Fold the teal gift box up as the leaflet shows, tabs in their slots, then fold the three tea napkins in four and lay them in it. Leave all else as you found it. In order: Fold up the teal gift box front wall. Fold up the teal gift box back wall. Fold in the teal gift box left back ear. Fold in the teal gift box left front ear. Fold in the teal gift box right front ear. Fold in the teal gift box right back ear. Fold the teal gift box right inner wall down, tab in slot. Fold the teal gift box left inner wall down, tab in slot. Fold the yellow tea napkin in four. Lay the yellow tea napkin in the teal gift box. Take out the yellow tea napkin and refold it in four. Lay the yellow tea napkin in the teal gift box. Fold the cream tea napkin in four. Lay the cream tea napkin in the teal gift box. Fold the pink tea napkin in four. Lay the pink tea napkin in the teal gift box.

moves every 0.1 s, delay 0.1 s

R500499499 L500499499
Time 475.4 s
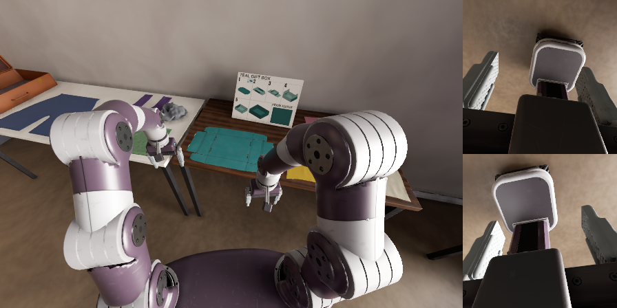C548 R531655330500600500600500509094e541540291 L437640362500600500600500510094e446548302

R500497499 L500497499
R500492499e500493501 L500492499e500493500
R501485499e500485502 L500484499e500484501
R501478499e500479501 L501478499e500479501
R500473499e501477497 L501473499e500478499
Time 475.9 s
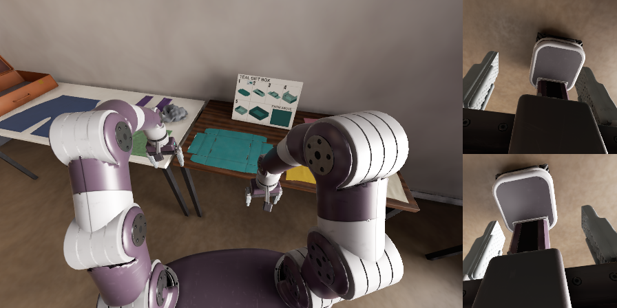C548 R531655330500600500600500509094e541541290 L437639362500600500600500510094e446549302

R500474499e501478497 L500473499e500478498
R500478499e500479499 L500477499e500479500
R500479499e500479500 L500479499e500480500
R500479499e500480500 L500479499e500480500
R500480499e500480501 L500480499e500480501
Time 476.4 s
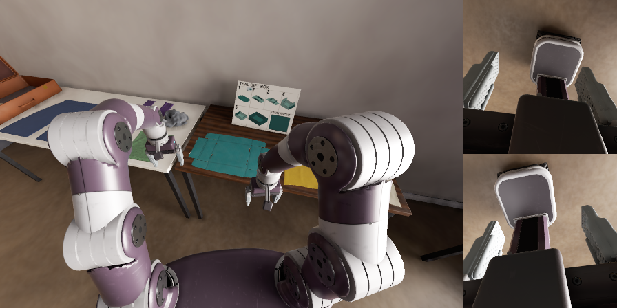C548 R531653330500600500600500509094e541540289 L437638362500600500600500510094e446549302

R501480499e500480502 L501480499e500480501
R501479499e500480501 L501479499e500480501
R500479499e500479501 L500479499e500480500
R500483499e499481504 L500483499e500481502
R500489499e499486506 L500488499e500485503
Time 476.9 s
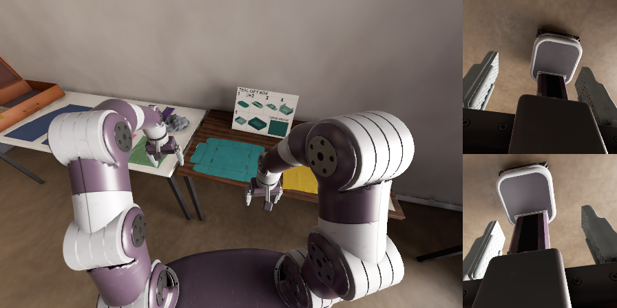C548 R531654330500600500600500509094e541540289 L437638362500600500600500510094e446549302

hold
hold
hold
hold
hold
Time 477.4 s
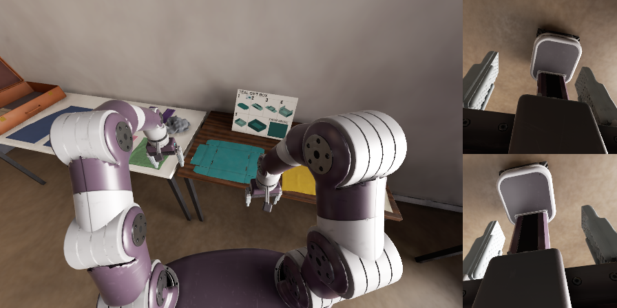C548 R531655330500600499600500509094e541540291 L437640362500600500600500510094e446548302

B502500499
B508502496
B517505490
B528508483
B538511478
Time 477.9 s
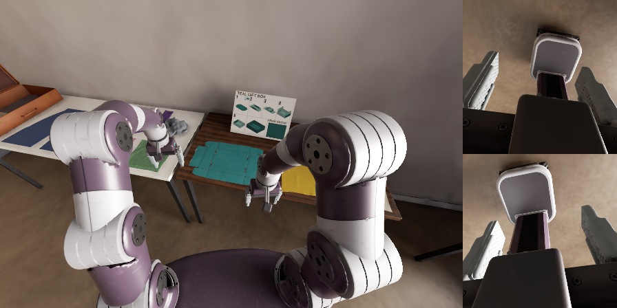C547 R531655330500600500600500509094e540540292 L437639363500600501600500510094e446548302

B547513473
B553515469
B558516466
B562516464
B563516464
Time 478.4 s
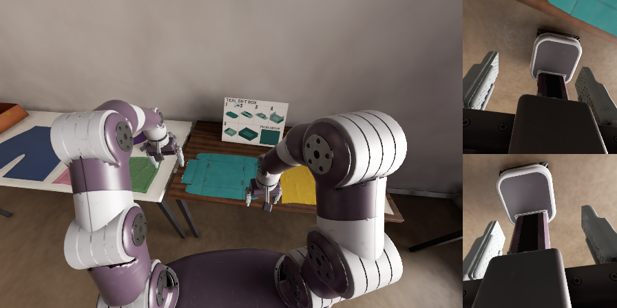C548 R531655330500600500600500509094e542540289 L437639362500600500600500510094e447548299

B563517464
B561516465
B557515466
B551514470
B543512475
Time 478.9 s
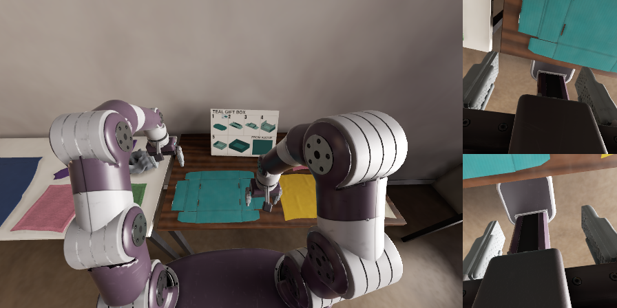C548 R531655329501600499600499509094e542540287 L437640362500600500600500510094e447548298

B535510480
B525507485
B515504491
hold
hold
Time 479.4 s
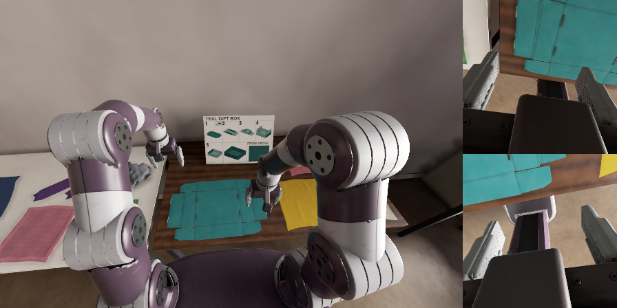C548 R531655328501600499600499509094e541540288 L437640361500600500600500510094e447548300

hold
hold
hold
hold
hold
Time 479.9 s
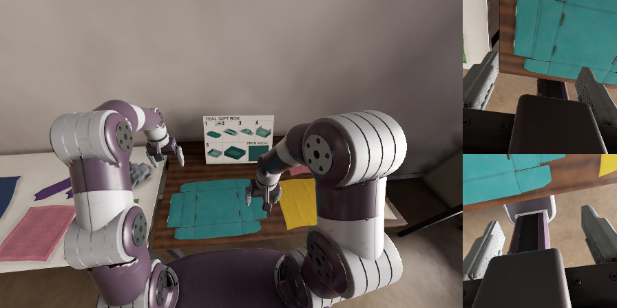C548 R531655330500600499600500509094e541540291 L437640362500600500600500510094e446548302

hold
R499499502500498500500 L503502497
R498500508500495500500 L505506497
R496500514500492500500 L508510497
R495501517500490500500 L510513497500500500495
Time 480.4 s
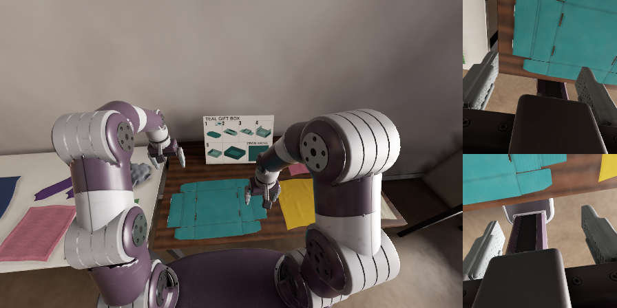C548 R530655332501600499599500514094e540540293 L438641362500600500600500510094e447548303

R494502520500488501500 L512516496
R493503521500486501500 L513517495
R492504521500486500500 L513518494
R491505521501486500500 L513518495500500500496
R491506520501486500500 L513519495
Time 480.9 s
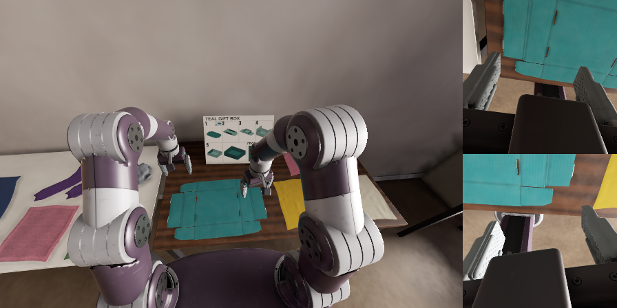C548 R526658344500600498593500537094e538544301 L445651360500600500600500510085e449550305

R491508520500486501500 L513519495
R491509520500486501500 L512519495
R491509519500486500500 L511519495500500500496
R491510518500486500500 L511519495
R490512518501486501500 L511519495
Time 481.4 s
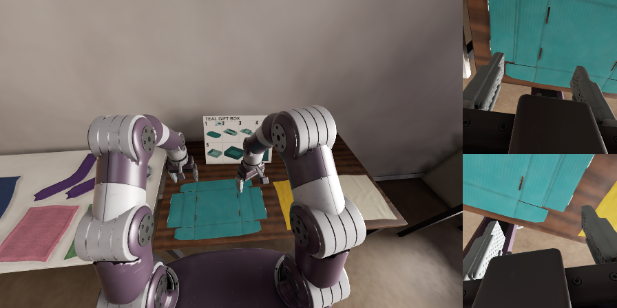C548 R521663355500600497580501561094e534551311 L451662358500600500600500510081e452554309

R490513518501486501500 L511520495
R490513518501486500500 L511520496501500500496
R490513517500486500500 L510520496
R489514517500486501500 L510520496500500499497
R489515516500486501500 L509520496
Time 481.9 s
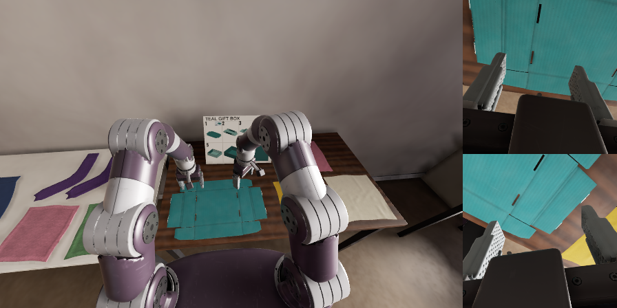C548 R515670365500600497561502580094e530560320 L457673356500600500600500510074e456560314

R489516515501486501500 L509520495
R489516515501486500500 L509520496
R489516515501487500500 L509520496501500500496
R489517515500487501500 L508521496
R488518514500486501500 L508521496
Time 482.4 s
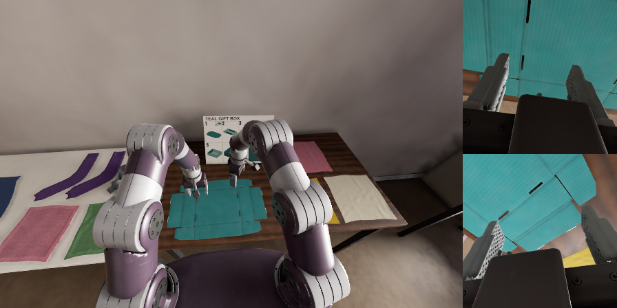C548 R509680373500600497538503592094e525570327 L462685354500600500600500510070e459567318

R488519514501486501500 L508521496
R488519513501486500500 L507521496500499500500
R488521513500486500500 L506521497
R487525513500486501500 L506521497
R487529512500487501500 L506522497
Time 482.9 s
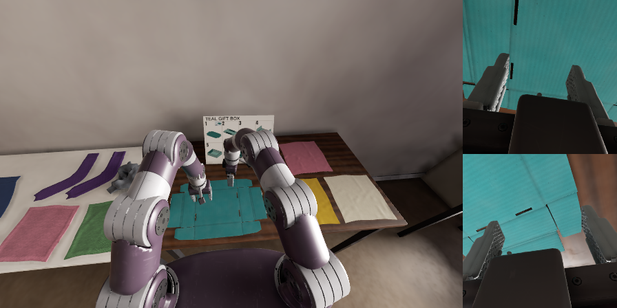C548 R503691381501600496512504599094e521584334 L466697353500600500599500511070e462576323

R487531511501488501500 L506522497
R488529509501490501500 L505519497
R490525506501492501500 L504515497
R493518504501494501500 L503511498
R496512502500496500500 L502507498
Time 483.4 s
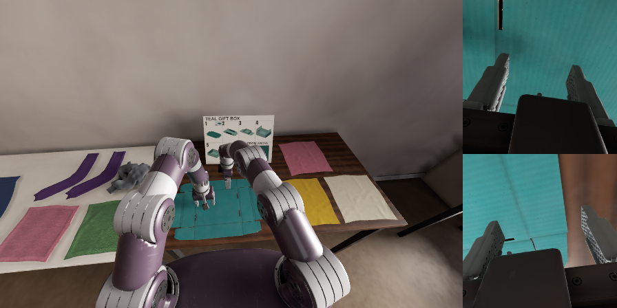C548 R496707386501600496492505600094e517603337 L469708352500600500599500511070e465585326

R498505501500498500500 L501503498
hold
R500499499
hold
hold
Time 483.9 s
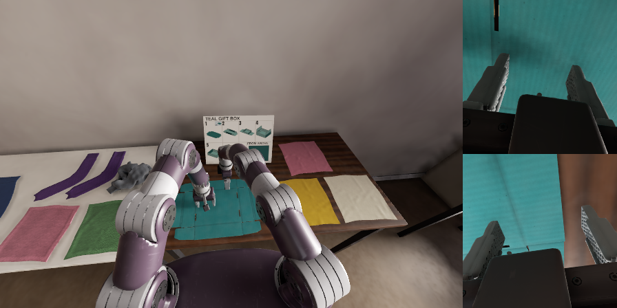C548 R496709386501600496490505599094e516608338 L469710352500600500599500511070e465587327

hold
hold
R501498498 L500498498
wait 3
L501500499
L501502500
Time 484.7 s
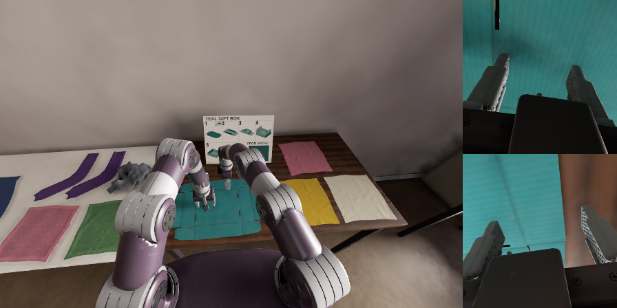C548 R496709386501600496490504599094e516608338 L469709352500600500599500511070e465586327

L501503500
L501504499
L501504499
L501503499
L501503499500501500500
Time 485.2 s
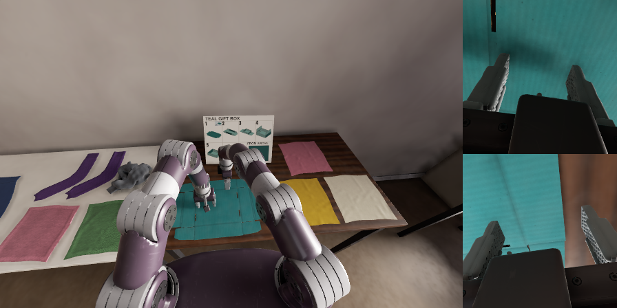C548 R496709386501600496490504599094e516608338 L469711352500600500599500511070e465588327

L501504499
L500504499
L500503499
L501503499
L501503500
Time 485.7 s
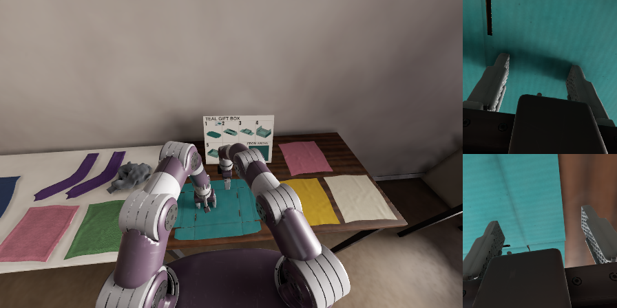C548 R496709386501600496490505599094e516608338 L469714352500600500600500510070e465591328

L500499499
hold
hold
hold
hold
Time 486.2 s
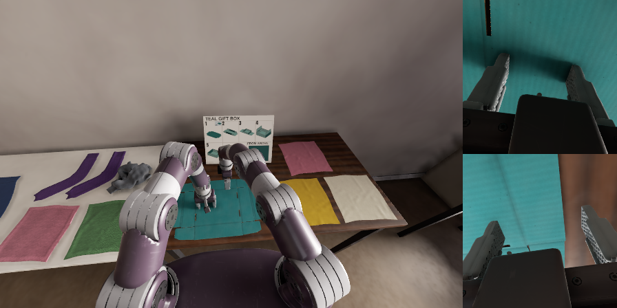C548 R496709386501600495490505599094e516608338 L469714352500600500600500510070e466591328

hold
hold
L500501500
L500503500
L500505500
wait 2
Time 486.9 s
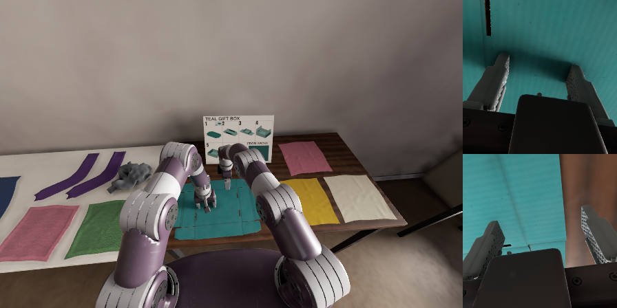C548 R496709387501600496490504599094e516608339 L469714353500600500600500510070e465591329

hold
hold
hold
L500504500
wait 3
R500500498
R500502497
R500502497
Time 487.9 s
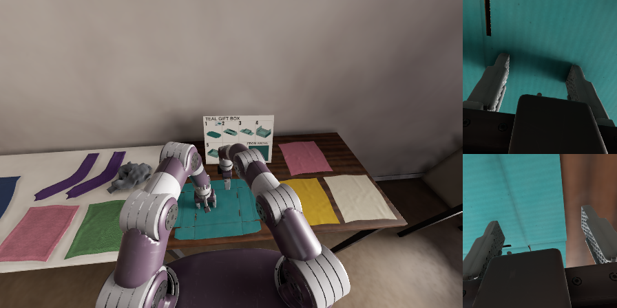C548 R496709386501600496490504599094e516608338 L469714352500600500600500510070e465591329

R500502497
R500502497
R500502497
R500502497
R501503497
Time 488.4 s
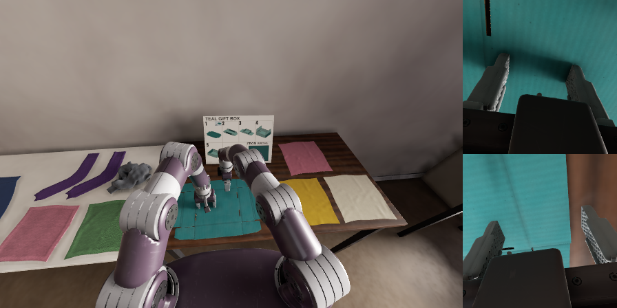C548 R496710385500600496490504599094e516608338 L469714352500600500600500510070e465591329

R501503497
R500503498
R500503499
R500504499
R500503499
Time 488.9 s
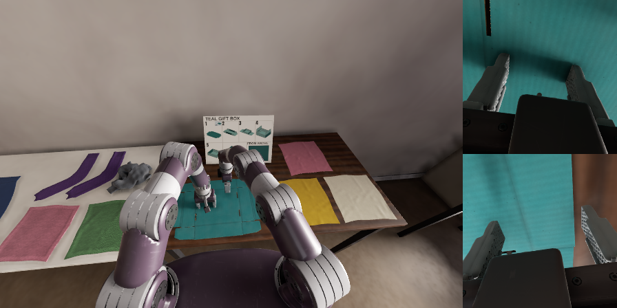C548 R496712384501600496490504599094e516609338 L469714352500600500600500510070e465591329

R500503499
R500503500
R500504500
R500504499
R500503499
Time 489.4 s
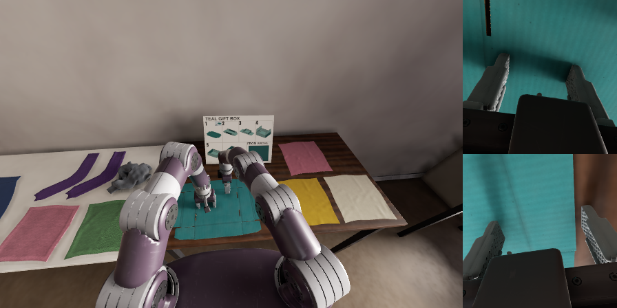C548 R496715384501600495490505599094e515611338 L469714352500600500600500510070e465591329

R500503500
R501503500
R501503500
R500499500
R500499499
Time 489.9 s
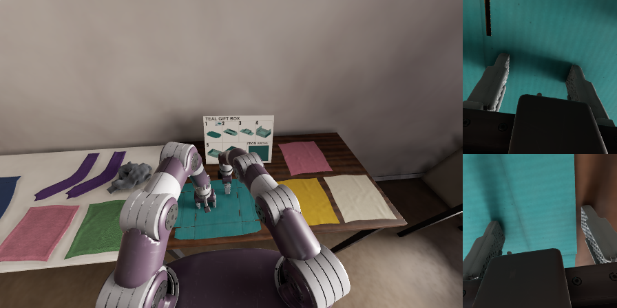C548 R496716384500600496490504599094e515612338 L469714353500600500600500510070e465591329

hold
hold
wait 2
R501500499
R501500498
R501500497
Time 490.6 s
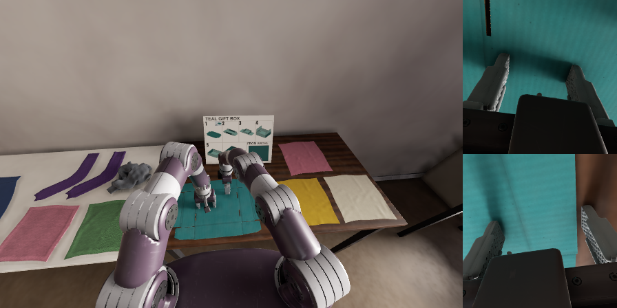C548 R496716384500600496490504599094e515612338 L469714352500600500600500510070e465591329

hold
R500500497
R500500497
R500500497
R501500497
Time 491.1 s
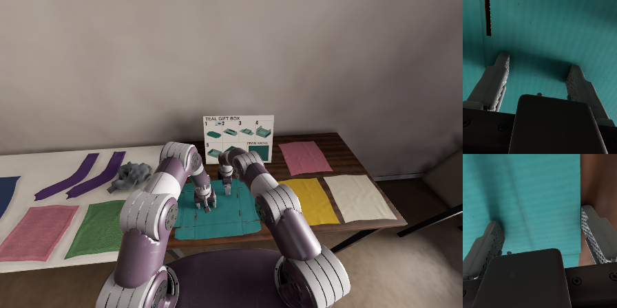C548 R496716383500600496490504599094e515610338 L469714352500600500600500510070e465591329

hold
hold
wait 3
R501498498
R501497497
R501495497
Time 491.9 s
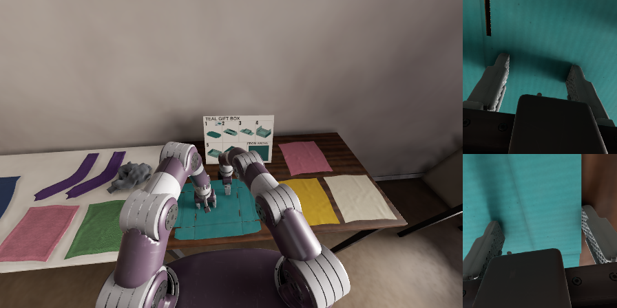C548 R496715382500600496489504599094e515610338 L469714352500600500600500510070e465591329

R501495497
R500494497 L500505500
R500493496
R500492495 L500504500
R501492495
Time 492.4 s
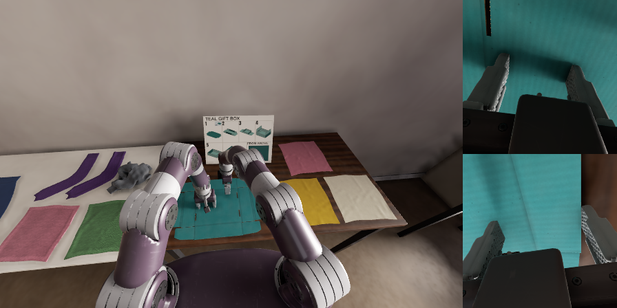C548 R496713382500600496490504599094e515607337 L469714352500600500600500510070e465591329

R501491496
R501492496
R500493494
R501495492 L500505499
R501497495
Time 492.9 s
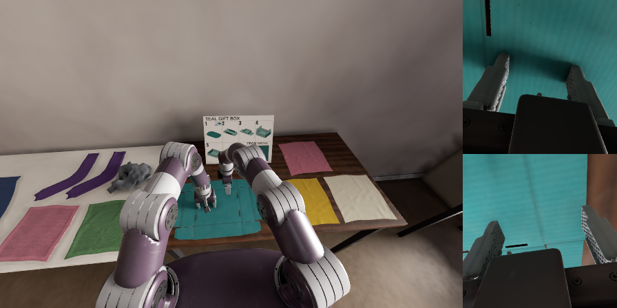C548 R496709379500600496490504599094e515602337 L469714352500600500600500510070e465591329

R500499498
hold
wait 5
R500500501
hold
hold
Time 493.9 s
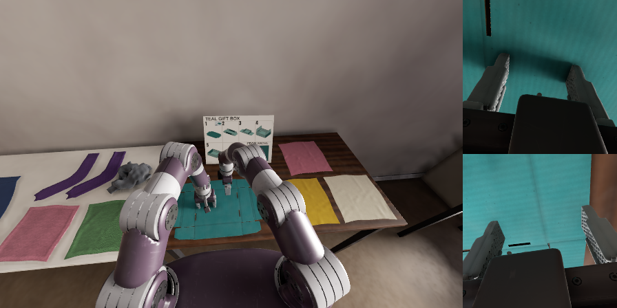C548 R496709378500600496490504599094e515600336 L469714352500600500600500510070e465591329

hold
R498499500
R496499502
R493500503
R492501504
R491502505
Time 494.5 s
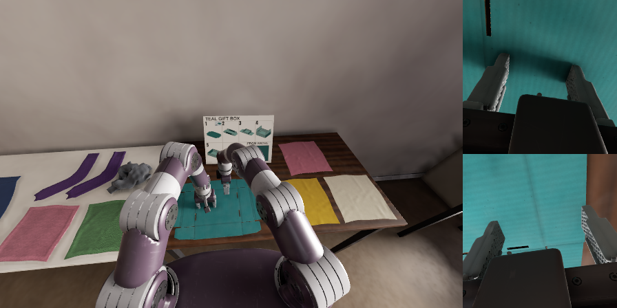C548 R494709380501600495490505599094e514602336 L469714352500600500600500510070e465591329

R490504505
R491506506
R493508505
R495508503
R498508501
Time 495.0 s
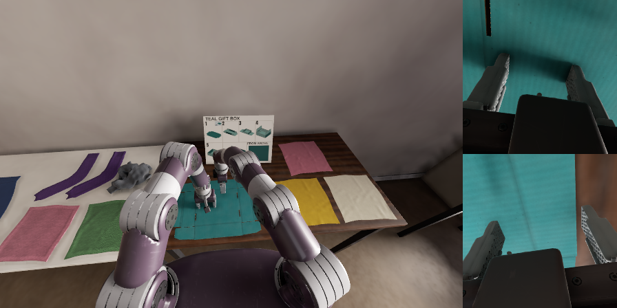C548 R490712382501600495490505599094e512609336 L469714352500600500600500510070e465591329

R500506500
R500504500
R500502500
hold
hold
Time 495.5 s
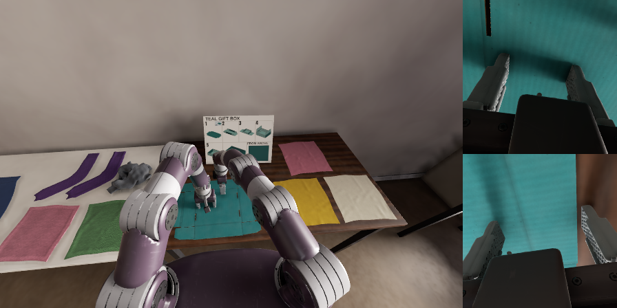C548 R489715383501600496490504599094e512613337 L469714352500600500600500510070e465591329

hold
R500501500
hold
R501502499
hold
R500502500
R500501500
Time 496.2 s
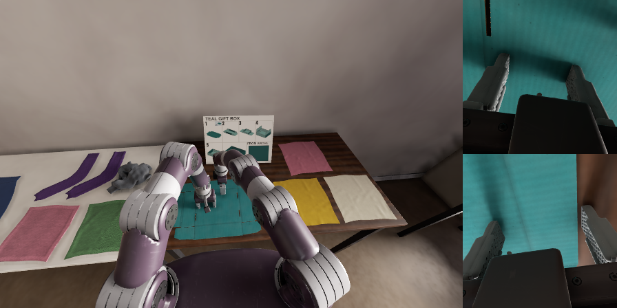C548 R490716383501600496490504599094e512613337 L469714352500600500600500510070e465591329

R500502499
R500500500
hold
hold
hold
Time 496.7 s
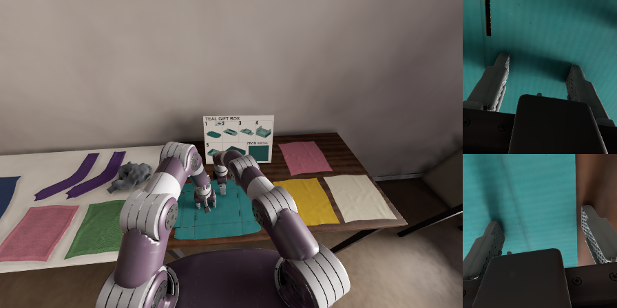C548 R489716383501600496490504599094e512614337 L469714353500600500600500510070e465591329

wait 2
R501500498
hold
R501500497
R500500497
R500500497
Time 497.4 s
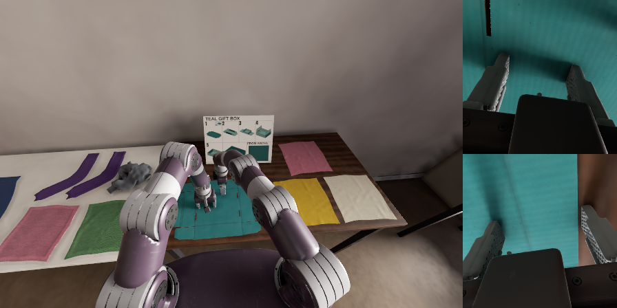C548 R490716382500600496490504599094e512613337 L469714352500600500600500510070e465591329

R500500497
R500500497
R500500497
hold
hold
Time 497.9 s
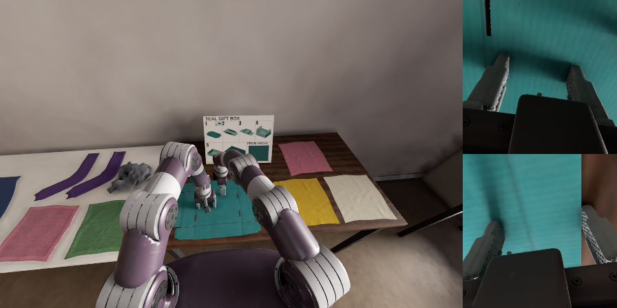C548 R489716381500600496490504599094e512612336 L469714352500600500600500510070e465591329

hold
R501500497
hold
hold
L500504499
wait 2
R501499497
R501498497
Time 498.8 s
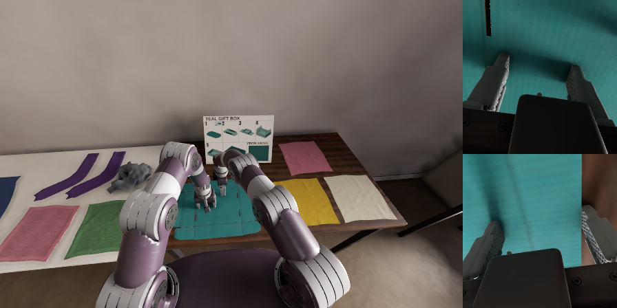C548 R490716381500600496490504599094e512612336 L470714352500600500600500510070e466591328

hold
R500498497
hold
R500498498
R500498497
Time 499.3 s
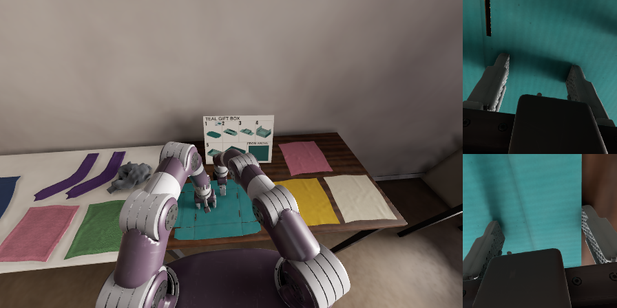C548 R490715381500600496490504599094e512611336 L469714352500600500600500510070e465591328

R500497497500500500500
R500497497
R501497498
hold
L500505500
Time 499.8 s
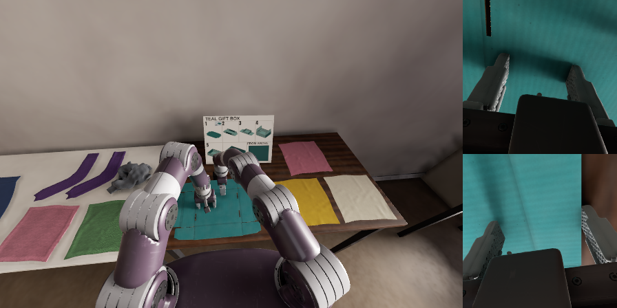C548 R490714381500600497490503599094e512610336 L470714352500600500600500510070e466591328

R500499498
hold
L500504500
R500498498
R500497497
R500496497
R500496496
R500495496
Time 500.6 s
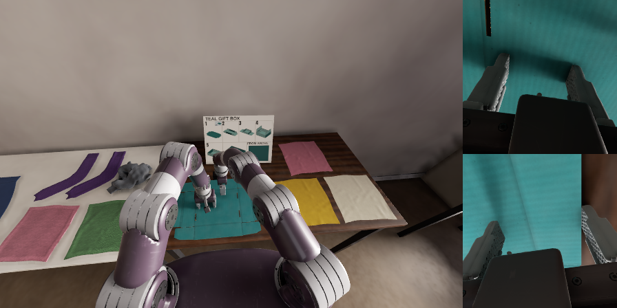C548 R490714381500600497490503599094e512609336 L469714352500600500600500510070e465591328

R500495495
R501495495
R501495495
R500494498
R500496497
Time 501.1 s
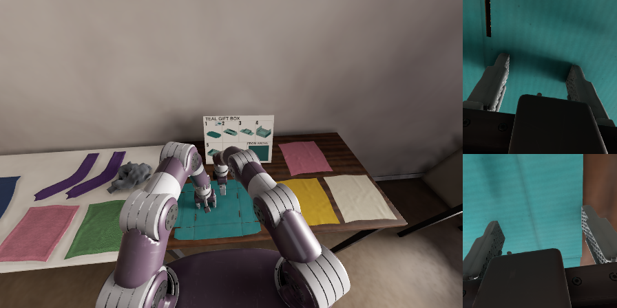C548 R490711380500600497490504599094e512606336 L470714353500600500600500510070e466591329

R500496497 L500505499
R501496496
R501496495
R500496495
R500496494
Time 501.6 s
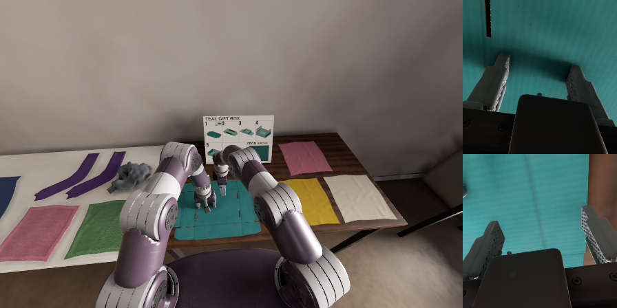C548 R490709378500600496490504599094e512603335 L469714353500600500600500510070e465591329

R501497494
R501496495
R501497494
R501496494
R501497494
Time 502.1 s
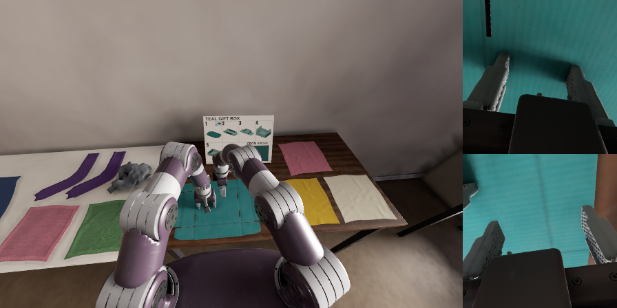C548 R490708375500600496490504599094e511599334 L469714353500600500600500510070e465591329

R500497495
R501497494
R501498493
R501498494
R501498494
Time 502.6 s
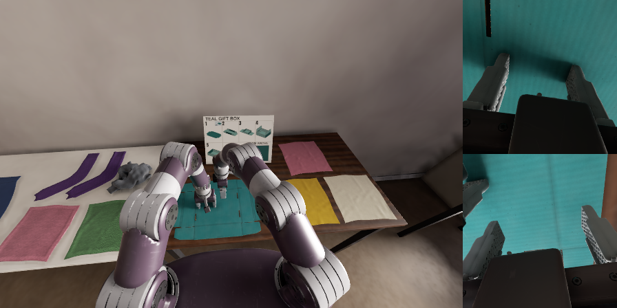C548 R491706372500600496490504599094e511596333 L469714353500600500600500510070e465591329

R500498495
R500499496
hold
hold
hold
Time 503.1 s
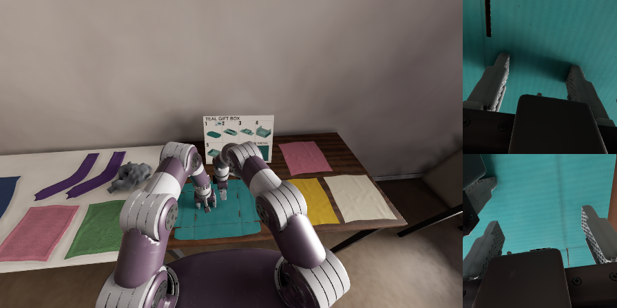C548 R491706370500600496490504599094e511594332 L470714353500600500600500510070e465591329

L500504499
R500500498 L500504498
L500504496
R500500498 L501503494
R501501498 L501503491
R501500497 L501504488
R501500497 L501504487
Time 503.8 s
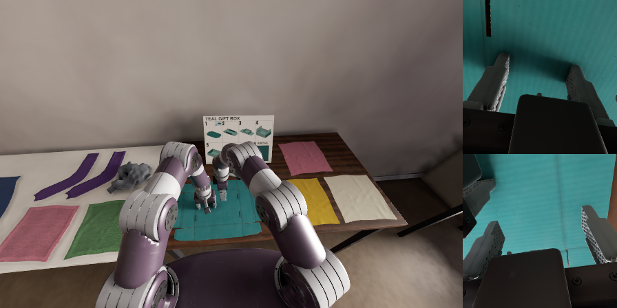C548 R491707369500600496490504599094e511594331 L470714351500600500600500510070e466591328

L501504486
R500500498 L501504486
R500500497 L501504485
L501504486
R500500498 L500504487
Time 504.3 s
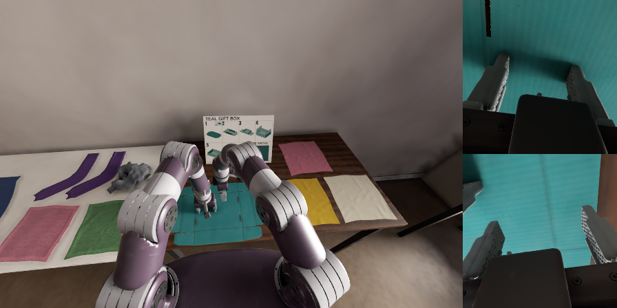C548 R491707368500600496490504599094e511594331 L470714346500600501600500510070e467589327

R500500498 L500504488
L500504490
R500499498 L500504492
R501500497 L500504494
hold
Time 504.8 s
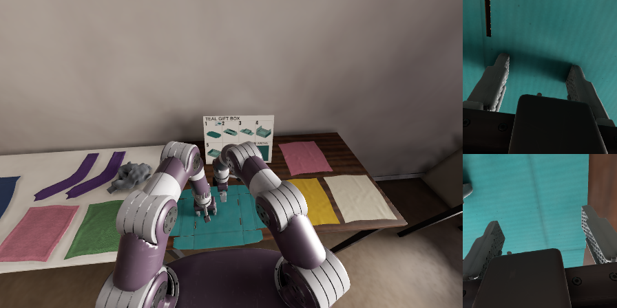C548 R491707367500600496490504599094e511594331 L471714342500600501600500510070e468589326

hold
R500500498
hold
R500500498
hold
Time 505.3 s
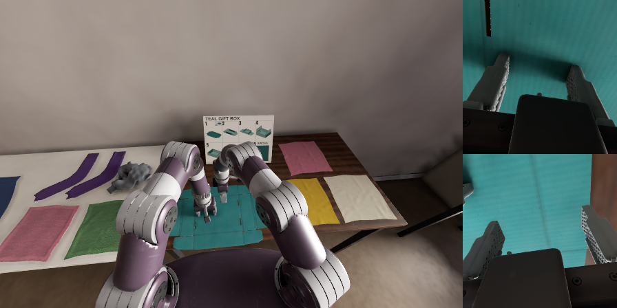C548 R491708366500600496490504599094e511594331 L471714342500600501600500510070e468589326

L500505496
L500506496
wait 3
R506497498 L500507496
R512494496501500500500
R519492492
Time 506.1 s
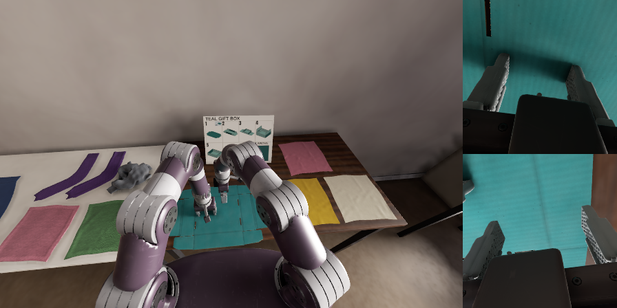C548 R493707366500600496490504599094e511593331 L471714342500600501600500510070e468589326

R522490489502500500500
R521492481504500500500
R517494473505500500500
R511497468504500500500
R507499465504500500500
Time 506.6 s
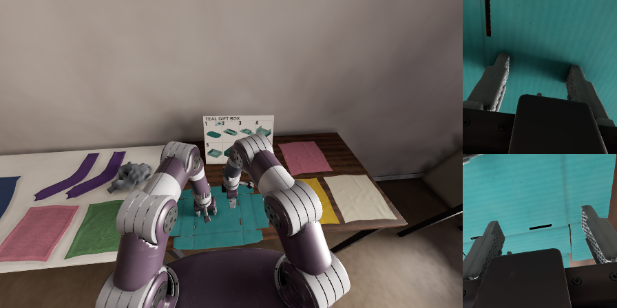C548 R503703357499600503490497599094e516583328 L471714342500600501600500510070e467589327

R506500464504500500500
R505499465504500500500
R504499465504500500500
R503500464504500500500
R503503462504501500500
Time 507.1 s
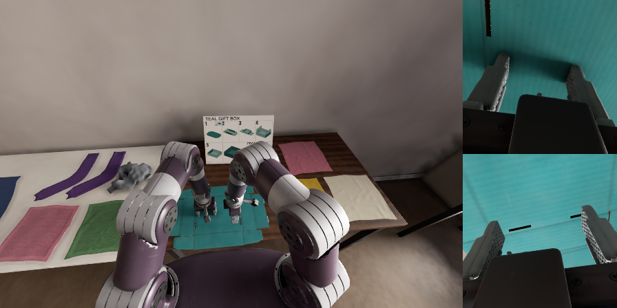C548 R505703338499599511490488599094e516578315 L471714342500600501600500510070e468589327

R502505463505501500500
R502506469504500500500e511510463
R501507476503500500500e501505481
R500507479503500500500e493502491
R498507478503500501500e490501492
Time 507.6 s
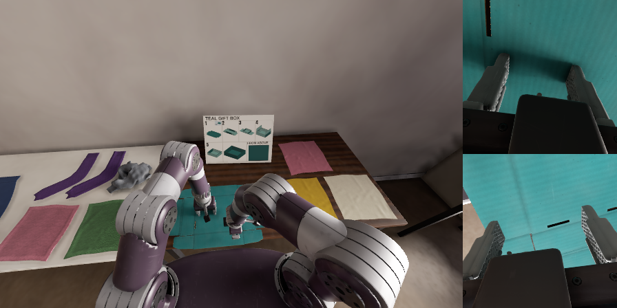C548 R505704323498598520490480597094e522582294 L471713343500600501600500510070e467588327

R498508476503500501500e488503491
R497507480503500501500e488504492
R497505486503501501500e490503494
R499503492e494502497 Le501506501
R499501497
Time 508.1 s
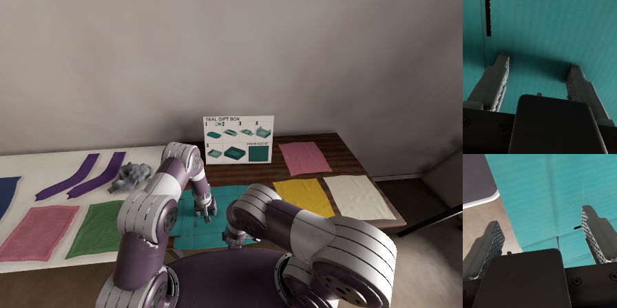C548 R504710313498597526490474596094e516585290 L471715343500600501600500510070e468590327

hold
hold
hold
R500501501
R500503501500499500500
R500506501
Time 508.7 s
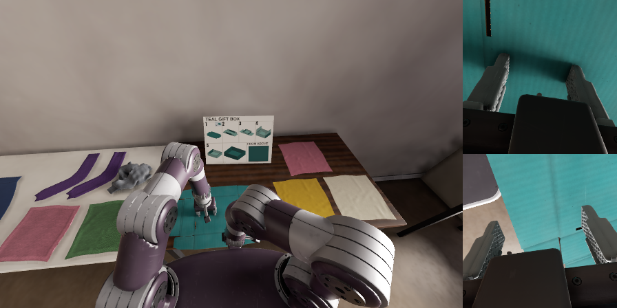C548 R504710313498597526491474596094e516585289 L471715343500600501600500510070e468590327

R500508502
R500510503
R500511503
R501510503
R500507503
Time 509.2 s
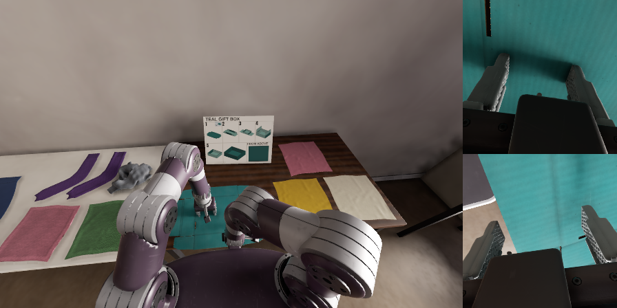C548 R504715314498597525490474596094e515590291 L471715342500600501600500510070e468590327

R500505502e496505506 Le501507501
R500504501e496503504
Re499502502
hold
L500506496
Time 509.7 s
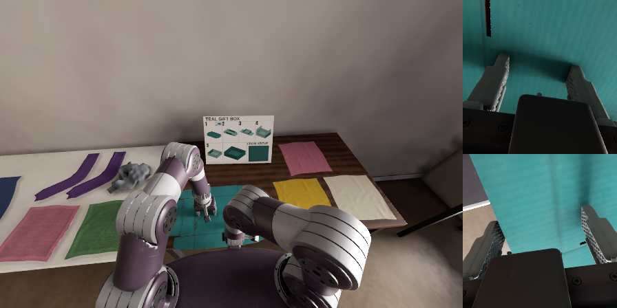C548 R504718315497597525490474596094e513592293 L471715342500600501600500510070e468589327

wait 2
R500499500e499500502 L500507496
R500499501e497499504 Le501507501
R500500502e498500504
R500500503e498500504 Le501507500
R500500502e499500503
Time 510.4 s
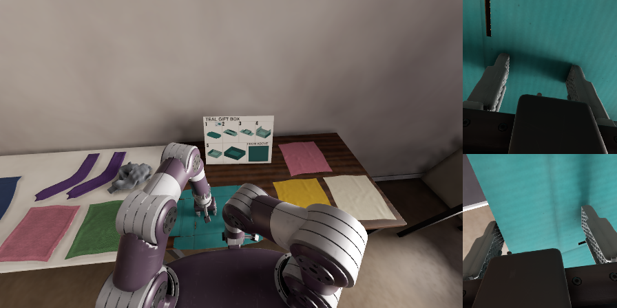C548 R504718316497597526490474596094e512592294 L471715343500600501600500510070e467590327

R499500502e498500503
Re497500504 Le501507501
R500499502
hold
R500500500
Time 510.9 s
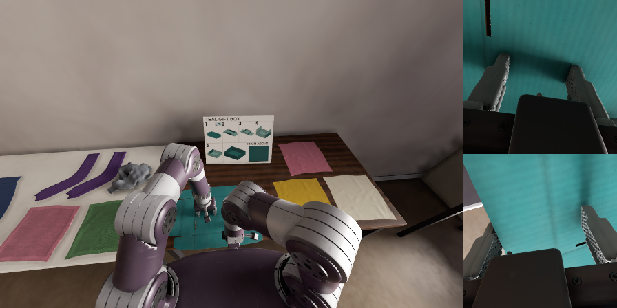C548 R504718317497597525490474596094e511592296 L471715343500600501600500510070e467590326

hold
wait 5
R500499500501500501500
R500498501
R500497501e499497502
R500496501e496496504 Le501506501
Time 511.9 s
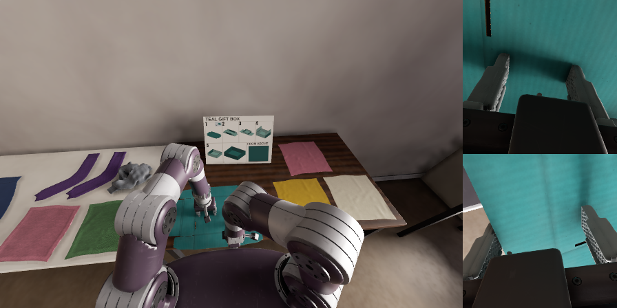C548 R504718317497596526490474596094e512592296 L471715343500600501600500510070e467590326

R500495501
R500494502
R500492502
R500491503
R500491504
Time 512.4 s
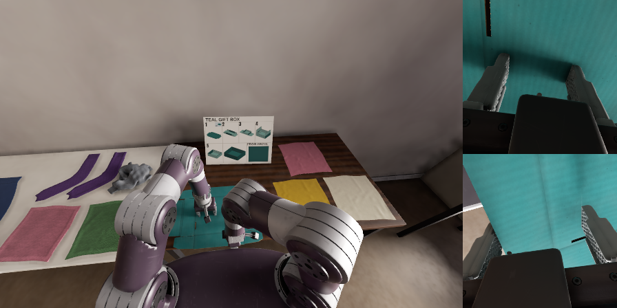C548 R504716317497596526490474596094e511590297 L471716343500600501600500510070e467591326

R500491504
R499490505
R499490506
R499491506
R498491507
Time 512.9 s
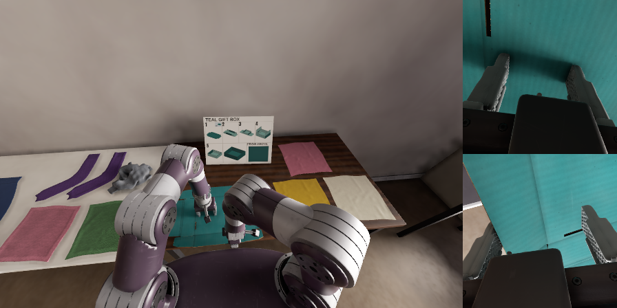C548 R504712319497597526490474596094e512586297 L471716343500600501599500511070e467591326

R498492507
R498493507
R498494506
R498495506
R498497505
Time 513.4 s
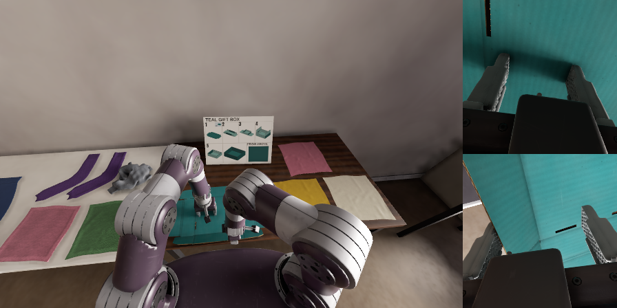C548 R504708321497597526490474596094e513583299 L471716343500600501599500511070e467591326

hold
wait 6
L500509496
hold
L500510496
hold
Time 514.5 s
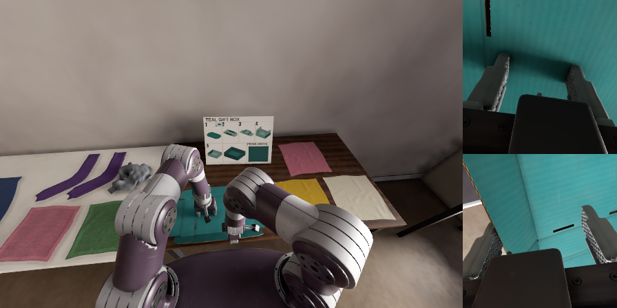C547 R504708322497597526490474596094e513583299 L471716343500600501599500511070e467591327

hold
R499497504
R499495505
R499494506
R499494507
R499494508
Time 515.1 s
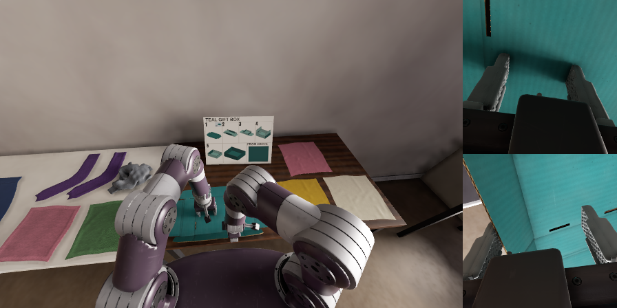C547 R503706323497596526490474596094e513581299 L471716343500600501599500511070e467591326

R499495508
R499496508
R499496508
R499497507
R499498506
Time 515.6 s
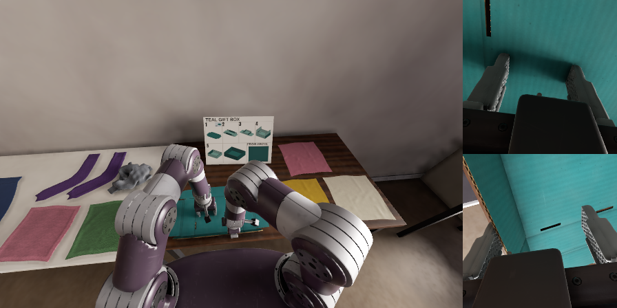C547 R503704326497597526490474596094e514579301 L471716343500600501599500511070e467591326

hold
hold
hold
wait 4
R499499506499500500500
R499498509
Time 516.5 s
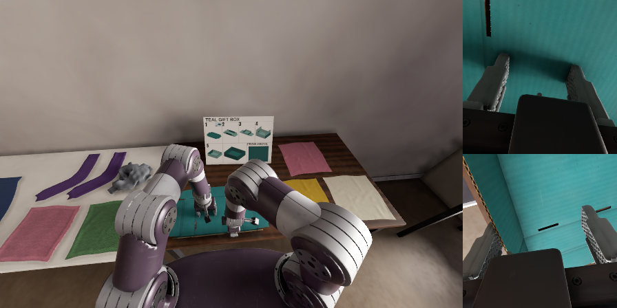C547 R503704327497597525490474596094e514579302 L471716343500600501599500511070e467591327

R499498510498500500500
R499498510496500500500
R498499510496500500500
R498499510496500500500
R498499511496500500500
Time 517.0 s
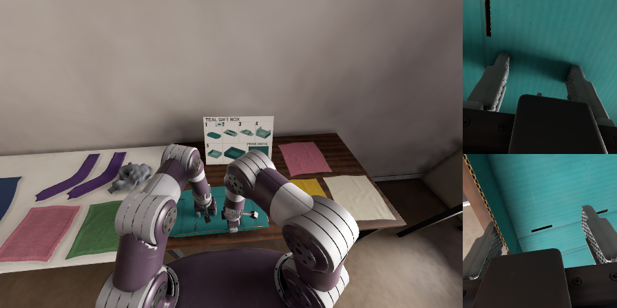C547 R503703331497598518490481598094e513578308 L471716343500600501599500511070e467591326

R498500512496500499500
R498501511496500499500
R499502510497501500500
R499502510498501500500
R498503510498500500500
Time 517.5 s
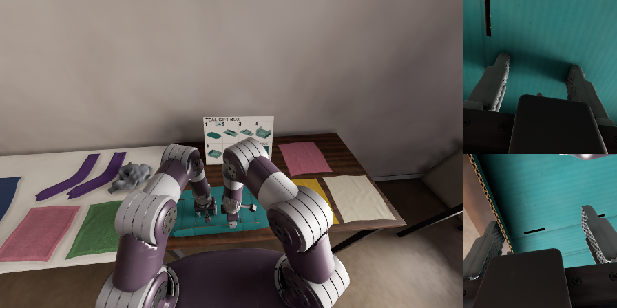C547 R502704335499599510490490599094e510577318 L471716343500600501599500511070e467591326

R498503509
R499503508
R499502507
R499502506
hold
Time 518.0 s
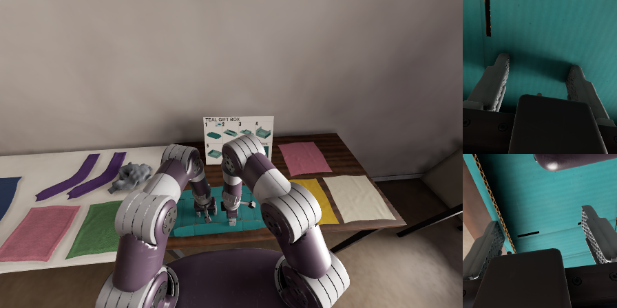C547 R502705338499600508490492599094e509579323 L471716343500600501599500511070e467591326

hold
hold
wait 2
R499498500
R500496497
R500494494
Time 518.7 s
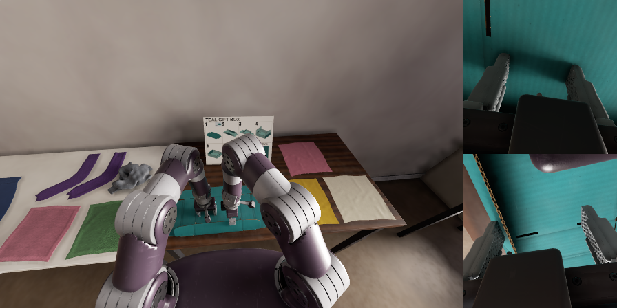C547 R502705338499600508490491599094e509579323 L471716343500600501599500511070e467591326

R500494491
R501494489
R501495488
R501497487
R501499487
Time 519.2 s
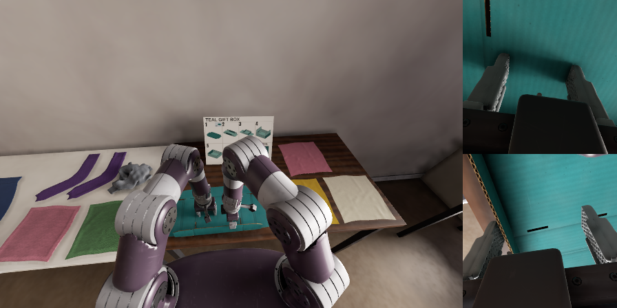C547 R502703333499600509490491599094e510576317 L471716343500600501599500511070e467591326

R501500488
R501501490
R501501494
hold
hold
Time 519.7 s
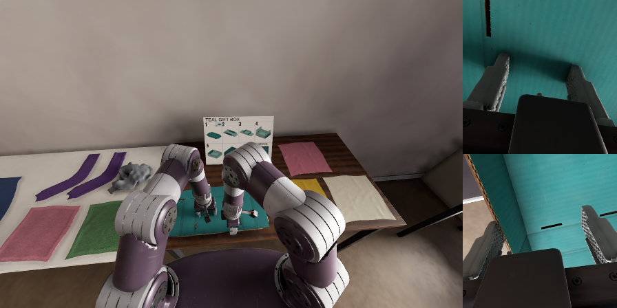C547 R503703328499600509490491599094e511576312 L471716343500600501599500511070e467591326

hold
hold
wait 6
Re502501497
hold
Re504501496 Le501509503
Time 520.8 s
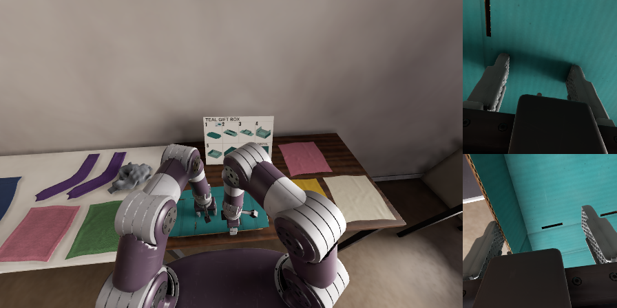C548 R503702327499600509490491599094e511576311 L471715343500600501599500511070e467590326

hold
Re503501496 Le501509503
Re503501496 Le501509503
Re504502495 L499509496e501509503
hold
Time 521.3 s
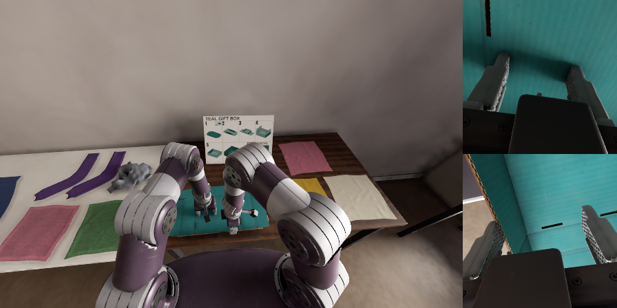C547 R503701328499600509490491599094e512575311 L471714343500600501599500511070e467589326

Re507503491 L500510496e500508502
Le501510501
Re511505485 Le501510502
Re515506481 Le501509503
R500500501e516507481 Le501509503
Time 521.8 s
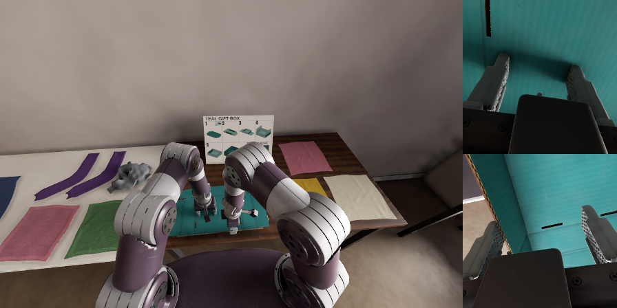C547 R503701328499600509490491599094e512574311 L471714343500600501599500511070e467589326

R500500504e501500503
R499500506e500501505
R499500507e501501504
R499501507e501501503
R499501506e501502503
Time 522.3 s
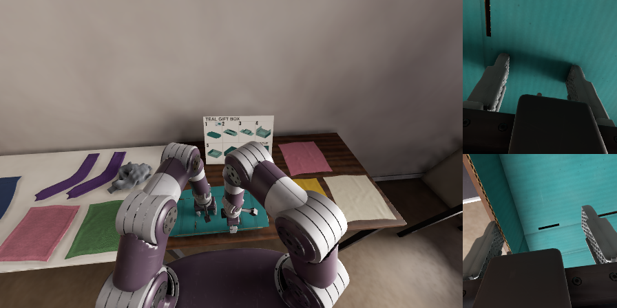C547 R503702329499600509490491599094e512575312 L471715343500600501599500511070e467590327

R499500506e501502503
R499500507e502502503
R499501507e502502503
R499501507500500500500e513508486 Le501509503
R499501507e503503500 Le500510499
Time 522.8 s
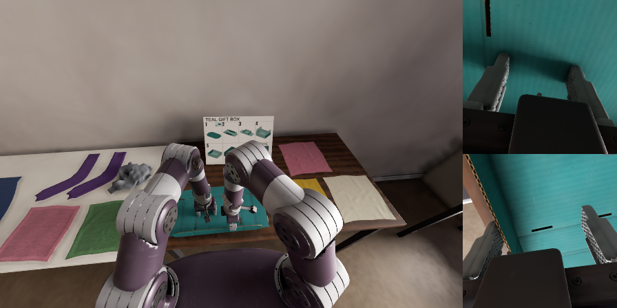C547 R502703332498600509490491599094e512577315 L471716343500600501599500511070e468590327

R499501507499500500500e503503502
R499501507
R499502506500500500500
R499502506499500500500
R499502507
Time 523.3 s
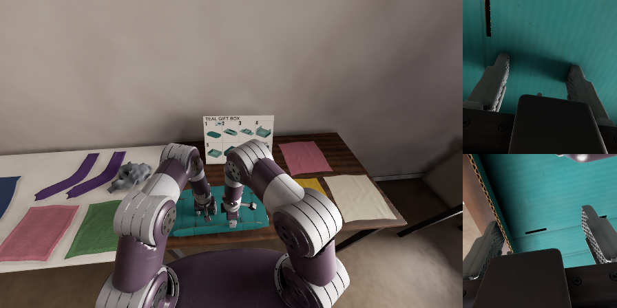C547 R502702335499600508490492599094e512577316 L471714343500600501599500511070e467589326

R499502507
R499502507500500500500
R499502506
R499503507500500500500
R499503507499500500500
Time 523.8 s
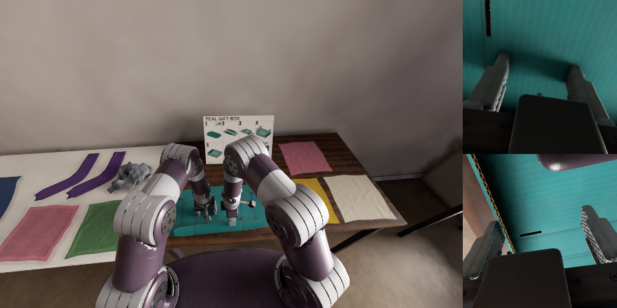C547 R502704338499600506490494599094e511578321 L471714343500600501599500511070e467590326

R499504507
R499504507
R499504506500500500500
R499504506499500500500
R499504506
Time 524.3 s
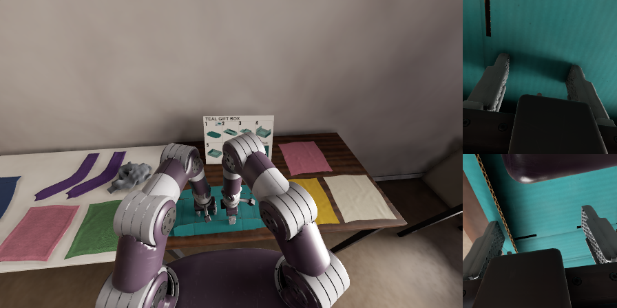C547 R502706340499600504490496599094e509579325 L471714343500600501599500511070e467590326

R498504506
R498504506499500501500
R498505506
R498506507499500501500
R498507508499500501500
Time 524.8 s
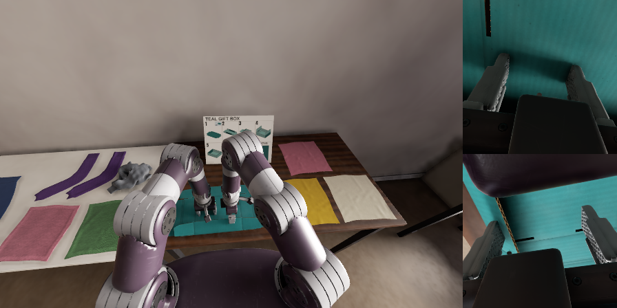C547 R501707342500600502490498599094e508581328 L471714343500600501599500511070e467590326

R498507508
R500499501501500500500
R500497501
hold
hold
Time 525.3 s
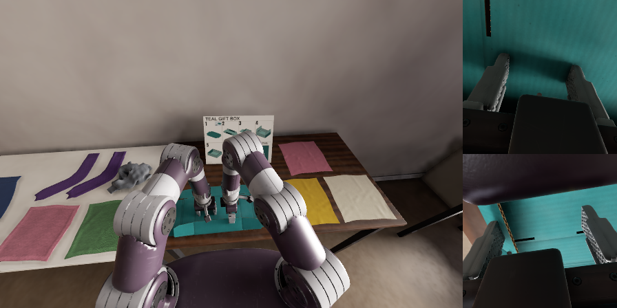C547 R502708342500600497489503599094e509581329 L471714343500600501599500511070e467589326

hold
hold
R499500503502500501500
R499500504
hold
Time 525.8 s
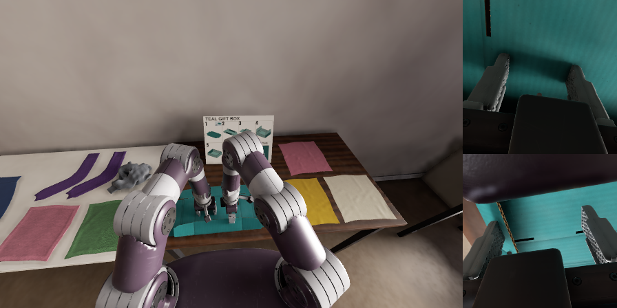C547 R501708342500600498489501599094e509581329 L471714343500600501599500511070e467590326

hold
hold
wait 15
R500497500503501500500
R500493496
R500492492
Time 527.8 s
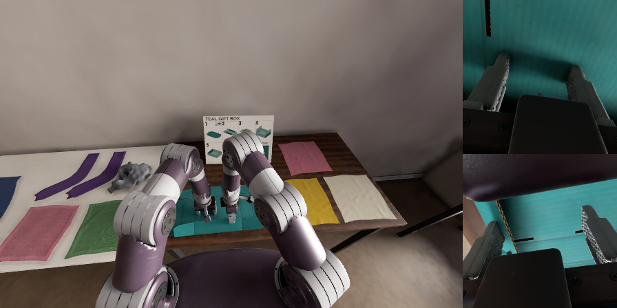C547 R502707342500600500490500599094e509581329 L471714343500600501599500511070e467590326

R500493490501500500500
R501493488
R501494486
R501495485
R502496483
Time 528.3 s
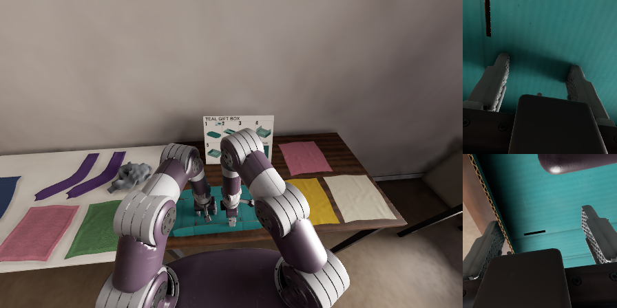C547 R502703336499600501490499599094e508576325 L471714343500600501599500511070e467590326

R502498483
R502498485
R501493489
R501489493
R500492498
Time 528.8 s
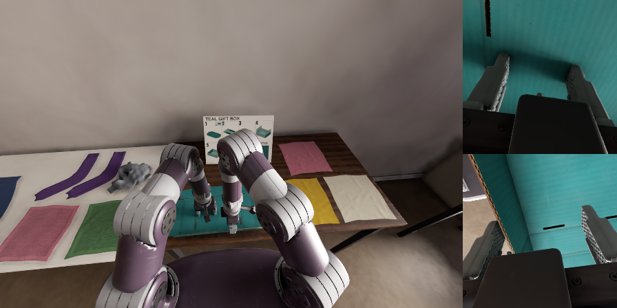C548 R503701328499600501490498599094e507573321 L471714343500600501599500511070e467590326

R500497500e510500484
Re510502485
Re510502485
hold
hold
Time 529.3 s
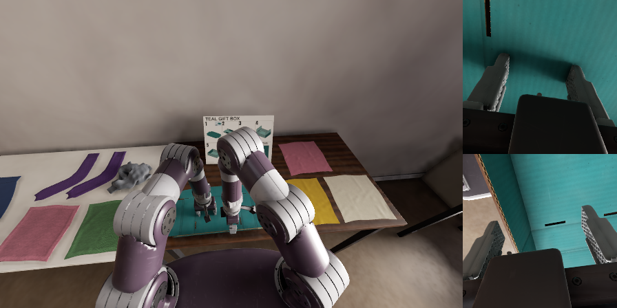C548 R503699327500600501490499599094e507571320 L471714343500600501599500511070e467589326

R500499499 L499504496
R500499498501500500493 L499498496
R501499496 L499490497499503500500
R501498494500500500492 L499483501500505500504
R500498493 L497483504500508500500
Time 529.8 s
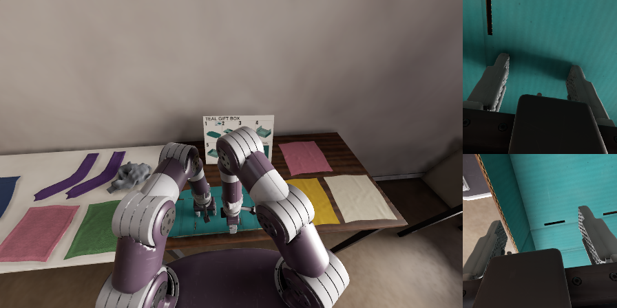C548 R503699326500600502490498599087e507571318 L471713341500600500600500509070e467587324

R500499493500500500492 L495486508500511500500
R500499493 L495491511499512500500
R500499493500500499494 L496494512499512500504
R500500494501500500500 L497496511499512500500
R499500494501500500496 L499498508499512500500
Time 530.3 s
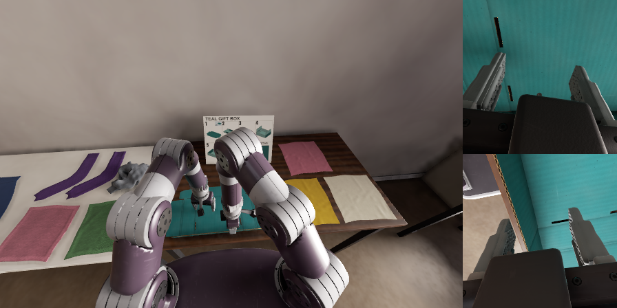C548 R503698323500600502490498599065e505570317 L468706346500600499599500489078e464583324

R497500494501500500500 L500499508500512500500
R496500495501500500497 L500499508500512500500
R496501496 L500499508499511499500
R495501496501500500496 L501499507499511499504
R495501497 L501498507500512499500
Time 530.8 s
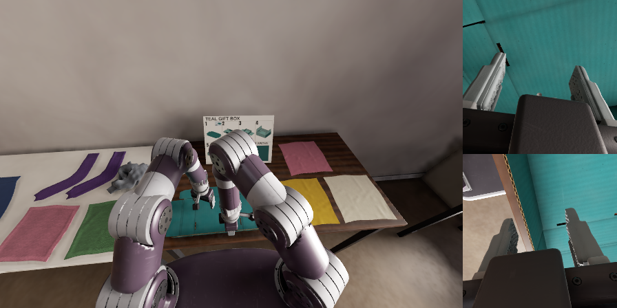C548 R501698320500600504490496599058e503570315 L468706351501600497595498468078e463584325

R495500497501500500497 L501498507500512500500
R495500497 L501499507499512500500
R495501497 L501499507499512499503
R494501497501500501500 L501499507499512499500
R494501497501500501497 L501499507499511500500
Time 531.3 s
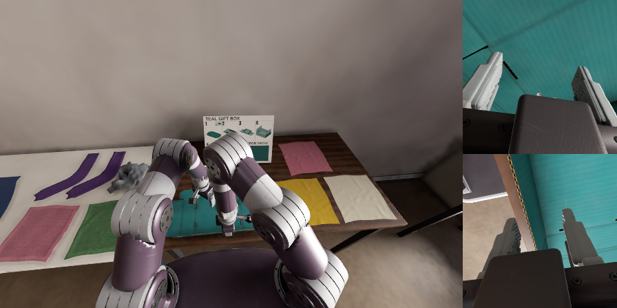C548 R498699319500600505490495599051e500571313 L468705355501600496585497447085e463586326

R495501498 L501499506499511500500
R495502498 L501499507500512499503
R495502498 L501500507500512499500
R494502498501500500500 L502500507499512499500
R494502498 L502499507499512500500
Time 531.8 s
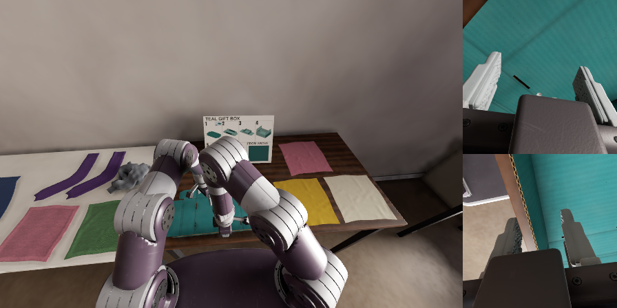C548 R495700318500600506490494599048e498572312 L468705360501600494571495430088e463588328

R495502499500500500497 L501499507499512500500
R496502499 L502499508500511499500
R496503498501500500500 L502500508499511499503
R496504498 L502500508499512499500
R497504499501500500496 L502500508499512498500
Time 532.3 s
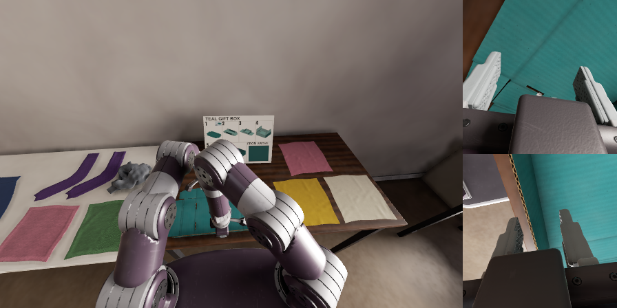C548 R492702318500600507490493599045e495574310 L469705364501600492553493416091e463591329

R498504499 L503501508499511498500
R499505500 L504502509499511499500
R500505500 L504502509499512499500
R501505500500500501496 L504503508498512499500
R501506500 L505503509498512498500
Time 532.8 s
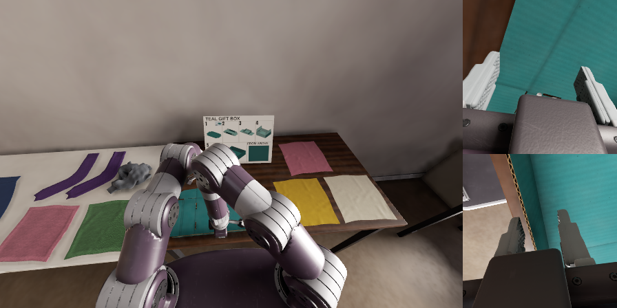C548 R491705318500600508490492599041e493577310 L470706369501599489533489406091e464596331

R500505500500500500500 L505503509499511498503
R501505500 L504503508499510499500
R500504500 L503502506499508499500
R500502500 L503502504500506499500
R501501500 L502501502500504499500
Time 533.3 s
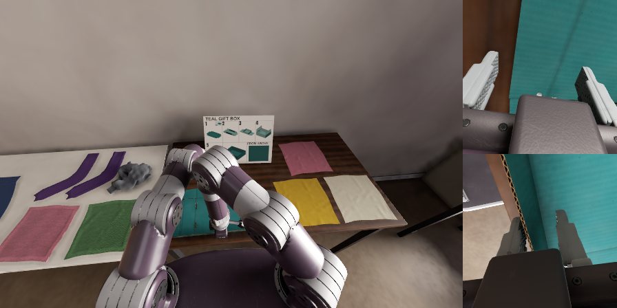C548 R491708318500600507490493599037e493580311 L472708374501599485514485402094e465603333

L501500501500502500500
L501499500
hold
hold
hold
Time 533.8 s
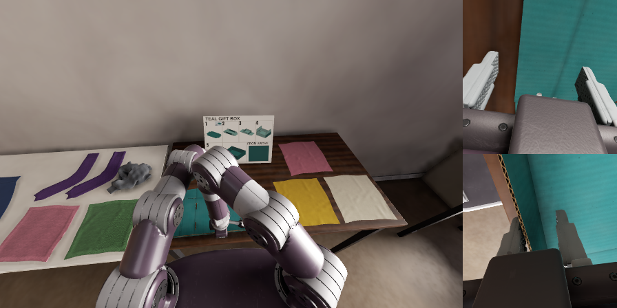C548 R491708318500600507490493599037e493580312 L473708375501599485510485402094e465604333

hold
R500499498
hold
hold
R501500499
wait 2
R500499499500500500494
hold
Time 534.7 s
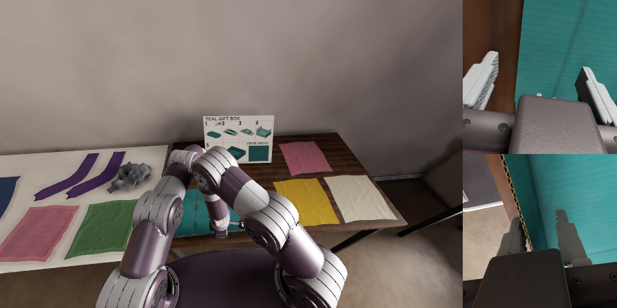C548 R492708318500600507490493599037e493580312 L473708375501599485510485402094e465604333

R501499499500500500494
hold
R501499499500500500494
hold
R500500499500500500494
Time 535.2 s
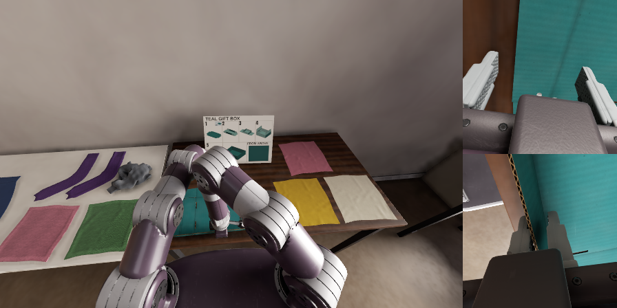C548 R492708318500600507490493599020e493580312 L473708375501599485510485402094e465604333

hold
R500499500500500500495
hold
R501499499500500500497
hold
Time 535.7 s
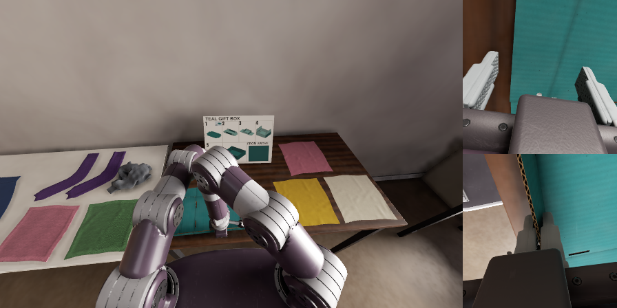C548 R491708318500600507490493599008e493580312 L473708375501599485510485402094e465604333

hold
hold
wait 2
R500500499500500501500 L500500499
R500499499 L500500498
R501498499500500502500 L501500498499500500500
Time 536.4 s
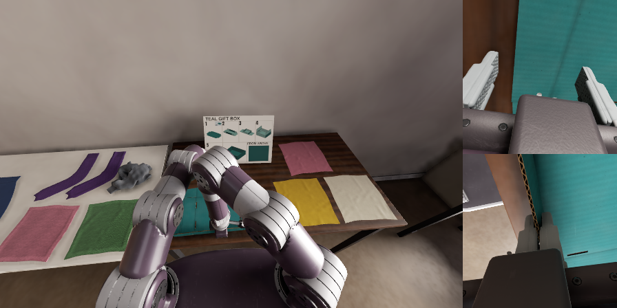C548 R492708318499600507490493599007e493580312 L473709375501599485510485402094e465604333

L501500498
R501498499500500503500 L501501498499500500500
R501497499499500503500 L500501497499500499500
R501497499499500503500 L500502496498500499500
R500497500500500503500 L501502496
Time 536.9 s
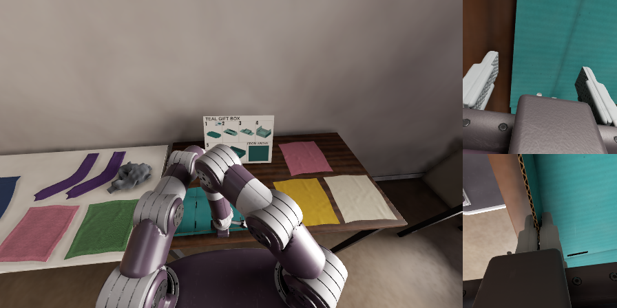C548 R492707318495600507490493599007e494579312 L473710374502598483510483402094e465605333

R500497500500500504500 L501502496499500500500
R501498499499500504500 L501502495499500500500
R502498499499500503500 L501501495499500500500
R502498499500500502500 L501501496499500500500
R501498499500501502500 L500500498499500500500
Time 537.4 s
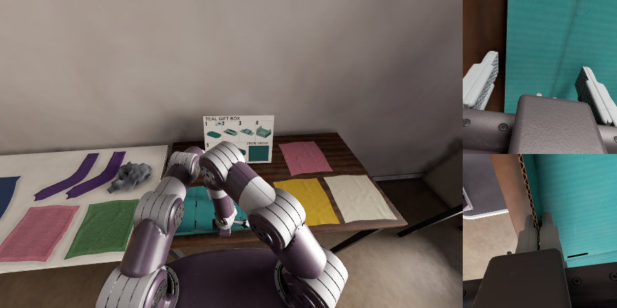C548 R492706318491599506490493599007e497578314 L473711372502598480510480402094e465607334

L500500498
R501499500500500501500
hold
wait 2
L501499498
L501499496
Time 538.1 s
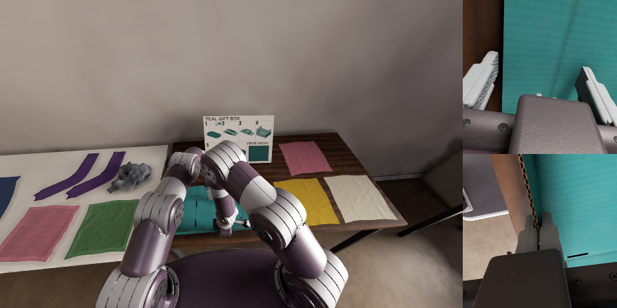C548 R492706318490599506490493599006e497578314 L473711372502598480510479403094e465607334

L501499495
L501499494
L501499494
hold
R500499499 L500499497
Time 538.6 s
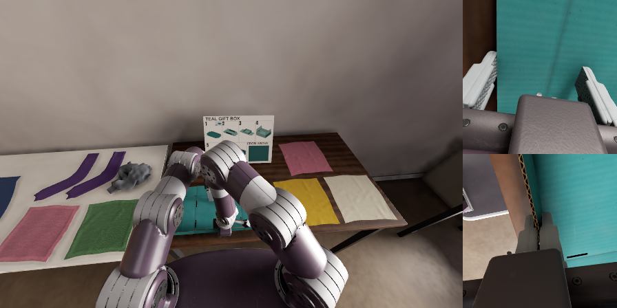C548 R492706318489599506490493599006e498578314 L473711370502598480510480403094e465605333

R500499499500500501497
hold
hold
L501499498
hold
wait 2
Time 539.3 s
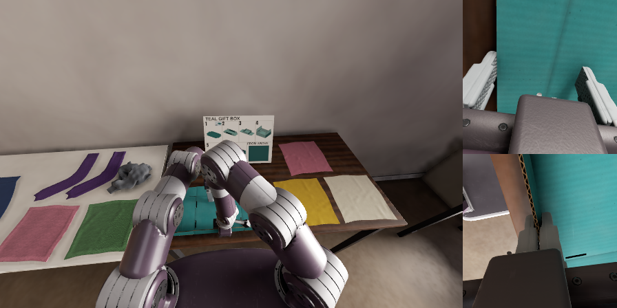C548 R492706318489599506490493599006e498578314 L473711369502598480510480403094e465605333

R500500499
R499500499500500499500 L500499498
R499501499
R499501499501500499500
R500501499501500498500 L501499498
R500502499500500498500
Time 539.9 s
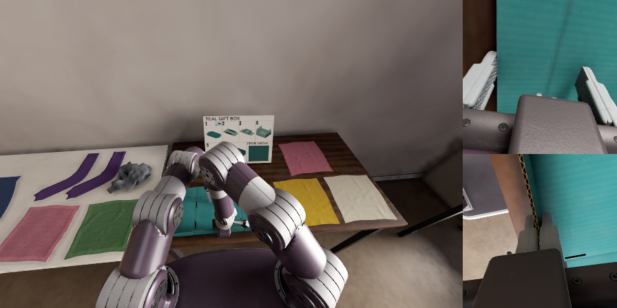C548 R492706318491599506490493599006e497578314 L473711369502598480510480403094e465605333

R499502500500500498500 L501499498
R499502500500500497500 L500499498
R499502499501500497500
R499502499501500498500 L500499498
R499501499501500498500
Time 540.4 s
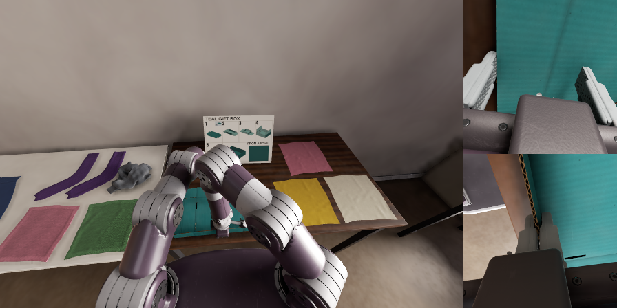C548 R492708318496600507490493599006e494580312 L473711368502598480510480403094e465605333

R500502499500500498500 L501499498
R500502500500500498500
hold
L500499498
R501502499
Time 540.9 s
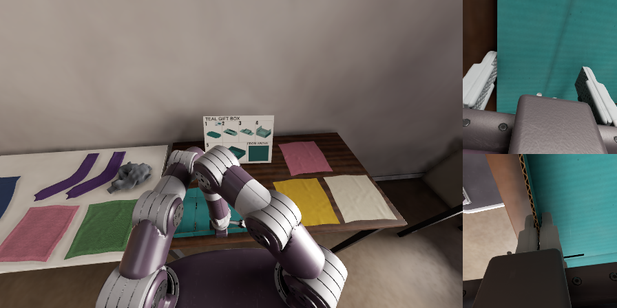C548 R491708318498600506491493599006e493580312 L473711368502598480510480403094e465604333

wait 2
L501499497499500500500
L501499495
L501498495
L501498495
L501497495
L501495495
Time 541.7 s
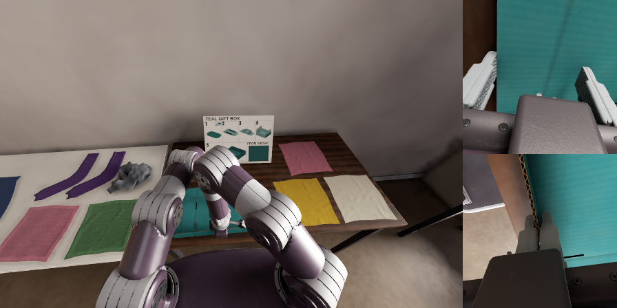C548 R491708318498600506491494599006e493580312 L474711368502598480510480403094e465603333

L501494494
L501493493
L501493492
L501493491
L501493490
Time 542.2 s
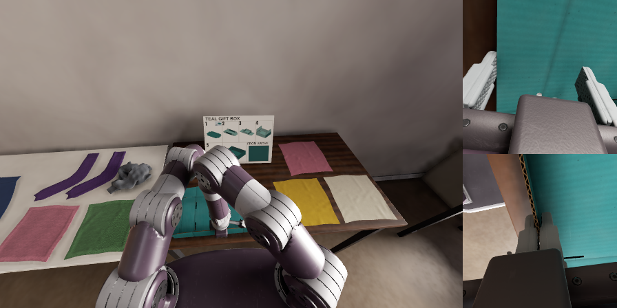C548 R491708318498600506491494599006e494580312 L474707367502598481510481402094e465600332

L501493488
L502494486
L502495485
L502496484
R499502504504500500504 L501496482
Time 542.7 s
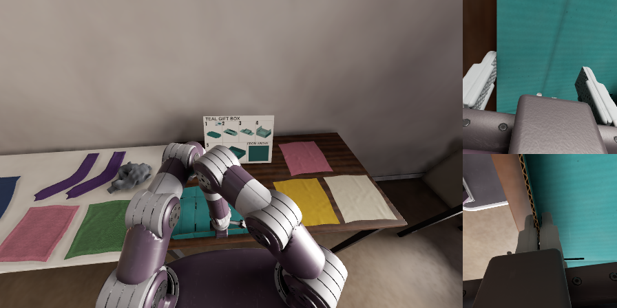C548 R492708317499600504490496599007e494580312 L474703365502598482510482402094e466594331

R498502504 L501497480
R497502504505500500500 L502499479
R497502505505500501504 L502500478
R497502507505500501500 L502501478
R496501507505500501504
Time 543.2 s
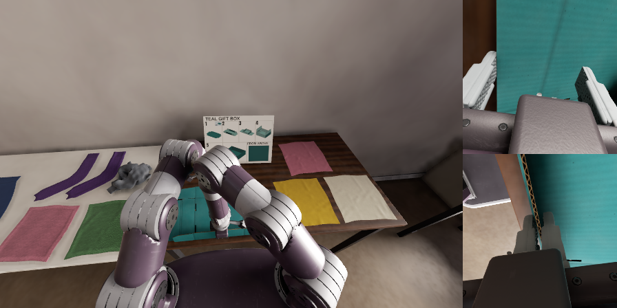C548 R492708316500600502490498599010e494580312 L474699362502599484511484402094e466588329

L501505483
R495501507506500502504
hold
R496501506506501502504
hold
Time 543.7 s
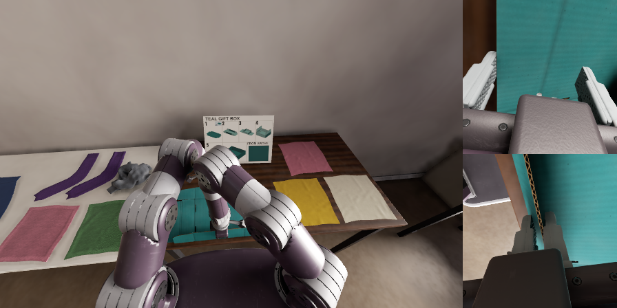C548 R492708316501600502489498599013e494580312 L474699361502599484511484402094e466587328

hold
hold
L501505490
L501505494497501500500
L500506497500501500500
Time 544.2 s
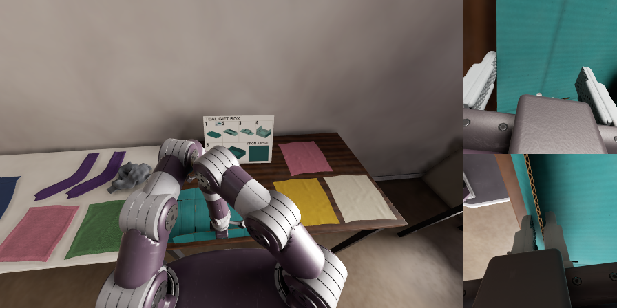C548 R492708316501600503490497599014e493580312 L474699361502599483511483402094e466588328

L500505500503501500500
L500505501505500501500
L500506501508500501500
L500506500510501501500
R498501504503500501504 L500505499510501501500
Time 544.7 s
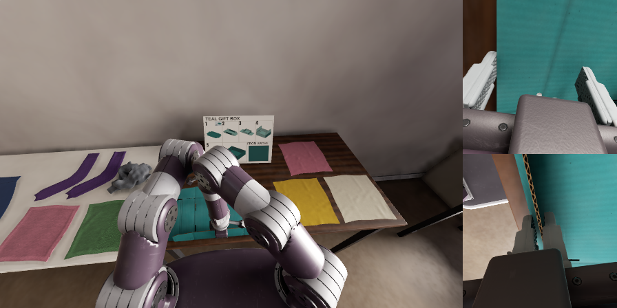C548 R492708317500600504490496599012e493580312 L474702363500600496511496401094e467587328

L500505498509500501500
R498502504503500501504 L500504497507500501500
L501503496504500500500
hold
R498502504503500501504e499503500 L501501496499501500500e502498506
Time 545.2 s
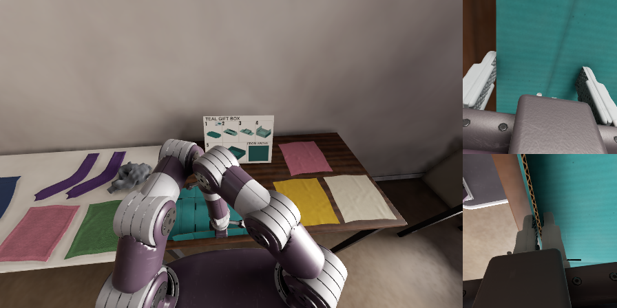C548 R492708317500600504490496599010e493580312 L474704364499599512511512401094e468585325

hold
hold
hold
hold
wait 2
R498502504504500501504 L500501495499500500500
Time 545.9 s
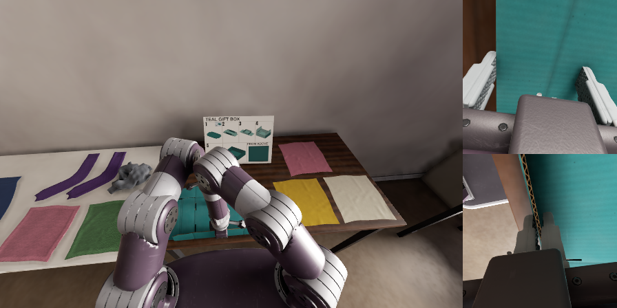C548 R492709317500600504490496599009e493581312 L474704365499599512510512401094e468585327

L499502496502500501500
L500503496504500501500
R500499499500500500500 L500499499500500500500
hold
R500500500501500500504
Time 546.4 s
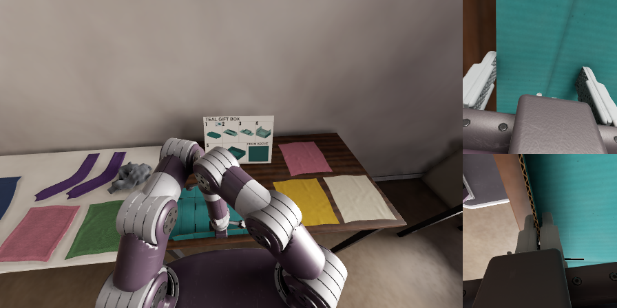C548 R492709317501600503490497599007e493581312 L473704365498599515511515402094e468585326

hold
hold
L501500497
L501501497499501498500
L501502496499501497500
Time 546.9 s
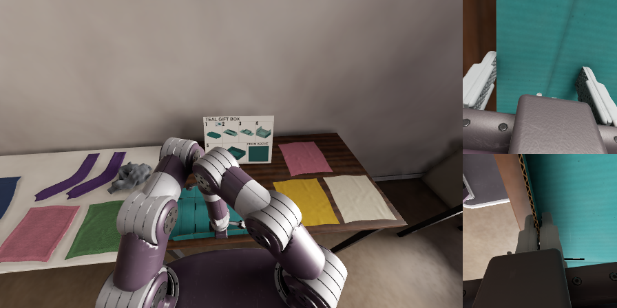C548 R492709316501600503490497599007e493581312 L474704365499599514511514402094e468585326

L501503495500501496500
L501504494500501496500
L501506494499501495500
L501507494499501495500
L501507495500501495500
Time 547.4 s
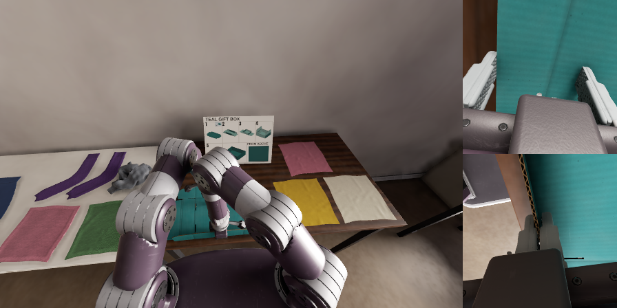C548 R492709316501600502490498599007e493581312 L474706365506599515510514402094e466586327

L501507495500501495500
L501507495499501496500
L502507495499501496500
L502507494500501496500
L501507494500501497500
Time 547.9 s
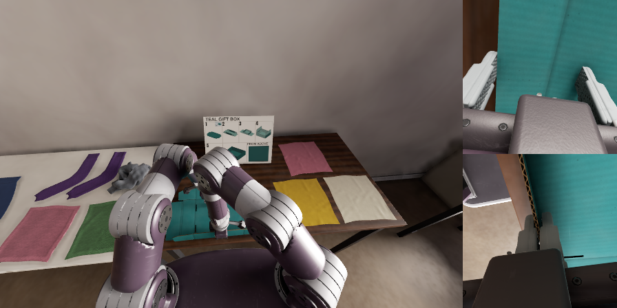C548 R492709316501600502490498599007e493581312 L474709365514598516510514402094e463590326

L501506493
L501505492
L502503491
L502502491
L502502490
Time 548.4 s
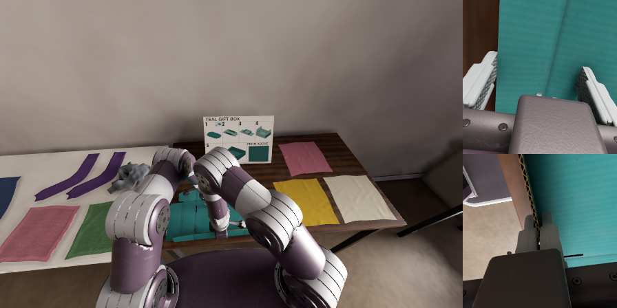C548 R492709316501600501490499599007e494581312 L474711364515597517511515402094e462592324

R499500504
hold
hold
L502502490
L502502489
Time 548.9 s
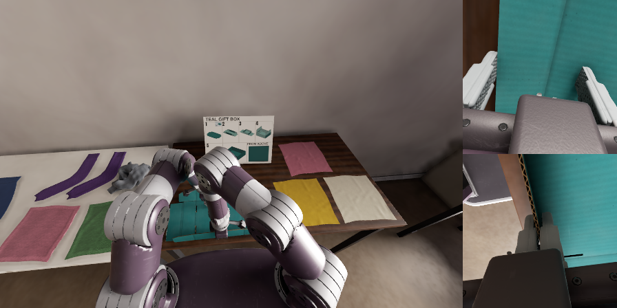C548 R492709316501600501489499599007e494581312 L474711364515597517511516402094e462592324

L502502488
L502501488
L502500489
L502500489496501499500
L502498488495501499500
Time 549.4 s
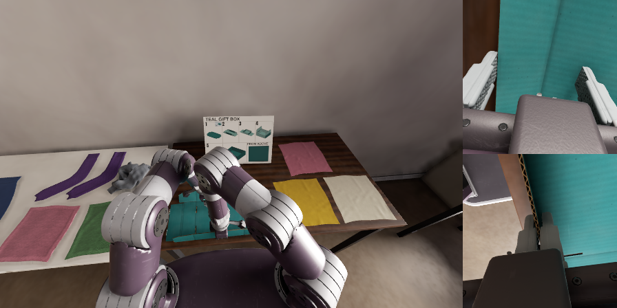C548 R492709316501600501489499599007e494581312 L474710363515597518511516402094e462591322

L501497488494501500500
L502496487493502499500
L502496487493501499500
L502495487492501499500
L502495487491501499500
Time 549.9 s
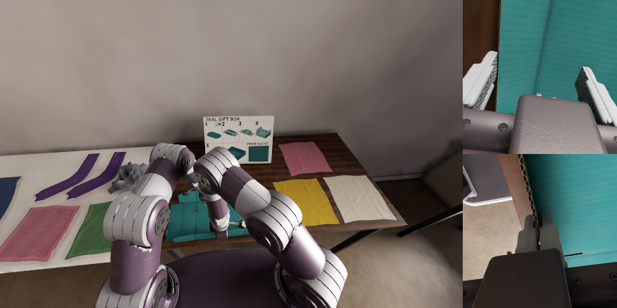C548 R492709316502600502489499599007e494581312 L475706360516598510511509401094e462588324

L502494487489501499500
L502494486489501499500
L501494487490501499500
L501495488491501499500
L501497491494501500500
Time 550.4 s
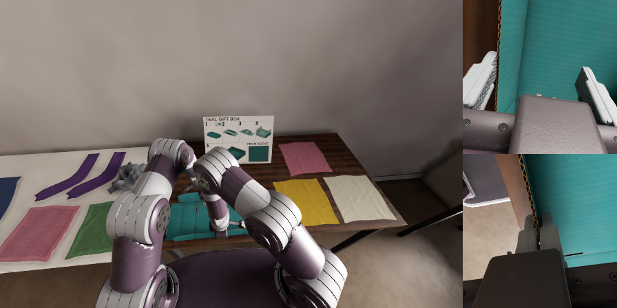C548 R492709316501600503490497599007e493581312 L475702356518598495510493401094e461585326

hold
hold
hold
L501499495499500500490
L501499493499500500476
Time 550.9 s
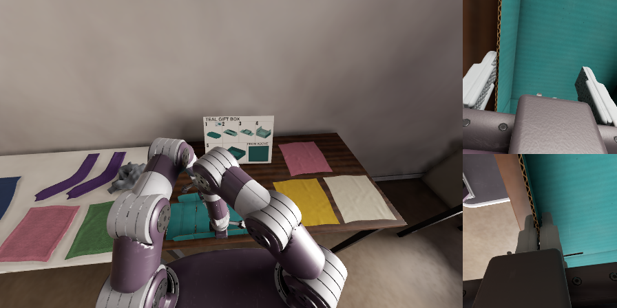C548 R492709316501600503490497599007e493581312 L475702354518598492510491401092e461584326

L501499493
L501500494499501500485
L501501494
L501502494499500500489
L501502494
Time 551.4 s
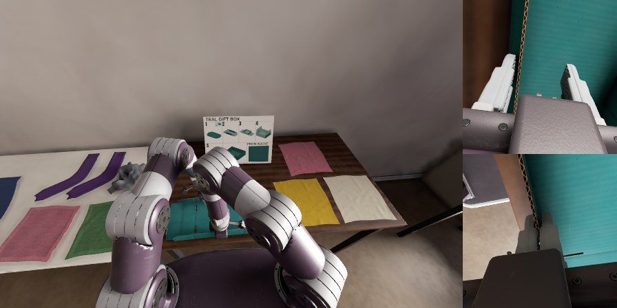C548 R492709316501600503490497599007e493581312 L475702353518598492510490401046e461584325

L501503494
Re501501500 L501503492e501501504
L501503491
L501502493
hold
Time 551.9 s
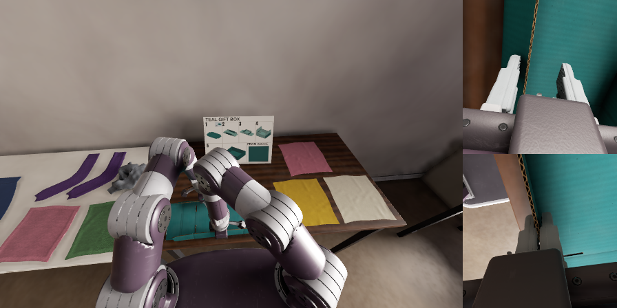C548 R492709316501600503489497599007e493581311 L476704350518598492510490401046e462584326

hold
hold
L501501495
L501502493
L501502492
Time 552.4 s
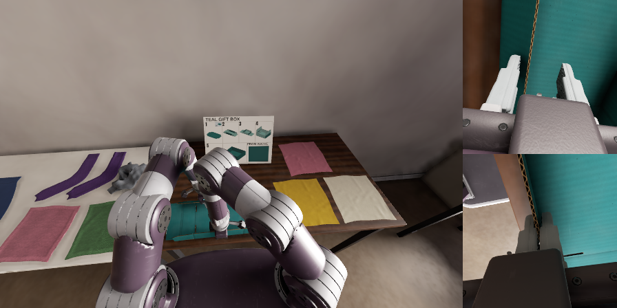C548 R492709316501600504489497599007e493581311 L476704350518598492510490401046e462584326

L501503493
L501503494
L501503494
L501503494
L501503494
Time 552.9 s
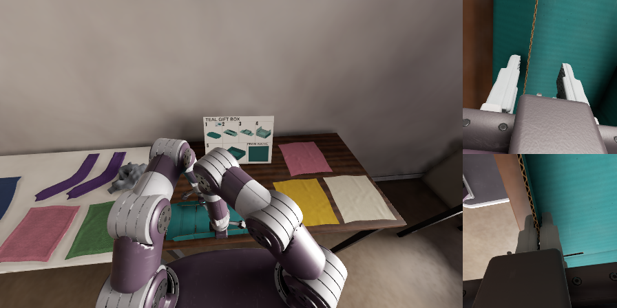C548 R492709317501600504489497599007e493581312 L476705348518598492510490401046e462585325

L501503494
L501504494
L501504493
R500499499500500500500 L500499499500500500500
L500498499499500500500
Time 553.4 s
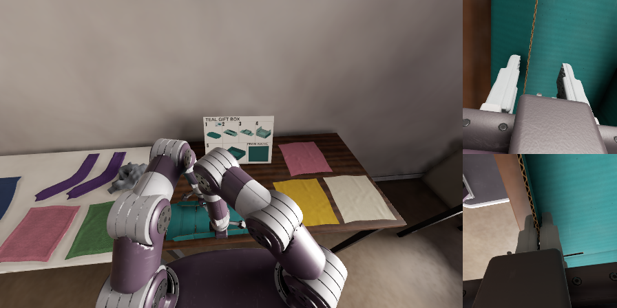C548 R492709316501600503489497599007e493581312 L476706347518598493510491401046e462585325

hold
R501499500
hold
hold
L500498501497500499500
L500495505
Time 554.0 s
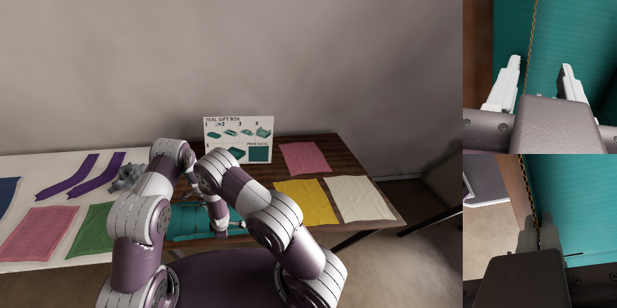C548 R492709316501600503489497599007e494581311 L476705347518598493510491401046e462584325

L499492512498499499500
L499491517
L498492521
L497492524500500500492
L493492523502500500500
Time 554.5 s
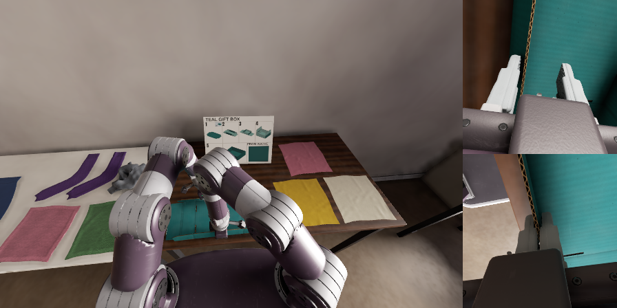C548 R492709317501600503489497599007e494581311 L475702355519598490510488401045e461585327

L487491520503500499493
L482491516503500499500
L478493513504500499493
L476496510
L474500507503500500493
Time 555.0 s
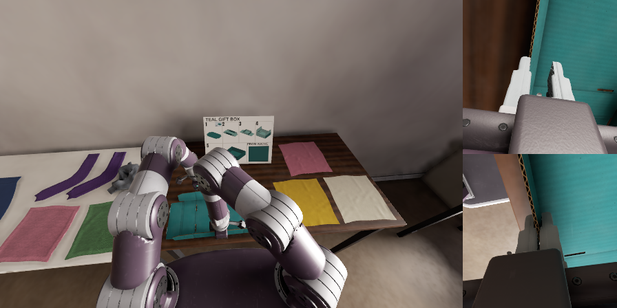C548 R492709316501600504489497599006e494581311 L467698365521598494510492401024e454585328

L474502505
L474503505502500500494
L475505504502500500500
L475506501502500500497
L475508500502499500500
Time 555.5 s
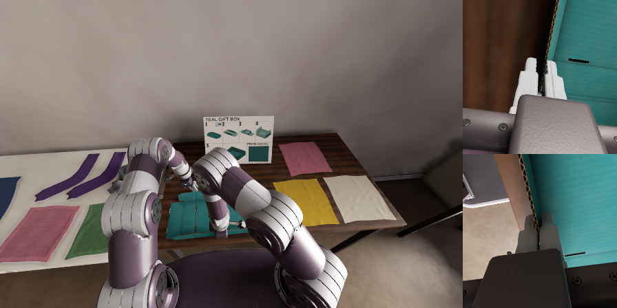C548 R492709316501600503489497599006e494581311 L453699368521598498510496401011e445587328

L477510499502499500500
L480514497
L482519496501500501495
L486521494
L490519494
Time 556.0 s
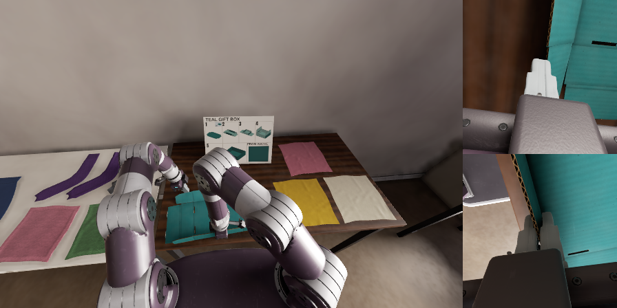C548 R492709316501600503488497599008e493581312 L440706368522598501511499401000e437593329

R501500500501502500504 L494515494499500500500
R501500500501503500500 L497511495
L500506495
R501500500501503500504
hold
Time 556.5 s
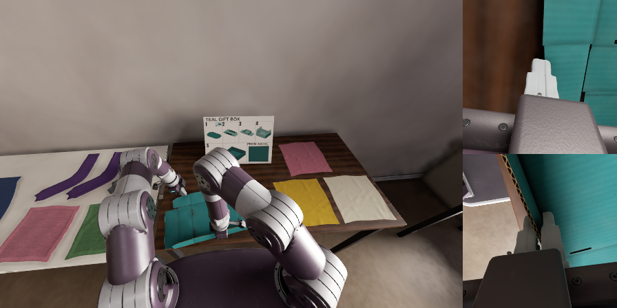C548 R492709316501600503487497599009e494581311 L436712367521598501511499401000e434598329

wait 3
L502499498
L502498499
L502497502500501500500
L501496504
L501494505
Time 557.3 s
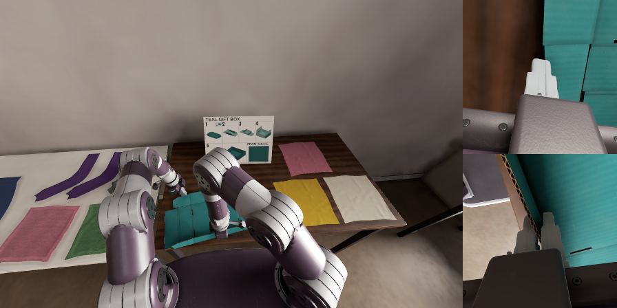C548 R492709316501600503488497599009e494581312 L436711368521598501510499401000e434598329

L501493505500500501500
L501492505
L501492505
R501499499500501500504 L500492505
L500492505
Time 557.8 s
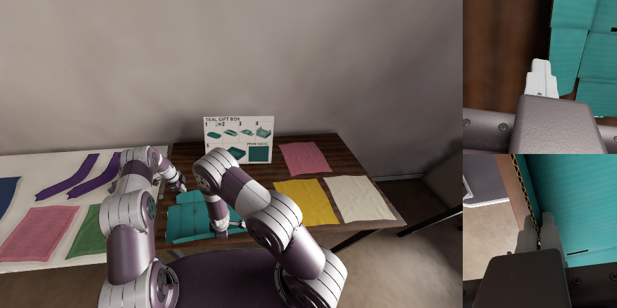C548 R492709316501600504489496599007e493581311 L436708371521598501510499400000e435597329

R500499500500501500504 L500492506
L501492506
R501499499 L501494506
L500496505
L500497503
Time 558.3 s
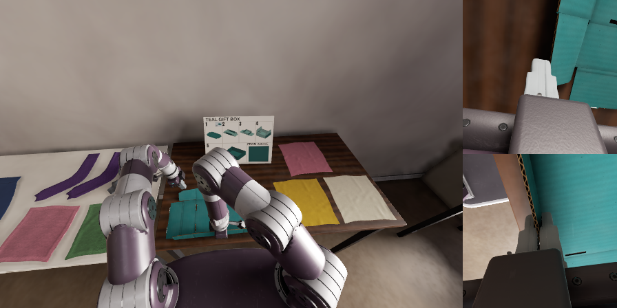C548 R492709316501600504490496599006e493581311 L436705374521598501510499400000e435596329

L500497502501500500500
hold
R501500499
hold
hold
L507499501
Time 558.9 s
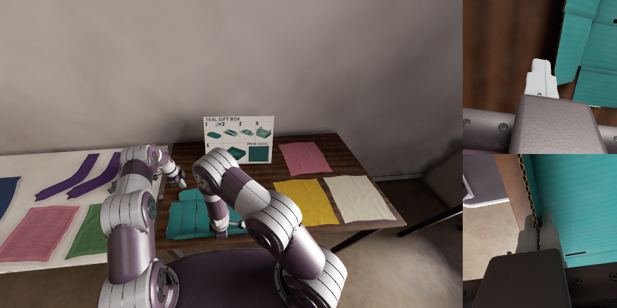C548 R492709316501600504489496599006e493581311 L436704376521598501510499400000e435596330

L513499503
L519500504
L524501505
L529502504
L532502503499499501500
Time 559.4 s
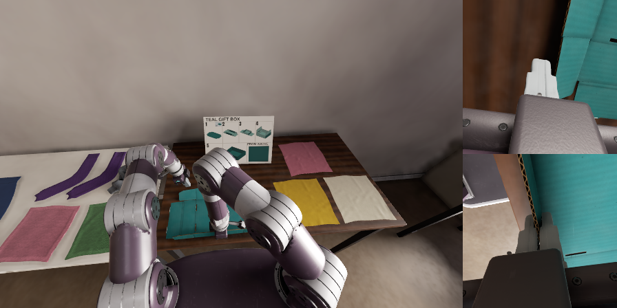C548 R492709316501600504489496599006e493581311 L443705378521598501510499400000e440597331

L533503502498500501500
L533504501497500501500
L532505500496500501500
L531505500496500501500
L528504500
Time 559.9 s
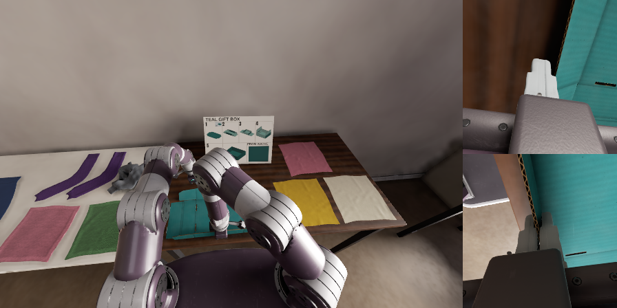C548 R492709316501600504489496599006e493581311 L460707379519598496510495401000e451601333

L523504498
L517503498500500500500
L512502498
hold
L502499499
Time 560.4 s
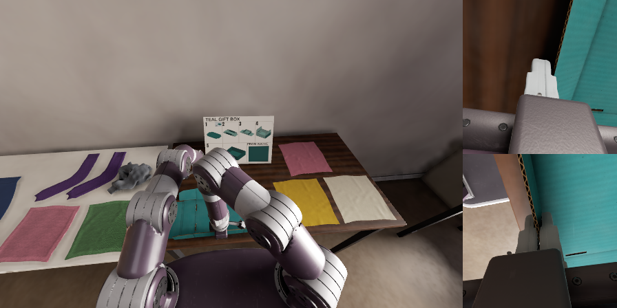C548 R492709316501600504489496599006e493581311 L471710379518598494510492401000e458604334

hold
hold
L501498496
L501497492
L501495490
L501494490
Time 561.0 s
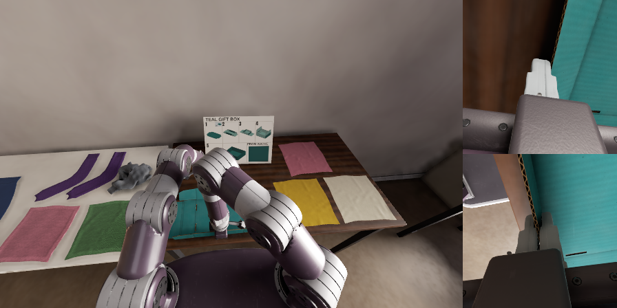C548 R492709316501600504490497599006e493581311 L472709378518598495510493401000e458602333

L502493489
L502493487
L501493487
L501494486
L502494486
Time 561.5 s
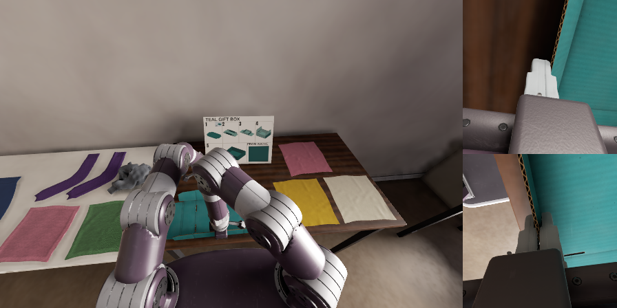C548 R492709316501600504489497599006e493581311 L472705373518598495511493401000e458595331

L502495485
L502496485
L501497485
L502497485
L502497485
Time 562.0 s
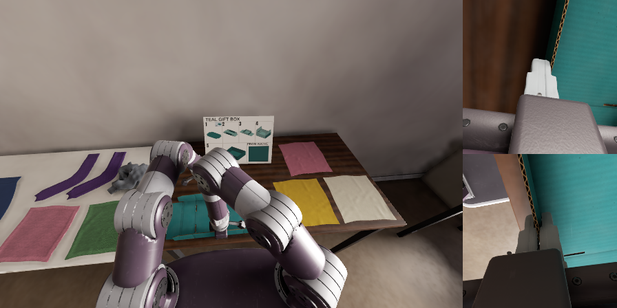C548 R492709316501600503489497599006e493581311 L473703366518598495511493401000e459590329

L502498485
L502500486
L502503487
L502503489
L501503491
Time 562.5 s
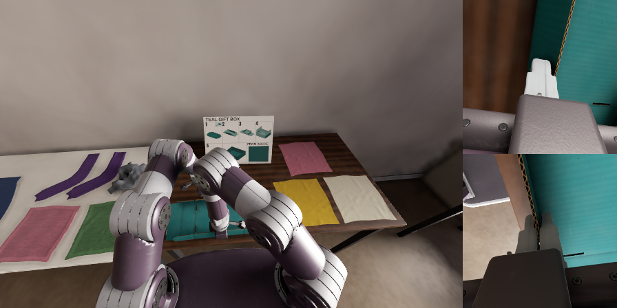C548 R492709316501600503489497599007e493581311 L473703359518598495510493401000e460587327

L501503492
hold
hold
hold
L501501497
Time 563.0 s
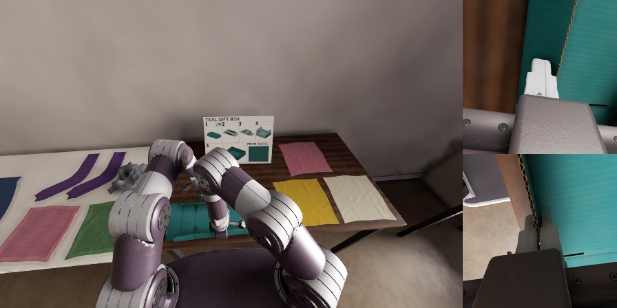C548 R492709316501600503489497599007e493581311 L474705357518598495510493401000e460587327

L501502496
L501502495
L501502494
L501502494
L502502495
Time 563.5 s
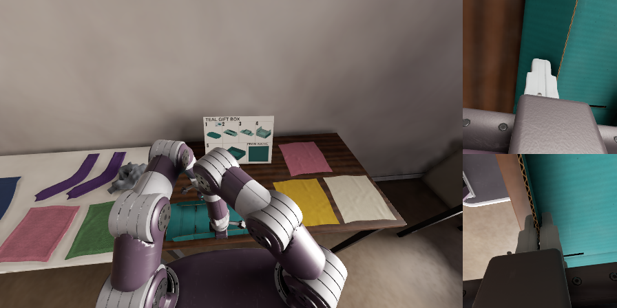C548 R492709316501600503489497599007e493581311 L474706356518598495510493401000e460587327

L502502495
L501503494
L501503494
L501503494
L501503494
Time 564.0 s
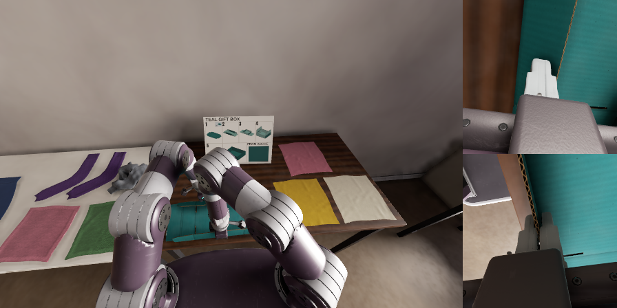C548 R492709316501600502489498599007e494581311 L474707355518598496510494401000e460588326

L501503494
L501503493
L502503493
L502503493
hold
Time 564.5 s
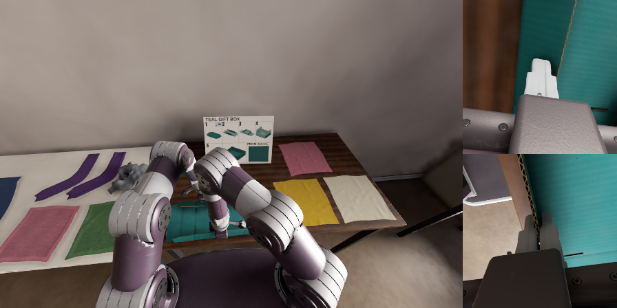C548 R492709316502600501489499599007e494581312 L474708354518598496510494401000e461588327

L501503494
R501499499500500500500 L501499499499500500500
L501498498
hold
hold
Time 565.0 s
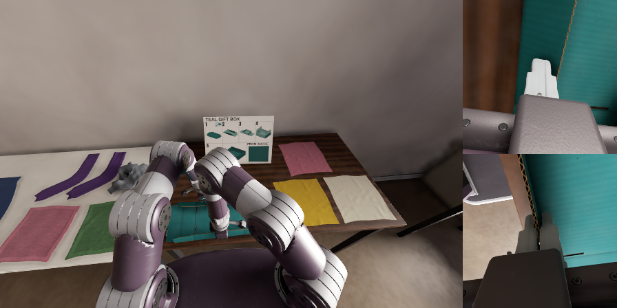C548 R492709315502600500488500599007e494581312 L474707354517598496510494401000e461588326

hold
hold
L500497499498499499500
L499494501497499499500
L499492507
L499492512
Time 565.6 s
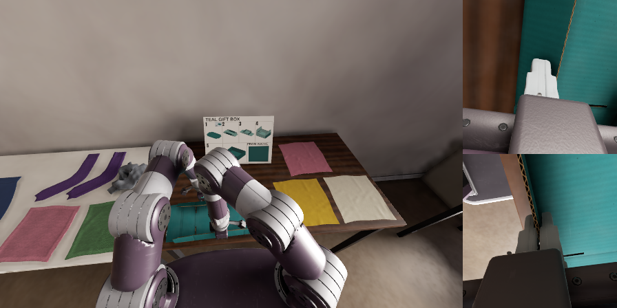C548 R492709315502600501488499599007e494581312 L474706355518598494511492401000e460587327

L499493516
L499495519
L499498521
L499501520
L498502520
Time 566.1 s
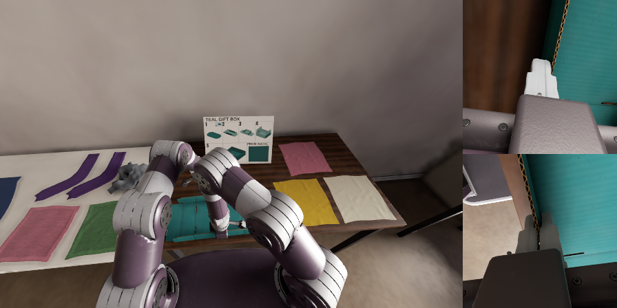C548 R492709316502600501489499599007e494581312 L473703365518598493511491401000e459589329

L496502519
L491503515502500500500
L486502511503500499500
R500500499 L483501505503500499500
L481501501503500499500
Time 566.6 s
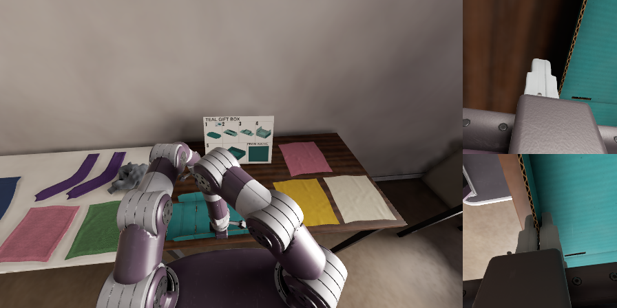C548 R492709316502600501489499599006e494581311 L468705373519598495510493401000e456595331

L480501499503500499500
L479501498503500499500
L479501498
L480501498502500500500
L480501498
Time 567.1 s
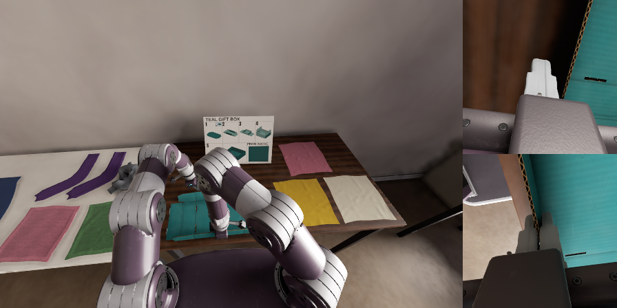C548 R492709316502600501489499599006e494581312 L456706373521598500510498401000e448595331

L480501497
L480502496500500500500
L480502496
L480502496
L480502496
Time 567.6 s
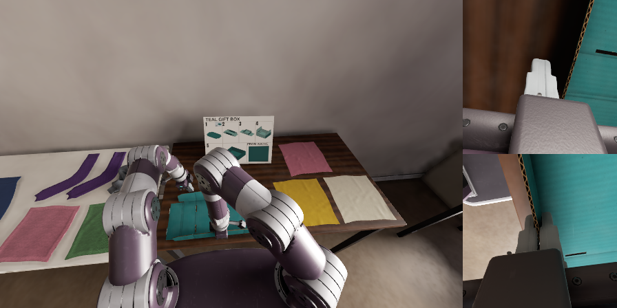C548 R492709316502600501489499599006e494581311 L445708371521598501510498401000e441596330

L483501496
L486501497
L490500497
L493500498
hold
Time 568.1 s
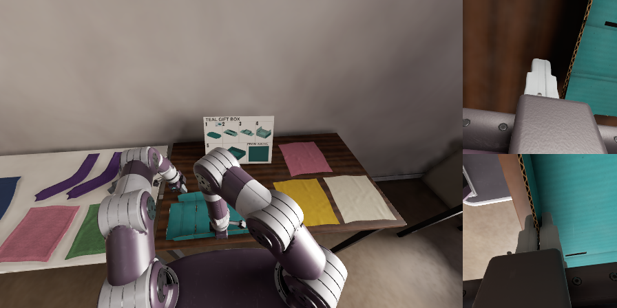C548 R492709316501600501489499599006e494581311 L437709370521598501510498401000e435597329

hold
hold
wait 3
L502499499
hold
hold
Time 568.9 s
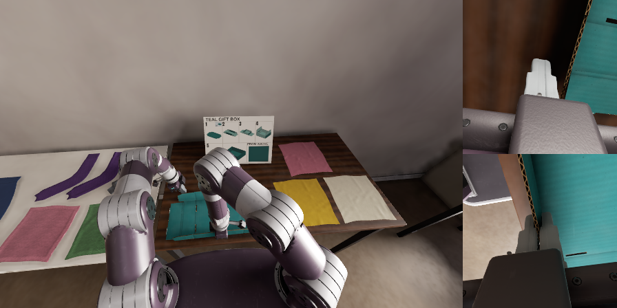C548 R492709316501600501489499599006e494581311 L437709370521598501510498401000e435597329

hold
L500501497500499500500
L500502495500497500500
L500503493500496501500
L500503491500495501500
L500500488500494500500
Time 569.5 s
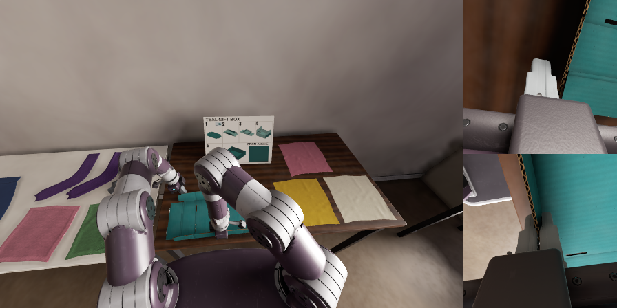C548 R492709316501600501489499599006e494581311 L436710368521598501514498401000e435597328

L500497488500494500500
L501497486499494500500
L501496486498494500500
L502496484498496500500
L502496483499498500500
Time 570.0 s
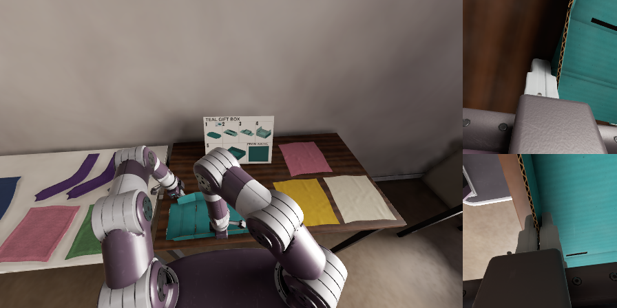C548 R492709316501600501489499599006e494581312 L436710362521598502525497403000e434594326

L504495482500499500500
L505495482
L508496483
L510496484
L512496485
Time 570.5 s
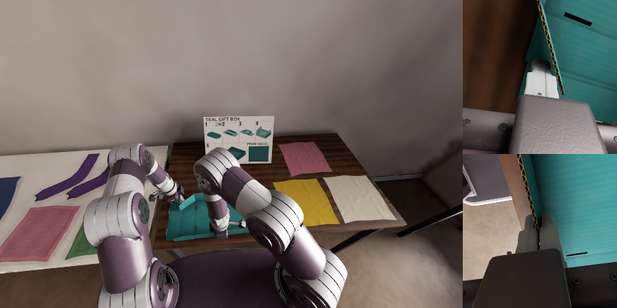C548 R492709316502600501488499599006e494581312 L438708353521598503527497404000e435589323

L513496486
L515497487
L516497489
L517497491
L517497493
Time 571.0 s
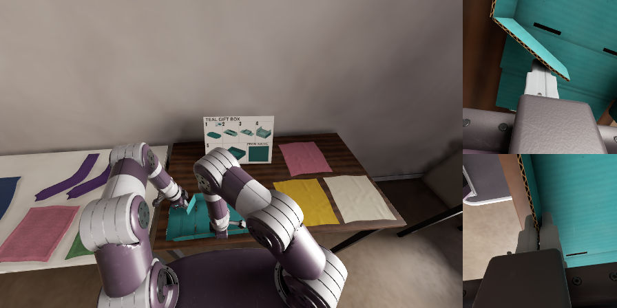C548 R492709316502600501488499599006e494581312 L445707347520598502527497404000e439585321

L518498495
L519498497
L519499498
L518499500
L516499502
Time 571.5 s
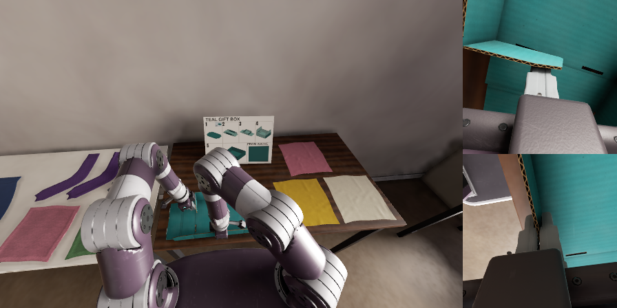C548 R492709316502600501489499599006e494581312 L455706345520598502527497404000e446584321

L513499503
L510499502
L507499501
hold
hold
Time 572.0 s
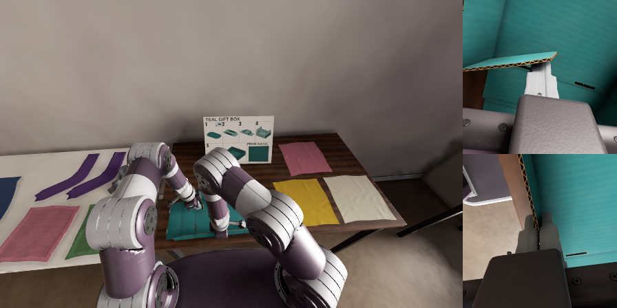C548 R492709316502600501489499599006e494581312 L461706346520598502527497404000e450584321

hold
hold
L501500500
L503500501
L505499501
L506499501
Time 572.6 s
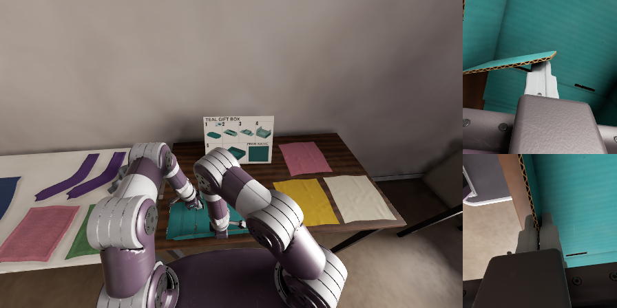C548 R492709316502600501489499599006e494581312 L461706347521598502527496404000e450584322

L506500502
L505500503
L505500502
L505499502
L505499503
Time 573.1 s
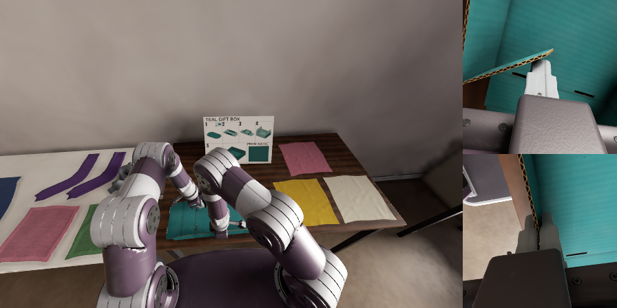C548 R492709316502600501489499599006e494581312 L464706348521598502527496404000e452585322

L505500503
L505500503
L505500503
L504500503
hold
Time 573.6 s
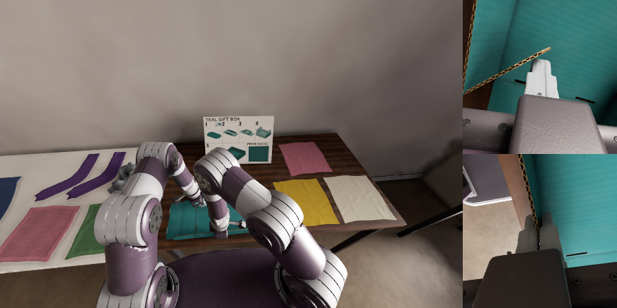C548 R492709316502600501489499599006e494581312 L466707350521598502527496404000e454586323

L501499500
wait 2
L501499499
L500499498
L497498496
L493498492
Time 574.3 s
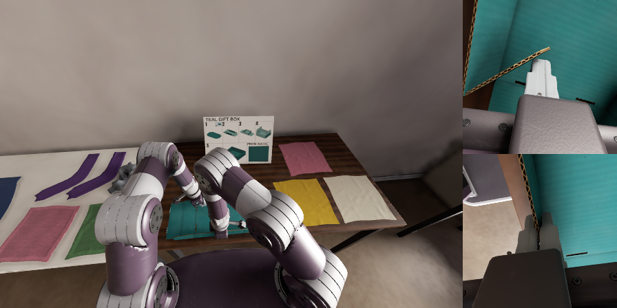C548 R492709316501600501489499599006e494581312 L466707350521598502527496404000e454586323

L488498490
L483498489
L478498490
Re501500501 L475498492e481497500
L474499497
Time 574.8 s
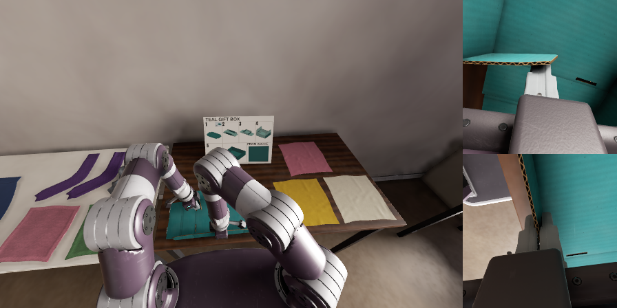C548 R492709316501600501489499599006e494581312 L457706346521598502527497404000e448584321

L473501500
L473502498499497500500
L474502494499494500500
L475502490498492501500
L477501487498491501500
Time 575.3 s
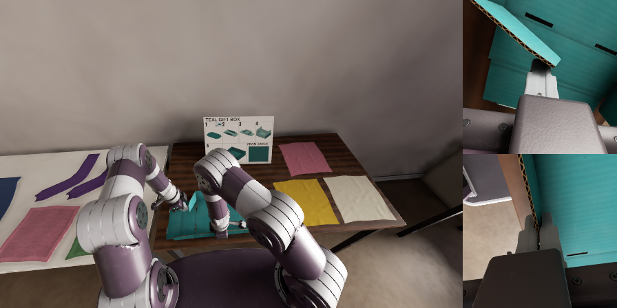C548 R492710316501600501489499599006e494581312 L442707344521598502533495406000e437585320

L479501483498492500500
L482501479499493500500
L485500477499493501500
L488500475498493501500
L491500473498492500500
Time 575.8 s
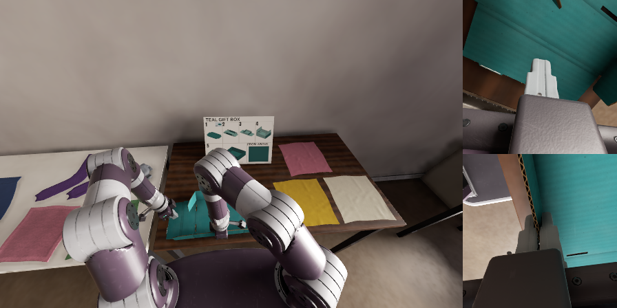C548 R492710316502600501489499599006e494581312 L432708334521598503546493411000e428585315

L493500472498492500500
L495500471498491500500
L497500472498491500500
L499500471497491500500
L500500471497491500500
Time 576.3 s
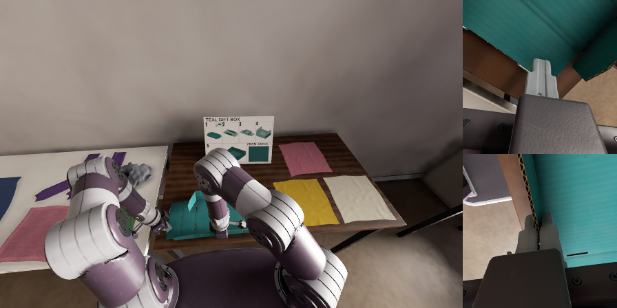C548 R492710316502600501489499599006e494582312 L428709319521598503560489420000e423584307

L502500471498491501500
L504500472498491501500
L509501473498492500500
L514501476498493500500
L519501482498493500500
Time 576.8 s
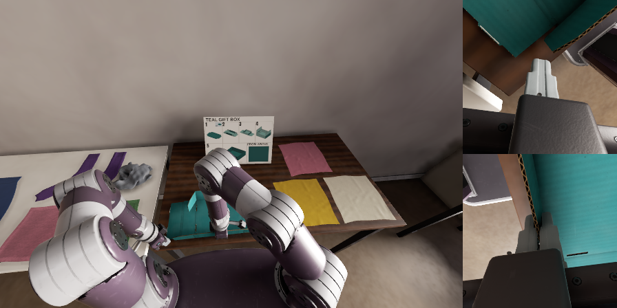C548 R492710316502600501489499599006e494582312 L431709304521598503572487432000e424584297

L523501489498494500500
L523501495
L520500499
L515499500e510500501
L511499500e506500501
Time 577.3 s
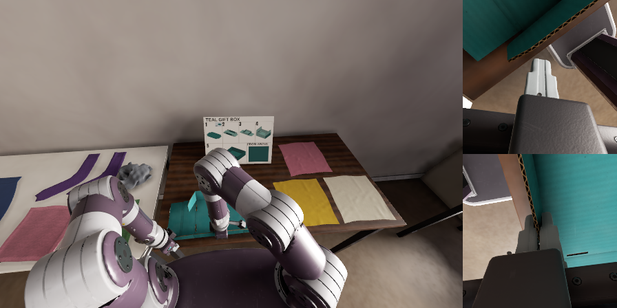C548 R492710316502600501489499599006e494582312 L441710301520598502576486437000e433585293

Le503500500
hold
hold
L501499502
L500499506
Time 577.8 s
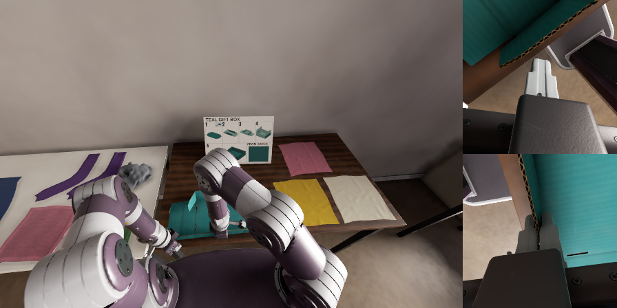C548 R492710316502600501489499599006e494582312 L443710301521598502576485437000e435585294

L499500510
L499500513
L499499516
L500499517
L501499518
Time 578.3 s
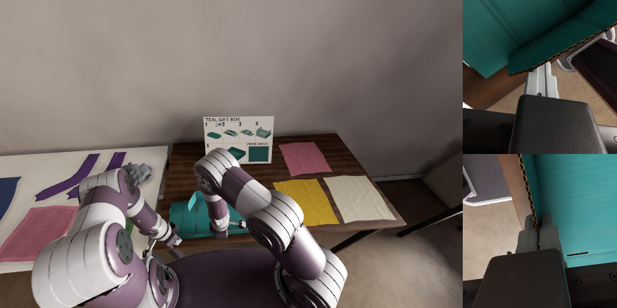C548 R492710316502600501489499599006e494582312 L442710308521598502576485437000e434585299

R501499499 L501498518501500500500
L503498518
L504498517
L506498516500500499500
L509498516500500498500
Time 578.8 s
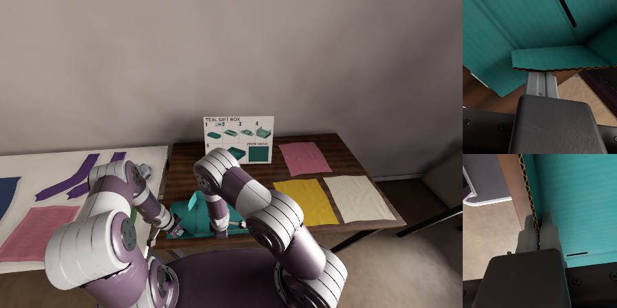C548 R492710316502600501489499599006e494581312 L443710318521598502576485437000e435585306

L511498516
L512498514501500498500
L514498512
L515498511501500498500
L517498509501500497500
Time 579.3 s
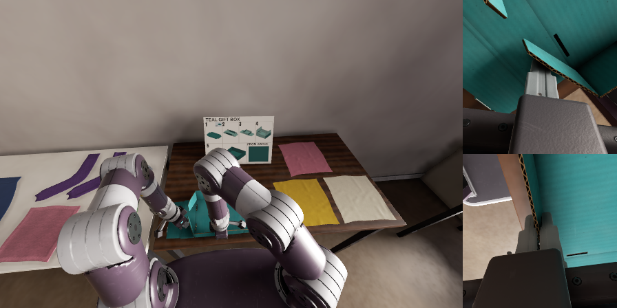C548 R492710316502600502489499599007e494581312 L449709326524597502575483437000e438585311

L518499507501500497500
L519499504500500497500
L519499502500500497500
L519499500501500497500
L520499498501500497500
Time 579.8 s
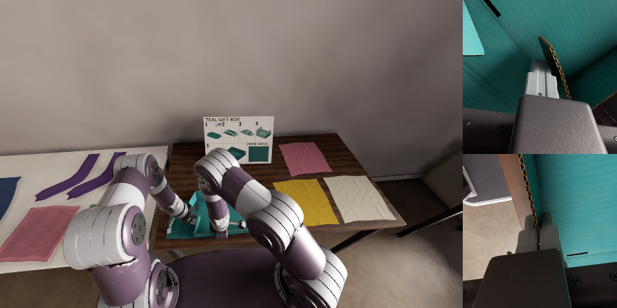C548 R492710316502600501489499599007e494581312 L459709329529596503574479436000e444586313

L519499496501500497500
L518499494
L515499492500500498500
L513499493500500498500
L510500494500500498500
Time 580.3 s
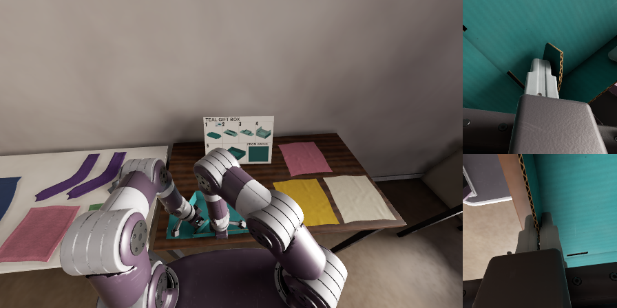C548 R492710316502600501489499599006e494581312 L468709327533594504574477436000e449587310

L506500495
L503499497
hold
hold
hold
L497499501
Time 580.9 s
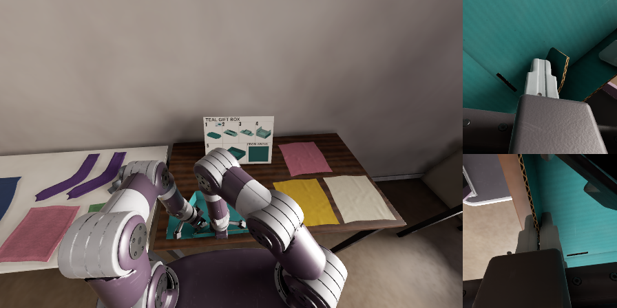C548 R492710316502600501489499599006e494581312 L470709325534594504573476436000e451587309

L493499504500500501500
L488499506500500502500
L484499507500500502500
L480499506500500503500
L477499504500500503500
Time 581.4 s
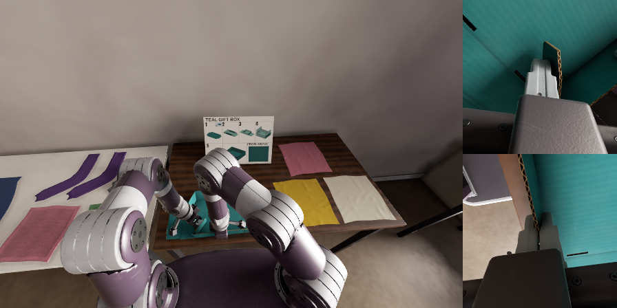C548 R492710316502600501489499599006e494581312 L464709328532595503574477436000e448587311

L476499500500500503500
L476499495500500504500
L478499493500502504500
L481497492500503504510
L483493491501506503507
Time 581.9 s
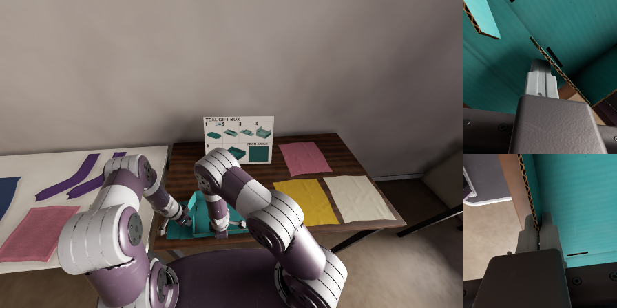C548 R492710316502600501489499599006e494581312 L451709327526596503574482435000e440586311

L487488491502508503500
L493486491502508503505
L499486492502508503510
L503486492501509503500
L506485493501509502504
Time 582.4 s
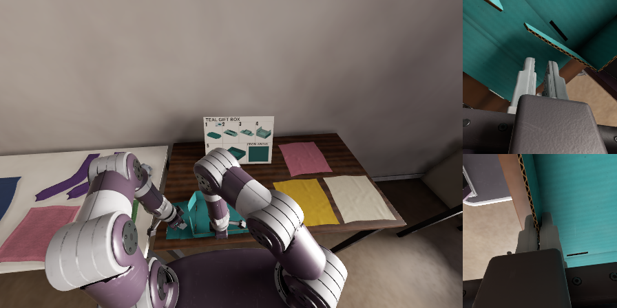C548 R492710316502600501489499599006e494581312 L446703323522598503564488424014e438579307

L508486494501507501500
L508488495501506501500
L507491496501505501500
L507493497501503501500
hold
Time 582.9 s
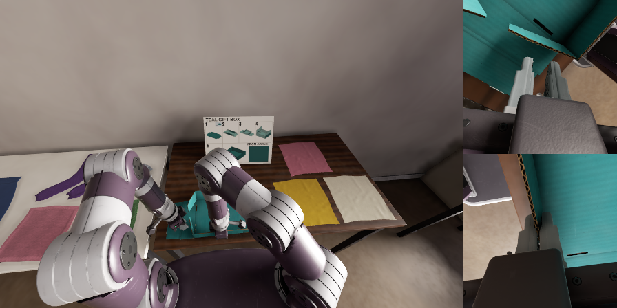C548 R492710316502600501489499599006e494581312 L449696321519598502555491417018e442573304

L502498499500501500503
hold
hold
hold
hold
R501499499500500500531
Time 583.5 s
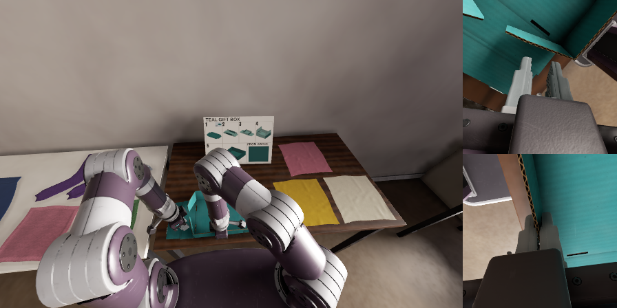C548 R492710316502600501489499599006e494581312 L450696320519598502554491417021e443572303

hold
hold
R501500499
hold
hold
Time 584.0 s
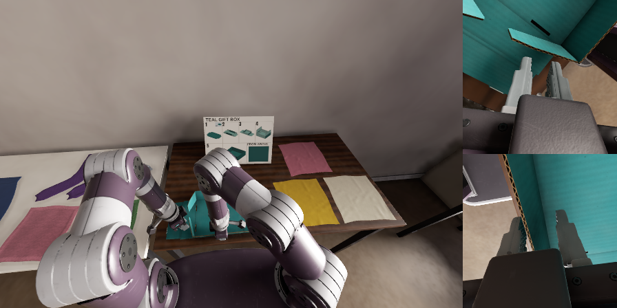C548 R492710316502600501489499599037e494581312 L450696320519598502554491417021e443572303

hold
R501494498 L501499498
R502489497 L502498497500502501503
R504483497500501501500 L504497495500504501500
R507480497500503502500 L506497495501505501506
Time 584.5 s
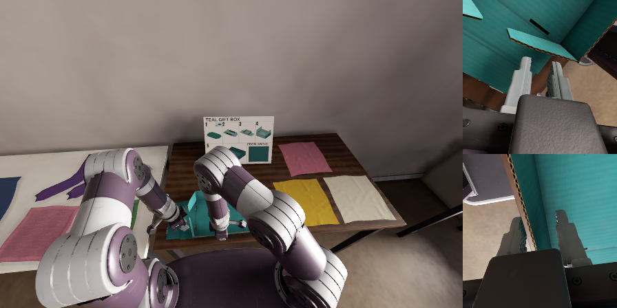C548 R493707315501600501489499599037e495579311 L450696320519598502553492416024e443572303

R512478498499505504500 L507497494501505501500
R516480498498507505495 L508497493501506501503
R519487498498509505500 L509498493501507501500
R519495497498510504496 L509499495501506501500
R520499497498510502500 L510499495501506501500
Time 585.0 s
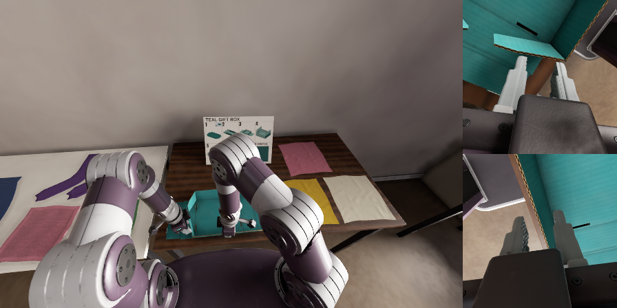C548 R499697315494600500502500600029e504570312 L454695317517599502543494410031e446570300

R521500497498511502496 L511499494501506501504
R522499496499511502500 L512500494502506502500
R522499496499510502497 L513500495501506502500
R523500496499510502500 L515500495501506501500
R522500497499510502496 L515500496501506501503
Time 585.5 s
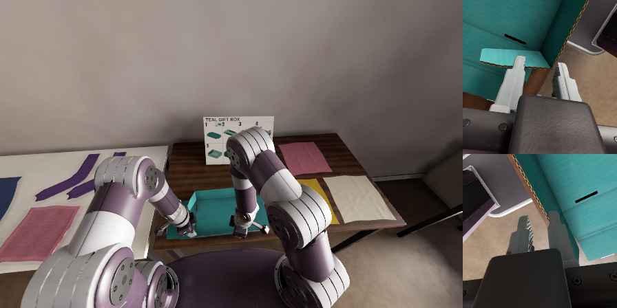C548 R511697313489599498521504598022e512570318 L460695315514599502533497406035e452570298

R521499496499510502500 L515500497502507501500
R521499496499510502496 L515500497502507501500
R520500495499510502500 L516500497501506501500
R519500496499511502496 L516500498501505502504
R518502496498511502500 L516501498501505502500
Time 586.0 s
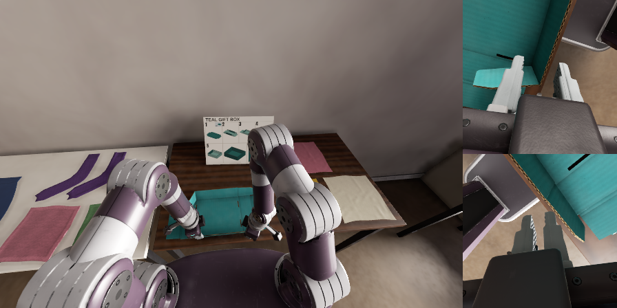C548 R522697312484599498539508592009e525571325 L469695314512599503522500402042e459571296

R517504496498510502500 L517502498501505501500
R516505497498510501500 L517503499501504501500
R515507497498510501497 L517503500501504501500
R513507496498509501500 L515503500501504501500
R511506496499507501497 L512502500501503501500
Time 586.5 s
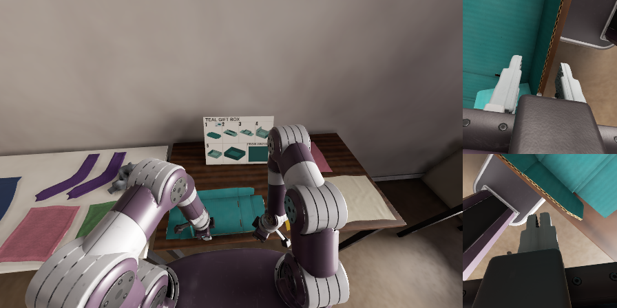C548 R530700310481598498556513582003e537576330 L478697314509600504513502401042e466572296

R508504498499505501500 L509501499
R505503498499504500500 L506500499501501500500
R502501498500502500500
hold
hold
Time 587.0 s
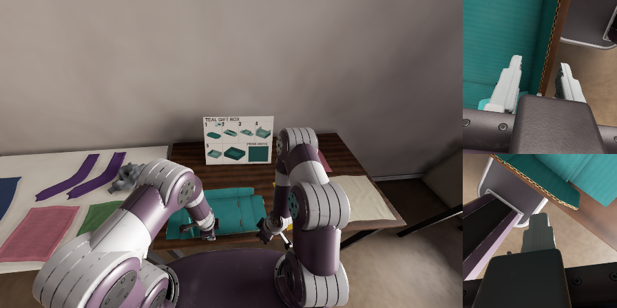C548 R533702309479598498561515578000e544579332 L481698314508600505511504401042e470573296

hold
hold
hold
R499499500 L499500499
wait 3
R500502499 L499502499
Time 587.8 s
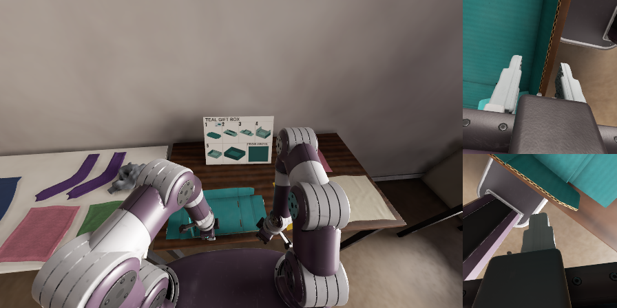C548 R533702310479598498561515578000e544579332 L481698314508600505511504401042e470573296

R500505499 L499506500
R500508499 L499510500
R500510499 L500513500500501499500
R500512500 L500515501
R500512500 L500516502
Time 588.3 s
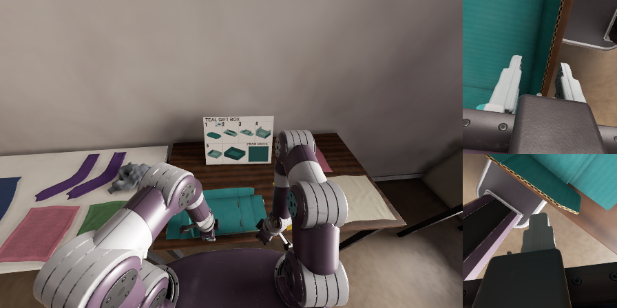C548 R533706309479598498561515578000e544583333 L481702314508600504510503401042e470577297

R500511500 L500514502500500500500
R500510499 L500512501
R500507499 L500508501
R500504500 L500505500
hold
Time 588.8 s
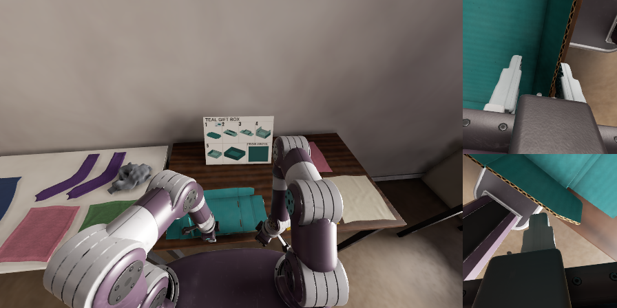C548 R533712310479598498561515578000e544590335 L481710315509600504510503401042e470585298

R499500499
hold
L500500499
R500499499
L500499499500500500492
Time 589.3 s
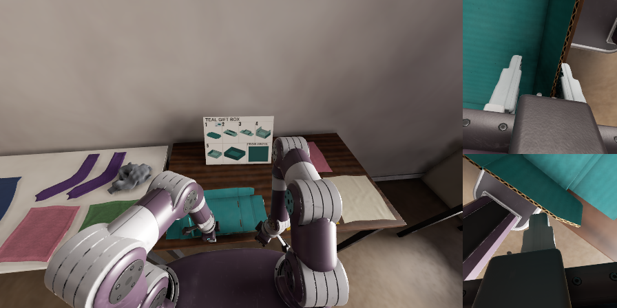C548 R533712310479598498561515578000e544590336 L481711315509600504510503401042e470586298

hold
L500499499500500500492
hold
L500500499500500500492
hold
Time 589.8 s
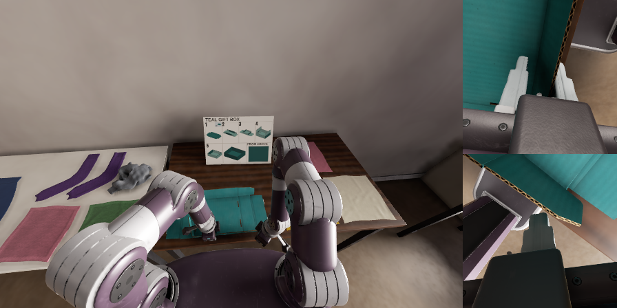C548 R533712310479598498561515578000e544590336 L481710315509600504510503401029e470586298

L499499499500500500492
hold
L500499499500500500495
hold
L500500499500500500497
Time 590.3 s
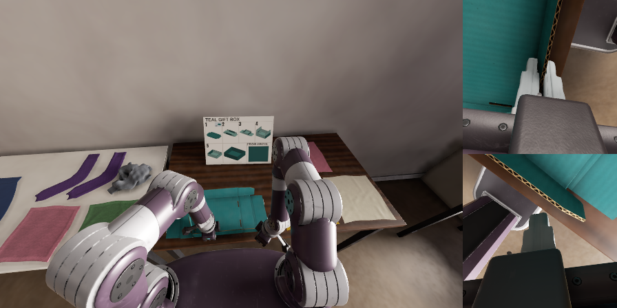C548 R533712310479598498561515578000e544590336 L481710315509600504510503401008e470586298

hold
L500500499500500500497
hold
hold
hold
L500501499
hold
hold
L500502499
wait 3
R500499503
R500499506
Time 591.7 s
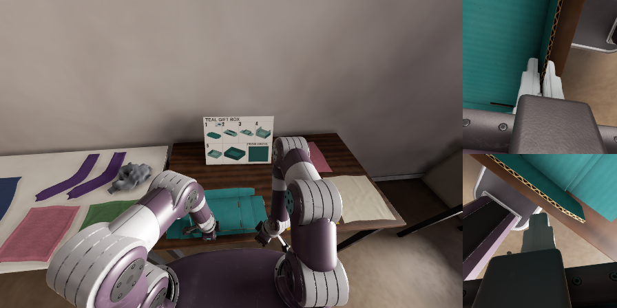C548 R533712310479598498561515578000e544590336 L481710316509600504510503401006e470586299

R501498510500501499500
R501498513
R499498516500500500500
R498498517
R497498518
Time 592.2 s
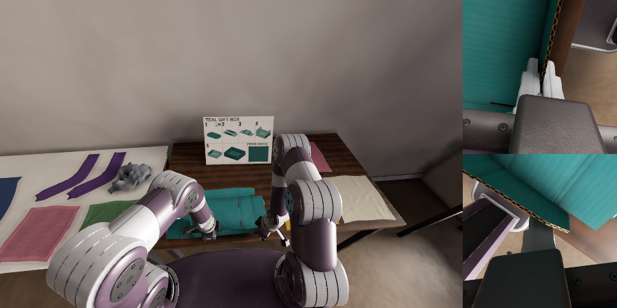C548 R533712316480598498562515577000e544588336 L481710316509600504510503401006e470586299

R496499518
R496499518
R495499518
R492498517500500501500
R489498515
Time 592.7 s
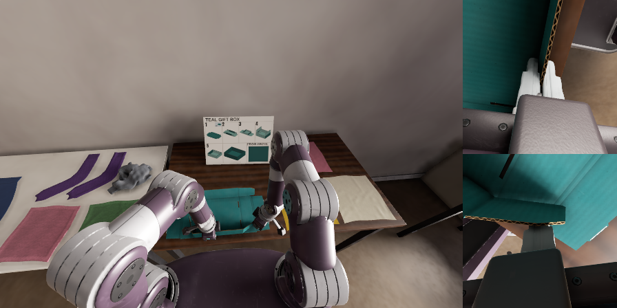C548 R531712326480598498562515577000e542585337 L481710316509600504510503401006e470586299

R488499513500500502500
R486499512
R485499511500500502500
R483499509500500502500
R482499507501500503500
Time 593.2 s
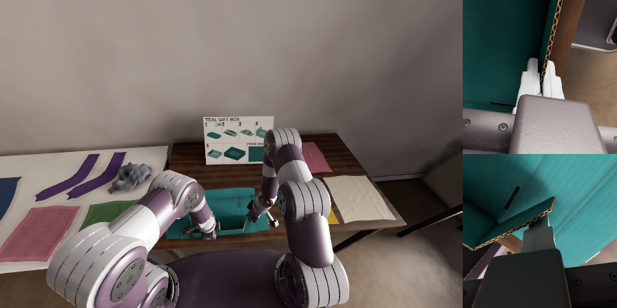C548 R524711333477597497561517577000e537585338 L481710316509600504510503401006e470586299

R481499505501500504500
R481499502500500504500
R481499499500500503500
R481499496500500503500
R481499495500501503500
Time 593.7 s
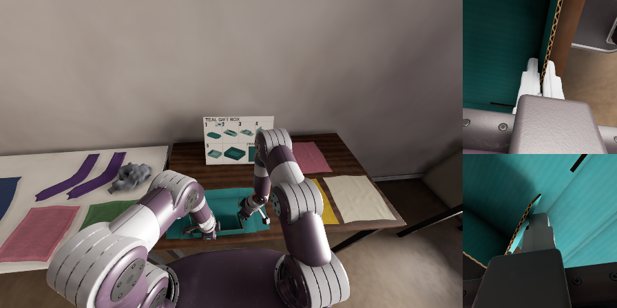C548 R514711335472596497560520577000e530585338 L481710316509600504510503401006e470586299

R482500493500500503500
R484500491500500503500
R486499490
R489499490500500502500
R492500492
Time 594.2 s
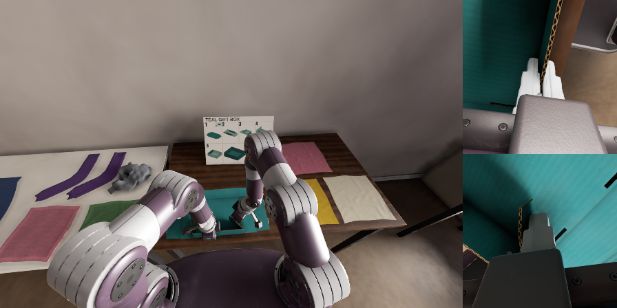C548 R505711332468595497560523577000e523586336 L481710316508600504510503401006e470586299

R495500494
hold
hold
hold
R503499503
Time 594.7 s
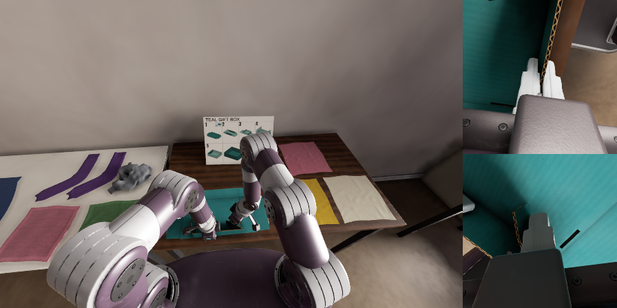C548 R503711330467594497560523577000e520587335 L481710316508600504510503401006e470586299

R508499506500500499500
R514499509500500498500
R519499510500500497500
R524499509500500497500
R528499506500500496500
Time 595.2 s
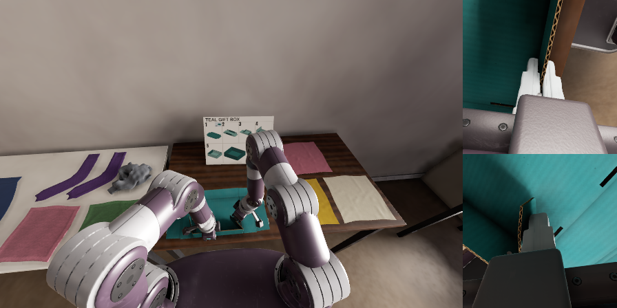C548 R508711333469595497560522577000e525586337 L481710316509600504510503401006e470586298

R529499502501500496500
R529499499501499496500
R529498500501497496500
R529496503501495497500
R528496507502494497500
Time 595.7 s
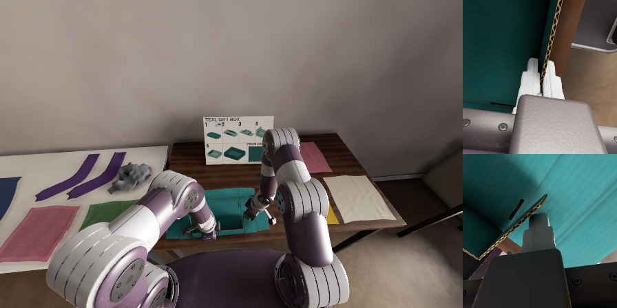C548 R524711335475597497559518578000e537585339 L481710316509600504510503401006e470586298

R527497510502494497500
R523498515502494498500
R519499520501494499500
R515499524501495499500
R513499526502495499500
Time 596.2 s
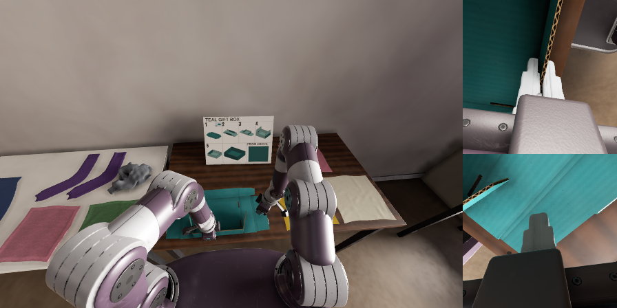C548 R537710343478598497551514585000e549583340 L481710316509600504510503401006e470586298

R510498527502494499500
R508498528502494499500
R506499528502494499500
R505499528501495500500
R503499528501495500500
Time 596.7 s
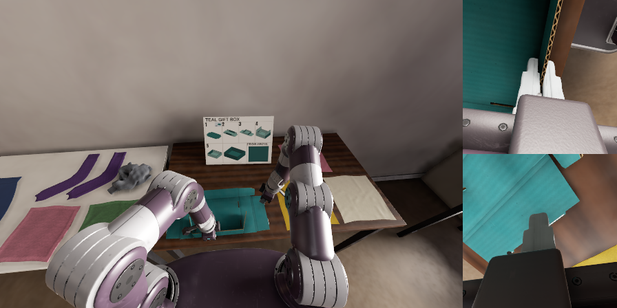C548 R542710357479598498541511590000e552585341 L481710315509600504510503401006e470586298

R502499528502494500500
R499499528502494500500
R495499528502494500500
R490500527502494500500
R486500524502494500500
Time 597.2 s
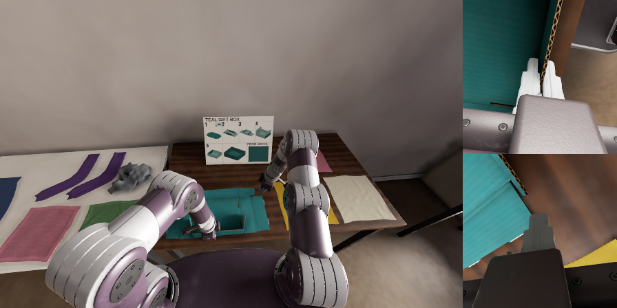C548 R543710373480598497532509594000e552590343 L481710315509600504510503401006e470586298

R480500518501495500500
R475500512501497500500
R476500505501498500500
R479500501
R484500499
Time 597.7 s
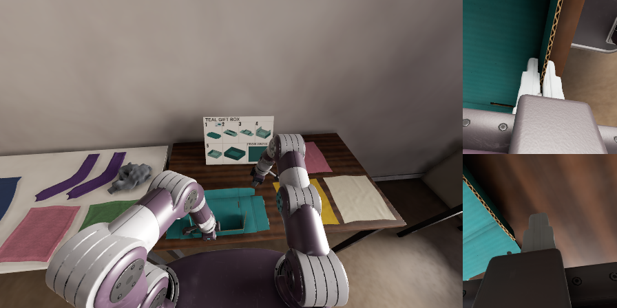C548 R532710382480598497524507597000e544595344 L481710315509600504510503401006e470586298

R490499499
R495499499
hold
hold
R500499499
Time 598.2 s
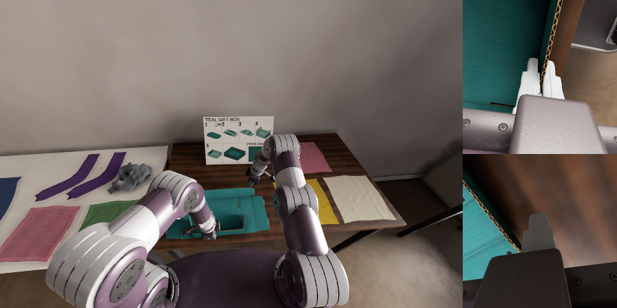C548 R527711382480598498524507597000e541595344 L481710315509600504510503401006e470586298

hold
R499502497
R499504494
R500505490500500501500
R500504487
R502500483
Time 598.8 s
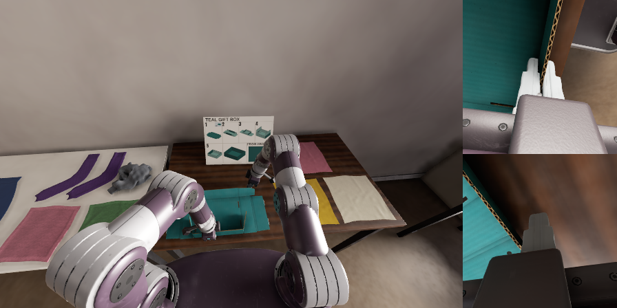C548 R527713379479598497524508597000e541596344 L481710315509600504510503401006e470586298

R504497481
R504496480
R503495479
R501495479500500500500
R499495479
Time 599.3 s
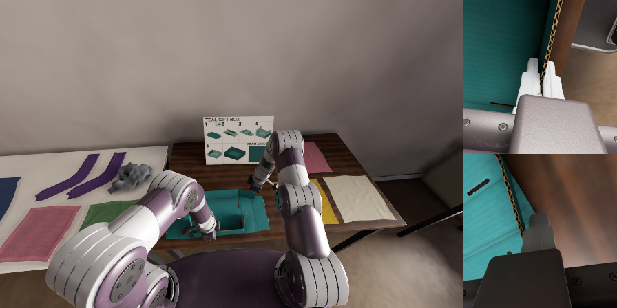C548 R529711369479598498524507597000e542590343 L481710316509600504510503401006e470586298

R497496479
R494496480500500501500
R491496481
R489497481499500502500
R487497483
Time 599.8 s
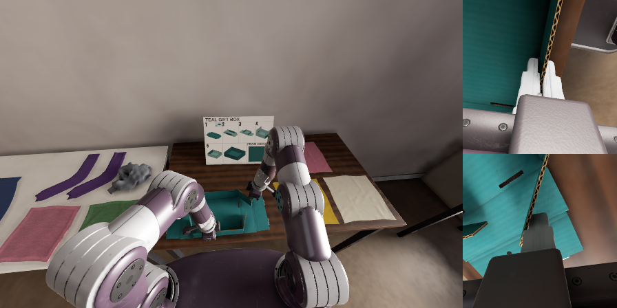C548 R526709359478597498524507597000e540585341 L481710316509600504510503401006e470586298

R485497485500500502500
R483497487
R482498489
R481499492
R481499495
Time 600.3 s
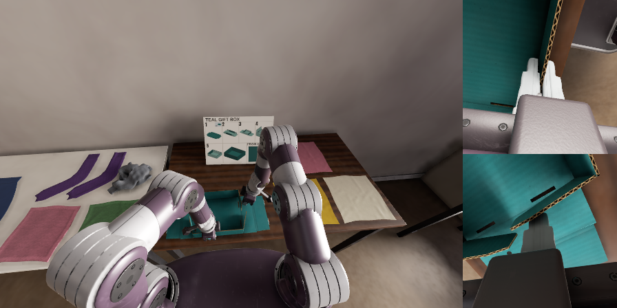C548 R517708352476597498524508597000e534583339 L481710316509600504510503401006e470586298

R480499497
R479499498
R480500501
R481500504
R484501506
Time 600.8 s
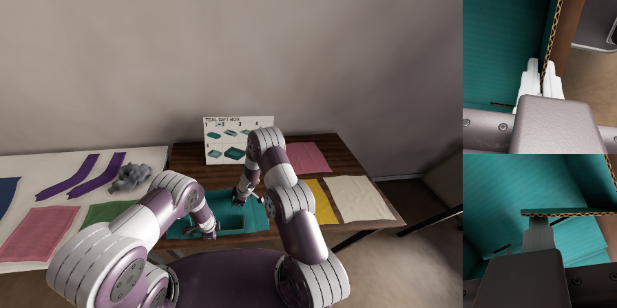C548 R507708352476597498524508597000e526583337 L481710316509600504510503401006e470586298

R486500506
R491500505
R494500504
R497500502
hold
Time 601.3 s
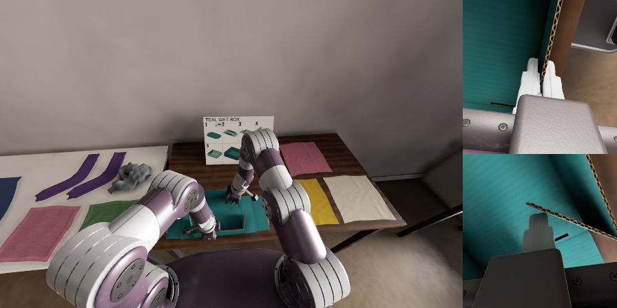C548 R501709354476597498524508597000e521585337 L481710316509600504510503401006e470586298

hold
R500499499
R501499499
R504499496
R509498494
R515498492
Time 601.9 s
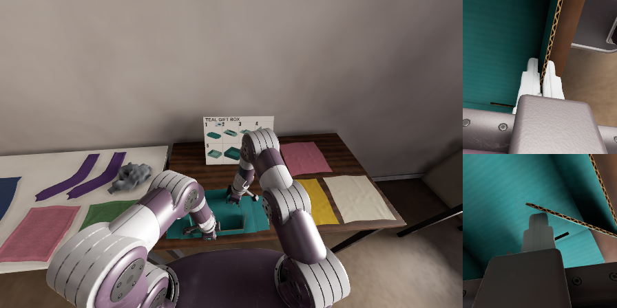C548 R502709354476597498524508597000e522585337 L481710316509600504510503401006e470586298

R520498492
R525499494
R528499498
R528500502
R527500504
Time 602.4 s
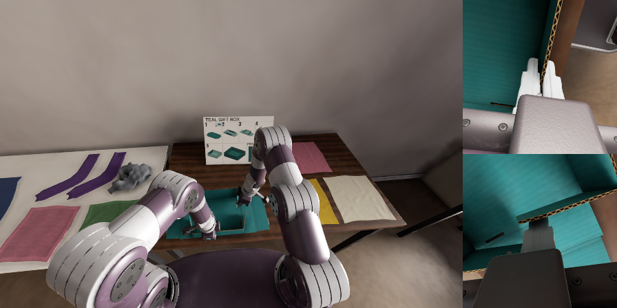C548 R514708352475597498524508597000e530583338 L481710316509600504510503401006e470586298

R523500503498504499500
R519500500497509499500
R515500497498511499500
R514500496498510500500
R513500496497510500500
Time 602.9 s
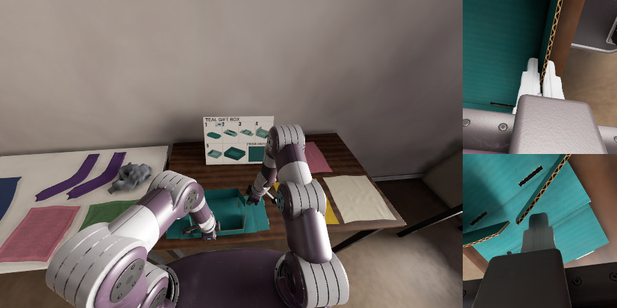C548 R525708352475597498536511593000e540583340 L481710316509600504510503401006e470586298

R512500495497510499500
R511499495498511499500
R510499495498511500500
R510500495497510500500
R510500495497510500500
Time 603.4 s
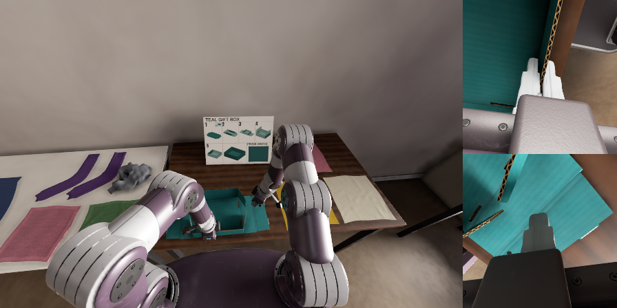C548 R532708351475597498553515583000e545583340 L481710316509600504510503401006e470586298

R510500495497510500500
R510500495497510500500
R510500495497511500500
R509500495498511500500
R509500495498510500500
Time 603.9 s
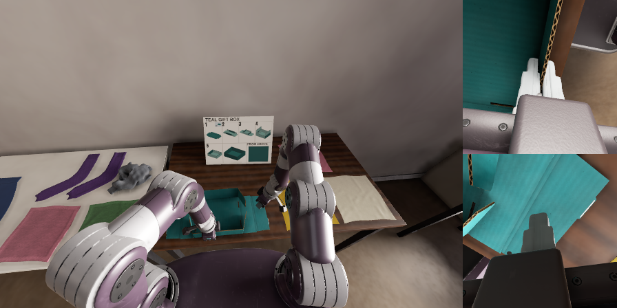C548 R537709348474597497569520570000e550583340 L481710316509600504510503401006e470586298

R509500495497510500500
R508501495497510500500
R508501496497510500500
R508500496497510500500
R508500496497510500500
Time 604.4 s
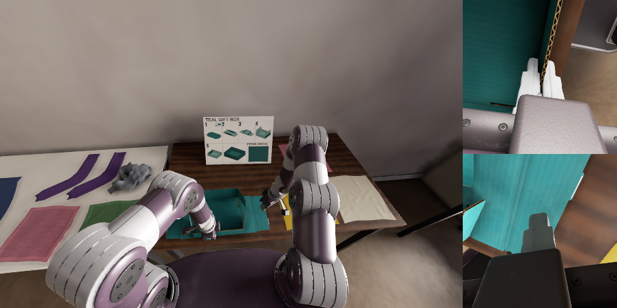C548 R542709346474596497580523555000e555584340 L481710316509600504510503401006e470586298

R508501496497510499500
R508501496498511499500
R509501496498511500500
R509502496497510500500
R508503497497510500500
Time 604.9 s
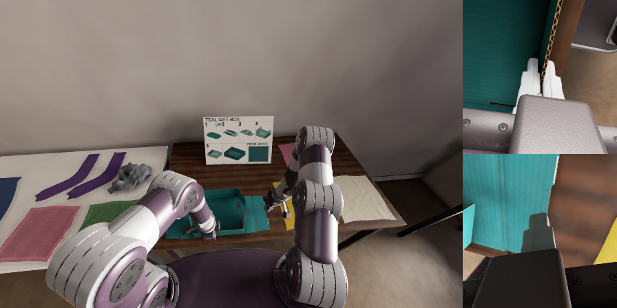C548 R547710345474596498590525536000e560584340 L481710316509600504510503401006e470586298

R507503498497510500500
R507503498497510499500
R508503497498510499500
R507503497498509500500
R505503498498508500500
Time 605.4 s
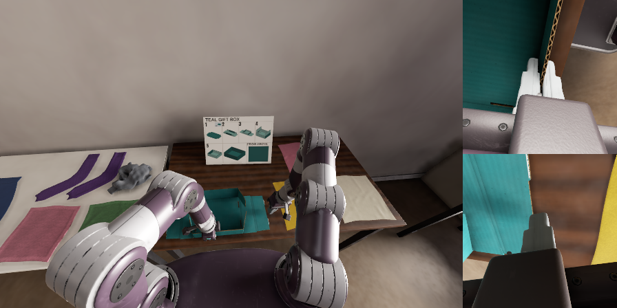C548 R551712344474596498595526517000e564586339 L481710316509600504510503401006e470586298

R504502499499506499500
R502501499499503499500
R501500499499501500500
hold
hold
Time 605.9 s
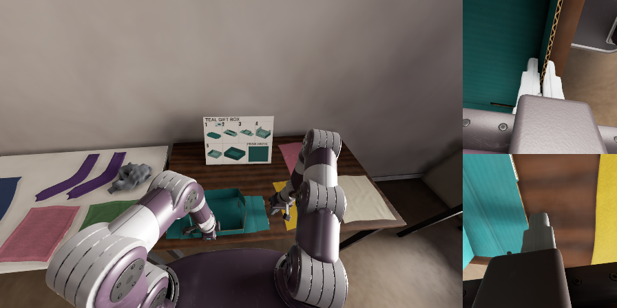C548 R553713343474596497596526510000e566587340 L481710316509600504510503401006e470586298

hold
R499499499 L499501499
R498500499 L499500499500500499500
L499499499
R498501499 L499498498501500498500
R497502499 L499497498
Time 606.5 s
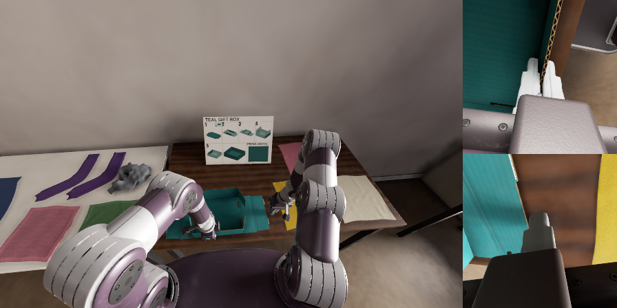C548 R552714343474596497596526510000e565588339 L481710315509599504510503401006e469586298

R496502499 L499497499500500498500
R497501499 L499497499500500497500
R497502499501500500500 L499497499500500497500
L499497499500500498500
R498501499 L500498499500500498500e498499501
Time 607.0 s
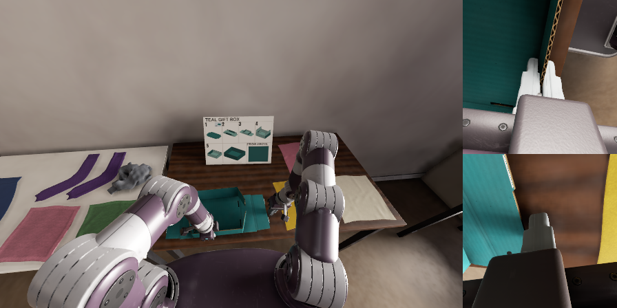C548 R551715343474596498596526510000e565589340 L480709315513599505510503401006e466585294

R498501499 Le498500502
L499499499500500499500
L499499499
R499499499
hold
hold
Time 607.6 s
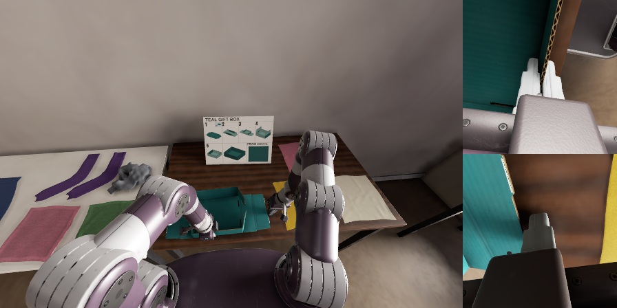C548 R551716343474596498596526510000e564589340 L480708315515599505510503401006e466585294

R498500499 L500499499500500499500
R496501499 L500499499500500498500
R494501498 L499498499e497499501
R495501498 L499498499500500498500e498499503
R497500499
hold
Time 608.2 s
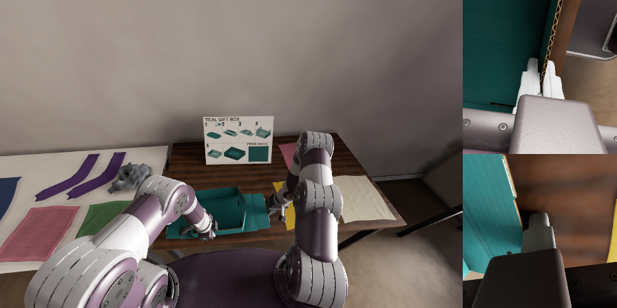C548 R549716343474597498596526510000e563590341 L480708315517598505510503401006e465584295

hold
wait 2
R498499499
R497499499
R497499499
hold
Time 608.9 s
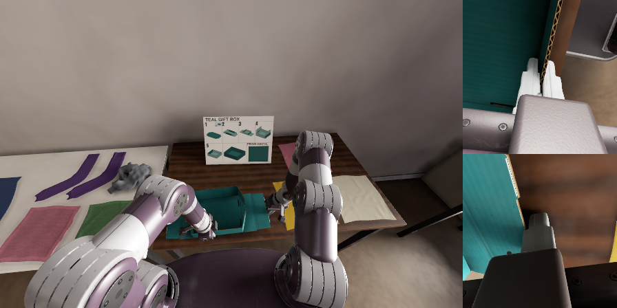C548 R548716343474597498596526510000e562590341 L480708315517598505510503401006e465584295

R497499499
hold
R497500498
R500499499
R501499499
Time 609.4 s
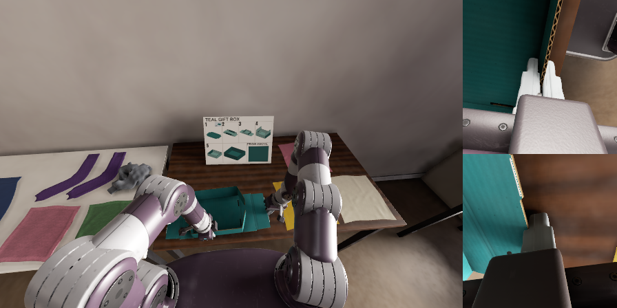C548 R547716343474597498596526510000e561590341 L480708315517598505510503401006e465584295

hold
hold
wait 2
R499499499500500499500 L500500499500500500500
R498499499
L500501499500500501500
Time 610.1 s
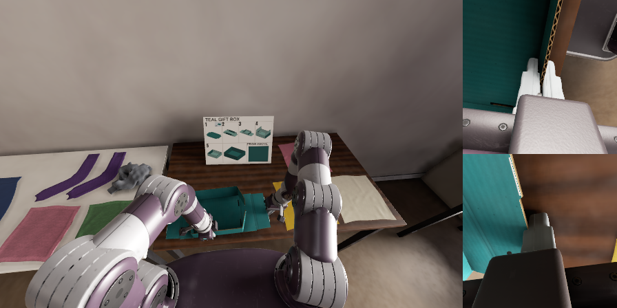C548 R547716343475597498596525510000e561590341 L480708315516599505510503401006e465584295

R498499498 L500501499500500502500
L500502499500500502500
L501502500500500502500
R499498499 L501502500500500502500
L501502500500500502500
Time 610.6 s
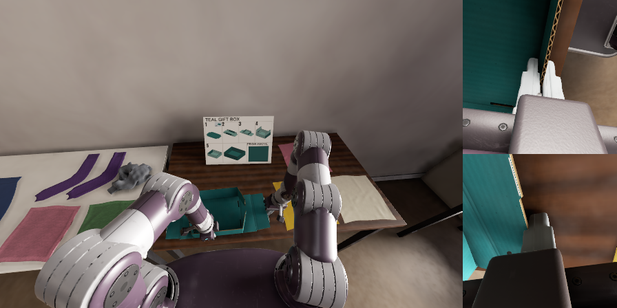C548 R547716343475597498596525510000e560590341 L481709315512599504510503401006e467585296

R498498499 L500503499500500502500
R498498499 L500503499500500502500
R499496499 L500503499
R499495499 L500503499500500501500
hold
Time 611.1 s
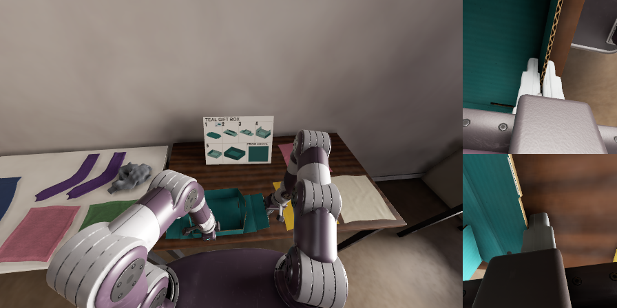C548 R547715343475597498596525510000e560589341 L481710315509600504510503401006e470585299

hold
R500499499
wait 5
L500502499
hold
hold
R499496499
R498492499
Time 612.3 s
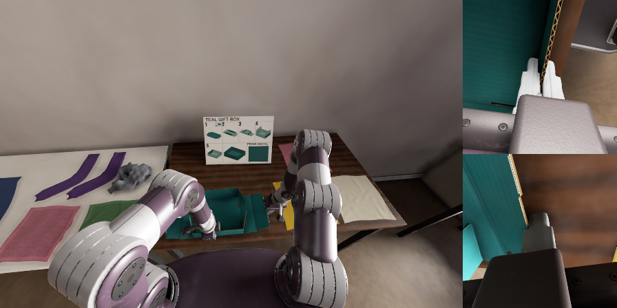C548 R547715343475597498596525510000e560588341 L481710316508600504510503401006e470585299

R496489498
R495488498500500499500
R493487498500500498500 L500503499
R492485498500500497500
R490484498500500496500
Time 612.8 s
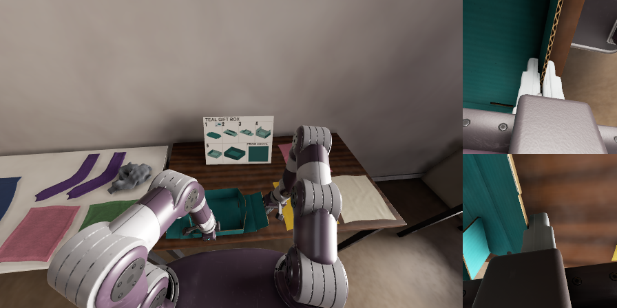C548 R545709343476597498597524510000e557583340 L481710316508600505510504401006e470585299

R489485498500500496500
R488486498500500496500 L499502500
R487487498501500496500
R486489498501500496500
R487491497
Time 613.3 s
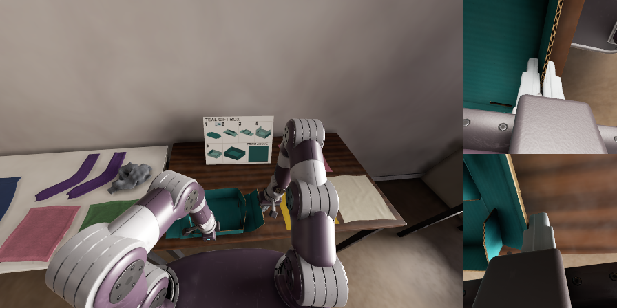C548 R539702342484599499598516510000e547575336 L481710315508600505510504401007e470585298

R492494498 L500503499
R497497499
R499499499500500500500
L500502499
hold
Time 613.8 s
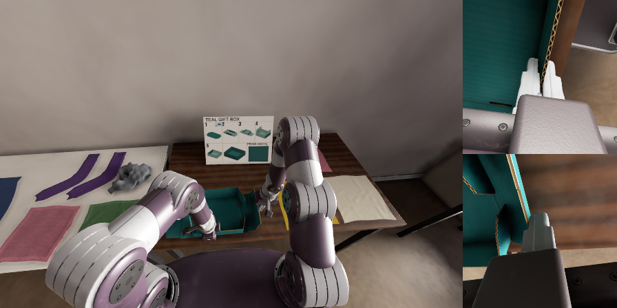C548 R536699342487599499599514510000e543572335 L481710316508600505510505401007e470585298

hold
R493497498500500499500 L500503499
R487494498500500498500
R485493498500500498500
R486493497500500498513 L500502499
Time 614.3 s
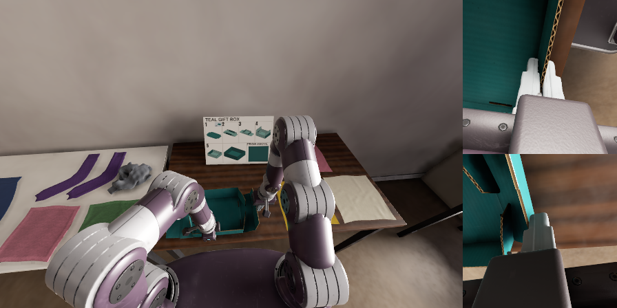C548 R533698342488599499599512510000e540571334 L481710316508600505510505401007e470585298

R488494498500500498500
R490495498500499498508
R490497498 L500503498
R488497498500500500508
R489498498
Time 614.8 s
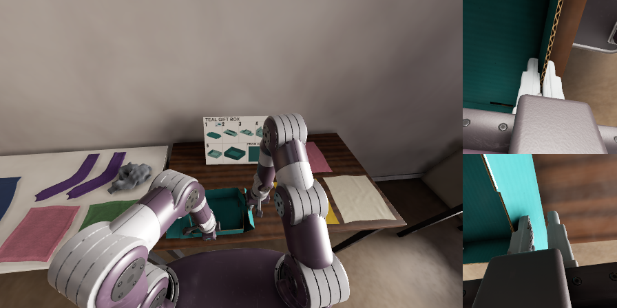C548 R527696341492600499599508510020e533568331 L481710316508600505510504401007e471585299

R490499498500500501508
R490501498
R491501498
R494500499
hold
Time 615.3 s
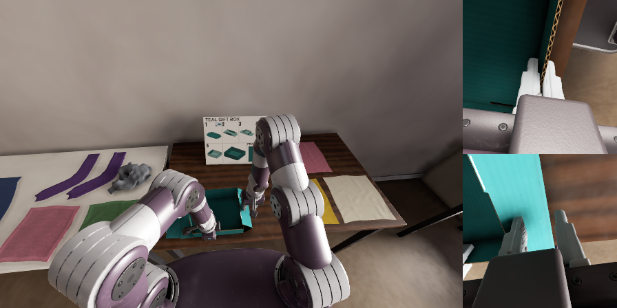C548 R522696341492600500599508510035e529568330 L481710316508600505510504401007e471585299

R499500499
hold
R499500499500500500509
R497501499
R494502499500500500517
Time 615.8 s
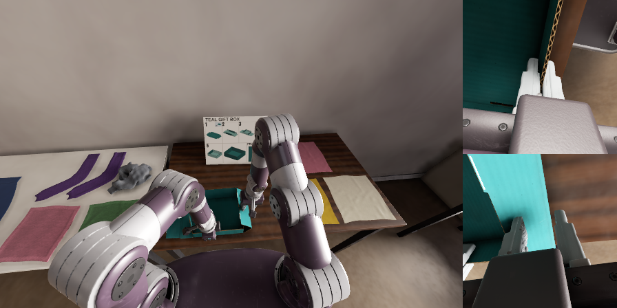C548 R521696341492600500599509510035e529568330 L481710316508600505510504401007e471585299

R492503498
R492503499500500500507
R493504499
R494505499500500499505
R494506499
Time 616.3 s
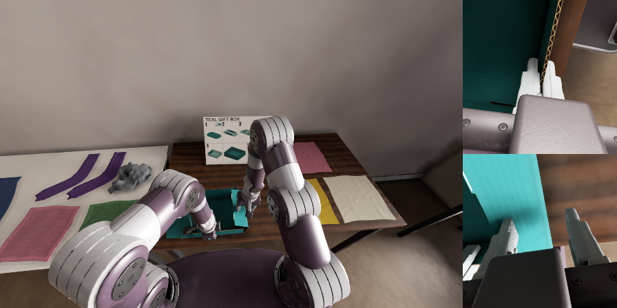C548 R518697340491600499599509510059e526570330 L481710316508600505510504401007e471585299

R494506499
R494505499500500500500
R495505499
R496505499
R497504499
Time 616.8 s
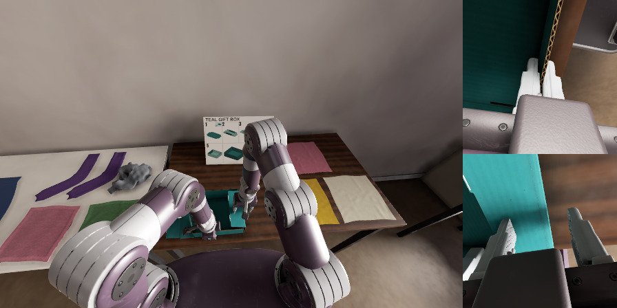C548 R514700340491600499599509510064e522572331 L481710316508600505510504401007e471585299

hold
hold
hold
R500502500500500499494
R498503499
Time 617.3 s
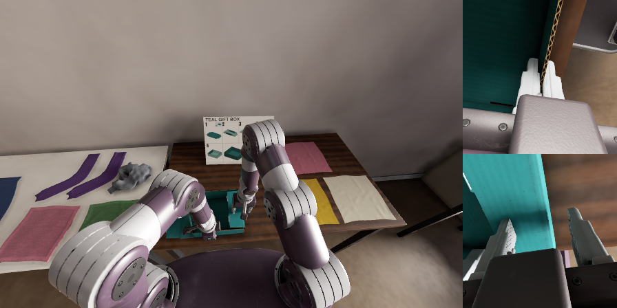C548 R513701340491600499599509509060e521573331 L481710316508600505510504401007e471585299

R497504499500499499494
R497505499
R499506499500500499500
R499507499500500499494
R500507499
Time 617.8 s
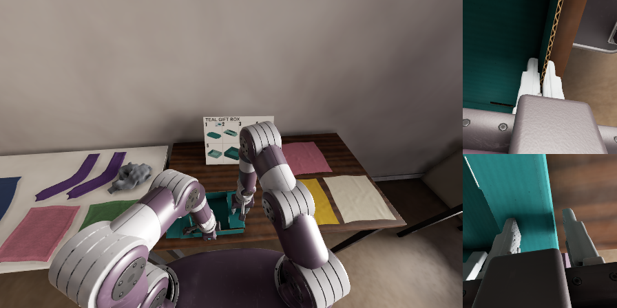C548 R512703340492600499599508510047e520575331 L481710316508600505510504401007e471585299

R500507499500500498496
R501507499
R502509500500500498494
R502511500
R501500500500500499500
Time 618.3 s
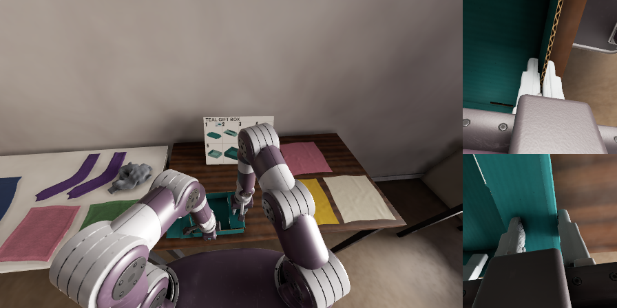C547 R511704340492600499599508510041e519577332 L481711317508600505510505401007e471586300

hold
R500500501500500498494
hold
hold
R500501500500500499494
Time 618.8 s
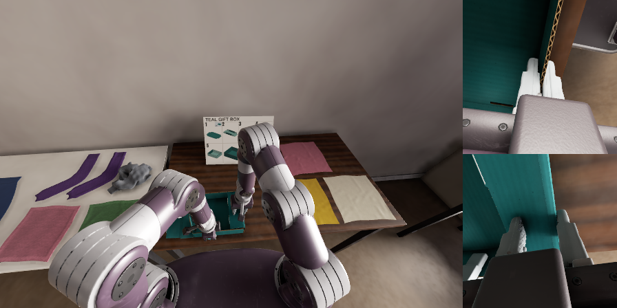C548 R511704339492600499599508510039e519576331 L481710316508600505510504401007e471585299

hold
hold
hold
R500501500501500498504
hold
hold
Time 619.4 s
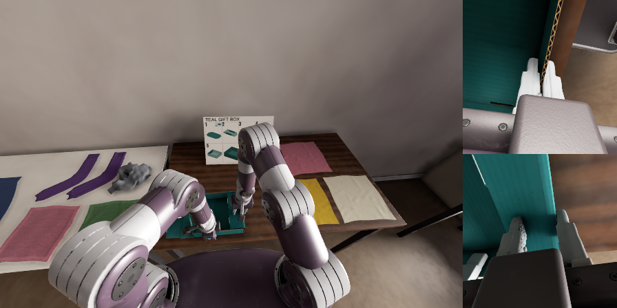C548 R511704339492600499599508510038e519576331 L481710316508600505510504401007e471585299

R500501500500500499500
hold
R499501500500500498490
hold
R499500500501500498510
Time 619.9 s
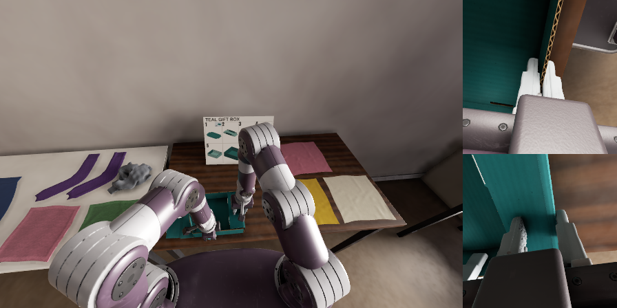C548 R511704340492600499599508510037e519576331 L481710316508600505510504401007e470585299

R499500500501500501503
R499499499500500505497
R500498499499500509500
R500497499499500511500
R499497499499500511500
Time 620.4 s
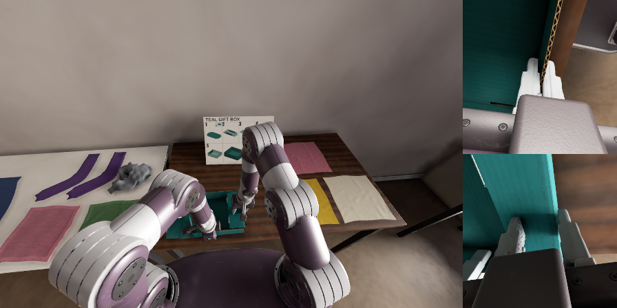C548 R511703340484599498598516510042e523576332 L481710316508600505511504401007e471585299

R498497500499500511500
R499496500499500512500
R500496500500500512503
R500496500500500512500
R500497499499500512500
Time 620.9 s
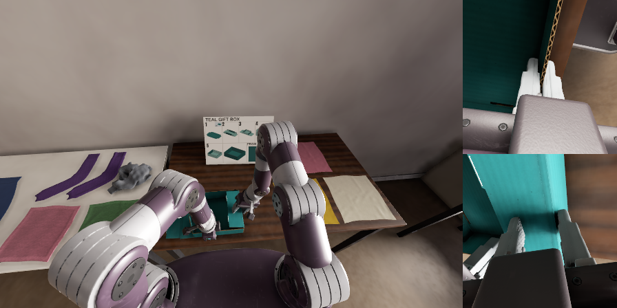C548 R510701339463593496592538510045e532577336 L481710316508600505511504401007e471585299

R500497499499500513500
R501497500499500512500
R500498500499500507500
hold
hold
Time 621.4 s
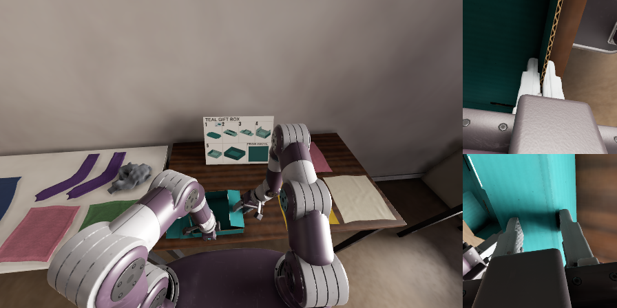C548 R510700339445583494583555509045e542581339 L481710316508600505511504401007e470585299

hold
hold
R499501499501500495500
R499502499501500490500
R499503499501500488500
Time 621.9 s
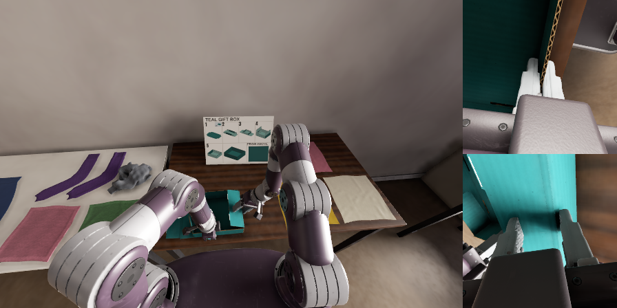C548 R510700339447585494584553509045e541581339 L481710316508600505511504401007e470585299

R499504499502500487497
R500504499502501487500
R500503499501500487500
R500503499501500487500
R501504499501500488497
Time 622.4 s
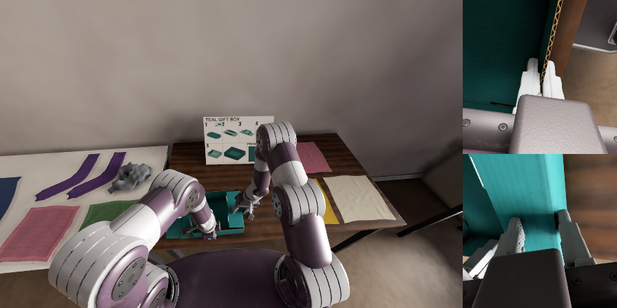C548 R510702340469595497594532510042e530577335 L481710316508600505511504401007e471585299

R501504499501500489500
R501505499501500489497
R501506499501500490500
R502506499501500492497
R502506499500500494500
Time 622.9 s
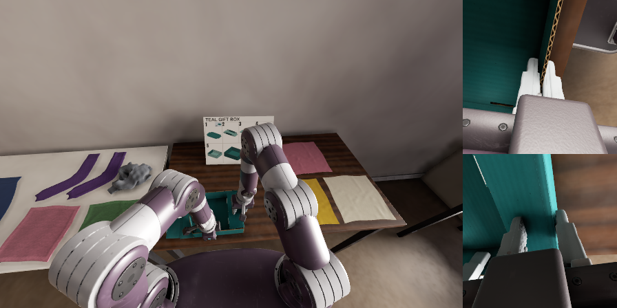C548 R511704340489599499599511510037e520577332 L481710316508600505511504401007e471585299

R502507499500500496500
R502506499
hold
hold
R502504499500500499497
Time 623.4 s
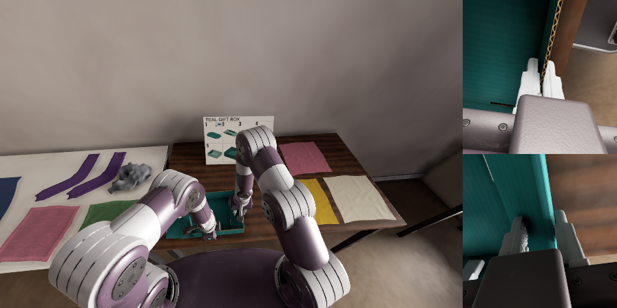C548 R511706340495600500599505510034e517579331 L481710316508600505511504401007e471585299

R503507499500500498500
R503508500500500497497
R503508500
R503508499500499499497
R503508499500500499500
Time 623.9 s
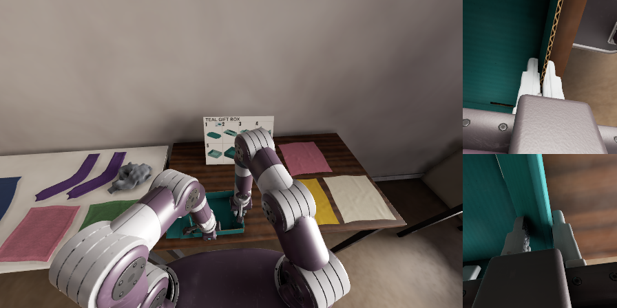C548 R512709340498600500599502510030e517581331 L481710316508600505511504401006e471585299

R503508500500500498497
R502508500
R503508500500500498497
R504509500
R504510500500500498500
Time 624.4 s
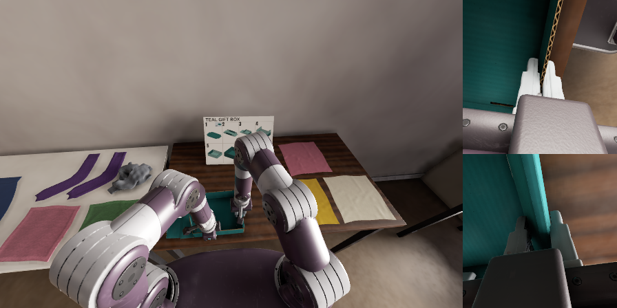C548 R513711340499600500599501510025e517584332 L481710316508600505511504401006e471585300

R504511500500500497500
R505511500
R505510500500500497507
hold
hold
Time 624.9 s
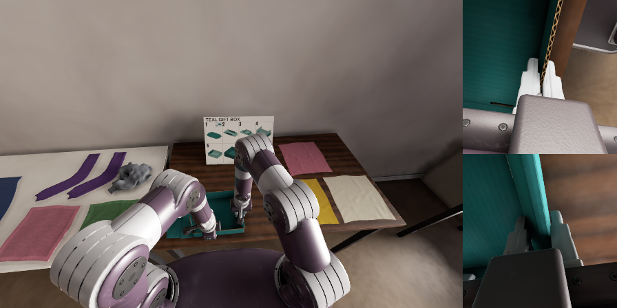C547 R513712340499600501599501510026e517585331 L482710317508600505511504401006e471585300

hold
hold
R504506500499500497504
R504504500499500496500
R504502500
R504500500
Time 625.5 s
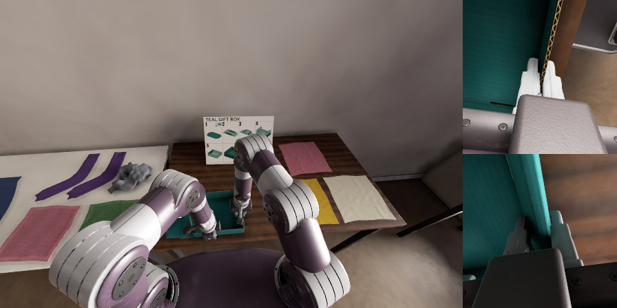C547 R513712340499600501599501510026e517585331 L481710316508600505511504401007e471585299

R504499499
R504498499
R504498498500500497500 L498503497499501500500
R504498498
R504498499500500497504
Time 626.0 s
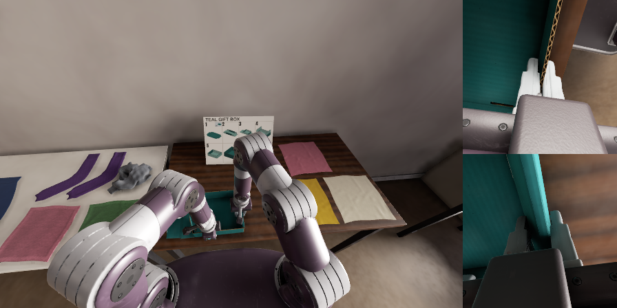C548 R513712340500600500599500510025e516584331 L482710316509599505511504401007e470585299

hold
hold
R504499499
R504499499500500498504 L498504496
L498503496
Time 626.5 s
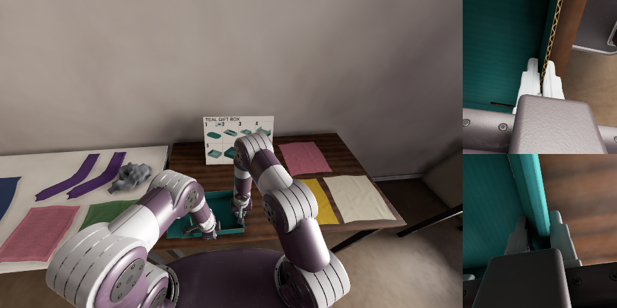C548 R513711340500600501599500510024e516584331 L482710316510599505510504401007e470585299

R503499499500500497504
hold
L498504497
hold
L498503497
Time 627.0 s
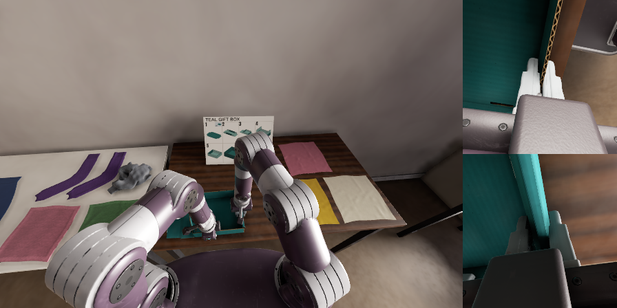C548 R513711340500600500600500510023e517584331 L482710316510599505510504401007e470585298

R503499500
hold
R503499499500500497504
R503499499500500497490
R503500499500500498500
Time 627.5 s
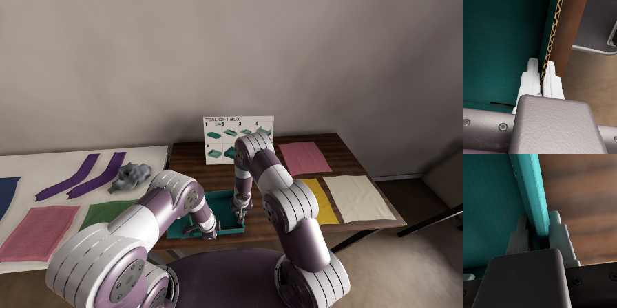C548 R513711340499600500599501510021e517583331 L482710316510599505510504401007e470585298

R502502500500500499490
R501502500500500501490
R501502500500500501491
R500501500500500501492 L498503496
R500500500500500502492
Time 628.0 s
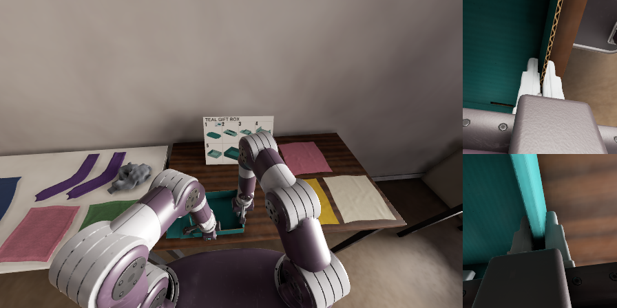C548 R513712340493600500599507510015e519584332 L481710316508600505510504401007e470585299

R500499500500500502492 L499503497
R500499500500500503500
R501499500500500505500
R501499500500500506500
R501499500500500507500
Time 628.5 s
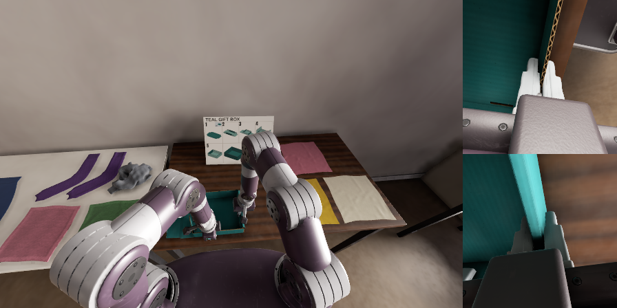C548 R514712340490599499599510510014e522584333 L482710316508600505510504401007e471585299

R501499500499500509500
R501499500499499509500
R501499501500499508500
hold
hold
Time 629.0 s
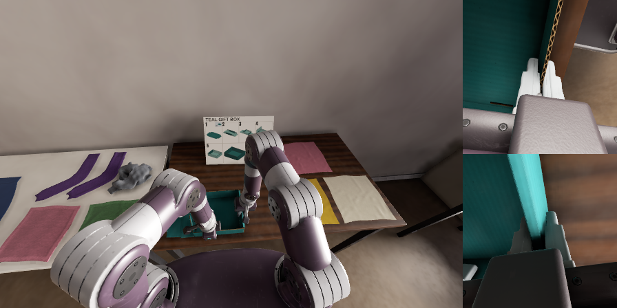C548 R514712340485599498598515510016e524585334 L482710316508600505510504401007e471585299

R501499500500500506500
hold
hold
R501499500500499502500
R500499500500499499500
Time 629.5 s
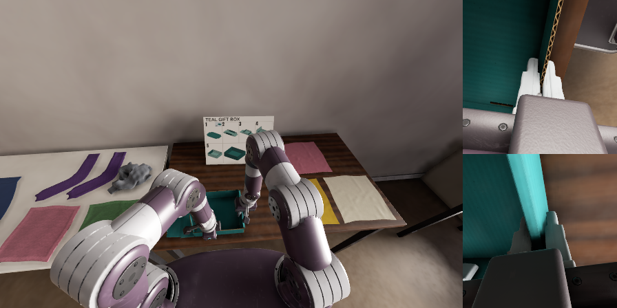C548 R514712340485599499598516510016e525585334 L482710316508600505510504401007e471585299

R500499500501499498500
R500499500501500498500
R500499500500500496500
R500499500500500495500
R500499500501500495500
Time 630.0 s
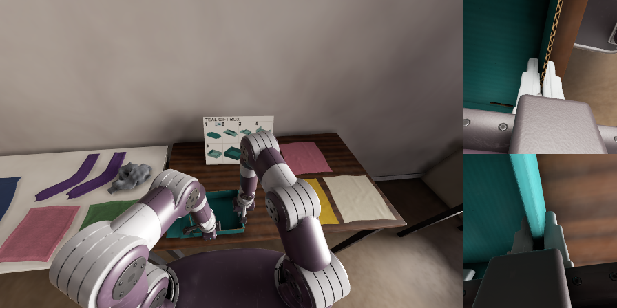C548 R514712340493600499599507510014e520584333 L481710316508600505510504401007e471585299

R500499500501500494500
R500499499501500494500
R500499499501500494500
hold
hold
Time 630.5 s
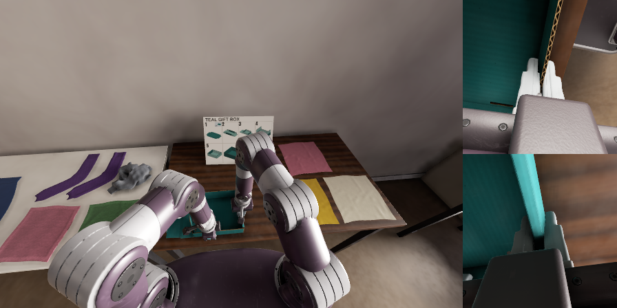C548 R514712340499600500599501510014e517584331 L481710316508600505510504401007e470585299

hold
R500500500501500497510
R500500500501500497507
hold
R500499499500500498500
hold
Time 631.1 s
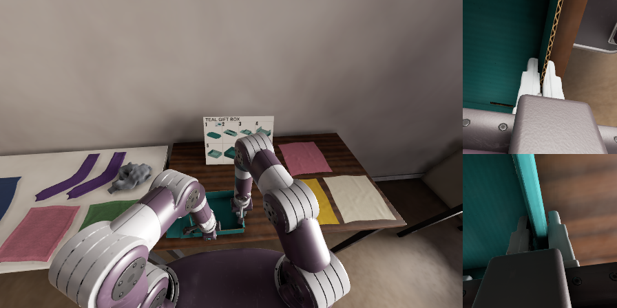C548 R514712340501600501599499510021e517584331 L481710316508600505510504401007e471585299

R500500500500500499497
R500502500
R500505500500500498500
R500508500
R501510500500500497500
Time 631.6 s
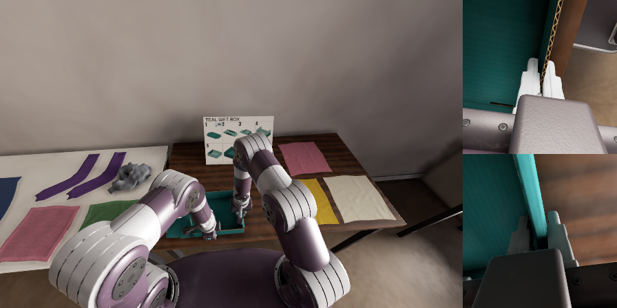C548 R514712341503600500599497510020e516585331 L481710316508600505510504401007e471585299

R501510500 L499504497
R501508499501499498490
R501506499500499498497 L499503497
R500506499500500498500 L499503497
hold
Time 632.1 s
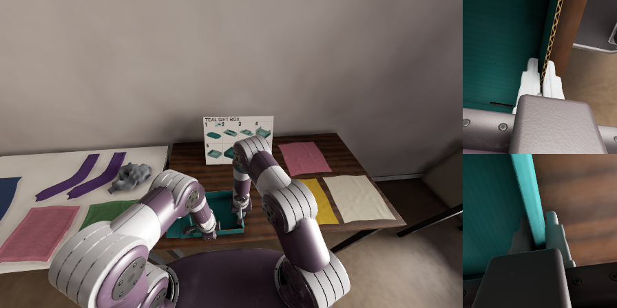C548 R514714341503600501599497511018e515587331 L481710316508600505510504401007e470586299

hold
hold
hold
hold
R500500500500500499490
R500500500500500499490
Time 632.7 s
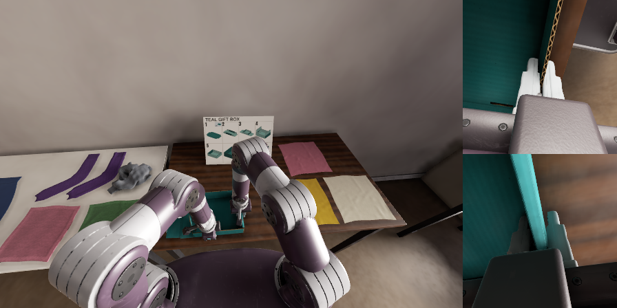C548 R514715340505600501599495510019e515588331 L481710316508600505510504401007e470585299

R500500500500500500490
R499500499500500499493
R500500499500500499493
R500500499500500498493
hold
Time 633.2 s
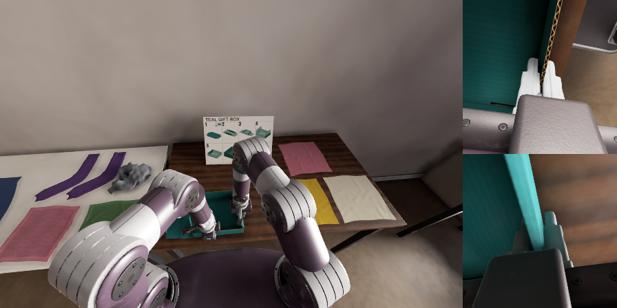C548 R514715340504600500599496510013e515588331 L481710316508600505510504401007e470585299

R500500499
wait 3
L500502497
hold
L500503497
hold
hold
R501501499
R501504499
R501507499
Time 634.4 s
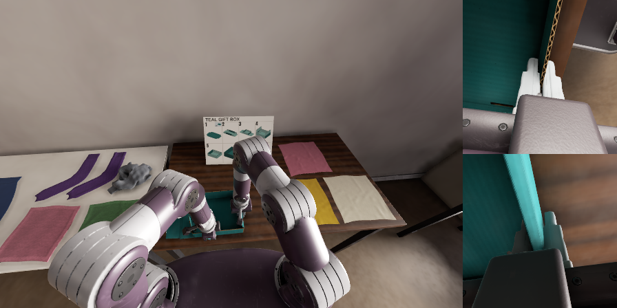C548 R514716341503600500599497511013e516588332 L481710316508600505511504401007e470585299

R501508499
R501509499
hold
hold
hold
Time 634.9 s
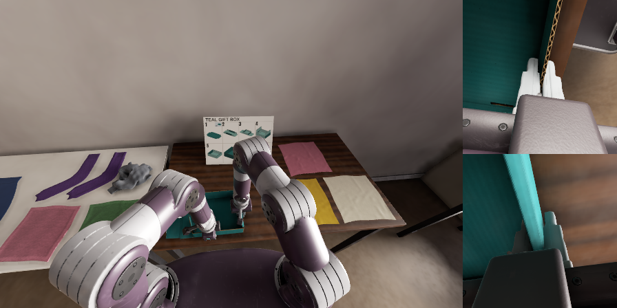C547 R514716341503600500599497511013e516588332 L481711316508600505511504401007e471586300

hold
hold
hold
R501509499
hold
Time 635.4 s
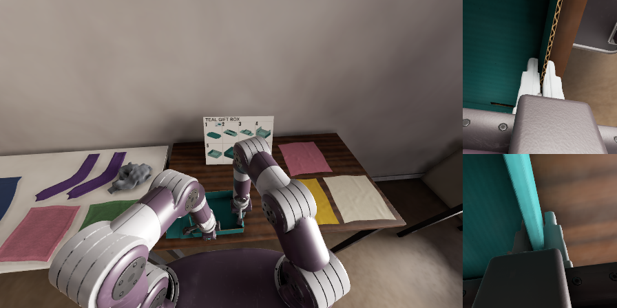C547 R514716341503600501599497511013e516588332 L481710316508600505511504401007e471586300

R501509499500500497500
hold
hold
R501509499500500497505
R501510499
R501511499
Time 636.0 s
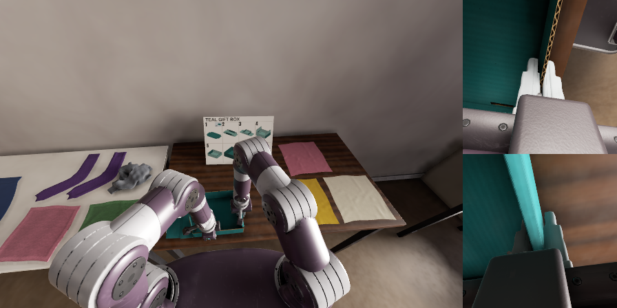C547 R514716341503600501599497511013e516588332 L481710316508600505511504401007e471586299

hold
hold
L500504497
hold
R501510499500501497505 L500503497
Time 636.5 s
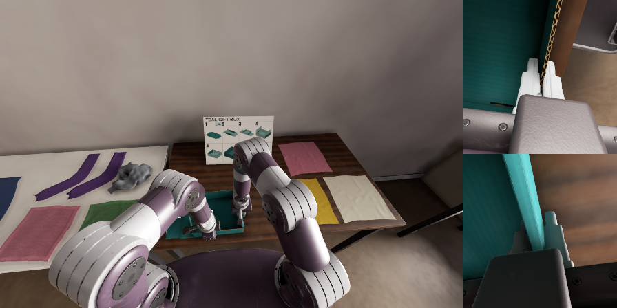C547 R514716341503600501599497511014e516589331 L481710316508600505511504401007e471585300

R501510499
R501510499
R501510499
R501511499
R501511499500500497500
hold
L500504497
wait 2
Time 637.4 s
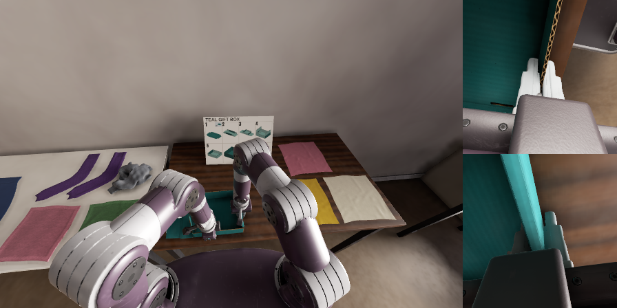C547 R514717341503600501599497510014e516590332 L481710317508600505511504401007e471586300

R501509499500500497492 L500503497
R501506499
R501504499
R501502499
hold
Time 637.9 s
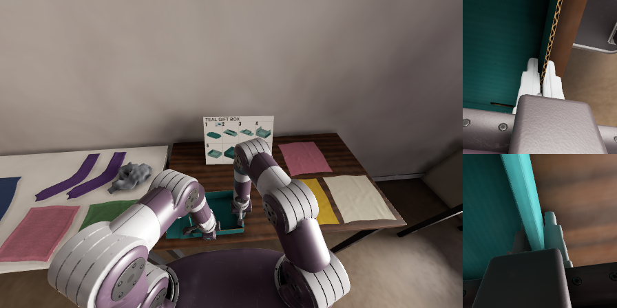C548 R514717341502600501599498510013e516589331 L481710316508600505511504401007e470585299

R501501499
hold
hold
L500503497499501500528
hold
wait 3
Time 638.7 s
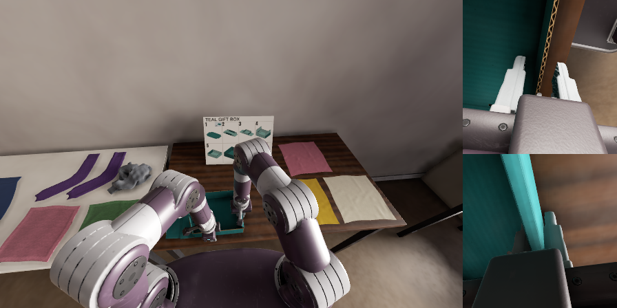C548 R514717340502600501599498511013e516589331 L481711315508600504510503401035e471586299

R502502499
hold
hold
L500494500
L499488500500499500500
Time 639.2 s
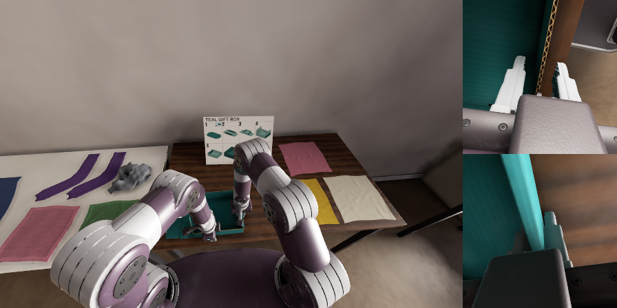C548 R514717341502600501599498511013e516589331 L481711315508600504510503401035e471586299

L498481500500498499500
L496476499500496499497
L493473498499494498500
L489474498498491497500
R501501499 L485482498497489498500
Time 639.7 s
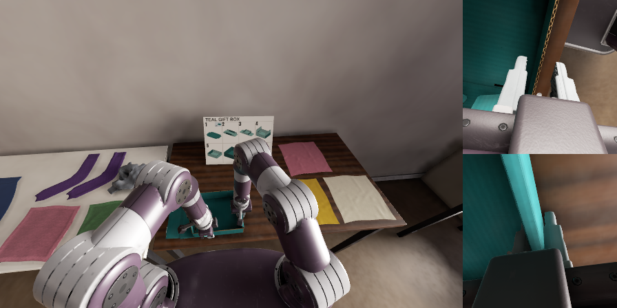C548 R514717341502600501599498511013e516589331 L479699315511599504517502402032e468576298

L483490498497488498497
L483497499498488498500
L482499500498488499497
R502502498 L481499502498488499500
L481499504498488499500
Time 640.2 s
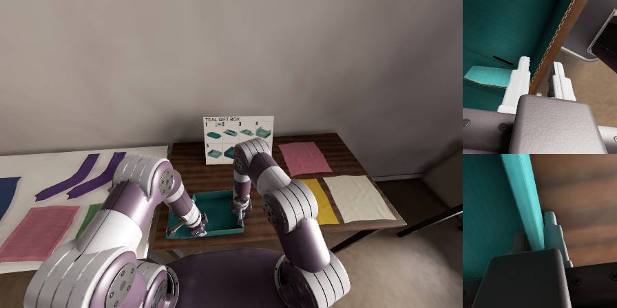C548 R514717341502600501599498511013e516589331 L469695315514599503539497408026e460570298

R502501498 L480500505498488499500
L480500505498488499495
L479499506498488499500
L479499506498489499500
L479500506498489499500
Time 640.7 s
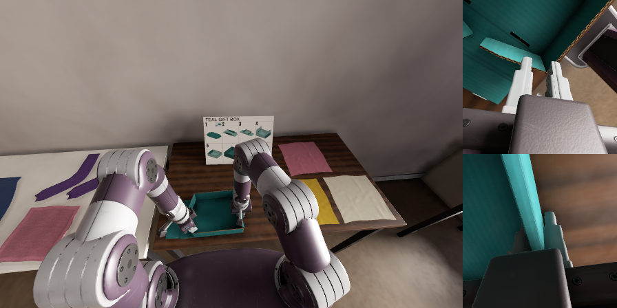C548 R514717341502600501599498511013e516589330 L458695318517599502558492419021e451570302

L480500507498488499496
L481499507498488499500
R502502499 L481499507498488499497
L481500506498488499500
L482500506498488499500
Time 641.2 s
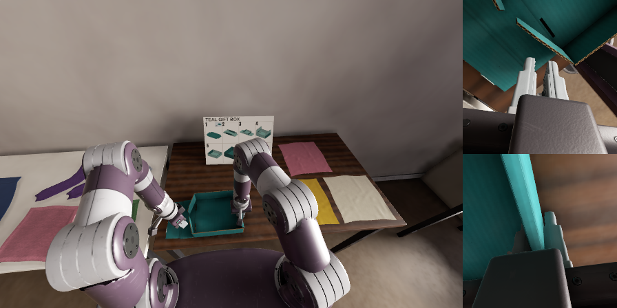C548 R514717341502600501599498511013e516589331 L447695322519598502574487434014e440570307

R503501498 L482500506498488499500
L482501506497488499496
R503502498 L482501506497488499500
L482502506498488500500
L482503506498489500500
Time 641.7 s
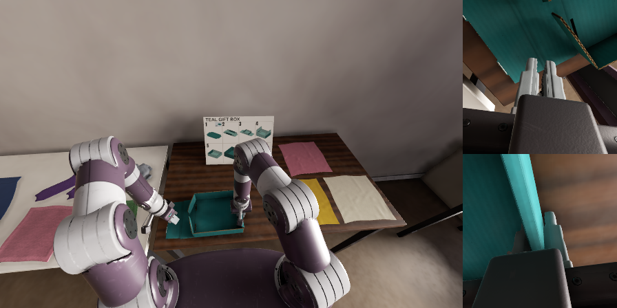C548 R514717340502600501599498511013e517589330 L437696326521598502587482453009e431571311

R502501498 L483503507498489499500
L483504507498488499500
L484504506497488499497
R503502498 L485505506497488499500
L485506506498488499497
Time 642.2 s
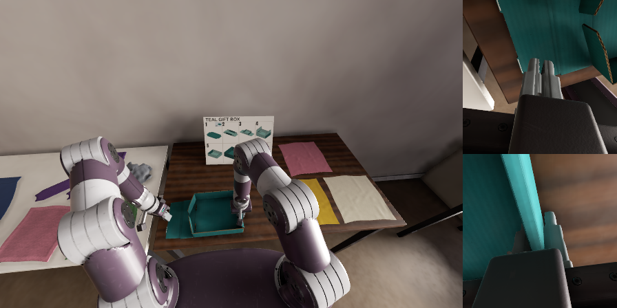C548 R514717340502600501599498511013e516589330 L427698329523597502594478474002e423574313

L486506505498488499500
L487507504498488500500
L489511503497489500500
L490516502497489499500
L492519501498490499500
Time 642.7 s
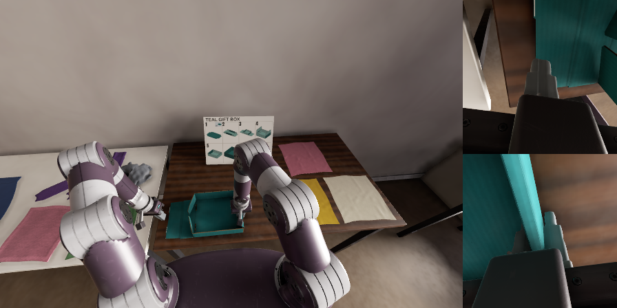C548 R514717341502600501599498510013e517589330 L420703332525597502597475497000e416579314

L495519500498491499500
L497515500499493500500
L498509500500496500500
L499504500500498500500
hold
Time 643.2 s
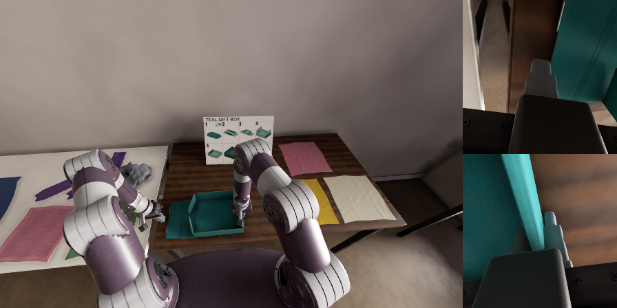C548 R514717340502600501599498510013e517589330 L417712332526596503596474510000e412588316

hold
L501499499
hold
R502501498
R502501498500500497500 L502500500
R503500498500500498500 L502501500
L502501499
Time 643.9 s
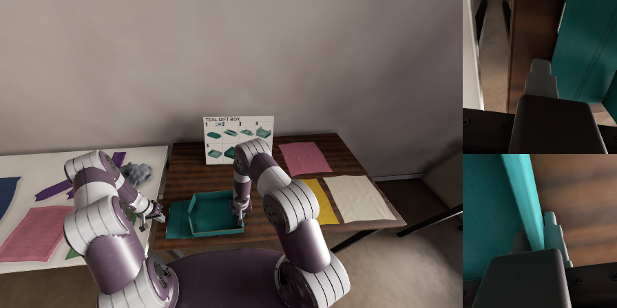C548 R514717340502600501599498511013e517589330 L418712332526597503596474510000e412589316

R502500498499500499500 L502501499
R502500499499500500500 L503501499
R502500498499501501500 L503502499
R502500498500501502500 L502502500
R502499498500500502500 L503502499
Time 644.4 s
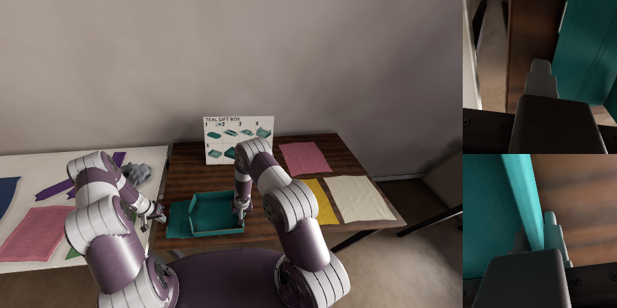C548 R514716340501600500599499510013e517589331 L418713332526596503596474510000e413590316

R502499498500500502500 L503501499
R501499498500500502500 L502501499
R501499500500500502500 L502501499
R501499500500500502500 L502501499
hold
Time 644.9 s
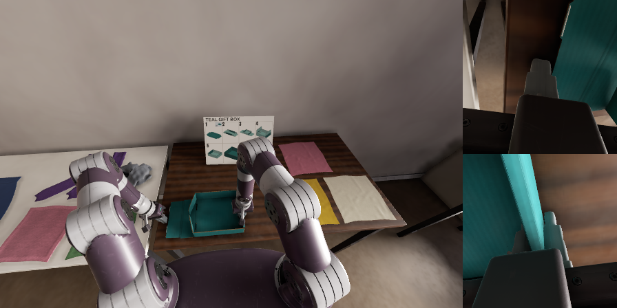C548 R515716340498600500599502510013e519589331 L419714332526596503596474510000e413591317

hold
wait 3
R502500498 L502499499
hold
hold
hold
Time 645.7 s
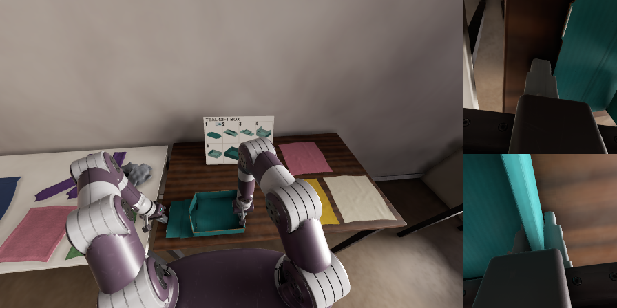C548 R515716340497600500599503510013e520589331 L420715332526597503596474510000e413591317

hold
R501499499500500501500
hold
R501499499500500502500
R501499499500500502500
R501499499500500502500
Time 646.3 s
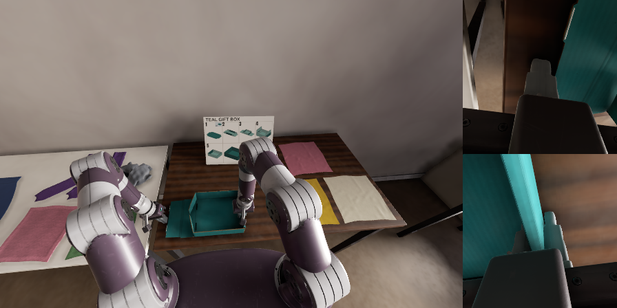C548 R515716340496600500599504510013e520589331 L420715332526596503596474510000e413591317

R501499499500500503500
hold
R501499499500500502500
hold
hold
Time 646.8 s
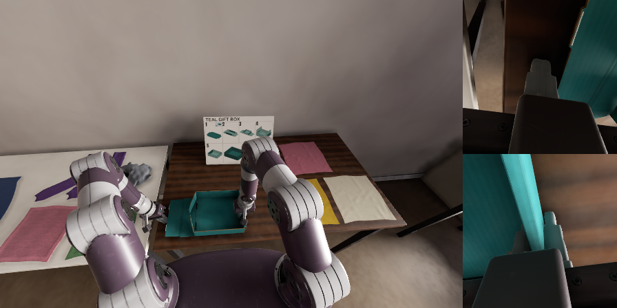C548 R515716340492600500599508510013e522589332 L420715332526597503596474510000e413591317

R501500499500500501500
hold
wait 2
L503499499
L505499500499501501500
L506498500
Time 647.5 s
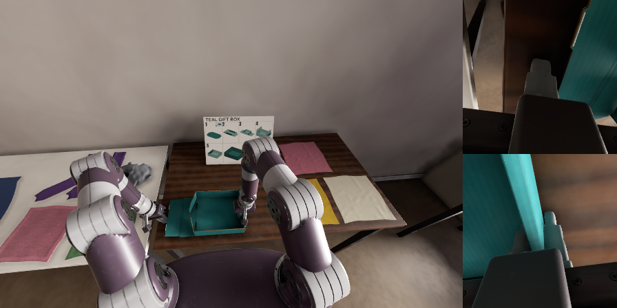C548 R515716340492600499599508510013e522589332 L420715332526597503596474510000e413591317

L506498499
L505499499
L505499500
L504499500
L503499499
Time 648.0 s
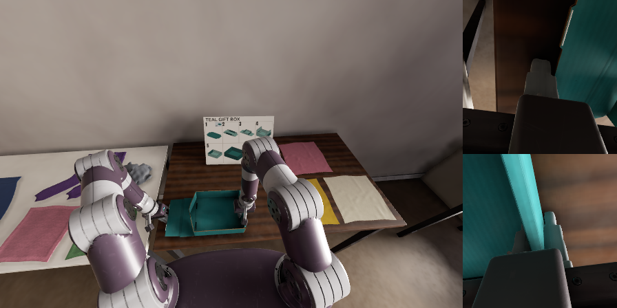C548 R515716340492600499599508510013e522589332 L422714332525597502596475510000e416591318

L503499499
L504499499
L501499499
hold
hold
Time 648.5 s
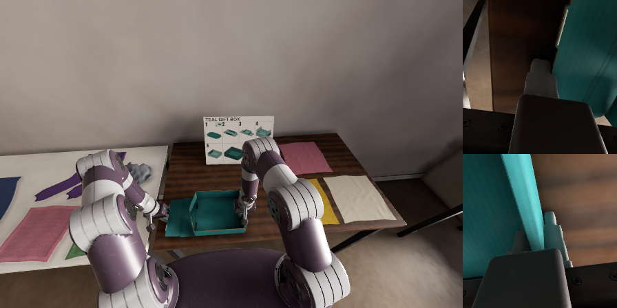C548 R515716340492600499599508510013e522589332 L423714333525597502596475510000e416591318

hold
hold
hold
R501499499500500500500 L502499499501500500500
R501499499500500499500 L502498499
R500500499500500498500 L502498499501499499500
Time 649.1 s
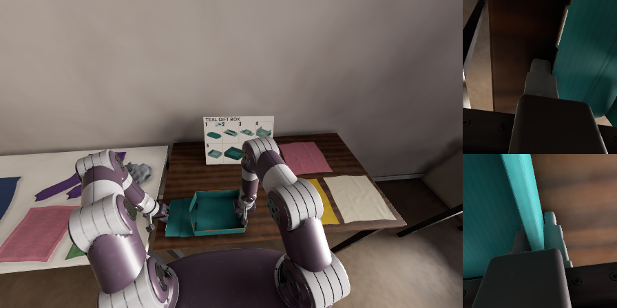C548 R515716340492600499599508510013e522589332 L423714332525597502596475509000e416591318

R500500498501500498500 L502498499
R500500498500500498500 L502498499500500500500
R501499498500500498500 L503498499
R501500499500500497500
R500500499500500497500
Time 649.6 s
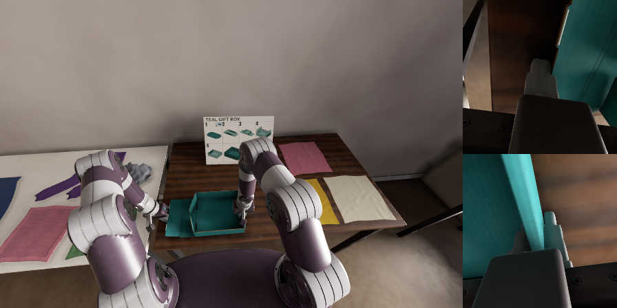C548 R515716340497600500599503510013e520589331 L424714333526597503596474510000e416590318

R500500498500500498500 L502499499
R500500498500500498500 L502498499
R501500498500500498500 L503498499
hold
R501500498500500499500
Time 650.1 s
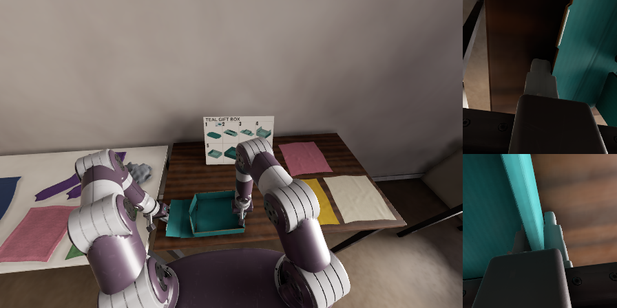C548 R515717340501600500599499510013e518589331 L424714333526597503596474510000e417590318

hold
hold
L502496499
L504492499
L505489500
L506488499500500501500
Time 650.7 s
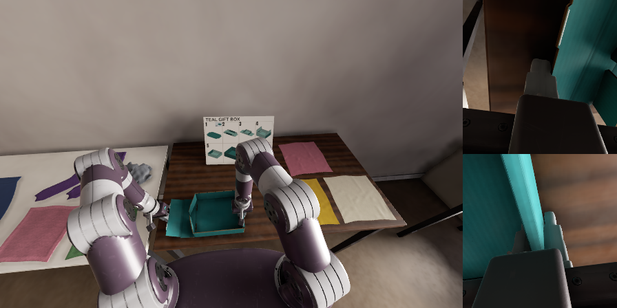C548 R515717340501600500599499510013e518589331 L425712333526597503596474510000e417588318

L507486499500500502500
L509485500500500503500
L510485500500500504500
L511485500499500504500
L512485500499500505500
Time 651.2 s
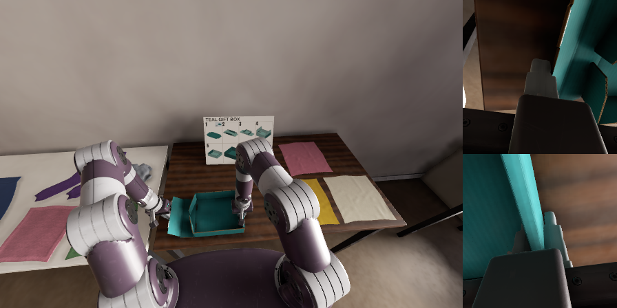C548 R515717340500600500599500511013e518589331 L428704333520598503597479510000e422581317

L514486500500501505500
L514488500500501503500
L513490500500500502500
L514490501500500502500
L515490500500500502500
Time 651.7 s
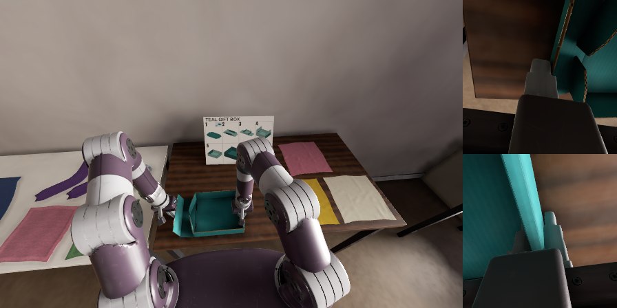C548 R515717340499600500599501510013e518589331 L435698334514599502599486510000e431574318

L513492500
L511493500500500501500
R501500499 L511493500
L511494500500500501500
L511495500
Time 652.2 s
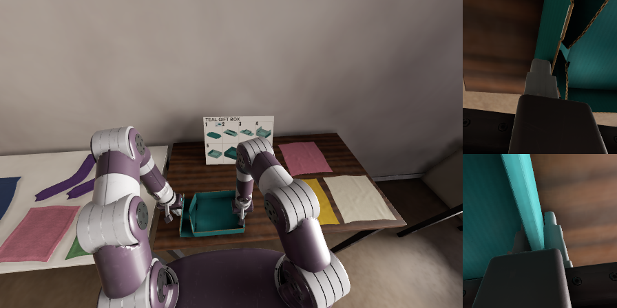C548 R515717340500600500599500510013e518589331 L441695334511599501599489510000e438570319

L512495500
L513495500500500501500
L512496500
L508498500
hold
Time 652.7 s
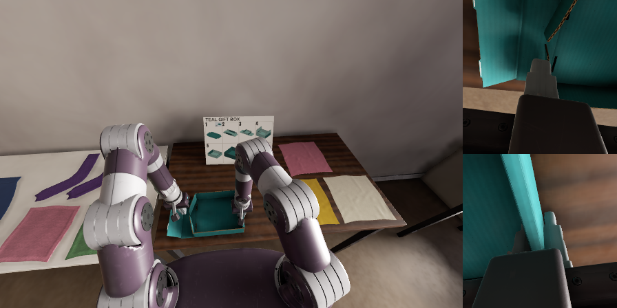C548 R515717340501600500599499510013e517589331 L447693335509600501599491511000e444568319

hold
L500499499
hold
L500499499
L496500498
L490501498500500499500
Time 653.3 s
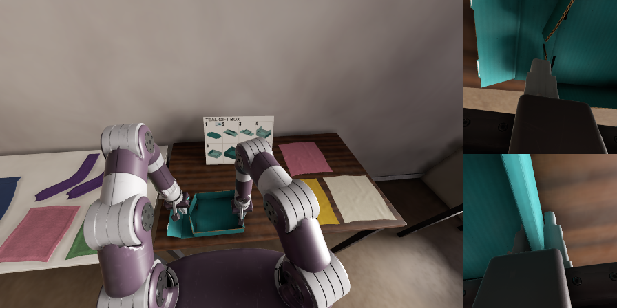C548 R515717340501600500599499510013e517589331 L447693335509600501599491511000e444568319

L484502498500500497500
L479504497501500496500
L476506497501500496500
L474508496501500496500
L473510496500500496500
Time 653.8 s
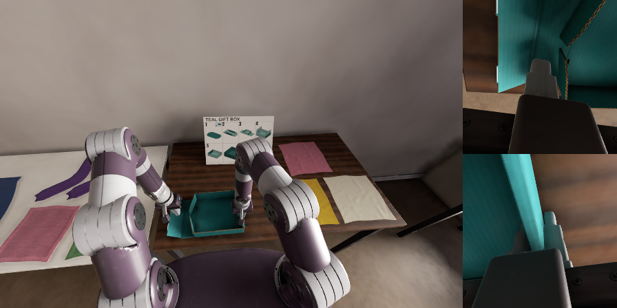C548 R515717340501600500599499510013e518589331 L438695334514599502598486510000e434570317

L473511497500500496500
L475512497500500496500
L477515497501500497500
L484520498501500497500
L492524498501500497500
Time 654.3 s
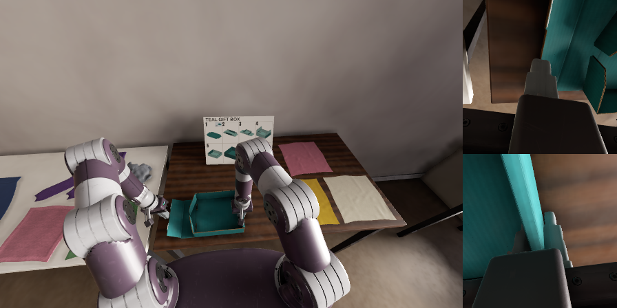C548 R515717340501600500599499511013e518589331 L424702333523597502597477510000e420579315

L498524499
L501520500500500500500
L504514500500500500500
L506508500
hold
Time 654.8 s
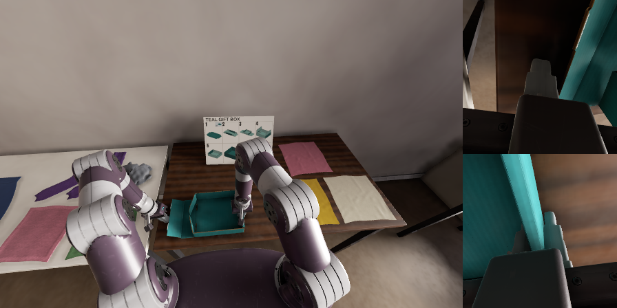C548 R515717340501600500599499511013e518589331 L422714333526597503596474510000e415590317

hold
hold
L501500499500500506500
L502501499499500511500
L504500499499500509500
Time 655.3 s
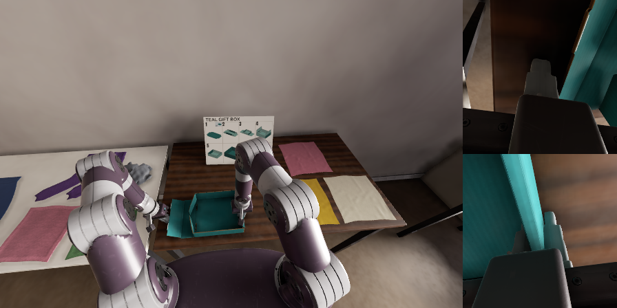C548 R515717340501600500599499510013e518589331 L423715333523597503597477510000e417591318

R502500498500500499500 L505499499500500505500
L505498499
L505496500
L505494499500500499500
L506492499500500498500
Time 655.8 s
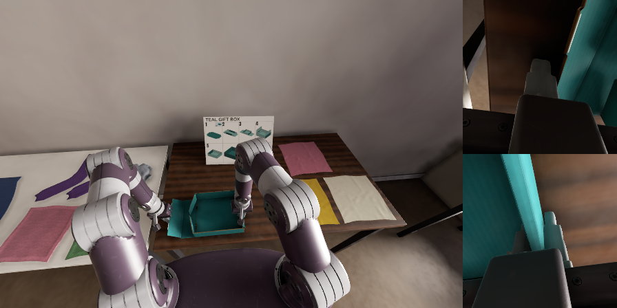C548 R515716340502600501599498510013e518589331 L425715333514599502598486510000e422589320

L507491500500500498500
L509491500500500498500
L512491500
L515492500
L516494500
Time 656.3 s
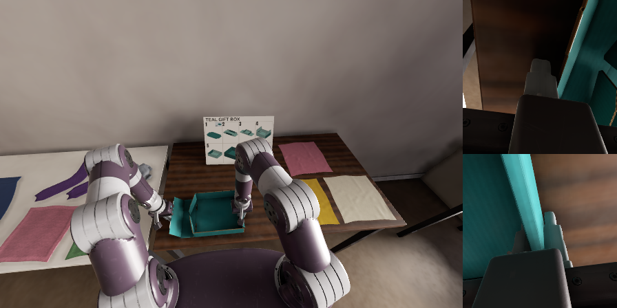C548 R515717340501600501599499510013e518589330 L429710333517599502598483510000e425585319

L517497500
L515498500
L512499500
L508497500
L506494500
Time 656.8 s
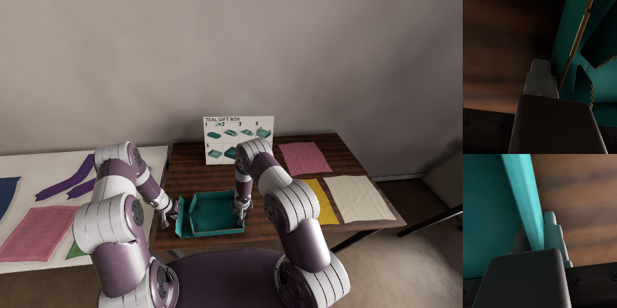C548 R515717340501600501599499510013e517589331 L436709334517599502598483510000e431584320

L505493500
L505493499
R501500498500500498500 L506493499
L507494500
L508494500
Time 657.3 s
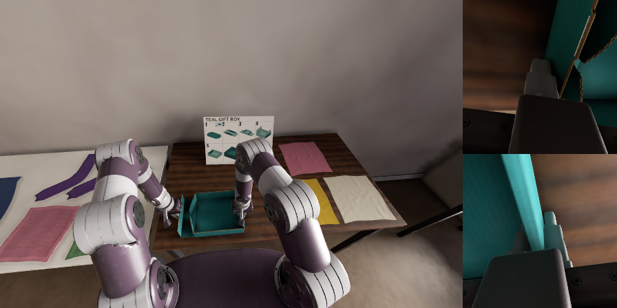C548 R515717340501600500599499510013e518589331 L439706334517599502598483510000e433581319

L508494500
L506496499
hold
hold
hold
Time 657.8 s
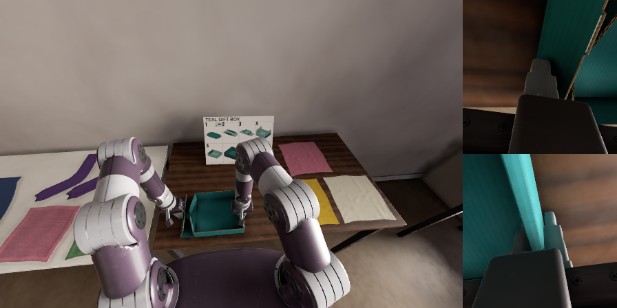C548 R515717340501600500599499510013e518589331 L441704334516599502598484510000e435579319

L498502499
L494507498
L492511498500500500500
L493513498500500501500
L494514499500500502500
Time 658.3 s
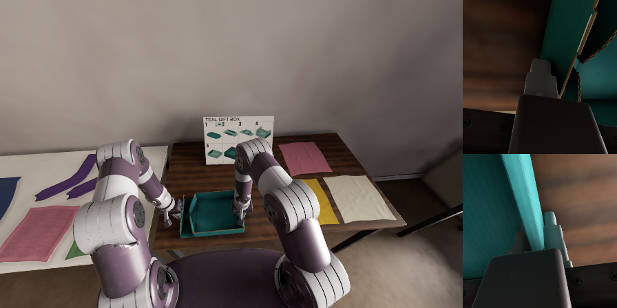C548 R515717340502600501599498510013e517589331 L438707334517599502598483510000e433582320

L494514499500500502500
L495513498
L496510498500500501500
L498507498
L500503500
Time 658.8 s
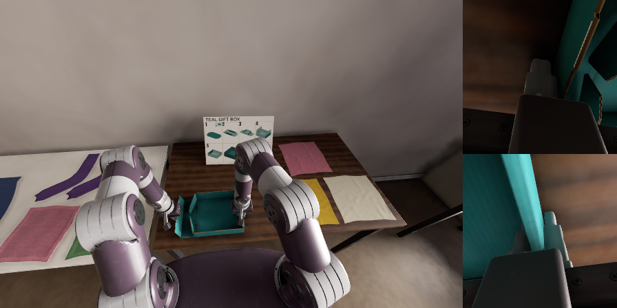C548 R515717340502600501599498510013e517589330 L435714334514599502598486510000e431589321

hold
hold
hold
hold
hold
L502499499
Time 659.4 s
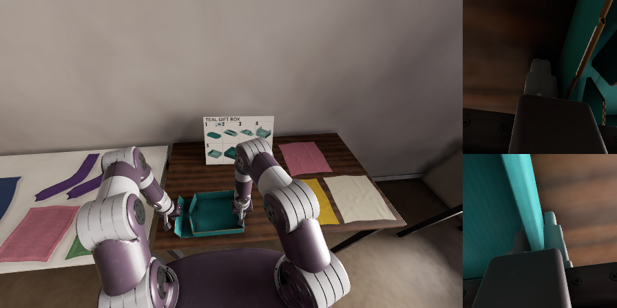C548 R515717340502600501599498510013e517589330 L435715334514599502598486510000e431590321

L503499499
L503500499
hold
L502499499
L502499499
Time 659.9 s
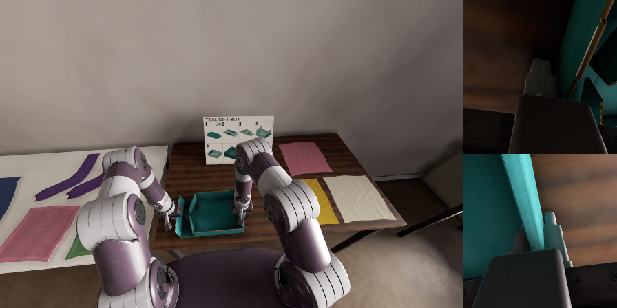C548 R515717340502600501599498510013e517589331 L436715334514599502598486510000e432590321

L502499499
L502499499
L502499499
L502500499
L502500500
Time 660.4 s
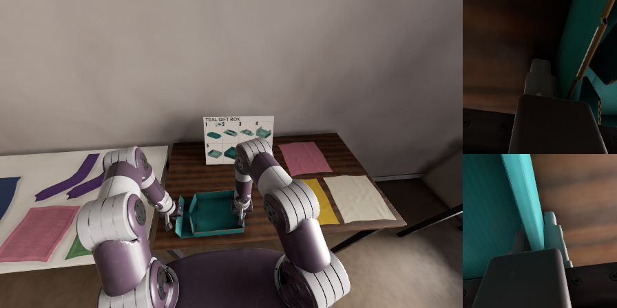C548 R515717340502600501599498510013e517589331 L436715334514599502598486510000e432589321

R501500498 L503500500
hold
L502499499
L502499499
hold
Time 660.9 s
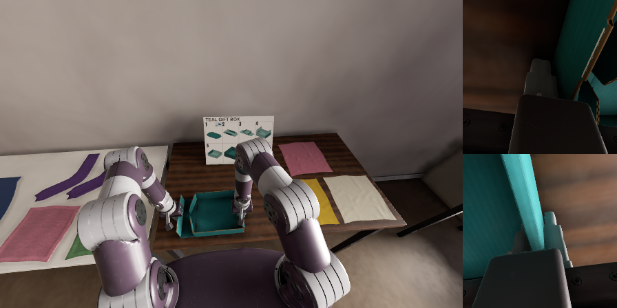C548 R515716340502600501599498510013e517589330 L437715334514599502598486510000e433590321

R501500498500500499500
hold
hold
L501500499500500498500e498501503
L502500499501500496500e493502501
L502499499501500494500
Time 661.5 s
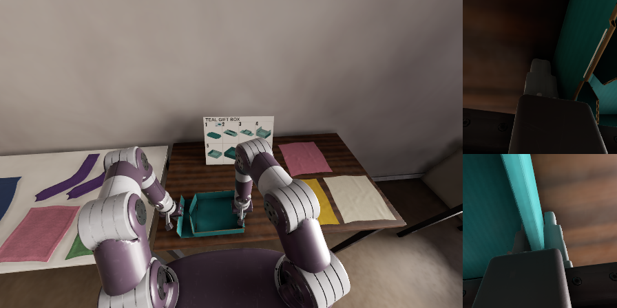C548 R515717340502600501599498510013e517589330 L437715334516599502598484510000e432590321

L502499499500500494500
L502500499500500496500
L503500499
hold
L503499499
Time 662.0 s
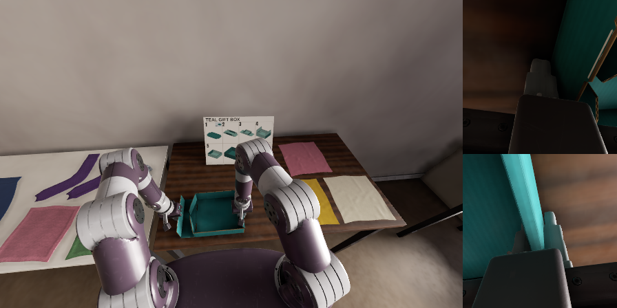C548 R515717340502600501599498510013e518589330 L438715334523597503597477510000e429591321

hold
hold
L503500499
hold
L504500500
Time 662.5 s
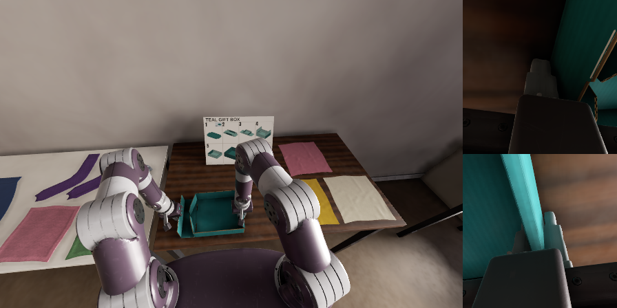C548 R515717340502600501599498510013e518589330 L438715334522597503597477510000e429591321

hold
R501499499500500500500 L501499499
hold
R500500499
hold
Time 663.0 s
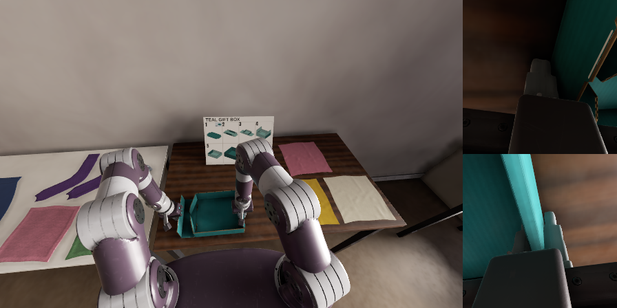C548 R515717340502600501599498510013e518589330 L438715334523597502597477510000e429591321

hold
L501500499
hold
L503500499
L505500500
hold
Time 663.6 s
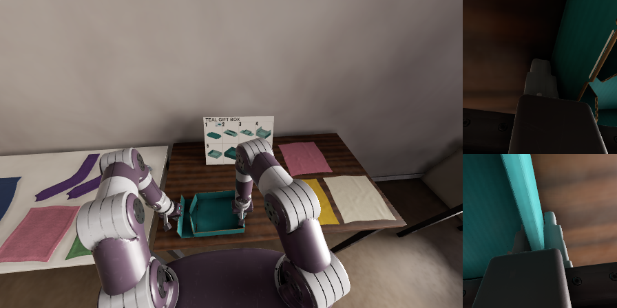C548 R515717340501600501599498510013e518589330 L438715334523597503597477510000e429591321

L504499500
L504498499
L504497499500500500500
L504496499
L504496499500500500500
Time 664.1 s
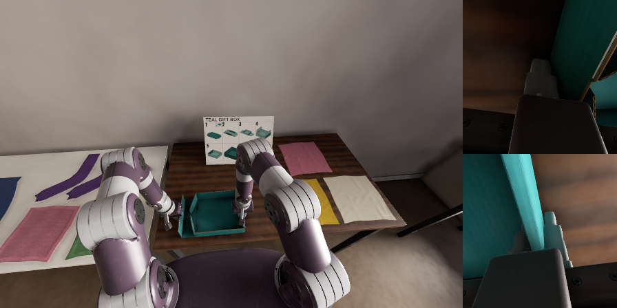C548 R516717340502600501599498510013e518589330 L439715334522598502597478510000e430590321

L504495499
L505495499
L505495499500500500500
L505494499
L505494500
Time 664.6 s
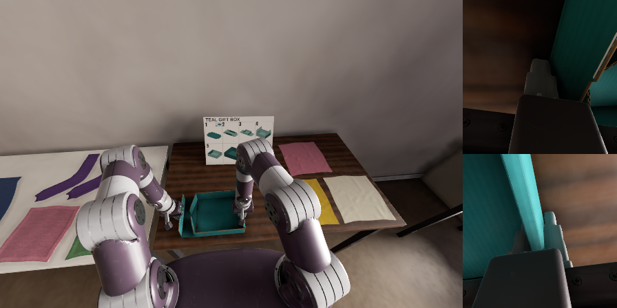C548 R516717340501600500599499510013e518589330 L440713334521598502597479510000e431588321

L506494500
L506494499
L507494499
L508494499500500499500
L508494500
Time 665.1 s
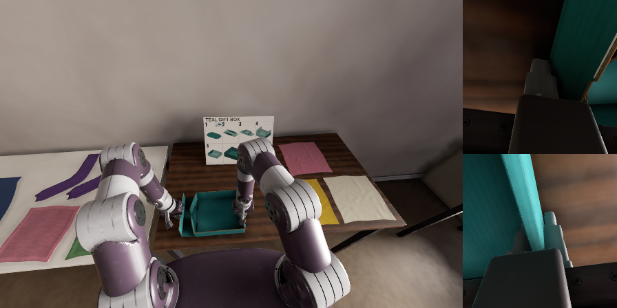C548 R516717340500600500600500510013e519589331 L440710334520598502597480510000e433585321

L509494500
L510494499
L511494499
L513493499500500498500
L514493500500500499500
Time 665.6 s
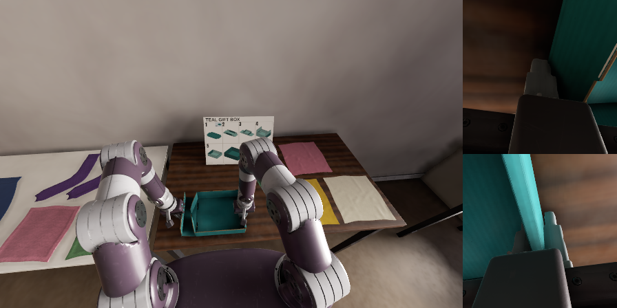C548 R516717340498600500600502510013e521589331 L441708335518598502598481510000e434583320

L516494500500500499500
L517494500500500498500
L518494499500500498500
R500499499500500500500 L500499499500500500505
hold
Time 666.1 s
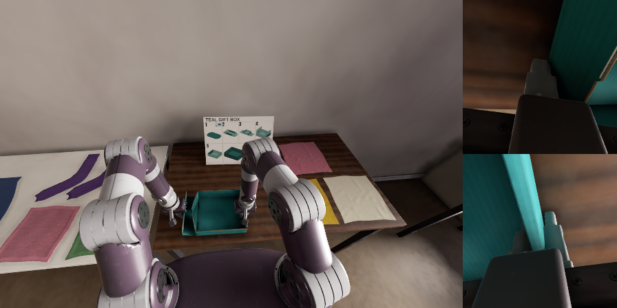C548 R518716340497600500599503509013e522589331 L443706335512599501599488510000e438580321

hold
hold
hold
L498499501
R499501499501500497500 L494498503
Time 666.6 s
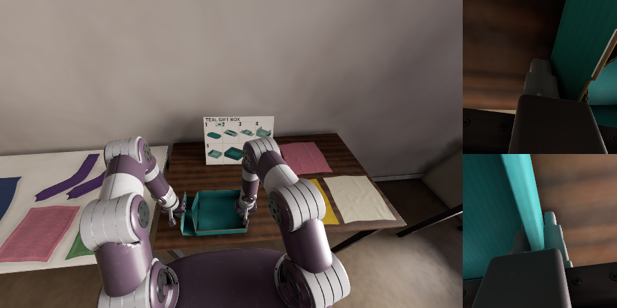C548 R518716340495600500599505509013e523589331 L442706335513599501599487510000e438581321

R497501498501499496500 L491497502
R496500499500499496500 L490496499
R496500499500499496500 L491494498
R497500499500499496500 L493491498
R498500498 L494488499500499501500
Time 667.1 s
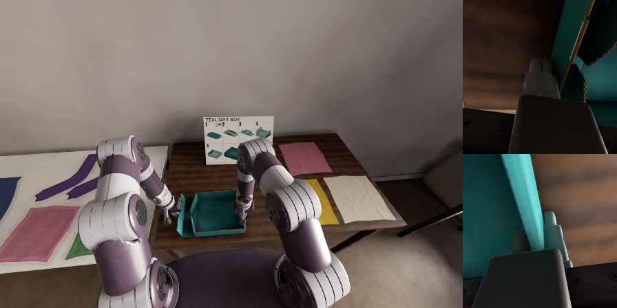C548 R516717340501600500600499510013e519589331 L437705335514599502599486510000e433579321

R499501497500500497500 L496485499500499502500
L499484499500500502500
L501484499500500501527
L505488499500500500500
L508491499500500500540
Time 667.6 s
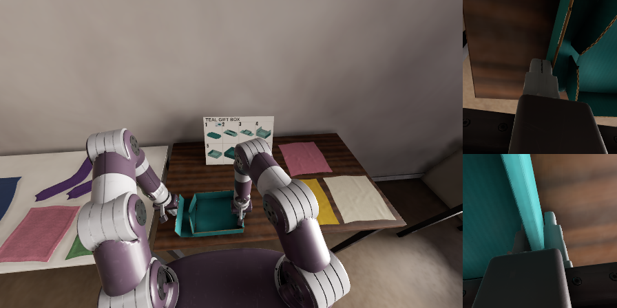C548 R514717340502600500599498510013e517589331 L435697335511599502599488511005e433572320

L510495499500500500527
L509498500
L505501500
L502503499
hold
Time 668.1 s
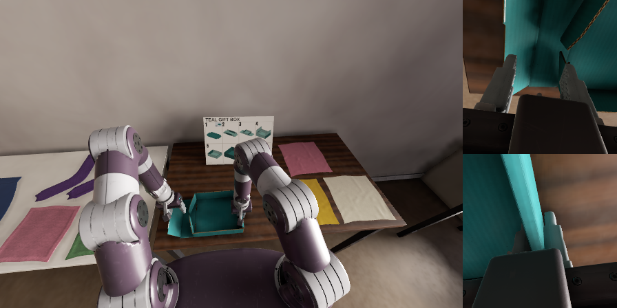C548 R514717340502600501599498510013e517589331 L439695336511599502599489510054e436570320

hold
hold
L500500499500500500524
L498500500
L496501500
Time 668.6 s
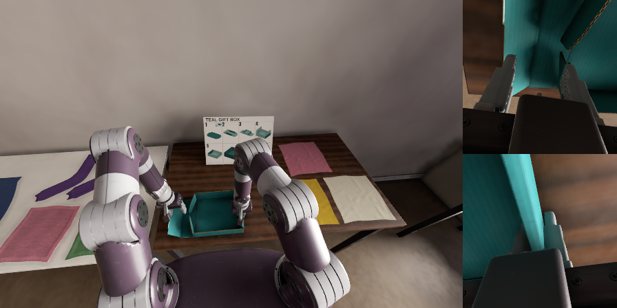C548 R514717340502600501599498510013e517589331 L439696336512599502599488510069e436571320

L495501500
L495501500
L495501500
L496502499
L498503499
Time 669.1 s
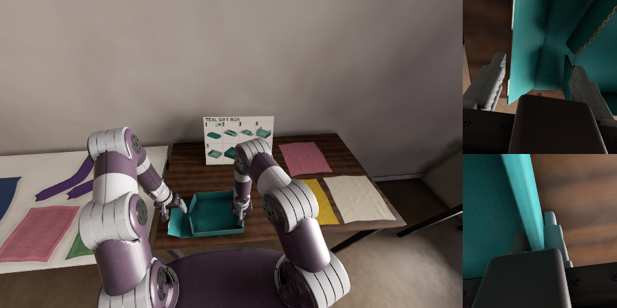C548 R514717340502600501599498510013e517589331 L436697336512599501599488510078e434572320

L500505499
L500505499
L501505499
L501505499
L501505499
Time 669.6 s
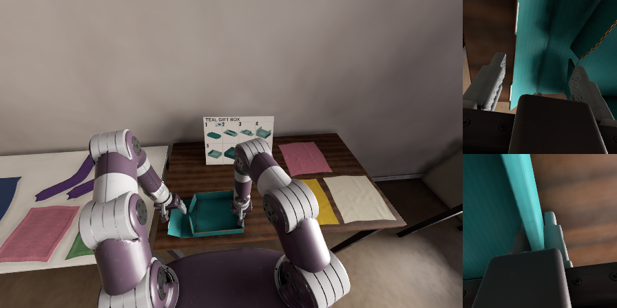C548 R514717340502600501599498510013e517589331 L436700336512599501599488510078e433575321

L501505499500500500497
L501505499
L500504499
L501505499
L501505499
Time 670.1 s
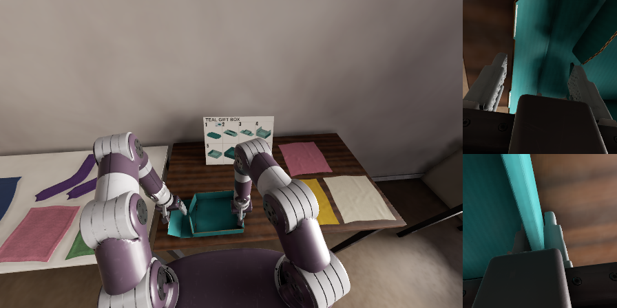C548 R514717340502600501599498510013e517589331 L436703336512599501599488510075e433578322

L501505499
L501505499
L501504500
L501505499
L501505499
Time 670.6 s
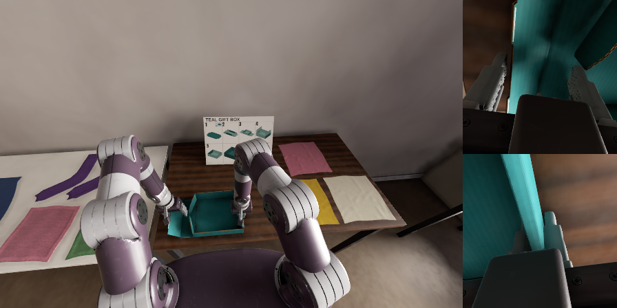C548 R514717340502600500599498510013e517589331 L436706336512599501599488510075e433581322

L501504500
L501505499
L501505499
L501505499
L501505499
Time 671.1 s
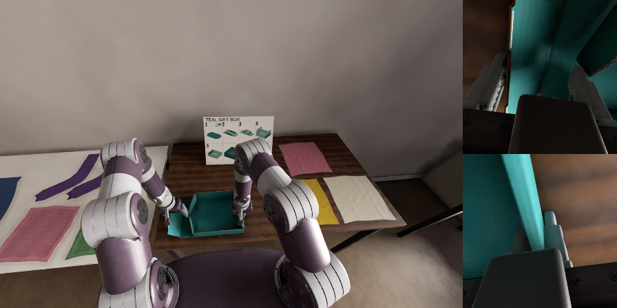C548 R514717340502600501599498510013e517589330 L436709336512599501599488510075e433584323

L500504500501500500497
L501504499
L502504499500500500500
L502505499
L502505500
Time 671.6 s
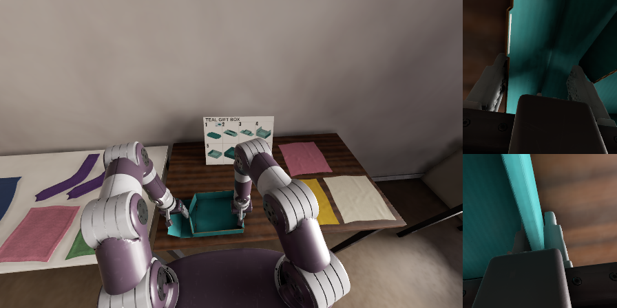C548 R514717340502600501599498510013e517589331 L437712336512599502599488510072e433587323

L502504499
L504502499
L506499499
L506498500500500500495
L506497500
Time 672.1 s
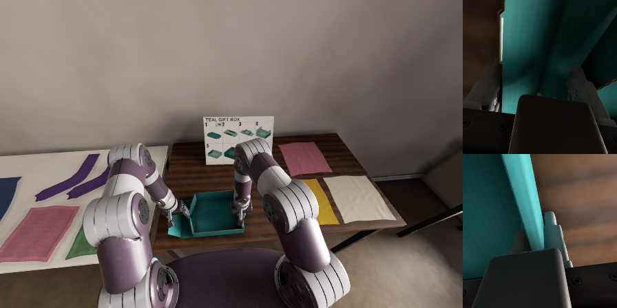C548 R515717340502600501599498510013e517589330 L438714337512599501599488510072e435588323

L506497500
L506497500501500500497
L506497499
L506498499500500500500
L506499500
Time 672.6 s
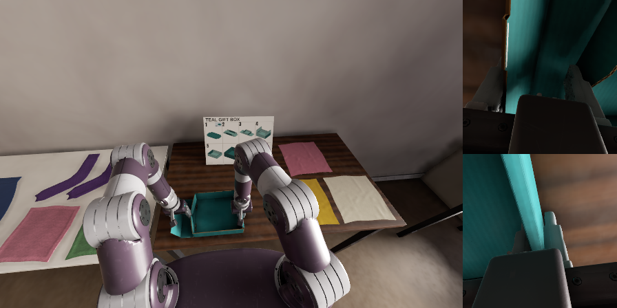C548 R514717340502600500599498510013e517589331 L441713337512599502599488510064e437587323

L506500500
L506501500
L506502499
R501500499 L506502499500500500497
L506502499
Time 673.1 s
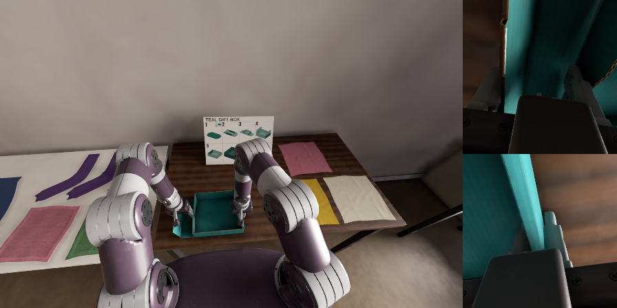C548 R515717340502600500599498510013e517589331 L444713337512599502599488510064e440588323

L506502500500500500504
L505502500
L504501500
L503500499
L503500499
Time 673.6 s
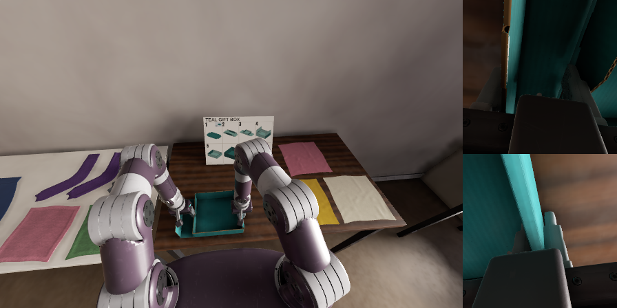C548 R515717340502600500599498510013e517589331 L446714338512599501599488510059e442589324

L503500499
hold
hold
hold
L502500499500500500495
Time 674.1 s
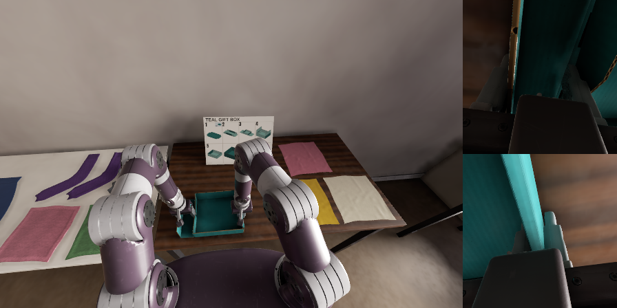C548 R515717340502600500599498510013e517589331 L447714338511599502599488510059e442589324

L503499499
hold
L504498499
L504496499
L504495499
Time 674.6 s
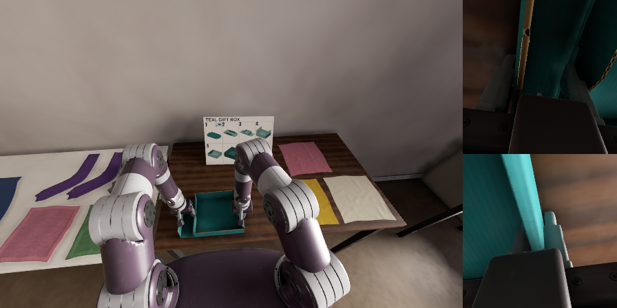C548 R515717340502600500599498510013e517589331 L447714338511599502599489510055e443588324

L503495499500500499494
L503495499
L505494499500500499490
L505494499
R500500499500500500500 L500502499500500500508
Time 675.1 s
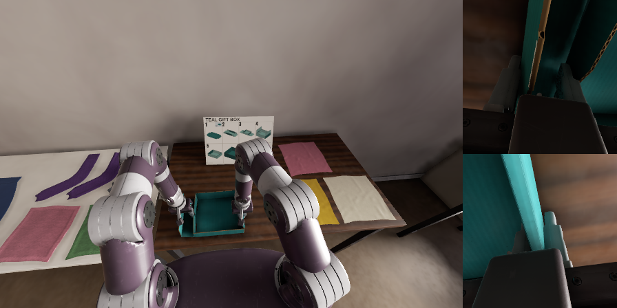C548 R515717340502600500599498510013e517589331 L447711338510599502599490510043e443585324

L499505499
hold
R500499500
hold
L501500500
L502498500
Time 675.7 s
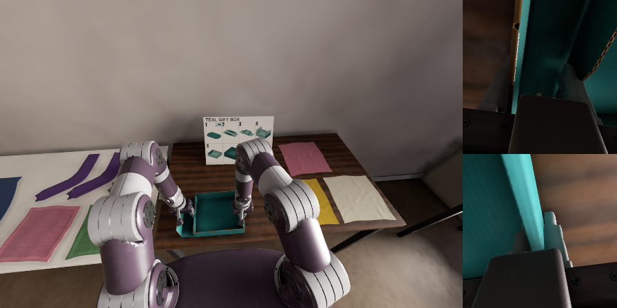C548 R515717340501600500600499510013e518589331 L447711338510599502599489510052e443586324

L503496500500499500497
L503495500
L504494500500500500496
L504494499
L505494499
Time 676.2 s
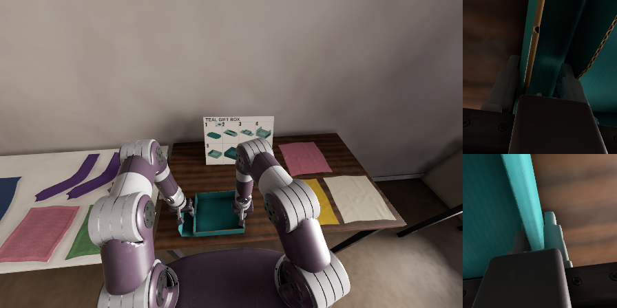C548 R515717340501600500600499509013e518589331 L448710338510599502599490511046e444584324

L505494499500500499493
L505495499
R500500499500500500500 L500502499500500500500
L499504499
hold
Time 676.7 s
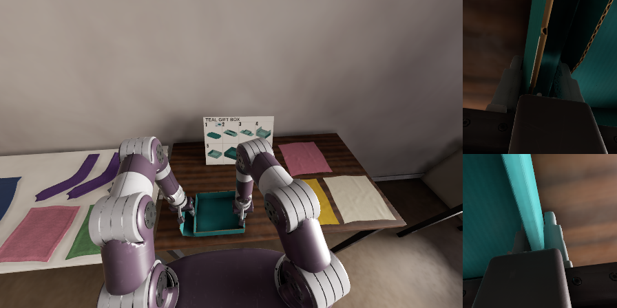C548 R516717340501600500600499509013e518589331 L448708338510600502599490510039e444582324

hold
hold
hold
L503499499500500499505
L505499499499500498500
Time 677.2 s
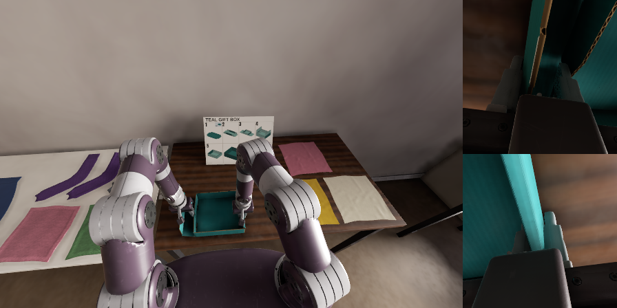C548 R516717340501600500600499509013e518589331 L448709338510600501599490510040e444583324

R500499499 L505498499
L506496499
L506495499500500499494
L506496499
L506497500500500499494
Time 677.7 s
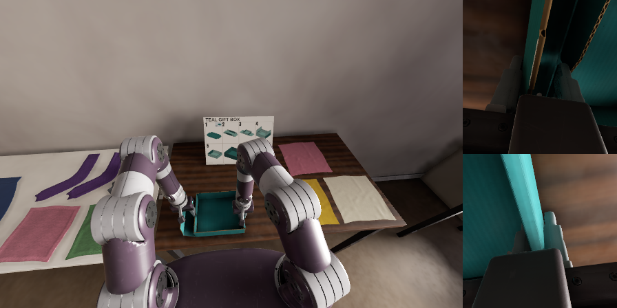C548 R516717340501600500600499509013e519589331 L450707338510599501599490510040e445581324

L506496500
L505496500500499499494
L505496500
L504496500
hold
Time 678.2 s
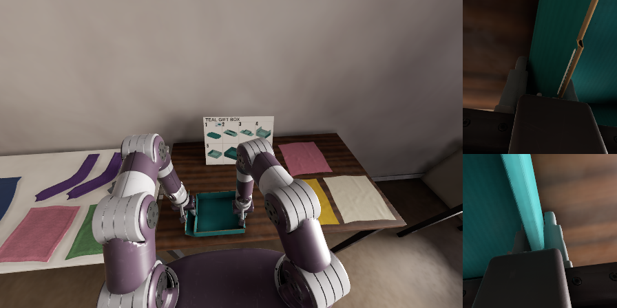C548 R516717340501600500600499509013e518589331 L452705338511599500599489511029e447580324

hold
R501499499500500500500 L500499499500500500500
hold
L501499499
hold
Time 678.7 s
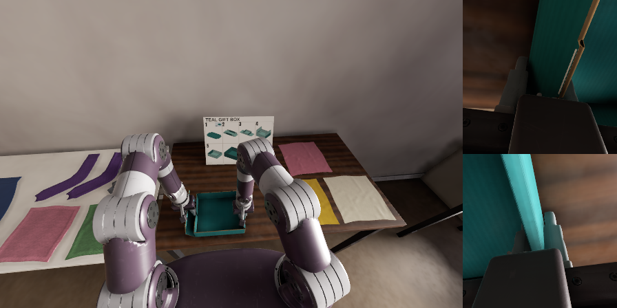C548 R516717339501600500600499509013e519589331 L452705338511599500599489511029e447579324

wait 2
L502498499
L504496499501500500500
L505495499
L505495499501500500500
L505496500
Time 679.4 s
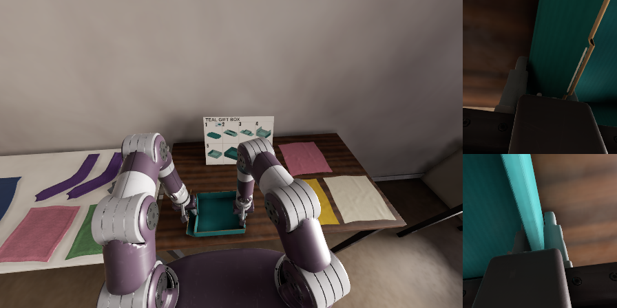C548 R516717339500600499600500509013e519589331 L453704338510599501599490510029e448579324

L506496500
L506496499500500500505
L506496499
R500500499 L506497499
L506498499
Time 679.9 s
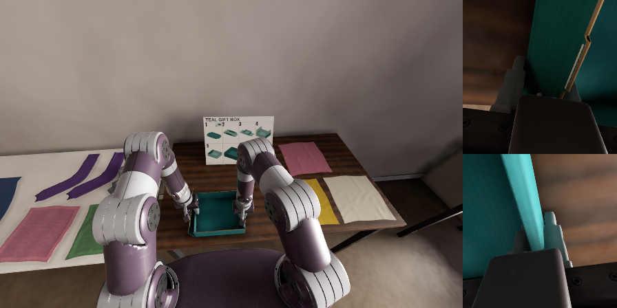C548 R516717339500600499600500509013e519589331 L456702338510599501599490510035e450577323

L506498499500500500508
L506498500
L506498500
L507498500
L507498499
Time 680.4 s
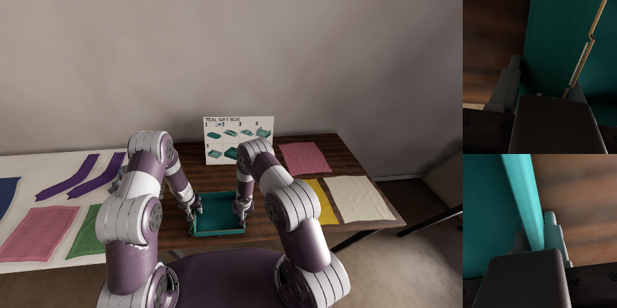C548 R516717340500600500600500509013e519589331 L459702339510599501599490510043e453576323

L506498499500500499508
L506499499
L506499500
L506499500
L505499499
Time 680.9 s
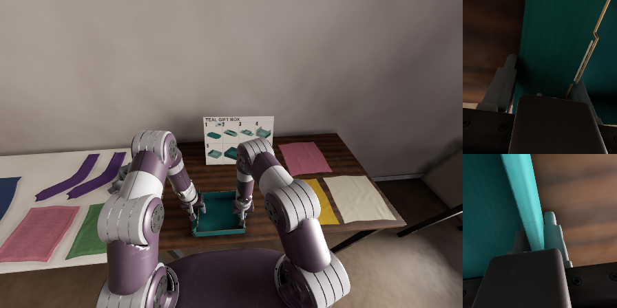C548 R516717340501600500600499509013e518589331 L462701339511599501599489510051e455576323

L503499499
hold
L501499499
hold
hold
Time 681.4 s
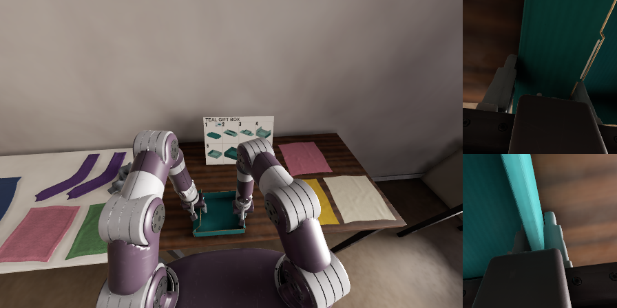C548 R516717340501600500600499509013e518589331 L463701339511599501599489510051e456576324

L495498499
L490496498
L488493498
L488490497
L491486498
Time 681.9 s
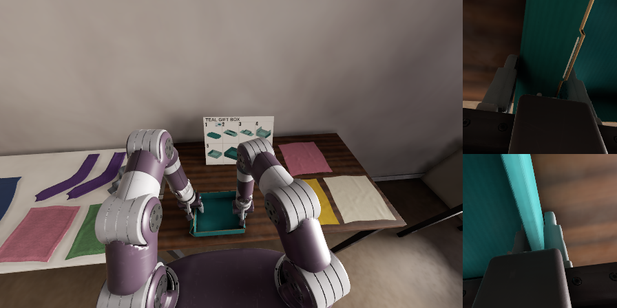C548 R516717340501600500600499509013e519589331 L459699339511599501599489510051e453575323

L494482498500500499500
L497479498500500498500
L499476498500500497500
L499477498500500497500
L497479498500500496500
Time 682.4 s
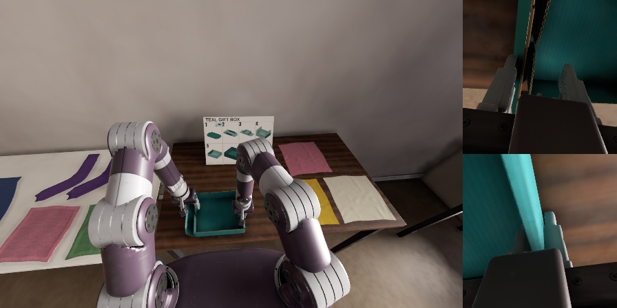C548 R516717340501600500600499509013e518589331 L456688338514599502598486510051e449566319

L492485498501500495500
L487492498501500495500
L482497498500500495500
L479500498500500496500
L481504497500500497500
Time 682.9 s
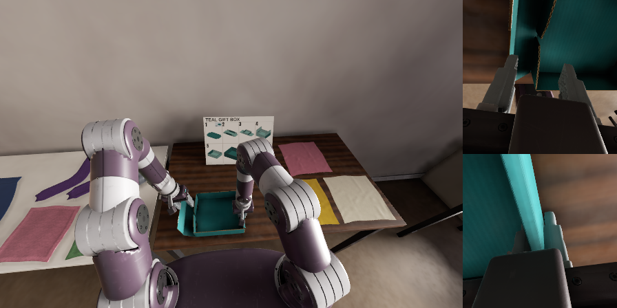C548 R516717340501600500600499509013e518589331 L449683338523597503597477510051e442561314

L485505497500500498500
L492503498500500499500
hold
hold
hold
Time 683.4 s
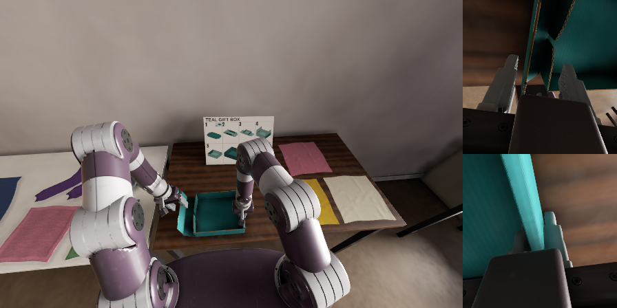C548 R516717340501600500600499509013e519589331 L444685337526597503596474510051e435563314

L488500497
L475501495
L473506495
L479512496
L489520498
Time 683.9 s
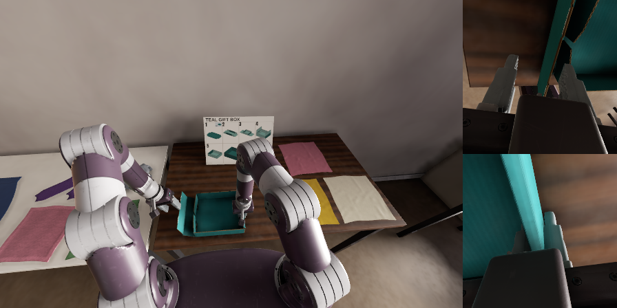C548 R516717340501600500600499509013e519589331 L435687336526596503596474510051e429565313

L498523499
L502515499
hold
hold
hold
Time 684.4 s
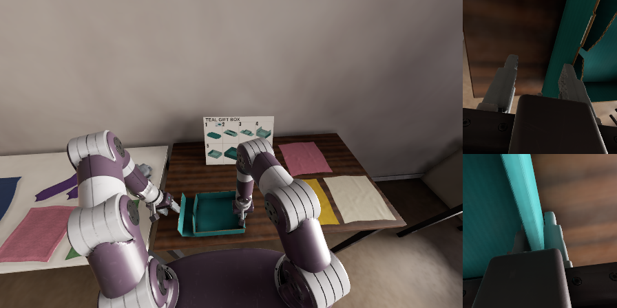C548 R516717340501600500600499509013e519589331 L433694335526597503596474510051e426572316

hold
L501500499
L502503499
L502505499
L502505499
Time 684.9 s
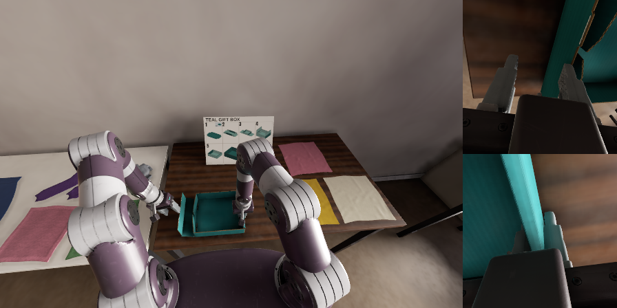C548 R516717340501600500600499509013e519589331 L433695336526597503596474510051e426572317

L503504499
L505501499
L506499500
L506498500
L506497500
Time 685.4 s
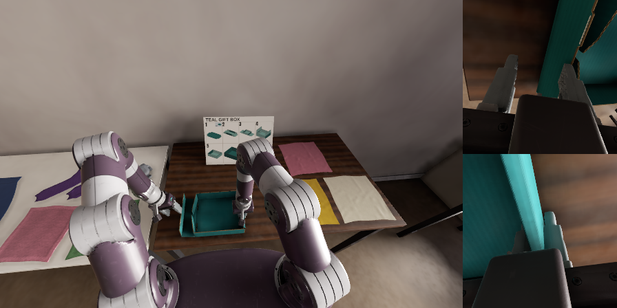C548 R516717340501600500600499509013e519589331 L435696336526597503596474510051e427574317

L506497500
L506497500
L507498499
L507498499
L507498499
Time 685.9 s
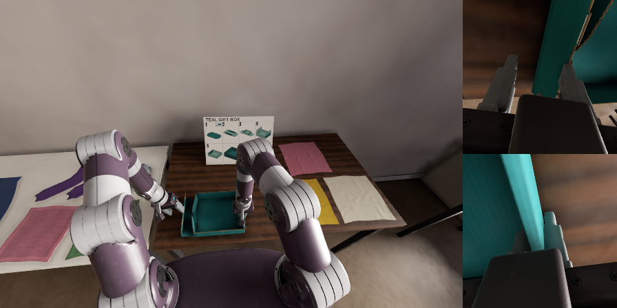C548 R516717340501600500600499509013e519589331 L438695336526597503596474510051e429572317

L506498499500500500504
L506499500
L507499500
L507499499
L506499499
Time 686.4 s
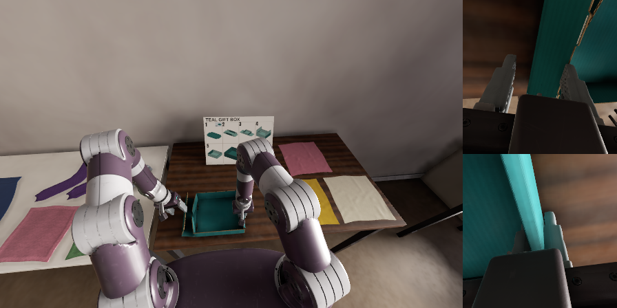C548 R516717340501600500600499509013e519589331 L441695336526597503596474510055e432572318

L506500499500500499505
L507500500
L507500500
L506501500501500499500
L506501500501500499504
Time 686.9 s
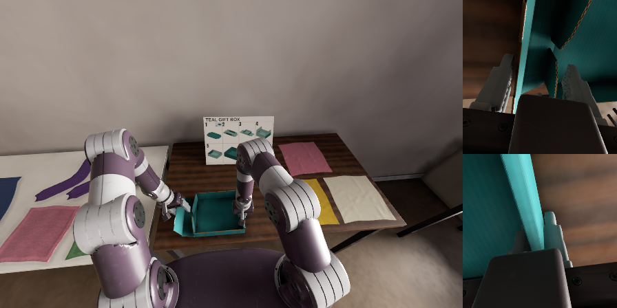C548 R516717340501600500600499509013e519589331 L444695337527596503596473510060e434572318

L506501500500500499500
L506501499500500499500
L506502499500500499500
L506502499500500499500
L506502499500500499500
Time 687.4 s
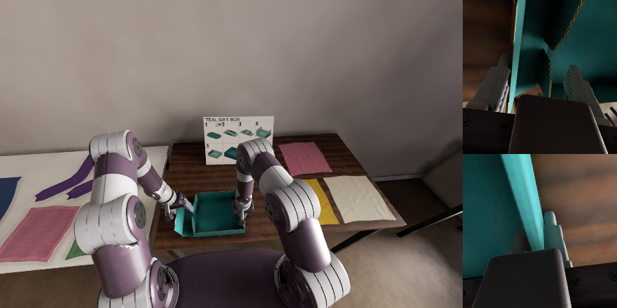C548 R516717340501600500600499509013e518589331 L447696337529596503595471510064e435573319

L505502500501500499500
L505503500501500498500
L506503500
L506503499500500499500
L505503499500500499500
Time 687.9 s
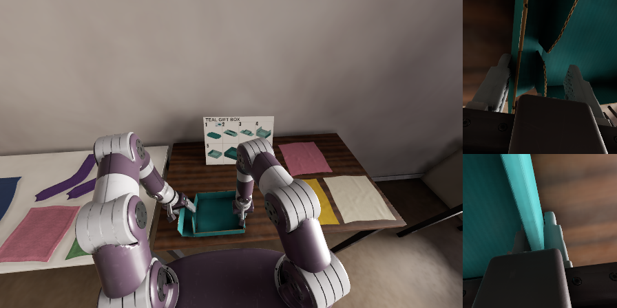C548 R516717340501600500600499509013e519589331 L450698337530595504595469509064e436575320

L505504499500500498500
L505504500
L505504500500500498500
L505504500501500498500
L504503500501499498500
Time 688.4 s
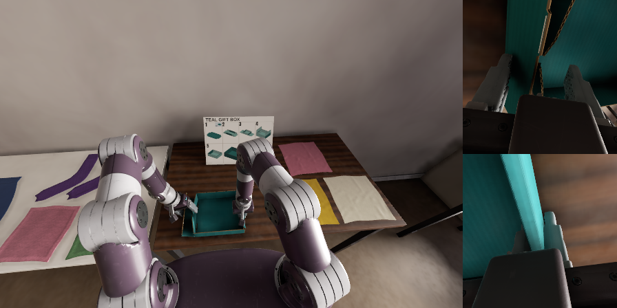C548 R516717340501600500600499509013e518589331 L452700337533594503594467509064e436578321

L502501499
hold
hold
L495499500500500504496
L489499500499500509487
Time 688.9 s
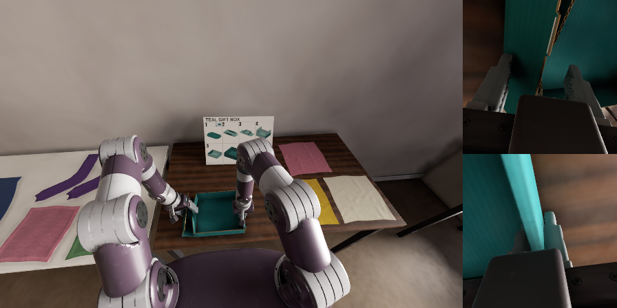C548 R516717340501600500600499509013e518589331 L452701337533594504594467510064e436579321

L488501500499500511500
L489504499499500512489
L490506498499500511500
L493508499499500509500
L497511499500500506500
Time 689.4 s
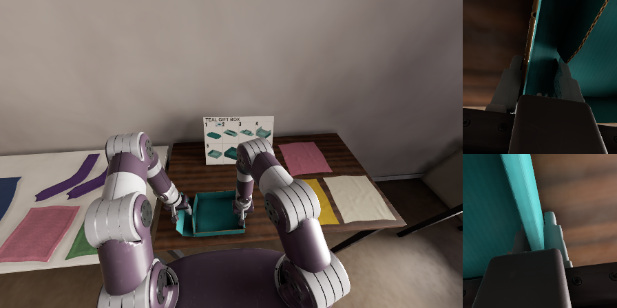C548 R516717340501600500600499509013e518589331 L446703337514599501598486511040e440577322

L500514499500500503497
L501513499
L502511499
L501506499501500500500
hold
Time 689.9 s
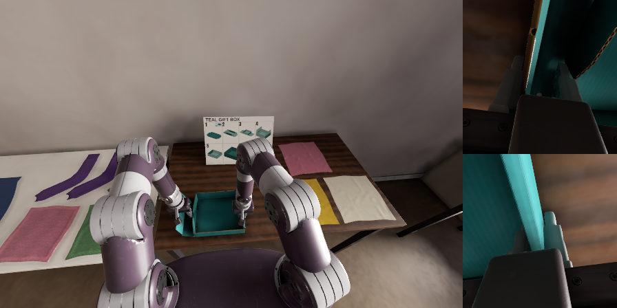C548 R516717340501600500600499509013e518589331 L446710337510599501599490510037e441584325

hold
hold
L501499499500500500504
L503499499
L505499499
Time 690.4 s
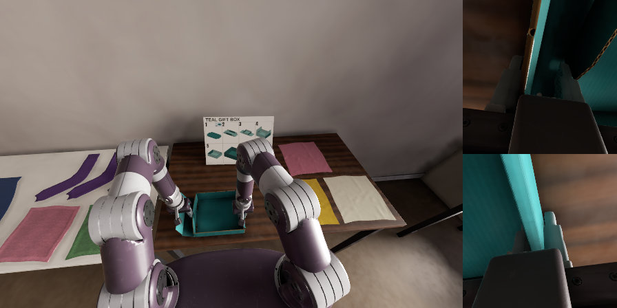C548 R516717340501600500600499509013e518589331 L446710337510599501599490510041e442584324

L507499500500500500508
L507499500
L506498499
L505497499
L505496499500500500497
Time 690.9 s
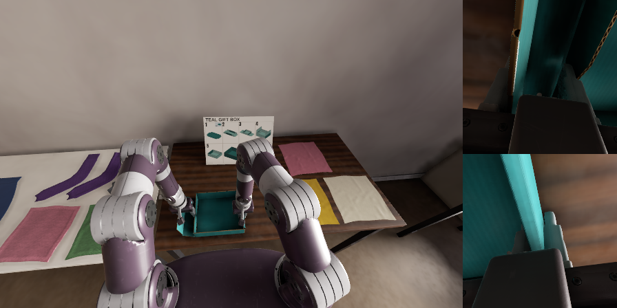C548 R516717340501600500600499509013e518589331 L449710338510599501599490511049e444584324

L504495499500500500494
L503495499
L503495500500500500497
L503495499
L503495499500500500495
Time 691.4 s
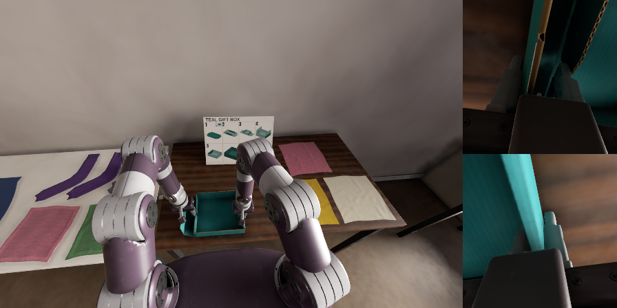C548 R516717340501600500600499509013e518589331 L450707338510599501599490510040e446582325

L503495499
L503495499500500500495
L503496499
L504496499
L503497499
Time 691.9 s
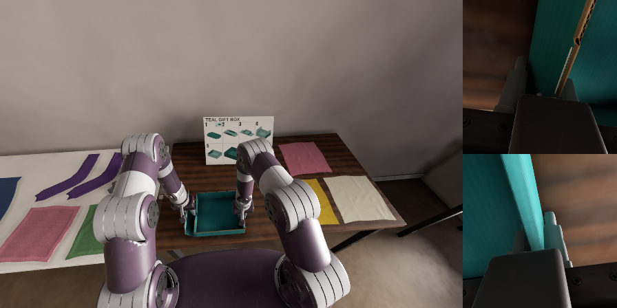C548 R516717340501600500600499509013e518589331 L452705338510599501599490510030e447580325

hold
hold
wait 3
L500499498
hold
hold
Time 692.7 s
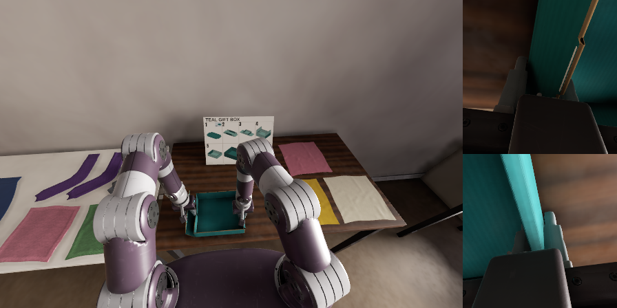C548 R516717340501600500600499509013e518589331 L452705338510599501599490510030e447579324

hold
L504497499501500498504
L509495500501500495512
L511493500501500493500
L512492500501500492510
L513492500501500490500
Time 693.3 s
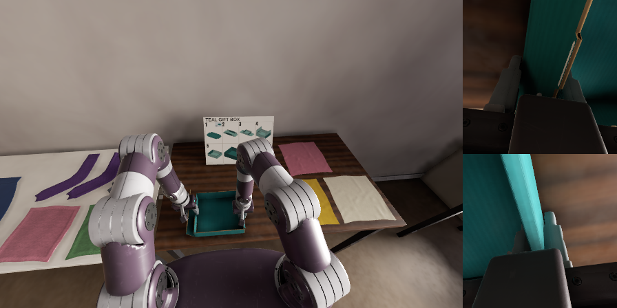C548 R516717340501600500600499509013e518589331 L455703338516599502598484510042e447578322

L514492500501500488510
L513492500501500487500
L513492500501500486510
L511492501501500485500
L509492500501500484507
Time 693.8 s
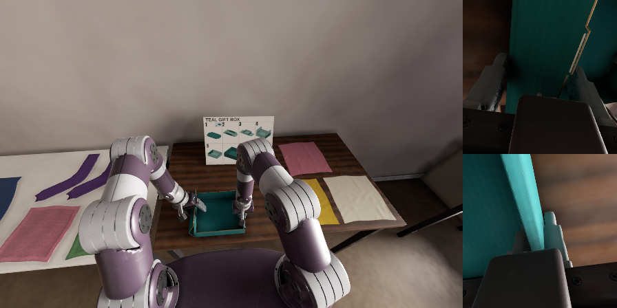C548 R516717340501600500600499509013e518589331 L461699339537593504592463510073e442578320

L507492500502500483500
L504492499502500485500
L502495499501500490500
hold
hold
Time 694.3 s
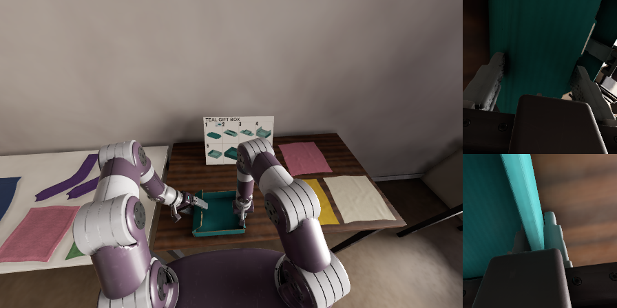C548 R516717340501600500600499509013e519589331 L464696339560580506580440508080e434582319

L500497499501499493500
L499495499501499487497
L497496499501500486500
L497497499501500487497
L498498499501500490500
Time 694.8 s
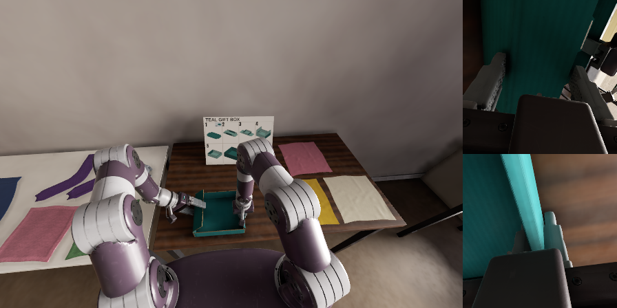C548 R516717340501600500600499509013e519589331 L463695339571570507570429507078e428587319

L499499499501500493497
L499501499501500496500
L499503498500500498497
L498503498
L498503499500500500497
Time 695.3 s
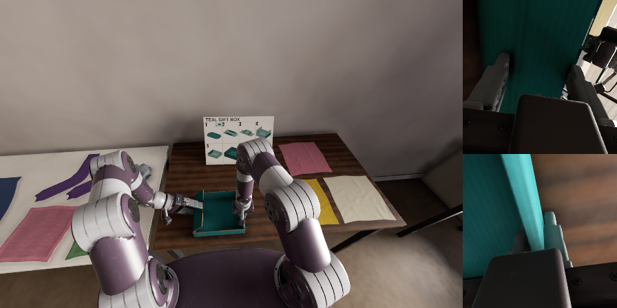C548 R516717340501600500600499509013e519589331 L462695339578561508561421506070e423592319

L498503499500500501500
L499503499500500503497
L500503499500500506500
L501503499500500510497
L502503499499500514500
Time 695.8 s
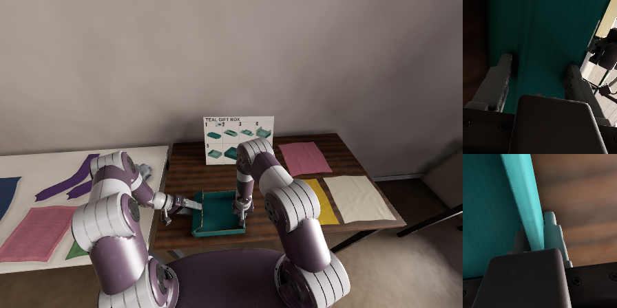C548 R516717340501600500600499509013e519589331 L460697339576565508565424506064e423592319

L502503499499500516497
L502502500499500516500
L502502499499500515497
L502501499499500510500
L501500499499500504497
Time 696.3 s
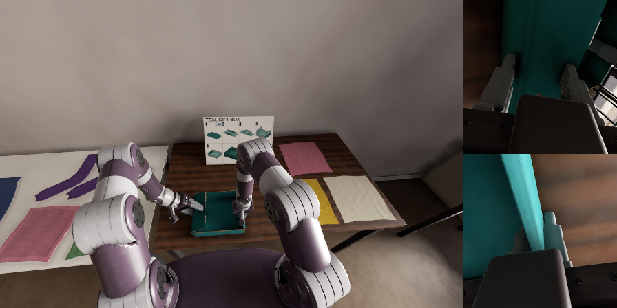C548 R516717340501600500600499509013e518589331 L461699339555583506583444508055e433584319

L501499500500500500500
L501499500500500500497
L500499499500500500500
L501499499500500500497
L501500499
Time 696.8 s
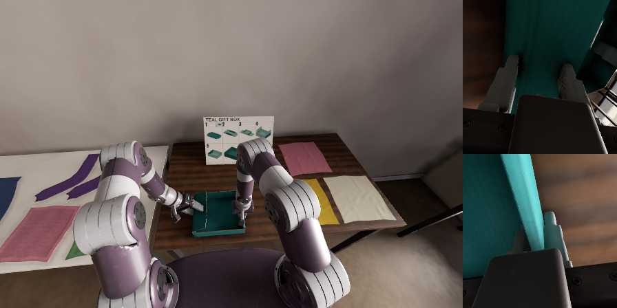C548 R516717340501600500600499509013e519589331 L461699339553585506584447509050e435583319

L501500499501500500497
hold
L501501499499500505500
L502502499499500509500
L502502500499500512500
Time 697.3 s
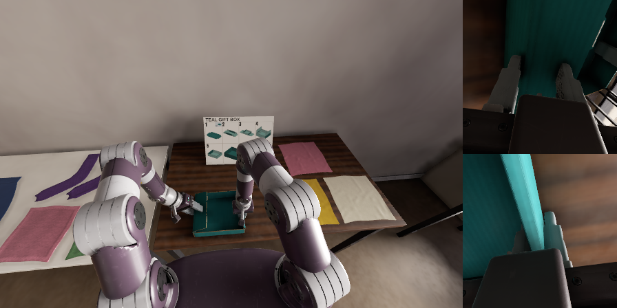C548 R516717340501600500600499509013e519589331 L461699339550586505586449509044e436582319

L501502499499500513500
L501503499499500513497
L501503499499500512500
L500503499499500511500
L500504499499500510500
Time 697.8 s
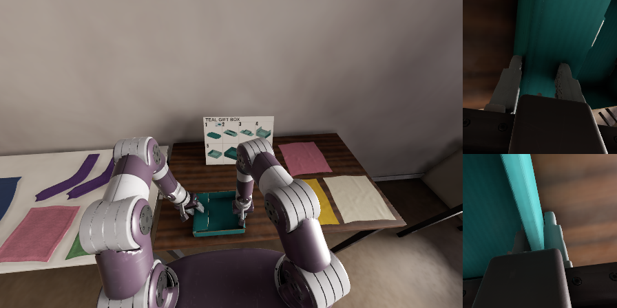C548 R516717340501600500600499509013e518589331 L461701339530595504595470510042e446578320

L499505499499500510500
L499505499499500510497
L499505499499500508500
L499505499500500506497
L498506499500500505500
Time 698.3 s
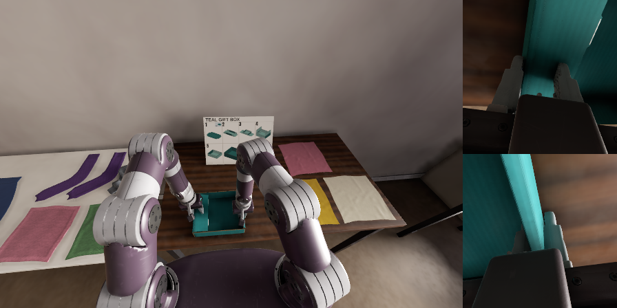C548 R516717340501600500600499509013e518589331 L461703339513599502599487511038e453578323

L498507499500500504497
L498508498499500503500
L497508498499500503497
L497509498
L498508498500500501497
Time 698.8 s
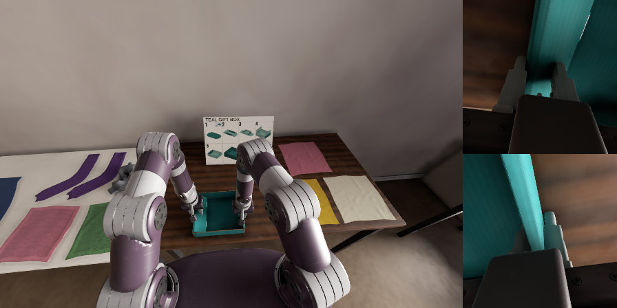C548 R516717340501600500600499509013e518589331 L460706339506600501599494510031e456580326

L499505498500500501500
L499504498500500501497
L499503498
hold
hold
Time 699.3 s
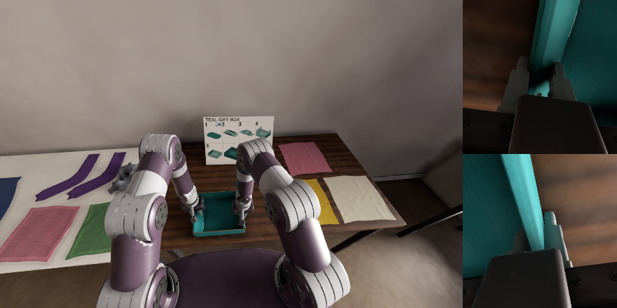C548 R516717340501600500600499509013e518589331 L459707339504600501599496510027e456581326

L499503498499500501500
L498505498499500502495
L499507498
L500507498500500502497
L499506498500500502500
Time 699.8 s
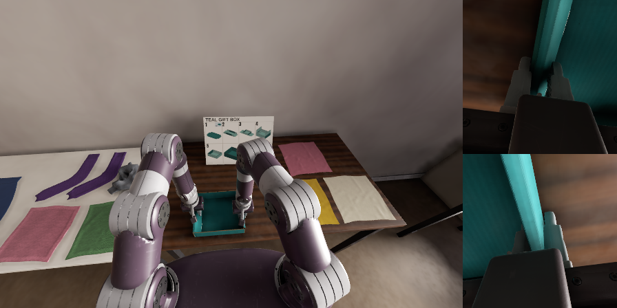C548 R516717340501600500600499509013e518589331 L459709339503600501599497510023e457582328

L499506498499499502496
hold
hold
L499506498500500502500
hold
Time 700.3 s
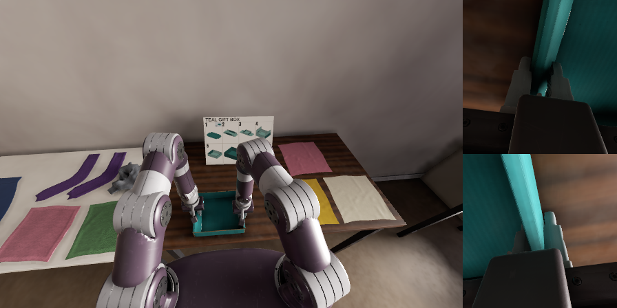C548 R516717340501600500600499509013e518590332 L459709339502600500599498510022e457582329

hold
L498506498500499501490
hold
hold
L497506498500499501490
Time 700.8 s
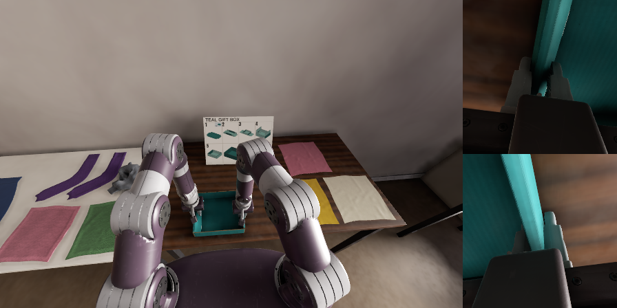C548 R515717340501600500600499509013e518590332 L459709340503600501599497510021e456583329

L497506497500499500490
L496506497500499500490
L497506497500499500500
L497506497500499499500
L497506497500499498500
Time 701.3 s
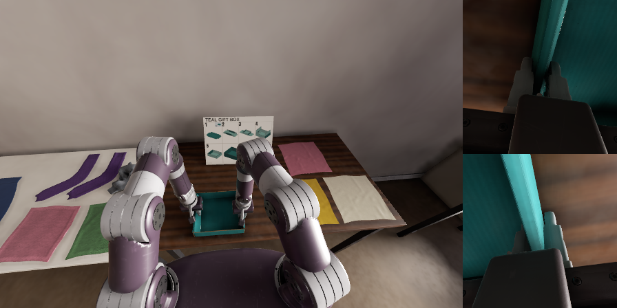C548 R515717340501600500600500509013e518589332 L458709339507600501599493509018e454583326

L498506497500499498500
L498506497500499498500
L498506498500499496500
L498506498500499496500
L498506498500499496500
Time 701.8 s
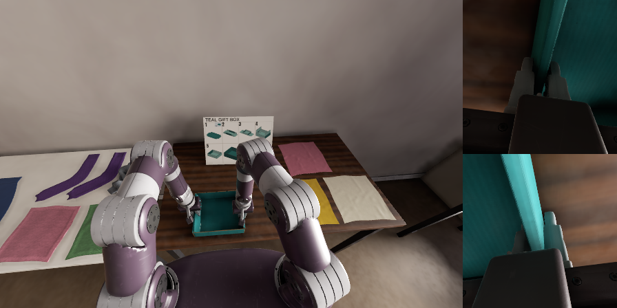C548 R515717340500600500600500509013e518589332 L458709339514599502599486509017e450584323

L498506498500499496500
L498505497500499496500
L498505497500499496500
hold
L498505497499499497500
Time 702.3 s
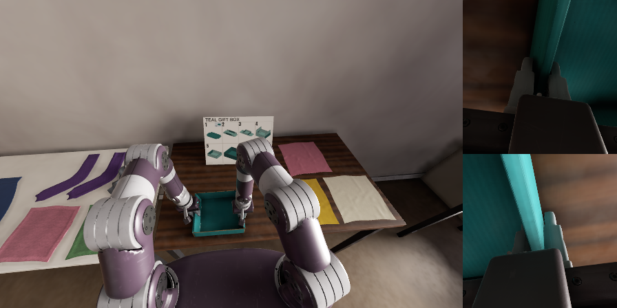C548 R515717340501600500600499509013e518589331 L458709339520598503597480509018e447585321

hold
hold
L498504497
L498502497499499497500
L498501498
L499500498500500496500
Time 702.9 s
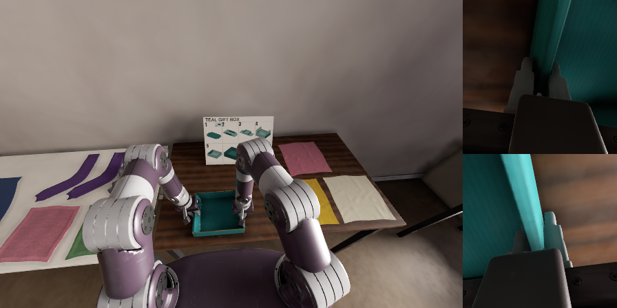C548 R515717340501600500600499509013e518589331 L458709339521598503597478510018e447585320

L499499498500500494500
L499499498500500493500
L499498498500500493500
L499498498500499494500
hold
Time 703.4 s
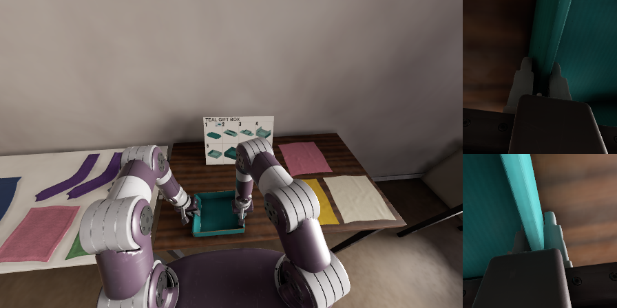C548 R515716340501600500600499510013e518589331 L458709339526597503596474509019e445586319

L499498499500500496500
hold
hold
hold
L501499500500500501510
L502499500499500505500
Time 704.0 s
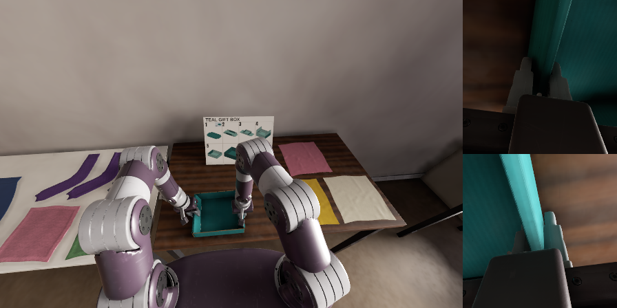C548 R515717340501600500600499510013e518589331 L458709338527596503596473510019e444586319

L502499500499500508500
L502500499500500510503
L502501499499500512500
L501502500499500512500
L501504502499500511500
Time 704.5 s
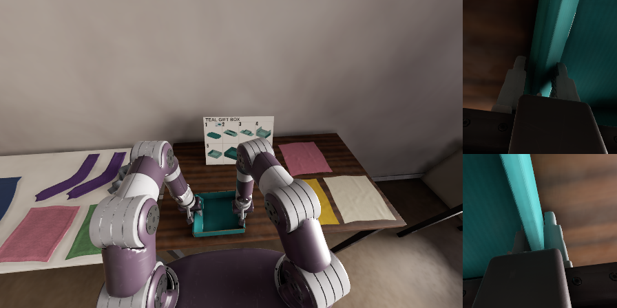C548 R516717340501600500600499509013e518589331 L459708339510599501599489510033e453583324

L501505501499500509500
L500508497499500507500
L499508496500500505500
L499506497
L500503498499500501500
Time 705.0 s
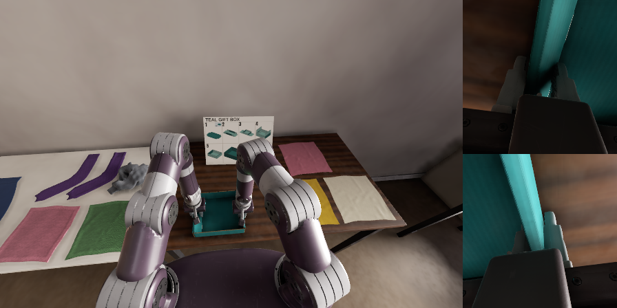C548 R516717340501600500600499509013e518589330 L459712339496600500599504510033e461585331

hold
hold
hold
L499500498500500500493
L499500498500500500490
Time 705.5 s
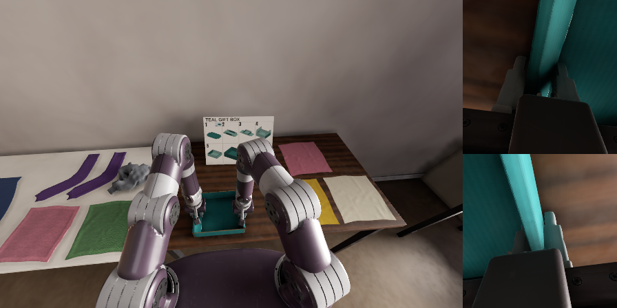C548 R516717340501600500600499509013e518589331 L459712339495600500599505510033e461586331

L499500499501500498500
L499500498501500498490
L499499497501500497490
L499500495502499497490
L499501494502499497490
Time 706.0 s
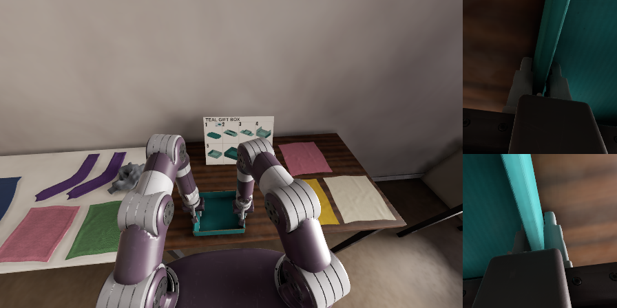C548 R516717340500600500600500508013e519589331 L459712339502600500600498509018e458585330

L499500495501499497492
L499499498500500497492
L500499499500500497493
L500498499500500496493
L500498498501500495500
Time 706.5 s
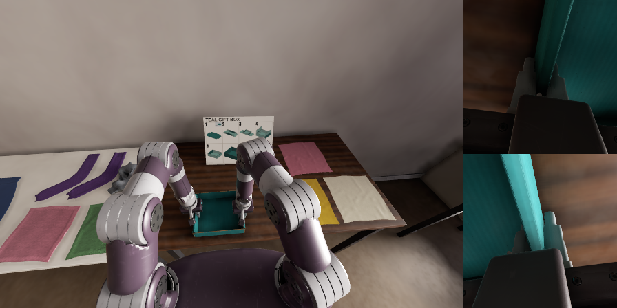C548 R516717340501600500600499510013e518589331 L458712338507600502599493510014e454586324

L500498499501500495500
L500498500500500495500
hold
hold
L500498500500500496500
hold
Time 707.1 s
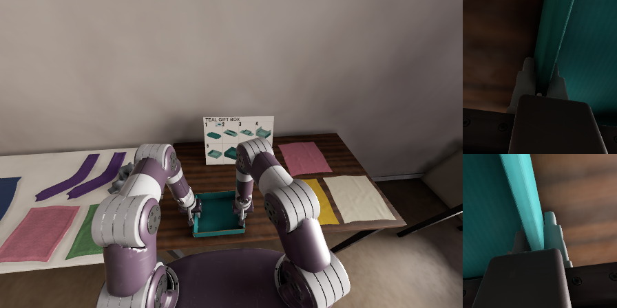C548 R515717340501600500600499510013e518589331 L458712338509600502599491510014e453587322

hold
L500499500500500499500
L501499500500500502510
L501500501500500503503
L501500501500500504496
L500500501500500505500
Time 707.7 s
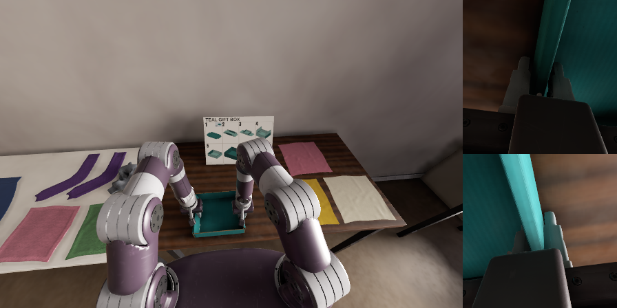C548 R516717340500600500600500510013e518589331 L458712338506600501599494510023e454586324

L500501500500500505500
L500503499500500504500
L500504498500500503500
L499504498
L499504498
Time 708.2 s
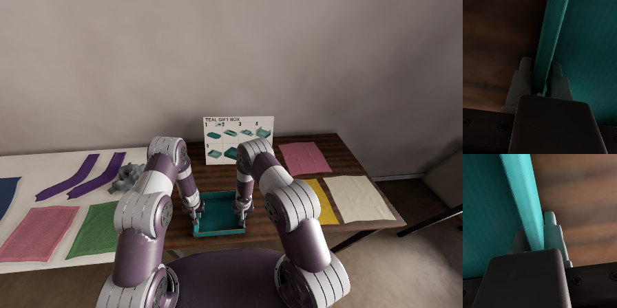C548 R516717340501600500600499509013e518589331 L458713338498600501599502510021e458587329

hold
L499502498500500501490
L499502498500500501478
hold
hold
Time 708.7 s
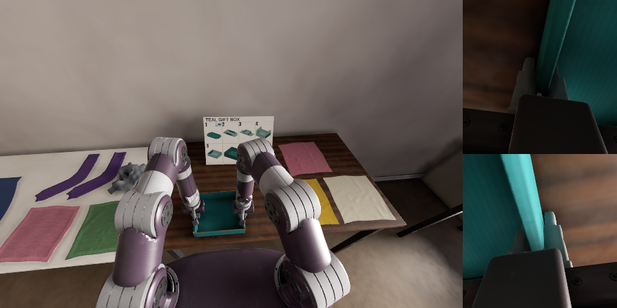C548 R516717340501600500600499509013e518589331 L458714339498600501599502510013e458587330

hold
hold
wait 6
L500503497500499501505
L500506497
L499508497
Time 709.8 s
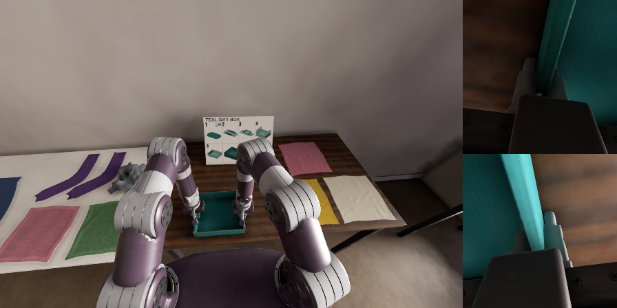C548 R516717340501600500600499509013e518589331 L458714339498600501600502510013e458587330

L500509497
L500510497
L499510497499500501500
L499510497499500501505
hold
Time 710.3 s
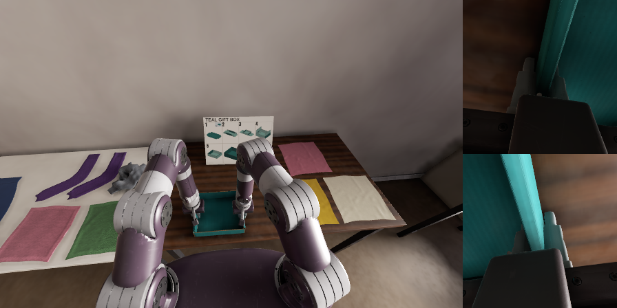C548 R516717340501600500600499509013e518590332 L457715340498600501599502510014e458588330

hold
L499509497
L499510497
hold
L499509497
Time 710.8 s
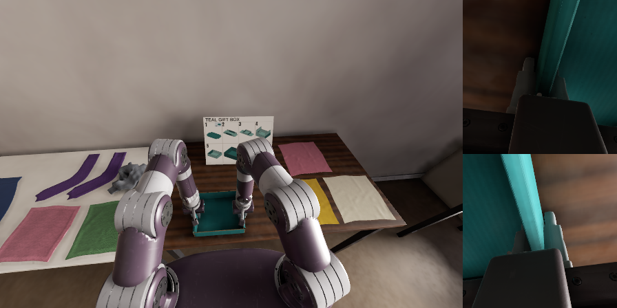C548 R516717340501600500600499509013e518590332 L457716339498600501600502509014e458589330

L499510497
hold
hold
R499499500500500500510 L499506497500499502510
R499499500500500500523 L499502497500499502522
L499501497
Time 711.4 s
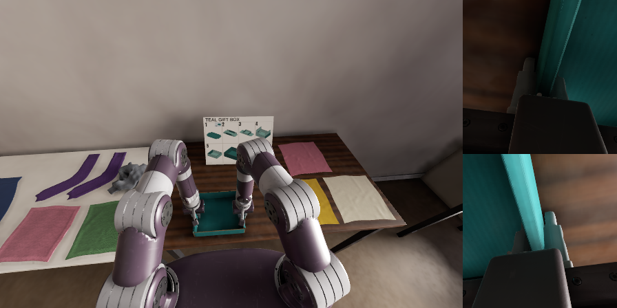C548 R516717340501600500600499509023e518589332 L457716339498600501599502510018e457589330

R500499498 L500500498
hold
hold
L501501498500500500500
hold
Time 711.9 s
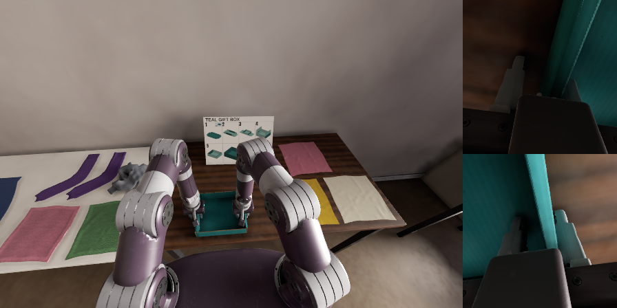C548 R516717339501600500600499509036e518589331 L457716339497600501599503511035e458589330

hold
hold
R501494499 L501495498
R501487499500499500500 L501488499499500499500
R501482498 L501482500
R501479498500499500500 L501479499500500498500
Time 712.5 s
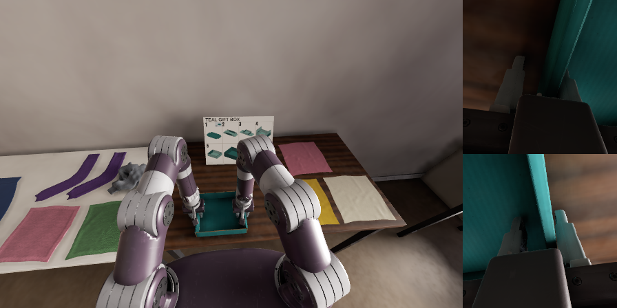C548 R516713340501600500600500510036e518586331 L458712339498600500599502511036e458587330

R501480498501498500500 L501480498500501498500
R501483497500498501500 L501483497500502498500
R501484497500497501500 L501484498500503499500
R500485499500497501500 L500485499500503499500
R500486498500497501500 L500485499499503499500
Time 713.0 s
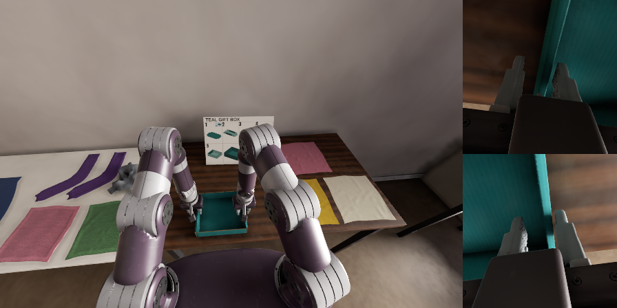C548 R516703340499600501599501514036e519576330 L458702339501600501600499507036e457577328

R500487498500496501500 L501486499499504499500e499489493
R500488499500495501500 L501488499499505499500
R501490497500494501500 L500489497499506500500
R501488499499493501500e506491492 L500487499500506500500e499491489
R501489500499491501500 L501489499500509500500
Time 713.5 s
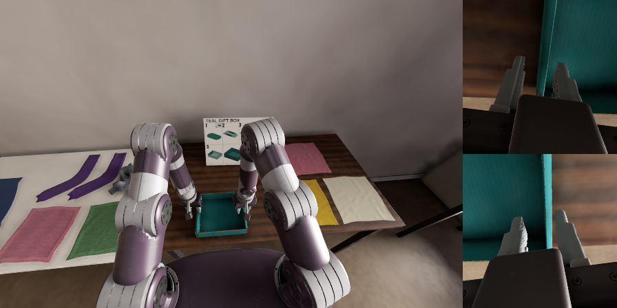C548 R516698339497600501597503523036e521571329 L458697339503600500600497498036e456572325

R502489501499489500500e507493493 L501489500500511500503e499493491
R503490503499488500500 L500490502501512500500
R504491503499487500503e509496490 L500491501501513500500e498496488
R503490505499487500500e509496490 L501491503501513499500e499496488
R504493504498487499500 L501493501500512499500
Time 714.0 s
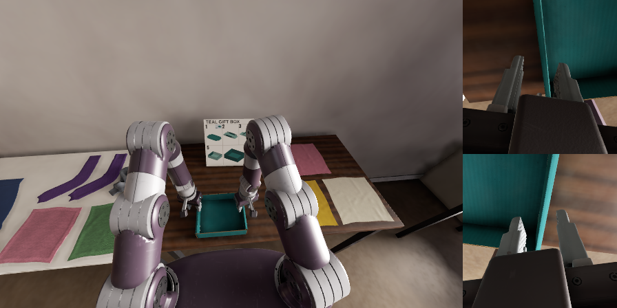C548 R516694341494600502590504542039e523566328 L458692340504600501597497476039e456567323

R508487506499485498500 L500492502500512500500
R510488508500484497500 L501493503500513500500
R507495506500486499500 L501495504500513500500
R504496505500487500500 L501495504501513500500
R504496505501487500500 L501496503501512499500
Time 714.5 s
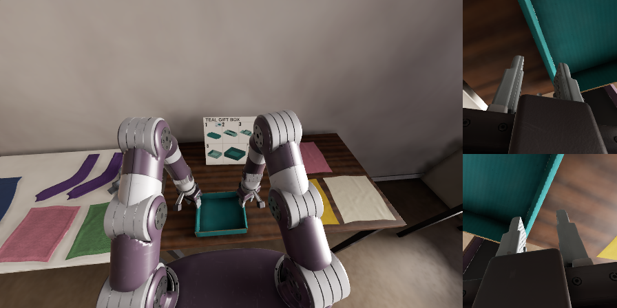C548 R519688345495600499578504563039e527563325 L458687342504600500589496454039e455563320

R504497504501487500500 L501497502501512499500
R503499502501489500500 L501498501501513500500
R501500501501494500500 L501498501500512500500
R501500499500498500500 L501498501500507500500
R500499499 L500499500
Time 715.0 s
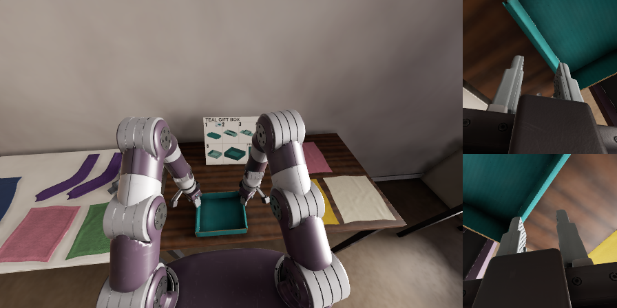C548 R520687347495600500565503576039e529562326 L459686344505600500576496436039e455563319

R500499499
hold
B500499500
B500495500
B500486500
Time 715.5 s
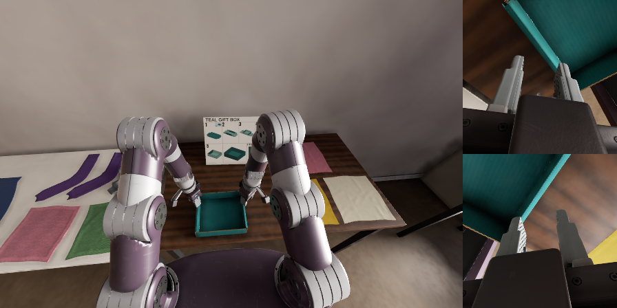C548 R521687347495600500565503576039e529562326 L459686344505600500576496435039e455563319

B500476500
B500467500
R504500499500500501500 B500459501
B500451501
B500445501
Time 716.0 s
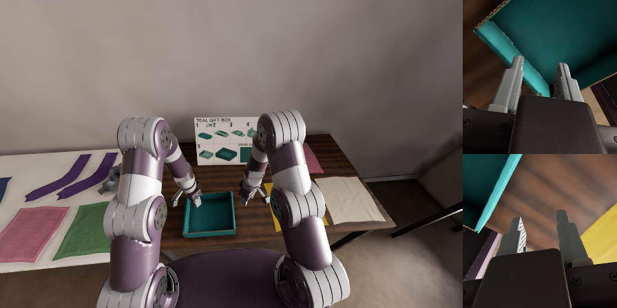C548 R521687347495600500565504576039e527562325 L460686344505600500576496435039e454563319

R501499499 B500440500
B500436500
B500432501
B500431501
B500430501
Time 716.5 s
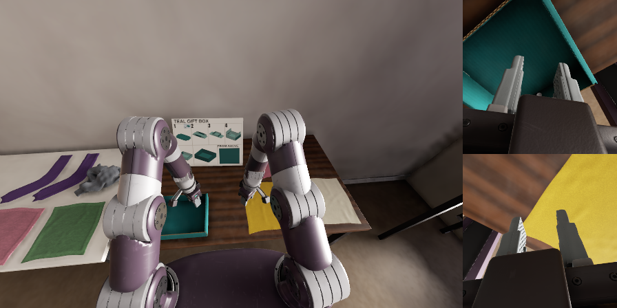C548 R520687347495600499565504576039e526562325 L459686344505600500576496435039e452563319

B500431501
B500435500
B500438500
B500443501
B500449501
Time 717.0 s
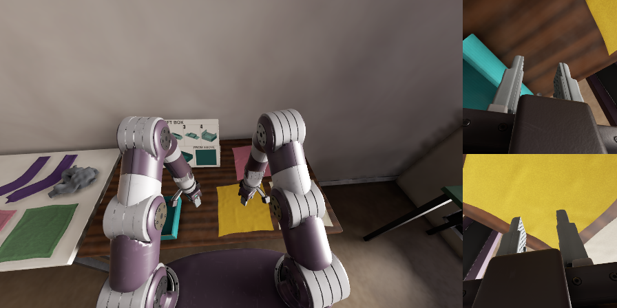C548 R520687347495600499565504576039e525562325 L459686344505600500576496435039e452563319

B500455500
B500463500
B500473500
B500482500
B500491500
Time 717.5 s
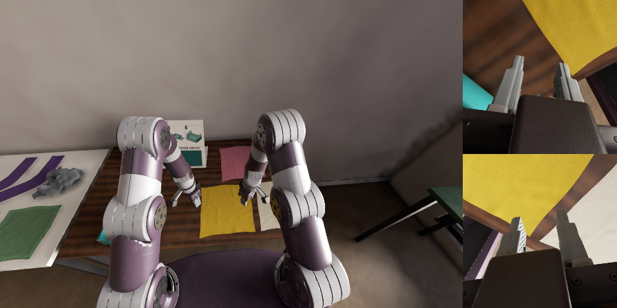C548 R519687347494600499565504576039e526562325 L458685344505600500576497435039e453563319

hold
hold
hold
hold
hold
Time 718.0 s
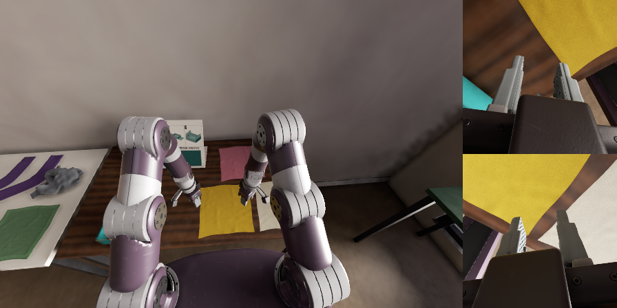C548 R521687347495600499565504576039e530562326 L459686344505600500576496435039e456563319

hold
hold
R498499501501499501500
R497499503502498501500
R497499505502497502500
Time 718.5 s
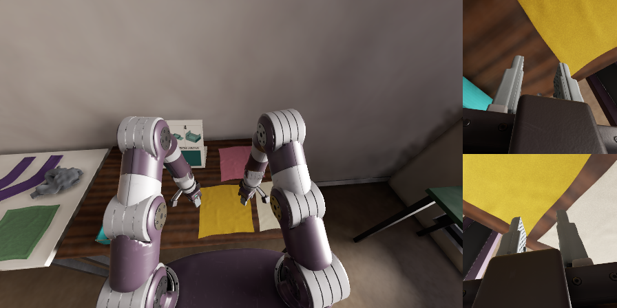C548 R520687347494600500564504577039e529562326 L459686344505600500576496435039e455563319

R496500506503496502500
R496500508504495502500
R496499510505494502500
R497498512506493502500
R498499513507493501500
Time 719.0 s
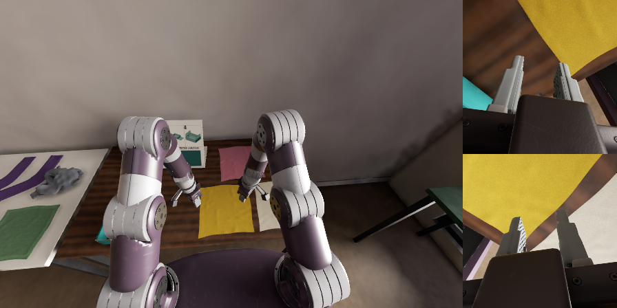C548 R518687352490599506557501582039e529563326 L459686344505600500576496435039e455563319

R500499514507492499500
R502499514507491498500
R504498514508491497500
R507499512507492496500
R509499511506491494500
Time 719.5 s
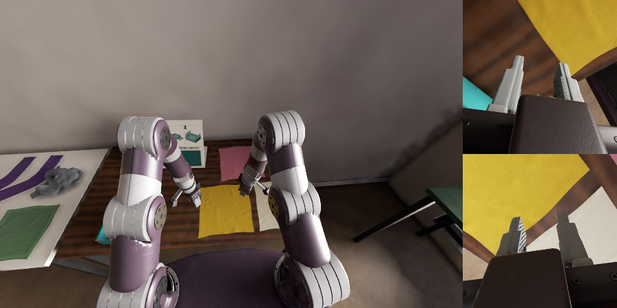C548 R519687360491598517543488589039e530564326 L459686344505600500576496435039e455563319

R511500509504491493500
R512501505502491492500
R512501502500491492500e500503503 Le500501501
R511501500498491492500
R512500494496489492500
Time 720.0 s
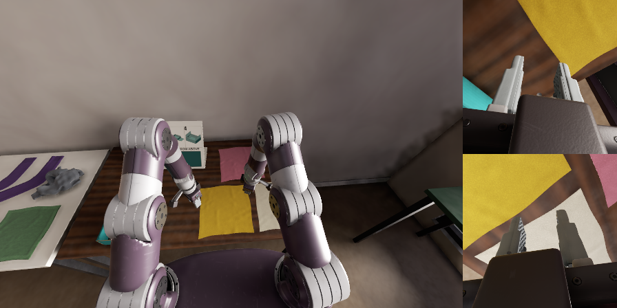C548 R524690364500598521527479594039e530565329 L459687344505600500576496435039e455563320

R510498491494489493500
R507502490493490495500
R503503490493491497500
R501503489493491498500
R499502489494491500500
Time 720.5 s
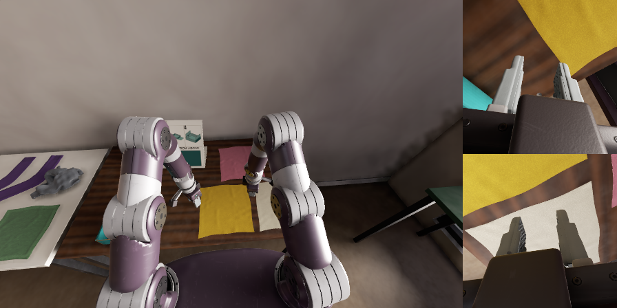C548 R528689360506599512507488599039e530566329 L459686344505600500576496435039e455563319

R497501490494492501500
R496501491495493502500
R495501492495494503500
R495500493496495503500
R495500495497496502500
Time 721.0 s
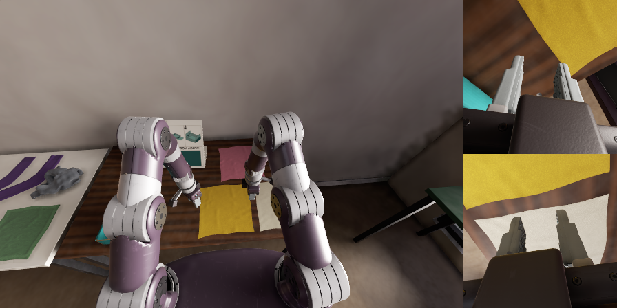C548 R526690356502600502495498600039e530567329 L459686344505600500576496435039e455563319

R496500496498497502500
R498499497499498501500
R499499498
hold
hold
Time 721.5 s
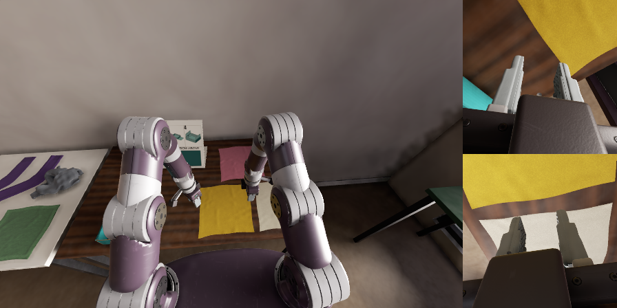C548 R524690355500600500490500600039e530567329 L459686344505600500576496435039e455563319

hold
L501500499500502500500
L501500500500504500500
L502500500500506500500
L502500500501508501503
L503501500501510501500
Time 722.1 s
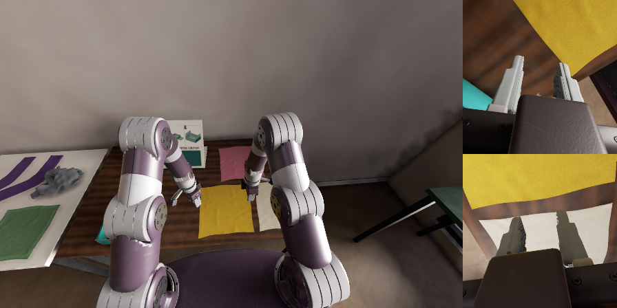C548 R524690355500600500491500600039e530567329 L460686344505600500571496430039e456563319

L503501501500511501500
L503501501500511501500
L503501501501511500500
L503501501501511500500
L503500501500511501500
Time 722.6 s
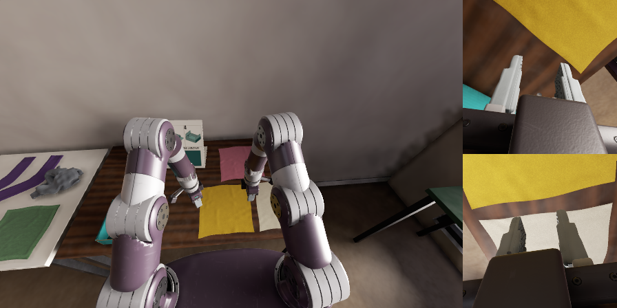C548 R524690355500600500491500600039e530567329 L461687345503600500556498417042e457564320

L503500501500511501500
L503501501500511501500
L503501501500511500500
L503501501501511500500
L503501501501511501500
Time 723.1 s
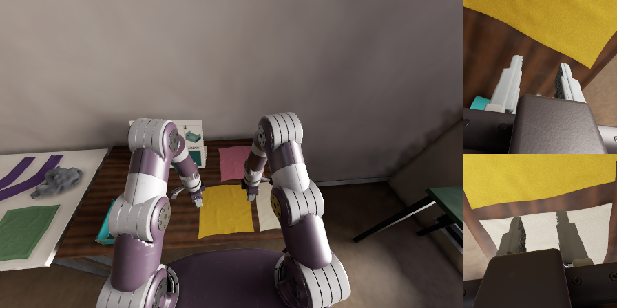C548 R524690355500600500491500600039e530567329 L463688346502600499537499407042e459565321

L503501500500511501500
L503501500500510501500
L503501501500510501500
L502501501501510500500
L502500501501508500500
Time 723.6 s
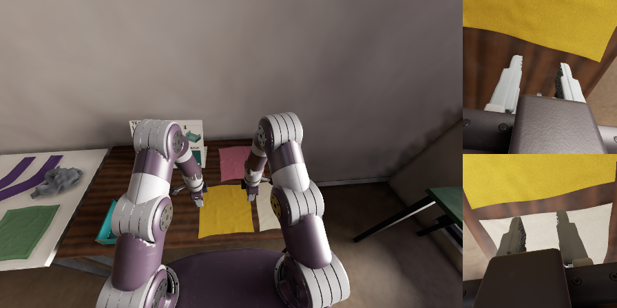C548 R524690355500600500491500600039e530567329 L464689347500600499518499402042e461566321

L502500500500506500500
L501500500500504500500
hold
L500499499
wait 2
R500504499e501506499 L500504499e500506499
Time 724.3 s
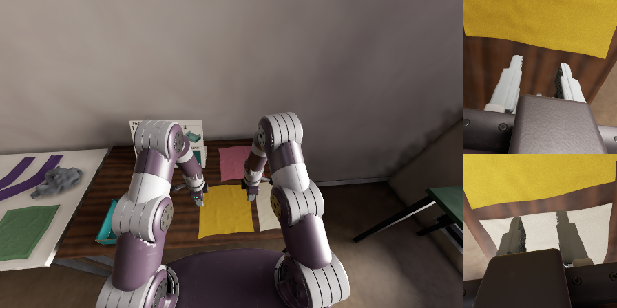C548 R524690355500600500491500600039e530567329 L465689347500600500510500400042e461567322

R500509499 L500510499
R500515499 L501515498
R499519499 L501519499
R499524498 L500525499
R499525499500499501503 L500526499
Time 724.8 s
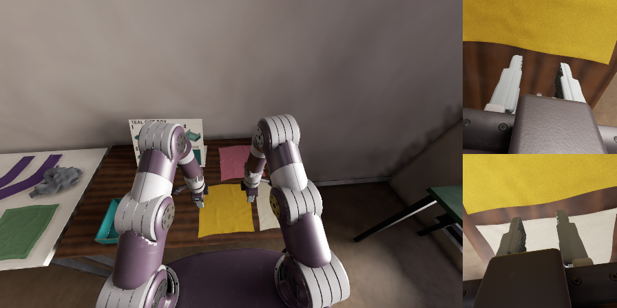C548 R524695355500600500491500600039e529571332 L465694347500600500510500400042e462571324

R499527499 L501527498
R500526498501500500500 L501526498
R500523499 L500524499
R499519499 L500519499
R499514498 L500514499
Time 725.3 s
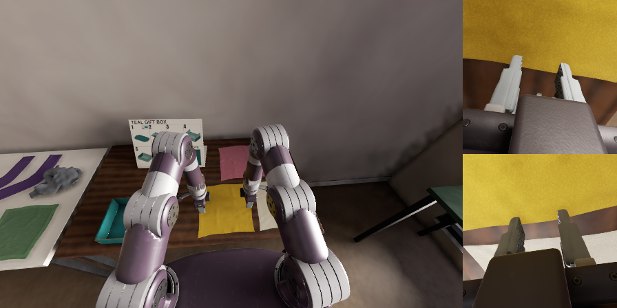C548 R524709354500600500490500599042e528583337 L465708347500600500510500400042e463583330

R500508499 L501509499
R500503499
R500501499 L500500499
hold
hold
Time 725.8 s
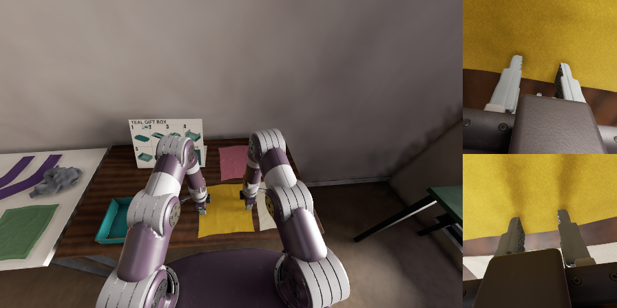C548 R524714354500600500490500599042e527587339 L465713347500600500510500400042e463587331

hold
hold
hold
R499499500
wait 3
L500500499
R500500499 L500501499
R500501499 L500501499
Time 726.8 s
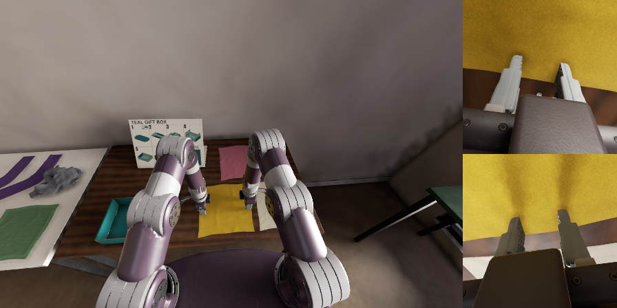C548 R524714354500600500490500599042e527587339 L465713347500600500510500400042e463588331

R500502499 L500501499
R500502499 L500502499
R500501499 L500502499
R500501499 L500502499
R500501499 L500501499
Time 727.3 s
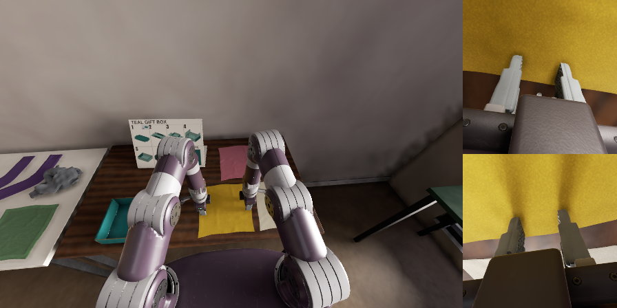C548 R523715354500600500490500599042e527588339 L465714347500600500510500400042e463589332

R500502499 L500501499
R500502499 L500502499
R500502499
hold
hold
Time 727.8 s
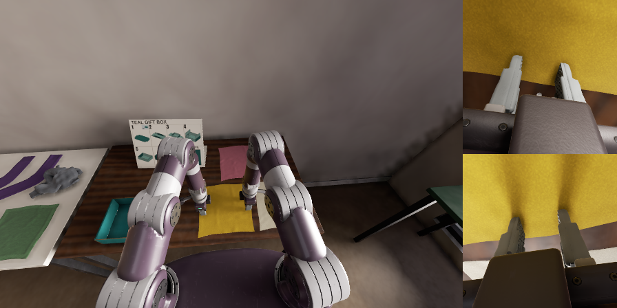C548 R523716354500600500490500599042e527589340 L465715347500600500510500400042e463589332

hold
R500502499500500500494 L500501499500500500494
hold
L500502499
R500501500
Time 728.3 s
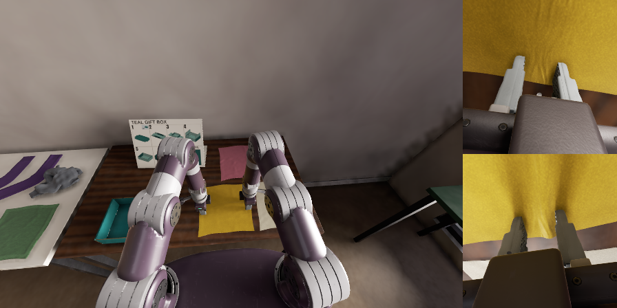C548 R523716354500600500490500599036e527589340 L465715347500600500510500400036e463589332

R500501500500500501496 L500501499499500500496
hold
R500502499 L500502499500500500500
hold
R500501499500500500495 L500501499500500500495
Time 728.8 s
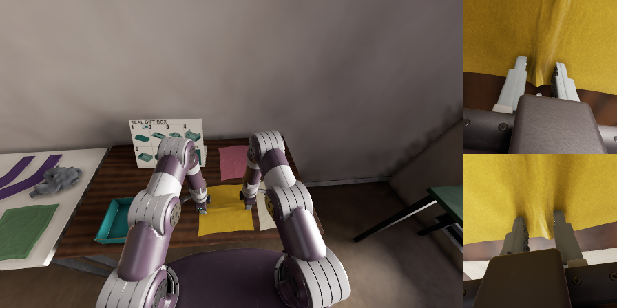C548 R523716355499600500490500599032e527589340 L465715348500600500510500400032e463589332

hold
L500502499
R500502499
R500502499501500500495 L500502499500500500496
L500501499
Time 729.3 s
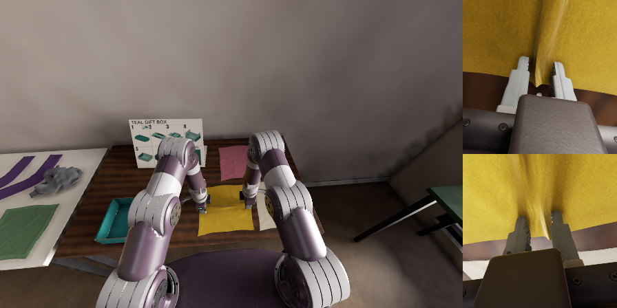C548 R523716355500600500490500599022e527589340 L465715348500600500510500400023e463589332

R500501500500500500500
L500502499
R500502500500500500496 L500502499500500500495
hold
R500501499
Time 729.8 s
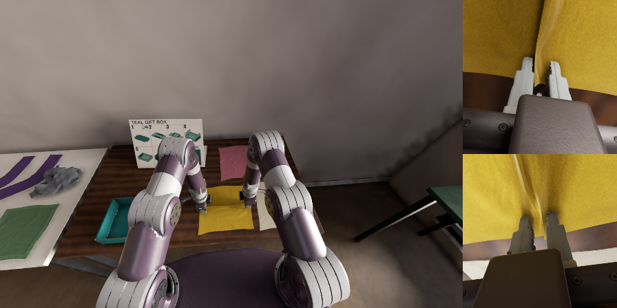C548 R523716355500600500490500599019e527589340 L465715348500600501510501400018e463589332

L500501498
R500502499500500500495 L500502498499500500495
hold
hold
L500501499
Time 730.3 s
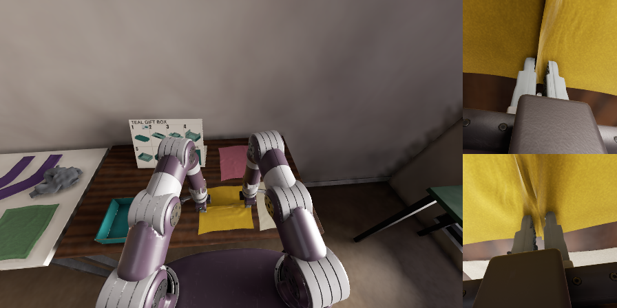C548 R523716355500600500490500599014e527589340 L465715348500600500510500400014e463589332

R500501499500500500493 L500501499500500500493
L500502499
R500502499500500500503 L500502498500500500504
hold
R500502499500500500495 L500501498500500500495
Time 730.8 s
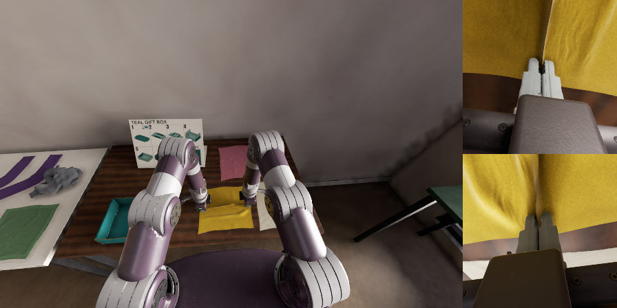C548 R523716355500600500490500599006e527589340 L465715348500600500510500400005e463589332

hold
L500502499
R501501499
hold
R500502499
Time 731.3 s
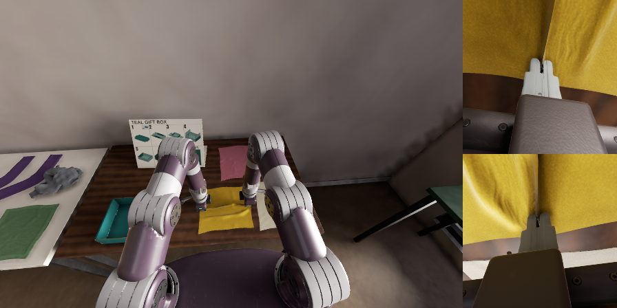C548 R523716355500600500490500599002e527589340 L465715348500600500510500400002e464589332

hold
hold
L500501499
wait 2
R501499499 L500498499
R501495499 L499494499
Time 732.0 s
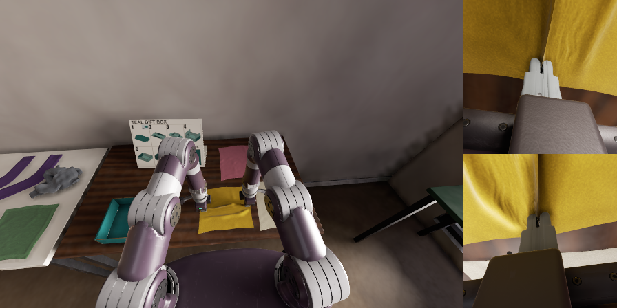C548 R523716355500600500490500599002e527589340 L465715347500600500510500400002e464589332

R501489499 L499489499
R501485498500501500500 L500485498
R501483498 L500483498
R500481499 L499482499
R500481499 L499481500499499499500
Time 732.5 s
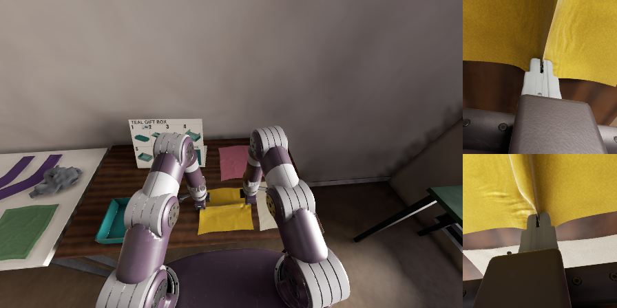C548 R524709354500600500490500600002e528584338 L465708347500600500510500400002e463584330

R500481499 L500481500
R500481499 L500481499500500500500
R501481499 L500481498
R501481498 L500481499
R500481499 L500481499
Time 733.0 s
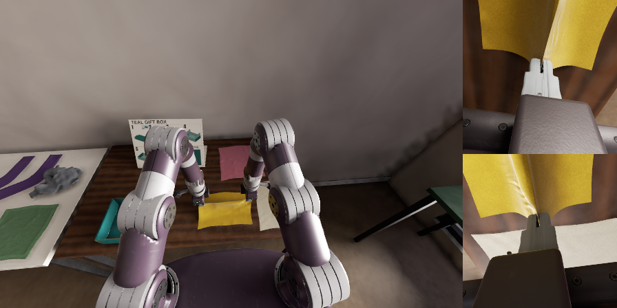C548 R524699354500600500490500600002e529575334 L465698347500600500510500401002e462575326

R500481499 L499481499
R501481499 L499481500
R501481499 L500481500
R500481499 L500481499
R500481499 L500481498
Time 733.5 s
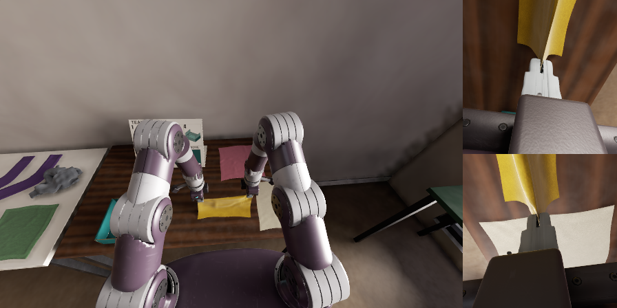C548 R524689354500600500490500600002e530566329 L465688347500600500510500401002e461566321

R500481499 L500481499
R501484498 L500483499
R501486499 L499486499
R500490499 L499490500
R500493499 L500493499
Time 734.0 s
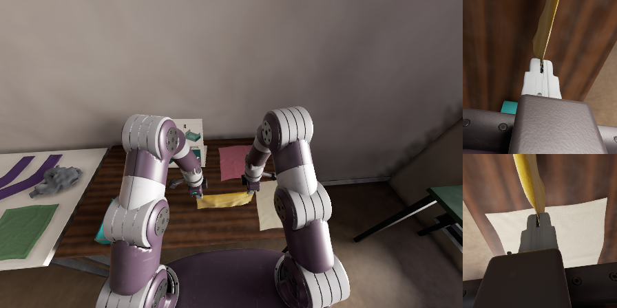C548 R524680354500600500490500600002e532560324 L465679347500600500510500401002e461560316

R500496499 L500496499
hold
hold
hold
hold
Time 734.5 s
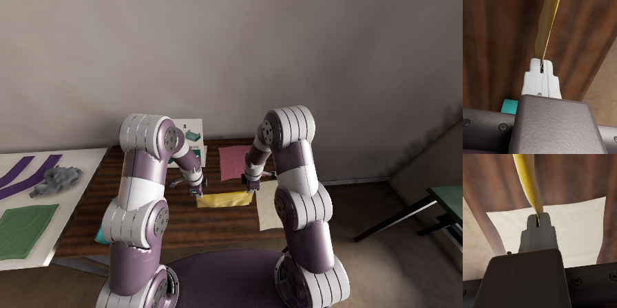C548 R524679354500600500490500600002e532558323 L465678347500600500510500401002e461558315

hold
hold
hold
hold
hold
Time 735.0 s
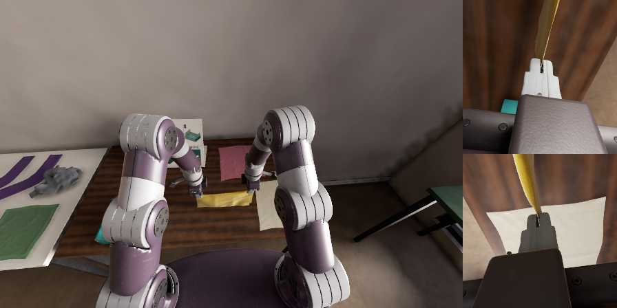C548 R524679354500600500490500600002e532558323 L465678347500600500510500401002e461558315

hold
hold
R500499498 L499499500
R499499496 L498499500
R497499494501501500500 L497500500500501501500
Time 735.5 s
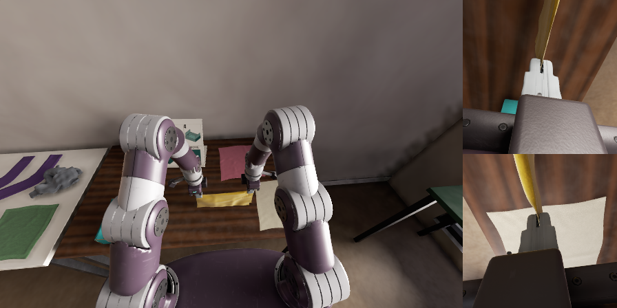C548 R524679354500600500490500600002e532558323 L465678347500600500510500401002e461558315

R496499492501503500500 L495500501500504501500
R495500489500506500500 L493499502500506500500
R493500487499507500500 L492499502500507500500
R491499485500508500500 L491499502500508500500
R490499484500509500500 L491499502501509500500
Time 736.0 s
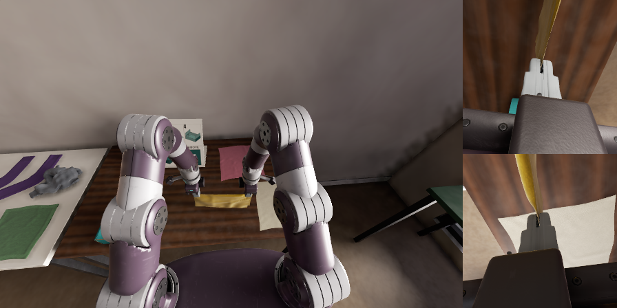C548 R521679349500600500499500600002e530557321 L461678349500600499501499400002e459559316

R490499484500509501500 L491499502501509500500
R490500483500509501500 L491499502500509501500
R490499484500509500500 L492499502500509501500
R490499484499509500500 L492499502500509500500
R490500484499509500500 L492499502500508500500
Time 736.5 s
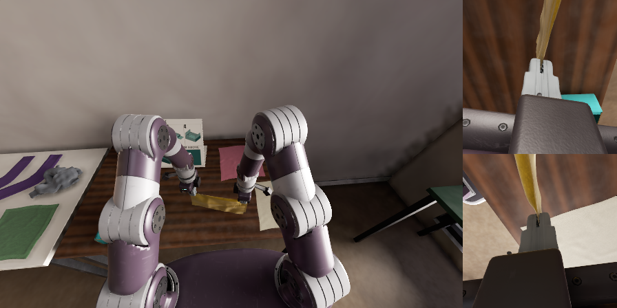C548 R515679341500600501516499599002e525555317 L457678350500600500484500401002e456559316

R489500484500508500500 L492500502500508500500
R489499485500507500500 L493500501500508500500
R489499484500508500500 L493499500500508500500
R488499484500508500500 L493499499501508500500
R487500483499508500500 L492499499501508501500
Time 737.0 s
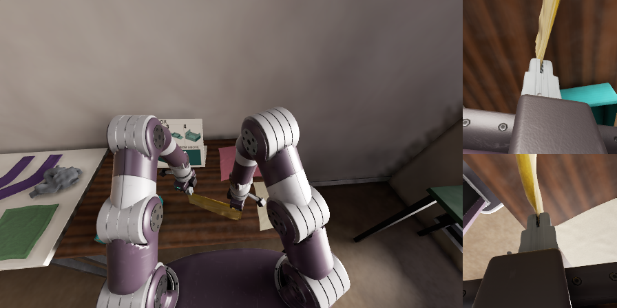C548 R509679333500600501531499595002e520554314 L453678351500600500469500405002e453560317

R486500482499508501500 L492499498500508501500
R486500482500508501500 L492500498500508500500
R486500483500508500500 L492500498500508500500
R485500483500507500500 L492500498500508500500
R486500483499507500500 L493499498500507500500
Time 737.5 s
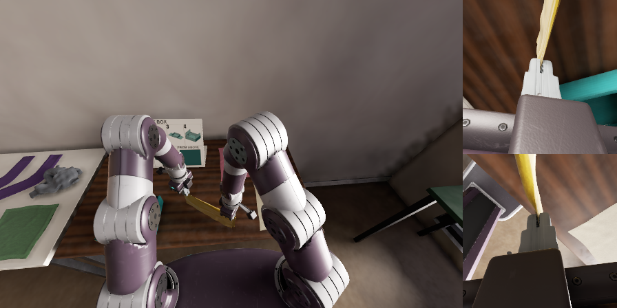C548 R501679324500600501545499589002e514554309 L448678350500600500455500411002e451560317

R487500484499507500500 L494500498500507500500
R488500485500507500500 L495500498501507501500
R489501487500507500500 L496500499501507501500
R491501488499506500500 L498500500500506500500
R494501490499506500500 L500501502500506500500
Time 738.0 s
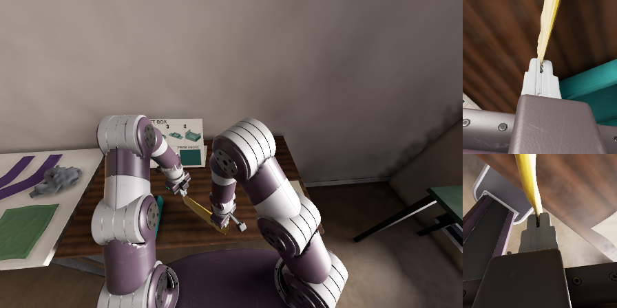C548 R494680317500600501556499583002e508554304 L445679350500600500444500417002e449560317

R497503495500506500500 L504503505500506500500
R501505499500505500500 L508504508500506500500
R505507504500503500500 L510506510
R509509508500502500500 L510509510
R511510510 L510510511
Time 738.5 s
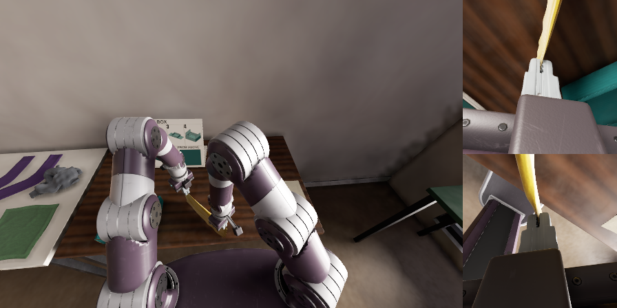C548 R494683317500600500563500578002e506556304 L448681354500600499437499422002e450563319

R511510510 L510510511
R511511511 L510510511501501500500
R510510511 L510510510
R510510510 L510510510
R510510510 L510510510
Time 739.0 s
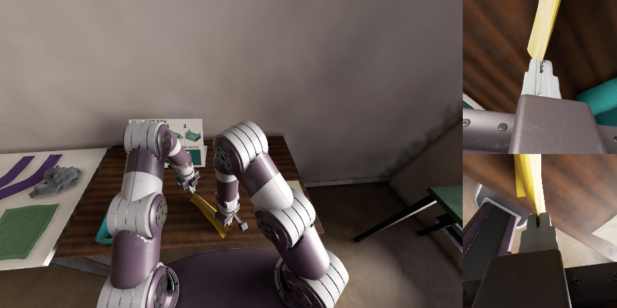C548 R499689322500600500564500577002e507561311 L453688360500600499436500423002e453570324

R510511510 L509511509
R509512510 L508511509
R509512510 L509511509
R509512510 L509512509
R509512509e508513509 L508513509e503509505
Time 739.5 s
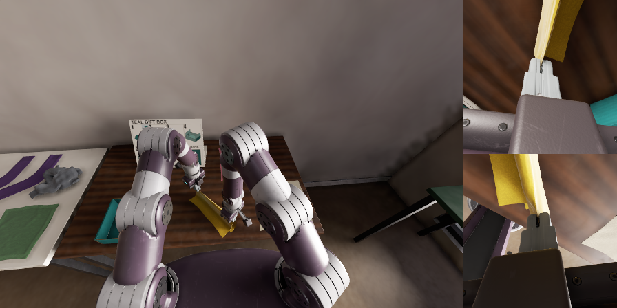C548 R504696328500600500564500577002e509567319 L458694366500600499436500423002e456577328

R508512509e508513507 L508512509e506515508
R508512509e509513506 L508512509e503509505
R508511509e509513507 L508512509e502508503
R508512509e509513507 L508513509e502509503
R508512509e509514508 L508513509e506519506
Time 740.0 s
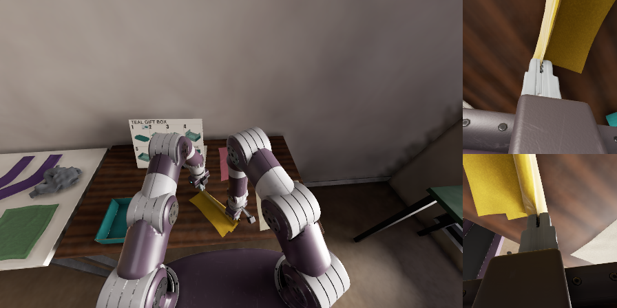C548 R508703333500600500563500577002e512575324 L462701371500600500436500423002e459585331

R508512510e507513509 L509513509
R509512510e509513509 L509513509e503511501
R508511510e509512509 L509511509
R508511509e508512509 L508511509
R508510509e509512507 L508511508e502512501
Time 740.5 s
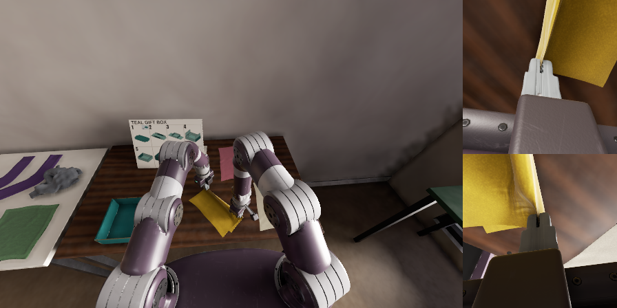C548 R513710338500600500563500577002e516582328 L467709376500600499436500423002e462595334

R507508509e508510506 L508509508
R506507507e507509505 L507507507
R505505506e507507504 L505505505e502509501
R504502504e505505504 L503502503
Re503502503 L502502502
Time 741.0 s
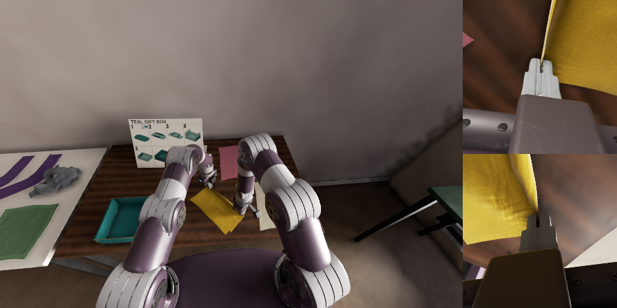C548 R516714343500600500563500577002e519586331 L470713380500600500436500423002e464602335

R501500500
hold
hold
hold
R501499501500500500511 L501498501500500500511
R503498503500500500524 L503498503500500500524
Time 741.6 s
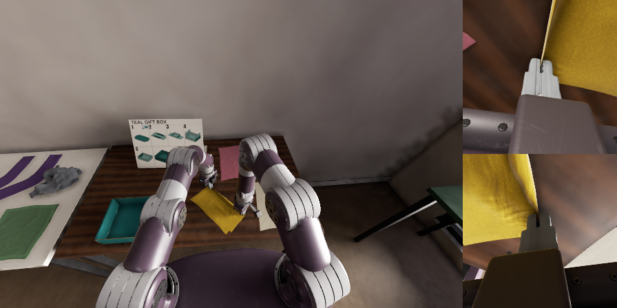C548 R516715343500600500563500577002e520587332 L470713381500600500436500423002e464604335

R505498504 L505498504
R505497505500500500506 L505496505500500500506
R505493506 L506493505
R506489506500500500504 L506490505500500500504
R506485505 L505485506
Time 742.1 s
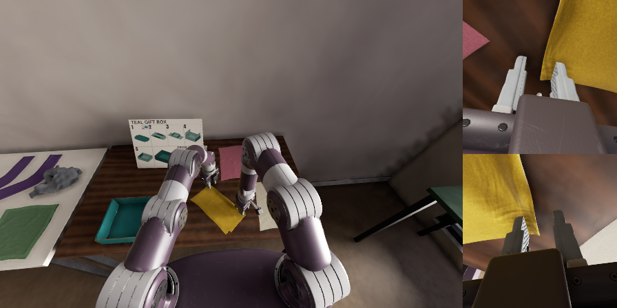C548 R519713346500600500563500577032e522586333 L473712384500600499436500423032e465605335

R505480505 L504480504500499500500
R504477505500496500500 L500476497500496500500
R502475506500491500504 L496474490500492500504
R501477507500489500500 L494476486500489500500
R501480507500488500500 L494480483500488500500
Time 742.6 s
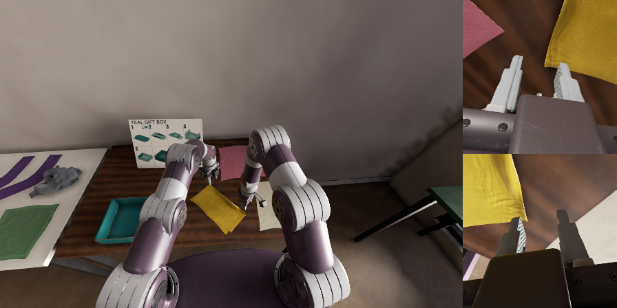C548 R521703350500600500558500581040e526577330 L473701384500600500441500419040e465596333

R500484508500487500500 L493484481500487500500
R499488508501486500500 L493488479499486500500
R497490507501485501500 L493490477499484500500
R495490507501483501503 L493490474499483499503
R493491506500482501500 L493491472499482499500
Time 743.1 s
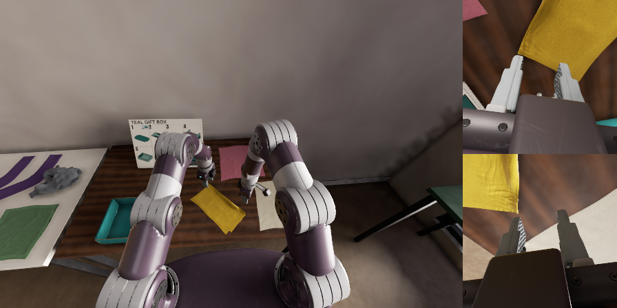C548 R521695354499600501536500593040e528571328 L470693374500600500464500407040e464582330

R491492506500482501500 L493492471499482499500
R490493505501482502500 L495493471499482499500
R489494505501481502500 L496493472500481498500
R488495505500481502500 L498495473500481498500
R487496505500482501500 L500496476499482499500
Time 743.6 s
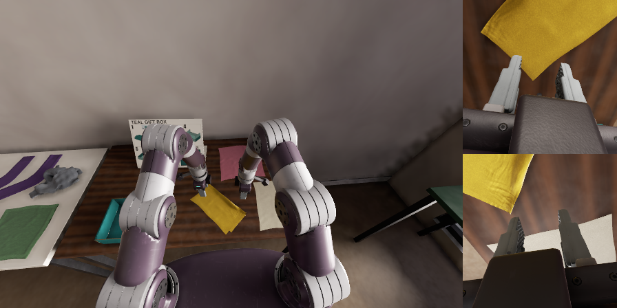C548 R516691358496600500502500600043e527570327 L467690359503600500498500400043e461571325

R487497506500482501500 L501496478499482499500
R487497506500482501500 L502497481500482499500
R486497506500482502500 L504498482500482499500
R486497505500483501500 L505498483500483499500
R486497504500483501500 L505497485500483499500
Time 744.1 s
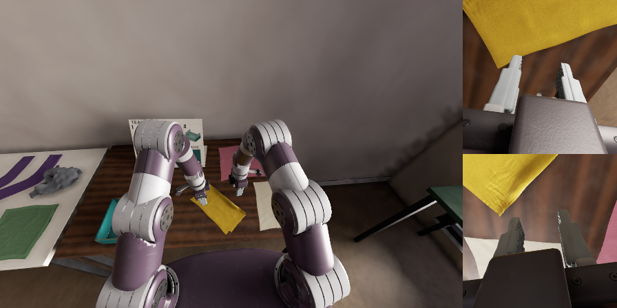C548 R509689362494600498468500595043e524572328 L468688348505600502532500405043e462566321

R486498503500483501500 L506498486500482499500
R485498503500482501500 L507498488500482499500
R485498502500482501500 L507498489501483499500
R486498502500484501500 L507498491501484500500
R488499501500486501500 L507499493500486500500
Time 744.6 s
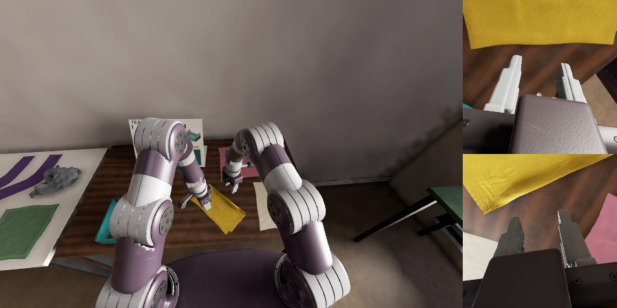C548 R501689364494600495439500579043e520574328 L472687341506600505561500421043e465563318

R490499500500488501500 L506499495500488499500
R492499500500490501500 L504499496500490499500
R495499499500494500500 L503499497500494500500
R497499499500497500500 L502500498500497500500
hold
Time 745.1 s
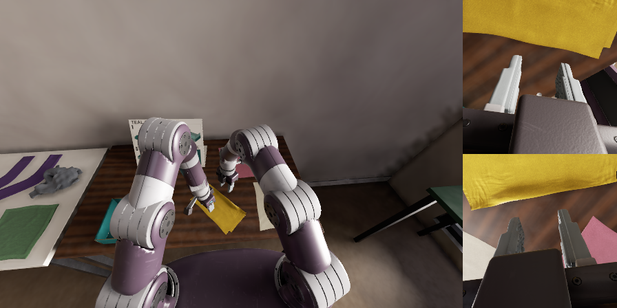C548 R496689364494600493424500565043e517576328 L474687339505600506577500436043e467563317

L500499499500499500500
hold
hold
R500502499 L501504500
R500507498 L501508501501501500500
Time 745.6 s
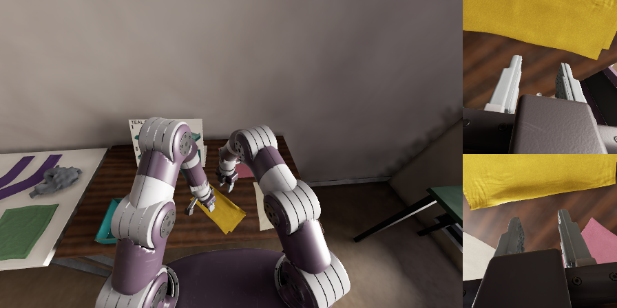C548 R495689364494600493423500564043e517576328 L475687339505600506578500437043e467563317

R499512497 L502512501
R499516496499500501500 L503515502501500499500
R499519496 L504519503501500499500
R499521496499500501500 L504521503502501499500
R498522495 L504521503
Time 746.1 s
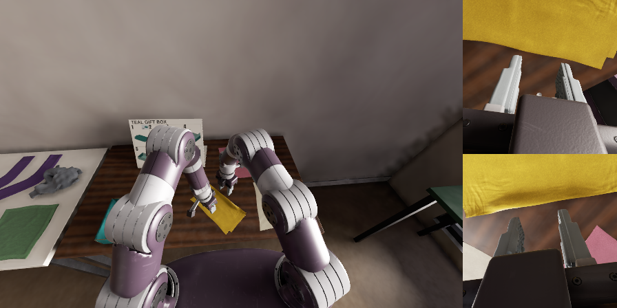C548 R495696363493599492423500564043e516581330 L476695341506600507577500436043e468570319

R498521495500500501500 L503521503501500499500
R499521496500500501500 L503522503501500498500
R499521496499501501500 L504521503
R499519496 L503518502502501499500
R499515496500500501500 L503515502
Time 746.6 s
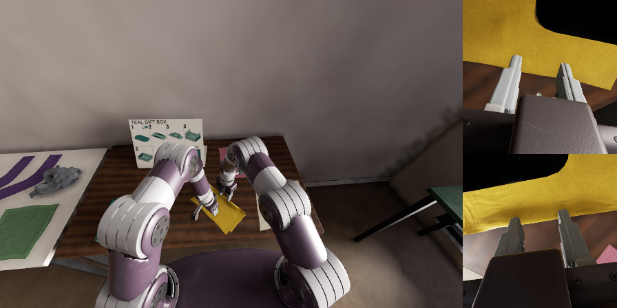C548 R494708361492599490423500564043e514591333 L478707343508599509577500436043e468583319

R499510497500500501500 L502510502
R500507498 L501507501
R500503499
hold
hold
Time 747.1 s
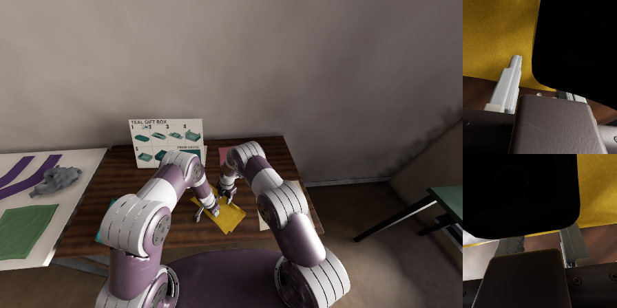C548 R494714360491599490424500564043e514596333 L478713344509599510576500435043e469589318

L501499499
hold
R500500500 L500501499
R500502499
R500502499 L500502499
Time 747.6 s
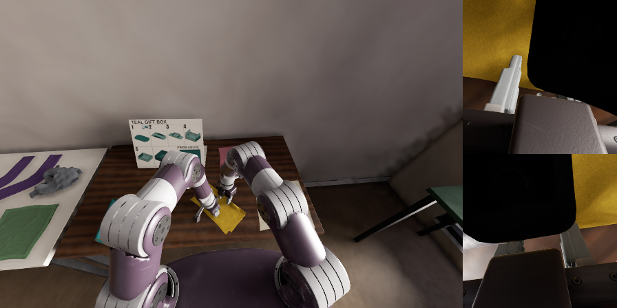C548 R493714360491599490424500564043e514596334 L479713344509599510576500435043e469589318

R500502499 L500502499
R500502499 L500502499
R500502499 L500501499
R500502499 L500502499
R500502499
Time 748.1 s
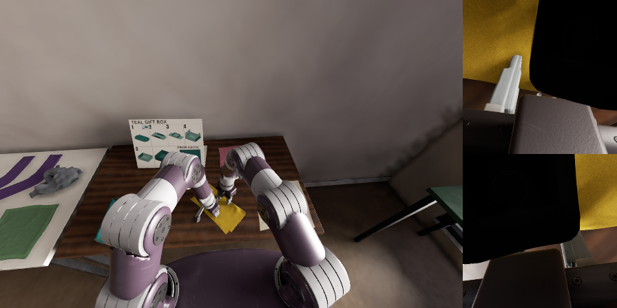C548 R493716360491599490424500564043e513597334 L479714345509599511576500435043e469590318

hold
hold
hold
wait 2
R500502499500500501495 L500502499500500500495
hold
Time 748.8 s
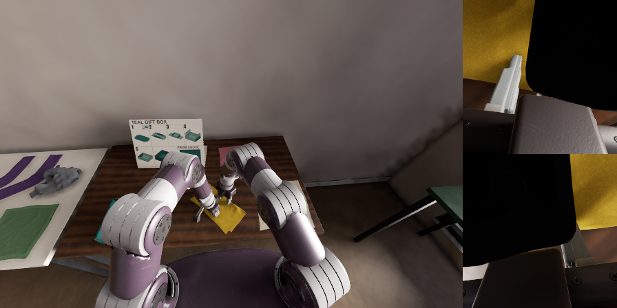C548 R493716361491599490424500565043e513598334 L478714345509599511576500435043e469591319

hold
L500501499
R500502500500500500495 L500501499500500500496
L500502499
R500501499
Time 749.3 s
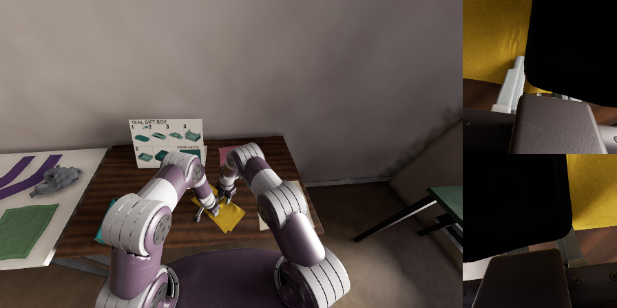C548 R493716361492599490424500565033e513598334 L478714345509599510576500435034e469590319

hold
R500502499500500501496 L500501499500500500494
hold
L500502499
hold
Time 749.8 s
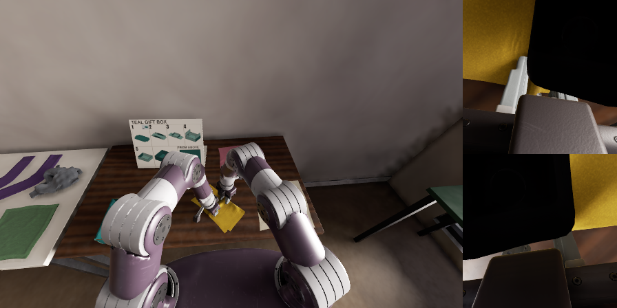C548 R493716361491599490424500565029e513598334 L478714345509599510576500435029e469590319

R500502499500500500495 L500502499500500500496
hold
hold
hold
R500502499500499501496 L500501499500500500495
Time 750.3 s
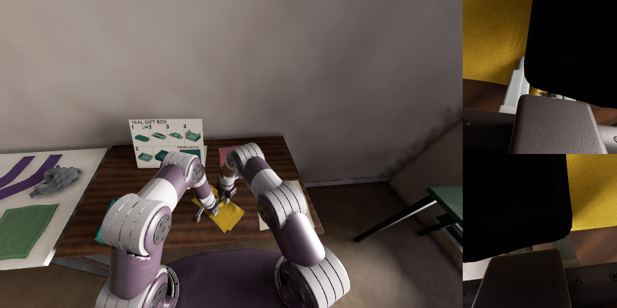C548 R493716361491599490424500565024e513598334 L479714345509599510576500435025e469591319

L500502499
R500502499500500500500
hold
R500501499500500500495 L500502499500500500496
hold
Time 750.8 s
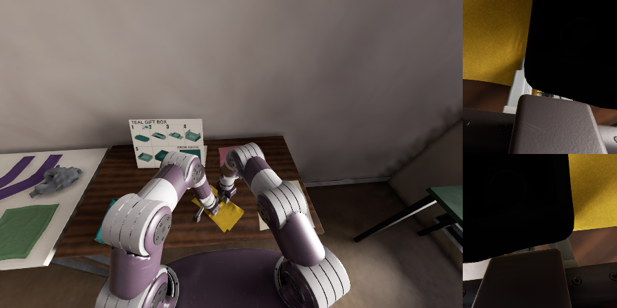C548 R493716361491599490424500564016e513598334 L479714345509599511576500435017e469591319

R500502499
L500501499
R500502499500500500495 L500501499500500500494
L500502499
hold
hold
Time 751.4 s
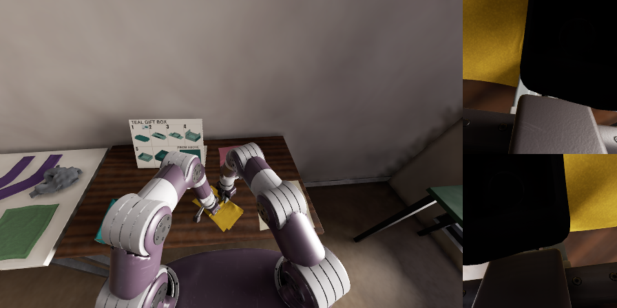C548 R493716361491599490424500564011e513598334 L479714345509599510576500435011e469590319

R501502499500500501495 L500502499500500500496
hold
hold
hold
L500502499500500500495
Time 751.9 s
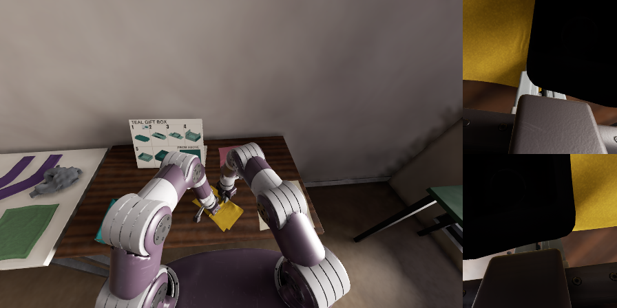C548 R493716361491599490424499564009e514598334 L479714345509599510576500435009e469591319

hold
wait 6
R500500499500502500500 L499500499501503500500
R500498499500505499500 L499499499501505500500
R500494499 L500495499
R500489499 L500490498
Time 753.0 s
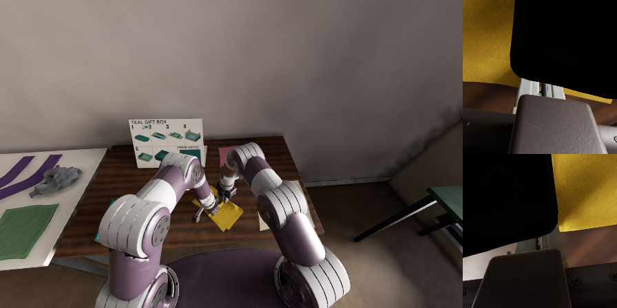C548 R493715360491599490426500567009e513597334 L478714344509599511574501432008e468590318

R501485498 L500485498
R501482498 L500483499
R501480499 L500481499
R500479500 L500479499
R500479499 L500479499
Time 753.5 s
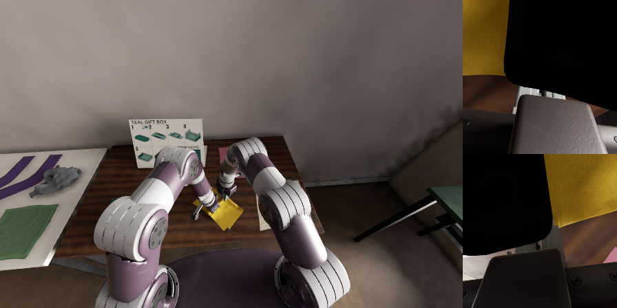C548 R493708360491599490427500568009e514590332 L479706344509599511573501432008e468583317

R500479499 L500479498
R500478498 L500478498
R500477498 L500479498
R500477497499500500500 L500479497
R500477497 L499478496
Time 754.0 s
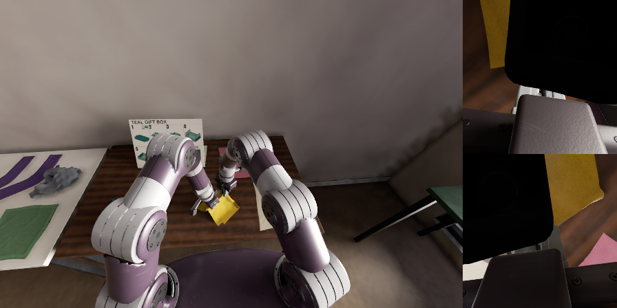C548 R493696360491599490427500568009e516581329 L478695344509599511573501432008e468572316

R500478495 L499478496
R499479495500501500500 L498479495
R498480494 L498480494500501500500
R498481494 L498482494
R498483492500502500500 L497484493499502500500
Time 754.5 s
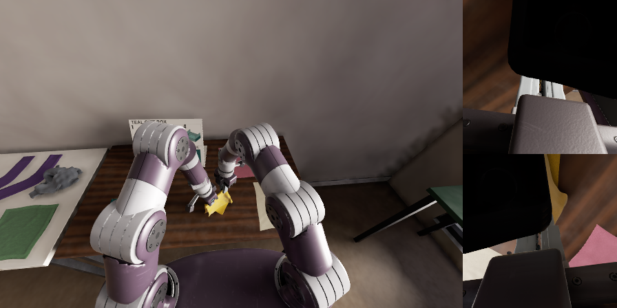C548 R493684358491599490427500569009e517572325 L478683342509599511573501431008e467561312

R498484491500503500500 L495485493499504500500
R497485488500506500500 L493485491500506500500
R495485485500508500500 L491486489500508500500
R494486482499510500500 L489486488500510500500
R494487480499511500500 L488487487500511500500
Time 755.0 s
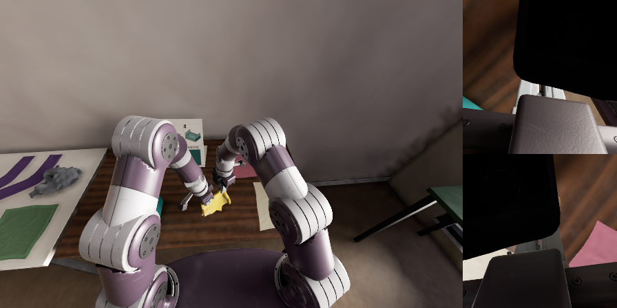C548 R491676353490599491433500575009e518564319 L475675338511599510566500425008e463553306

R493488479499511500500 L488489487500511500500
R492489480500511500500 L487490487500511500500
R492490481500511500500 L487491487499511500500
R492491481500511500500 L488492488499510501500
R492492482499510500500 L488492488500510501500
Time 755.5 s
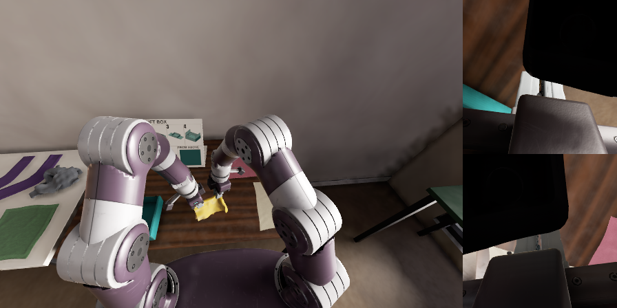C548 R487670343488599494450500587009e517557311 L468669332513599507550500413008e458548299

R492493483499509500500 L488493489500509500500
R490494483500508500500 L488494489500509500500
R490494483500509500500 L487494489500509501500
R490494482499509500500 L487494489500509501500
R489494482500509501500 L487494489500509500500
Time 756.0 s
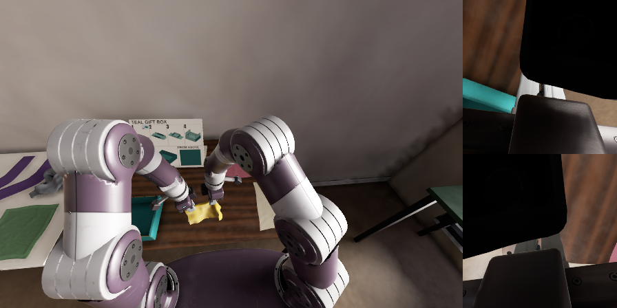C548 R482666334488599496466500594009e515553304 L461665326513599505533500406008e454545293

R488494483500508501500 L487495489500509500500
R488495482499508500500 L486495489500508500500
R488496484499508500500 L487496490500508501500
R489497486500508500500 L488497491500507501500
R491498488500506500500 L490498492500506501500
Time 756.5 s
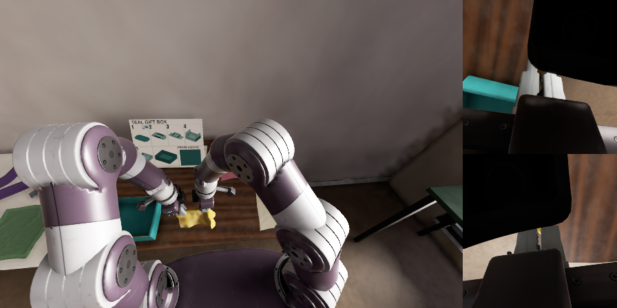C548 R475664325487599497482500598009e513550298 L454662321514599503518501402008e450543289

R493498489500504500500 L492499494500505500500
R496498493500503501500 L495499496499503500500
R498499496500502501500 L498499497
L500500498500501501500
hold
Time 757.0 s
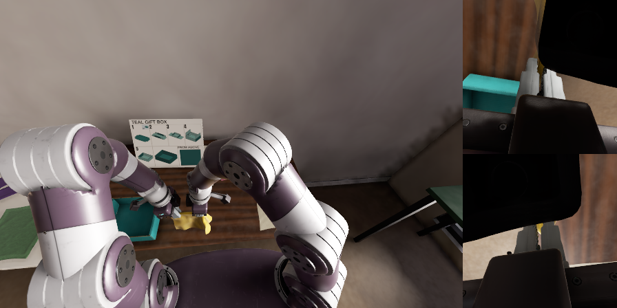C548 R471663321486599499490500600009e512550295 L450662319514599501510500401008e448543287

R501499499 L501499499
hold
hold
hold
hold
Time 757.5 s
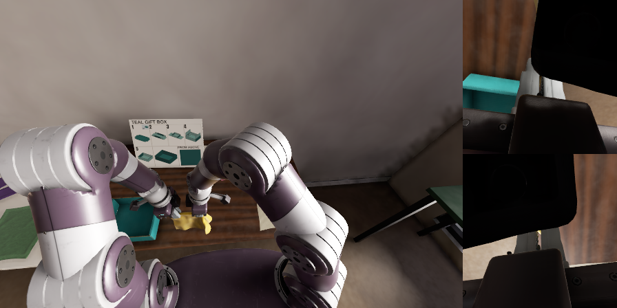C548 R471663321486599499490500600009e512550295 L450662319514599502509500400008e448543287

hold
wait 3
B500504500
B500512500
B500523500
R497500499500500499500 B500534500
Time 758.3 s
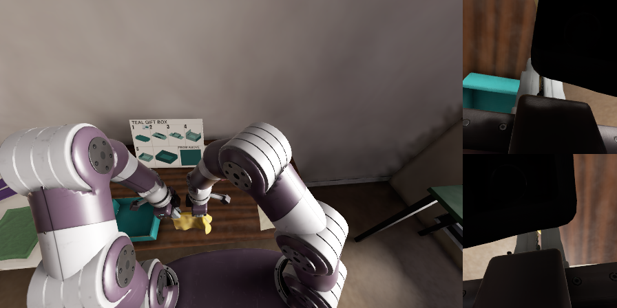C548 R470663321486599499490500600009e510550295 L449662318513599502510500400008e446543287

B500544500
B500552500
B500558500
B500562500
B500564500
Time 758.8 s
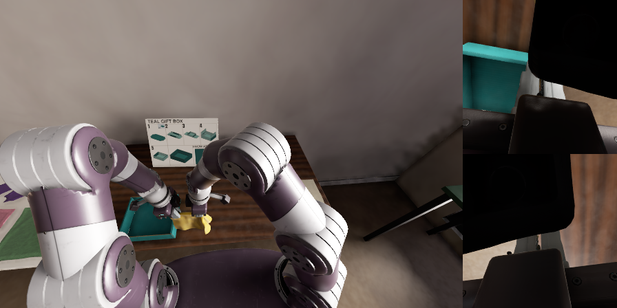C548 R471663321486599499490500600009e511550295 L450662318514599502510500400008e447543287

B500564500
B500562500
B500558500
R503499499 L502499499500500500500 B500553500
B500546500
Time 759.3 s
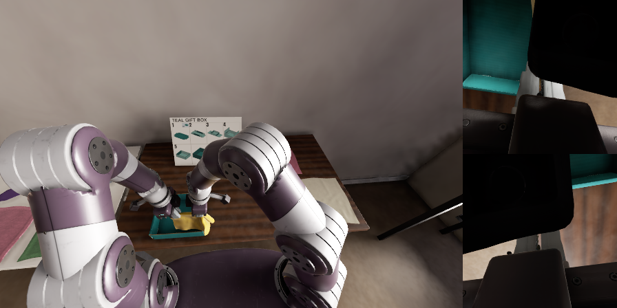C548 R472663321487599499490500600009e512550295 L450662319514599502510500400008e449543287

B500537500
B500527500
B500516500
hold
hold
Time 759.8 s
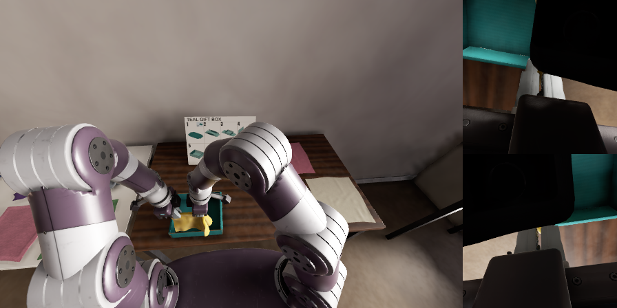C548 R472663321487599499490500600009e514549295 L451662319514599502509500400008e450543287

hold
hold
hold
hold
hold
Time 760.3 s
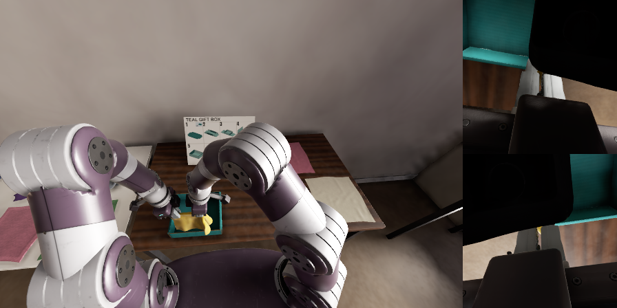C548 R471663321486599499490500600009e511550295 L449662318514599502510500400008e447543287

hold
R502499499
hold
hold
hold
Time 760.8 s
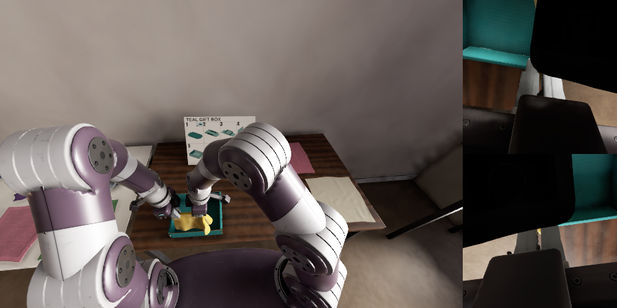C548 R471663321487599499490500600009e511550295 L449662318514599502509500400008e447543287

hold
hold
hold
hold
R501499501 L501499501500499500500
R501499503500499501500 L501499503
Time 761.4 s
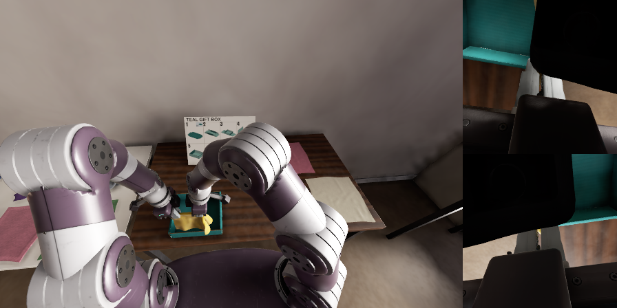C548 R471663321487599499490500600009e511550295 L450662318514599502509500400008e448543287

R501499506 L501499506500499501500
R501499510 L501498510
R501498514 L501498514
R501498517 L501498517
R501498519 L502498520
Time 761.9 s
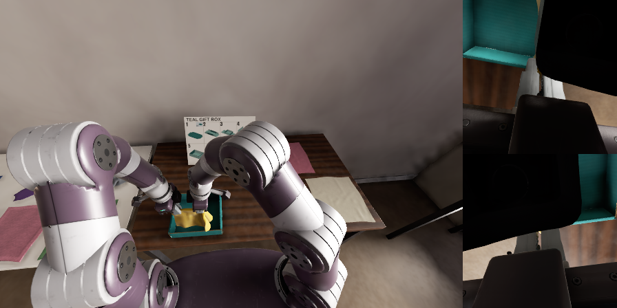C548 R471663326486599498489500599009e512551297 L450662323513599501511500401008e448544290

R502499520 L502499521
R501498522 L501499522
R501498522 L501498522
R501499521 L501498521
R501499521501501500500 L501499521501501500500
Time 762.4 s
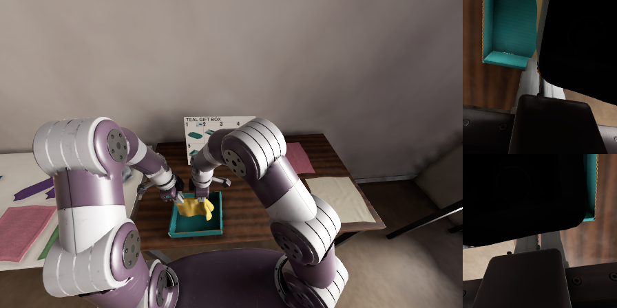C548 R471663337486599498489500599009e512554303 L450661335513599501511500401008e448547296

R501499521 L501499522
R500499522 L501499522
R500499522 L501499522
R501499522 L501499522
R501499522 L501500522
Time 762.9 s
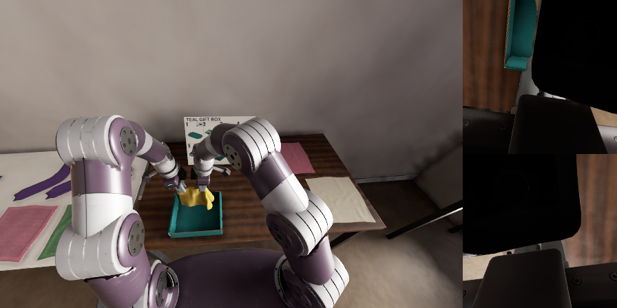C548 R471663349486599498490500600009e512558309 L450661347513599501510500400008e448550303

R501500522 L501500522
R500501522 L501501523
R500501523 L501501523
R500501523 L500502522
R500502521 L500502521
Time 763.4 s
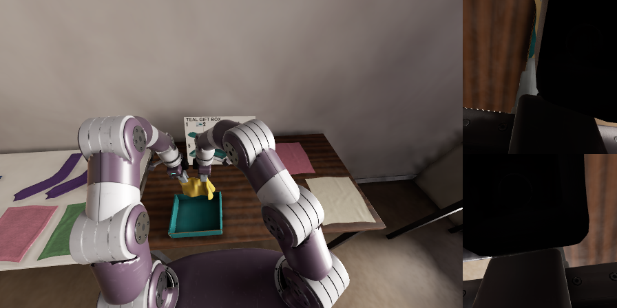C548 R471663362486599499490500600009e511564316 L450662360514599501510500400008e447556310

R500503519 L500503520
R499505519 L499505519
R499510518 L499510518
R499514517 L499514516
R500518510 L500518510
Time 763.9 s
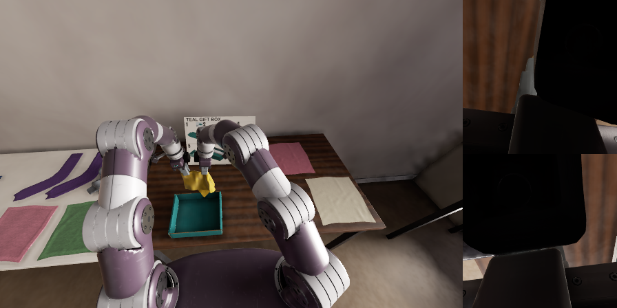C548 R470667373486599498490500600009e510572323 L449665371514599501510500400008e447563317

R500520502 L501519502
R501518494 L502518493
R502514488 L502515487
R503509482 L502510481
R503506478 L502504478
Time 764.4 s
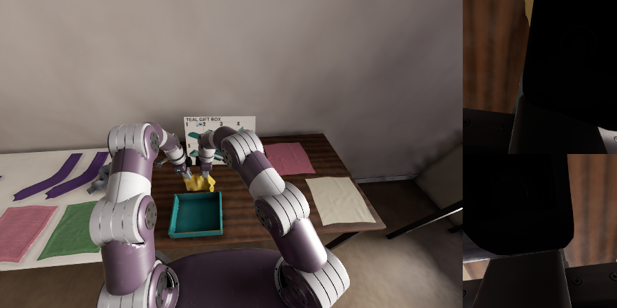C548 R470677373486599499490500600009e509578325 L449676371514599502510500400008e447569321

R503504476 L502504476
R503504476 L503504477
R503506478 L503506479
R503507482 L502507482
R502507486 L502507485
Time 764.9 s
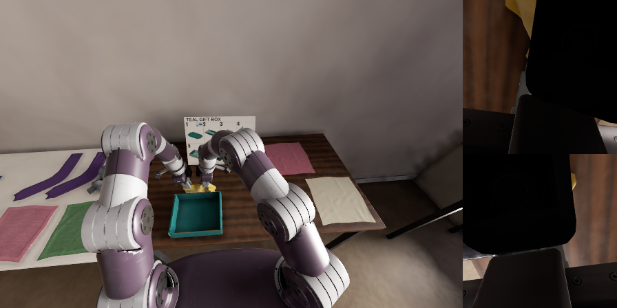C548 R471680362486599499490499600009e508573321 L450679360513599502510501401008e447566317

R502506489 L502505489
R502504492 L501504492
R501502495 L501502495
hold
hold
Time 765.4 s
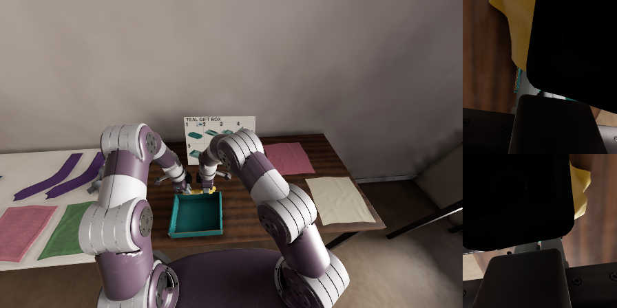C548 R472683357486599499490500599009e507573320 L450682355514599502510500400008e447566317

R501499499
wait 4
R502499499
hold
hold
hold
R501500498 L501500498
R501501497 L501501497
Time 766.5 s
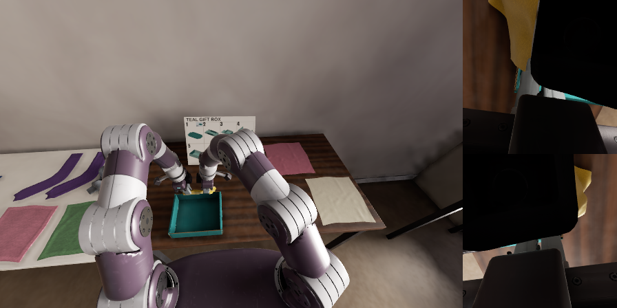C548 R472683357486599499490500600009e507573319 L450682355514599502510500400008e447566317

R501502495 L501502495
R501503493 L501503493
R501505491 L501504491
R502506490 L501505490
R502507489 L502507489
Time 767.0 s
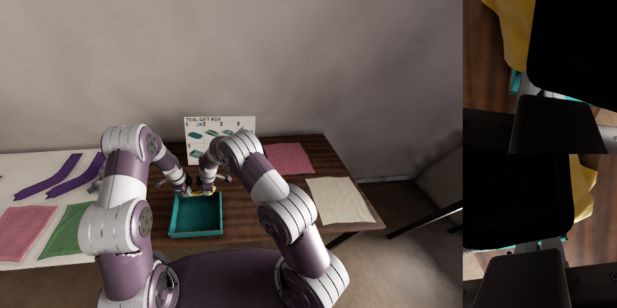C548 R472685354486599499490500600009e507573319 L451684352514599502510500400008e447566317

R502508489 L502508488
R502509488 L502508488
R502508488 L501509488
R502508488 L502509488
R502509488 L502509488
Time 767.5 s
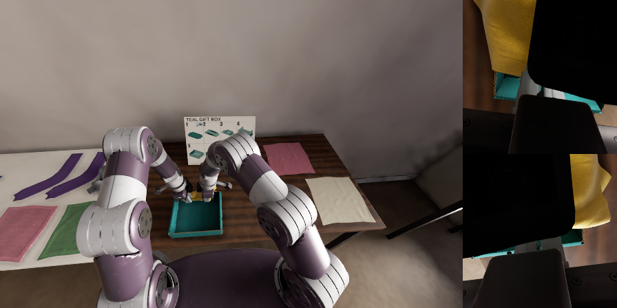C548 R473690349486599499490500599009e505574318 L451689346514599502510500401008e447568317

R501509489 L502509488
R501509489 L501508489
R502509489 L501509489
R502509489 L502509489
R502509489 L502509489
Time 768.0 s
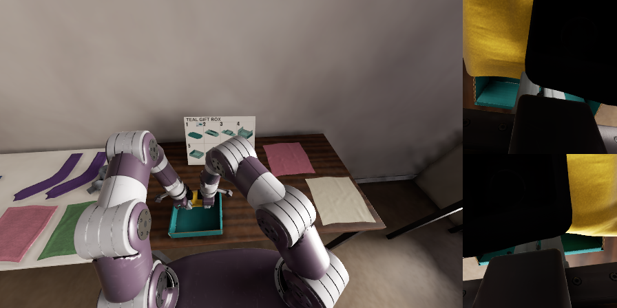C548 R473696343486599499490500599009e503577317 L452694341514599502510500401008e447571317

R502510489 L501510489
R501510490 L501510489
R502510489 L502510489
R502510490 L502510489
R502510490 L502510490
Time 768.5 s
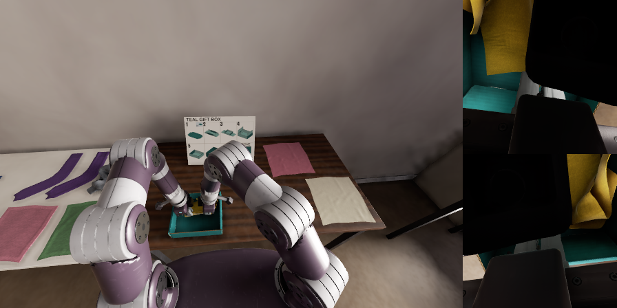C548 R474701338486599499490500599009e501580316 L452700335514599502510500400008e447576316

R501510490 L501510490
R501511490 L501510490
R502511490 L501510490
R502510491 L502510490
R501509492 L502509491
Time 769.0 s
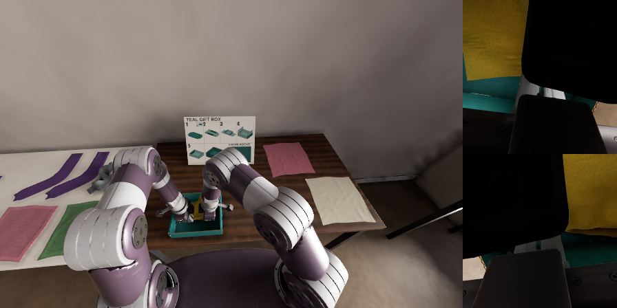C548 R475708332486599499490500599009e500585315 L453706330514599502510500400008e447582313

R501509492 L501509492
R501507493 L501507494
R501505495 L501505495
R501503497 L501503496
R502502497 L501502497
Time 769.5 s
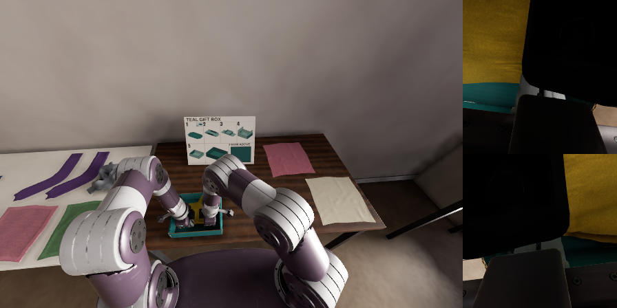C548 R475712329486599499490500599009e499588313 L453711327514599502510500400008e447586311

hold
hold
hold
R501500496 L501500496
R501501493 L501500493
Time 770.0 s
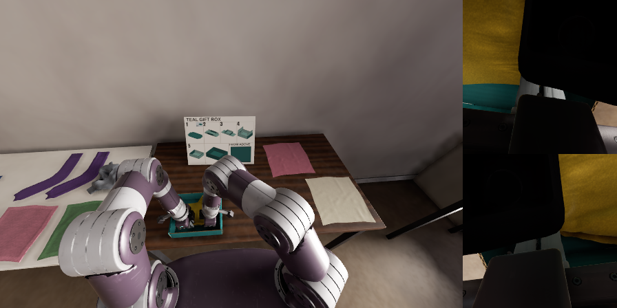C548 R475713328486599499490500599009e499589313 L453712326513599502510500400008e447587310

R501501492 L501500493
R501500493500500500507 L502500493500500500510
R501500495 L502500495500500500508
R501500498500500500509 L501499498500500500513
R501499498 L501499497
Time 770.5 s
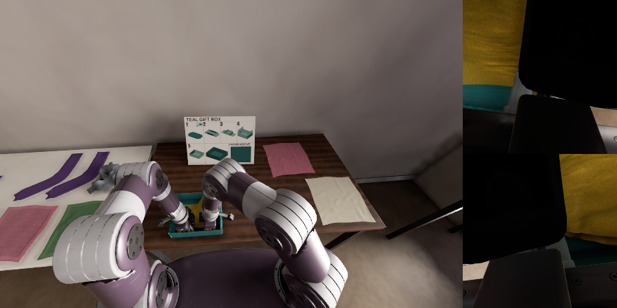C548 R475714326486599499490500600025e499589311 L454712324514599502510501401016e448587308

R501497497500500500503 L501498497500500500507
R501493497 L501493497
R502488497 L500488497
R503483497 L500483497
R503478498 L499478497
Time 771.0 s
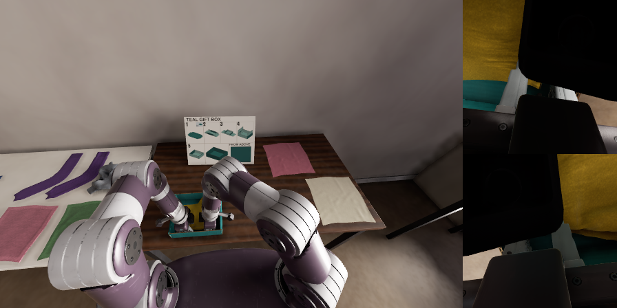C548 R476710325486599499490500600028e499587310 L453709322514599502510501401028e448585306

R505473499500500499500 L497472499499500501500
R508469502500500498506 L494469502499500502506
R513467510500500497500 L488467508499500503500
R518466517500500495504 L482466515499500504504
R523469524500500495500 L476469521499500505500
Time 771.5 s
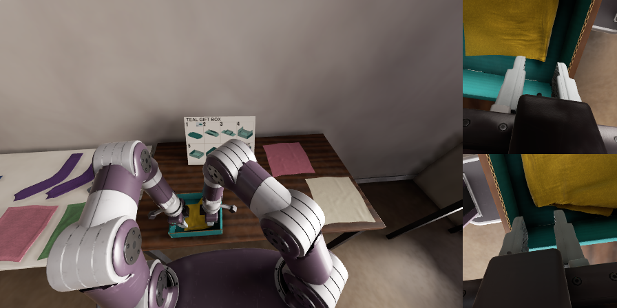C548 R479694328489599499490500599038e502572310 L449693325510599501510500401038e446570307

R526474528500500495504 L472474524499500505504
R525481528500500495500 L472482522500500505500
R522488525501500494500 L475489519500500505500
R516494517501500495500 L483495513500500505500
R509498509501500497500 L490498508
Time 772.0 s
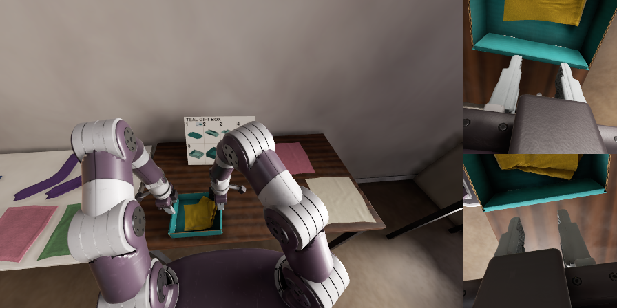C548 R491684341498600500490500599042e511563314 L435682336502600500510500401042e440559312

R504500504 L496499503500500502500
hold
R501499499
hold
R501499499
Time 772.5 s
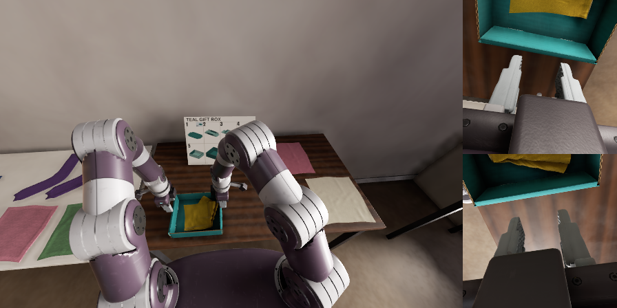C548 R492683343499600500490500599042e512564315 L433682337500600500510500401042e440560312

hold
L502499500
hold
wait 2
R496500499 L499499499
R490500500 L496500500500500499500
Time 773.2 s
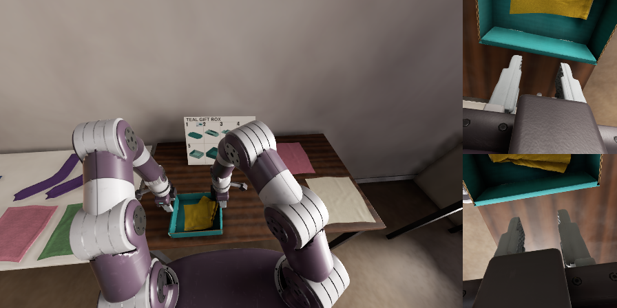C548 R492684343499600500490500599042e512564315 L433682337500600500510500401042e440560312

R485500501 L494500501500500498500
R480501501500500499497 L492500501500500497497
R476502501 L490500502501500497500
R474504502500500500497 L489501502501500497500
R473505502 L489501501500500497500
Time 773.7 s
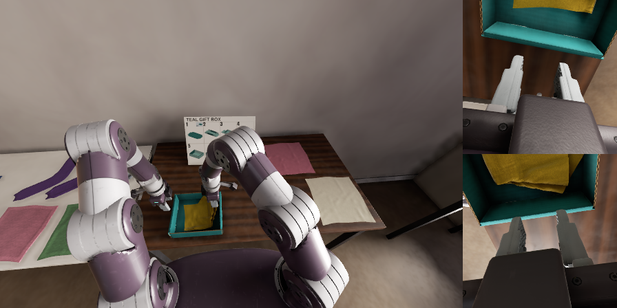C548 R482685344501600500490500599037e506567314 L429683339504600501510500401039e436561312

R473505502 L489501501500500497500
R474505502 L489501502501500497500
R474505502 L490501502500500497497
R474506501 L490501502500500497500
R474507501500500501497 L489502502
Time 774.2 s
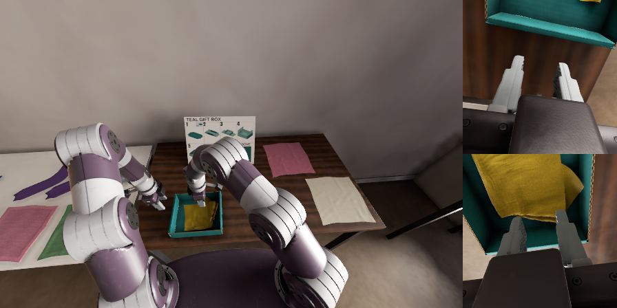C548 R467688346501600500490500599037e498575314 L423684340511599501510500400036e429563312

R474507502 L489502502501500498500
R474508502 L489501501500500498500
R475509501 L489501501
R477512501 L489502502
R482517501 L489503502
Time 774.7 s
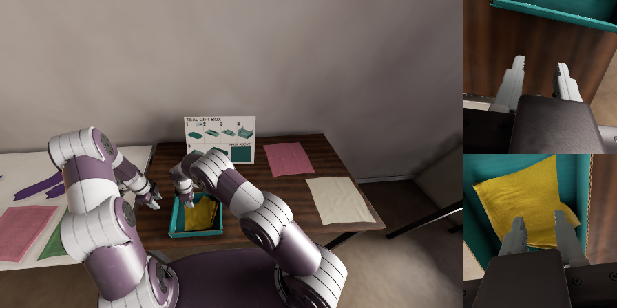C548 R453693347501600500490500599034e491585313 L416685341514599501510500400036e424566312

R487521500 L489503501
R493522500 L490502501
R497520500 L492501501
R499514499 L495500501
R500509499 L497500500
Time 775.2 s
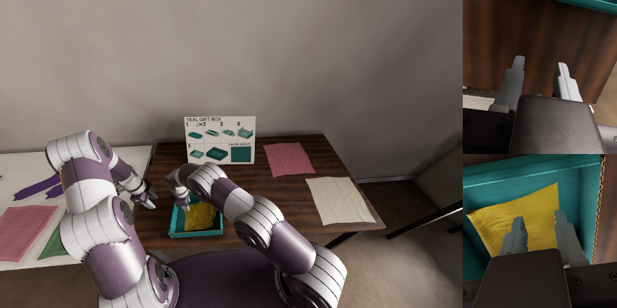C548 R447704347501600500490500599034e487598314 L410687342514599501510500401036e421569312

L499500499
hold
hold
hold
R501506499
R501513498
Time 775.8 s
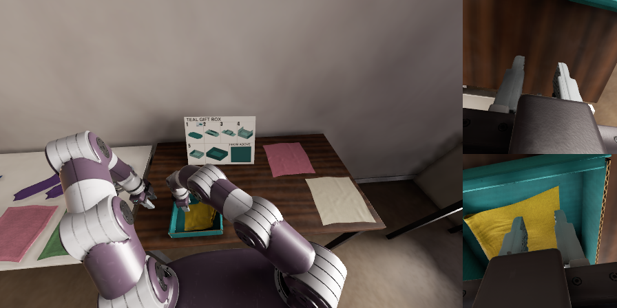C548 R447706347500600500490500599034e487600314 L410687342513599501510500401036e420569312

R501515498
R501514498
R501508499
hold
hold
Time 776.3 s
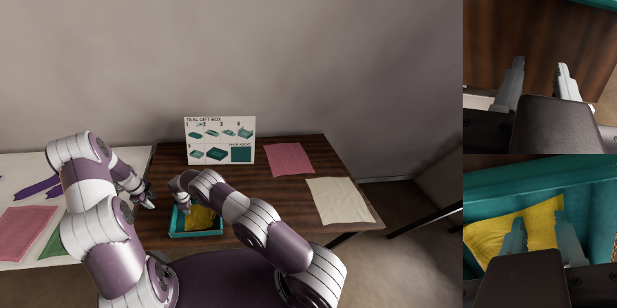C548 R447713346501600500490500599034e486606314 L410687342513599501510500401036e420569312

R501499499
hold
R501500499
R501501499
R501502499
R501502499
R501501499
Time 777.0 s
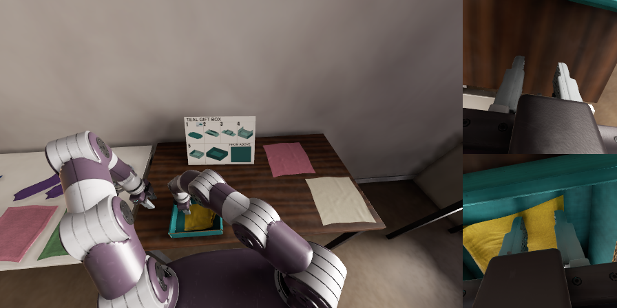C548 R447714346500600500490500599034e486607314 L410687342513599501510500401036e420569312

R501501499
R501502499
R501502499
R501501499
R501502499
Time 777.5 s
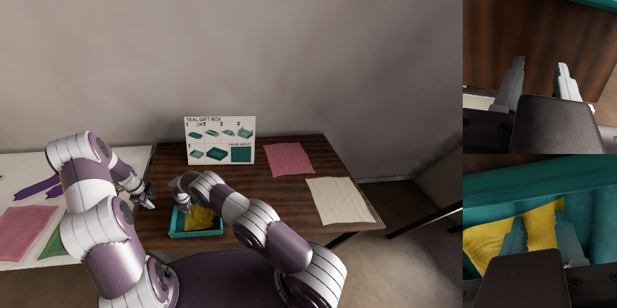C548 R447715347500600500490500599034e486608314 L410687342513599501510500401036e420569312

hold
hold
hold
R501501499500500500494
hold
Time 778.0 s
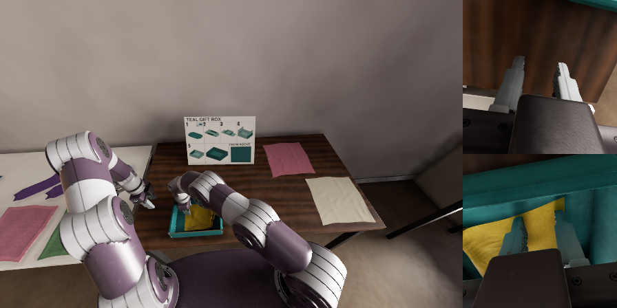C548 R447715347501600500490500599032e486609315 L409687342513599501510500401036e420570312

R501501500
hold
R501501500501500501496
hold
hold
hold
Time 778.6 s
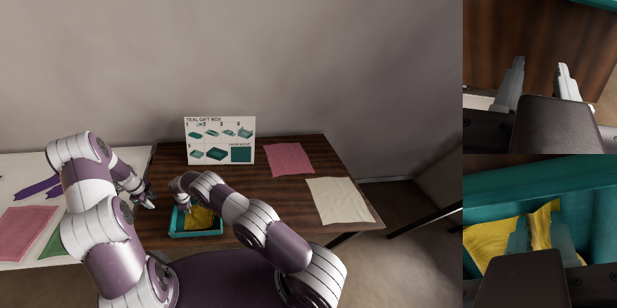C548 R447715347500600500490500599025e486609315 L409687342513599501510500401036e420570312

R501501500500500500495
hold
hold
hold
R502502499501500500495
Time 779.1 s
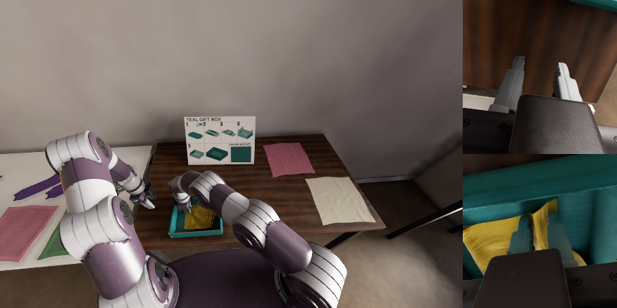C548 R447715347501600499490501600020e486609315 L409687342513599501510500401036e420570312

hold
R502501499
hold
R501501499500500500496
hold
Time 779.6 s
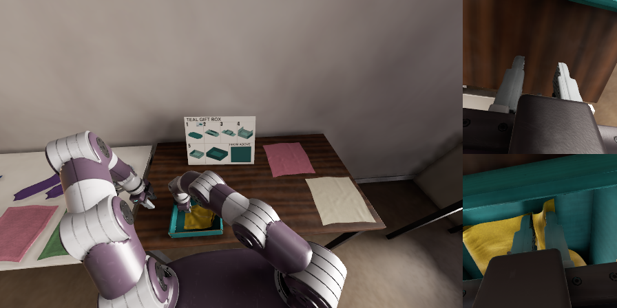C548 R447715347501600500490500600012e486609315 L410687342513599501510500401036e420570312

hold
R501502500
R501502500500500501495
R502501499
hold
hold
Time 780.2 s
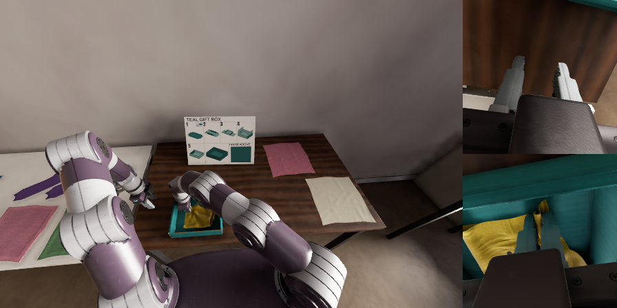C548 R447715347500600499490501600008e486609315 L409687342513599501510500401036e420570312

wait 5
R501502499
hold
hold
R502501500
hold
R501501499
hold
hold
R501502499
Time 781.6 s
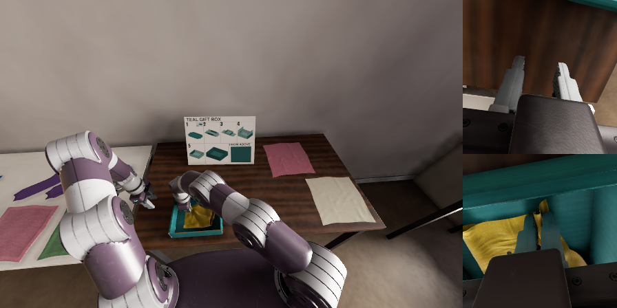C548 R447715347500600499490501600008e486609315 L409687342513599501510500401036e420570312

hold
R501501499
hold
hold
hold
hold
hold
hold
hold
R501502499
hold
R501501499
hold
hold
hold
hold
hold
hold
hold
R501502499
hold
R501501499
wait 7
R501502499
hold
R501501499
hold
hold
hold
hold
hold
hold
R501502499
hold
hold
hold
R502498499 L501499500501500499500
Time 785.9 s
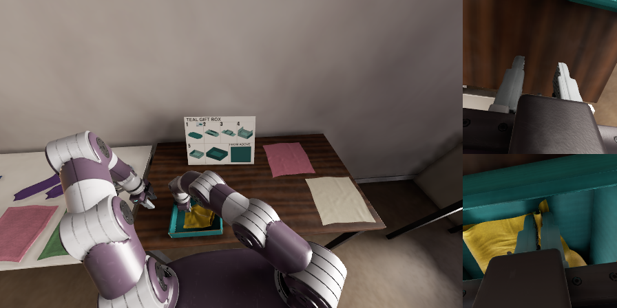C548 R447715347500600499490501600008e486609315 L409687342513599501510500401036e420570312

R502494499501499500500 L502499500
R502489498 L504499500
R504485497 L507499499
R506483496500502501500 L509499499
R508482495500505502500 L510499500
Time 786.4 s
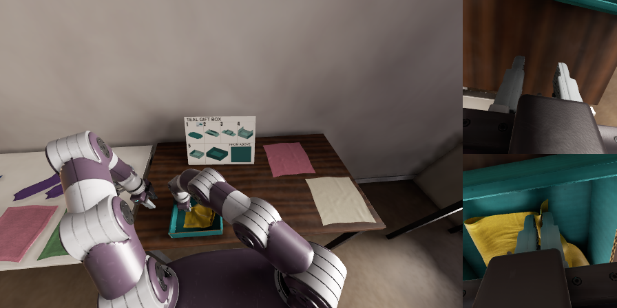C548 R448711346500600500489500599008e486604314 L411687342514599502510500401036e420569312

R510482494500506502500 L510498500
R512484494500506502500 L510498500
R513486493500506502500 L510499500
R514487493500506502500 L510499500
R514487493500506502500 L509499500
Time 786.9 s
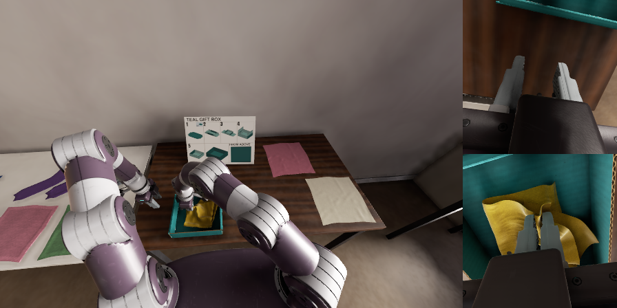C548 R453703343496600501500499600008e489591313 L416687343514599502510500400036e423569313

R515489492500506502500 L509499500
R514491492500506502500 L510500500
R513492492500506502500 L510500500
R513493492500507502500 L509500500
R514493492500507502500 L509500500
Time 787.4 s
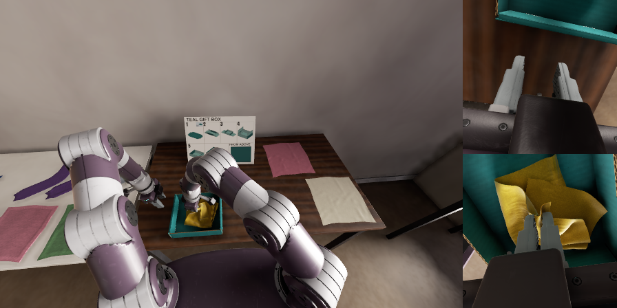C548 R459698340492600502511499599008e493581312 L420687344514599502510500400036e426568314

R514493493500507501500 L510500500
R513494492500507501500 L510499500
R513495492500507502500 L509499500
R513496492500506502500 L509500501
R512497493500506501500 L508500501
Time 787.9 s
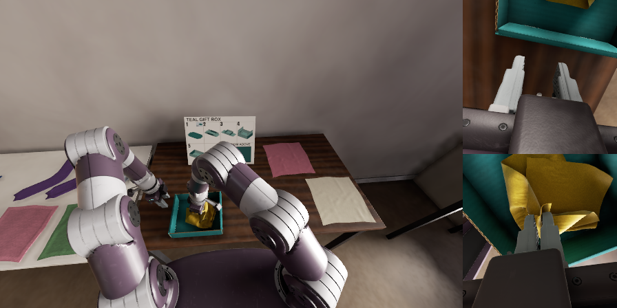C548 R466695336489599503524499597008e497575311 L425688344514599502510500401036e429568315

R510498494500505501500 L507500500
R508499496501503501500 L506500499
R506499497500502500500 L504500499
L503499500
R502500498500501500500
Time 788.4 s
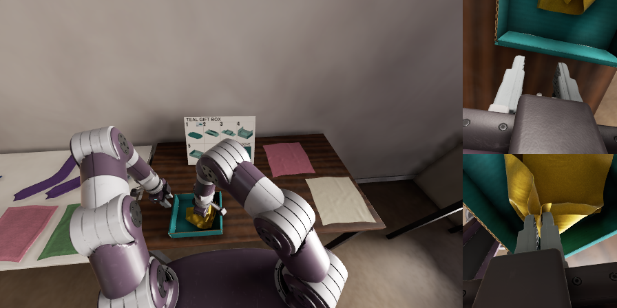C548 R470694334487599505532500595008e499573310 L428688345514599502510500401036e430568316

L501499499
R501499499
hold
hold
L505499499
L509499499
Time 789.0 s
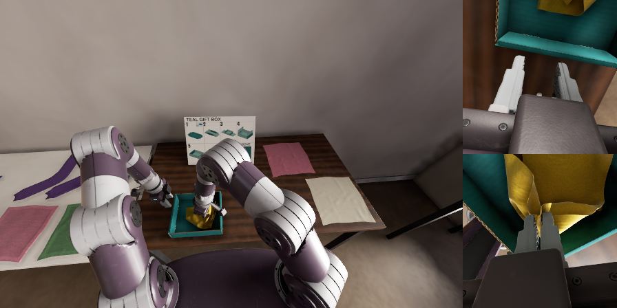C548 R471694334487599505533500594008e499572310 L428688345514599502510500401036e430568316

L514500499
L518502499
L521504499
L523506499
L522509499
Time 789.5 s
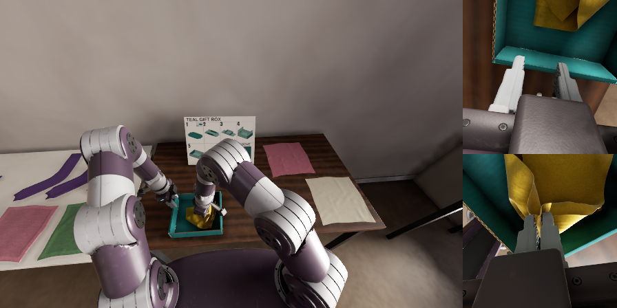C548 R471694334487599505533500594008e499573310 L435690345514599502510500401036e435569318

L520512498
L516516498
L513518499
L509517498
L506515498
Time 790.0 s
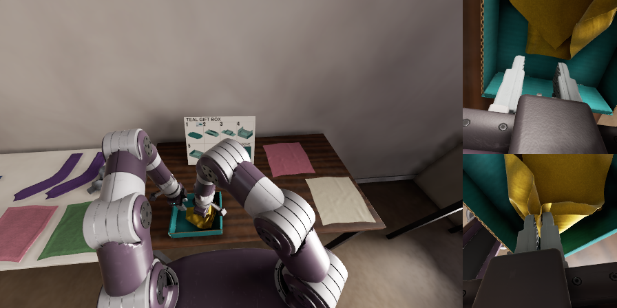C548 R471694334487599505533500594008e499573310 L445698345514599502510500401036e441575322

L504511499
L503507499
hold
L501500499
hold
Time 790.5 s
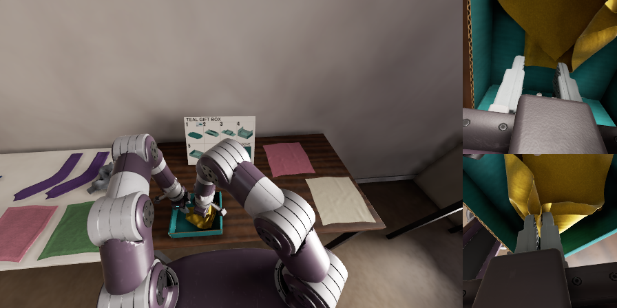C548 R471694334487599505533500594008e499573310 L447703344514599502510500400036e442580324

hold
L501501500500500501497
L501503500
L501506499
L501508499500500501500
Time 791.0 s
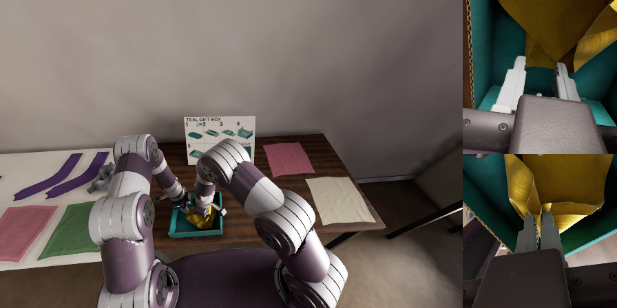C548 R471694334487599505533500594008e499573310 L447705345514599502510500401033e442580324

L501510500
L502510501500500502496
L502509500
L501508500
L501506499
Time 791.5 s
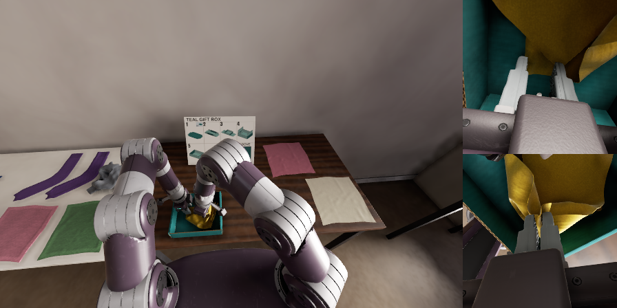C548 R471694334487599505533500594008e499573310 L447710345512599501510500400029e443585326

L501503500500500501500
hold
hold
hold
L501500499
L501501499
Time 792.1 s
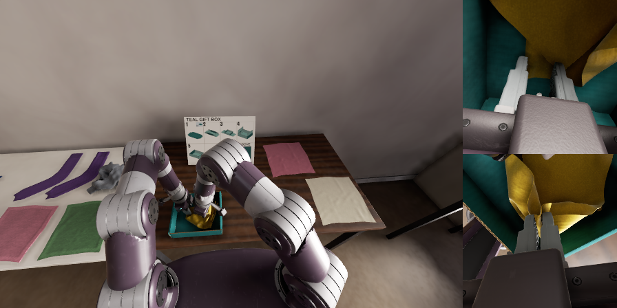C548 R471694334487599505533500594008e499573310 L447712345511599501510500400029e443587327

L501501499
L501501499
L501501499
L500501499
L500501499
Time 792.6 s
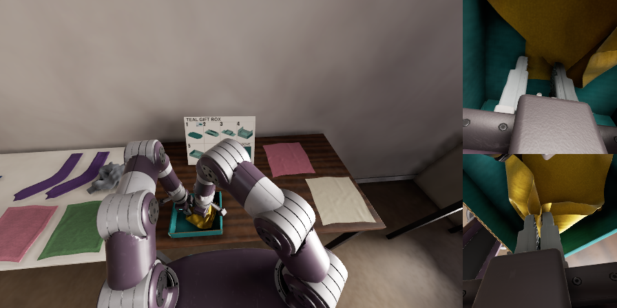C548 R471694334487599505533500594008e499573310 L447713345511599501510500400029e443588327

L501501499
L501501499
L501501499
L501502499
hold
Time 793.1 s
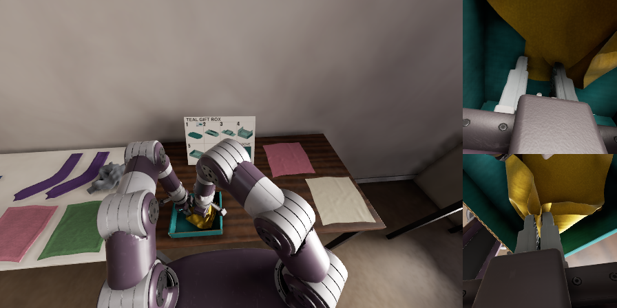C548 R471694334487599505533500594008e499573310 L447714346511599501510500400029e443589327

L501501499
hold
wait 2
L501501499500500500493
hold
L501501499500500500490
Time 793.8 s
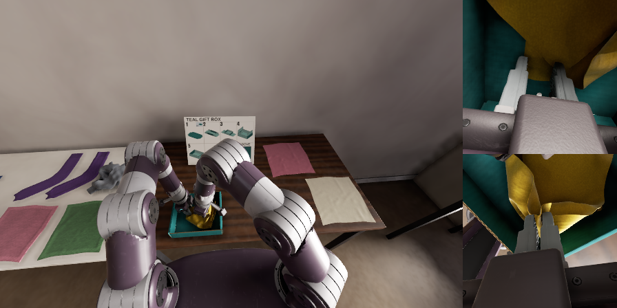C548 R471694334487599505533500594008e499573310 L447714346510599501510500400025e443589328

hold
L501501499500500500505
hold
hold
hold
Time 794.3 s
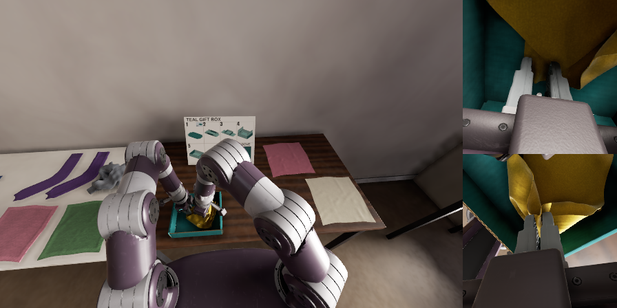C548 R471694334487599505533500594008e499573310 L447714346510599501510500401020e443589328

L501501499500500499494
hold
hold
hold
L501501499500500500493
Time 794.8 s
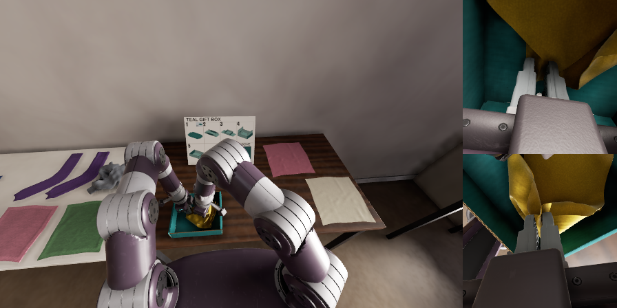C548 R471694334487599505533500594008e499573310 L447714346511599501510500401014e443589328

hold
L501501499500500500503
hold
L501501499500500500495
hold
hold
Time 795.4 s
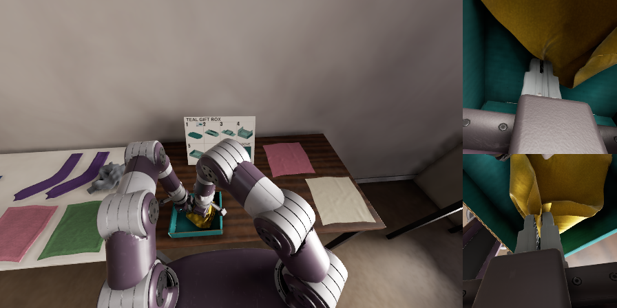C548 R471694334487599505533500594008e499573310 L447714346511599501510500400002e443589328

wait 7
L501498499
L500496499
L500492499
L500489498500499501500
L499487498500498501500
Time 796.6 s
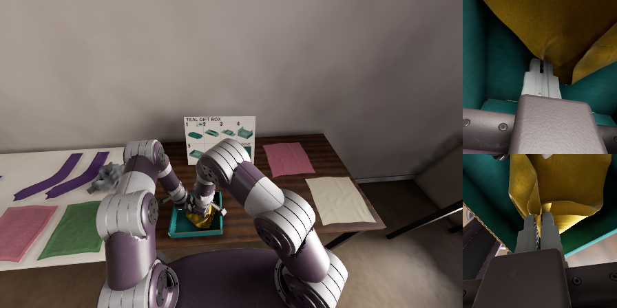C548 R471694334487599505533500594008e499572310 L447712345511599501510500400002e443587327

L499487498500497500500
L499487498500496500500
L499487497500495500500
L499487496500495500500
L499489495500495500500
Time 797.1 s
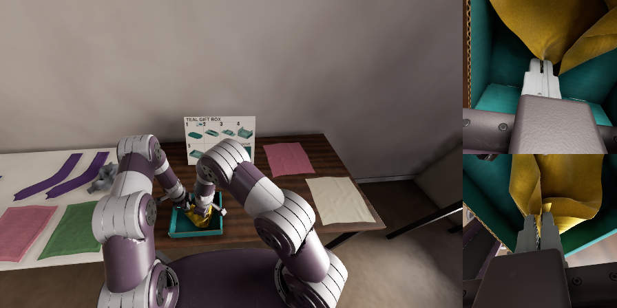C548 R471694334487599505533500594008e499573310 L446705345510599502516500401002e443581325

L499490495500495500500
L499492495500496500500
L499494496
L500496497500499500500
L501497498500499500500
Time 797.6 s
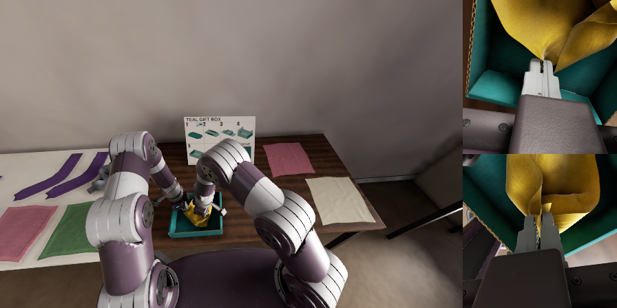C548 R471694334487599505533500594008e499573310 L445701343510599503523500403002e442576322

L501499499
hold
hold
hold
R502498499500501500500 L500496498500498500500
R504496499499502500500 L500493497500496501500
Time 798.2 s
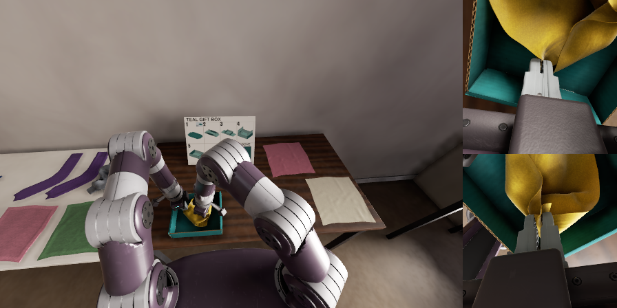C548 R471694334487599505533500594008e499573310 L445700343510599503524500403002e442576322

R506493500498503500500 L499490496499495501500
R508492500498505500500 L499488495498494500500
R508490500498506500500 L498486495498492500500
R508489500497506499500 L497485495499491501500
R509489500497506499500 L497485494499491501500
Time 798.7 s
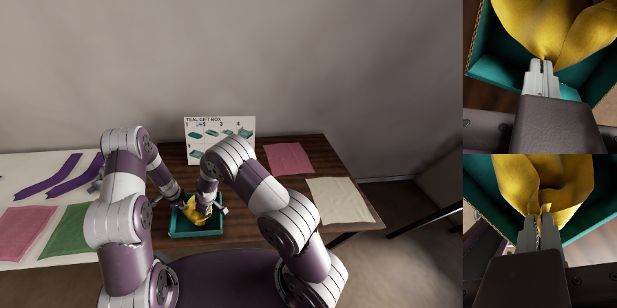C548 R474690334488599502541503591008e502570310 L443694341509600502536499407002e442571320

R509489500498506499500 L498485495498492500500
R508488501498507499500 L499485495498492500500
R507488501499507499500 L499486495499491501500
R507487501500507499500 L498486496500491501500
R507487501501507499500 L498486496500491501500
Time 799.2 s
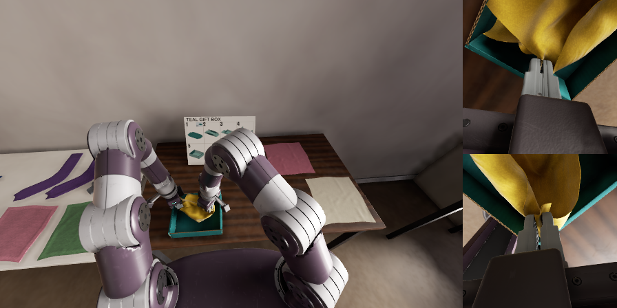C548 R478684335490599500552505585008e506565310 L442686339508600501551497414002e442564317

R507487500501507499500 L498487495500491500500
R506486500501506499500 L499487496501491500500
R506486500500506499500 L499487496501491501500
R506486501500507499500 L498487496500491501500
R506486501501507499500 L498487496500492501500
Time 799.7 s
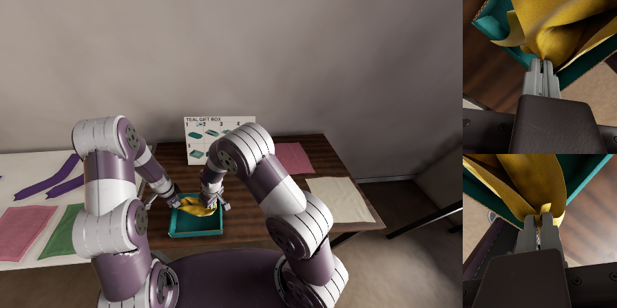C548 R481677336492600502562503578007e509559307 L441680337507600504565499424002e442557312

R505486501501507499500 L499487496500492500500
R505486500501507499500 L499487497500491500500
R505485500501507499500 L498487497500491501500
R505486500501507499500 L499487497500491501500
R504486501502507500500 L499486497501491501500
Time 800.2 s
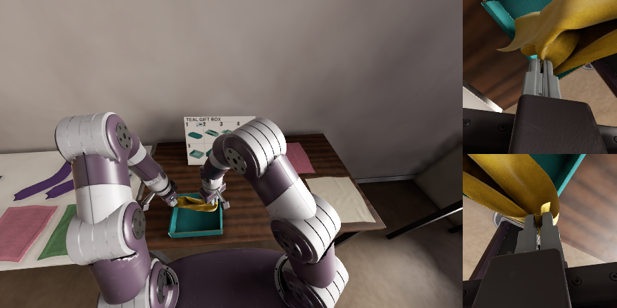C548 R483669337494600505572501569007e512554304 L439673336505600505576499435002e442552307

R504486501502507500500 L499486497501491501500
R503485501502507499500 L500485498501491500500
R503486500501507499500 L500485498501492500500
R503486500501506500500 L499485498502491501500
R504486500502506500500 L499485498502491501500
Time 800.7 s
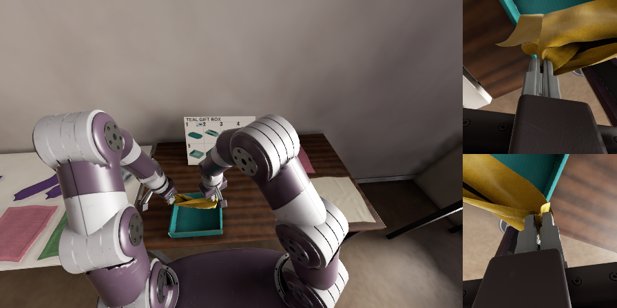C548 R484662338495599509581498559007e516549300 L439665335504600508586501449002e444547300

R504485500502507499500 L500485498502491501500
R503485500502507499500 L500484498501492501500
R502485501502507500500 L499484499501492500500
R502485501501507500500 L499484499502491500500
R502484500501506499500 L499483499502491501500
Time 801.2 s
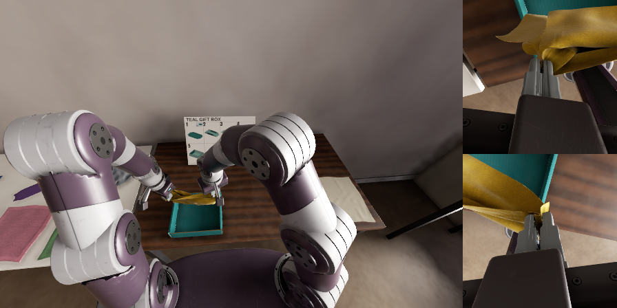C548 R485654339497599513588496548007e519546296 L438657335501599511593503464002e445542292

R502482500502505500500 L500482499501491501500
R502480500502505501500 L500480499502492501500
R502480500502505501500 L500478499502493500500
R502480500502504500500 L500477499502494500500
R502480500502503500500 L499475500502495500500
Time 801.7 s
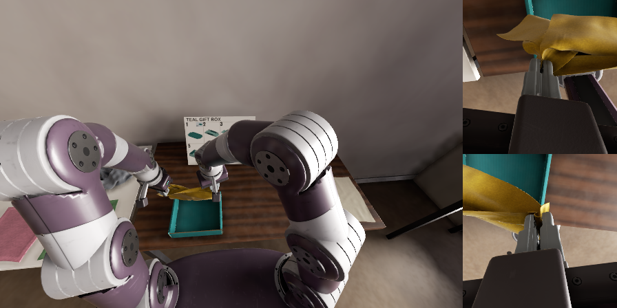C548 R485644339498599517592496539007e523542291 L437647335499599515597505478002e448537283

R501480500502503500500 L499475500503495499500
R501480500502503501500 L500475500503495499500
R502481500501504501500 L500476500502496500500
R502483500501503500500 L500478500501496500500
R502485500501502500500 L500481501501497500500
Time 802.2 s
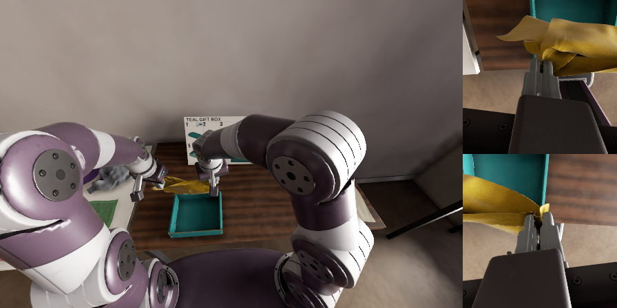C548 R486634340497598520594496533007e527538287 L437634335498598519599504487002e450534272

R501489499501502500500 L500486501501498500500
R501493499 L500491500501498500500
L500495500
hold
hold
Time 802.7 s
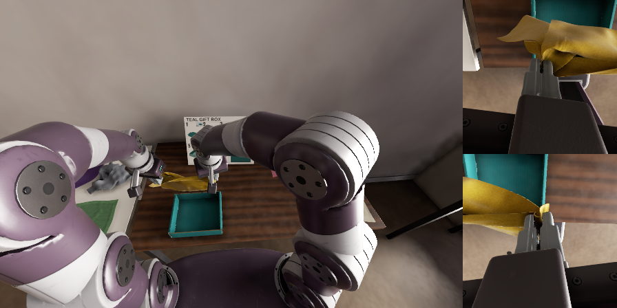C548 R486630340497598521595496530007e529537284 L437628335498598520599504490002e451533268

hold
hold
R501499499
hold
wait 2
B500496500
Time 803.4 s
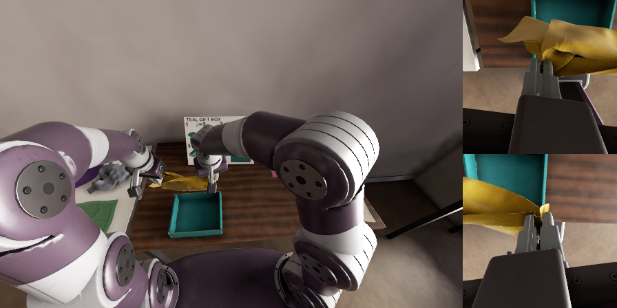C548 R486629340497598521595496530007e529537284 L437628335498598520599504490002e451533268

B500487500
B500475500
B500463500
B500453500
B500445500
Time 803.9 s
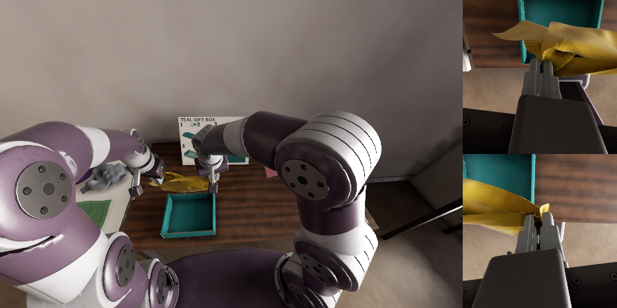C548 R487629340498598521595496530007e529537284 L438628336498598520599504490002e451533268

B500440500
B500436500
B500435500
B500436500
R502500499 B500440500
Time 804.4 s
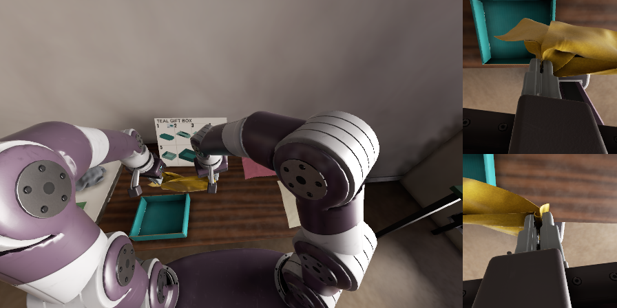C548 R486629340498598521595496530007e526537284 L437628335498598520599504490002e448533268

B500445500
B500453500
B500462500
B500473500
B500485500
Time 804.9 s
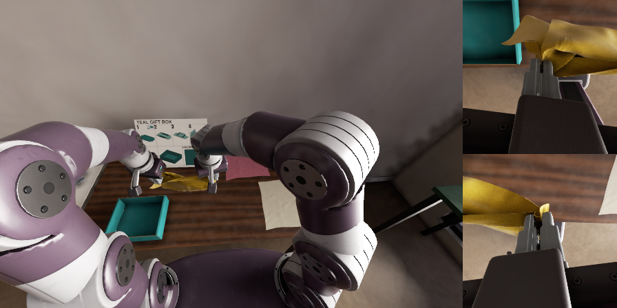C548 R485629340497598521595496530007e526537284 L437628335498598520599504490002e448533268

hold
hold
hold
hold
hold
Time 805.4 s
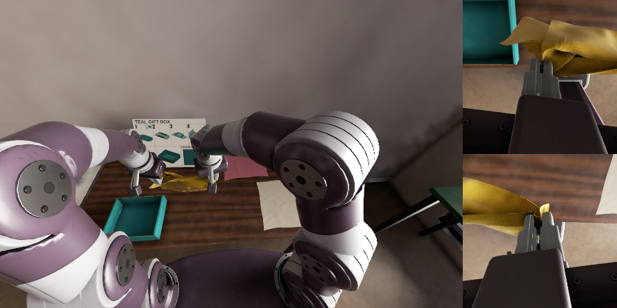C548 R486630340498598521595496530007e530537285 L437629335498598520599504490002e452533268

hold
L501499499
hold
hold
R500499499 L500499499
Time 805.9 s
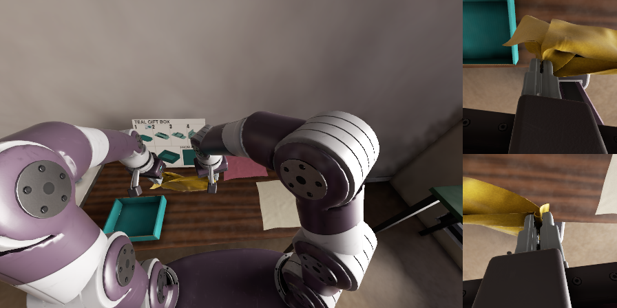C548 R486630340497598521595496530007e529537284 L437628335498598520599504490002e451533268

R501500499 L501499499
R502501500 L502500500
R504503502 L503502501
R505505504499500499500 L505505503
R507507506 L507507506500500500500
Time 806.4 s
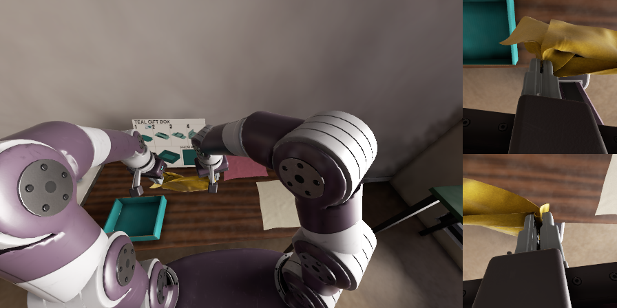C548 R486630341498598521595496531007e529537285 L438629336498598520599504490002e451533269

R509510509 L510509509499500500500
R511512510499500500500 L512512510
R512514512 L513514511499500500500
R512514512499500500500 L513515512
R512515513 L513515513499500500500
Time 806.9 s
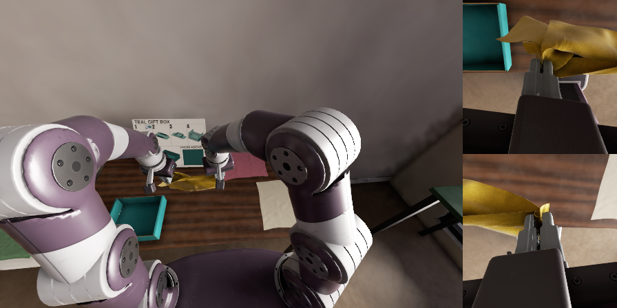C548 R491637347498598519595496531007e528539290 L443636341498598518599504490002e451535277

R512515513499500500500 L513515513
R512516512 L512515512499500500500
R511516512499500499500 L512516512
R510516513499500499500 L511516512499500499500
R510515513499500500500 L511516512
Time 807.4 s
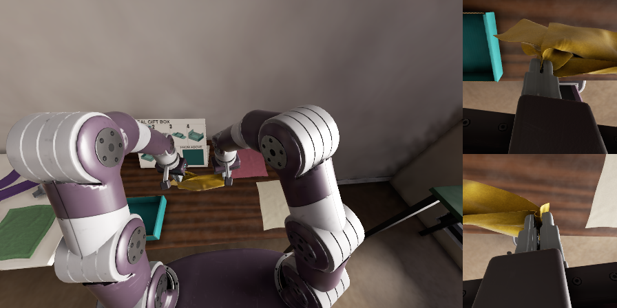C548 R497646354499599516595496531005e526543298 L450645349498599516599504490002e452539289

R510516512499500500495 L510517512499500500500
R510516512499500500500 L510516513499500500500
R510516513499500500500 L510516513499500500500
R509516515499500500500 L509516514499500500500
R509517516499500499500 L509517515499500500500
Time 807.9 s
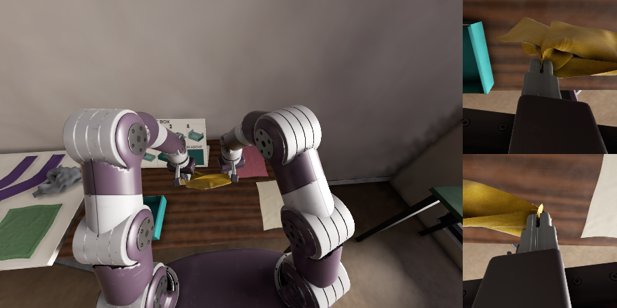C548 R502656361498599513595498531002e526549307 L455654356498599513599503490002e454546300

R509517517499500499500 L509517516499500499500
R510517517499500500500 L509517517499500499500
R509517516499500500500 L509517516499500500500
R508517514499500500500 L508518514499500500500
R506518511499500500500 L506518511498500500500
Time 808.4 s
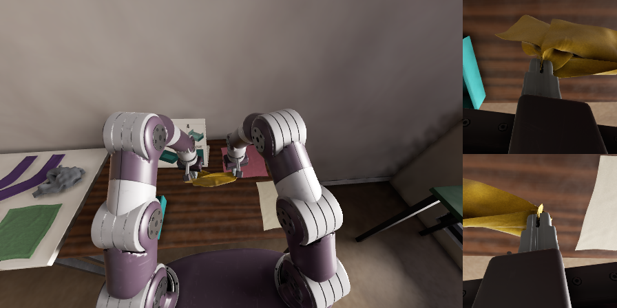C548 R507666370499600509595498531002e525557317 L459664365499600509599502489002e457555311

R504518508498500500500 L504518507
R502519504498500499500 L503519503499499500500
R502521498498500499500 L502521498498500499500
R501522493498500500500 L501522493497500499500
R501521489498500500500 L500521488
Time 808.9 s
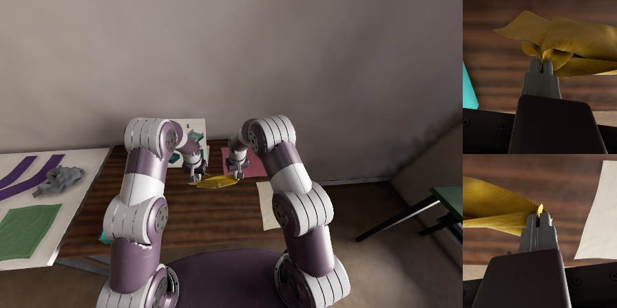C548 R508677373500600505595498531002e525566324 L461676368500600505599501489002e458564319

R502519485498500500500 L501519486498500500500
R502518482498500500500 L502517482497500500500
R502516481497500500500 L502516480497500500500
R502515480 L502514480
R502515479499500500500 L502515479499500500500
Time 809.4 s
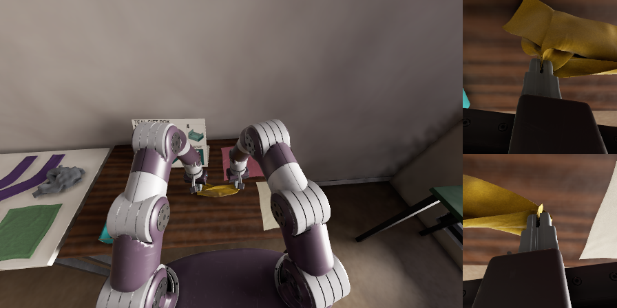C548 R509687365500600501595500531002e523571327 L462686360500600501599500489002e459569322

R502515479 L502515480
R502515481 L501515480
R502516482 L501515481
R502516482 L502516481
R502516482 L502516481
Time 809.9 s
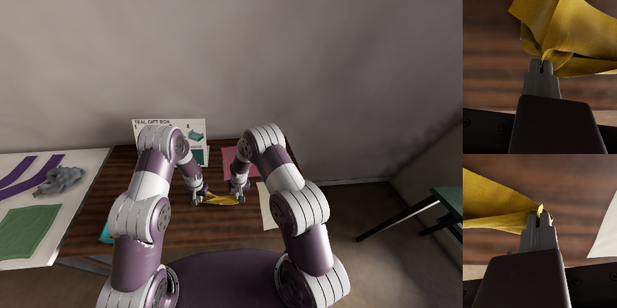C548 R510696355500600500595500531002e521574327 L463695350500600500599500489002e460572324

R502516482 L502516482
R502516481500500499500 L501515482
R502516481 L501515481
R502515482 L502516481
R502515482 L502515481
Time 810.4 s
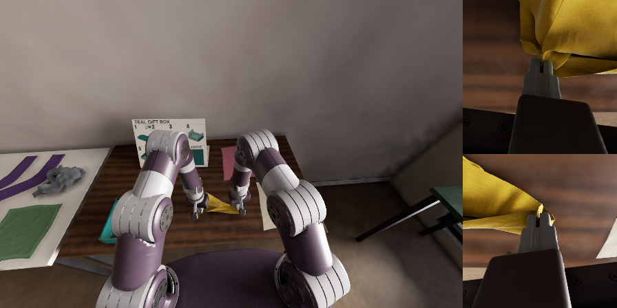C548 R511705345501600500595499531002e518579327 L464704340500600500599500489002e462578326

R502514483 L502513482
R502512483 L501512484
R502509486 L501510486
R501507489 L501507489
R501504493 L501504492
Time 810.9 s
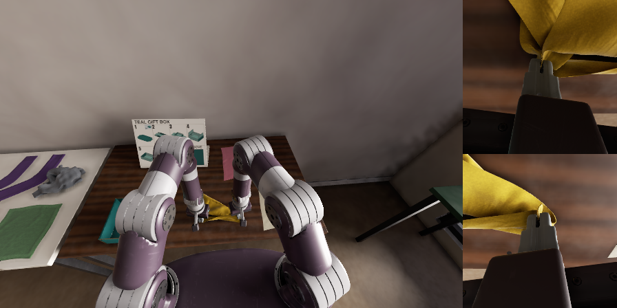C548 R512712337500600500595500531002e516584327 L465711332500600500599500489002e464584327

R501502495 L500502495
R501501497e496501508 Le501501506
Re496500509 L500500499
Re496500510
Re496500510
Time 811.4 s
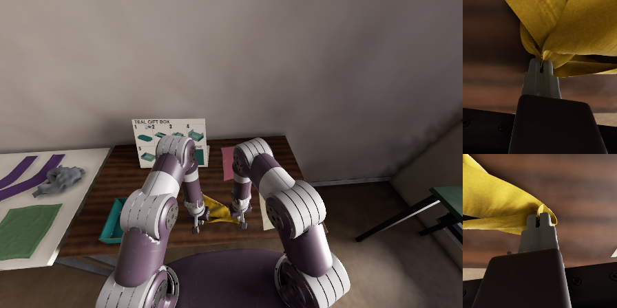C548 R512713335500600500595500531002e516586326 L465712330500600500599500489002e465585329

Re496500509
Re496500509
Re496500510
Re496500510 L499499499
Re496500510
Re496500509
Re496500509
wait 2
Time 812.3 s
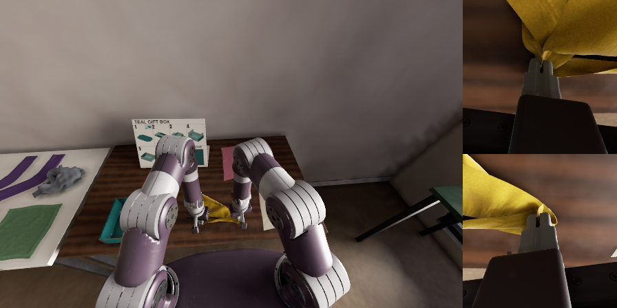C548 R512713335500600500595500531002e516586326 L465712330500600500599500489002e464585329

L500499499500500500513
L498499499
L497499499500500500513
L497498499
L498497499
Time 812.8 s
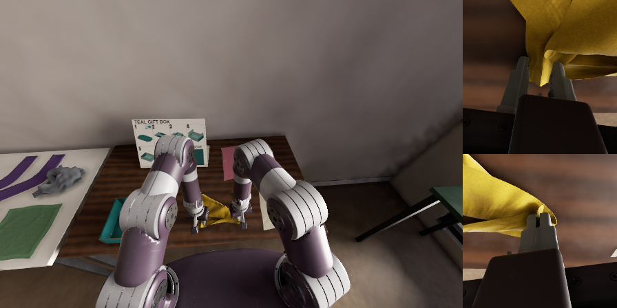C548 R512713335500600500595500531002e516586325 L464712330500600500599500489028e464585329

L499497499
hold
hold
hold
L500495499
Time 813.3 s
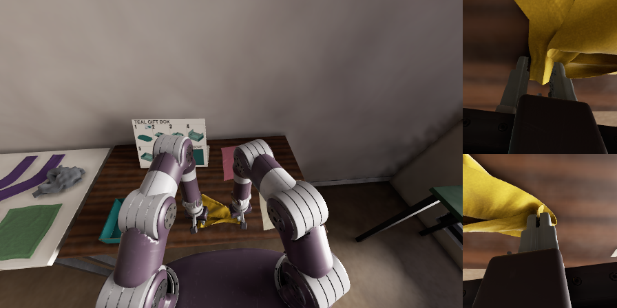C548 R512713336500600500595500531002e516586325 L463711330500600500599500489028e463584329

L499490499500500500503
L499484499
L499481499500501500500
L497479500500504500500
L496480501500507499500
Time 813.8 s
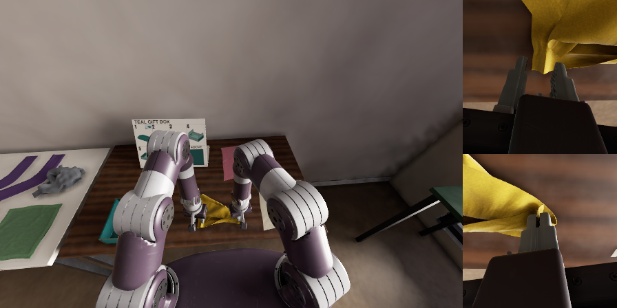C548 R512713335500600500595500531002e516586325 L463704330500600500599500488031e462578326

L494481503500509498500
L494483504500509498500
Re498500506 L496490502500506498500
hold
L500499499
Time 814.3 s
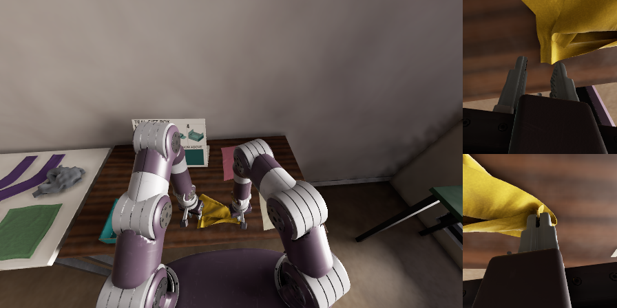C548 R512713336500600500595500531002e516586325 L460697332502600501597498475031e458570324

Le499501496
Le499501495
Le500502494
Le500502494
Le500502493
Le499502492
Le499502491
L500499499500500500503e499501491
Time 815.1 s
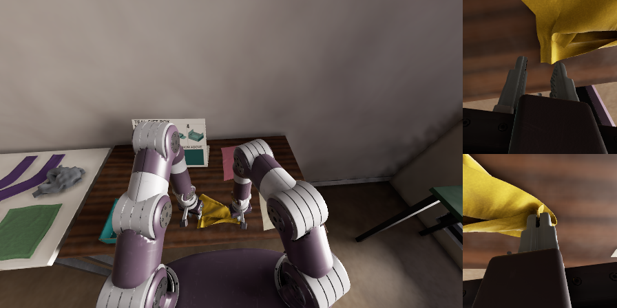C548 R512713335500600500595500531002e516586325 L460696332503600501597498475031e458570324

L497494501500503500500e495497492
L493488504500507499500
L491486504499509498500
L491487504499510498500
L492487505498510498500
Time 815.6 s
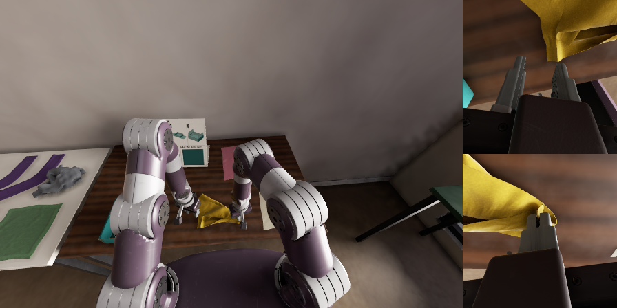C548 R512713336500600500595500531002e516586325 L457692333504600503594498465034e455566322

L493488504497510498500
L494489504496510499500
L493489505497510500500
L493490504497510501500
L493491503499510501500
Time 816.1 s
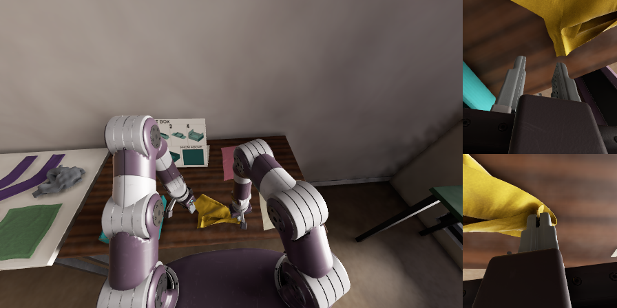C548 R512713336500600500595500531002e516586325 L453686336507600501586495449034e450561318

L494493502501509500500
L495495502501507500500
L497497501500505500500
L499498500500504500500
L500499500
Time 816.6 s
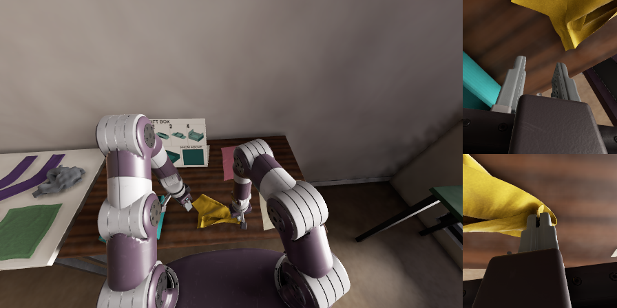C548 R512713336501600500595499531002e517586325 L450683338507600501578495438034e448560317

L500499499
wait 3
L501499499
L503499500501499499500
L505499500
L506499501501498499500
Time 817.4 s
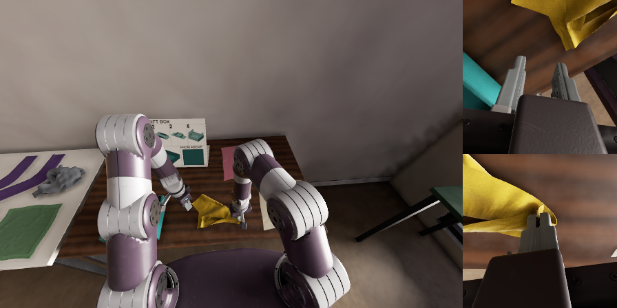C548 R512713336501600500595500531002e516586325 L451683338507600501578495438034e448559316

L508499502502496498500
L510498503503495498500
L510498503503495498500
L510498504503494498500
L509498504504493499500
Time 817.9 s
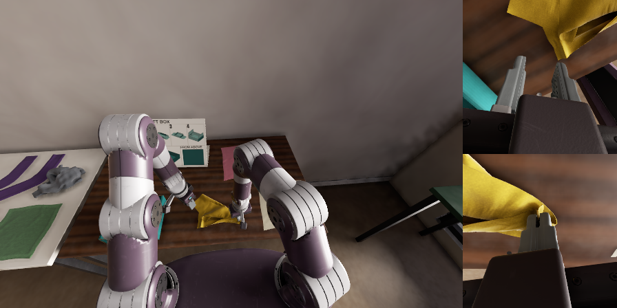C548 R512713336501600500595499531002e516586325 L455683339510599505582495443034e450559316

L508498503504493500500
L507499501503492500500
L506499500503491501500
L504499498502491502500
L502500495501491502500
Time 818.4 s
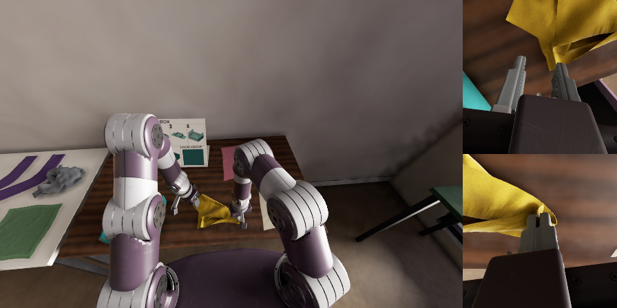C548 R512713336501600500595500531002e516586325 L459682341508599512589498455034e454558316

L501500492500491502500
L501501490500491503500
L502501488499491503500
L503501485497491502500
L503501484497492501500
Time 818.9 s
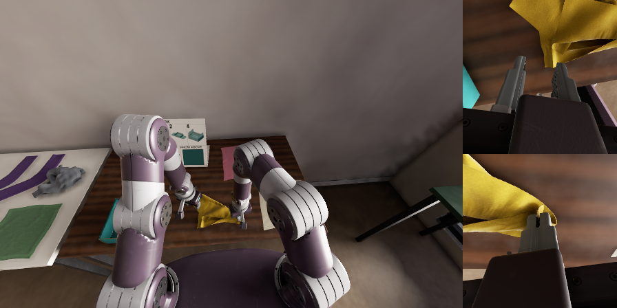C548 R512713335501600500595500531002e516586325 L460683338502599511596502471034e458558314

L503501484496493501500e505501497
L504501484496493501500e505501497
L505501485496494500500e505502496
L505501486496495500500e503502496
L505500489496496500500e502502495
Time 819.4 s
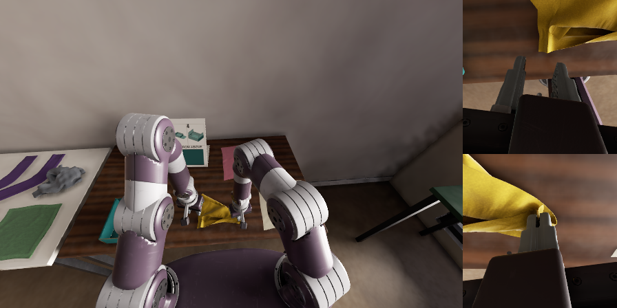C548 R512713336500600500595500531002e516586325 L462683330499600505599502484034e461557314

L504501490496497499500e501503495
L504501493496498499500e500503493
L503500495e499503493
Le498503492
Le497503492
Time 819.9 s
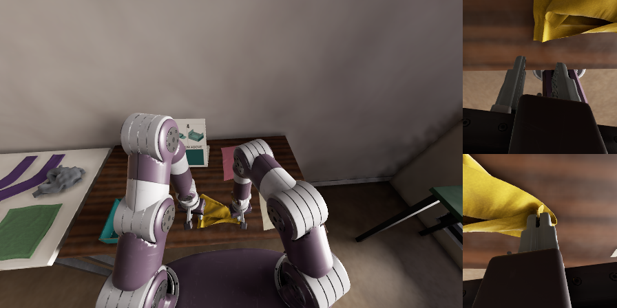C548 R512713336500600500595500531002e516586325 L464684326500600502599501489034e462558314

L500500499498499500500e497503492
Le497503492
L500500499500500500500
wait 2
R500499499 L500500499
L500503499
L500508498e500509500
Re498499506 L500512498e500513498
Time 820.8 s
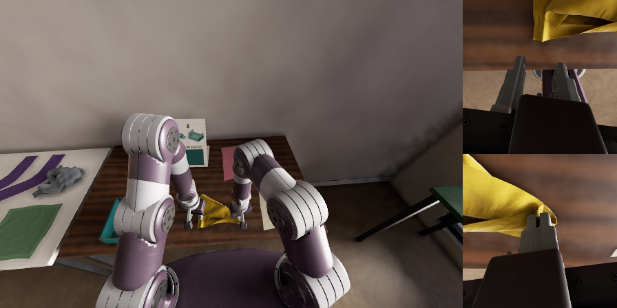C548 R512713336500600500595500531002e516586325 L464685326500600502599500489034e462558315

Re498498506 L500514498e500515498
L501510499e500512497
R501500499e498500506 L500513499e500514497
Re498499506 L500518497e499519496
R501499498500500500500e500499502 L500519498e500520498
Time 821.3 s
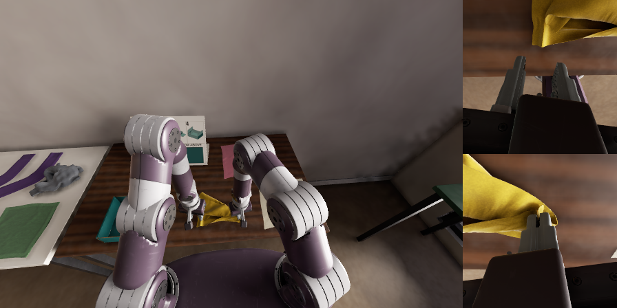C548 R512707336500600500595500531002e516580326 L464685326500600501599500489034e462559315

Re501500497 L500519498e500520499
Re503501494 L500517498e500519499
Re504502493 L500515499e500516499
R500500499e502502497 Le500509502
Re504504492 L500508499e499509492
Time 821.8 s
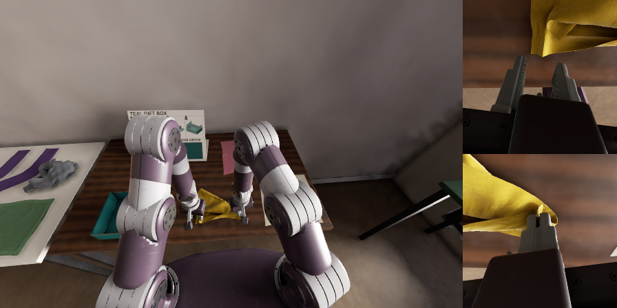C548 R512699336500600500595500531002e516571325 L464687326500600500599500489034e462560316

R500500498 L500507497e500508494
Le500505498
hold
hold
hold
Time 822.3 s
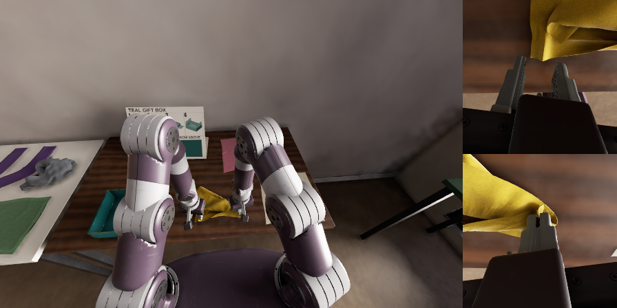C548 R512694336500600500595500531002e518567323 L464684326500600502599500489034e462557314

hold
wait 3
L501502500500499500500
L501505499
L501507498500498500500
L501509497500496500500
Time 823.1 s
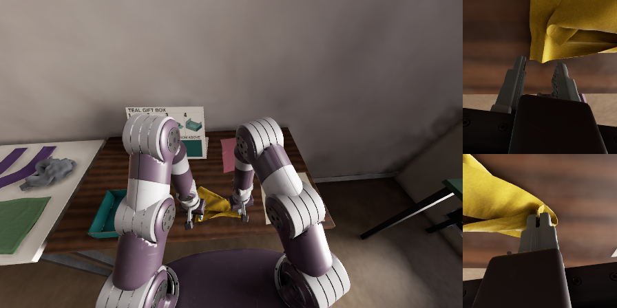C548 R512694336500600500595500531002e518567323 L464685326500600501599500490034e463559315

L502511496500496500500
Re497500506 L502511497500496500500
L501511497499496500500
L501509499500496500497
Re499500504 L501507498501497500497
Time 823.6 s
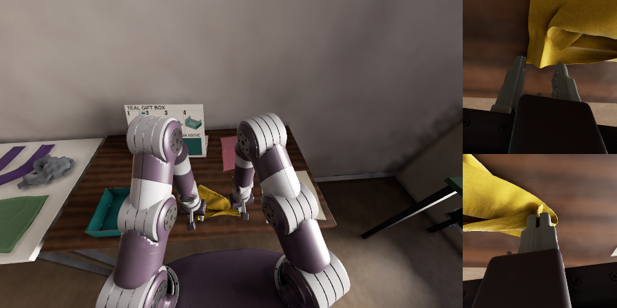C548 R512690336500600500595500531002e518563322 L465687325500600500600500497034e463561317

Re498498506 L501504497
hold
Re497499508
Re496498509
Re494497513 L500499498
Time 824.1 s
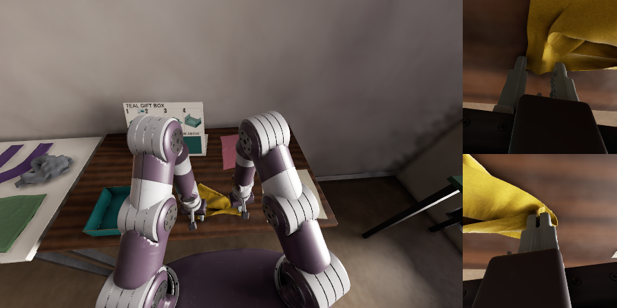C548 R512686336500600500595500531002e519560320 L465686325500600500600500500031e464559315

Re494497513
Re495497512
Re495497512
Re495497512
Re495497512
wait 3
L500500499
L500501499
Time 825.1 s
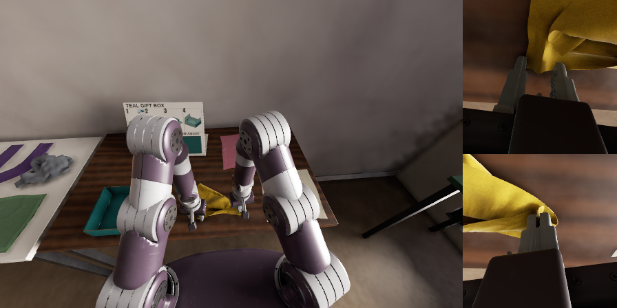C548 R512686336500600500595500531002e519560320 L465686325500600500600500500031e463559316

L500502499
L500501499500500500500
hold
hold
L500500499
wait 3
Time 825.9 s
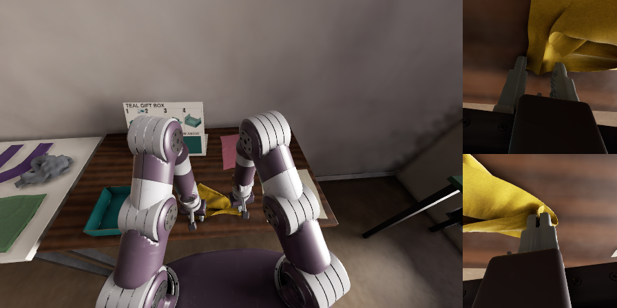C548 R512686336500600500595500531002e519560320 L465687325500600500600500500031e463560316

hold
L501500500
L501501500
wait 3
L500500499500500500497
hold
L500500499
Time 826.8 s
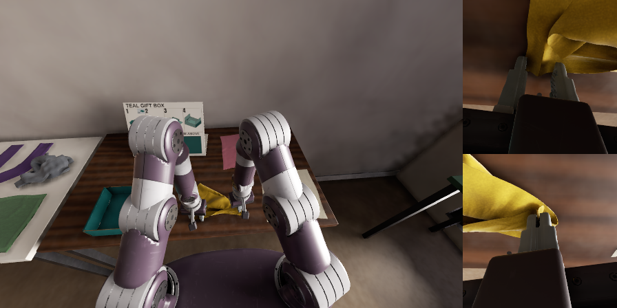C548 R512686336500600500595500531002e519560320 L465687325500600500600500500031e464561317

hold
hold
hold
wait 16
L500500498
L500501498
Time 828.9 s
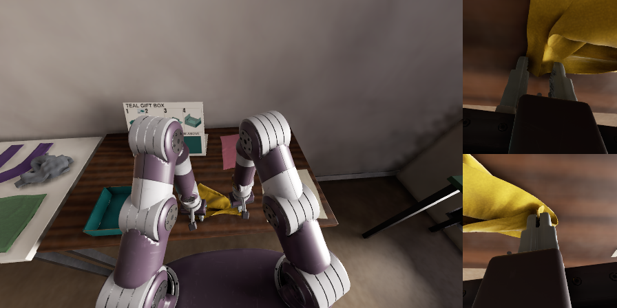C548 R512686336500600500595500531002e519560320 L465687325500600500600500500028e464561317

L500501499
L500501499
hold
hold
L500500499501500500493
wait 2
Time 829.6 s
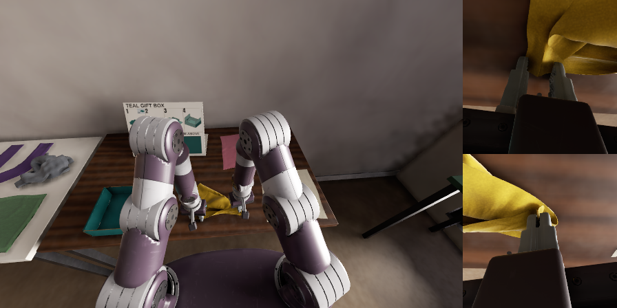C548 R512686336500600500595500531002e519560320 L465688325500600499600500500026e463561317

hold
L500500499501500500497
hold
hold
hold
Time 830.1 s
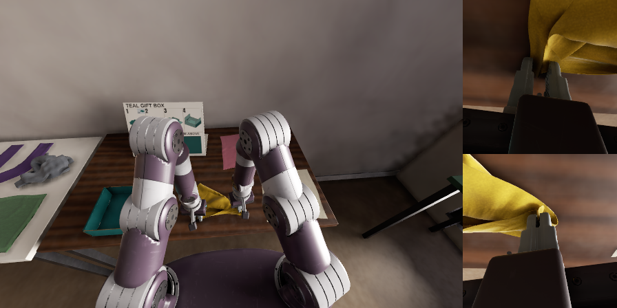C548 R512686336500600500595500531002e519560320 L465688325500600499600500500018e463561317

L500500499501500500494
hold
hold
hold
L500500499501500500494
L500500499501500500494
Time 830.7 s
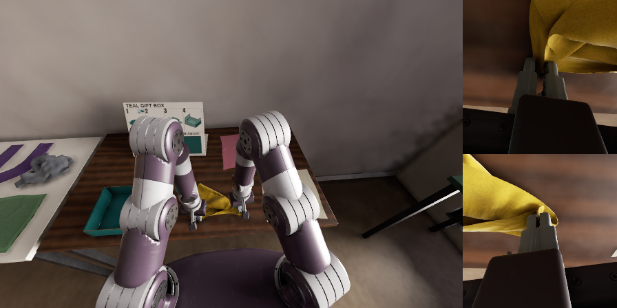C548 R512686336500600500595500531002e519560320 L465688325500600499600500500012e463561317

L500500499501500500505
hold
L500500499501500500495
hold
hold
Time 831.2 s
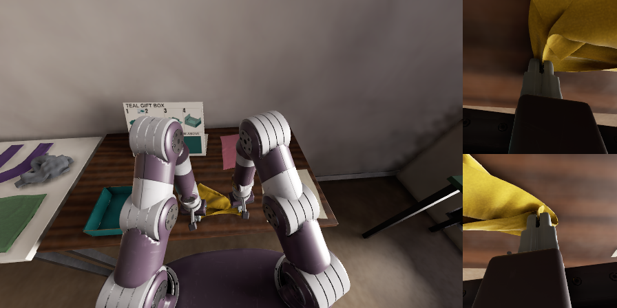C548 R512686336500600500595500531002e519560320 L465688325500600499600500500002e463561317

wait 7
R500495499 L500499500500500500500
R500491498 L500498499
R501493498
hold
hold
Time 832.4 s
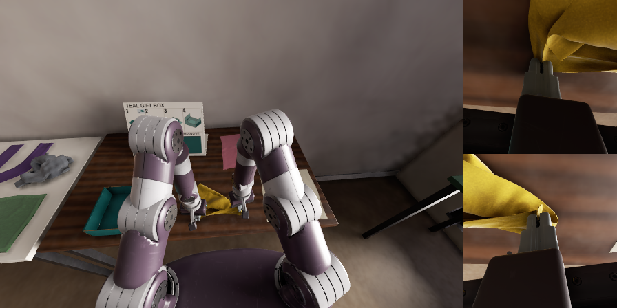C548 R512684335500600500595500531002e520558318 L465687325500600499600500499002e463561317

R500499500
hold
L500499499
hold
hold
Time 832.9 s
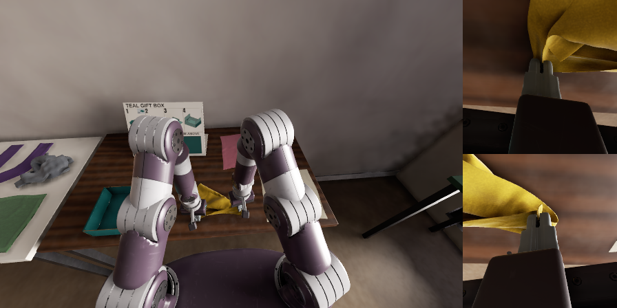C548 R512684336500600500595500531002e520558318 L465687325500600500600500499002e463561317

hold
R500495499e500496501 L500495499e499496501
R500488499e500489501 L500488499e499489501
R500481499e501482500 L500480499e500482500
R501475499e502477499 L500475499e499476498
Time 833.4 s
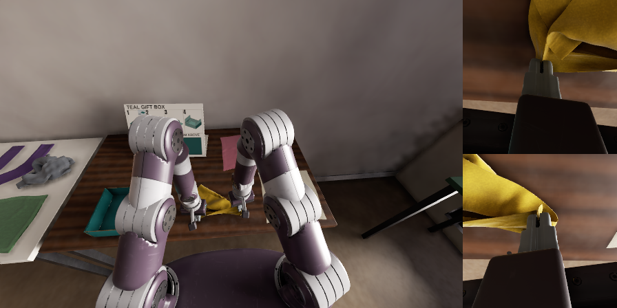C548 R512684336500600500595500531002e520559318 L465687325500600500600500499002e463561317

R501471499e502473497 L500471499e499472496
R501473499e501474499 L500473499e499474497
R500477498e500478501 L500476499e500478500
R500478499e500478501 L500478500e500479501
R500478499e500478501 L500478500e500479501
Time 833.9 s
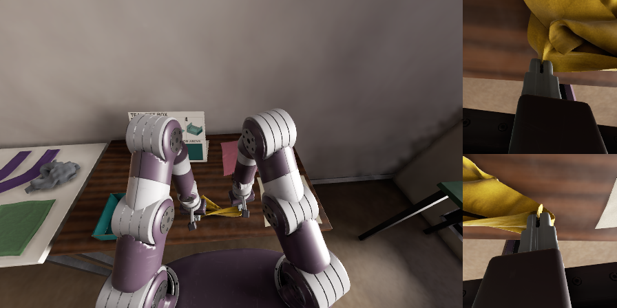C548 R512683336500600500595500531002e520559317 L465686325500600500600500499002e463560316

R501479499e500480503 L500479499e500480502
R501484499e498483505 L500484499e500485505
R500492499 L500492499
hold
hold
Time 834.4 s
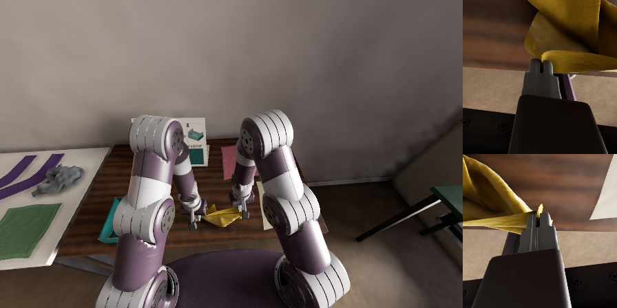C548 R512685336500600500595500531002e520559319 L465687325500600499600500499002e463561317

hold
hold
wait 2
R501496500 L500498500500500501500
R502492500 L500496500500500503500
R502488500 L500492501500500505500
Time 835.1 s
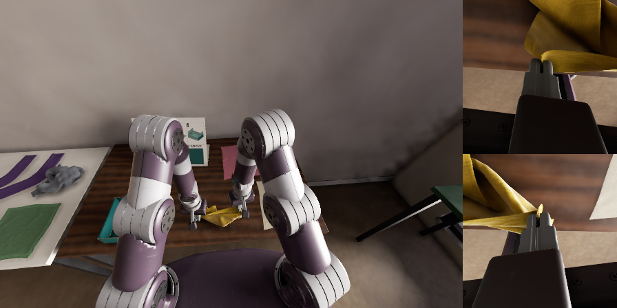C548 R512683336500600500595500531002e520558318 L465687325499600500600501499002e464560317

R501486500e505490493 L501489503500500506500e507493492
R500484501 L500485505500501505500
R501482501 L500482504
R500479501 L499478506499501501500
R500481500501500500500 L499479506499502501500
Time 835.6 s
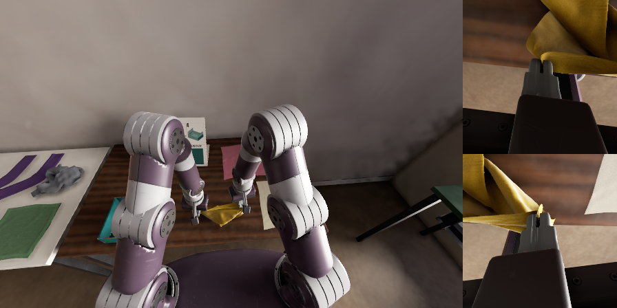C548 R512675337500600500595500531002e523552313 L465679328492600500600508498002e466555312

R500481501 L500479506500502501500
R500481501501499500500 L500479506501502500500
R500481501502499500500 L500479505502502500500
R500481500502500500500 L500478504502502500500
R500481500 L500478504501502500500
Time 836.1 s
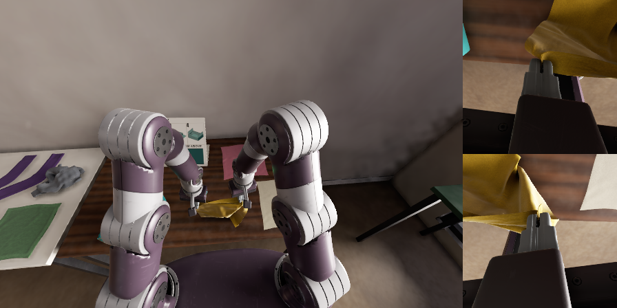C548 R512665338500600503595499531002e527546306 L465668332492600501600508495002e464548303

R500481500502500500500 L500478503501502499500
R501481500 L501478502502502499500
R501481500502500500500 L501478501502501499500
R501481500503500501500 L500478501503501499500
R500481500 L500478501503501499500
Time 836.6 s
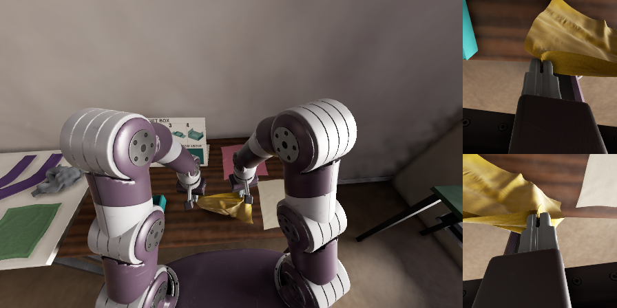C548 R512655339499600507595499531002e531541298 L465656333494600505599506492002e461542294

R500481500502500500500 L500478500503501498500
R500481500503500500500 L500478500503500498500
R501481500503500500500 L499478501503500499500
R501481500502500500500 L500478501503501499500
R501484500502500500500 L500481500503501499500
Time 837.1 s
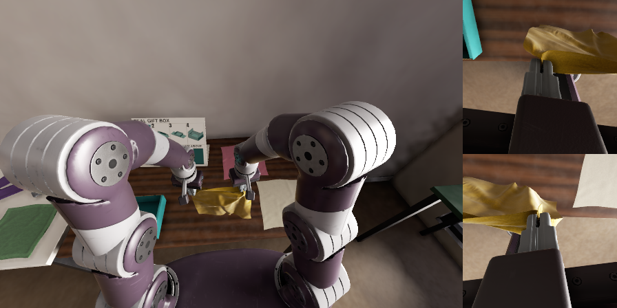C548 R513645339498599511595498531002e535537290 L465644334497599511599504491002e458537283

R501486499502500500500 L500484499502501499500
R501490499 L500488499501500499500
R500493500 L500491500
R500496500 L500496500501500500500
hold
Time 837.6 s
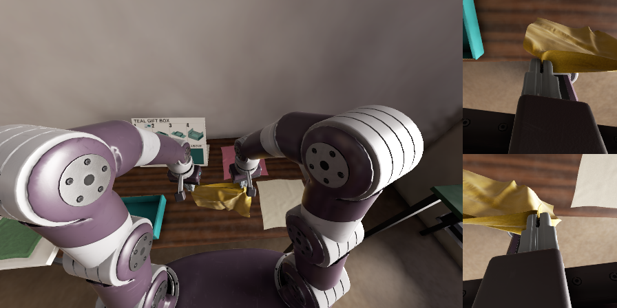C548 R512639340498599513595498531002e537535285 L465638334499599514599503490002e457535276

L500499499
R501499499501500500500
hold
hold
R500500499
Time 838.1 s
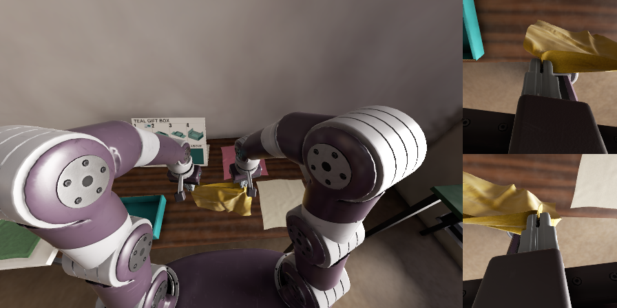C548 R513639340498599514595497531002e538535285 L465638334499599514599503490002e457534275

hold
hold
hold
hold
hold
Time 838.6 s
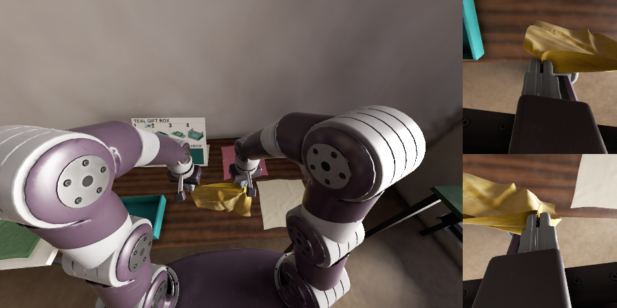C548 R513639340498599514595497531002e537535285 L465638334498599514599503490002e457534275

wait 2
R500499497499500499500 L500500498499500500500
R501500494497500499500 L500500495497500500500
R501500491495500499500 L500500491495500499500
R500501488494499500500 L500500488494500499500
R500502484492499499500 L500502484492501500500
R501504481490500499500 L500503481490500499500
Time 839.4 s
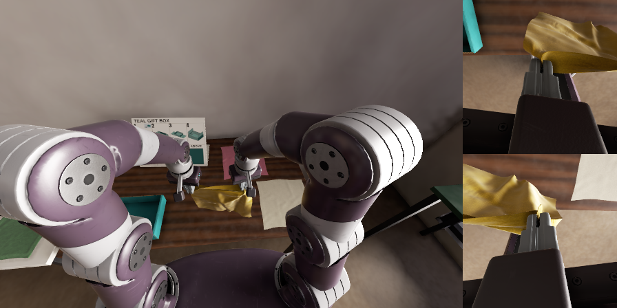C548 R513639336499600508595498531002e537535285 L465638331500600508599501490002e457535276

R500505479490500499500 L500505480490500499500
R500507479490500499500 L500507479490500499500
R501509478490500499500 L500509477490500499500
R501511479491500499500 L499511479491500499500
R500513484493500499500 L499513484494500500500
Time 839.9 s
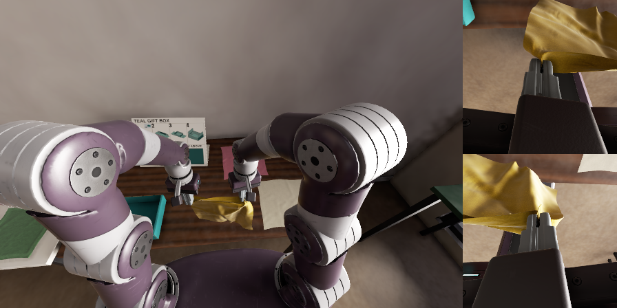C548 R513643326501599490595502531002e535536288 L465642321502599489599497490002e457535279

R499514491496500500500 L499514491496500500500
R499515500498500500500 L499515500
R499514507 L499515507
R499515513 L498515512
R498515515 L498515515
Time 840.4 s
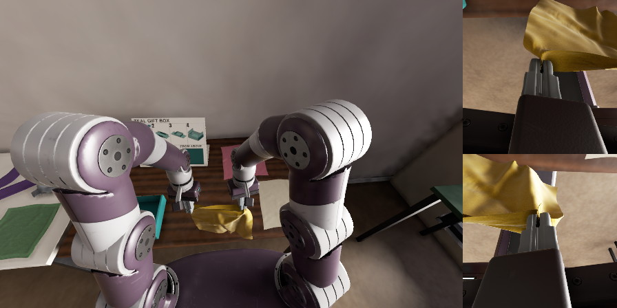C548 R512651323502598482595503531002e532539295 L464650318502598482599496490002e458538287

R498515515 L498514515
R498514514 L498514514
R498513514 L498514514
R498513514502500500500 L498513513
R498513514 L498513514502500500500
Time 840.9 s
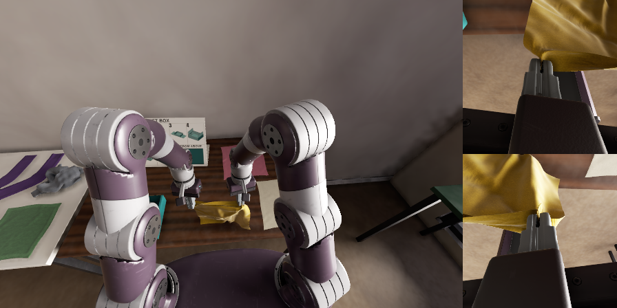C548 R511659331502598482595503531002e528545305 L463658326502598482599496490002e458544298

R498512514502500500500 L498513515503500501500
R498512514502500500500 L498513514
R499513515502500501500 L498512514502500500500
R499513515503500501500 L498512515503500500500
R498512515 L498512515
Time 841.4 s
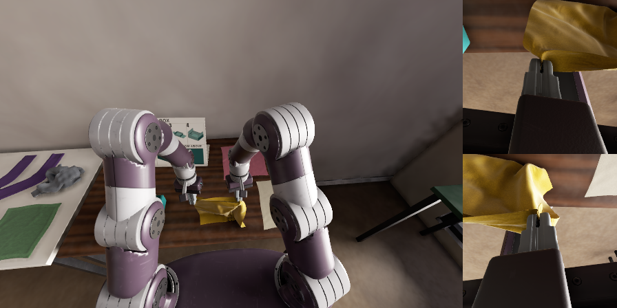C548 R510667339502599485595503531002e525551312 L462666334502599485599497490002e458550306

R498511514502500500500 L498512514502500500500
R498512515502500500500 L498513514502500500500
R498513515502500500500 L498513514502500500500
R498513514502500500500 L499512515502500500500
R499512514502500500500 L499512515502500501500
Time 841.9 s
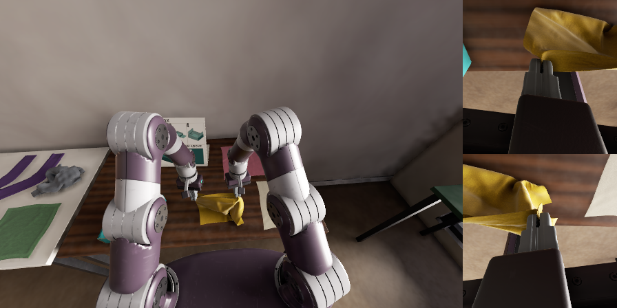C548 R509674348501599488595502531002e523558319 L461673343502599488599497490002e457556314

R499511515502500500500 L498512514502500501500
R499512515502500500500 L498512514502500500500
R498512514502500500500 L498512515502500500500
R498512514 L499512515502500500500
R498512514502499500500 L499512514502500500500
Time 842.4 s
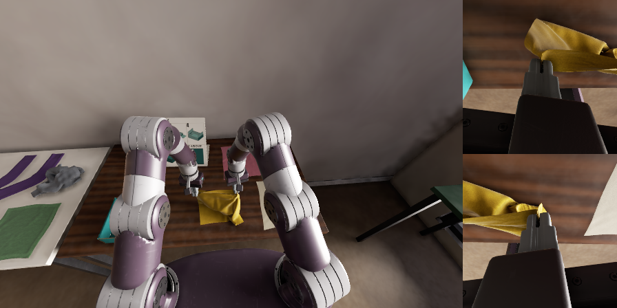C548 R508681356501600491595501531002e522565325 L459680351501600490599498490002e457564320

R499512514 L498512514502500500500
R499513514502500501500 L498513514502500500500
R498513514 L499513514
R498512514502500500500 L499512514502500500500
R499512514 L498512514
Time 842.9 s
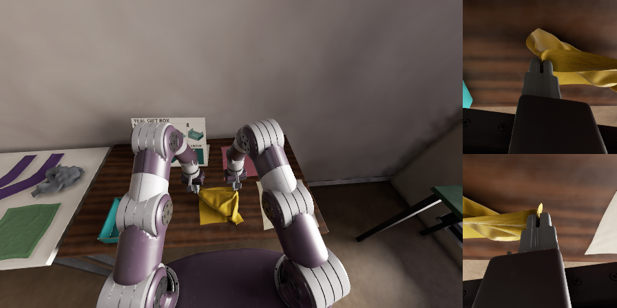C548 R506689364501600493595501531002e521573330 L459688359501600493599498490002e456572325

R499513514 L498513514
R499513515501500500500 L499513514501500501500
R498512515502500500500 L499513514502500501500
R498512514 L499513514
R499513514502500501500 L499513514502500500500
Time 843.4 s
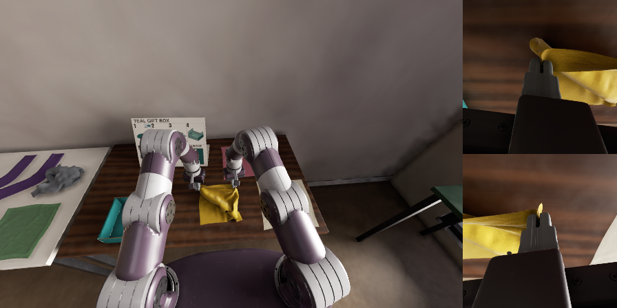C548 R506696372501600495595500531002e520583334 L458695367500600495599499490002e456581330

R499513514502500501500 L499513514502500500500
R499513514502500500500 L499513513502500500500
R499514514503500500500 L499513513503500500500
R499514514 L499514514
R499512514502500500500 L499513514502500500500
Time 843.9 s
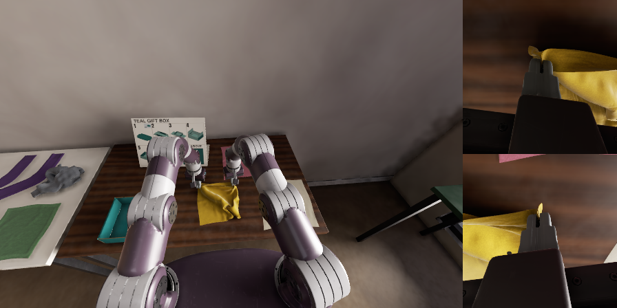C548 R505704380501600498595500531002e520593338 L457703375500600498599499490002e455590333

R499511515502500500500 L499512514502500500500
R498510514 L499509514
R498508513 L499507514
R499505512 L499505512
R500503509 L499503509
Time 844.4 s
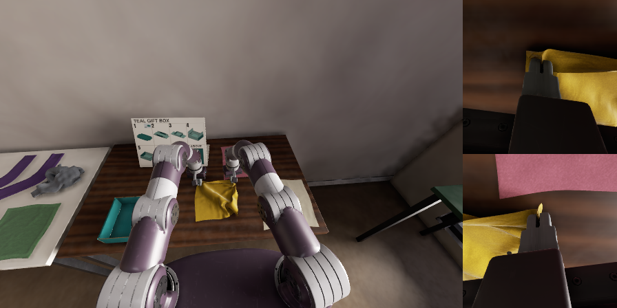C548 R504710388501600499595499531002e520604340 L456709383500600499599500490002e455601335

R500501506 L499502506
R500500503 L500501503
hold
R500500499
hold
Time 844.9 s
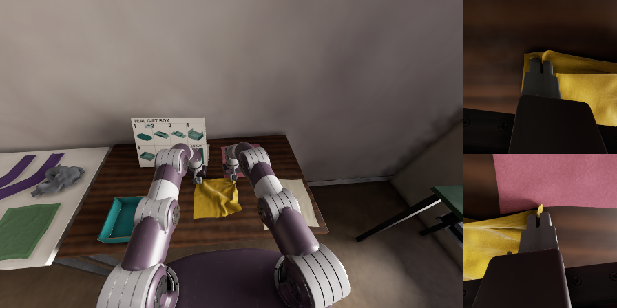C548 R504712392501600500595499531002e520609340 L455711387500600500599500490002e455606336

hold
hold
hold
R500499499500500500528 L500499499500501500528
hold
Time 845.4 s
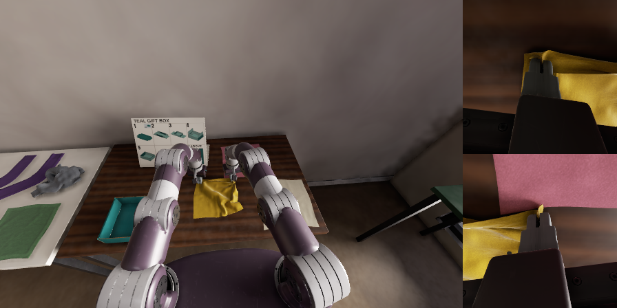C548 R503712392501600500595499531002e520609340 L455711387500600500599500490002e455605336

hold
hold
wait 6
R501494498 L500494499
R501488498500500501503 L501488499501499500504
R501483499 L501483498
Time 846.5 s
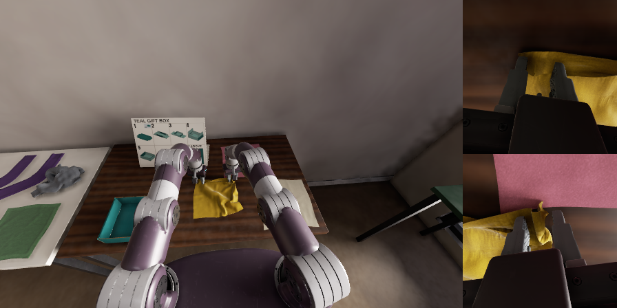C548 R503711392501600500595499531030e520608340 L455710387500600500599500489030e455605336

R501478499501499501503 L501479497500500501500
R502475497501497500500 L500475497500503501500
R503473495500494500500 L500473496500506500504
R503473492500492500500 L500473492500508500500
R504473490500492500504 L500473489500508500500
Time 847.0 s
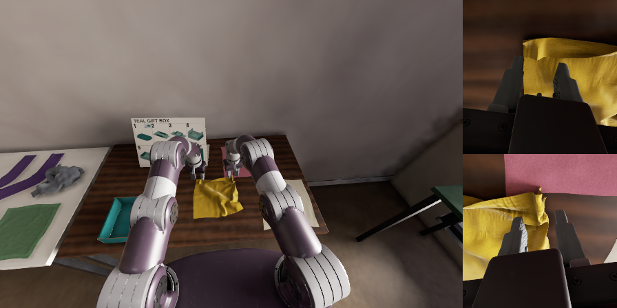C548 R504700391499600501594500535036e521597339 L456699386500600501599500486038e455594334

R505475487500492500500 L500475487499508500500
R506477485499493500500 L500477485499508500504
R506480485499494499500 L500479485500507500500
R505484487500495499500 L500483487500505500500
R504488489500496500500 L500488490499503500500
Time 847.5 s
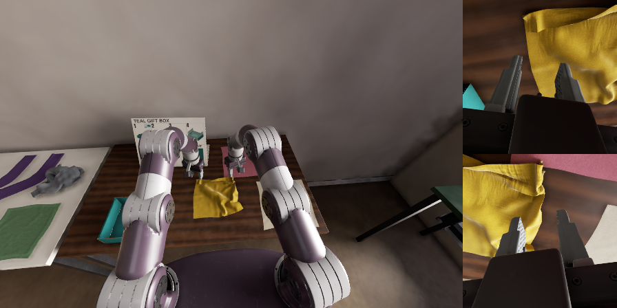C548 R507687385499600500588500548040e523582335 L455686380500600501596500471042e455580329

R503492493499497500503 L500493492499502500500
R502496496 L500496495
hold
L500499499
hold
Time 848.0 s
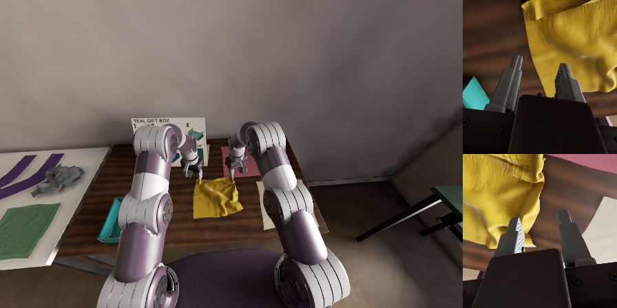C548 R508684382500600500586500552043e524577333 L455683377500600500595500468042e455575327

hold
hold
R500499498501498500500 L500499498500502500500
R501499497501496500500 L500499497500504500500
R501498496500494500500 L500498496500506500500
R501498496500492500500 L500498496500508500500
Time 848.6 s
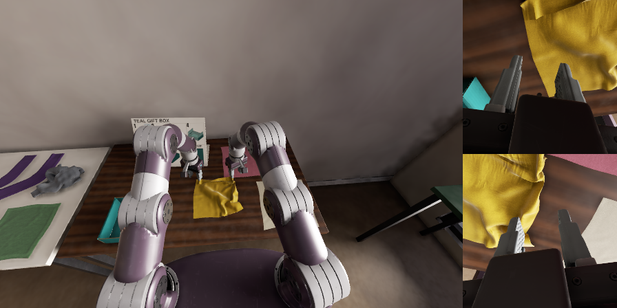C548 R508684382500600501583500555043e524577333 L455683376500600500593500464042e455575327

R502499495500491500500 L500498495500510500500
R502499494500490500500 L499498494500510500500
R502498494500490500500 L499498494500510500500
R501498494500490500500 L500498494500511500500
R502499494500489500500 L500498494500511500500
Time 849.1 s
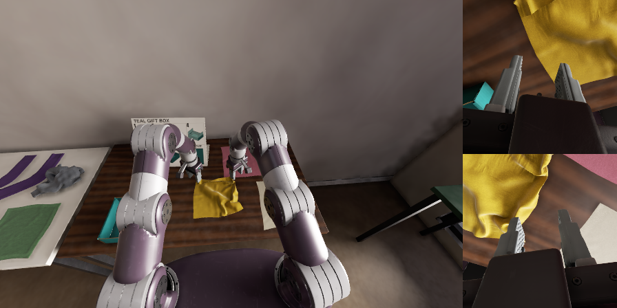C548 R509683379499600500572500569043e524575332 L455682374500600500585500448042e454573326

R502499494500489500500 L500499494500510500500
R502498495500490500500 L499499494500510500500
R502498495500490500500 L499498494500511500500
R502498494500490500500 L499498494500511500500
R501498494500489500500 L500498494500510500500
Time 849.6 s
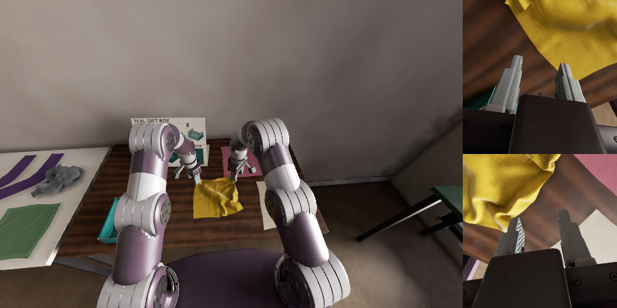C548 R509683377499600500557500582043e524573331 L455682371500600500573500431042e454572325

R501498494500489500500 L500498494500510500500
R502498494501490499500 L500499494500511500500
R502499494501490499500 L499499495500511500500
R502499494500490500500 L499498495500510500500
R502498494500490500500 L500498494500510500500
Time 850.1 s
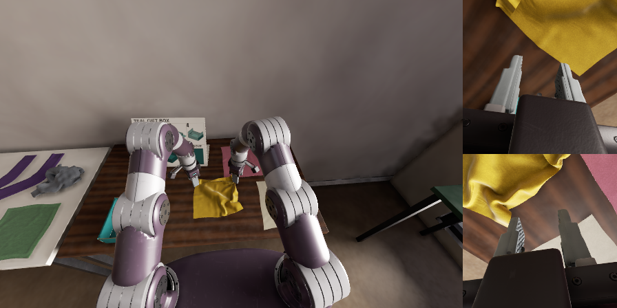C548 R510683374500600501540499592043e524571330 L454681369500600500558500418042e454570324

R501498495500489500500 L500498494500510500500
R501498495500489500500 L500498494500511500500
R502499494500490500500 L499498494500511500500
R502499494500490500500 L499498494500510500500
R502498494500489500500 L500498494500510500500
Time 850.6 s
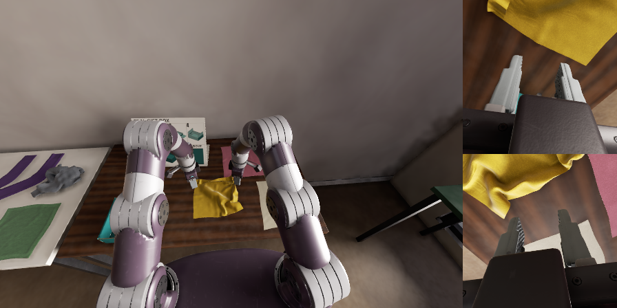C548 R511682372500600500521500598043e525569329 L454681366500600500540500408042e454568323

R502498494500489500500 L500499494500511500500
R502498494500490500500 L500499494500511501500
R502499495500490500500 L499498494500510500500
R501499495500490500500 L499498494500510500500
R501498495500491500500 L499498495500509500500
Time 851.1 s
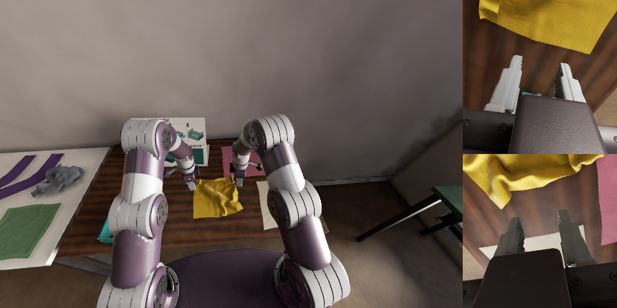C548 R512682369500600500501500600043e525568328 L454680363500600500522500402042e454567322

R501498495500492500500 L500499495500508500500
R501499496500494500500 L500499496500506500500
R501499497500496500500 L500499497500504500500
hold
hold
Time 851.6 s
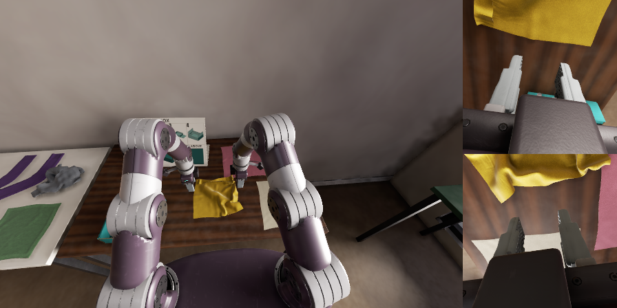C548 R512681368500600500489500599043e525567328 L453680362500600500510500400042e454566321

hold
R500499499500502500500 L501499499500498500500
R500500498500503500500 L501499497500496500500
R500500496500505500500 L501499496500494500500
R501500495500507500497 L501500495500492500500
R501500495500508499500 L502500494500491501500
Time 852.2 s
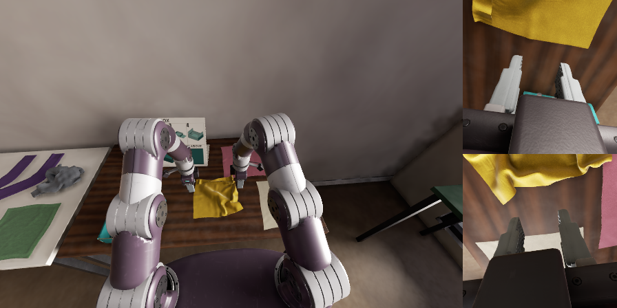C548 R512682367500600500495500600042e525567327 L454680361500600500517500401042e454565321

R500500494500508499500 L502500493500490501497
R500500494500509500500 L502500493500490500497
R500500494500509500500 L502500493500489500500
R500500494500509500500 L502500493500489500500
R500500494500509500500 L501500493500490500500
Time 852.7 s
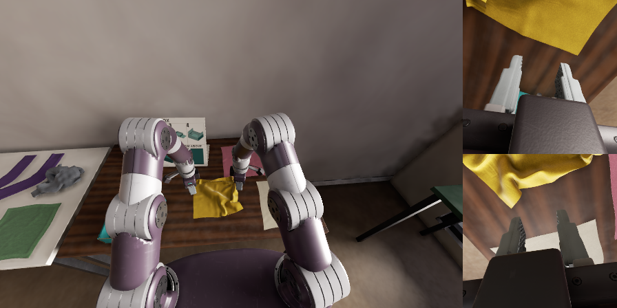C548 R512682365501600500511500599040e525566327 L455681358499600500536500407039e454564320

R500500495500509500500 L501500494500490500500
R500500495500509500497 L502500494500490500500
R500500494500509500500 L502500493500490500500
R500500494500509500500 L502500493500489500500
R500500494499508500500 L502500494500489500497
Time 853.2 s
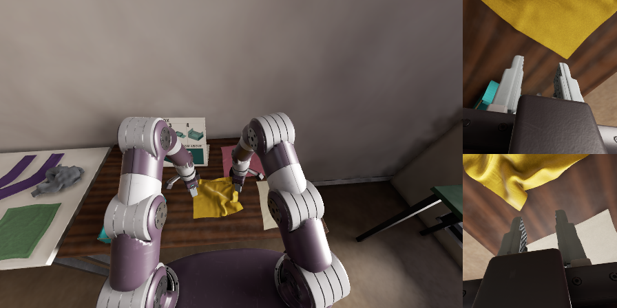C548 R512683362501600500528500596037e524565326 L455681355499600499553500415039e455564320

R500500494499508500500 L502500494499490500500
R500500495500509500500 L501500493499490501500
R500500495500509500500 L501500493500490501500
R500500494500509500500 L502500493500489500500
R500500494500509500497 L502500493500489500500
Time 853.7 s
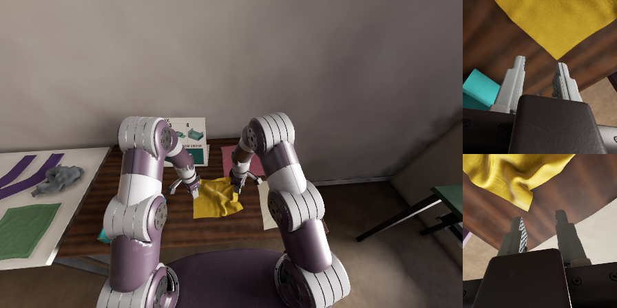C548 R512683360501600499544501590037e524565325 L456682352499600499569500427036e456563319

R500500494500509500500 L502500493500490500500
R500500494500509500500 L502500494500490500497
R500501494500509500500 L501500494500490500497
R501501494499508500500 L501500494500490500500
R501500494499508499500 L502500493500489500500
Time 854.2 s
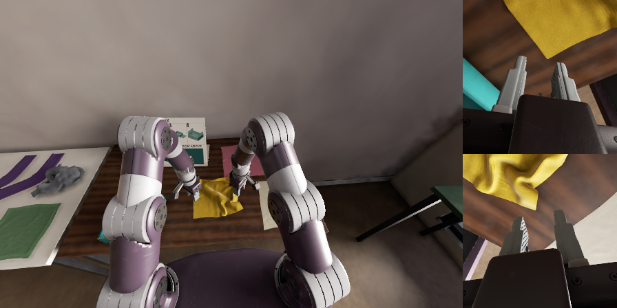C548 R512684357501600499558501581034e524564325 L457682349499600498582500442033e456562319

R500500494500509499500 L502500493500489500500
R500500494500509500500 L502500493500490500500
R500500495500509500497 L501500494500490500500
R500500495500509500500 L502500494500490501500
R500500494500509500500 L502500493500489501497
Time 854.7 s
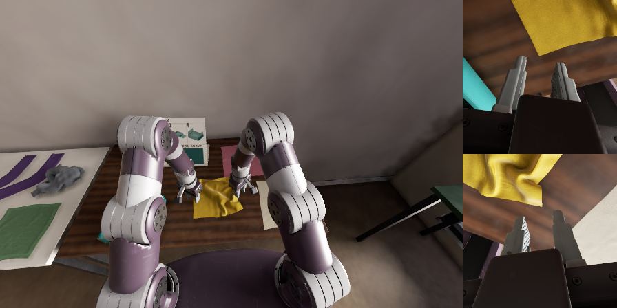C548 R512684354501600498571500570031e523564324 L458683346500600498591500460033e457562318

R500500494500509500500 L502500493500489500497
R500500494500509500500 L501500493500490500500
R500500495500508500500 L501500494499490500500
R500500495500508500500 L502500494499490500500
R500500494500509500500 L502501493500490500500
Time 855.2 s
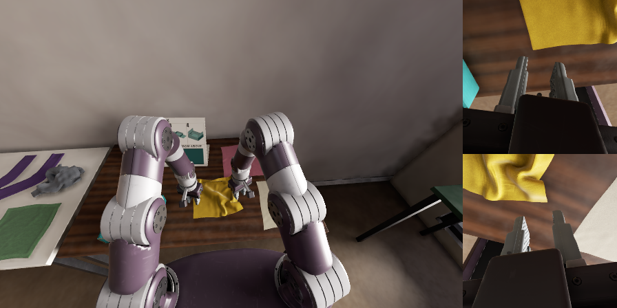C548 R512685352501600498582500558031e523564324 L459683343499600497598500479030e457561318

R500500494499509500497 L502500493500490500500
R500500494499509500500 L502500493500489500500
R500501494500509500500 L502500494500489500500
R500501495500508500500 L501500495500491500500
R500500496500506500500 L501500495500493500500
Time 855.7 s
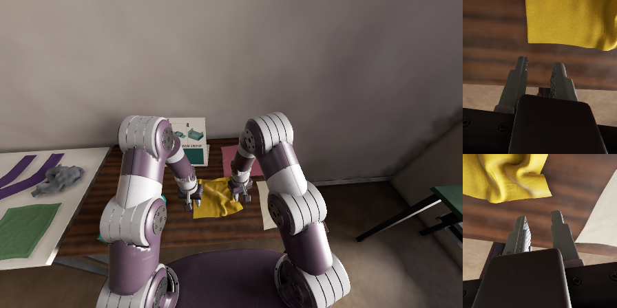C548 R512685349501600497590501543028e522563323 L460684340500600497600500498030e458561317

R500499497500504500500 L501500496500494500500
R500499498500503500500 L501499497500496500500
hold
hold
hold
R501501499 L500502499
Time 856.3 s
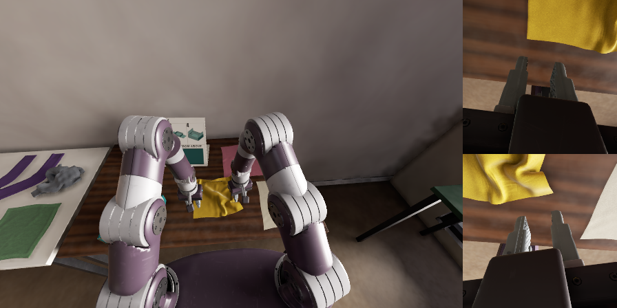C548 R511685348501600497593501537028e522563323 L460684339500600497600500505030e458561317

R501507498e500509500 L500508499e500509501
R500516499e500517500 L500515499e500517500
R500522499e499523501 L500522499e500523501
R500526499e498526503 L500526499e501526503
R500524499e499524502 L500524499e501524502
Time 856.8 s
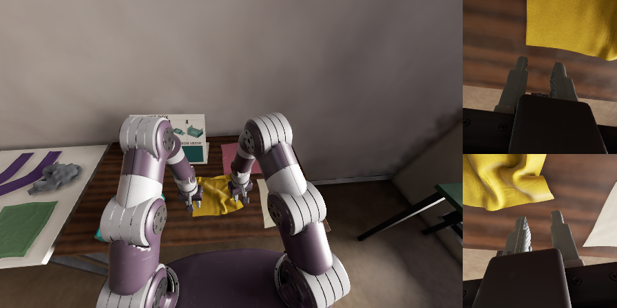C548 R512686348501600497593501537028e522563324 L460685339500600497600500505030e458560318

R500521499e500522501 L501520499e500522501
R500518499e500520500 L501518499e500520500
R500517499e501519499 L500517499e500519499
R501512499e502516497 L500513499e500515496
hold
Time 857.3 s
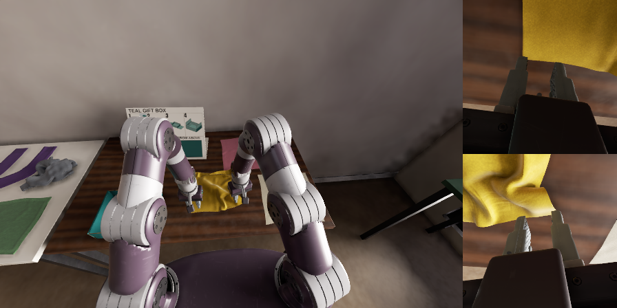C548 R511687348501600497593501537028e522563324 L460685339500600497600500505030e458561318

R500500499
hold
hold
hold
R501507499 L500506499
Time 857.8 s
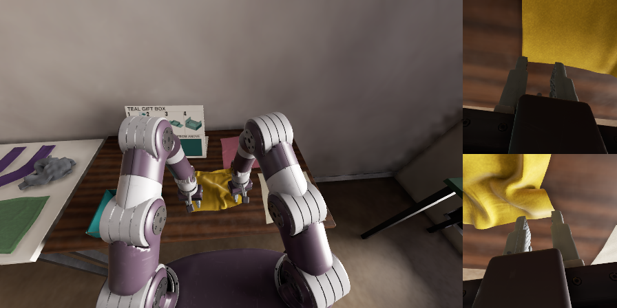C548 R511685348501600497593501537028e522563323 L460684339500600497600500505030e458561317

R501514498501500500500 L500513498501499500500
R501516497 L499517498
R501515497501500500500 L499515498501499500500
R500509498 L500509498
hold
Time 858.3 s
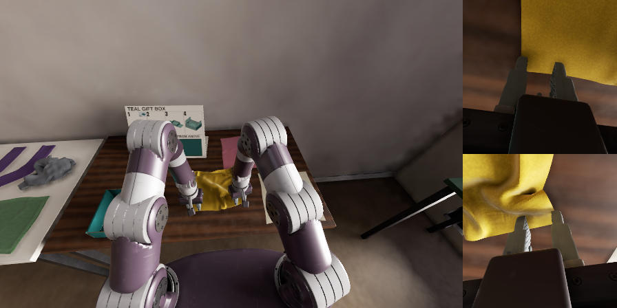C548 R512693347501600498593500537028e521568326 L459691338500600498600500507030e458566321

hold
R501499499
hold
R500500499 L500500500
R500501499 L500501499
R500502499 L500502499
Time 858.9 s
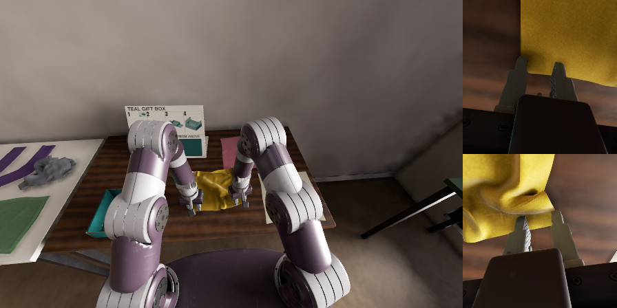C548 R512693347501600498593500537028e520569326 L460691338500600498600500507030e458567321

R501502499 L500502499
R501502499 L500502499
R500502499 L501502499
R500502499 L501502499
L500502499500500500497
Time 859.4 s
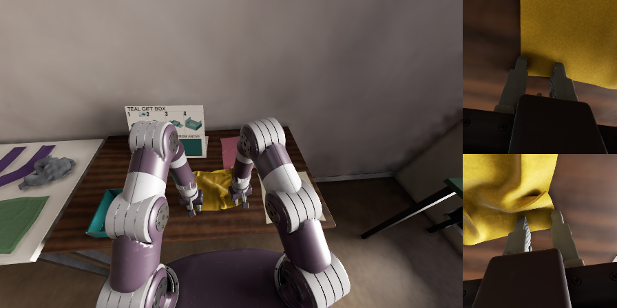C548 R512694347501600498593500537028e520570327 L460693338500600498600500507030e458568322

hold
hold
hold
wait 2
R500502499500500501494 L500502499499500500495
hold
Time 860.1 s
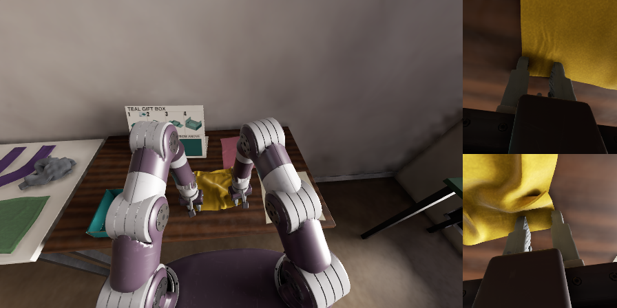C548 R512694348501600498593500537028e520570327 L459693339500600499600500507027e458568322

L501502499500500500500
R500502499
R500502499500500500496 L500501499500500500496
hold
R500501499
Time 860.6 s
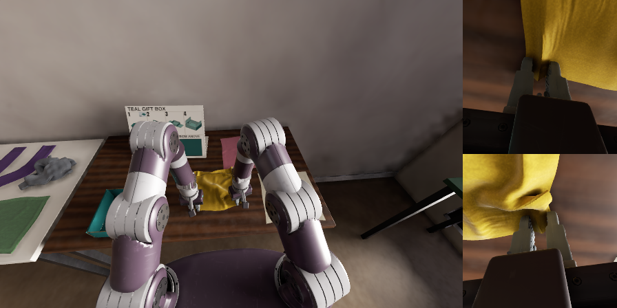C548 R512694348500600499593500537018e520570327 L459693339500600499600500507018e458568322

R500501499499500500500 L500502499
R500501499499500500495 L500502499500500500495
R500502499
hold
hold
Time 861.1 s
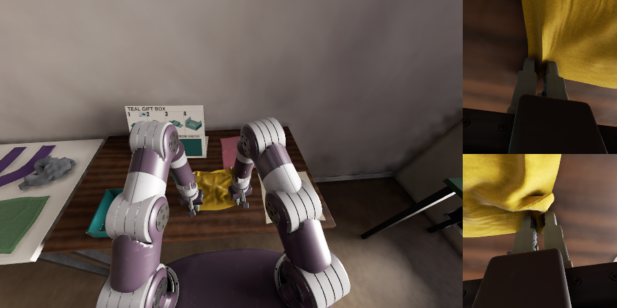C548 R512694348500600498593500537013e520570327 L459693339500600499600500507014e458568322

R500502498500500500493 L500501498499500500493
R500502498500500500493
R501501498499500500504 L500502498499500500504
hold
R502502499500500500495 L500502498500500500495
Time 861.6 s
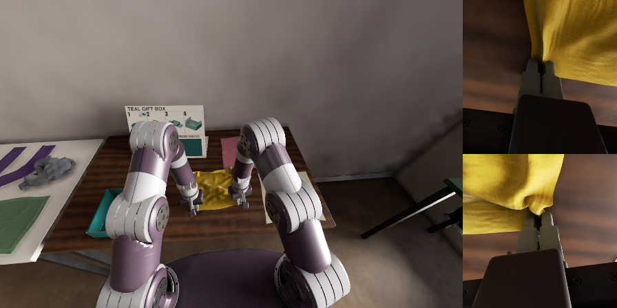C548 R511694348500600498593501537006e520570327 L460693339500600498600500507007e458568322

hold
hold
hold
hold
hold
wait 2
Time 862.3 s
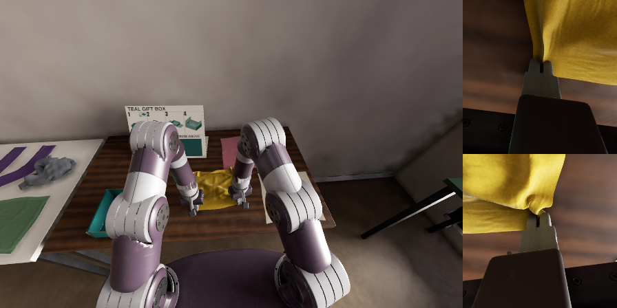C548 R511694348499600499593501537002e520570327 L460693339501600499600499507002e458568322

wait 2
R501500498500502498500 L499500498499504501500
R501498498500505498500 L499498499499506501500
R501493499 L499493499500504501500
R501488499 L500488499
R501484499 L500484500
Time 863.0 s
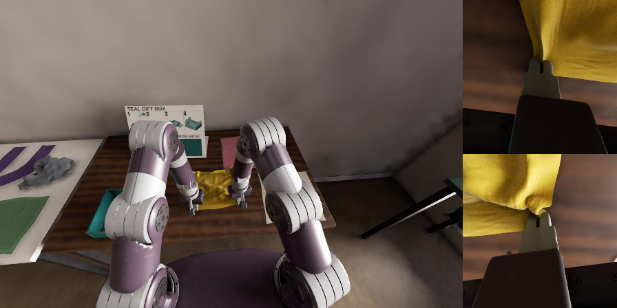C548 R511692347500600499594500533002e520568326 L460691338500600499600500502002e459567321

R500481501501500499500 L500481501500501501500
R500479502501501499500 L500478503501501501500
R500477503501501500500 L500477503
R500476504501501500500 L499476505501501500500
R500476505501501500500 L499476507
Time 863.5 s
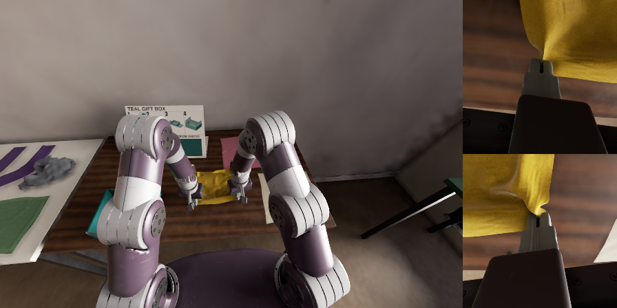C548 R511682349501600501595499532002e522561321 L460680340499600500600501501002e459559315

R500477505501501500500 L499477507501501501500
R500477506502501500500 L500478508502502501500
R500477506502501500500 L500477508
R500477505502501500500 L499477508502501500500
R499477505502501500500 L499477508502501500500
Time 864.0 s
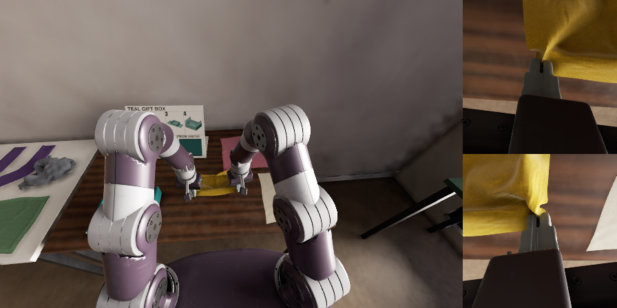C548 R510669353500600504595499530002e525553315 L460668345499600503600501499002e458551308

R499477505502501500500 L499477507502501501500
R499477505502501500500 L500477507502501501500
R500477506503501500500 L500477508503502500500
R500477506503501500500 L500476508503502500500
R499476505503502501500 L499476508503501501500
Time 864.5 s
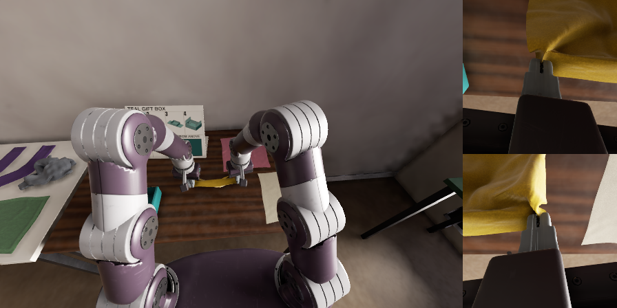C548 R510657356500600508596498528002e528547308 L459655350499600508600502496002e457546301

R499477505503502501500 L499477508503501501500
R500477505503501500500 L500477507504501500500
R500477505504500500500 L500477507504501500500
R499477505504500500500 L500477506503501500500
R499477504504501500500 L500476505503500500500
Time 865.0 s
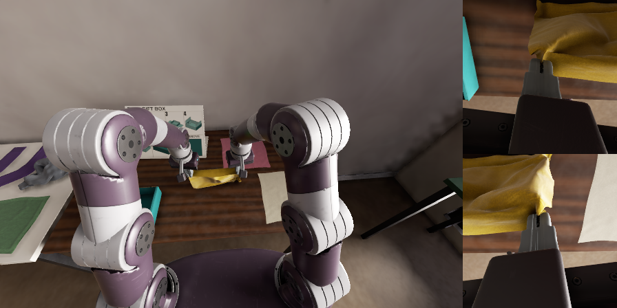C548 R509644359499599515596497526002e531542302 L459643354498599514600503495002e456541294

R499476504504501500500 L500476505504500501500
R500476504503500501500 L500476505504500501500
R500476504503500501500 L500476504504500500500
R500476504504500500500 L500476504504500500500
R499476503504500500500 L500476503504500501500
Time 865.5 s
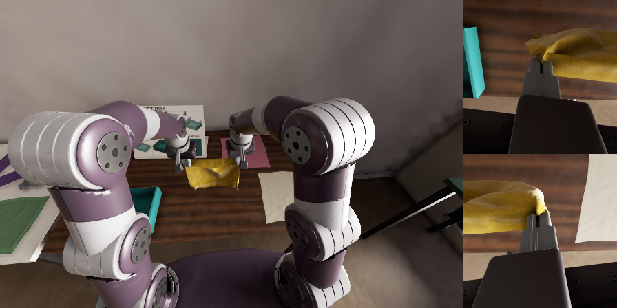C548 R509631362499598521597496525002e534539295 L459630357497598521600504495002e456538286

R499477503504500500500 L500477503504500501500
R500479502504500500500 L500479503503500500500
R500483501503500500500 L500483502503500500500
R500486501502500501500 L500487501
R500491501 L501491500502501500500
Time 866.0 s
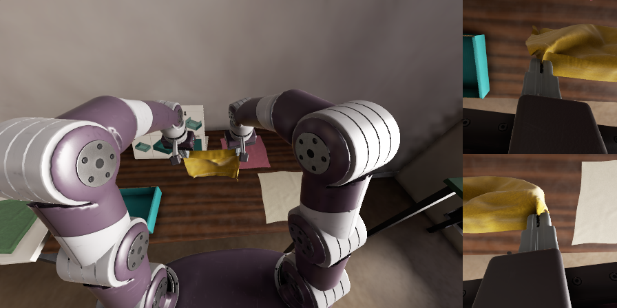C548 R509621364498596527597494525002e536537290 L458619359496596527600505495002e455536281

R500494500501500500500 L501494500
hold
R500499499
L500499499
hold
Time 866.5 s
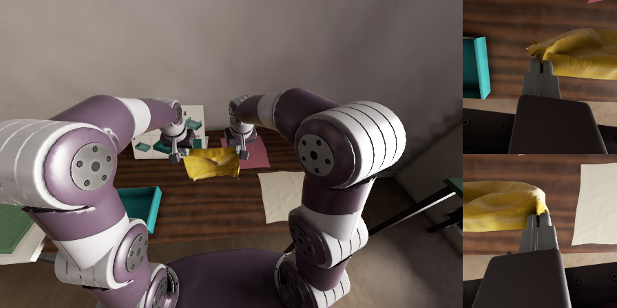C548 R509619365498596528597495525002e537536289 L459617359497596528600505495002e455535279

hold
hold
hold
hold
hold
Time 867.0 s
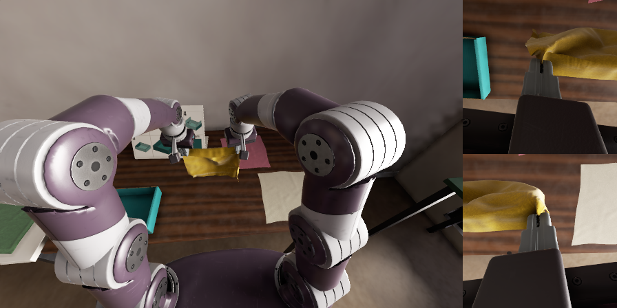C548 R509619365498596528597495525002e537536289 L459617359497596528600505495002e455535279

hold
hold
hold
R500499500 L500499501
R500499502501499501500 L499499503
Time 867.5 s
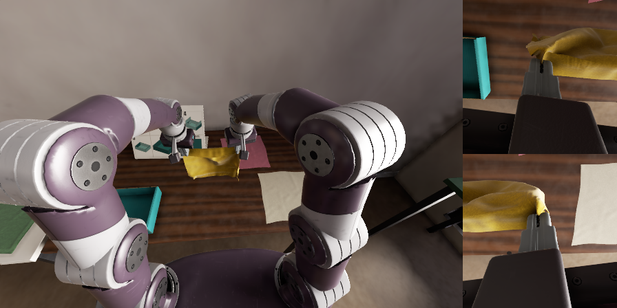C548 R509619365498596528597494525002e536536289 L459617359497596528600505495002e455535279

R500500506 L499500506501500500500
R500501509502500501500 L499501509502500500500
R499502513 L498502513503500500500
R498501516503500500500 L497502516503499500500
R497503518504501500500 L497503517503499500500
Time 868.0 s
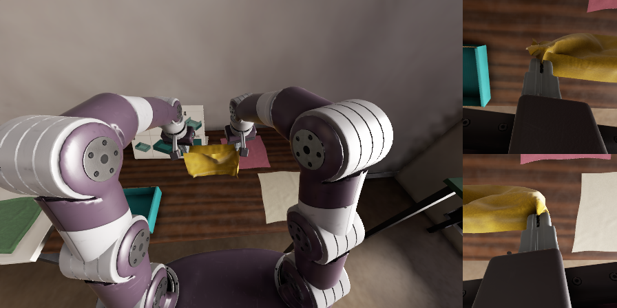C548 R508620370497595530596495526002e536537292 L458618365497595531600505495002e455536283

R497504519504501501500 L497504518504500500500
R498505518504500501500 L497505519504500501500
R498504518504500501500 L498505519504500501500
R497506519504500500500 L498506518504500500500
R497507519504500500500 L497507518504500500500
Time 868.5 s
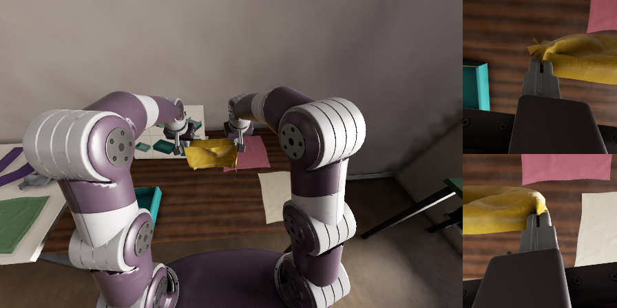C548 R506622380496593537597495525002e533540298 L456621375496593536600506496002e455539290

R497508520504500500500 L497509520504500500500
R497510520504500501500 L497510521504500500500
R497511520503500501500 L497511519503500501500
R498512518503501500500 L497512517503500501500
R499512513503501500500 L498512513503500500500
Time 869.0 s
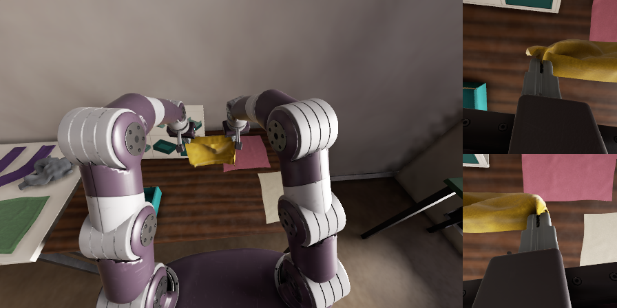C548 R505628391495591542597494525002e531545307 L454627386495591541600507496002e455544299

R499512507 L499513507
R500512500500500500500 L500512500500500500500
R501512493499500500500 L501511493499500500500
R501512487497500500500 L502511487497500500500
R502512481495500500500 L502512481495500500500
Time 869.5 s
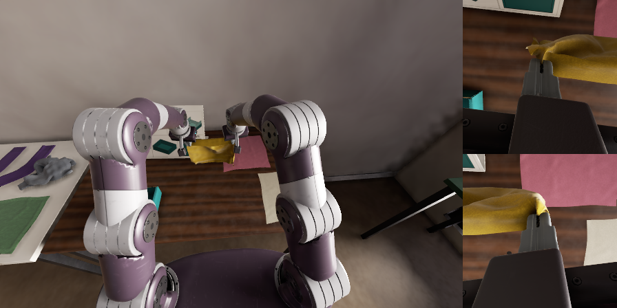C548 R504636393496591542597493524002e529549311 L453634388495591542600507497002e455547303

R503512478493500499500 L502513478494500499500
R503513477493500499500 L502513477493500499500
R502513478494500499500 L502512478493500500500
R502512480494500500500 L502512479494500500500
R502512480494500500500 L502512480495500499500
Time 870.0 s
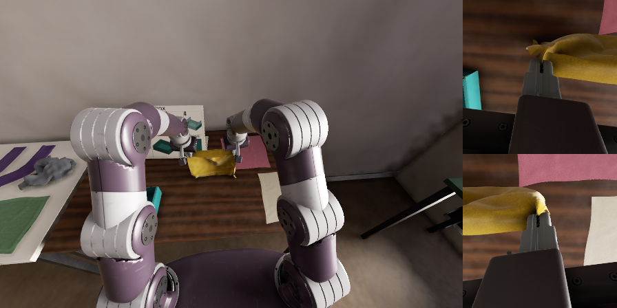C548 R505643382497595532597495525002e529548310 L455642377496595532600505496002e455546302

R502513481495500499500 L502512481495500499500
R502513482495500499500 L501512481495500500500
R502512482495500500500 L501512482495500500500
R502512482495500500500 L502512482495500499500
R502512482495500500500 L502512482495500499500
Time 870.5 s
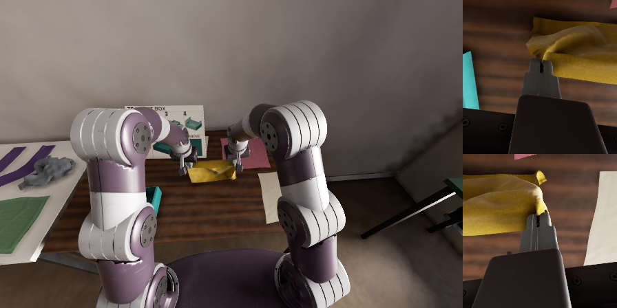C548 R507650372497597523597497525002e529548309 L456649367497597523600504496002e455546302

R502513482495500499500 L502513482495500500500
R502513483496500499500 L502513483495500500500
R502514483496500500500 L502513483495500500500
R502513483496500500500 L501513483496500499500
R502513483495500499500 L501514483496501499500
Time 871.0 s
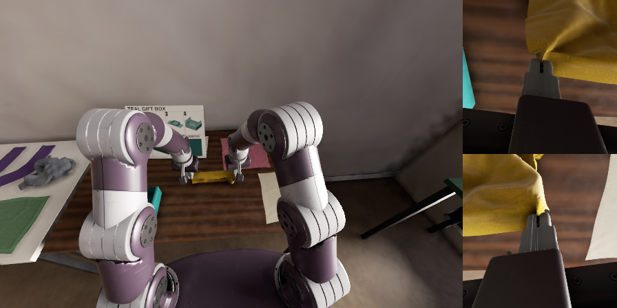C548 R507658363498599515597498526002e527549310 L457656358498599514600503496002e456548303

R502514484495500499500 L502514483496501500500
R502514484496500500500 L502514484496500500500
R502514484496500500500 L502514484496500500500
R502515484496500500500 L501514483496500500500
R502515484496500500500 L501514484496500499500
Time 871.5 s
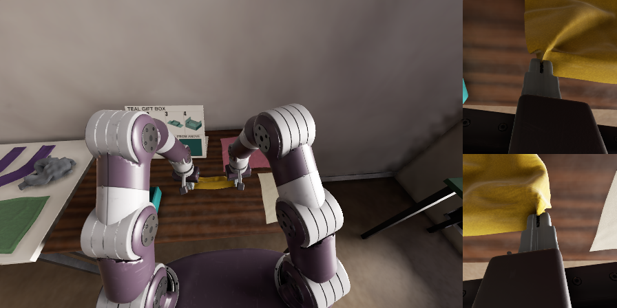C548 R508666355499600506597499526002e526551312 L457665350499600506600501495002e456550306

R502514485496500500500 L502514485496500499500
R502514485496500499500 L502514484496500500500
R501515485496500499500 L501514484496500500500
R501515484496500500500 L501515485496500500500
R502514485496500500500 L501515485495500500500
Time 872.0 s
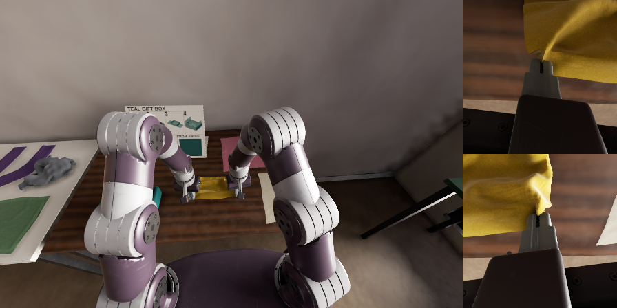C548 R509675347500600499597500526002e524555315 L458673342500600499600500495002e456553309

R502514485496500500500 L502515485495500499500
R502515485496500500500 L502514484496500499500
R502515485496500499500 L501514484497500500500
R502514485496500499500 L501514484497500500500
R502514484496500500500 L501514484496500500500
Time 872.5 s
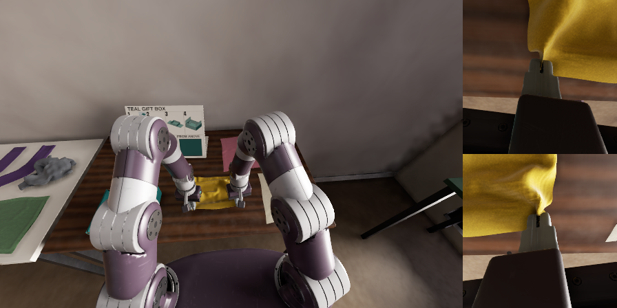C548 R510683339501600491597501526002e521560319 L459681334501600491600499495002e457558314

R502514484497500500500 L502514484496500500500
R502514484497500500500 L502513484497500500500
R502512484497500500500 L501511484497500499500
R502508485498500500500 L501508485
R501505486498500500500e498502500 L501506486498501500500e502504507
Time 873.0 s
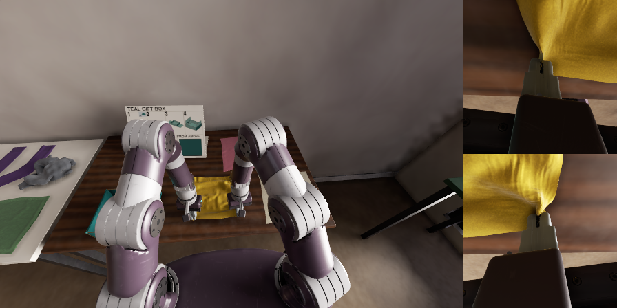C548 R511690331501599485597503526002e519565322 L460689326502599485600497496002e458564318

R501503489 L501503488
R502502492499500500500 L501502492499500500500
R501501495 L501501495
R501500497 L500500497
L500499498
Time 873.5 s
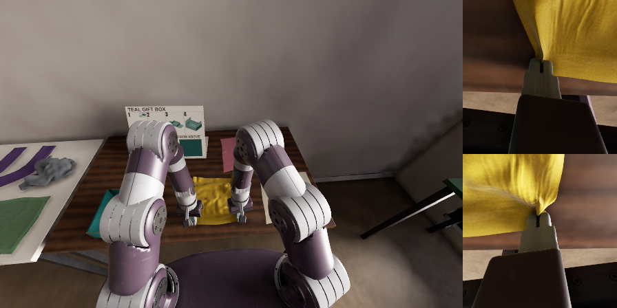C548 R511693327501599483597503526002e518567322 L460691322502598483600497495002e458566320

R500499499
hold
R501500499500501499500 L500500499
R501502499502503499500 L500503499502497501500
R500504499503505499500 L500505499504495501500
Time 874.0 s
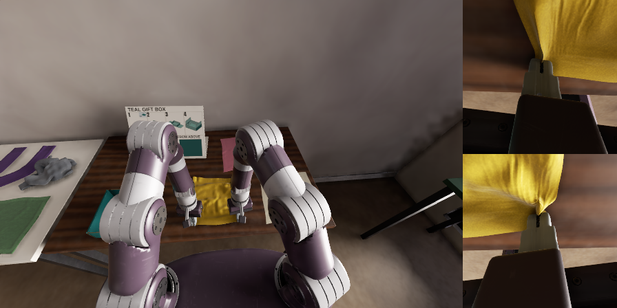C548 R511693327502599483597502525002e517567322 L460691321502599483600498496002e459566320

R500503499503504500500 L500504499
R502501499501502500511 L499501500501499501511
R504500500 L496500499
R506500500500500500513 L494500499500500500513
R506500500 L494500499
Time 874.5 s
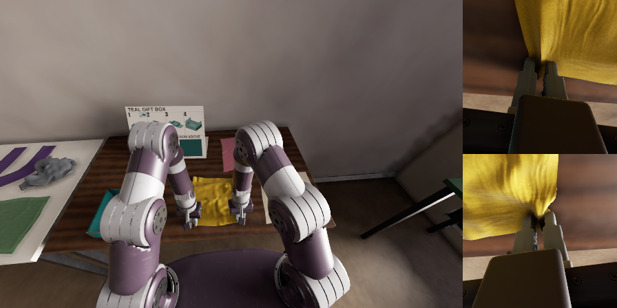C548 R512694327502599486598501520020e517568322 L459693321501599486600499500020e458567321

R506500500500500500507 L495500498500500500507
R505500500 L496500498
R504500500500500500507 L496500499500500500507
R504500500 L496500499
R504500500 L497500498
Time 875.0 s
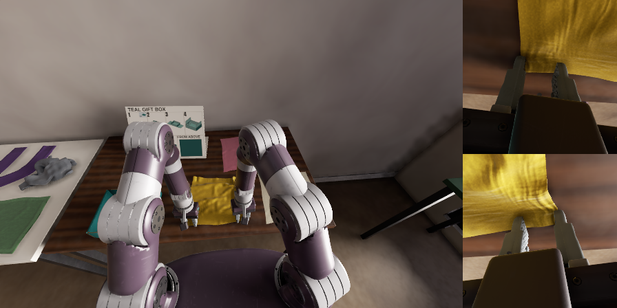C548 R515694327501599486598501520034e519568323 L457693321501599486600499500034e456567321

R503500499 L498500498
hold
hold
hold
R501496500501499500500 L500495500500501500500
R501490502501497500500 L500490501500503500500
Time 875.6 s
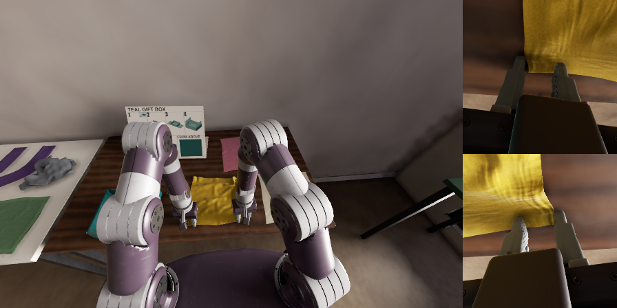C548 R516694327501599486598501520034e520568323 L456693321501599486600499500034e455567321

R500484503501495501500 L500484503501505500500
R500480504501494501503 L501479504501506499503
R500479505501492501500 L500478505501508499500
R499480507501490501500 L500480507501509499500
R499482508501490501500 L500482508502510499500
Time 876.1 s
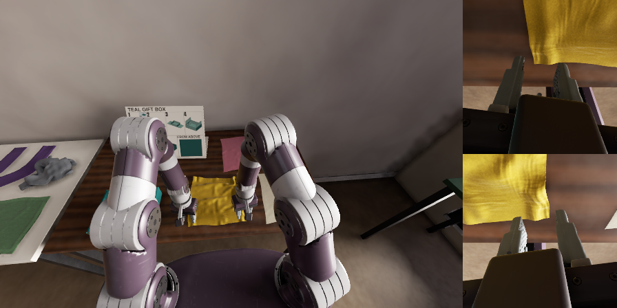C548 R516686329501599488595502530037e522561318 L456684323501599487599498490037e455559315

R500484508501490501500 L499484508502510499500
R500485507501490501500 L499485508501510499500
R499486507501490501500 L500486508501510499500
R499487507501490501500 L500487508501510500500
R499488508501489501503 L499488508501510500503
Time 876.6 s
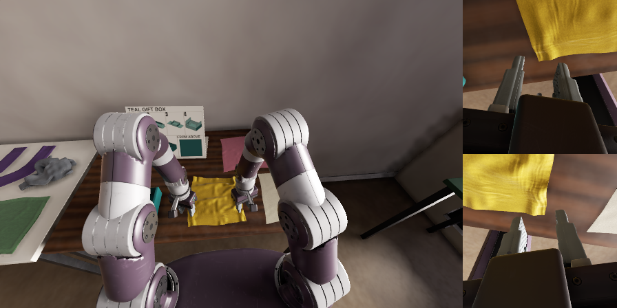C548 R515677334501600490588504548037e525555314 L455676328501600490596496471037e454553309

R499489509502490501500 L499489508501510499500
R499489508502490500500 L500489508502510499500
R499490508501490500500 L500490508502510499500
R500491508501490501500 L499491508501510499500
R500492508501490501500 L499492508501510499500
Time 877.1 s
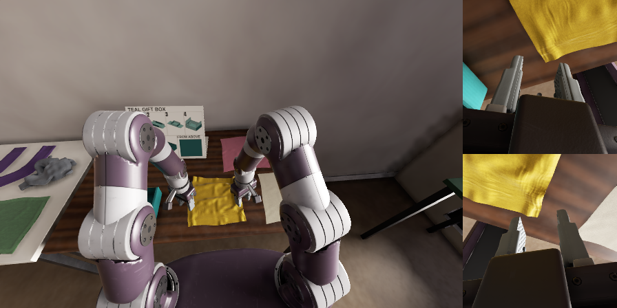C548 R514671339502600493577503564040e527552312 L455670332500600493589496454040e454550306

R499492507501490501503 L500492508501510500500
R499493506501490501500 L500492507501510500503
R499493506501490501500 L500493507502510499500
R500494506501490501500 L500494506501510499500
R500494506501490501500 L499495506501510500500
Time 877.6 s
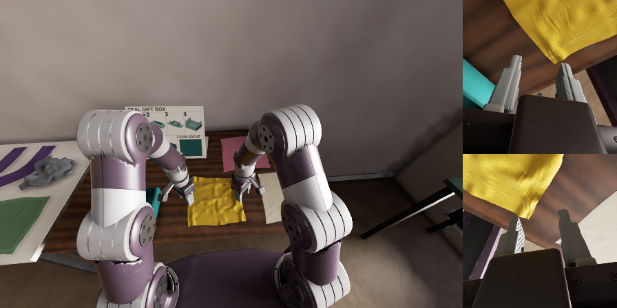C548 R514668343501600495563504577043e528551311 L454666337500600495578496438043e454549305

R499494506501490500500 L499495506501510500500
R499494506501490500500 L500494506501510500500
R500495506501489500500 L500494506501510500500
R500495506501489500500 L500494505501511500500
R500495505501490500500 L499495505501511499500
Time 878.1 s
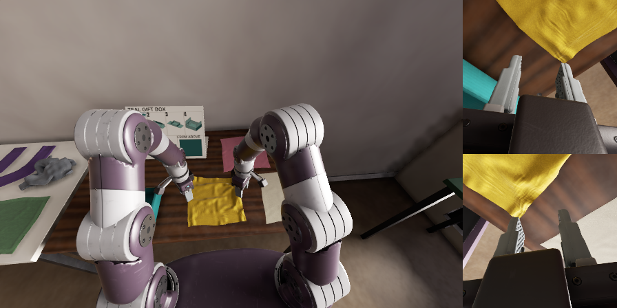C548 R514665347501600496547503588043e528550311 L454663341500600496565497424043e454548304

R500495505501490501500 L499495506500510499500
R500495505501490501500 L500495506500510500500
R500495505501490500500 L500495505501510500500
R500495505501490500500 L500496505501510500500
R499495505501490500500 L500496505501510500500
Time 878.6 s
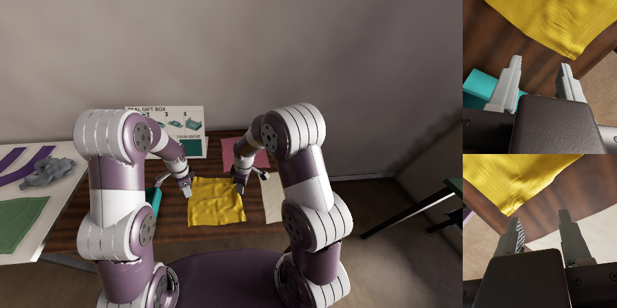C548 R513663350501600498529502596043e529550310 L454661344500600497548497413043e454548304

R499496505500490500500 L500496505501510500500
R499497505500490500500 L499496505501510500500
R500497505501490501500 L499497505501510500500
R500497505501490501500 L500497504501510500500
R500497504501490500500 L500497504501510499500
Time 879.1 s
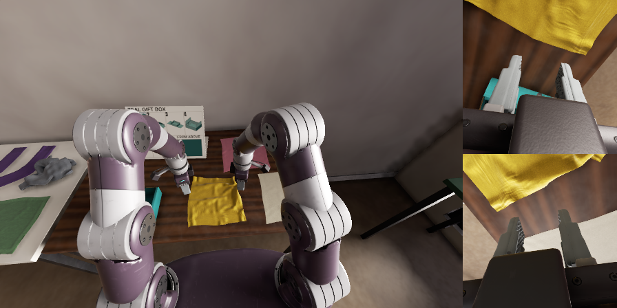C548 R513661353501600499510501599043e529550311 L453659347499600498531499405043e454548304

R500498504501490500500 L500497504501510499500
R499498503501491500500 L500498504501509500500
R499498503501493500500 L500499503500508500500
R500499502500494500500 L500499501500506500500
R501500500500496501500 L500499500500503500500
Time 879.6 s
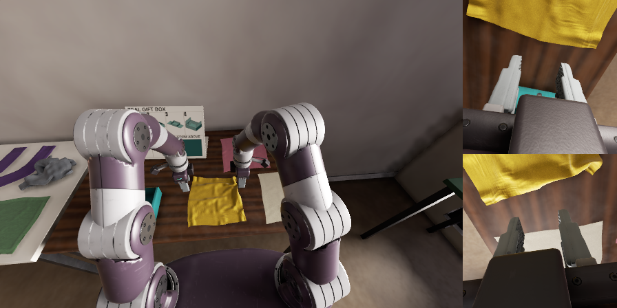C548 R513660356501600500493500600043e529550311 L453659350500600500514500401043e453549304

hold
R500499499 L501500499501501500500
hold
L500499499500500500500
hold
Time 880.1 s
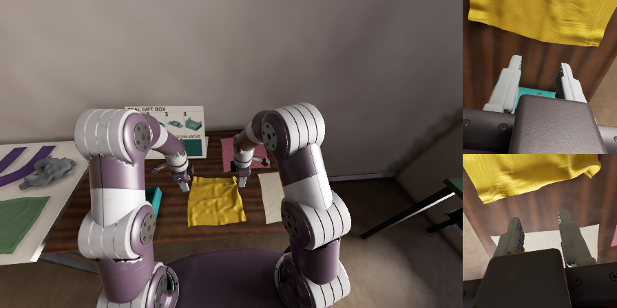C548 R513660356500600500490500599043e529550312 L453659350500600500510500401043e453549305

hold
R500500503500500500497 L501502500
R500502508500500500492 L501506501
R499505513 L500510502
R498506518501500500495 L500513504
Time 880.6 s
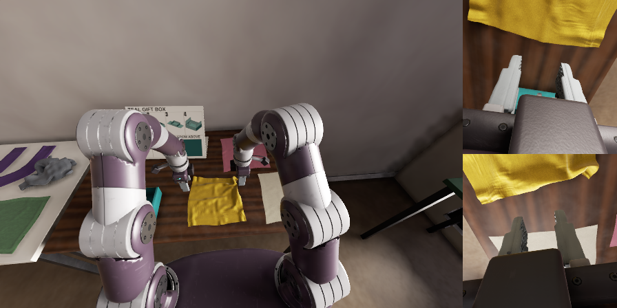C548 R512661358500600500490500599035e529551313 L453660351500600500510500401043e453549306

R498508521 L501515504
R499510522500500500493 L501517503
R499511521 L501517504
R498513520501500500494 L501517503
R498515520 L501518502
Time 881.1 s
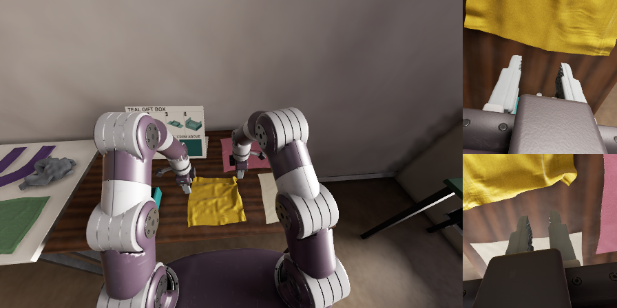C548 R511666369500600499490501599023e528559321 L453669353500600500510500401043e453555312

R498516519501500500492 L500517502
R498517517 L500517501
R499519515501500500492 L500518500
R500521512 L501518500
R500522509 L501518500
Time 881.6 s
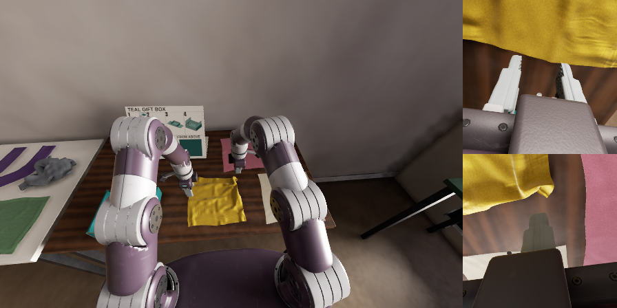C548 R510676379500600500490500599000e526570329 L453679354500600500510500401043e454562318

R499524506 L500517499
R499524503 L500517498
R500521501 L500515499
R501518500 L500513499
R500513500 L500510499
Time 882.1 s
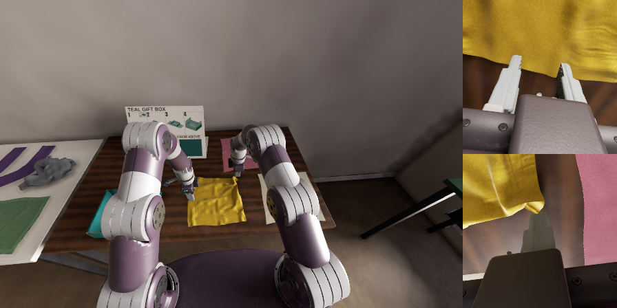C548 R510689382500600500490500599000e525581334 L454689354500600500510500401043e454569322

R500508499 L500506499
R500504499
hold
L501499499
hold
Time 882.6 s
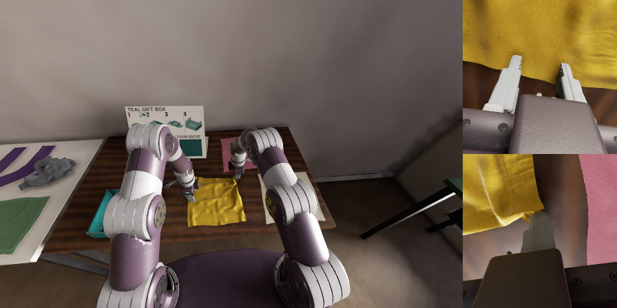C548 R510693383500600500490500599000e524584336 L453692354500600500510500401043e453572324

hold
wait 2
R501500499 L500500499
R501502499 L500501499
R500502499 L500502499
R500502499 L500502499
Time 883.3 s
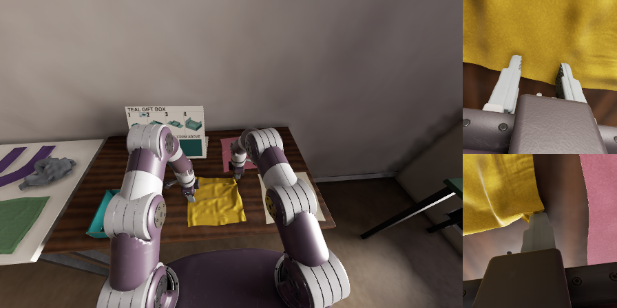C548 R510694383500600500490500599000e524585336 L453693354500600500510500401043e454572324

R500502499 L500501499
L500501499500500500497
R500501499 L500501499500500500496
R500502499 L500502499
R500502499 L501502499500500500503
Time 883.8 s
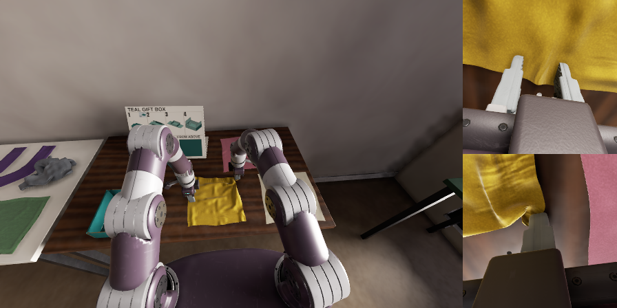C548 R510695383500600501490499599000e524586336 L453693354500600500510500401039e453573325

R500503499
hold
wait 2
R501502500 L500501499
R503502503
R504502505
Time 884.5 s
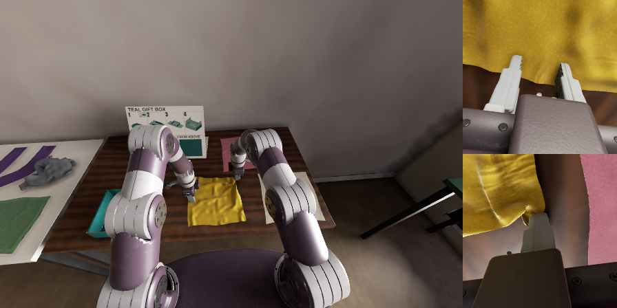C548 R510695383500600501490499599000e524586337 L453693355500600500510500401042e454573325

R504502505
R504502505 L500502499
R504502505
R505502505 L500501499
R505502505
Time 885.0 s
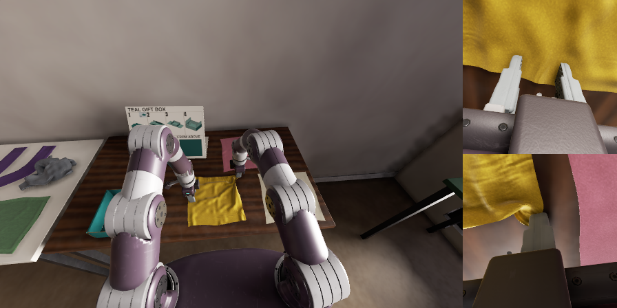C548 R512695387500600500490500599000e525588338 L453693355500600500510500401042e453573325

R505502505
R504502505
R504502506 L500502499
R504502505
R504502504
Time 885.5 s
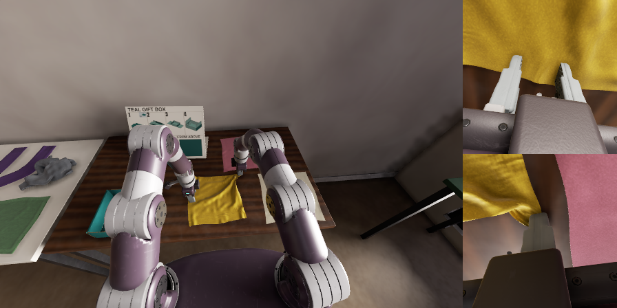C548 R514695390500600500490500599000e527590339 L453693355500600500510500401042e453573325

hold
hold
hold
R500496499
R501492499
R501485499
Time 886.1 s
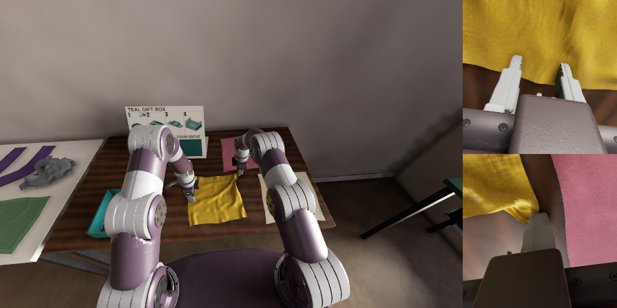C548 R514694391500600500490500599000e527590339 L453693355500600500510500401042e453573325

R500480497499500500511
R499478492
R499479487500500499508
R499481482
R498483478500500500508
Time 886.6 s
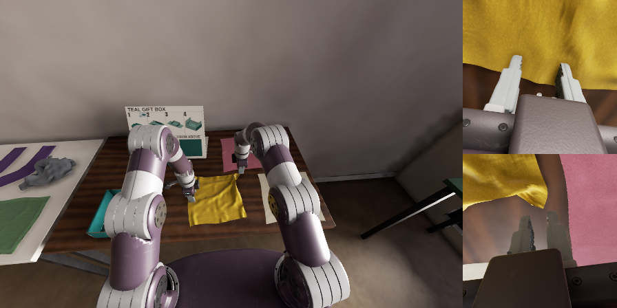C548 R514684387501600500490500599019e527581336 L453693355500600500510500401042e453573325

R498486477
R498488475499500500506
R498490474
R497492474499500500505
R497494474
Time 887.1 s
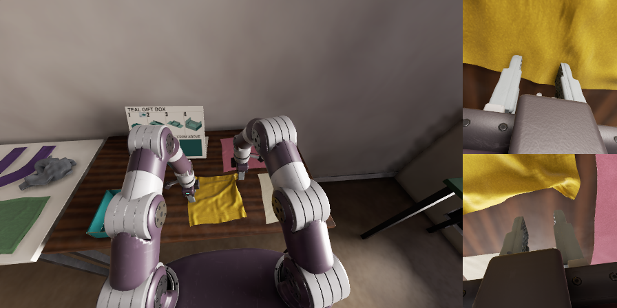C548 R513678374500600500490500599038e527569329 L453693355500600500510500401042e453573325

R498495474499500500503
R498496477
R498497480
R498499485
R499499490
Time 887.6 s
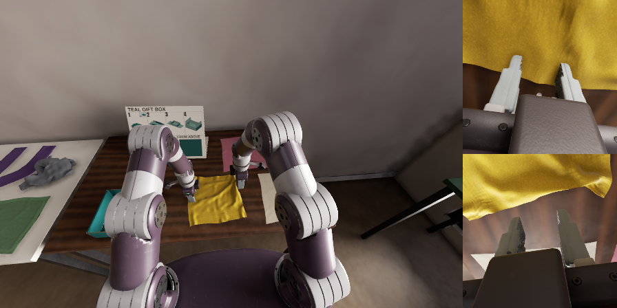C548 R512675362500600500490500599041e526562322 L453693355500600500510500401042e453573325

hold
R500499498
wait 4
R499500499
hold
hold
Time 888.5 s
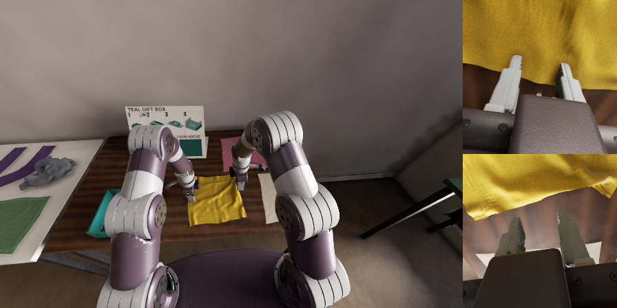C548 R512675361500600499490501599041e526561321 L453693355500600500510500401042e453573325

hold
R500503500
R499506501501499500500
R498510502
R498514502500499500500
R498517502500498500500
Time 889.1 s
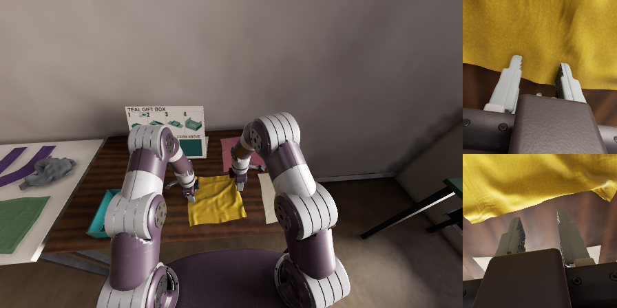C548 R511678361500600500489500599041e525563323 L453693355500600500510500401042e453573325

R497518502
R496518503501498500500
R497518503
R498516502500499500500
R498513502500499501500
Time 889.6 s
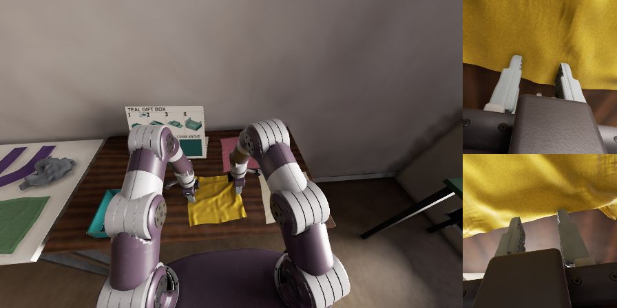C548 R510688363501600500486500599041e522571327 L453693355500600500510500401042e453573325

R498510501
R499506501501499500500
R500503500
hold
hold
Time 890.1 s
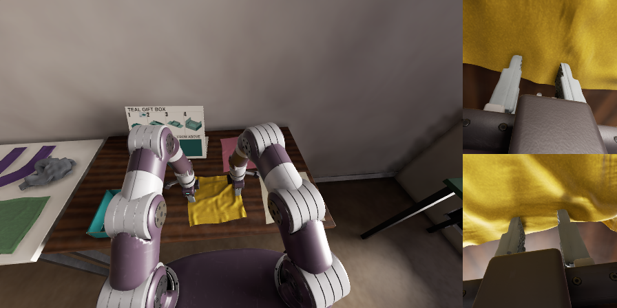C548 R509693364500600500484500599041e521575329 L453693355500600500510500401042e453573325

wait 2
R500501499
R500502499 L500501499
R500502500
R500502500 L500502499
R500502499
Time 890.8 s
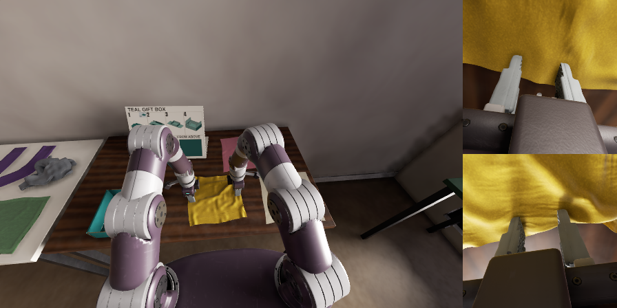C548 R509694363500600501484499599041e521576330 L453693355500600500510500401042e453573325

R500502499
R500503499
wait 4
R500502499
hold
hold
R500502499500500500495 L500502499500500500493
hold
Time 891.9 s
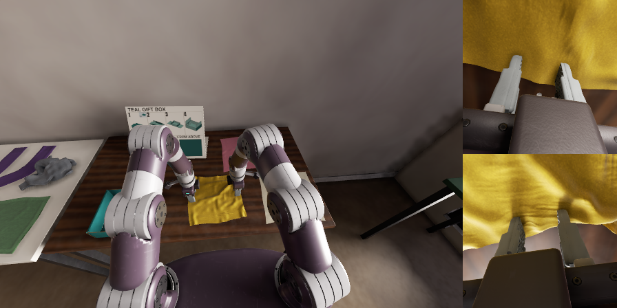C548 R509695364500600501484499599041e521576330 L453693355500600500510500401042e453573325

L500501499
hold
R500502499500500500496 L500502498499500500497
hold
hold
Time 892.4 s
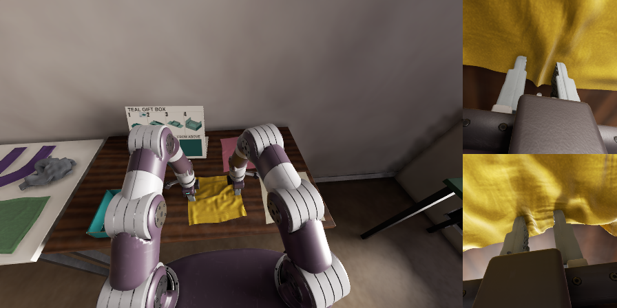C548 R509695364500600501484499599032e521576330 L453693355500600500510500401033e453573325

L500502498500500500500
R500503499500500500495 L500502498500500500494
hold
R501502499
hold
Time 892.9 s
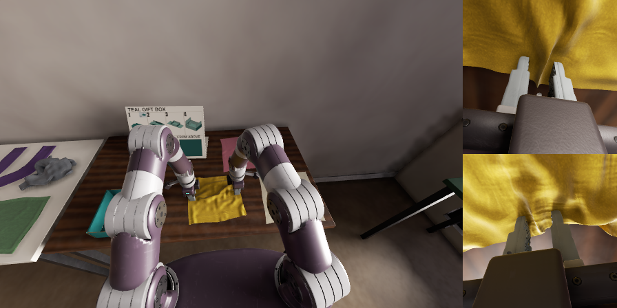C548 R509695364500600501484499599027e521576330 L453693355500600500510501401027e453573325

R500502499500500500495 L500502499500500500496
hold
hold
hold
R501502498499500500495 L500502498499500500495
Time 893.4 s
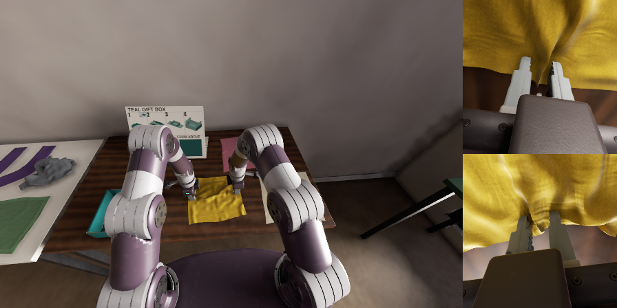C548 R509695364500600501484499599023e521576330 L453693355500600501510501401023e453573325

hold
hold
R501503499
R501503499500500500496 L500502498500500500496
hold
R500502498
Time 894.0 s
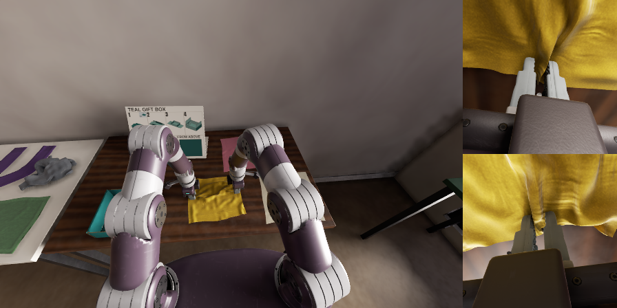C548 R509695364500600501484499599014e521576330 L453693355500600500510500401015e454573325

hold
R501502498500500500493 L500502499500500500493
hold
hold
R500503498499500500503
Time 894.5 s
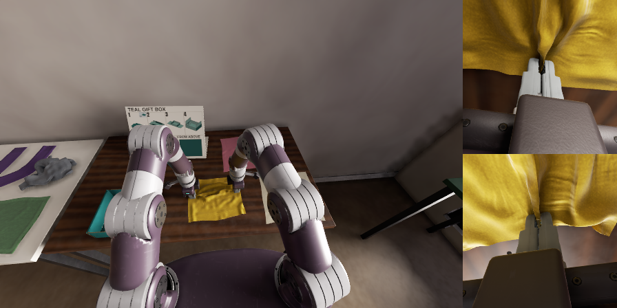C548 R509695364500600501484499599005e521576330 L453693355500600501510501401006e454573325

R500503498499500500495 L501501498499500500495
hold
R501502499 L500502499
hold
hold
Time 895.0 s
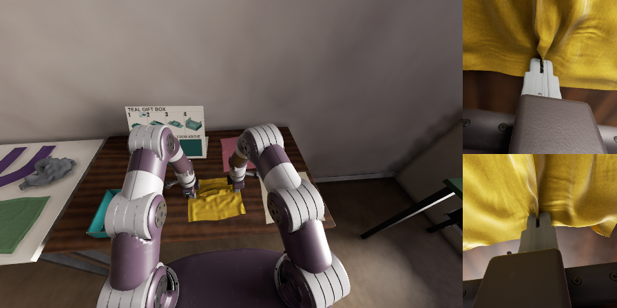C548 R509695364500600501484499599002e521576330 L453693355500600500510500401002e454573325

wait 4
R501503499
hold
hold
R501501498 L500500499500496500500
R501499498 L500498499500493499500
R501495499 L499494499
R501490499 L499490499
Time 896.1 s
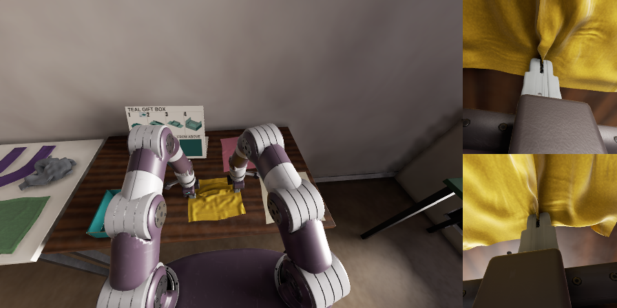C548 R509695363500600500484500599002e521576330 L453693354500600500515500401002e453573325

R502485498 L500485499
R502482498 L500482499
R502480499499501500500 L500480500500501500500
R502479499 L499479501
R502478499500501500500 L500478501500501501500
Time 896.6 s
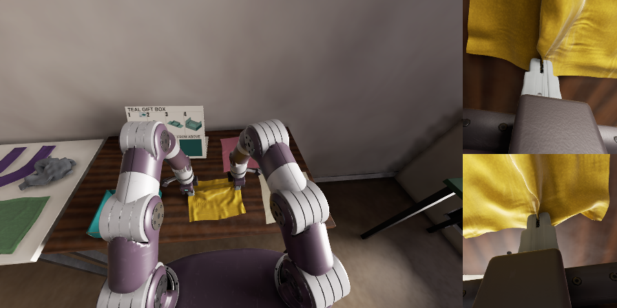C548 R510687363500600500485500599002e523570327 L453685355501600500516500401002e453567321

R501477499501501500500 L500477502501502501500
R501476499501502500500 L501476502501502500500
R502476499501502500500 L500476503501502500500
R502476499501502500500 L500476504501502500500
R502477498502503500500 L501477504502502500500
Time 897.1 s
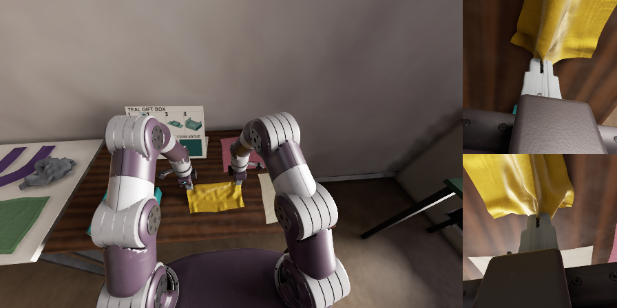C548 R510675363500600501488499599002e526561321 L453673356500600502513502401002e453559315

R502480498502503500500 L502479505502503500500
R503482499502503500500 L502482506502504500500
R503485499502504500500 L502485508503505500500
R503487498502506500500 L503487511503506500500
R504489497503508500500 L504489514503508500500
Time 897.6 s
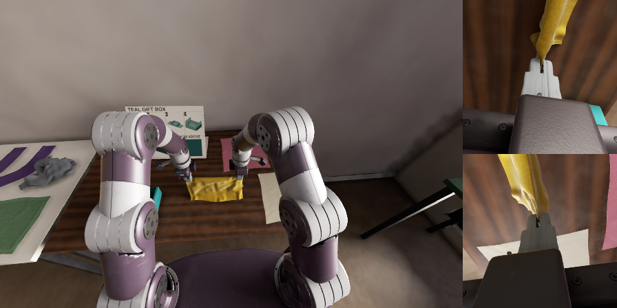C548 R511664363500600505494495600002e528554315 L454663360500600506506506400002e453553310

R506490497503510500500 L505490517503510500500
R506490496503512500500 L507490520503512500500
R506491496503513499500 L508491522503513500500
R505493496502513499500 L509493522504513500500
R505495496502513499500 L510495522504512499500
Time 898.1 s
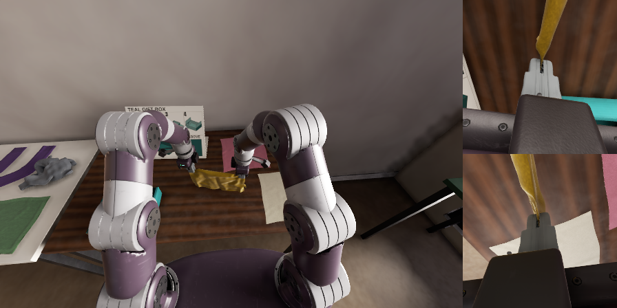C548 R514659362502599511513489599002e530550310 L456657370502599510487510401002e454555312

R504497497503512499500 L510497521503512499500
R504499498503511499500 L510498519503511499500
R504500498502511499500 L510499518503511499500
R504499498502511499500 L511500518503510499500
R503499498502510499500 L511500518503510499500
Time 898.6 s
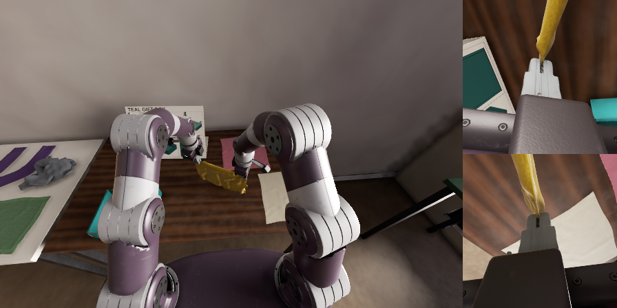C548 R516658361506599514535484592002e530549308 L462656381506599514466515407002e456559316

R503500499502510499500 L512500518503511499500
R503501499502510499500 L513500517503511499500
R503501499502510499500 L513500517503510499500
R503501500502510499500 L512500516502509499500
R502501500502509499500 L511501514502508498500
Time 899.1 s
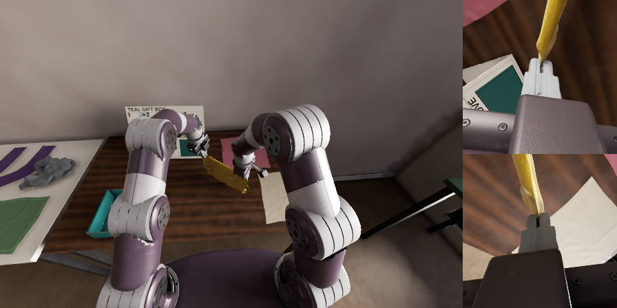C548 R518658361511598517551480584002e529549308 L468657391510598517449520417002e458566321

R502501500501507499500 L510501512502507499500
R501501499501505499500 L508501509502505499500
R501500499501504499500 L505500505501504499500
L503500503
R501499499500501500500
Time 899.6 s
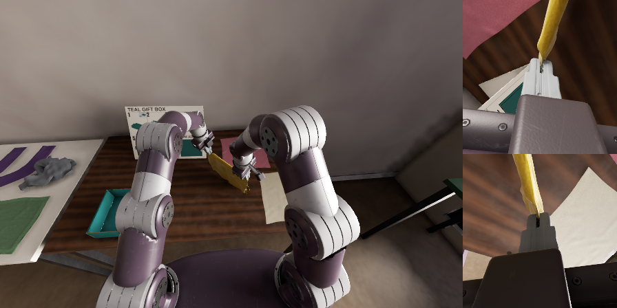C548 R518659361514597518561477576002e528550308 L473658397514597518440523424002e459571325

hold
hold
hold
hold
hold
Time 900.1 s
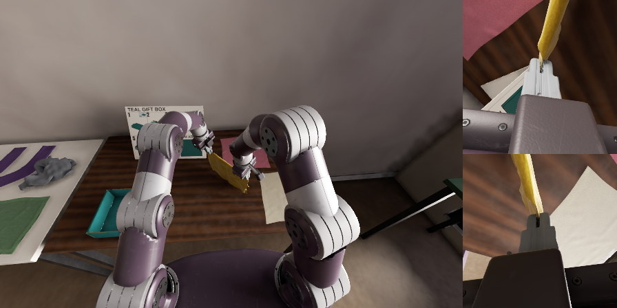C548 R519659361514597517561477576002e528550308 L473658398515597518439523424002e459572325

hold
hold
hold
hold
hold
hold
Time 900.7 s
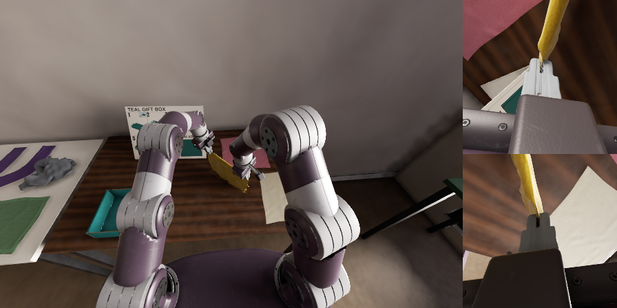C548 R519659361514597517561477576002e528550308 L473658398515597518439523424002e459572325

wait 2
R500500498 L500500499500501501500
R499502498 L500501498
R499504497 L500504497
R498506496499500501500 L498506496500500501500
R496509495 L496508494
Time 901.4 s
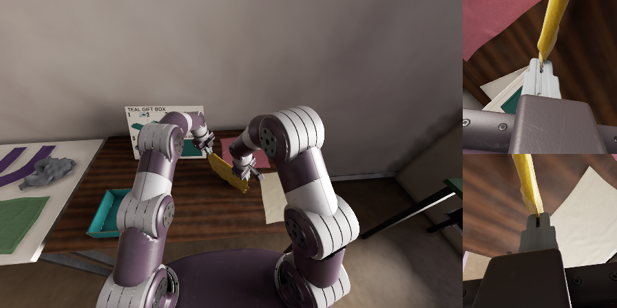C548 R518660361514597517561477576002e528550309 L473659398514598517438522424002e459572325

R495510493499500501500 L495510493499500501500
R493510490499500501500 L493511491499500501500
R491510489499500501500 L491510489499500501500
R491510488499500501500 L490509487498500501500
R491509487498500501500 L490508487498500502500
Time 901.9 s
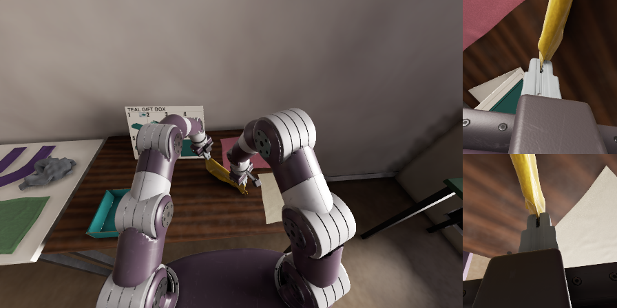C548 R515666357513598515562480576002e525553310 L470665394512598516438520424002e458572325

R491509487498500502500 L490509488
R491510488 L491510488499500502500
R492510488498500502500 L491510488498501502500
R492511488498500502500 L491510489498501502500
R492512489498500502500 L492511489498500502500
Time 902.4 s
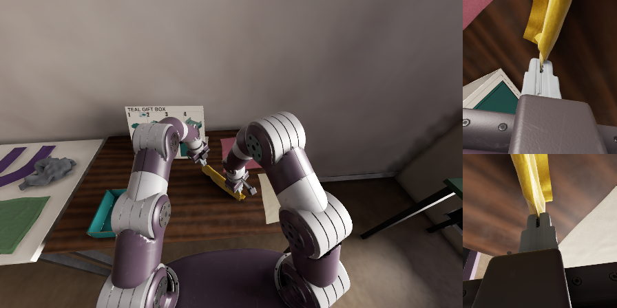C548 R510672351510599512562484577002e522555310 L465670388509599513437516424002e457571325

R492512489498500502500 L492511489498500502500
R492511489498500502500 L491511489498500502500
R492512489497500502500 L491512489497500502500
R492512489497500502500 L492512489497500502500
R492511489498500502500 L492511489498500502500
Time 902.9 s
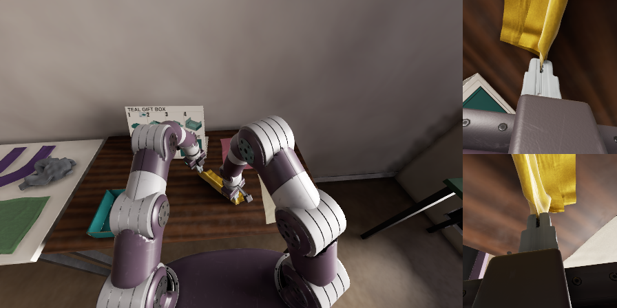C548 R506678345507599508562489577002e518559312 L460677382506599508437510423002e455573326

R492511489498500503500 L492511489498500503500
R492512489497500503500 L492511489497500503500
R493512490497500503500 L492512490497500503500
R493512490497500502500 L492512490498500502500
R492512489498500502500 L492512489498500502500
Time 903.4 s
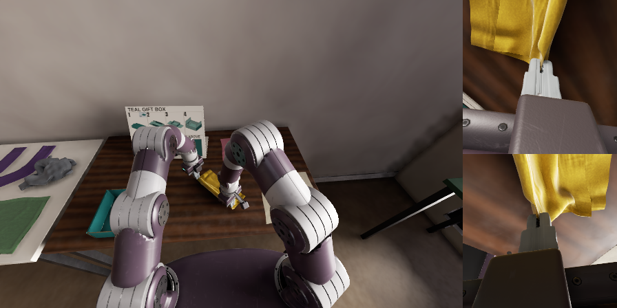C548 R501685340503600503563496578002e515563314 L456684377502600503437504423002e454576327

R492511489498500502500 L492511489498500502500
R493510489 L492510489
R493509490 L493508490
R494506491 L494506492
R496504493 L495504494
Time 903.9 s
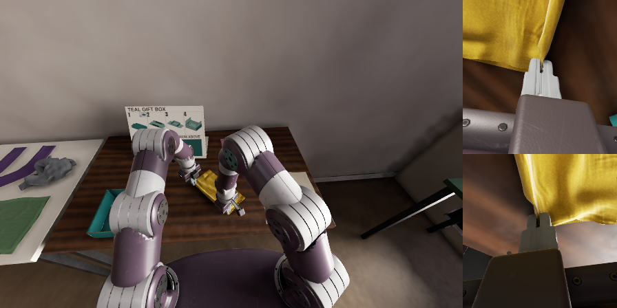C548 R497692335501600500563500578002e510567315 L452690371500600500437500423002e452578328

R498502495 L497502495
R499501497 L499500497
R500501498 L500500498
hold
hold
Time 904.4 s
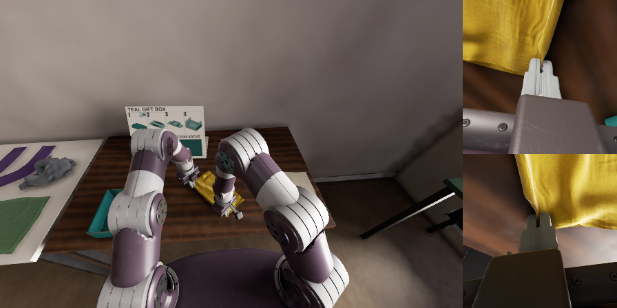C548 R495693333501600500563500578002e509568314 L450692369500600500437500422002e451578328

R500499499
R500499499500500501510 L500499499500500500510
R499499498 L499499498
R499499496500501500515 L499499496500500500516
R497499495 L498500495
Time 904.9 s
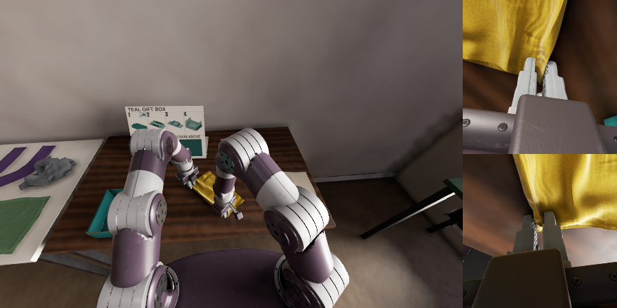C548 R495693332500600500563500578019e509568314 L450692369500600500437500422020e451578328

R496500494 L496500494
R495500493 L495499493
R495499492 L495499492
R495498492 L495498492
R495498492500500501503 L495497493
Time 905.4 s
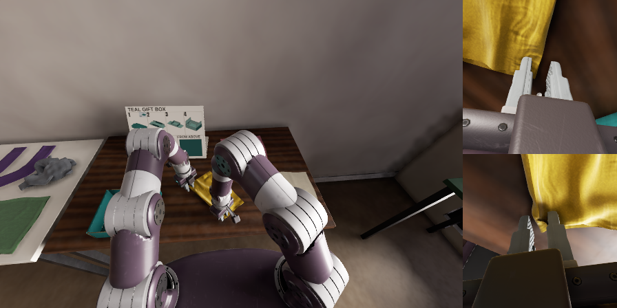C548 R492693329500600500563500577020e507568312 L447692366500600500437500422020e450577327

L497497495
hold
hold
hold
hold
hold
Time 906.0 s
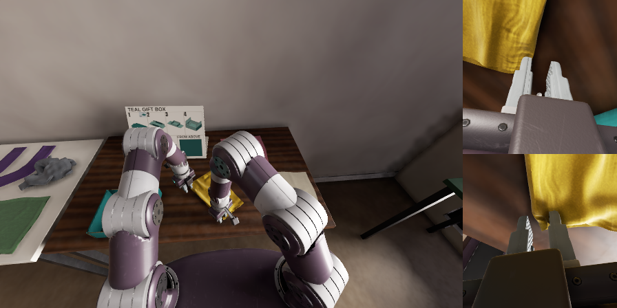C548 R491693328499600500563500577023e506568311 L446691364500600500437500422020e449576326

R500492498500499499500 L500493498499500500503
R500485497500499499503 L500486498499499500505
R500480498 L501480498
R502478500500499500500 L502478499500499500500
R507479507500495500500 L503479500500496500500
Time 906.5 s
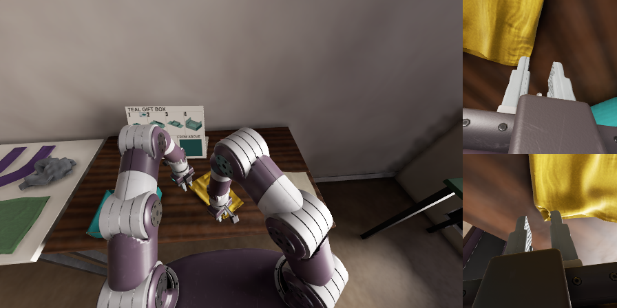C548 R491686328500600500563500578026e507564309 L446685364500600500438500422025e449572324

R513482514500492500505 L504481500500492500505
R516484521501489501500 L506483500499488499500
R518485524501486501503 L508485500499486499504
R518487526501485501500 L508487498499485499500
R517489526501485501503 L507489497499485499500
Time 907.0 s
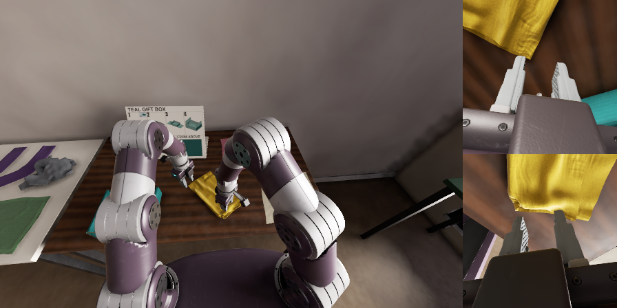C548 R498677338498600501546500589034e516557309 L449676364501600499454500411034e450566320

R513492523501485501500 L506491495499486499500
R509493520501486501503 L505493493500486498505
R506494519501486501500 L504494492500486498500
R505494519501486501503 L504495491499486499503
R504495519501486501500 L505495491499486499500
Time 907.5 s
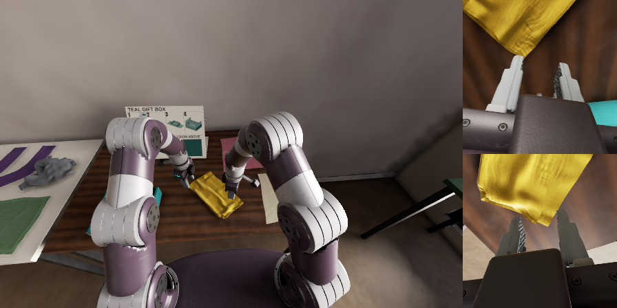C548 R504673350496600501520500598043e523557314 L451672362504600499479500402042e451562317

R503496518501486501500 L505495491500486499503
R502496517501485501500 L506495490500485499500
R501496517500485501505 L507496490500485499500
R499496516500485501500 L507497490500485499500
R498497515500485501500 L507497490500485499505
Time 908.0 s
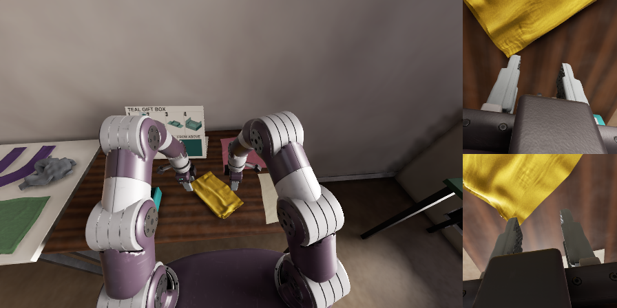C548 R505672360494600499493501600048e525559318 L455670357506600500507500400045e452558314

R497498514501485502500 L508498490500485498500
R496498513500486502504 L508498491500486498500
R494499512500486501500 L509499491500486499500
R493499511500486501500 L510499491500486499504
R493500509500486501500 L510500492500486499500
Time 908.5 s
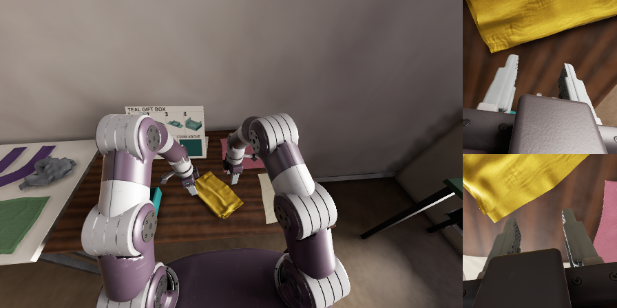C548 R502671368492600496466501594052e525563322 L459670352508600503534500406054e454556311

R492500509500486501504 L511500493501485499500
R491500508500485502500 L512500494501485499500
R490501506500485502500 L512501494501486499503
R490501505500486501500 L512501496501486499500
R490502504500486501503 L512501497500486499500
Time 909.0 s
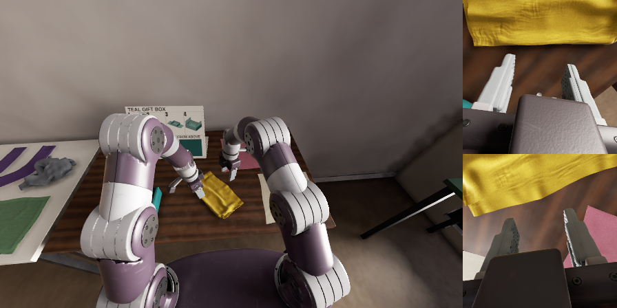C548 R497672372491599493441501581056e522568326 L465671349509599507559500419057e457554309

R490502502500487501500 L512502498500487499500
R491502501500488501500 L511502498501488499500
R493502500499490501500 L508501499501490499500
R494501500499492501500 L507501499501492499503
R496501499500495500500 L505501499501495500500
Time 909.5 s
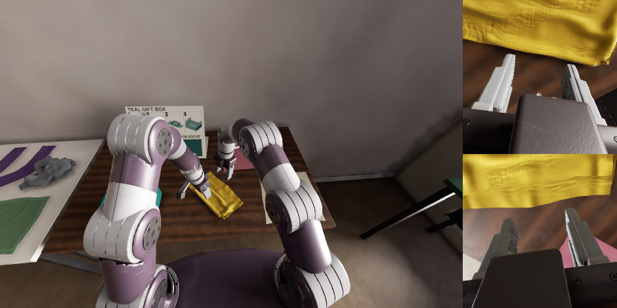C548 R492673374492599489425501566059e519573328 L471672349509599510575500434057e461554309

R498500499501497500500 L503500499500497500500
hold
hold
R500499499
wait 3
R499500496500501500504 L499500498
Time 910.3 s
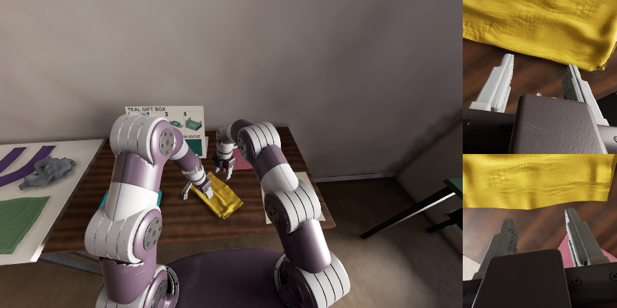C548 R491674373492599490422500563059e519574328 L472672349509599510578500437060e462555309

R498502493500501500510 L498501497500501500500
R496505489501502499500 L497501496500502500500
R494507486502503498508 L497502496500503500500
R494510485503504498500 L496502495501503500500
R495513485503505498510 L495502495501503500500
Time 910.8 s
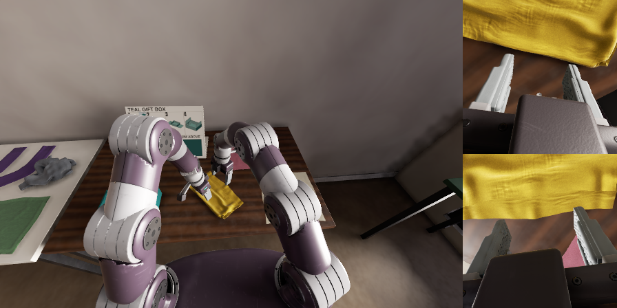C548 R489677369493599492425500566077e517573326 L470673348509599510576500435060e461555309

R495514486503505497500 L495502495500503500500
R495517488503505497503e494504498 L496503495500503500500e497500505
R496519492502504498500e491508502 L496503495500503500500e499500504
R497520495501502499500 L496503495500503500500e497502502
R499518496 L496502495500503500500e497502501
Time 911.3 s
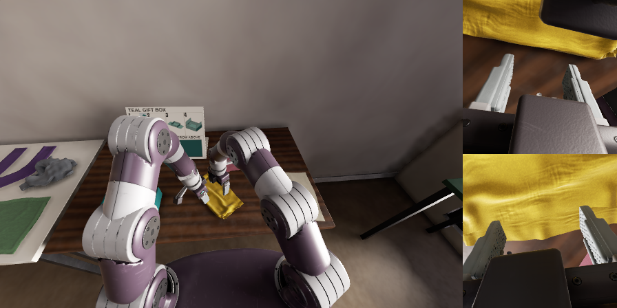C548 R487687363497600497430500572090e512575325 L468676345510599510572500431060e459556310

R499514498 L496501496500503500500
R500510498 L498501497
R500507498 L499501497
R500503499
hold
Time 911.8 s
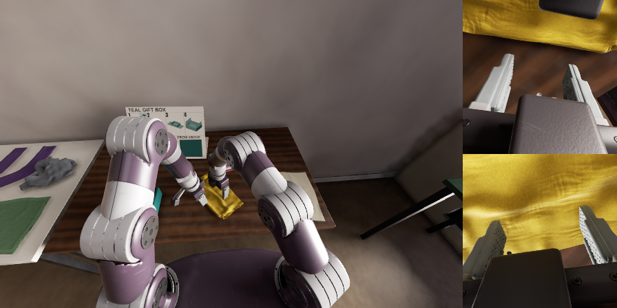C548 R486694362497600497430500572090e510580326 L466677344510599509570500428060e458556310

hold
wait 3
R501500500
hold
R500501499
R500501499
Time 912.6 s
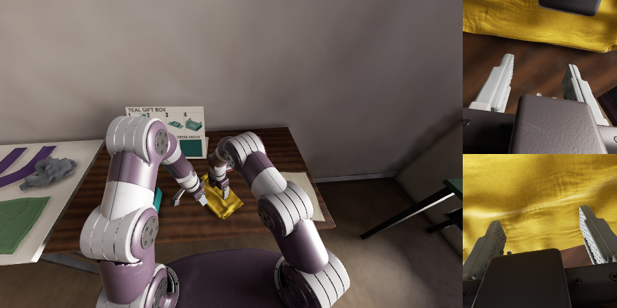C548 R486694362497600497430500572090e510581326 L466677344510599509570500428060e458556310

R500501499
R501501499
R501501499
hold
R500501499
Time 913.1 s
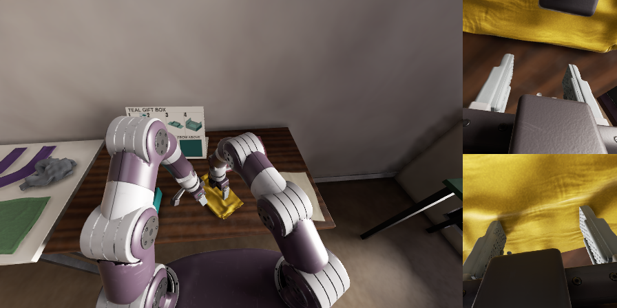C548 R486695362497600497430500572090e510582327 L466677344510599509570500428060e458556310

R500501499
R500501499
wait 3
R500501499
hold
hold
R501500500
R502501501
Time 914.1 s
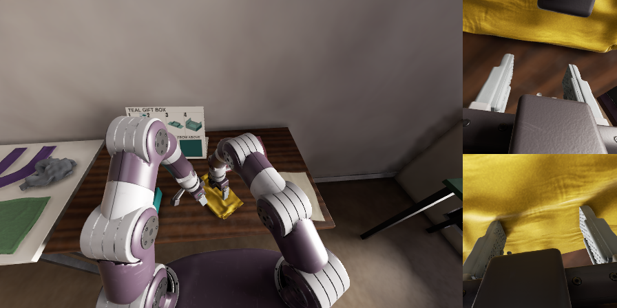C548 R486696362497600497430500572090e509582327 L466677344510599510570500428060e458556311

R503501502
R505501503
R505501504
R505501503
R505501503
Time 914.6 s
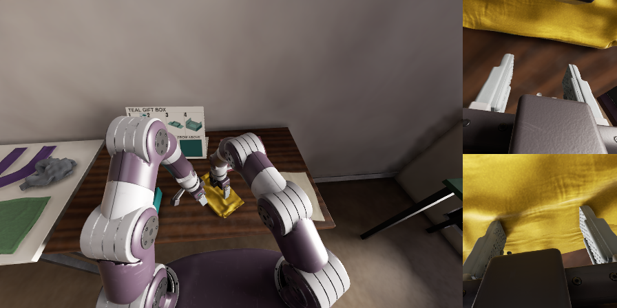C548 R488696364497600497430500572090e511583328 L466677344510599510570500428060e458556311

R505501503
R505501503
R505501503
R505501503
R504501502
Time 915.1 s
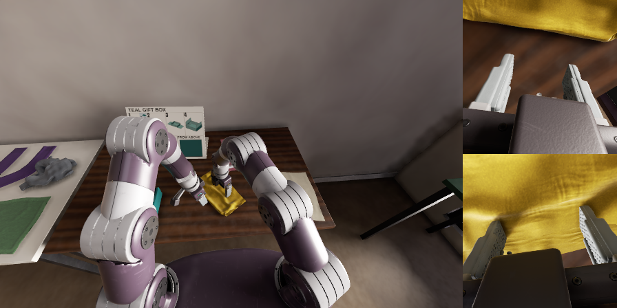C548 R490696366497600497430500572090e512583329 L466677344510599510570500428060e458556311

hold
R501501499
hold
L501499500501501500504
R501498499 L503501501
R501495499500500500494 L505502503501500499512
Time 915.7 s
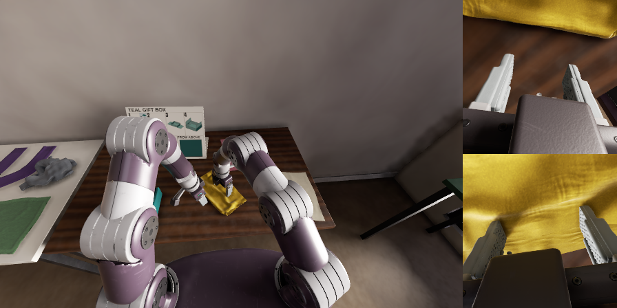C548 R490696367497600497430500572090e512583329 L466677344510599510569500428062e458556310

R502492501500500501500 L508504506502500498500
R505492502499500502496 L510506508503500497509
R509494506498500502500 L510509508503500497500
R512497509498500502494 L510511509502500498507
R513498511498500502500 L510512509
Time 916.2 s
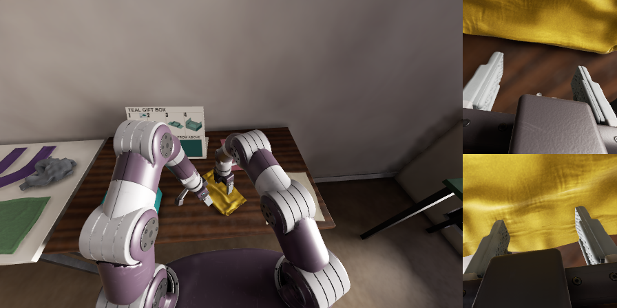C548 R492693368495600495430500572080e515581330 L470680348514598513569500428083e459560312

R513499510498500502496 L509513507501500499500
R509502507499500502500 L507512505
R505504504499501502500 L505510503
R502504501 L503508502
R501504500 L502506501
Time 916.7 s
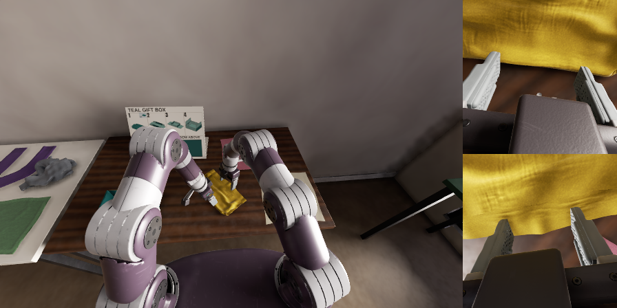C548 R498694373492599492431500572070e519584333 L474687352515598514569500428090e462567315

hold
hold
hold
hold
R500500499
R500501499
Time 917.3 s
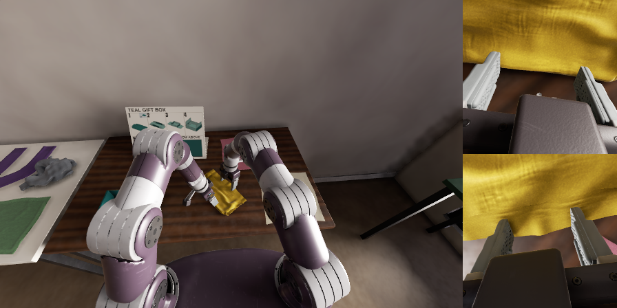C548 R498695373491599492431500572070e520585334 L475689352515598515569500428090e462569316

R500501499
R500501499
R500502499
R500503499
hold
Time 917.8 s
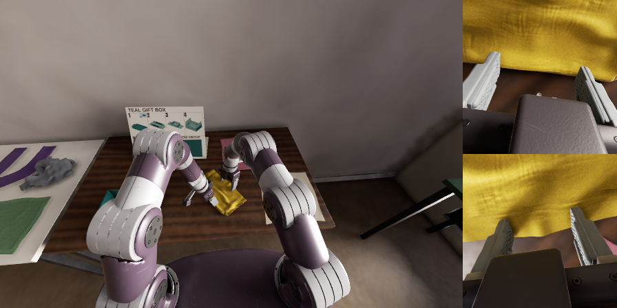C548 R498696373492599492431500572070e519586334 L475689352515598515569500428090e462569316

R500502499
hold
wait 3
L500501499
L500502500
L500503500
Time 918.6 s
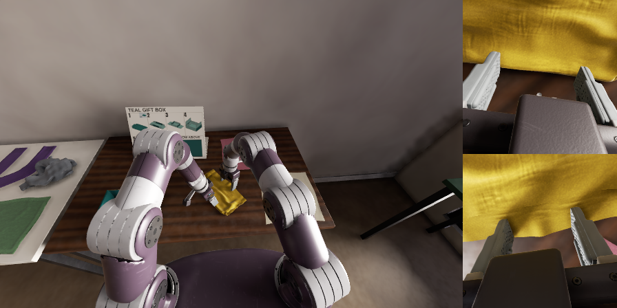C548 R498696373492599492431501572070e519586334 L475689352515598515569500428090e462569317

L501504500
L502505501
L503505503
L504504503
L505503503500499500497
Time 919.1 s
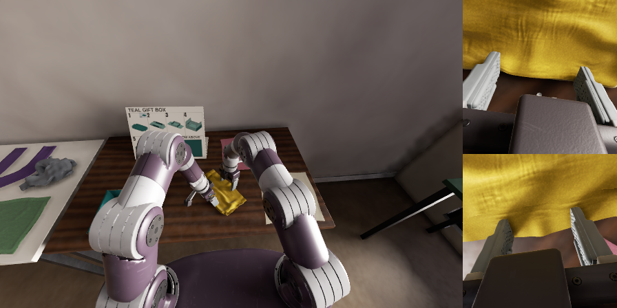C548 R498696373492599492431501572070e519586334 L475692353515598515569500428090e463572318

L505501504500499500490
L505501504
L505500505500500500510
L505500504
L506499504
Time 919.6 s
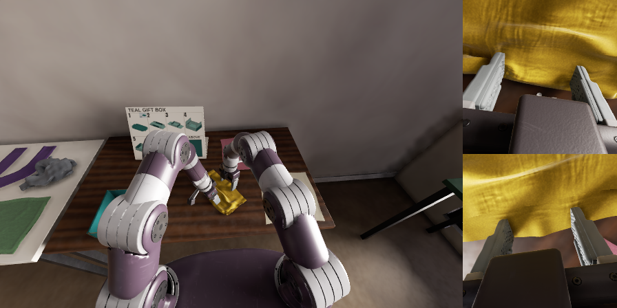C548 R498696373492599492431501572070e519586334 L478693356515598515570500428088e465573320

L506499504
L505499505
L505499505
L505499505
L505499504
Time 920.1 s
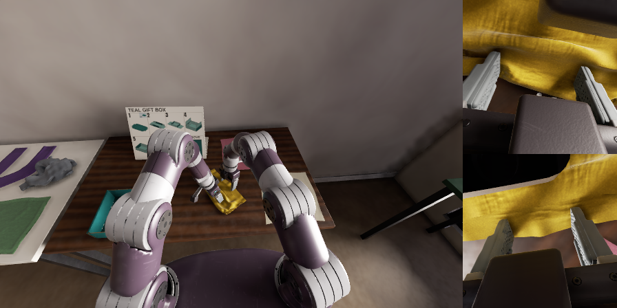C548 R498696373492599492431501572070e519586334 L481693358515598514570500428090e466574322

L506499504
L506500504
L505500504
L504499503
L503499502
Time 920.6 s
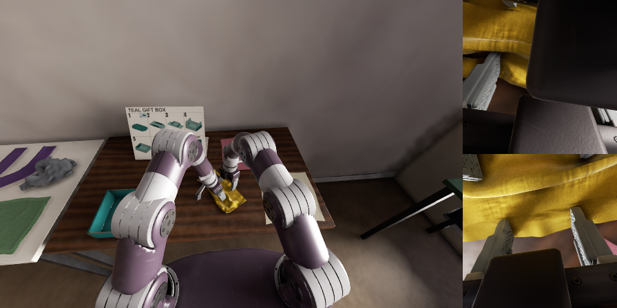C548 R498696373492599492431501572070e519586334 L483693361515598515570500428090e468574323

L502499502
hold
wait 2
L500500499
hold
L500501499
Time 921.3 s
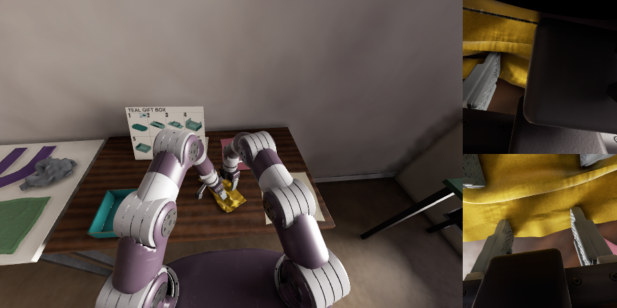C548 R498696373492599492431501572070e519586334 L484693362515598515570500428090e469575323

hold
hold
L500501499
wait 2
L499500498
L497500496
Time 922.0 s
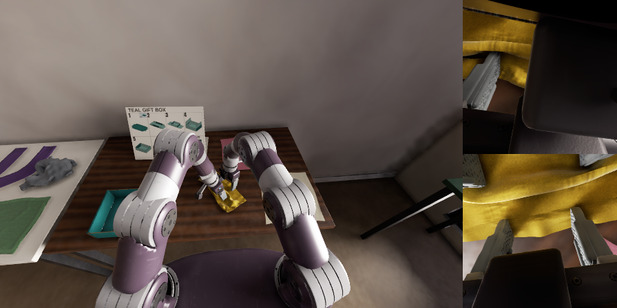C548 R498696373492599492431500572070e519586334 L484694362515598515570500428090e469575323

L495501495
L495500495
L495500495
L495500495
L495501494
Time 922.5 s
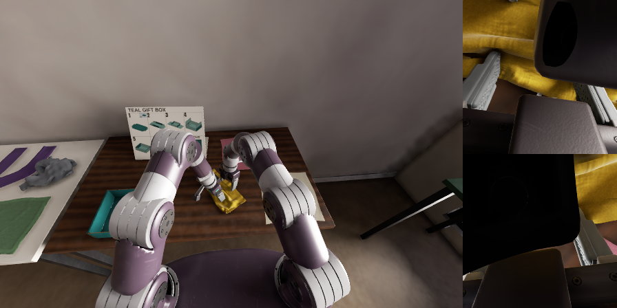C548 R498696373492599492431501572070e519586334 L482693360515598515570500428090e467574322

L495501494
L495500494
L495500495
L495501495
L495501495
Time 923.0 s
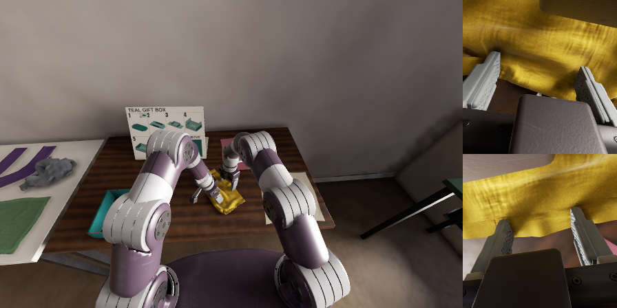C548 R498696373492599492431501572070e519586334 L479694358515598515570500428090e466574321

L497501495
hold
hold
hold
R500500499 L500499499
R500499499 L500497499
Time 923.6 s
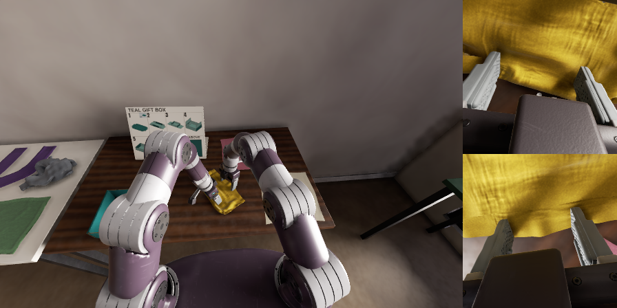C548 R498696373492599492431501572070e519586334 L478693356515598515570500428090e465574320

R500497499 L500494499
R500494499500500501497 L500492499500501500497
R500492498 L500491499
R500492498500500501496 L500492499500500500491
R498494498 L499494498499501501500
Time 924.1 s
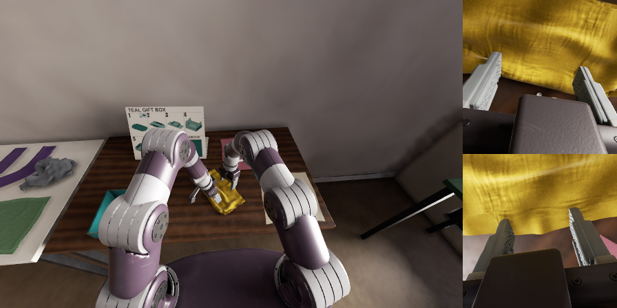C548 R498693373491599491431500572063e520584333 L478690356515598514569500428078e465571319

R495496497499501501494 L498497499498502502490
R494497496499502502500 L497499499498502502500
R494498496499501502491 L497499499498502502480
R496500497499501501500 L498501498
R498503498 L499504498499501501500
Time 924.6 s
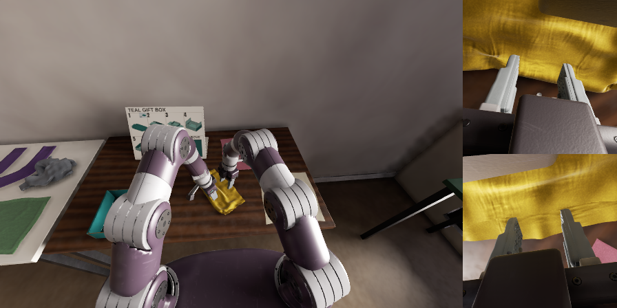C548 R495692371488599490432499574048e519583332 L477689356512599511567500426048e465569320

R499504499 L499506499
R500504500 L500506500
R500503499 L500505499
R501502499 L500503499
L500501499
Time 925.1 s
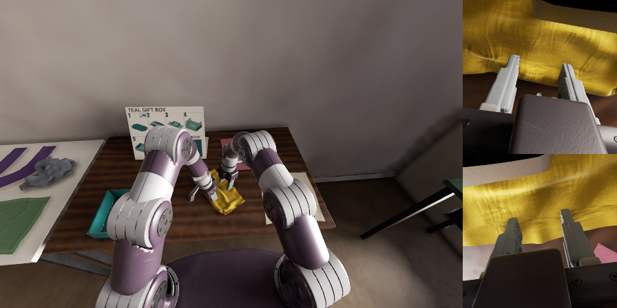C548 R495694371488599490433500574048e519585333 L477692356512599510566499425048e465572322

R500500499
hold
R500499499
hold
hold
hold
R501499499
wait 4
R500501499 L500501499
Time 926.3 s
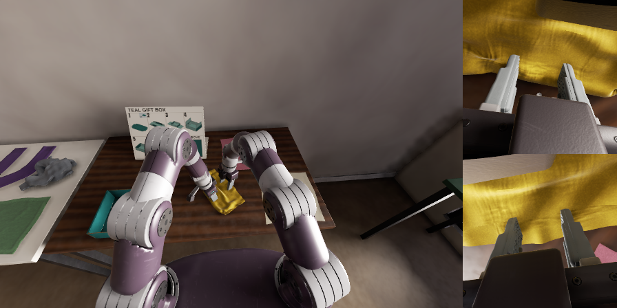C548 R495694371488599490433500574048e519585333 L477693356512599510566500425048e465572322

R500502499 L500502499
R500502499 L500502499
R500502499 L500502499
R500502499 L500502499
R500503499 L500502499
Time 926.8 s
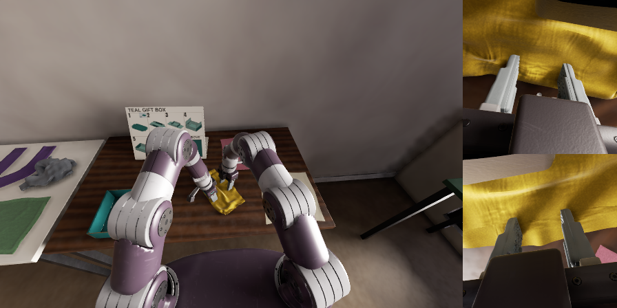C548 R495695371488599490433500574048e519586333 L477694356512599510566500425048e465573322

hold
hold
R500502499500500501500
hold
R500503499
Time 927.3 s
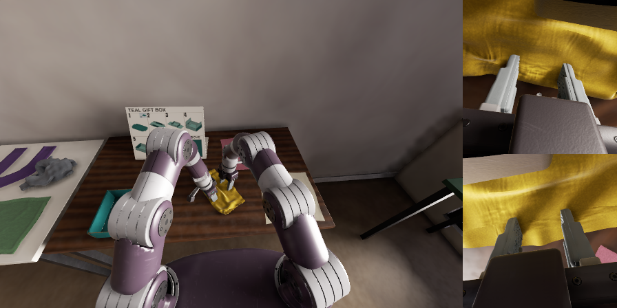C548 R495695372488599490433500574048e519586334 L477694356512599510567500425048e465573323

hold
hold
R500503499500500500493 L500502499500500500494
R500502499
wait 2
R500502499501500501497 L501502499500500500495
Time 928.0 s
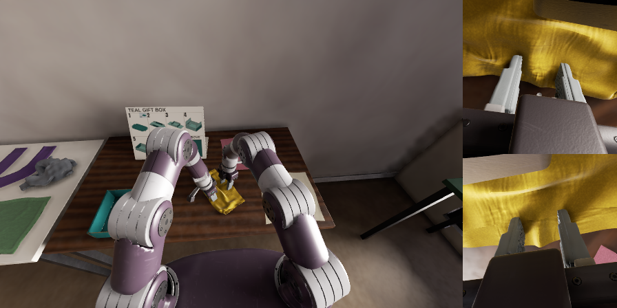C548 R495695372489599489433500574041e519586334 L477694356511599510567500425042e465573323

R500502499501500501497
hold
L500502499
R500502499500500501494 L500501499500500500496
hold
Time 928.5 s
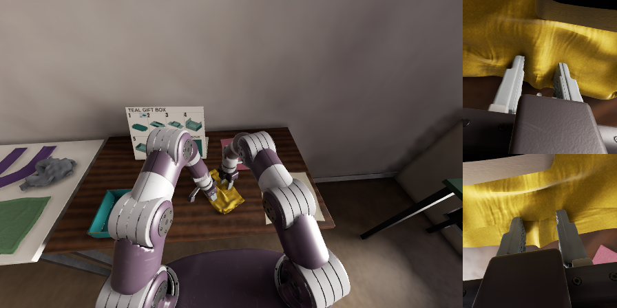C548 R495695372488599490433499574038e519586334 L477694356511599511567500425037e465573323

L500502499
R500502499500500500500
R500502499500500500496 L500502499500500500495
hold
hold
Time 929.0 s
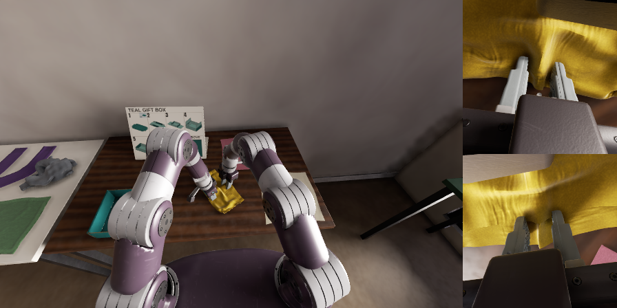C548 R495695372488599490433500574029e519586334 L477694356511599511567500425029e465573323

R499503500
R499502500500500501495 L500502499499500500495
hold
hold
R500503499
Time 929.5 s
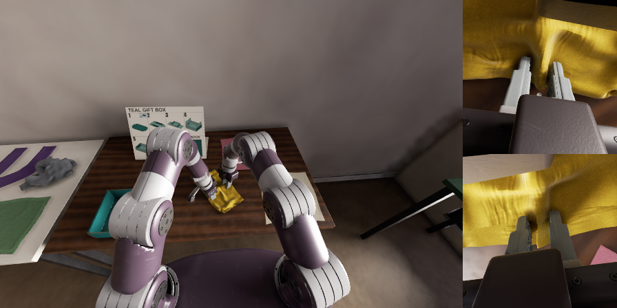C548 R495695372488599490433500574024e519586334 L477694356511599510567500425024e465573323

R500502499500500500495 L501502499500500499496
hold
L500502499500500500500
hold
R500503499501500500496 L500502499500500500495
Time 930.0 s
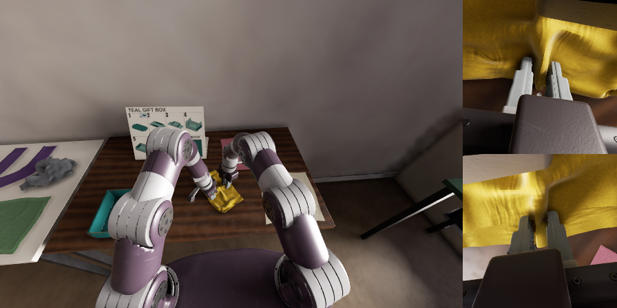C548 R495695372488599489433500574019e519586334 L477694356511599510567500425020e465573323

hold
R500502499
hold
R500502499500500501495 L500502499500500500495
hold
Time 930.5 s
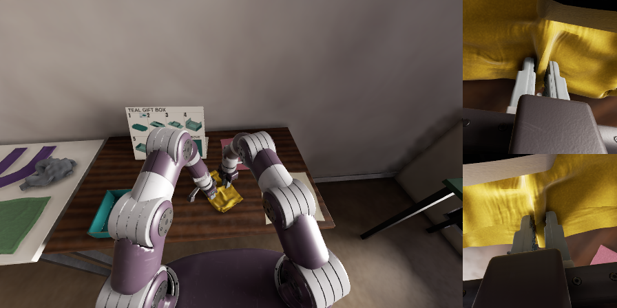C548 R495695372488599490433499574011e519586334 L477694356511599510567500426011e465573323

L501502498
hold
R500503499500500500496 L500502499499500500496
R500502499
L500502498500500500503
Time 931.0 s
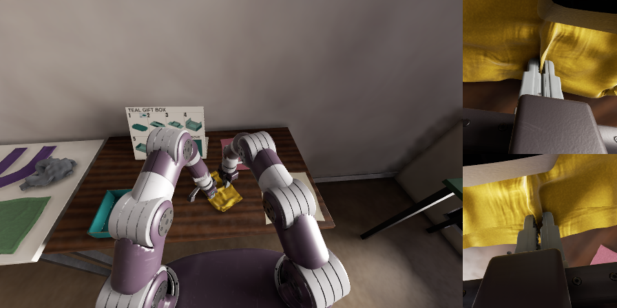C548 R495695372488599490433499574008e519586334 L477694357511599510567500426005e465573323

hold
L500502498500500499495
hold
hold
R500503499
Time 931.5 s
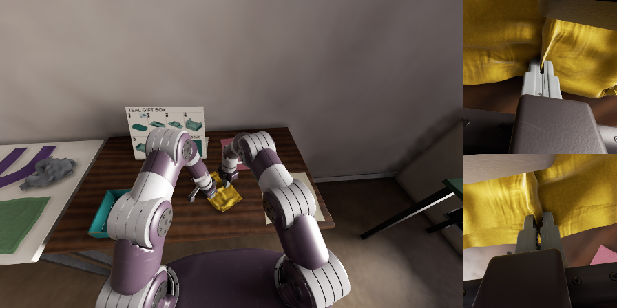C548 R495695372488599490433499574008e519586334 L477694356512599511567500426003e465573323

hold
R500502499
hold
hold
hold
hold
hold
hold
R500503499
hold
R500502499
hold
hold
hold
hold
hold
hold
R500503499
hold
R500502499
hold
L500503498
hold
L500502498
hold
R500503499
hold
R500502499
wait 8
R500503499
L500503499
R500502499
L500502498
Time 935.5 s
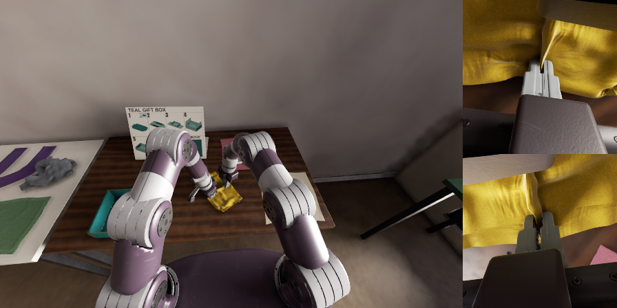C548 R495695372488599490433499574008e519586334 L477694357512599511567500426003e465573323

hold
hold
R500503499
hold
R500502499
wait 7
R500501499499501500500 L500502498499502501500
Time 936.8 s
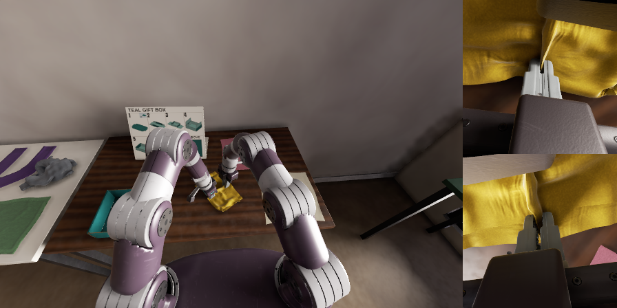C548 R495695372488599490433499574008e519586334 L477694356512599511567500426003e465573323

R500499499499503500500 L500501498499503501500
R501496499 L500498499
R501493499 L500494499
R500489499 L500490498
R500487499 L500487498
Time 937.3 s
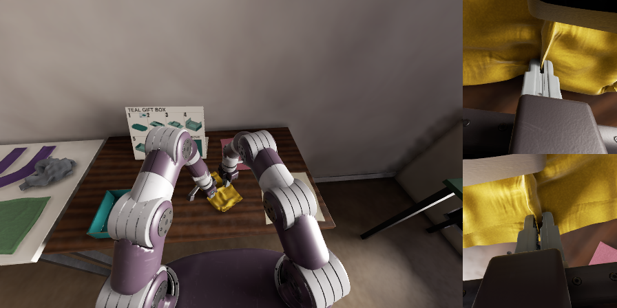C548 R495693371488599489435500576008e519585333 L477692356511599510565500424003e465572322

R500485499 L500485498
R500484499 L500484499
R500484499 L500484499
R501484499 L500485499
R501485499 L501485500
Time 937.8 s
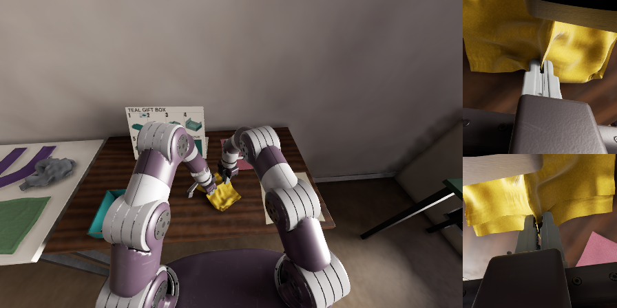C548 R495686371488599490435500576008e520579331 L477684356511599510565500424003e465566319

R500486499 L501486499
R500489499 L500489499
R500491499 L500491499
R500494499 L500494499
R500496499 L500496499
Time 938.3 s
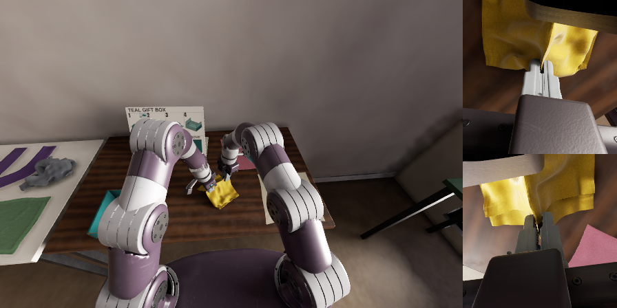C548 R495679371488599490435500576008e521575329 L477678356511599510565500424003e464562315

hold
hold
hold
R501498498 L500497499
R501496498500500499500 L500495499501500499500
R500493497501501499500 L499492499
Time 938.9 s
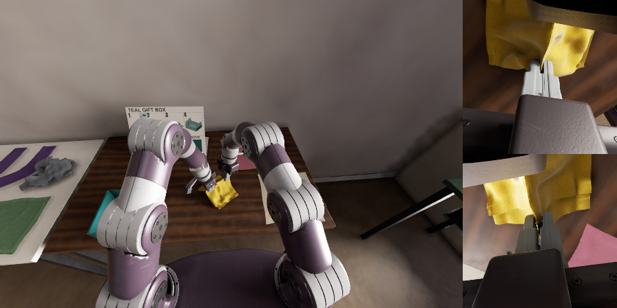C548 R495679371488599489435500576008e521574329 L477677356512599510565500424003e464561315

R499489497501502500500 L498490498501502500500
R498485496501502501500 L497486498501503501500
R498483496501503501500 L496483498501503501500
R497481496501505501500 L495481499501504501500
R496480496501505501500 L494480499501505502500
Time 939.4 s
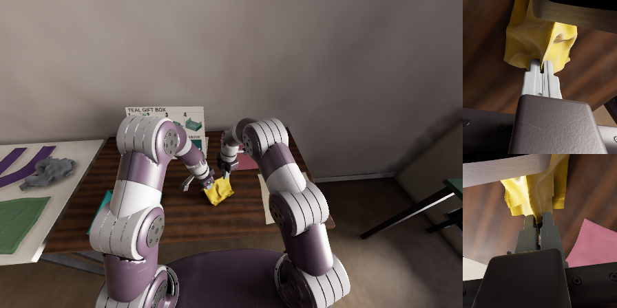C548 R494672370487599492439498579008e522569326 L475670356512599511562502421003e462556311

R495480496502506501500 L492480500502506502500
R495481496502506501500 L492481501502506501500
R494481496502506502500 L491481502502507501500
R493482497502507502500 L490482502502508502500
R492483498502508501500 L489483504502508502500
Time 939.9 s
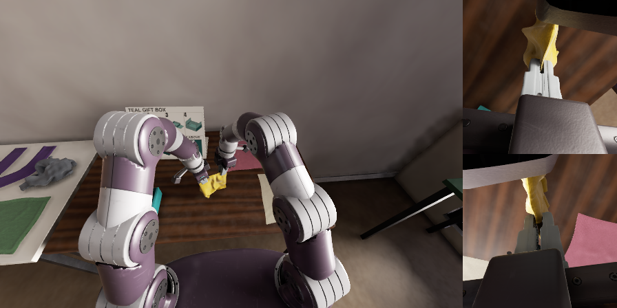C548 R491662368484599497448494585008e523561320 L471660356511599514552506415003e460550305

R491483498502509501500 L488483505503509501500
R490484499503509501500 L486484507503509501500
R488484500503510502500 L485485507503509502500
R487486500503509502500 L485486508503509502500
R488488500502509501500 L485488508503509501500
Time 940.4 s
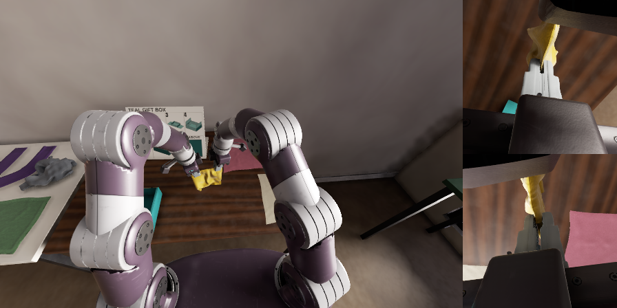C548 R485653369481598505464488593008e522556314 L463652360510598517536512408003e456547301

R487489501502509501500 L485490508503509501500
R486490501503508501500 L484491508503509501500
R486491501503508501500 L484491508503508501500
R485492502503508501500 L484492508503508501500
R485494502502507500500 L484493508502507501500
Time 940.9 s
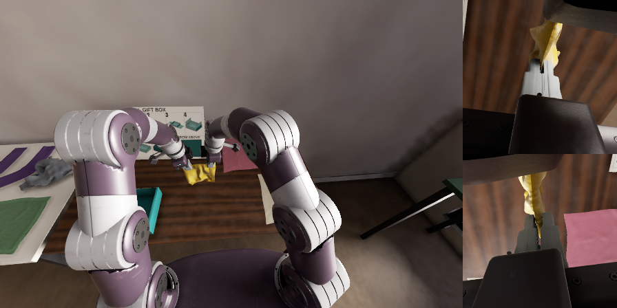C548 R478648369481597513479483596008e520554311 L455647365512597520521517404003e451546300

R486495502502506500500 L485494508502506500500
R489496502502505501500 L488496507502505500500
R491496502502504501500 L491497505502504501500
R494497501 L494498503501503501500
R497499500501501500500 L497498501501502500500
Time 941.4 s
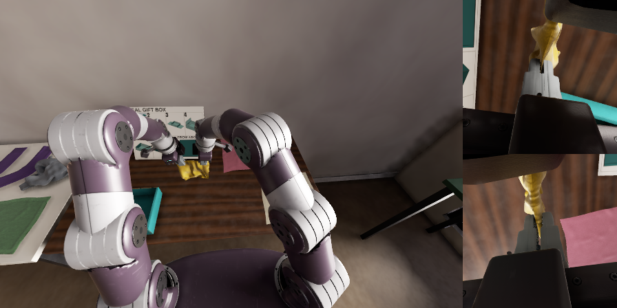C548 R471646371482597518489480597008e516555310 L448645369513597522511520403003e448547301

R499499499500501500500 L499499500
hold
R501499499
hold
hold
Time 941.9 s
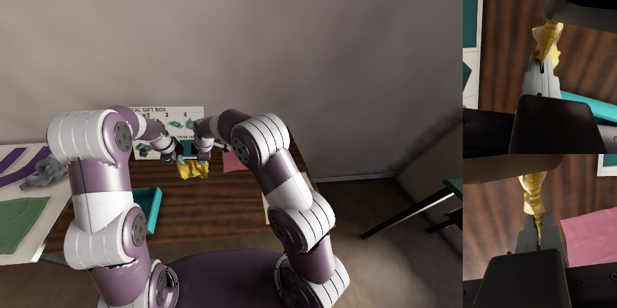C548 R470646371483597518490480597008e515555310 L447645369514597522510521403003e447547301

hold
hold
hold
hold
hold
B499505500
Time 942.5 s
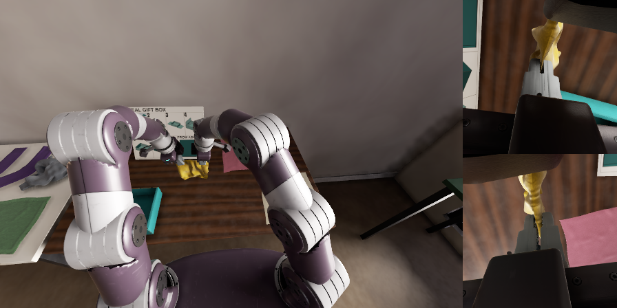C548 R470646371483597518490480597008e515555310 L447645369514597522510521403003e447547301

B498515500
L500499498 B498528500
B497539501
B495548501
B494555501
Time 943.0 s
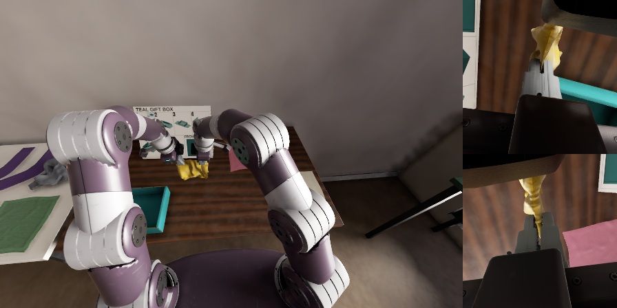C548 R469646371482597518490480597008e517555310 L446644369513597522510521403003e448547301

B494560501
B494564501
B494566500
B494564500
B494561501
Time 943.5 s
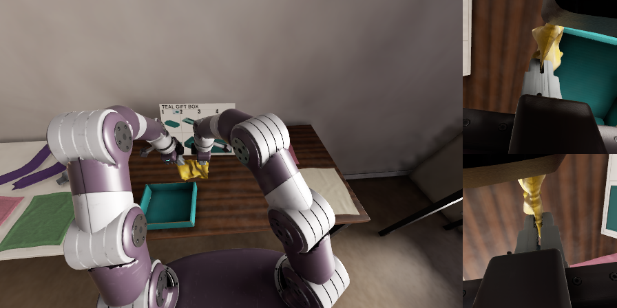C548 R470646371483597518490480597008e519555311 L447645369514597522510521403003e451547302

B494555501
B495547501
B496537501
B497526500
B499515500
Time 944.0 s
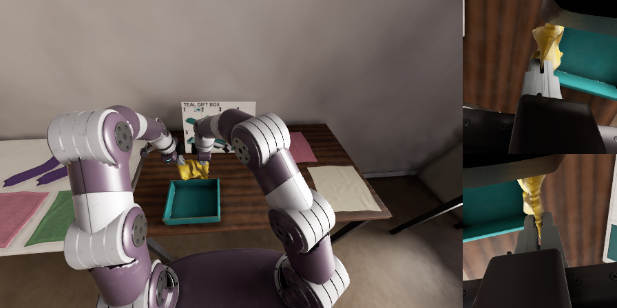C548 R471646371483597519490480597008e519555311 L448645369514596522510521403003e450547302

hold
hold
hold
hold
hold
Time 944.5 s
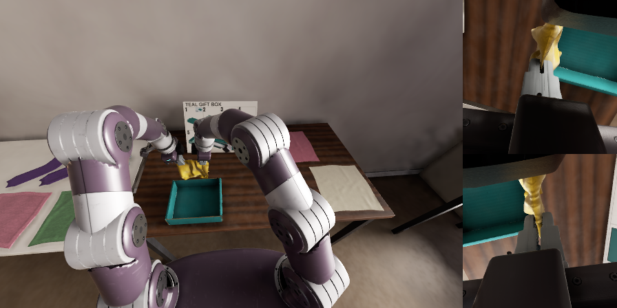C548 R470646371482597518490480597008e515555310 L447644369513597522510521403003e447547301

hold
hold
hold
R501499501 L500499501
R501499503501500501500 L499499503
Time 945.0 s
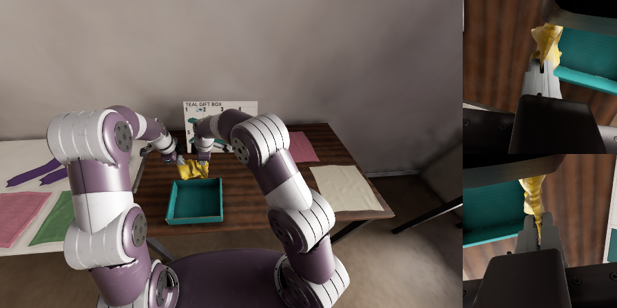C548 R470646371483597518490480597008e515555310 L447645369514597522510521403003e447547301

R500499506 L499500506501500501500
R500500509502500500500 L499500509502500501500
R500502513 L500501512502500500500
R500503514502500500500 L500503514502500500500
R500505514 L499505514
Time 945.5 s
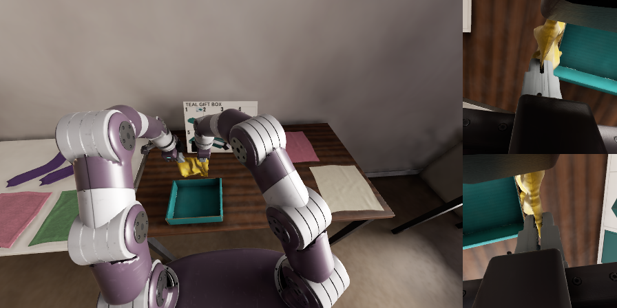C548 R470647377482596520490478597008e515558313 L446645374513596524510523403003e447549304

R500507512 L500507511
R500509507 L500509507501500500500
R500511503 L500512504
R500515501 L500515501
R500516500 L501516500499500500500
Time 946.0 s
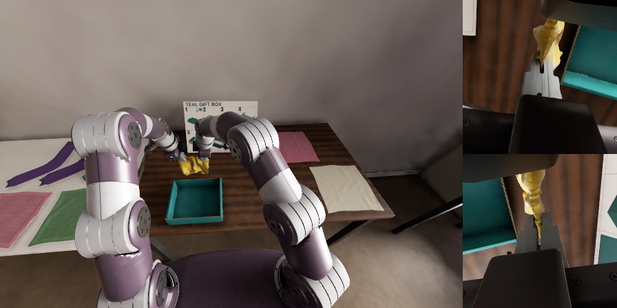C548 R469652381482596521490477597008e513563317 L446651379513596525510524403003e446553309

R501513497498500500500 L501512497498500500500
R502507493497500500500 L501507493498500500500
R502503486497500500500 L502503486497500500500
R503502480497500500500 L503501480496501500500
R503502478496500500500 L503502477496501500500
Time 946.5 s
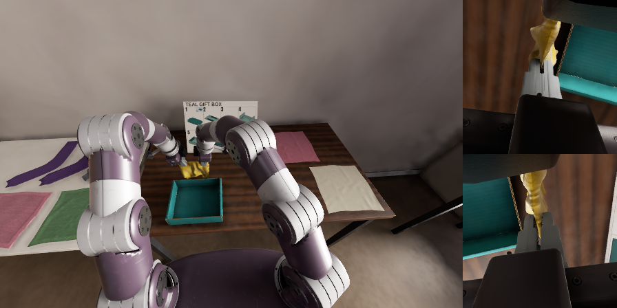C548 R470658377482597517490481598008e512565317 L446656375514597521510519402003e446556311

R503503479496500500500 L502503479496500500500
R503506481496500499500 L502505482496500500500
R502507484497500499500 L502507483497500500500
R502507484497500500500 L502508484497500500500
R502508484497500500500 L502508484497500500500
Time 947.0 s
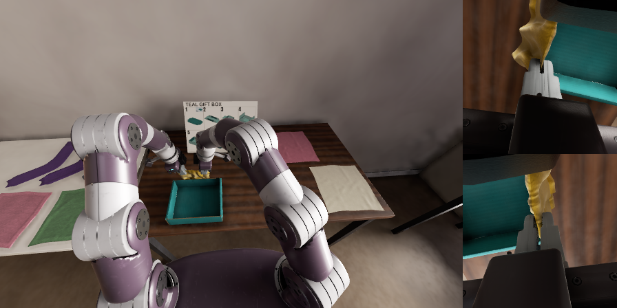C548 R471661368483598511490487599008e513562315 L447660365514598514510513401003e446554309

R502509484497500500500 L502508484497500500500
R502509485497500500500 L502509485497500500500
R502509486497500500500 L502509485497500499500
R503510486497500500500 L502510485497500499500
R503511485497500500500 L502510486497500500500
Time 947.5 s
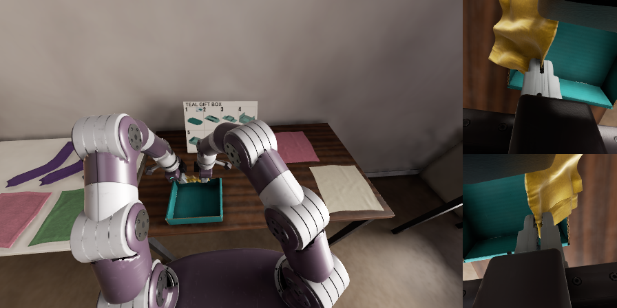C548 R471666360483598506490492599008e512562314 L448665357515598509510507401003e446554309

R502510486498500500500 L502510486
R502510486498500499500 L502510486498501500500
R502511486498500499500 L501510486498500500500
R502511487498500500500 L501511486498500500500
R502511487498500500500 L502511486498500500500
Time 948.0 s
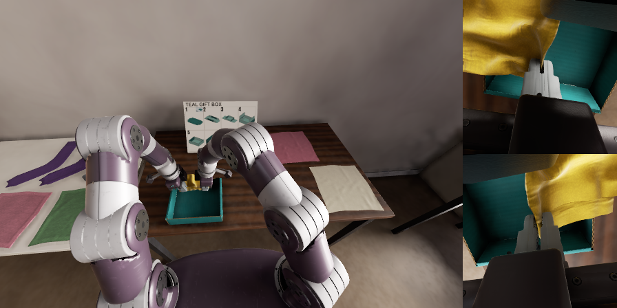C548 R472673353484599502490497599008e510564313 L448671350515599505510503401003e445556310

R502511487 L502510487
R502511487499500500500 L502511487499500500500
R502511487499500500500 L501511487499500500500
R502512488499500500500 L501511488498500500500
R502512488499500500500 L502512488
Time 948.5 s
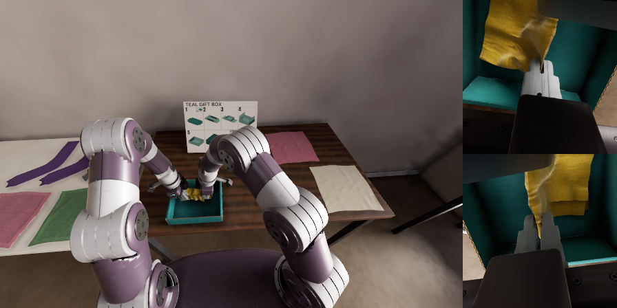C548 R473679346485599499490499600008e509566313 L449678344515599502510501401003e445558312

R502512489 L502512488
R502512488 L501512488
R502512489 L501512488
R502511489 L502511488
R502511488 L502511488
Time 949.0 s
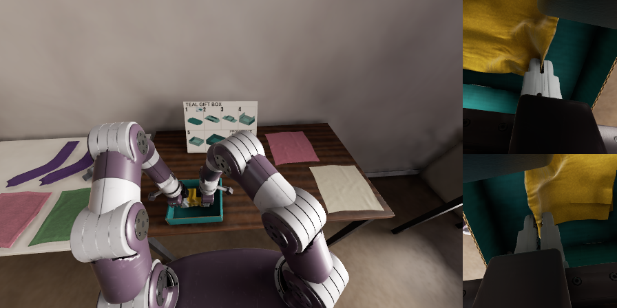C548 R474686341485599498490500600008e506569313 L450685338516599501510500401003e445562313

R502510488 L502510489
R502509489 L501509489
R502507491 L501507490
R501505493 L501505492
R501503495 L501503495
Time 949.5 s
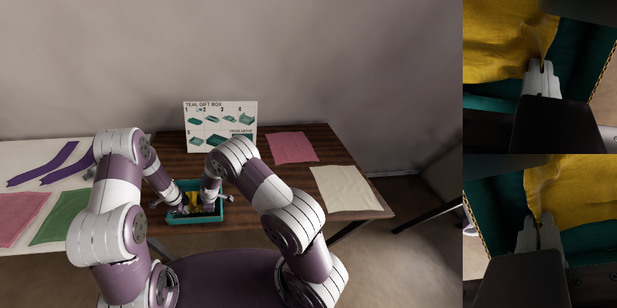C548 R474692335485599499490500600008e504571312 L450690333515599501510500401003e444566313

R501502496 L501502496
hold
hold
hold
R501498499500500500506 L501500498500500500511
R501498499500500500514 L501500498500500499519
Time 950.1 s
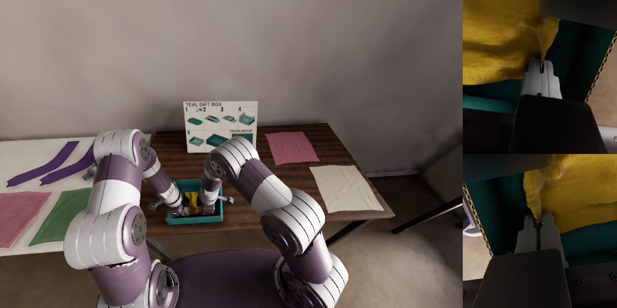C548 R474692334484599499490500600008e504572312 L450691332515599502510500401003e444567313

R501498498 L501499497
R501499496 L501499496
R501498496 L501499496
R501498497 L501498497
R501497498 L501497498
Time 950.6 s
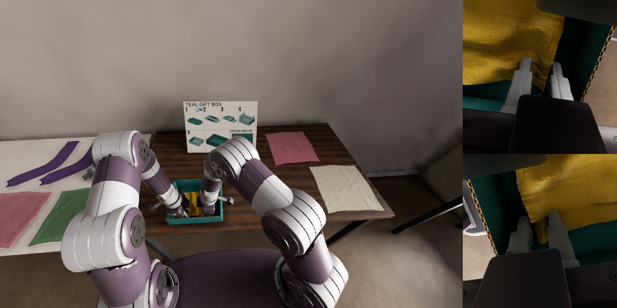C548 R474692333485599498490500599022e504571311 L450691331516599502510500401022e444567312

R501497499500500500503 L501496499500501501503
R501495499 L501494499
R501492499 L501492499500500500500
R502486499 L500487499
R503481500 L499482499
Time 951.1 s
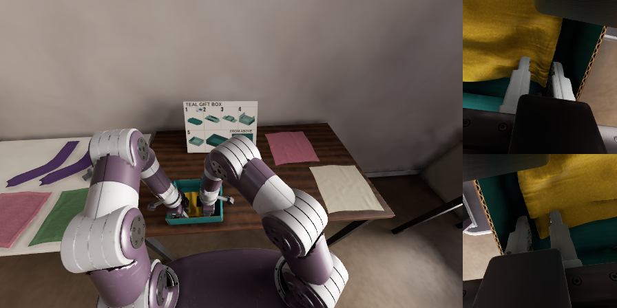C548 R474690333485599498490500600025e505570310 L450689330516599502510500400025e444565311

R503477500 L498477501
R504475502 L498475502
R506474504 L498474503
R508474506500500499503 L497474505500500501504
R510476508500500498500 L497475508500500502500
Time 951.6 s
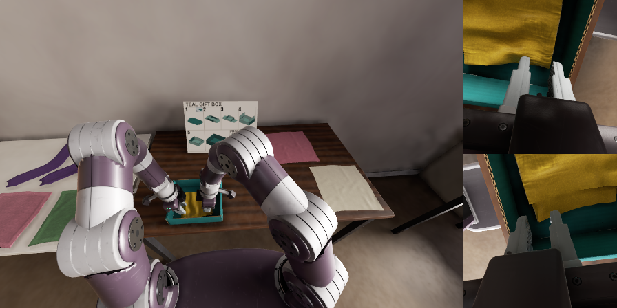C548 R476678334484599499490500600025e510561307 L449677331516599502510500400025e445555306

R512477511500500498503 L498477509500500502500
R514480511500500498500 L498480510499500502500
R514482512500500497503 L497482511499500503505
R515485512500500497500 L496485511500500503500
R516486514500500497503 L496486511500500503503
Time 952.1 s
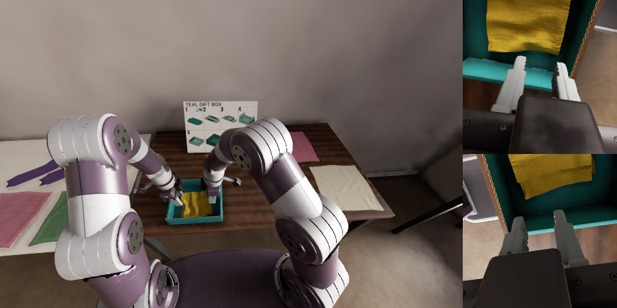C548 R482666340488599499490500600034e516554306 L447665337512599501510500400034e446548301

R518487514501500496500 L496487512500500504500
R520488515501500495503 L497488514500500504503
R520490515500500496500 L497490513500500504500
R519493514500500496500 L496493512499500504500
R516495512501500496500 L497495510500500504500
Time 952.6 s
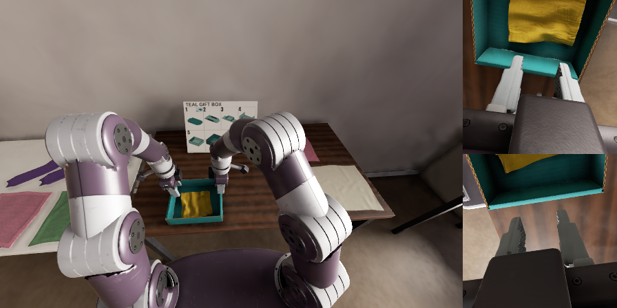C548 R491660349495600499490501599040e521552307 L444659344505600501510500400040e448547300

R513497510501500497500 L498496508500500503500
R510498506501500498500 L498497505500500502500
R506498503500500498503 L499499503500500501503
R503499501500500499500 L500499501
hold
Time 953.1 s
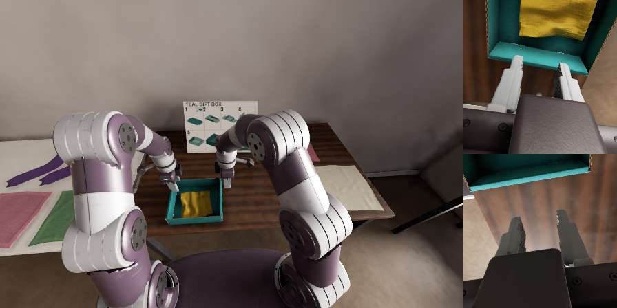C548 R498658354500600500490500600040e523552309 L443657348500600500510500400040e448548302

hold
hold
hold
hold
B500498500
B500492500
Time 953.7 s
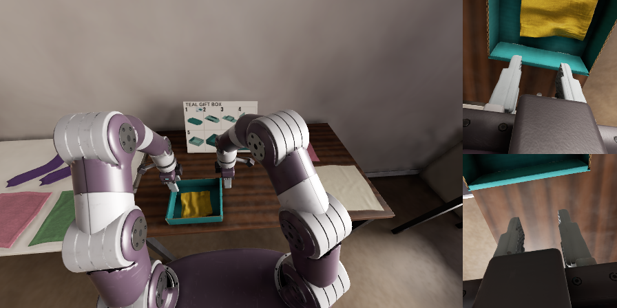C548 R498658354500600500490500599043e523552309 L443657348500600500510500400043e448548302

B501483500
B501474500
B501466500
B502459500
B503451500
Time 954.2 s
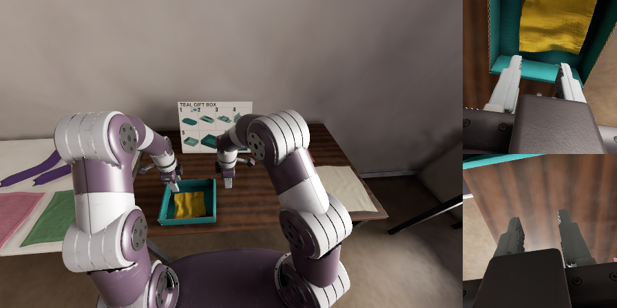C548 R499658354500600500490500599043e524552309 L444657348501600500510500400043e449548302

B503445500
B502440500
B502435500
B503432500
B503431500
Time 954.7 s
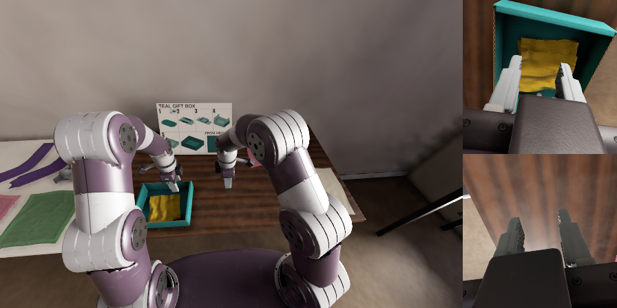C548 R498658354500600500490500600043e524552309 L443657348501600500510500400043e449548302

B503430500
B503430500
B503431500
B503434500
B503437500
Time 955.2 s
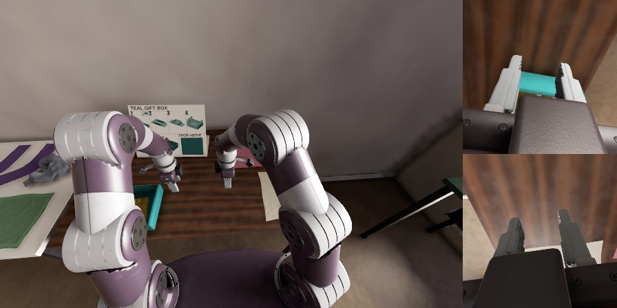C548 R498658354500600500490500599043e522552309 L443657348500600500510500400043e448548302

B502442500
B502448500
B502454500
B502461500
B501469500
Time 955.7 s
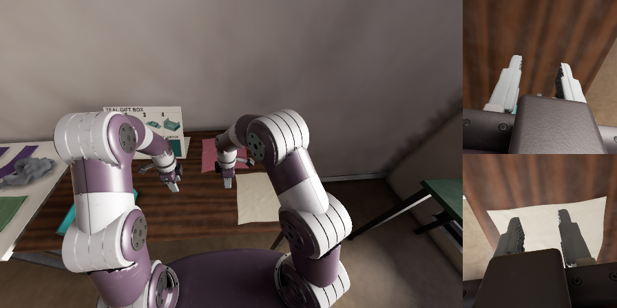C548 R497658354500600500490500599043e522552309 L442657348500600500510500400043e447548302

B501478500
B501487500
hold
hold
hold
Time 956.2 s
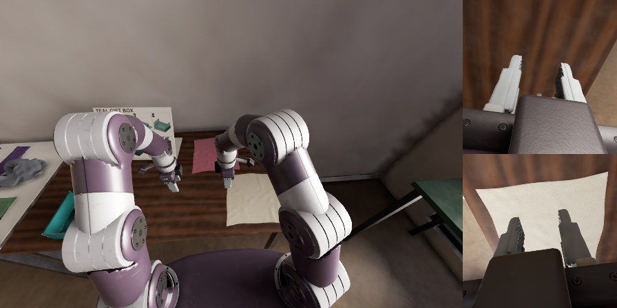C548 R497658354500600500490500599043e522552309 L442657348500600500510500400043e447548302

hold
hold
R503499499e502504498 Le501504497
R506500499 L505499500
R511499499 L510499500
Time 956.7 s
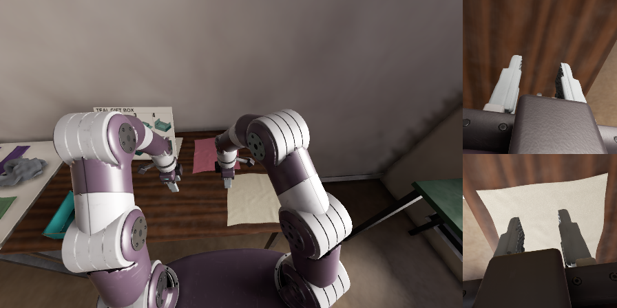C548 R498658354500600500490500599043e523552309 L443656348500600500510500400043e448548301

R519499500 L516499500
R525501501 L521500500
R530501502 L525500501
R533500501500501500500 L527501502500501500500
R533500500 L527501502
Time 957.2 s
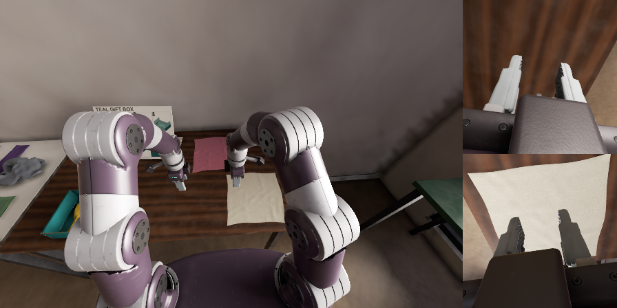C548 R509657355499600500490500599043e529550308 L452656349500600500510500400043e453548301

R533501501 L527500501
R533501501 L528500501
R532500501 L528500502
R532500501501501499500 L527500502
R532500501 L526500501
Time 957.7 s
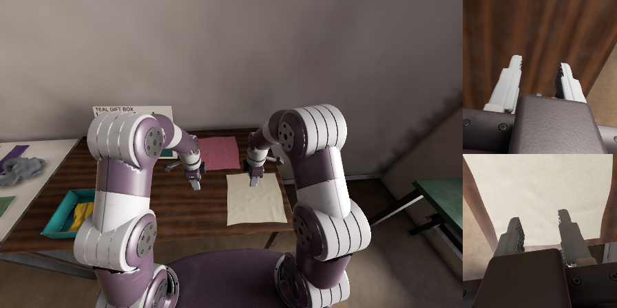C548 R526658356499600499491501600043e537549309 L467656351500600500509500400043e460549303

R533501501 L527501501500501500500
R533501501 L527501501
R533501501 L527500502
R532500501 L527500502
R532500501500501499500 L527500502
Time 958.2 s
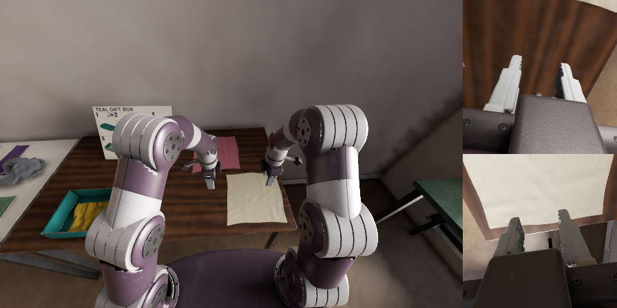C548 R544659357499600500492500600043e545549310 L481657352499600500508500400043e467551304

R531500501 L526501501
R528500501 L523501501
R523500501 L519500501
R517500500 L513500500
R511499500 L509499499501501499500
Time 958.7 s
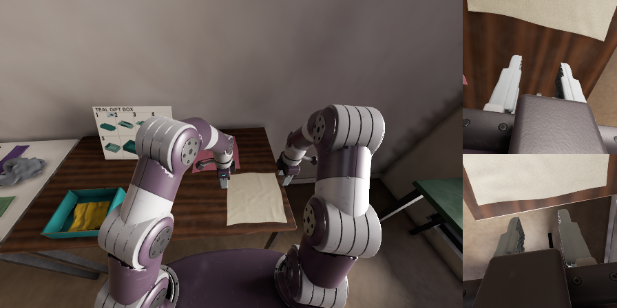C548 R560659358499600500492500600043e553550311 L494658353499600499508500400043e474554306

L504499499
R500499499
L499499499500500500500
hold
hold
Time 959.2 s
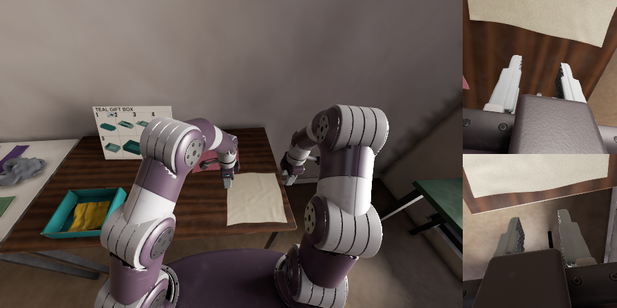C548 R563659358500600500492500600043e554550311 L497658354500600500507500400043e476555306

hold
L498500499
R498499499 L497500499
hold
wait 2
R499503499 L500503499
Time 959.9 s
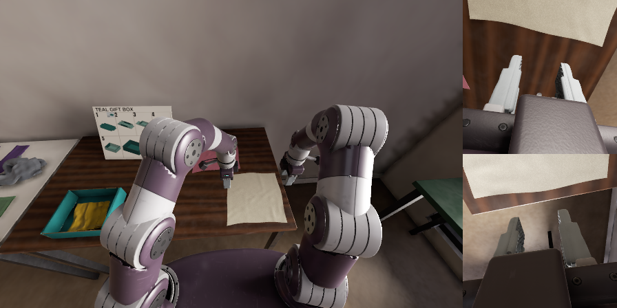C548 R563659358500600500492500600043e554550311 L497658354500600500507500400043e475555306

R499508498 L501508499
R499513498500501500500 L501513499
R498517498 L502517499
R498520498 L502520499
R498522498 L502523498500501500500
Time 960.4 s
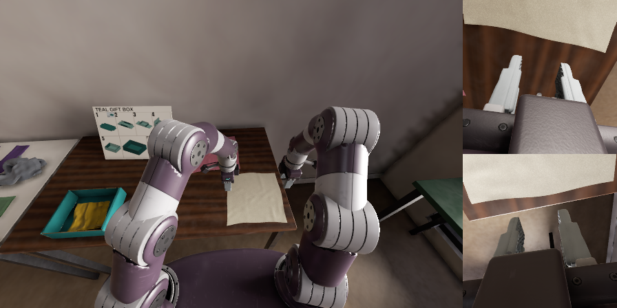C548 R562666358500600500493500600043e555553314 L498665354500600500507500400043e477558308

R498523498501501500500 L503524498
R498523497 L503524498
R499523496 L503523498
R499523497 L503523498
R498523497 L502523498500501500500
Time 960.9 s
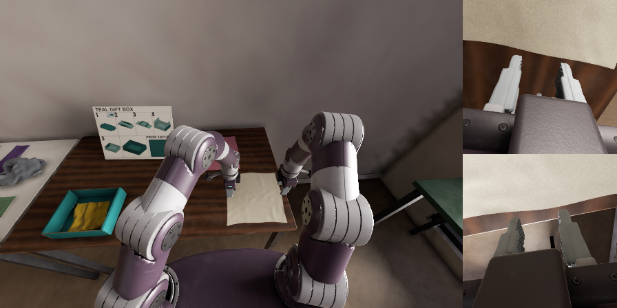C548 R562679357499600500494500600043e555560320 L500678353500600500506500400043e480566313

R498523498500501499500 L502523499
R498520498 L502520499
R498516498 L502517498
R499511498 L501512498501501499500
R499507498 L500507499
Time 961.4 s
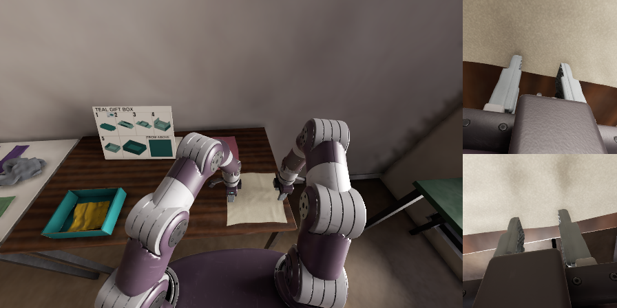C548 R561691356500600500495500600043e556568326 L501689353499600499505499400043e483574317

R499504498 L500503499
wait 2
L499499499
hold
R499500499 L499500499
R499501499 L499501499
R499501499 L499502499
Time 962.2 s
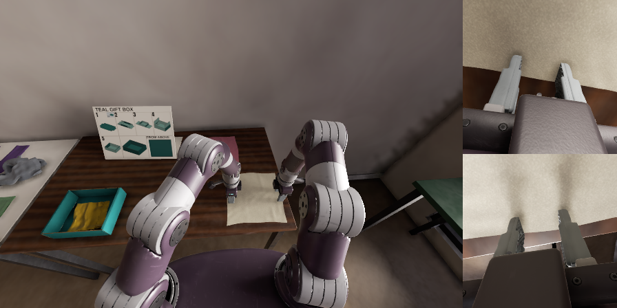C548 R561693356500600500495500600043e556570328 L501691353500600500505500400043e484576318

R499501499 L499502499
R500502499 L500502499
R500502499 L500502499
R499502499 L499502499
R499502499500500500497 L499502499500500500497
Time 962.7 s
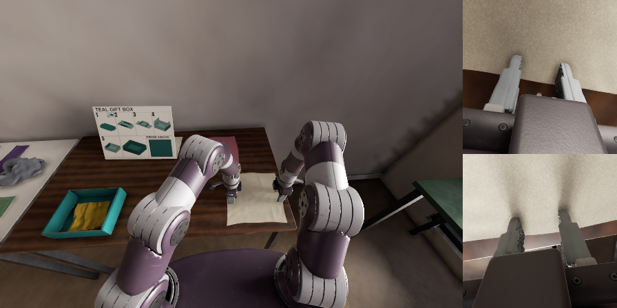C548 R561694356500600500495500600043e556571328 L501693353500600500505500400043e484577319

R499502499500500500496 L499503499
R499502500
R499502500501500500503 L499502499
hold
hold
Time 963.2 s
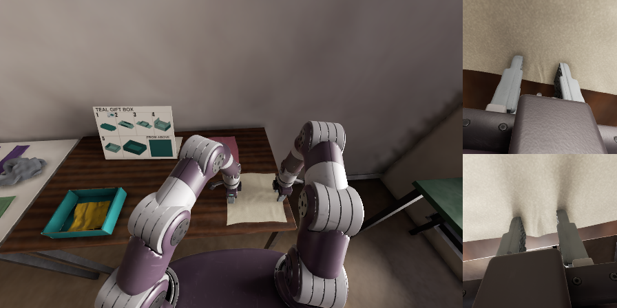C548 R561694356500600500495500600041e556572329 L501693353500600500505500400040e484577319

L499502499500500500503
hold
hold
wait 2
R499502499500500500493 L499502499500500500493
hold
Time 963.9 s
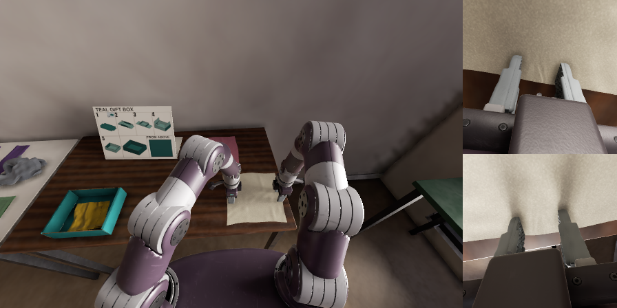C548 R561694356500600500495500600042e556572329 L501693353500600500505500400042e484577319

hold
hold
R500501499501500501497 L499502499499500500496
hold
R499502500
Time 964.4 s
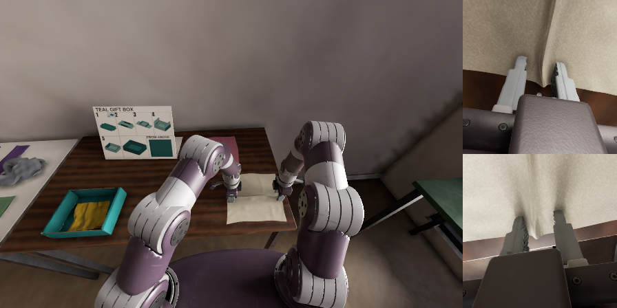C548 R561694356500600500495500600032e556572329 L501693354500600500505500400032e484577319

hold
R499502499500500500494 L499502498500500500496
hold
R500501500
hold
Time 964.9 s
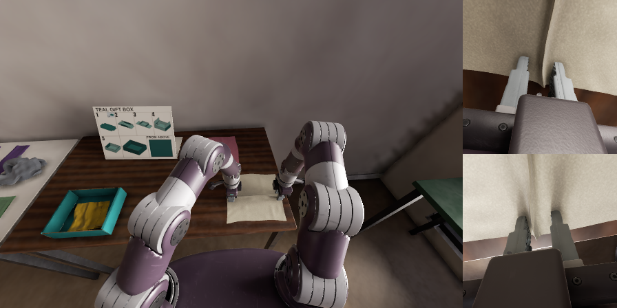C548 R561694356500600500495500600027e556572329 L501693353500600500505500400028e484577319

R499502499501500500496 L499502499500500500495
R499502499
hold
hold
R499501499500500500495 L499502499499500500495
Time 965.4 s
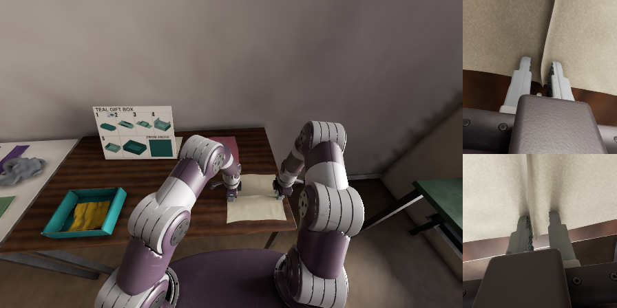C548 R561694356500600501495499600023e556572329 L501693354500600500505500400023e484577319

R499502499
hold
hold
R499502500500500500496 L499502498500500500496
hold
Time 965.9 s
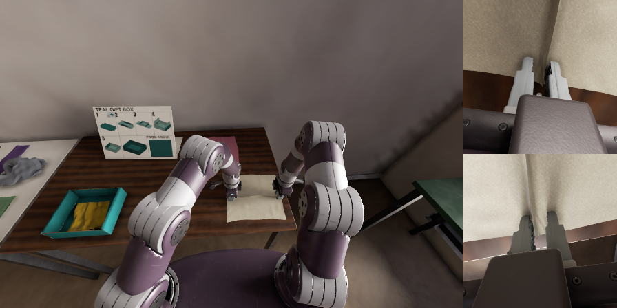C548 R561694356500600500496500600014e556572329 L501693354500600500505500400014e484577319

hold
hold
R499501499501500500493 L499503498500500500493
hold
R500502500500500500503 L499502499
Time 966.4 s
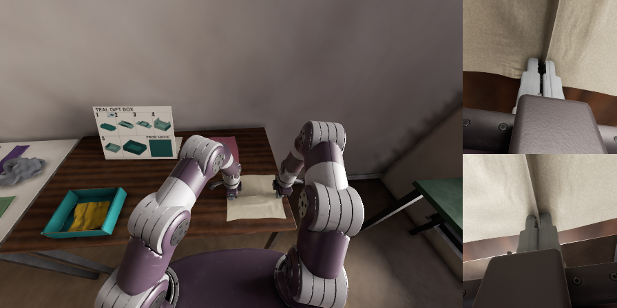C548 R561694356500600501496499600005e556572329 L501693353500600501505501400007e484577319

hold
R499502499500500500495
hold
hold
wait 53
R499500499500499501500 L499501499
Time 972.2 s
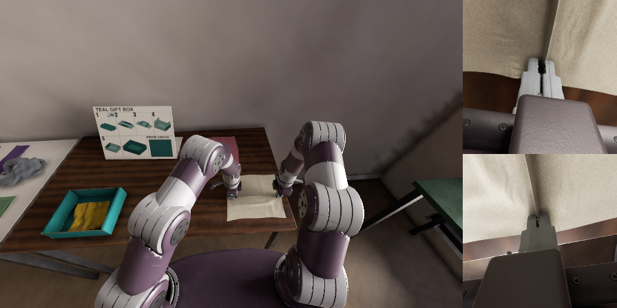C548 R561694356500600500496500600002e556572329 L501693354500600500505500400006e484577319

R499499499 L499500499499500500500
R500496499 L499497499
R500493499 L499494499
R499489499 L498491499500500500495
R499487499 L498488498
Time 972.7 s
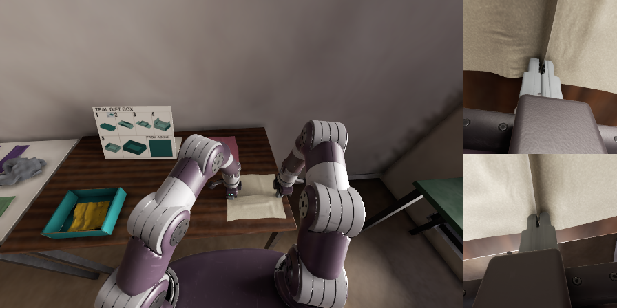C548 R561693356499600500495500600002e556570327 L501691353500600499505499400004e484576318

R499487498 L499486499
R499486498 L499486499
R499486499 L499486499
R499487499 L499487499
R499490499 L499490499
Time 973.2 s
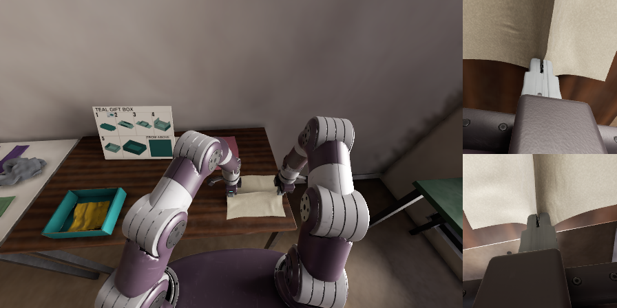C548 R561686356500600500495500600002e556565324 L501685353500600499505499400002e483571316

R500492500 L499492499
R500494500 L499495499
R499496499 L499496499
hold
hold
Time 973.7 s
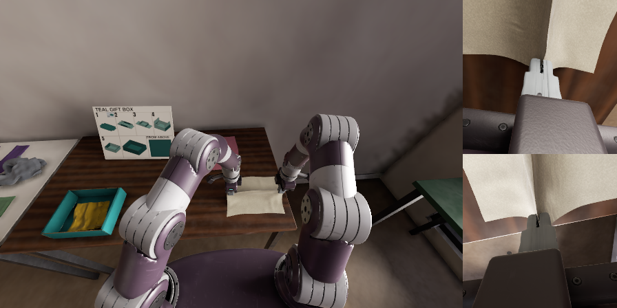C548 R561682356500600500495500600002e555563322 L501681353500600499505499400002e482569315

R500499499
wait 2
R499499499
R499498499 L499498499
R499496499 L499496499501500500500
R498492498 L499492499
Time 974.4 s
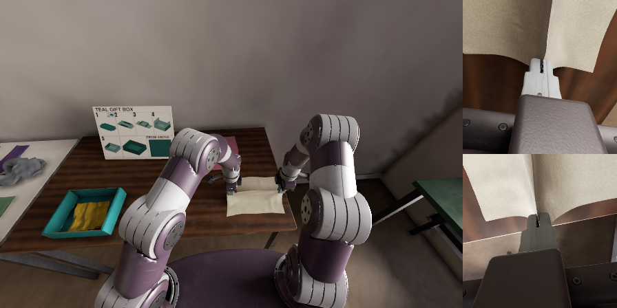C548 R561682356500600500495500600002e555562322 L501681353500600499505499400002e482569315

R498487498 L499487499
R498482498 L498482499
R497477497499501500500 L496478499500501500500
R495474497 L495475499500502500500
R493474495500502500500 L493474499500502500500
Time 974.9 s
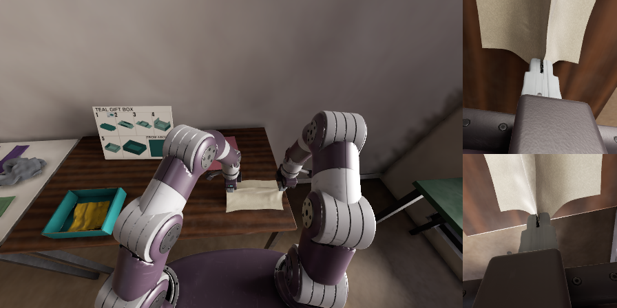C548 R560674355500600500496500600002e554557318 L500673353500600500504500400002e480563311

R492477494500502500500 L492476500500502500500
R492481495499502500500 L491481499500502500500
R491485494499503500500 L491485500500502500500
R490489493500503500500 L490489500500503500500
R488492491500504500500 L488492500499505500500
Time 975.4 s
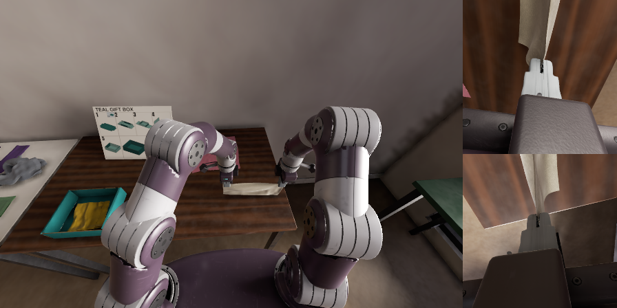C548 R557663353500600500500500600002e551550310 L496662353500600501500501400002e476556307

R485493489499506500500 L486493501499506500500
R482494487499507500500 L484494501500506500500
R480494485499508500500 L481495502500507500500
R478494483499508501500 L480495502499509501500
R476495483499509501500 L479495502499510501500
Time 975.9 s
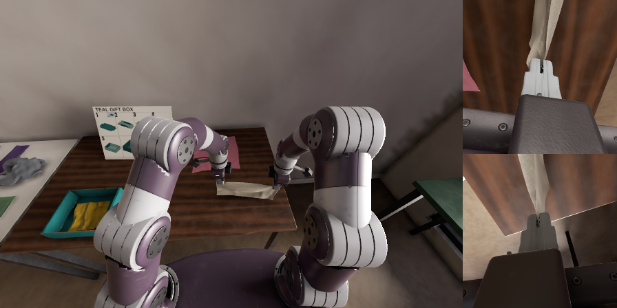C548 R549660348501600499511501599002e547546305 L489659354501600499490500401002e471554306

R476496483499509501500 L479495502499509500500
R475497483499509501500 L480496502499509500500
R475497483499510501500 L480497502500509501500
R475497483498509501500 L480498502500509501500
R476498484498508501500 L482499501499509501500
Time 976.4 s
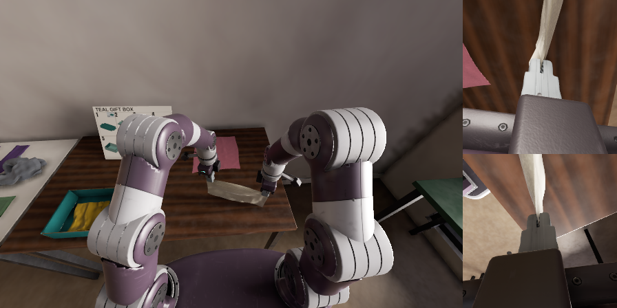C548 R536658339500600498528502596002e542543299 L478657356500600498472498404002e466553307

R477499486499508501500 L483499501499508501500
R478500486499508501500 L483499501499507501500
R478500486498507501500 L483499501499507501500
R478499486498507501500 L484499501500507501500
R478499487499507501500 L484500501500507501500
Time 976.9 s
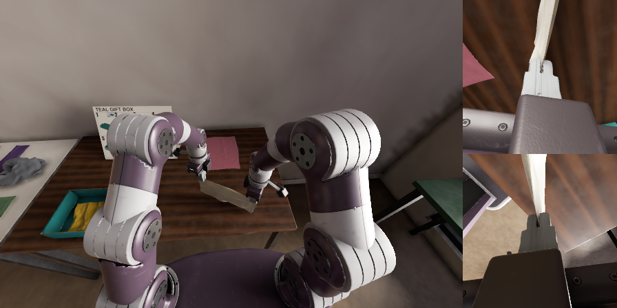C548 R523658332498600496541504591002e537543295 L469657357498600496458495409002e462553308

R478500487499507501500 L485500500499507501500
R478501487498507501500 L485500500499507501500
R477501487498507501500 L484500500499507501500
R477501488499507501500 L484501500499507501500
R479501488499506501500 L485501500500506501500
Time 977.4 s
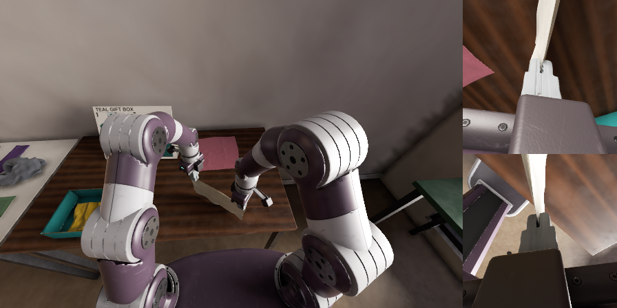C548 R511658325497600494553506585002e532543293 L460657357497600494447493415002e458553309

R480501489498506501500 L487501499500506501500
R483501490498505501500 L489500499500505501500
R486501492499504501500 L491500500500504501500
R490501494 L493500500500503501500
R495501496499502500500 L496500499
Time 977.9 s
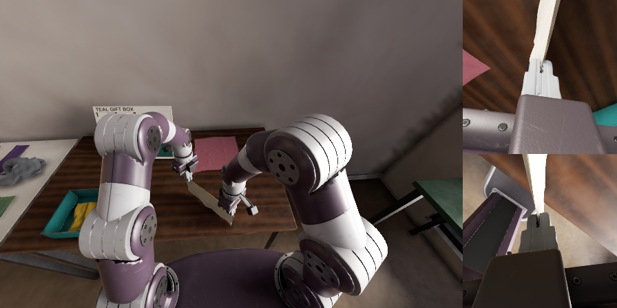C548 R501659320495600493561508579002e528543292 L454658357495600494439492421002e455554309

R498500497 L498500499500501500500
hold
hold
R501500499500500500500
hold
hold
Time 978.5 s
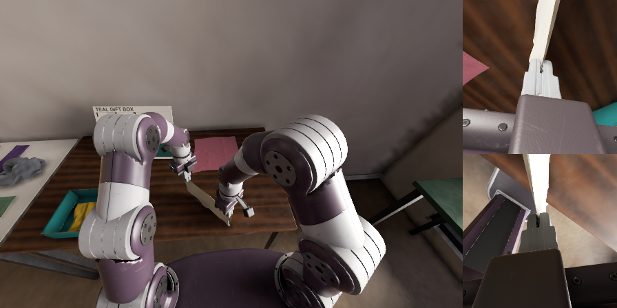C548 R499659319495600493562509578002e527544292 L452658357495600494437492422002e454554309

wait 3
R503501499 L501499500500500501500
R504503500 L502500500
R504506501500500500500 L503503501
R504507502 L504506503
R505509503 L505508504
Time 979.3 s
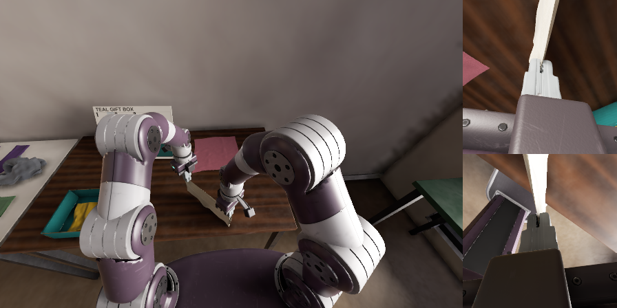C548 R500660320494600493563509578002e526544293 L453659357494600493438491422002e455555310

R507510505 L506510506
R508511508 L507510508
R509511510 L508510509
R510510510501500499500 L509509511
R511509510 L510509511501500499500
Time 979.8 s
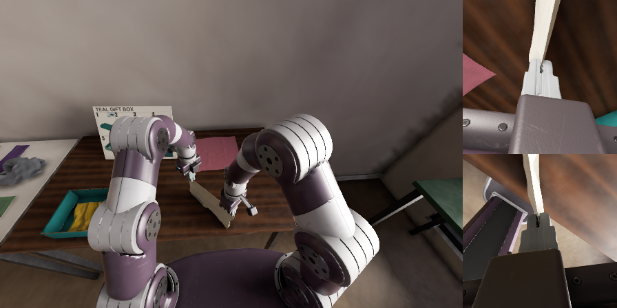C548 R503666324494600493562509578002e526547298 L456664361494600493438491422002e457560315

R511510511501500499500 L510509510502500499500
R510510511502500499500 L509509510502500499500
R510511510 L509510510502500499500
R509511509501500498500 L509511509
R509512509 L508511509501500499500
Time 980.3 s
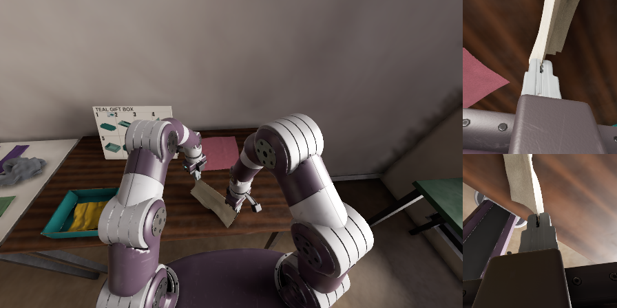C548 R508671329495600495563507578002e526551304 L461670367496600495438493422002e459565319

R509512510501500499500 L508511509501500499500
R509511510 L508511509
R509511509502500499500 L508511509502500499500
R509512508 L508511509
R509512509 L508512508
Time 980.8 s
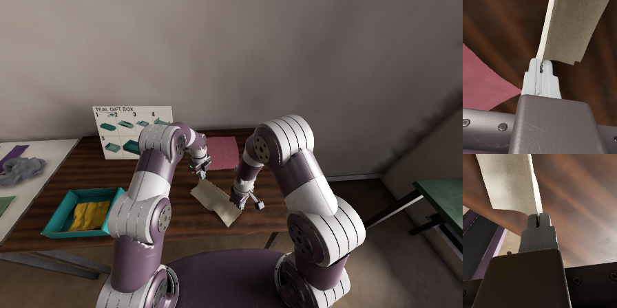C548 R512678335497600496563505578002e526556310 L465676373497600496438495422002e461572324

R509512509501500499500 L508511509502501499500
R508511510502500498500 L508511510
R508511509 L508511509502500499500
R508512508501500499500 L508512508
R508511509502500499500 L508511509
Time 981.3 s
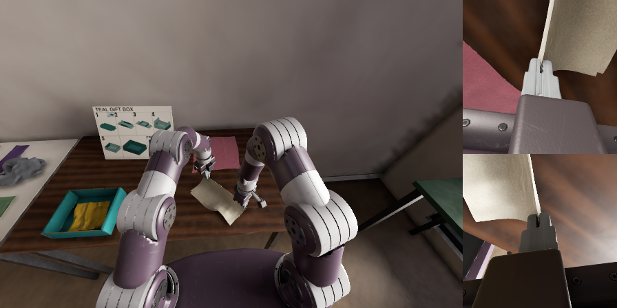C548 R517685340499600498563502578002e526562316 L470683378499600498437498422002e463579327

R508511509 L508511509501500499500
R508510509 L507510508
R508508508 L507508507
R506506507 L506506506501500500500
R505504505 L505504505
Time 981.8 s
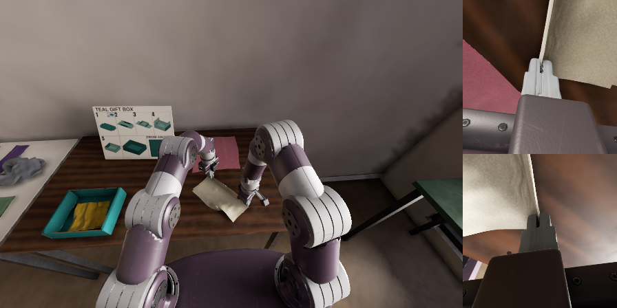C548 R521691345500600499563501578002e528567321 L474689383500600499437499422002e465587330

R503502503 L503502503
R502501501 L501501502
R501500500
L500500499
hold
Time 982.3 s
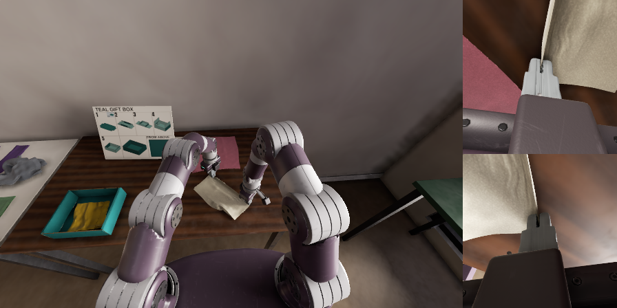C548 R522693347500600500563500578002e529569323 L475691385500600500437499422002e466590331

hold
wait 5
R501499501500500499510 L501500501500500499510
R502498503500500499518 L502500503500500499518
R503499504 L503500505
R504499504 L504499505501500500500
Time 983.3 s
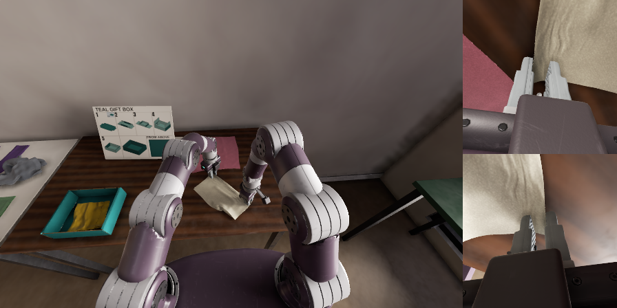C548 R523692348500600500563500578020e529569323 L476691386500600499437500422020e466591331

R505499505 L505498504
R505499505501500500500 L506498505
R505498505 L505498505
R505498505500500500503 L504499504500500500503
R503498503 L503498503
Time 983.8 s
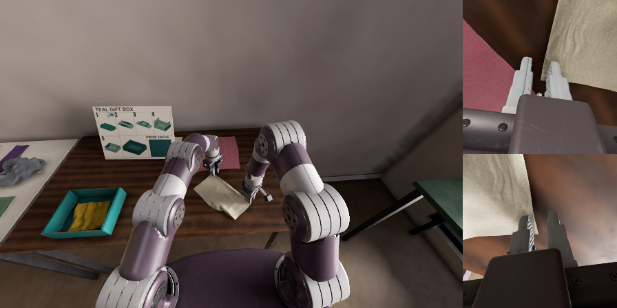C548 R525692351500600500563500578020e531569324 L478691389500600500437500422020e468594332

hold
hold
hold
hold
hold
R499493499502500499500 L500492499501500499500
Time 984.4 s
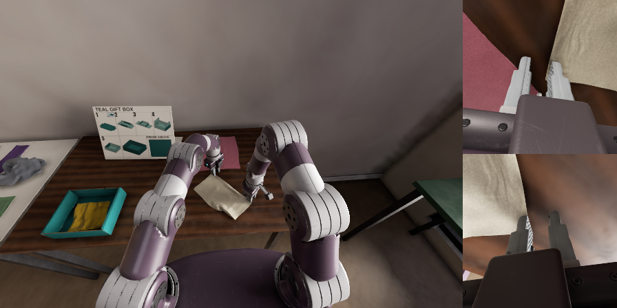C548 R526692352500600500563500578023e532569325 L479691390500600500437500422023e468595332

R499486499503500498503 L499485498503500498503
R499481498503499498500 L498480497503500498500
R499479499503498499503 L497479494502498498503
R498480499502495499500 L494480488501495499500
R496483499501491500503 L489482482500491499503
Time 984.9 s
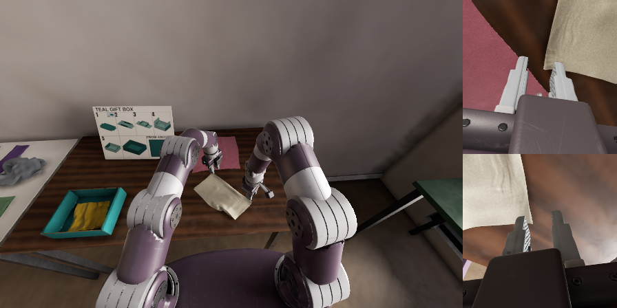C548 R526684352502600505561494579029e532563320 L478682388503600504439505421029e467587330

R494485499500487501500 L485484475499488499500
R493487500500485501503 L484486471498485499503
R493488502501485501500 L485488471498484499500
R494490503501485502500 L487490472499485499500
R495491505500485502500 L490492475499485499500
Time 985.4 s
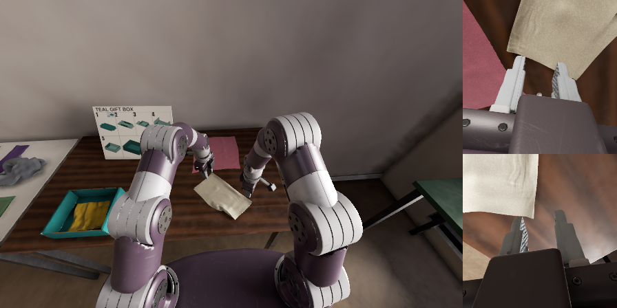C548 R522677353500600506539494592035e532558316 L471675375505600504461506408035e462571323

R496492506500486501504 L493493478498486499504
R496493507500486501500 L495493480498486499500
R495494508500486502500 L496494480498486499500
R495494507499486502500 L497494481498486499500
R495494508498486501504 L497494482498486499504
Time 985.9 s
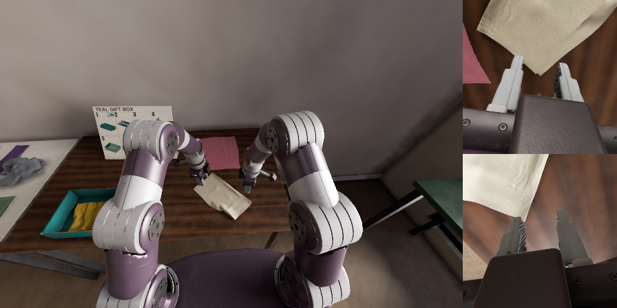C548 R520673357495600505513496599039e533557315 L468672364506600504486504401039e460563316

R495495508498486501500 L498494482498486499500
R494495508499485501500 L500495483498486499500
R493496508499485501500 L501496483498485499500
R493496509499486501500 L502497483498485499500
R492497508499486501500 L503498484499486499500
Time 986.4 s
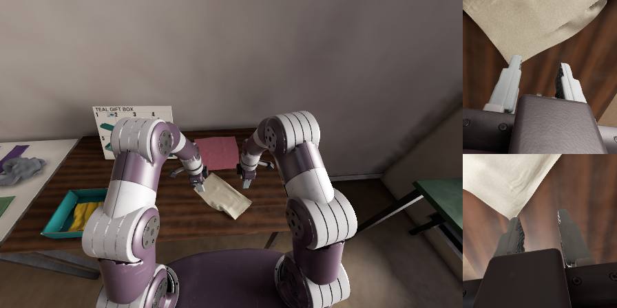C548 R517671362493600500486499599043e532558318 L468669355507600502514501401043e459558311

R492498507500486502503 L504498486499486499503
R491499507500486502500 L505498487500486498500
R490499507500485501503 L506499487500486498500
R490499506500485501500 L506499488500486499500
R490499505500486501500 L507499489500486499500
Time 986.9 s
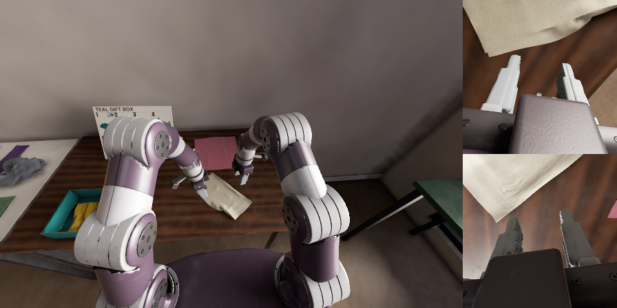C548 R512670366491600496459500591047e531561321 L470669348509599504540500408046e460554307

R489499504500486501500 L508499490501486499500
R489499504499486501500 L508500490501486499500
R489499503499486501500 L509499492500486499500
R489499503500486501500 L509499493500486499503
R489500502500487501500 L509499495501487499500
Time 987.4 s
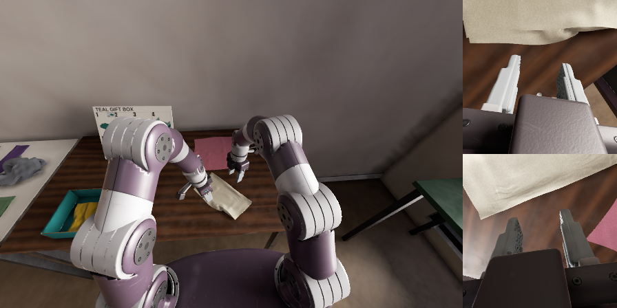C548 R506670368491599492437501577047e527565324 L475669343509599507563500422046e462552304

R490499501500488501500 L508500495501488499500
R492499500500490501500 L507499496501490499500
R494499499500493501500 L506499498500493499500
R496499499499495501500 L504499499500495500500
L502499499500497500500
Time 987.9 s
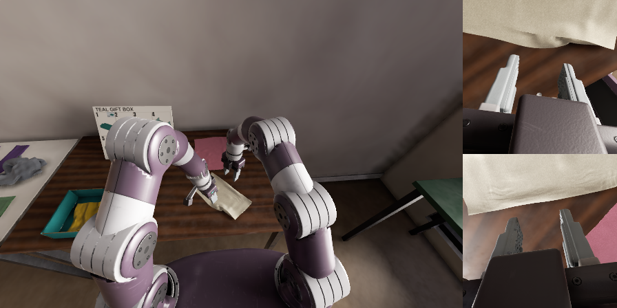C548 R501670369491599490423500564047e525567325 L479669342509599510576500436049e465552303

R500500499500499500500
R500499499
hold
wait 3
L501499499
hold
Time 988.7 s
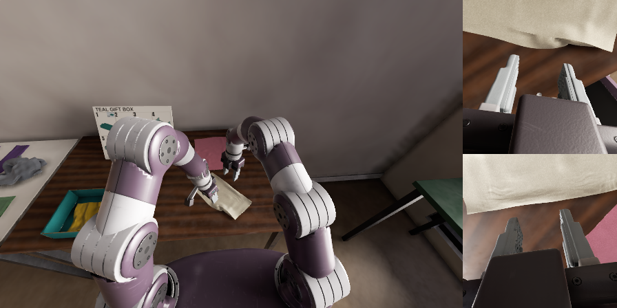C548 R501670369491599489422500563047e524568325 L479669342509599510578500437049e465552302

L501500499
hold
hold
hold
R499503498 L501503500
R499508497 L501507501
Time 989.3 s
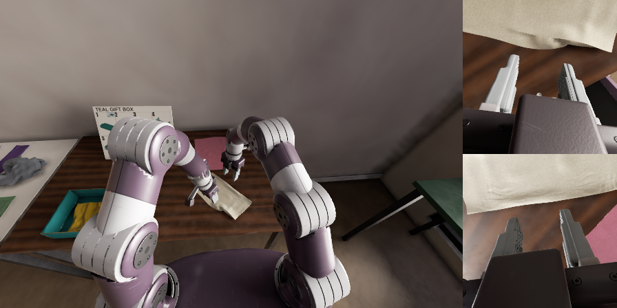C548 R501670369491599489422500563047e524568325 L479669342509599510577500437049e465552303

R499513497 L502512502501500500500
R498517497500501501500 L503516503
R497520496 L503520504501501500500
R497521495500501500500 L503522504
R497522495500501500500 L503522504501501499500
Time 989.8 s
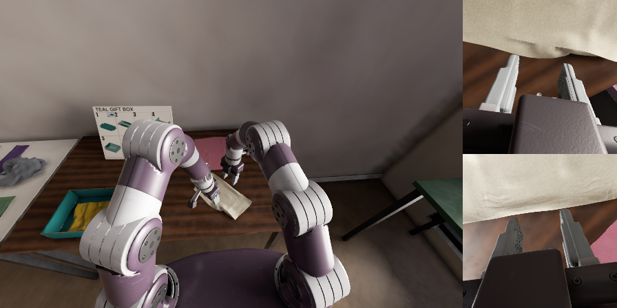C548 R500678368491599489423500563047e523572327 L480677344509599511577500436049e467557308

R497522495500502501500 L504521504501501499500
R498519496 L503519504
R498516496500501500500 L503516503501501500500
R499512496 L502511502
R499508497 L502507501
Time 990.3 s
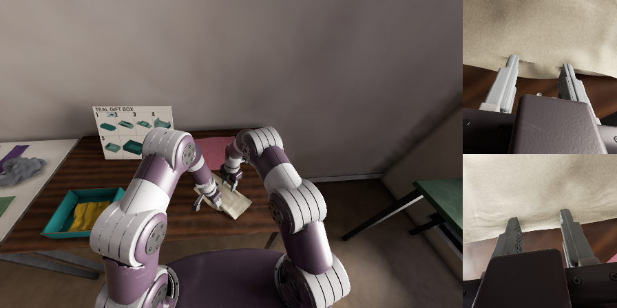C548 R499690366490599489424500565047e521579329 L482688346510599512576500435049e469567314

L501503500
hold
hold
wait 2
R500500499 L500500499
R500502499 L500501499
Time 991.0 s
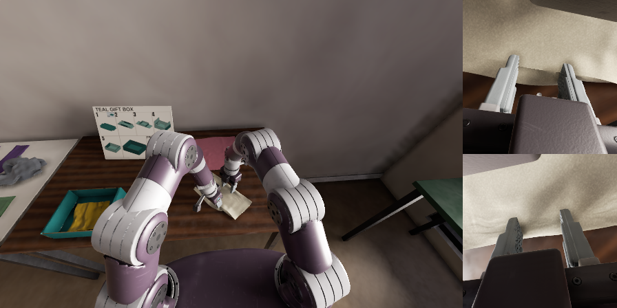C548 R498692365490599489424500565047e520580330 L482691347510599512576501435049e470569314

R500503500 L500502499
R500502500 L500502499
R501502499 L500502499
R501502499 L500502499
R500502499 L500502499
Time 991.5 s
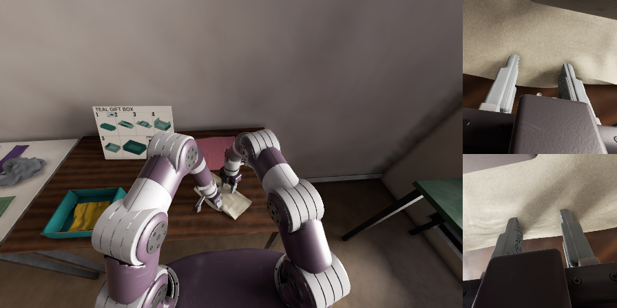C548 R498693365490599489424500565047e520581330 L482692347510599512576500435049e470570315

R500503499 L500502499500500500497
L500503499
hold
R500502499 L500502500
hold
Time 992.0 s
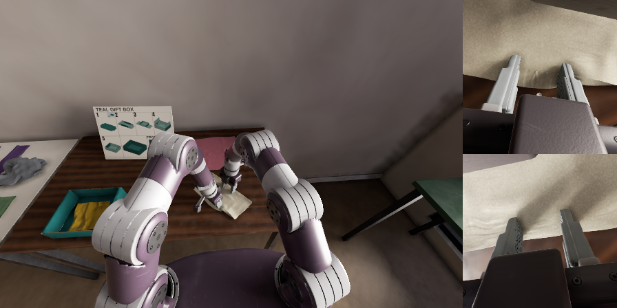C548 R498694366490599489424500565047e520582331 L482692347510599512576500435046e470571316

hold
R500502499500500501495 L500502499500500500497
hold
L500501499
hold
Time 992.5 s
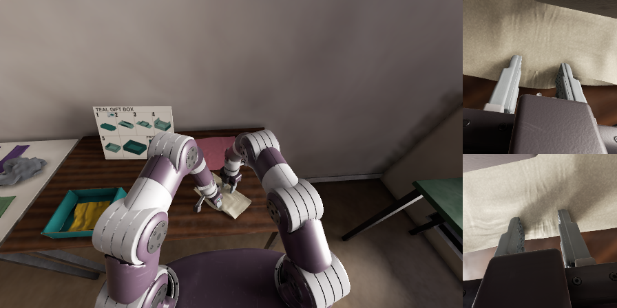C548 R498694366490599489424500565042e520582331 L482692347510599512576500435043e470571316

R500502499500500501495 L500501500500500500494
hold
R500502499500500500496 L500501499501500500496
L500502499
R499501499500500501495 L500502499500500500495
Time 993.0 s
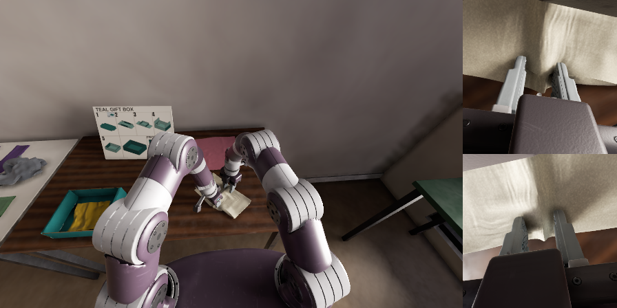C548 R499694366490599488424500566033e520582331 L482692347510599512576500435033e470571315

hold
R500502499500500500495 L500501500500500500495
hold
R500502499500500500496 L500502499500500500496
hold
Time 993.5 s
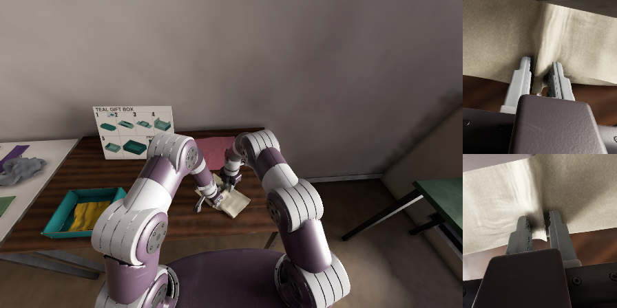C548 R498694366490599488424500566024e520582331 L482692347510599512576500435024e470571315

R500502499500500501495 L500502499500500500495
hold
R500502499500500500495 L500502499500500500495
hold
R500502499500500500496 L500502499500500500496
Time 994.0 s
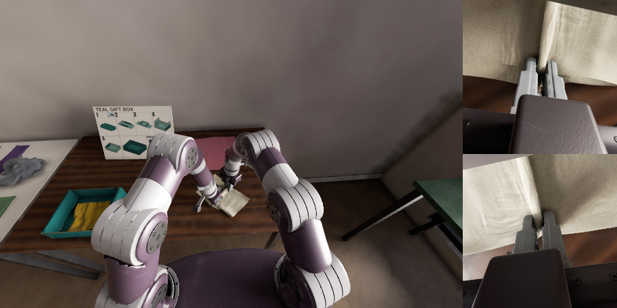C548 R498694366490599488425500566011e520582331 L482692347510599512576500435011e469571315

hold
L500501500500500500495
L500502500500500500495
L500502499500500500495
hold
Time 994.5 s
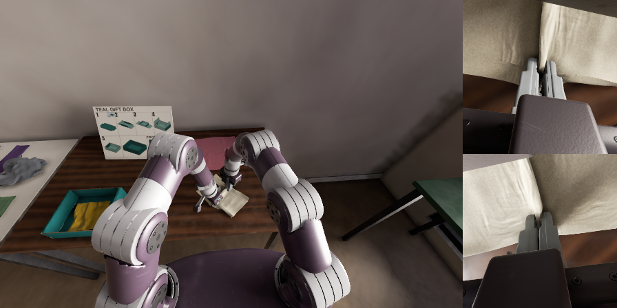C548 R498694366490599489425500566006e520582331 L482692347510599512576500435009e470571315

hold
R500503498
hold
R500502499
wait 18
R500503498
hold
R500502499
hold
hold
hold
hold
hold
hold
hold
hold
hold
hold
R500503498
hold
R500502499
hold
hold
hold
hold
hold
hold
hold
hold
hold
hold
hold
hold
hold
hold
R500501498500499500500 L499501499
R500500498 L500500499
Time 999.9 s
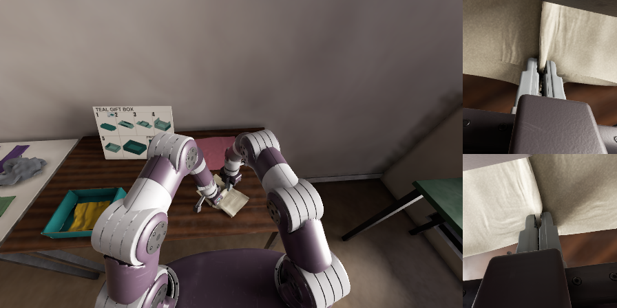C548 R498694366490599489425500566006e520582331 L482692347510599512576500435009e470571315

R500497499499499500495 L500497499
R500493499 L500493499
R500489499 L500489499
R500487498 L500487499
R500485498 L500486499
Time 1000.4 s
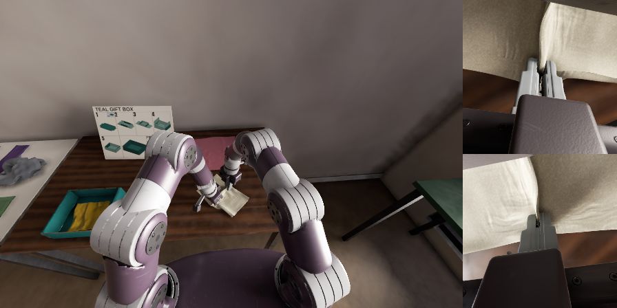C548 R498691365490599488424500565002e521580330 L482690347510599512576500435009e469568314

R501484499 L500484499
R501484499 L500484499
R500484499 L500485499
R500485499 L500486499
R500487499 L500486499
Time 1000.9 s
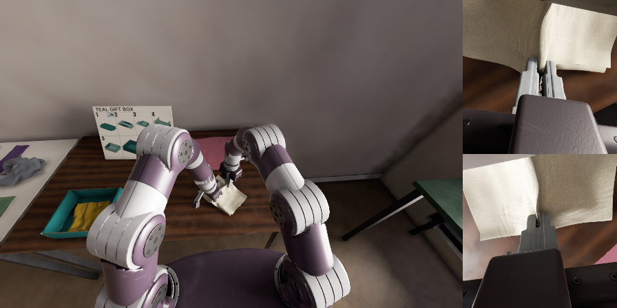C548 R498683365490599488424500565002e522574328 L482682347510599512576500435009e469562311

R500489499 L500488499
R500491499 L500492499
R500494499 L500494500
R500496499 L500496500
hold
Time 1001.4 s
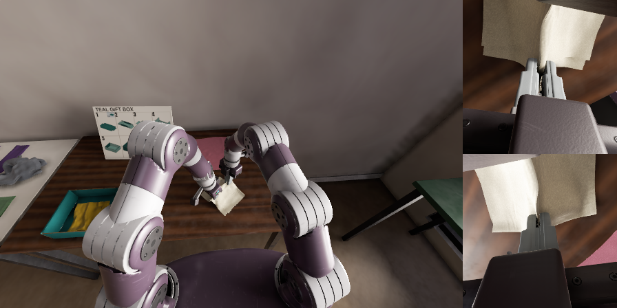C548 R498678365490599488424500565002e522571326 L482676347510599512576500435009e468558308

hold
hold
R500497499501501501500 L500497499500501500500
R500495499501503501500 L500495499500502500500
R500491499501503501500 L499492499501502501500
R500488499501502500500 L497489499501502501500
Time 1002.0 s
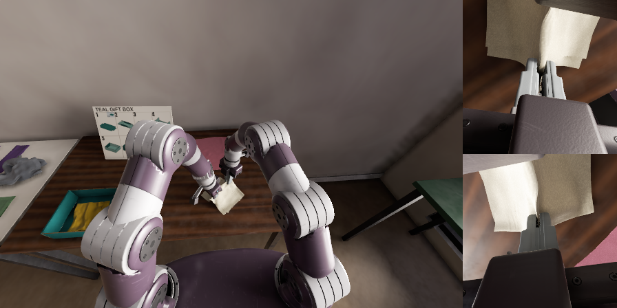C548 R498677365489599489425499566002e523570325 L482675347510599512575500434009e467557307

R499484498501502501500 L496485500501503501500
R497481498501504501500 L495482501501504501500
R496480498501505501500 L494480501501504501500
R496479498501505501500 L493479502501505502500
R496479499501506502500 L492480503501506502500
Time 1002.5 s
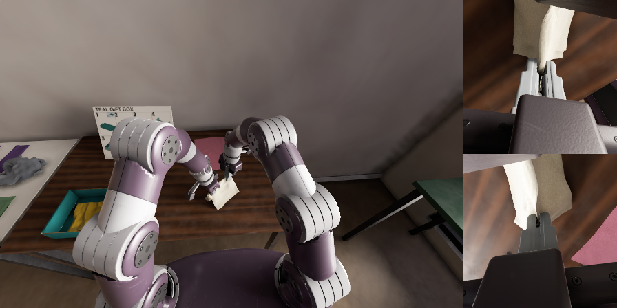C548 R497668365487599491429497571002e524564321 L480667347509599513571503430009e465552303

R495481499501506502500 L491481503501506502500
R494483499501507501500 L490482504502507501500
R493483500502508501500 L489483506502508501500
R492484501502509502500 L488484508502509502500
R491484503502509502500 L486485509502509502500
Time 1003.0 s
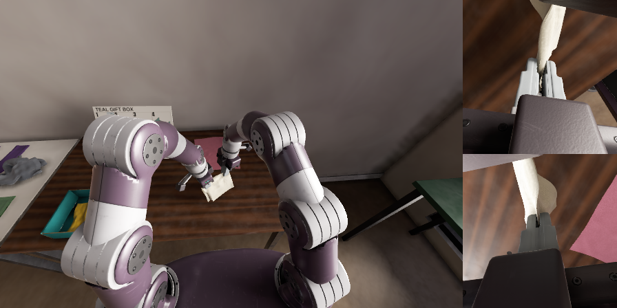C548 R494658365484599496439493579002e525558316 L475657350509598515561507421009e461547297

R490485504502510501500 L485486511502510501500
R489485504502511501500 L484486513502510501500
R488487504502510502500 L484487513502510502500
R488488504502510502500 L484488513502510502500
R488489505502510501500 L485490512502510501500
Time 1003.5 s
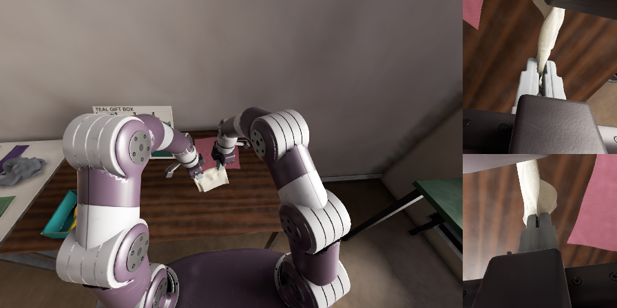C548 R489651367481598503455488588002e525555313 L466649356509598517545511412009e457545296

R488491506503509501500 L485491512503509501500
R487492505503508501500 L485492512503508501500
R487492505502508501500 L485492513503508501500
R487493506502508501500 L484493513503507501500
R486493508503508501500 L484493513503507501500
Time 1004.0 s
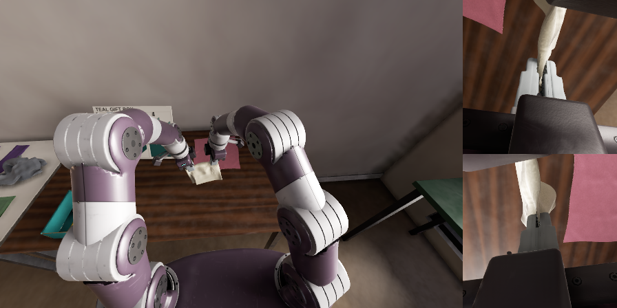C548 R482646371480597511470484594002e522554311 L458645364510597520529516406009e453546298

R486493508503507501500 L485493514503507501500
R485494508503507501500 L484494514503507501500
R486496508503507501500 L485496513503506501500
R487496507503506501500 L486496513503506501500
R490497506503504500500 L489497510503505500500
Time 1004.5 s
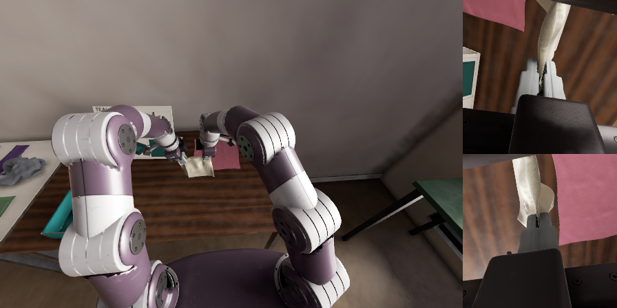C548 R473643376481596518484479596002e518556311 L449642371512597523516521404009e449548301

R492497505502503500500 L492498508502503500500
R495498503501502501500 L495498505501502500500
R497499501501502501500 L497499502501501501500
L499499501
hold
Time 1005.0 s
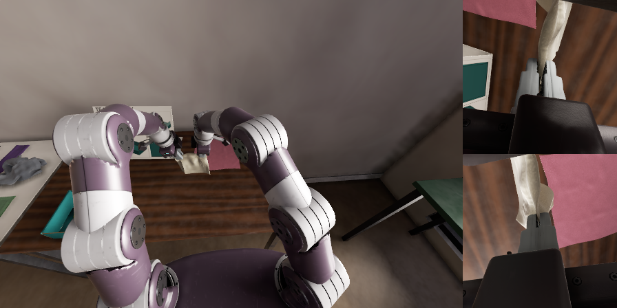C548 R469643378481596522490476596002e516558312 L444642375513596525511524403009e446549303

hold
hold
hold
hold
R502499499
hold
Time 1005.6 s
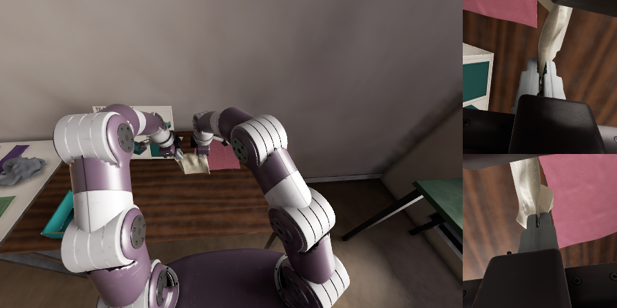C548 R469643378481596522490475596002e515558312 L444642376513596525511524404009e446549303

hold
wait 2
B500505500
B499513500
R499499499500500499500 B499522500
B499530501
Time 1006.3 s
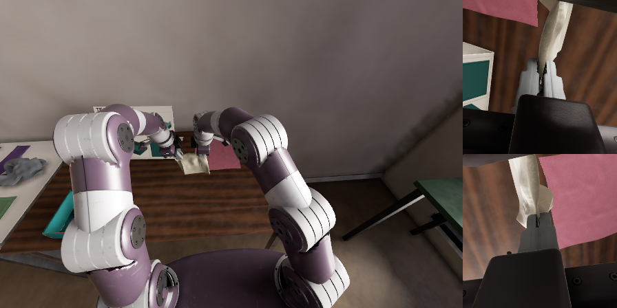C548 R469643378481596522490475596002e514558312 L444641376512596525511524404009e445549302

B498538501
B497546500
B497552500
B497557501
B497562501
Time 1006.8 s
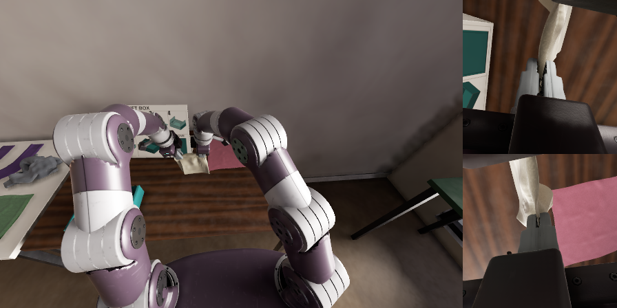C548 R469643378482596522490476596002e515558312 L444642376512596525511524404009e446549303

B497566501
B497569501
B496571501
B496571501
B496569501
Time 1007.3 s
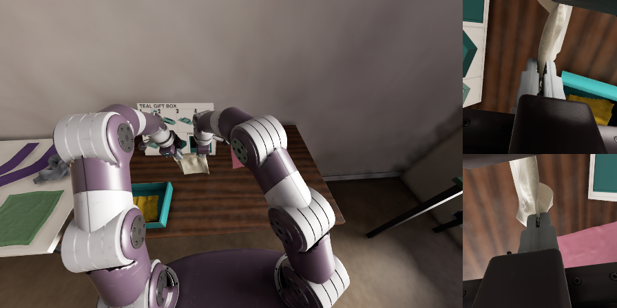C548 R469643378482596522490476596002e515558312 L444642376512596525511524404009e446549303

B497567501
B497563501
B497559501
B497554501
B498548501
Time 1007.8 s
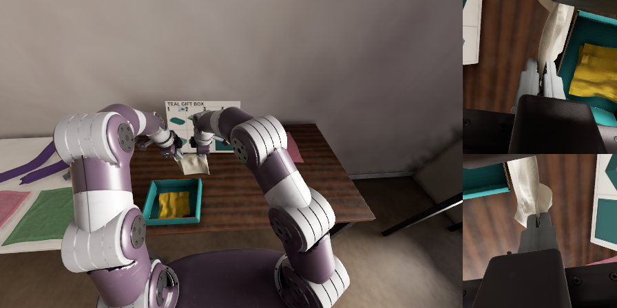C548 R469643378482596522490476596002e516558312 L445642376513596525511524404009e447549303

B498541500
B498533500
B499525500
B499516500
hold
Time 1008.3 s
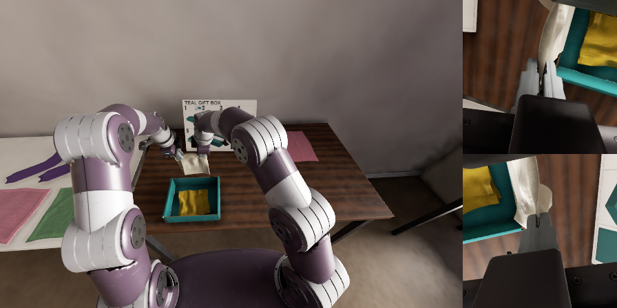C548 R470643378482596522490476596002e517558312 L445642376513596525511524404009e448549303

hold
hold
hold
hold
L499499499
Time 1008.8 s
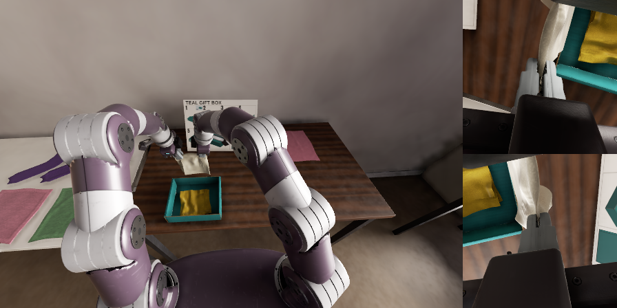C548 R469643378482596522490476596002e515558312 L444642376512596525511524404009e446549303

hold
hold
hold
hold
R501499499
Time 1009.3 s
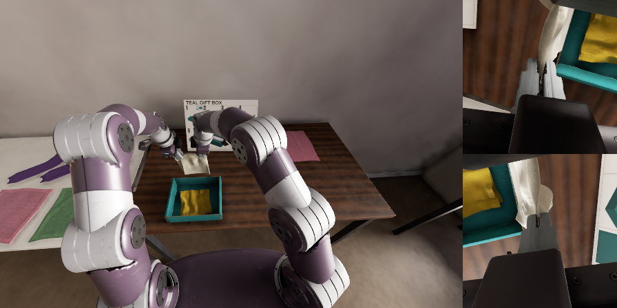C548 R469643378482596522490476596002e515558312 L444642376512596525511524404009e446549303

hold
hold
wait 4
R500499500 L501499500500501500500
R499500502501501500500 L501500502501501499500
R499501505 L500501506502501500500
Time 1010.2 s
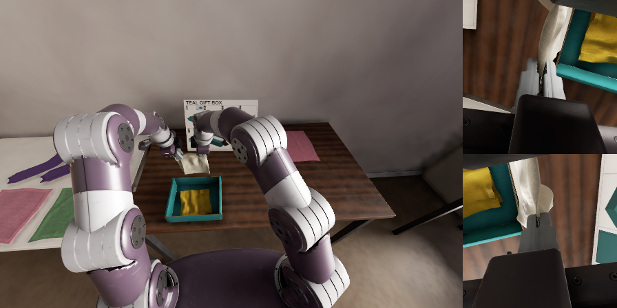C548 R469643378482596522490476596002e515558312 L445642376513596525510524403009e446549303

R500502508502502500500 L499502509502501500500
R500503511503502500500 L500503512502501500500
R500505512503501501500 L500505513503501500500
R500507511502501501500 L500507512503501500500
R500509509502501500500 L500509509502501500500
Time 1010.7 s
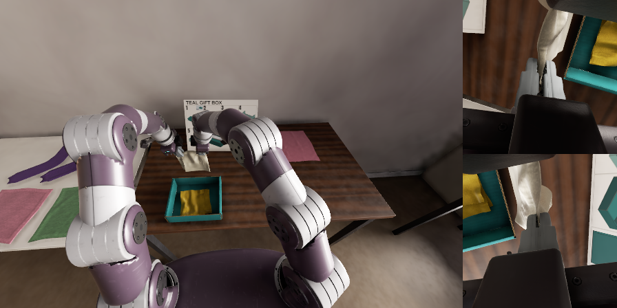C548 R468645383482595526492472596002e514561315 L444644382514595528508528404009e446552306

R500511505 L500511505
R500514501 L501513501
R501515500499500500500 L501515499499500500500
R501516499 L501516498
R501511497498500500500 L501512497498500500500
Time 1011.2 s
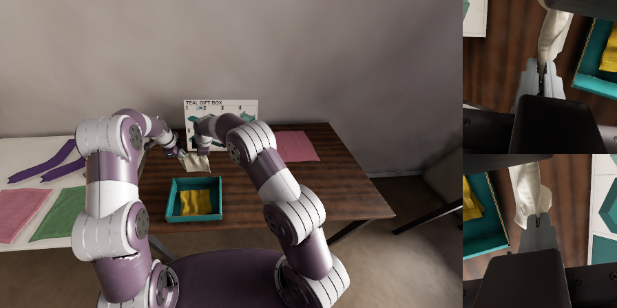C548 R468652386483595527493471596002e512566318 L444651384514595529507528404009e445557311

R501507493497500500500 L501506493497500500500
R502503487497500500500 L502503487497500500500
R503502481496500500500 L503502481496500500500
R503501477495501500500 L503501477495500500500
R503502477494500500500 L503501477494500500500
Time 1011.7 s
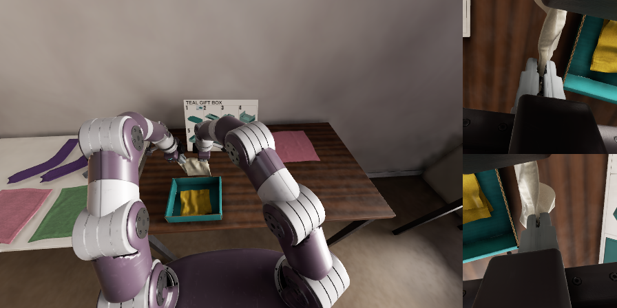C548 R469656381483596522493477597002e512566317 L444655380514596524508523403009e445557311

R503504479495500500500 L502503480495500500500
R502504482496500500500 L502504482495500500500
R502505483496500500500 L502506483496500500500
R503507484496500500500 L502507483496500500500
R503508484496500499500 L502507483496500500500
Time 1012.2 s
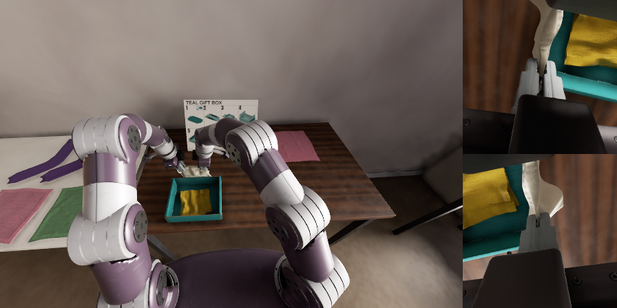C548 R470659371483598514493485599002e513563315 L445657369515598516508515401009e445555309

R502508484496500499500 L502507484497500500500
R502508484496500500500 L502508485497500500500
R502509485497500500500 L502509485497500500500
R502510486497500500500 L502510486497501500500
R502510486497500500500 L502510486497501500500
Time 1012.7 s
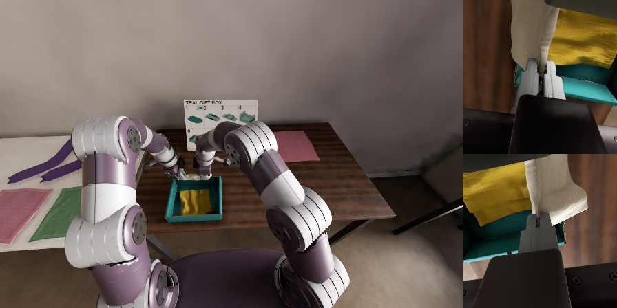C548 R470664363484598507492491599002e512563314 L446662361515598510508509401009e445555308

R502510486498500500500 L502510486497500500500
R502509486498500500500 L502510485
R502509486498500500500 L502509485498500500500
R502510486498500500500 L502509486498500500500
R502511486498500500500 L502510487498500500500
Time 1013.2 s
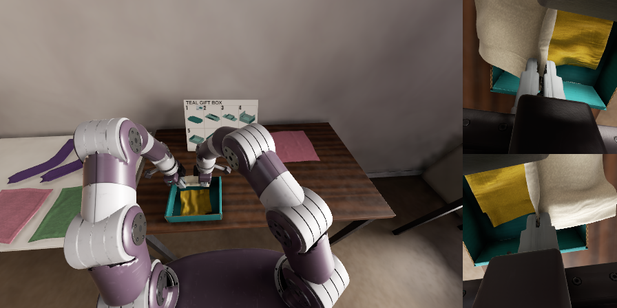C548 R471669356484599503492496600002e511564313 L447668354515599505507504400009e445557309

R502511487498500500500 L502510487
R502510487498501500500 L502510487499500500500
R503510487 L502510486498500500500
R503510487499500500500 L501510487
R502510487 L502510487
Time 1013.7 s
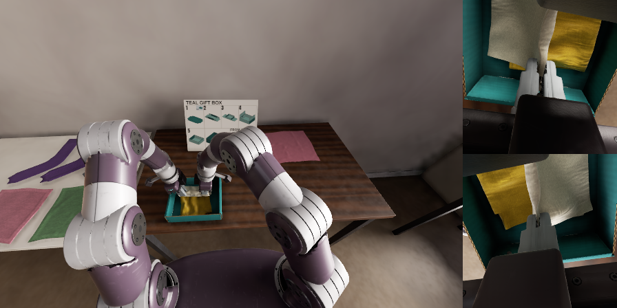C548 R472676349484599500493499600002e510566313 L448674347516599502507501400009e445559310

R502510487 L502510487
R502510487 L502509486
R502510486 L502509486
R502509486 L502509486
R502508487 L501509487
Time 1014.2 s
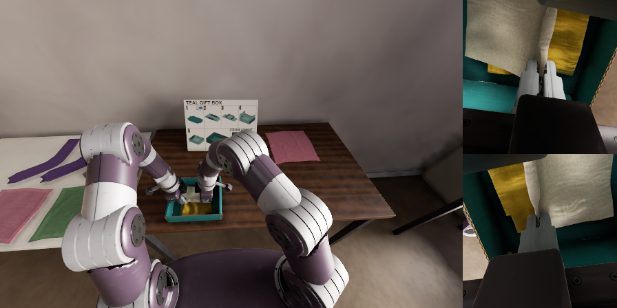C548 R473682343484599499493500600002e508567311 L448680341516599502507500400009e444561310

R502507488 L501507488
R502506490 L501505490
R502505492 L502504492
R501503495 L502503494
R501501496 L501501496
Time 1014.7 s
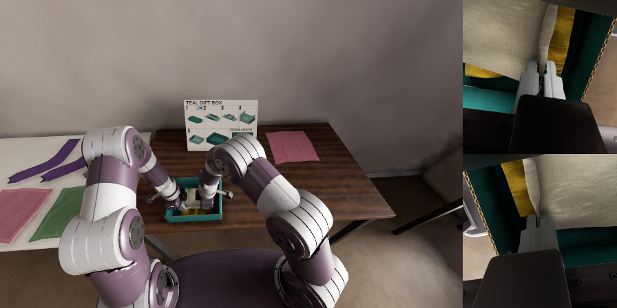C548 R473686337484599499493500600002e507568310 L449684335516599502507500400009e444563310

hold
hold
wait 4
L502499499
hold
hold
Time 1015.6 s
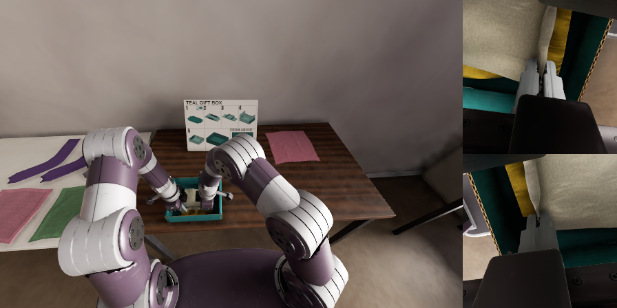C548 R473686336484599499493500600002e506568310 L449685334516599502507500400009e444563310

hold
R501501498 L501502499
R502503498499500500513 L501504498499500500510
R502503498 L501503498499500500506
R502502498500500500511 L501502498500500500505
R501501496 L501501497
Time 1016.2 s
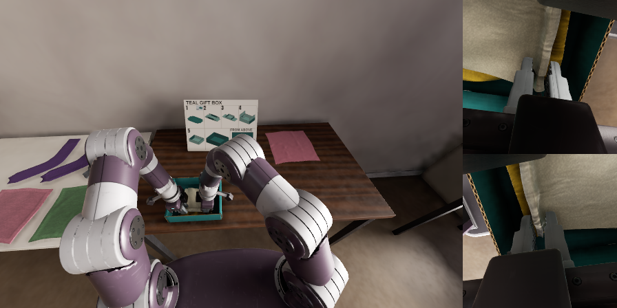C548 R474687336484599498493501600015e506569310 L449686334516599500507499400019e444564311

R501500496 L501499496
R501499496
R501498497 L501498497
R501497498
R501497499500500500503 L500497499500500500503
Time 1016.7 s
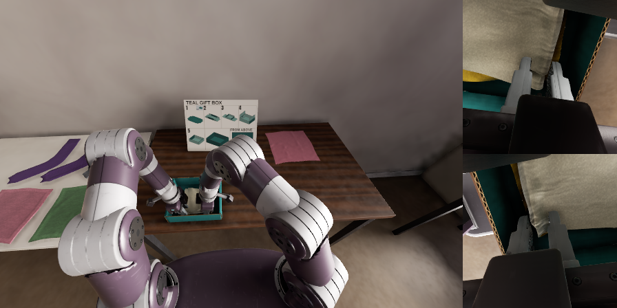C548 R474688335485599499493500600022e506569310 L449686333516599501507500400022e444564310

R501495499 L500495499
R501492499 L500492499
R502487499 L500487499
R503482499 L500481500
R503477500 L499477500
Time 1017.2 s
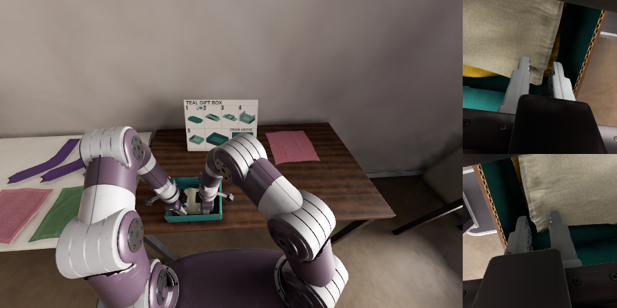C548 R474684334485599499493500600025e507566308 L449683333516599501507500400025e444561308

R504476501 L498476501
R506475504 L497475503
R508475507500500499503 L497476506500499501504
R510477510500500498500 L497477509500499502500
R512478512500499498503 L498478510499500502500
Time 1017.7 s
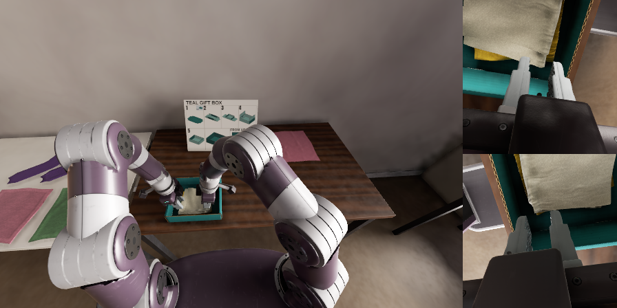C548 R476671337485599499493500600028e513558305 L447670335515599501508500400029e445552302

R513481512500499497500 L498481511499500502500
R514484513500500497503 L497484511500499503505
R515487513500500497500 L497486512500499503500
R517488513501499497503 L497488512500500503503
R518489514501499496500 L497489512500500504500
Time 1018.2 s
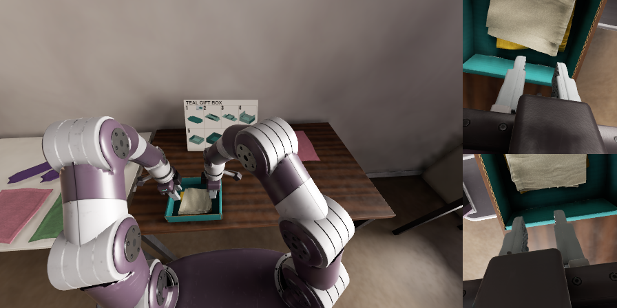C548 R483662344489599499492501600034e518554305 L445661341511599500509499400034e446548299

R519489515500499496503 L497490512500500504503
R519492515500500496500 L496491513500499504500
R518494515501500496500 L496493512500499504500
R516496512501500496500 L497496510500500504500
R513497509501499497500 L499497508500500503500
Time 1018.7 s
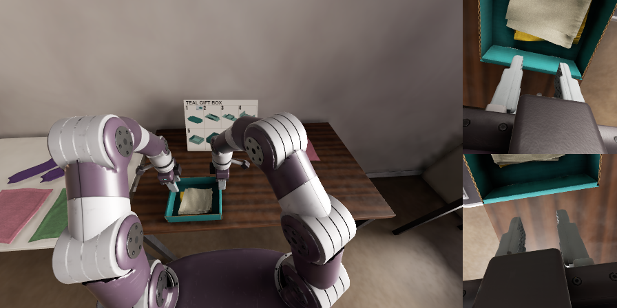C548 R493657352496600499491500600040e522553307 L443656348504600500510500400040e447548300

R509498506500499498500 L500498504500500502500
R505498503500500498503 L499499502500500501503
R503499501
hold
L501499499
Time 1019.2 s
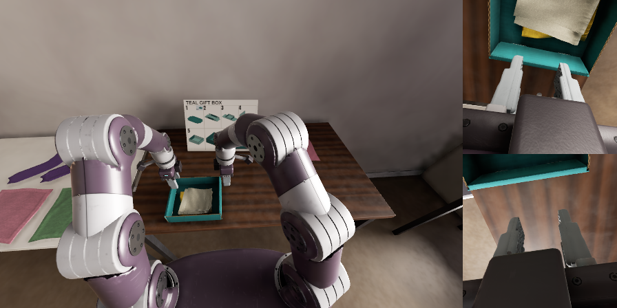C548 R497657356500600500490500600043e523553309 L442656351501600500510499400040e448549302

hold
hold
hold
B500498500
B500492500
B501482500
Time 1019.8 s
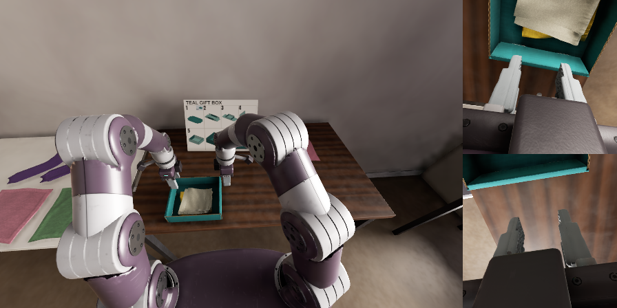C548 R497657356500600500490500600043e523553309 L442656351501600500510500400043e448549302

B502473500
L505498500500500501500 B502464500
B502456500
B503449500
B504443499
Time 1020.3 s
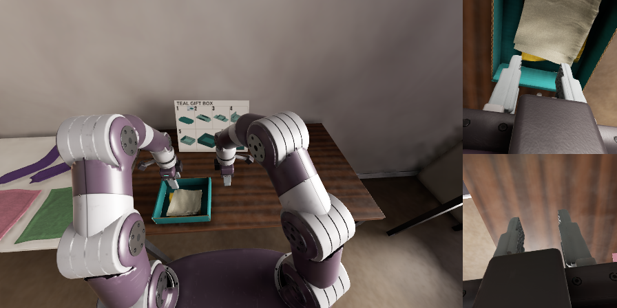C548 R498657356500600500490500600043e524553309 L443655351500600500510500400043e449549302

L501499499 B504439499
B503434500
B503432500
B504431499
B504430499
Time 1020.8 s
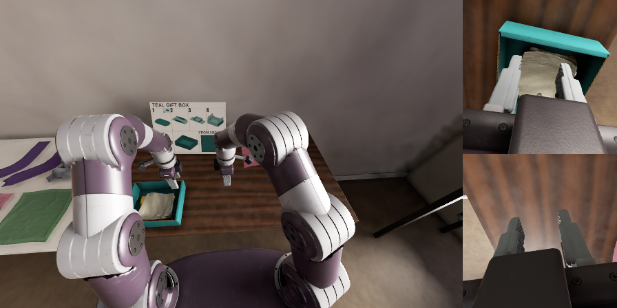C548 R497657356500600500490500600043e523553309 L442655350500600500510500400043e448549301

B504432500
B504435500
B504439499
B503444499
B503449500
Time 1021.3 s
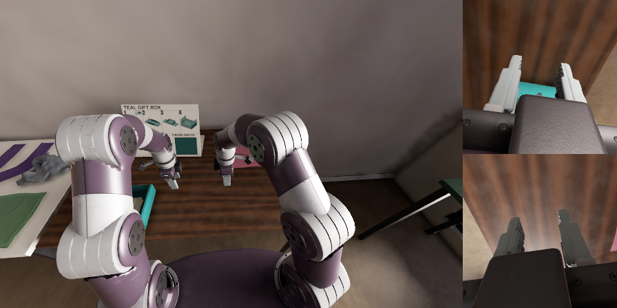C548 R497657356500600500490500600043e522553309 L442655351500600500510500401043e447549301

B502456500
B502464500
B501473500
B501482500
B501491500
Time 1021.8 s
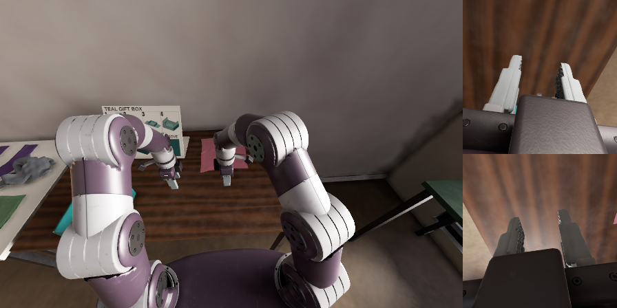C548 R496657356500600500490500600043e521553309 L442655350500600500510500401043e447549301

hold
hold
hold
hold
hold
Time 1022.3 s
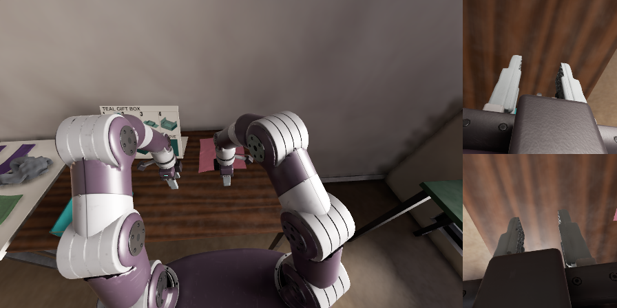C548 R497657356500600500490500600043e523553309 L442656351500600500510500401043e449549301

R504502503 L504502503
R505505507501500500500 L506505507501500500500
R508508512502500500500 L508508511502500500500
R510510516503500500500 L510510515503500500500
R512512519503500501500 L512512518503500501500
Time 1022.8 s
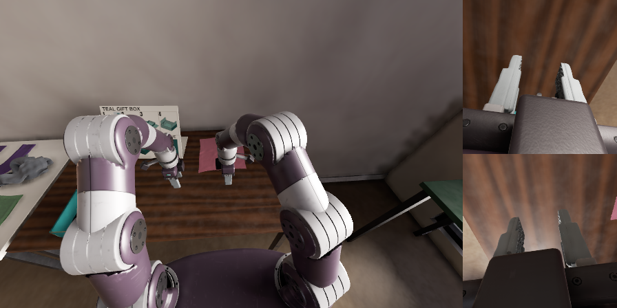C548 R499659359500600501490499600043e523555311 L444658354500600501510501401043e449551304

R513513521504500501500 L513513521504500501500
R513514522504500500500 L513513522504500500500
R512513522504500500500 L512513522504500500500
R511513523504500500500 L511513522504500500500
R510513523504499500500 L511513522504500500500
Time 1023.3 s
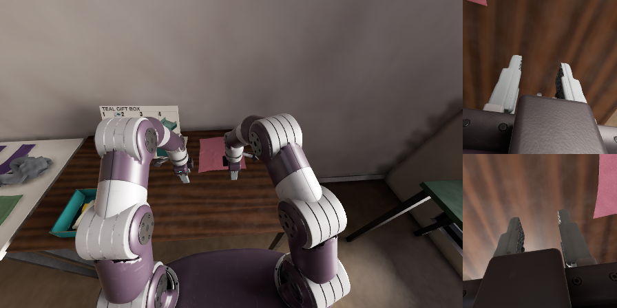C548 R505666371499600507490493599043e525561318 L450665365499600507510507401043e452558312

R510513524504500500500 L510513523504500501500
R509513524504500501500 L510513524504500501500
R509512524504500501500 L509513524504500500500
R508512525504500500500 L509512524504500500500
R508511525504500500500 L508511525504500500500
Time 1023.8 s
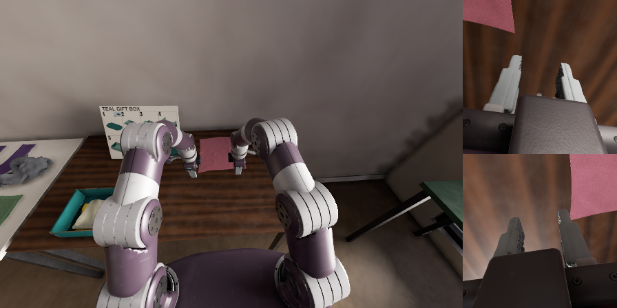C548 R510674384498599512490487599043e527570326 L455673378498599512510512401043e455568320

R507510525 L507510525503500500500
R506509526502500500500 L506509526503500500500
R506508527503500500500 L506508526
R505507527 L506507527502500500500
R505507527502500500500 L505507526502500500500
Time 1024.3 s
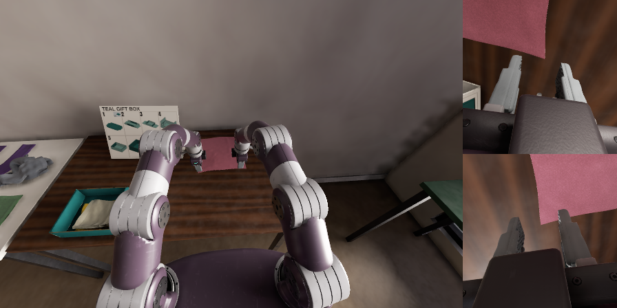C548 R514680398498599517489483598043e528581334 L459679392498599517510517402043e457580327

R505509526502500501500 L504509525503500500500
R504511523503500501500 L504512523
R502514516 L503515517502500500500
R501516509502500500500 L501516509502500500500
R500514502 L500513502
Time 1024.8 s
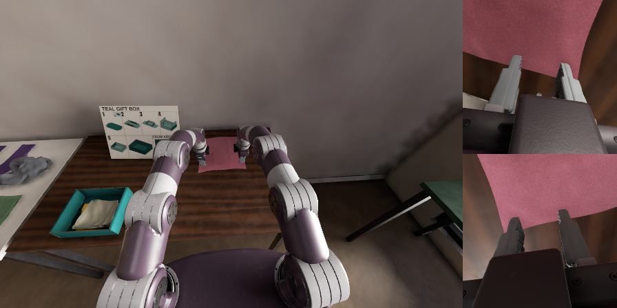C548 R516686411497598519490480598043e530595340 L461685405498598519510519402043e458595333

R500509499 L500508499
L500503499
R500500499
hold
hold
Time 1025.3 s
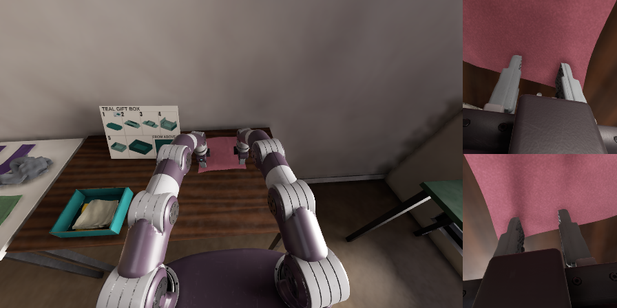C548 R516691412497598520490479597043e530599341 L461690406498598520510521403043e458599334

hold
hold
L499499498
R499499498
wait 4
R500500499 L500500499
R500501500 L500501499
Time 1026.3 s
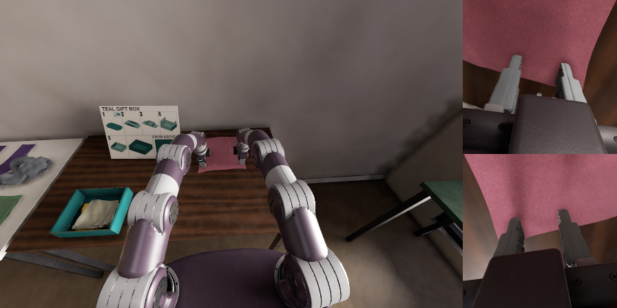C548 R515691412497598521490479597043e530599341 L461690406498598520510521403043e458599334

R500501500 L500501499
R501501499 L500501499
R501502499 L500501499
R500502499 L500501499
R500501499 L500501499
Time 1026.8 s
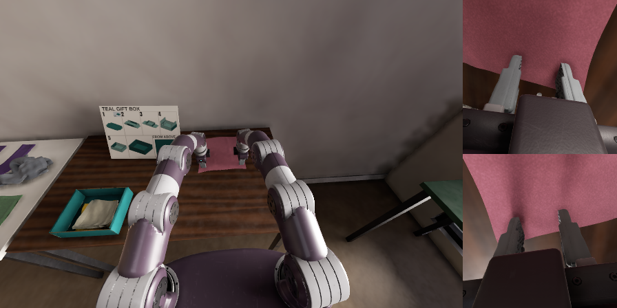C548 R516692412497598520490479597043e530600341 L461691406498598520510521403043e458600334

R500501499
R500502500 L500502499
R500503500
hold
R500502499
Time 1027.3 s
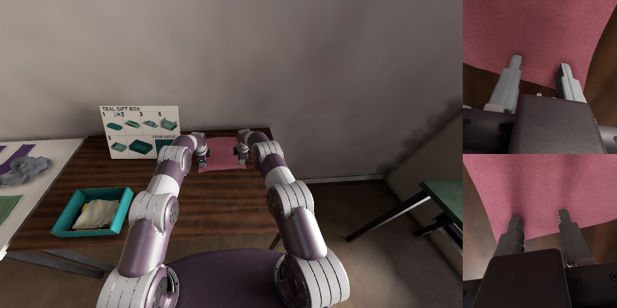C548 R515693413498598520490479597043e529601342 L461691407498598520510521403043e458601335

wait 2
R500502498
R500502497 L500501498
R500502495 L500502495
R501503492 L501502492
R501503488499500500500 L501502488499500500500
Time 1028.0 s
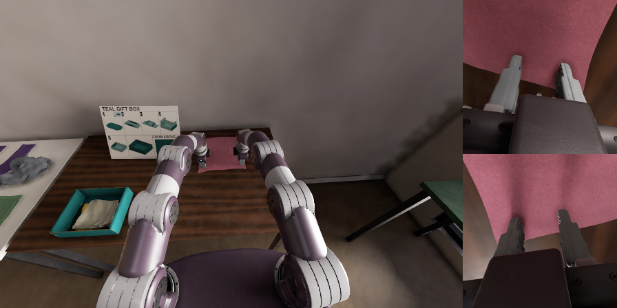C548 R515693412498598521490479597042e529600341 L461691406498598521510521403043e458600334

R501503485 L501503486
R502504484498500500500 L501504484499500500500
R502504482 L501504482498500500500
R502505480498500500500 L501505480
R502505480 L502505480498500500500
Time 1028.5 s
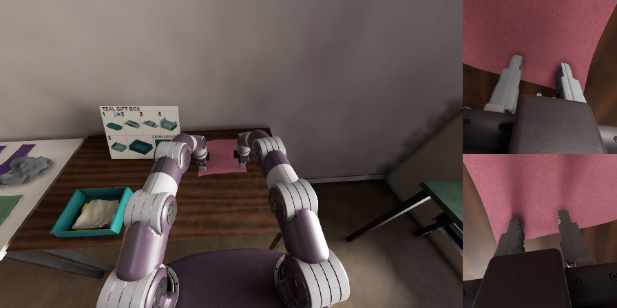C548 R516693406498598519489481598042e529595340 L462691400498598519510519402043e459594333

R502505480498501500500 L502505480
R502506480498501500500 L501505480498500500500
R502506480498500500500 L501506480498500500500
R502506479498500500500 L502505480498500500500
R502505480498500500500 L502505480498500500500
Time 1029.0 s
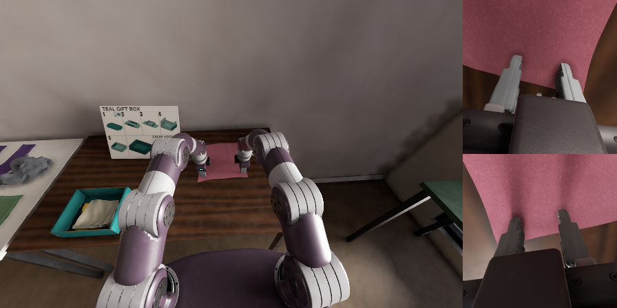C548 R517693397498599517490483598042e529588337 L462691391498599517510517402042e459588330

R502505479497500500500 L502505480498500500500
R502505480 L502505479498500500500
R502505480498500500500 L501505479498500500500
R502505479 L501505480498500500500
R502505480498500500500 L501505480498499500500
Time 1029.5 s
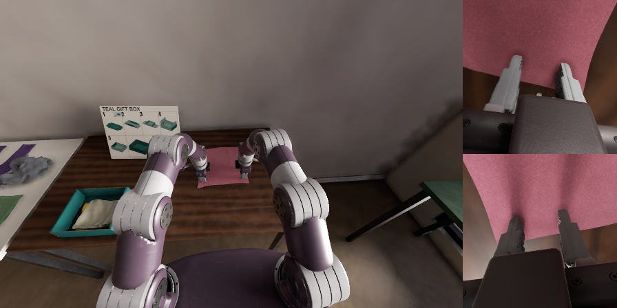C548 R518693388499599514489486598042e530583334 L464692382498599514510514402042e460583328

R502505480 L501505480498499500500
R502505480498500500500 L501505480498500500500
R502505479 L502504479
R502504480498500500500 L502504479498500500500
R503504479 L501504479498500500500
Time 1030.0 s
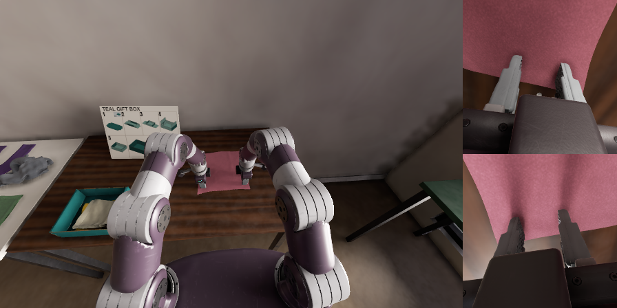C548 R519693379499599511489489599042e529579332 L465692373499599512511512401042e461579325

R503504480 L501504480498500500500
R502504480498500500500 L501504480
R502504480 L502504480498500500500
R502504480 L502504480
R502503480498500500500 L501503480498500500500
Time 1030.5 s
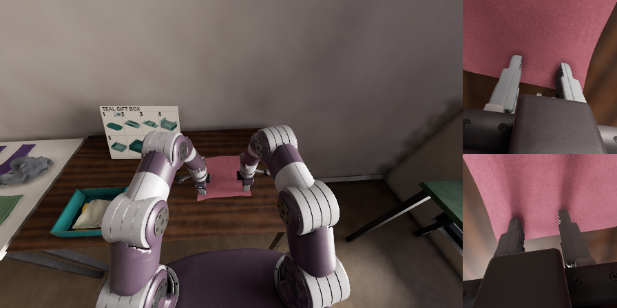C548 R520694370499600508489492599042e530576329 L466692364499600509511509401043e462576323

R502504480 L501503481
R502503483 L501503483499500500500
R502503484499500500500 L501503484
R502503486 L501503486499500500500
R501503490499500500500 L500503489
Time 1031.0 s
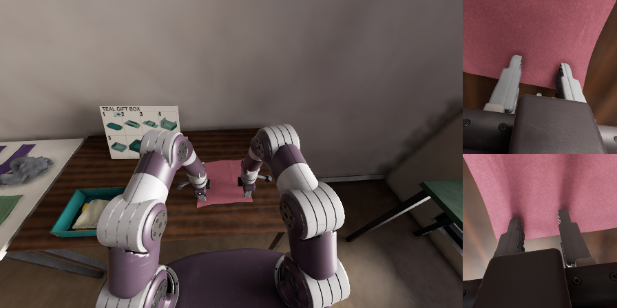C548 R521694361500600506489494599042e529573326 L466692356499600507511507401043e462573320

R501502493 L500502493
R501502495 L500502495
hold
hold
hold
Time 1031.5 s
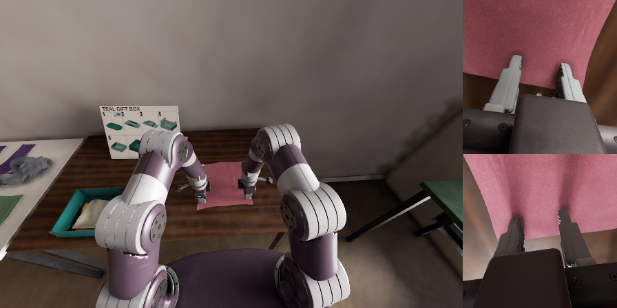C548 R521694359500600505489495599043e529573326 L467692353499600506511506401043e463572319

R500498497 L499498498
R500493497 L499493498
R500485498 L500485498500500500500
R500480499 L500480499
R500477500501501501500 L499477500
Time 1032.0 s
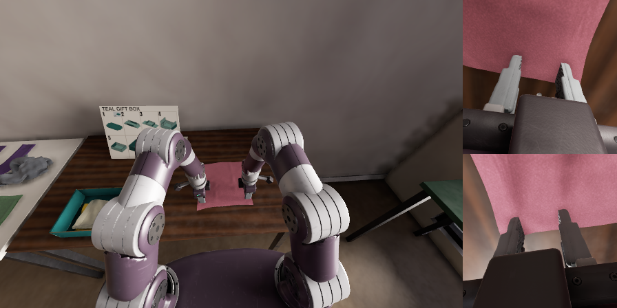C548 R521690358500600505489495599043e530570324 L467688352499600505511505401043e462570318

R500475502 L498476502
R501475505501500500500 L497475506501501500500
R502476508 L496476508
R502477511501500500500 L496478510501500501500
R502478513 L495479513
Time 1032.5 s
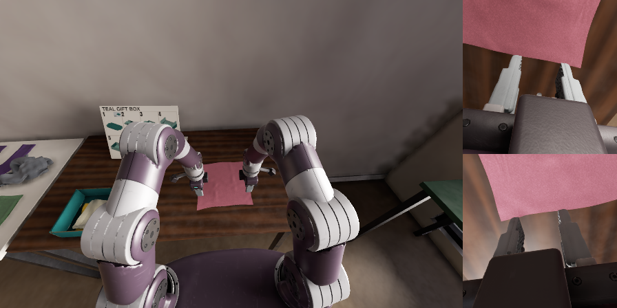C548 R522677361499600507490493599043e532562319 L465675355499600507510507401043e461561313

R503481515501500500500 L495480515501500500500
R503481517 L494481517502500500500
R503482518502500500500 L494483518
R503484519 L494484518501500500500
R503487517 L494487516501500500500
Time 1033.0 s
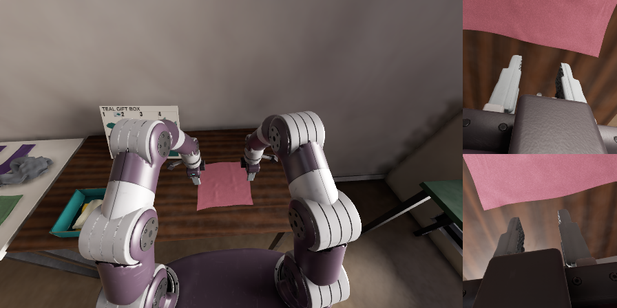C548 R523667370499600509490491599043e534558317 L462665364499600509510509401043e458558311

R503490514 L495489514
R502492511501500500500 L496493510
R501495507 L497495507501500500500
R501497503 L499497503
hold
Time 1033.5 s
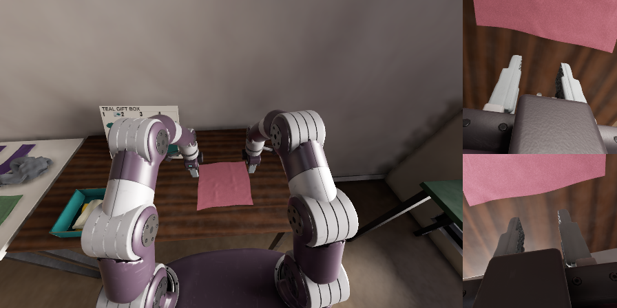C548 R524662377499599510490490599043e536558319 L459661370499600510510510401043e457558312

R500499499
hold
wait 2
R499504499 L500504499
R499509499499500500500 L501509499499500500500
R499514499 L502514499498499500500
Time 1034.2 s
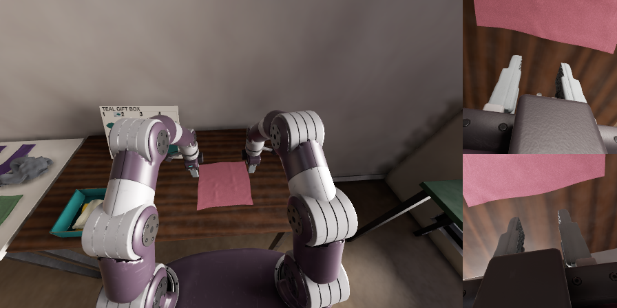C548 R524664377499599510490490599043e535559320 L460662371499600510510510401043e457559313

R499519499498499500500 L502518499
R498522500498499500500 L502522499498500500500
R498525500498500500500 L503524498498500500500
R498526499498500500500 L503526498498500499500
R498525499498499499500 L503526499498499499500
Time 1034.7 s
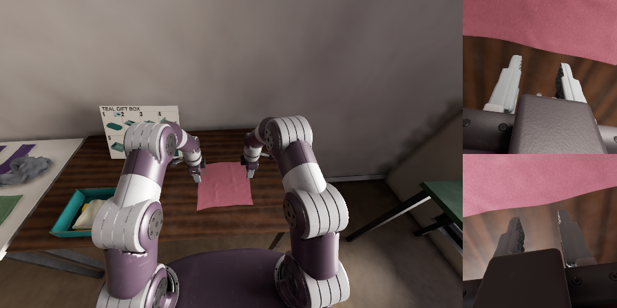C548 R523676377499600506489494599043e534566325 L461674370499600506511506401043e458566318

R498525499498499499500 L503526498498499500500
R498525500498500500500 L503525498498500500500
R499522500498500500500 L503522499498500500500
R499518499498500500500 L502518500
R499513499 L502513499499500500500
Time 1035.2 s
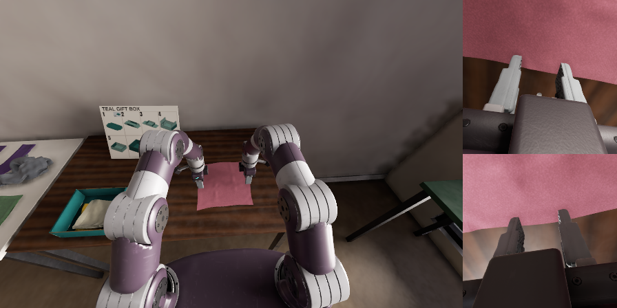C548 R522689377500600501488499599043e532577331 L462688370499600501512501401043e459576324

R499508499 L501508498
R500503499500499500500
R500500499
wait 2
R500500499 L500500500
R500501499 L500501499
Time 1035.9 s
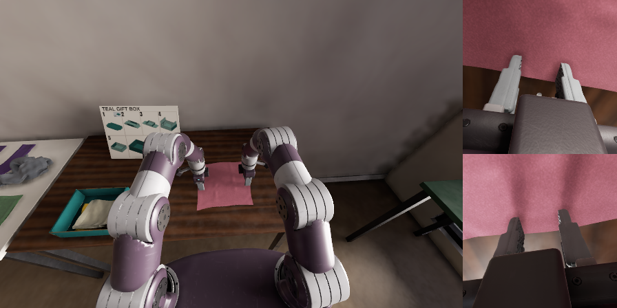C548 R522692377500600500487500599043e531580333 L463691370500600500512500401043e459580326

R500502499 L500502499
R500502499 L500502499
R500502499 L500502499
R500502499 L500503499
R500503499 L500503499
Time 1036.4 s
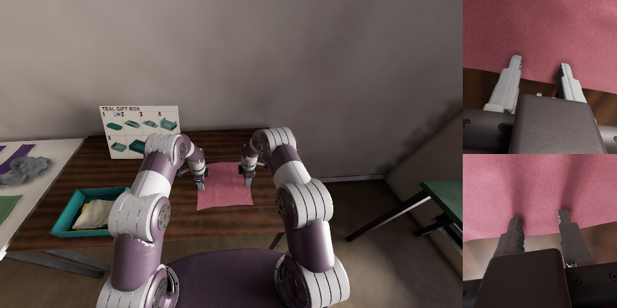C548 R522694377500600500488500599043e531581333 L463692370500600500512500401043e459581326

R500503500 L500503499500500500497
R500503500500500500497
hold
hold
L500502499
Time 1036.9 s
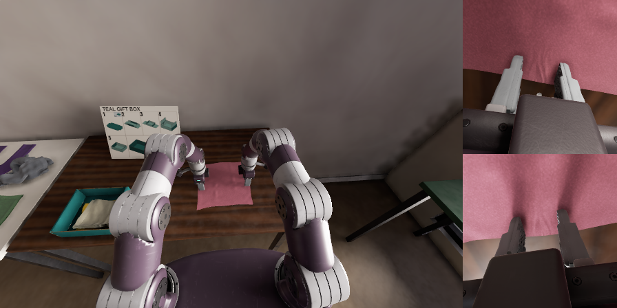C548 R522694378500600500488500599040e531582334 L463693371499600500512500401040e459581327

hold
L500502499500500500503
R500502499500500500503
hold
R500502499501500500497 L500502498500500499497
hold
R500502499500500501500
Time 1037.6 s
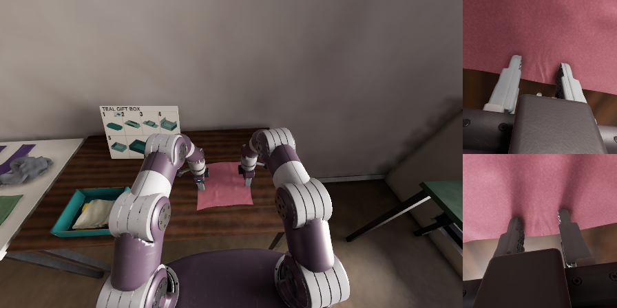C548 R522694378500600500488500599043e531582334 L463693371500600501512501401041e459581327

hold
hold
R500502500500500500496 L500502499499500500496
hold
R500502499501500500495 L500502498500500500496
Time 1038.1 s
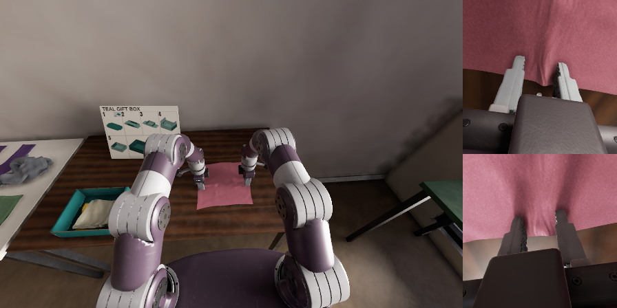C548 R522694378500600500488500599036e531582334 L463693371500600500512500401036e459581327

hold
R500502499500500500496 L500503498500500500495
hold
R500502500500500500495 L500502498499500500495
hold
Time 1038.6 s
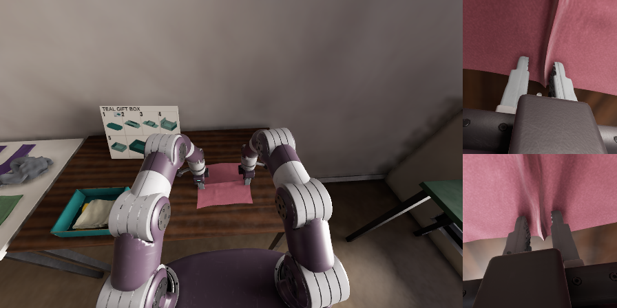C548 R522694378500600500488500599027e531582334 L463693371500600501512501401028e459581327

R500502499500500501495 L500502499500500500495
hold
R500503499500500500496 L500503498500500500496
R500502499
R500502499500500500493 L500502498499500500493
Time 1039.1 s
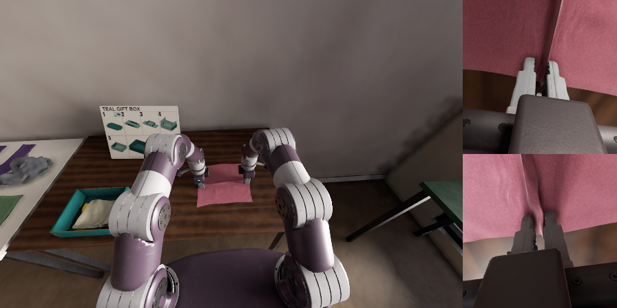C548 R522694378500600500488500599014e531582334 L463693371500600501512501401015e459581327

hold
R501503499500500500495 L500502499500500500495
hold
R501502499 L500503499
hold
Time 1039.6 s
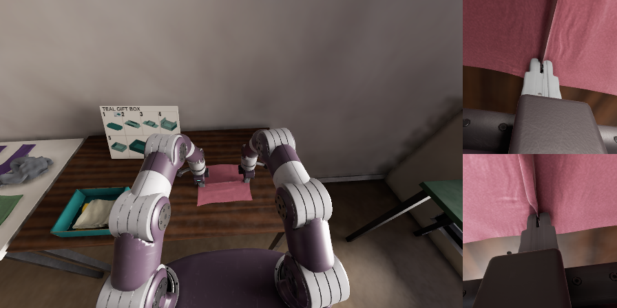C548 R522694378500600500488500599002e531582334 L463693371500600500512500401002e459581327

L500502499
R500503499
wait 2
R501500499 L500500499
R501498498500501501500 L500498499
R501493498 L500494499500499499500
R500488498501500500500 L500488498
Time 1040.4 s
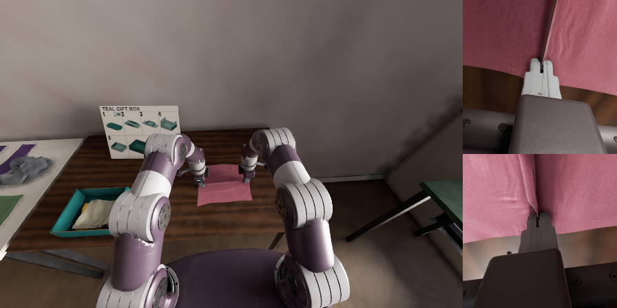C548 R522694377500600500488500599002e532582333 L463692370500600500512500401002e459581326

R500483498 L499483497501500500500
R500479498501500500500 L499479498
R500477497 L500477498
R500476497501500500500 L500476498501500500500
R499474496 L499474497502501500500
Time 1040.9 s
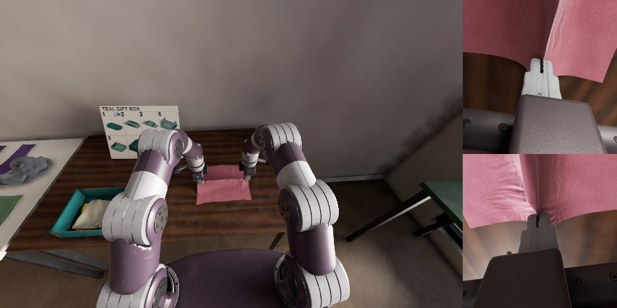C548 R522685377499600502488498599002e532574330 L463684370500600501513501401002e459574323

R499473494502501500500 L499473497
R499472493502502500500 L499472497502502501500
R500473491502503500500 L498473496502502501500
R499475490502503500500 L498475496502503500500
R499479489502503500500 L498479496501504500500
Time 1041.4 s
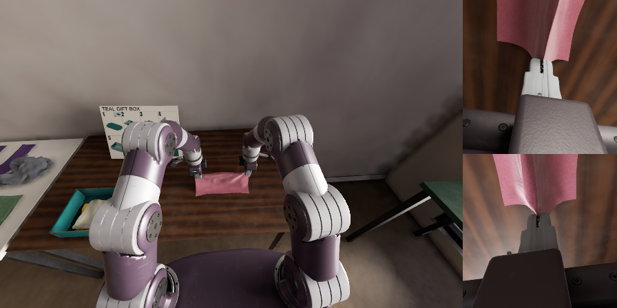C548 R522671374499600505491495599002e533563322 L462669369500600505510505401002e458563316

R498483488501504500500 L498483496501504500500
R498488487500504500500 L498488496500504500500
R497491484499505500500 L497490495500505500500
R496492481499507500500 L496492495499506500500
R495493478498508500500 L494493494499508500500
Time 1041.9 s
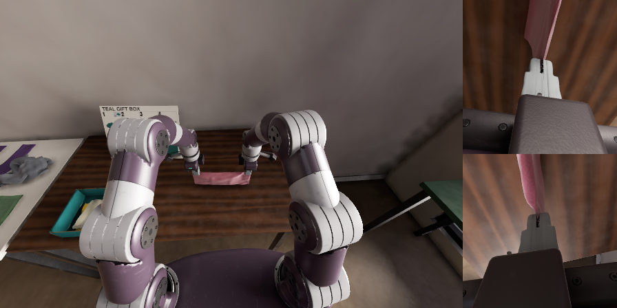C548 R521662368500600507498493600002e534556315 L461661367500600507502507400002e457557311

R493493475498509501500 L494493494499509500500
R492494474498509501500 L494493493498509500500
R492495473497510500500 L494494493498510501500
R491496472497510500500 L494495494498510501500
R490496471497510501500 L494496494497510501500
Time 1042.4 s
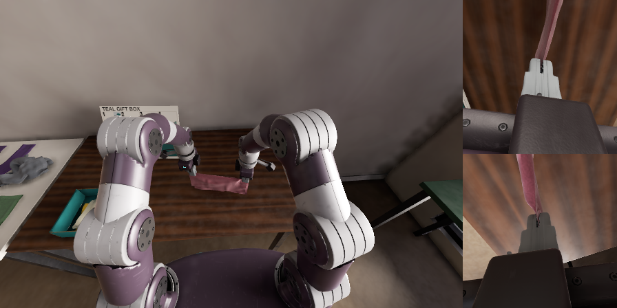C548 R517659355500600504515496599002e533550307 L458658364501600504486504401002e455555309

R490497472497510501500 L494497493497510500500
R490498474497510501500 L495498493498510500500
R489499476497509501500 L495499494498509501500
R489500476497509501500 L495500494498509501500
R489500476497509501500 L496500494498509501500
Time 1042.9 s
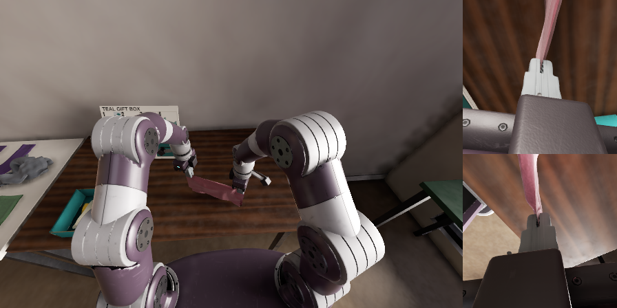C548 R511658341500600500533500594002e531547300 L455656361500600499468499405002e454554308

R489500476497509501500 L496499493498509501500
R488500477497509502500 L495499493498509502500
R487500477497509502500 L495500494498509502500
R487500478497509502500 L496501494497509502500
R487501477497508502500 L496501493497509502500
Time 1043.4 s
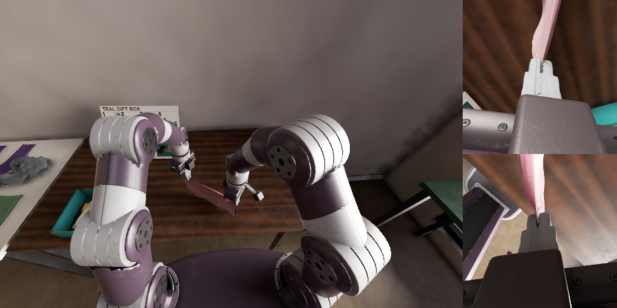C548 R505658329497600496548505587002e529545294 L452657358498600495452495412002e454554308

R487502479497508502500 L496500494498508502500
R488502481497508502500 L497500494498507501500
R490501484497506502500 L497501495498506501500
R493501488498504502500 L498501496499505502500
R495501492498503501500 L499501497499503501500
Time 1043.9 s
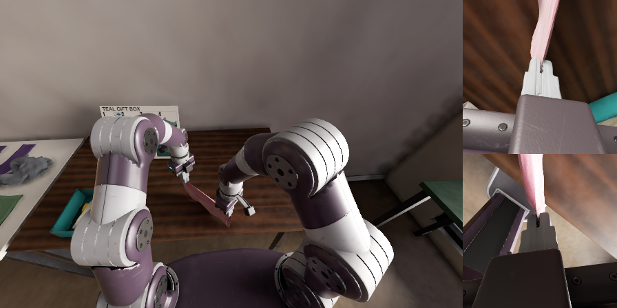C548 R498659319493599492560510579002e527545291 L451658355494599491440489420002e454555308

R497500494499502501500 L500500498499502501500
hold
L500499499
hold
hold
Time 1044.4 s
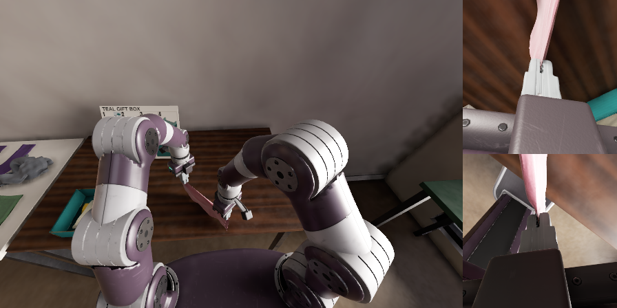C548 R497659317492599491562512577002e527545290 L450658354492599490438487423002e454555308

hold
hold
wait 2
R501499500 L501498500
R502499501499500499500 L502498502501501500500
R503501502 L503501503
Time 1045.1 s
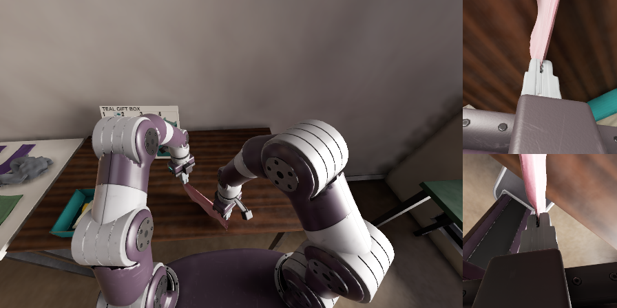C548 R497659317492599491562512577002e527545290 L450658354492599490438487423002e454555308

R504504504499500500500 L504504504500500501500
R506506506 L506506506
R508507508500501501500 L508507508
R509508509 L509508510500500500500
R510508510500500500500 L510508511
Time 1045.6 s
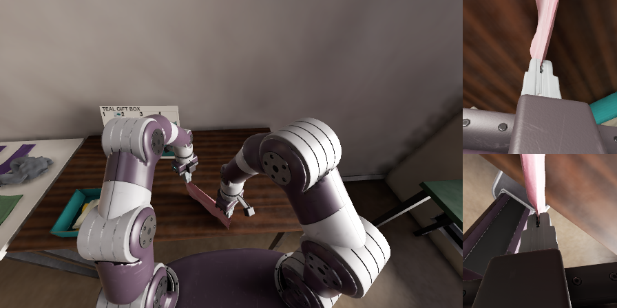C548 R499662320491599489562514577002e527546294 L453661358492599490438487423002e456558311

R511509511501500499500 L510508512
R510509512 L510509511502500499500
R510509511502500498500 L510510511503500498500
R510510510503500497500 L510510510503500498500
R510511510503500498500 L509510510502500498500
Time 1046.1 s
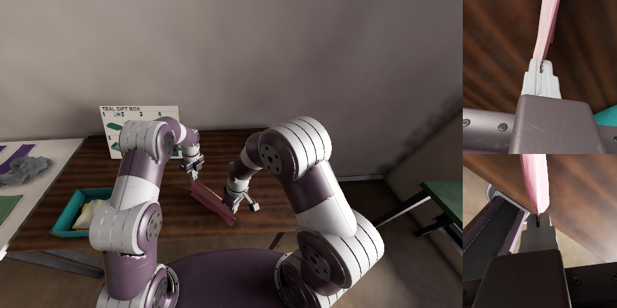C548 R504667326493599490563512577002e527550300 L458666364493599491438489423002e458563317

R509511510502500499500 L509511510502500498500
R509512510502500499500 L509511510
R509512509502500498500 L509512509502500499500
R509512509 L508512509502500499500
R508512509501500499500 L508512509502500499500
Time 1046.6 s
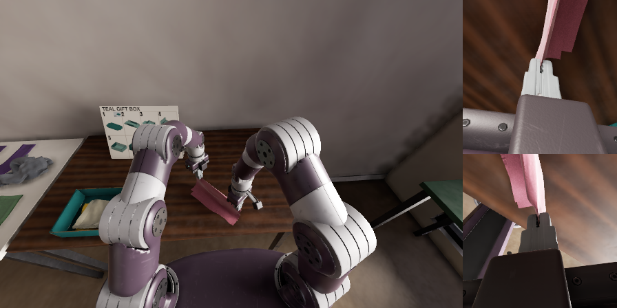C548 R509674332495600494563508578002e527554306 L463672370496600494437493422002e460569321

R508512509502500499500 L508512509502500499500
R509512509502500498500 L508512509502500499500
R508512509502500498500 L508512509502501499500
R508513509502500499500 L508513509502501498500
R508513508502501499500 L508513509502500498500
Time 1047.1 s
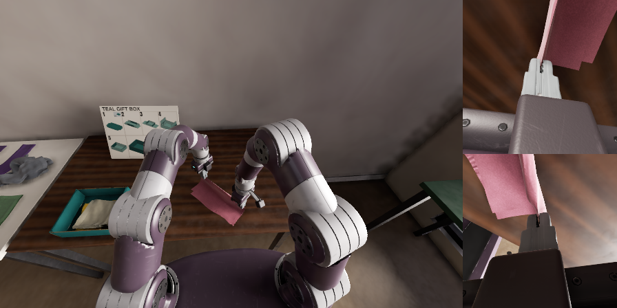C548 R514681338498600496563504578002e526560312 L467679375497600497437496422002e462577325

R508512509503501498500 L508512509502500499500
R509512509 L508512509502500499500
R509512509501500499500 L508512509502500499500
R508510509501500499500 L508511508
R507509508 L508509508
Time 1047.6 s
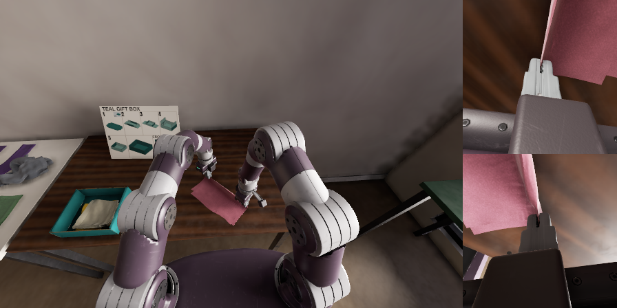C548 R518688343500600499563501577002e527565318 L471687381500600500437499422002e464584328

R506507506 L506506507501500499500
R505505505 L505504505
R503503503 L503503503
R502501502 L502502501
hold
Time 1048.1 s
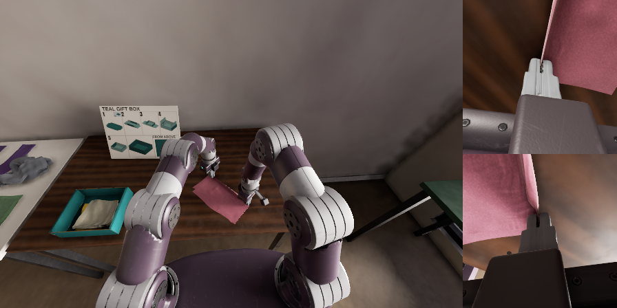C548 R521692346500600499563500578002e529569321 L475691384500600500437501422002e465590330

L500499500
hold
hold
R501499501501500500510 L501499500500500500510
R502499502501499500518 L502499501500500501518
R503499504 L503499503
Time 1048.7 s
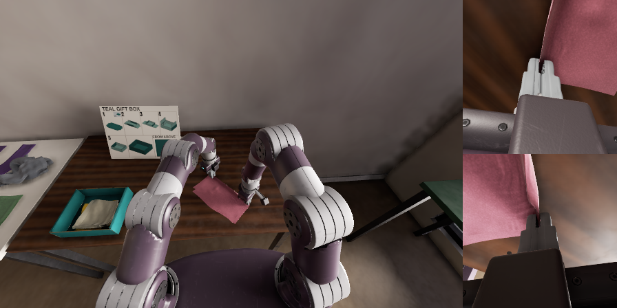C548 R521692347500600500563500578012e529569321 L475691385500600500437500422012e466591330

R504499505 L504499504
R504499505 L505499504
R505499505 L505499505
R505498505 L505498505
R505498504500500500503 L505498504500500500503
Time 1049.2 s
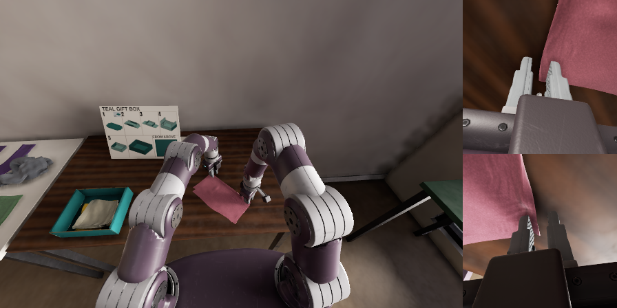C548 R524692350500600500562500578020e531570322 L477691387500600500437500422020e467594331

R503498502 L503498502
hold
hold
hold
hold
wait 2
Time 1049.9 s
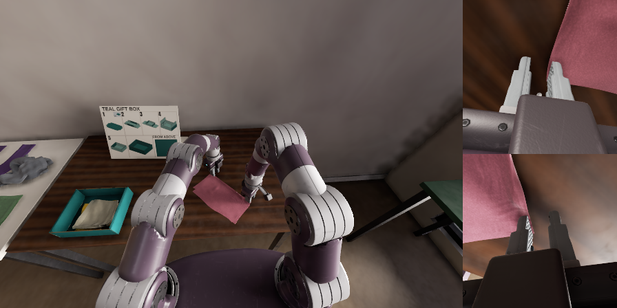C548 R525692351500600500562500578023e532570323 L478690389500600500437500422023e468595332

R499492500501501499500 L500493499502500498500
R499485500503501498503 L499486499503500497503
R499481498503499497500 L498481498503499497500
R499479498502498498504 L497479495502498498503
R498480499501495499500 L493480488501495499500
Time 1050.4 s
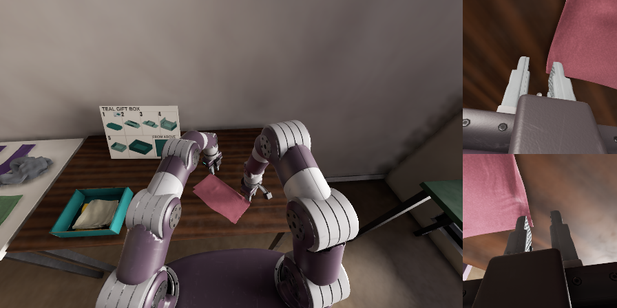C548 R524686352503600504562495578028e531566320 L478685389503600504438505422029e466589330

R496483499501491500504 L489482481500491499503
R494486499501488501500 L486485476499488499500
R493487499500486502500 L484487472498486499503
R493488501500484502500 L485488471498485498500
R494490503501484501505 L486489472499484498500
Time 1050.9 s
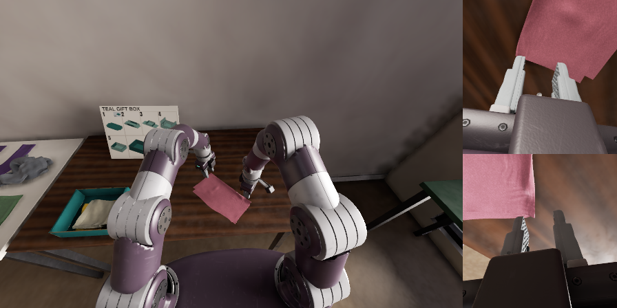C548 R522678352500600505545495589032e532559315 L472676377505600504455506411035e463575324

R495492504501485501500 L489492475499485499500
R496493505500486501500 L493493478498486500504
R496493507500486502500 L495493480498486499500
R496493508499486502504 L496494480498486499500
R496494508499486501500 L496494481498486499500
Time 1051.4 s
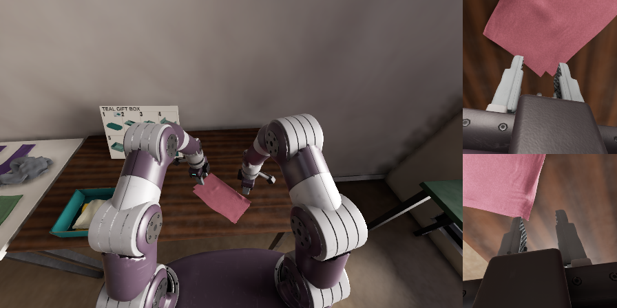C548 R519674355496600505519495598041e532558314 L467672365506600504481505402039e459565316

R495494508499486501500 L497494481498486499504
R494494508499486502500 L499495482497486499500
R494495508498486502503 L500495483497486499500
R494496508498486501500 L501496483498486499500
R493497508499486501500 L502497484499485499500
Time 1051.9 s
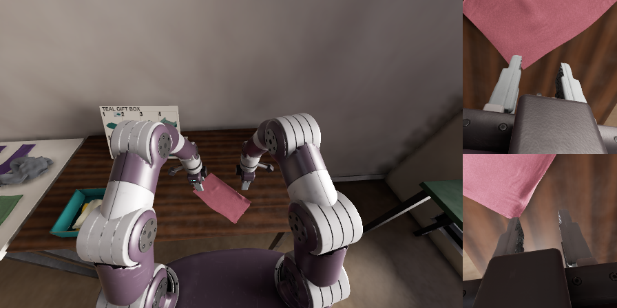C548 R516671360493600500492499600044e532559316 L466670356507600502508502400043e458559311

R492498508499485501500 L503497484499485499500
R492498508500485501500 L504498485499486499503
R491498508500486501500 L505499486500486498500
R491499506500486501503 L506499488500486498504
R490499505500486502500 L506499488500486499500
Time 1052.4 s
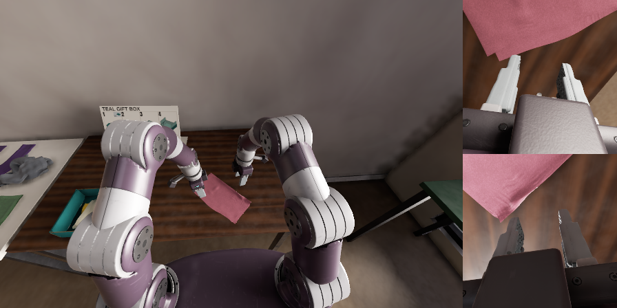C548 R512670365492600496465500594044e531562320 L469669348509599504535500406047e459556306

R489499505500486502500 L507499489500486499500
R489499505500486501500 L508499490500486499500
R489499504500486501500 L508499491501486499500
R489499503499486501500 L509499492501486499500
R489500502499486501500 L509499492500486499500
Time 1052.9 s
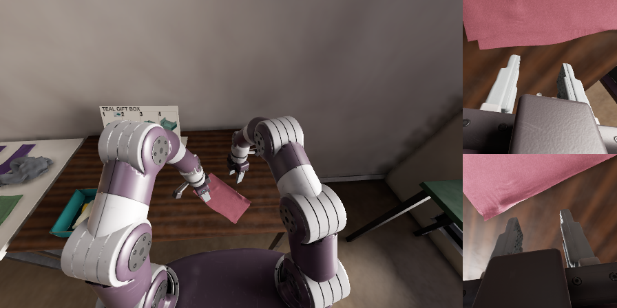C548 R506670368491599493442500581047e528565322 L473669343510599508559500419047e461553303

R489499502500487501500 L509499494500487499500
R490499501500488501500 L509500495501488499500
R492499500500490501500 L507499497501490499500
R494499499499492501500 L506499498500493499500
R496499500500495501500 L504499498500495500500
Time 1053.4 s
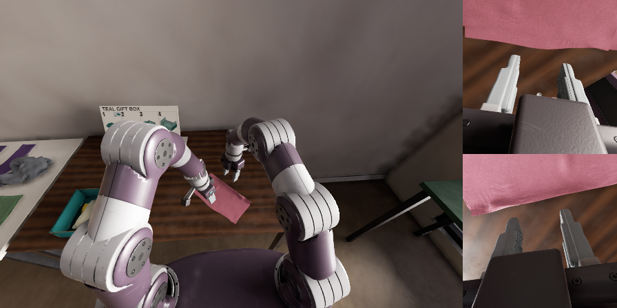C548 R501670368491599490425500566047e525568324 L477669341509599511575500434047e464552301

R498499500500497500500 L502500499500497500500
L501499499
hold
hold
hold
R499503498 L501503500
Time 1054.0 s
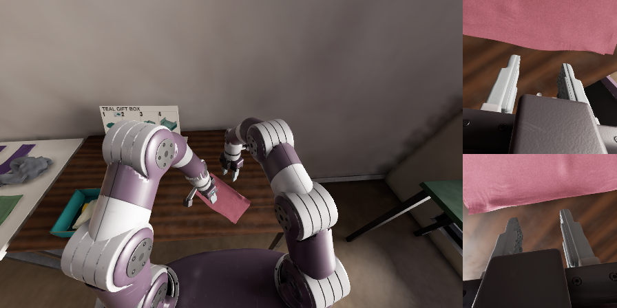C548 R500670369492599489422501563047e524568324 L478669341509599511578500437047e464552301

R499508497 L501508501
R498513497500501501500 L502513501501501500500
R498517496 L502517502
R497519495500501500500 L503520503
R497522494500501500500 L503521504501501500500
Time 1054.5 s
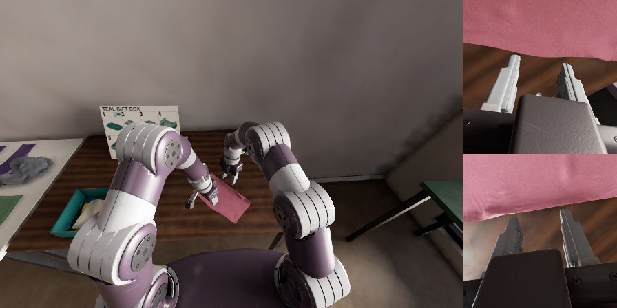C548 R499677367491599489423500564047e523571325 L479676343509599511577500436047e465556304

R497522494500502501500 L503521504501502499500
R497522495 L502522503
R497520495500501501500 L502520503
R497516496 L502516503501501500500
R498511497500501500500 L502511501
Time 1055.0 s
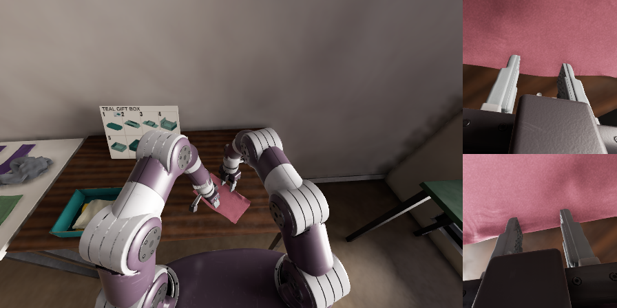C548 R497689365490599488425500566047e521578328 L480688345510599512576500435047e467566311

R499507497 L501507500
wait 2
R500499499
hold
R500500499 L501500499
R500501499 L501501499
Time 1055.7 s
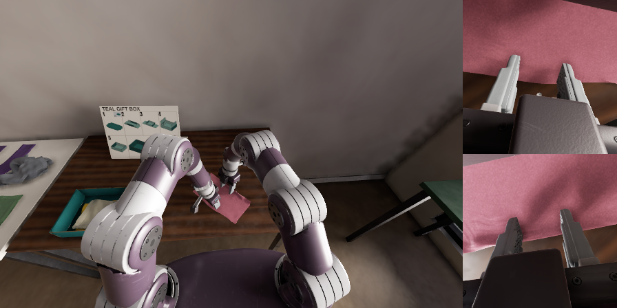C548 R497692364490599488425500566047e520581329 L480691345510599512575500434047e468569312

R500502499 L500501499
R500502499 L500501500
R500502499 L500502500
R501502499 L500502499
R501502499 L500502499
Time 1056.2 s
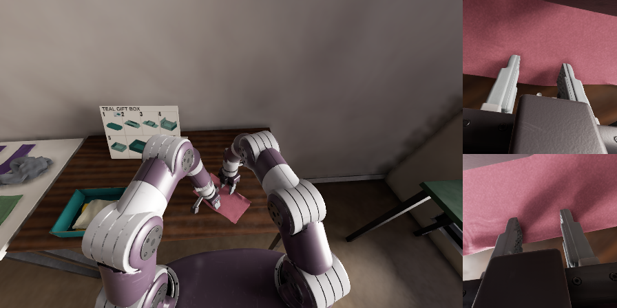C548 R497693364490599488425500566047e520582329 L480692345510599512575500434047e468571313

R500502499 L500502499
R500503499 L500502499
L500503499
hold
L500502499
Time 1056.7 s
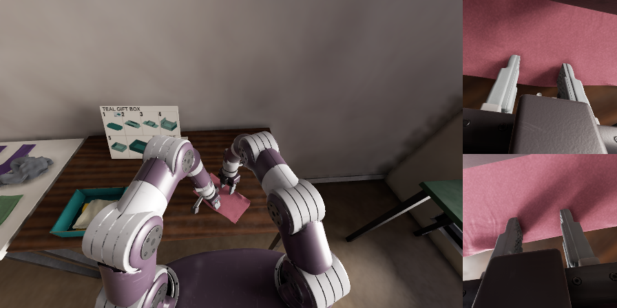C548 R497694365490599489425500566047e520583330 L480692346510599512575500434047e468571313

hold
hold
R500503499500500501495 L500502499500500500495
hold
R500502499
hold
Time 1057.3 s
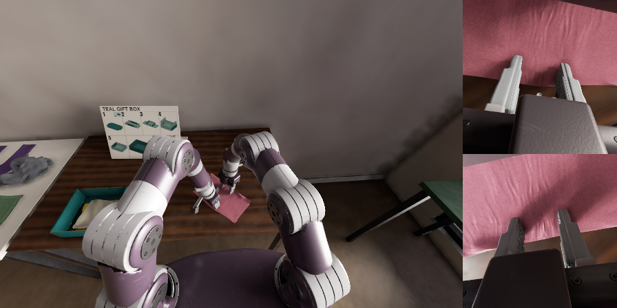C548 R497694365490599488425500566042e520583330 L480692346510599512575500434042e468571313

R500502499500500500495 L500501499500500500496
hold
hold
L500502499
R500502499500500501496 L500502499500500500495
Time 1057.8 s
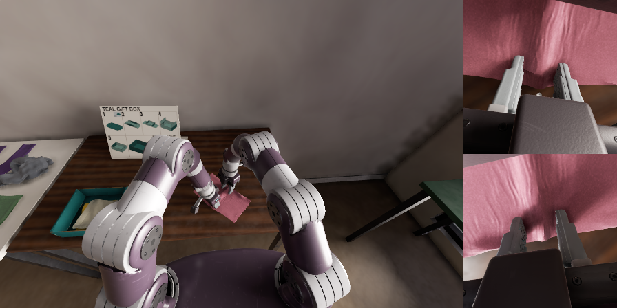C548 R497694364490599488425500566037e520582330 L480692346510599512575500434038e468571313

hold
hold
hold
R500503499500500500495 L500502499500500500495
hold
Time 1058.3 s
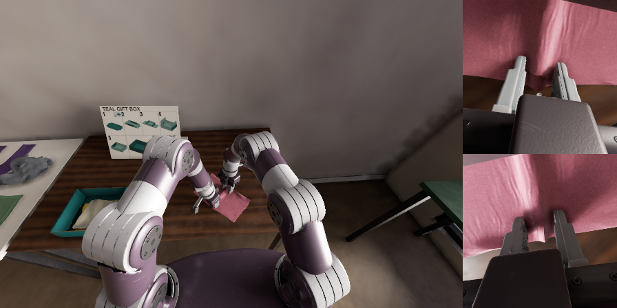C548 R497694364490599488425500566029e520583330 L480692346510599512575500434029e468571313

hold
R500502499
R500502499500500500495 L500501499500500500495
hold
L500502498
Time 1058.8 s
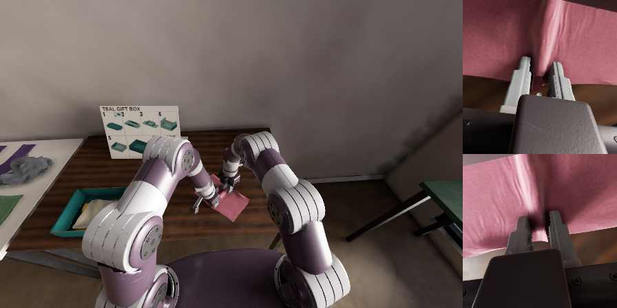C548 R497694364490599488425500566024e520583330 L480692346510599512575500434024e468571313

hold
R500502499500500501495 L500502499500500500496
R500503499
hold
R500502499
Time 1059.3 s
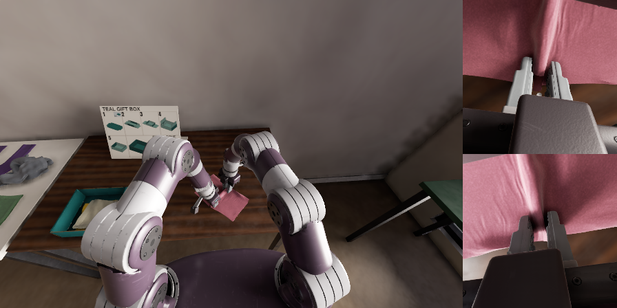C548 R497694365489599488425500566019e520583330 L480692346510599513575501434020e468571313

R500502499500500500496 L500502499499501500495
hold
R500503499 L501502498500500500500
hold
R500502499500500500494 L500502499500500500495
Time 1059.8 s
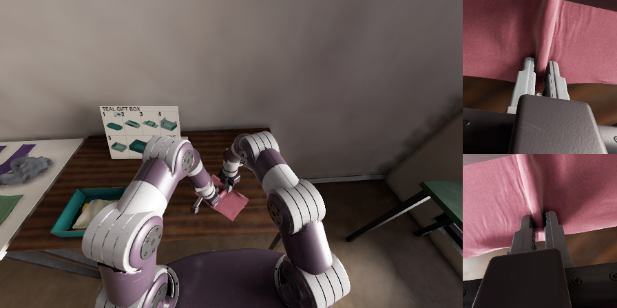C548 R497694365490599488425500566016e520582330 L480692346510599512575500434015e468571313

hold
hold
L500501499
R500503499500499500496 L500502499500500500496
hold
R500502498500500500503
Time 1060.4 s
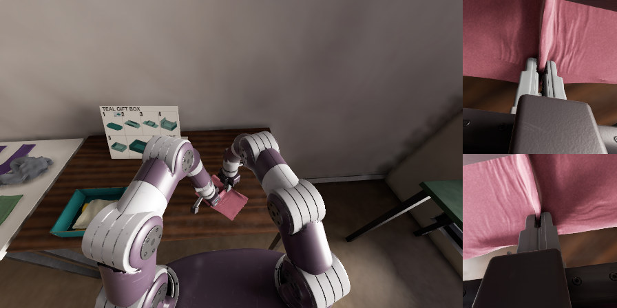C548 R497694365490599489425500566005e520582330 L480692346510599512575500434010e468571313

hold
R500503499500500500495 L500501499500500500495
hold
R500502498 L500502499
hold
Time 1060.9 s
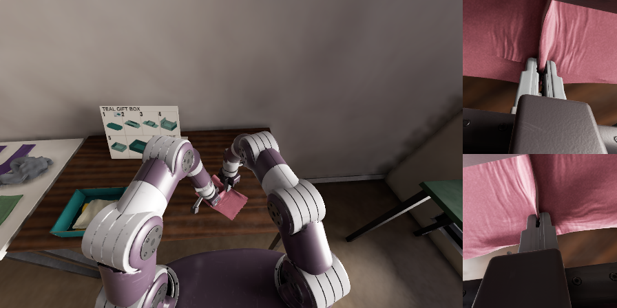C548 R497694365490599489425500566002e520582330 L480692346510599512575501434010e468571313

hold
R500503499
hold
hold
R500502499
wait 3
R500501499499500501500 L500501498
R500499499 L500500498499501500500
R500497499 L500497499
R500493499 L500493499
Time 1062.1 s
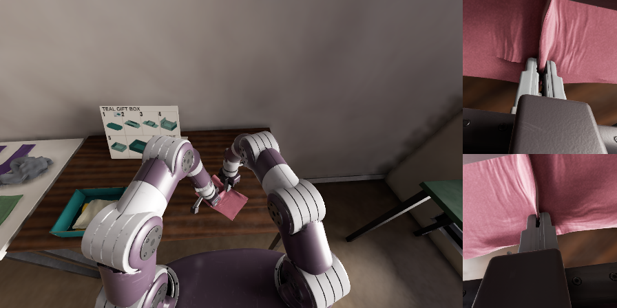C548 R497694364489599488425500566002e520582330 L480692346510599512575500434010e468571313

R500489498 L500489498
R500486498 L500487498
R501485499 L500486499
R501485500 L500485499
R500485499 L500484499
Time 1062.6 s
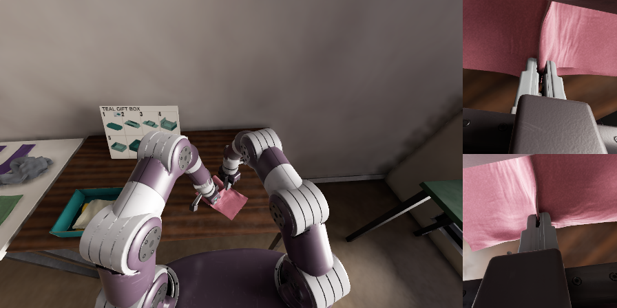C548 R497688364489599488425499566002e521578328 L480687345510599511575500433010e467566311

R500484499 L500484499
R500484499 L500486499
R501486499 L500487499
R500489500 L500489499
R500491499 L501491499
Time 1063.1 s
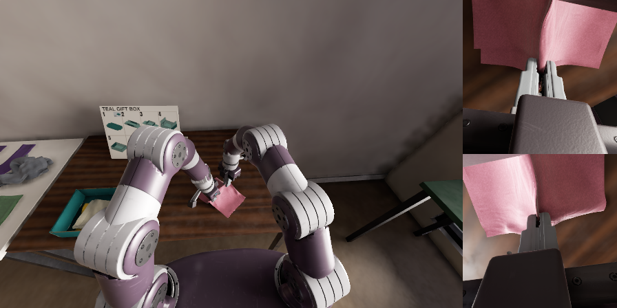C548 R497680364489599488425500566002e522573325 L480679345510599512575500433010e466560308

R500494499 L501494499
R500496499 L500496500
hold
hold
hold
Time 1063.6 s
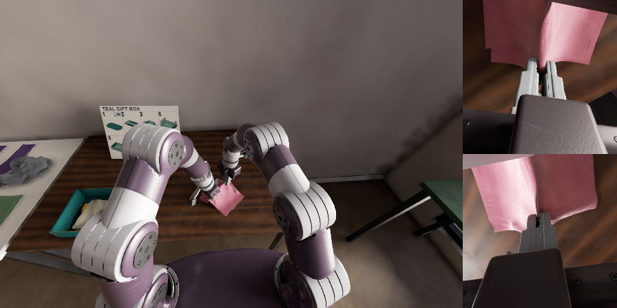C548 R497677364489599488425500566002e522571325 L480676346510599511575500433010e466558306

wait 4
R501498499500501499500 L500497499
R501496499500502499500 L500495499
R500492499501502500500 L499492499501501500500
R500489499501502500500 L498489500501502500500
R499485499501503501500 L497486500501503501500
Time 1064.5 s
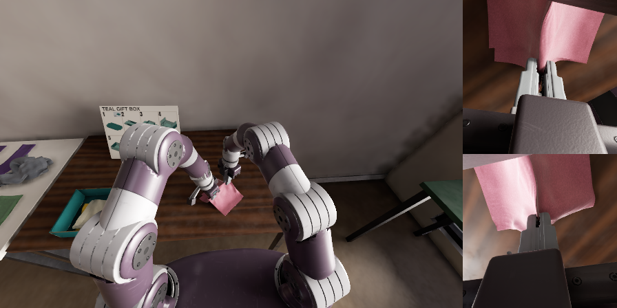C548 R497676364489599489426500568002e522570324 L480674346510599512574500433010e466557305

R498482499501504501500 L496483501501504501500
R498480499501504501500 L495480502501505502500
R497479499501505501500 L494479503501505502500
R497480500501506501500 L493481504501506501500
R496482500501506502500 L493482504502506501500
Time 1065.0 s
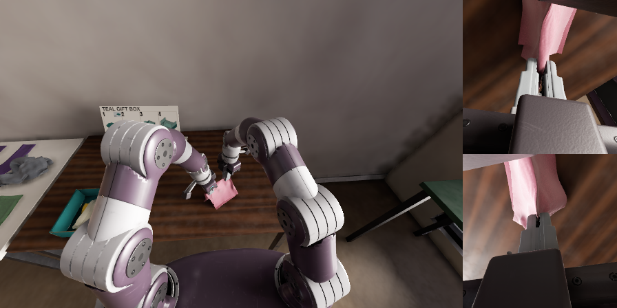C548 R496667364487599492432497573002e524564320 L478665347509599513569503428010e464551300

R495483501502506502500 L492483505502507502500
R495483501502507501500 L491484506502507502500
R494484502502508501500 L489484508502507502500
R493485503502508502500 L488485509502508502500
R491486504502509502500 L487486510502509501500
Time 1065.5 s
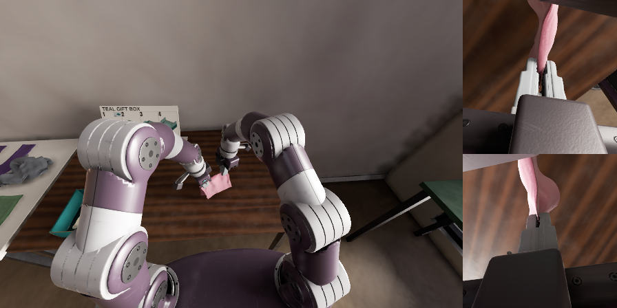C548 R493658365484599497442493581002e525558315 L473656351508598515559508420010e460547296

R490486505502509501500 L486486512502509501500
R489487505502509501500 L485487512503509502500
R489488506503509502500 L485488513503509502500
R489489506503509502500 L486489513503509501500
R488490506503509501500 L486490513503509501500
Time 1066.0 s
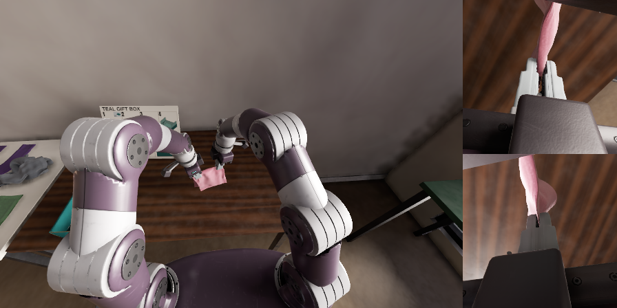C548 R487651368481598504456488589002e524556313 L465649357509598518544512411010e456546295

R488491506503508501500 L486492513503508501500
R489492507503508501500 L486493513503507501500
R489493508503507501500 L487493513503507502500
R488493507503507501500 L487493513503507502500
R488494508503507501500 L486494514503507501500
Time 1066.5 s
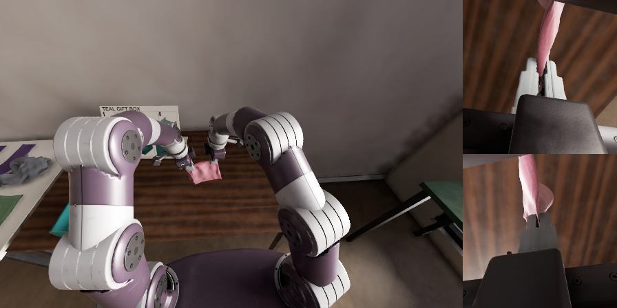C548 R481647373480597512471482594002e522556312 L457645365510597522530518406010e453547297

R488494509503507501500 L486494514503506500500
R487494509503506501500 L486494515504506501500
R487495509503506501500 L487495515504506501500
R489497509503506501500 L488496515503505501500
R489497509503505501500 L489497513503505501500
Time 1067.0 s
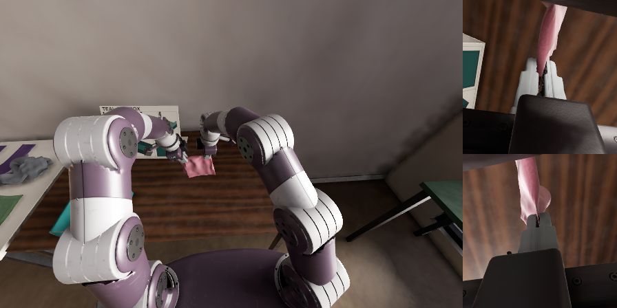C548 R474644378481596519482477596002e518558312 L449642373511596526518524404010e449549300

R491497508503504501500 L490498511503504500500
R493497506503504501500 L492498508502503500500
R496499503 L495498505501502500500
R498499501501501500500 L498498503501501500500
hold
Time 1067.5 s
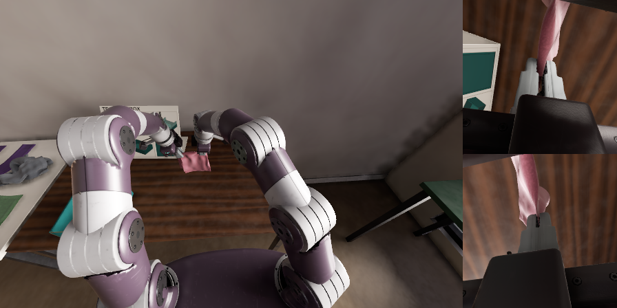C548 R469643382482595525490473596002e515560313 L444642378513595528511527404010e446551303

hold
R501499499
hold
hold
hold
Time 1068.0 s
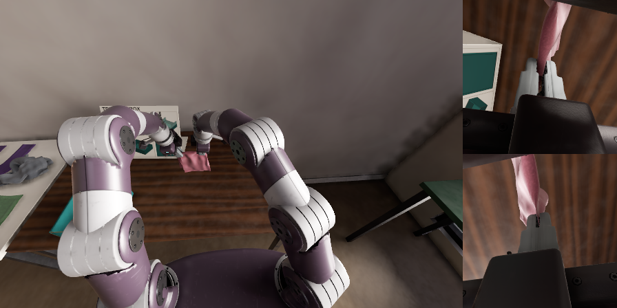C548 R469643382482595526490472596002e515560313 L444642379513595529511528404010e446551303

hold
L502499499
hold
hold
hold
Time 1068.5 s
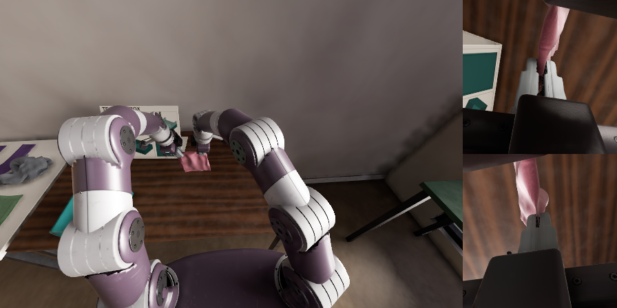C548 R469643382482595526490472596002e515560313 L444642379513595529511527404010e446551303

hold
B500504500
B499512500
R500499499 L499500499 B499522500
B498531500
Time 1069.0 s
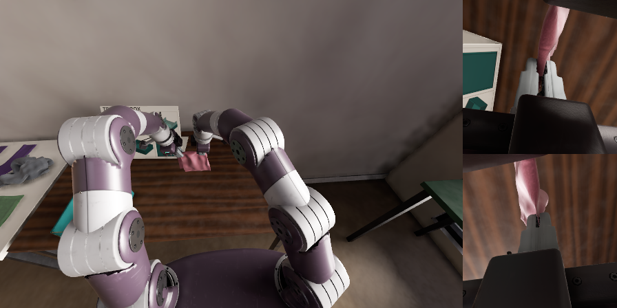C548 R468643382481595525490472596002e513560313 L444641379513595529511527404010e445551303

B498539500
B498546501
B497553501
B496558500
B496563500
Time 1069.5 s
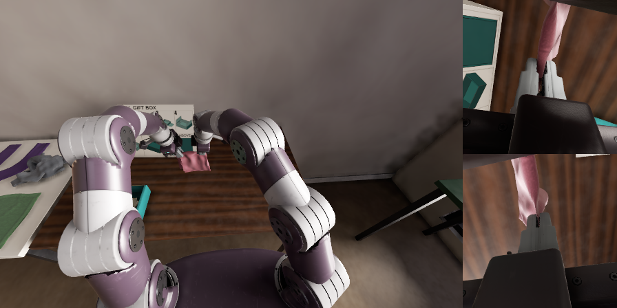C548 R469643382482595525490472596002e514560313 L444642379513595529511527404010e445551303

B497567501
L499499499 B497569501
B496570500
B496569500
B496567501
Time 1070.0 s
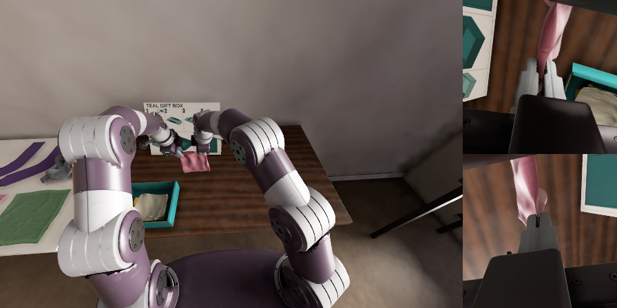C548 R469643382482595525490472596002e515560313 L444642379513595529511527404010e446551303

B496564501
B497560500
B497555500
B497548501
B498541501
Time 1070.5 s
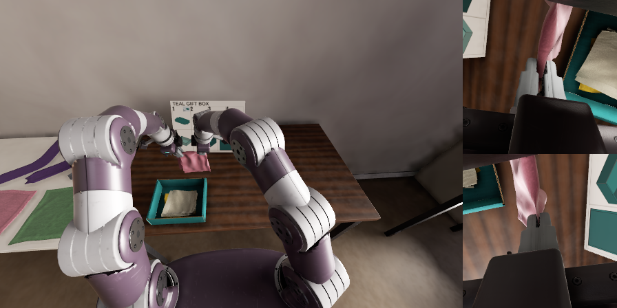C548 R469643382482595526490472596002e516560314 L445642379513595529511527404010e447551304

B499533500
B499524500
B499515500
hold
hold
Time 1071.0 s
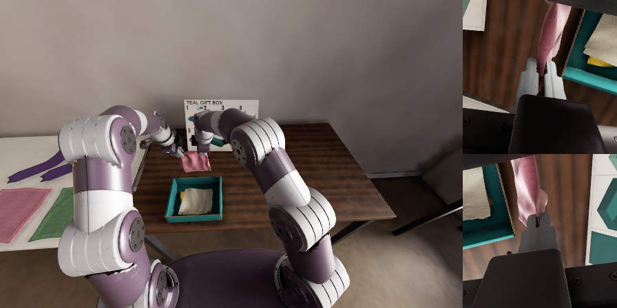C548 R470643382482595526490472596002e516560313 L445642379513595529511527404010e448551304

hold
hold
hold
hold
R501499499
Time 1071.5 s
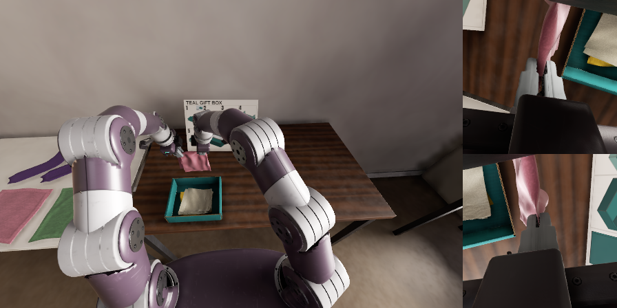C548 R469643382482595525490472596002e515560313 L444642379513595529511527404010e446551303

hold
hold
hold
hold
L501500500
R501501500 L501502502500501500500
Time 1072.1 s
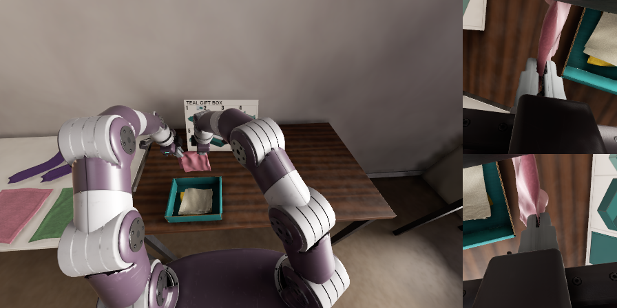C548 R469643382482595526490472596002e515560313 L444642379513595529511527404010e446551303

R501503501500501500500 L501504503500502501500
R500506503500502500500 L500505505
R500509503 L500508505501501500500
R500511503500501500500 L500511504
R501514502500501500500 L501514502500501500500
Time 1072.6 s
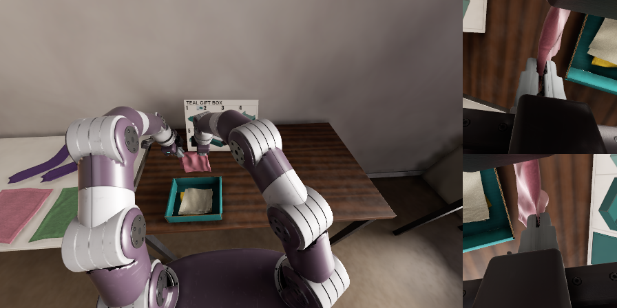C548 R469646383482595526491473596002e514562315 L444645381513595528508528404010e446554306

R501516500 L501516500
R501515498 L501516498499500500500
R501513496498500500500 L501513496498500500500
R501509492497500500500 L501508492497500500500
R502505487496500500500 L502505487496500500500
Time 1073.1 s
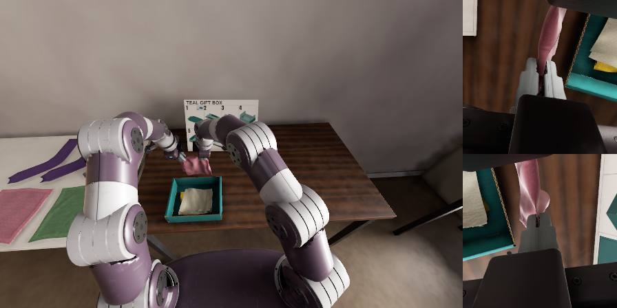C548 R469654383483595524492474596002e513566317 L444653382514595527508526404010e445558310

R503503481495500500500 L503503481496500500500
R503503478495500500500 L503502477495500500500
R503503478495500500500 L502504478495500500500
R503504481495501500500 L502505481495500500500
R503507483495500500500 L502507483495500499500
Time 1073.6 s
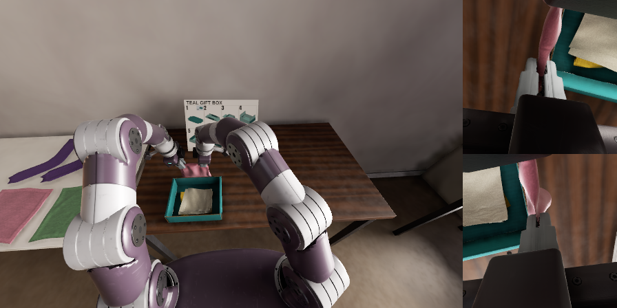C548 R470657374483597517492482598002e513564315 L445656373514597519508518402010e445556308

R502509483496500500500 L503508483495500499500
R502508484496500500500 L503508483496500500500
R502508484496500499500 L502508483496500500500
R502509484496500499500 L502508484497500500500
R502509484497500500500 L502509485497500500500
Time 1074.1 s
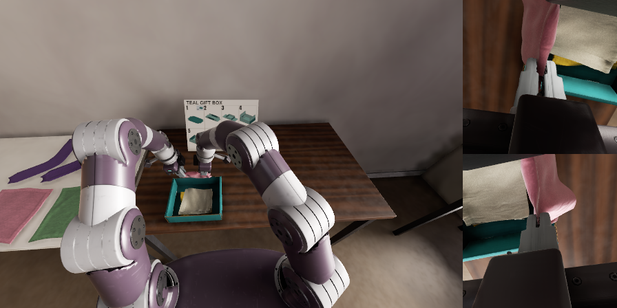C548 R471662366484598509492490599002e513564314 L446661364515598511508510401010e445556307

R503509485497500500500 L502510485497500500500
R503509485497500500500 L502510485497500500500
R502510485497500500500 L502509485497500500500
R502510485498500500500 L502509484
R502509485498500500500 L502509484498500500500
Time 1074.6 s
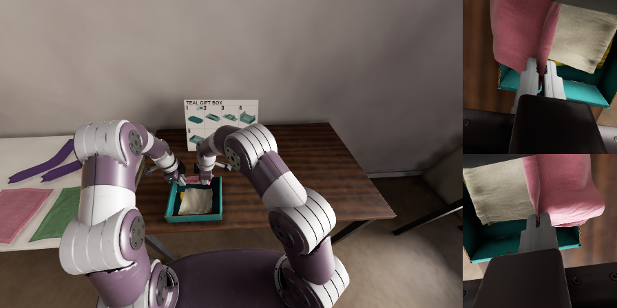C548 R471667358484599503492495600002e512564313 L447666356515599506508505400010e445557308

R503509484498500500500 L502508485498501500500
R502509485498500500500 L502509485498500500500
R502510485498500500500 L502510485498500500500
R502510486498500500500 L502509486
R502509486 L502509485499500500500
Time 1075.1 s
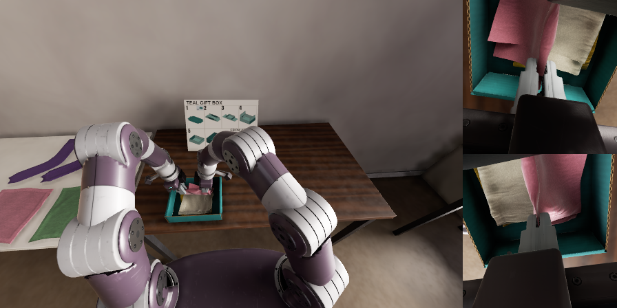C548 R472673350485599500492499600002e511565312 L448672349516599502508501400010e445558308

R502509485 L502509485
R503509485 L502509485
R503509486 L502509486
R502509486 L502509486
R502508486 L502508486
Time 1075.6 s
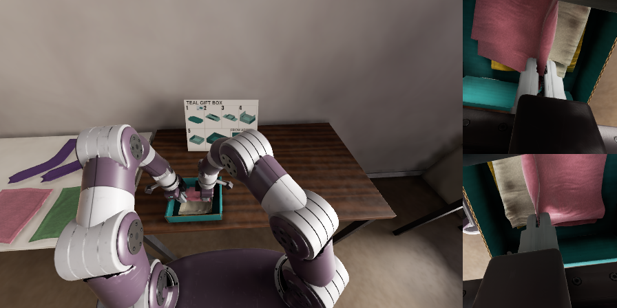C548 R473679343485599499492500600002e510566310 L448677341516599501508500400010e445560307

R502507487 L502506486
R502505488 L502504488
R502503491 L501503491
R501502494 L501502494
R501501496 L501501496
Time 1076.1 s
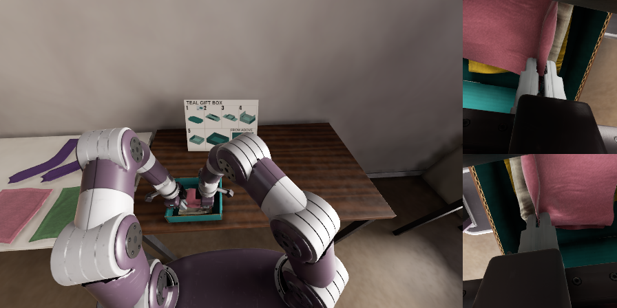C548 R474682337485599499492500600002e508566309 L449681335516599502508500400010e445561307

L501500498
hold
hold
R501502499500501500500 L502502499
R502505498500501500513 L503505498500500500510
R502505498 L502505498500500500506
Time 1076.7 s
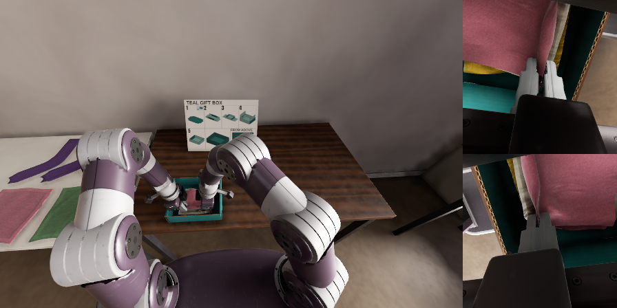C548 R474683336485599499492500600002e508567308 L449682334516599501508500400010e445561307

R501503498500500500507 L501503498
R501502497 L501501497500500500506
R501501497 L501500496500500500508
R501499496 L501499496
L501499497
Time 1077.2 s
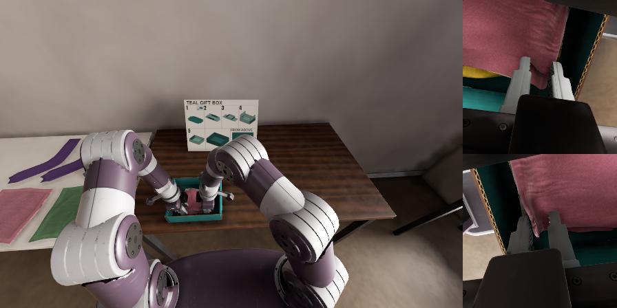C548 R474685335485599499493500600022e508568309 L450684333516599501508500400024e445563307

R501498497 L501498498
R501497498 L501497499
R501495499 L501495499
R501492500 L501492499
R502487499 L500487499
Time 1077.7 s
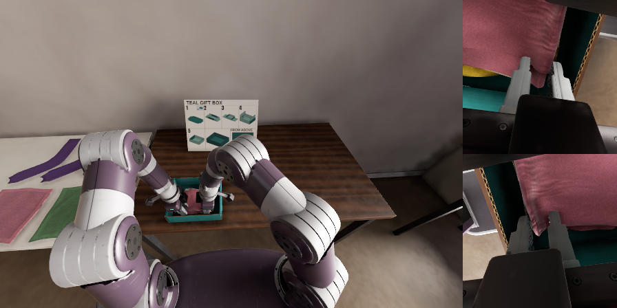C548 R474684334485599499493500600022e508567308 L450683332516599501508500400024e445562306

R503482499 L499482499
R503477500 L498478500
R504475501500500500505 L497475500500500501504
R506475503 L495475502
R507476506500500499506 L493476505500500501509
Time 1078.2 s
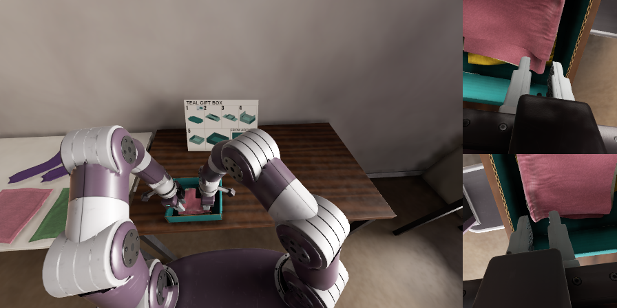C548 R476674335485599499493500600027e512560305 L449673333515599502508500400024e446554301

R509477509500500498500 L491476508500500502500
R510478511500499497506 L489477509500499502506
R511479512500499497500 L488479510500499502500
R512480513501499497507 L487481511500500503508
R513482513501499496500 L486482511500499504500
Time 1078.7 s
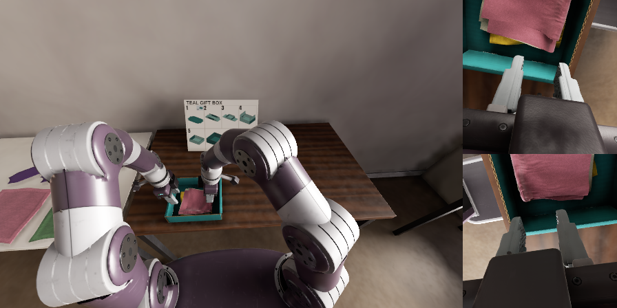C548 R480662340488599499492500600039e517554303 L443661337513599502509501400039e445548295

R515484514502500496508 L485483511501499505507
R515486514503500495500 L484485511502499506500
R514487514503499495504 L485488510502499505505
R512489512502499496500 L487490509502500505500
R510493509502500496500 L489493507502500504500
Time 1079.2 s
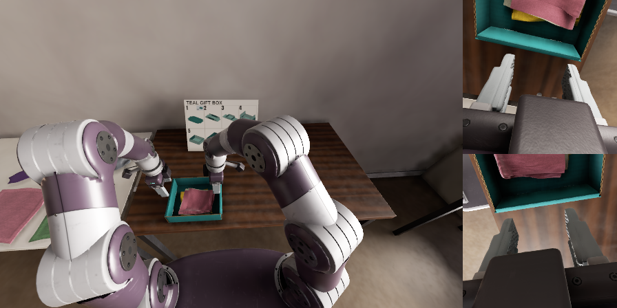C548 R487654348495600503490497599058e521551303 L434652343504600504510503401059e444546293

R508496507502500497500 L493495505501499503500
R505497504 L496497502
L499498500500500501500
R501499499501500500503
hold
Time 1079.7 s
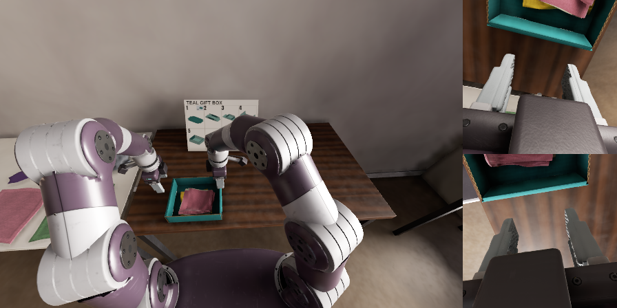C548 R490652352499600505490495599058e522551303 L431650346500600505511505401059e444546293

hold
hold
hold
R502497498500500500503 L500497498500500500506
R503495496500500500512 L499495495500500500514
R504493493 L499493492
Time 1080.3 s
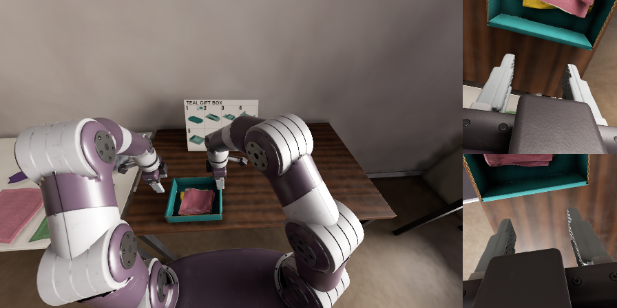C548 R491651352499600505490495599064e522550302 L431650345500600505511505401060e444546293

R506491491500500500510 L498491491501500500511
R507490490 L497490490
R507489490499500500508 L496489489500500501507
R506490490 L497490489
R505491492500500499503 L498491491500500500503
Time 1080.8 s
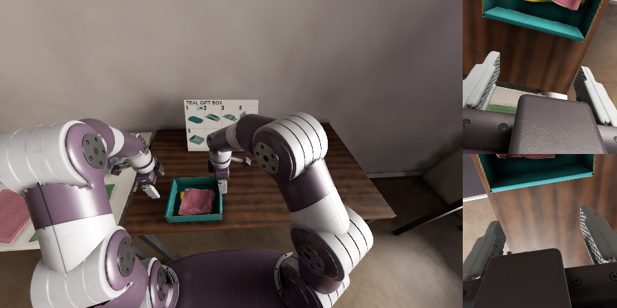C548 R493647348499600505490495599091e525547298 L429646341499600506511506401091e444543288

R504493494 L499494493
R503496496 L499496495
R502498497 L499497498
L500498499
hold
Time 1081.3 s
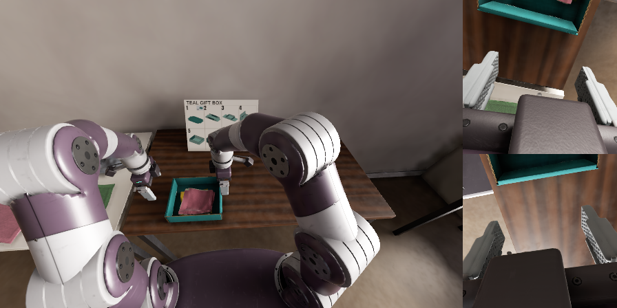C548 R495644345500600505490495599094e527545296 L428643338499600506511506401094e445541284

hold
B497500500
B487500500
B473500500
B460500500
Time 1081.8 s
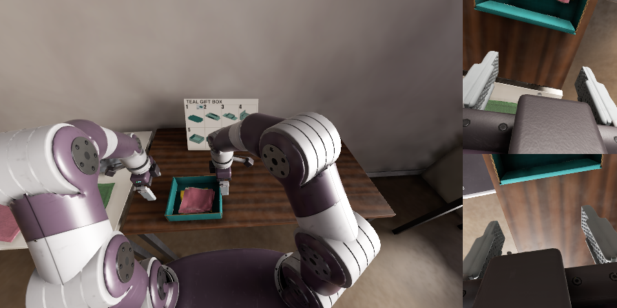C548 R495645344500600504490496599094e527545294 L428643337499600505511505401094e445541283

B450500501
L501498496 B443500501
B439500501
B439500500
B443500501
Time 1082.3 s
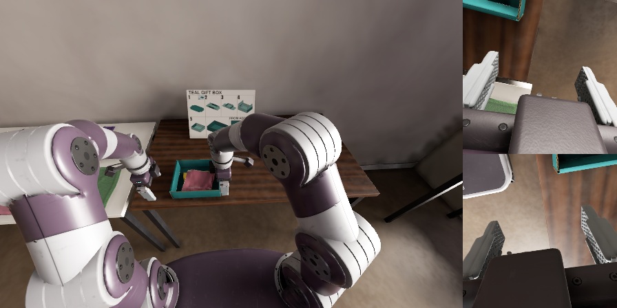C548 R495644345500600505490495599094e526545299 L428643338499600506511506401094e444541287

B450500501
B460500501
B473500500
B486500500
hold
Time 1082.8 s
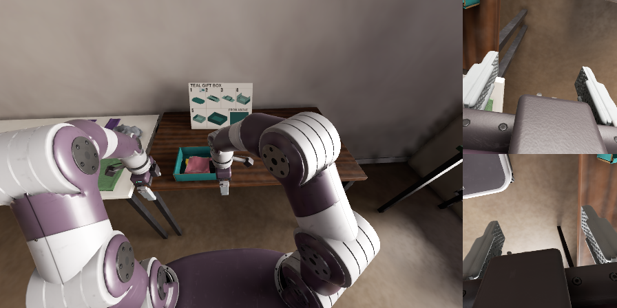C547 R495644346500600506490494599094e526545298 L428642339499600506511506401094e444541287

hold
hold
hold
hold
hold
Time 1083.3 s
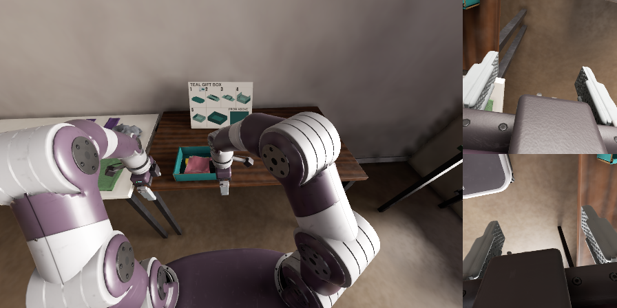C548 R495644345500600505490495599094e527545295 L428643338499600506511506401094e445541284

hold
hold
hold
hold
hold
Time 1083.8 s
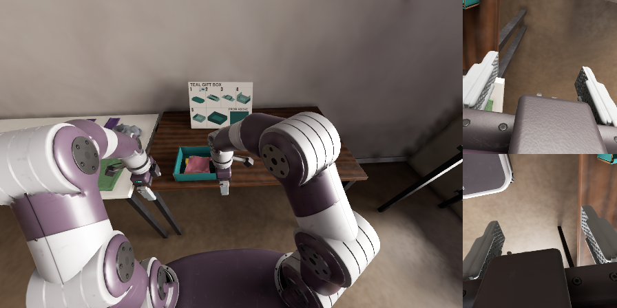C548 R495644345500600505490495599094e527545295 L428643338499600506511506401094e445541284

hold
hold
hold
hold
hold
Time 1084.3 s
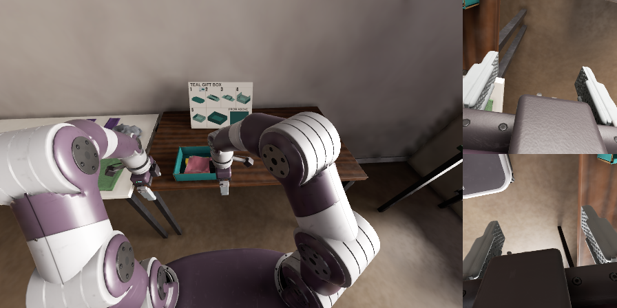C548 R495644345500600505490495599094e527545295 L428643338499600506511506401094e445541284

hold
hold
hold
hold
hold
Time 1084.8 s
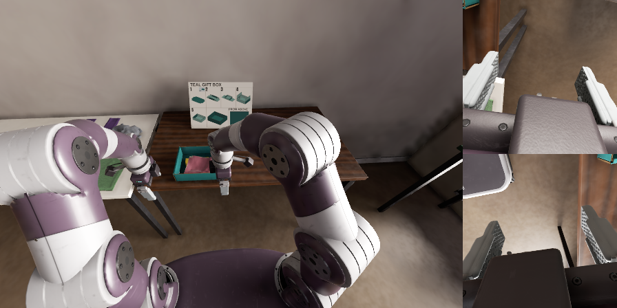C548 R495644345500600505490495599094e527545295 L428643338499600506511506401094e445541284

done
